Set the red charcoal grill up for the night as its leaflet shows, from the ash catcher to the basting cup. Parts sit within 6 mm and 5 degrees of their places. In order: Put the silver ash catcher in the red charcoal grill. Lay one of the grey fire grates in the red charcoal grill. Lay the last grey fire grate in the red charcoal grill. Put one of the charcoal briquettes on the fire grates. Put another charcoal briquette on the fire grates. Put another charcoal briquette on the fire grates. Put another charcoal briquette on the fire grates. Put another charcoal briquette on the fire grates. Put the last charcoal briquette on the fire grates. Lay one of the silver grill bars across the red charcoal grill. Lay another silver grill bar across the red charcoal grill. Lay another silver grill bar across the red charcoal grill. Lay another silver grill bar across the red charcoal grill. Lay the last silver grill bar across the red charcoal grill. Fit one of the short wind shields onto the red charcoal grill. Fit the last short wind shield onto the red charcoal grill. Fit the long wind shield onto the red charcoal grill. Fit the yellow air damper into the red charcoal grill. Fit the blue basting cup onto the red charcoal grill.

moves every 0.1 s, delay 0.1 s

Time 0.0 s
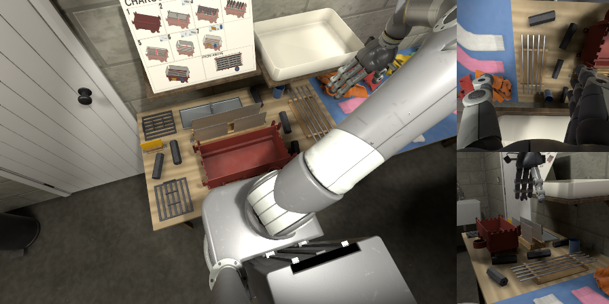C565 R622654392500600500404500471152t500408676i530590678m500590678r470590678e584547309

hold
Ri500503499r500503499
Ri500513494r500513494
Ri500520490r500520490
Ri500528482r500528482
Ri500522485r500522485
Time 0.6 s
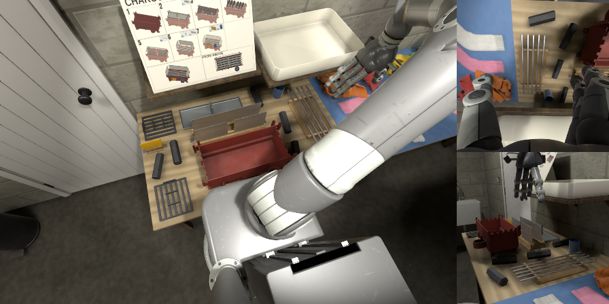C565 R622654392500600500404500471152t500408676i530609669m500590678r470609669e584547309

Ri500515489r500515489
Ri500507494r500507494
hold
Rt500501500i500501499m500499500r500501499
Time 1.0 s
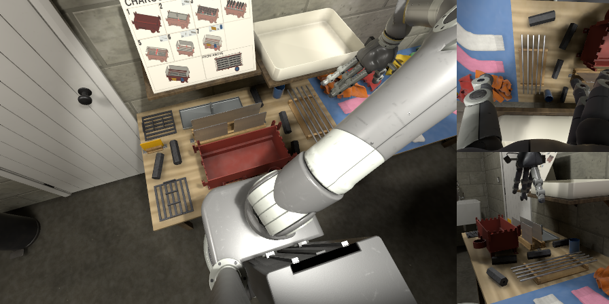C565 R622654392500600500404500471152t500407676i530622660m500590678r470622660e584547309

Rt500509500m500491500
Rt500512500m500488500
Rt500511500m500489500
Rt500509499m500490499
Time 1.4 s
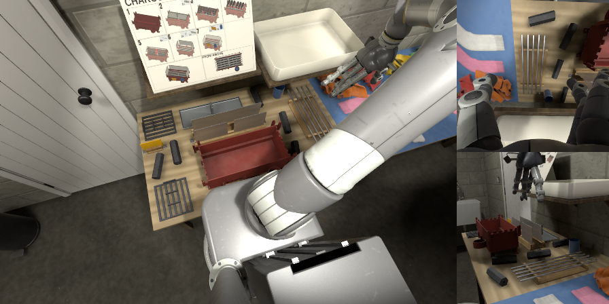C565 R622654392500600500404500471137t500418676i530623659m500578679r470623659e584547309

Rt500508499m500489499
Rt500507500m500489500
Rt500506500m500488500
Rt500507500m500488500
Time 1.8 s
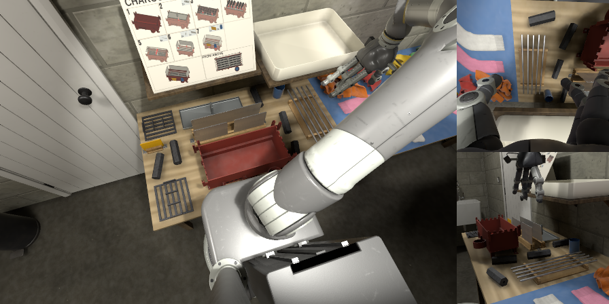C565 R622654392500600500404500471116t500426676i530623659m500565678r470623659e584547309

Rt500508500m500488500
Rt500508500m500488500
Rt500509500m500488500
Rt500509500m500488500
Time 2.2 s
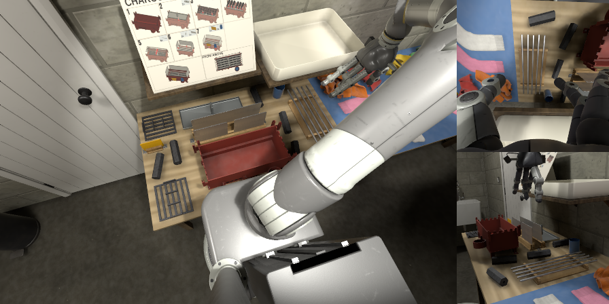C565 R622654392500600500404500471096t500433676i530623659m500553678r470623659e584547309

Rt500509500m500488500
Rt500510500m500488500
Rt500510500m500488500
Rt500510500m500488500
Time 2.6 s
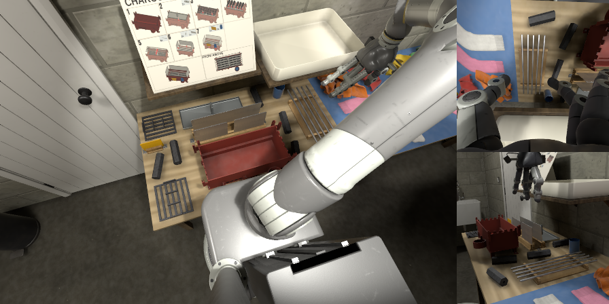C565 R622654392500600500404500471069t500445676i530623659m500537678r470623659e584547309

Rt500511500m500488500
Rt500511500m500495500
Rt500512500m500495500
Rt500512500m500496500
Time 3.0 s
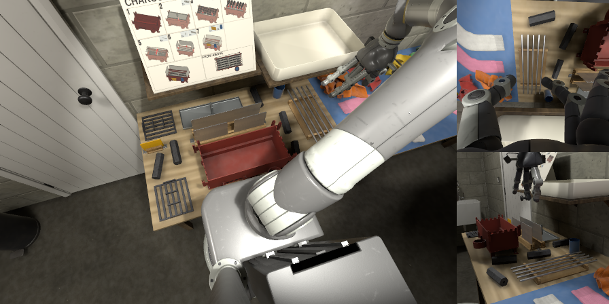C565 R622654392500600500404500471047t500457676i530623659m500527678r470623659e584547309

Rt500513499
Rt500513499
Rt500503499m500495499
Rt500508497i500499501m500486495r500499501
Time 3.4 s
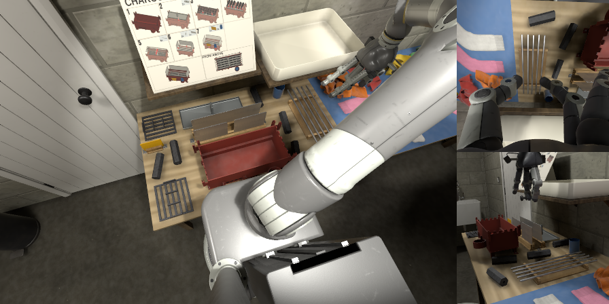C565 R622654392500600500404500471032t500469676i530623659m500524678r470623659e584547309

Rt500502500i500502498m500499500r500502498
Rt500507499i500500499m500494498r500500499
Rt500501501i500503497m500508502r500503497
Ri500503497m500501500r500503497
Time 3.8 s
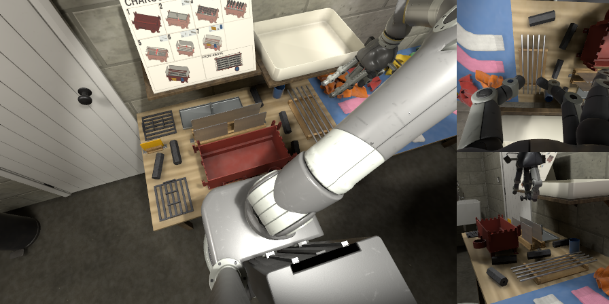C565 R622654392500600500404500471020t500474675i530620661m500517676r470620661e584547309

Rt500500501m500507502
Ri500505496r500505496
hold
hold
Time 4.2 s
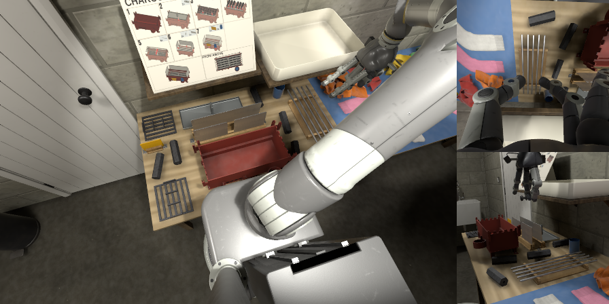C565 R622654392500600500404500471026t500474676i530623658m500523678r470623658e584547309

hold
Re496498503
hold
hold
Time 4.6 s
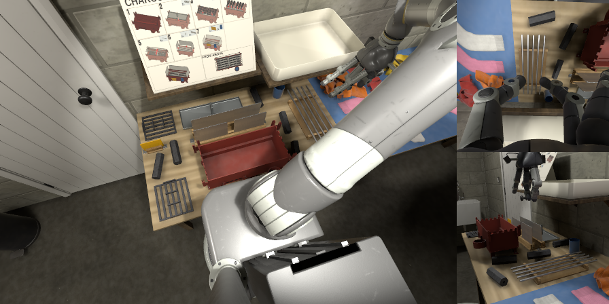C565 R622655392500600500404500471026t500474676i530625657m500524678r470625657e583547310

hold
hold
hold
R493504498501495498500
R485509496502489496500
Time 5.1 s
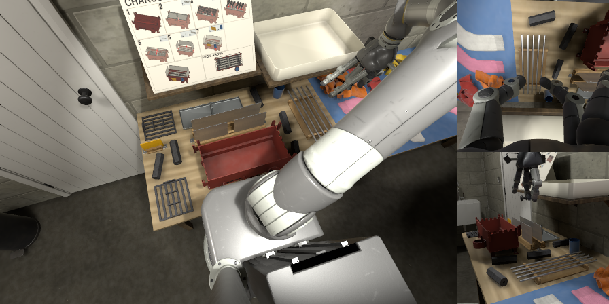C565 R621655392500600500405501470026t500474676i530625657m500524678r470625657e582546309

R476514494503483494500
R470519492504479492500
R468522490503477490500
R467523489502476489500
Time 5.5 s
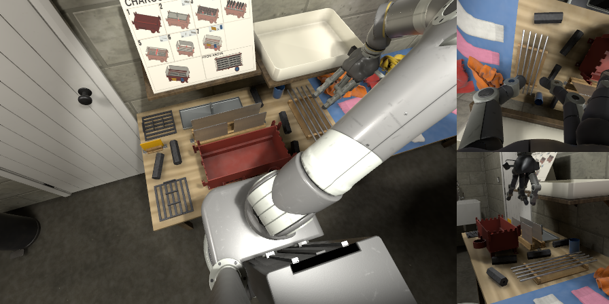C565 R611662389510599506417512445027t500474676i530625657m500524678r470625657e575540305

R466524490502476489500
R465523490501476489500
R466522491500476488500
R466521492499476488500
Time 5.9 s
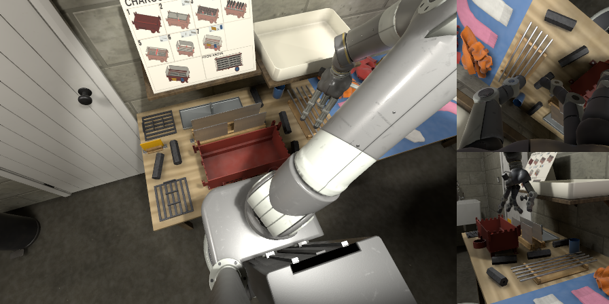C565 R596673385523596515447526419027t500474676i530625657m500524678r470625657e565535307

R466520493498478488500
R468517495498479488500
R468515497497479488500
R467514498496478487500
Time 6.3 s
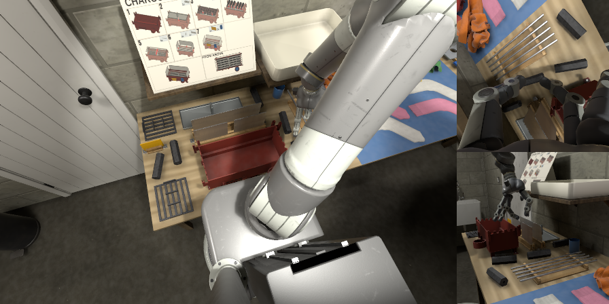C565 R582681382534591523483530406027t500474676i530625657m500524678r470625657e553535314

R467513500495478486500
R466511502495479485500
R466509504495479486500
R466508504495479486500
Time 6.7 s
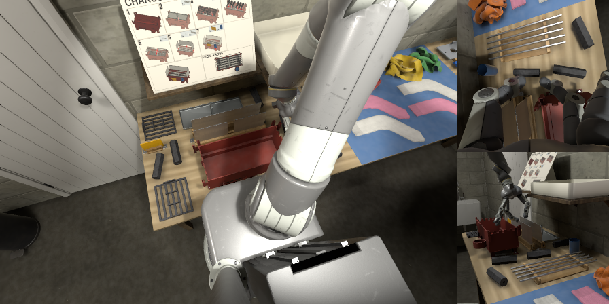C565 R567687382544585530522523405027t500474676i530625657m500524678r470625657e543538323

R467507505495481486500
R466506506496481486500
R464506508497480486500
R461506508497480486500e470515519
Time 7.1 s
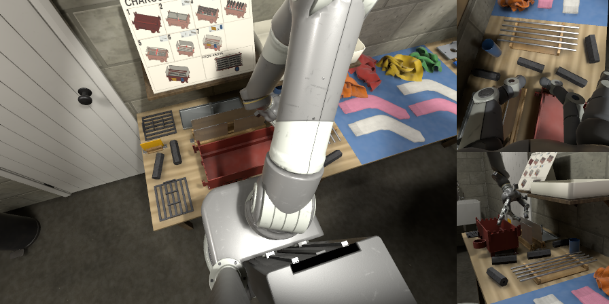C565 R552689385550577539554508416027t500474676i530625657m500524678r470625657e531543332

R457505510500480485500e466518519
R454506511504479485500
R451507512507478487500
R450507513510479488500
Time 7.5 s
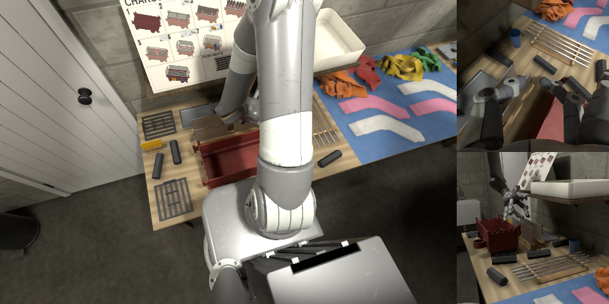C565 R532692389551564557578494437027t500474676i530625657m500524678r470625657e513552340

R450509514511480488500
R450512517510480488500e448538511
R451515519506481488500e455536506
R453518522501482487500e461531501
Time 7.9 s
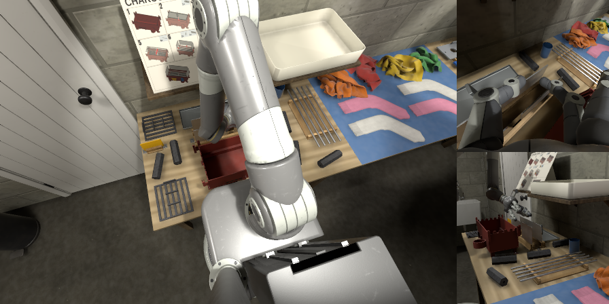C565 R509696397539547579592485463027t500474676i530625657m500524678r470625657e492567343

R460517521497484488500e475521500
R468514518494488489500e487511500
R475513515491490491500
R479512514490490493500
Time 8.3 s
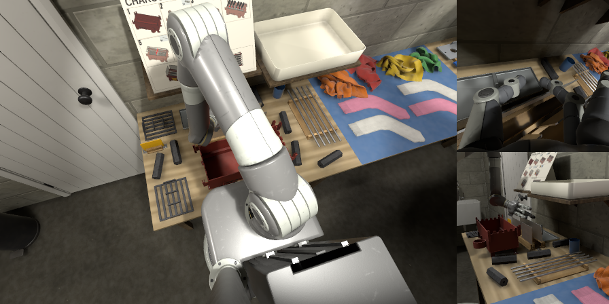C565 R492703405530545584593467485027t500474676i530625657m500524678r470625657e483574343

R479512514489489494500
R479512514487488496500
R481512512485487500500
R485511509484488505500
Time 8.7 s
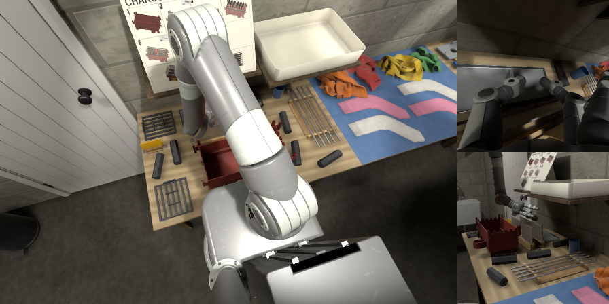C565 R483708410522555580591458505027t500474676i530625657m500524678r470625657e485573344

R490507506486490509500e539486510
R495504502488493512500e543488511
R499502498490496513500
R501500497492497513500
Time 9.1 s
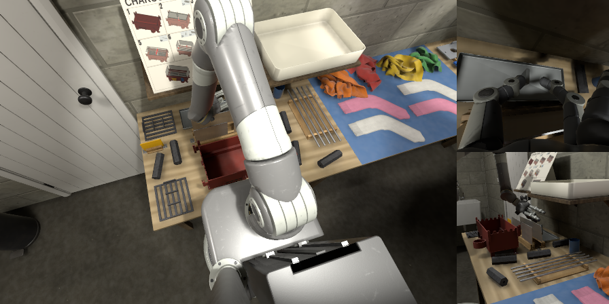C565 R477713413502574568593473527027t500474676i530625657m500524678r470625657e503567349

R501499496494499513500
R502498496495500511500
R502499498497500507500
hold
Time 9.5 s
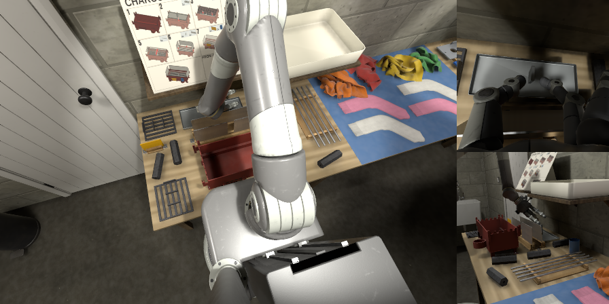C565 R478713411489578561595491529027t500474676i530625657m500524678r470625657e516566351

R501501499499500501500
R500500499
hold
hold
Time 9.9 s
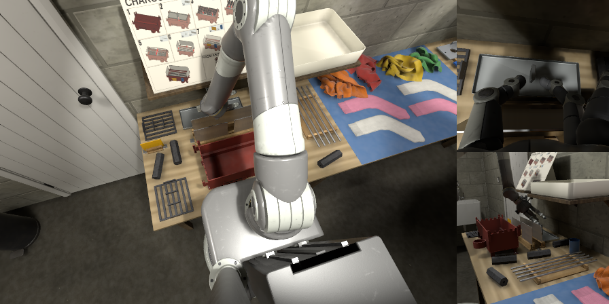C565 R478713411487579560595492530027t500474676i530625657m500524678r470625657e517566351

hold
R498501502501499497500
R496501504502497493500
R494501506503497490500
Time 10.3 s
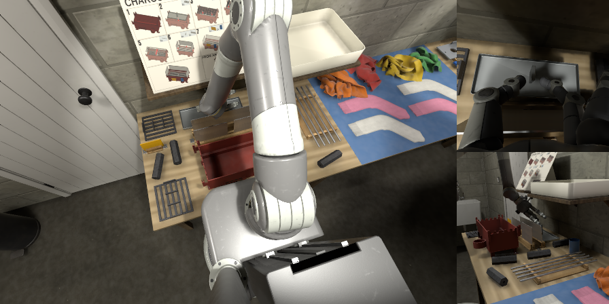C565 R477713412490578561594487532027t500474676i530625657m500524678r470625657e512566350

R493501506504497489500
R491500505505497488500
R491499505506498486500
R489496503509499485500e456509486
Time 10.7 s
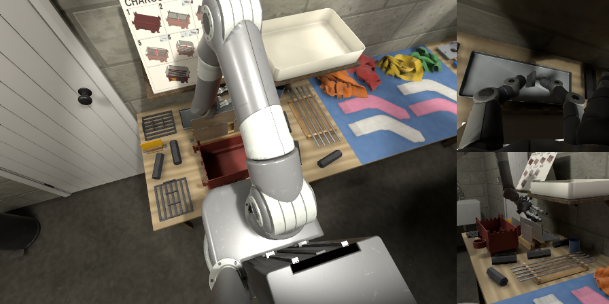C565 R474713414499575566589471535027t500474676i530625657m500524678r470625657e501567348

R488493499512500484500e455512484
R491489493515502487500e454513481
R492485488518504491500e455513478
R494482482519505497500e456513474
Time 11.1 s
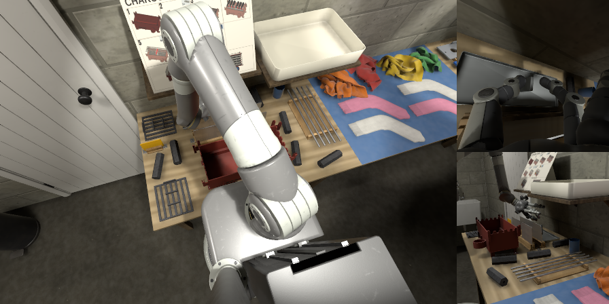C565 R470708412515557581581446523027t500474676i530625657m500524678r470625657e478573338

R496480479520505501500e461512474
R499480478519505504500e471509480
R501481478516504507500e478508483
R502481478515504510500e482505484
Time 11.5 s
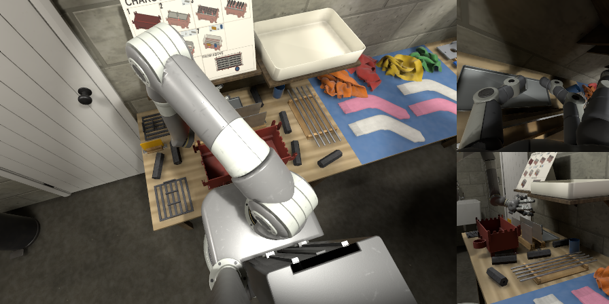C565 R469698403517536592585448504027t500474676i530625657m500524678r470625657e465576329

R502480476514504512500
R503476473510504516500
R503475472504504519500
R504481481493505515500
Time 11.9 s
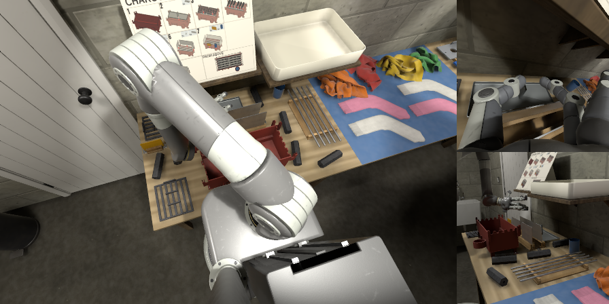C565 R470688392516527595595470493027t500474676i530625657m500524678r470625657e464571323

R504488492482505510500
R505494501476502505500e559451507
R507498504473499503500e561457505
R510500503472496502500e559462499
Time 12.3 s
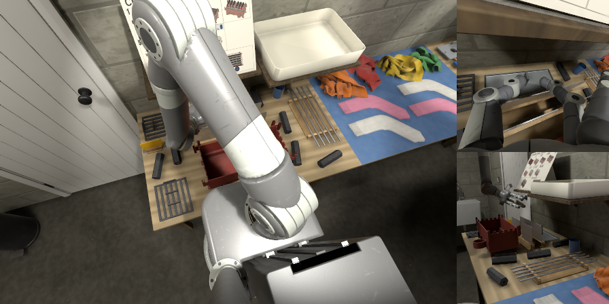C565 R472686390516557581597477498027t500474676i530625657m500524678r470625657e486551325

R514499500473493503500
R521495494479488506500
R528492488486485508500
R529492483493487507500
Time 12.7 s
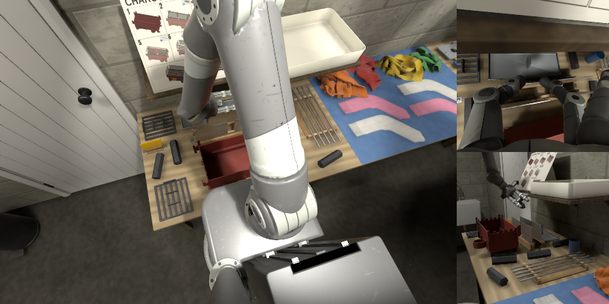C565 R480685388500579561597485520027t500474676i530625657m500524678r470625657e508538321

R524493483499490507500
R516495487501493506500
R507498494501497503500
R502499499
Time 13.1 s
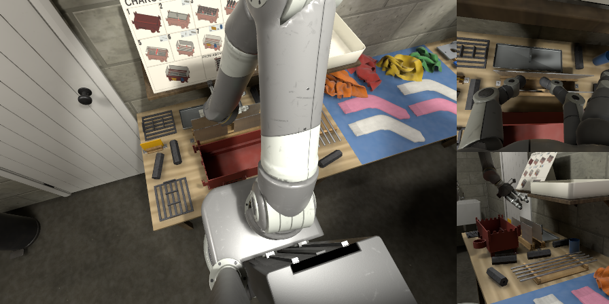C565 R487682382487579561595492530027t500474676i530625657m500524678r470625657e520535319

hold
hold
B497500500
R500500500 B489500500
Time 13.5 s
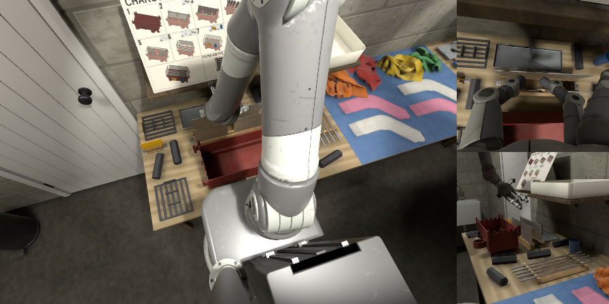C565 R487683382487579560595492530027t500474676i530625657m500524678r470625657e520535318

B477500500
B464500501
B453500501
B446500501
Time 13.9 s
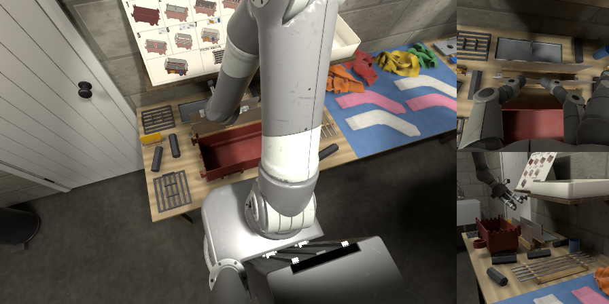C565 R487683382487579560595492530027t500474676i530625657m500524678r470625657e520535318

B441500501
B440500501
B441500500
B445500500
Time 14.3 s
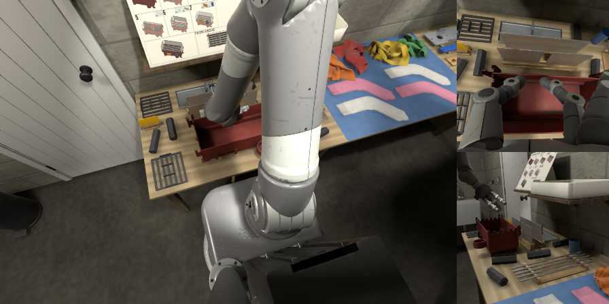C565 R487682382487579561595492530027t500474676i530625657m500524678r470625657e520535319

B453500501
B463500501
B475500500
B488500500
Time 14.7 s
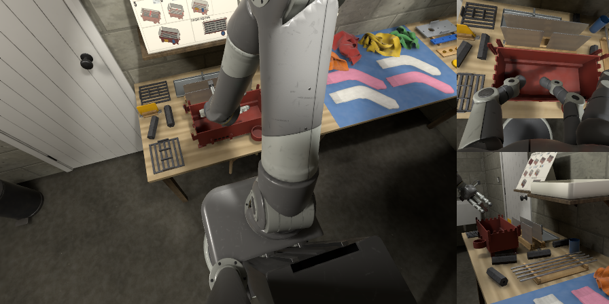C564 R487682383487578561595492530027t500474676i530625657m500524678r470625657e520535319

hold
hold
hold
hold
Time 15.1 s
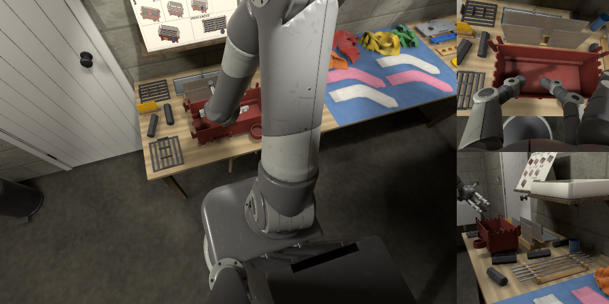C565 R487683382487579560595492530027t500474676i530625657m500524678r470625657e520535319

hold
hold
R497500511498505503500
R494499522496510507500
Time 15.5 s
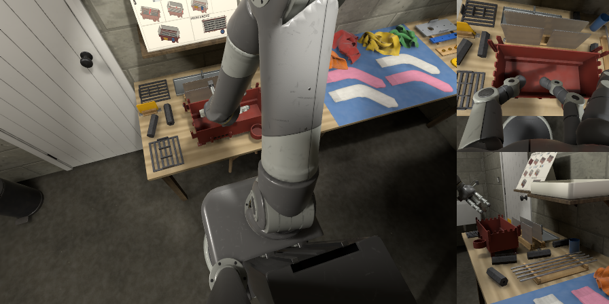C565 R487683383488579560596493529027t500474676i530625657m500524678r470625657e520535319

R491499529495515510500
R490499531494519513500
R490498529494521515500
R491497527495522515500
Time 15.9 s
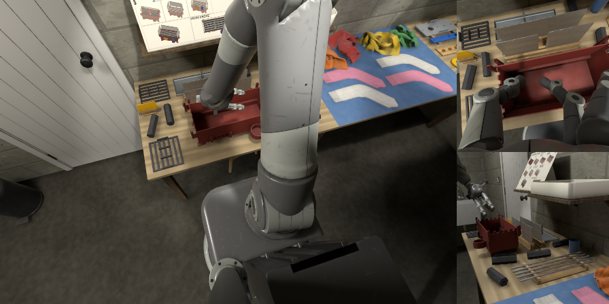C565 R482682397489582556599515499027t500474676i530625657m500524678r470625657e520538324

R492498524496522516500
R493498522497521516500
R494497521498521516500
R495496520498521517500
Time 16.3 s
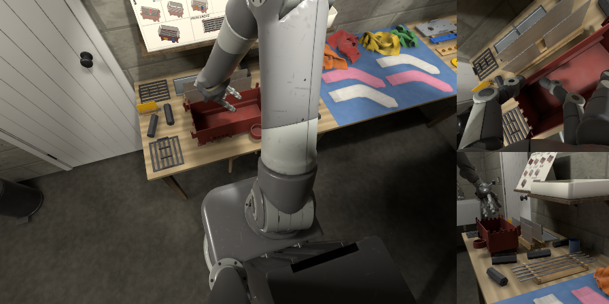C565 R479681407487582555586537465027t500474676i530625657m500524678r470625657e522541328

R495496519498521517500
R495497518497521517500
R495497518497521517500
R496496518497520517500
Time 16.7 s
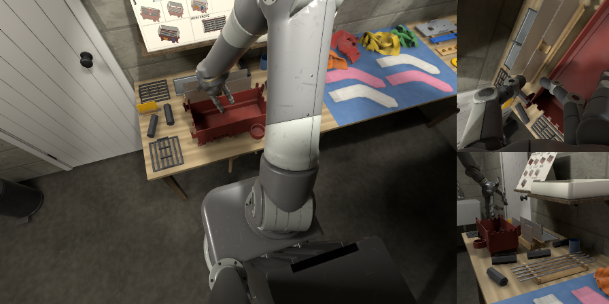C565 R477680415485582556561552441027t500474676i530625657m500524678r470625657e526543332

R497496518496520518500
R497497518496520518500e521512513
R496498519496520518500e522514514
R496499519496520518500e520515513
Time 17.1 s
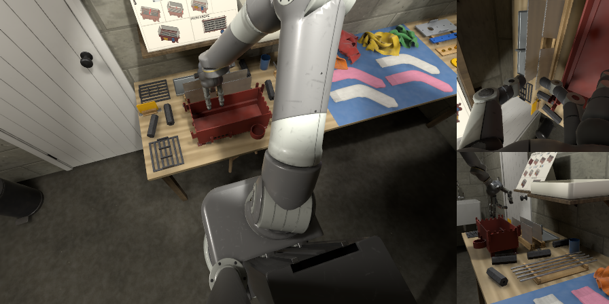C565 R474679424480580556518559422027t500474676i530625657m500524678r470625657e535549339

R496500518496519518500e520516513
R497501518496519518500
R497503518496518518500
R497504517496518518500
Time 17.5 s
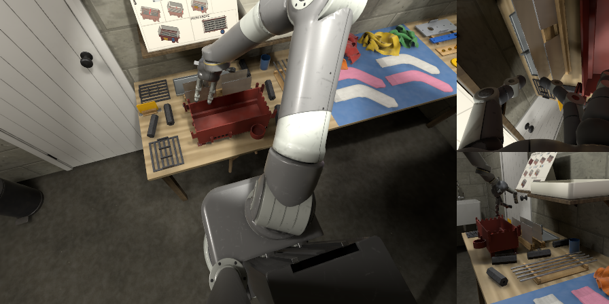C565 R472679432475578557477553418027t500474676i530625657m500524678r470625657e543557345

R497505517496518518500
R496506517496517517500
R496509518496517517500
R496511520496517518500
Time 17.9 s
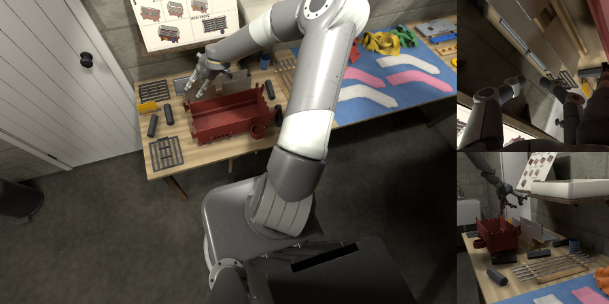C565 R471682440471575559443536426027t500474676i530625657m500524678r470625657e552569351

R496513522496518519500
R495516524496518519500
R493521528495518519500
R492525532494519518500
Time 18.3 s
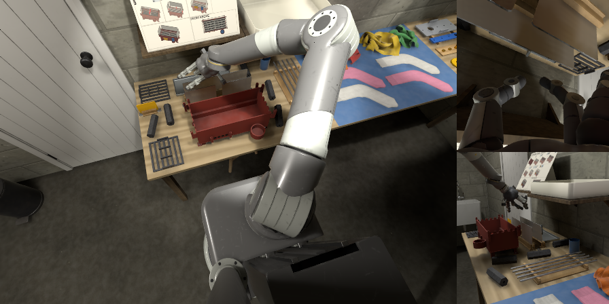C565 R468689451467571562417510445027t500474676i530625657m500524678r470625657e558588359

R490528534495517515500e494551516
R489530534496514511500e486550515
R490531534497511506500
R490528532497508502500
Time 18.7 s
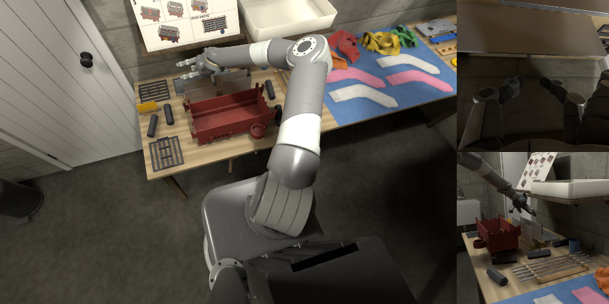C565 R464702466469571564407490465027t500474676i530625657m500524678r470625657e551608365

R491523525498505499500
R493517519499502497500
R496508511
R498502503501500499500
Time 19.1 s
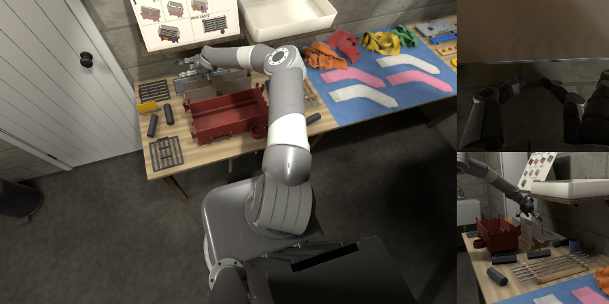C565 R461710475473573563405491470027t500474676i530625657m500524678r470625657e540615367

R500500500
hold
hold
R499508500497500498500
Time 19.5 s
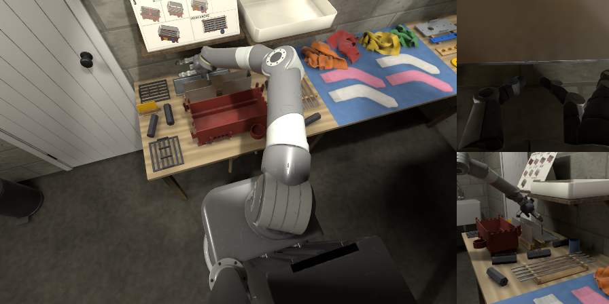C565 R461710475474573563405492470027t500474676i530625657m500524678r470625657e540615368

R499516500493500497500
R498521501492500497500
R499521501492500497500
R500517500493500497500
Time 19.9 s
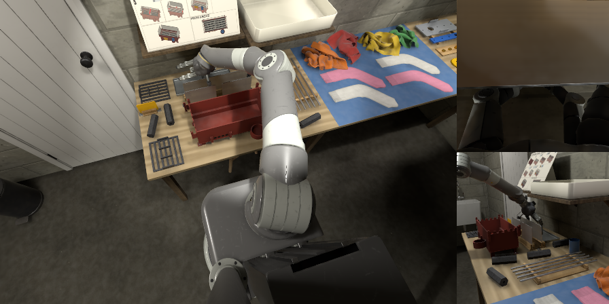C565 R461719475477581555404493471027t500474676i530625657m500524678r470625657e533621368

R499513500494500498500
R500507500
hold
R501499500
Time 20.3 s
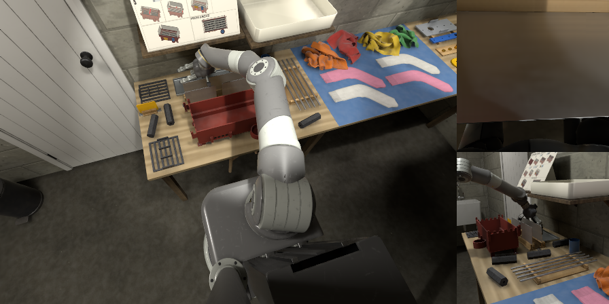C565 R460723475479584550404493471027t500474676i530625657m500524678r470625657e529625368

hold
hold
Rt500504500m500496500
Rt500505500m500495500
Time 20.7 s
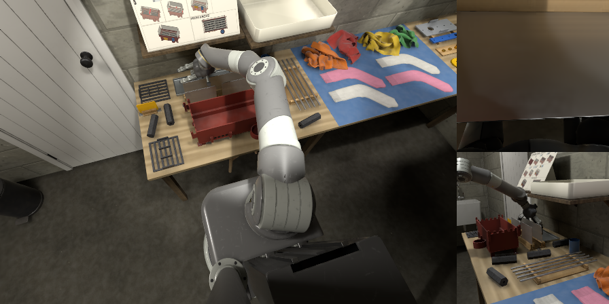C565 R460723475479584551404493472026t500474676i530625657m500524678r470625657e529625368

Rm500495500
Rt500505500m500495500
Rt500505500m500495500
Rm500495500
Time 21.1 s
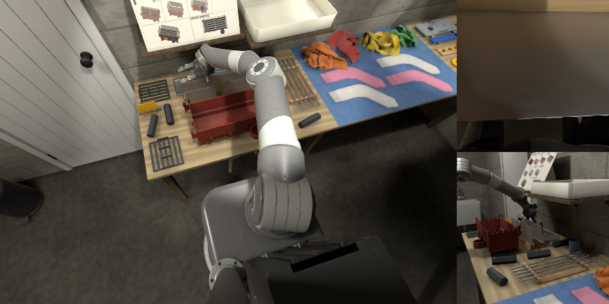C565 R460723475479584551404493472015t500479676i530625657m500518678r470625657e529625368

Rt500505500m500495500
Rt500505500m500495500
Rt500499500m500495500
Rt500503499i500499501m500494498r500499501
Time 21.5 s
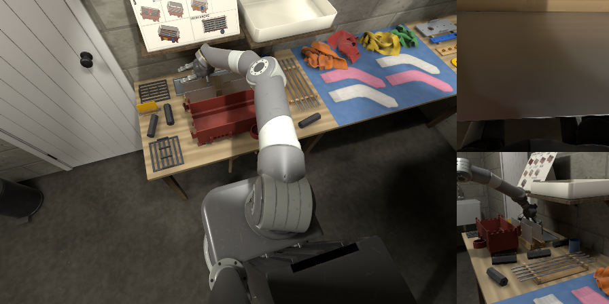C565 R460723475479584551404493472007t500482676i530625657m500513679r470625657e529625368

Rt500511495i500496504m500483492r500496504
Rt500519491i500493506m500473485r500493506
Rt500521490i500492507m500471483r500492507
Rt500521491i500490508m500471484r500490508
R500498499i500492506r500492506
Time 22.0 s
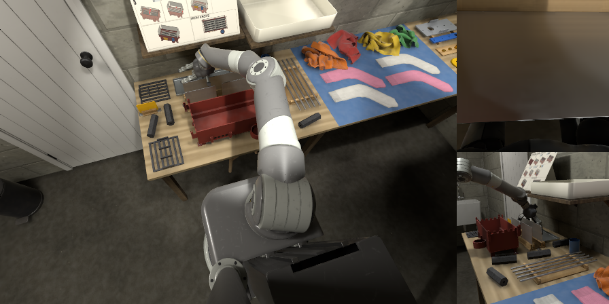C565 R460723475479584551404493472004t500484675i530617664m500511677r470617664e529625368

R498493498501500500500t500520491i500493505r500493505
R496487497502500500500e505491501
R494483495503499500500
R492483493504498500500i500498501r500498501
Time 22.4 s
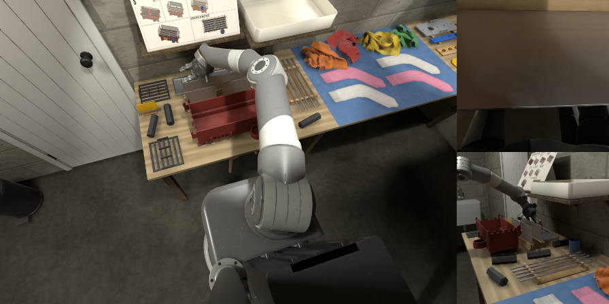C565 R459719474479583552404494471003t500484675i530609670m500511678r470609670e531621368

R489482491506498500500
R487481489507498500500i500497502r500497502
R485478487508498500500i500496502r500496502
R483475485509497500500e503478499
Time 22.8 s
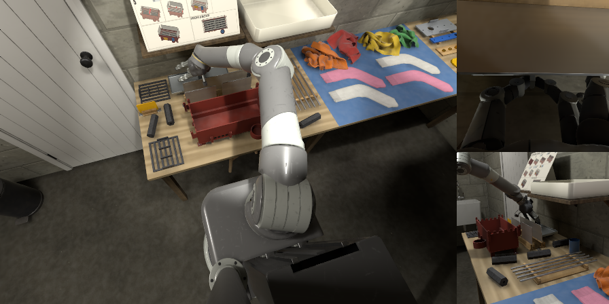C565 R454712470477577559405497468003t500484675i530607671m500511678r470607671e532611368

R480473483510497500500e504480498
R480473482510497499500i500496502r500497502e501482498
R480476484509497499500i500496502r500496502e498485498
R483480486508498499500
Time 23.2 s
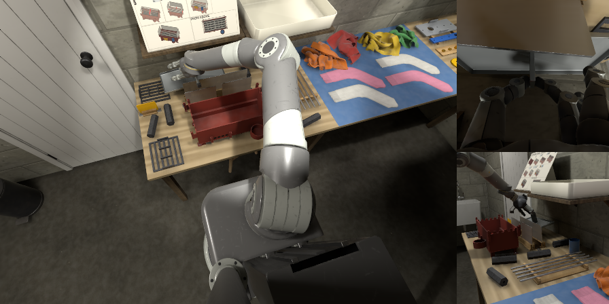C565 R445700463475568569407502463003t500484675i530602673m500511678r470603673e533603367

R486481487507498499500i500496502r500498501
R487482487506498499500r500498501
R487481486506498499500
R486481485506498498500
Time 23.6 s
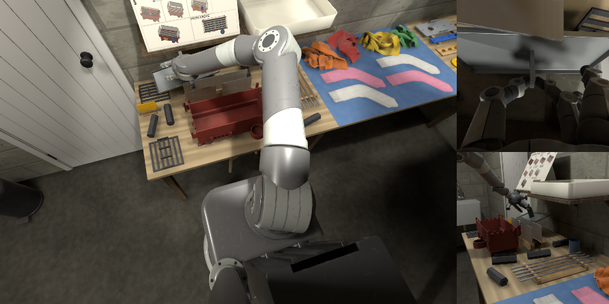C565 R439692457473561574408507461003t500484675i530598675m500511678r470599675e532598366

R485480483505498497500
R486479480504497496500
R490479475501497495500e494479494
R497480472497498494500e499474491
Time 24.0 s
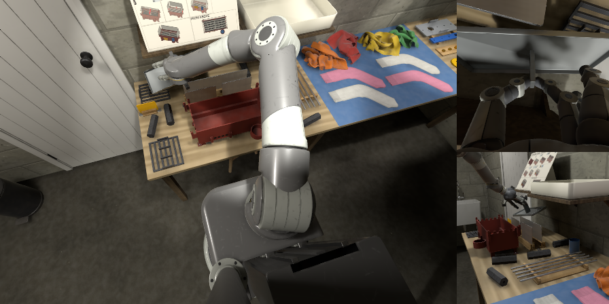C565 R433684449473558577410514458003t500484675i530597676m500511677r470598675e529589363

R512482468491499495500e510466487
R527483465487500497500
R541484464487501501500
R548485466489503504500
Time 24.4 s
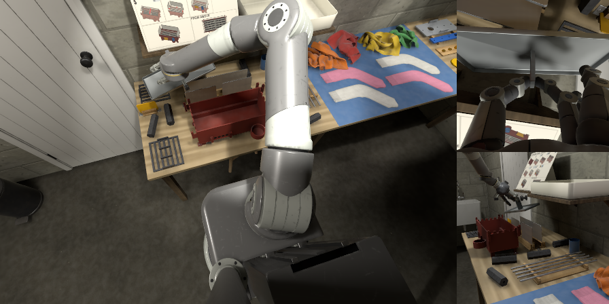C565 R440676434475569568412513455003t500484675i530597676m500511678r470598675e539574357

R550487469490505504500e547476478
R549490471490505504500e545480476
R550494471489504504500e543480472
R553497469489504503500e540481469
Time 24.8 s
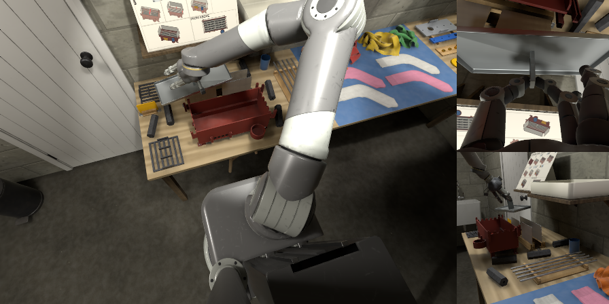C565 R462672420475577559409501459003t500484675i530597676m500511678r470598675e559564346

R554500469489504501500e537484469
R553504469489504500500
R550510472489504500500
R546513475490504499500
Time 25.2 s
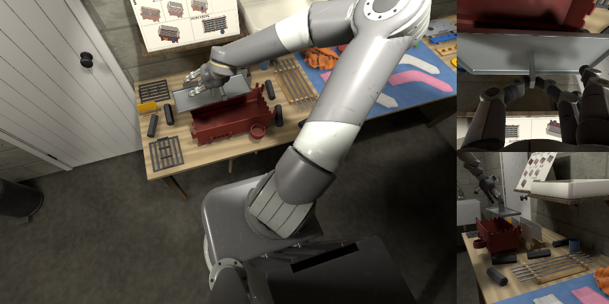C565 R483672408476584549407495464003t500484675i530597676m500511678r470598675e571559335

R535514482493503498500
R524513489495503498500
R512508494
R504502498
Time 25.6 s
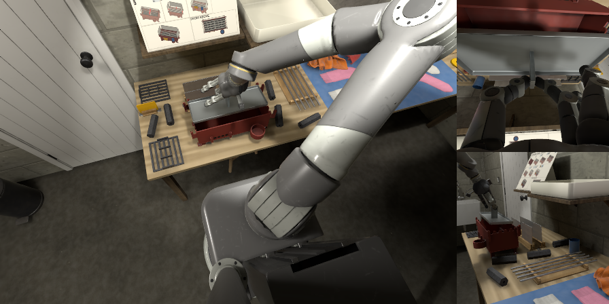C565 R500679400481589540405493470003t500484675i530597676m500511678r470598675e579557328

R501500499499500499500
hold
R500499500
hold
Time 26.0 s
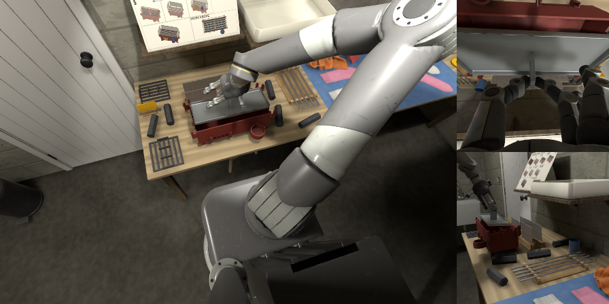C565 R500680399481590540405493470003t500484675i530597676m500511678r470598675e578557329

hold
hold
R501510499e503509506
R502522499501499499500e503516513
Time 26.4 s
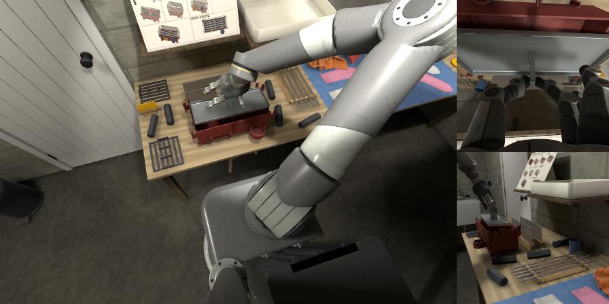C565 R500680399481590540405494470003t500484675i530597676m500511678r470598675e578557329

R501531500
R500534499
R500535499
R500532499
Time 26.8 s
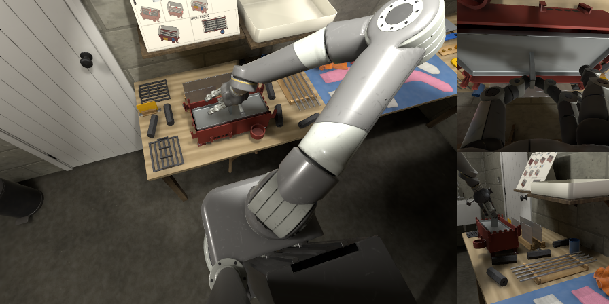C565 R501695399482590540405495469003t500484675i530597676m500511678r470598675e579569339

R501525499
R500517500
R499509502
R499505504
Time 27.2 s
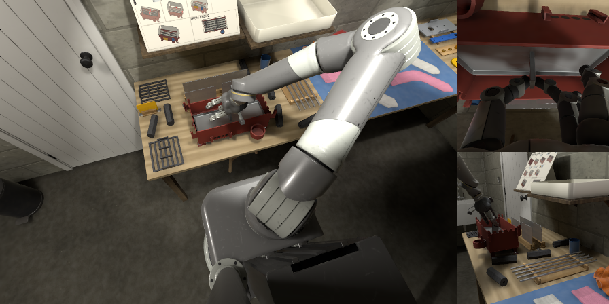C565 R500705400482590540405495469003t500484675i530597676m500511678r470598675e580576343

R499506503
R499509501
R500510500
R501509498e504512503
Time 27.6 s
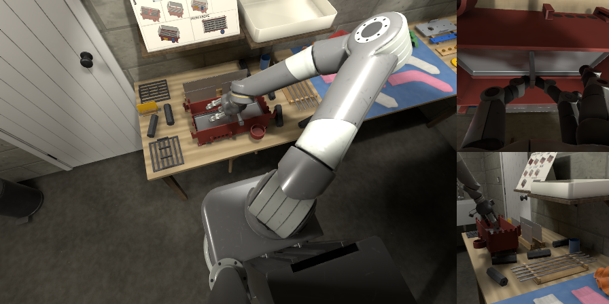C565 R500709401482590540405495469003t500484675i530597676m500511678r470598675e579581346

R502507494
R502505491
R502503494
hold
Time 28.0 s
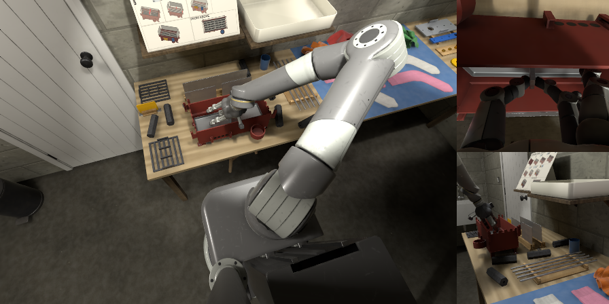C565 R501713399482590540405495469003t500484675i530597676m500511678r470598675e581584346

hold
hold
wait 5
R500500500t500511495i500499500m500483492
Rt500501500i500499500m500498500
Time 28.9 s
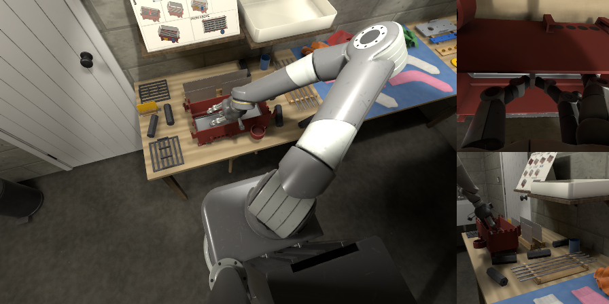C565 R501713399482590540405495469003t500484675i530597676m500511678r470598675e582584346

Rt500499500i500501500m500501500
Rt500497500i500501500m500502500
Rt500496499m500503499
Rt500494500i500506497m500507500r500506497
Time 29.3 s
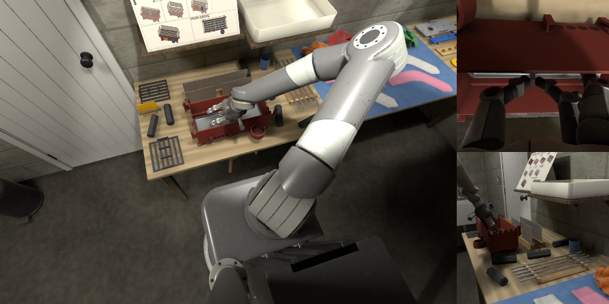C565 R501713399482590540405495469008t500482676i530598675m500513678r470598675e582584346

Ri500515491m500507500r500515491
Rt500498500i500520487m500505500r500520487
Ri500518487m500502500r500518487
Ri500513490r500512490
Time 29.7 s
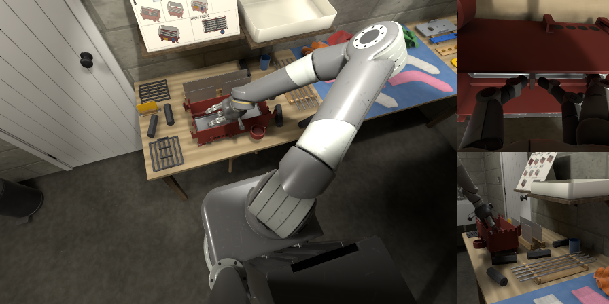C565 R501713399482590540405495469019t500477676i530613666m500520678r470614666e581584346

R500497498i500508493r500508493
R502491496i500505496
R503486494
R503485493
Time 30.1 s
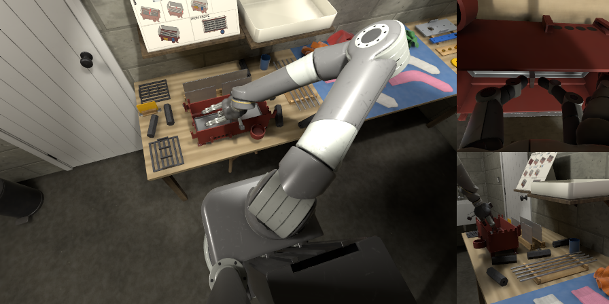C565 R501710397482590540405495469019t500478675i530624657m500520678r470623658e582580344

R502488494r500501499
R501494497
hold
hold
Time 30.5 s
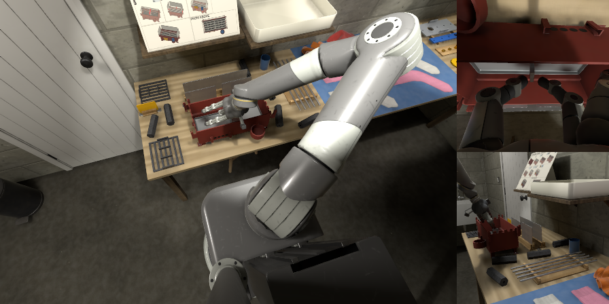C565 R502706395482590540405495469019t500478675i530625657m500520678r470624657e582577342

Rt500499500
Rt500491504i500496503m500509503r500496504
Rt500470508i500488509m500525505r500486511
Rt500447505i500476516m500549505r500476517
Rt500440498i500474516m500552501r500471517
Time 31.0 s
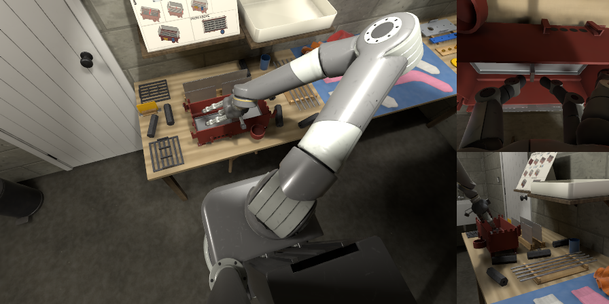C565 R502706395482590540405495469036t500469679i530620661m500529681r470621660e582577342

Rt500453493i500477512m500543496r500478512
Rt500474493m500527493
Rt500488495m500514495
Rt500494498
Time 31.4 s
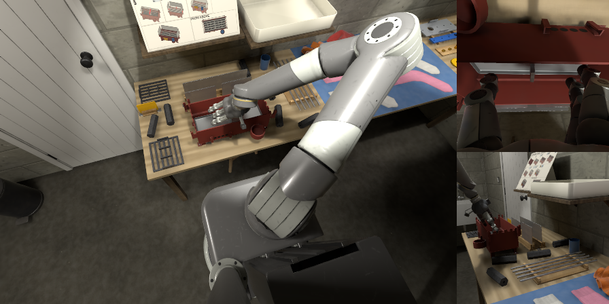C565 R502706395482590540405495469152t500411677i530591677m500586680r470592678e582577342

R499499500t500500499i500495500m500498499r500496500
R493496497498504501500t500510500i500487501m500488500r500488500
R485491493496508502500t500511500i500487500m500488500
R475485488494513502500t500510500i500488500m500489500r500489500
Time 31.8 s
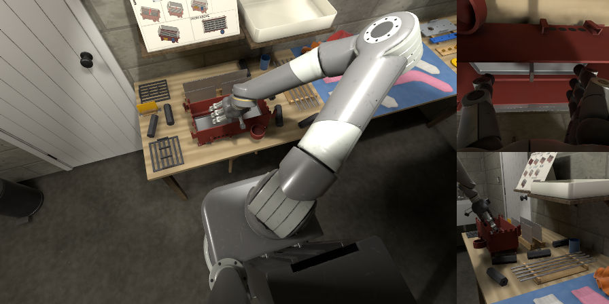C565 R500705394483590539404493474144t500414677i530582679m500581679r470583679e580576342

R468481484492517503500t500508499i500489499m500489499r500489499
R464481480491519503500t500507500i500489500m500489500r500489500e479494510
R464482478490520503500t500506499i500488500m500489500r500489500e477498512
R465486477491520503500t500507499i500488500m500488500r500488500e476500513
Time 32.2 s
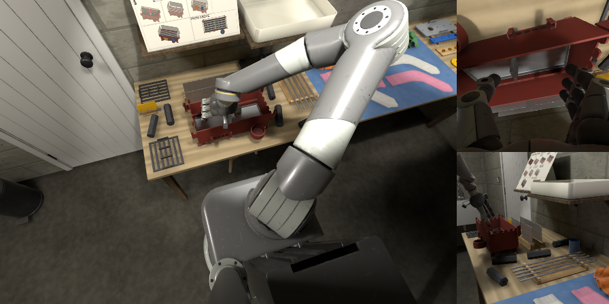C565 R488698388487593533401488497123t500423677i530569678m500569678r470571678e573573345

R466489477492519502500t500508499i500488500m500488500r500489500e475502514
R467494477492519502500t500509500i500488500m500488500r500489500
R467499477492519502500t500510500i500489500m500489500r500488500
R467506478493519502500t500510500i500495500m500495500r500490500
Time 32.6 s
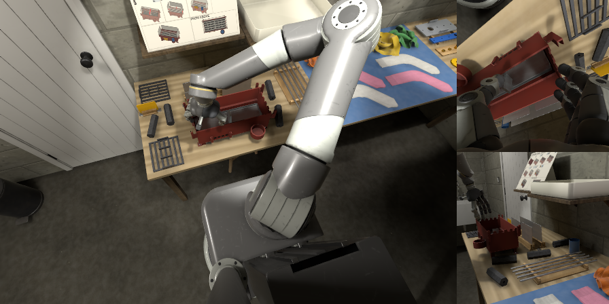C565 R471693376493597523407486533098t500432676i530553678m500554678r470556678e558575353

R466510479494520502500t500511500i500496500m500495500r500495500e469519518
R464515480494520502500t500511500r500497500e468525519
R464519483494519502500t500511500e466527518
R463523486494518501500t500502500i500497500m500497500r500496500e463530517
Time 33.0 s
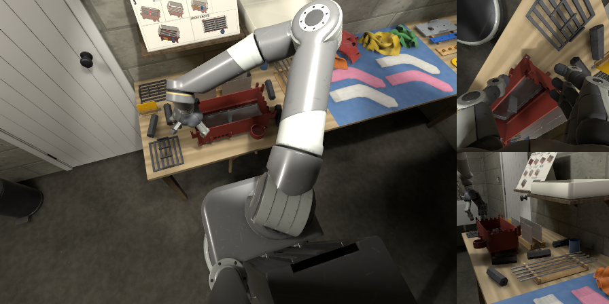C565 R456698366497599515422488561081t500444676i530548678m500548678r470549678e543585361

R461526487495518501500t500501500i500499500m500499500r500499500
R459528488495519501500t500503500i500498500m500498500r500498500
R458528490495520501500t500511499i500495499m500496499r500496499
R459528492495519501500t500501500i500499500m500501500r500500499e462536505
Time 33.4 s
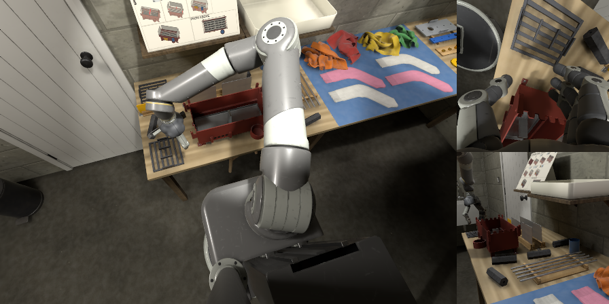C565 R438711360499600506444494583076t500448676i530547678m500547678r470547678e524599366

R461527493496518501500t500501500i500502500r500502500e465535502
R469521494497514501500e473528500
R478514496498510500500
R489507498499506501500
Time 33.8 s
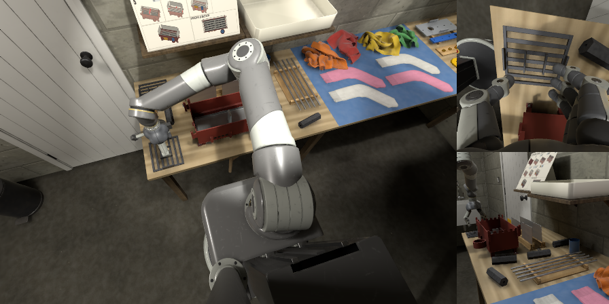C565 R424721357501600501465500594073t500451676i530547678m500547678r470547678e513610366

R496502499
R500500500
hold
hold
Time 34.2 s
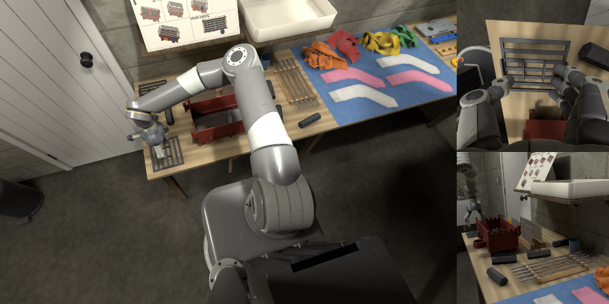C565 R421723356500600500470500595074t500451676i530548678m500547678r470548678e510613366

hold
R500508501
R499517502
R499522501500499500500
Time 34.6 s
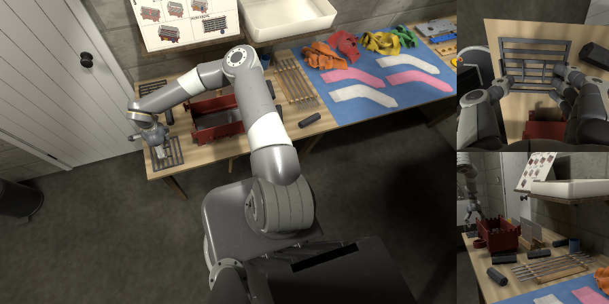C565 R421726357500600499470500595074t500451676i530548678m500547678r470548678e509615366

R500522501
R500518500
R500513500501500500500
R500508500
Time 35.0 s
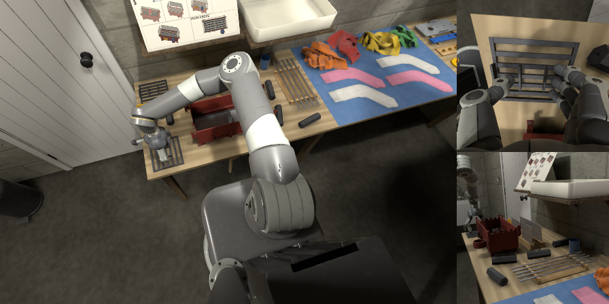C565 R420734357500600500469500595074t500451676i530548678m500547678r470548678e508619365

R500502500e500504500
Re502504501
hold
hold
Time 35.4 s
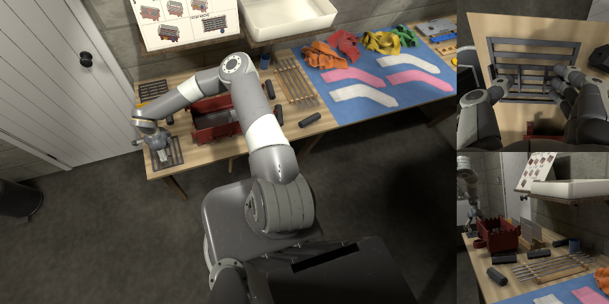C565 R420733357500600501469499595073t500451676i530547678m500547678r470547678e507618365

Rt500504500i500496500m500496500r500496500
Rt500512500i500488500m500488500r500488500
hold
Rt500501500i500500501m500499500r500499500
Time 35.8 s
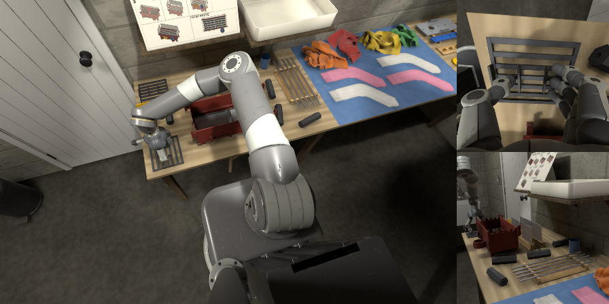C565 R420733357500600500469500595063t500455676i530541678m500542678r470542678e508618365

Rt500510498i500496499m500496499r500496499
Rt500517496i500492499m500493499r500493499
Rt500523494i500489498m500488498r500488498
Ri500489498
Rt500522494i500488498m500489498r500489498
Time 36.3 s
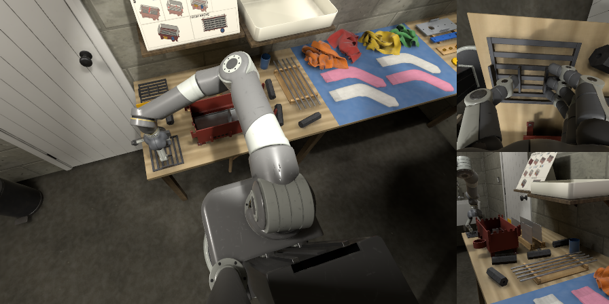C565 R420733357500600501469499595054t500461675i530537678m500537678r470537678e508619366

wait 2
R501496501
R501489502499499500500
R500480503500497500500
R500472504500495500500
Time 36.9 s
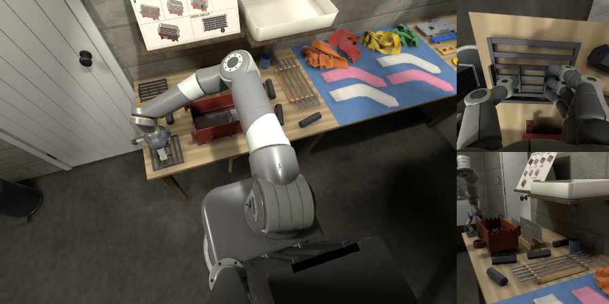C565 R421730357500600500467500594053t500461675i530537678m500537678r470537678e509616365

R501462507500493500500t500520495i500489498e506478500
R501455510500490500500
R503452513500488499500
R504452515500486499500
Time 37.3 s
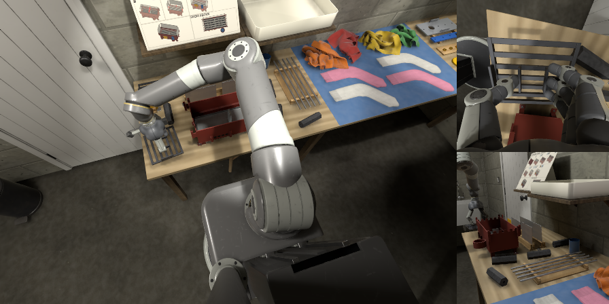C565 R421712362500600500453500588053t500461675i530537678m500537678r470537678e512604365

R505456517499483499500e510475497
R508461519499480499500
R512469520500480499500
R515475518500480499500
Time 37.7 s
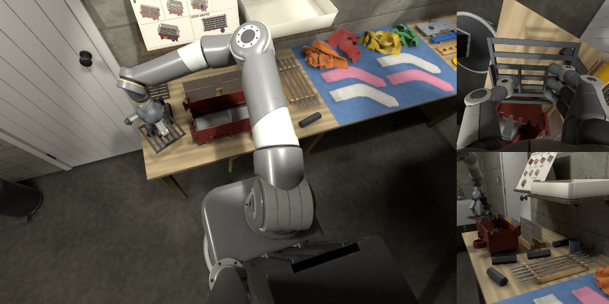C565 R425696370501600500430501571053t500461675i530537678m500537678r470537678e517594364

R521479517499479499500
R527480516499479500500e524487498
R532481515500479500500e530489498
R536482515500479500500
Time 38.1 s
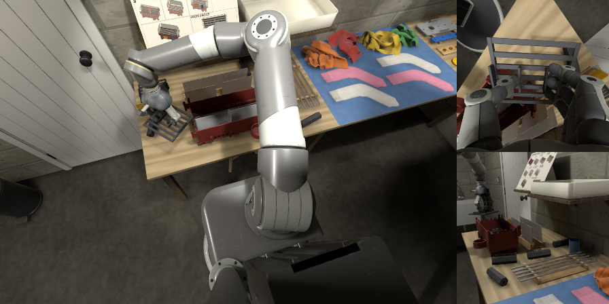C565 R434689377502600500412502548053t500461675i530537678m500537678r470537678e524589363

R538486514499479501500
R540490514500480501500
R541493513500480501500e536493493
R542496513500479501500e536498493
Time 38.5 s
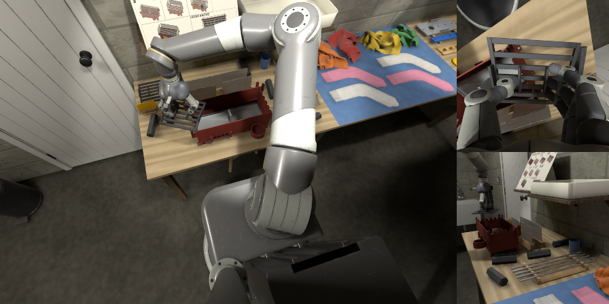C565 R454684384500600500401500513053t500461675i530537678m500537678r470537678e544583360

R542500513500479500500
R541503513500480500500
R536508512500482500500
R530512511500484499500
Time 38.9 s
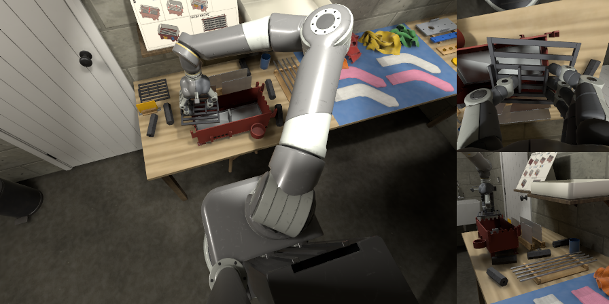C565 R471687390498600500402498482053t500461675i530537678m500537678r470537678e558583357

R521512507500488498500e511507499
R512508505500493499500e506506500
R506503502
hold
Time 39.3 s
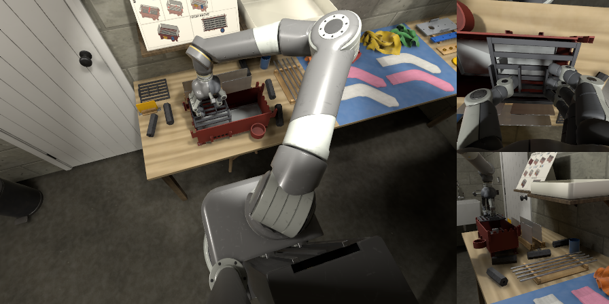C565 R478692393500600499405500470053t500461675i530537678m500537678r470537678e562585356

R500498499501500499500
hold
R500497500500500500500
hold
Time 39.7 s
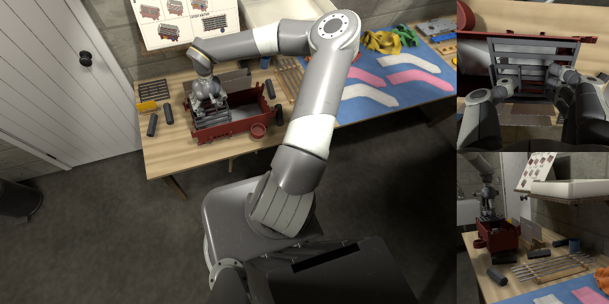C565 R478692393500600500405500469053t500461675i530537678m500537678r470537678e561585356

hold
R500497499
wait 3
R500496499
hold
hold
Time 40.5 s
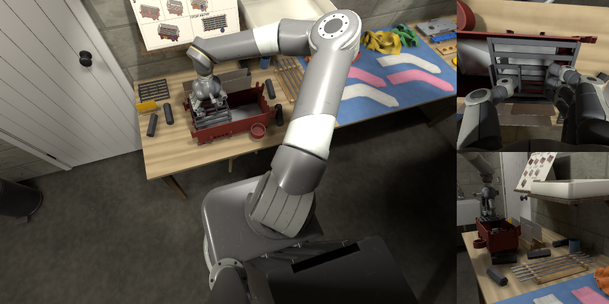C565 R478692393500600500405500470053t500461675i530537678m500537678r470537678e561584356

hold
R501503499
R501510499499500501500
R501518499
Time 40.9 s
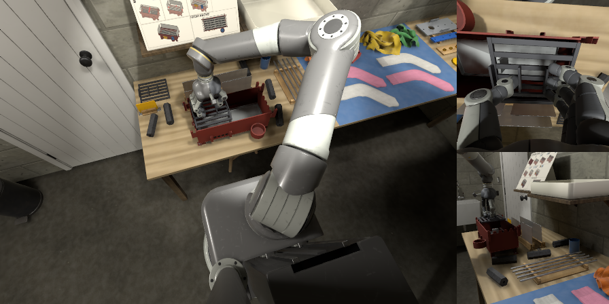C565 R478695393500600499405500470053t500461675i530537678m500537678r470537678e561586357

R501523500
R500526500
R499526499e498517508
R500522499
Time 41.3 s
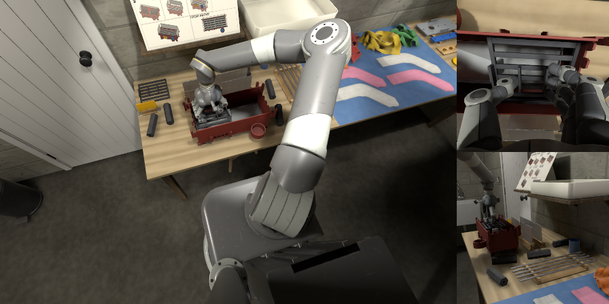C565 R478708393500600499405499470053t500461675i530537678m500537678r470537678e560594360

R501517500
R501512499
R500507499
R500502500
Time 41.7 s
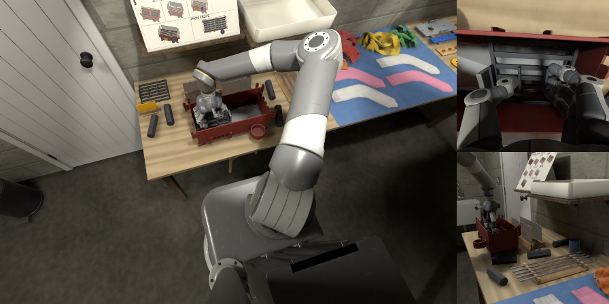C565 R478716392500600499405499470053t500461675i530537678m500537678r470537678e559599361

R500498500
hold
hold
Rt500519496r500490498
hold
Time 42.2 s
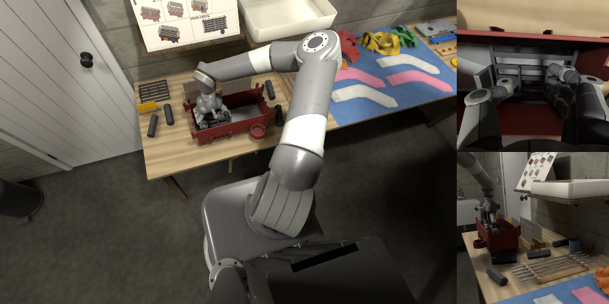C565 R478716392499600499405499470053t500461675i530537678m500537678r470537678e559599362

hold
hold
Rm500490498
R500500500t500515497i500492499m500492499r500492499
Rt500506499i500497499m500497499r500497499
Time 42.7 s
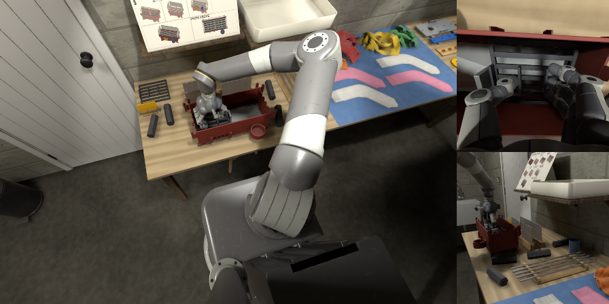C565 R478717393499600499405499470054t500461676i530537678m500537678r470537678e559599361

Rt500499500i500501500m500501500r500501500
Rt500498500i500502500m500502500r500502500
Rt500497500i500503500m500503500r500503500
Rt500496500i500504500m500504500r500504500
Rt500493500i500506500m500506500r500506500
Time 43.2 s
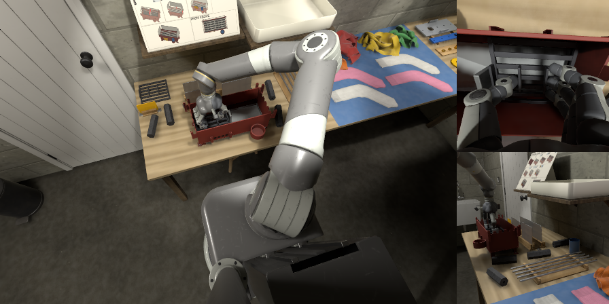C565 R478717393499600499405499470058t500458676i530540678m500540678r470539678e559599362

Rt500494500
Rt500496500i500504500r500504500
Rm500502500
R500499500
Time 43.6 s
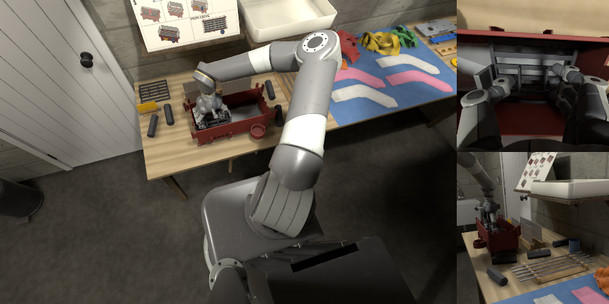C565 R478716393499600499405499470069t500452676i530545678m500545678r470545678e559599362

R500489500
R500478500e505487495
R501468499e506482493
R501462499e505478492
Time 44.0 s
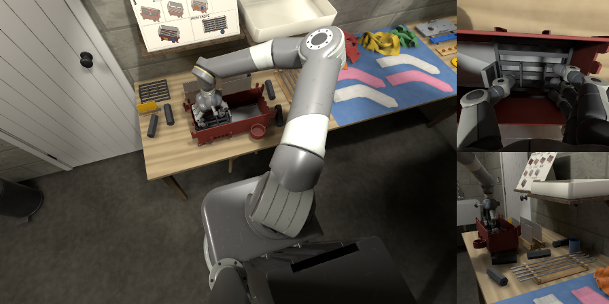C565 R478710393499600499405499470070t500452676i530546678m500546678r470546678e560596361

R500464500e504479492
R499472500
R500484500
hold
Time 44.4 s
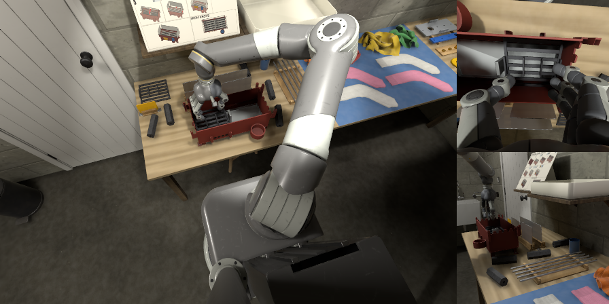C565 R478695393499600499405499470070t500452676i530546678m500546678r470546678e562586357

hold
hold
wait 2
R500500501
hold
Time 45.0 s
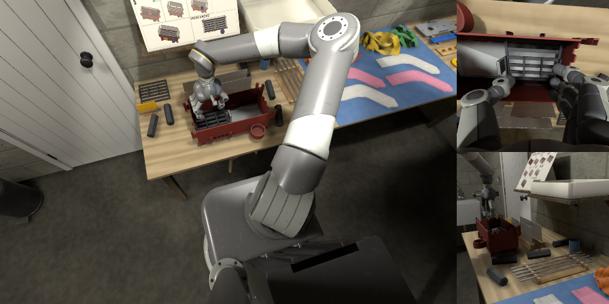C565 R478695393499600499405499470070t500452676i530546678m500546678r470546678e562586357

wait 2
Rt500498501i500503501m500502501r500504501
Rt500489503i500522502m500512503r500516502
Rt500472504i500544498m500523503r500547497
Rt500462501i500557490m500536501r500563487
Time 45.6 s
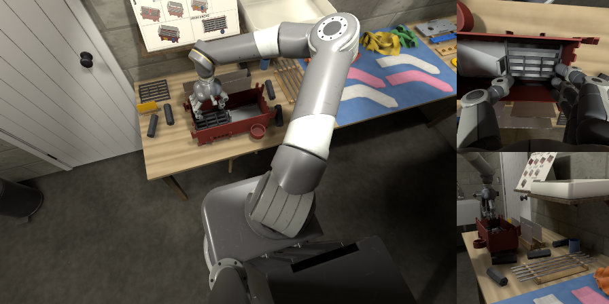C565 R478695393499600499405499470092t500442679i530566681m500557681r470563680e562586357

Rt500468498i500556479m500533497r500558479
Rt500478496i500532484m500522497r500532484
Ri500516489r500514490
Rt500494498i500509492m500504499r500508494
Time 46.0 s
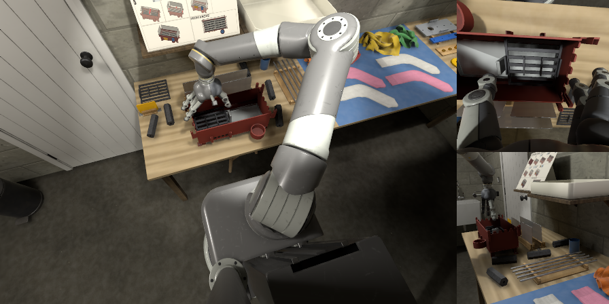C565 R478695393499600499405499470152t500409677i530618663m500590679r470619662e562586357

Rt500498499i500507494r500506495
R500497500t500507499m500493499
R500490500t500512500m500488500
R500484500m500489499
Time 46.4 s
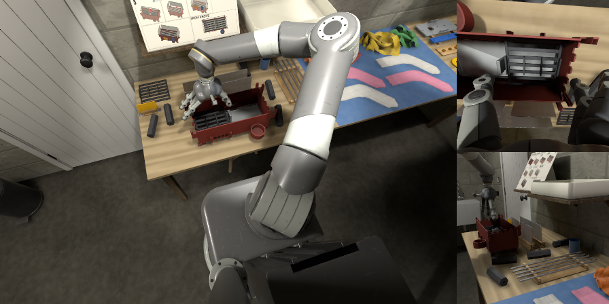C565 R478694393499600499405499470151t500412677i530624657m500586678r470624657e562586357

R500483500t500509499m500489500
R500487500t500507499m500489500
R500494500t500507499m500488500
Rt500507500m500488500
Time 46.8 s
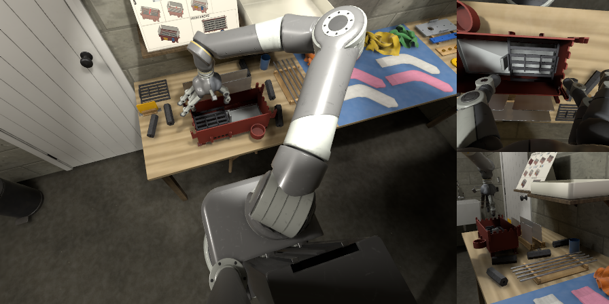C565 R478688393499600499405499470122t500424676i530624657m500569678r470625657e562582355

R500500500t500507500m500488500
Rt500507500m500488500
Rt500508500m500488500
Rt500509500m500489500
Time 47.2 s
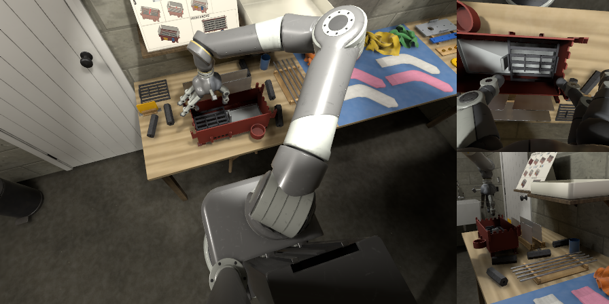C565 R478688393499600499405499470100t500431676i530624657m500555678r470625657e562582355

Rt500509500m500495500
Rt500510500m500496500 B502500500
Rt500510500 B512500500
Rt500510500 B527500500
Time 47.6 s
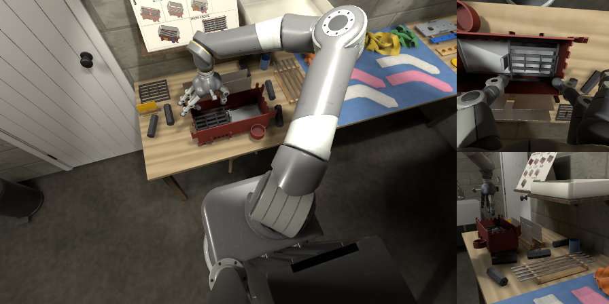C564 R478687393499600499405499470086t500440676i530624657m500549678r470625657e562582355

Rt500498500m500498500 B540500500
Rt500504500i500497503m500488499r500497503 B548500500
Rt500504500i500501500m500499500r500500501 B547500499
Rt500504499 B540500499
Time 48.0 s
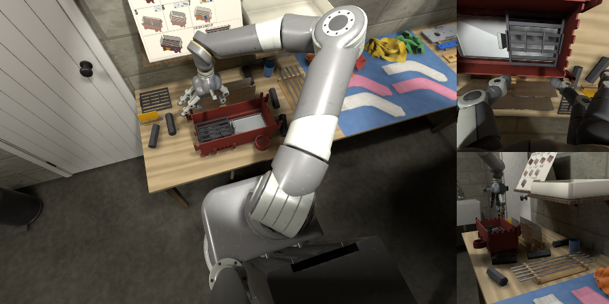C565 R478688393499600499405499470073t500446676i530624658m500542678r470624658e562582354

Rt500504499i500501499r500501499 B527500500
Rt500503500m500503500
Rt500502500i500502498
Rr500502498
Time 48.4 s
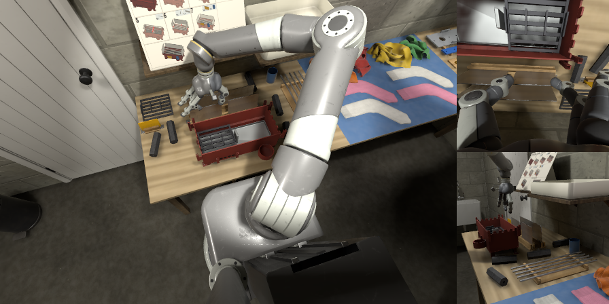C565 R478688393499600499405499470074t500450676i530622659m500547678r470623659e562582355

hold
hold
Rr500503497
hold
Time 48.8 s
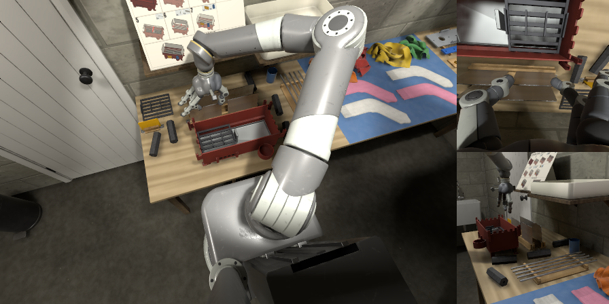C565 R478688393499600499405499470074t500450676i530623659m500547678r470623659e562582355

hold
hold
hold
R494501500501505500500
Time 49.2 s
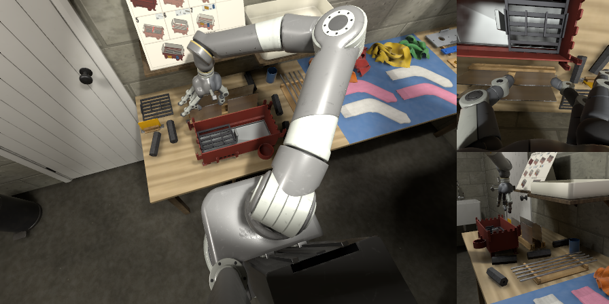C565 R478688393499600499405499470074t500450676i530623659m500547678r470622659e562582355

R487502502502512501500
R480504504503519501500
R476505505504524502500e484506508
R473506506505526502500e483509509
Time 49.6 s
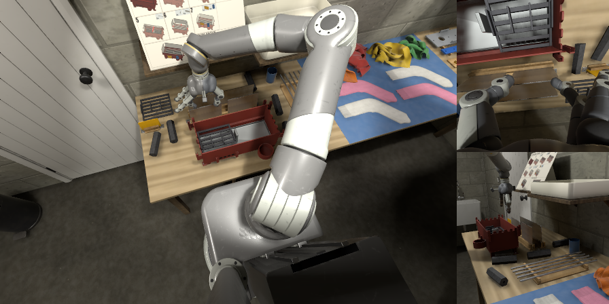C565 R470689395498600504400498497074t500450676i530623659m500547678r470622659e556583358

R473506506505526503500
R473507507505527504500
R473507507505527505500
R473507506505526505500e483510507
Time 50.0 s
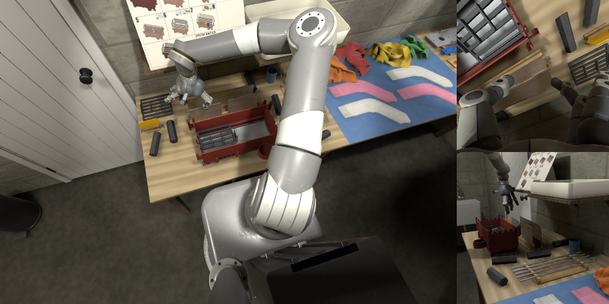C565 R458692398496599512408492538074t500450676i530623659m500547678r470622659e547586361

R475508506504525505500e484512507
R476509506504525506500e485512506
R477509505504524507500e485510505
R479509505504522506500e487512505
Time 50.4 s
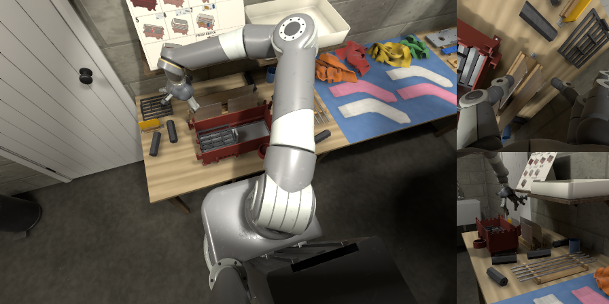C565 R448696400495598519427483566074t500450676i530623659m500547678r470622659e541590363

R481509506504520506500
R481510506504520507500
R481511507504521507500
R480511507503522508500
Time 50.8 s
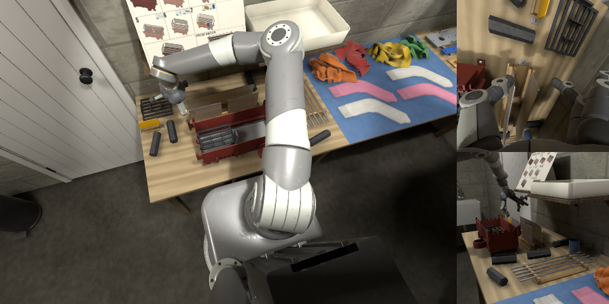C565 R439700403493596526454474585074t500450676i530623659m500547678r470622659e535596365

R479513509503523509500e487519504
R480513510504523510500e487521504
R480513510504522510500e487520503
R480513511504522511500e486520502
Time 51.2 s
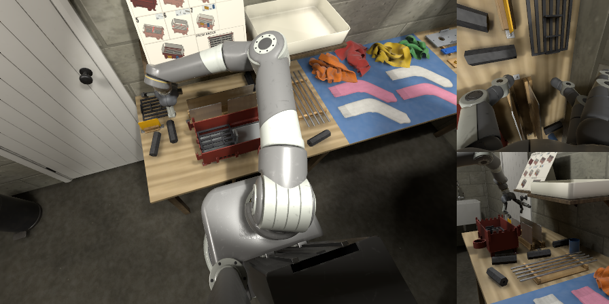C565 R430706407490594533491466594074t500450676i530623659m500547678r470622659e528604367

R480514512503523511500e485524502
R480515513503523512500
R479515514503523513500
R479515514503523513500
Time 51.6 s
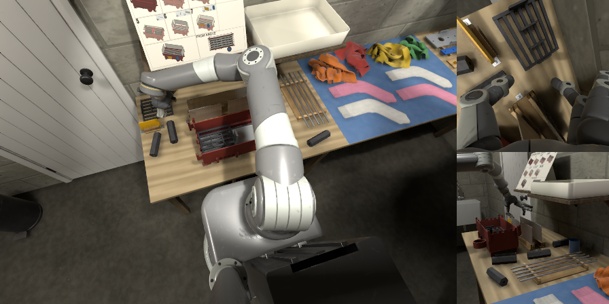C565 R419714414487590541536465587074t500450676i530623659m500547678r470622659e519618367

R479514514503522513500
R479514514503522514500
R480514514503522514500
R479514513502522514500e481519494
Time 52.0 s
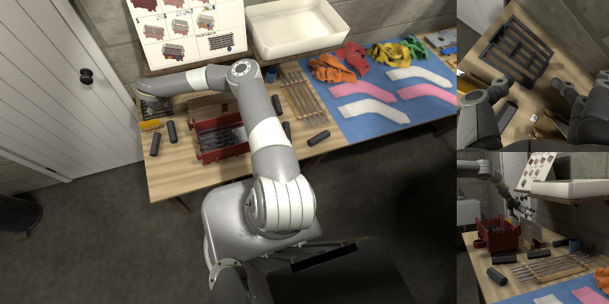C565 R410720420485586549570474567074t500450676i530623659m500547678r470622659e511628366

R479513514502521515500e480517494
R479513514502520515500
R480512514502519515500
R485511511501516512500
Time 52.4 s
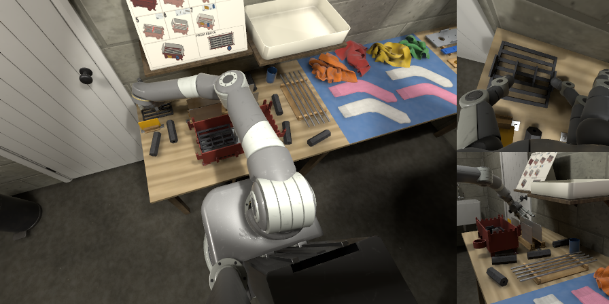C565 R400726426483582555591491540074t500450676i530623659m500547678r470622659e501636362

R490508508501511509500
R495503504501505505500
R498500501
R500499501
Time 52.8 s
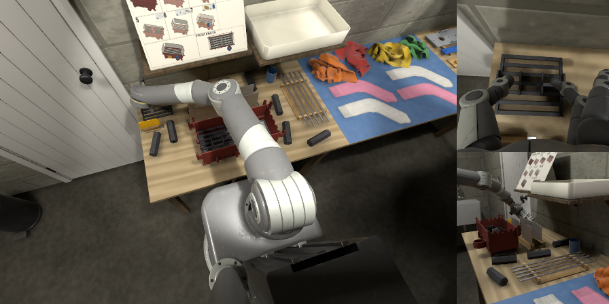C565 R397728428483580557595499531074t500450676i530623659m500547678r470622659e498640360

R500500500501500500500
hold
hold
hold
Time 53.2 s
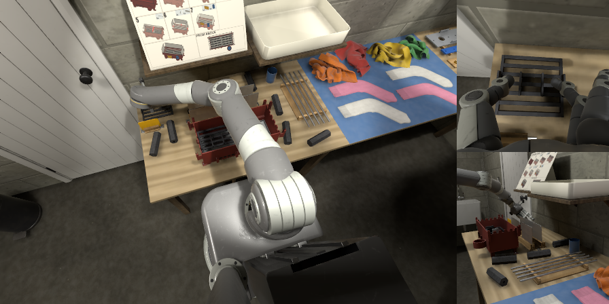C565 R397728428483580558595499531074t500450676i530623659m500547678r470622659e498640360

R500508499497501500500
R499516497495501499500
R499517498495500498500
R499514499495500499500
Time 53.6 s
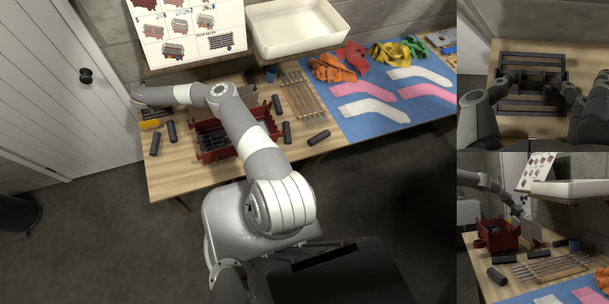C565 R397733428484583553595499530074t500450676i530623659m500547678r470622659e495642358

R500508500
R501503499499500499500
hold
hold
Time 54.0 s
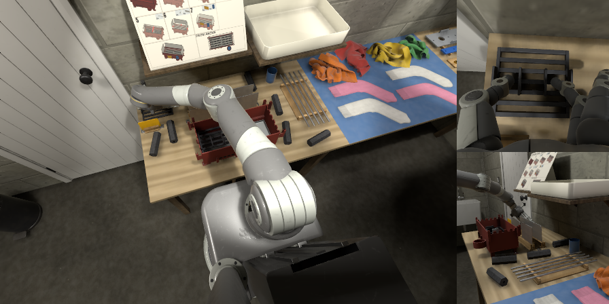C565 R397735428485585551595499530074t500450676i530623659m500547678r470622659e494643358

Rt500504500i500502498m500496500r500502498
Rt500512500m500488500
hold
R501503500t500512500m500490500
R502503501500500499500t500506499i500501499m500490498r500502498
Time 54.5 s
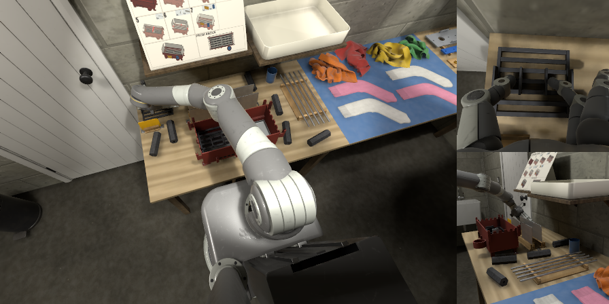C565 R397734428484585551595500530059t500457676i530622659m500539678r470621660e494643358

R501504500t500512497i500497502m500479494r500498501
Rt500518495i500494505m500469490r500495504
Ri500492506m500471491r500493506
Rt500522495i500494504m500467490r500494504
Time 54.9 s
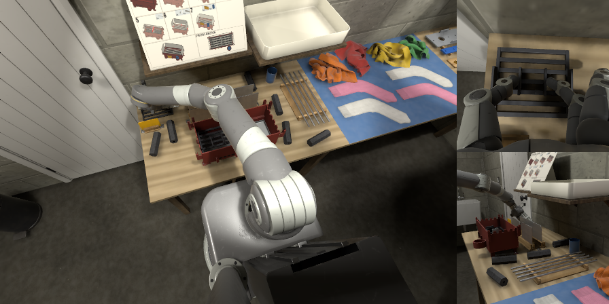C565 R397735428484585551596500530053t500460675i530615665m500536677r470615665e494643358

Rt500521495i500496503m500468490r500496503
R500502499i500499501r500496502
R500498499r500495503
R500493498500499498500t500520496m500469491r500496502
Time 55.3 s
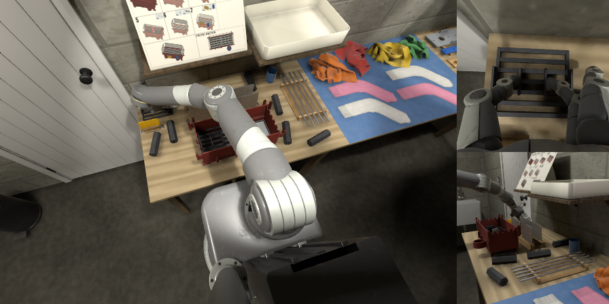C565 R397735428484585551596500530053t500460675i530608670m500536677r470609670e494643358

R500489497500498498500m500470491r500494503
R499484497500498498500i500499500r500494503e502493502
R499480495500497498500t500519495m500471491r500494503
R499480491499495496500t500516497i500499500m500480494r500494503
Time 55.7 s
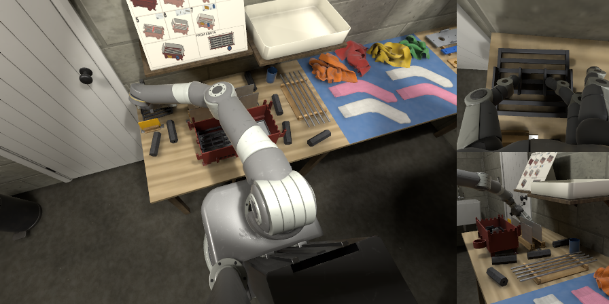C565 R397730427485585550595498532022t500472673i530607671m500517673r470602673e496640359

R499474488499492494500t500489503i500514490m500522507r500517489
R499467485498490494500i500515489
R500477489499494496500t500486504i500513490
R500493496499498498500i500508493m500509502r500513490
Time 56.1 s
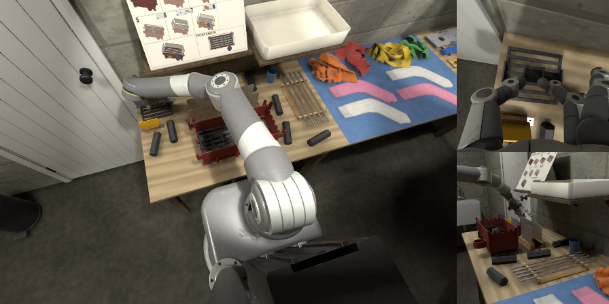C565 R397719422485587548590492542031t500471674i530617664m500525676r470612667e498632361

hold
hold
hold
hold
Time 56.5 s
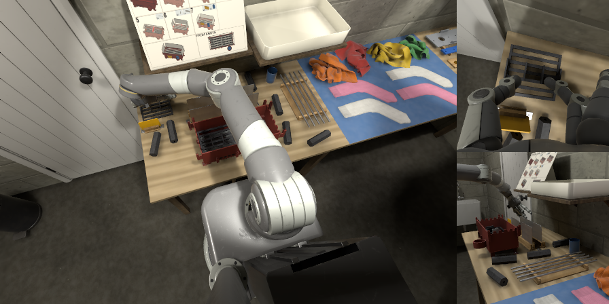C565 R396718421486587547589491544046t500465676i530624657m500534678r470624657e497630362

hold
hold
hold
hold
R500508506501502502500t500495500m500505500
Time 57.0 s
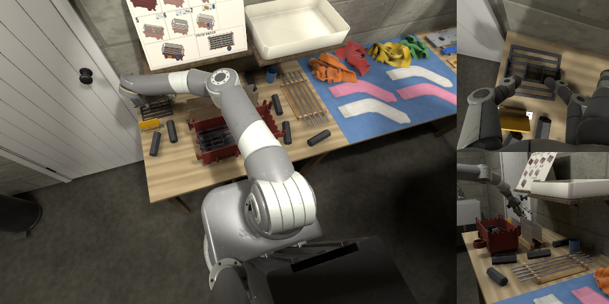C565 R396718421486587547589491544046t500464676i530625657m500534678r470624657e497630362

R499517512503504504500t500486500m500513500
R499523515503506504500m500513500
R499525515503506505500
R499525513503505505500
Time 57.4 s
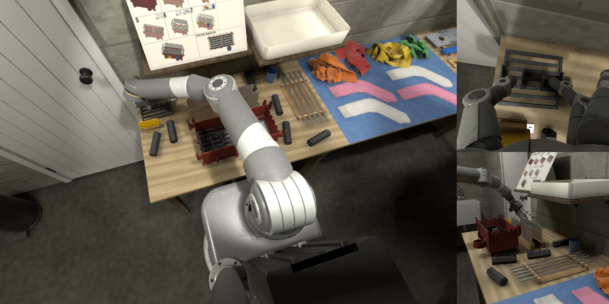C565 R396727427485585551593495536070t500453676i530625657m500546678r470624657e495637359

R500523509503504504500
R500519504
R500514501
R501507500
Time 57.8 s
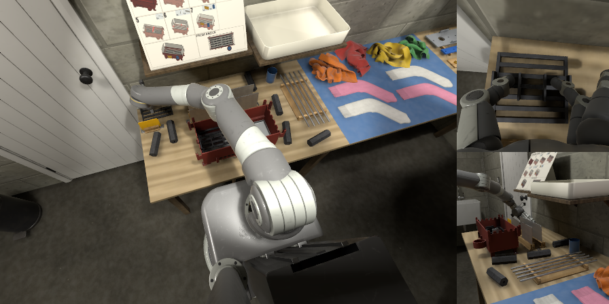C565 R396735429484583553594497533073t500451676i530625657m500547678r470624657e492643357

R501502500
Rt500499500
hold
Rt500504500m500496500
R500501500t500506500m500494500
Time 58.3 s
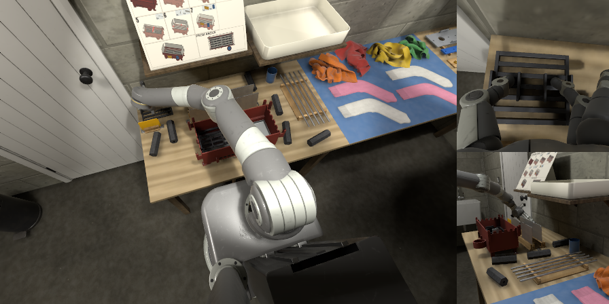C565 R396736429483583554594498533073t500451676i530625657m500547678r470624657e493643357

Ri500498502m500491499r500499501
Rt500514498i500494505m500480496r500496503
Rt500523495i500493506m500470492r500492507
Rt500523495i500493506m500470492r500492507
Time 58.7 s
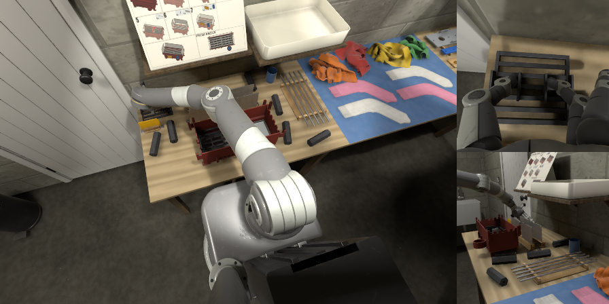C565 R396736430483583554594498533055t500458675i530621660m500536677r470622660e493643357

R499501499t500521495i500492506m500472492r500492506
R494501494t500518497i500492506m500475494r500492506e495504497
R487501488500501500500t500515497i500492506m500478495r500492505
R482501483t500512498i500492505m500480496r500492505
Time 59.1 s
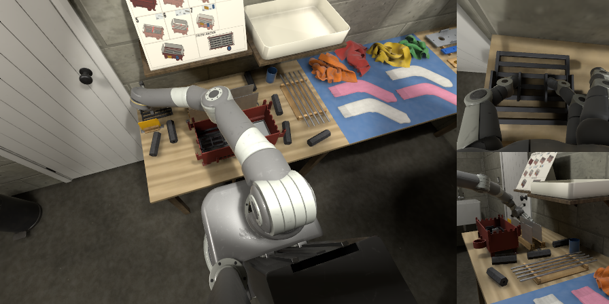C565 R394736428483583554594498533053t500461675i530612667m500537677r470612667e492644357

R481501481t500509498m500482496r500493504
R482501482t500507499i500497502m500484497r500493504
R483501483499501501500t500506499i500495502m500486497r500493504
R485501485t500505499i500495503m500487497r500493504
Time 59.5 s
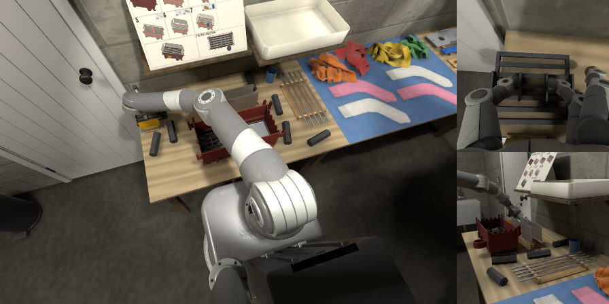C565 R387736421484583554595497532054t500461675i530606671m500538678r470605672e485644353

R487501487i500496502
R492501492t500505499i500496502m500488497
R496501496i500497501
Rt500506499i500497501m500486497
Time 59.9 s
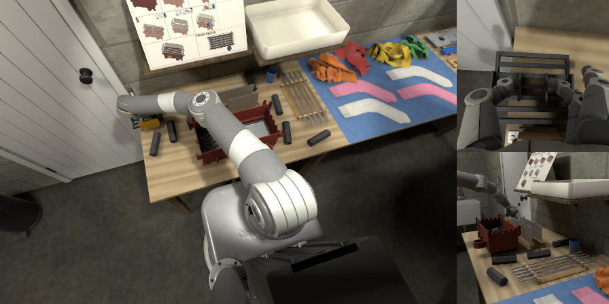C565 R384735418485583554595497531054t500461675i530599675m500538678r470604672e482643352

Ri500497501m500485497
Ri500496501
Ri500497501
Rt500505499m500489498r500496502
Rt500502500i500502500m500496500r500499501
Rt500499500i500502499m500501500r500501500
Rt500498500m500502500r500499500
Rt500496500m500503500r500499500
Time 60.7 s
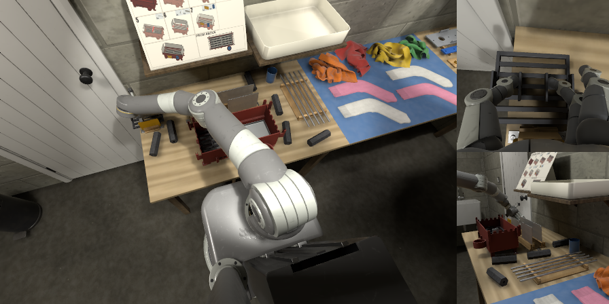C565 R384736418484583554595497531057t500460676i530596675m500541678r470606671e483643352

Rt500495500m500503500r500499500
R499501499t500490500i500513493m500507500r500506496
Rt500489500i500516491r500515489
Rt500489500i500521487m500504500r500517488
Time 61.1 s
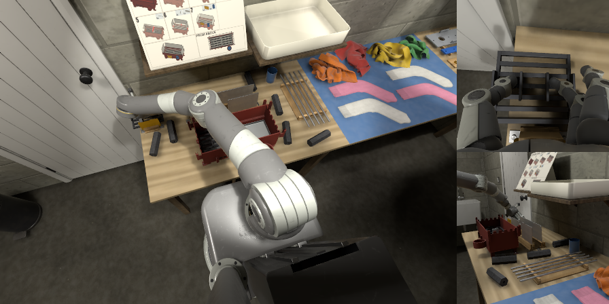C565 R384736418484583554595498531067t500455675i530602672m500545678r470608669e483644352

Rt500491500i500517488r500514489
R500499500r500507495
R500490500i500507495
R501479499t500498501
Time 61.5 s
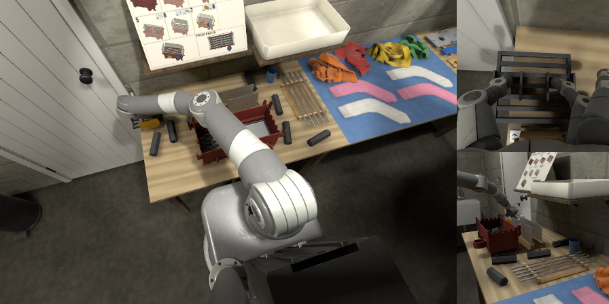C565 R384735417484583553595498531078t500446675i530622659m500547678r470625657e483643352

R504467495497500499500t500503501e512481510
R506459488493500498500t500505500r500501499e513476512
R507454484490500497500t500505500i500502498e510470511
R506454480488500496500e508468507
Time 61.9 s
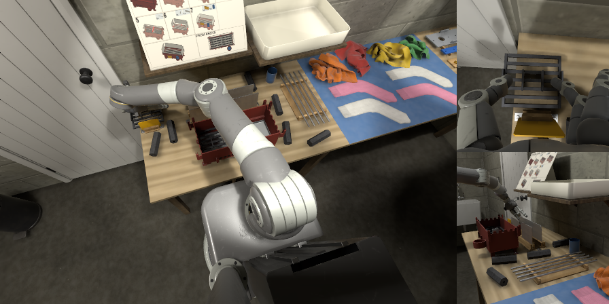C565 R386717413486587546595499532076t500448676i530622659m500547678r470623658e489632358

R505454479487500496500e505469504
R505456480488500496500i500503497e503472502
R504465483490500497500
R503475488492500498500
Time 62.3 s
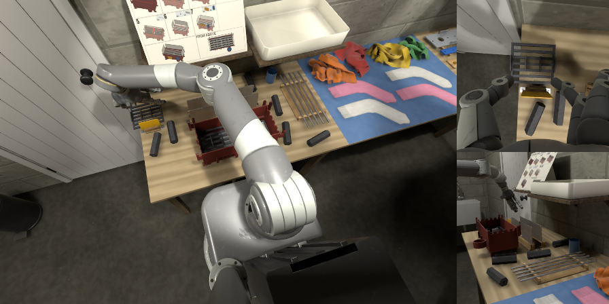C565 R388701404490594532595500532074t500450676i530622659m500547678r470623658e491622360

R502488494
R500496498
hold
hold
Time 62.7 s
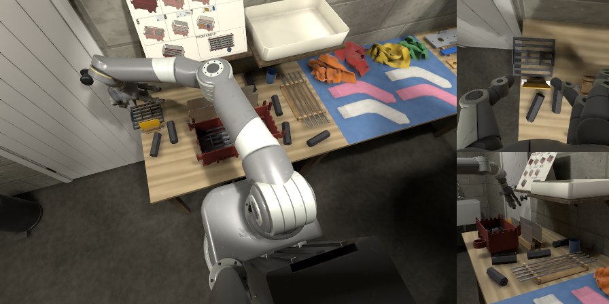C565 R389698402491595528595500532074t500450676i530622659m500547678r470623658e491619360

R500499500
Rt500494502i500499501m500507501r500497502
Rt500480504i500488509m500520503r500490508
Rt500465502i500477515m500529502r500480514
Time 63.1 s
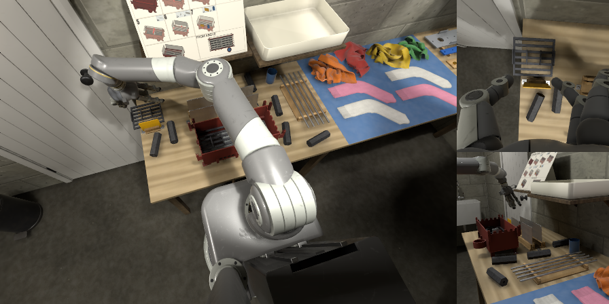C565 R389697402491596528595500532087t500444678i530620662m500555680r470617663e491619360

Rt500464498i500477514m500535498r500475514
Rt500477497i500480510m500525497
Ri500487506
Rt500493498m500505499r500496501
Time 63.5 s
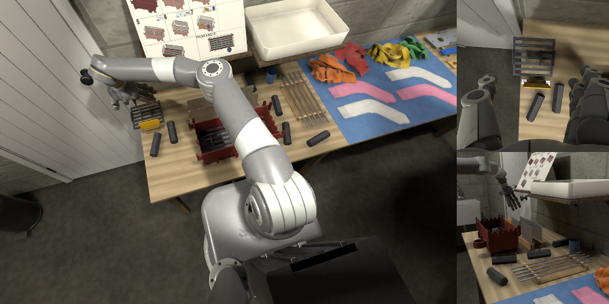C565 R389697402491596528595500532152t500412677i530594677m500589678r470592678e491619360

hold
Rt500502499i500495500m500496500r500494500
Rt500511500i500488500m500488500r500487500
Ri500489500m500488500
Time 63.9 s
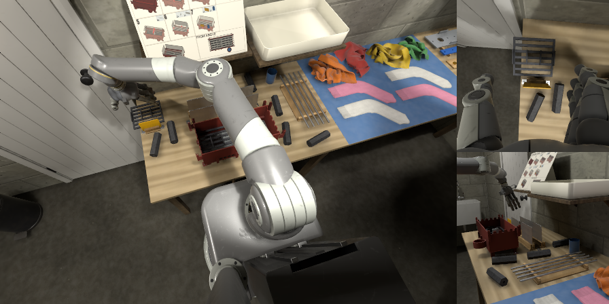C565 R389697402491596528595500532149t500413677i530585678m500585679r470585678e491619360

Rt500510499i500489499m500489499r500489499
Rt500508500i500489500m500489500r500489500
Rt500507500i500489500m500489500r500488500
Rt500506499i500488500m500488500r500488500
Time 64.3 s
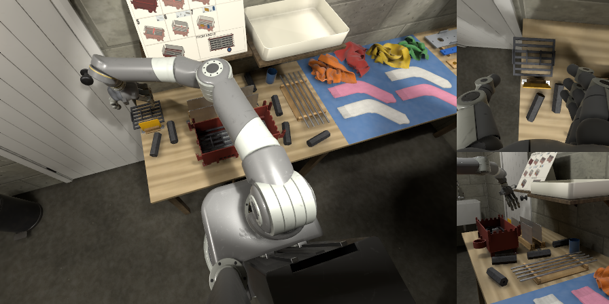C565 R389697402491596528595500532123t500423677i530571678m500570678r470570678e491619360

Rt500507499i500488500m500488500r500488500
Rt500507499i500488500m500488500r500488500
Rt500508500i500488500m500488500r500488500
Rt500509500i500488500m500488500r500488500
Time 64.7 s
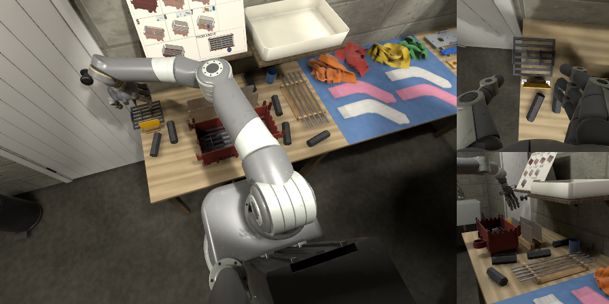C565 R389697402491596528595500532102t500431676i530556678m500556678r470556678e491619360

Rt500510500i500495500m500495500r500495500
Rt500511500i500495500m500495500r500495500
Rt500511500
Rt500511500r500498500
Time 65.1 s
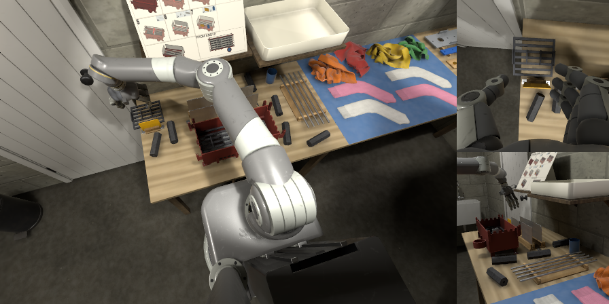C565 R389697402491596528595500532083t500442676i530549678m500549678r470549678e491619360

Rt500503500i500497500m500497500r500497500
Rt500502500i500499500m500499500r500499500
Rt500503500i500498500m500498500r500498500
Rt500510499i500495499m500496499r500496499
Rt500501500i500499500m500500499r500499500
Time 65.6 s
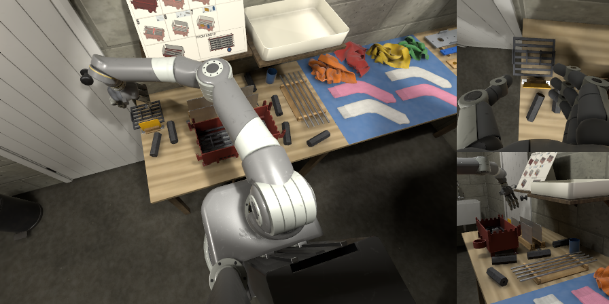C565 R389697402491596528595500532075t500448676i530547678m500546678r470547678e491619360

Rt500501500i500501500m500502500r500502500
hold
Ri500502500
B501500500
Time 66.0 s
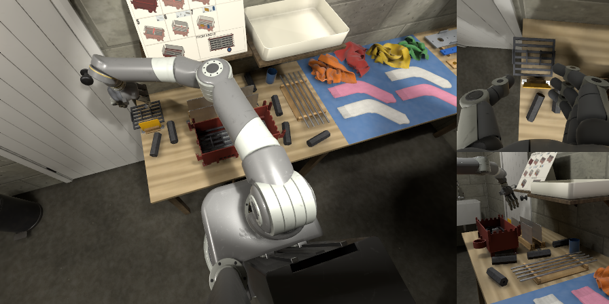C565 R389697402491596528595500532073t500450676i530546678m500547678r470547678e491619360

B509500500
B524500500
B539500500
B548500500
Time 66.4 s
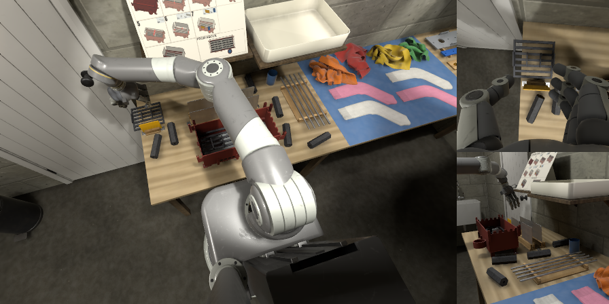C564 R389697402491595529595500532074t500450676i530547678m500547678r470547678e490619363

B549500500
B544500501
B534500501
B518500500
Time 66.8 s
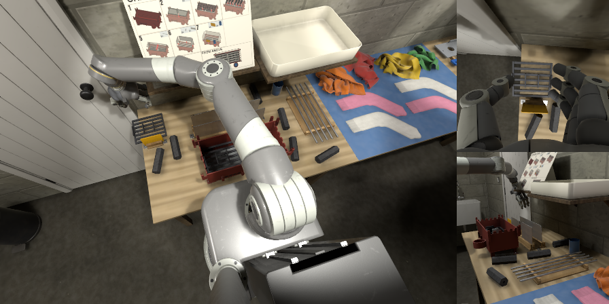C565 R389698402491596528595500532074t500450676i530547678m500547678r470547678e490619360

hold
hold
hold
hold
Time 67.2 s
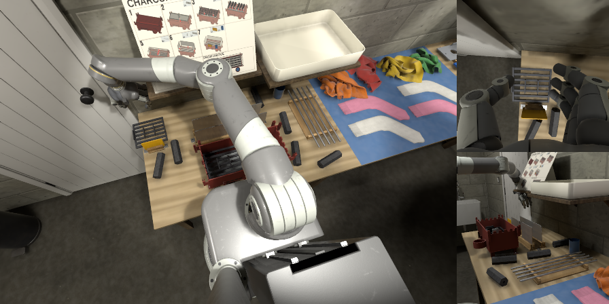C564 R389697402491596528595500532074t500450676i530547678m500547678r470547678e490619360

hold
hold
hold
hold
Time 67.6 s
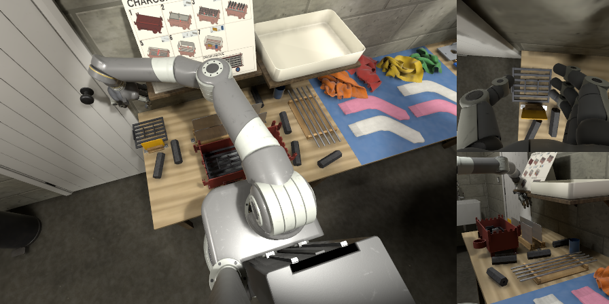C565 R389697402491596528595500532074t500450676i530547678m500547678r470547678e490619360

hold
hold
hold
hold
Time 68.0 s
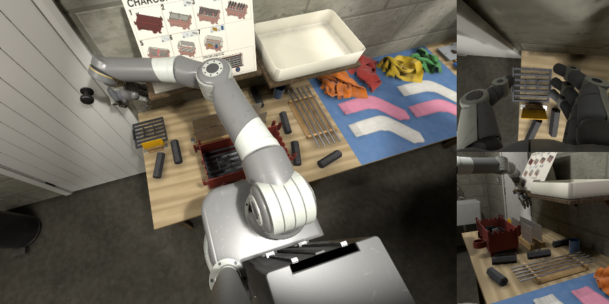C565 R389697402491596528595500532074t500450676i530547678m500547678r470547678e491619360

Re494474496
Re492464495
Re493470494
Re493477494
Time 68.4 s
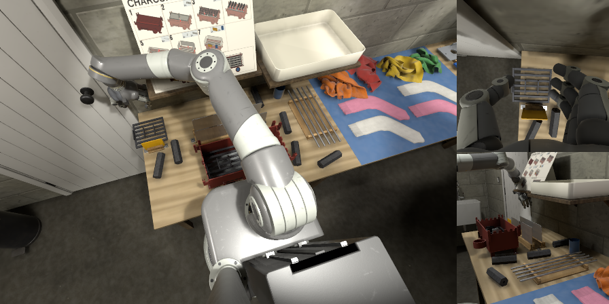C565 R389698402491595528595499532074t500450676i530547678m500547678r470548678e489611359

Re493478493
Re492480492
Re491481491
Re490481490
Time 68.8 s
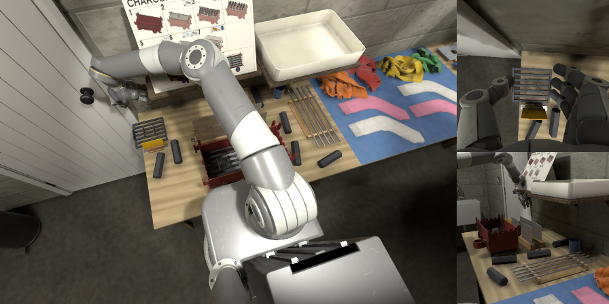C565 R389697402491595528595500532074t500450676i530547678m500547678r470548678e484599354

Re489482489
Re489484489
Re488485488
Re488485487
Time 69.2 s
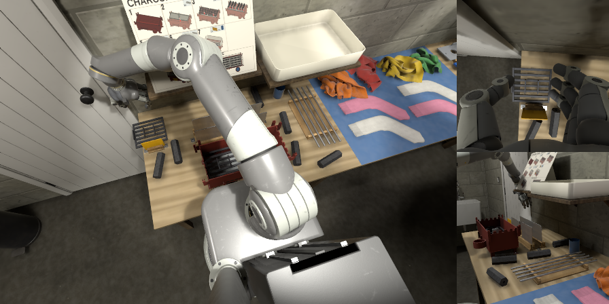C565 R389697402491596528595500532074t500450676i530547678m500547678r470548678e481593350

Re488487487
Re487489487
Re487490486
Re487490486
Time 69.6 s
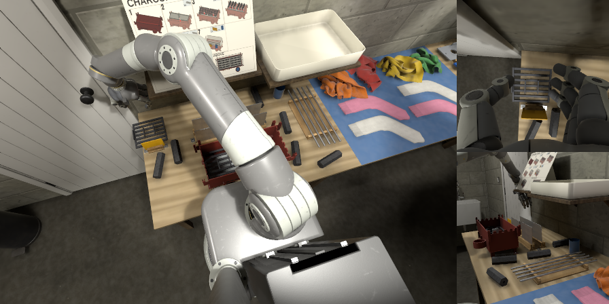C565 R389697402491596528595500532074t500450676i530547678m500547678r470548678e474586343

Re488492487
hold
hold
hold
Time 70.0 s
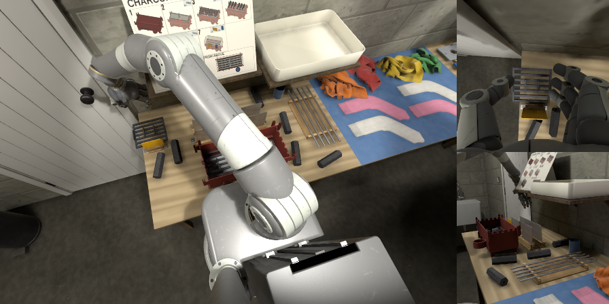C565 R389697402491596528595500532074t500450676i530547678m500547678r470548678e471584340

R502508498497500499500
R504518494495500498500
R506530487492500497500
R506537481489500497500
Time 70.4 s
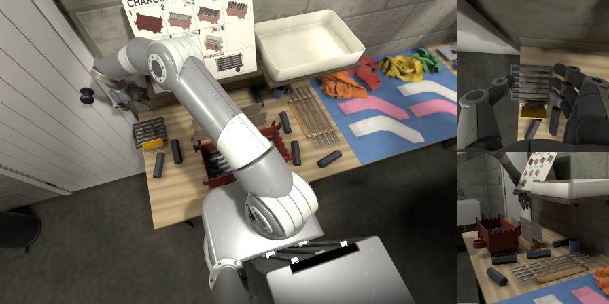C565 R390703400493597523595499532074t500450676i530547678m500547678r470548678e470587341

R507540478487500496500
R507539479487500496500e498537507
R506531484490500497500e501531506
R504520489493500498500e500521503
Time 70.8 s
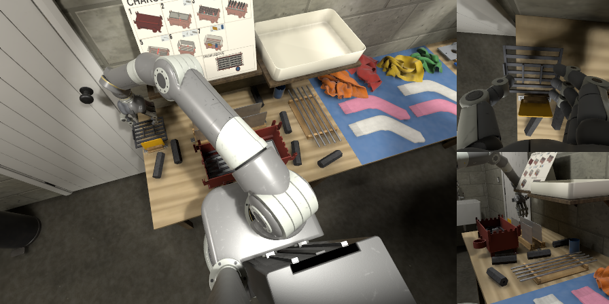C565 R394720389500600503595499532074t500450676i530547678m500547678r470548678e469603344

R502508495
R501504497
hold
hold
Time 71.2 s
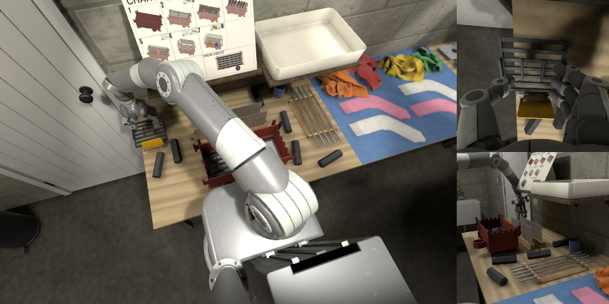C565 R394723388500600500595500532074t500450676i530547678m500547678r470548678e469605345

hold
hold
Re496497496
Re491495492
R500500500e491496492
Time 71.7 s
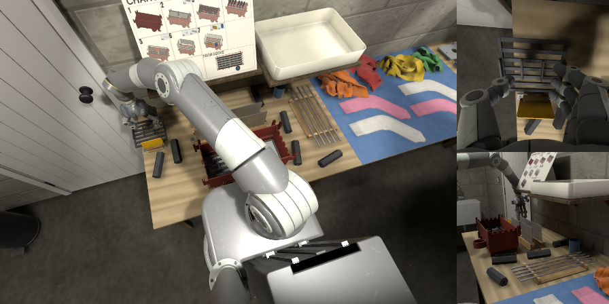C565 R394723388500600500595500532074t500450676i530547678m500547678r470548678e467604343

Re492497493
hold
hold
hold
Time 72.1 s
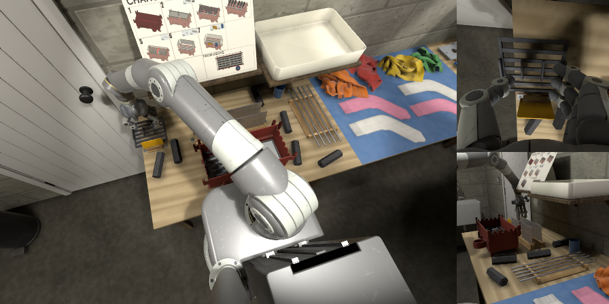C565 R394723388500600500595500532074t500450676i530547678m500547678r470548678e465603341

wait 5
R500508500
R500517500
R500522500
R500522500499499501500
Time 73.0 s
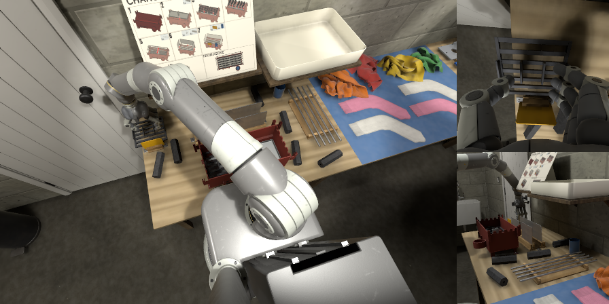C565 R394729388500600500595500532074t500450676i530547678m500547678r470548678e464608341

R500518500
R500513500
R500507499501500500500
hold
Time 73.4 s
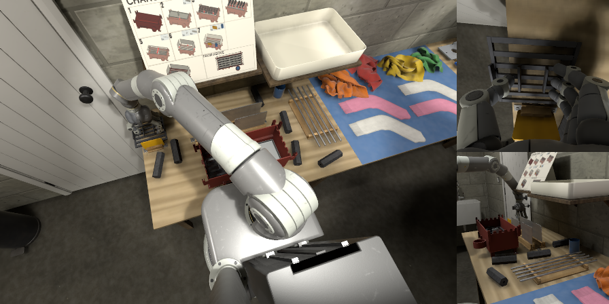C565 R394735388500600500594500533074t500450676i530547678m500548678r470548678e463613341

hold
Rt500504500i500496500m500496500r500496500
Rt500512500i500488500m500488500r500488500
Rt500512500
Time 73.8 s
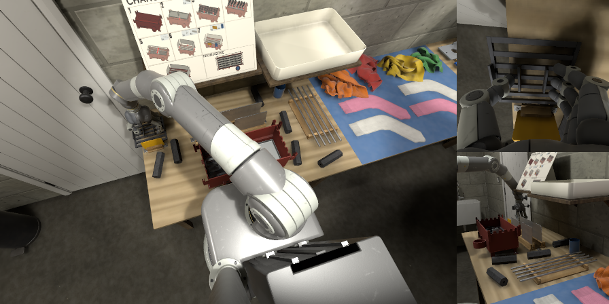C565 R394735388500600500594500533068t500454676i530544678m500545678r470545678e463613341

Rt500506500i500495500m500494500r500494500
Rt500507499i500498500m500498500r500498500
Rt500514496i500495499m500496499r500496499
Rt500521494i500491498m500492498r500492498
Rt500519495
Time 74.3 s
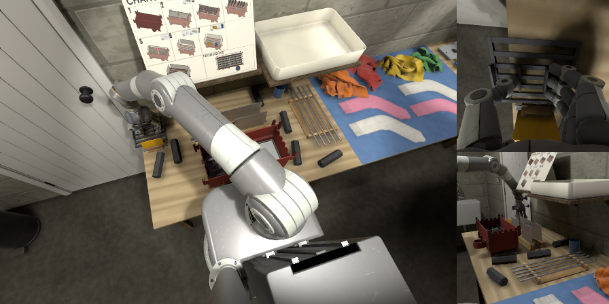C565 R394735388500600500594500533054t500461675i530538678m500538677r470538677e463613341

Rt500521494i500487498m500488498r500489498
Rt500521495
R501500500
R501495500i500488498
R501488500
R500478501500500500500
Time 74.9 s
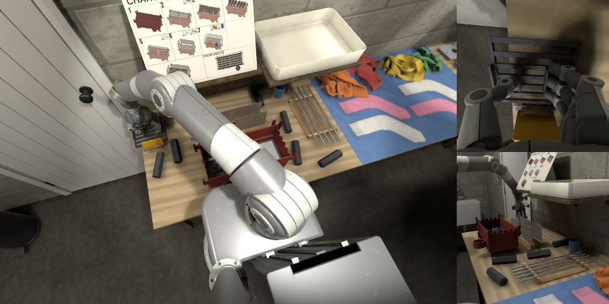C565 R395734388500600500594500533053t500461675i530537678m500538678r470537677e464611341

R500470501501499499500
R501460499502498498500
R501453498503498498500
R503448496504498497500t500520495i500489498m500490498r500490499e504460493
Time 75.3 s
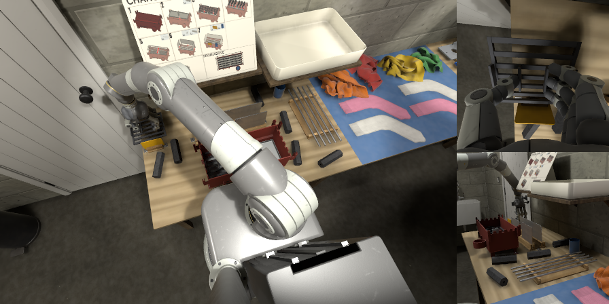C565 R395721388502600502594497535053t500461675i530538678m500538678r470537677e465598339

R505449494504498496500e504462491
R507451491504498496500e504460486
R509455486504498496500e504459483
R514463479504497497500t500519495r500491498e505459482
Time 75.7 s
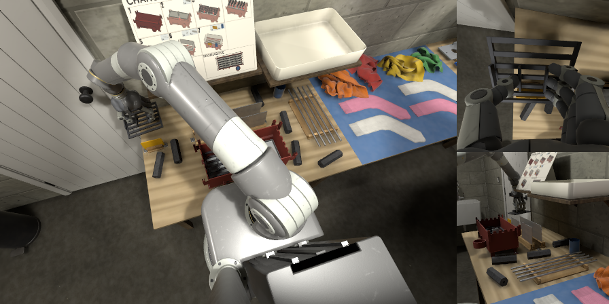C565 R397700385507599509592491537053t500461675i530538678m500538678r470537678e467580333

R518473473505497497500
R524486468505498497500t500518496
R528494465504498497500
R534500465503498497500
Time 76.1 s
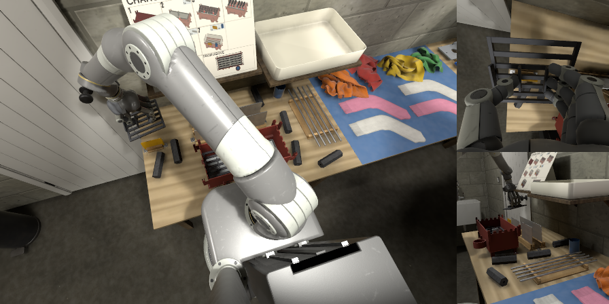C565 R406692373510598517590484540054t500461676i530538678m500538678r470537678e471563324

R537500468503498498500
R540496473
R543491479501500500500e522473489
R545487486e527474491
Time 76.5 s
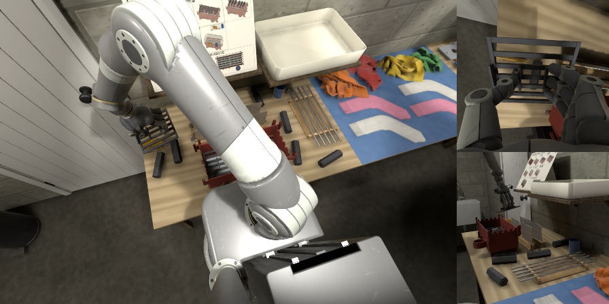C565 R423692360511597521589481541054t500460676i530537678m500537678r470537678e479550316

R547485491499500500500i500491498m500492498r500492498
R546485494
R546485496498501501500
R547487499498502501500
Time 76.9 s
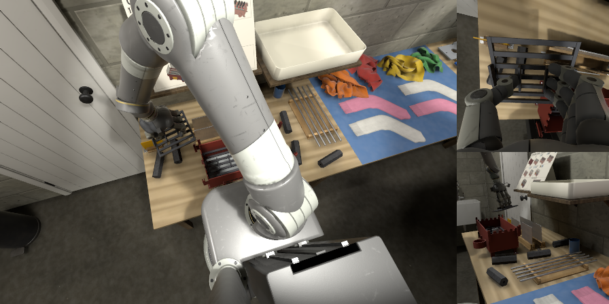C565 R444687357509597520589483542054t500460676i530537678m500537678r470537678e492540312

R548489501498502501500
R549492502497502501500
R548494502496502501500
R548495503496502502500
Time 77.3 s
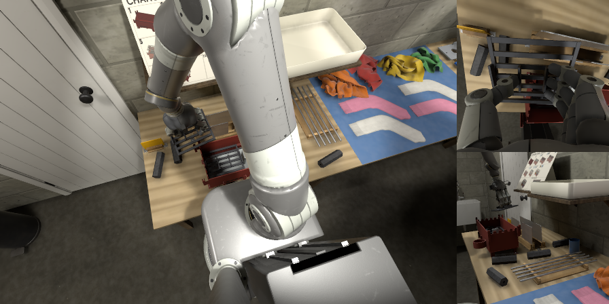C565 R462684357507598517591486540054t500460676i530537678m500537678r470537678e502535310

R548496503497502502500
R549497503497503501500
R548496503496503501500e531496501
R548496504496502502500e531497500
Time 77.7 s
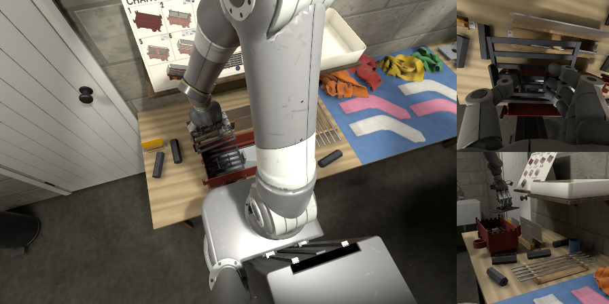C565 R484683359505599511592491537054t500461676i530537678m500538678r470537678e514531309

R550495505496502502500e528498498
R549495503496502501500
R547494504497502501500
R544495504497502501500
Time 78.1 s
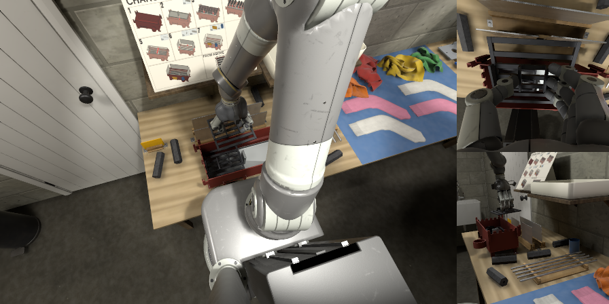C565 R505682361502600505594496535054t500461676i530538678m500538678r470537678e527530309

R540496503497502501500
R529496502497502501500
R518496502
R509497501
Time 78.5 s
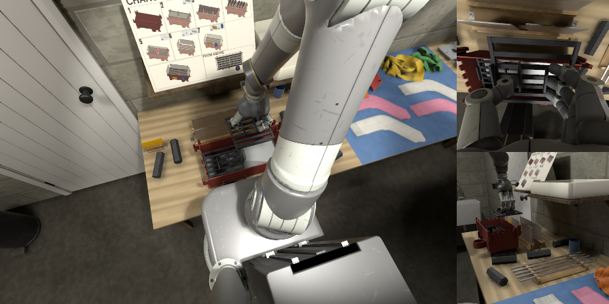C565 R522681362500600500595500532054t500461676i530538678m500538678r470537678e535530309

hold
hold
hold
B496500500
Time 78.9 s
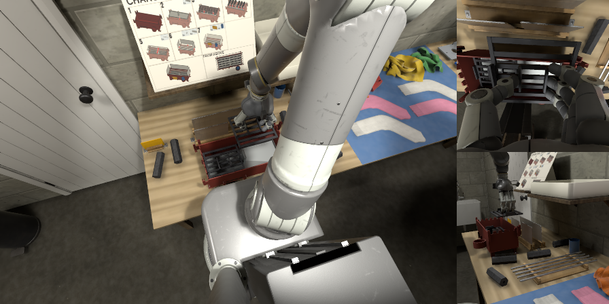C565 R525681363500600500595500532054t500461676i530538678m500538678r470537678e536530309

B484500500
B469500500
B457500500
B451500500
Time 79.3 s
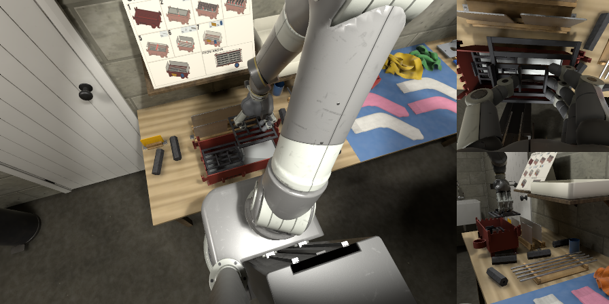C565 R525681362500600499595500532054t500461676i530538678m500538678r470537678e537530306

B452500500
B461500500
B474500500
hold
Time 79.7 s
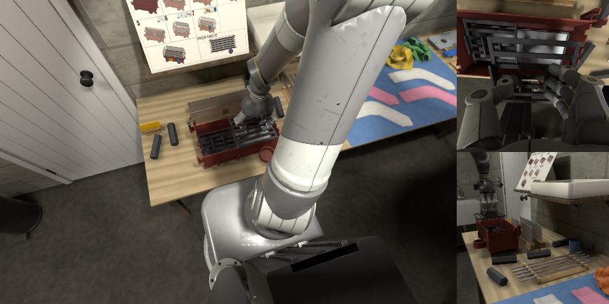C564 R525681363500600500595500532054t500461676i530538678m500538678r470537678e536530310

hold
hold
hold
hold
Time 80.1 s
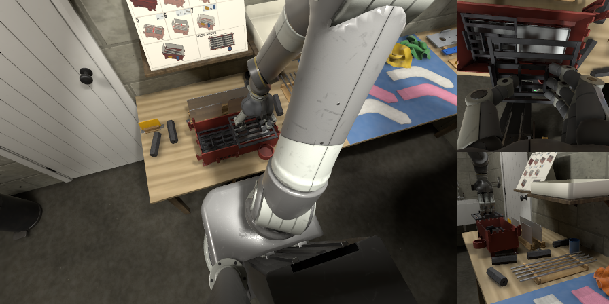C565 R525681362500600500595500532054t500461676i530538678m500538678r470537678e536530308

hold
hold
hold
hold
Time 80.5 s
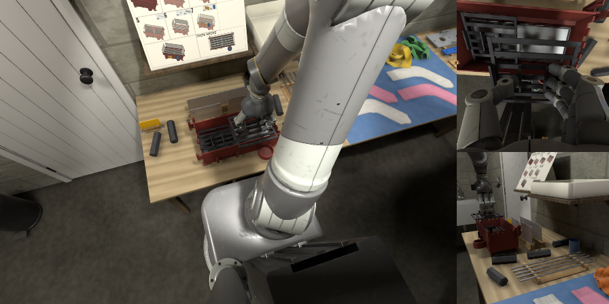C565 R525681362500600500595500532054t500461676i530538678m500538678r470537678e536530309

R502500503
R504503509500501500500
R508508519
R510512527
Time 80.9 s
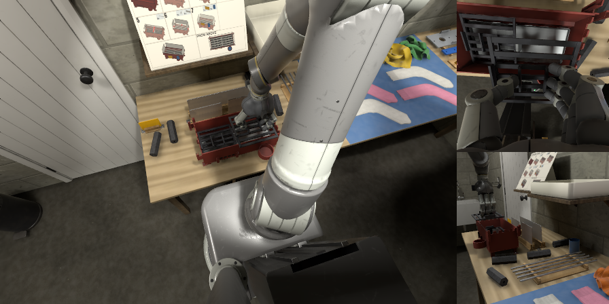C565 R526682364500600500595500531054t500461676i530538678m500538678r470537678e537531311

R511515529
R510517526501501500500
R506514518
R503509510
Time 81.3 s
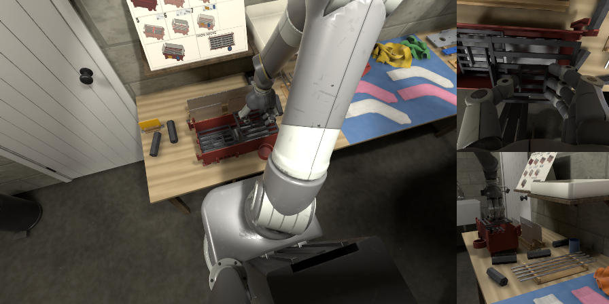C565 R530691377500600500595500530054t500461676i530538678m500538678r470537678e540539326

R502503504
hold
R500497499
hold
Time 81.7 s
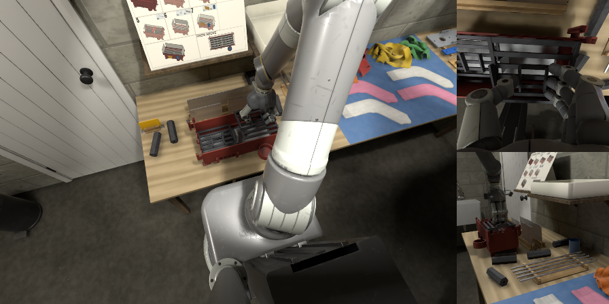C565 R531694379500600500595500530054t500461676i530538678m500538678r470537678e540541328

hold
hold
R500503499
R499510499499500499500
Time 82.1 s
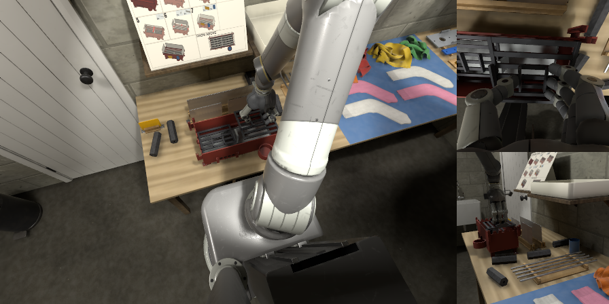C565 R531695379500600500595500530054t500461676i530538678m500538678r470537678e540541328

R499518499
R500524500
R500527499
R501526500
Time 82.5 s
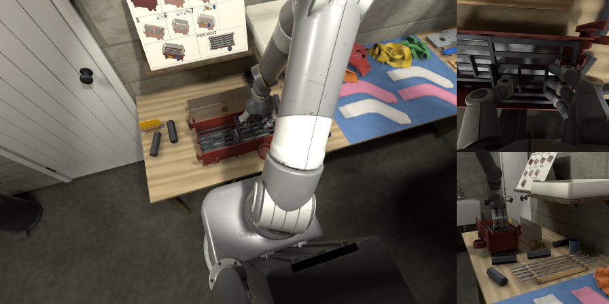C565 R531706379501600499595499530054t500461676i530538678m500538678r470537678e538548337

R499522500
R500517499
R500511499
R500507499
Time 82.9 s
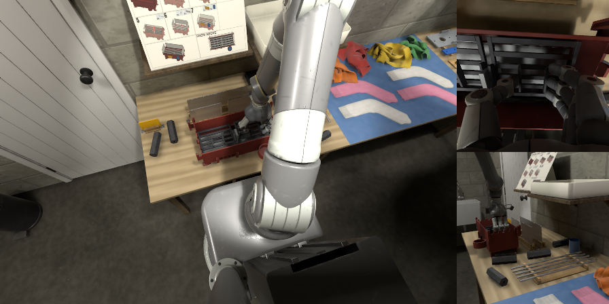C565 R531715379501600499595499530054t500461676i530538678m500538678r470537678e537554343

R500503500
R500499500
hold
hold
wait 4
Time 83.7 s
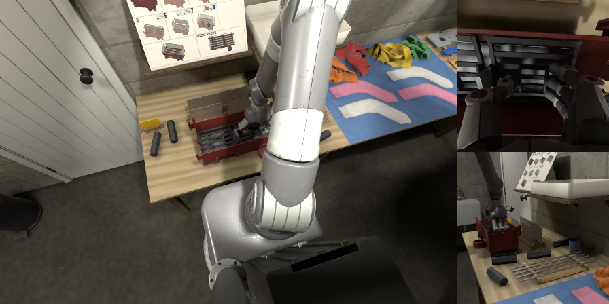C565 R531717379501600500595499530054t500461676i530538678m500538678r470537678e537555344

hold
R500500499t500510498i500494499m500495499r500495499
Rt500501500i500499500m500499500r500499500
Rt500499500i500501500m500501500r500501500
Rt500497500i500503500m500503500r500503500
Rt500497500i500504500m500504500r500504500
Rt500493500i500507500m500507500r500507500
Rt500493500m500505500
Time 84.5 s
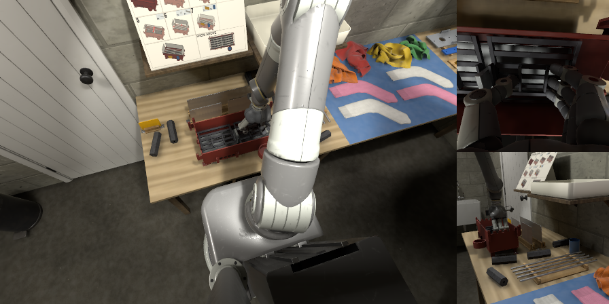C565 R531717379501600499595499530062t500457676i530542678m500542678r470542678e537555344

Rt500494500i500504500
Rt500497500
hold
R500497500
R500491501e505494494
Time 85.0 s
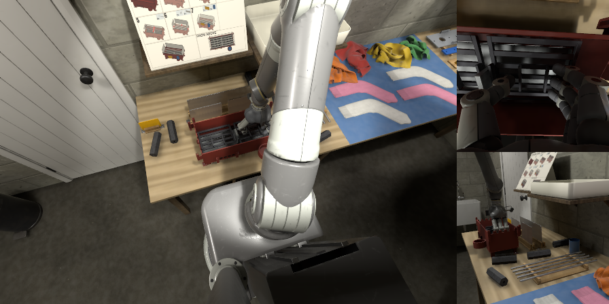C565 R531717379501600499595499530070t500452676i530546678m500545678r470546678e537555344

R500487500
R500486499
R499489500
R500495500
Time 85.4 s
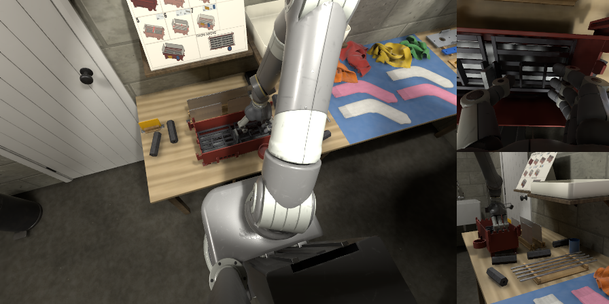C565 R531711379501600500595499530070t500452676i530546678m500545678r470546678e538551340

hold
hold
hold
R503489501500501501500t500508500i500493500m500493500r500493500
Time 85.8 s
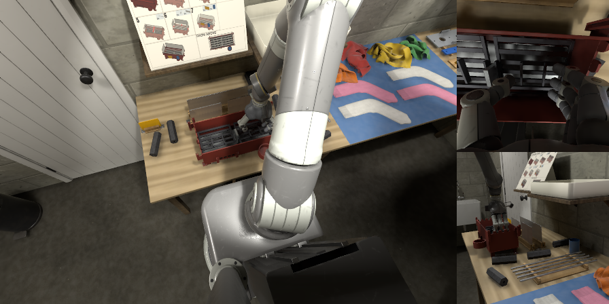C565 R531710379501600499595499530070t500452676i530546678m500545678r470546678e538551340

R508478502500502503500t500502500i500499500m500499500r500499500
R516468503500504505500t500509499i500496500m500496500r500496500
R525464504500505507500t500505500i500495500m500495500r500495500
R535470506500506509500t500505500i500495500m500495500r500495500e539490474
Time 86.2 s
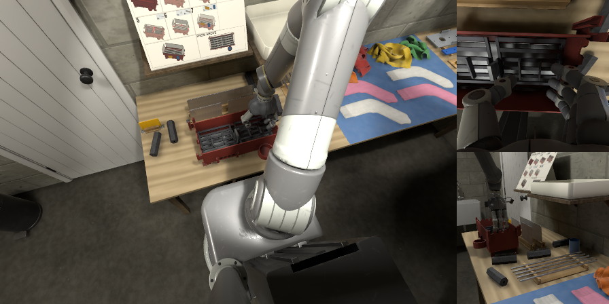C565 R536700380496600500597504526062t500457676i530543678m500542678r470542678e549544330

R543482508499507511500t500504500i500495500m500495500r500495500e543500482
R548497509499507512500t500501500i500499500m500500501r500499500
R550509508499507512500t500509498i500496499m500496499r500496499
R545517506499506511500t500502500i500497500m500497500r500497500
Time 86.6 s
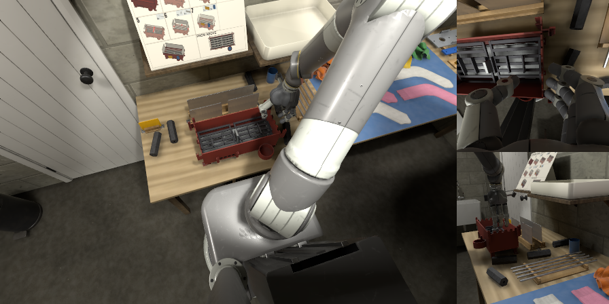C565 R552693383482598500597517517053t500461676i530538678m500537678r470538678e563545325

R539522504499506509500t500505499
R534528502499505508500t500498501
R532532501499505508500
R532539501499506509500t500498501
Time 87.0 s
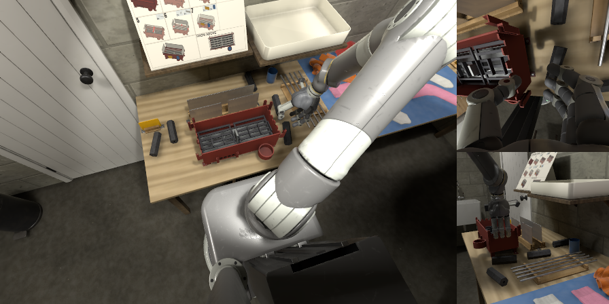C565 R571705386466594500594534507047t500464675i530535678m500535678r470535678e587563327

R531542500499505508500e538549501
R524535499499504506500
R516524500499503504500
R507512500500502502500
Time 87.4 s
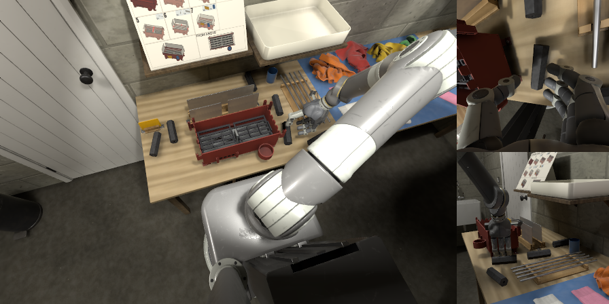C565 R583721386455590500590545500048t500463676i530535678m500534678r470535678e599581328

R502504500
hold
hold
R500500500
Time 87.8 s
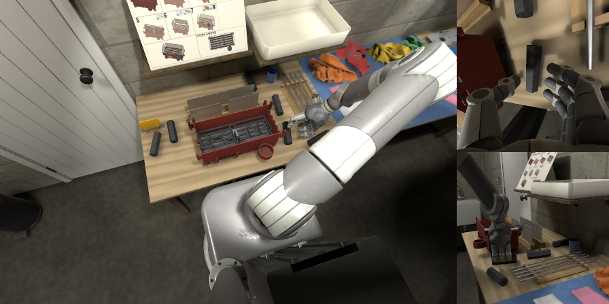C565 R584723386454589501589546499048t500463676i530535678m500534678r470535678e600582328

hold
hold
hold
R496507500
R493516500
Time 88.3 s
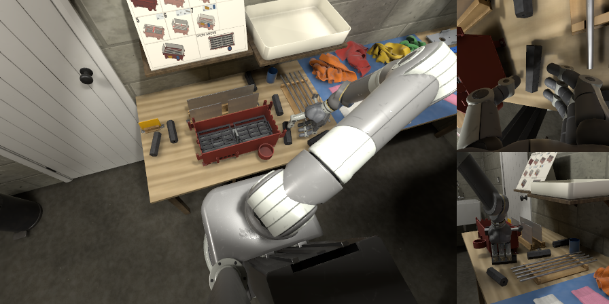C565 R584724386455589501589545499048t500463676i530535678m500534678r470535678e600583329

R491520501
R490519501
R491516500
R493512499
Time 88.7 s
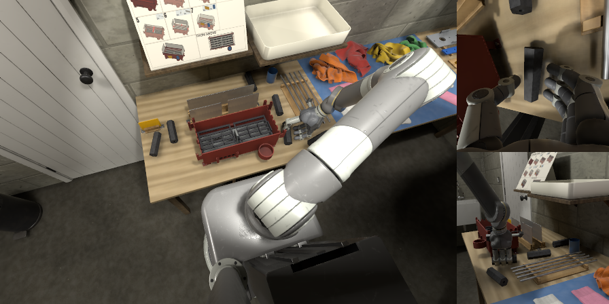C565 R580732386454589501589546499048t500463676i530535678m500534678r470535678e600589332

R497506500
R499502500
hold
Rm500501501
Rt500504500i500497501m500497501r500497501
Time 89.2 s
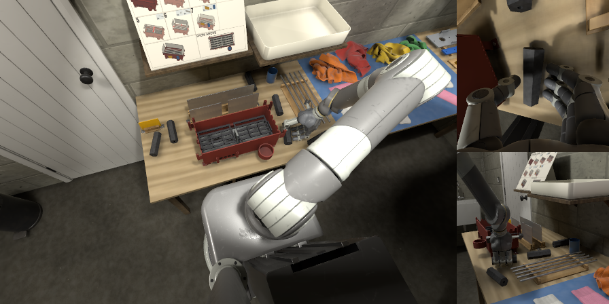C565 R579734386455589501589545499047t500463676i530534678m500533678r470533678e600589332

Rt500512500i500489500m500489500r500489500
Rt500505499i500498500m500498500r500498500
Rt500513496i500494498m500494498r500494498
Rt500519493i500492497m500491497r500492497
Rt500520493i500489497m500489497r500490497
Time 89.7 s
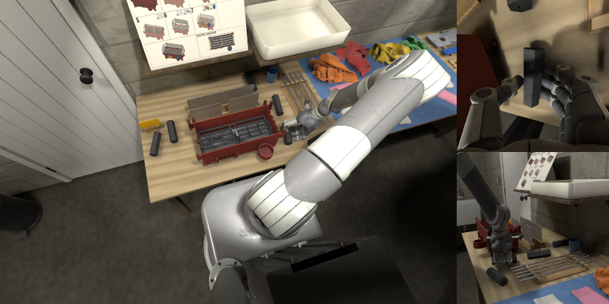C565 R579734386455589501589545499033t500472675i530528677m500528677r470527677e600590332

Rr500489497
Rm500489497
R500498500
R499491500
R498482501
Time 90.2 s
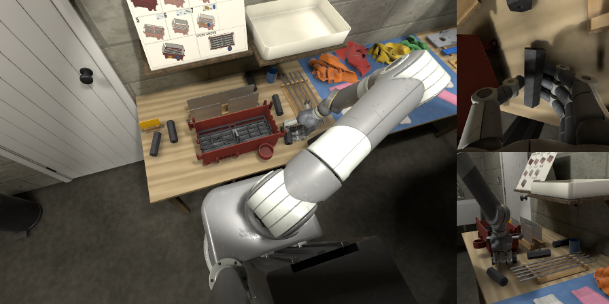C565 R579734386455589501589545499030t500473674i530527677m500527677r470527677e600590332

R496472503500499499500
R493464506501498498500
R488455509501497498500e485465494
R484448510501496498500e480461493
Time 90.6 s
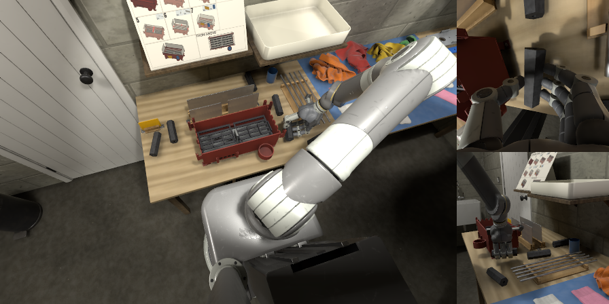C565 R577722388456590501590544500030t500473674i530527677m500527677r470527677e596580330

R480447509501495497500e475459493
R476450506501494497500e473461492
R473458500501494497500e474466491
R469466494500495497500e475470490
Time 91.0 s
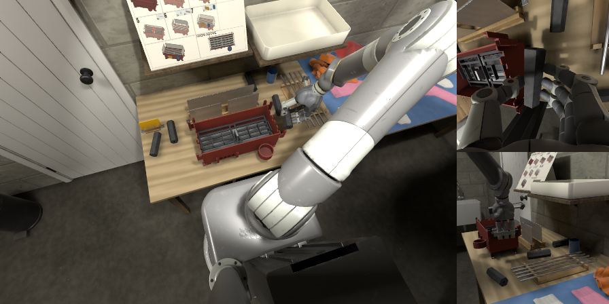C565 R567697391461592500592539509030t500473674i530527677m500527677r470527677e583558325

R464477489500494497500
R459488487500493498500
R453499485499493498500
R447506484498493497500
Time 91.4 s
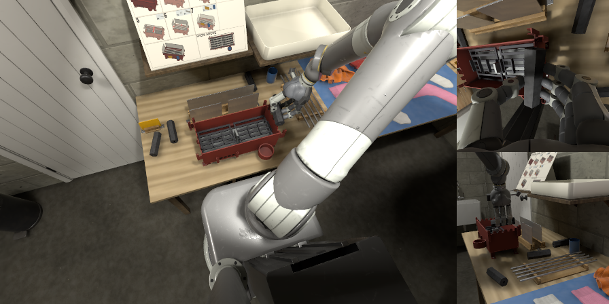C565 R550689386466594497592534518030t500473674i530527677m500527677r470527677e572549324

R446510484498493497500
R450511485499493497500
R462510488500495498500
R474508491500496499500e489501508
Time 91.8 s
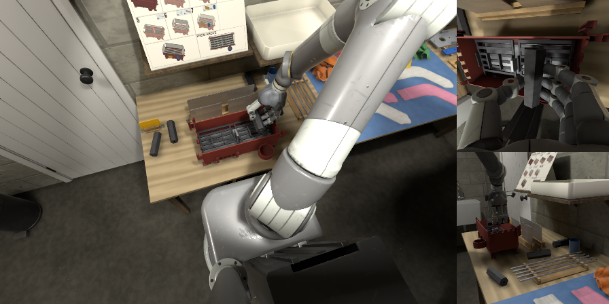C565 R530693379471595492592530526030t500473674i530527677m500527677r470527677e562547328

R486504495e496502505
R495501499e499501502
R500499500500500500500e500501500
Re500500499
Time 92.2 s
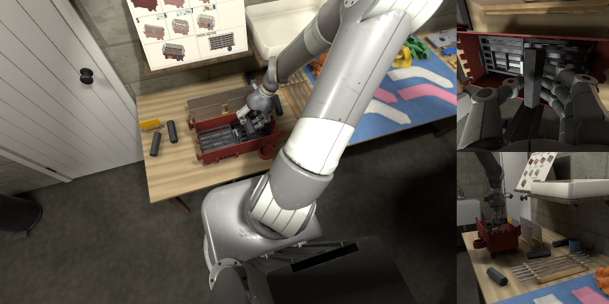C565 R522696377472596491591529529030t500473674i530527677m500527677r470527677e559548330

hold
R500500500
R500502500
R499509500501500498500
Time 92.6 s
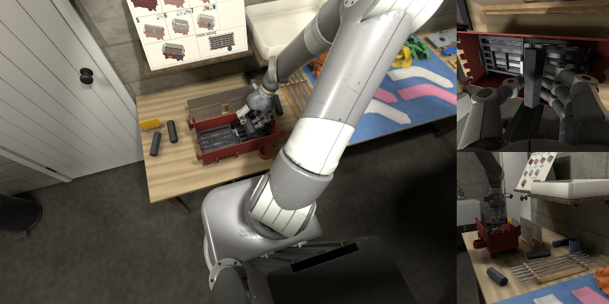C565 R522696376472596491591529529030t500473674i530527677m500527677r470527677e559548331

R499517500502500496500
R499524499
R500526499501500499500
R500522500
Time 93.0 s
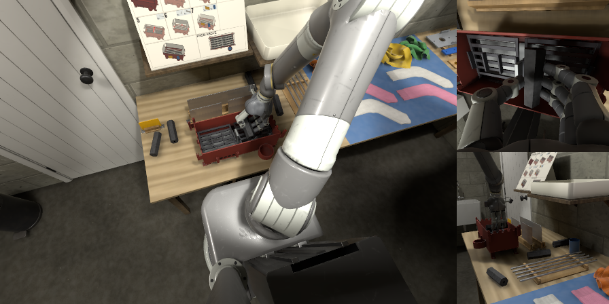C565 R522706376475597493592526530030t500473674i530527677m500527677r470527677e557553337

R500515500
R499508499
hold
hold
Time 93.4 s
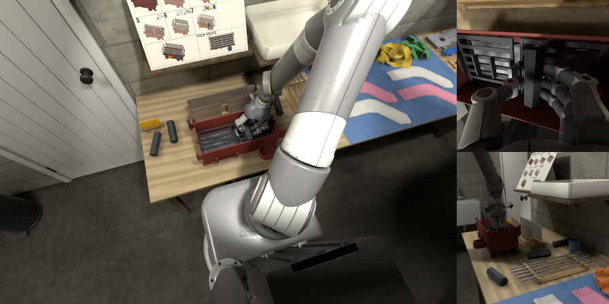C565 R522711376475597493592525530030t500473674i530527677m500527677r470527677e557556340

hold
Rt500513496i500492498m500492498r500492498
Rt500504499i500497500m500497500r500497500
Rt500499500i500501500m500501500r500501500
Rt500498500i500502500m500502500r500502500
Rt500497500i500503500m500503500r500503500
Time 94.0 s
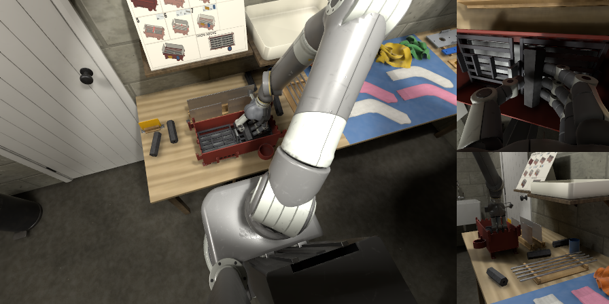C565 R522710376476597493592525530034t500471675i530528678m500528678r470528678e557556340

Rt500496500i500504500m500504500r500504500
Rt500494500i500505500m500505500r500505500
Rt500493500
Rt500495500m500503500r500503500
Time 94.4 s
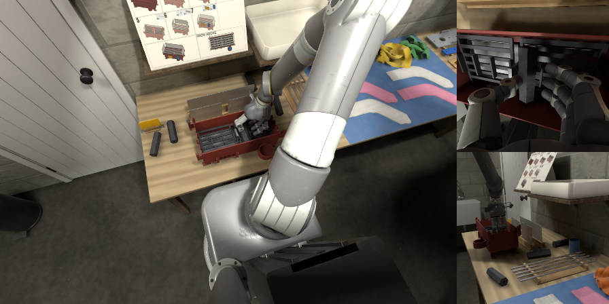C565 R522710376476597493592525530044t500465675i530533678m500533678r470533678e557555340

Rt500498500
R501499500t500500501
R502492501
R503485501
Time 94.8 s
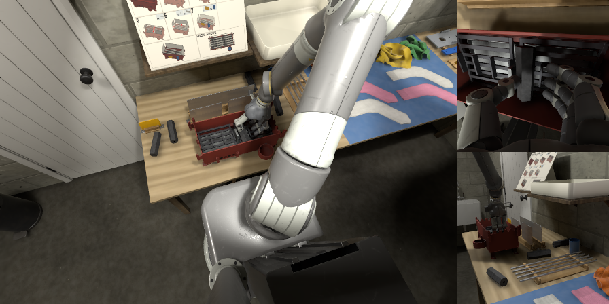C565 R523709376475597493592525530048t500463676i530534678m500534678r470534678e557554338

R504482501
R504483501
R503489501
hold
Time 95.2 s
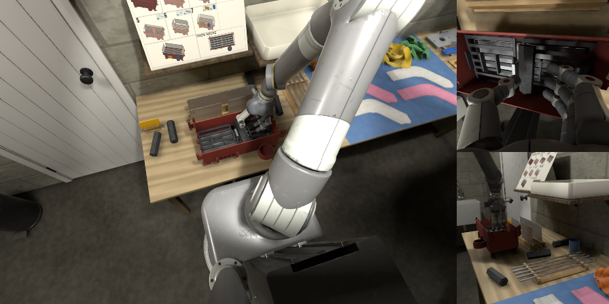C565 R524702377476597493592525530047t500463676i530534678m500534678r470534678e557550334

hold
R500500501
hold
hold
R498506500499500503500e513509503
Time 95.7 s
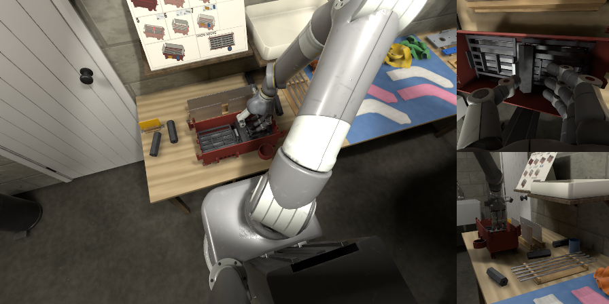C565 R524702377476597493592525530047t500463676i530534678m500534678r470534678e557550334

R496511500497500506500
R497513500497500507500
R497512500498500506500
R498511499499501504500
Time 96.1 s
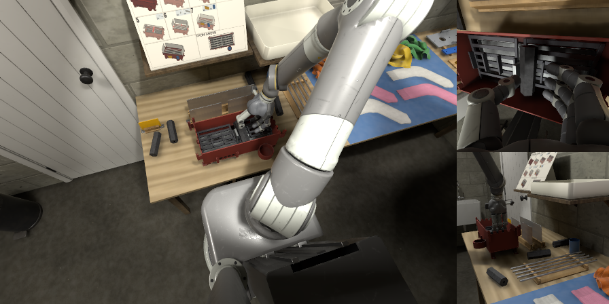C565 R523706377469595490590533529047t500463676i530534678m500534678r470534678e563556337

R500511499
R503508501500500500500
R506504502
R508501502
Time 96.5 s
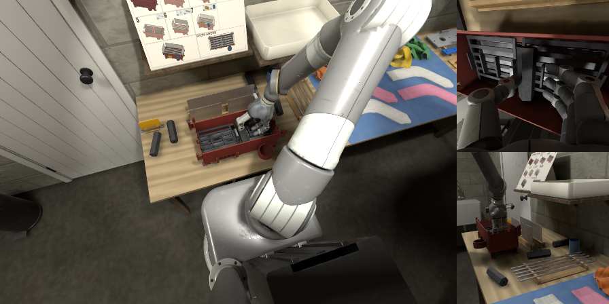C565 R523710377466593489589536528047t500463676i530534678m500534678r470534678e567560339

R508500502
R501496500499500503500
R493492498498500506500
R490494497498500508500
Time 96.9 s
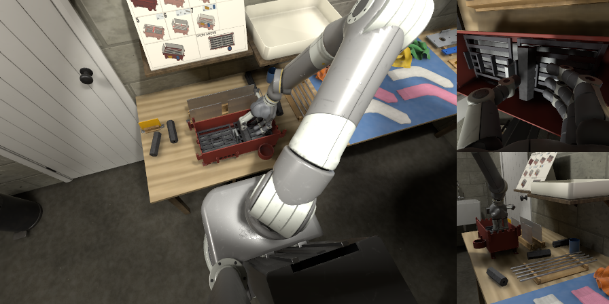C565 R525709377463592488588539528047t500463676i530534678m500534678r470534678e571561338

R488498496497500509500
R492500498498500506500
R496499499
R496499498500500501500
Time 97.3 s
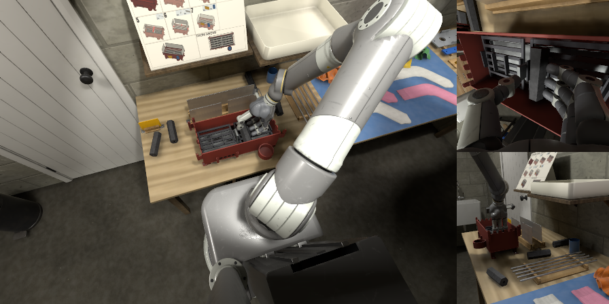C565 R520708376454588485584548527047t500463676i530534678m500534678r470534678e575564338

R496501498
R496501499
hold
R498500499i500501500
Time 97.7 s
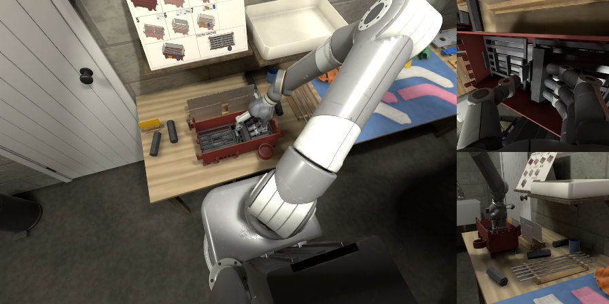C565 R519708375454587485583548527048t500463676i530534678m500534678r470534678e575565338

R500499500
R505493502
R509487503
R510483503
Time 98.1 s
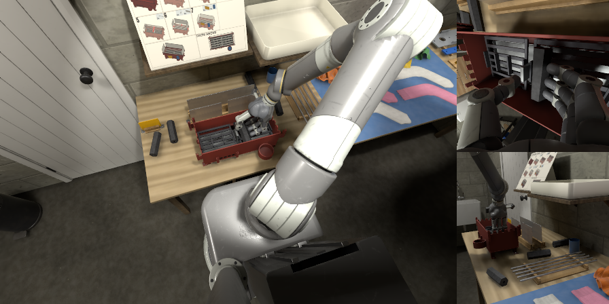C565 R520707376454588485583548527048t500463676i530535678m500534678r470534678e575564337

R509484503
R506490502
hold
hold
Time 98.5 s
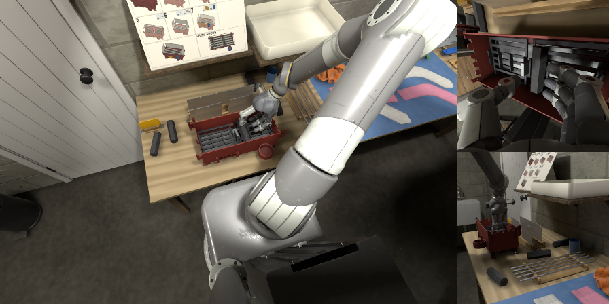C565 R523701377454588485583548527048t500463676i530535678m500534678r470534678e575559334

R500500500
hold
hold
R489496499500500499500
R476492499e487492502
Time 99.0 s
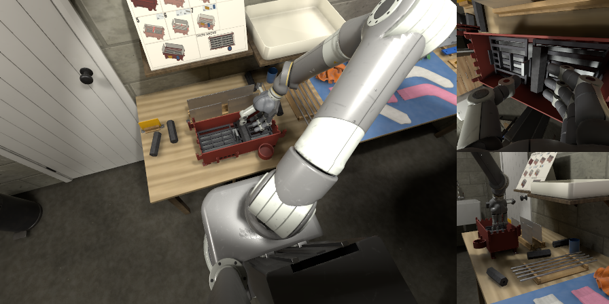C565 R521700377454588485584548527048t500464676i530535678m500534678r470534678e573559334

R461488498501500498500e479488503
R451485498501500497500e469484503
R448485498501500497500e464484503
R448485499501501497500e464486503
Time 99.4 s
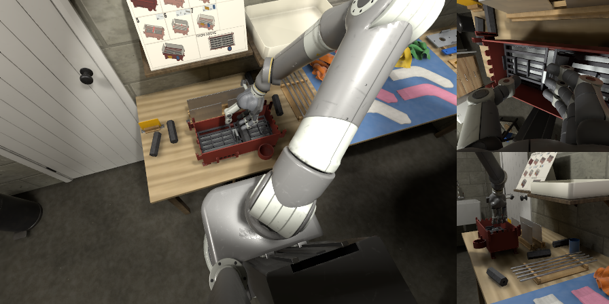C565 R502694376458590486585544527048t500464676i530535678m500534678r470534678e561553335

R448486500501501497500e464488504
R447488501501500497500
R445490502501500498500
R442491503501500498500
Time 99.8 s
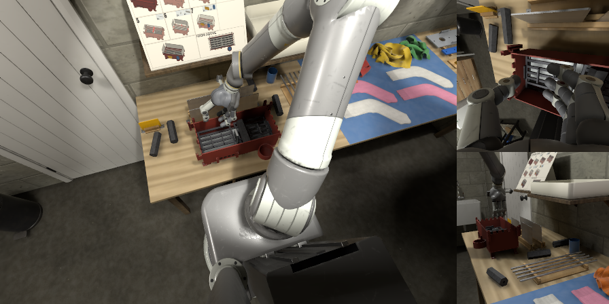C565 R478689376462592488587540527048t500464676i530535678m500534678r470534678e544549337

R442493504501500498500
R443496504502500498500
R445501504502500498500e461507506
R449504504501500498500e464511508
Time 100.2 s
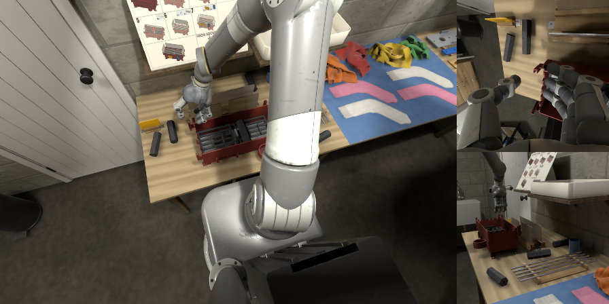C565 R452687378465593489589537528048t500464676i530535678m500534678r470534678e525550339

R455509505501500499500
R459515506502499500500
R466522507
R472527509
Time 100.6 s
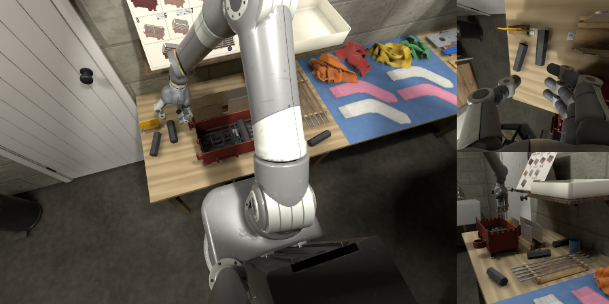C565 R434694380467594490589535529048t500464676i530535678m500534678r470534678e511558344

R481531510500500501500
R487534510
R494539511500500502500
R498540510500500503500
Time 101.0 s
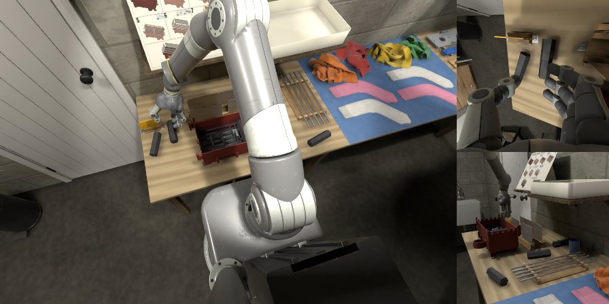C565 R427707384466593489589536529048t500464676i530535678m500534678r470534678e504568350

R502535509
R503526506500501502500
R502514502
R501505501
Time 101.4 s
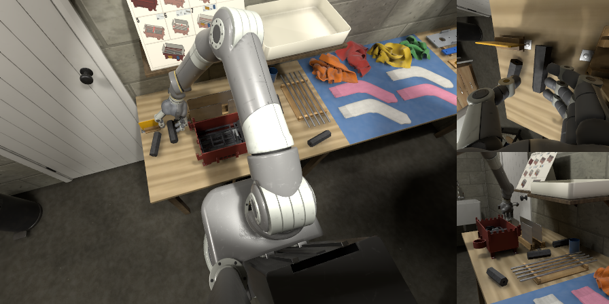C565 R427721387463592488588539528048t500464676i530535678m500534678r470534678e504581357

R501501500500500500500e504502502
hold
hold
hold
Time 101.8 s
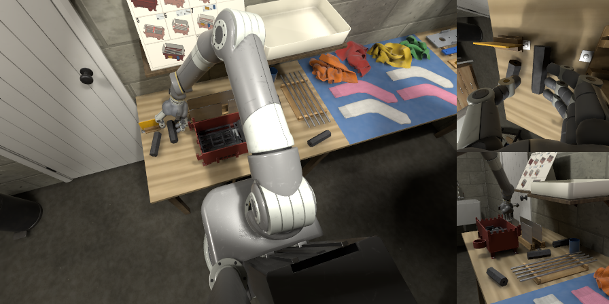C565 R427722387463592488588539528048t500464676i530535678m500534678r470534678e505583358

hold
R501508500
R501517501500501500500
R500522501
R500522501500501500500
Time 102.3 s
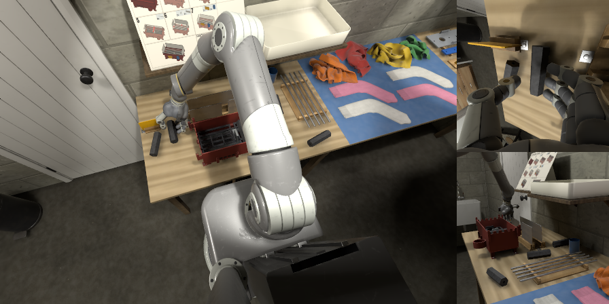C565 R427727387463592488588539528048t500464676i530535678m500534678r470534678e504588359

R501519500
R501513500
R500507500
hold
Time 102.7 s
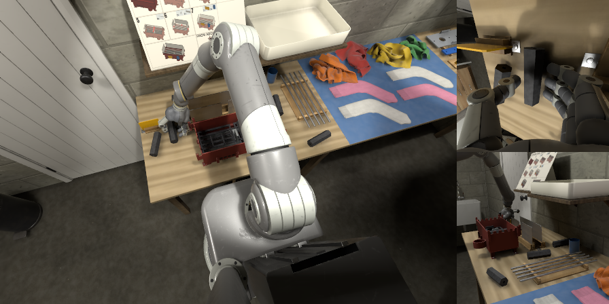C565 R428734387463592488588539527047t500464676i530534677m500534678r470534678e503593360

Ri500500501
Rr500501501
Rt500504500i500497501m500497501r500497501
Rt500511500i500489501m500489501r500489501
Rt500503499i500499500m500499500r500499500
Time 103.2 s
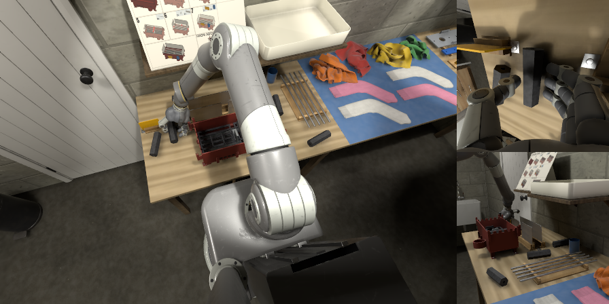C565 R428734387463592489588539527045t500465676i530533678m500533678r470533678e503592361

Rt500511498i500495499m500495499r500495499
Rt500516494i500493497m500494497r500494497
Rt500521493i500490497m500490497r500490497
Ri500490497
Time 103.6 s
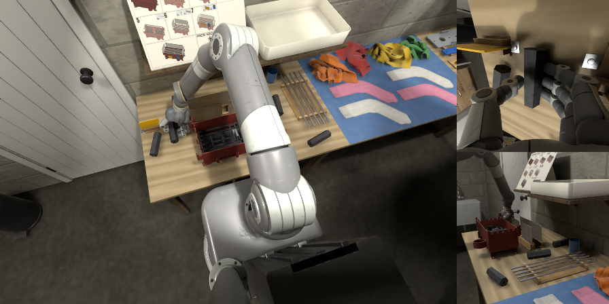C565 R428734387463592488588539527032t500472675i530528678m500528678r470528678e503593361

Rt500518494i500489497m500489497r500489497
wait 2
R500499500
R500497500
R500494500
hold
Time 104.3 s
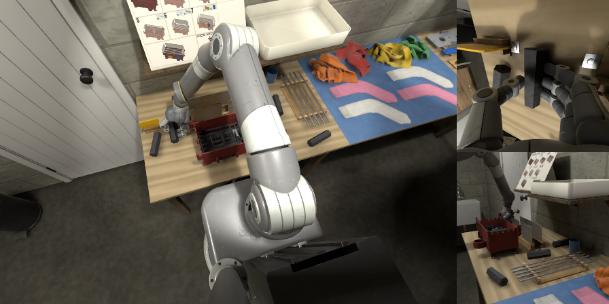C565 R428734387463592488588539527031t500473675i530527677m500527677r470527677e503592360

hold
hold
hold
Re508503503
R501499500e514505505
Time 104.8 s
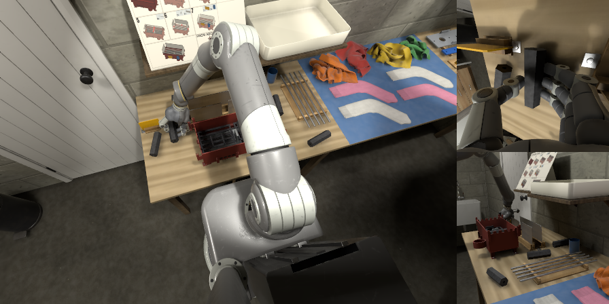C565 R428733387463592488588539527031t500473675i530527677m500527677r470527677e503592360

Re514508506
R500499500e515509506
Re515508505
Re514509505
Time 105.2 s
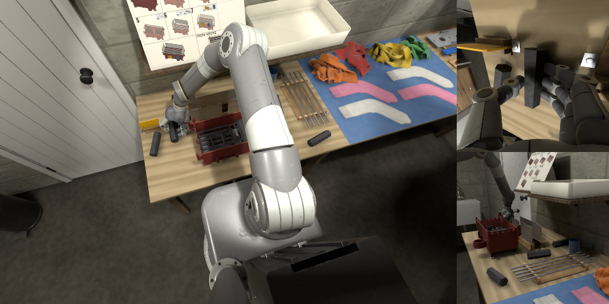C565 R428733387463592488588539527031t500473675i530527677m500527677r470527677e510595363

Re515510505
Re515511505
Re515510504
Re516512504
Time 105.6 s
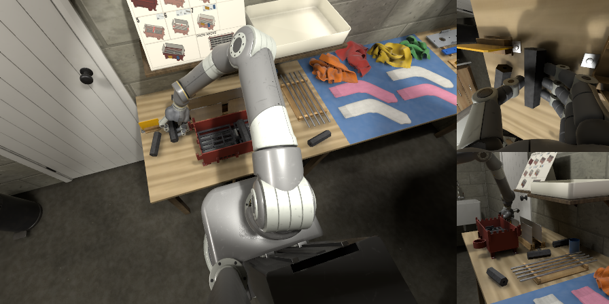C565 R428733387463592488588539527031t500473675i530527677m500527677r470527677e517600365

Re516513504
Re515515504
Re517515503
Re517518503
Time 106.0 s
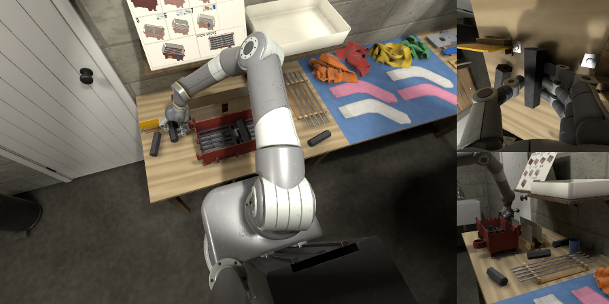C565 R428733387463592488588539527031t500473675i530527677m500527677r470527677e524606367

Re517517502
Re515520502
hold
hold
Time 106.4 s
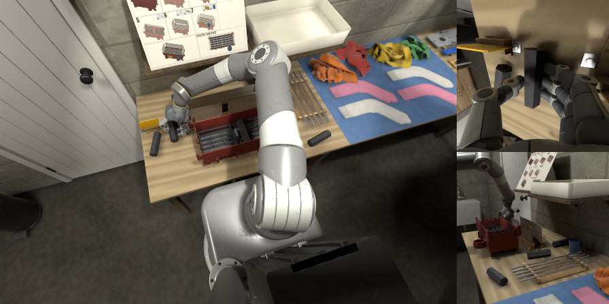C565 R428733387463592488588539527031t500473675i530527677m500527677r470527677e530613368

hold
hold
hold
R499493498e503498500
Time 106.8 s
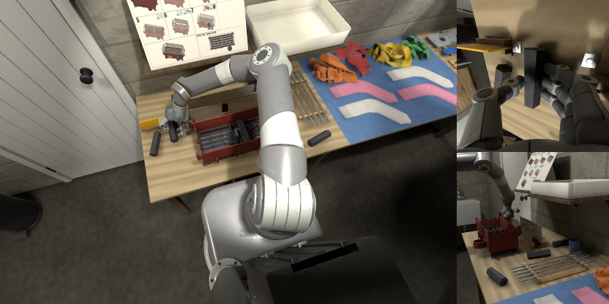C565 R428733387463592488588539527031t500473675i530527677m500527677r470527677e530613368

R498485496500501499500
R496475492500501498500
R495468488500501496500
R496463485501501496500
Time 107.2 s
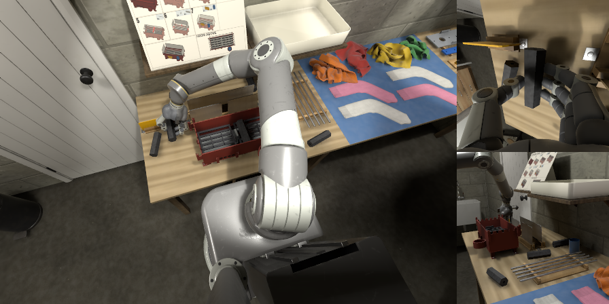C565 R426723384466593489590536526031t500473675i530527677m500527677r470527677e529605367

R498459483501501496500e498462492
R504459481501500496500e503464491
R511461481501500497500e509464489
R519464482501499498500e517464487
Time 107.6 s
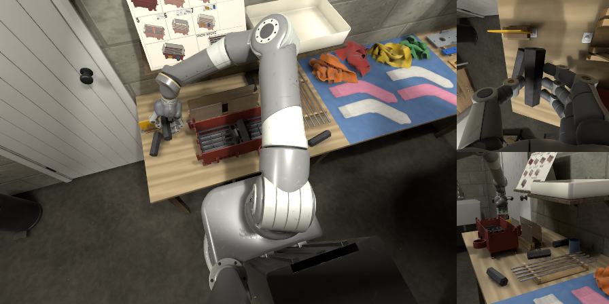C565 R428705376470595492592531526012t500484671i530520675m500520675r470520675e530587363

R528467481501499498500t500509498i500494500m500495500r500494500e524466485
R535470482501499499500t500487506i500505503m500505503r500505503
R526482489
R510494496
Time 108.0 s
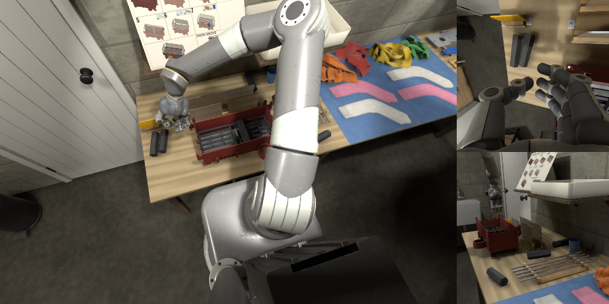C565 R440693370472596494592529527010t500486672i530518676m500519676r470519676e539575357

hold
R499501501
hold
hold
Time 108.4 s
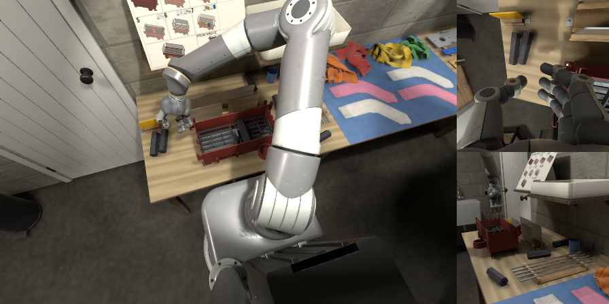C565 R441693369472596493592529528023t500476675i530522678m500522678r470523678e541573356

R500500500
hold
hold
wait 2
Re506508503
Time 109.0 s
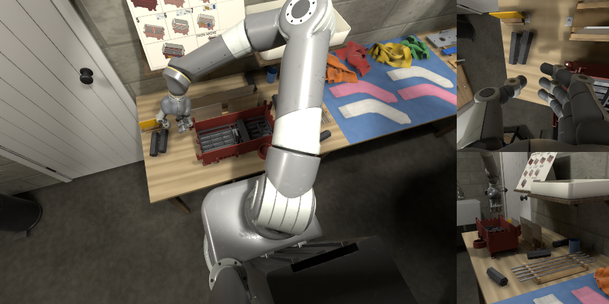C565 R441693369472596493592529528023t500476675i530522678m500522678r470523678e542573356

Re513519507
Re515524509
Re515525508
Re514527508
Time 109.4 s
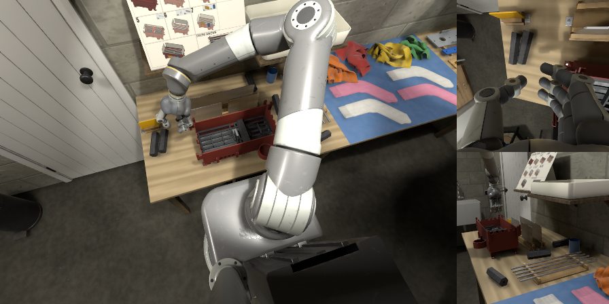C565 R441693369472596493592529528023t500476676i530522678m500523678r470523678e548583359

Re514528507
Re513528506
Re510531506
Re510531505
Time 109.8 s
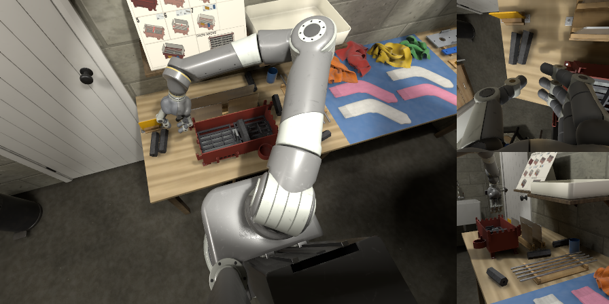C565 R441692369472596493592529528023t500476676i530522678m500523678r470523678e553596362

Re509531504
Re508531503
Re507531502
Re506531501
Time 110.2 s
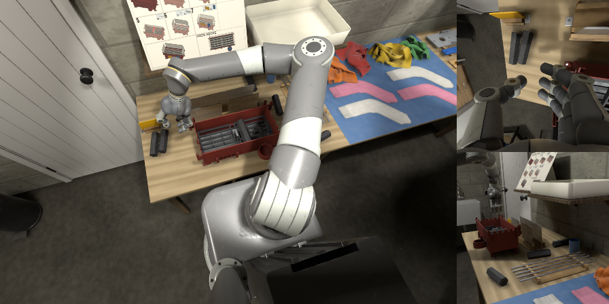C565 R441693369472596493592529528023t500476676i530522678m500523678r470523678e557610364

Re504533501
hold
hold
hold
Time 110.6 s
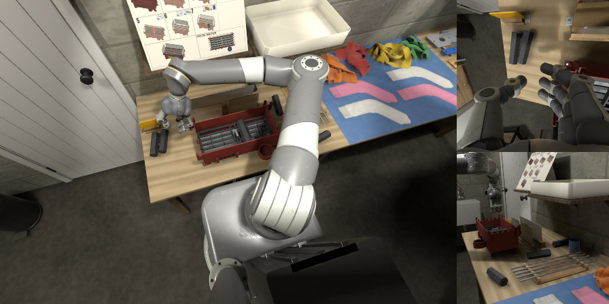C565 R441693369472596493592529528023t500476676i530522678m500523678r470523678e558619364

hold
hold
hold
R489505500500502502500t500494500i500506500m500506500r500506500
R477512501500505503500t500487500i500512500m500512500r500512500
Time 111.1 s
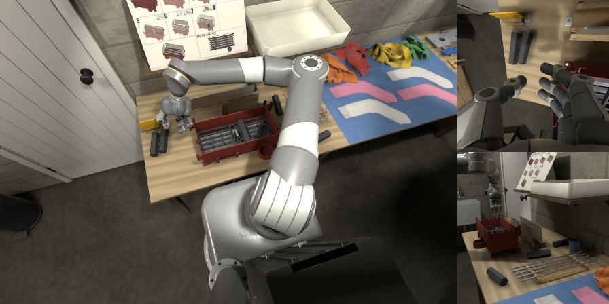C565 R440693369472596494592529527024t500476676i530523678m500523678r470523678e557620364

R469524504499508505500
R466536507499509508500e484540501
R473545510498510510500e494550495
R482547513498510511500e503553489
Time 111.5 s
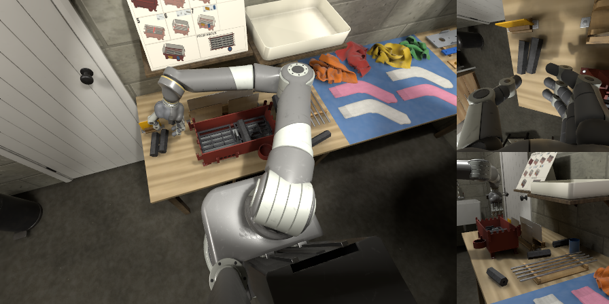C565 R426706371463593495591538516047t500464676i530534678m500534678r470534678e550635365

R489540511499508510500
R494529507499506508500
R498515505500504505500
R501506502
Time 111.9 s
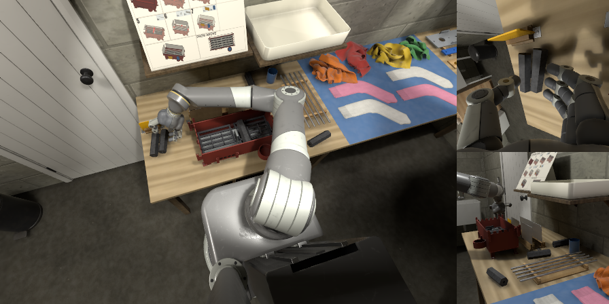C565 R421722375451587497587549504048t500463676i530534678m500534678r470535678e552650360

hold
R500500500
hold
hold
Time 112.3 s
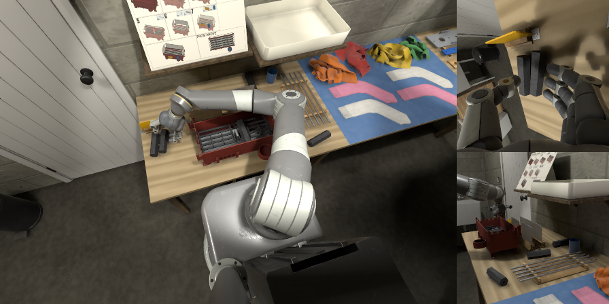C565 R421722376450587498586550504048t500463676i530534678m500534678r470535678e553650360

hold
R498508500
R496517500
R494521500e492506500
R494521500e491506500
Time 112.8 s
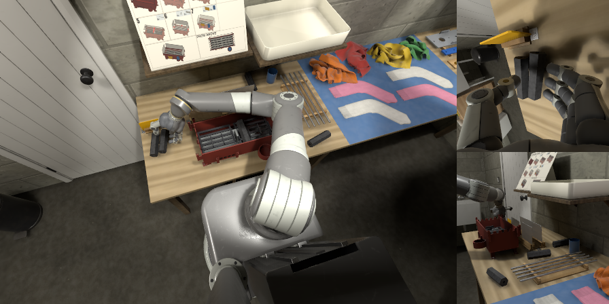C565 R420727376450587498586550504048t500463676i530534678m500534678r470535678e551652360

R495518499e493504500
R497513500e494500501
R499507500e497499501
R500502500e499499501
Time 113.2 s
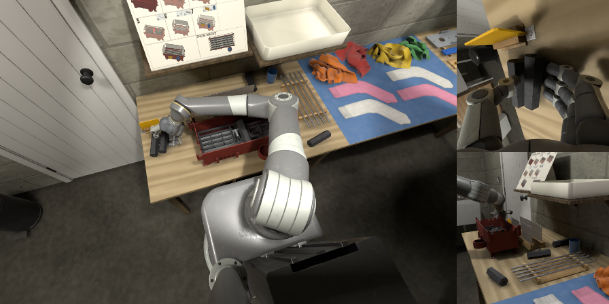C565 R418734376450587498587550504048t500463676i530534678m500534677r470534677e548653360

Ri500501501m500501501r500501501
hold
Rt500504500i500497501m500498501r500498501
Rt500511500i500489500m500489500r500489500
Rt500511500m500489500
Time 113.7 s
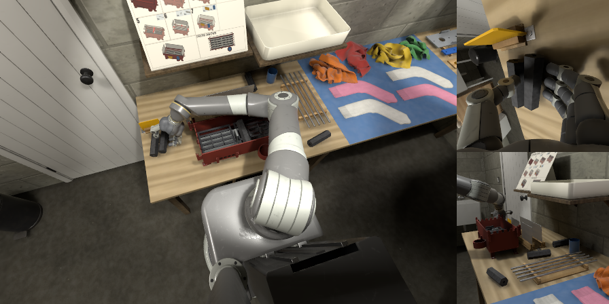C565 R418734376450587498587550504045t500464676i530532678m500533678r470533678e547652361

Rt500503500i500499500m500499500r500499500
Rt500509497i500499499m500500499r500499499
Rt500516495i500496498m500496498r500496498
Rt500521493i500492497m500492497r500491497
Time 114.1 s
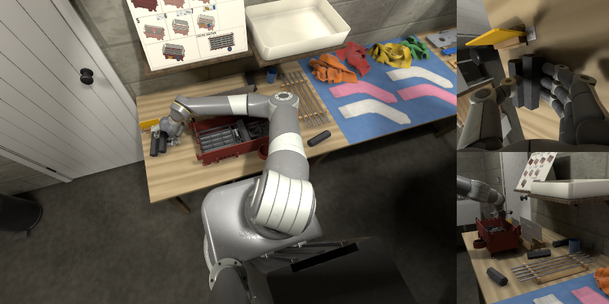C565 R418734376449586498586551504036t500468676i530526678m500527678r470528678e548653360

hold
Rt500515495i500492498m500492498r500490498
Rt500510497i500494499m500494499r500493499
R500503499t500506499i500497500m500496500r500495500
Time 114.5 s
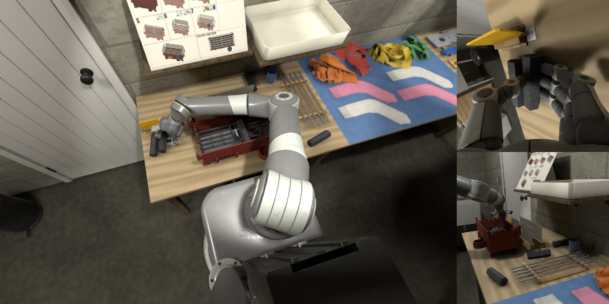C565 R418733376449586498586551504025t500476673i530522676m500523676r470524677e548653360

R500498499t500502500i500500501m500500501r500498500
R501492499t500499501i500502501m500502501r500501500
R502486499500500499500t500500501i500501501m500500501r500499500
R504482498500499498500t500501500
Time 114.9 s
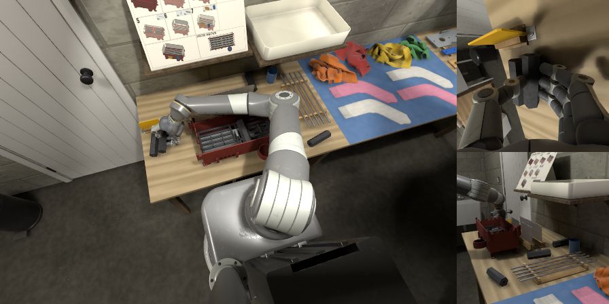C565 R419731375450587498586550504024t500476674i530522677m500523677r470523677e549650361

R508476497500498497500t500502500i500499500m500499500
R511469495501497497500t500500502i500500501r500500501
R515459493502495495500t500502500i500498500m500498500r500499500e509467506
R517452490502494494500t500499501i500501500m500500501r500500501e508461506
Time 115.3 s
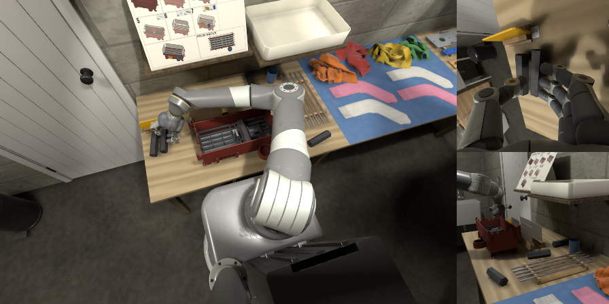C565 R422721374453588498588547507023t500476675i530522678m500523678r470523677e551642363

R519453488502494494500e509460504
R519462489501494495500i500501500m500501500e511467501
R511480494
R503494499
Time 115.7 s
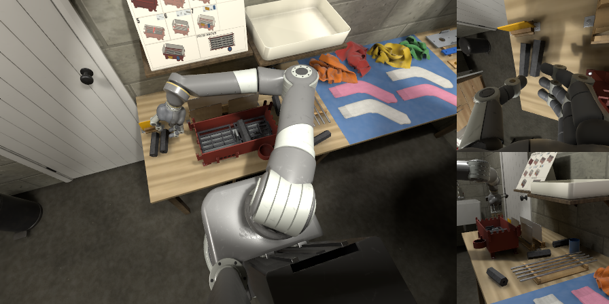C565 R430702370460592498590540516023t500476675i530523678m500522678r470523678e556627365

hold
R500500500500500500500
hold
hold
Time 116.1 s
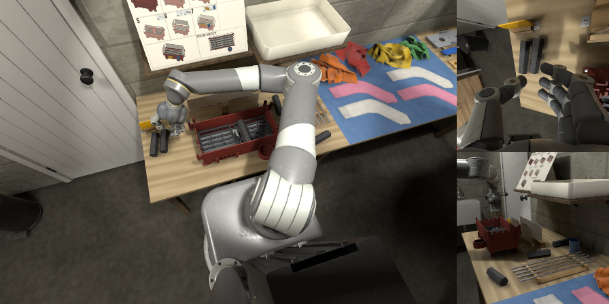C565 R431700369461592497590539517024t500476675i530523678m500523678r470523678e556625364

hold
hold
R491508501500501500500t500496500i500503500m500503500r500503499
R483518503499502501500t500488500i500511500m500511500r500511499
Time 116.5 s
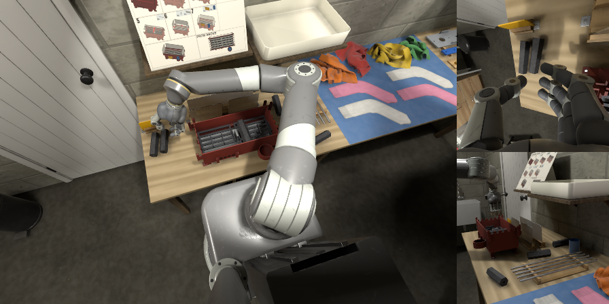C565 R429702370461592497591539516025t500475675i530523678m500523678r470523678e554626365

R481534506498504503500t500488500i500512500m500511500r500511500
R485545509497505504500m500509500e491536497
R491541508498504504500i500504500e495535495
R494529505499503503500r500502500e498525495
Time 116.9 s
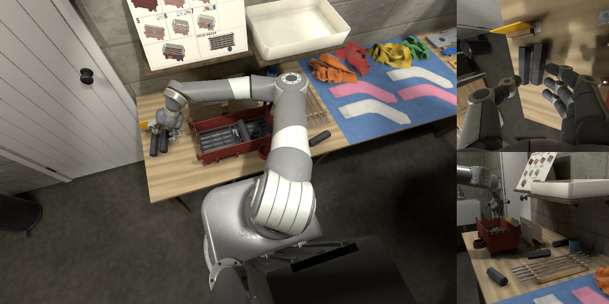C565 R423718372457590496589544509047t500464676i530534678m500534678r470533678e549639364

R497515502500502502500
R500505501500501501500
hold
R500500500
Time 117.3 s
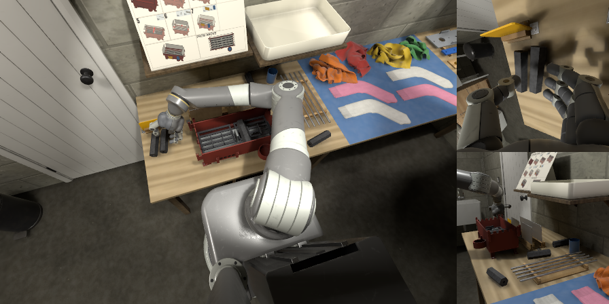C565 R422722373455589496589545508048t500463675i530534678m500535678r470535678e549643363

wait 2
R500500500
hold
R500501500
R498508499
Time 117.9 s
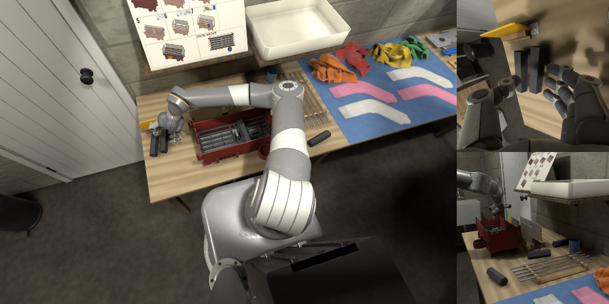C565 R422723373455589496589545508048t500463675i530534678m500535678r470535678e549643363

R496516499
R495521499
R495522500
R496518500
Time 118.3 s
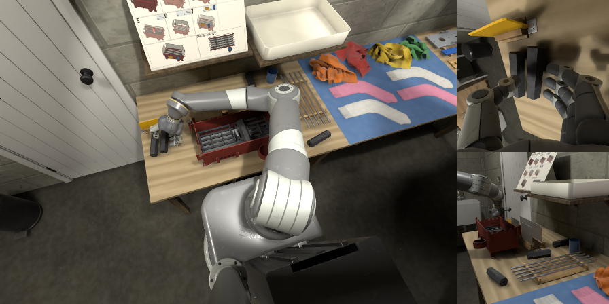C565 R420731373455589496589545508048t500463675i530534678m500535678r470535678e546647362

R497514499
R499507499
hold
R500502500
Ri500502501
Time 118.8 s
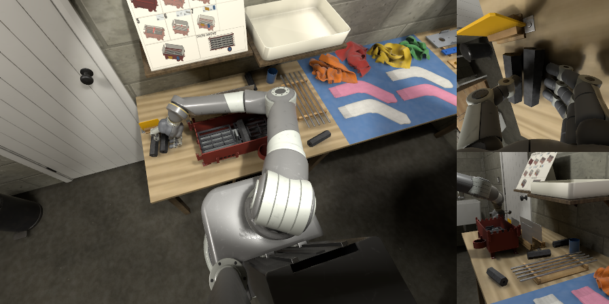C565 R419734373455589496589545508047t500464675i530533678m500533677r470533677e545649362

Rt500503501i500497501m500497501r500497501
Rt500511501i500490501m500489501r500489501
Rt500511500i500490500
Rt500506498i500497499m500497499r500497499
Rt500512496i500495498m500495498r500495498
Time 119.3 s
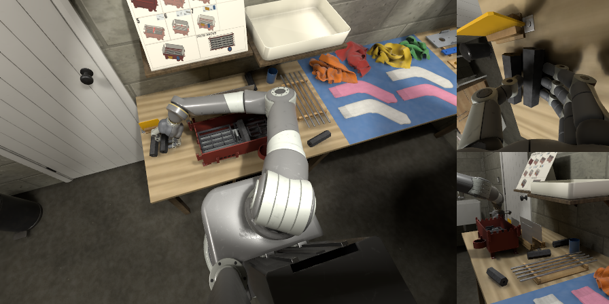C565 R419735373455589496589545508033t500470676i530526678m500526679r470526679e545649362

Rt500519493i500491497m500492497r500492497
Rt500519493i500490497m500490497r500490497
Ri500490497m500490497r500490497
Rt500519493i500488497m500488497r500488497
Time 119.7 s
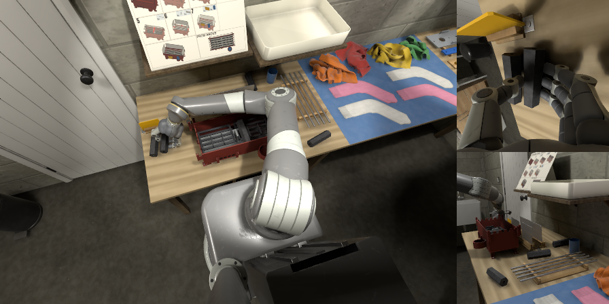C565 R419735373455589496589545508030t500472675i530526678m500526678r470526678e545649362

hold
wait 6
R501491500
R502482499e505491502
R505473499501499499500e506486503
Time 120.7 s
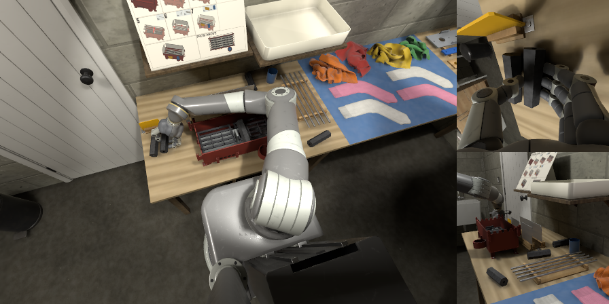C565 R419732373455589496589545508030t500472675i530526678m500526678r470526678e546647362

R508467497501498498500
R512456495501498497500
R516448494501497497500
R519448491502496496500e514461503
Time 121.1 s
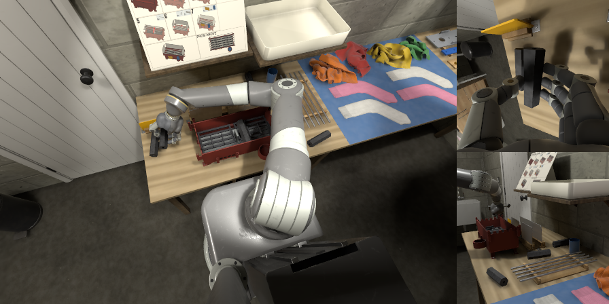C565 R424715371458591497590542511030t500472675i530526678m500526678r470526678e551634365

R522453488502495495500e516466500
R530459485502494496500e521468496
R539466482501494496500
R546473484500495496500
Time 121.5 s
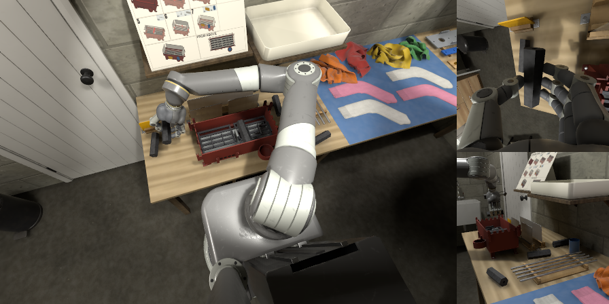C565 R436696366463593498591536519030t500472675i530526678m500526678r470526678e562619363

R549478488500495497500
R552487491499495497500e544486478
R554495494499496497500e543493475
R553506499498496497500
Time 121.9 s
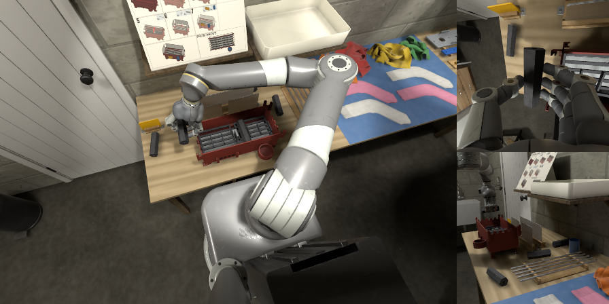C565 R458688361468594496591532526030t500472675i530526678m500526678r470526678e581612354

R548516502497497497500
R535519504498498497500
R522517505498498498500
R511510504
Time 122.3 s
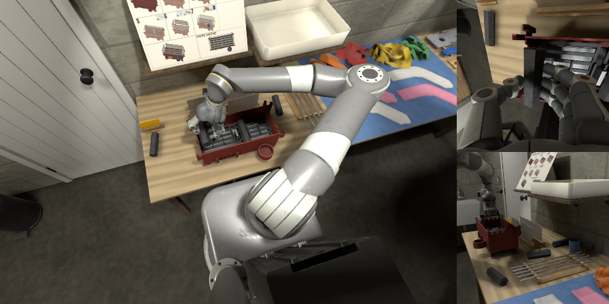C565 R476694362471595492591530529030t500472675i530526678m500526678r470526678e592612346

R504504501500500499500
hold
hold
hold
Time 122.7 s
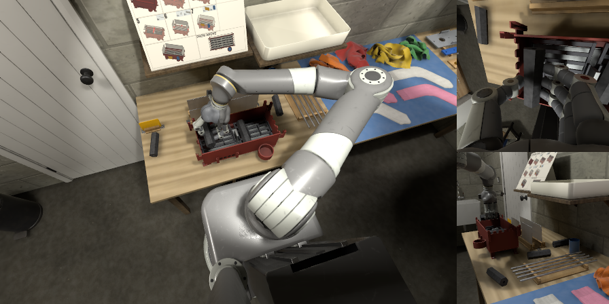C565 R478696362472596492591529529030t500472675i530526678m500526678r470526678e592612346

R500504500500500496500e491499507
R499509499501500493500
R499517499
R500523500t500518494
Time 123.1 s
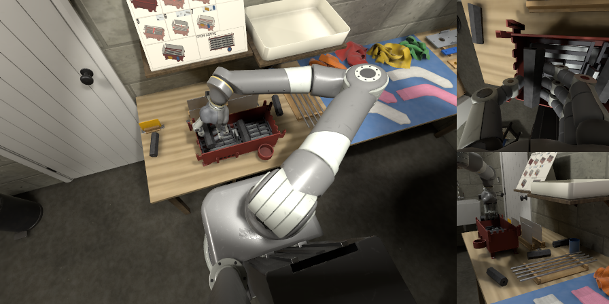C565 R478699362477597492593524529030t500472675i530526678m500526678r470526678e589612348

R501522500
R500519500
R500515499
R500511499
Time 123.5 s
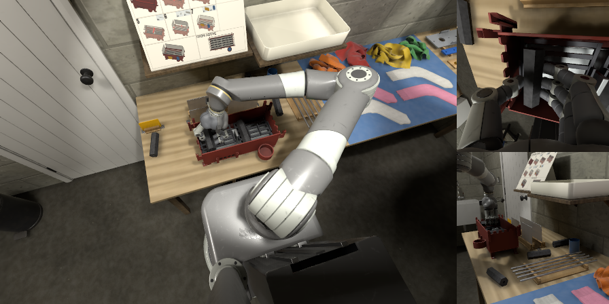C565 R478709362478597492593523529030t500472675i530525678m500526678r470526678e587617350

R500505500
hold
hold
hold
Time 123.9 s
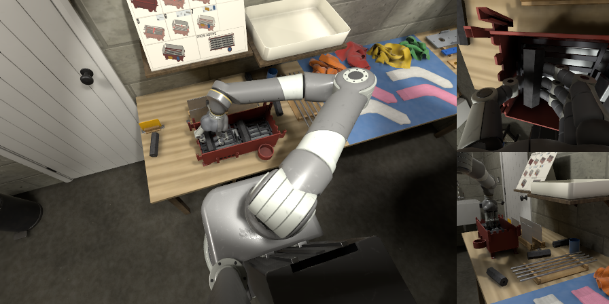C565 R478711362478597492593523529030t500472675i530525678m500526678r470526678e587617350

Rt500509497i500495498m500495498r500495498
R500500500t500501500i500499500m500499500r500499500
Rt500499500i500502500m500502500r500502500
Rt500498500i500503500m500503500r500503500
Rt500497500i500504500m500504500r500504500
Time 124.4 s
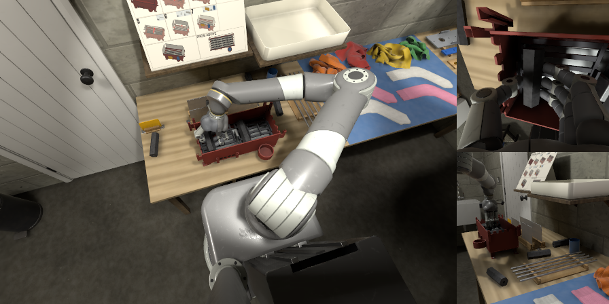C565 R478712362478597493593523529034t500470676i530527678m500527678r470527678e587617350

Rt500493500i500507500m500507500r500507500
Rt500492500
Rt500493500
Rt500493500
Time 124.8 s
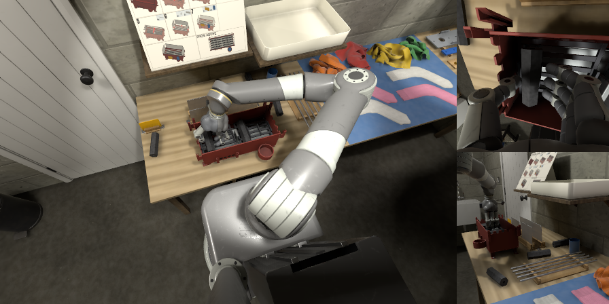C565 R478712362478597492593523529046t500464676i530534678m500534678r470534678e587617350

hold
R501496499e503501498
R505489501t500495500
R509485502
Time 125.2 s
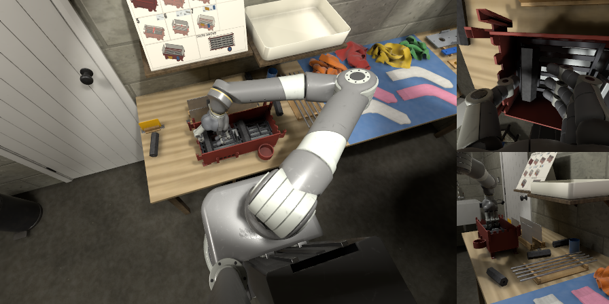C565 R480709363478597492593524529051t500460675i530534678m500534678r470534678e589616349

R510484503t500502500
R508488503t500504500
R504494502
hold
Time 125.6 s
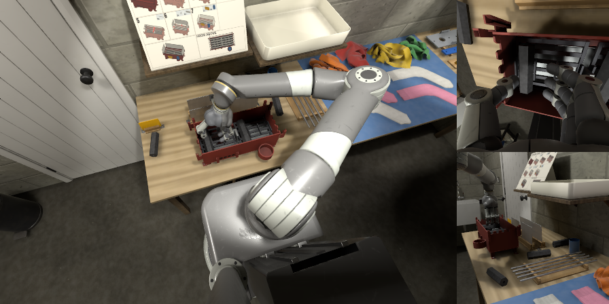C565 R483704364478597493593524529049t500462676i530534678m500534678r470534678e591612346

hold
hold
R496496499501495499500
R491491498503490498500
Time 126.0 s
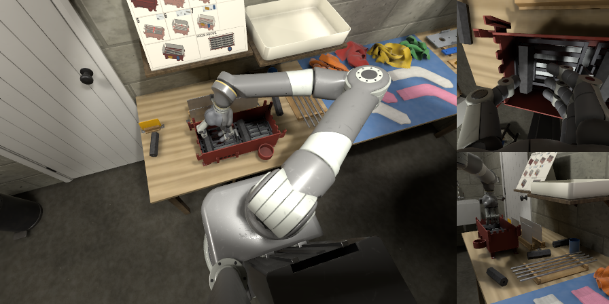C565 R482703364478597492592523532048t500463676i530534678m500534678r470534678e590611347

R487488497504486498500
R485487496504483498500e480486512
R484487496504482497500e478486513
R483489496504482497500
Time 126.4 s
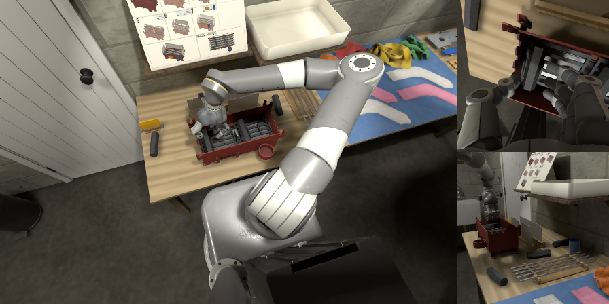C565 R476698362484599494582517555048t500463676i530534678m500534678r470534678e582605352

R480490495504481496500
R478491494503479496500
R476493495503478496500
R475495496503477496500e461489514
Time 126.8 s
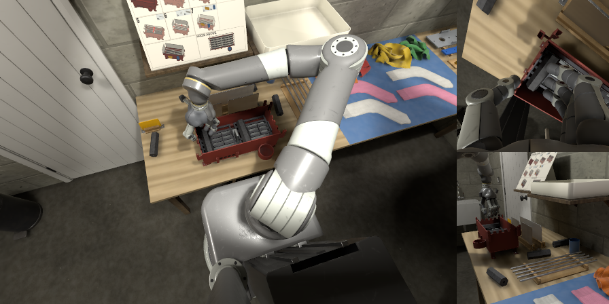C565 R467694360491600496561509579048t500463676i530534678m500534678r470534678e567597358

R475498495503477495500e461492513
R476500496502478495500
R476502497501478495500
R475503499501478496500
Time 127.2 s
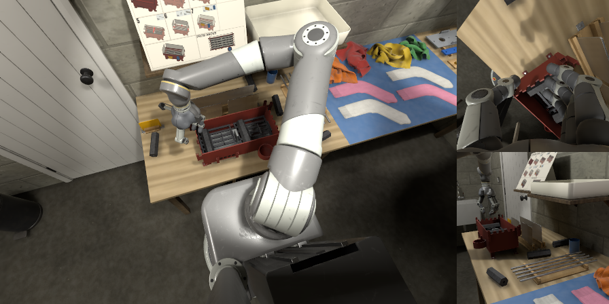C565 R456694358500600497530503595048t500463676i530534678m500534678r470534678e549593363

R475506500501478495500
R475507500500478495500e459501505
R474508500500477495500e459502503
R474510501499477495500e458502501
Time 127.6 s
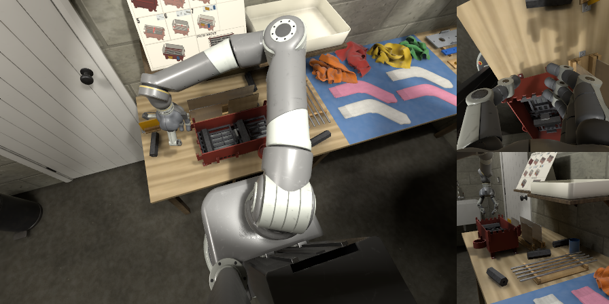C565 R446696358508600499500501600048t500463676i530534678m500534678r470534678e535592364

R473511502498476495500e458506500
R473513504498475494500
R474514505497475494500
R473514505497475494500
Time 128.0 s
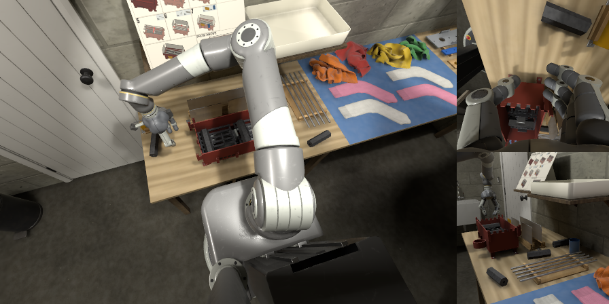C565 R434702359517599500463507593048t500463676i530534678m500534678r470534678e516594364

R473514505496475494500
R473515506495475494500e459514490
R474515506495475494500e460518489
R474515506494475494500
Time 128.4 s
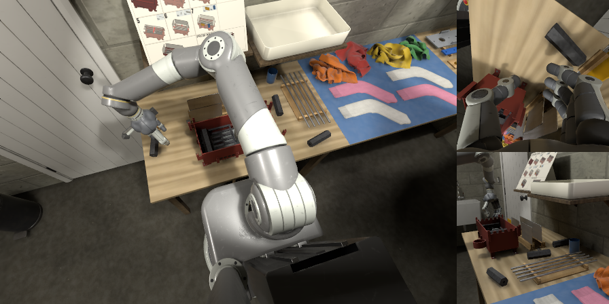C565 R423709362527596501432519571048t500463676i530534678m500534678r470534678e496599360

R473515506493475494500
R473516505493475494500
R474516506493476494500
R474515507492476494500
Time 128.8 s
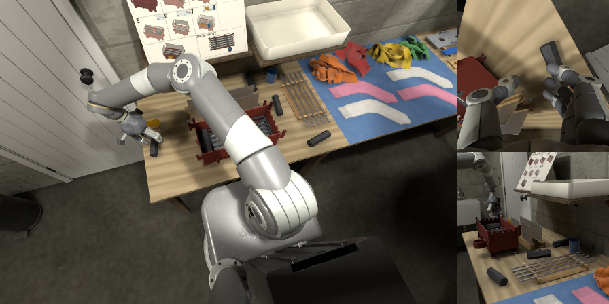C565 R411716364536593502413533537048t500463676i530534678m500534678r470534678e477608351

R476514506492478495500
R478513505493481495500
R482510505494484496500
R486508503495487497500
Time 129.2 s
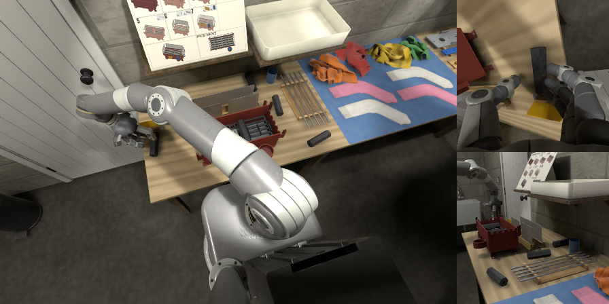C565 R401722366544590502410543504048t500463676i530534678m500534678r470534678e459621337

R491505502497491498500
R496503501
hold
hold
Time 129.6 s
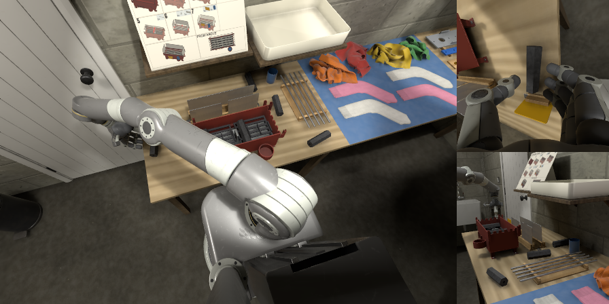C565 R397724367545589503411546493048t500463676i530534678m500534678r470534678e452631327

hold
hold
R503507500500499500500
R507516500
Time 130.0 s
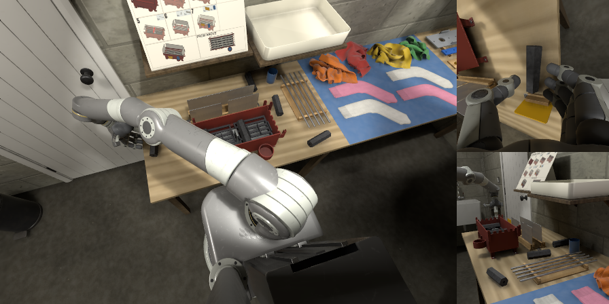C565 R398725367545589504411546492048t500463676i530534678m500534678r470534678e452631327

R510520500500499500500
R510519501
R508516501
R506512500
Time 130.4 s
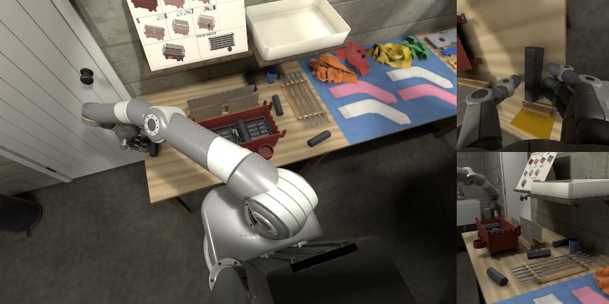C565 R401732367546589504412546492048t500463676i530534678m500534678r470534678e454632330

R503506500
hold
Rm500501500
R501502500
Rt500504500i500497500m500497500r500497500
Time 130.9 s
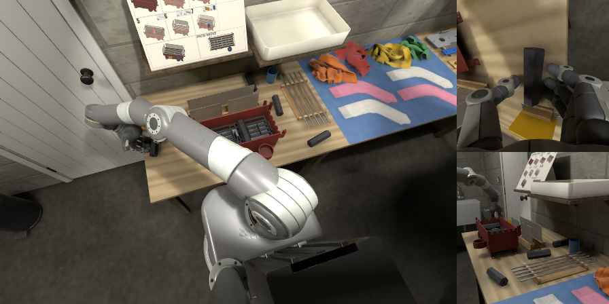C565 R402734367545589504411545492047t500463676i530533678m500533678r470533678e455633331

Rt500511500i500489500m500489500r500489500
Rt500511500
R501501500t500502500i500500501m500499500r500499500
Rt500508498i500498499m500498499r500497499
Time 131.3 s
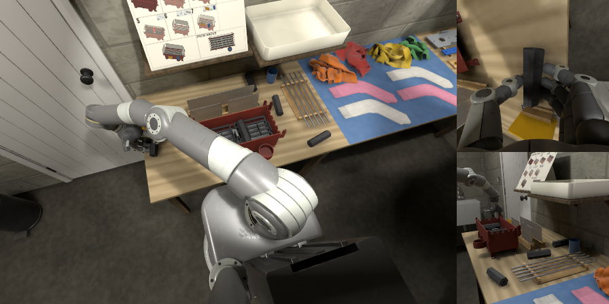C565 R403735367545589504411546492034t500469676i530527678m500527678r470527678e455633331

Rt500516495i500494498m500494498r500494498
Rt500521493i500490497m500490497r500490497
Rt500518493i500490497m500490497r500490497
R500498500t500519493i500489497m500488497r500488497
R502492500e506491508
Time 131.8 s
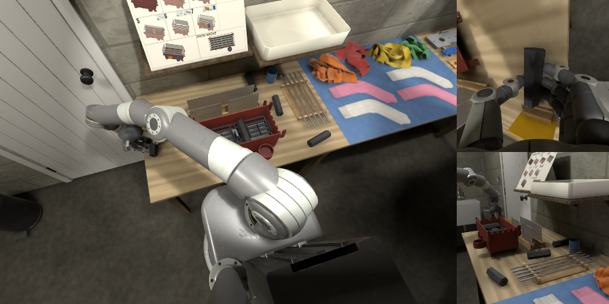C565 R403735367545589504411546492030t500472675i530526678m500526677r470526678e455633331

R504485500e511483514
R508478500500499501500e514473520
R513474499500498501500e521466524
R521469499501499501500
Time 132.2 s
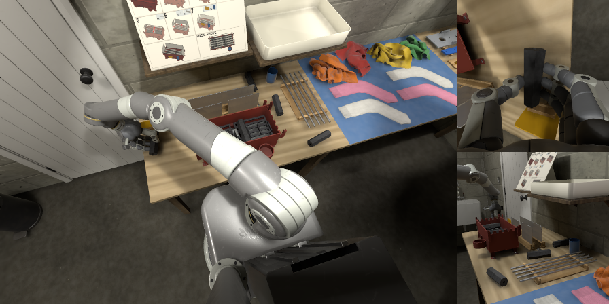C565 R405727367544589505411545491030t500472675i530526678m500526678r470526678e462622340

R527465499501499502500
R533462498500498502500
R538461497500497502500
R542462497500497502500e547457519
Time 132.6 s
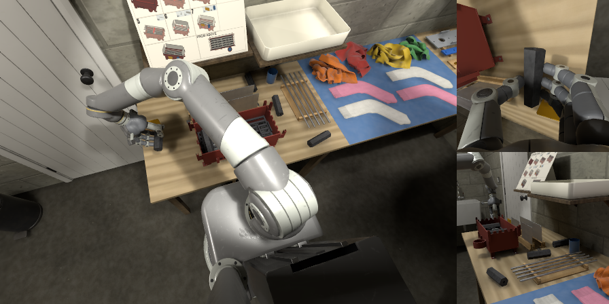C565 R418713367541591509410542488030t500472675i530526678m500526678r470526678e479601351

R546462498500498502500e550460515
R548464498500498502500e550459509
R548466497500497502500e550461504
R547471497500497501500e548467501
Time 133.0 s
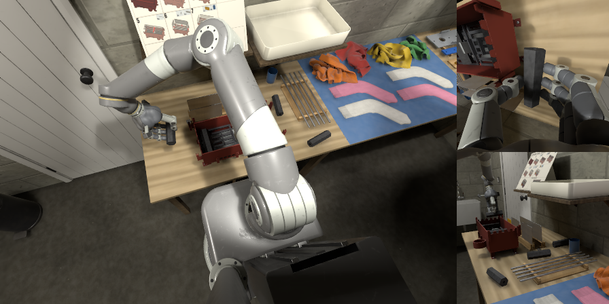C565 R438696366536593512409538485030t500472675i530526678m500526678r470526678e502582356

R546479499499498501500e545474499
R547487500498498501500e545479498
R550494500498498501500e547484497
R553501500498497501500e548488496
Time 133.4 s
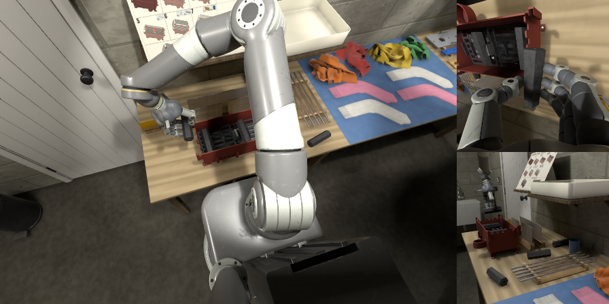C565 R456688366533593513408535481030t500472675i530526678m500526678r470526678e519574356

R555507501497497501500e549491494
R553510503496497501500e547495493
R550513504497497501500e543498493
R541513504498497501500
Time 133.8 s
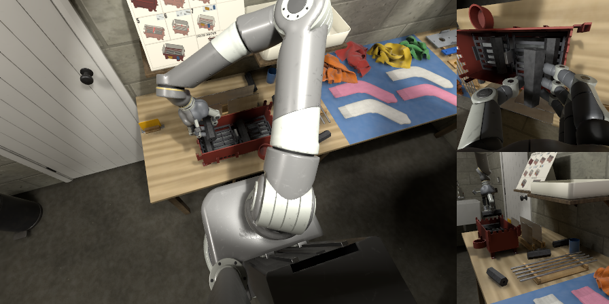C565 R480691366530595511409532475030t500472675i530526678m500526678r470526678e540569354

R530511503498498501500
R519507502
R509503501499500500500
hold
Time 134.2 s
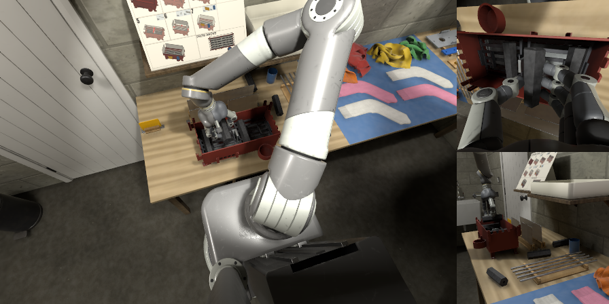C565 R495696368528596509409529471030t500472675i530526678m500526678r470526678e553569351

hold
hold
hold
R501510501500499502500
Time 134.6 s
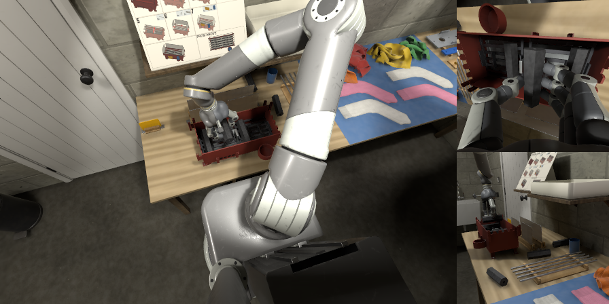C565 R495696368528596509409529471030t500472675i530526678m500526678r470526678e553569351

R501521501500499503500e507516507
R501526501e503519510
R500525500501500501500e498518510
R499520499
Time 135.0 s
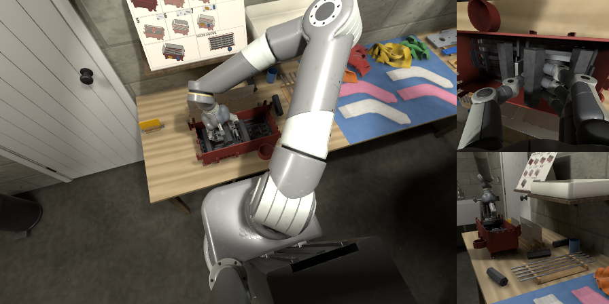C565 R495705368525596509408527470030t500472675i530526678m500526678r470526678e553577355

R500515499
R501508500
R500502500
hold
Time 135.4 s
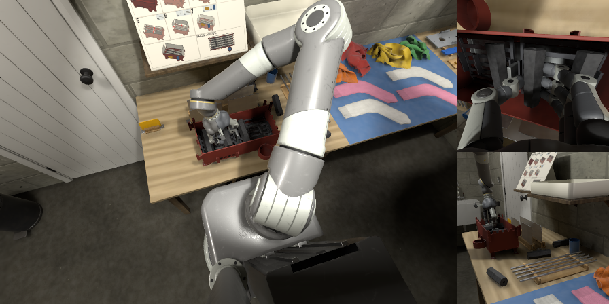C565 R495711368525596509408527470030t500472675i530526678m500526678r470526678e553580357

hold
Rt500514495i500492498m500491497r500491497
Rt500505498i500497499m500497499r500497499
Rt500499500i500501500m500501500r500501500
Rt500498500i500502500m500502500r500502500
Rt500497500i500504500m500503500r500503500
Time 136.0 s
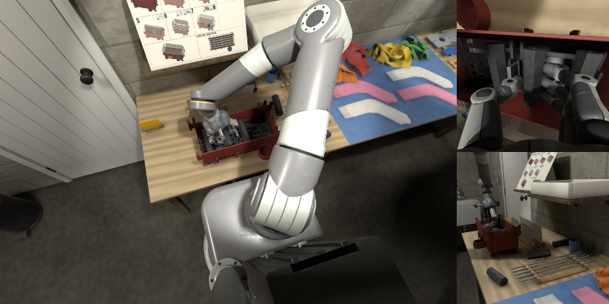C565 R495711368525596509408527470033t500471675i530527678m500527678r470527678e553580357

Rt500496500i500504500m500504500r500504500
Rt500493500i500506500m500506500r500507500
hold
Rt500496500
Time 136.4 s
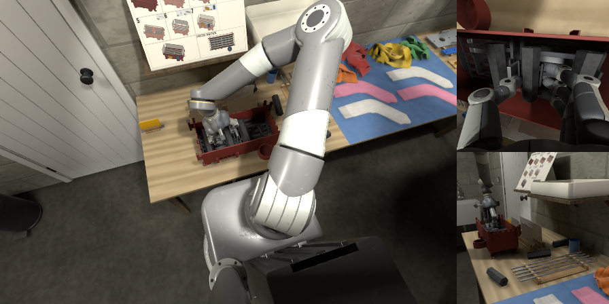C565 R495711369525596509408527470043t500465675i530532678m500532678r470532678e553579357

Rm500502500
R500499500
R498492500
R496485499
R495482498
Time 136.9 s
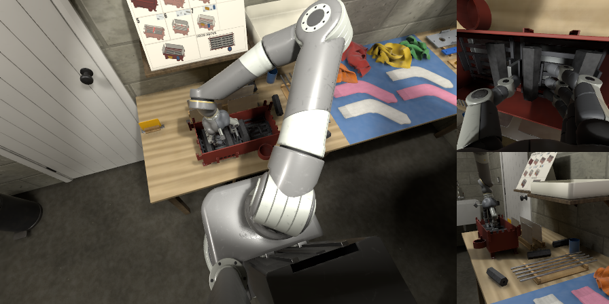C565 R494708368525596510408527470048t500463675i530534678m500534678r470535678e552577356

R496483498
R498489499
hold
hold
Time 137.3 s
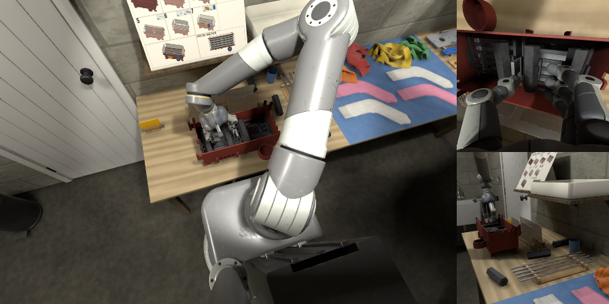C565 R493702368525596510408527470048t500463675i530534678m500535678r470535678e552573354

hold
R507498501502505501500e510500498
R516496503504511502500e520498493
R526494504505516504500e529494486
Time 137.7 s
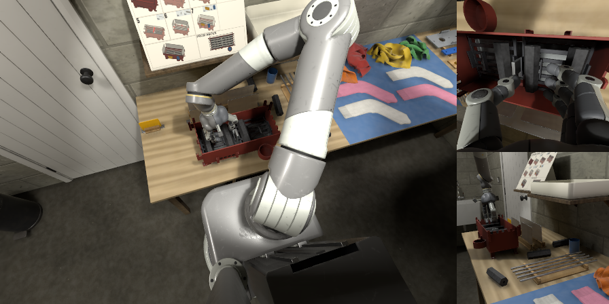C565 R495702368525596510407526476048t500463675i530534678m500535678r470535678e557573353

R533493505506521505500e536492481
R537492505507524505500e539492478
R537492505507525506500e538493475
R538492505507526506500e537494472
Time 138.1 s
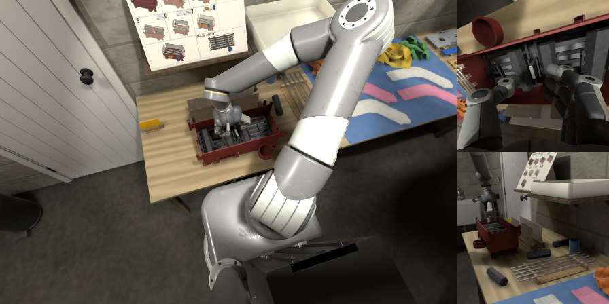C565 R508699370521597512402521505048t500463675i530534678m500535678r470535678e569571346

R538491506506526506500e536495470
R538492506506525506500e534496469
R537492506506525506500e532498469
R537492505505526506500e530499467
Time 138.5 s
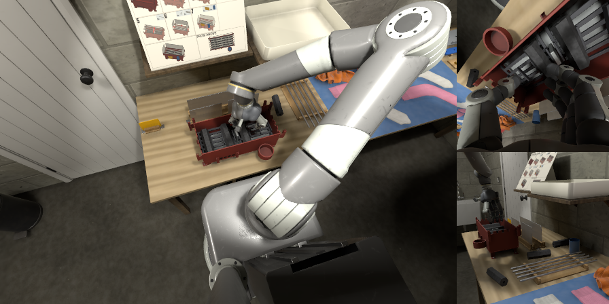C565 R524695373516598514411509545048t500463675i530534678m500535678r470535678e585568333

R538492506505526506500e528500466
R538492506505525506500e527501466
R538492506505525506500e525502466
R538492506505526507500e522504466
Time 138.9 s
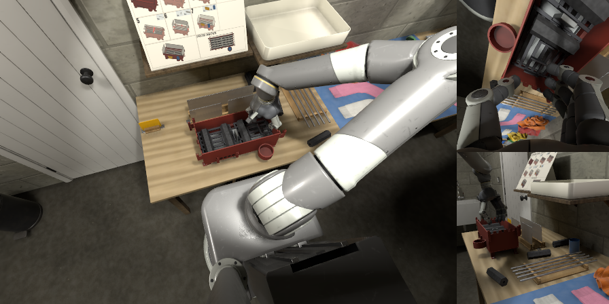C565 R543691377512598516440494580048t500463675i530534678m500535678r470535678e602569314

R537492506505526507500e520505466
R537492505504525507500e518506467
R537492505504525507500e516507468
R538492505504526507500e515508468
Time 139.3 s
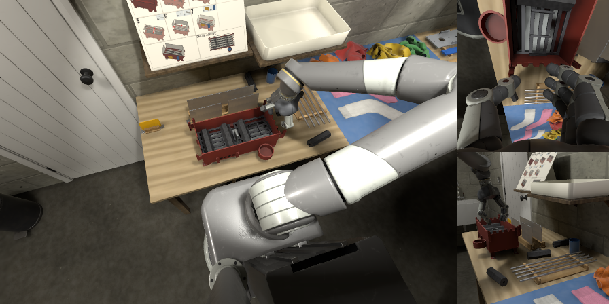C565 R558688379508598518472485595048t500463675i530534678m500535678r470535678e608570302

R539491504504525508500
R539491502504524509500
R537491501504523509500
R529492500504518507500e509509472
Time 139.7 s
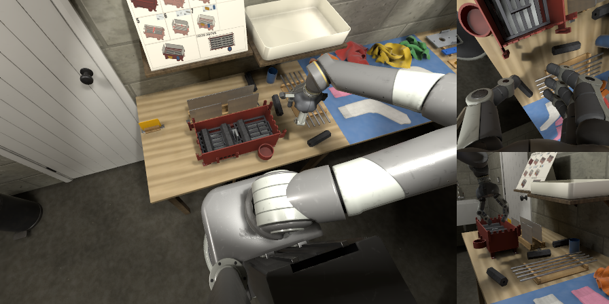C565 R577683381503598522518478596048t500463675i530534678m500535678r470535678e616575284

R520495498503513505500e506508480
R510497499e503504490
R503499500500502500500
hold
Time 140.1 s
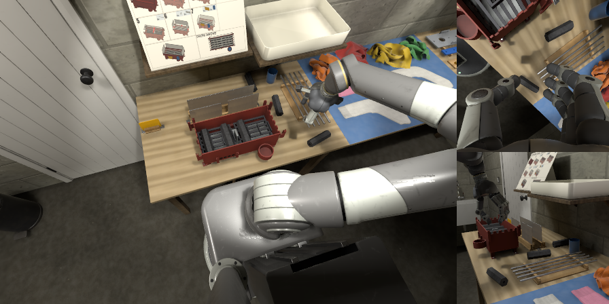C565 R585681381500597525534477591048t500463675i530534678m500535678r470535678e618577279

hold
hold
Re492485504
Re484471508
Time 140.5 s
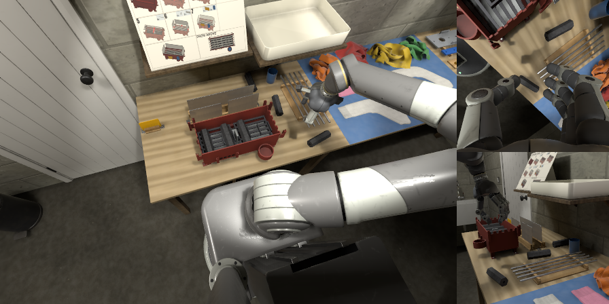C565 R585682381500597525535477591048t500463675i530534678m500535678r470535678e616574280

Re480467510
Re478469511
Re478471511
Re478473511
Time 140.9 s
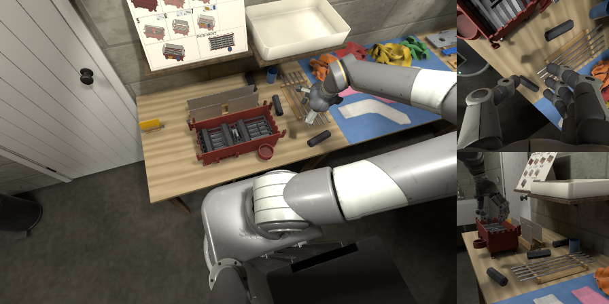C565 R585682381501597525535477591048t500463675i530534678m500535678r470535678e607560284

Re477475512
Re477477512
Re477479512
Re478482512
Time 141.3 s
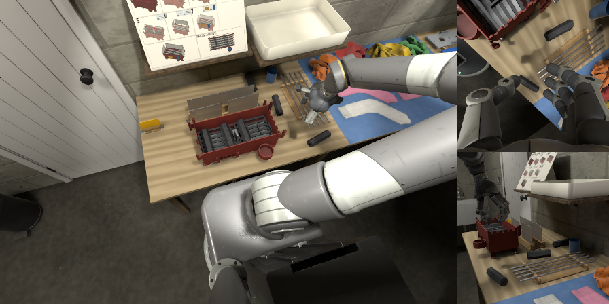C565 R585682381501597525535477591048t500463675i530534678m500535678r470535678e596550290

Re479484512
Re479486512
Re480488511
Re481489510
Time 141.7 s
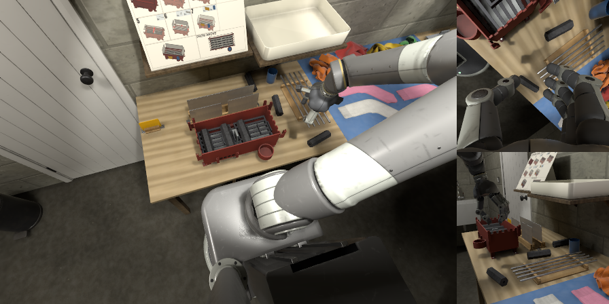C565 R585682381501597525535477591048t500463675i530534678m500535678r470535678e587544295

Re482490510
Re483491510
Re484493509
Re485493509
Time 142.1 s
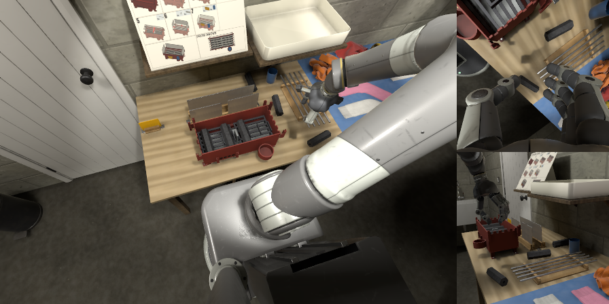C565 R585682381500597525535477591048t500463675i530534678m500535678r470535678e581541298

Re488495507
hold
hold
hold
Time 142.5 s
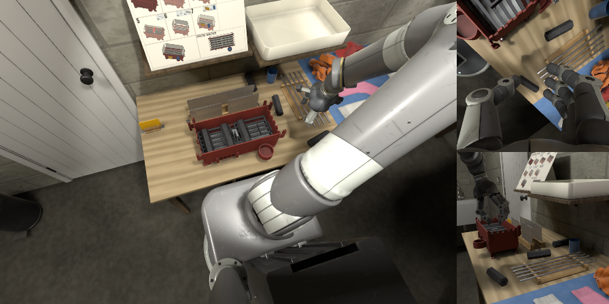C565 R585681381501597525535477591048t500463675i530534678m500535678r470535678e576539301

R504502499500504503500
R508506498499510505500
R513510497498517508500
R515512498498522510500
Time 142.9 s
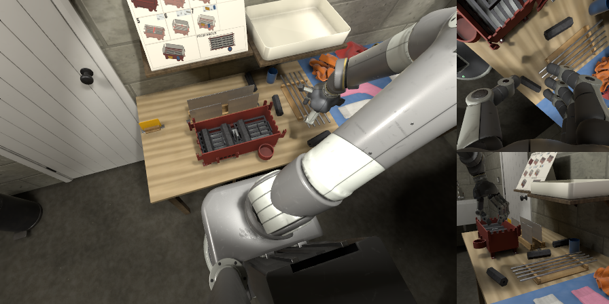C565 R587683381499597524542479588048t500463675i530534678m500535678r470535678e579540301

R516514497499524510500
R516515496499524510500
R516516496499525510500
R516516497499525510500
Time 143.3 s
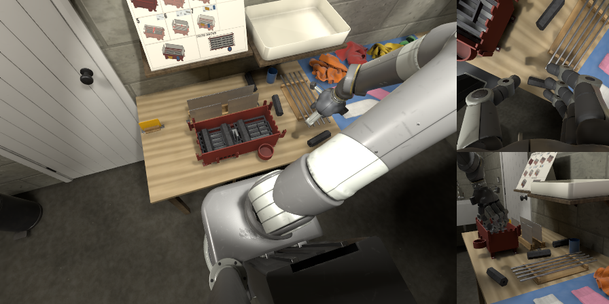C565 R594690379491597523576492564048t500463675i530534678m500535678r470535678e588547302

R516517496499525510500
R516516496499525509500
R516517495499525509500
R515517496498524510500
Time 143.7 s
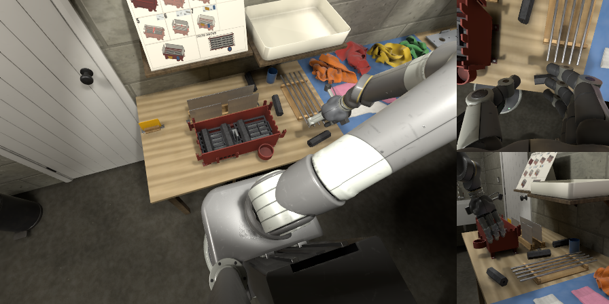C565 R601697378486596526595506529048t500463675i530534678m500535678r470535678e595553302

R515518495498524510500
R515517495499525509500
R515517495498525509500
R514518495498525510500
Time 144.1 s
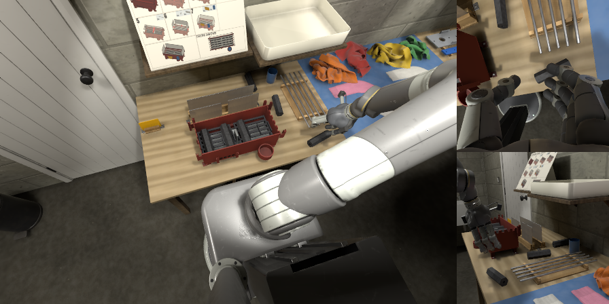C565 R608705376482594529597522491048t500463675i530534678m500535678r470535678e602561302

R514519495498525510500e517519493
R515518495498524510500e516518492
R514518495498524510500
R513519495498525510500
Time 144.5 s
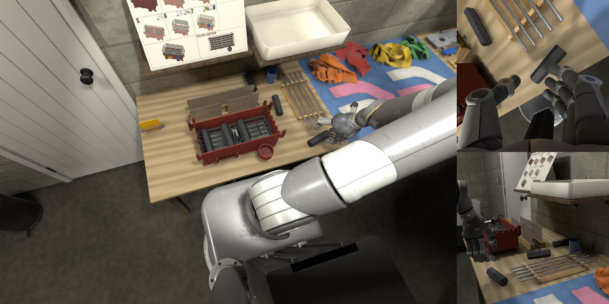C565 R613712374479592532585534459048t500463675i530534678m500535678r470535678e607567300

R513519495498524510500
R513517494498522510500
R511513496499518508500
R507509498499512505500
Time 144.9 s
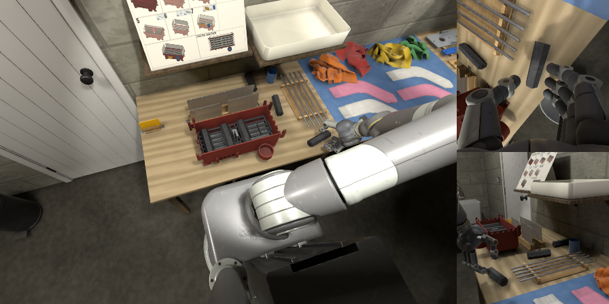C565 R620721372476590537554544429048t500463675i530534678m500535678r470535678e613576298

R503505498499506503500
R500501499500502501500
hold
R500500500
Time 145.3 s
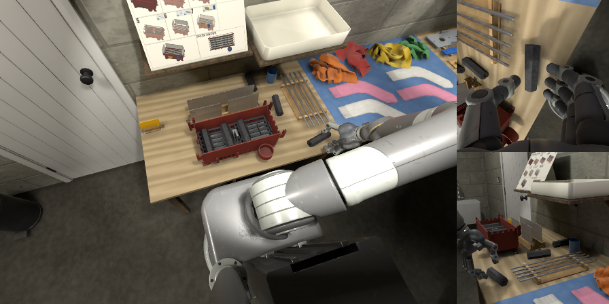C565 R621723371476589539546546424048t500463675i530534678m500535678r470535678e614578298

hold
hold
hold
R498507504
R496515509
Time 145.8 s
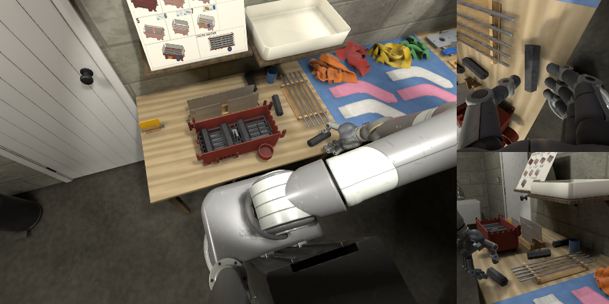C565 R621724372476589539546546424048t500463675i530534678m500535678r470535678e614578298

R495520511
R495520511
R495517508
R497513505
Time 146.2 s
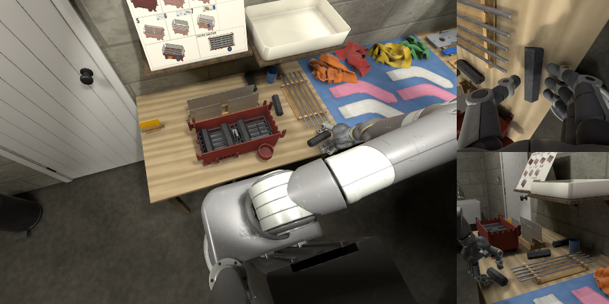C565 R619733376476589539546546424048t500463675i530534678m500535678r470535678e616586303

R498506503
hold
Ri500501501
R499502501i500502501
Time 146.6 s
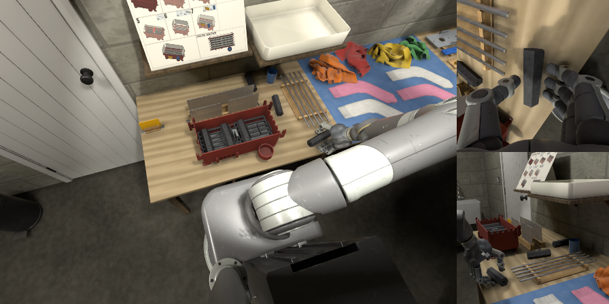C565 R619734377476589539546545424047t500463675i530533678m500534677r470534677e616587304

Rt500503501i500497501m500497501r500497501
Rt500511501i500489501m500489501r500489501
Ri500490500
Rt500506500i500495500m500495500r500495500
hold
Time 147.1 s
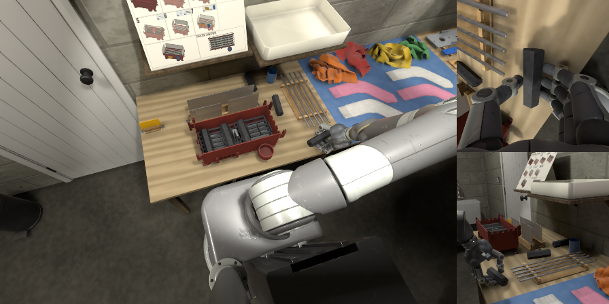C565 R619735377476589539546545424033t500470677i530526679m500526679r470526679e616588304

Rt500509497i500495498m500496498r500496498
Rt500515494i500491497m500492497r500492497
Rt500518493i500490497m500490497r500490497
hold
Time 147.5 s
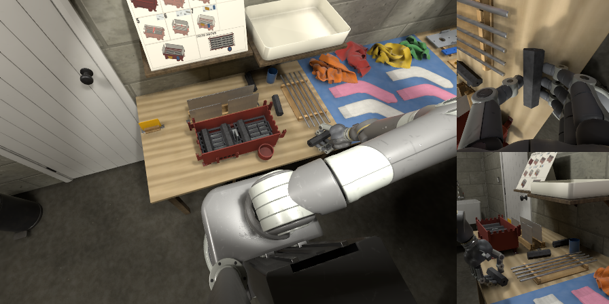C565 R618735377476589539546546424031t500471676i530525678m500525678r470525678e616588304

Rt500518494i500489497m500490497r500490497
R500498500t500519494m500489497r500489497
R499492500500498499500
R497485500500496498500
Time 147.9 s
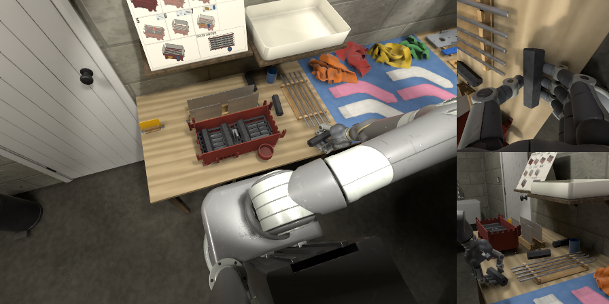C565 R618733377476589539548545425030t500472675i530525678m500525678r470525678e616587304

R494479501501491496500
R492476502501486495500
R489473502501481493500
R486472503502476491500e487475500
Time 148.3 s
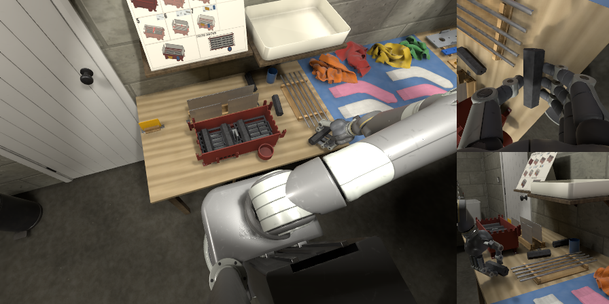C565 R616725378476590536562543434030t500471676i530525678m500525678r470525678e613580304

R484473504503474490500
R485475503503474490500
R484478503502475491500
R484481504502475491500
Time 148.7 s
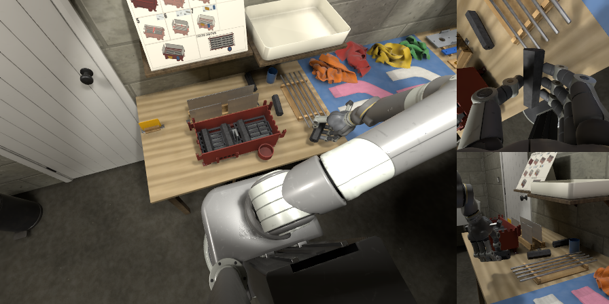C565 R608712379477593530590531471030t500471676i530525678m500525678r470525678e605567305

R484484503503474490500
R483486502503474490500
R483487502502475491500
R482489503502475491500
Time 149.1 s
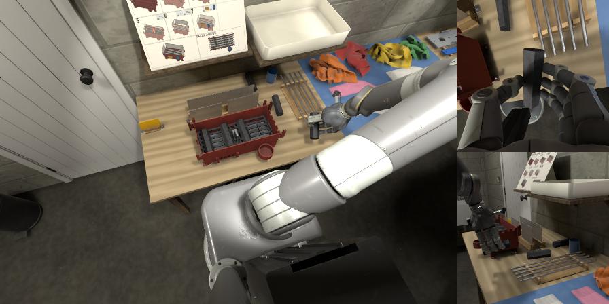C565 R601706380481595526598517510030t500471676i530525678m500525678r470525678e599560306

R482490503502475490500
R483490502502475490500t500518494i500490497m500490497r500490497
R482490501502474491500
R483490502502474491500
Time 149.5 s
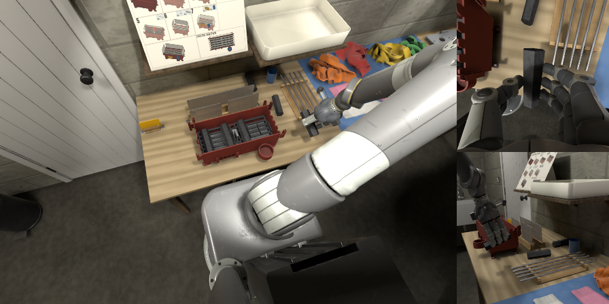C565 R594702381485596523590503544030t500471676i530525678m500525678r470525678e594555308

R482489502501474491500e488490503
R482489502501475491500e487490502
R483489501501475492500
R481489501500474492500
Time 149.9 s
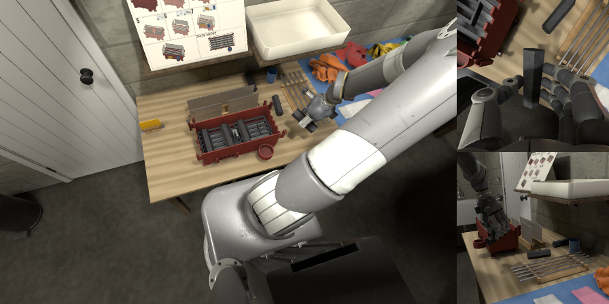C565 R586697381490597521565490575030t500471676i530525678m500525678r470525678e588550309

R482489502500474492500
R482490502500474492500
R482491501500474492500
R482492501500474492500
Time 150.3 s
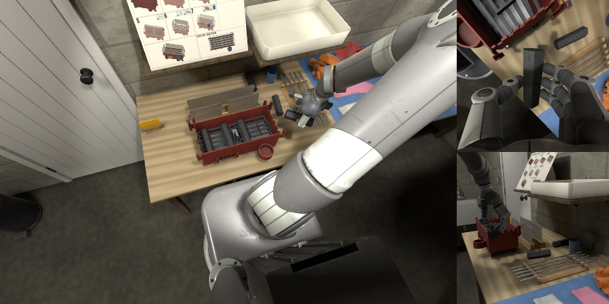C565 R577692382495598518523484596030t500471676i530525678m500525678r470525678e579545311

R483492501499475492500
R483493502499477492500
R484495502499478493500
R484496501498478493500
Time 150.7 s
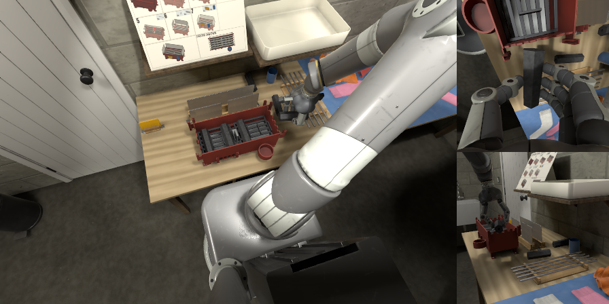C565 R570690382501599516484484597030t500471676i530525678m500525678r470525678e573542312

R484496501498478493500
R484497501498477493500
R484498501498477493500e491498505
R483499501497477493500e492499506
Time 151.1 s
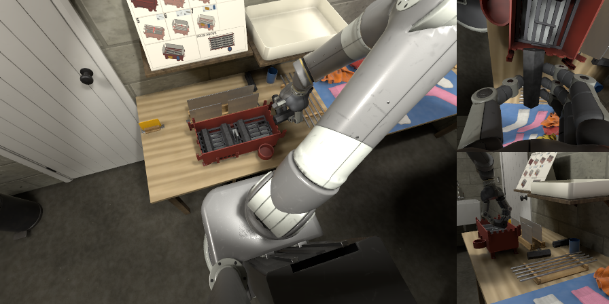C565 R564689383506599515453489588030t500471676i530525678m500525678r470525678e569541314

R483500500497476492500e490499508
R482500501497475492500e489500509
R482501501496475493500e489501510
R483502501495475493500e489502510
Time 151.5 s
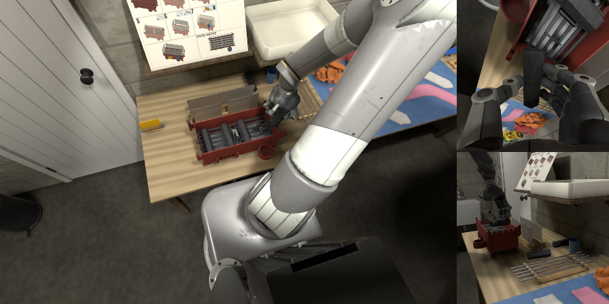C565 R555689383513598513420502560030t500471676i530525678m500525678r470525678e563541319

R484503501495475492500e490503511
R483503500495476493500
R484504500495476493500
R485505500494477493500
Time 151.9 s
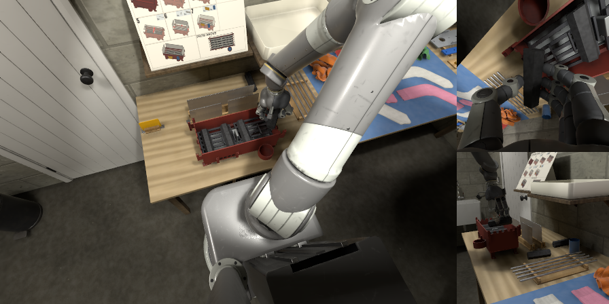C565 R548691383519597512404516525030t500471676i530525678m500525678r470525678e559542324

R486506499494478494500
R487507499494479494500
R488507499494480494500
R489507499494481495500
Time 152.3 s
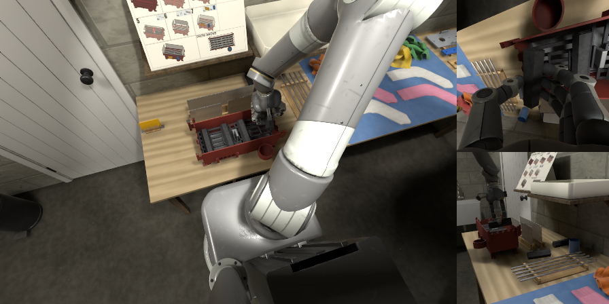C565 R542694383525596510404526490030t500471676i530525678m500525678r470525678e554545329

R491506498495485496500
R494504498496489497500
R496502499498493498500
R498501500
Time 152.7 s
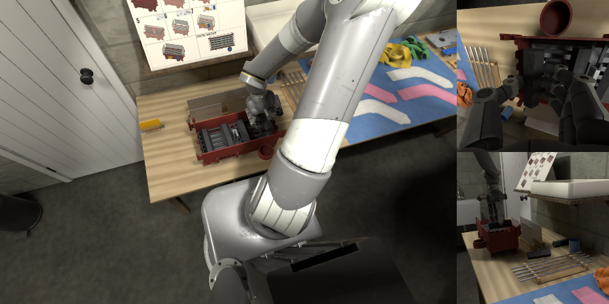C565 R540696382528596509409529472030t500471676i530525678m500525678r470525678e552547332

hold
hold
hold
R500510499500500501500e505508507
R500521499
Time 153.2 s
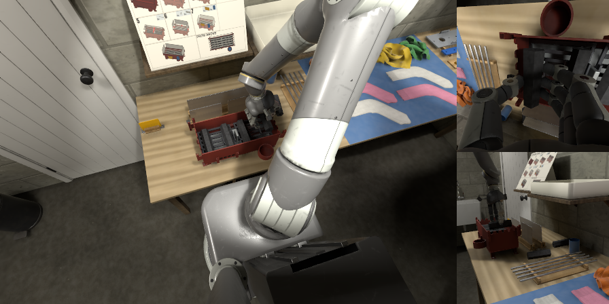C565 R539697382528596509409529471030t500471676i530525678m500525678r470525678e552547333

R501527500500500501500
R500526500
R499520500
R500514500
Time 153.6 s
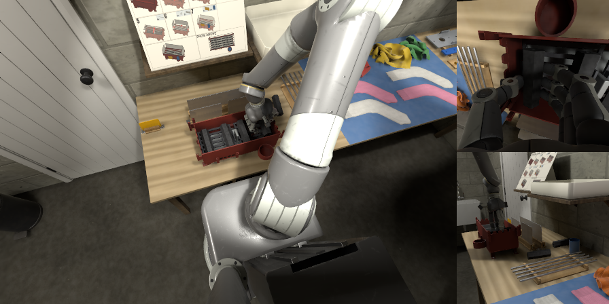C565 R539709382527596509408528471030t500471676i530525678m500525678r470525678e553556341

R500507500
hold
R500499499
hold
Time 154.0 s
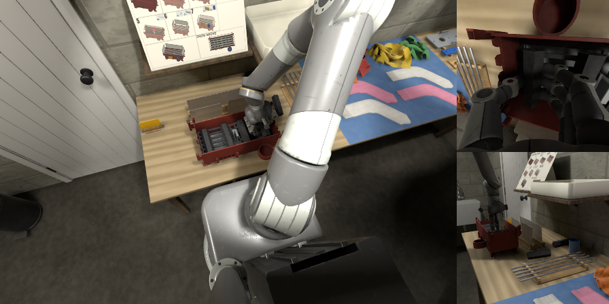C565 R539711382526596509408528471030t500471676i530525678m500525678r470525678e553557343

R500500500t500514496i500492498m500492498r500492498
Rt500505499i500497500m500497500r500497500
Rt500499500i500501500m500501500r500501500
Rt500498500i500502500m500502500r500502500
Rt500497500i500503500m500503500r500503500
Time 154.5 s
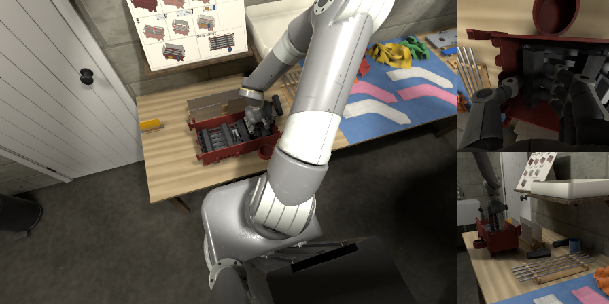C565 R539711382526596509408528471033t500470676i530526678m500526678r470526678e553557343

Rt500496500i500504500m500504500r500504500
Rt500493500i500507500m500507500r500507500
Rt500493500
hold
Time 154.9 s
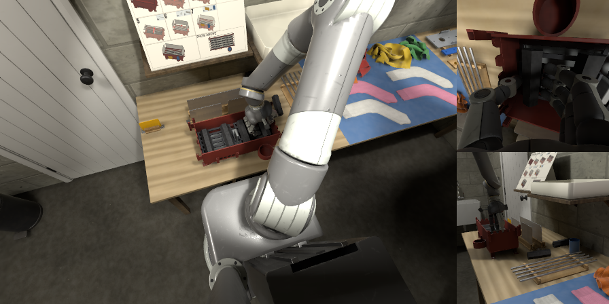C565 R539711382526596509408528471041t500466676i530530678m500530678r470530678e553557343

Rt500499500i500502500
R500499500
R499492499
R496484498
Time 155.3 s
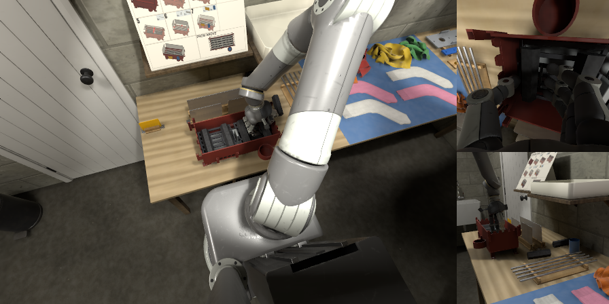C565 R539711382527596509408528471049t500462676i530534678m500534678r470534678e552557343

R495481498t500501500
R495483499
R497490500
R499496500
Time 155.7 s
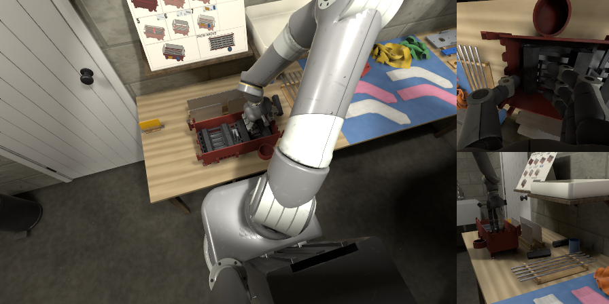C565 R537703381526596509408528471048t500463676i530534678m500534678r470534678e551551337

hold
hold
hold
R503496504502504502500t500509500i500491500m500491500r500491500e508499495
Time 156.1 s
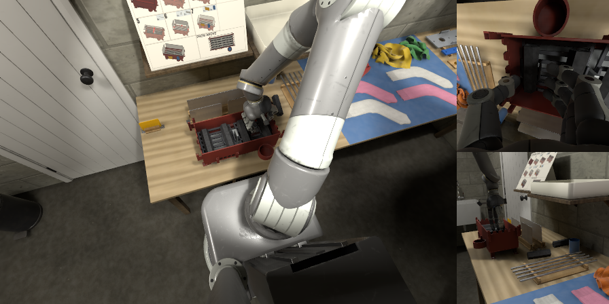C565 R537703381526596509408528471048t500463676i530534678m500534678r470534678e551551337

R506491509504509505500t500513500i500487500m500487500r500487500
R509488513506514508500t500513500i500487500m500487500r500487500
R510485518508518510500i500493500m500493500r500493500
R512485520507519511500t500506498i500496499m500496499r500496499
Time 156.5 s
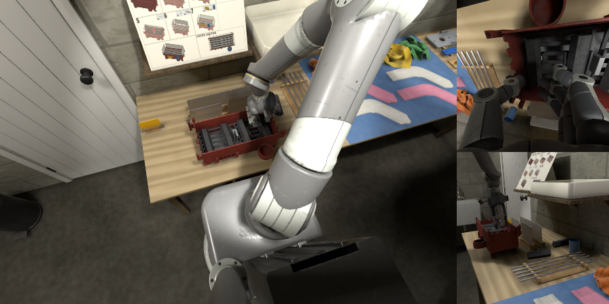C565 R540697387518597513402519493023t500475676i530522678m500521678r470522678e558548332

R512487521506520511500t500504500i500496500m500496500r500496500
R513489521506520511500t500505498i500496499m500497499r500496499
R512490521506519511500t500511496i500494498m500494498r500494498
R513492521505519512500t500501500i500499500m500499500r500499500
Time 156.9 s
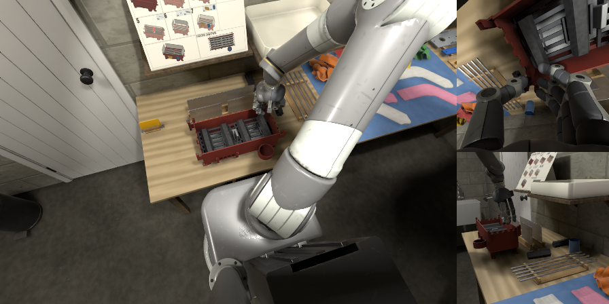C565 R545692397506598518403502524013t500481674i530517677m500518677r470517677e566548327

R514494522504520513500t500505499i500497499m500497499r500497499
R515496524504520513500t500496502i500501501m500501501r500501501e530514495
R514499524503520513500t500501500i500499500m500499500r500499500
R513503522502519513500t500497502i500502501m500501501r500502501
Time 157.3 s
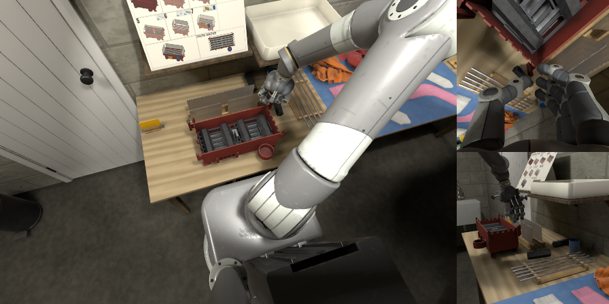C565 R551691407493597523417482553011t500483674i530516678m500517677r470516678e578554325

R512506521502519512500
R510510520501518512500
R509513519501517512500
R509517520500517512500
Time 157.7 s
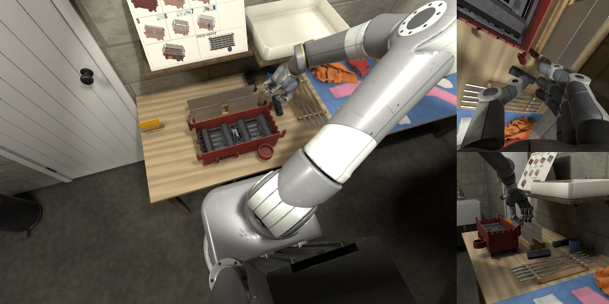C565 R555694415484595526437469571013t500481676i530517678m500517678r470517678e586561326

R508520521499518512500
R507523521499519513500
R506526522499519513500
R506528524497519514500
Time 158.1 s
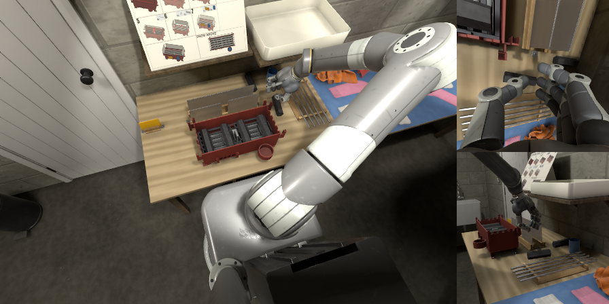C565 R558703425474592530466462586013t500481676i530518678m500517678r470518678e594574330

R505529527496520515500
R505530528495520515500
R504530528494519514500
R503526525494517512500
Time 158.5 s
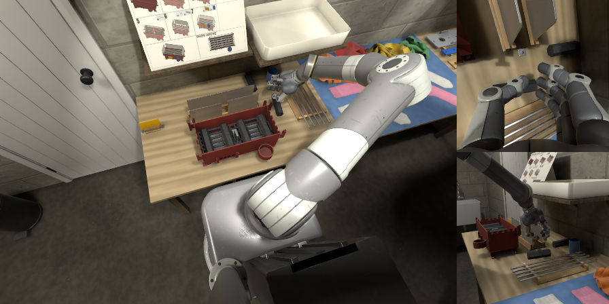C565 R560718439462587532507468594013t500480676i530518678m500517678r470518678e598600338

R502521521495513509500
R502515515497510507500
R500511510498507505500
R500506506
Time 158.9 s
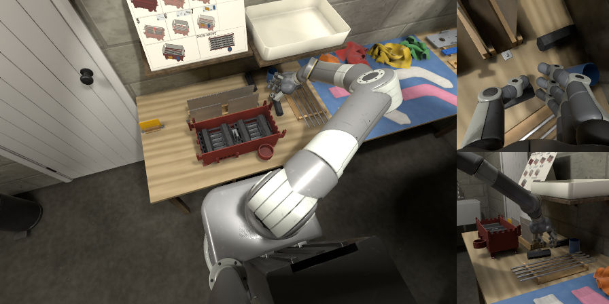C565 R561725445457584533525476594013t500480676i530518678m500517678r470518678e597610341

R500502503500501501500
hold
hold
hold
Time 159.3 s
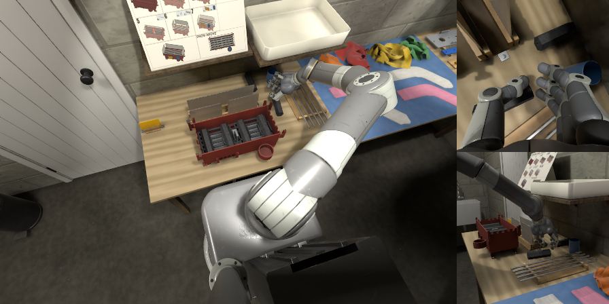C565 R560726447456584533527477594013t500480676i530518678m500517678r470518678e596613342

R497507501500500499500
R495514502
R495517503
R497516501
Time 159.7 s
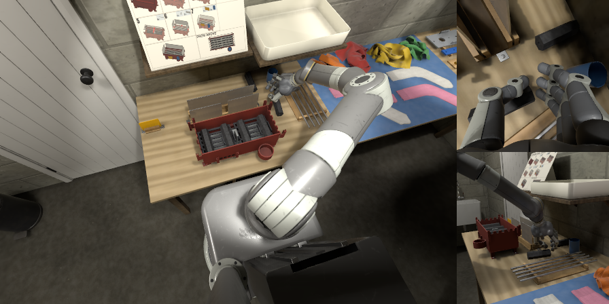C565 R559731448457584533526477594013t500480676i530518678m500517678r470518678e594616344

R499509493e505505495
R501502485
R503500482
R502500482r500499500
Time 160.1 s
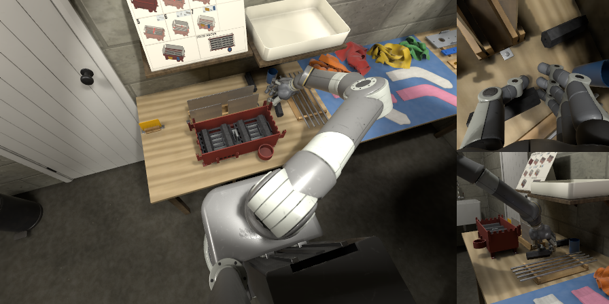C565 R559734443457584533527476593013t500480676i530518678m500517678r470519678e598617341

R502500485
R502499488
R502495495
R501489501r500499499
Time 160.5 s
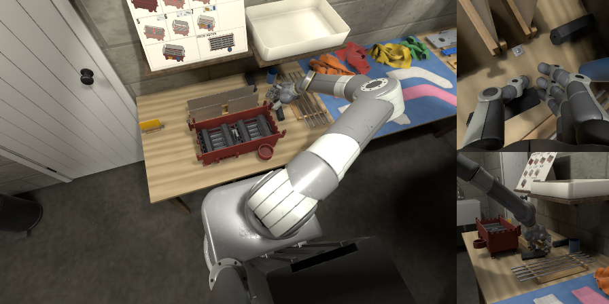C565 R560733438457584534527476593013t500480676i530518678m500517678r470518678e600614338

R502484501
R504483498
R503489498
R501496500
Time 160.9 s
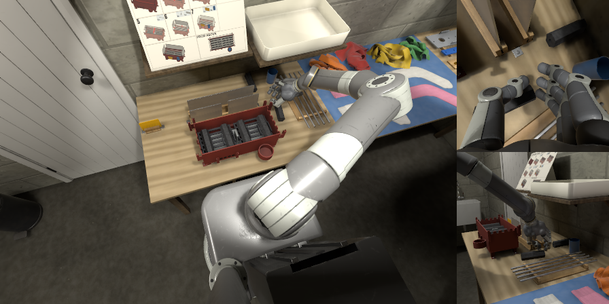C565 R562727438457584533527476593013t500480676i530518678m500517678r470517678e601609337

hold
hold
R500499499
hold
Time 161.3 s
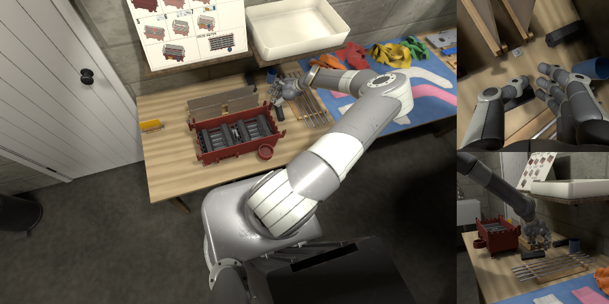C565 R562727438457584533527477594013t500480676i530518678m500517678r470517678e601609337

hold
hold
R503496500496504501500t500492500i500508500m500509500r500509501
R507493500492509503500t500483500i500517500m500517500r500517501
R510491498489512505500m500516500r500516500
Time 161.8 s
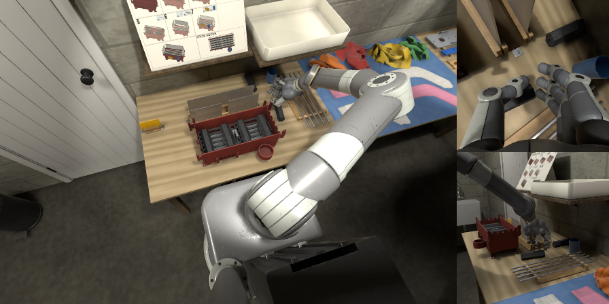C565 R562726437457584532529479593016t500479676i530519678m500518678r470518678e601608337

R512492496486514505500
R511493494485516505500
R509496492484518506500r500502500
R508498490483519506500
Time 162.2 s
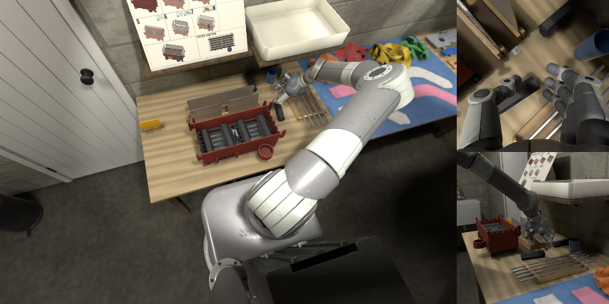C565 R568722435457587523553503585047t500464676i530534678m500534678r470534678e597603340

R507500489482519505500
R507500488482519504500
R507500488482519504500e492500507
R507500488481519503500e491503509
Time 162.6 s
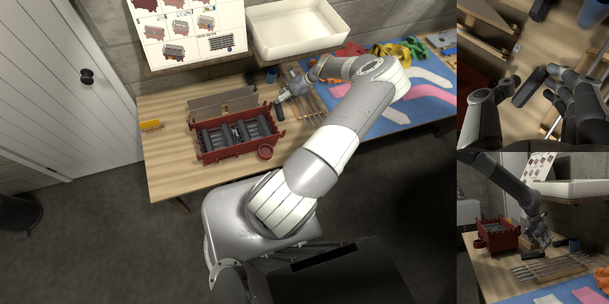C565 R571722430456589512574529561047t500464676i530534678m500534678r470534678e593601343

R507501489481519502500
R505501492482518501500
R504501493484516501500
R503501495487512500500
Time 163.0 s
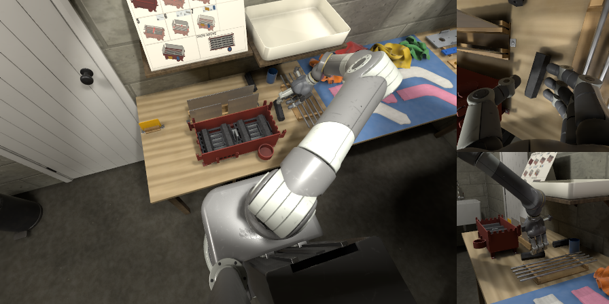C565 R574722425455589500586543526047t500464676i530534678m500534678r470534678e588603347

R502501497490508499500
hold
R501500500499501500500
hold
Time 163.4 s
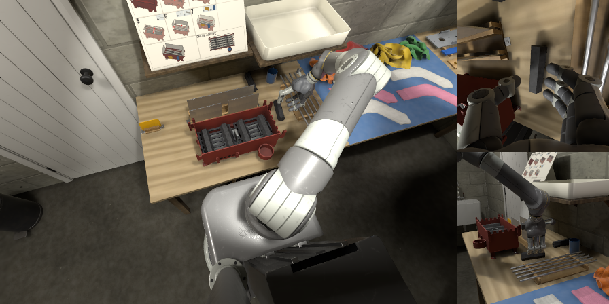C565 R575722424455589495589545512047t500464676i530534678m500534678r470534678e586604349

hold
hold
R497508500
R496517499499500500500
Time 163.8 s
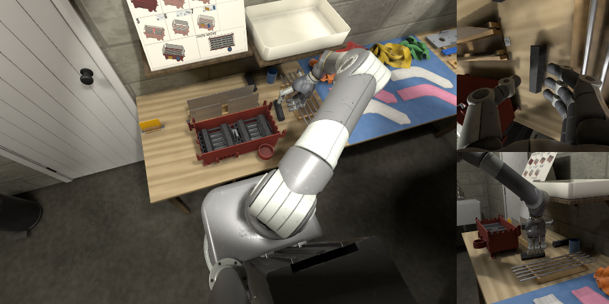C565 R575723424455589495588545512047t500464676i530534678m500534678r470534678e586605350

R495522499
R495521500
R496518499
R498513500
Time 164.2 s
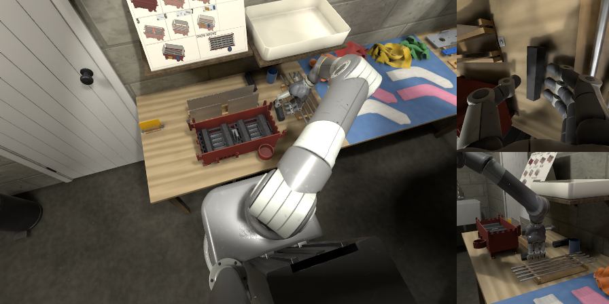C565 R572732424455589494588546511047t500464676i530534678m500534678r470534678e584612351

R498508500
Rm500501500
hold
Ri500502501
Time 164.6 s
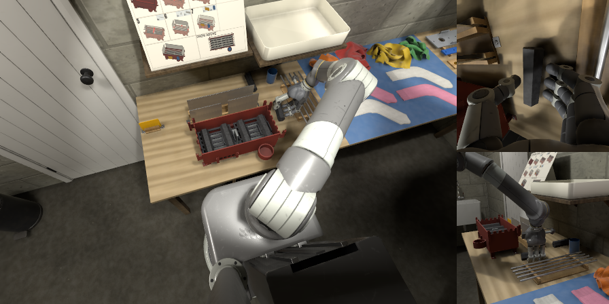C565 R572734424455589494589545511046t500464676i530533678m500533678r470534678e584613352

Rt500505500i500497501m500497501r500497501
Rt500512500i500490501m500490501r500489501
Rt500506499i500498500m500498500r500498500
R499501499t500513496i500493498m500493498r500493498
Rt500518493i500492497m500492497r500492497
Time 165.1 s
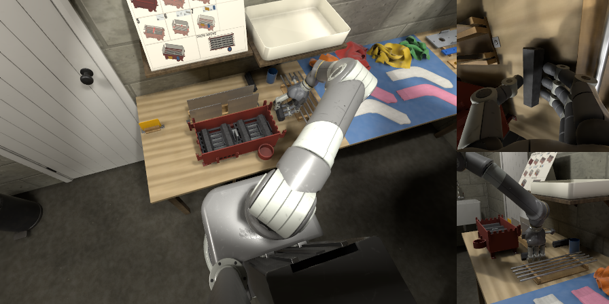C565 R572735424455589494589545511034t500470676i530527678m500527678r470527678e584613352

Rt500519493i500490497m500490497r500491497
Rt500518494i500489497m500489497r500489497
hold
R500498500m500489497
R500491499
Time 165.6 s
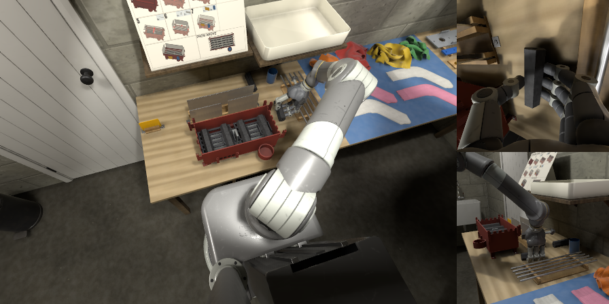C565 R572735424455589494588545511030t500473675i530527677m500527677r470527677e584613352

R499483497501500500500
R499475492502500499500e508469490
R498468485502499498500e509460487
R496459479502499498500e507448480
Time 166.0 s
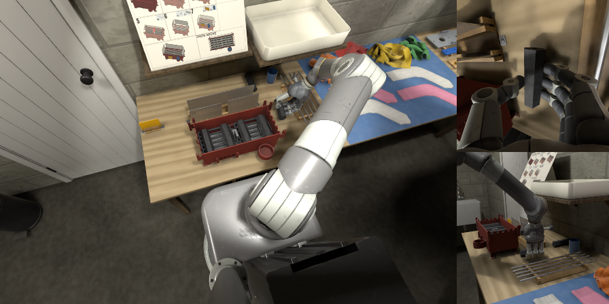C565 R572727421456590496589544512030t500473675i530527677m500527677r470527677e587600347

R494452473503499497500e504439474
R492451469503498496500
R489452468503497496500
R485456470502497495500
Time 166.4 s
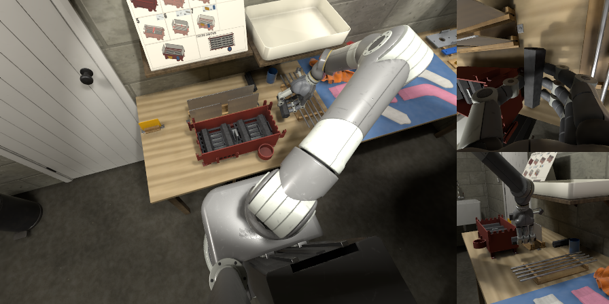C565 R569709411461592499591539516030t500473675i530527677m500527677r470527677e587579338

R480460472502497495500
R472468473501496495500
R466476473500496495500
R461488474499496495500e473473491
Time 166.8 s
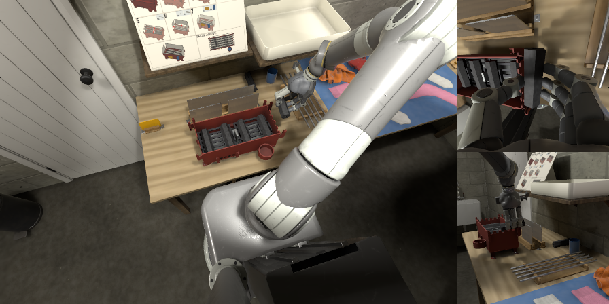C565 R559690396470595502593529522030t500473675i530527677m500527677r470527677e575552325

R457499474498495494500e472481498
R454508475497495494500e469488506
R454512477496496494500e467492511
R463512481497497495500e472496511
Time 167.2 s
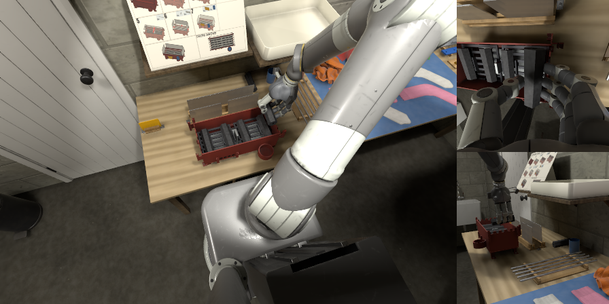C565 R542690386477597499594522527030t500473675i530527677m500527677r470527677e565546325

R474509487498498496500e479498509
R486505493
R494501497
R499500499500499500500
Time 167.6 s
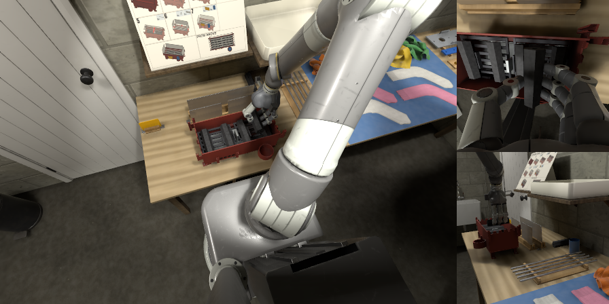C565 R530695379484599495594517529030t500473675i530527677m500527677r470527677e556545329

hold
hold
R500506500501500498500
R500514500501500496500
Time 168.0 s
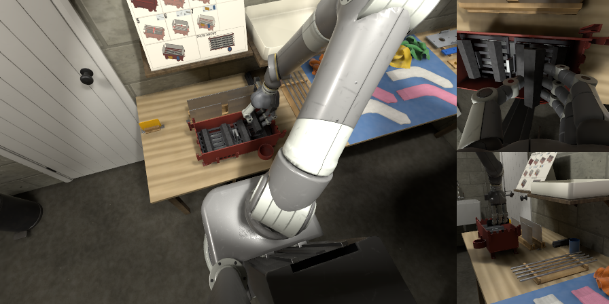C565 R530695379484599495594517530030t500473675i530527677m500527677r470527677e555545330

R499521499501500497500
R500524500
R501523500
R500519500
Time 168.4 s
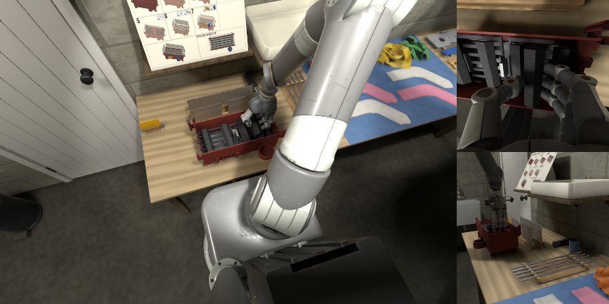C565 R530704379487599496594513530030t500473675i530527677m500527677r470527677e553549335

R500514500
R500511499
R500506499
hold
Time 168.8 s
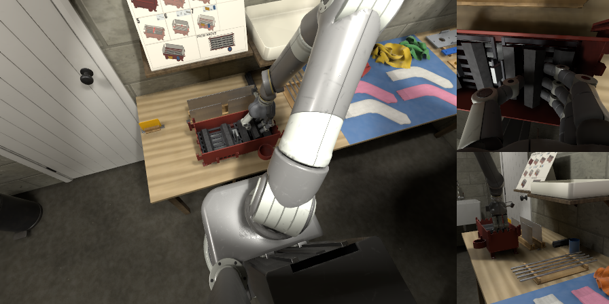C565 R530711379487599496594513530030t500473675i530527677m500527677r470527677e553554340

hold
Rt500513496i500492498m500492498r500492498
Rt500505499i500497500m500497500r500497500
Rt500499500i500501500m500501500r500501500
Rt500498500i500502500m500502500r500502500
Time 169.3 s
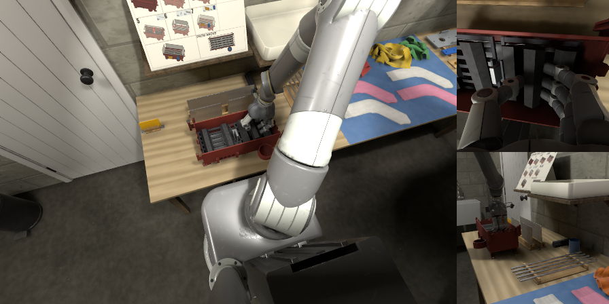C565 R530711379488599496594513531032t500472675i530527678m500527678r470527678e553554340

hold
Ri500501500m500501500r500501500
R500499500i500501500m500501500r500501500
R500492500
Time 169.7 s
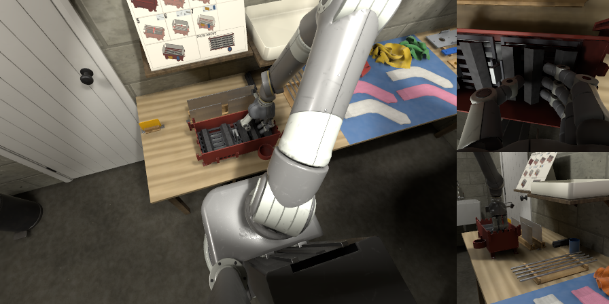C565 R530711379488599496594513531034t500471675i530528678m500528678r470528677e553554340

R499483500t500499500i500501500
R499480500t500498500i500501500m500501500r500501500
R500482500t500497500i500501500m500501500
R500490501i500501500
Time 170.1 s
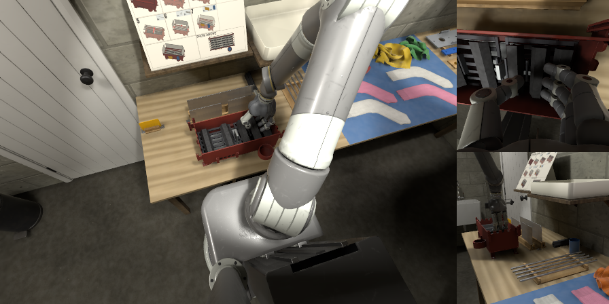C565 R530705379488599496594513531036t500470675i530529678m500529678r470529678e552550336

R500497500m500501500
R500499500i500501500r500501500
hold
hold
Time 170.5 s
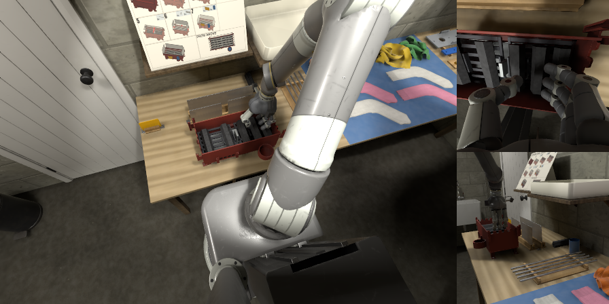C565 R530702379487599496594513530039t500468675i530530678m500530678r470530678e552548334

hold
R500504501501500497500
R501507501502500493500t500505499i500498500m500498500r500498500
R501510500502500491500t500502500i500497500
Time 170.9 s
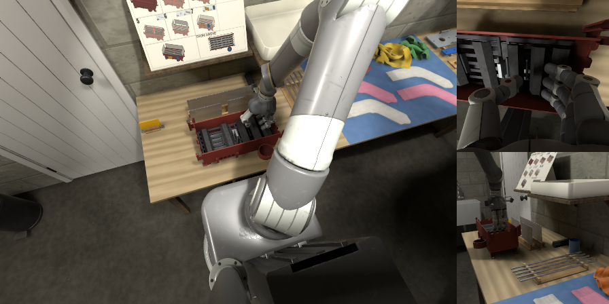C565 R530704379492600498595508531039t500468675i530530678m500530678r470530678e547548335

R501511501502500492500i500499500m500499500r500499500
R501512501501500495500t500509498i500495499m500495499r500495499
R501513500t500500501i500499500m500499500r500500501e493508509
R500513499t500507498i500496499m500496499r500496499e498508508
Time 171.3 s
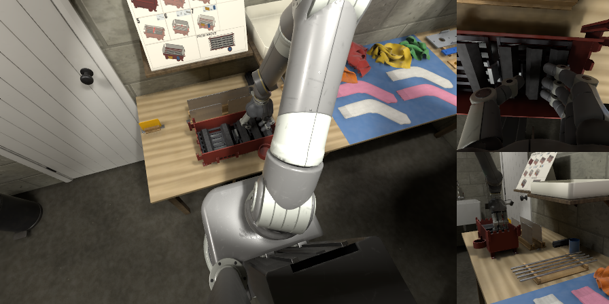C565 R531709380500600499595501531031t500473674i530527677m500527677r470527677e540549338

R500510499t500498502i500500501m500500501r500500501e499506506
R500505500t500503500i500499500m500499500r500498500e499503504
R500500500r500499500e499500500
R500492500t500498501i500501501m500501501r500500501e501494494
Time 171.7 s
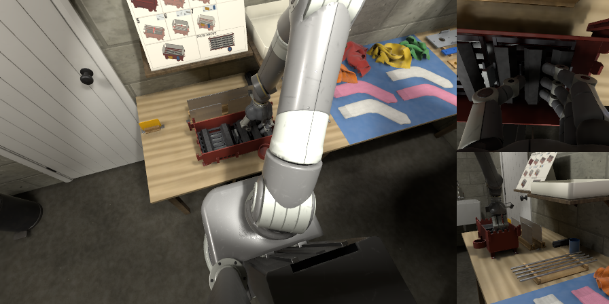C565 R531712379500600499595500531029t500474675i530526678m500526678r470526678e540552341

R500484500m500501501e502489489
R500480500e502487486
R500481500e502488487
R500489500t500499500e502493492
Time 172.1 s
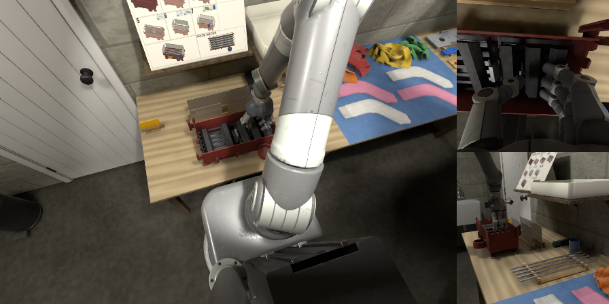C565 R531705379500600500595500531032t500472676i530527679m500527678r470527679e540548337

R500497500500500500500e501498498
hold
hold
R500499500
hold
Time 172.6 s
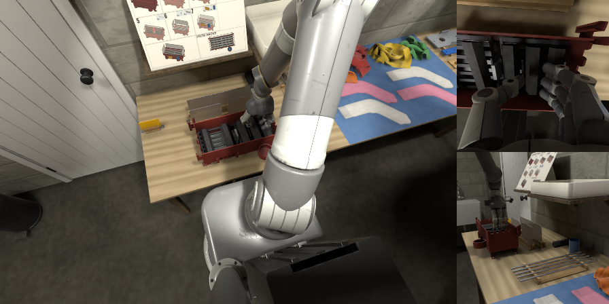C565 R531703379500600500595500531032t500472676i530527679m500527678r470527679e541546335

R500500500
hold
R504496502501499501500t500505500i500494500m500494500r500493500
R510489506501496502500
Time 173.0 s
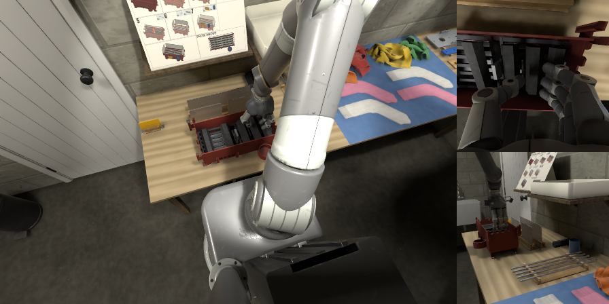C565 R532703380499600500595500531031t500472676i530526679m500526678r470526679e542546334

R519480511502492505500t500505500i500494500m500494500
R528473517504489507500t500505500i500494499m500494499r500495499e531491479
R534468520506487508500t500502499i500498499m500498499r500497499e527490476
R534466521507486508500t500507497i500496498m500496498r500495498e526491477
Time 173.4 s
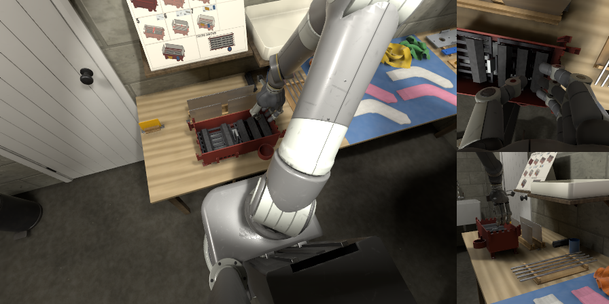C565 R540693386492600504590505544019t500477676i530519678m500520678r470519678e550543329

R534466521507486508500t500502500i500499500m500499500r500499500e526495479
R536465522507485508500t500506498i500497499m500497499r500497499
R537464523508485508500t500509497i500495499m500495499r500496499
R537464523509486508500t500499501i500500501m500500501r500501501
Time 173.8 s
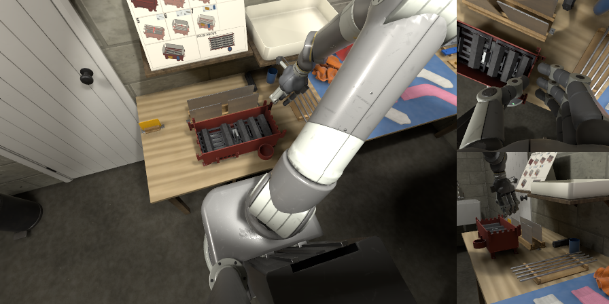C565 R558675397477596513575509566010t500483674i530516677m500516677r470515677e566541317

R536466522509486507500t500499501i500501501m500501501r500500501
R535467521509486507500t500495503r500503501
R530471519508488506500
R523478514507491505500
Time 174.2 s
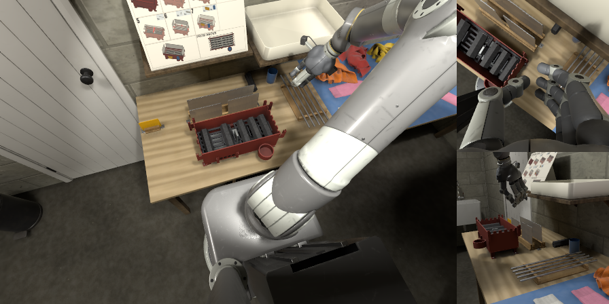C565 R572660407464591519559506580012t500481675i530517678m500517678r470517678e577544312

R514487509504495503500i500501500
R506495504502498501500
hold
hold
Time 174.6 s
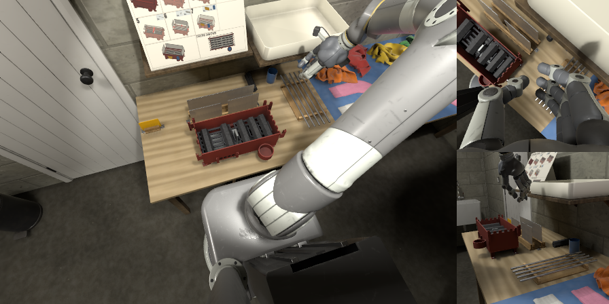C565 R576656409461589521555504584013t500481676i530517678m500517678r470517678e581546311

hold
R500501500
R500504500e502505499
R499509499e502510499
R500514499e500514500
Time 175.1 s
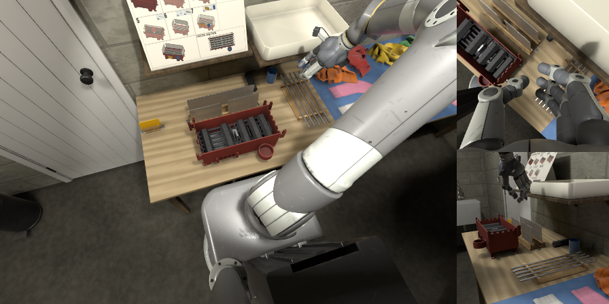C565 R576657409461589521555504583013t500481676i530518678m500517678r470517678e581547311

R500517500e499518501
R499521500e500521501
R500525500e502523502
R500525500e502522502
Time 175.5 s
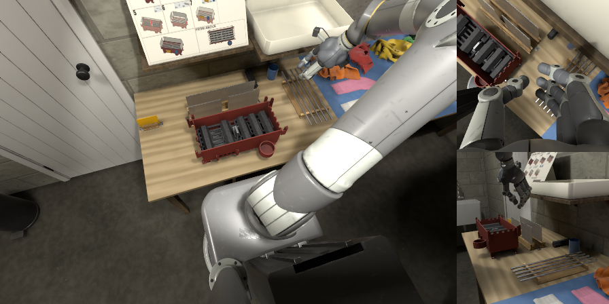C565 R576657409461589521555504583013t500481676i530518678m500517678r470517678e582548311

R500521500e501520501
R500517500e500519500
R500518500e499519500
R500520500e500520500
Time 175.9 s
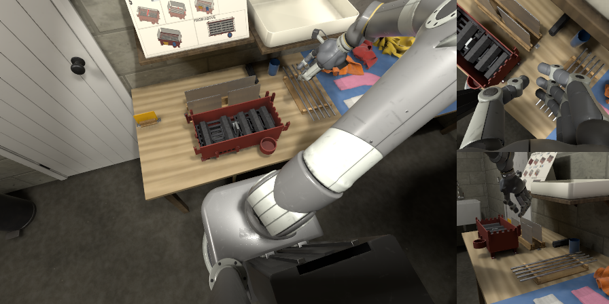C565 R576658409461589521555504583013t500481676i530518678m500517678r470517678e582548312

R500520500e500520500
R500520500e500520500
R500519500e500520500
R500520500e500520500
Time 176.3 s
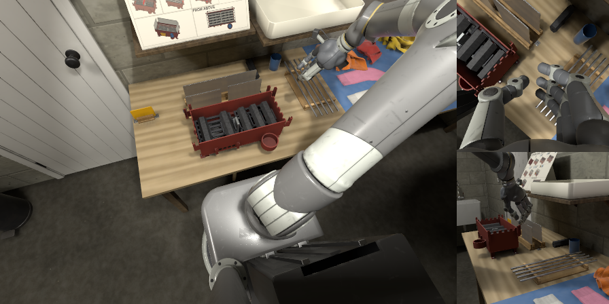C565 R576658409461589521555504583013t500481676i530518678m500517678r470517678e582547312

R500519500e499520500
R500521500e500521500
R500520500e500521500
R500521500e500521500
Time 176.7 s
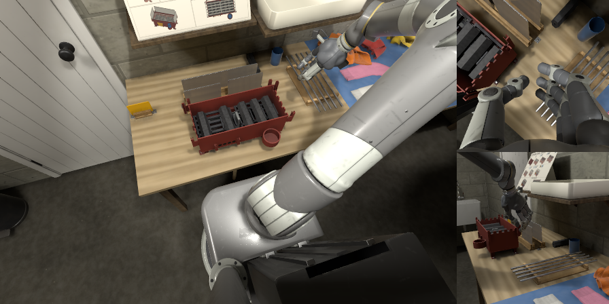C565 R576658409461589521555504583013t500481676i530518678m500517678r470517678e582548312

R500520500e500521500
R500520499e500520500
R500520499e500520500
R500520500e500520500
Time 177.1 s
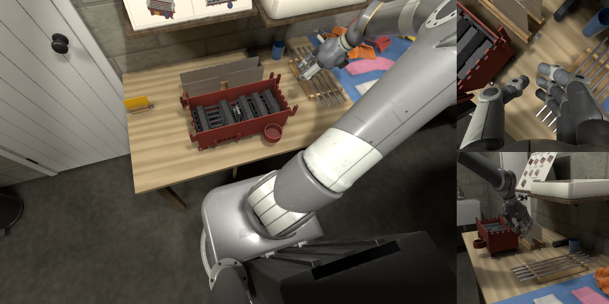C565 R576658409461589521555504583013t500481676i530518678m500517678r470517678e582548312

R500519500e500520500
R500519500e500520500
R499517500e499519500
R499513500e498517499
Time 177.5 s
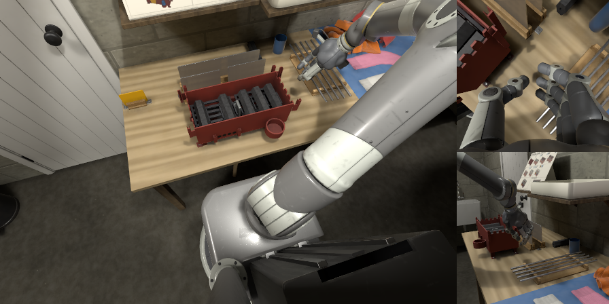C565 R576658409461589521555504583013t500481676i530518678m500517678r470517678e581548311

R500508500e499511499
hold
hold
hold
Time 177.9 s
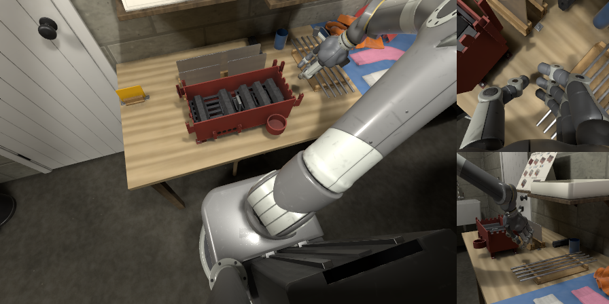C565 R576656409461589521555504583013t500481676i530518678m500517678r470517678e581546311

hold
hold
R493502509502498502500
R486503519505495504500
R478504531510492505500
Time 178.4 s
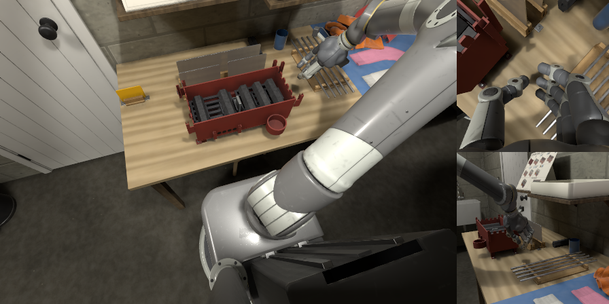C565 R574657412458588522553503585013t500481676i530518678m500517678r470517678e583549313

R472505540513490507500
R469505546515490508500
R468505548516490508500
R467504547518490507500
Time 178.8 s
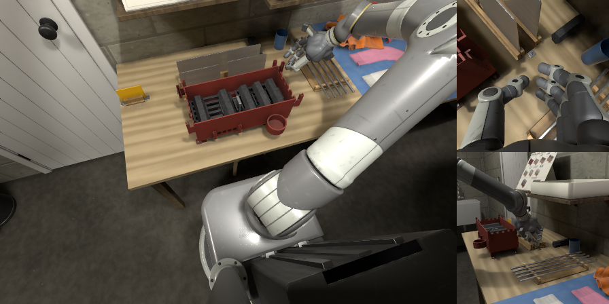C565 R561659430445578531540492591013t500481676i530518678m500517678r470517678e590562322

R467504547518491507500
R466504548518492507500e513547523
R466504548518492506500
R467501547518493505500
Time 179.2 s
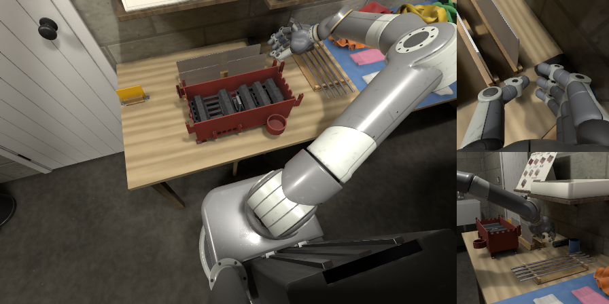C565 R545660451432562540528472592013t500481676i530518678m500517678r470517678e594582334

R468500547517494504500
R468501547513495501500
R468504546508495498500
R471508540503496496500
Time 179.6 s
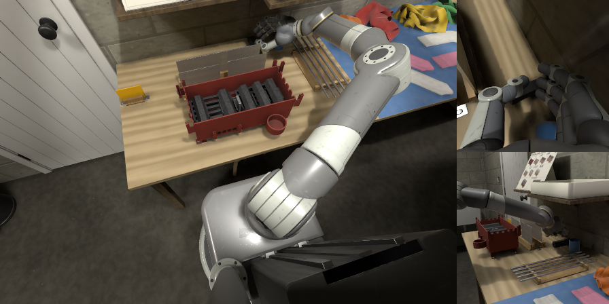C565 R532660469426551544520455587013t500481676i530518678m500517678r470517678e588595345

R477513533499498495500
R483514526496500494500
R487512519496500494500
R492507511498500496500
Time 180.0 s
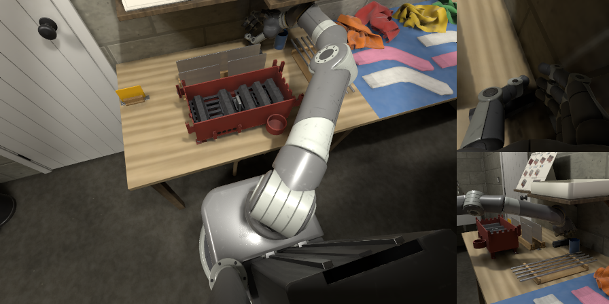C565 R522666484428557539513455588013t500481676i530518678m500517678r470517678e568607360

R497503504499501498500
hold
hold
R500500501
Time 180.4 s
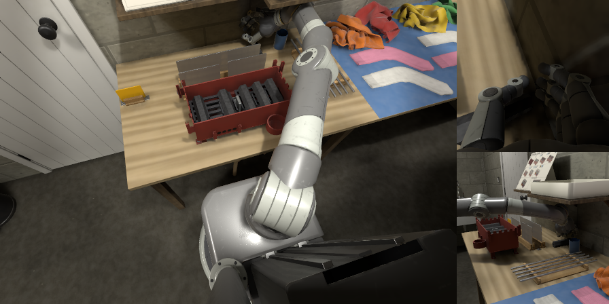C565 R520667486430560538511457589013t500481676i530518678m500517678r470517678e561611363

hold
hold
hold
R500505500498500498500
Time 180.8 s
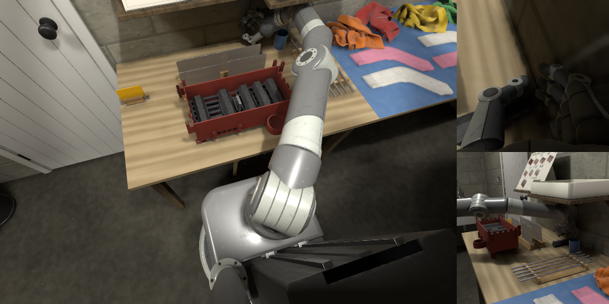C565 R520667487430560538511457589013t500481676i530518678m500517678r470517678e561611363

R500509500497500495500
R499511500497500495500
R499510500498500496500
R500510500
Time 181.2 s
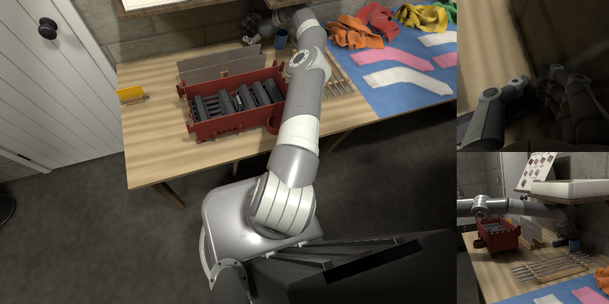C565 R520671487434566536509460591013t500481676i530518678m500517678r470517678e557613364

R500509498499500500500
R503505491498499501500
R505501484497498501500
R506497480497498502500
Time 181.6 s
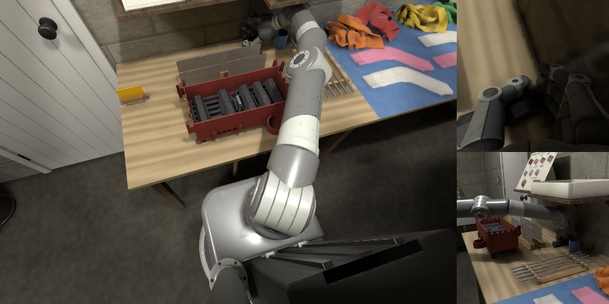C565 R521675483433567533507462592013t500481676i530518678m500517678r470518678e560611363

R506498479496498504500
R506498479496497505500
R506499479496497505500
R507499480496498504500
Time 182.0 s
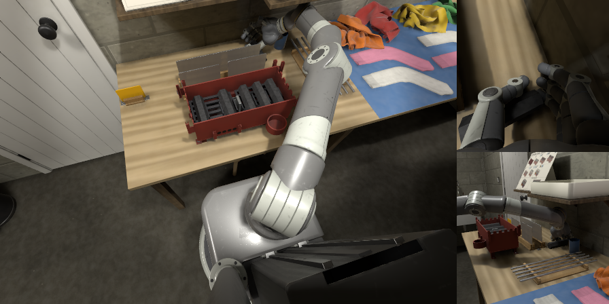C565 R523674475429564528507467594013t500481676i530518678m500517678r470518678e567607360

R507499481496498504500
R506498484497498504500
R506498488497498503500
R503499494
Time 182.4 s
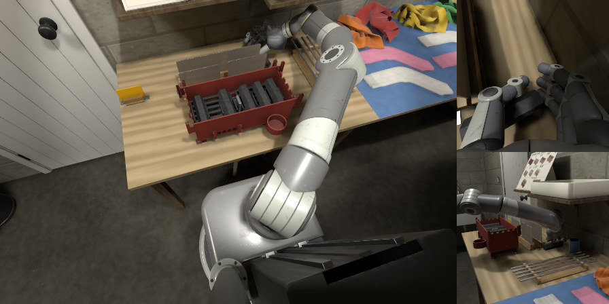C565 R526673467424561522506473596013t500481676i530518678m500517678r470518678e574604356

R501501498r500499500
hold
hold
hold
R502499495496500502500
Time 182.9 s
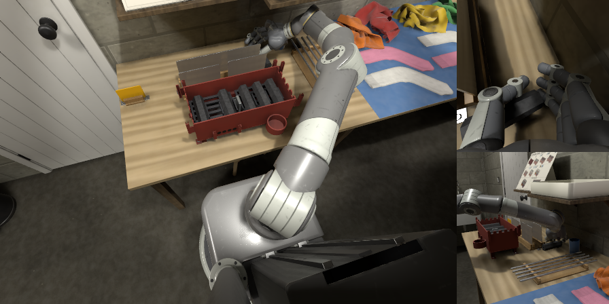C565 R527673466424561521505473596013t500481676i530518678m500517678r470518678e574604356

R505498489493500504500
R506497488492500504500r500499499
R506497488491500503500
R506498489491501503500
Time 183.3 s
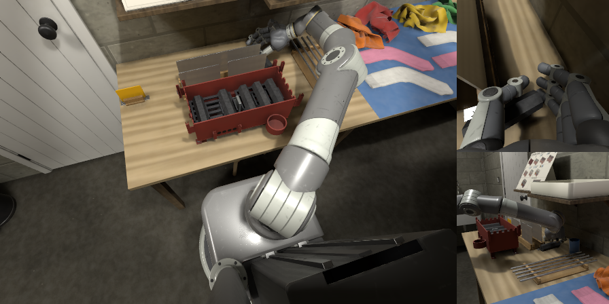C565 R529672462421559515507484598013t500481676i530518678m500517678r470518678e575605356

R506499491491501503500
R506499491491501503500
R505499492491502503500
R507498492492502503500
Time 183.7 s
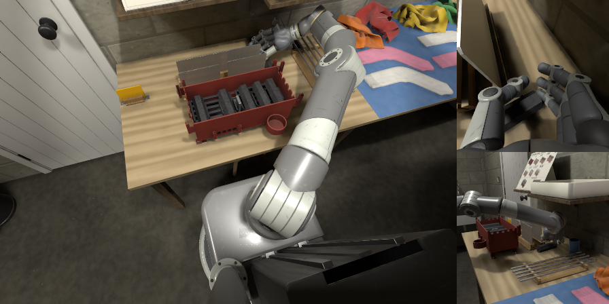C565 R531672457419558509509498600013t500481676i530518678m500517678r470518678e575607356

R507498492493501503500
R506499492493501502500
R506500493494501501500r500499500
R504499495497500501500
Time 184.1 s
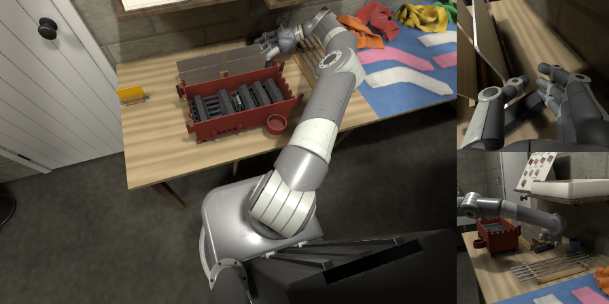C565 R534671454417555505512509599013t500481676i530518678m500517678r470518678e575608356

hold
hold
R500500500
hold
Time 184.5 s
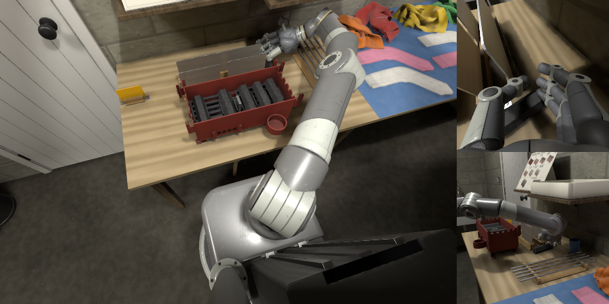C565 R535671453416555504512511599013t500481676i530518678m500517678r470517678e575608356

Rr500500501
R500500499r500500501
R503500493498501500500r500499500
R507499487497501501500r500500499
R510499484e517490488
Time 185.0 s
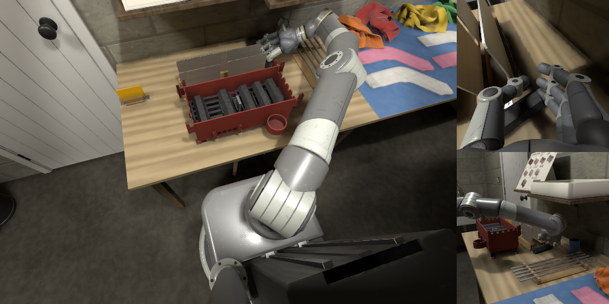C565 R536671452417555504512512599013t500481676i530518678m500517678r470518679e577607355

R511500483499500500500r500500499e518489487
R511499483
R511499483r500499500
R511500484
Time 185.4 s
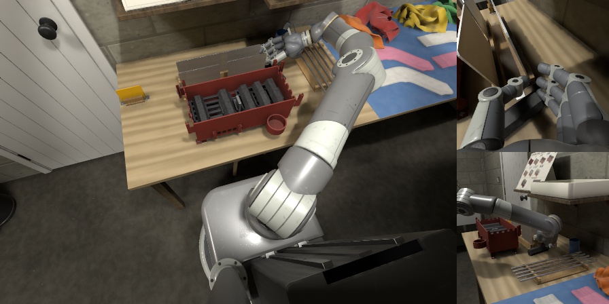C565 R540671445416555503513514598013t500481676i530518678m500517678r470518678e584602350

R511500485
R509500487
R507499490
R504500495
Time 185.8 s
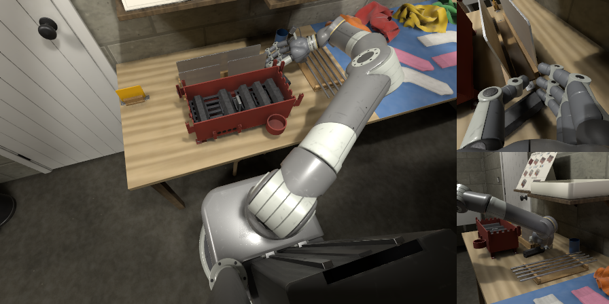C565 R545671438416555503513514598013t500481676i530518678m500517678r470518678e590597344

R502500498
hold
hold
hold
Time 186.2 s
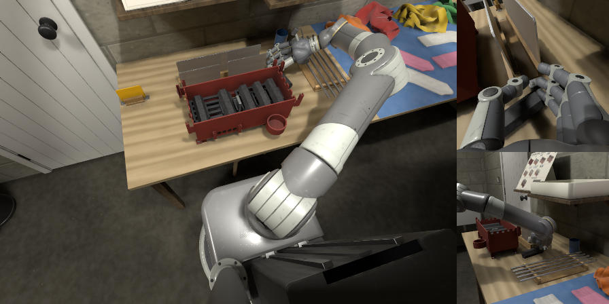C565 R546671437416555503513514598013t500481676i530518678m500517678r470518678e590596344

R504500493r500498499
R509500486
R513499482
R513499482r500499500
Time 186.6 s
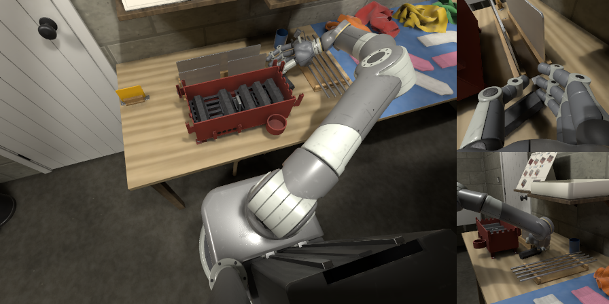C565 R550671432416555503513514598013t500481676i530518678m500517678r470517678e594594340

R513500482
R513500482
R511500485
R508499489
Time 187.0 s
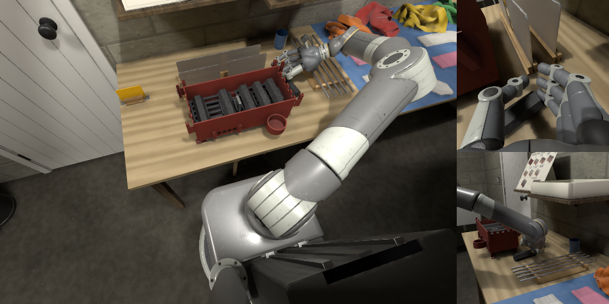C565 R555671425416555503513514598013t500481676i530518678m500517678r470517678e597591336

R503495496
R499490503
R497488504r500501500
R498487502r500501500
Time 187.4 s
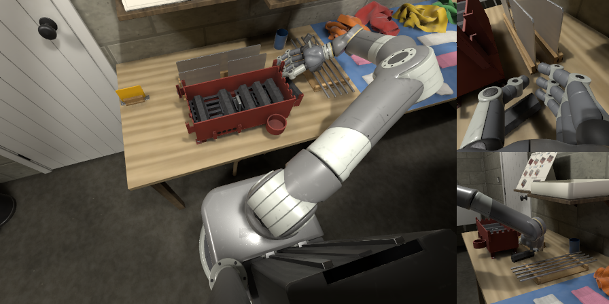C565 R556667424416555503513514598013t500481676i530518678m500517678r470517678e598588334

R500487501
R500489501
R500494501
R500498500
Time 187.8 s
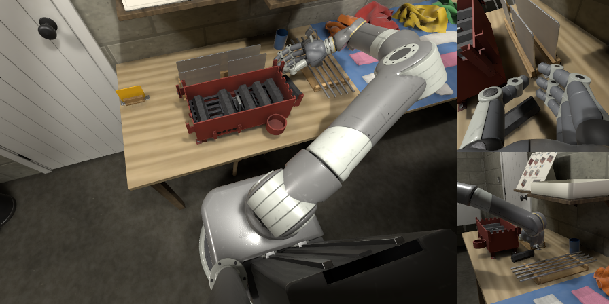C565 R556663425416555503513514598013t500481676i530518678m500517678r470518678e597586334

hold
hold
R504496501496502497500t500495500i500504500m500505500r500504500
R510492502491504494500t500487500i500512500m500513500r500512500
R513490501487507491500t500483500i500516500m500517500r500516500
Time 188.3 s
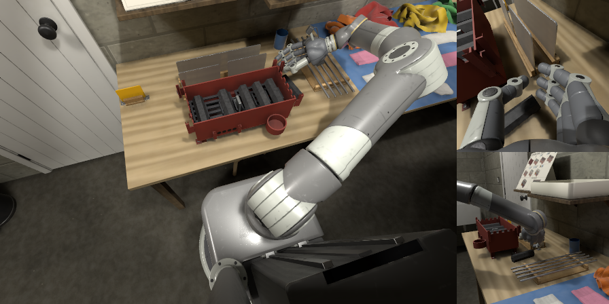C565 R558661425419559502516520597021t500477676i530521678m500521678r470521678e595583334

R515492498483509488500e486483504
R515495493482510487500i500508500r500508500
R512499489482511487500
R511502487481512487500
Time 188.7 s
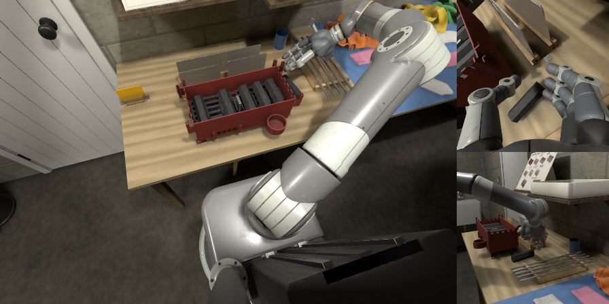C565 R565659422431573496537539584047t500464676i530534678m500534678r470534678e588575335

R511504485481513486500
R511504485482514485500
R511504485483514485500
R509504488484513486500
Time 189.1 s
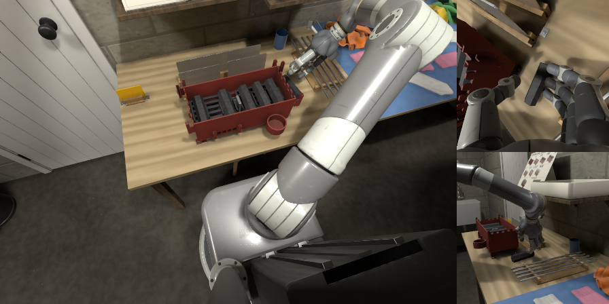C565 R570661416447584488563548561048t500463676i530535678m500535678r470535678e580567336

R507504492486511487500
R505503496489508489500
R503502498492505493500
R501501499496503496500
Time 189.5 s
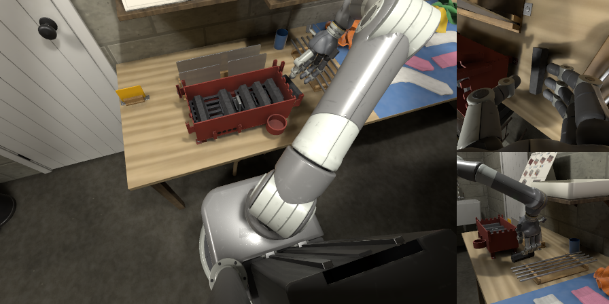C565 R573663413458589479578546542048t500463676i530535678m500535678r470535678e574566339

R500501499
hold
R500500500
hold
R500500500499500500500
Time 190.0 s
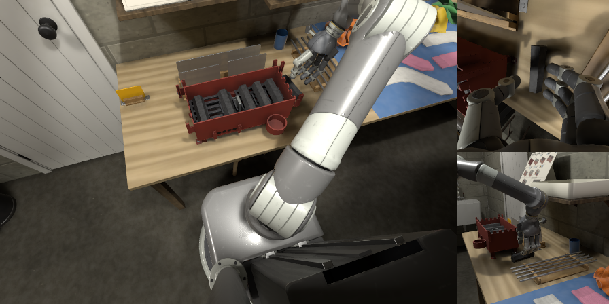C565 R573663413460589479579545541048t500463676i530535678m500535678r470535678e573565339

hold
hold
R498508499
R496517498
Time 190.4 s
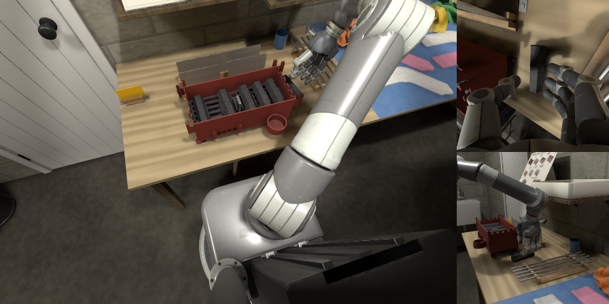C565 R573663413460589478579546541048t500463676i530535678m500535678r470535678e573566340

R495522498
R495521498501500500500
R495517498
R497513498
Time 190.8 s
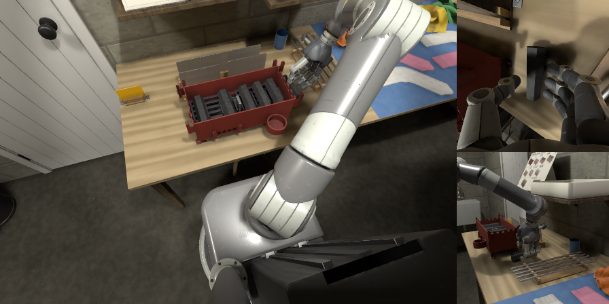C565 R571673412459589479579546541048t500463676i530535678m500535678r470535678e574568341

R499507499
hold
R499502500
Rm500501501
Rt500505500i500497501m500497501r500497501
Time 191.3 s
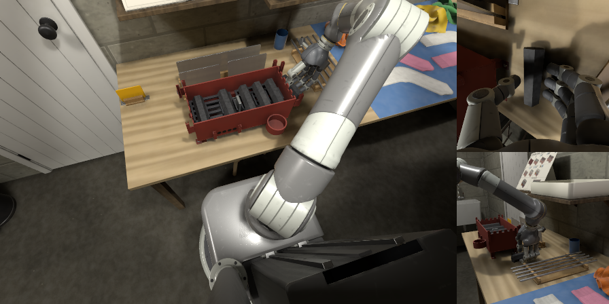C565 R571675412460589479579545541047t500463676i530534678m500534678r470534678e574568342

Rt500512500i500489501m500489501r500489501
Rt500506499i500498500m500498500r500498500
R499501499t500513496i500493498m500494498r500494498
Rt500519493i500491497m500491497r500491497
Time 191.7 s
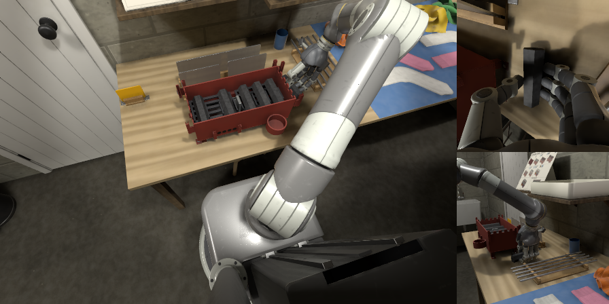C565 R570676411460589479579545541034t500471675i530528678m500528678r470528678e574568342

Rt500520493i500489497m500489497r500489497
Rr500489497
Rm500489497
R500498500
R500491499501499500500e503496496
R501481499502498500500
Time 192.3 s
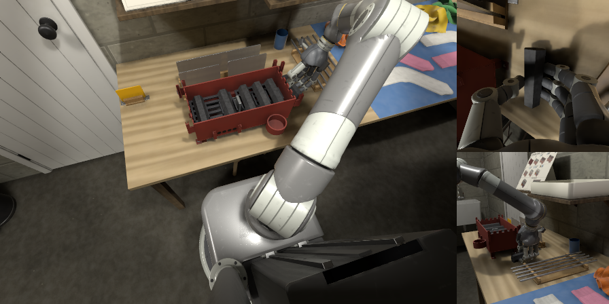C565 R570676411460589479579546541030t500473675i530527677m500527677r470527677e574568341

R504472496503496501500
R506464494506492502500
R506453492509487502500
R506444489511484503500
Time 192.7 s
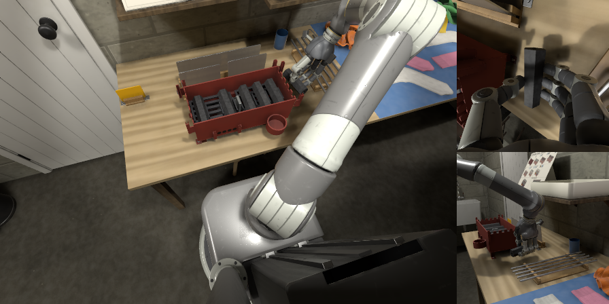C565 R572662409460590482573543552030t500473675i530527677m500527677r470527677e574558333

R502445488512481502500
R499451489512479501500
R493461490511479501500
R488472491510479500500e494483481
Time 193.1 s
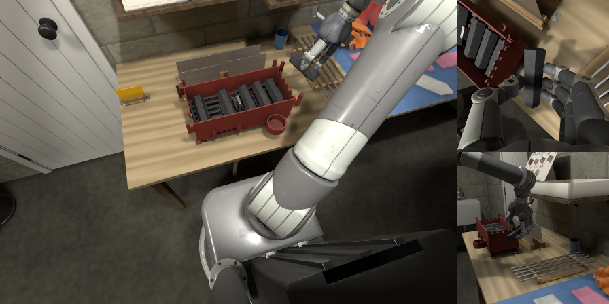C565 R573638405462592488553532579030t500473675i530527677m500527677r470527677e571546321

R483480491508478499500
R479485491508477499500
R473489491508476498500
R470492490508475497500
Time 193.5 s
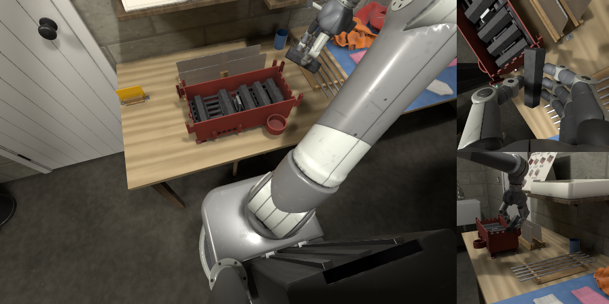C565 R566631401467594489527520594030t500473675i530527677m500527677r470527677e568541315

R468494489507474497500
R467495488506473497500
R465496487506473497500
R464497487506473497500
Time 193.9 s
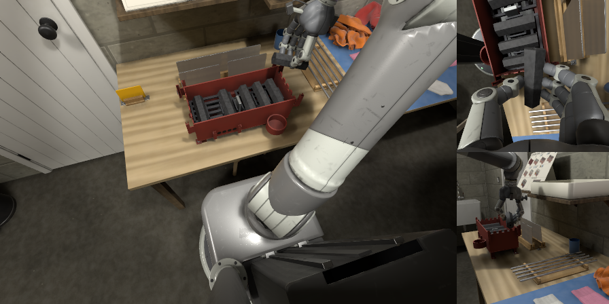C565 R550628395477597488482507598030t500473675i530527677m500527677r470527677e558533308

R465498487505474497500
R465499487503474497500e487493491
R465500487503474497500e488495493
R465500488503474497500e487495494
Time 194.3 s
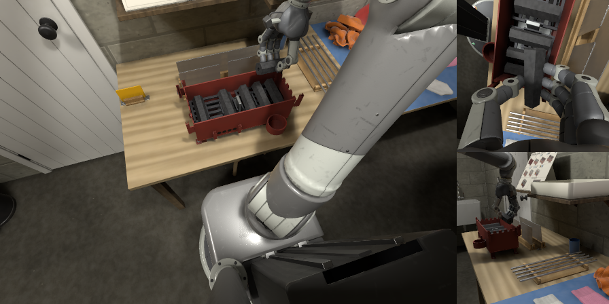C565 R535628389487598488444503583030t500473675i530527677m500527677r470527677e551529303

R465500487502473497500
R464501487501473497500
R465502486501473497500
R464503484502473497500
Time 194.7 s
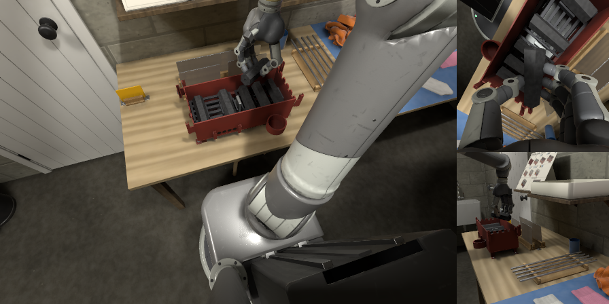C565 R519629383497599488415504553030t500473675i530527677m500527677r470527677e545528301

R465503482503473497500
R465504481503473496500
R466505481503474496500
R467506482503475496500
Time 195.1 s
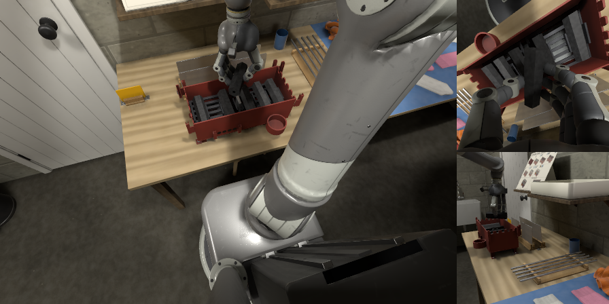C565 R504631375507599493401508513030t500473675i530527677m500527677r470527677e538525296

R468507482503476496500
R470509483503478496500
R477508487503483497500e494499496
R483506490503487498500e497499498
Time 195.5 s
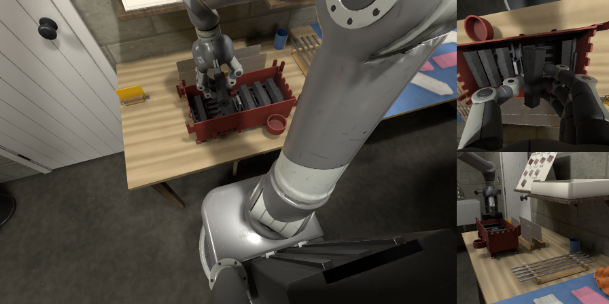C565 R491634367515599502403515479030t500473675i530527677m500527677r470527677e534524294

R491503495502493499500e498499499
Re499500500
R500499500500500500500
hold
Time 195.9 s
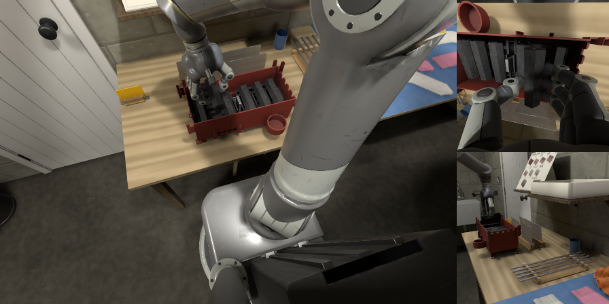C565 R487636365516599506406517470030t500473675i530527677m500527677r470527677e533524293

hold
hold
R500511500499500501500
R499523500
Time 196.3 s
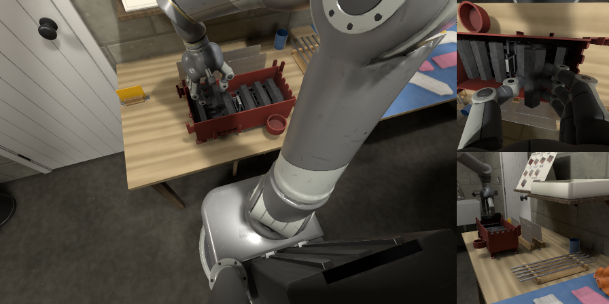C565 R487637366516599505406517470030t500473675i530527677m500527677r470527677e534525296

R500529501
R500529500
R500523500
R500516500
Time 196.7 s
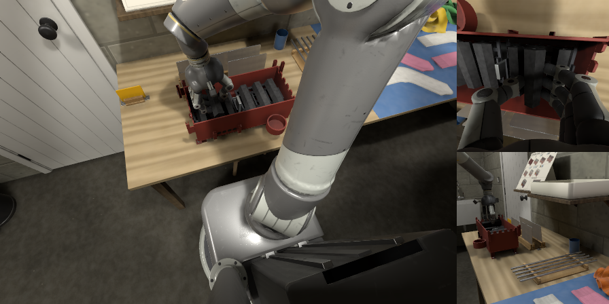C565 R487649366516599504406516470030t500473675i530527677m500527677r470527677e536527303

R500508500
hold
hold
Rt500514496i500493498m500493498r500493498
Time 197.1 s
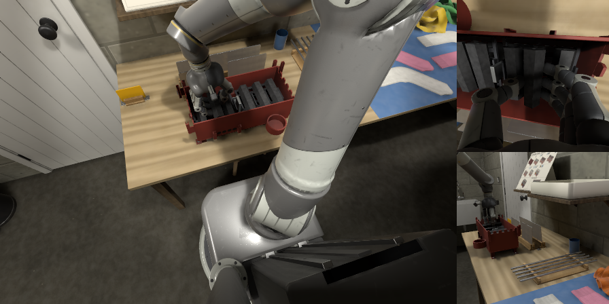C565 R487652366515599504406515470030t500473675i530526677m500526677r470526677e536528306

Rt500505499i500497500m500498500r500498500
Rt500499500i500501500m500501500r500501500
Rt500498500i500502500m500502500r500502500
R500502499i500503500m500502500r500502500
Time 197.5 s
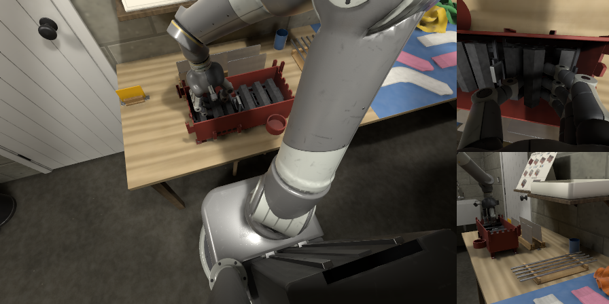C565 R487652366515599504406515470034t500470676i530527677m500527677r470527677e536528306

Ri500502500m500502500
R500500500r500502500
R500491500i500502500r500502500
R500482500500500500500i500502500m500502500
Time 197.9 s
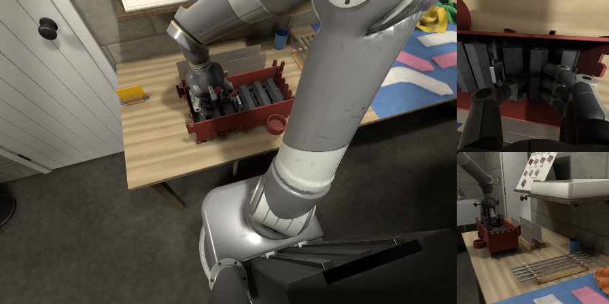C565 R487651366515599504406516470035t500470675i530528677m500528677r470528677e536528306

R500479499t500499500
R500482500t500498500i500501501m500501501r500501501
R500490501i500501501m500501501
R500496501r500501501
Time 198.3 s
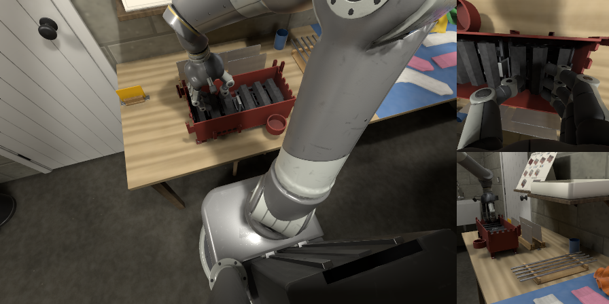C565 R487643366515599505406516470038t500469675i530530678m500530678r470530678e535526299

Rt500499500
hold
R500500499
hold
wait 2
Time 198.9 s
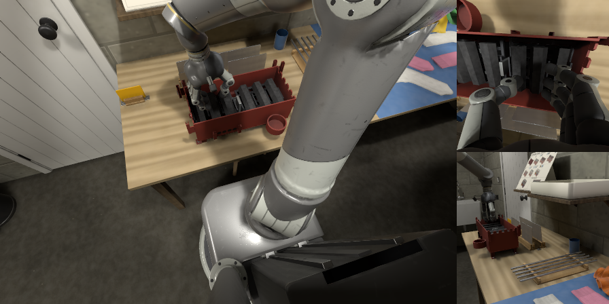C565 R487643366515599505406516470039t500468676i530530678m500530678r470530678e535526299

R509497506499500499500t500508500i500491500m500491500r500491500
R520494512t500501500i500499500m500499500r500499500
R533492519498501498500t500508498i500496499m500496499r500496499
R543490524497501497500t500504500i500494500m500495500r500495500e513503507
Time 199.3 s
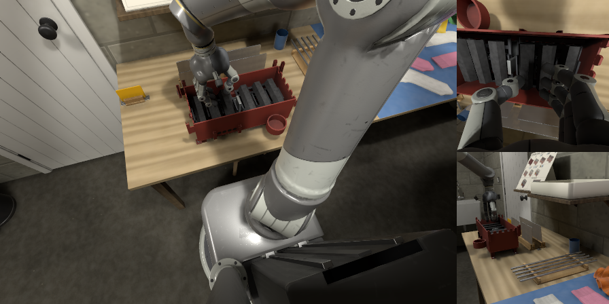C565 R496640371517599503406517470032t500472675i530527678m500527678r470527678e537526299

R547489527498501497500i500495500m500495500r500495500e515504507
R548488527499501496500t500502501i500496500m500496500r500496500
R547488525500501495500t500503501i500496500m500495500r500495500
R548488524501502495500t500504500
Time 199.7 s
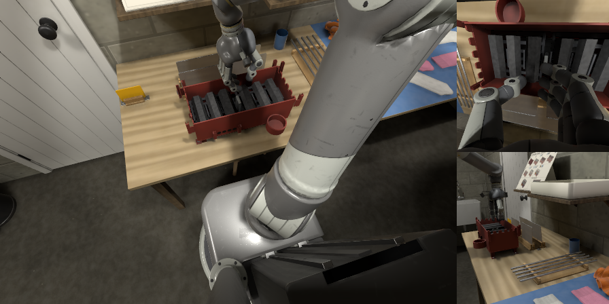C565 R517635383522598500407521471022t500476676i530521678m500521678r470521678e542527302

R549488524503501495500t500505498i500497499m500497499r500497499
R551489524504501494500t500512496i500493498m500494498r500494498
R551491524505501494500t500502500i500499500m500499500r500499500
R551494524505500494500t500505499i500497500m500497500r500497500e512503503
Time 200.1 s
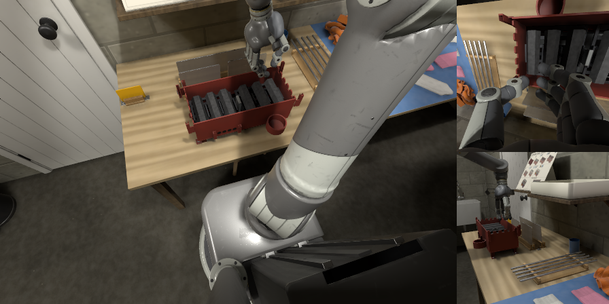C565 R536631392528596503408528474011t500483674i530516677m500517677r470517677e545528302

R550499522505500493500t500496502i500503501m500503501r500502501e513505506
R548505521505500492500m500502501e512505508
R544511521505500492500t500496502
R542517521505499492500
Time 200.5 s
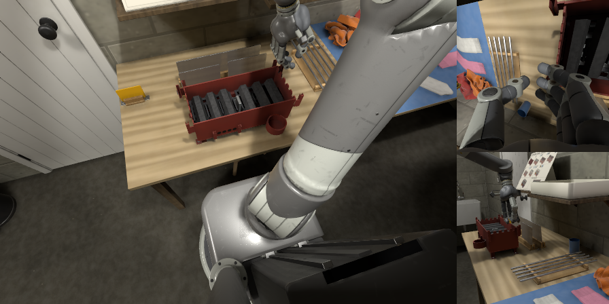C565 R559631403537592510411539477013t500481675i530518678m500518678r470517678e551530305

R540524520504498492500
R537530520504498491500
R533537519504499490500
R528541519503498490500e512522530
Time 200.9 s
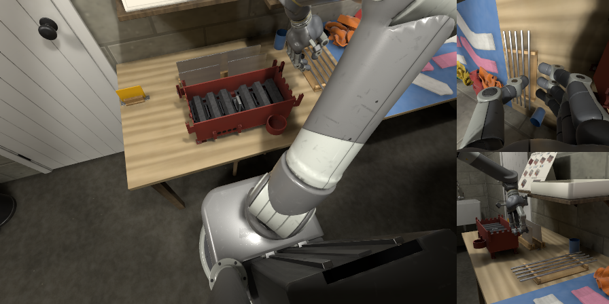C565 R577643412548586515417550477016t500480676i530519678m500518678r470518678e556535314

R524544519502498490500e511525532
R522545517502498490500e507527533
R516537514502498492500
R510524510502499494500
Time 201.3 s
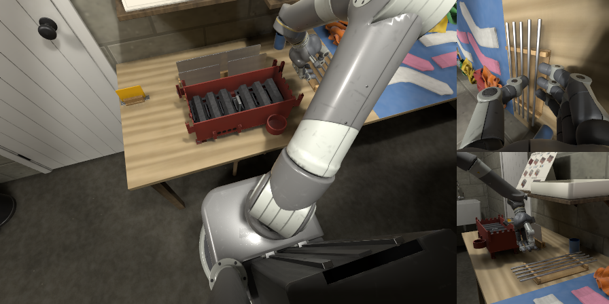C565 R589663420560578518426563477016t500479676i530519678m500518678r470518678e561549330

R504512505501499497500
hold
R499501500
hold
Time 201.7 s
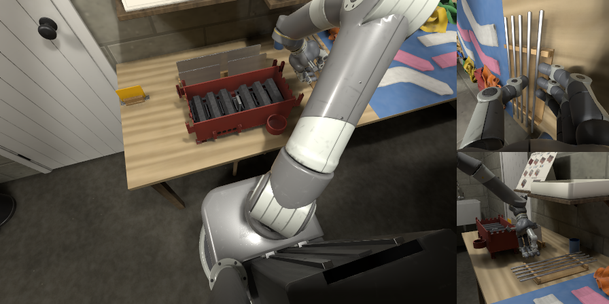C565 R591666422562576520428565477016t500479676i530519678m500518678r470518678e561551333

hold
hold
R501504504499500503500
R503509508498500508500
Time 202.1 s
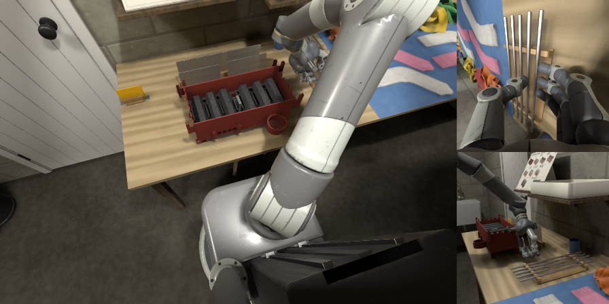C565 R591667423561577519427564476016t500479676i530519678m500518678r470518678e562552334

R506513511497500511500
R507513512497500512500
R505512511497500510500
R503509508498500508500
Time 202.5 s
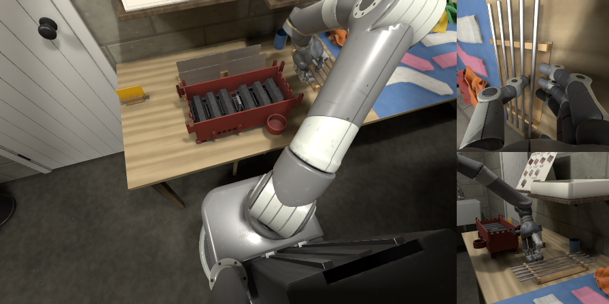C565 R592673428548587515417550474016t500479676i530519678m500518678r470518678e569558336

R502507506499500507500
R503506505499500506500
R502504503
hold
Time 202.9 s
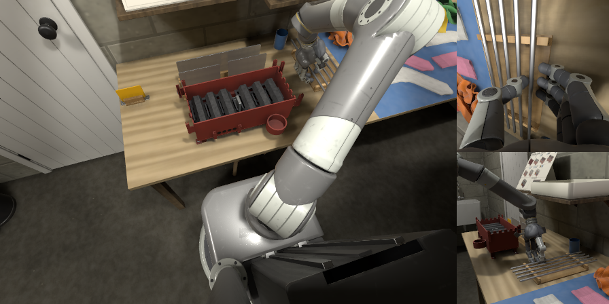C565 R593675430541591513414542473015t500479676i530519678m500518678r470518678e573561337

hold
hold
R500500500t500504500i500496500m500495500r500497500
Rt500505500r500496500
Rt500505500i500495500m500494500r500496500
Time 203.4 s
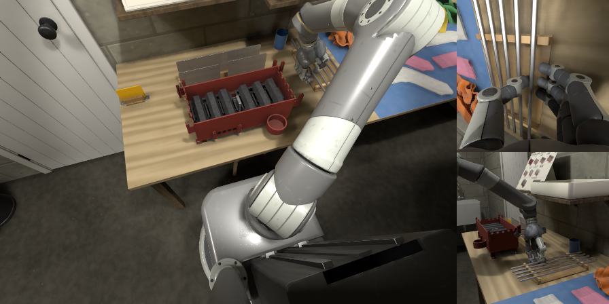C565 R593675430541590513414543473015t500480676i530518678m500518678r470518678e573561337

Rt500500499i500495500m500494500r500496500
Ri500495500m500494499r500496500
Ri500495500m500499499r500496500
Ri500495500r500495500
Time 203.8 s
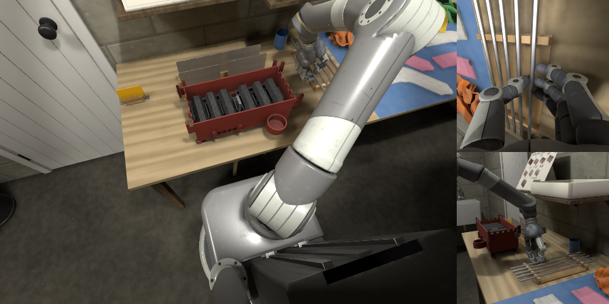C565 R593675430541590513414543473007t500481676i530513678m500512679r470513678e573561337

Ri500499500r500495500
Rt500507498i500497499m500495499r500497499
Rt500515494i500493496m500491497r500494496
Rt500521491i500489495m500488496r500491495
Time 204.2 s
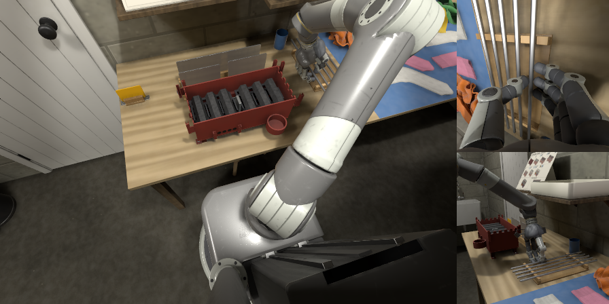C565 R593675430541590513414543473006t500481676i530510678m500511678r470510679e573561337

Rr500490495
R500499499
R502493493
R503485486
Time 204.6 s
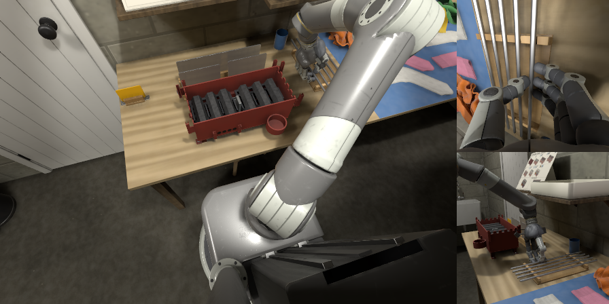C565 R593675429541590513414543473004t500483675i530510678m500510678r470510678e573560335

R499480483500502501500
R495478483499504502500e500484485
R490474482499507502500e497483484
R485470478498509503500t500513494i500493497m500491496r500494498
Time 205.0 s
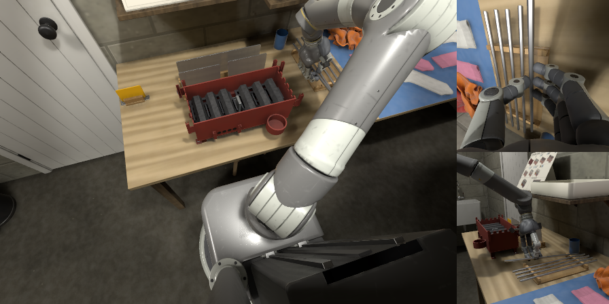C565 R593668423540591512412541475000t500489673i530505676m500507677r470505675e573554330

R479466474497512503500i500497499m500489496
R475462470496515503500t500495504i500506505m500498501r500506505
R470461469494517502500t500497504i500507505
R466463469492518501500t500498503
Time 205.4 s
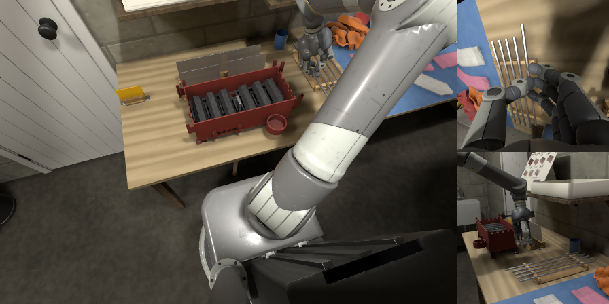C565 R585653411537593502408537490000t500491673i530500674m500509678r470501674e567544322

R465469471492519500500t500502501i500503501r500502501
R475481480494514500500t500504498i500499499m500495498r500498499e489496500
R490493493497506500500t500507497i500496498m500493497r500496498
Rt500502499i500499499m500496498r500499499
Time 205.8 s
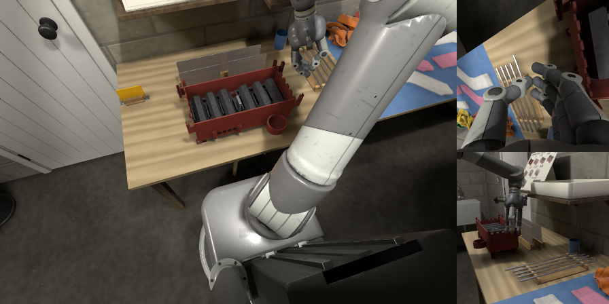C565 R571639399535592485408537510000t500489675i530505678m500509679r470506678e559539318

Rt500501500
hold
hold
hold
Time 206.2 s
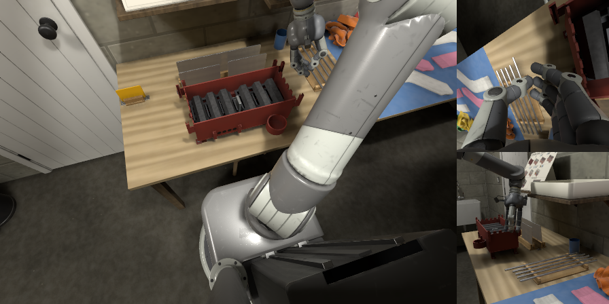C565 R571639399535592483408537511000t500489675i530505677m500509679r470505677e558539319

hold
hold
Rt500501499
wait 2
R502500501502504499500t500499500i500503501m500499499r500502501
R505501504506509497500t500495500i500508501m500505499r500508501
R508503507509514496500t500491501i500512501m500509500r500512501
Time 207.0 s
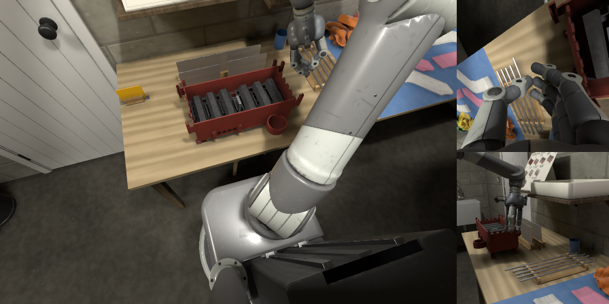C565 R572639399535592484408538513000t500488675i530505677m500509679r470505677e558539319

R511504508512519495500i500511501m500509500r500511501
R512504509514521495500i500507500m500506500r500507500
R511504509515521495500
R511505509515521495500
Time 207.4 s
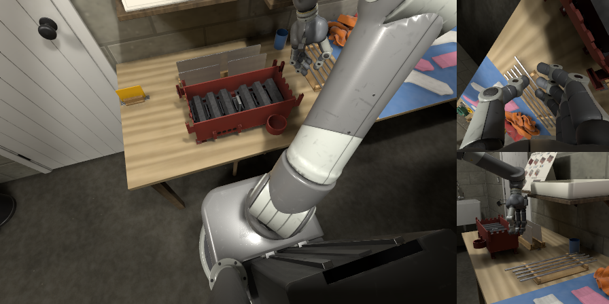C565 R577641403539592491421538548014t500480676i530517678m500518678r470517678e558539319

R511505510515521495500
R511506511515522496500e502502502
R510506510516522496500e503502502
R511506511517522496500
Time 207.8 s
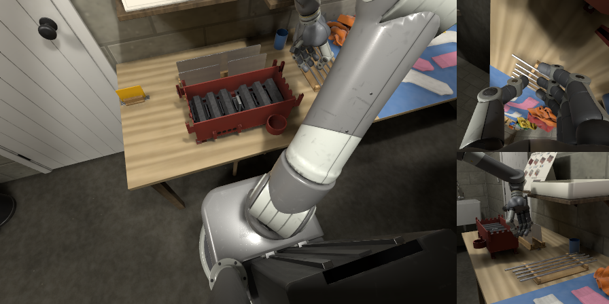C565 R582644408543590498446528579015t500480676i530518678m500518678r470518678e558540320

R510506511517522497500
R509507511517521498500
R509508510517521498500
R508509509518521498500
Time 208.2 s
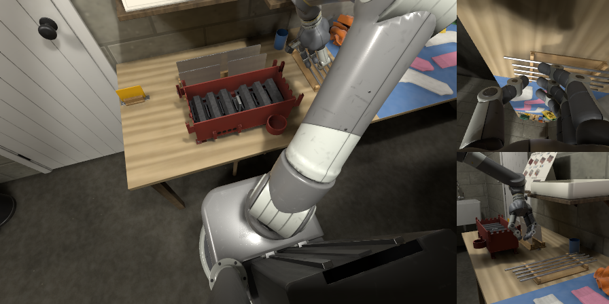C565 R586647413547588506477506597015t500480676i530518678m500518678r470518678e558541322

R508510509518520498500
R508510508518519498500
R507511508518519498500e500503504
R506511508518519499500
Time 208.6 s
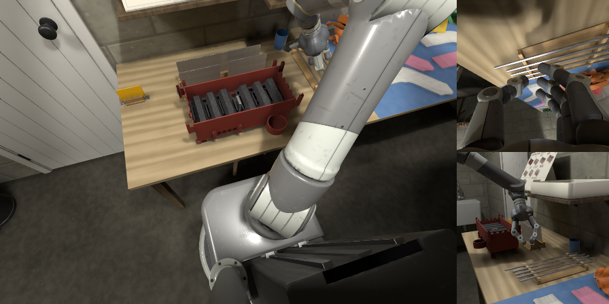C565 R590651417552585513504483598015t500480676i530518678m500518678r470518678e557541323

R506513508519519499500
R505513508520519499500
R504513508520519499500
R503513509520519499500
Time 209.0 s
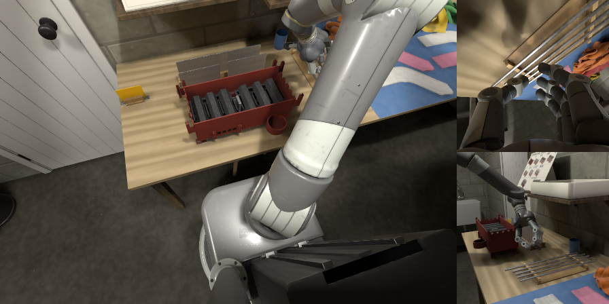C565 R593657421559578521535452581015t500480676i530518678m500518678r470518678e555544328

R501513511521519500500
R497512511520518500500e497511515
R495510511518518499500
R491509510515516499500
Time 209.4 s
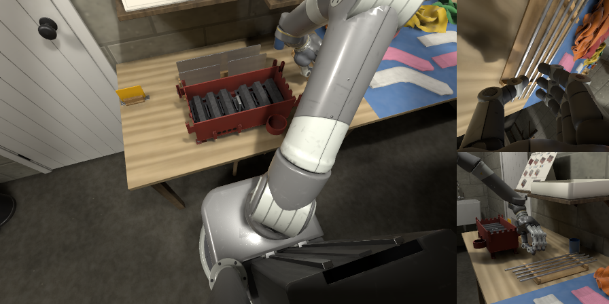C565 R592662426565571525554432550015t500480676i530518678m500518678r470518678e553549335

R487507510513514499500
R487504508511512498500
R488504506508510498500
R491502504505506499500
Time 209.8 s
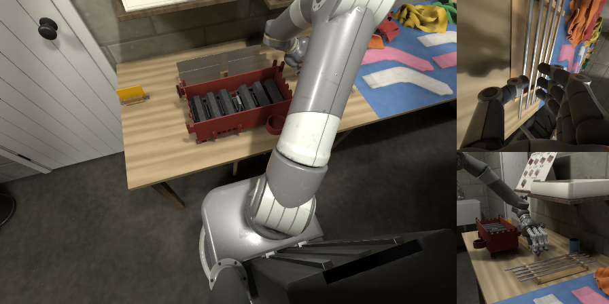C565 R588665430572566524561425524015t500480676i530518678m500518678r470518678e548554341

hold
hold
R500500500
hold
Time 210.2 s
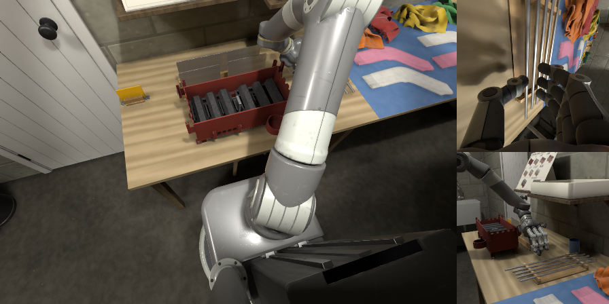C565 R586665431573565523561424520015t500480676i530518678m500518678r470518678e547555342

hold
R504504501499500503500
R508510502498500507500
R511514503497500511500
R512515504497500512500
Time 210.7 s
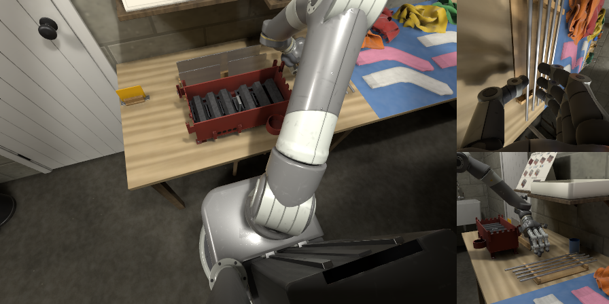C565 R588669431568570521567429521015t500480676i530518678m500518678r470518678e552556342

R510513504497500511500
R508510502498500509500
R506507502498499507500
R506506501499500506500
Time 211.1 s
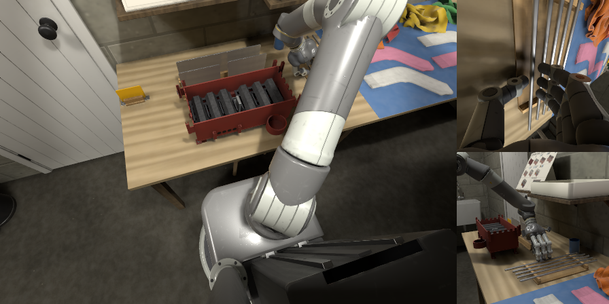C565 R592674433557580518577440524015t500480676i530518678m500518678r470518678e560559342

R503504501
hold
hold
hold
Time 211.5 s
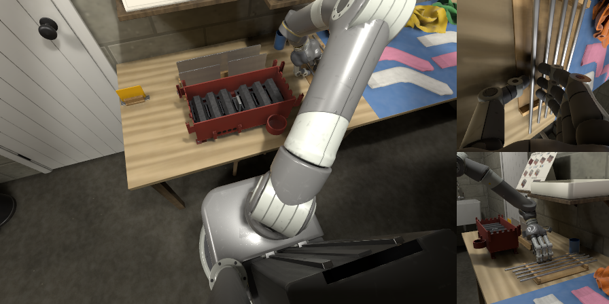C565 R593675433553583517579444524013t500482675i530518678m500518678r470518678e562560342

Rt500503501i500495500m500495500r500495500
hold
Rt500504501m500495500
Rt500499500i500495500m500495500r500495500
Rt500503499i500498499m500498499r500498499
Rt500511496i500495498m500495498r500494498
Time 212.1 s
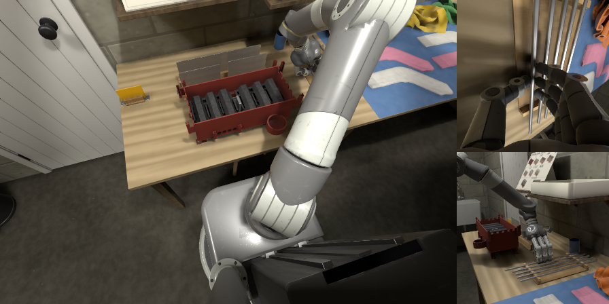C565 R593675433553583517579444524006t500484676i530513678m500513679r470514679e562560342

Rt500519492i500492496m500492496r500492496
Rt500521490i500491496m500490496r500490496
Ri500490496m500489496r500489496
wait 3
R501498500500500497500
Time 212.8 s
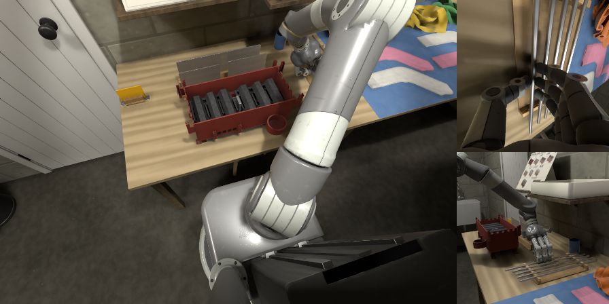C565 R593675433553583517579444524004t500486675i530513678m500513678r470513678e562560342

R500494500501500493500
R498488497503499491500
R496483492502498493500e490487492
R495486491501498496500e495489492
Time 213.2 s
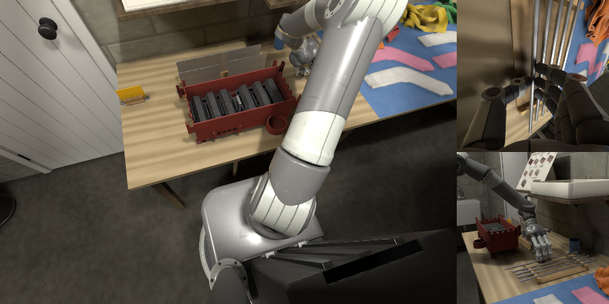C565 R592672432561577520573436524004t500486675i530512678m500513678r470513678e557556340

R498492495500499498500
hold
hold
R495490492499497501500
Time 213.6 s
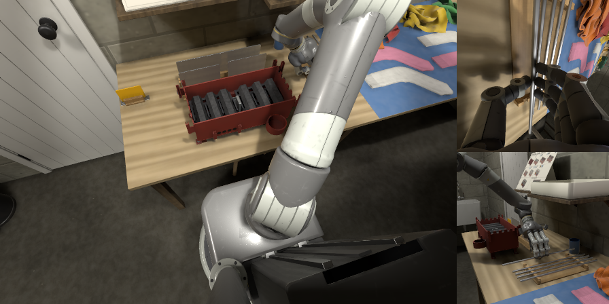C565 R592669430563575521571434525004t500486675i530512678m500513678r470513678e556555339

R491480482497495502500
R489473476495493503500
R486471476494492505500
R482464473491490508500
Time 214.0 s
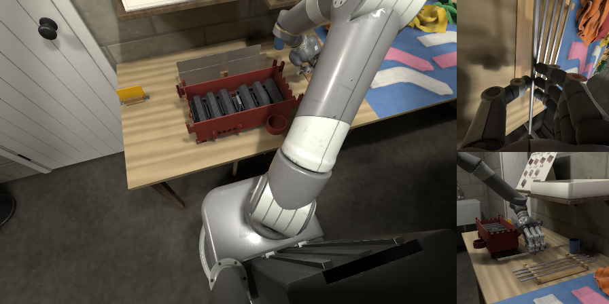C565 R588660422558578522570438535004t500486675i530513678m500513678r470513678e555544327

R478457469487488509500
R475456471484487510500e498478463
R473459476483487510500e499486472
R473464479483487510500
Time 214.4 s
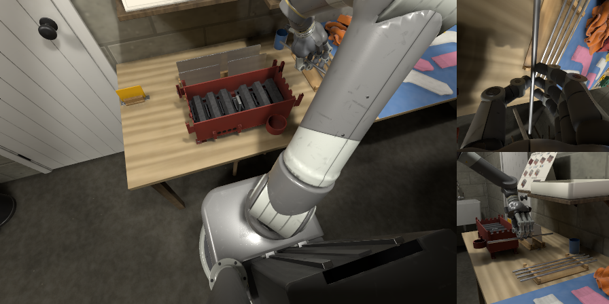C565 R578643409544589515569456558004t500486675i530513678m500513678r470513678e554533311

R472470481483487509500
R472475483483487508500
R472479483483487508500
R471482482483486508500
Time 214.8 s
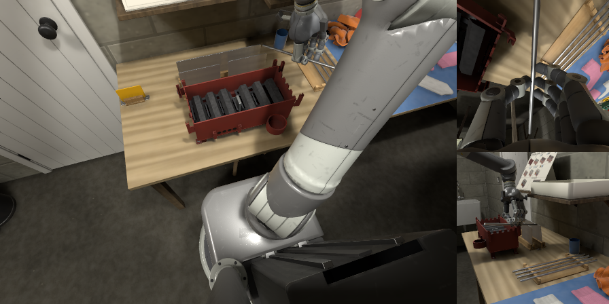C565 R565630400531595500558481579004t500486675i530513678m500513678r470513678e552531307

R469486481483485508500
R467491479482484508500
R466496477481483508500e503506513
R467500477481484508500
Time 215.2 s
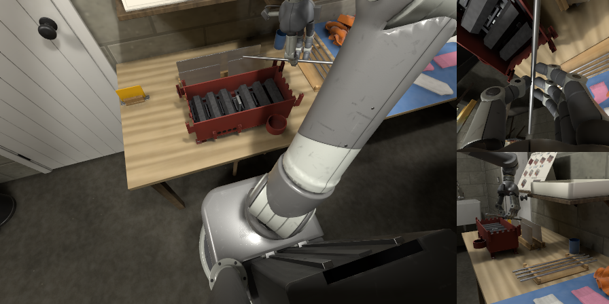C565 R551625390523596481538509592004t500486675i530513678m500513678r470513678e551532310

R470504478482486507500
R469507478483486507500
R467511476482486507500
R465515474480485508500
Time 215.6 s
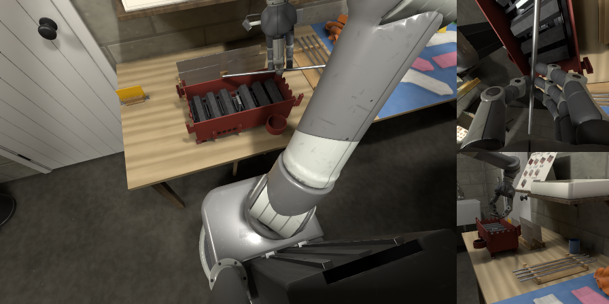C565 R538627380520590462514536592004t500486675i530513678m500513678r470513678e550535317

R462518472479485509500e500517528
R463519472480486508500e500519529
R466520474482488507500
R472517479485491506500
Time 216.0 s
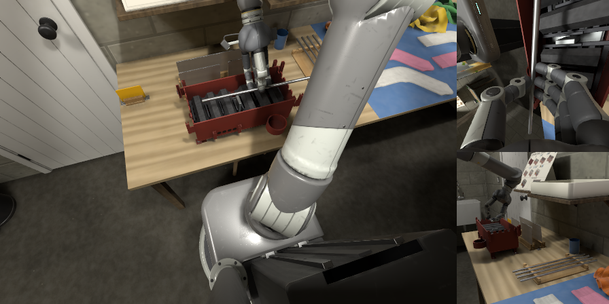C565 R524634368521579443491560580004t500486675i530513678m500513678r470513678e550541326

R480513484489494505500
R489507491494498503500
R496502497
R499500500500500501500
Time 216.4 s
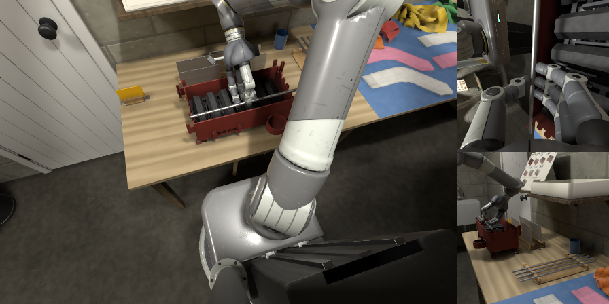C565 R514640360522569432480572566004t500486675i530513678m500513678r470513678e548547334

hold
Rt500519491m500489495r500489495
hold
hold
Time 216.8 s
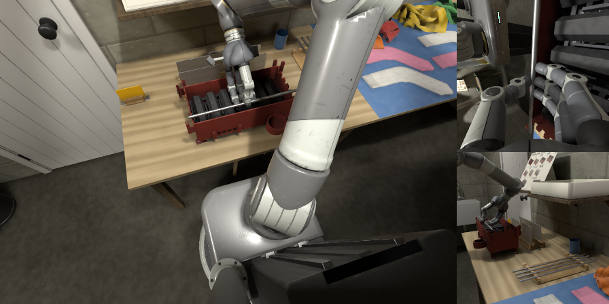C565 R514640360522570432479572566004t500486675i530513678m500513678r470513678e548547334

R500505499
R500511499499500500500
R500512499
R500510500
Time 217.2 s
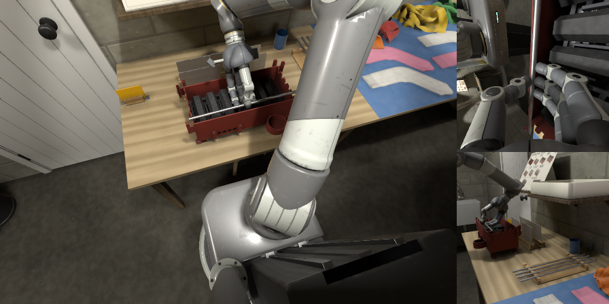C565 R514643360522569431479572566003t500486675i530513678m500513678r470513678e548549336

R500505500
hold
R500501498
hold
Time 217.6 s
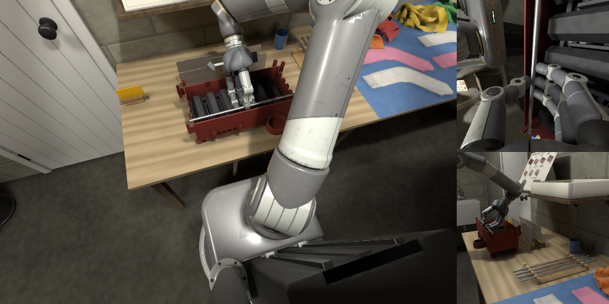C565 R514645360522569431479572566003t500486675i530513678m500513678r470513678e548550337

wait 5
Rt500515493i500491496m500491496r500491496
Rt500506498i500496499m500496499r500497499
Rt500499500i500501500m500501500r500501500
Rt500498500i500502500m500502500r500502500
Rt500496500i500503500m500503500r500503500
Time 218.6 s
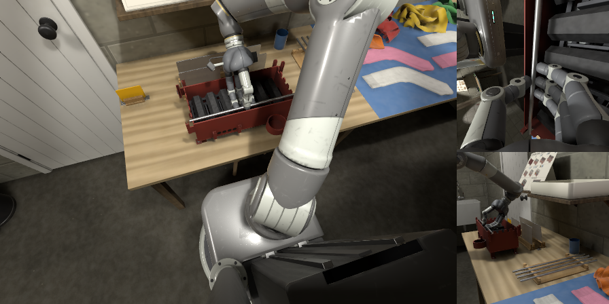C565 R514645360522569431479572566007t500486675i530516678m500516679r470515678e548550337

hold
Rt500495500m500501499
Rt500495501r500500499
R500499500t500494501
R498493507t500494502
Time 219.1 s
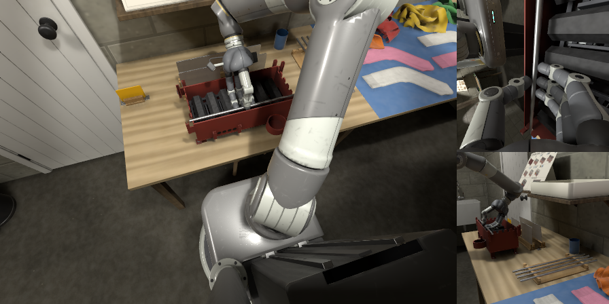C565 R514645360522569431479572566010t500485674i530518678m500518678r470518678e548550337

R498486515501501499500
R507483521505503495500t500499500
R520483523510505490500t500500501e499492491
R532484524515507487500
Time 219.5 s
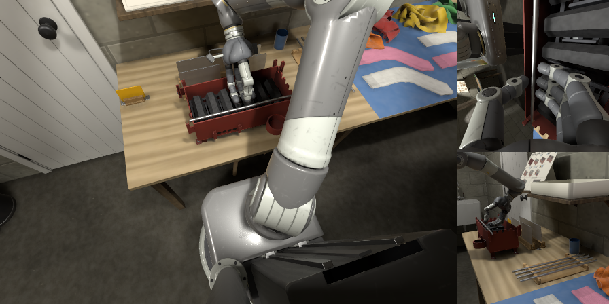C565 R515640366523571433483570569015t500480675i530518678m500518678r470517678e546549336

R540485525518509485500
R543486523519511484500
R544488521520511485500r500501501
R545491520521511486500e506485477
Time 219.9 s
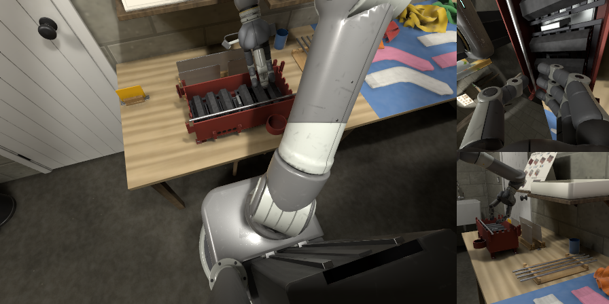C565 R534633379532582452511548587014t500480676i530518678m500518678r470517678e547540326

R543494520521511486500e507488479
R541499520521510487500e505490483
R537503519520510489500
R535507520520510490500
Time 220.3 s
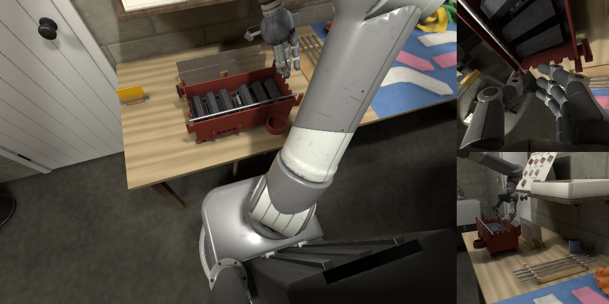C565 R553632389542587472533514593014t500480676i530518678m500518678r470518678e550536319

R536513522520510490500
R537518523522510491500
R538521525523511491500e511503499
R538524525524511491500e513506503
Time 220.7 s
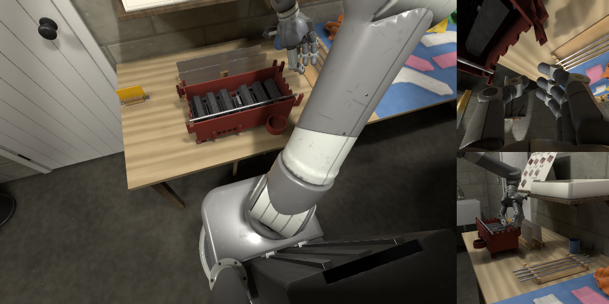C565 R570638399551586492548480586014t500480676i530518678m500518678r470518678e553537318

R536528527525510492500
R532530527525510493500
R528530528524510493500
R523531531523510493500
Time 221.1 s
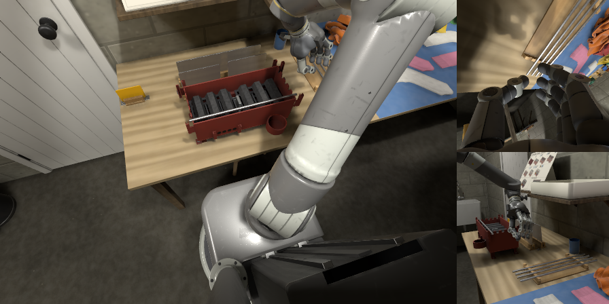C565 R585649412561578512557446562014t500480676i530518678m500518678r470518678e557542324

R517531533522510493500e506525530
R509528537521510493500
R502525540518510493500
R497518536513509494500
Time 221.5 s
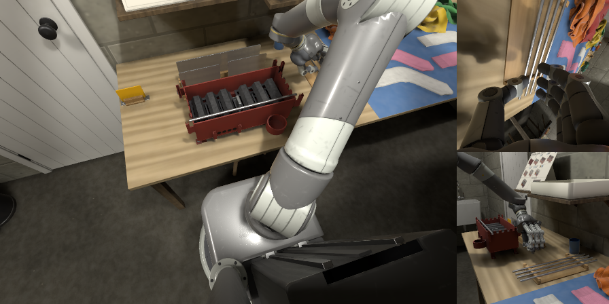C565 R592660426570568523559427535014t500480676i530518678m500518678r470518678e558551335

R494511528509507496500
R496505516
R498502506
R499500501501500500500
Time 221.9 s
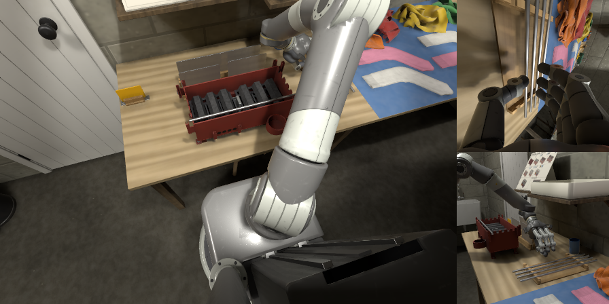C565 R591665438576560524557420519014t500480676i530518678m500518678r470518678e554562346

R499501500
hold
hold
hold
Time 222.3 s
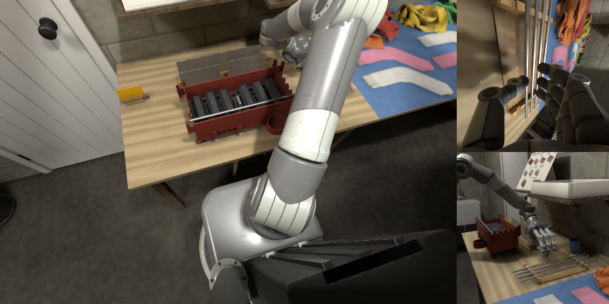C565 R591666438576560524557420518014t500480676i530518678m500518678r470518678e554562346

R504504501499500503500
R508509502497500507500
R511513503496500511500
R511514504497500512500
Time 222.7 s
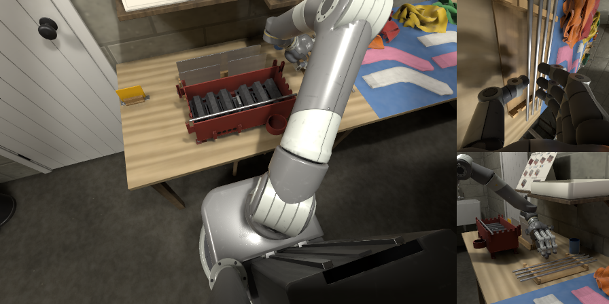C565 R594670439570568521565427521014t500480676i530518678m500518678r470518678e559564346

R510512503497499511500
R508510502498499509500e520508496
R507507502499500507500
R506506502499500506500
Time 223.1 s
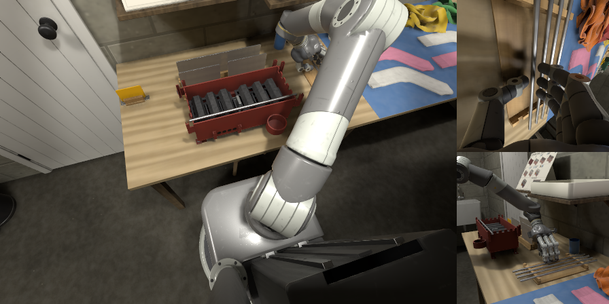C565 R597674440561577519573436523014t500480676i530518678m500518678r470518678e565567345

hold
R502503500t500498500
hold
Rt500497501
Rt500502501i500495499m500497500r500495499
Ri500494499m500496500r500494499
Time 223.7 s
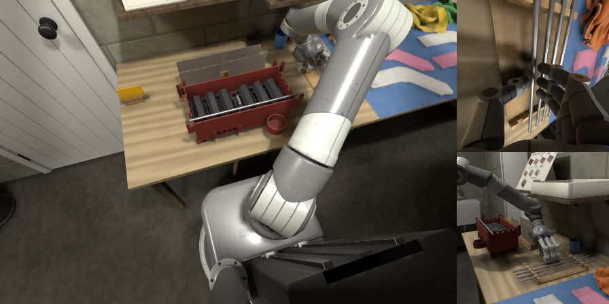C565 R598675441557580518576440524013t500482675i530518678m500518678r470518678e569568345

Rt500503501i500494500r500494500
Rt500499500i500496500m500496500r500495500
Rt500498500i500501500m500496500r500501500
Rm500496500
Rt500503499i500497499m500499500r500497499
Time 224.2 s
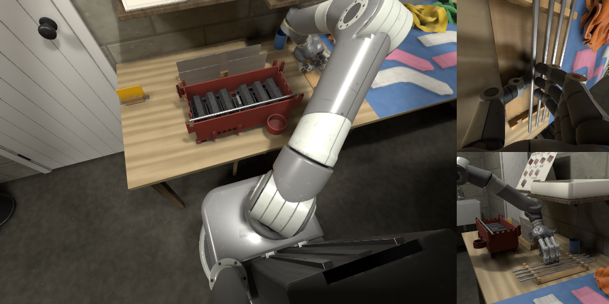C565 R598675441558580519576439524006t500483675i530513678m500513678r470513678e569568345

Rt500511496i500492498m500496498r500492498
Rt500518493i500489496m500492496r500488496
Rt500520491i500489495m500490495r500488495
Ri500489496
hold
Rt500518492i500489496
hold
R500500500
R500496499501500496500
R499491498502500491500
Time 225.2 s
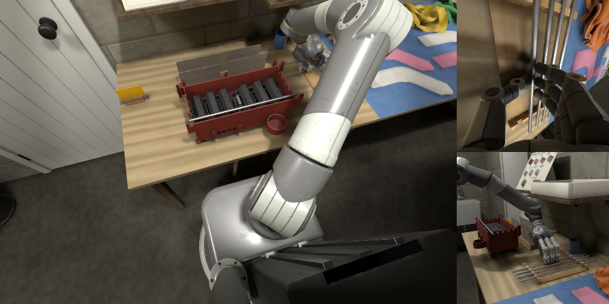C565 R598675441559578519574438524003t500485675i530512678m500512677r470512678e567568345

R497486494503498490500
R495485491503497492500
R497489492502498496500
hold
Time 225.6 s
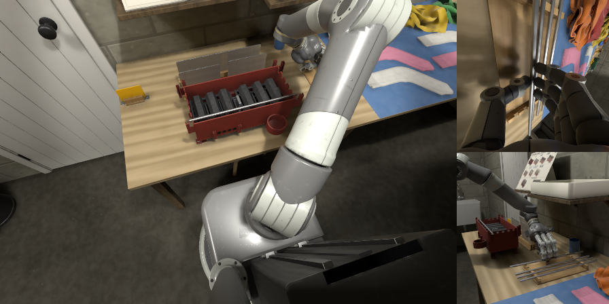C565 R597669438567570524566429523003t500485675i530511678m500511677r470512678e563562343

hold
hold
R500499500500500499500m500492498
hold
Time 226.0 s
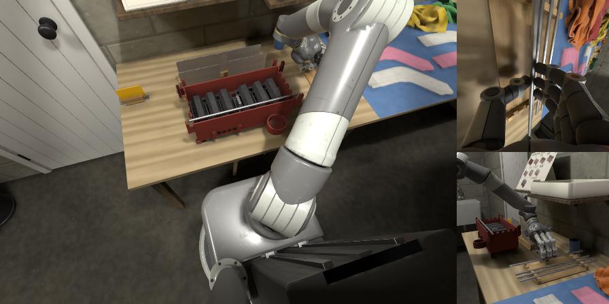C565 R597669438567570524566429523003t500485675i530511678m500511677r470512678e563562343

hold
R496489487501496500500
R492479475501492501500t500513494i500495498m500492496r500494498
R488469467499488503500m500490496r500497500
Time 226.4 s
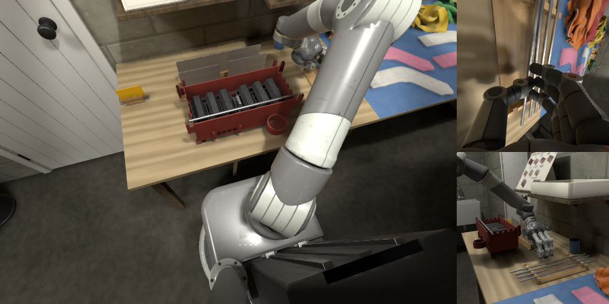C565 R595664433566570529564428526000t500494672i530501674m500511677r470501673e563555336

R484466465496485505500t500497504i500505504m500496501r500505505e502458450
R482466469492485507500t500497504m500497501e501464451
R488479483493491506500m500496500
R496495497497497503500t500503499i500499500m500496498r500499500
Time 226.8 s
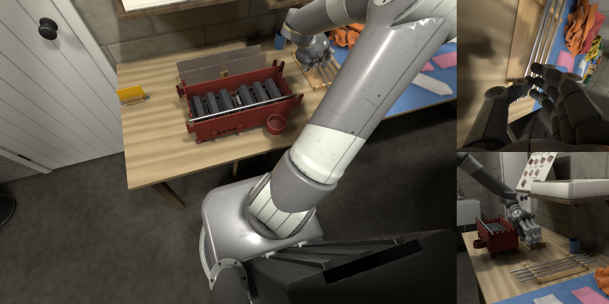C564 R589652421555576535562435543000t500491675i530505677m500511679r470505678e563541320

R500502502i500499499m500496498r500499499
Rt500502499i500499500r500500499
Rr500501500
Rm500496499
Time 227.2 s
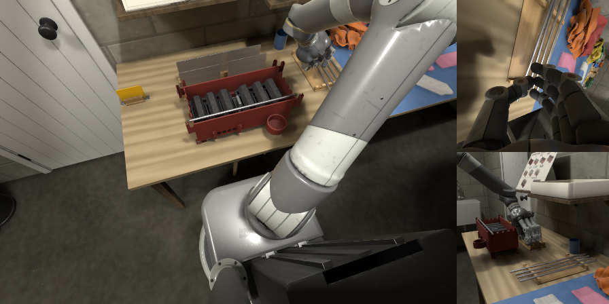C565 R589652421553577535563436545000t500491675i530505677m500511679r470505677e563540318

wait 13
Rm500497498
Rt500501499
hold
Rm500497499
B497500500
B485500500
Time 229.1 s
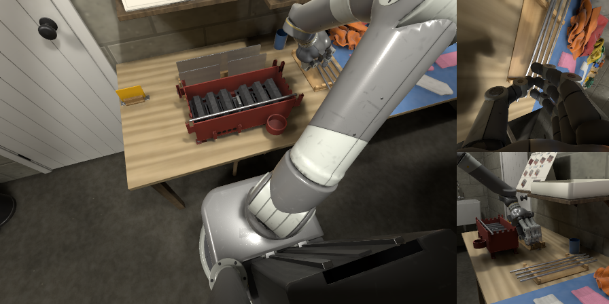C565 R589652420553577535563437545000t500491675i530505678m500511679r470505677e563540317

B469500500
Rt500502500m500496499 B457500500
B452500499
B456500499
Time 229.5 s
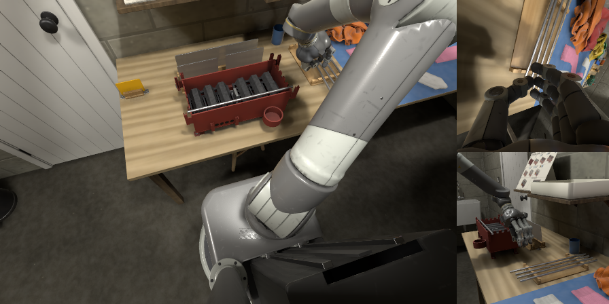C565 R589652421553577534563437545000t500491675i530505678m500511679r470505677e563540318

B466500500
B481500500
hold
hold
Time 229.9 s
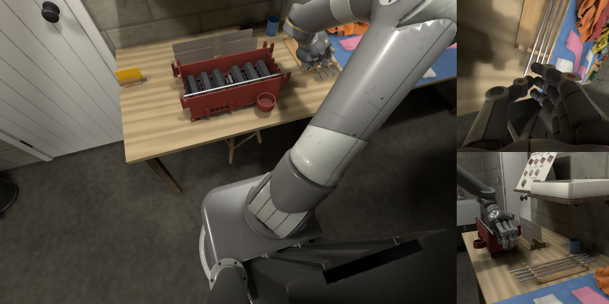C564 R589652421553577535563436545000t500491676i530505678m500511679r470505677e563540318

Ri500501500
hold
hold
hold
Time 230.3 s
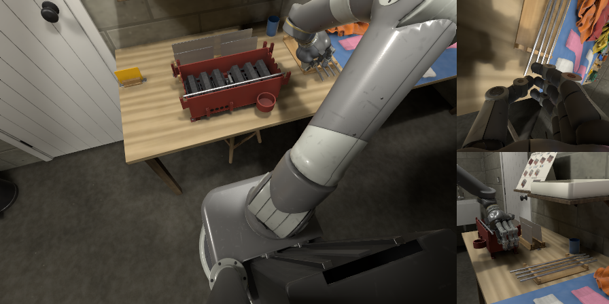C565 R589652421553577535563437545000t500491676i530505678m500511679r470505677e563540318

Rt500501499m500497499
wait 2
Rt500502499i500499500m500496498
R500502504500501499500t500501499i500501500m500497498r500501500
R499505514501503498500t500497500i500505500m500501499r500505501
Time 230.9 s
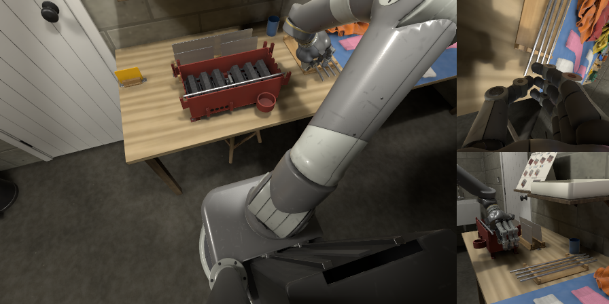C565 R589652421554577535563436545000t500491675i530505678m500511679r470505677e563541319

R497510527502506497500t500491501i500510501m500505500r500511501
R496514539503510496500t500489501i500512501m500507500r500512501
R496517547504512495500
R496518551505512493500t500495500i500505500e485546552
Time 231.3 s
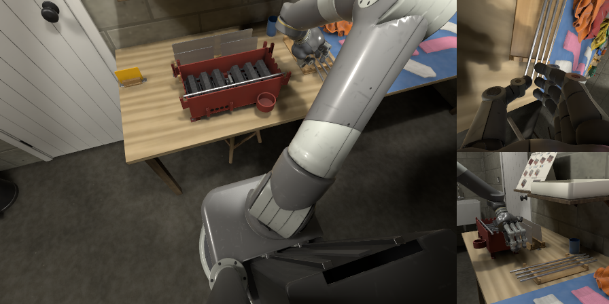C565 R588656432559574531564433537006t500485676i530513678m500514678r470514678e562548330

R495518551506511492500
R493517548506511492500
R492514541505509493500
R492508531504506495500
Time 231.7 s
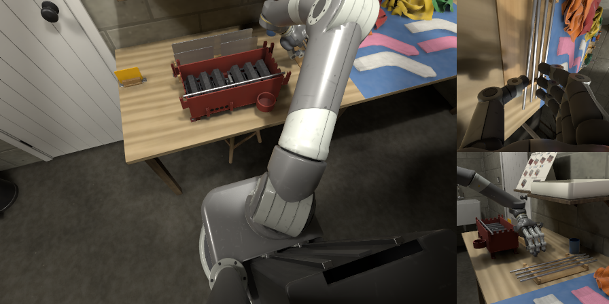C565 R585664456572565523562424518015t500480676i530518678m500518678r470518679e549575355

R495503520503504497500
R498500509
hold
R500500500
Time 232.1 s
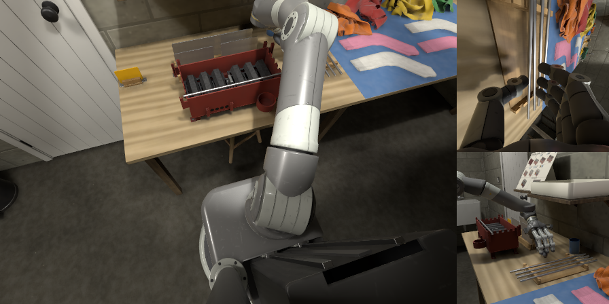C565 R584666463576562521560421513015t500480676i530518678m500518678r470518679e545582359

hold
hold
hold
hold
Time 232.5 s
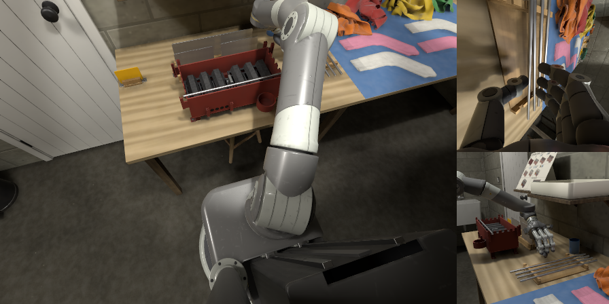C565 R584666463576562521560421513015t500480676i530518678m500518678r470518679e545582360

hold
R506505502499500503500
R512511503498500507500
R516515504497500508500
R515515504498500508500
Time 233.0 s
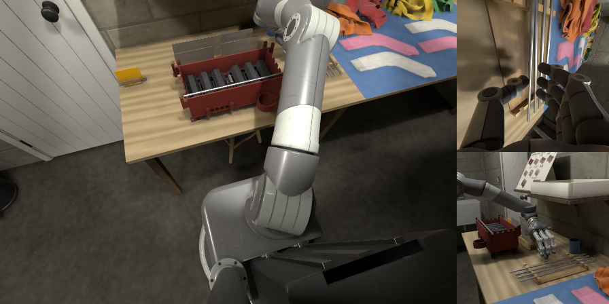C565 R587669464572567520565426514015t500480676i530518678m500518678r470518679e549585360

R512513503499500508500
R510509502499500506500
R506505501
R502502500500500501500
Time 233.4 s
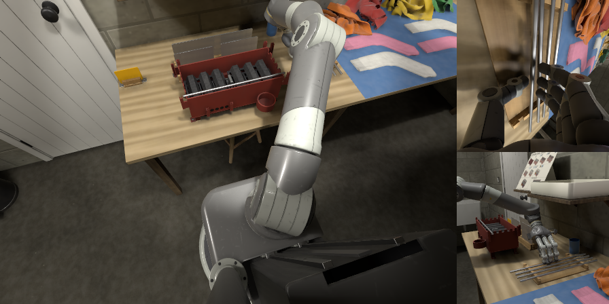C565 R592674465565574518572433516014t500481675i530518678m500518678r470518679e553589361

hold
Rt500498501
R500501500t500502501i500495500m500495500r500495500
Rt500503501m500494500r500494500
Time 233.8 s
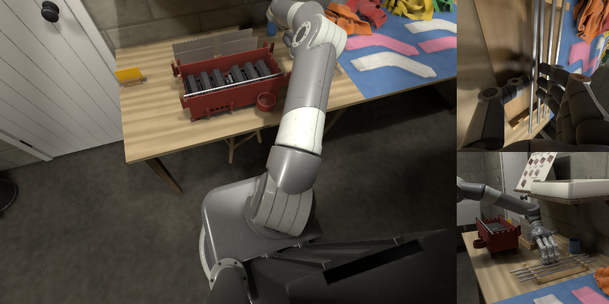C565 R592675465564574518573433516013t500481675i530518678m500517678r470518679e554589360

Rt500504501i500494500r500494500
Rt500499500i500494499m500494499r500494499
Ri500498500m500499499r500499499
Rt500508497i500496498m500495498r500495498
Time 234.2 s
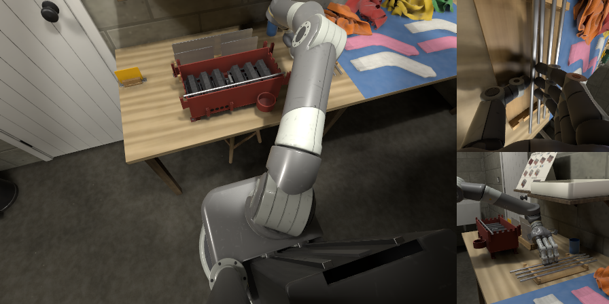C565 R592675465565574518573433516007t500482676i530512678m500513678r470513679e554589360

Rt500517493i500494497m500493497r500492497
Rt500522490i500490496m500489496r500489496
Ri500490496
Rr500488495
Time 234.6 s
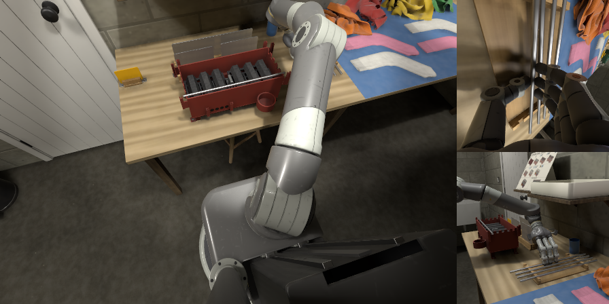C565 R592675465565574518573433516004t500485675i530512678m500512678r470513678e554589360

R501500499t500519491
R501499494500499500500m500489495e508492495
R502498487500498500500
R503497482500497500500
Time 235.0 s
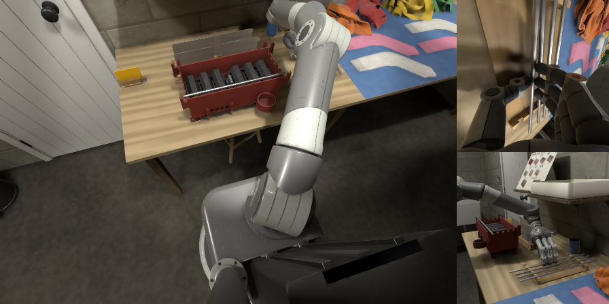C565 R592675463564574519572433517004t500485675i530512678m500512678r470512678e555588359

R503498481500497500500
R503498482500498500500
R502499486499498500500
R501500491
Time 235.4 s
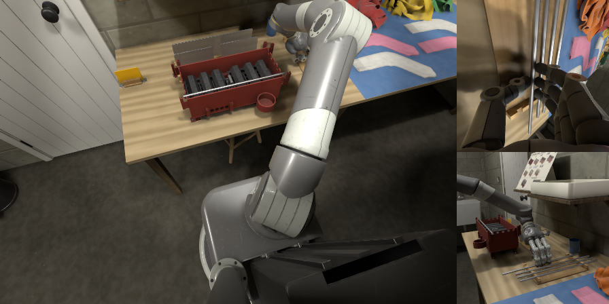C565 R594675455564574521571433520004t500485675i530512678m500512678r470512678e560579354

R500502495498500500500
R501501498498500500500
hold
hold
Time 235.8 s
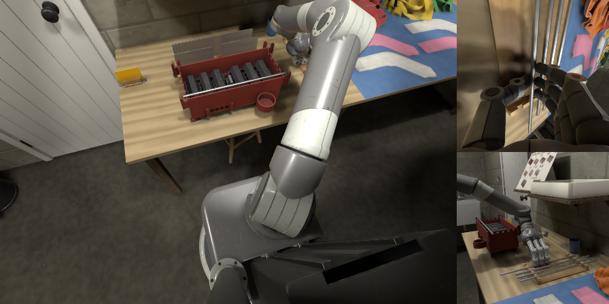C565 R594675453564574520571433522004t500485675i530512678m500512678r470512678e561577353

hold
Rt500515494i500492497m500492497r500492497
Rt500505498i500497499m500497499r500497499
Rt500499500i500501500m500501500r500501500
Rt500498500i500502500m500502500r500502500
Rt500497500i500503500m500503500r500503500
Ri500503500
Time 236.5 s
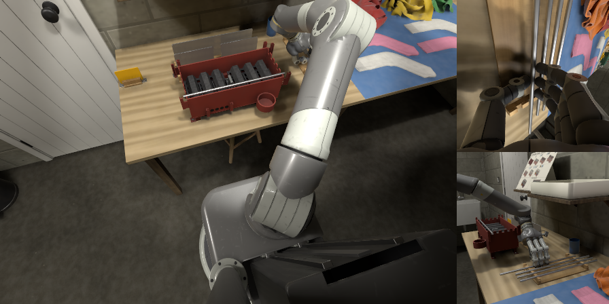C565 R594675454564574520571433522007t500483675i530514678m500514678r470514679e560577353

Rt500497500
Rt500497500
Rt500497500
R500500501498500505500
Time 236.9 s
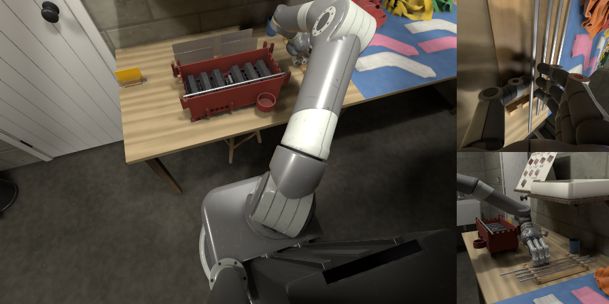C565 R594675454564574520571433522010t500482675i530517678m500516678r470516679e560577353

R500501502497500510500t500497501
R502501502496500513500t500497501
R501501503496500515500t500496501
R501501503496500514500
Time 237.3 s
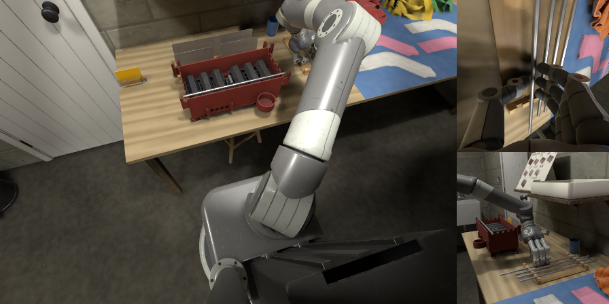C565 R594675454554582517579443525011t500482674i530517678m500516678r470516679e564579353

R501501502496500512500
R500502501498500507500t500496502
hold
R499501501
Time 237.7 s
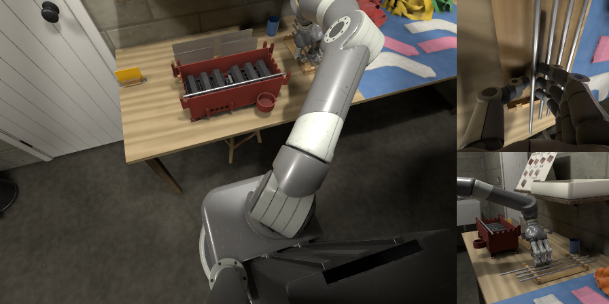C565 R594676455539591512587459527011t500482674i530517678m500516678r470516679e569583353

hold
Rt500495502
hold
hold
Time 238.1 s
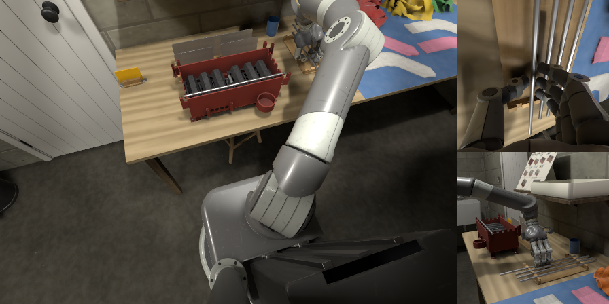C565 R594675455539591512587459527012t500481675i530517678m500516678r470516679e569583353

hold
R499503500500500501500t500500502i500495500m500495500r500495500e504504499
R500504500t500502502i500494500m500494500r500494500
R500504500t500503501m500498499r500497499
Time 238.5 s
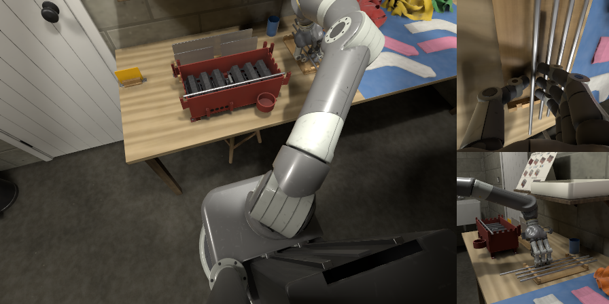C565 R594675455538592512587460527009t500482675i530515679m500515679r470515679e570583352

Rt500504500i500499499m500500499r500500499
R500505500t500501500i500497499m500497499r500497499
R500503499t500507497i500493497m500492498r500492497
R501494497500499499500t500513494i500488496m500487496r500487496
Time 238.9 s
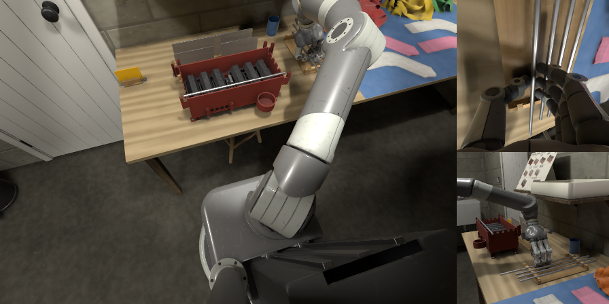C565 R594675455538592512588460527007t500484676i530514679m500515679r470515679e570583352

R498483494500498500500t500519490i500486494m500486494r500485494
R490473489501495501500i500487495m500487495r500487495
R482469485503490502500t500520490
R474465480504485504500m500489496e514458465
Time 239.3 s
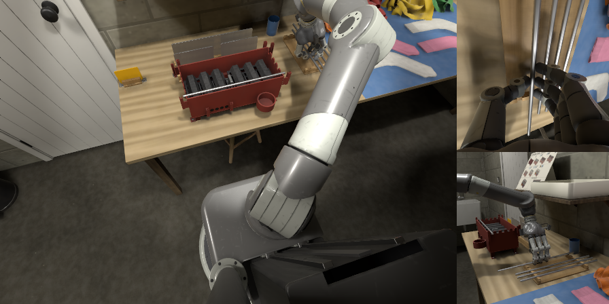C565 R591667452536592516586460533004t500484675i530512678m500512678r470512678e572572345

R465460476504481504500e514457458
R460458475504478504500
R457461474505476503500
R456464474506475502500
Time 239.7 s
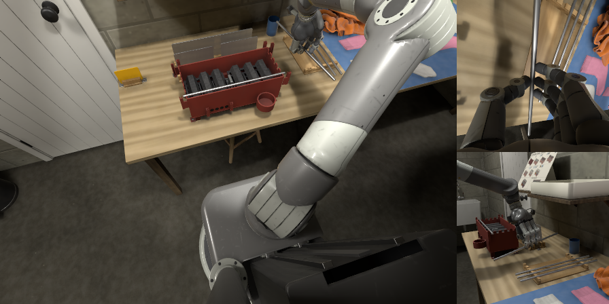C565 R577653443526592529577462552004t500485675i530512678m500512678r470512678e576557331

R454467474507475501500e505472456
R454472476507476500500
R455478478507477499500
R453483479508477498500e498485470
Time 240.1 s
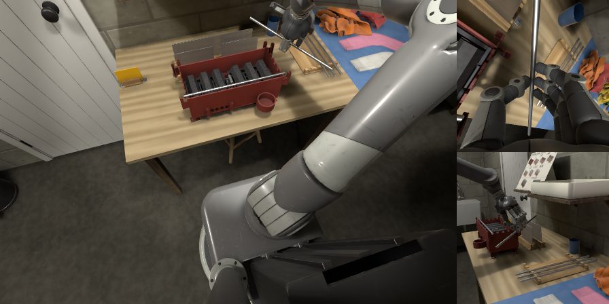C565 R555637430510587548550454573004t500485675i530512678m500512678r470512678e576542307

R451488480509478497500e497487474
R448494480511477495500e489486479
R446499481512478494500e481485483
R456501485509483495500e478487489
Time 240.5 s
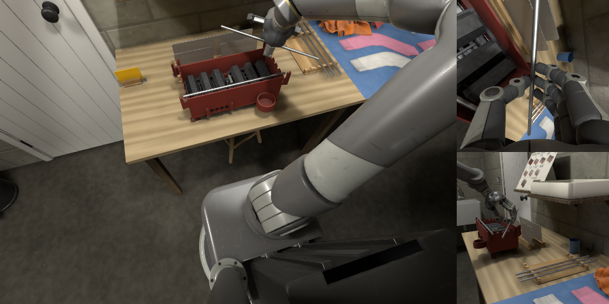C565 R535633422498580560523442578004t500485675i530512678m500512678r470512678e573536299

R468502490507487497500e478489494
R475503493506490498500e478490496
R475504492506491497500e479491497
R475504491506491497500e492497501
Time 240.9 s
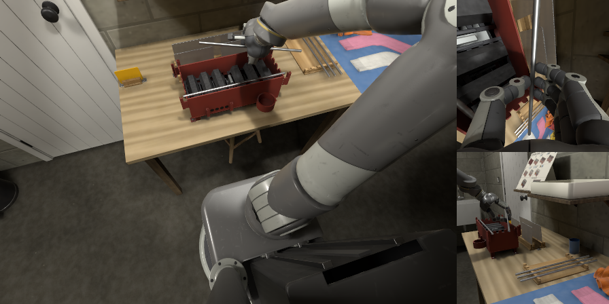C565 R519634417489572569503431573004t500484675i530512678m500512678r470512678e563530295

R477505492505492498500e514507507
R479506494505493498500e529515512
R479505494506493498500e528517515
R477505494507492498500e523516516
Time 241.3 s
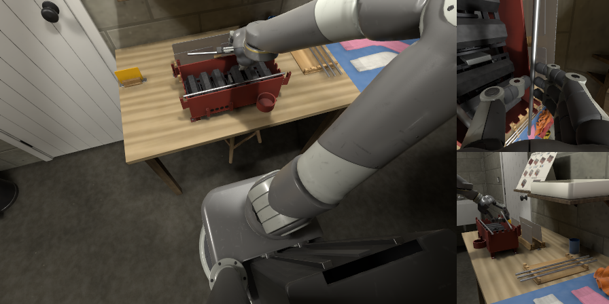C565 R507637413482566573490425565004t500484675i530512678m500512678r470512678e569534300

R476507494507493499500e521518519
R478508495506494500500
R486505497503496500500
hold
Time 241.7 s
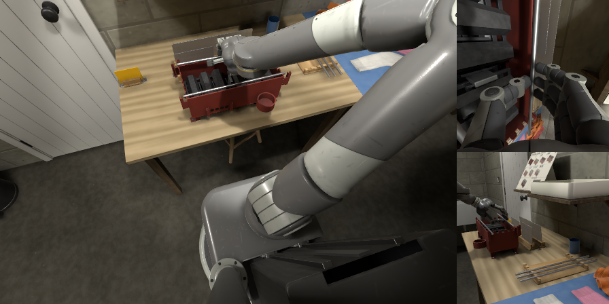C565 R497640411476559577483419557004t500484675i530512678m500512678r470512678e576541307

R499499499501499500500
hold
R501500500500500500500
hold
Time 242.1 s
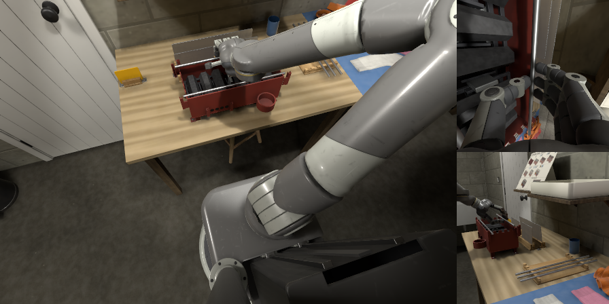C565 R497640411475558577482419556004t500484675i530512678m500512678r470512678e577542307

hold
R500500500
R499505499
R499510499
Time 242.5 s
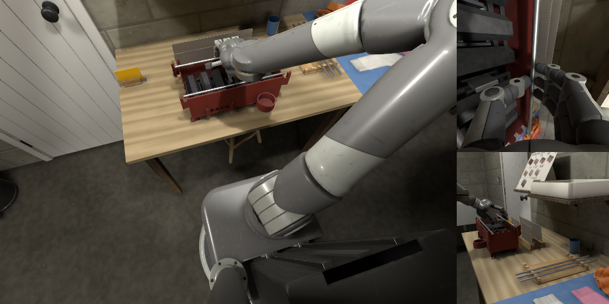C565 R497641411475559577482419556004t500484675i530512678m500512678r470512678e577542309

R499511500
R500510500
R500506499
hold
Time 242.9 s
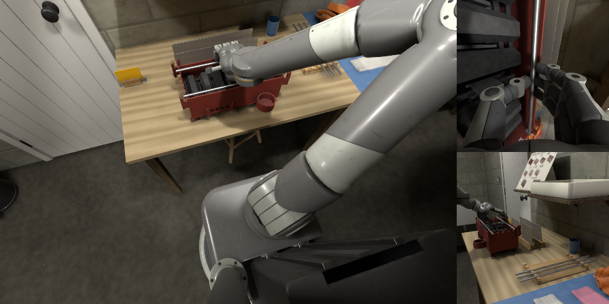C565 R496645411475559577482419556004t500484675i530512678m500512678r470512678e579546312

R500500500500500499500
hold
R500499500
Rm500488495r500489496
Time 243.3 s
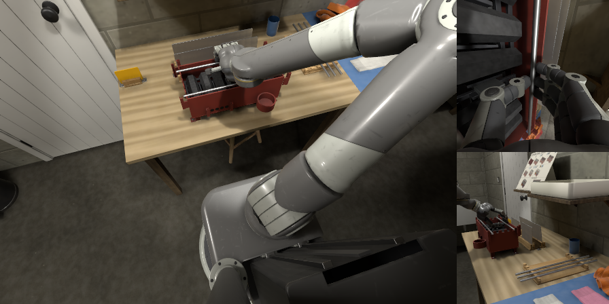C565 R497646411475559577482419556004t500484675i530512678m500512678r470512678e579545313

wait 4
R500500500t500516493i500491496m500491496r500491497
Rt500506498i500496499m500496499r500497499
Rt500499500i500501500m500501500r500501500
Rt500498500i500502500m500502500r500502500
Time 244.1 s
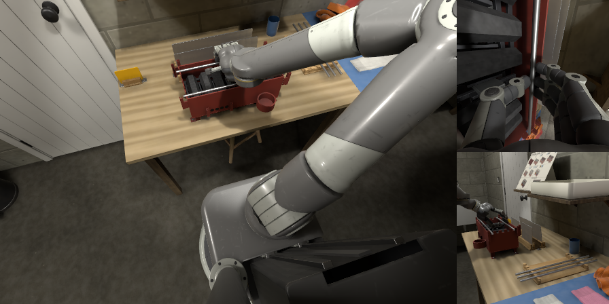C565 R497646411476559577482419556006t500483676i530512679m500512679r470512679e578545313

Rt500498500i500504500m500504500r500504500
Rt500498499i500504500m500504500r500504500
hold
hold
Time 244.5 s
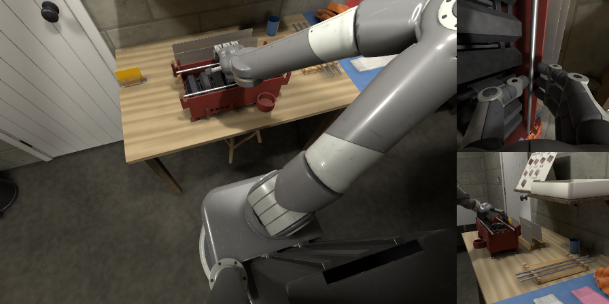C565 R497645411475559577482419556013t500479676i530516678m500516678r470515678e578545313

R500499499t500500499r500502500
R502494493m500502500r500502500
R505488486m500501500r500501500e496486477
R510485490498502500500t500501500i500502500m500502500r500502500
R513484500495504500500t500501501
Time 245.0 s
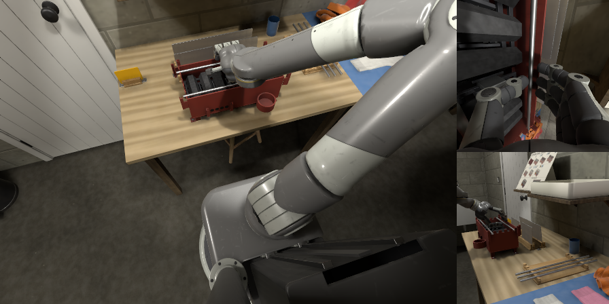C565 R498642407476559577482419556014t500479675i530516678m500517678r470517678e576540304

R514485508494505500500
R513487509495505500500t500500501
R513489509495505500500
R514489510495505499500
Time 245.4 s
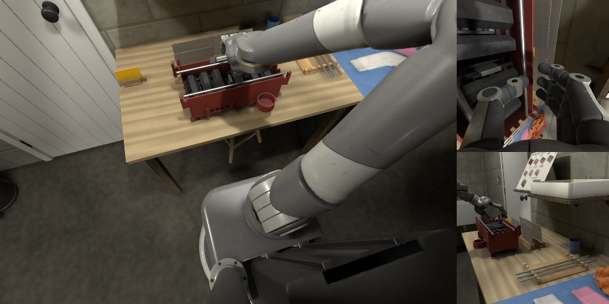C565 R504636409481564574486424563015t500480676i530518678m500518678r470518678e568533297

R515488511496506499500
R518489511496507500500e479492494
R521492511495508500500
R522493510495508500500
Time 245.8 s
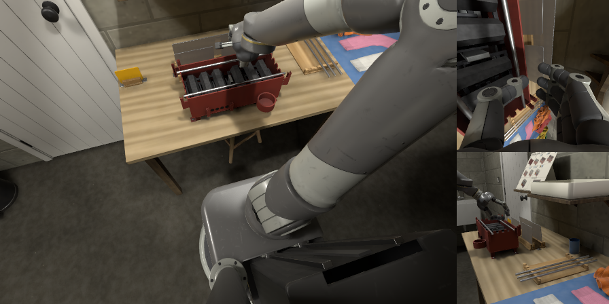C565 R512631415489570571492429570015t500480676i530518678m500518678r470518678e555527293

R520493510495508500500
R529496511495511500500
R545502513494517500500
R553507515495521499500e507507516
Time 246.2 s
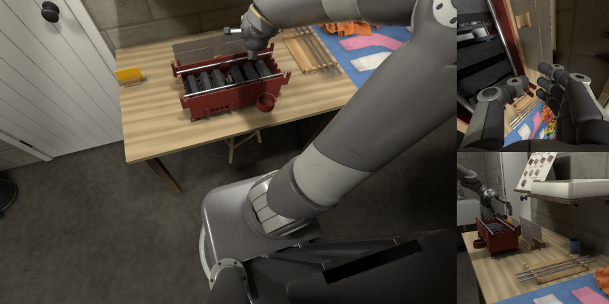C565 R522629419498575566502434575015t500480676i530518678m500518678r470518678e560529295

R554511516496522499500
R552514519497522499500
R548515522498522498500
R546518525500522496500e504519537
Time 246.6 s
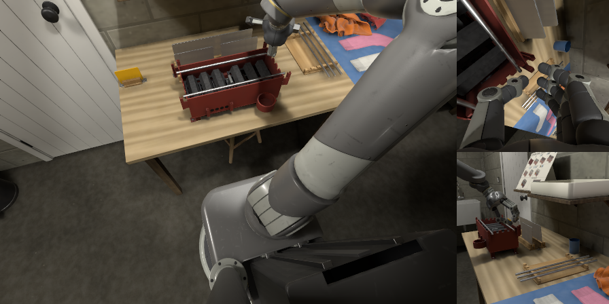C565 R546634427518579558526439575015t500480676i530518678m500518678r470518678e563534304

R545521529501523496500
R544525532503524495500
R541529533505524494500
R537531534506523493500e494538550
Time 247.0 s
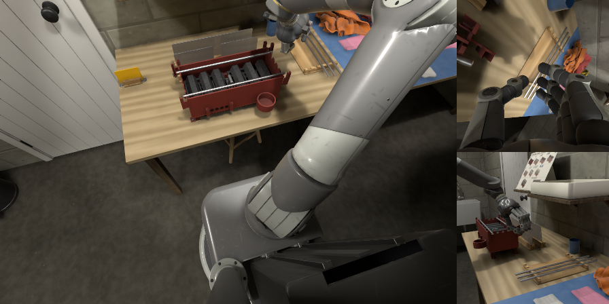C565 R569645441544577546550437559015t500480676i530518678m500518678r470518678e564548328

R533532534507522492500e491543550
R529532534508521491500
R523529534508519490500
R519525533507517491500
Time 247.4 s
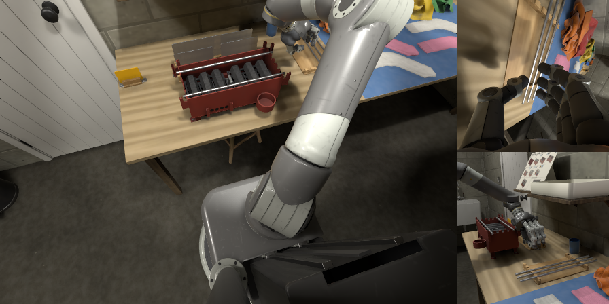C565 R584659455565568534558427535015t500480676i530518678m500518678r470518678e558568349

R514519530505514492500
R509511523504510494500
R503504512503505496500
R501500504
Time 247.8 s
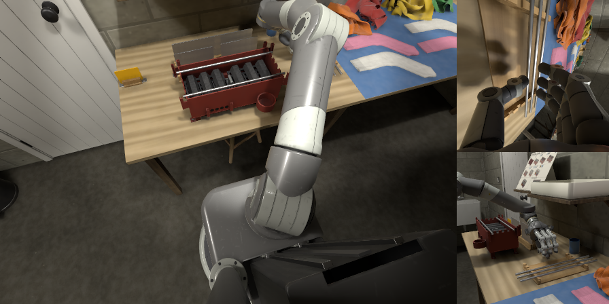C565 R590666466576560524557420519015t500480676i530518678m500518678r470518678e549586360

hold
R500500501500500500500
hold
hold
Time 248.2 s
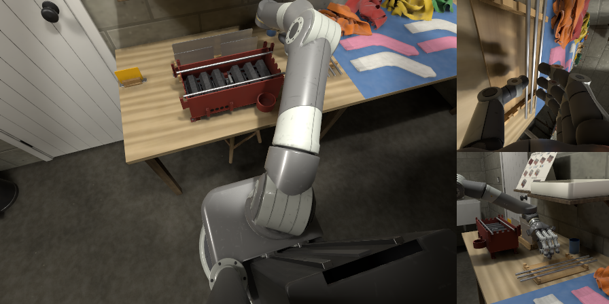C565 R590666467577559524556419518015t500480676i530518678m500518678r470518678e549586361

R504504501499500504500
R508509502498500508500
R512513503497500510500
R512514504497499512500
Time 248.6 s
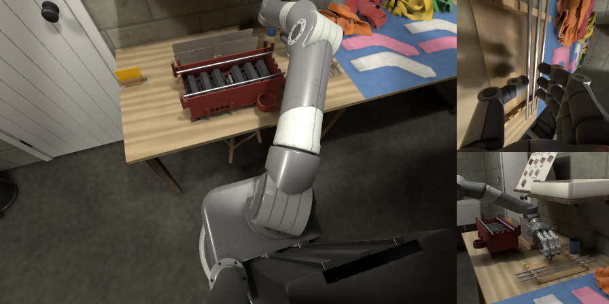C565 R592669468572565522562424520015t500480676i530518678m500518678r470518678e553589361

R511511503498499511500
R509509502498500508500
R507507502498500506500
R505507502499500506500
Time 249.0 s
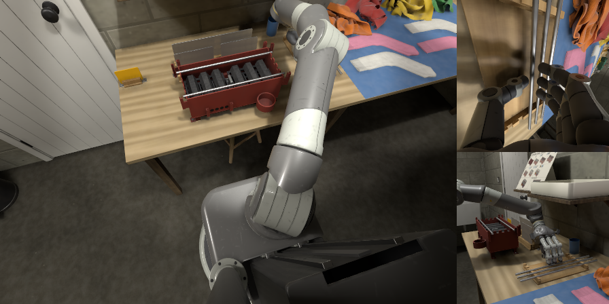C565 R596674469562576519572435523015t500480676i530518678m500518678r470518678e557594361

R504504501
R503503500500500501500
R502503500
Rt500497502
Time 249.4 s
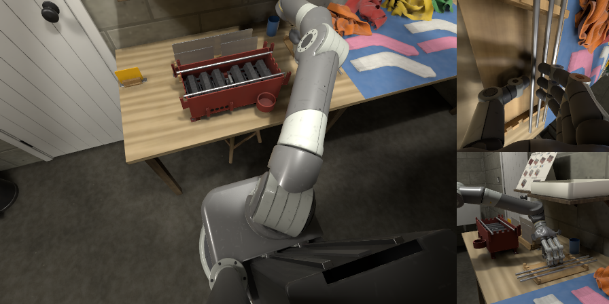C565 R597675469558579519575439523013t500482675i530518678m500518678r470518678e558595361

Rt500502501i500495500m500495500r500495500
Rt500503501i500494500m500494500r500494500
Rt500504501r500494500
Rt500499501i500494500m500494500r500494500
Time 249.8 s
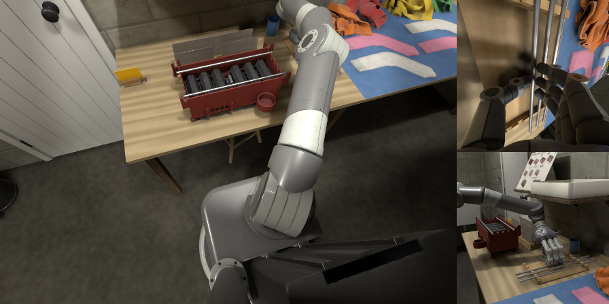C565 R597675469558579519575439524006t500484676i530514679m500514679r470514679e558595361

Rt500503499i500497499m500497499r500497499
Rt500511495i500494497m500494497r500494497
Rt500519491i500491495m500491495r500491495
Rt500520490i500490495m500490495r500490495
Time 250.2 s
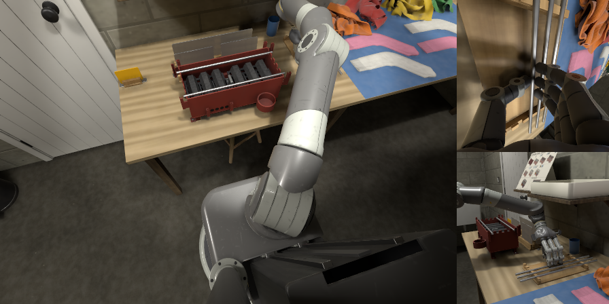C565 R597675469558579519575439523004t500485675i530513678m500513678r470513678e558595361

Rt500520491i500489496m500489496r500489496
Rr500489496
R501501499
R503500494
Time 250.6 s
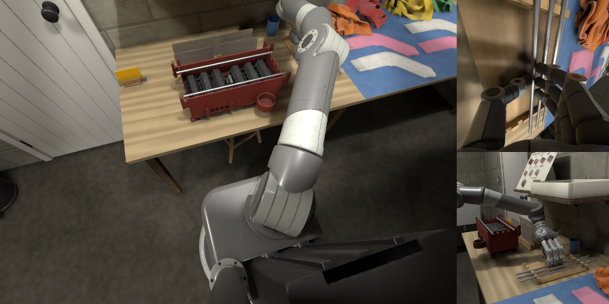C565 R597675469559579519575438523003t500486675i530513678m500513678r470513678e559595361

R505499487e513487492
R506499482
R507499480
R506499481
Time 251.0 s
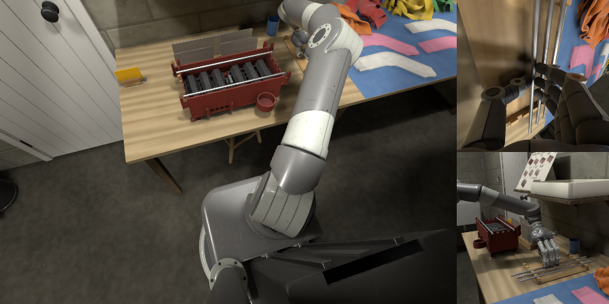C565 R599675462559579519575438524003t500486675i530512678m500513678r470513678e564587356

R506499483
R505500486
R504500489499500500500
R502500494
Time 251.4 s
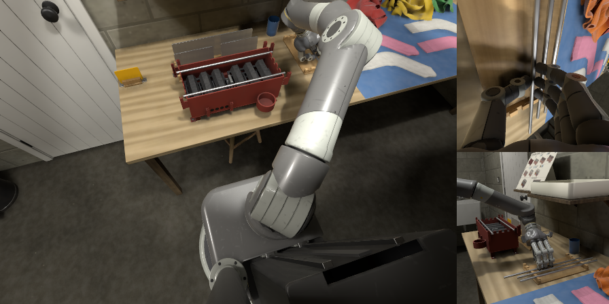C565 R601675457559579519575438524003t500486675i530512678m500513678r470513678e567582353

R501500498
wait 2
Rt500510496i500495498m500495498r500495498
Rt500501500i500499500m500499500r500499500
Rt500498500i500502500m500502500r500502500
Rt500497500i500503500m500503500r500503500
Rt500497500i500504500m500504500r500504500
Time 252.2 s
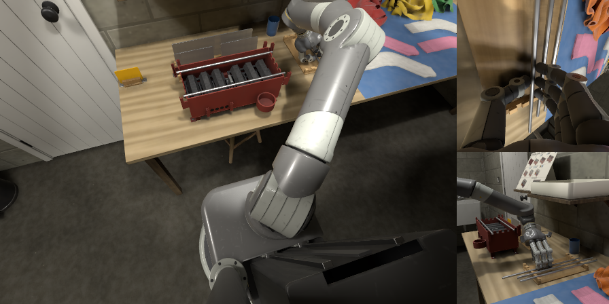C565 R602675456559579519575438524007t500484676i530514678m500514678r470514678e568581352

Rt500497500i500503500m500503500r500503500
Rt500497500
Rt500497500
R500501500499500502500t500497500
R500501501498500506500
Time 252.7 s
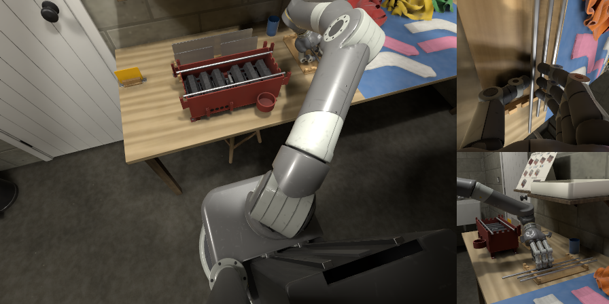C565 R602675456558579519575439524011t500483675i530517678m500517678r470517678e568582352

R500501502498500509500t500496501
R500500503497500511500
R500501503497500512500
R500502503497500510500t500496502
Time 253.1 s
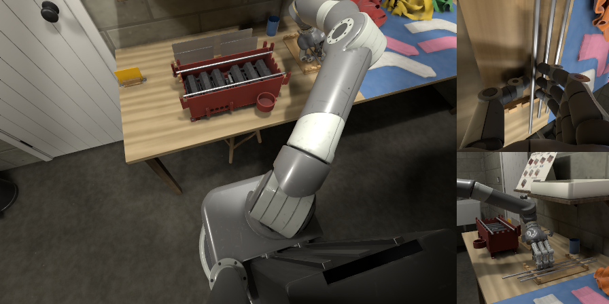C565 R602675457547587515583451526012t500482674i530517678m500517678r470517678e571585352

R500502502498500507500t500495502
R499502502499500504500
hold
Rt500494502
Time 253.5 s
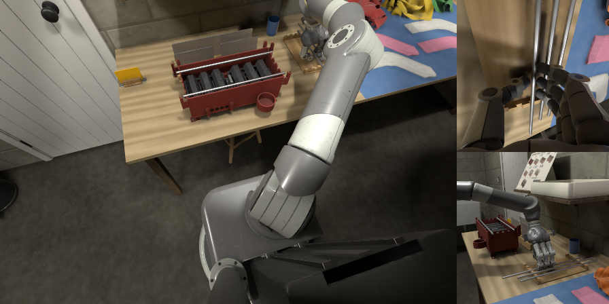C565 R601675457539591512587459527011t500482674i530517678m500517678r470517678e572588353

hold
Rt500494503
hold
Rt500494503
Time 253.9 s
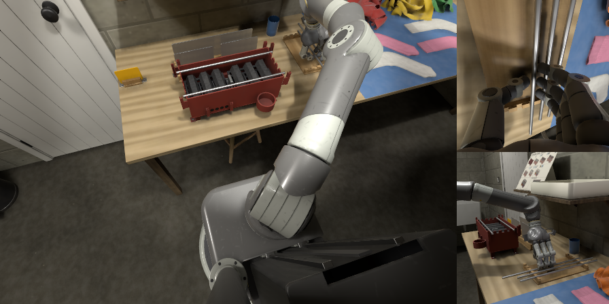C565 R601675457539591512587459527012t500482675i530517678m500517678r470517678e572588353

Rt500501502i500494500m500494500r500494500
R499504500t500503501
Rt500504501m500494500r500494500
Rt500499500i500498499m500498499r500498499
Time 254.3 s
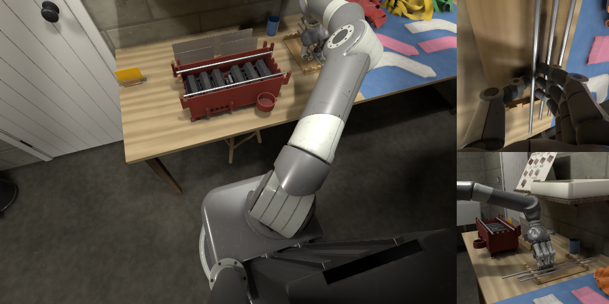C565 R601675457539591512587460527007t500484676i530514679m500514679r470515679e572588353

Rt500506497i500494497m500494497r500494497
Rt500514494i500490496m500490496r500490496
R500499499t500519491i500487495m500487495r500487495
R500489496500499500500
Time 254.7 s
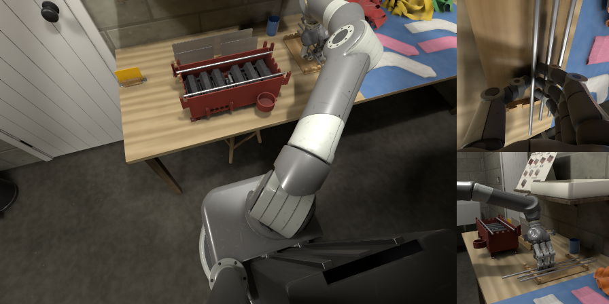C565 R601675457538591512587460527005t500485675i530513678m500513678r470514678e572588353

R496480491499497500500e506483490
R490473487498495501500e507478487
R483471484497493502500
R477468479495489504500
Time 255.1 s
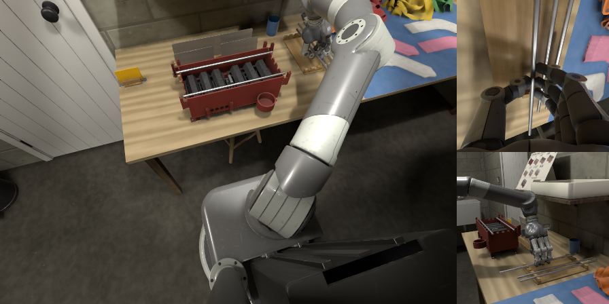C565 R598667453537592513586461533004t500485675i530513678m500513678r470513678e575578347

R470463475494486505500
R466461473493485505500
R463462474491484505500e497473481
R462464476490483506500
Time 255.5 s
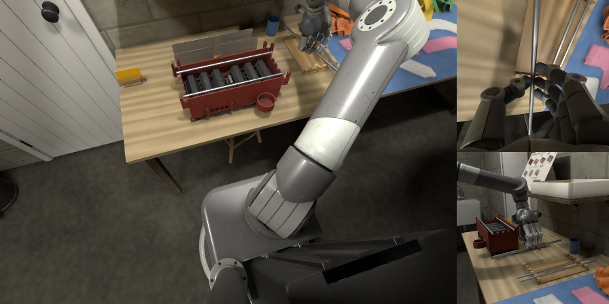C565 R584651442528595511578470555000t500491673i530507676m500509677r470507676e575563337

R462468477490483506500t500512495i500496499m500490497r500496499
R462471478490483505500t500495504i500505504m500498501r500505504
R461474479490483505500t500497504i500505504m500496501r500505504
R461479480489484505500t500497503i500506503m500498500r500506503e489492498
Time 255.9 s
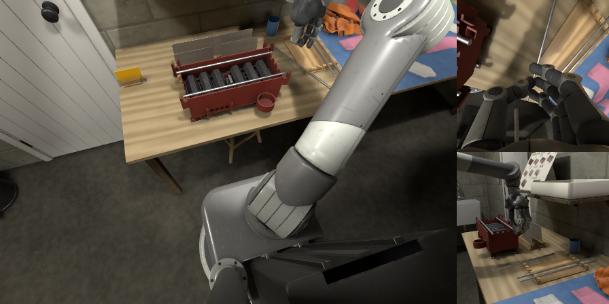C565 R567637431519598504562485577000t500491674i530503676m500511679r470504676e570554332

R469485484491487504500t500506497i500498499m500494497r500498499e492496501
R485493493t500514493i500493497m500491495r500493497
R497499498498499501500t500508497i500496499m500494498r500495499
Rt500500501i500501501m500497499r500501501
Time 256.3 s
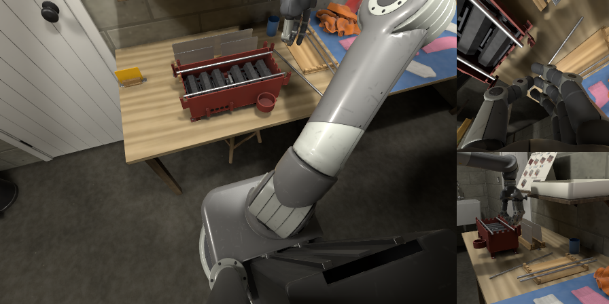C565 R557632426515599498550494586000t500492674i530504676m500510678r470504676e568553331

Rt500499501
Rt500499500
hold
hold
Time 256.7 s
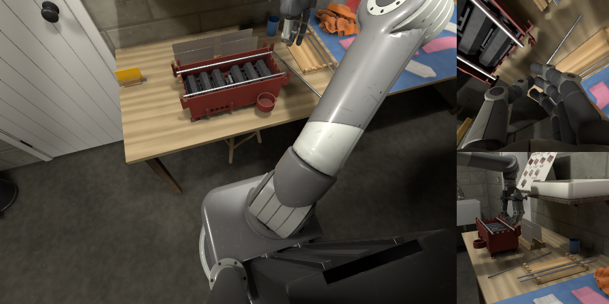C565 R557632426515599497551495586000t500491675i530504677m500511679r470504677e568553332

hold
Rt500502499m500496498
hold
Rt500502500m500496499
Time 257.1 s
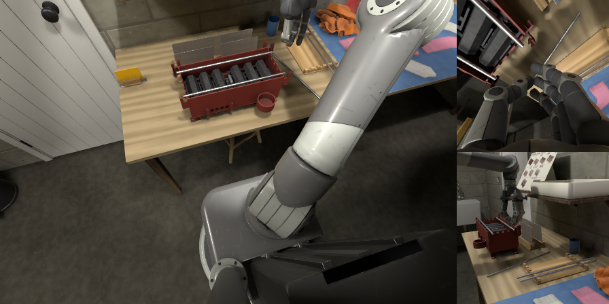C565 R557632425515599497551495586000t500491675i530504677m500510679r470505677e568553332

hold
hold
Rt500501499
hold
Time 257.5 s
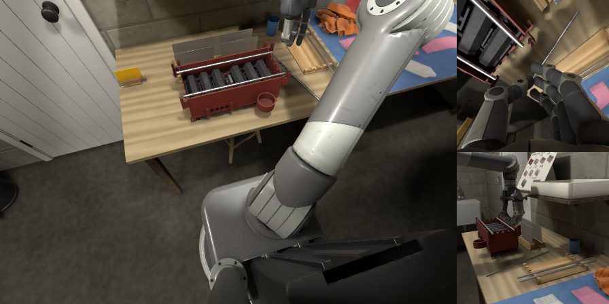C565 R557632425515599497551495586000t500491676i530504677m500511679r470505677e568553332

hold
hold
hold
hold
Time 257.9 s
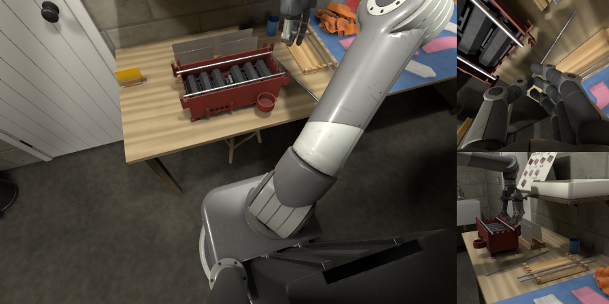C565 R557632425515599497551495586000t500490675i530504677m500510679r470505677e568553332

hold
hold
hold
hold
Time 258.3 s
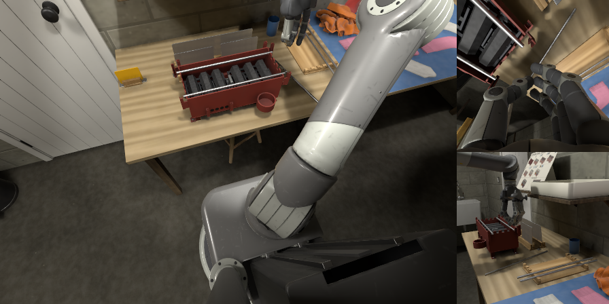C565 R557632425515599497551495586000t500490675i530504677m500510679r470505677e568553332

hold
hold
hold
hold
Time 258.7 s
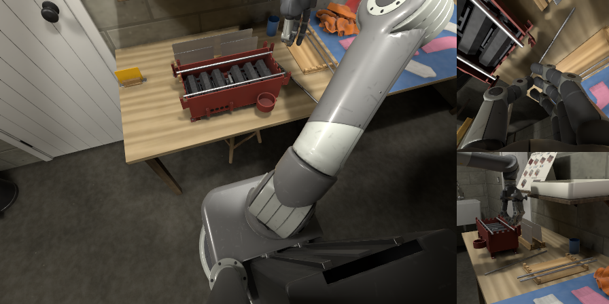C565 R557632425515599497551495586000t500490675i530504677m500510679r470505677e568553332

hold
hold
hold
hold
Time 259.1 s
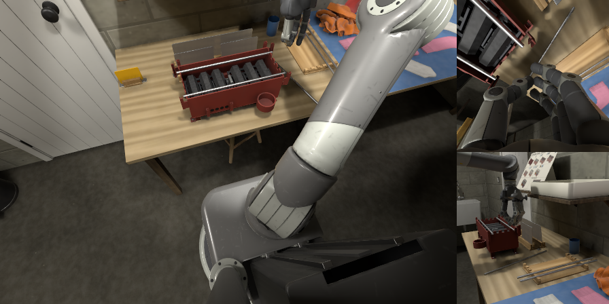C565 R557632425515599497551495586000t500490675i530504677m500510679r470505677e568553332

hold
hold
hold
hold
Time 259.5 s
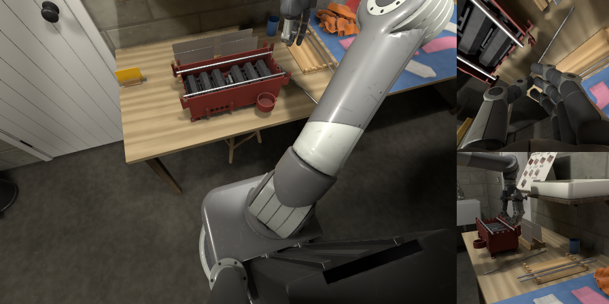C565 R557632425515599497551495586000t500490675i530504677m500510679r470505677e568553332

Rt500501500i500503501m500498499r500503501
Rt500486506i500525508m500513504r500525508
Rt500463510i500555509m500540507r500555509
Rt500432505i500595492m500567502r500595492
Rt500431497i500591478m500559498r500591478
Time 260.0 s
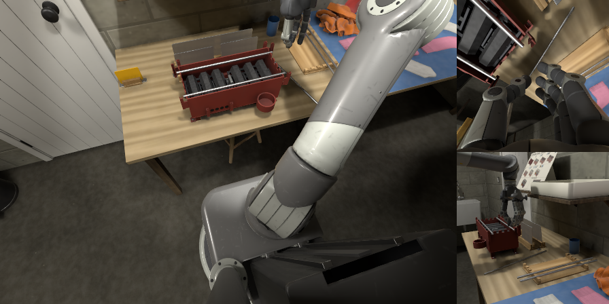C565 R557632425515599497551495586020t500479680i530527685m500523683r470527685e568553332

Rt500453494m500544493
Rt500474493i500528483m500523494r500528483
Rt500486495i500513490m500512496r500510492
Rt500490496i500509492r500507494
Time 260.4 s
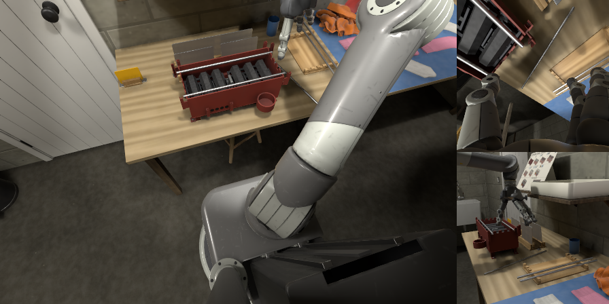C565 R557632425515599497551495586150t500414679i530617664m500587680r470617664e568553332

R501501500t500500498m500496499r500507494
R503507500501502500500t500509499m500489500
R506514500502505500500t500510499m500489499
R509519500502506501500t500510499m500490499
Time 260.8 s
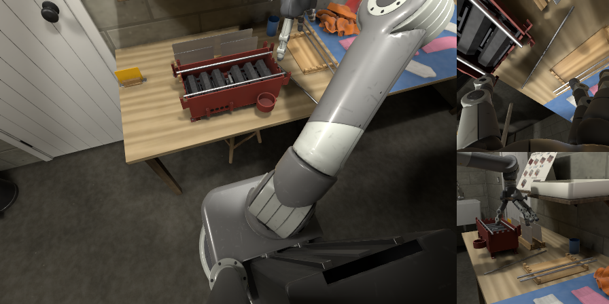C565 R558634426515599497552495585148t500413677i530624657m500584679r470624657e569554332

R510523499503507502500t500508499m500490499
R512527499503509502500t500507500m500488500
R514529500503510502500t500506499m500488500e516511499
R514531500504511502500t500507499m500487500e518512499
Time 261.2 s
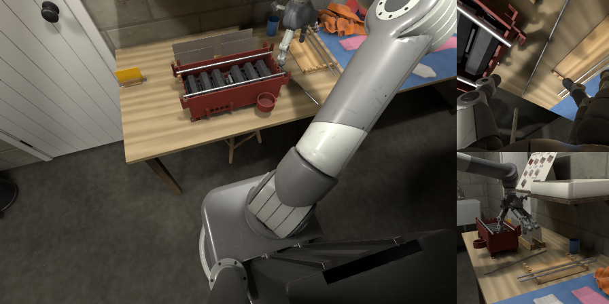C565 R563645426512599499563493577120t500425676i530624657m500568678r470625657e575558332

R513532499504511502500t500507499m500488500e516511498
R512531499504510502500t500508500m500487500e514511499
R511530499503509502500t500508500m500487500e514511499
R511527499503509501500t500509500m500488495e512510499
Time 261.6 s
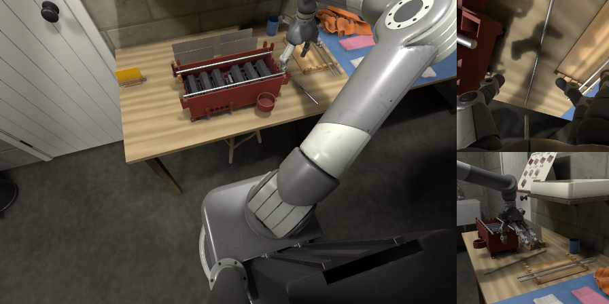C565 R568658426509600502574492567101t500432676i530624657m500556678r470625657e580561331

R509523499503508501500t500510500m500488489
R507518499502506501500t500510500m500486483
R505513499501504501500t500510500m500488487
R502507500501502501500t500510500m500489492
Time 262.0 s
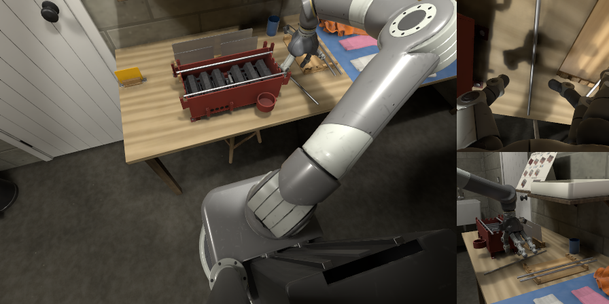C565 R572669425508600504582491556070t500443676i530624657m500536664r470625657e585566331

Rt500512494m500490498
R500499500t500512489m500488499
Rt500512485m500495500
R500500500t500513486m500495500
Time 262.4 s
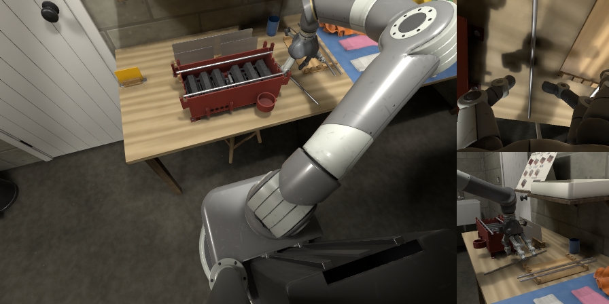C565 R573670425507600505583491555046t500455671i530624657m500525660r470625657e586566331

Rt500510491
Rt500508496
Rt500505500
Rt500505501m500499500
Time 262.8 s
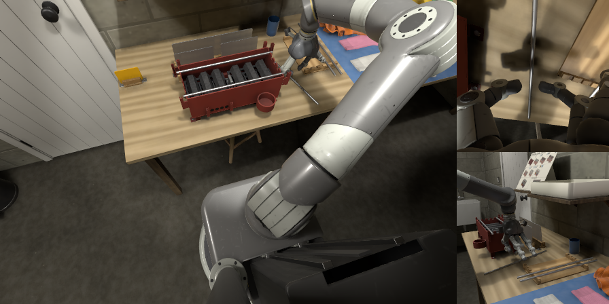C565 R573670425507600505583491555028t500469657i530624657m500520660r470625657e586566331

Rt500507501
hold
R499502502500499500500t500505500
R495508508500496500500t500500499i500500501m500498499
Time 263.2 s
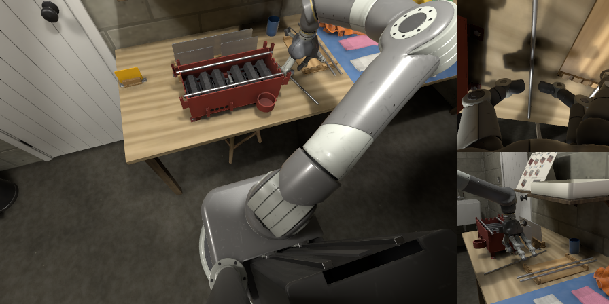C565 R573670425507600505583491555021t500475658i530624657m500520660r470625657e586566331

R492515514500493500500t500499500m500500501
R492521514500493500500t500500499m500498499
R494522511500495499500t500501500m500501500
R497520505t500503500e502513508
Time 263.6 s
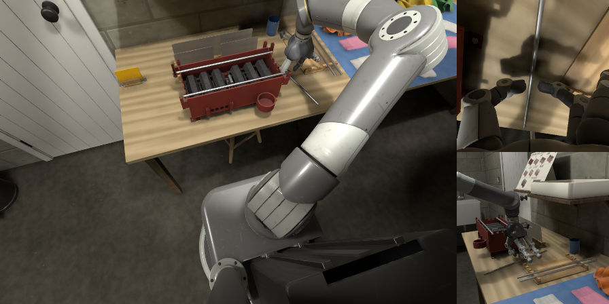C565 R570678430507600505577492563019t500476658i530624657m500519660r470625657e584573338

R499514501501499500500
R501507499i500500499
hold
Ri500501499
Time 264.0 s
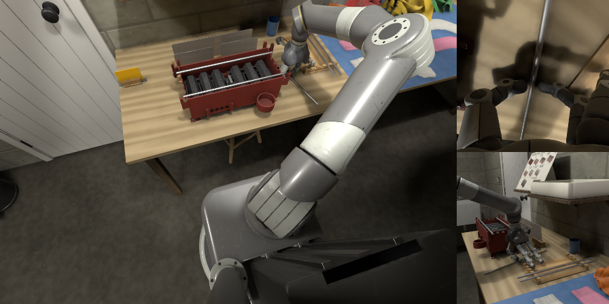C565 R569683431507600506576491564018t500478658i530623658m500520660r470625657e585576339

hold
Rt500504500m500495500
hold
Rt500504500
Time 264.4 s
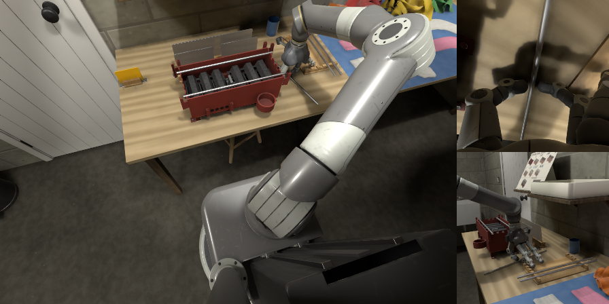C565 R569683431507600506576491564013t500481658i530625657m500517660r470625657e585576339

Rt500504500m500495500
Rm500495500
Rt500503500
Rt500504500m500495500
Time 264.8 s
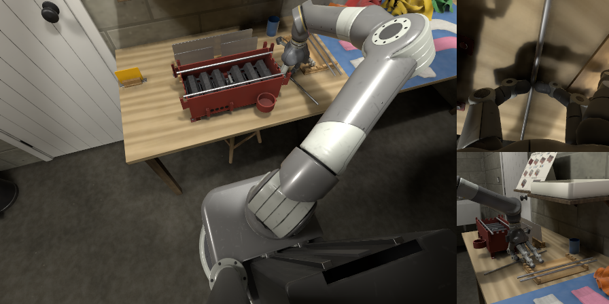C565 R569683431507600506576491564004t500484658i530625657m500512660r470625657e585576339

Rt500499500m500499500
Rt500501499i500497502m500497498r500498501
R500501500t500501498i500493506m500495497r500495504
Rt500503498i500493506r500494505
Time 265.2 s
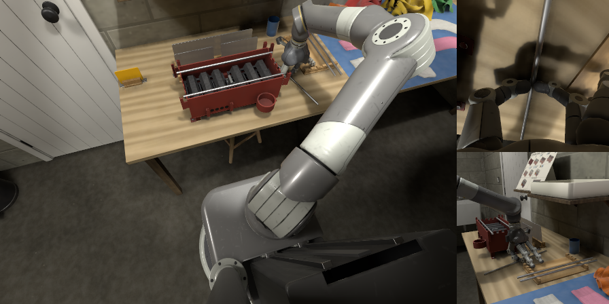C565 R569683431507600506576491564004t500484658i530623658m500511660r470623658e585576339

Ri500493505r500492506
Ri500492506m500494498r500492506
Rt500504498i500492506m500494497r500492506
Ri500492505m500493496r500492505
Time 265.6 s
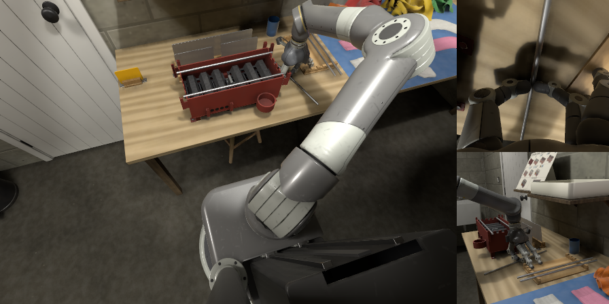C565 R569683431507600506576491564003t500484657i530613666m500511660r470614666e585576339

Rt500505498i500492505m500492496r500492505
Ri500492505r500492505
R499498500i500492505r500492505
R499495499
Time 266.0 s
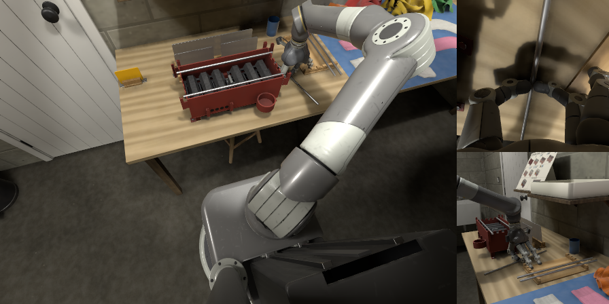C565 R569683432508599507576490564002t500485658i530608669m500510660r470608669e585575338

R499492499i500492505r500492505
R500490500i500492505r500492505
R501489500i500493504r500492504
R501488500
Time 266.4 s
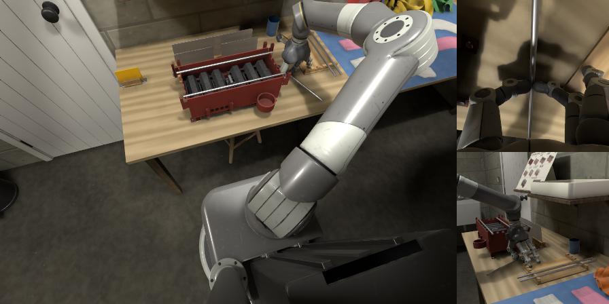C565 R569679431507600506576491564002t500485658i530599675m500510660r470600674e584573338

R500488499i500499500
R500489499i500499500r500497501
hold
R500497501i500498501
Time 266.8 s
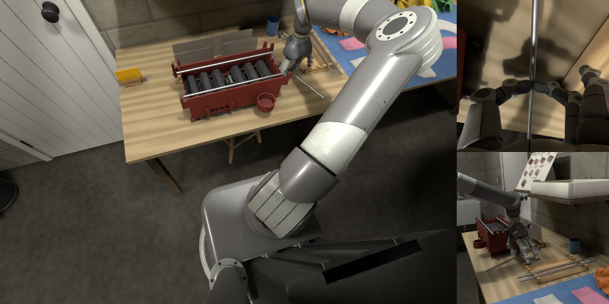C565 R569675431507600506576491564002t500485658i530597676m500510660r470595676e584571337

hold
hold
R500494500
R500487500
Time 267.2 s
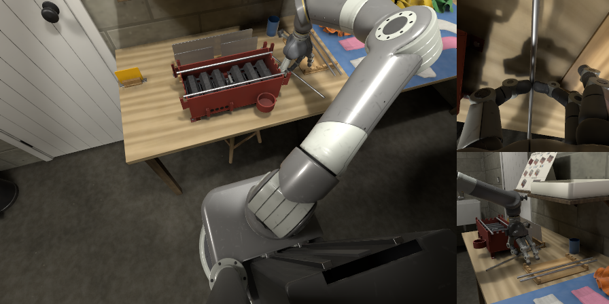C565 R569675431507600506576491564002t500485658i530595676m500510660r470594676e584571337

R498479499500498501500
R496473499501496502500e501491491
R495465500502495502500e501488489
R493460500501493502500e498485489
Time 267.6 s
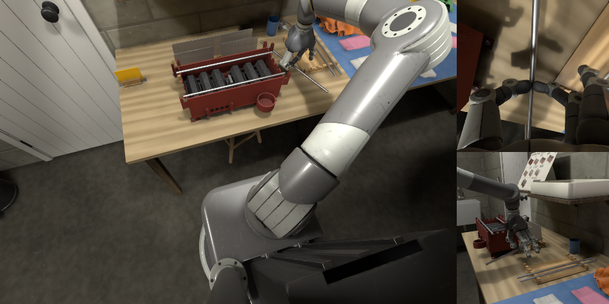C565 R568662431504600508573491568002t500485658i530595677m500510660r470594676e583566333

R489458500501491502500e495485490
R485460500501491502500e495486491
R482462499501490502500e494486492
R478465497501487502500
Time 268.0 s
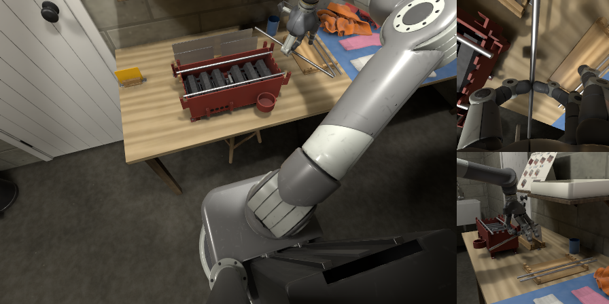C565 R561645431500599510563492578002t500485658i530595677m500510660r470594676e581560329

R471472494501485501500
R467479491500485500500
R463487488500484499500
R461493486500483498500e493492496
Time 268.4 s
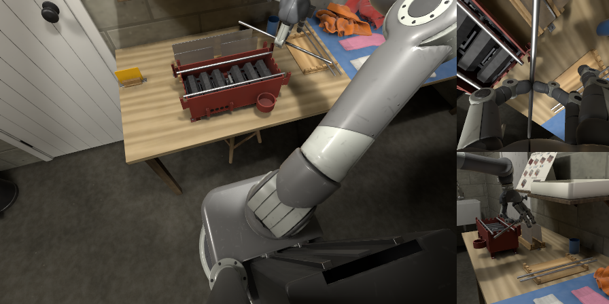C565 R549636428498599511545491589002t500485658i530595676m500510660r470594676e578555326

R461497484500483498500e494495497
R461499483500483498500e493494498
R461501483499483498500
R461502483499483498500
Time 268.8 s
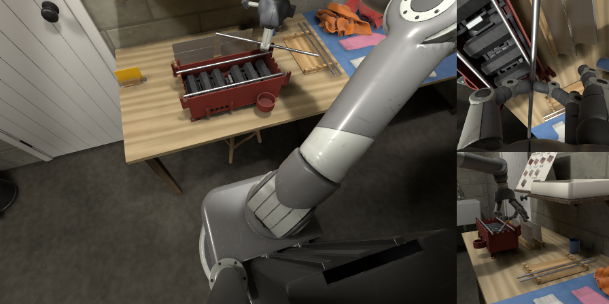C565 R530635420498599511516490598002t500485658i530595676m500510660r470594676e574551325

R461503483499483499500
R461504483499483499500e493499504
R462505484499483499500e493501506
R463506484499484499500e492501507
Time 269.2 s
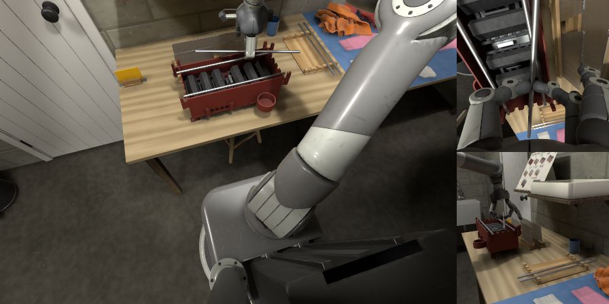C565 R512637412498600509489491599002t500485658i530595676m500510660r470594676e570550326

R467507485500486499500
R472507487500489500500
R481505491499492500500
R488503494499495500500
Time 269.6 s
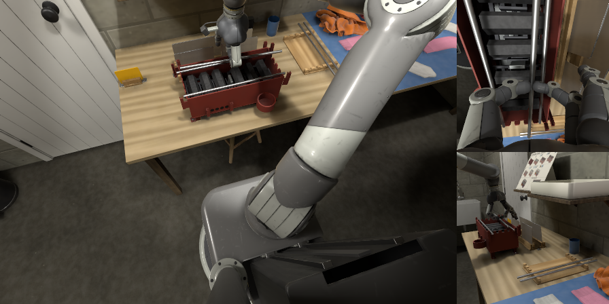C565 R501640407498600509473491596002t500485658i530595677m500510660r470594676e567550328

R495502497500498500500
R498500499
hold
R500499500
hold
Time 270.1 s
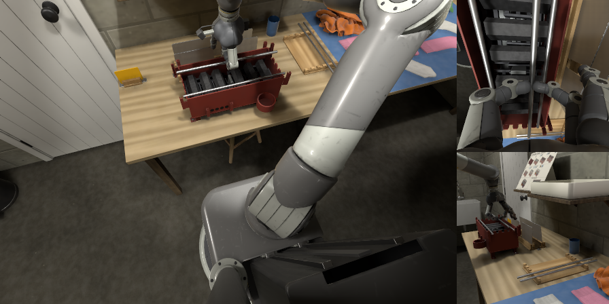C565 R498641406498600508470491595002t500485658i530595677m500510660r470594676e566550329

hold
R499506500
R498513500
R499515500500499500500e504508506
R500512499
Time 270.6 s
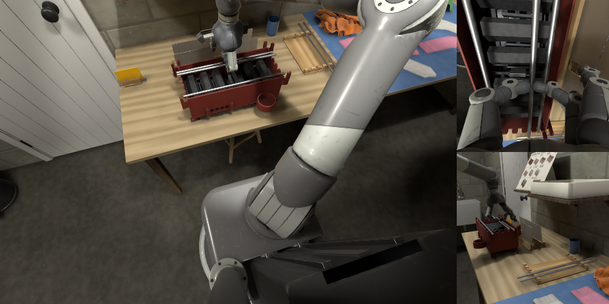C565 R498646406498600508469492595002t500485658i530595677m500510660r470594676e566552331

R501507499
hold
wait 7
Rt500502499m500496498
Rt500501500m500499500
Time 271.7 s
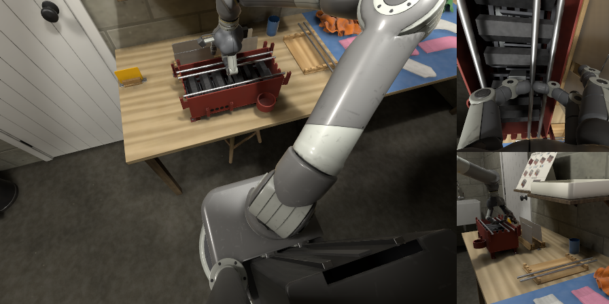C565 R498648405497600508469491595002t500485658i530595677m500510660r470594676e567553332

Rt500499500m500501500
Rt500497500m500503500
R500500500t500495500m500505500
Rt500494500i500508496m500508500r500509496
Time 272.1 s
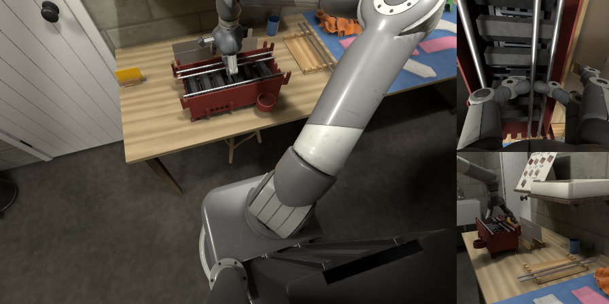C565 R498647405497600508469491595007t500483658i530595677m500513660r470594676e567553332

Rt500496500i500517491r500517491
Ri500519489r500517491
Ri500515490r500516489
Ri500510492r500514489
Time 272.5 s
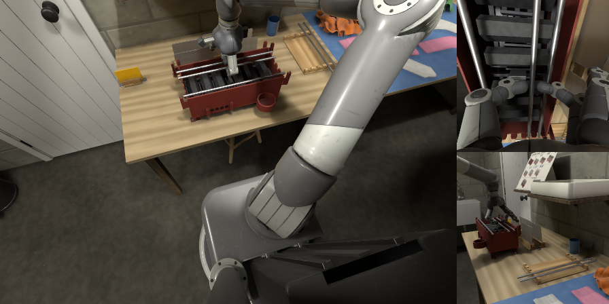C565 R498647405497600508469491595016t500479658i530613666m500518660r470612667e567553332

R500496500i500510492r500512491
R500486500i500508493m500502500
R505480502500502500500t500501500i500506495m500501500r500504497
R517483505500506499500m500499500
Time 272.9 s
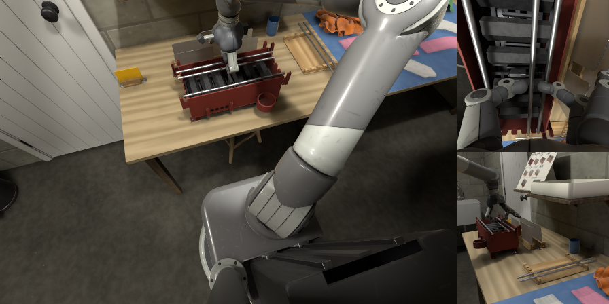C565 R499642406498600509470491595017t500479658i530623658m500519660r470624657e566550330

R531488510500511497500m500499500e503495493
R544492516500516496500
R551495518500520496500
R554496519501521496500e504499496
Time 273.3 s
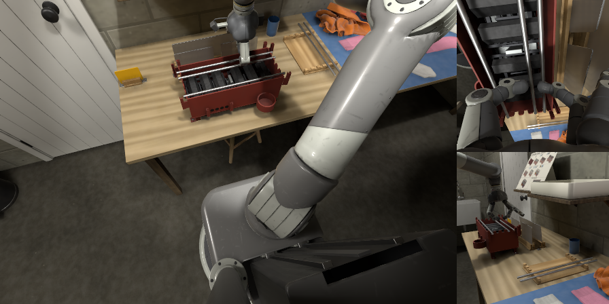C565 R517638412504600508493492599016t500479658i530625657m500519660r470625657e568548326

R554497520502520495500e505501498
R554500520503520495500e503503501
R551503520503520495500e502504503
R547506519503518495500e502506506
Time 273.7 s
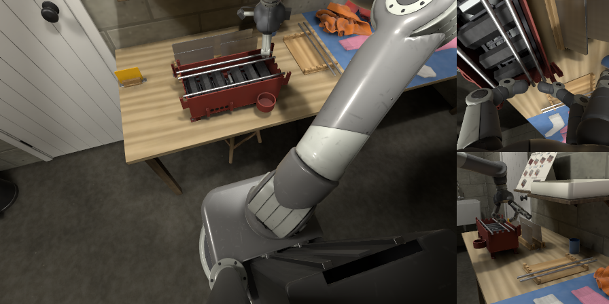C565 R538638420512599509520489597016t500480658i530625657m500519660r470625657e570549326

R544509520504517495500e503509508
R543513520505518495500e504511510
R543516521505519495500e504513512
R545520523506519495500e505516514
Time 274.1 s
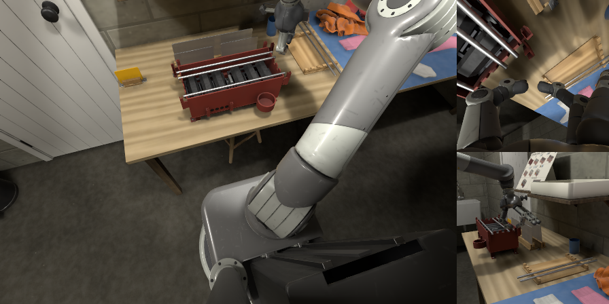C565 R561644431523597510549480585016t500480658i530625657m500519660r470625657e572555332

R546523524507520495500e505519515
R547524524508520495500e505521516
R546525524509520495500e505523516
R546526524510520494500e504526517
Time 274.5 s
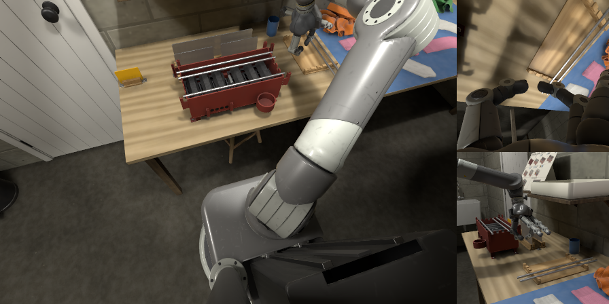C565 R580653440531594511569470566016t500480658i530625657m500519660r470625657e573562337

R545527524510519494500e503528517
R544526523510519495500e503530518
R539522520510516496500
R528517516508511497500
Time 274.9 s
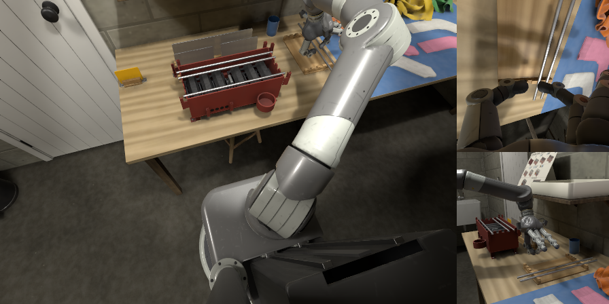C565 R602665452542590513583456535016t500480658i530625657m500519660r470625657e575578347

R517510510505507497500
R507505505
hold
R499500500501500500500
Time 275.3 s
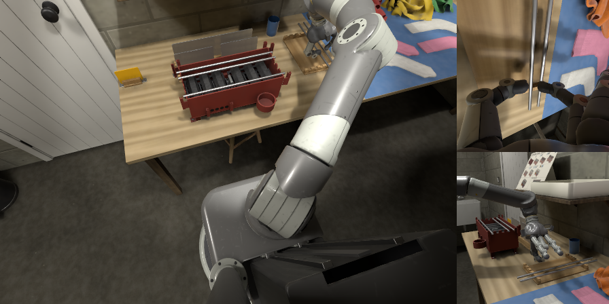C565 R607668455545588514584453527016t500480658i530625657m500519660r470625657e574582349

hold
hold
hold
R502506505499500501500
R504513511499500503500
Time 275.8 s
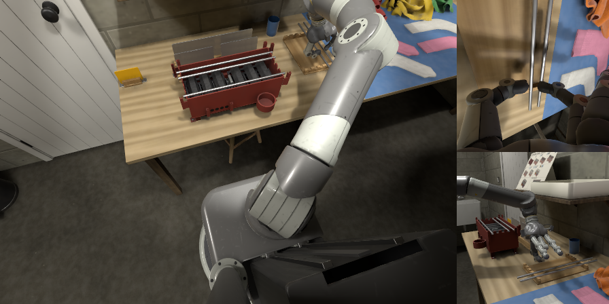C565 R607668455544588514584453527016t500480658i530625657m500519660r470625657e574584350

R504518514499500504500
R504517514499500504500
R503514511499500503500
R503511508500500503500
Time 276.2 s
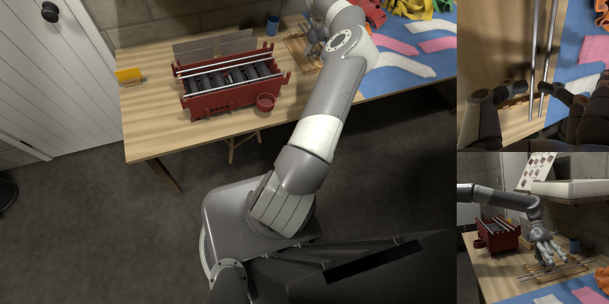C565 R608675460540591512587459528016t500480658i530625657m500519660r470625657e572593355

R502505504
R501501501
hold
hold
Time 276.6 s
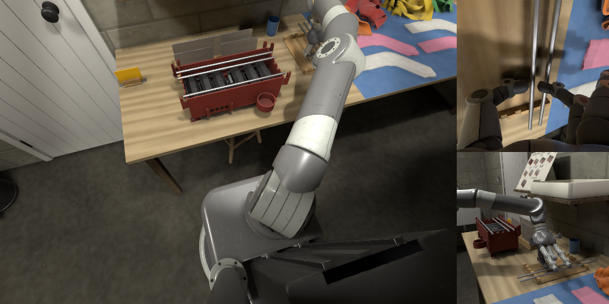C565 R609678462537592512588461528016t500480658i530625657m500519660r470625657e570599357

Rt500504500m500496500
Rt500505500m500495500
Rm500495500
Rt500504500m500495500
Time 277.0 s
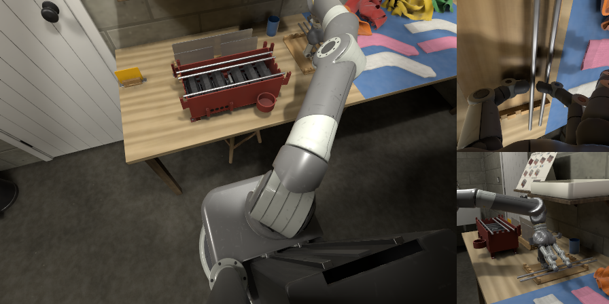C565 R609678462537592512588461528008t500483658i530625657m500514660r470625657e570599357

Rt500504500m500495500
Rt500504500m500495500
Rt500499499m500499499
Rt500501498i500499501m500497497r500499501
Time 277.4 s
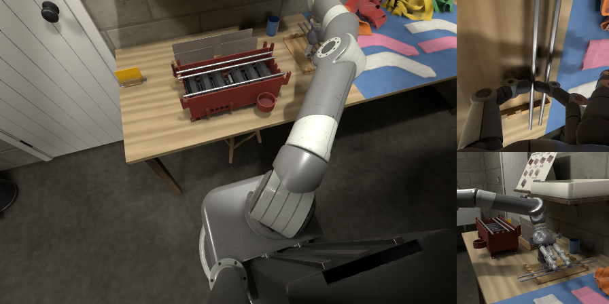C565 R609677462537592512588461528003t500486659i530625657m500511661r470625657e570598357

Ri500496503m500495496r500496503
Rt500502498i500494505r500494505
Rt500503499i500493506m500495498r500493506
Rt500504498i500492506m500494497r500492506
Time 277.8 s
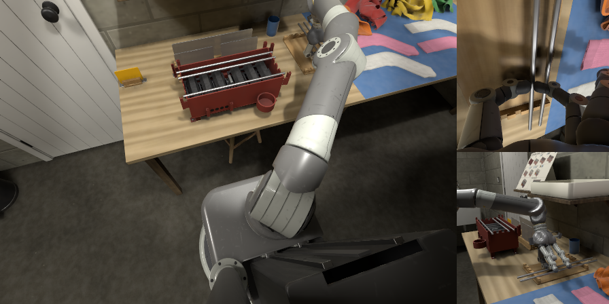C565 R609678462537592512588461528003t500485657i530620661m500511660r470620661e570599357

R500500498i500492506m500493497r500492506
R503500491t500505498i500492506m500492496r500492506
R506500483i500492505r500492505
R507500478i500492505r500492505
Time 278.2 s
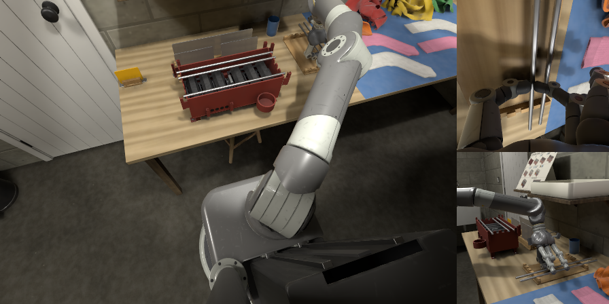C565 R610678460537592512588461528002t500485658i530612668m500511660r470611668e572596355

R506500478i500493504r500495503e520481482
R505500481i500493504r500494503
R505500485i500493504
R502500491
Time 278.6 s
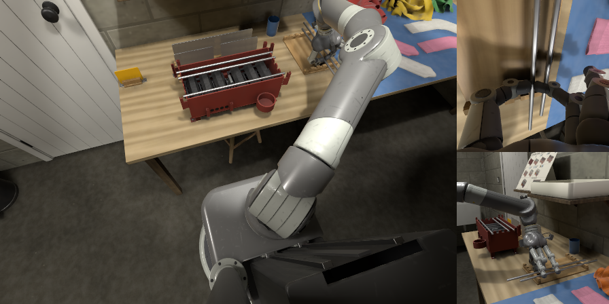C565 R613678450537592512588461527002t500486658i530601674m500511660r470602673e581586347

Ri500496502r500495502
R500500500499500500500
Rr500495502
hold
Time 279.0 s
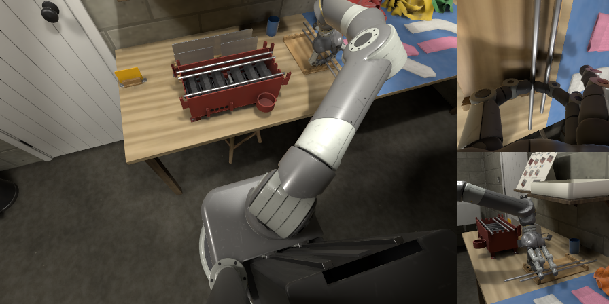C565 R613678449537592512588461528002t500486658i530598675m500511660r470597675e581586347

Rt500503498i500499500m500494497
Rt500501499m500498499r500501500
Rt500499500i500501500m500501500r500502499
Rt500498500i500501500m500502500
Rt500496500m500504500
Rt500495500m500505500
Rt500495500i500513492m500506500r500513493
Ri500516490r500520488
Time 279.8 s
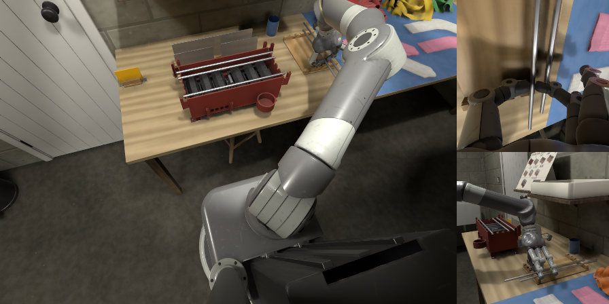C565 R613678449537592512588461528010t500482658i530598675m500515660r470598675e581586347

Ri500516490r500519488
Ri500516489r500514490
R500500501i500512491r500509493
R498500507r500507495
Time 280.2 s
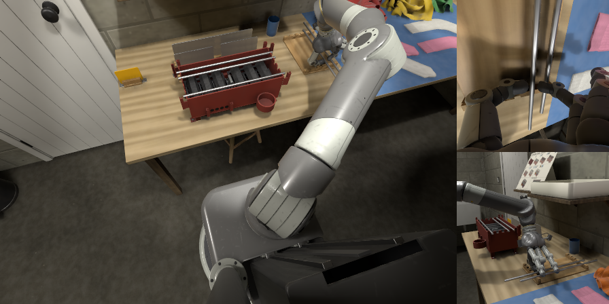C565 R613678450537592512588461528016t500479658i530618663m500519660r470619662e581586347

R495500514i500504496
R493501520
R494501521
R495500518r500502498
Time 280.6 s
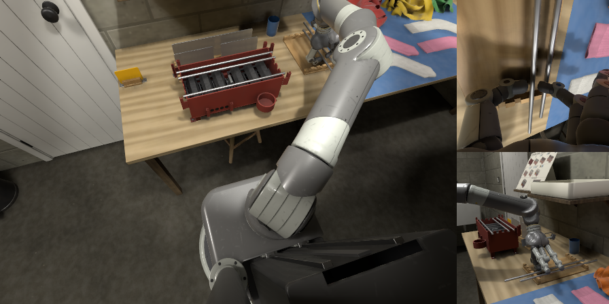C565 R611678455537592512588461528016t500479658i530622660m500519660r470623658e577591351

R496499513i500503497r500502498
R498500507i500503497
R499500503i500503497
Ri500503497r500503497
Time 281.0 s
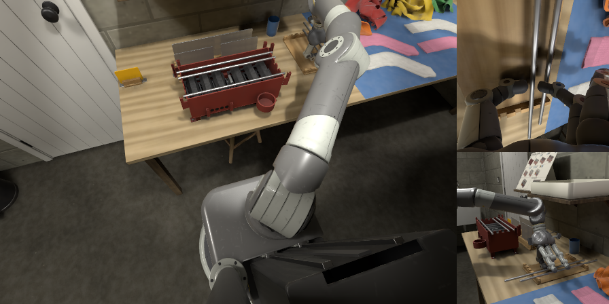C565 R609678461537592511588461528016t500479658i530619662m500519660r470623659e571597356

Ri500506494
hold
hold
Rt500505500m500495500r500502498
hold
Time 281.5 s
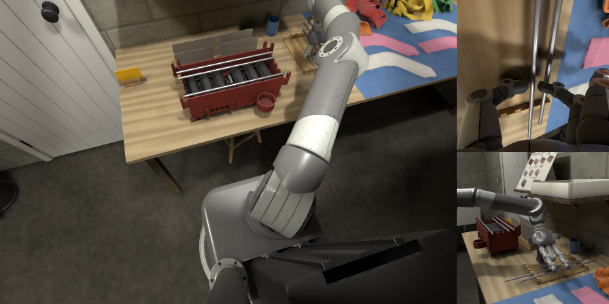C565 R609678461537592512588461528016t500479658i530619662m500519660r470622659e571597356

Rm500495500
Rt500504500m500495500
Rt500503500m500495500
R501499500t500504500m500495500
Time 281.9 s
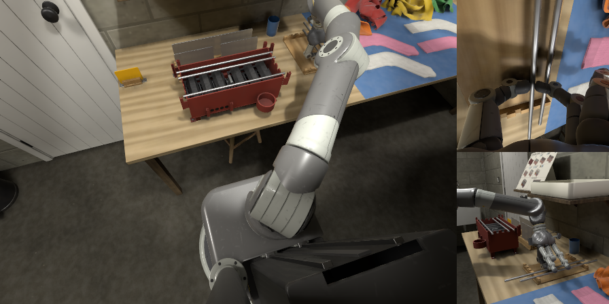C565 R609678461537592512588461528004t500485658i530619662m500512661r470621660e571597356

R501496499t500499500m500499500
R500494498t500501499i500505495m500497498
R501492497t500502497i500502498m500495496r500499500
R501492498t500504497i500499501m500493496r500496503
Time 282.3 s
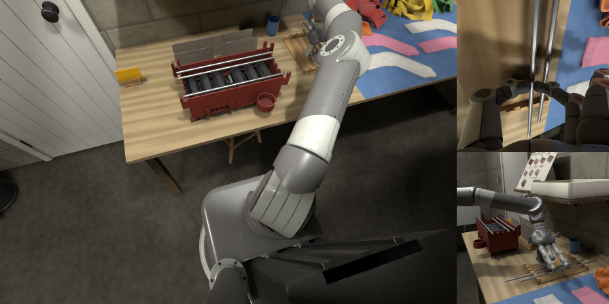C565 R610675460537592512588461528000t500485658i530618663m500509659r470621661e572595356

Rt500504498i500496503r500494505
R499499500t500504499i500495503m500495498r500495504
Ri500494504r500496503
Ri500492505m500495498r500496503
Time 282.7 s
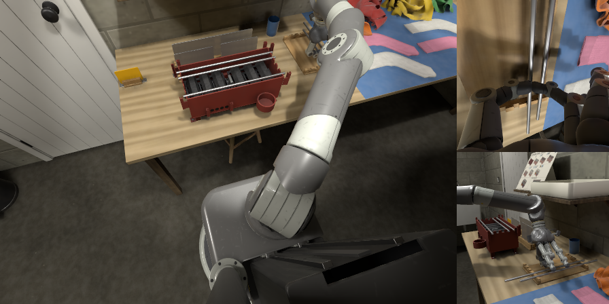C565 R610674460537592512588461528000t500487657i530612667m500507658r470612667e572595355

Rt500504499i500492505
Rt500501500i500492505m500499500r500496502
Ri500496502r500501499e496496500
Ri500499500m500499500r500505497e493494501
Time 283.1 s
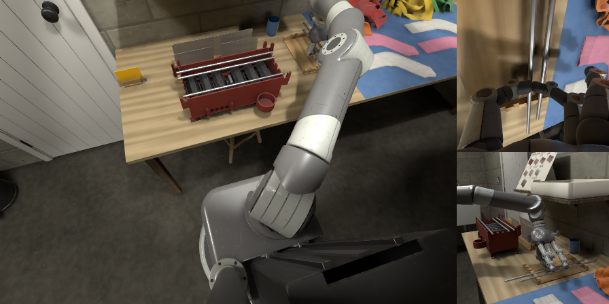C565 R610674460537592512588461528000t500487657i530604672m500507659r470608670e571594356

Ri500503498r500502498e491494502
Ri500505497r500502498e491494502
Rt500500499i500505497m500499499r500503497e492495501
Ri500504498r500508494
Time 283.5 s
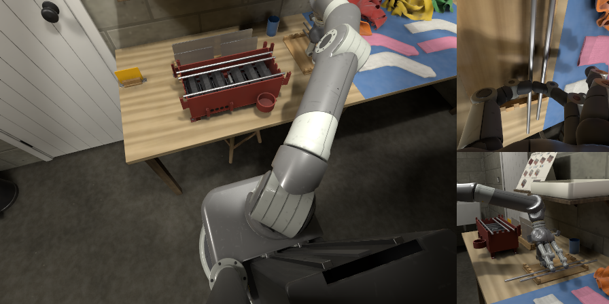C565 R610674460537592512588461528000t500487657i530607670m500507659r470607671e567592357

Ri500503498
Rt500501500
hold
Rt500502500m500498500
hold
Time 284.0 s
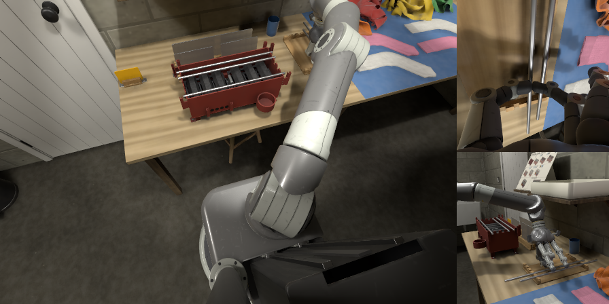C565 R610674460537592512588461528000t500487657i530610668m500507659r470612667e567591357

R499498498
R496495495501502501500
R492490491501503502500
R489486487501504503500
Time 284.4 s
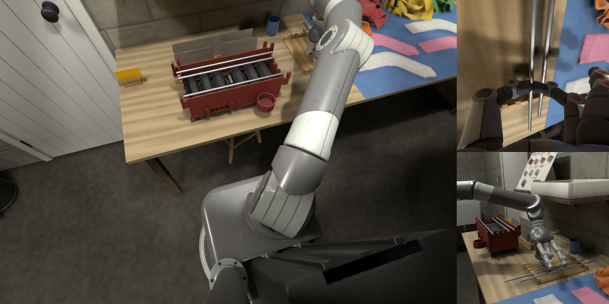C565 R608673459537592512589461526000t500487658i530610668m500507660r470612667e568589355

R485481484501506504500
R482477480501507505500
R478475478500508505500
R476475477499509505500
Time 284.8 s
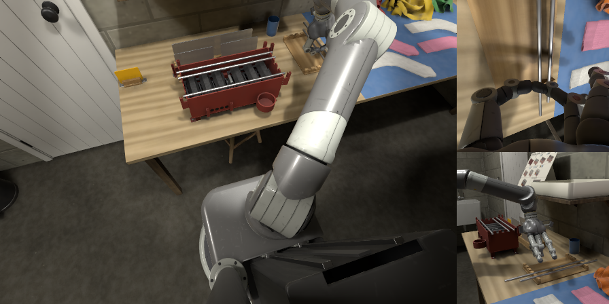C565 R601664451532594511593466517000t500487658i530610668m500507660r470612667e569576349

R474475478498510505500
R473475478498511505500
R473476479498510505500
R473476479498510505500
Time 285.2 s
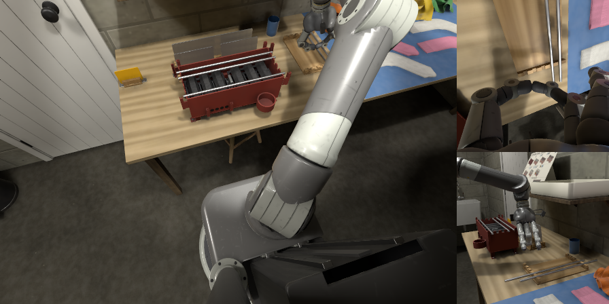C565 R590653441527596505596473502000t500487658i530610668m500507660r470612667e566563342

R472477479497511505500
R470477479497512504500
R469479480498512504500
R469481479498512504500
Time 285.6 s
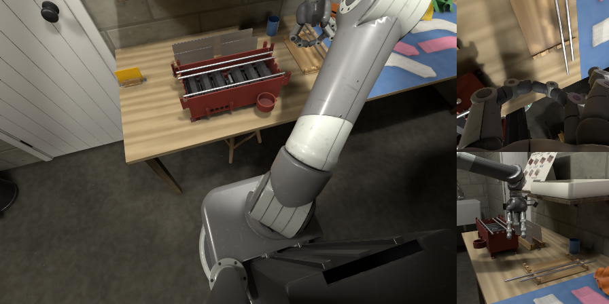C565 R577643431521598499597479486000t500487658i530610668m500507660r470612667e561554336

R468483479498513503500e491486489
R466486480499514503500
R465489480500515503500
R463492481500516502500
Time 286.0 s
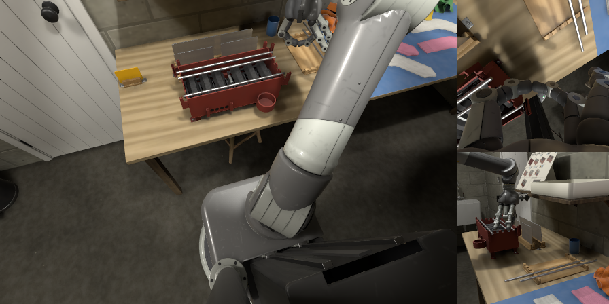C565 R561635420516599494592483464000t500487658i530610668m500507660r470612667e555544328

R463495481500516502500
R463498481501516502500
R463500481502516502500e490489487
R462502482502516501500e491490488
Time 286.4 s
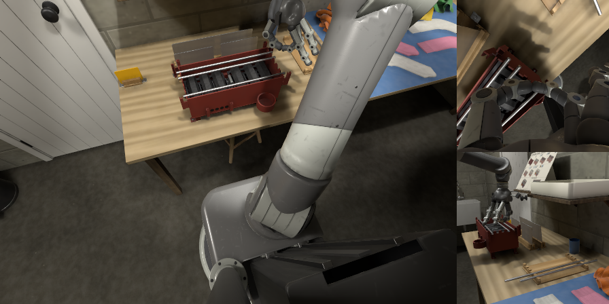C565 R544634411512599493580487441000t500487658i530610668m500507660r470612667e549538322

R463503482502517501500
R463503482502516502500
R462504481502516502500
R463505481502517502500
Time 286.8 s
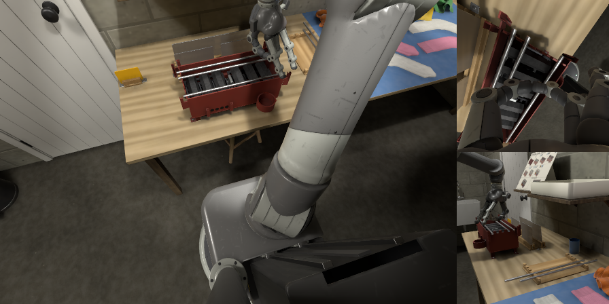C565 R529636404508599494565490425000t500487658i530610668m500507660r470612667e545535318

R463506481502516502500
R464506481501516502500
R466507483501515502500e493496493
R470507486501513502500
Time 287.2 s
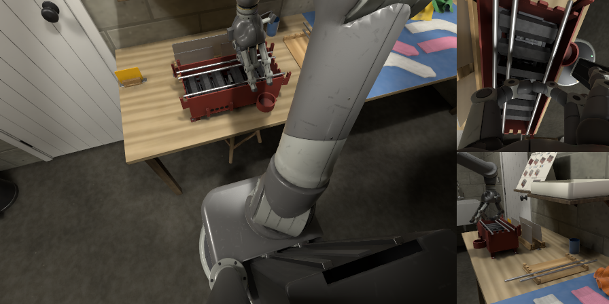C565 R511639395504600495541494409000t500487658i530610668m500507660r470612667e538531312

R478506488501510502500
R485504492500506502500
R491502496500503501500
R496502498
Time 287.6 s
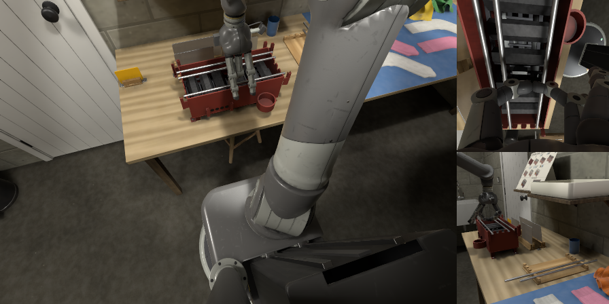C565 R504641391502600495531495405000t500487658i530610668m500507660r470612667e536530311

hold
hold
hold
hold
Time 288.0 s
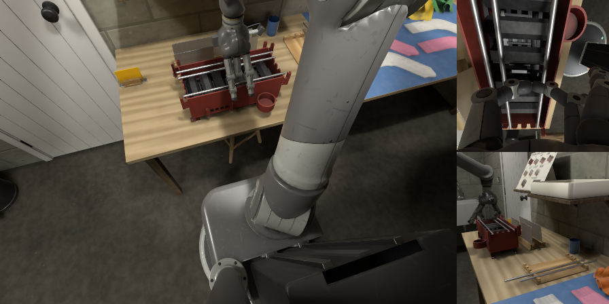C565 R503641390502600495531495405000t500487658i530610668m500507660r470612667e536530311

R511499505500496499500r500505496
R523498511501490498500t500499500i500504497m500501500
R536498518501485498500t500495500i500510493m500507500
R545497523501480497500t500492501i500513491m500511501r500512490
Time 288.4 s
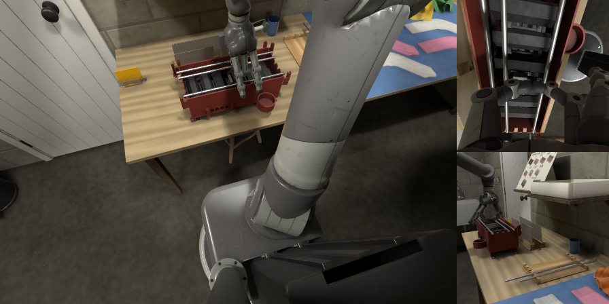C565 R510641394504600497541495409000t500487658i530612667m500508660r470613667e537531311

R551497526501478496500t500493500i500511492r500511491e517506509
R552497527501477495500m500506500e519507509
R553498526501477495500e517508510
R551499526501477495500r500502498e516509511
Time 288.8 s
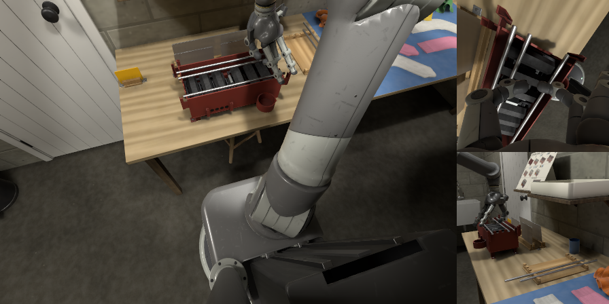C565 R533639406510599500569493428015t500480658i530624658m500518660r470623659e544534315

R549501526500478494500e516511513
R548503525499479494500r500501499e515513514
R547506525499480494500r500503497e515514515
R545509525499480493500e515515516
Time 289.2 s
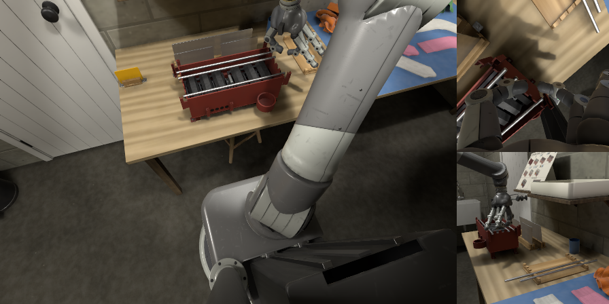C565 R558640419518598504590485459016t500479658i530624657m500519660r470622659e553540323

R545512526498479492500e515518518
R547514527498478492500
R547515529497478492500
R547516530496478492500
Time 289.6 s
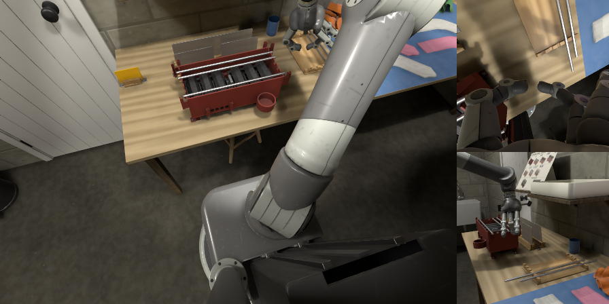C565 R576645430526596507596475487016t500479658i530624657m500519660r470622659e559547330

R546517530496478492500
R544516528496479491500e513528520
R534512521497484493500
R522509515498490495500
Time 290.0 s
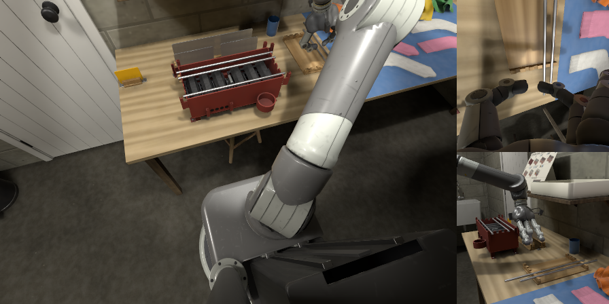C565 R596653442535593509591464520016t500479658i530624657m500519660r470622659e564560340

R511504508500494497500
R502501503
R500499500501500499500
hold
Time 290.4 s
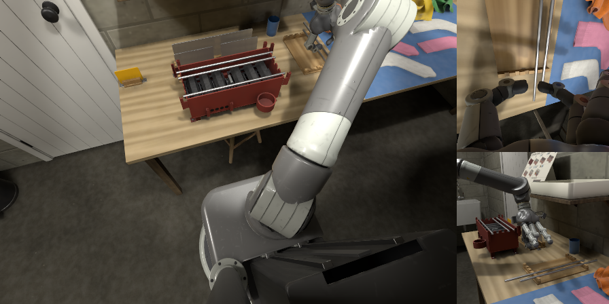C565 R601654446537592511588461528016t500479658i530624657m500519660r470622659e566564343

R499500501
R500500500500500500500
R500500500
hold
R500501501
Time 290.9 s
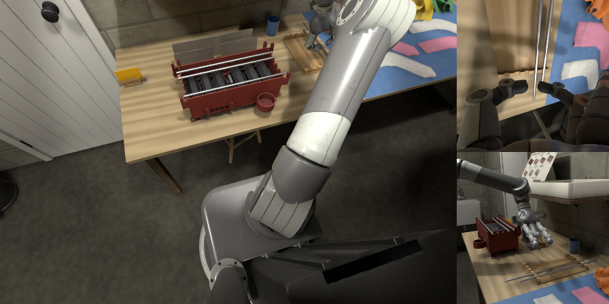C565 R601654446537592511588461528016t500479658i530624657m500519660r470622659e566564343

R503507504
R507515509
R510523514
R511527516
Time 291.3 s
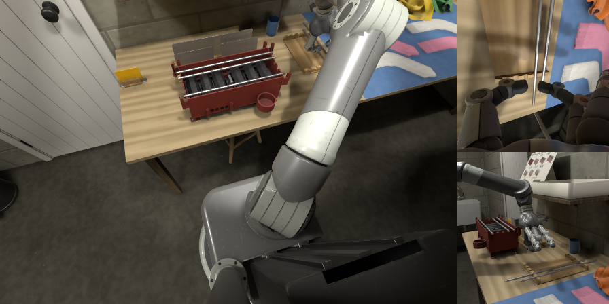C565 R603660449537592511588461528016t500479658i530624657m500519660r470622659e567571347

R511528517
R511527517
R510525516
R507521515
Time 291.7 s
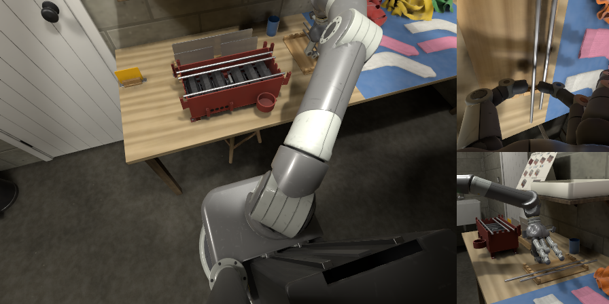C565 R608673457537592511588462528016t500479658i530624657m500519660r470622659e566586355

R504516513
R502511510
R501506505
hold
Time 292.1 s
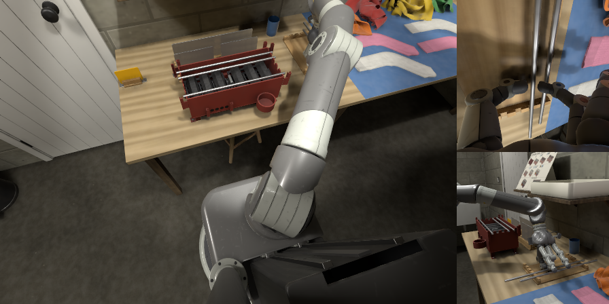C565 R609678461537592511588461528016t500479658i530624657m500519660r470622659e565594358

hold
hold
Rt500504500m500496500r500502498
Rt500505500m500495500
hold
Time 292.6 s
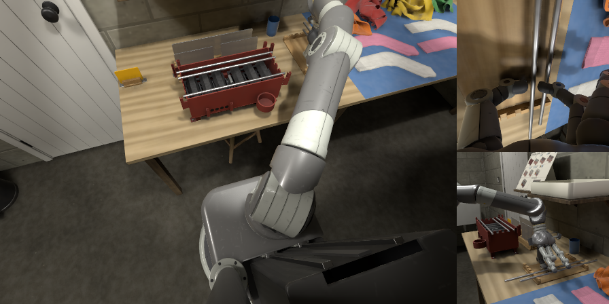C565 R609678461537592511588461527013t500480658i530624657m500517660r470622659e565594358

Rt500504500m500495500
Rt500504500m500495500
Rm500495500
Rt500504500m500501500
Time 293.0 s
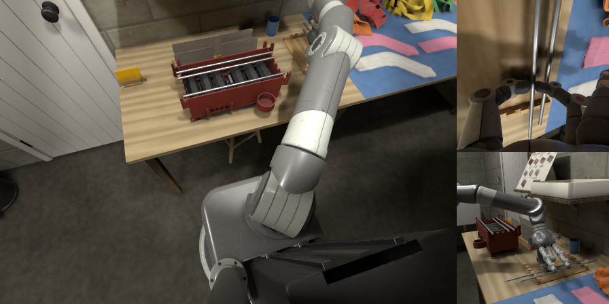C565 R609678461537592511588461527004t500485658i530624657m500512660r470621660e565594358

Rt500500499i500499500m500498498
Rt500501498i500497503m500495497r500500499
Ri500493506r500498502
Rt500502499i500492506m500494498r500497503
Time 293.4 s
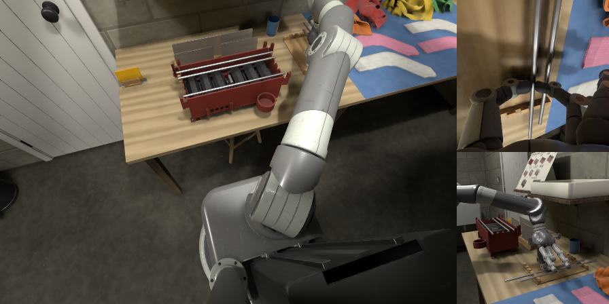C565 R609678461537592511588461527003t500486657i530623658m500512660r470619662e565594358

Ri500494505r500498501
Ri500498501r500498501
R500499499i500501499m500494497r500496503
R501496497t500504498i500499500m500493496r500492505
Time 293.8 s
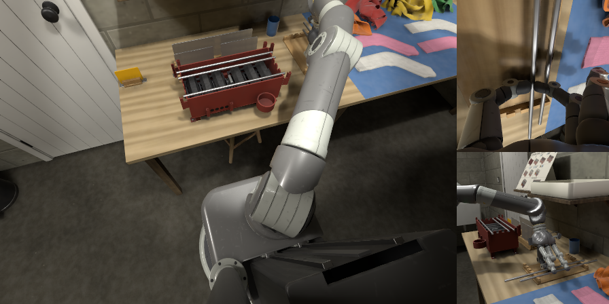C565 R609678461537592511588461528002t500486658i530612667m500511660r470616664e565594358

R502494496i500499500m500492496r500492505
R502491496t500505497i500499500r500492505
R501491495r500492505
R500490495i500503498r500492505
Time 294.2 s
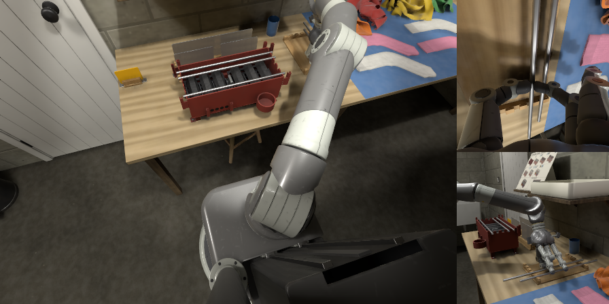C565 R610675459537592511588461528002t500485658i530604672m500511660r470607670e566590356

R500494497r500492504
hold
Rr500496502
Rr500496502
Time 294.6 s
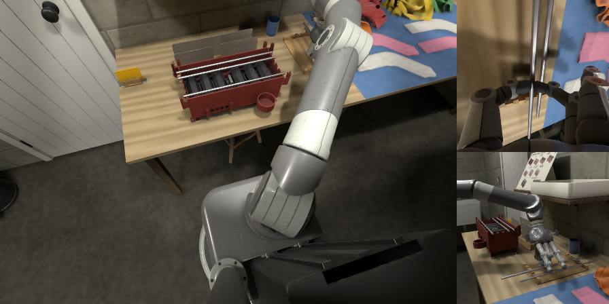C565 R610674458537592511588461528002t500485658i530605672m500511660r470598675e566588356

R500498499
hold
R500498499e505500497
R500496496e506495495
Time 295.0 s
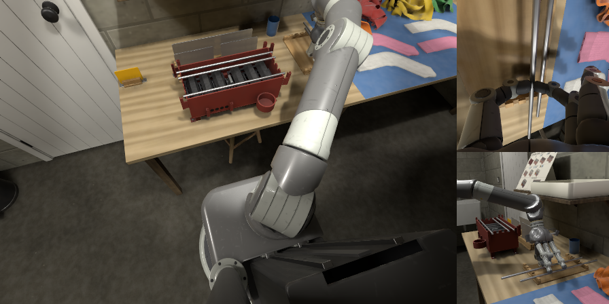C565 R610673458537592511588461527002t500485658i530605672m500511660r470595676e567588356

R499492491500501501500e504486492
R492486487500503502500
R486482484500505503500
R480478482499508504500
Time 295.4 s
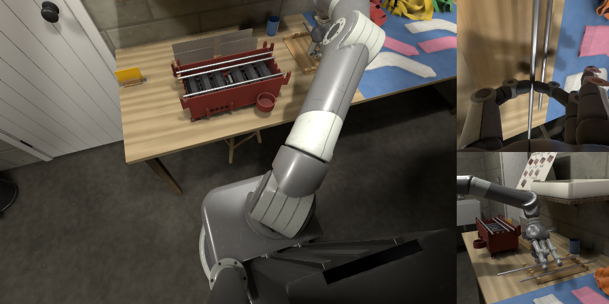C565 R607668453535593510590463524002t500485658i530605672m500511660r470595676e568579351

R476475480498510504500
R474475480498510504500
R473475480498510505500
R473475480497511504500
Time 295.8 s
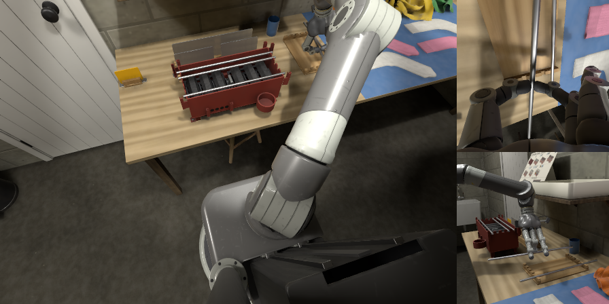C565 R598659445531595504594468512002t500485658i530605672m500511660r470595676e566571347

R472476480497511504500
R470477480497512504500
R470477480497512504500e491485492
R469478481497512503500e492487492
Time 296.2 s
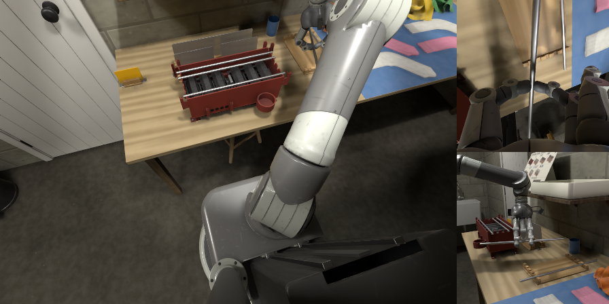C565 R584647434525597495596474494002t500485658i530605672m500511660r470595676e561559341

R469481481497512503500e490487493
R467482481497513503500
R466484481498514502500
R465486481499514501500
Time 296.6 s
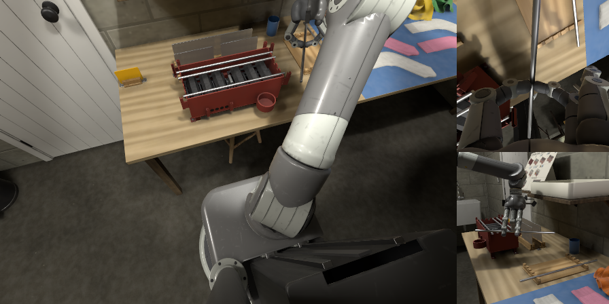C565 R570640425521597488594477475002t500485658i530605672m500511660r470595676e555552337

R464489481499515501500
R464491481499515501500
R464493481499515501500e491489490
R464496481500516500500e491489490
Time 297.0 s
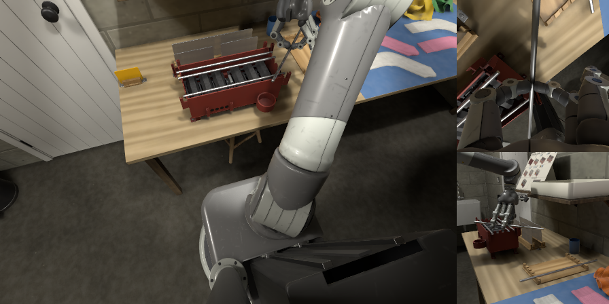C565 R554636417516597484586478454002t500485658i530605672m500511660r470595676e550546332

R464498481501516499500e489489490
R462499481501516499500
R462500482501516499500
R463502482501516499500
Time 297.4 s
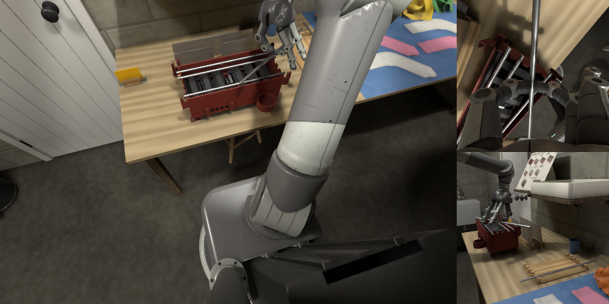C565 R537636408514597482571477433002t500485658i530605672m500511660r470595676e544541327

R464502482501515500500
R464502481501515500500
R464503481501516499500e490494493
R463504482500516499500e491495495
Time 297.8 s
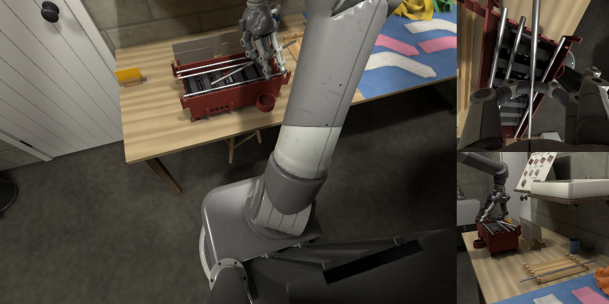C565 R521637399511598481552478418002t500485658i530605672m500511660r470595676e539537323

R464505483500515499500e490496496
R468505485500513500500
R474504486500511500500
R482503490500507500500
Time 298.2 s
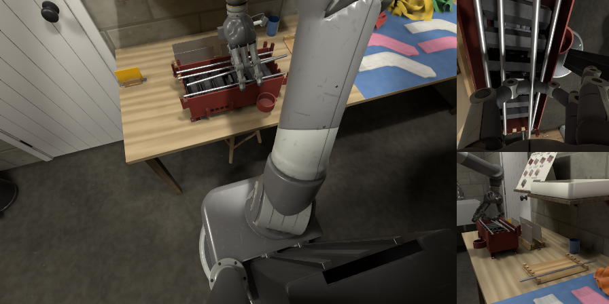C565 R507640392508597479534478409002t500485658i530605672m500511660r470595676e535536321

R489502494500504500500
R494501497500502501500
R498500499500501501500
hold
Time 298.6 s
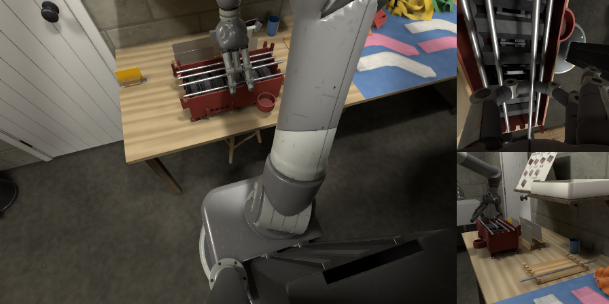C565 R503641390507598479530478407002t500485658i530605672m500511660r470595676e534535321

hold
hold
R501507501
R501514501
R500515501
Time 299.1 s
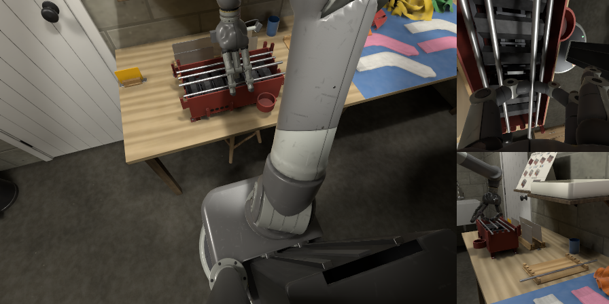C565 R504643391507597479530478407002t500485658i530605672m500511660r470595676e534536322

R500511501
R500506500
hold
hold
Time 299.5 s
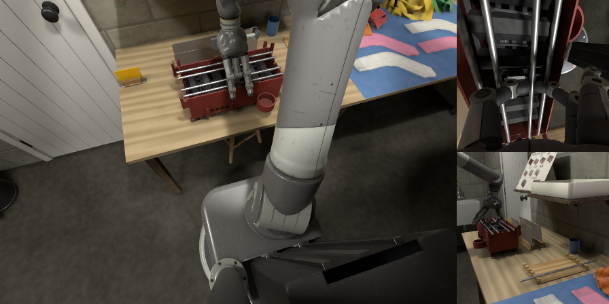C565 R504648391507597479530478407002t500485658i530605672m500511660r470595676e534537324

hold
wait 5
R500500499t500503498i500502499m500496498
Rt500501500i500501500m500499500
Rt500498500m500501500
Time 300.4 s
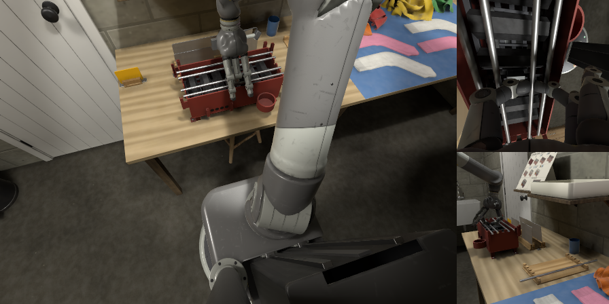C565 R504648391507598479530478407002t500485658i530606672m500511660r470595676e534537324

Rt500497500m500503500
Rt500495500m500505500
Rt500495500i500508494m500507500r500512493
Ri500507495r500517491
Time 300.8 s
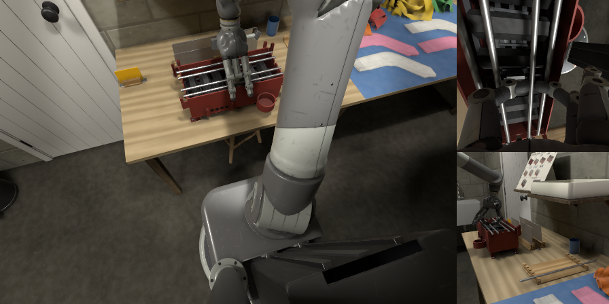C565 R504648391507598479530478407010t500481658i530605672m500515660r470596676e534537324

Ri500514490r500520488
Rt500498500i500512491r500516489
Ri500510493r500513490
R501496499t500498500i500510492r500509492
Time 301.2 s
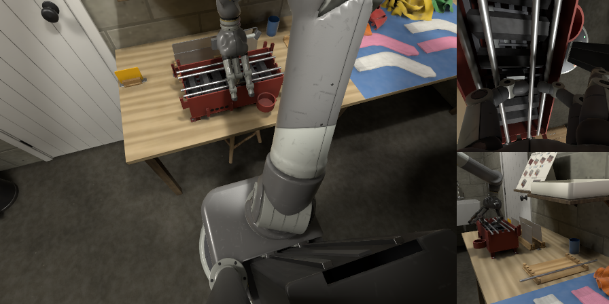C565 R504647391506598479530478407015t500480658i530616664m500518660r470618662e534537323

R502487496i500508493r500506495
R507481497500498500500t500499500
R517483502501494500500t500501500e507495491
R529489511502490500500t500501500
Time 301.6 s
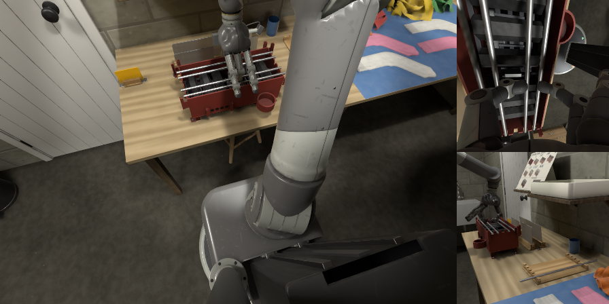C565 R508641390507598480534479408016t500479658i530624658m500518660r470625657e535535320

R540492519502485500500
R547494523502482499500
R550496525503481499500
R551498526503481498500e517505505
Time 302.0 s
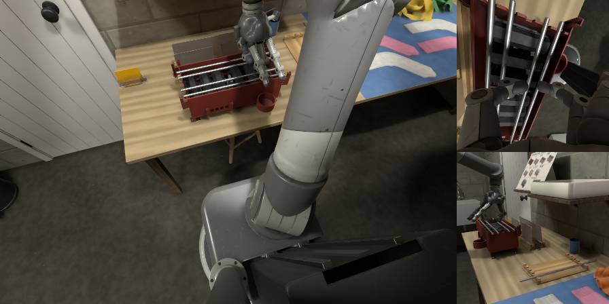C565 R527638400512598486557482420016t500479658i530624657m500518660r470624657e540535320

R552500526503481498500
R550502526502482498500
R546503524502483497500
R543506524502483496500
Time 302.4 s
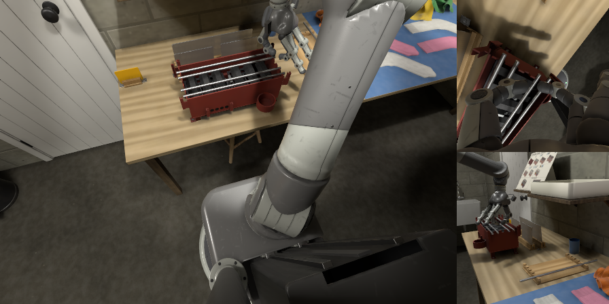C565 R547639411517598492575482436016t500479658i530624657m500518660r470624657e546538323

R542508524501483496500e515513512
R541511525501483496500e516515513
R541514525500483495500e515516514
R540516526500483495500
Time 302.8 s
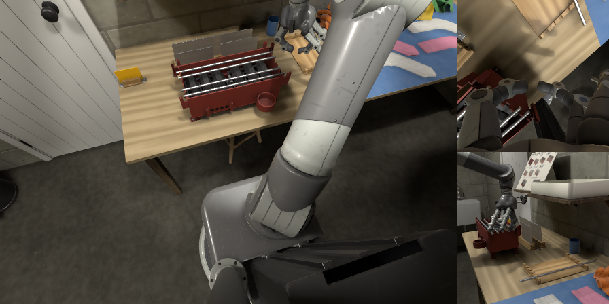C565 R566642422524597498588478458016t500479658i530624657m500518660r470624657e553544328

R541519529500482494500
R542521530499482493500
R541523531499482493500
R541524531499481493500
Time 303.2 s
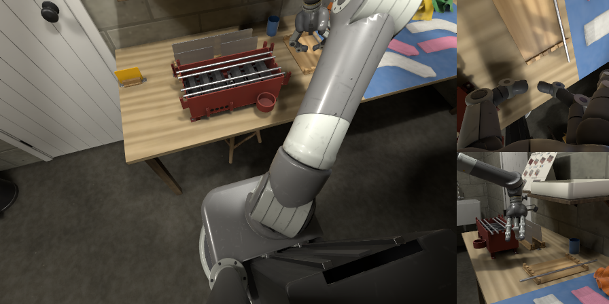C565 R587652437532594505594468488016t500479658i530624657m500518660r470624657e560557340

R542525531498481492500e514532520
R541524531498482492500e513535520
R540524530498483492500e510536519
R534520526498485492500e507533516
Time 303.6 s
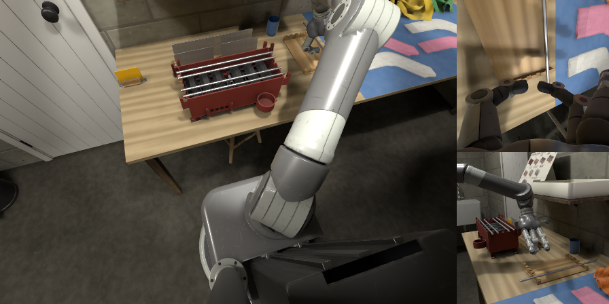C565 R606663451541591510590458516016t500479658i530624657m500518660r470624657e565573349

R525515520499489494500
R515509513500493496500
R507504506501496498500
hold
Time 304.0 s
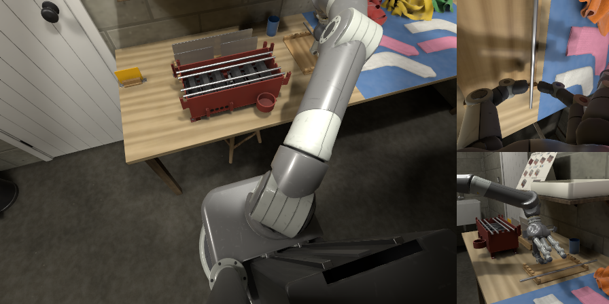C565 R614668456544589513584454527016t500479658i530624657m500518660r470624657e566581353

R499500501
hold
hold
hold
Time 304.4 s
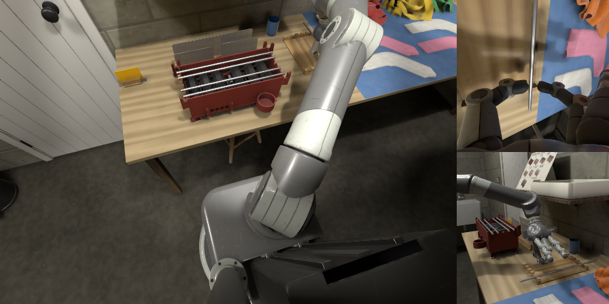C565 R614668457544588514584453527016t500479658i530624657m500518660r470624657e567581353

R502506505499500501500
R504513511499500503500
R504518514499500504500
R505517513499501504500
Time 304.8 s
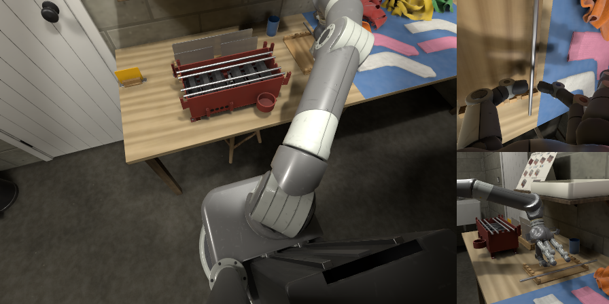C565 R615672460542590513586456527016t500479658i530624657m500518660r470624657e567587355

R503514511499500503500
R502512509499500502500
R502506504500500501500
hold
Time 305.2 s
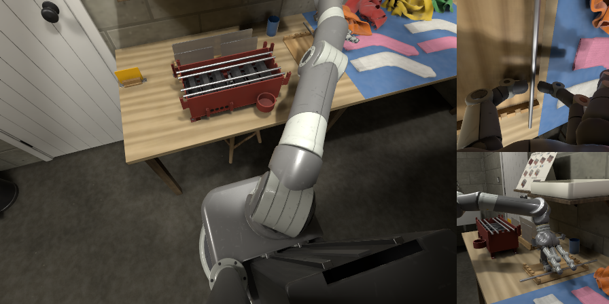C565 R616678464537592511588461528016t500479658i530624657m500518660r470624657e563607361

R501498500
hold
hold
Rt500504500m500495500
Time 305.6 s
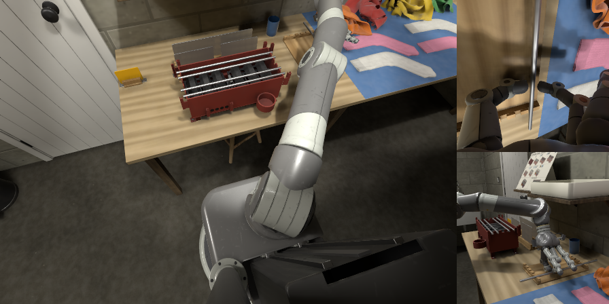C565 R616678464537592512588461528016t500479658i530624657m500518660r470624657e563607361

Rt500505500
Rm500495500
Rt500504500m500495500
Rt500503500m500495500
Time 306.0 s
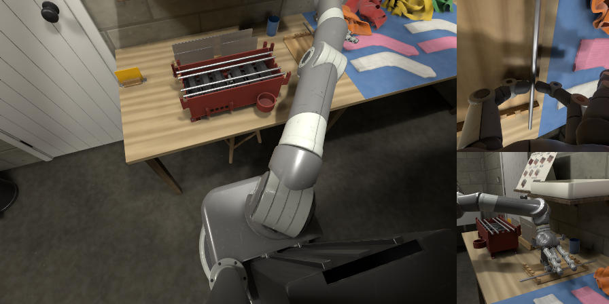C565 R616678465538592512588461528006t500484658i530624657m500513660r470624657e563607361

Rt500503500m500495500
Rt500504500m500500499
Rt500500499m500497498
Rt500502498i500495504m500494496r500495504
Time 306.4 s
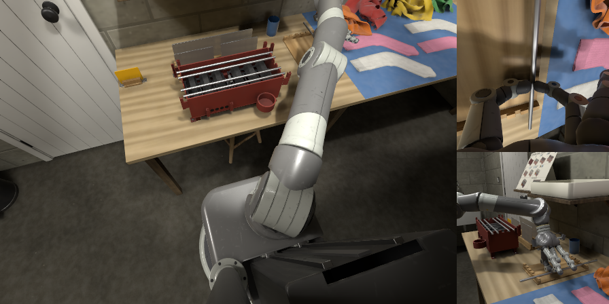C565 R616677465538592512588461528002t500486658i530624657m500511661r470624657e563607362

Ri500493506m500493496r500493506
Rt500503498i500493506m500492496r500493506
Rt500504497i500492506r500492506
Ri500492506m500492496r500492506
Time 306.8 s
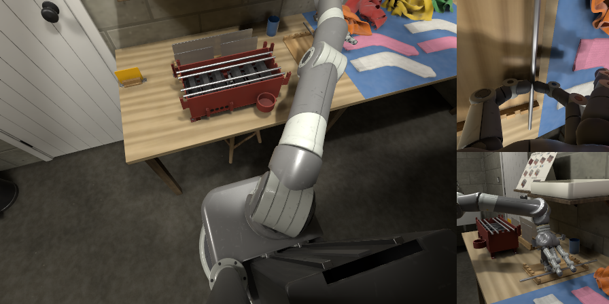C565 R616677465538592512588461528002t500485658i530617663m500511660r470617663e563607361

Ri500492506r500492506
R500500499i500492505r500492505
R502500492i500492505r500492505
R505500485i500492505r500492505
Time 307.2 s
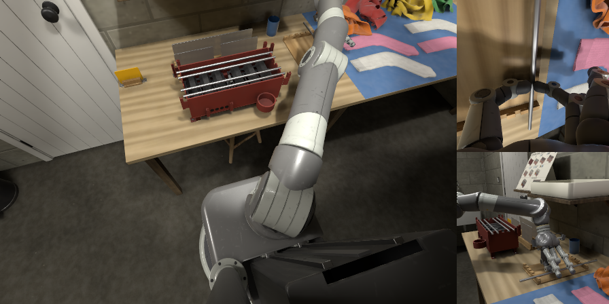C565 R617678463538592512588461528002t500485657i530607670m500511660r470607670e565603360

R507499480i500492505r500492505
R507499478
R506500479
R505499483
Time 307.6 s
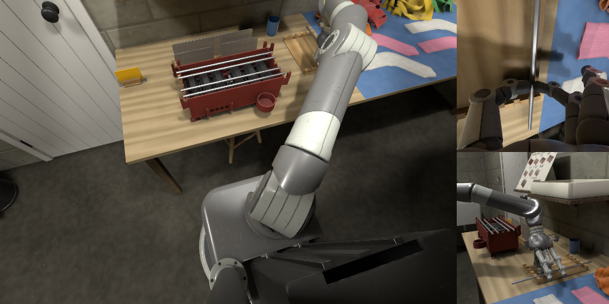C565 R620678454538592512588460528002t500485657i530599675m500510660r470599675e572588353

R502499490
hold
R500500500
hold
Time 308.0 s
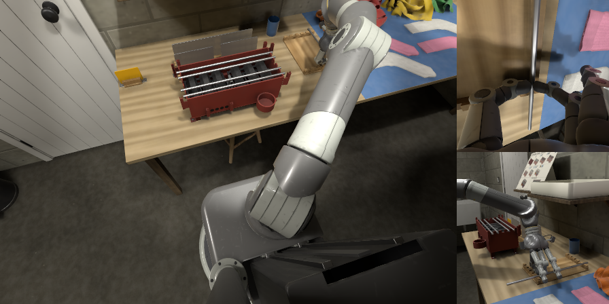C565 R620678452538592512588461528002t500485658i530599675m500510660r470599675e573585351

Rt500504498i500500499r500500499
Rt500502499m500497498
Rt500499500i500501500m500501500r500501500
Rt500498500i500501500m500502500r500501500
Rt500496500m500503500
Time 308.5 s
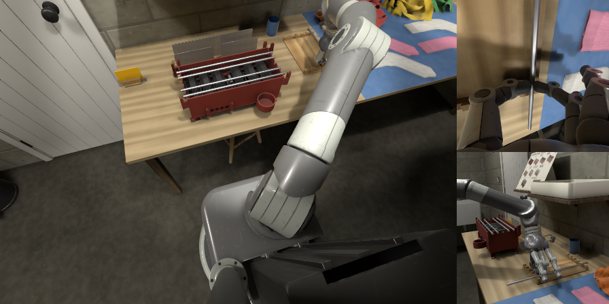C565 R620678452538592512588461528003t500485658i530600674m500511660r470600674e573585352

R500500500t500495500m500505500
Ri500509495m500507500r500509495
Ri500515491r500515491
Ri500519487r500515491
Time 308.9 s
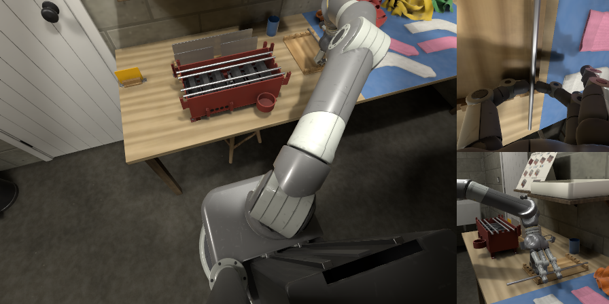C565 R620678452538592512588461528013t500480658i530603673m500516660r470604673e573585352

Ri500515489m500501500r500511492
Ri500511491r500506495
R498500505i500507494r500505496
R496500513r500506496
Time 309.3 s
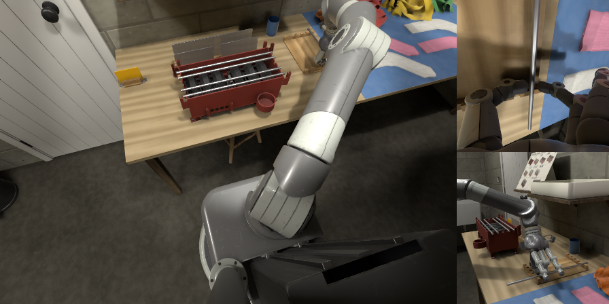C565 R620677452538592512588461528016t500479657i530622660m500519660r470614666e572586352

R495501519i500503497
R494501521r500505495
R494501519i500504497r500507494
R495500515i500504496
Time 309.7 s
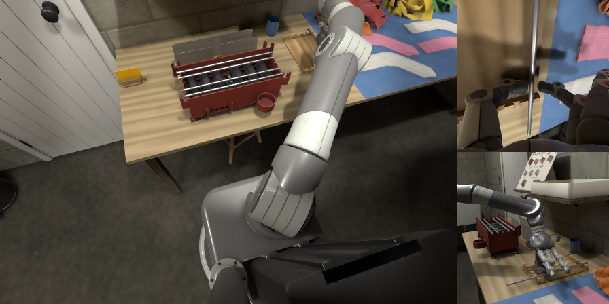C565 R618678460537592512588461528016t500479657i530622660m500519660r470620661e567599359

R498500509i500503497
Ri500501499
R500500501
hold
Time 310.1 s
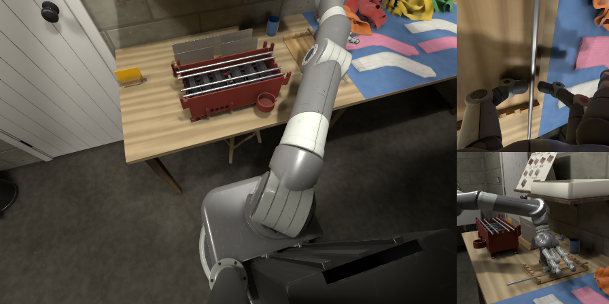C565 R617678463537592512588461528016t500479657i530625657m500519660r470625657e565604361

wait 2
Rt500501500m500498500
Rt500505500m500495500
Rm500495500
Rm500495500
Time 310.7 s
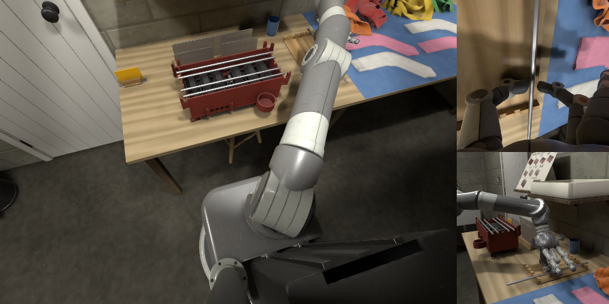C565 R617678464538592512588461528011t500481657i530625657m500516660r470625657e565604361

Rt500504500m500495500
Rm500495500
Rt500498500m500495500
Rt500499500m500498499
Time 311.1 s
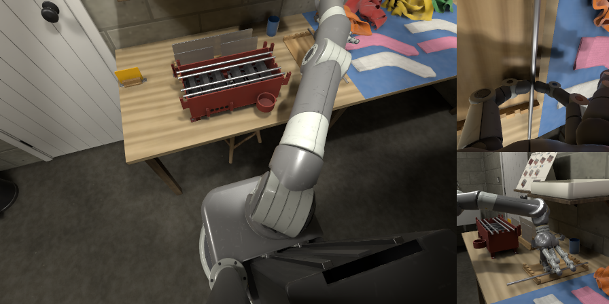C565 R617678464538592512588461528004t500485658i530625657m500511661r470625657e565604361

Rt500502499i500496503m500496497r500497502
Rt500503498i500493506r500494505
Rt500504498i500493506m500496498r500493506
Ri500492506r500492506
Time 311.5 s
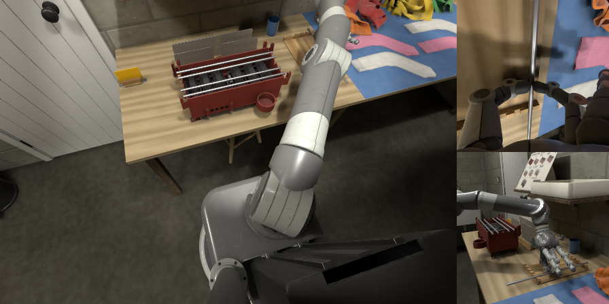C565 R617678464538592512588461528003t500484658i530621659m500510660r470622659e565604361

Ri500492506r500492506
R500499499i500492505m500495498r500493505
R501497497t500504498i500492505m500494497r500492505
R501494496i500492505r500492505
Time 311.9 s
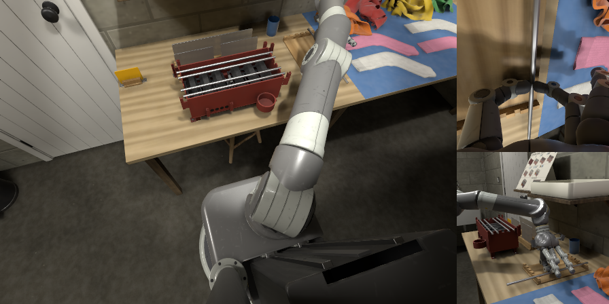C565 R617678463538592512588461528002t500484657i530611667m500510660r470612667e565602360

R501491495t500505498i500492505m500493496r500492505
R502490495i500492505r500492505
R502490495t500506497i500492504r500492505
R501493497
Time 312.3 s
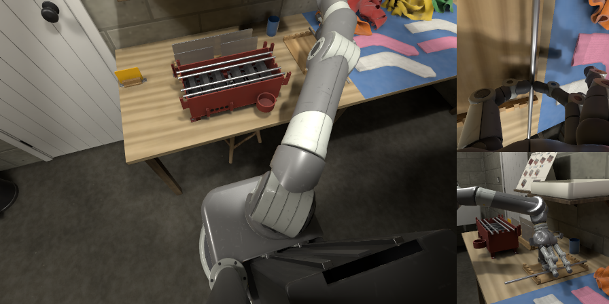C565 R618674461538592512588461528002t500484658i530602673m500510660r470603673e567596358

Ri500495502m500492496r500496502
hold
hold
Ri500498501r500499500
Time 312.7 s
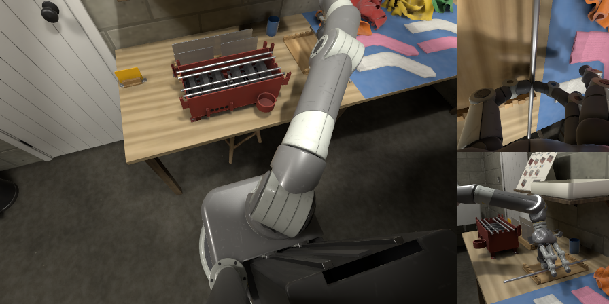C565 R618673461537592512588461528002t500485658i530596675m500510661r470597675e567596358

hold
Rr500498501
R499497496
R498493492500499501500e509484492
R492487489499497501500
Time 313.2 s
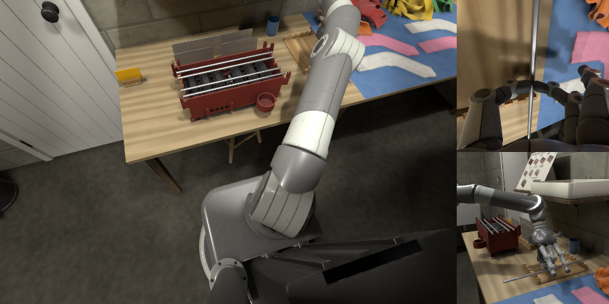C565 R617673459537592512588461528002t500485658i530595676m500510661r470596676e569592356

R485483487498494502500
R476479486497491503500
R471476484496490503500
R467476484496489503500
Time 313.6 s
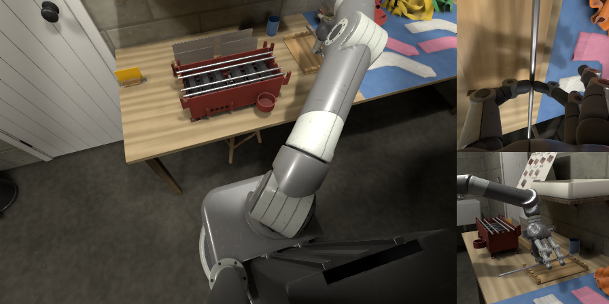C565 R609665454533593513585464539002t500485658i530595676m500510661r470595676e569576349

R466477485496488503500
R466477485496488504500
R466478485496488504500
R465478485496488503500e498479484
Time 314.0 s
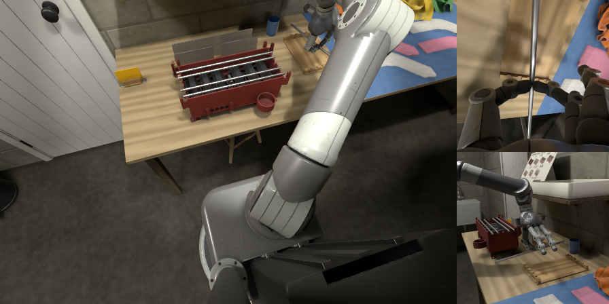C565 R596656448528595514579469553002t500485658i530595676m500510661r470595676e568566343

R466478485496488503500e498481485
R466479486496488504500
R465480486497488504500
R464480485497487503500
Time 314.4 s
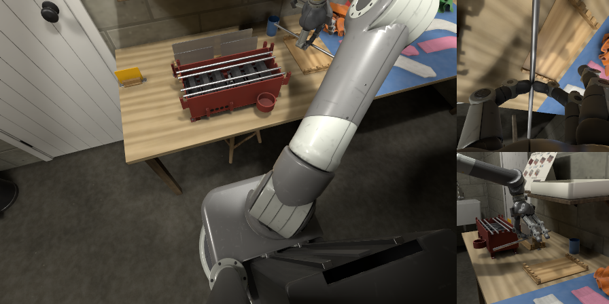C565 R581647441521597513568475569002t500485658i530595676m500510661r470595676e566556336

R464480484497487503500
R464482484497487503500
R464484484497487503500e496488487
R464486484497486503500
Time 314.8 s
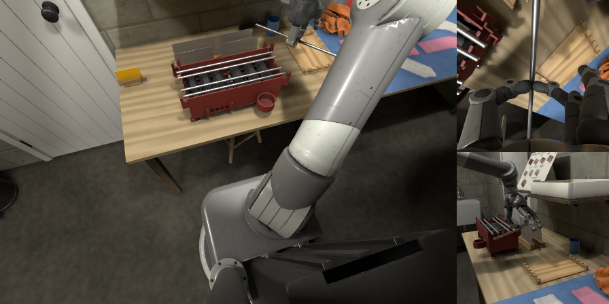C565 R563638433514598514551481584002t500485658i530595676m500510661r470595676e562546327

R464488483497486502500
R462492482497486502500
R462495481497485502500
R463498480497485501500
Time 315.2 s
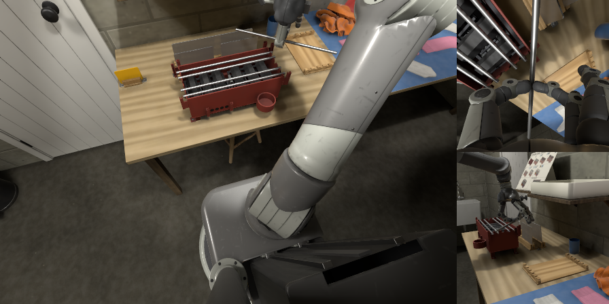C565 R546634425509599512532486594002t500485658i530595676m500510661r470595676e559541322

R463500480497485501500e496493492
R462501480498485501500e497494493
R464503480498486501500
R463504480497486502500
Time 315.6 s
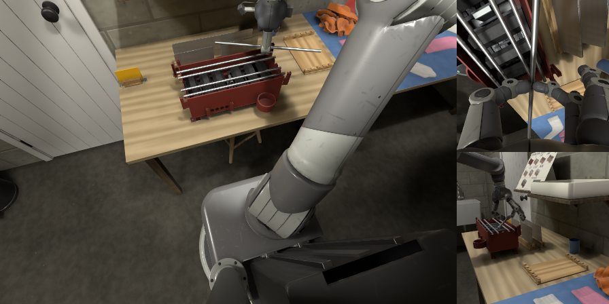C565 R532634417506599511512489599002t500485658i530595676m500510661r470595676e557539319

R462504480497485502500
R464506479498485501500
R464507479498486501500e497499499
R467507481498487502500
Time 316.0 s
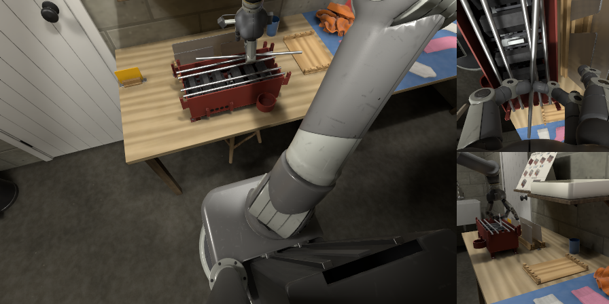C565 R513637406502600508486492599002t500485658i530595676m500510661r470595676e554536317

R473508483498489502500
R480506487498492501500
R486503491499494501500
R493502496
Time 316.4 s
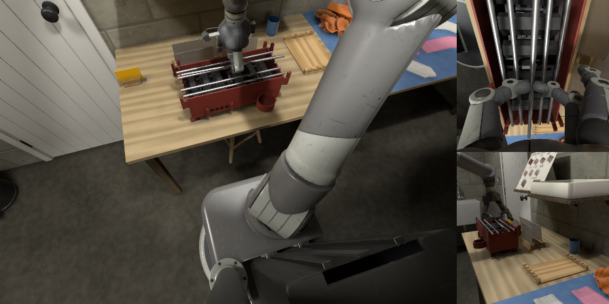C565 R503640400499600506472494596002t500485658i530595676m500510661r470595676e553536317

R498500498
R499499499499500500500
R500499500
R501499500500500500500
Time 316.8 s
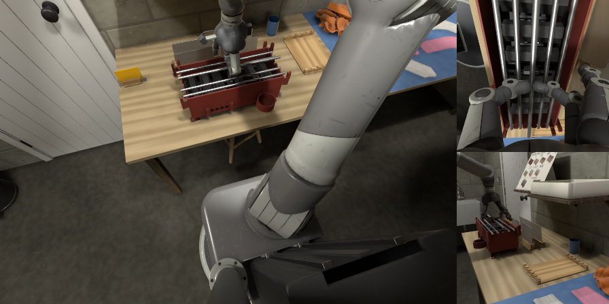C565 R501641398498600505470495595002t500485658i530595676m500510661r470595676e552537318

R501499500
R500499500
hold
hold
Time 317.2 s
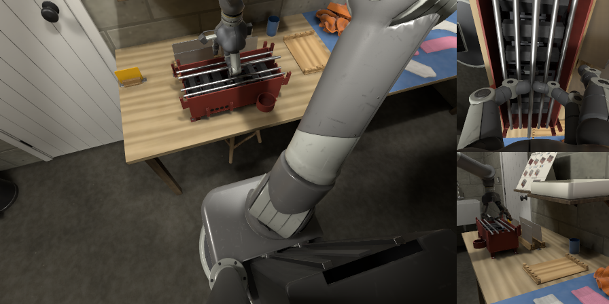C565 R501641398498600505470495595002t500485658i530595676m500510661r470595676e552536318

R499503500
R498509500
R499513500
R500512499
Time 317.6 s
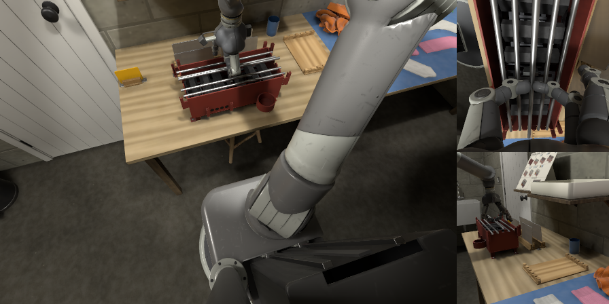C565 R500643398498600505470495595002t500485658i530595676m500510661r470595676e552537319

R500507499
hold
hold
hold
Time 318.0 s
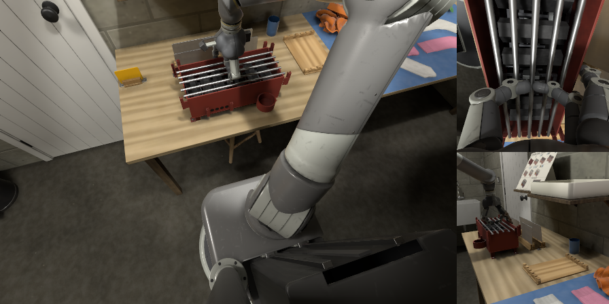C565 R500647398498600505470495595002t500485658i530595676m500510661r470595676e553538320

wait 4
Rt500505497
R500500500t500502499m500496498
Rt500499500m500501500
Rt500498500m500502500
Rt500497500m500503500
Rt500495500m500505500
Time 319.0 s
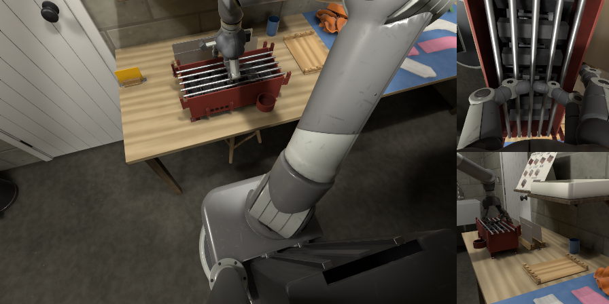C565 R500647398498600505470495595004t500484658i530595676m500511661r470595676e553538320

Rt500495500i500510495m500507500r500510495
Ri500519489r500517490
Rt500497500i500520488m500503499r500517490
Ri500519487r500516489
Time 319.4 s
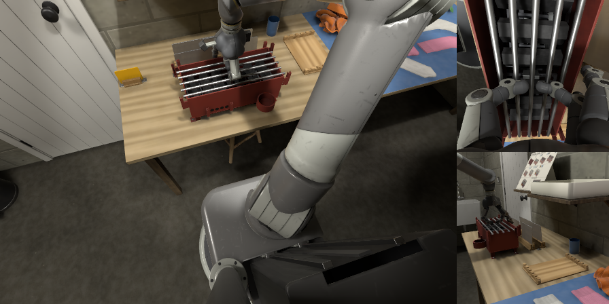C565 R500646398498600505470495595014t500480658i530603672m500517661r470603673e553538320

Ri500513491r500514489
R500494499i500508493r500511491
R500484499i500504497
R500477499t500501500i500502498e500494491
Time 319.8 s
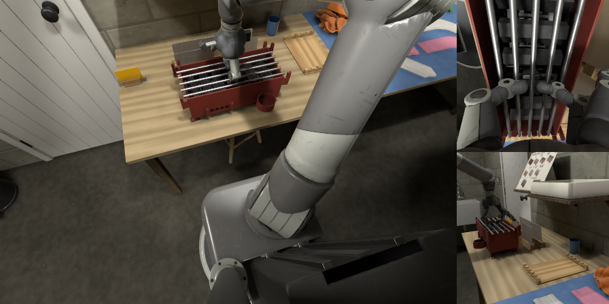C565 R500646398498600505470495595016t500479658i530622659m500518660r470621660e552538319

R500477499t500502500
R501483500
Ri500503497
hold
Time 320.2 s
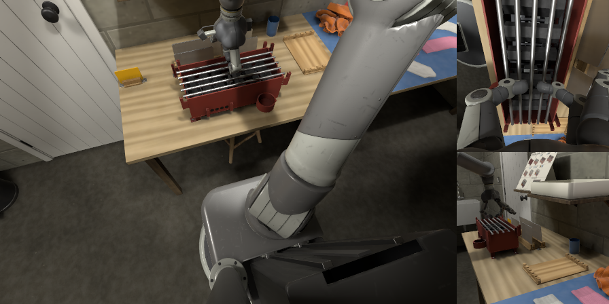C565 R500636398498600505470494595015t500480658i530621660m500518660r470624657e552535316

hold
R500500500
Rt500497504i500502498m500504503r500499501
Rt500481516i500493506m500520515r500490508
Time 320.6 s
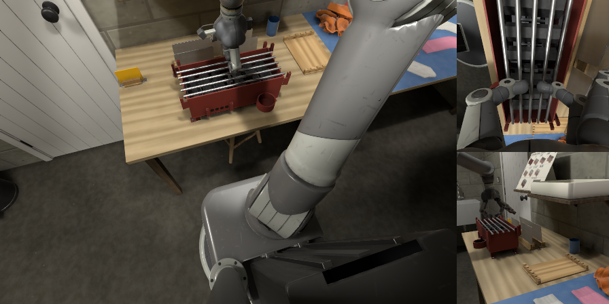C565 R500636398498600505470495595015t500480658i530622659m500518660r470624657e552535316

Rt500453522i500486510m500547521r500478515
Rt500436515i500477515m500563515r500472518
Ri500474513m500548504r500475513
Rt500468498i500482509m500525498
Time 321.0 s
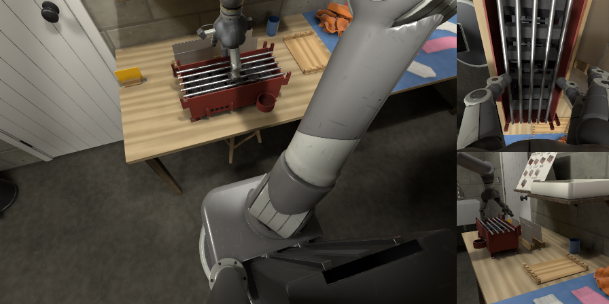C565 R500636398498600505470495595131t500424680i530600674m500578681r470598675e552535316

Rt500484496m500513497r500493503
Rt500492497
Rt500496498i500498501m500503499r500498501
Rt500506499i500490500m500490500r500489501
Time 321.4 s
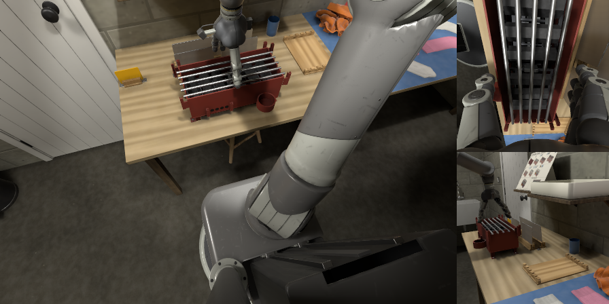C565 R500636398498600505470495595152t500409677i530591678m500590678r470591678e552535316

Rt500510499i500488500m500488500r500487500
Rt500511499i500489499m500490499r500489499
Rt500509499i500490499m500490499r500490499
Rt500507500i500489500m500489500r500489500
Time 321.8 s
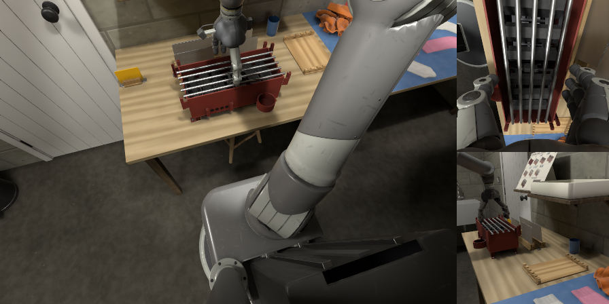C565 R500636398498600505470495595134t500420676i530578678m500577678r470577678e552535316

Rt500507500i500488500m500488500r500487500
Rt500507500i500488500m500488500r500487500
Rt500507500i500488500m500489500r500488500
Rt500508500i500488500m500488500r500488500
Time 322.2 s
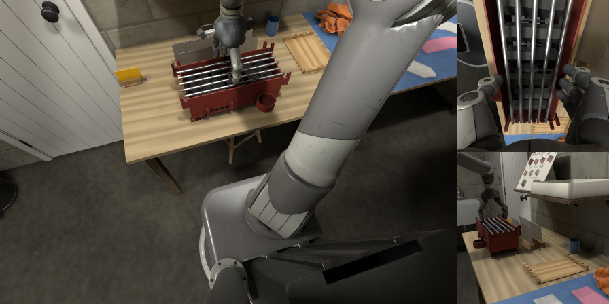C565 R500636398498600505470495595109t500428676i530562678m500561678r470560678e552535316

Rt500508499i500488500m500488500r500488500
Rt500510499i500488500m500488500r500488500
Rt500510500i500488500m500488500r500488500
Rt500511500i500488500m500488500r500488500
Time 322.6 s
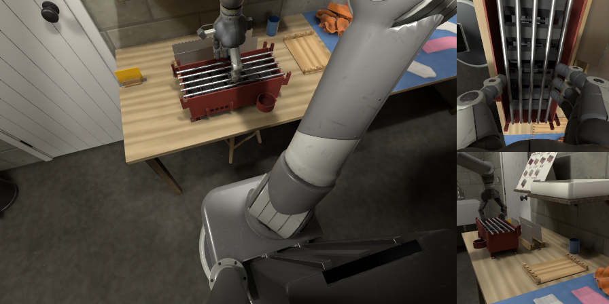C565 R500636398498600505470495595089t500437676i530550678m500549678r470548678e552535316

Rt500511500i500488500m500488500r500488500
Rt500511500i500488500m500488500r500488500
Rt500512500i500488500m500488500r500488500
Rt500512500i500488500m500488500r500488500
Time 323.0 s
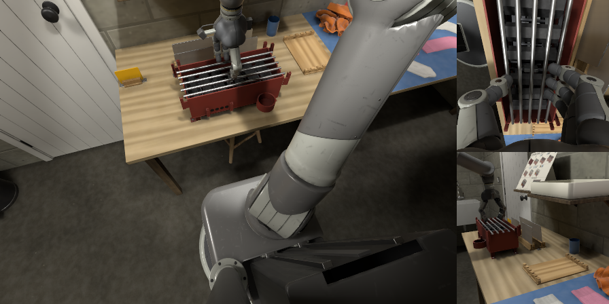C565 R500636398498600505470495595063t500448676i530536678m500535678r470534678e552535316

Rt500512500i500488500m500488500r500488500
Rt500512500i500489500m500494500r500495500
Rt500512500i500495500m500494500r500495500
Rt500512500i500496500m500496500r500497500
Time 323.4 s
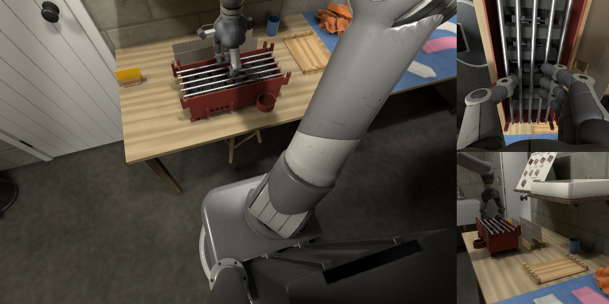C565 R500636398498600505470495595036t500463676i530521678m500523678r470523678e552535316

Rt500512500
Rt500505500i500499500m500499500r500499500
Rt500503499i500497499m500497499r500497499
Rt500504500i500499500m500499500r500499500
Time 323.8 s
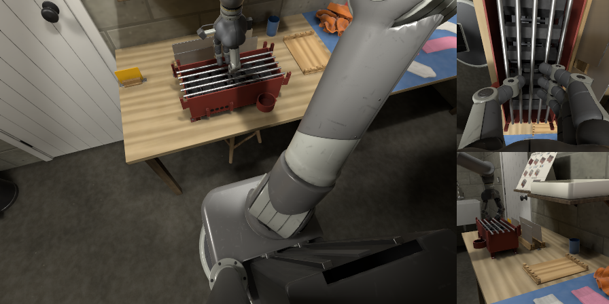C565 R500636398498600505470495595023t500473676i530519678m500519678r470520678e552535316

Rt500505500
Ri500501500
Rt500501500i500499500r500499500
R497499503t500503498i500498499m500498499r500498499
R492499507t500501500i500501500m500501500r500501500
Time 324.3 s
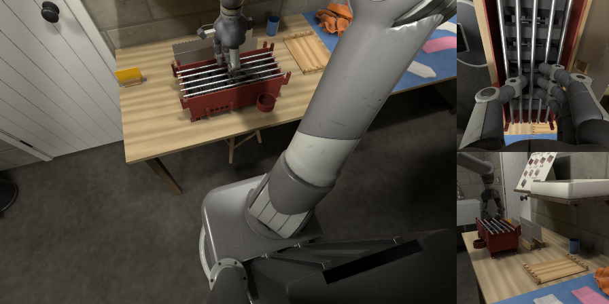C565 R500636398498600505470495595019t500477676i530519678m500519678r470519678e552536316

R487499511501500500500t500501500i500501500m500501500r500501500
R485499514
R482498517501500500500
R478499521502500501500
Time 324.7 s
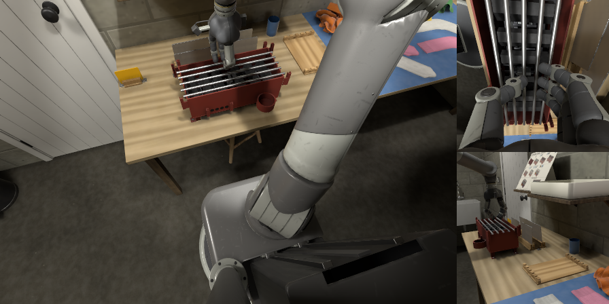C565 R494636404498600506470494595018t500478675i530519678m500520678r470519678e549539323

R476499523
R476499523502500500500e489515523
R476500523502500500500
R475501523502500501500
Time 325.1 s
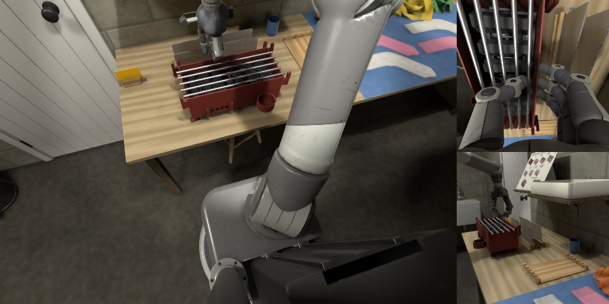C565 R483635414498600508470492595019t500478676i530519678m500520678r470519678e543545333

R475502523502500501500
R476504522502500501500
R478507520503500500500
R479510517
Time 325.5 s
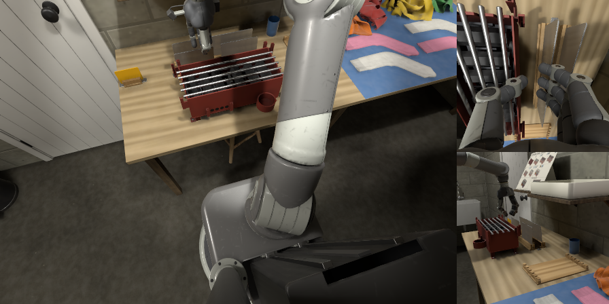C565 R472637423497599509470490595019t500478676i530519678m500520678r470519678e535552342

R482512514502499501500
R485513512
R489512509
R492511505501500500500
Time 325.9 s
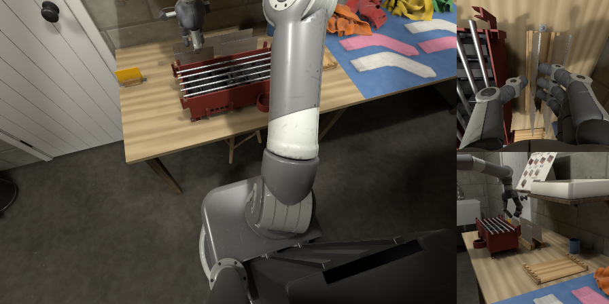C565 R465642429496599511470488595019t500478676i530519678m500520678r470519678e529558347

R495507502
R499503501
hold
R500500500
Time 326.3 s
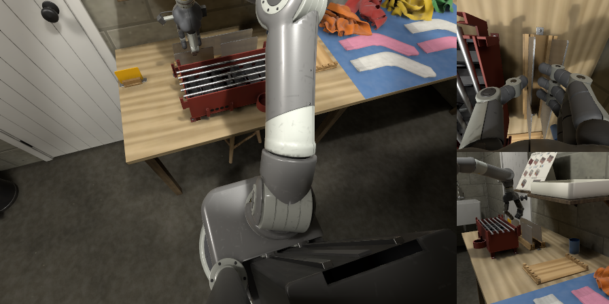C565 R463645431496599512469488594019t500478676i530519678m500520678r470519678e528560348

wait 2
R500501500
R500508500
R501516500e504507505
R501521500e505508506
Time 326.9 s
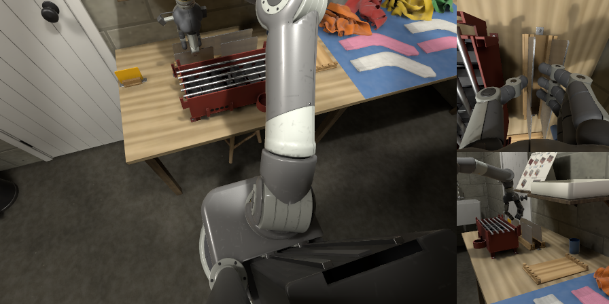C565 R463647431496599512470487594019t500478676i530519678m500520678r470519678e529561349

R501522500e503508506
R500519500
R500514500
R500507500
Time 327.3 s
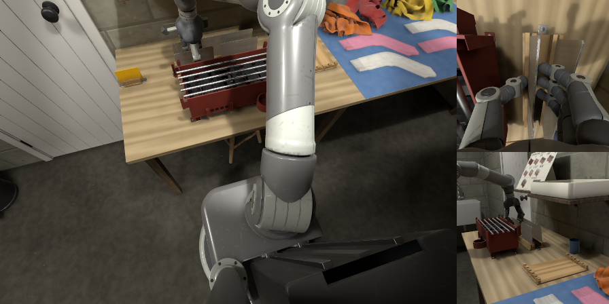C565 R463655431496599512470488594019t500478676i530519678m500520678r470519678e530563351

hold
hold
Rt500503500i500497500m500496500r500497500
Rt500504500i500496500m500495500r500496500
Rt500504500m500495500
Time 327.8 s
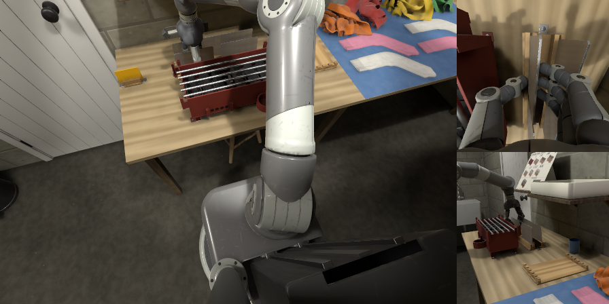C565 R463657431496599512470488594018t500478676i530519678m500519678r470519678e530564351

Rt500504500i500496500m500495500r500496500
Rt500504500i500496500m500495500r500496500
Rt500504500i500496500m500495500r500496500
Rt500504500i500496500m500495500r500496500
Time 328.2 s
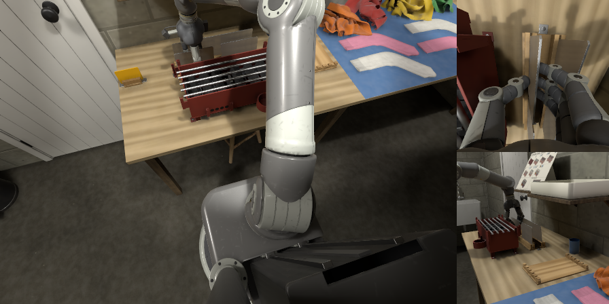C565 R463657431496599512470488594006t500483675i530513678m500512678r470514678e530564351

Rt500504500i500496500m500495500r500496500
Rt500504500i500496500r500496500
Rt500499500i500496500m500500499r500496500
Rt500506497i500497499m500495498r500498499
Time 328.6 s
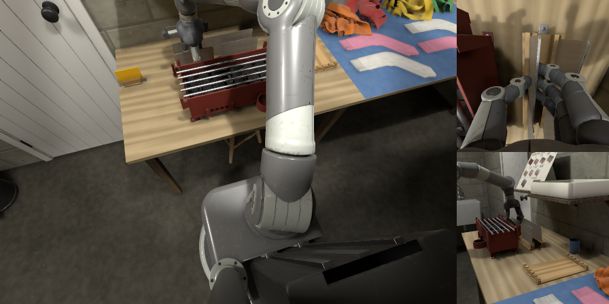C565 R463657431496599512470487594000t500486676i530510678m500509679r470510678e530564351

Rt500514493i500494497m500491496r500495497
Rt500521489i500492495m500488495r500492495
Rt500520490i500492496r500492496
R500498499t500519491i500492496
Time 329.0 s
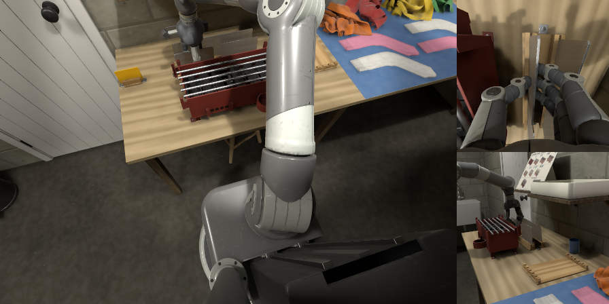C565 R463657431496599512470488594000t500487675i530508677m500508678r470508677e530564351

R500491500
R500482500
R500478499
R499476499500499500500
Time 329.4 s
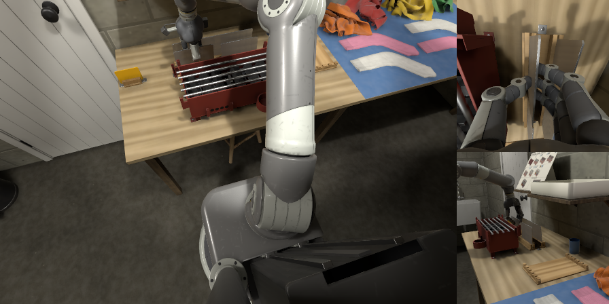C565 R463652430496599512470487594000t500488675i530508677m500508678r470508677e529562349

R495473497500495500500
R491470493499491500500
R485463488499484501500e498492494
R479456485499477501500
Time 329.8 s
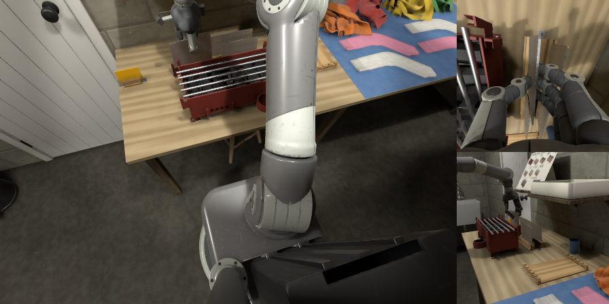C565 R460640428495599511459488591000t500488675i530508677m500508678r470508677e528558346

R478457482498474501500
R477462481498473502500
R481469480499473502500
R486474479499475501500
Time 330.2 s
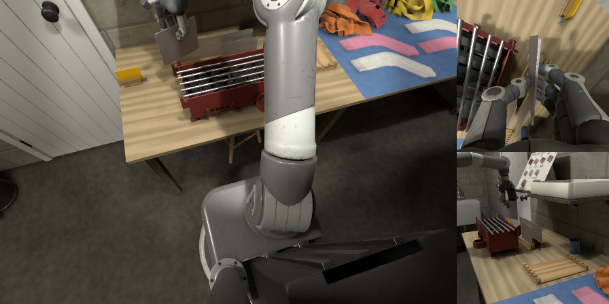C565 R451624421489599506431488571000t500488675i530508677m500508678r470508677e526555344

R491478478499476500500
R495482477499477500500e505494495
R500487473499476500500
R504490470499474500500
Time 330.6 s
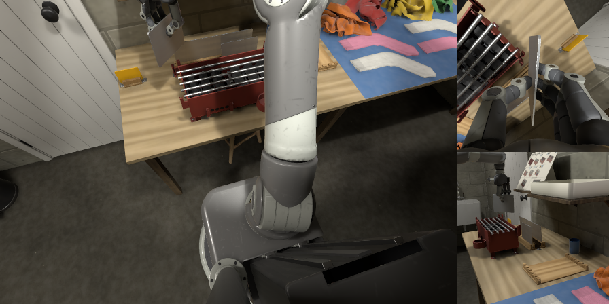C565 R447613409487599500408487536000t500488675i530508677m500508678r470508677e528550340

R506494466498474499500
R508498466497474499500
R508501467497475500500
R507503470497477500500e512496494
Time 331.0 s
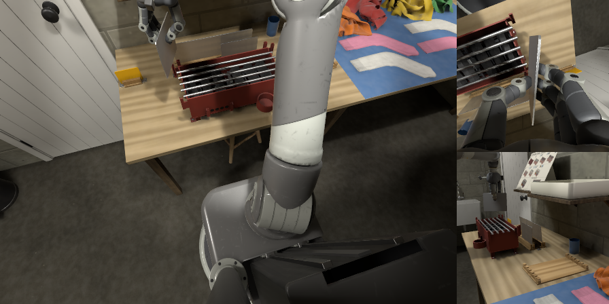C565 R450611395489599493401488497000t500488675i530508677m500508678r470508677e534546335

R505504476497481500500e509500498
R504504484497487500500
R502502491498493500500
R501501496
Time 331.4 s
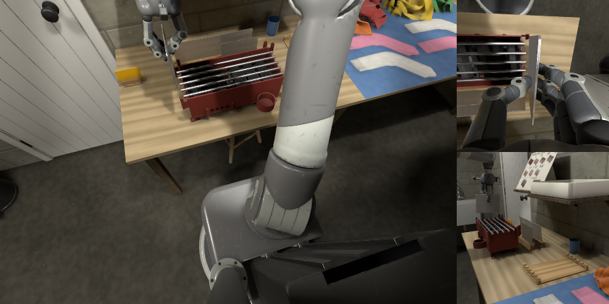C565 R452613385491599487405488472000t500488675i530508677m500508678r470508677e537545334

hold
hold
hold
hold
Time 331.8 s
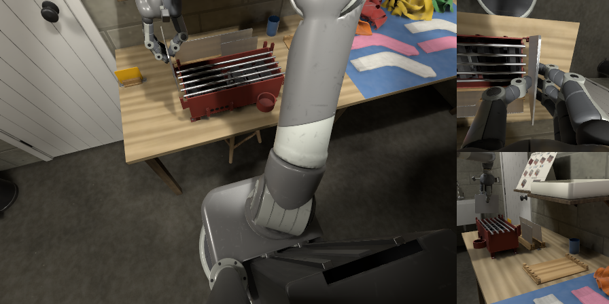C565 R452613385491599487405488471000t500488675i530508677m500508678r470508677e537545334

R500505501
R499511502
R499513502
R500512501
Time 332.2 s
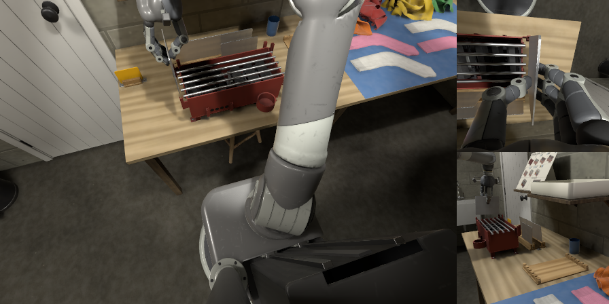C565 R452617385491599487405488471000t500488675i530508677m500508678r470508677e537546335

R500507501
R500504502
R500505500503500501500
R501508496506500502500
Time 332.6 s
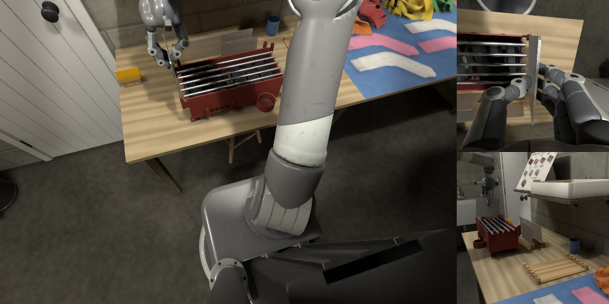C565 R452621385491599488405488471000t500488675i530508677m500508678r470509677e538546335

R503511493508500502500
R503514492508500503500
R501516495505500502500e512498496
R501517498
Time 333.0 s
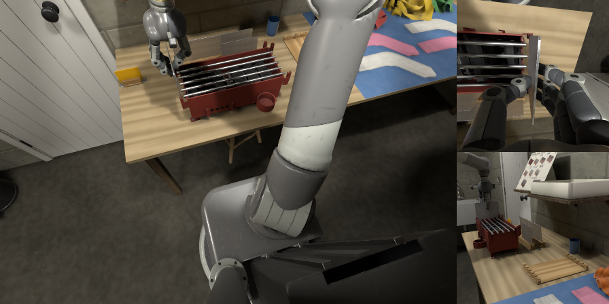C565 R453627383488599498405488470000t500488675i530508677m500508678r470509677e543544332

R500516500
R500511500
R500505500
hold
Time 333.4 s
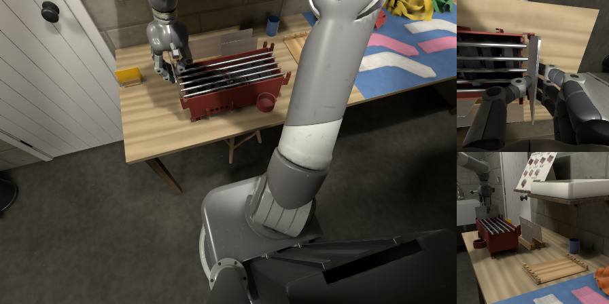C565 R453632383487599498405488470000t500488675i530508677m500508678r470509677e544545333

hold
R501502500t500509496i500496499m500494498r500496499
Rt500501500i500499500m500499500r500499500
Rt500498500i500502500m500501500r500502500
Rt500497500i500503500m500503500r500503500
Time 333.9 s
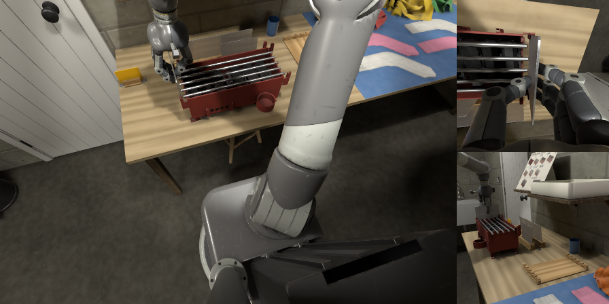C565 R453632383487599498405487470000t500486675i530509677m500509678r470510678e544545333

Rt500496500i500504500m500504500r500504500
Rt500493500i500508500m500510499r500507500
Rr500507500
Ri500506501m500506500
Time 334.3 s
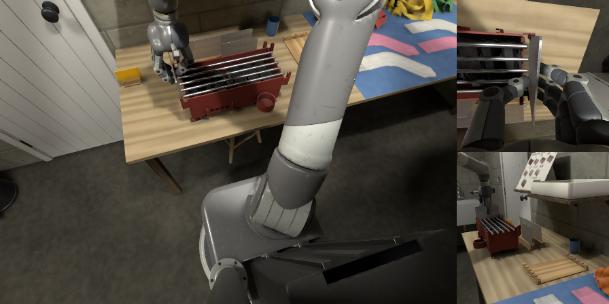C565 R453633383488599498405488470013t500481675i530516677m500517677r470516677e544545333

Rt500498501r500503501
Rr500502501
R500493500i500501500
R500481500
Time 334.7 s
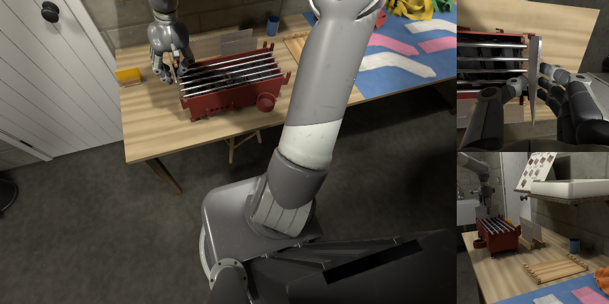C565 R453632383488599498405488470017t500479676i530519678m500519678r470519678e544545333

R500473501500501500500
R499473503500503500500
R499476506500506500500
R499478509499509500500
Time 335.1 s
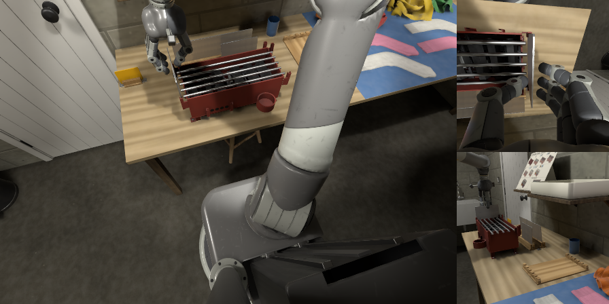C565 R453621384487599499405487473017t500479676i530519678m500519678r470519678e543542330

R502480514499513500500
R508485521500517499500e496501501
R518494527499520499500
R530505533499523499500
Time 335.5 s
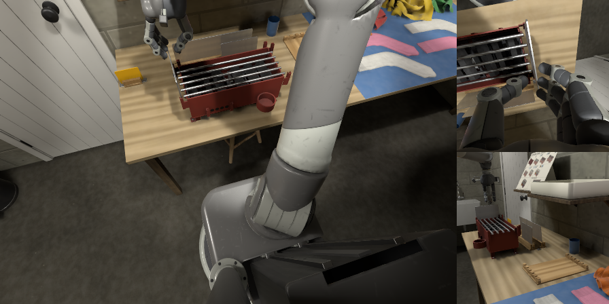C565 R456613394488599501401488500017t500479676i530519678m500519678r470519678e541542330

R537514537500525499500
R540518538500525500500
R541520539500526500500
R541520541500527499500e509512512
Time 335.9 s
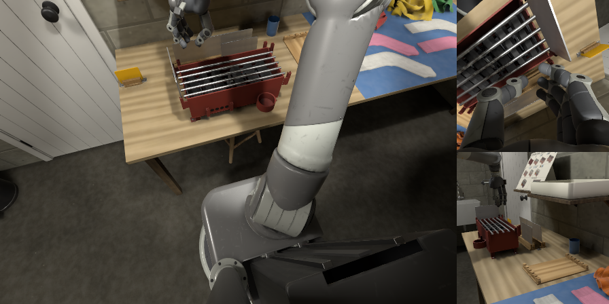C565 R474621411490599504408489538017t500479676i530519678m500519678r470519678e544545332

R540520540500527499500e508514515
R540521540501528500500e507514514
R541523540501528500500e506516514
R541524539501527500500e506518516
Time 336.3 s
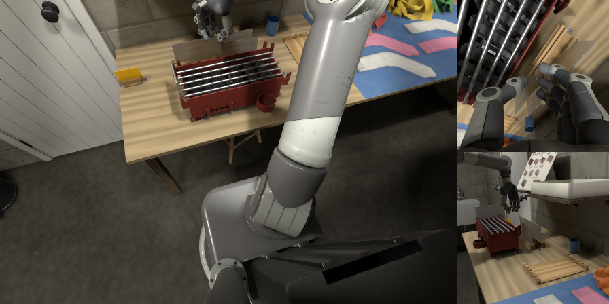C565 R492630429493599508433489573017t500479676i530519678m500519678r470519678e547552340

R538525536502525500500
R534526531502522500500
R527523523501518500500
R520519516501513500500
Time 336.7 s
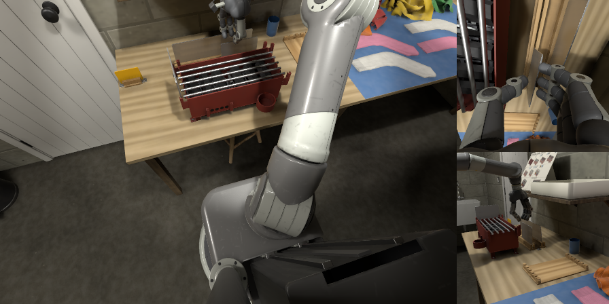C565 R507642443495599510462489592017t500479676i530519678m500519678r470519678e549560346

R512512509502508500500
R505505504
hold
R500500500500500500500
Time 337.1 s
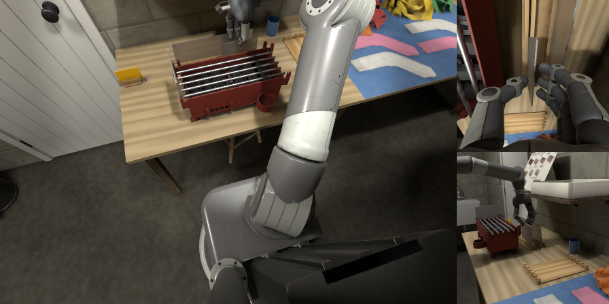C565 R510645446496599512469487594017t500479676i530519678m500519678r470519678e549562347

hold
hold
hold
R499508500
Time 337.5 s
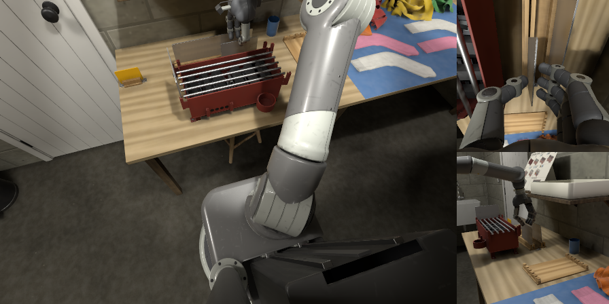C565 R510645446496599512469487594017t500479676i530519678m500519678r470519678e549562347

R499517501500501500500
R500522501
R500521500e505509505
R500518500
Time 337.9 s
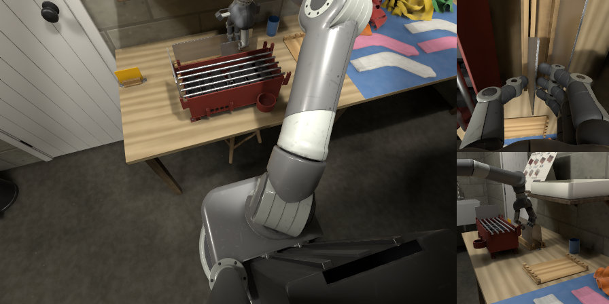C565 R510653446496599512470488595017t500479676i530519678m500519678r470519678e550564348

R500513500
R500507500
hold
hold
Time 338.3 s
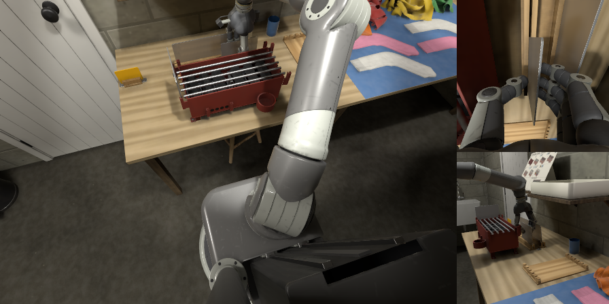C565 R510657446496599512470488595017t500479676i530519678m500519678r470519678e551566350

hold
Rt500506500i500495500m500495500r500495500
hold
Rm500495500r500494500
Rt500506500i500495500m500495500r500494500
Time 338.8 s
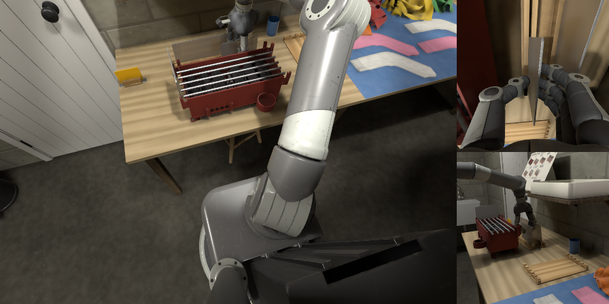C565 R510657446496599512470487595008t500483676i530515678m500515678r470515678e551566350

Rt500506500i500495500m500495500r500494500
Ri500495500m500495500r500494500
Rt500505500i500495500m500495500r500495500
Rt500504498i500499499m500498499r500497498
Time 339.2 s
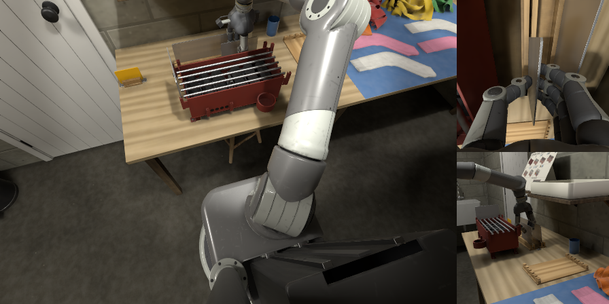C565 R510657446496599512470487594000t500487677i530510679m500510679r470510679e551566350

Rt500512494i500495497m500495497r500494496
Rt500519490i500492496m500491496r500490495
Rt500521489i500490496m500490495r500489495
hold
R500495500
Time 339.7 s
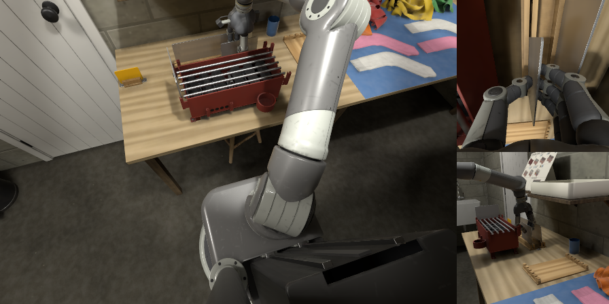C565 R510658446496599512470488595000t500489676i530510677m500510678r470510678e551566350

R500487500m500490496r500489495
R500481499
R500478497
R500478496
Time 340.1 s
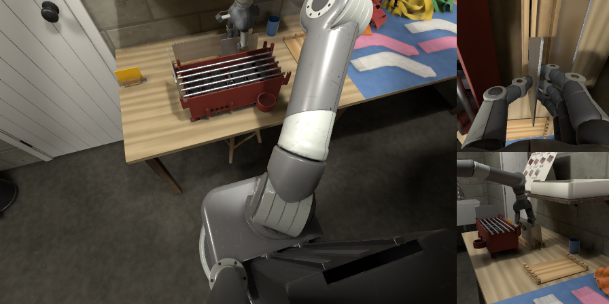C565 R510650446496599512470487594000t500489676i530510678m500510678r470509678e550563348

R499478495500498499500
R497474493500496499500
R494467489500495499500
R496458486500492499500e501483485
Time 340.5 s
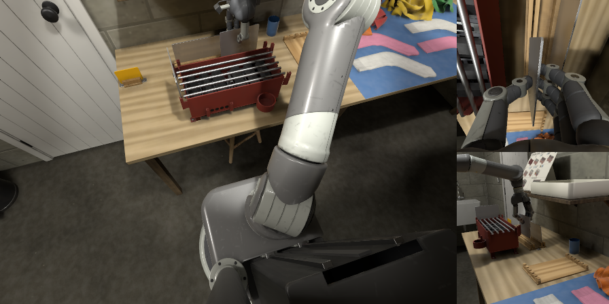C565 R509639442497599512465487593000t500489676i530510678m500510678r470509678e549557343

R499453483500488500500
R508456481499485502500
R519462480498482503500
R526471481497480503500
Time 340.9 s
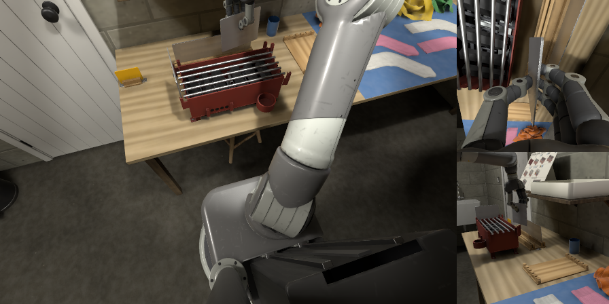C565 R511622435493599511448487584000t500489676i530510678m500510678r470509678e551551337

R527480483497478502500
R525487484498477500500
R523491485498476499500
R523493486498475499500e512501495
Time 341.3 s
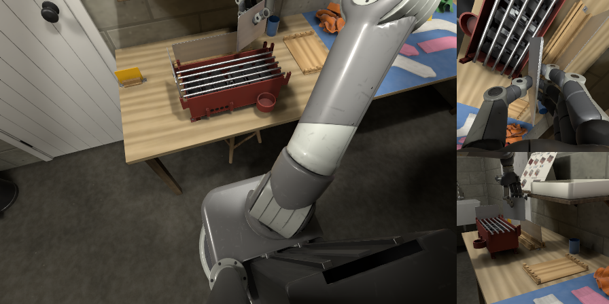C565 R522613428488599505423488562000t500489676i530510678m500510678r470509678e558547330

R524494489498475499500e512503496
R524495489498475499500
R524496489498474499500
R524497489498474500500
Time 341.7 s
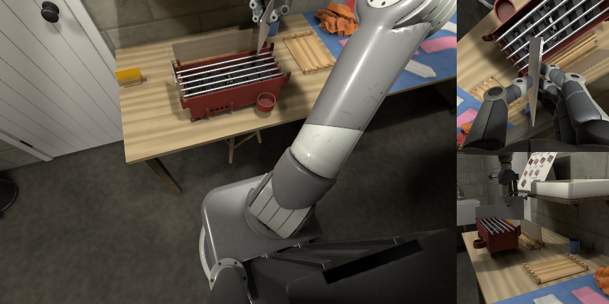C565 R532611422489599499405490528000t500489676i530510678m500510678r470509678e563547327

R525499489497474500500
R524501490497475500500
R521504491497477501500
R518506492497481501500
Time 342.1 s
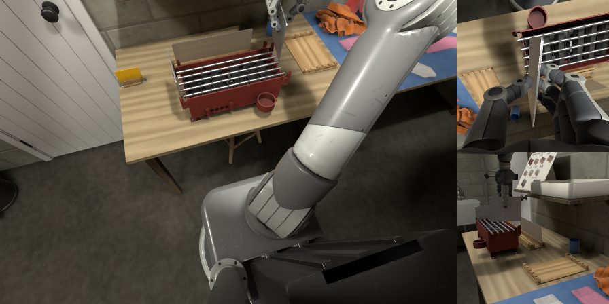C565 R544611417490599490402489485000t500489676i530510678m500510678r470509678e567548326

R514507494498486500500e507506502
R508505497498491500500i500489495r500490496e505505502
R503502498499496500500
hold
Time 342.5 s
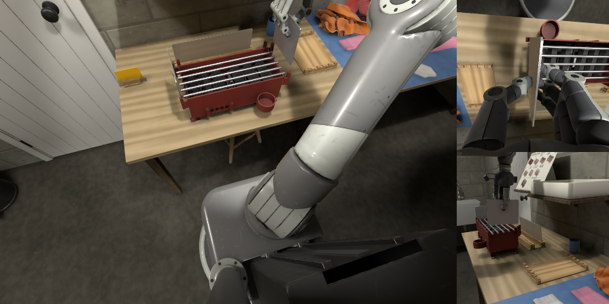C565 R548613416491599487405487471000t500489676i530510677m500510678r470509678e569550327

hold
hold
hold
R501506500
R501512500
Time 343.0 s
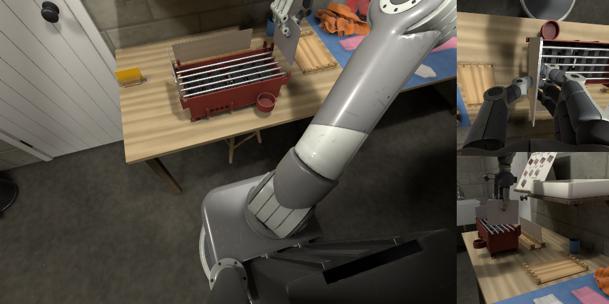C565 R548613415491599487405488471000t500489676i530510677m500510678r470509678e569550327

R501514500
R500512500
R499507501
R499504503
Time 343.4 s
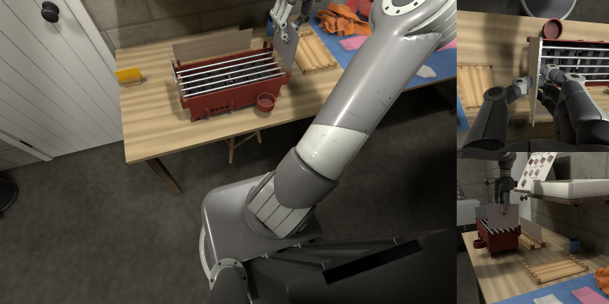C565 R549620415491599487405488471000t500489676i530510677m500510678r470509678e571551327

R500505500503500501500
R501507496506499502500
R503510493507500502500
R503514493507500503500
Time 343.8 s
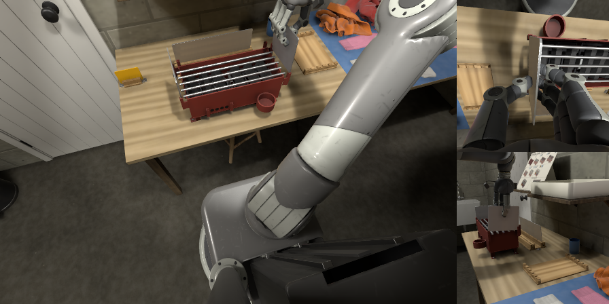C565 R549622415490599490405488470000t500489675i530509677m500510678r470510678e573550325

R502517495505500503500
R501518498e511506496
R500516500e508507502
R500512500
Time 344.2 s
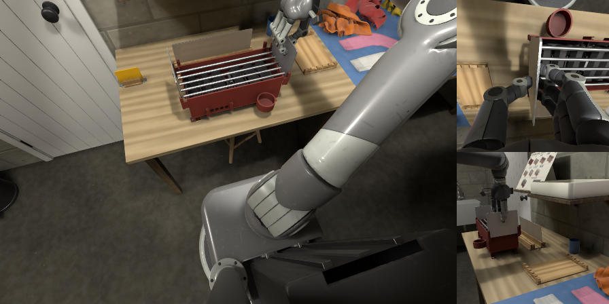C565 R549629413487599497406487470000t500489675i530509677m500510678r470510678e579550319

R500505499
hold
hold
R501502500t500515493i500493497m500492497r500492497
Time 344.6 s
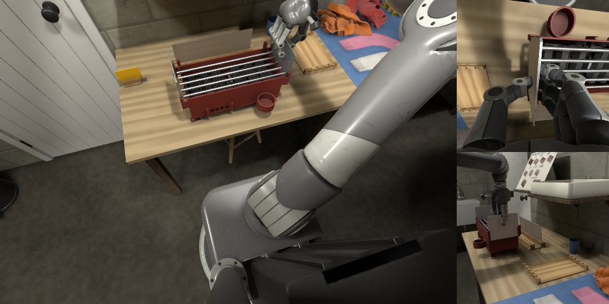C565 R549632413487599497406487470000t500489675i530509677m500510678r470510678e580551320

Rt500505498i500498499m500497499r500497499
Rt500499500i500501500m500501500r500501500
Rt500498500i500502500m500502500r500502500
Rt500497500i500503500m500503500r500503500
Rt500496500i500504500m500504500r500504500
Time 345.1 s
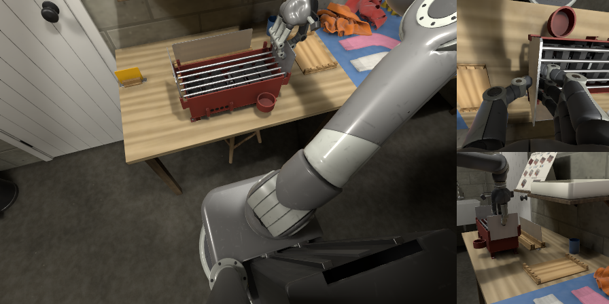C565 R550633413487599497406487470001t500487676i530512677m500512678r470512678e580551320

Rt500491500i500508500m500508500r500508500
Ri500506501m500506500
Rr500504500
hold
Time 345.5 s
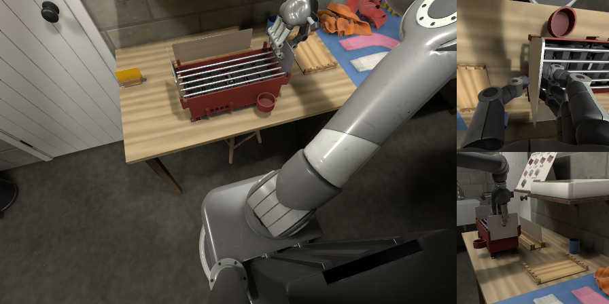C565 R550633413487599497406487470016t500479676i530519678m500519678r470519678e580551320

R499498500t500499500i500501500m500501500
R499487500
R499476500
R498472501500502500500
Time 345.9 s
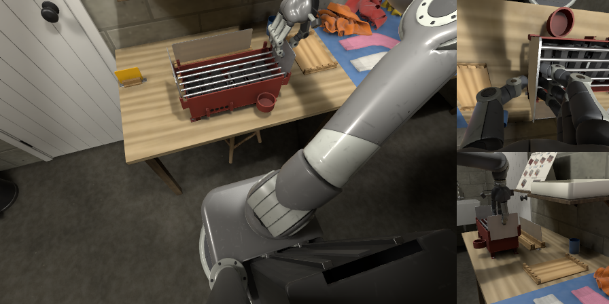C565 R549627413487599498406487470018t500478676i530519678m500519678r470519678e578549319

R496475503500504499500
R494478506500506499500
R490480508500509499500
R486482511501513499500
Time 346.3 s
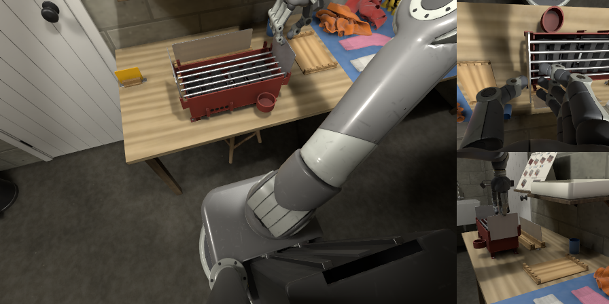C565 R547617416488599499403488479018t500478676i530519678m500519678r470519678e573546320

R480485513501517499500e488498507
R472496515501521500500e488501510
R465507517502524500500e487502512
R461516518502526500500
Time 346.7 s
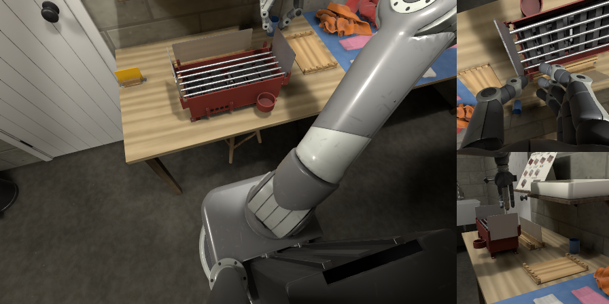C565 R537614422489599504401489505018t500478676i530519678m500519678r470519678e569546323

R459519518502527501500
R459520519502527502500
R459519519503527502500
R459519519503527503500
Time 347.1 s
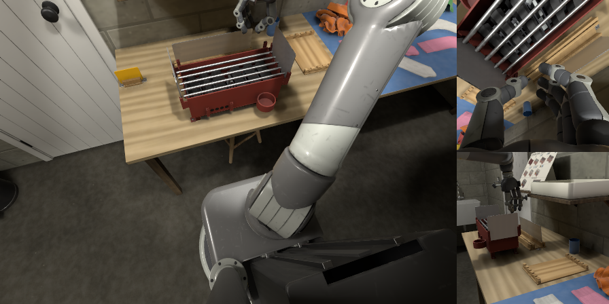C565 R516623431491599511414487550018t500478676i530519678m500520678r470519678e559548331

R459520519503527504500
R459522521503527504500
R458524522503526503500e478514522
R460526523502524503500
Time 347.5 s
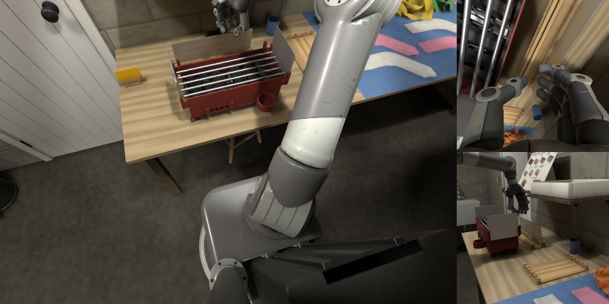C565 R498633440492598517443481580018t500478676i530520678m500520678r470519678e549554341

R465527523502522503500
R473522519501516503500
R482517514501510502500
R489513510501507501500
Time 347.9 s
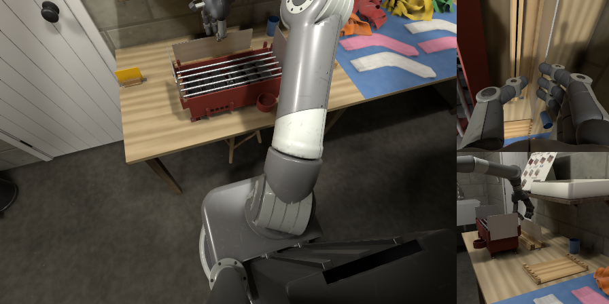C565 R485643448493598519466479592018t500478676i530520678m500520678r470519678e538562349

R492510507500505500500
R495505505
hold
R500500500501500501500
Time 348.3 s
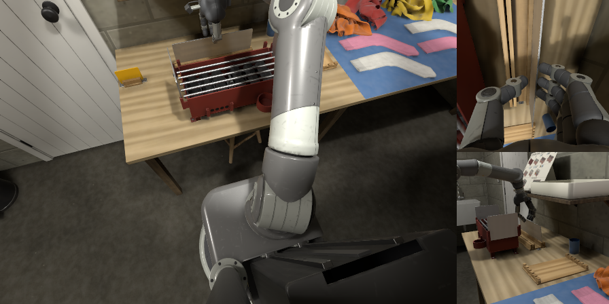C565 R483645450494598519470480593018t500478676i530520678m500520678r470519678e535565351

hold
R500500500500500500500
hold
hold
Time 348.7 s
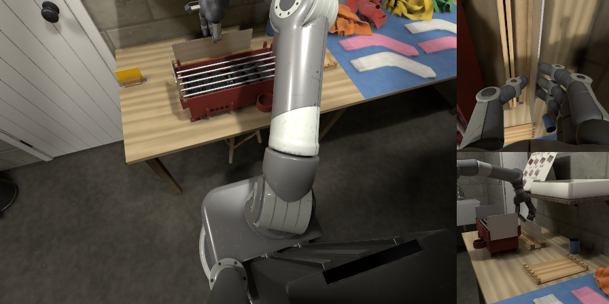C565 R483645450494598520470479593018t500478676i530520678m500520678r470519678e536565351

R500508501
R499517503
R499522504
R499521504
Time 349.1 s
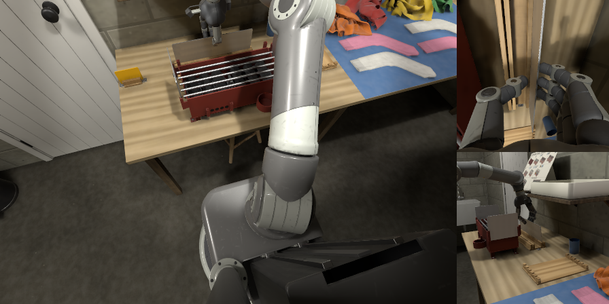C565 R483652451494598520470479593018t500478676i530520678m500520678r470519678e535567353

R499517503
R499513503
R499508501
R500502500
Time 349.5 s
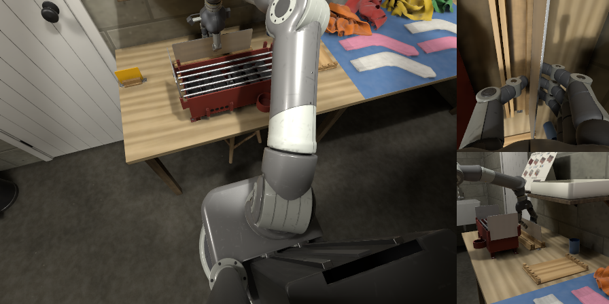C565 R482658452494598520470479593018t500478676i530520678m500520678r470519678e535570355

hold
hold
Rt500504500i500496500m500496500r500495500
Rt500505500i500495500r500494500
Ri500495500m500495500
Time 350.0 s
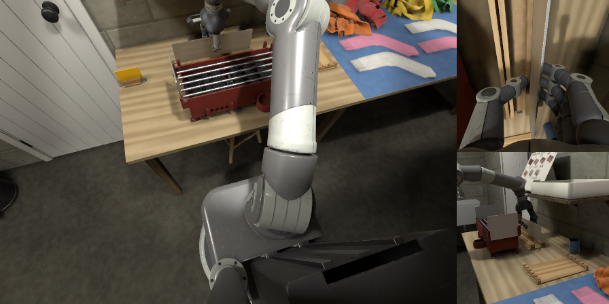C565 R482658452494598520470479593015t500479676i530518678m500518678r470517678e535570355

Rt500505500i500495500m500495500r500494500
Rt500505500i500495500m500495500r500499499
Rt500505500i500495500m500495500r500499499
Rt500505500i500500499m500501500
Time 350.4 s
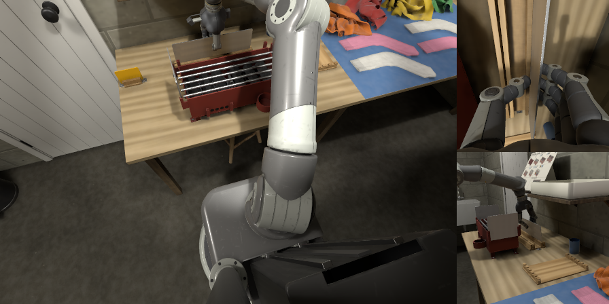C565 R482658453494598520470479593005t500485676i530513679m500514678r470514678e535570355

Rt500505500i500501499m500501500
Rt500501499i500497499m500498499
Rt500506497i500493498m500493498r500496499
R500498500t500512493i500489497m500489496r500492497
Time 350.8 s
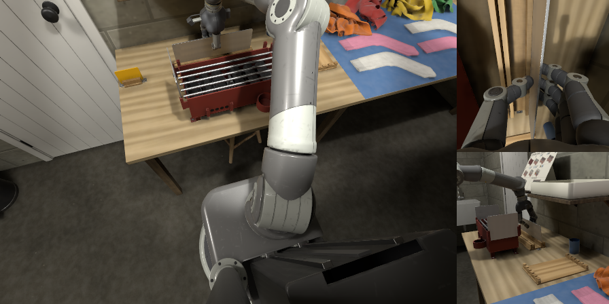C565 R482658452494598520470479593000t500489675i530513678m500513678r470514678e535570355

R500492500t500517491i500487495m500487495r500489496
R501484498501500500500e504495497
R502481494504500501500e511486490
R503485490507500502500t500517492
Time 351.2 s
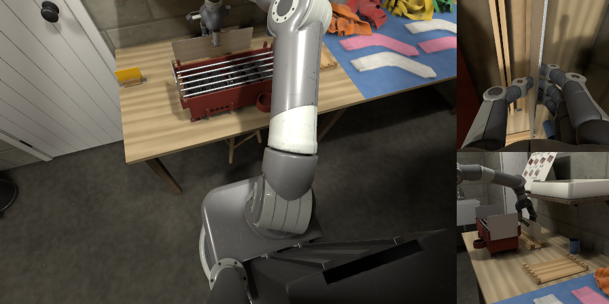C565 R483654452493598521470478593000t500490674i530511678m500511678r470511677e536569354

R503488488508500503500
R503486488507500503500
R504480488505500502500
R504472489
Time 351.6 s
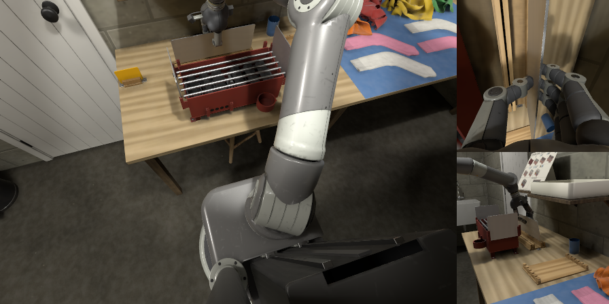C565 R484647447490594533472466590000t500491674i530511678m500511678r470512678e544557344

R505461487498499500500
R507452484496499500500
R509451478495499500500e504482482
R511455472492498499500e505484482
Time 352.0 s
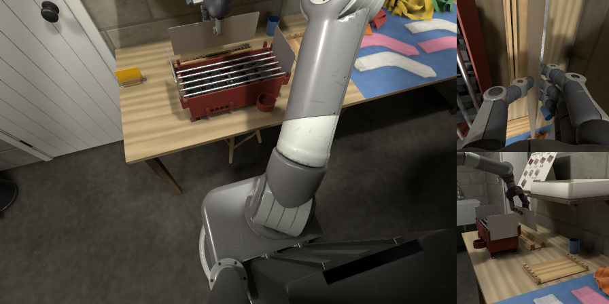C565 R487628439489595529470469590000t500491674i530511678m500511678r470512678e546548336

R514461467490498499500e504484481
R515466464489499500500e503485481
R513475469490501500500e503489485
R509485478492502501500e503494490
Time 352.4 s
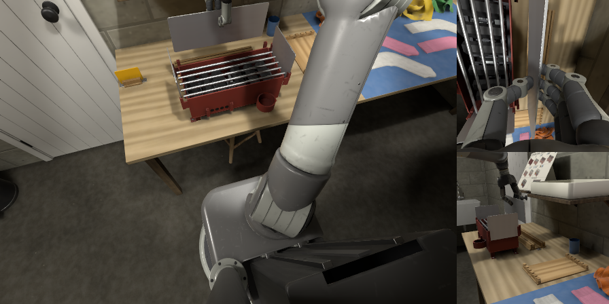C565 R493614425489598516469482593000t500491674i530511678m500511678r470512678e548542328

R505493489
R502497496498501500500
hold
R500499499499500500500
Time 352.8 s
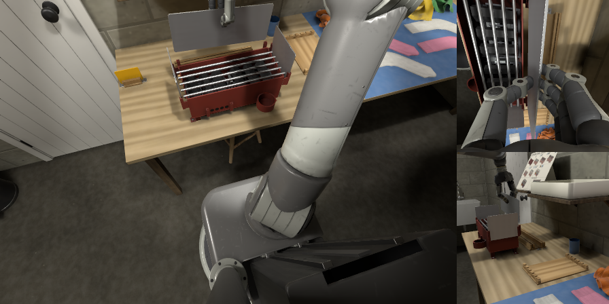C565 R495612422489599512471485595000t500491674i530511678m500511678r470512678e548541326

hold
R501499500
hold
hold
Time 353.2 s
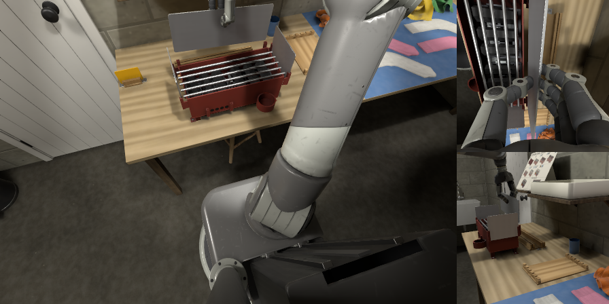C565 R495612422489599511471486595000t500491674i530511678m500511678r470512678e548541326

R501503500500501500500
R501509501500502500500
R501514502
R501515501
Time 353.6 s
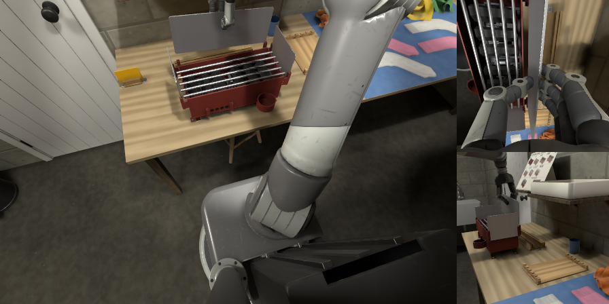C565 R495616422489599511472486595000t500491674i530511678m500511678r470512678e549542327

R502511500
R503506500501500499500
R500507499501500497500
R497513498501500496500
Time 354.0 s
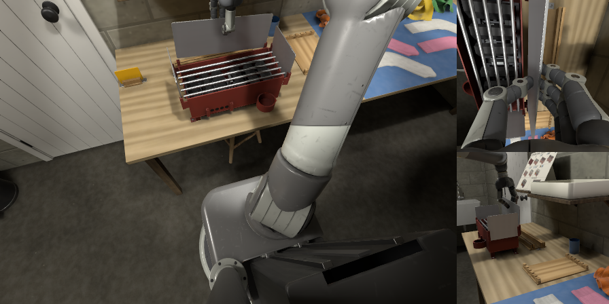C565 R495620422490599512472486595000t500491674i530511678m500511678r470512678e549542328

R495517498503500495500
R495518496504500494500
R497514496
R499509498502500500500
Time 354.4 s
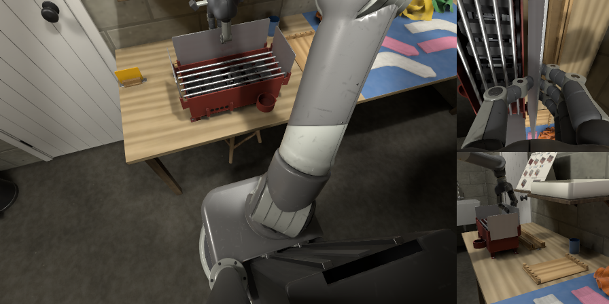C565 R494629421498599516471484594000t500491674i530511678m500511678r470512678e546541328

R501508499e505501500
R500508499e504503502
R499506499e502502502
hold
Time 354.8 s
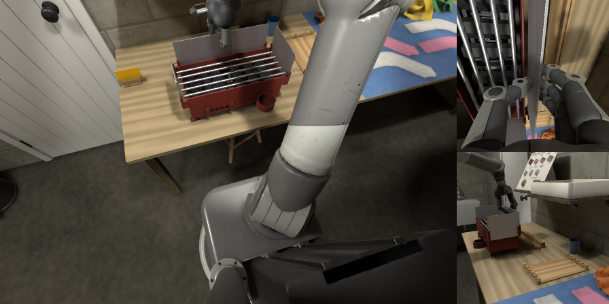C565 R493632421497599517471483594000t500491674i530511678m500511678r470512678e547542328

hold
R500502500
hold
Rt500515492r500490495
R500503500t500512495i500492497m500492497r500492497
Rt500504498i500497499m500497499r500497499
Rt500499500i500501500m500501500r500501500
Rt500498500i500502500m500502500r500502500
Rt500497500i500503500m500503500r500503500
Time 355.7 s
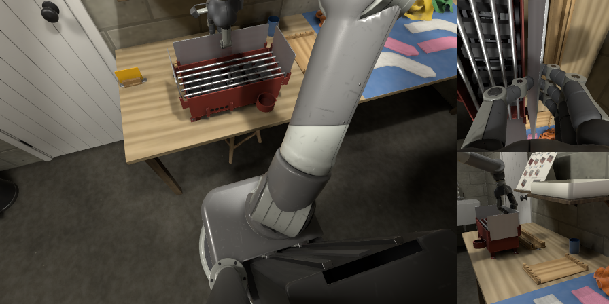C565 R494632421497599517471483594000t500489675i530512678m500513678r470513678e547542328

Rt500496500i500504500m500504500r500504500
Rt500490501i500507500m500506500r500507500
Ri500505500r500504500
hold
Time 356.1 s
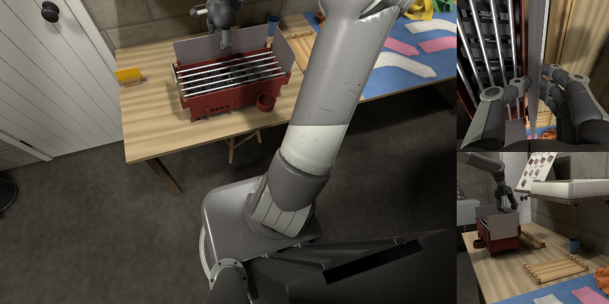C565 R494633421497599517471483594010t500484675i530517678m500517678r470518678e547542328

hold
R500498500i500501500
R500487500
R500476500
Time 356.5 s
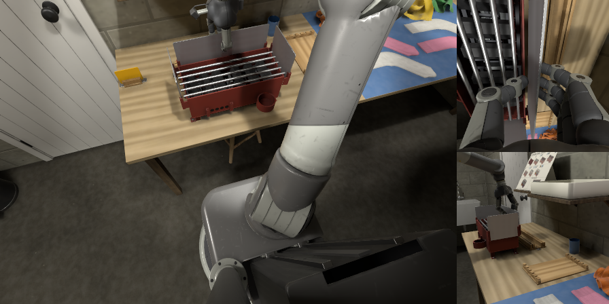C565 R494630421497599517471483594017t500479676i530519678m500519678r470519678e547542327

R498474499
R494477500
R490479501
R487480501
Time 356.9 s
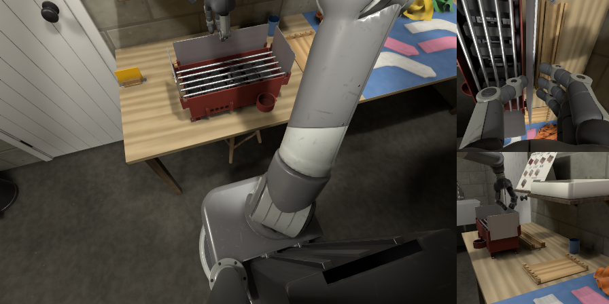C565 R491619421497599517471483594018t500479676i530520678m500519678r470519678e544540325

R483480501
R479480502
R469480502
R459482502e480508513
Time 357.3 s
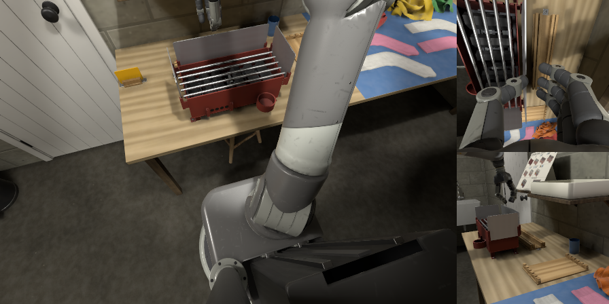C565 R481610422497599517471483594018t500479676i530520678m500519678r470519678e538540328

R452495502501500501500e478511517
R448511502e476513517
R447521501502500501500e474514517
R448525500e475515515
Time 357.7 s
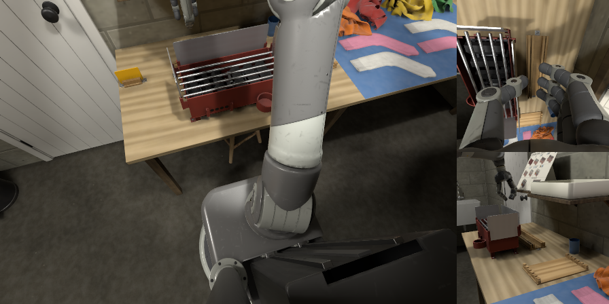C565 R461612422496598517472482594018t500479676i530520678m500519678r470519678e530545334

R450525499502499501500e474516514
R450524498503499501500e473516512
R449525497503500501500e472517511
R449526495502500502500e471518510
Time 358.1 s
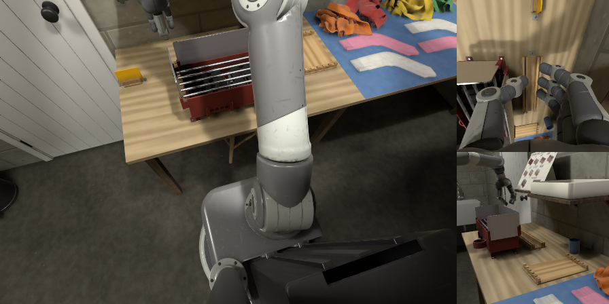C565 R439623421496598520471480594018t500479676i530520678m500519678r470519678e517552340

R450529494502500502500e470520509
R451531494503500501500e470522507
R451532493503499502500
R452532493503499502500
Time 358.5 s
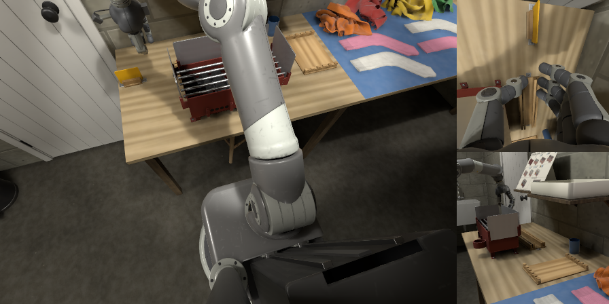C565 R414638418494597523471476593018t500479676i530520678m500520678r470519678e499564345

R453531493503499501500
R455529493503499501500
R465523495502500502500
R477515498502500502500
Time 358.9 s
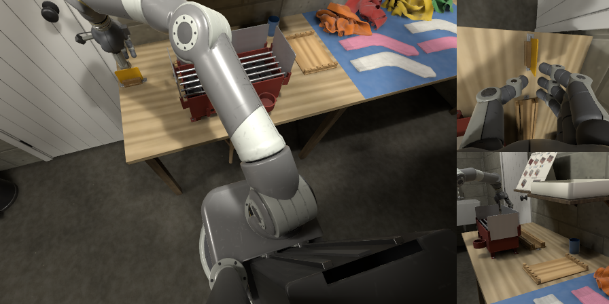C565 R395650414493596525471474592018t500479676i530520678m500519678r470519678e484576344

R489507500
R496503500
R500500500
hold
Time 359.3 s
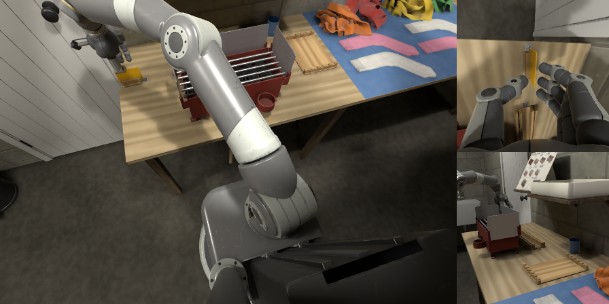C565 R391652414492596527471472592018t500479676i530520678m500519678r470519678e481578344

hold
R500500500
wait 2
R498508504
R497516507
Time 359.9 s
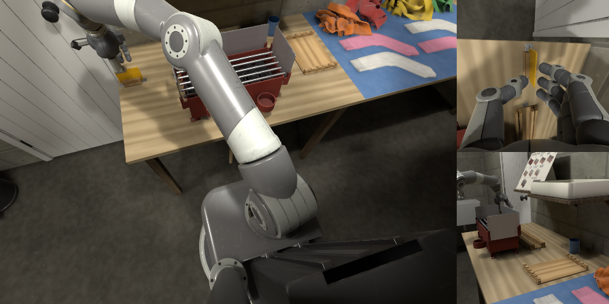C565 R391652414491596527471472592018t500479676i530520678m500519678r470519678e481578344

R497521508
R498521508
R498518506
R498514504
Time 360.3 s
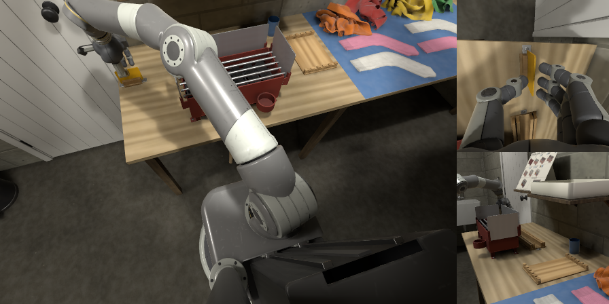C565 R390663418492596526471472592018t500479676i530520678m500519678r470519678e478585345

R499507502
hold
hold
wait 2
Rt500504500i500496500m500495500r500496500
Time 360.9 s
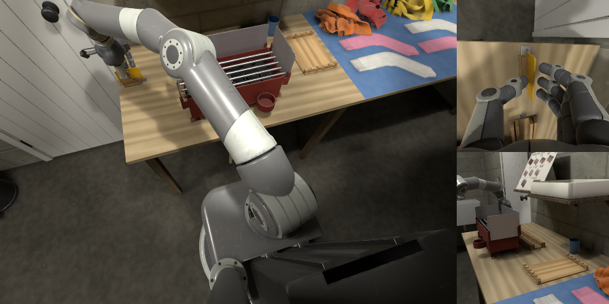C565 R390664419491596527471472592018t500479676i530520678m500519678r470519678e477587346

Ri500495500r500495500
Rt500504500i500495500m500495500
Rt500504500i500495500m500494500r500495500
Rt500504500i500495500m500495500r500495500
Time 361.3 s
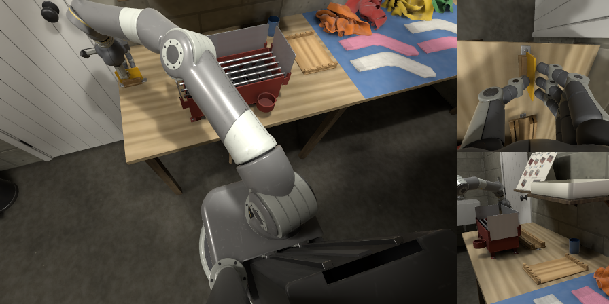C565 R390664419491596527471472592008t500483676i530515678m500514678r470514678e477587346

Rt500504500i500495500m500494500r500495500
Rt500504500i500495500m500494500r500495500
Rt500504500i500495500r500495500
Rt500504498i500498499m500498498r500498499
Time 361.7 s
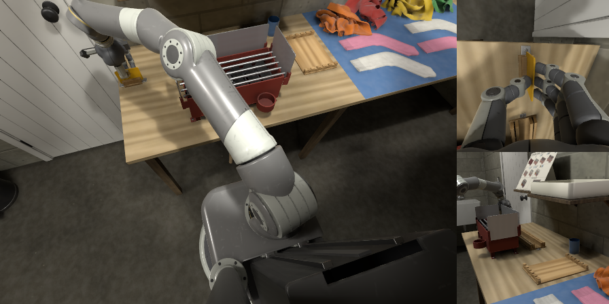C565 R390664419491596527471472592000t500486676i530510678m500509679r470510678e477587346

Rt500511494i500495497m500495496r500495497
Rt500518491i500492496m500491495r500492496
Rt500519491i500491496m500490496r500491496
Rm500489496r500491496
Rt500518491i500491496r500490496
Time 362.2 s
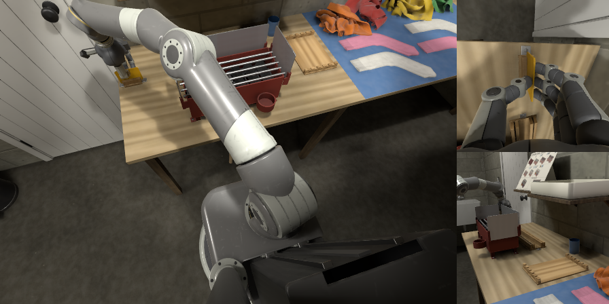C565 R390664419491596527471472592000t500488675i530509677m500508678r470509678e477587346

R500498500
R500492500
R501486500e502497500
R501483497
R502483494
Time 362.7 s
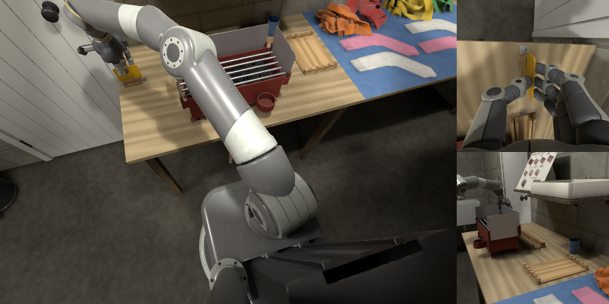C565 R390659418491596527471472592000t500488675i530508677m500508678r470508678e478585345

R502481493
R502480494
R501481499
R500484502
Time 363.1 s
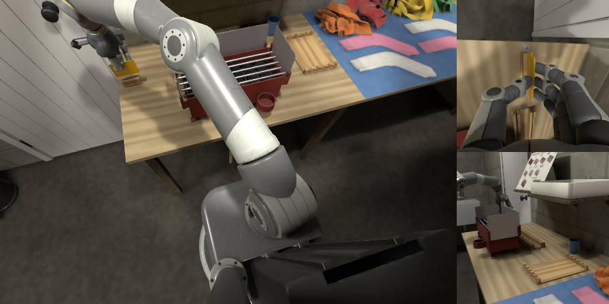C565 R390651416491596527471472592000t500488675i530508677m500508678r470508677e479580344

R499492502
hold
R500500500
hold
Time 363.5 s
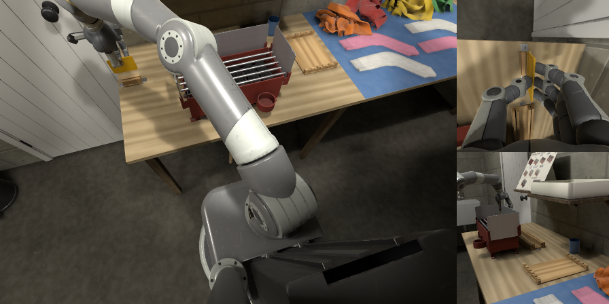C565 R390649417491596527471472592000t500488675i530508677m500508678r470508677e478580343

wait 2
B497500500
B486500500
B472500499
B460500499
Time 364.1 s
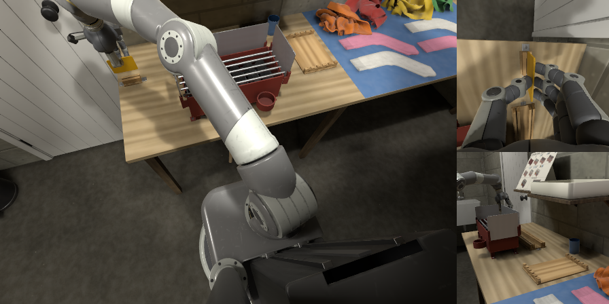C565 R390649416492596526471472592000t500488675i530508677m500508678r470508677e479580342

B450500499
B444500499
B443500499
B445500499
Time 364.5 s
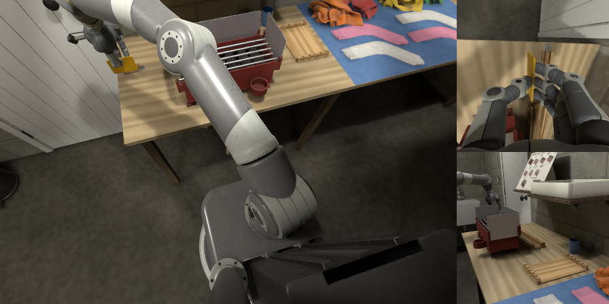C565 R390648417491596527471472592000t500488675i530508677m500508678r470508677e479580340

B451500499
B461500499
B474500499
B487500500
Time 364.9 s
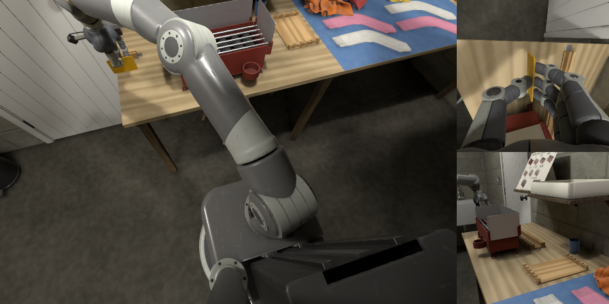C564 R390648417491596527471472592000t500488675i530508677m500508678r470508677e478580343

hold
hold
hold
hold
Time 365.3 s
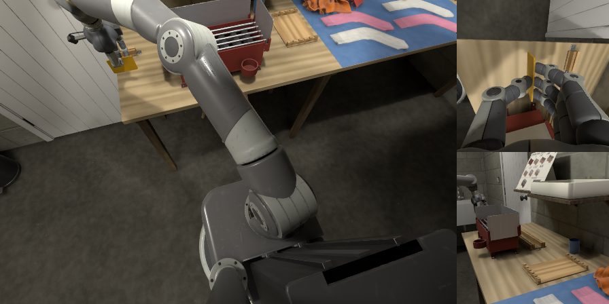C565 R390649417491596527471472592000t500488675i530508677m500508678r470508677e478580343

hold
hold
hold
Re502503503
Re504506506
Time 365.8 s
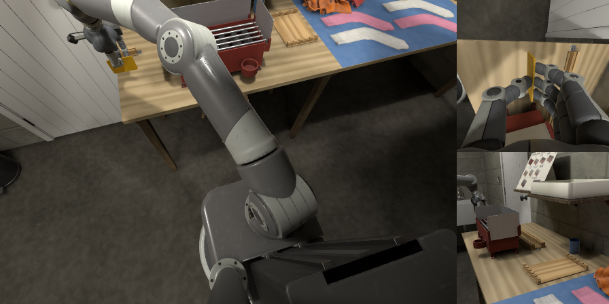C565 R390649417491596527471472592000t500488675i530508677m500508678r470508677e479580344

Re505507507
Re505508507
Re504509507
Re504509506
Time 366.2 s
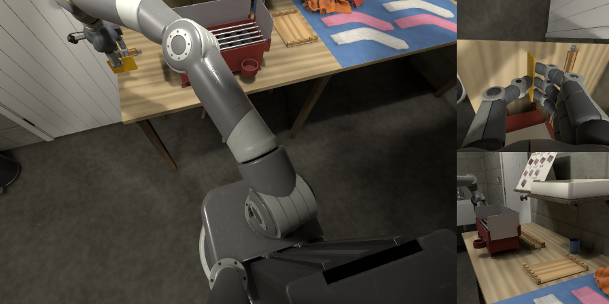C565 R390649417491596527471472592000t500488675i530508677m500508678r470508677e481584347

Re503510506
Re503510506
Re503510506
Re502510505
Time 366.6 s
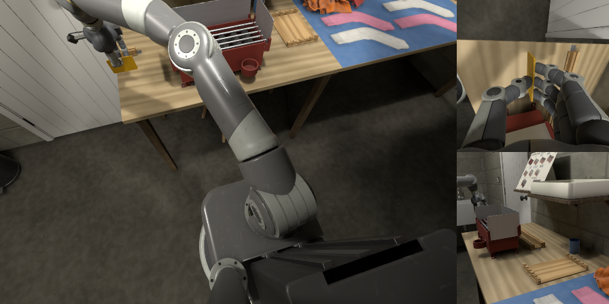C565 R390649417491596527471472592000t500488675i530508677m500508678r470508677e482588350

hold
hold
hold
R509498491501500500500
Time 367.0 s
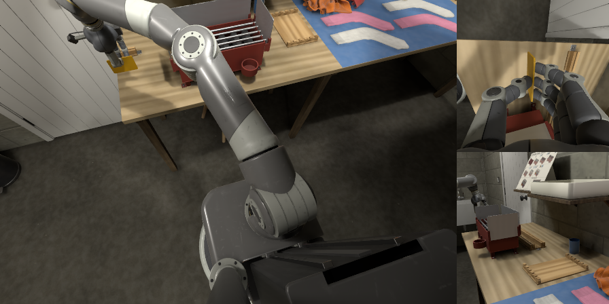C565 R390648417491596527471472592000t500488675i530508677m500508678r470508677e482590350

R518498483502500501500e539484514
R527496481503500502500
R531496481503500502500e548474508
R534497480503500501500e546473503
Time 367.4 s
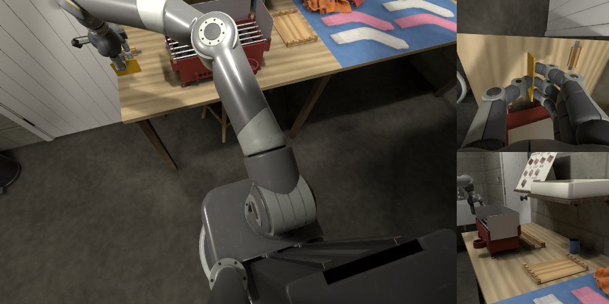C565 R397648411490595530472468591000t500488675i530508677m500508678r470508677e496584355

R540497478503501501500
R544497476503501502500
R548496476503501502500
R552496476504501502500e558482491
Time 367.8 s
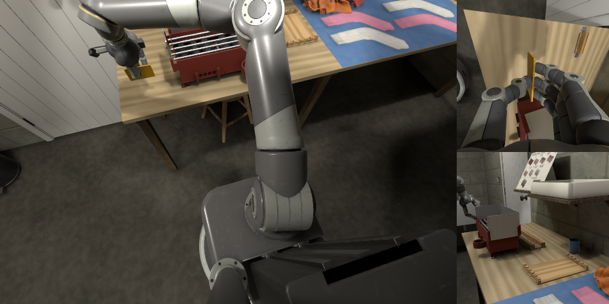C565 R417646400487592537474461588000t500488675i530508677m500508678r470508677e525569354

R553496480504501503500e559486489
R553497488503500503500e556489486
R554498496503500502500e555493484
R556499504503500502500e557498482
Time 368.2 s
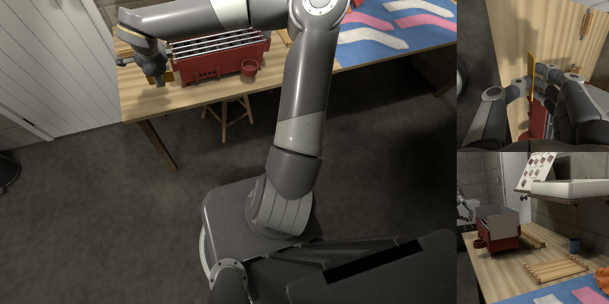C565 R437645394483589543476454586000t500488675i530508677m500508678r470508677e545565351

R558498510503500502500e558503479
R559499515503500502500e557507476
R554500520504499502500e551509476
R545501525504499502500e541511481
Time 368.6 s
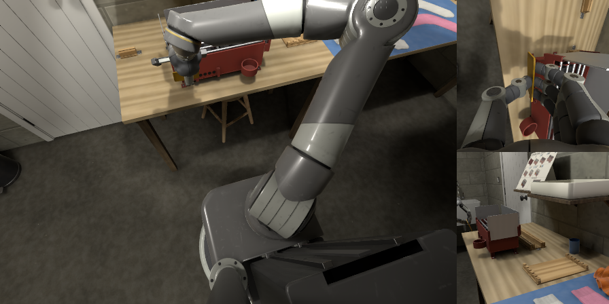C565 R463644398480585548478448583000t500488675i530508677m500508678r470508677e571566341

R534501525504500502500e528511487
R521501520503500502500
R511500513
R505500507
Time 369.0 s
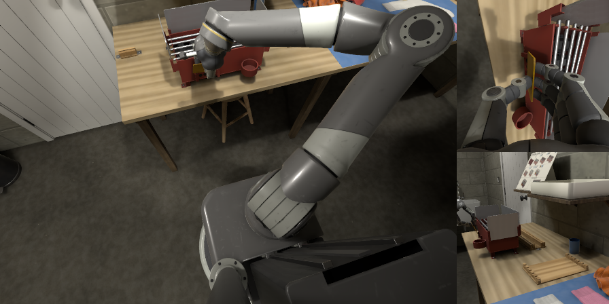C565 R479645409475582552479443579000t500488675i530508677m500508678r470508677e586572335

hold
hold
hold
hold
R500505503502501500500
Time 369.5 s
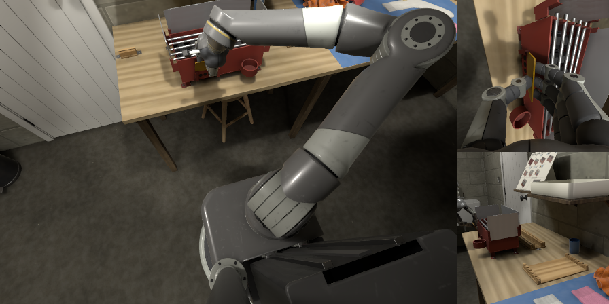C565 R480645410476582553479443579000t500488675i530508677m500508678r470508677e586571335

R499509505503501500500
R499510504
R500509501
R501505501
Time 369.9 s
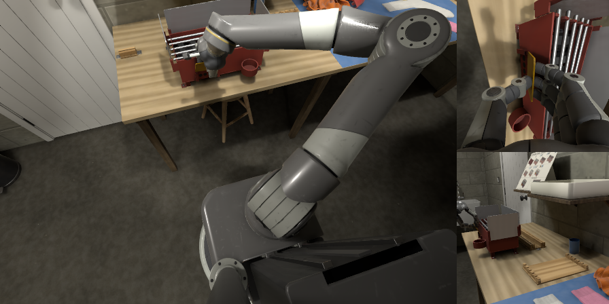C565 R480648411476580555480441578000t500488675i530508677m500508678r470508677e585573337

R502502502
R500502502501499498500
R497503502502500495500
R496503502502500495500
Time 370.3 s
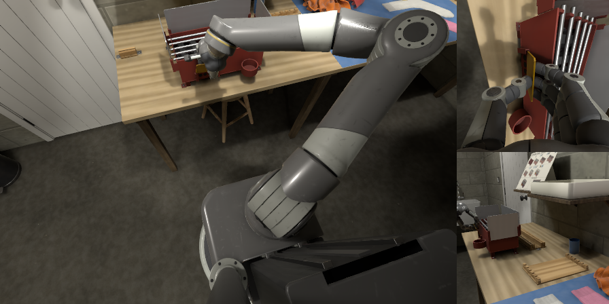C565 R479650412478580555478440577000t500488675i530509677m500508678r470508677e583572338

R496501501501500496500
R498501501
hold
hold
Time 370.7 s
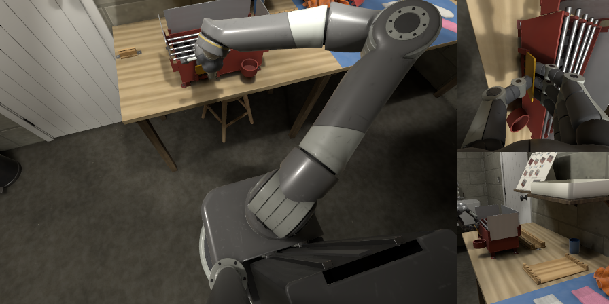C565 R478650412482580557475440576000t500488675i530508677m500508678r470508678e580570339

R500500500t500509496i500496499m500494498r500495498
R500500498t500499500i500499500m500499500r500499500
R501500497t500498500i500501500m500501500r500501500
R501498497t500498500i500503500m500503500r500503500
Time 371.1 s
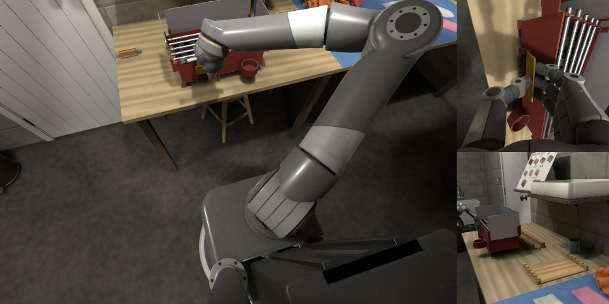C565 R479650412482580557475441576000t500486675i530509678m500509678r470509678e580570338

R502493494t500497500i500504500m500504500r500504500
R503487490t500493500i500508500m500509500r500509500e505494491
R504484487t500494501i500507500e506494489
R504488486e506494490
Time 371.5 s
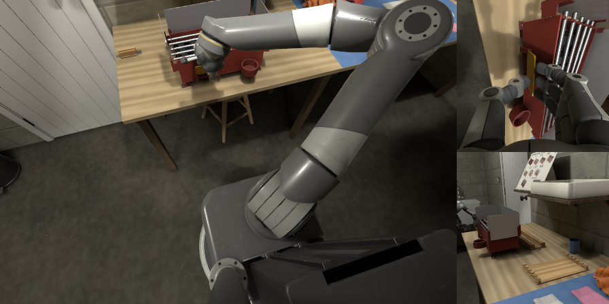C565 R480646408482580557475440576010t500482675i530515678m500515678r470515678e582568336

R503500487i500503500
R503513489
R501519497
R498518506
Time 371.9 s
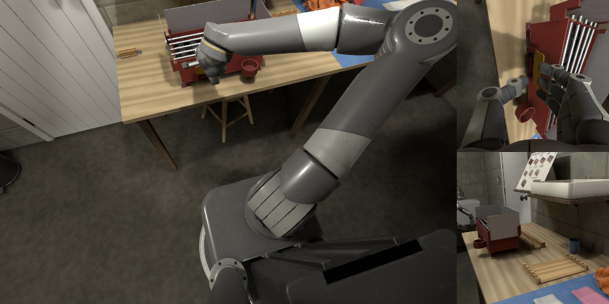C565 R481648403482580557475441577016t500479676i530519678m500519678r470519678e584567333

R496514511
R496508512
R497505511
R497504509
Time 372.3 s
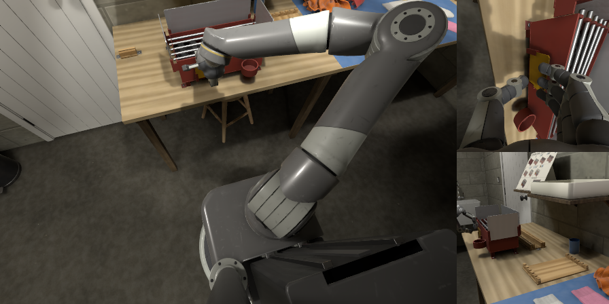C565 R479654409482580556475441577016t500479676i530519678m500519678r470519678e581570338

R498502506
hold
hold
R500499499
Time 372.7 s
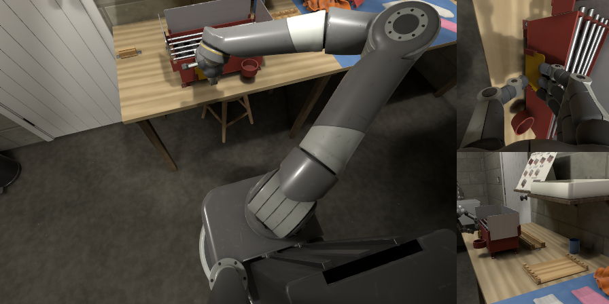C565 R479654410482580557475441577016t500479676i530519678m500519678r470519678e581571339

R502495494
R504490488e506495491
R504488486e507494490
R504489488e505494491
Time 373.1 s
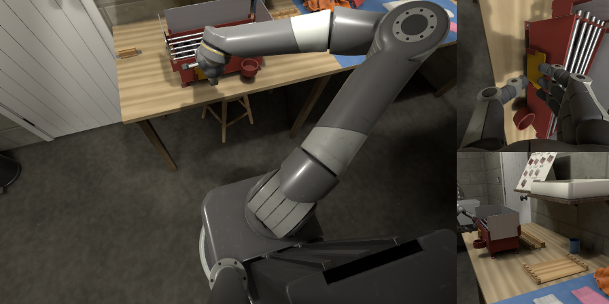C565 R480651407481580557475440576016t500479676i530519678m500519678r470519678e582569337

R502494493
R500498497
hold
hold
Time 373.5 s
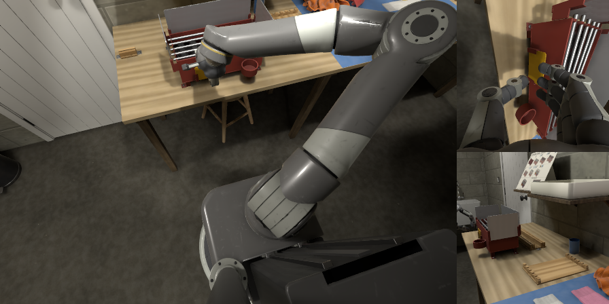C565 R481649404482580557475440576016t500479676i530519678m500519678r470519678e584568334

hold
Rt500496501i500506502m500504501r500506502
Rt500479506i500522505m500521505r500522505
Rt500459507i500571500m500542505r500571499
Rt500441501i500583489m500560500r500583489
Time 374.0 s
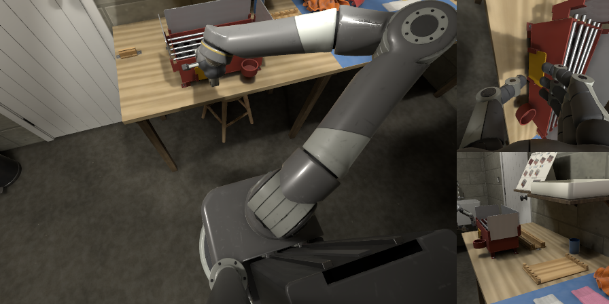C565 R481649404482580557475441576037t500470679i530532682m500530682r470532682e584568334

Rt500444495i500571481m500548496r500571481
Ri500538482m500534494r500538483
Rt500481495i500516490r500516490
Rt500492497i500515489r500514489
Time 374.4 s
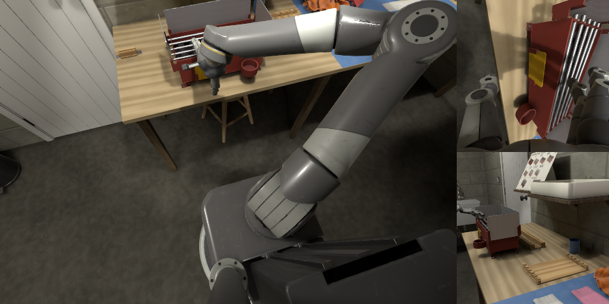C565 R481649404482580557475441576151t500412678i530612667m500586680r470613666e584568334

hold
R500495499t500507499m500492500r500508493
R500486498t500511499m500489499
R501474498m500490499
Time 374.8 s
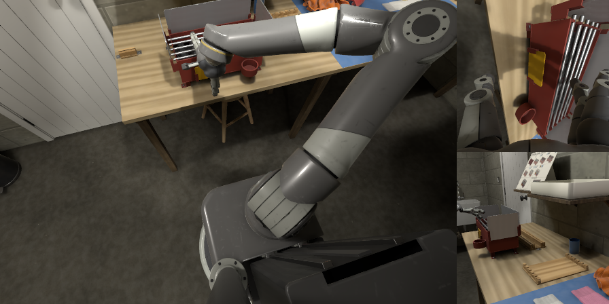C565 R481647403482580556475441577150t500412677i530623659m500585679r470624658e584567333

R500463499t500508499m500491499
R499456501t500507499m500489500e500487487
R499454501t500508500m500488500e499488488
R500460501t500507500m500488500e498489490
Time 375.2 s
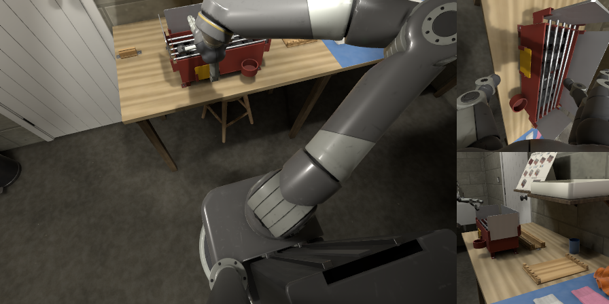C565 R481628403481580557475441576122t500424676i530623659m500570678r470624657e584560327

R500470501t500507500m500488500e498491493
R499482501t500507500m500488500e498495496
Rt500507499m500488500
R500499501t500508499m500495500
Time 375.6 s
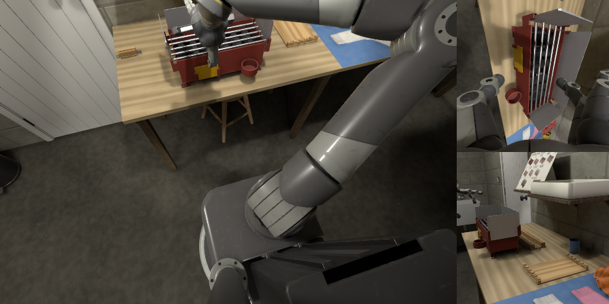C565 R481619403482580556475441577100t500432676i530623659m500556678r470624657e584558325

Rt500509499m500495500
Rt500509500m500496500
Rt500510500
Rt500505500m500499500
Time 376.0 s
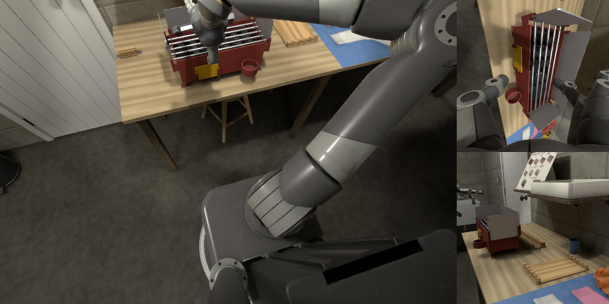C565 R481619404482580557475441577086t500441676i530623659m500550678r470624657e584558325

Rt500503500i500500499m500490499r500498502
Rt500502500i500502498m500499500r500501500 B502500500
Rt500503500i500502498m500496500r500500501 B511500500
Rt500504500i500503497m500504500r500501499 B525500500
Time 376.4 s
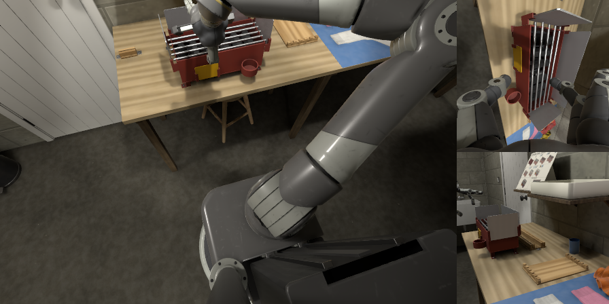C564 R481618404482580557475440576078t500445676i530621660m500546678r470625657e583558325

Ri500505496m500503500 B538500500
Rr500501499 B548500500
Rr500502498 B555500499
Rt500501500i500503497r500503497 B557500499
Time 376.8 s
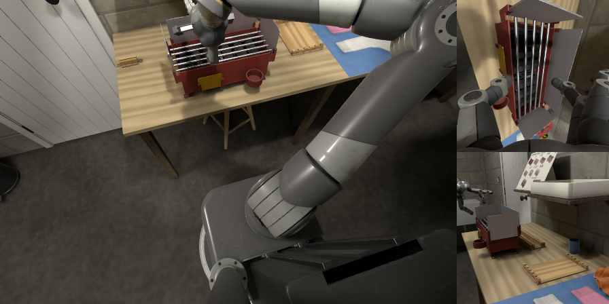C565 R481619404482580557475440576078t500447676i530623658m500549678r470622660e584558325

Rr500504496 B556500500
B550500500
Ri500503497 B540500500
B528500500
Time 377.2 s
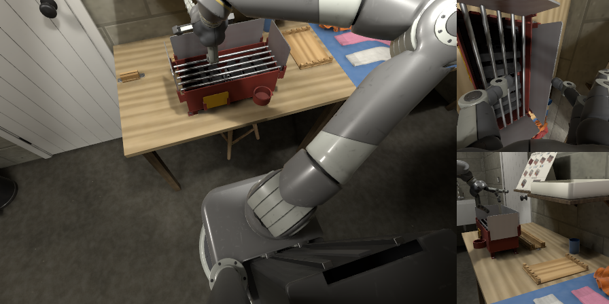C565 R481619404482581556475441577078t500448676i530622659m500549678r470622660e584558324

B514500500
hold
hold
hold
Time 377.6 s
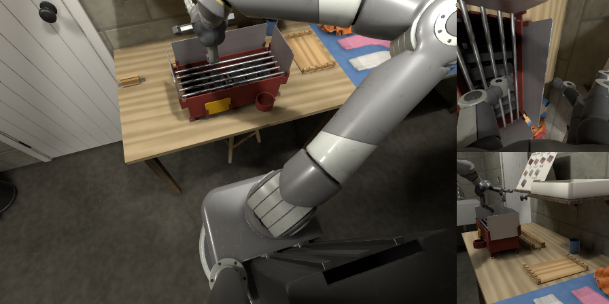C565 R481619404482580557475441577078t500448676i530622659m500549678r470622660e583558325

hold
R510497505501498498500
R523492510502496496500
R538487513503493494500
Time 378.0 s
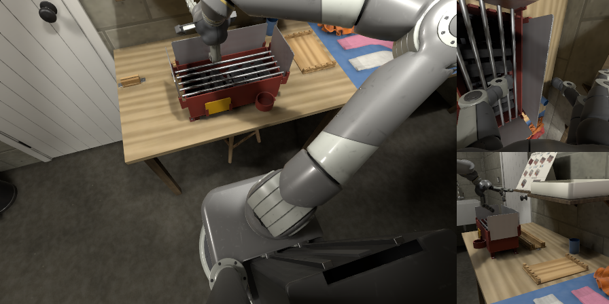C565 R486617406482580557471440575078t500448676i530622659m500549678r470622660e586558322

R549484514504491493500e528508475
R555482514505490492500e529510473
R557482515505490491500e525509473
R557485516505490491500e523510474
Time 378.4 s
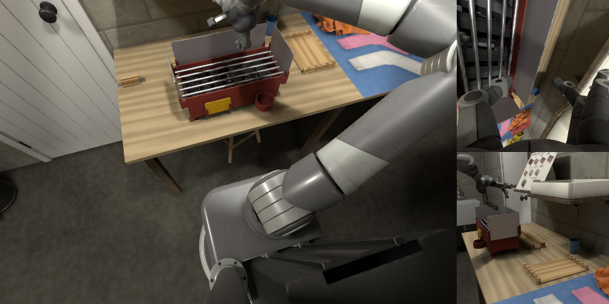C565 R505611412483578560455440566078t500448676i530622659m500549678r470622660e595561313

R557490515505491491500e522512475
R557495514505491491500e521516477
R554501512505491492500e520518479
R550506511505493493500e519519481
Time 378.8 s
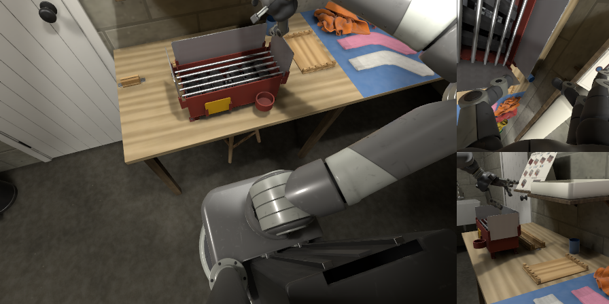C565 R534607419483575564436442551078t500448676i530622659m500549678r470622660e608569300

R545511510505494494500
R545517513505493494500
R548522516505492494500
R547527521506492493500e515530495
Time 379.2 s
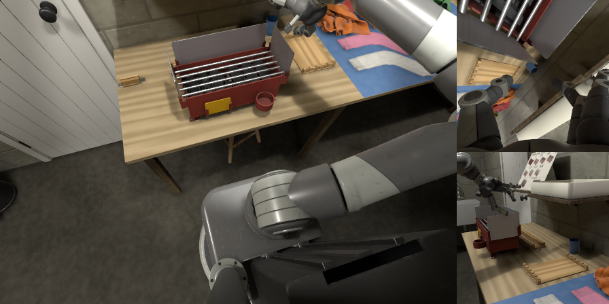C565 R555614426482572568426445538078t500448676i530622659m500549678r470622660e616579294

R541532525506492492500e512530502
R532533529506493492500e507526510
R523531531505494493500e504524515
R514528532504495493500e500519520
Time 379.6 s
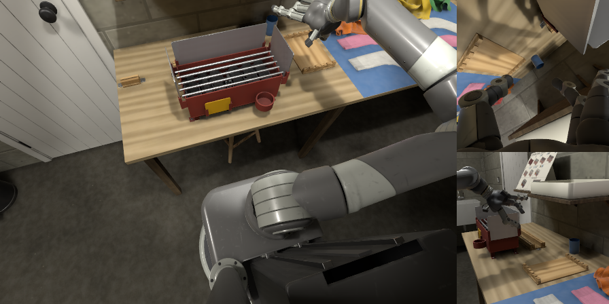C565 R569627437481568571417451526078t500448676i530622659m500549678r470622660e619589296

R509527534504496492500e496515525
R502529540505495490500e491513534
R495531547505494489500e487513539
R488529551504494487500e481512545
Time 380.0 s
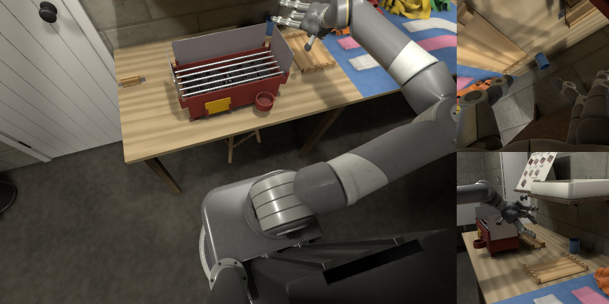C565 R571642456484566574408463514078t500448676i530622659m500549678r470622660e616599312

R482525553504494486500e475510548
R477522553505494486500e470508549
R474521553505494486500e465507549
R473519552504495486500e461509547
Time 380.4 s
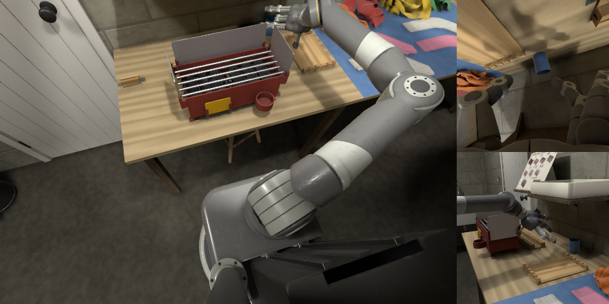C565 R564651477489564576402480503078t500448676i530622659m500549678r470622660e606602329

R473517549504495486500e459512544
R478514538503496489500
R485509526503498493500
R492503513502499496500
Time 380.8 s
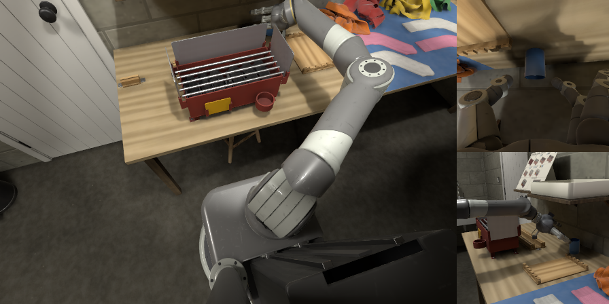C565 R554660497495562578400499495078t500448676i530622659m500549678r470622660e587608349

R496500505
hold
hold
hold
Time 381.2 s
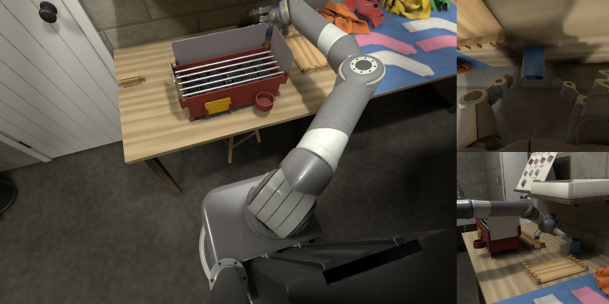C565 R553660498496562578400500495078t500448676i530622659m500549678r470622660e586608350

hold
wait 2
R499505507
R499510514
R499513517
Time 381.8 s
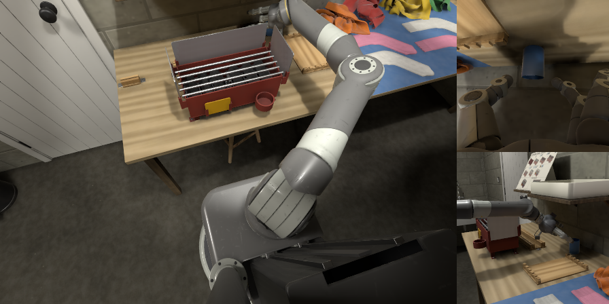C565 R553661500496562578400500494078t500448676i530622659m500549678r470622660e583610352

R499512517
R499511515
R499509511
R500504505
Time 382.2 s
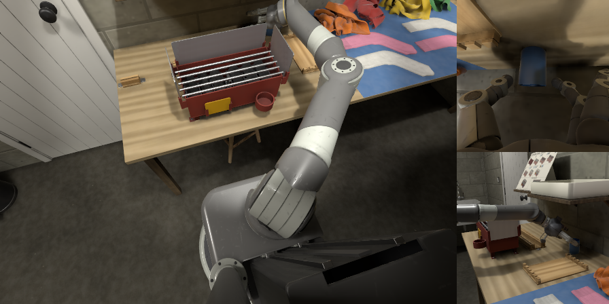C565 R552666507496562578400500494078t500448676i530622659m500549678r470622660e576614356

hold
R501499500
hold
Rt500504500i500503497m500496500r500503497
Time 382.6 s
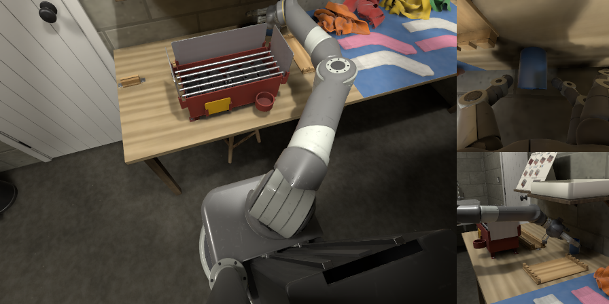C565 R552667508496562578400500495078t500448676i530622659m500549678r470622660e575615357

Rt500512500m500488500
Rt500512500m500488500
Rt500512500i500503497m500488500
Rt500503500i500503497m500496500r500503497
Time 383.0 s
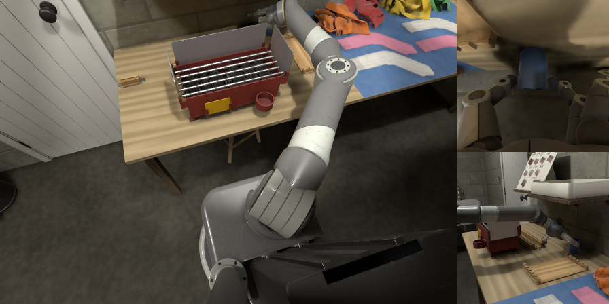C565 R552667508496562578400500495058t500457676i530622660m500539678r470621660e575615357

Rt500509498i500500499m500486497r500501499
Rt500516496i500497502m500475493r500498502
Rt500521495i500494505m500469490r500494504
Rt500519495i500494504m500472491r500493506
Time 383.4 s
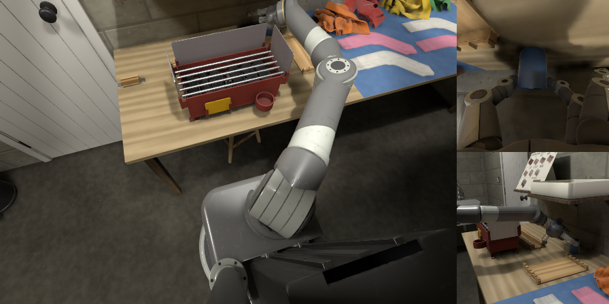C565 R552667508496562578400500495050t500461675i530615666m500534678r470618663e575615357

Rt500520495i500496503m500471491r500493505
R500499499t500518496i500496503m500473492r500492505
R501493497501500500500t500517496i500494504m500474492r500492505
R503485494501499500500i500496502m500476493r500492505e511495494
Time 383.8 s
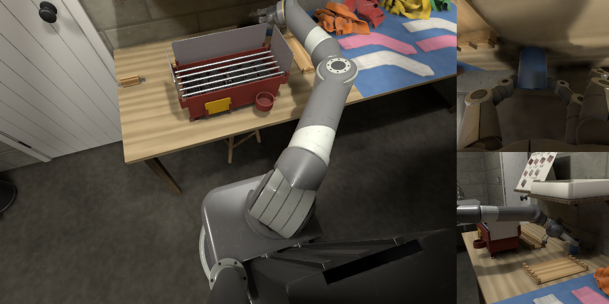C565 R553666507496561579400500495050t500461675i530610669m500535678r470608670e576614356

R507479486502497501500t500516496i500498501r500492505
R510475478503495501500t500516497i500498501m500477494
R514470470504494501500i500495503
R516468465504493501500e542489465
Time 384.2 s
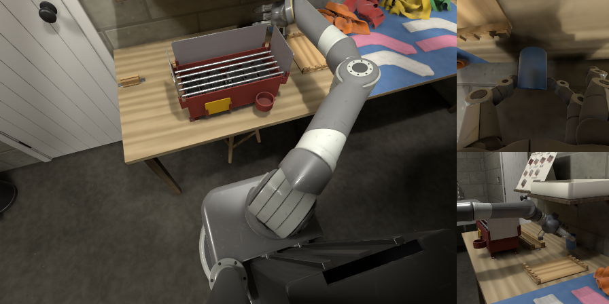C565 R557655498491558581401500489050t500461676i530605672m500535678r470600674e590609347

R519467462502491501500t500515497
R521466461501490501500i500497501m500478494
R521465460500489501500t500514497e531493462
R520466460498488501500i500498501m500479494e526496465
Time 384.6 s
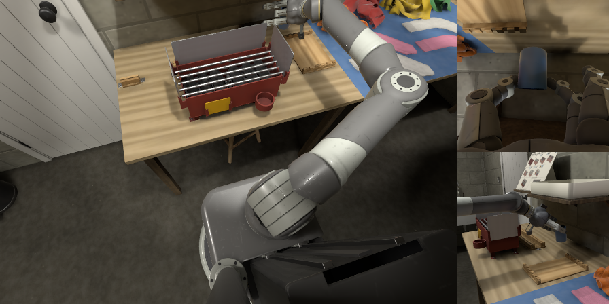C565 R565642484481556581403500477051t500461676i530601674m500535678r470600675e602604334

R518465460497488501500t500513497i500496502e521494468
R514462460496488501500e515491474
R508461462496489501500i500497501e511489477
R501462464496489502500i500498500e508489480
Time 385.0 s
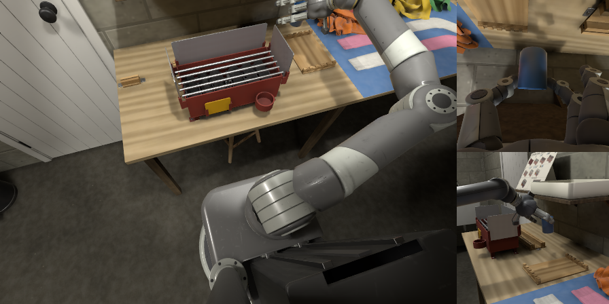C565 R572624464466559573409497460051t500461676i530597676m500535678r470600675e613600317

R494465465496490502500i500498500e505487484
R487468466497491501500
R479470466498492501500
R472471464499492501500
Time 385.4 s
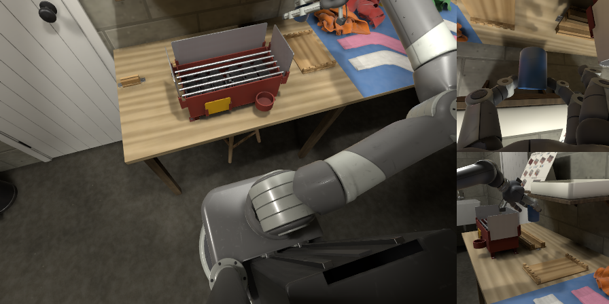C565 R567610448456561566415494448051t500461676i530595676m500535678r470600675e616594309

R466476463499492500500e504490483
R462481464500492499500
R459488464500492499500
R459494463501492499500
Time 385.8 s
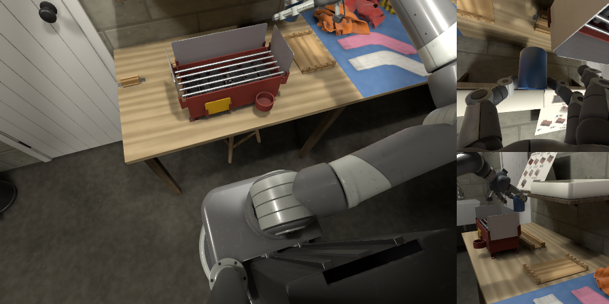C565 R551602431450562561421496439051t500461676i530595676m500535678r470600675e618589301

R460501464501492499500e505503487
R462508464501491499500
R465515466501491499500
R469519469501493499500
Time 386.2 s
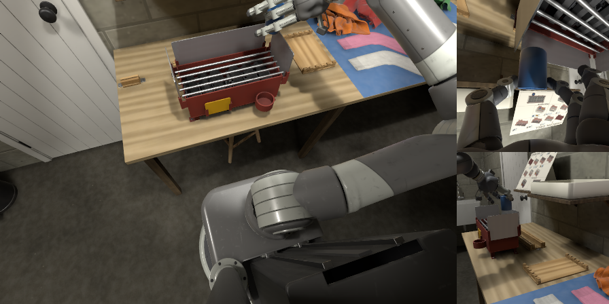C565 R535605415445562556429499430051t500461676i530595676m500535678r470600675e620591295

R476518476500494500500
R485513484500496500500
R493507492
hold
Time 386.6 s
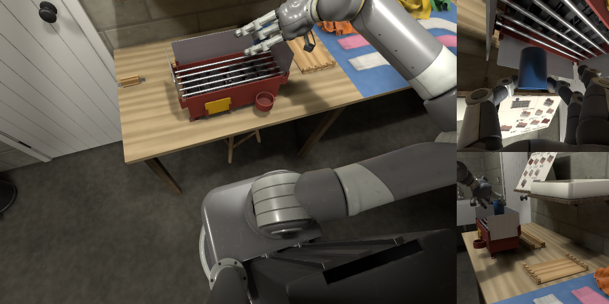C565 R527611408442561554432501426051t500461676i530595676m500535678r470600675e622593292

R500500500499499500500
hold
hold
B499500500
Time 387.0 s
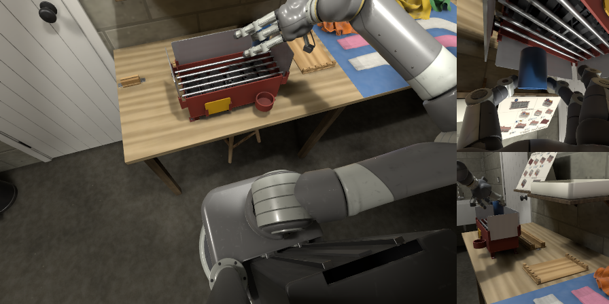C565 R527611407442562553433500426051t500461676i530595676m500535678r470600675e622593292

B491500500
B477500500
B462500499
B453500499
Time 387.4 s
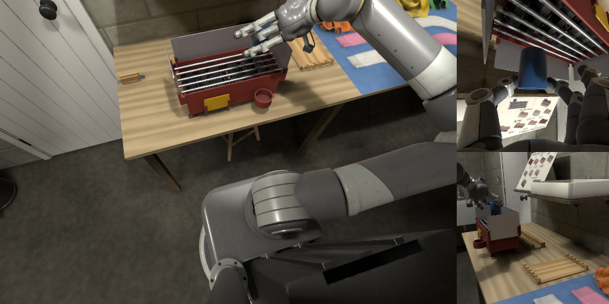C565 R527611407442562552433500426051t500461676i530595676m500535678r470600675e622593292

B450500499
B453500499
B462500499
B476500500
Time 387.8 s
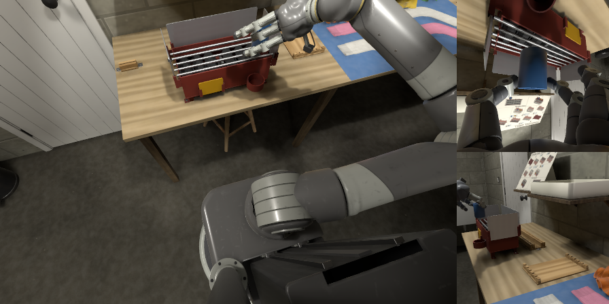C564 R527611408442562553433500426051t500461676i530595676m500535678r470600675e621593295

B491500500
hold
hold
hold
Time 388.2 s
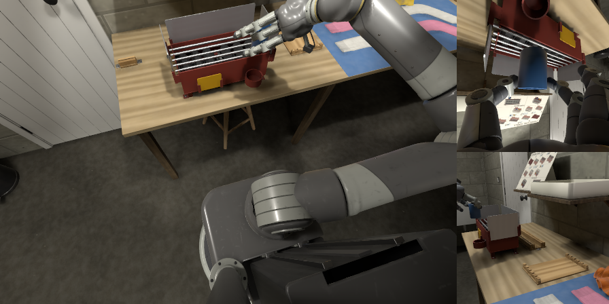C565 R527611407442562553433500426051t500461676i530595676m500535678r470600675e622593292

hold
hold
R499509499
R499521497
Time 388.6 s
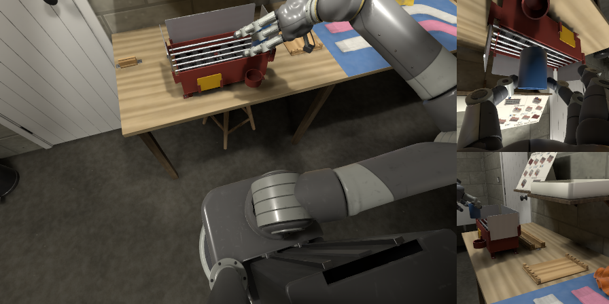C565 R527612408442562553433500426051t500461676i530595676m500535678r470600675e622593292

R501535495
R503544493499500500500
R502547495e506523494
R500543500
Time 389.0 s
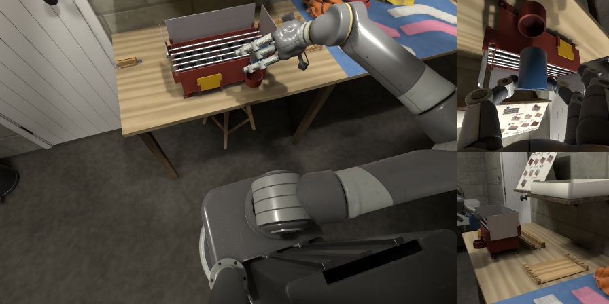C565 R528631405441562552433499426051t500461676i530595676m500535678r470600675e624602289

R498532505501500500500
R497520508
R498510506
R499503503
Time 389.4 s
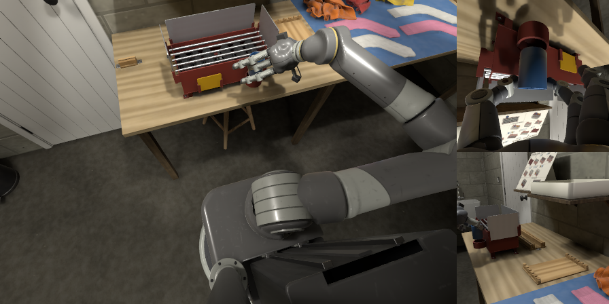C565 R526641408441562553433500426051t500461676i530595676m500535678r470600675e624606291

hold
hold
R500508501500499500500
R500516502
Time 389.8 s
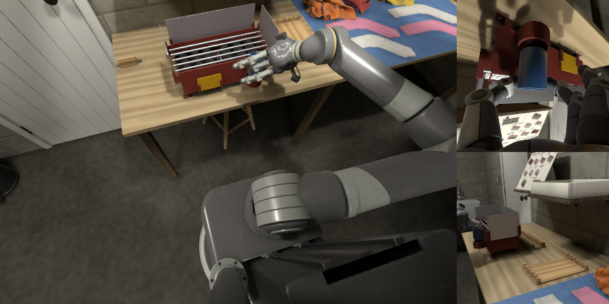C565 R526643408441562552434500425051t500461676i530595676m500535678r470600675e624607292

R500519502
R500519500e501510500
R499516500e501509500
R499512500e501506500
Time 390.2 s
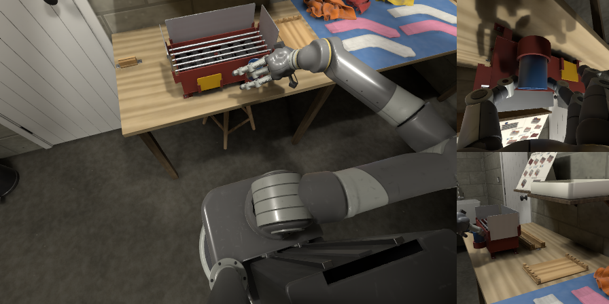C565 R526650408441561552434500425051t500462675i530595676m500535678r470600675e625610292

R500506500e500504501
R500502501500500499500
hold
hold
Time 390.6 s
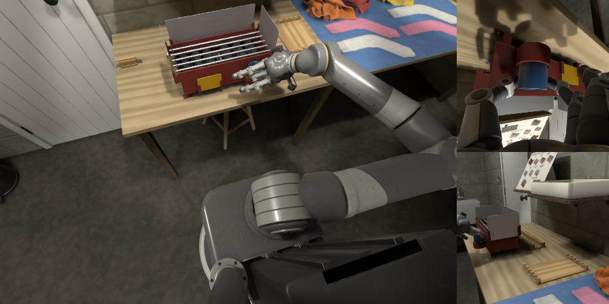C565 R526653409441562552434500425050t500462675i530595676m500535678r470600675e625612292

Rt500507499m500489498
Rt500501500m500499500
Rt500498500m500501500
Rt500497500m500502500
Rt500495500m500502500
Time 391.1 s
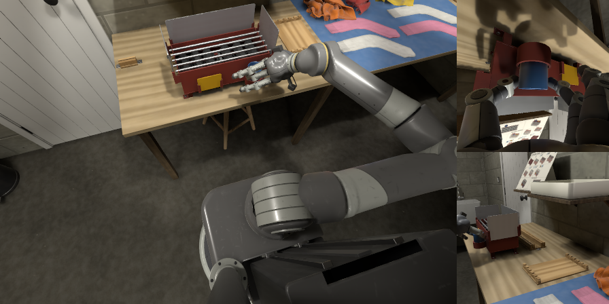C565 R526653409441562552434500425054t500461675i530595676m500539678r470600675e625612292

Rt500490500i500509496m500507500r500507496
Rt500487501i500516491m500509500r500514491
Rt500486501i500517491m500507500r500518488
Rt500485501i500516490m500503500r500517488
Rt500485501i500513491r500512491
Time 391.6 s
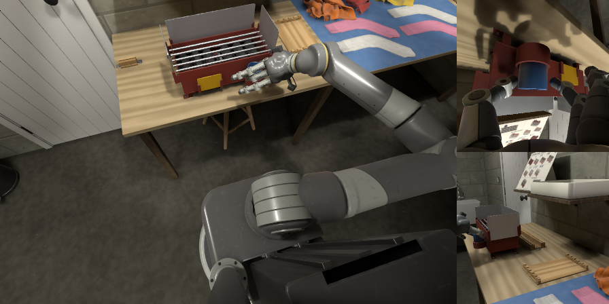C565 R526653408441562552434500425065t500458675i530608669m500546678r470611668e625612292

Rt500484501i500511491r500507494
Rt500484501i500508493
R503498500t500484501r500502498
R508494493t500483501
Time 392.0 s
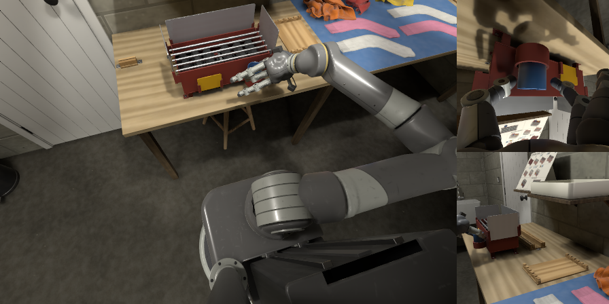C565 R526653408442562552433500425070t500454675i530623658m500547678r470624658e625611291

R512489487i500501499r500501499
R512485484499499500500t500499500
R507479490497499499500t500509500
R501470501496499497500t500511500
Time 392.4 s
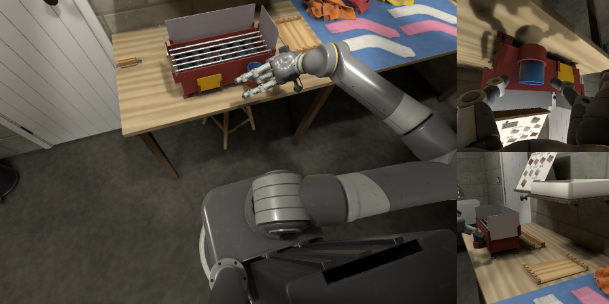C565 R531648403442562552434500425084t500440676i530624657m500547678r470624657e626610285

R497464501497499497500e495477510
R499461491499500500500
R503466482502500502500t500503500
R507477481504500502500
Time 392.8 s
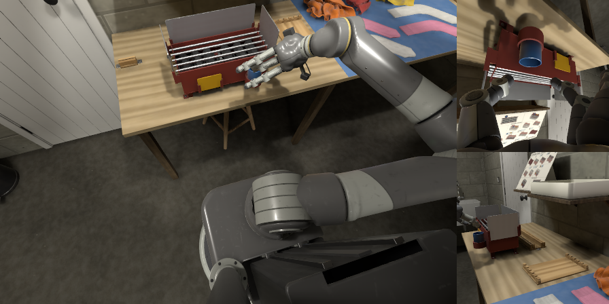C565 R531631400443565550434499425073t500450676i530624657m500547678r470625657e625601282

R506488487503500502500
R503495494502500502500
hold
R500500500
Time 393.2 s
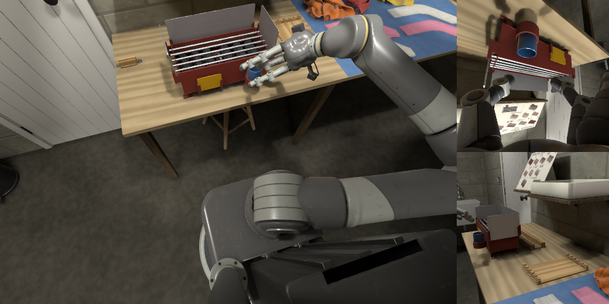C565 R533626395441562552434501425072t500451676i530624657m500547678r470625657e626602277

hold
hold
hold
hold
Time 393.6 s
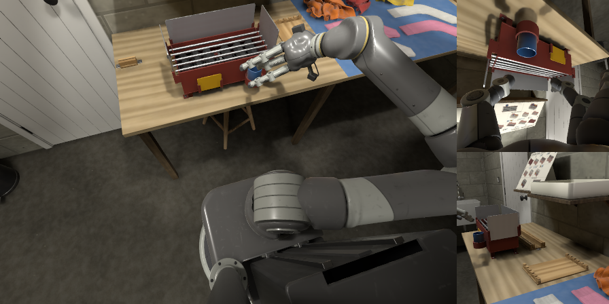C565 R533626395441562552434501425072t500451676i530624657m500547678r470625657e626603277

hold
hold
hold
hold
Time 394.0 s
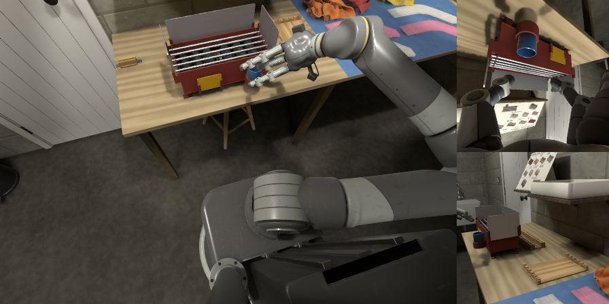C565 R533626395441562552434500425072t500451676i530624657m500547678r470625657e626603277

done
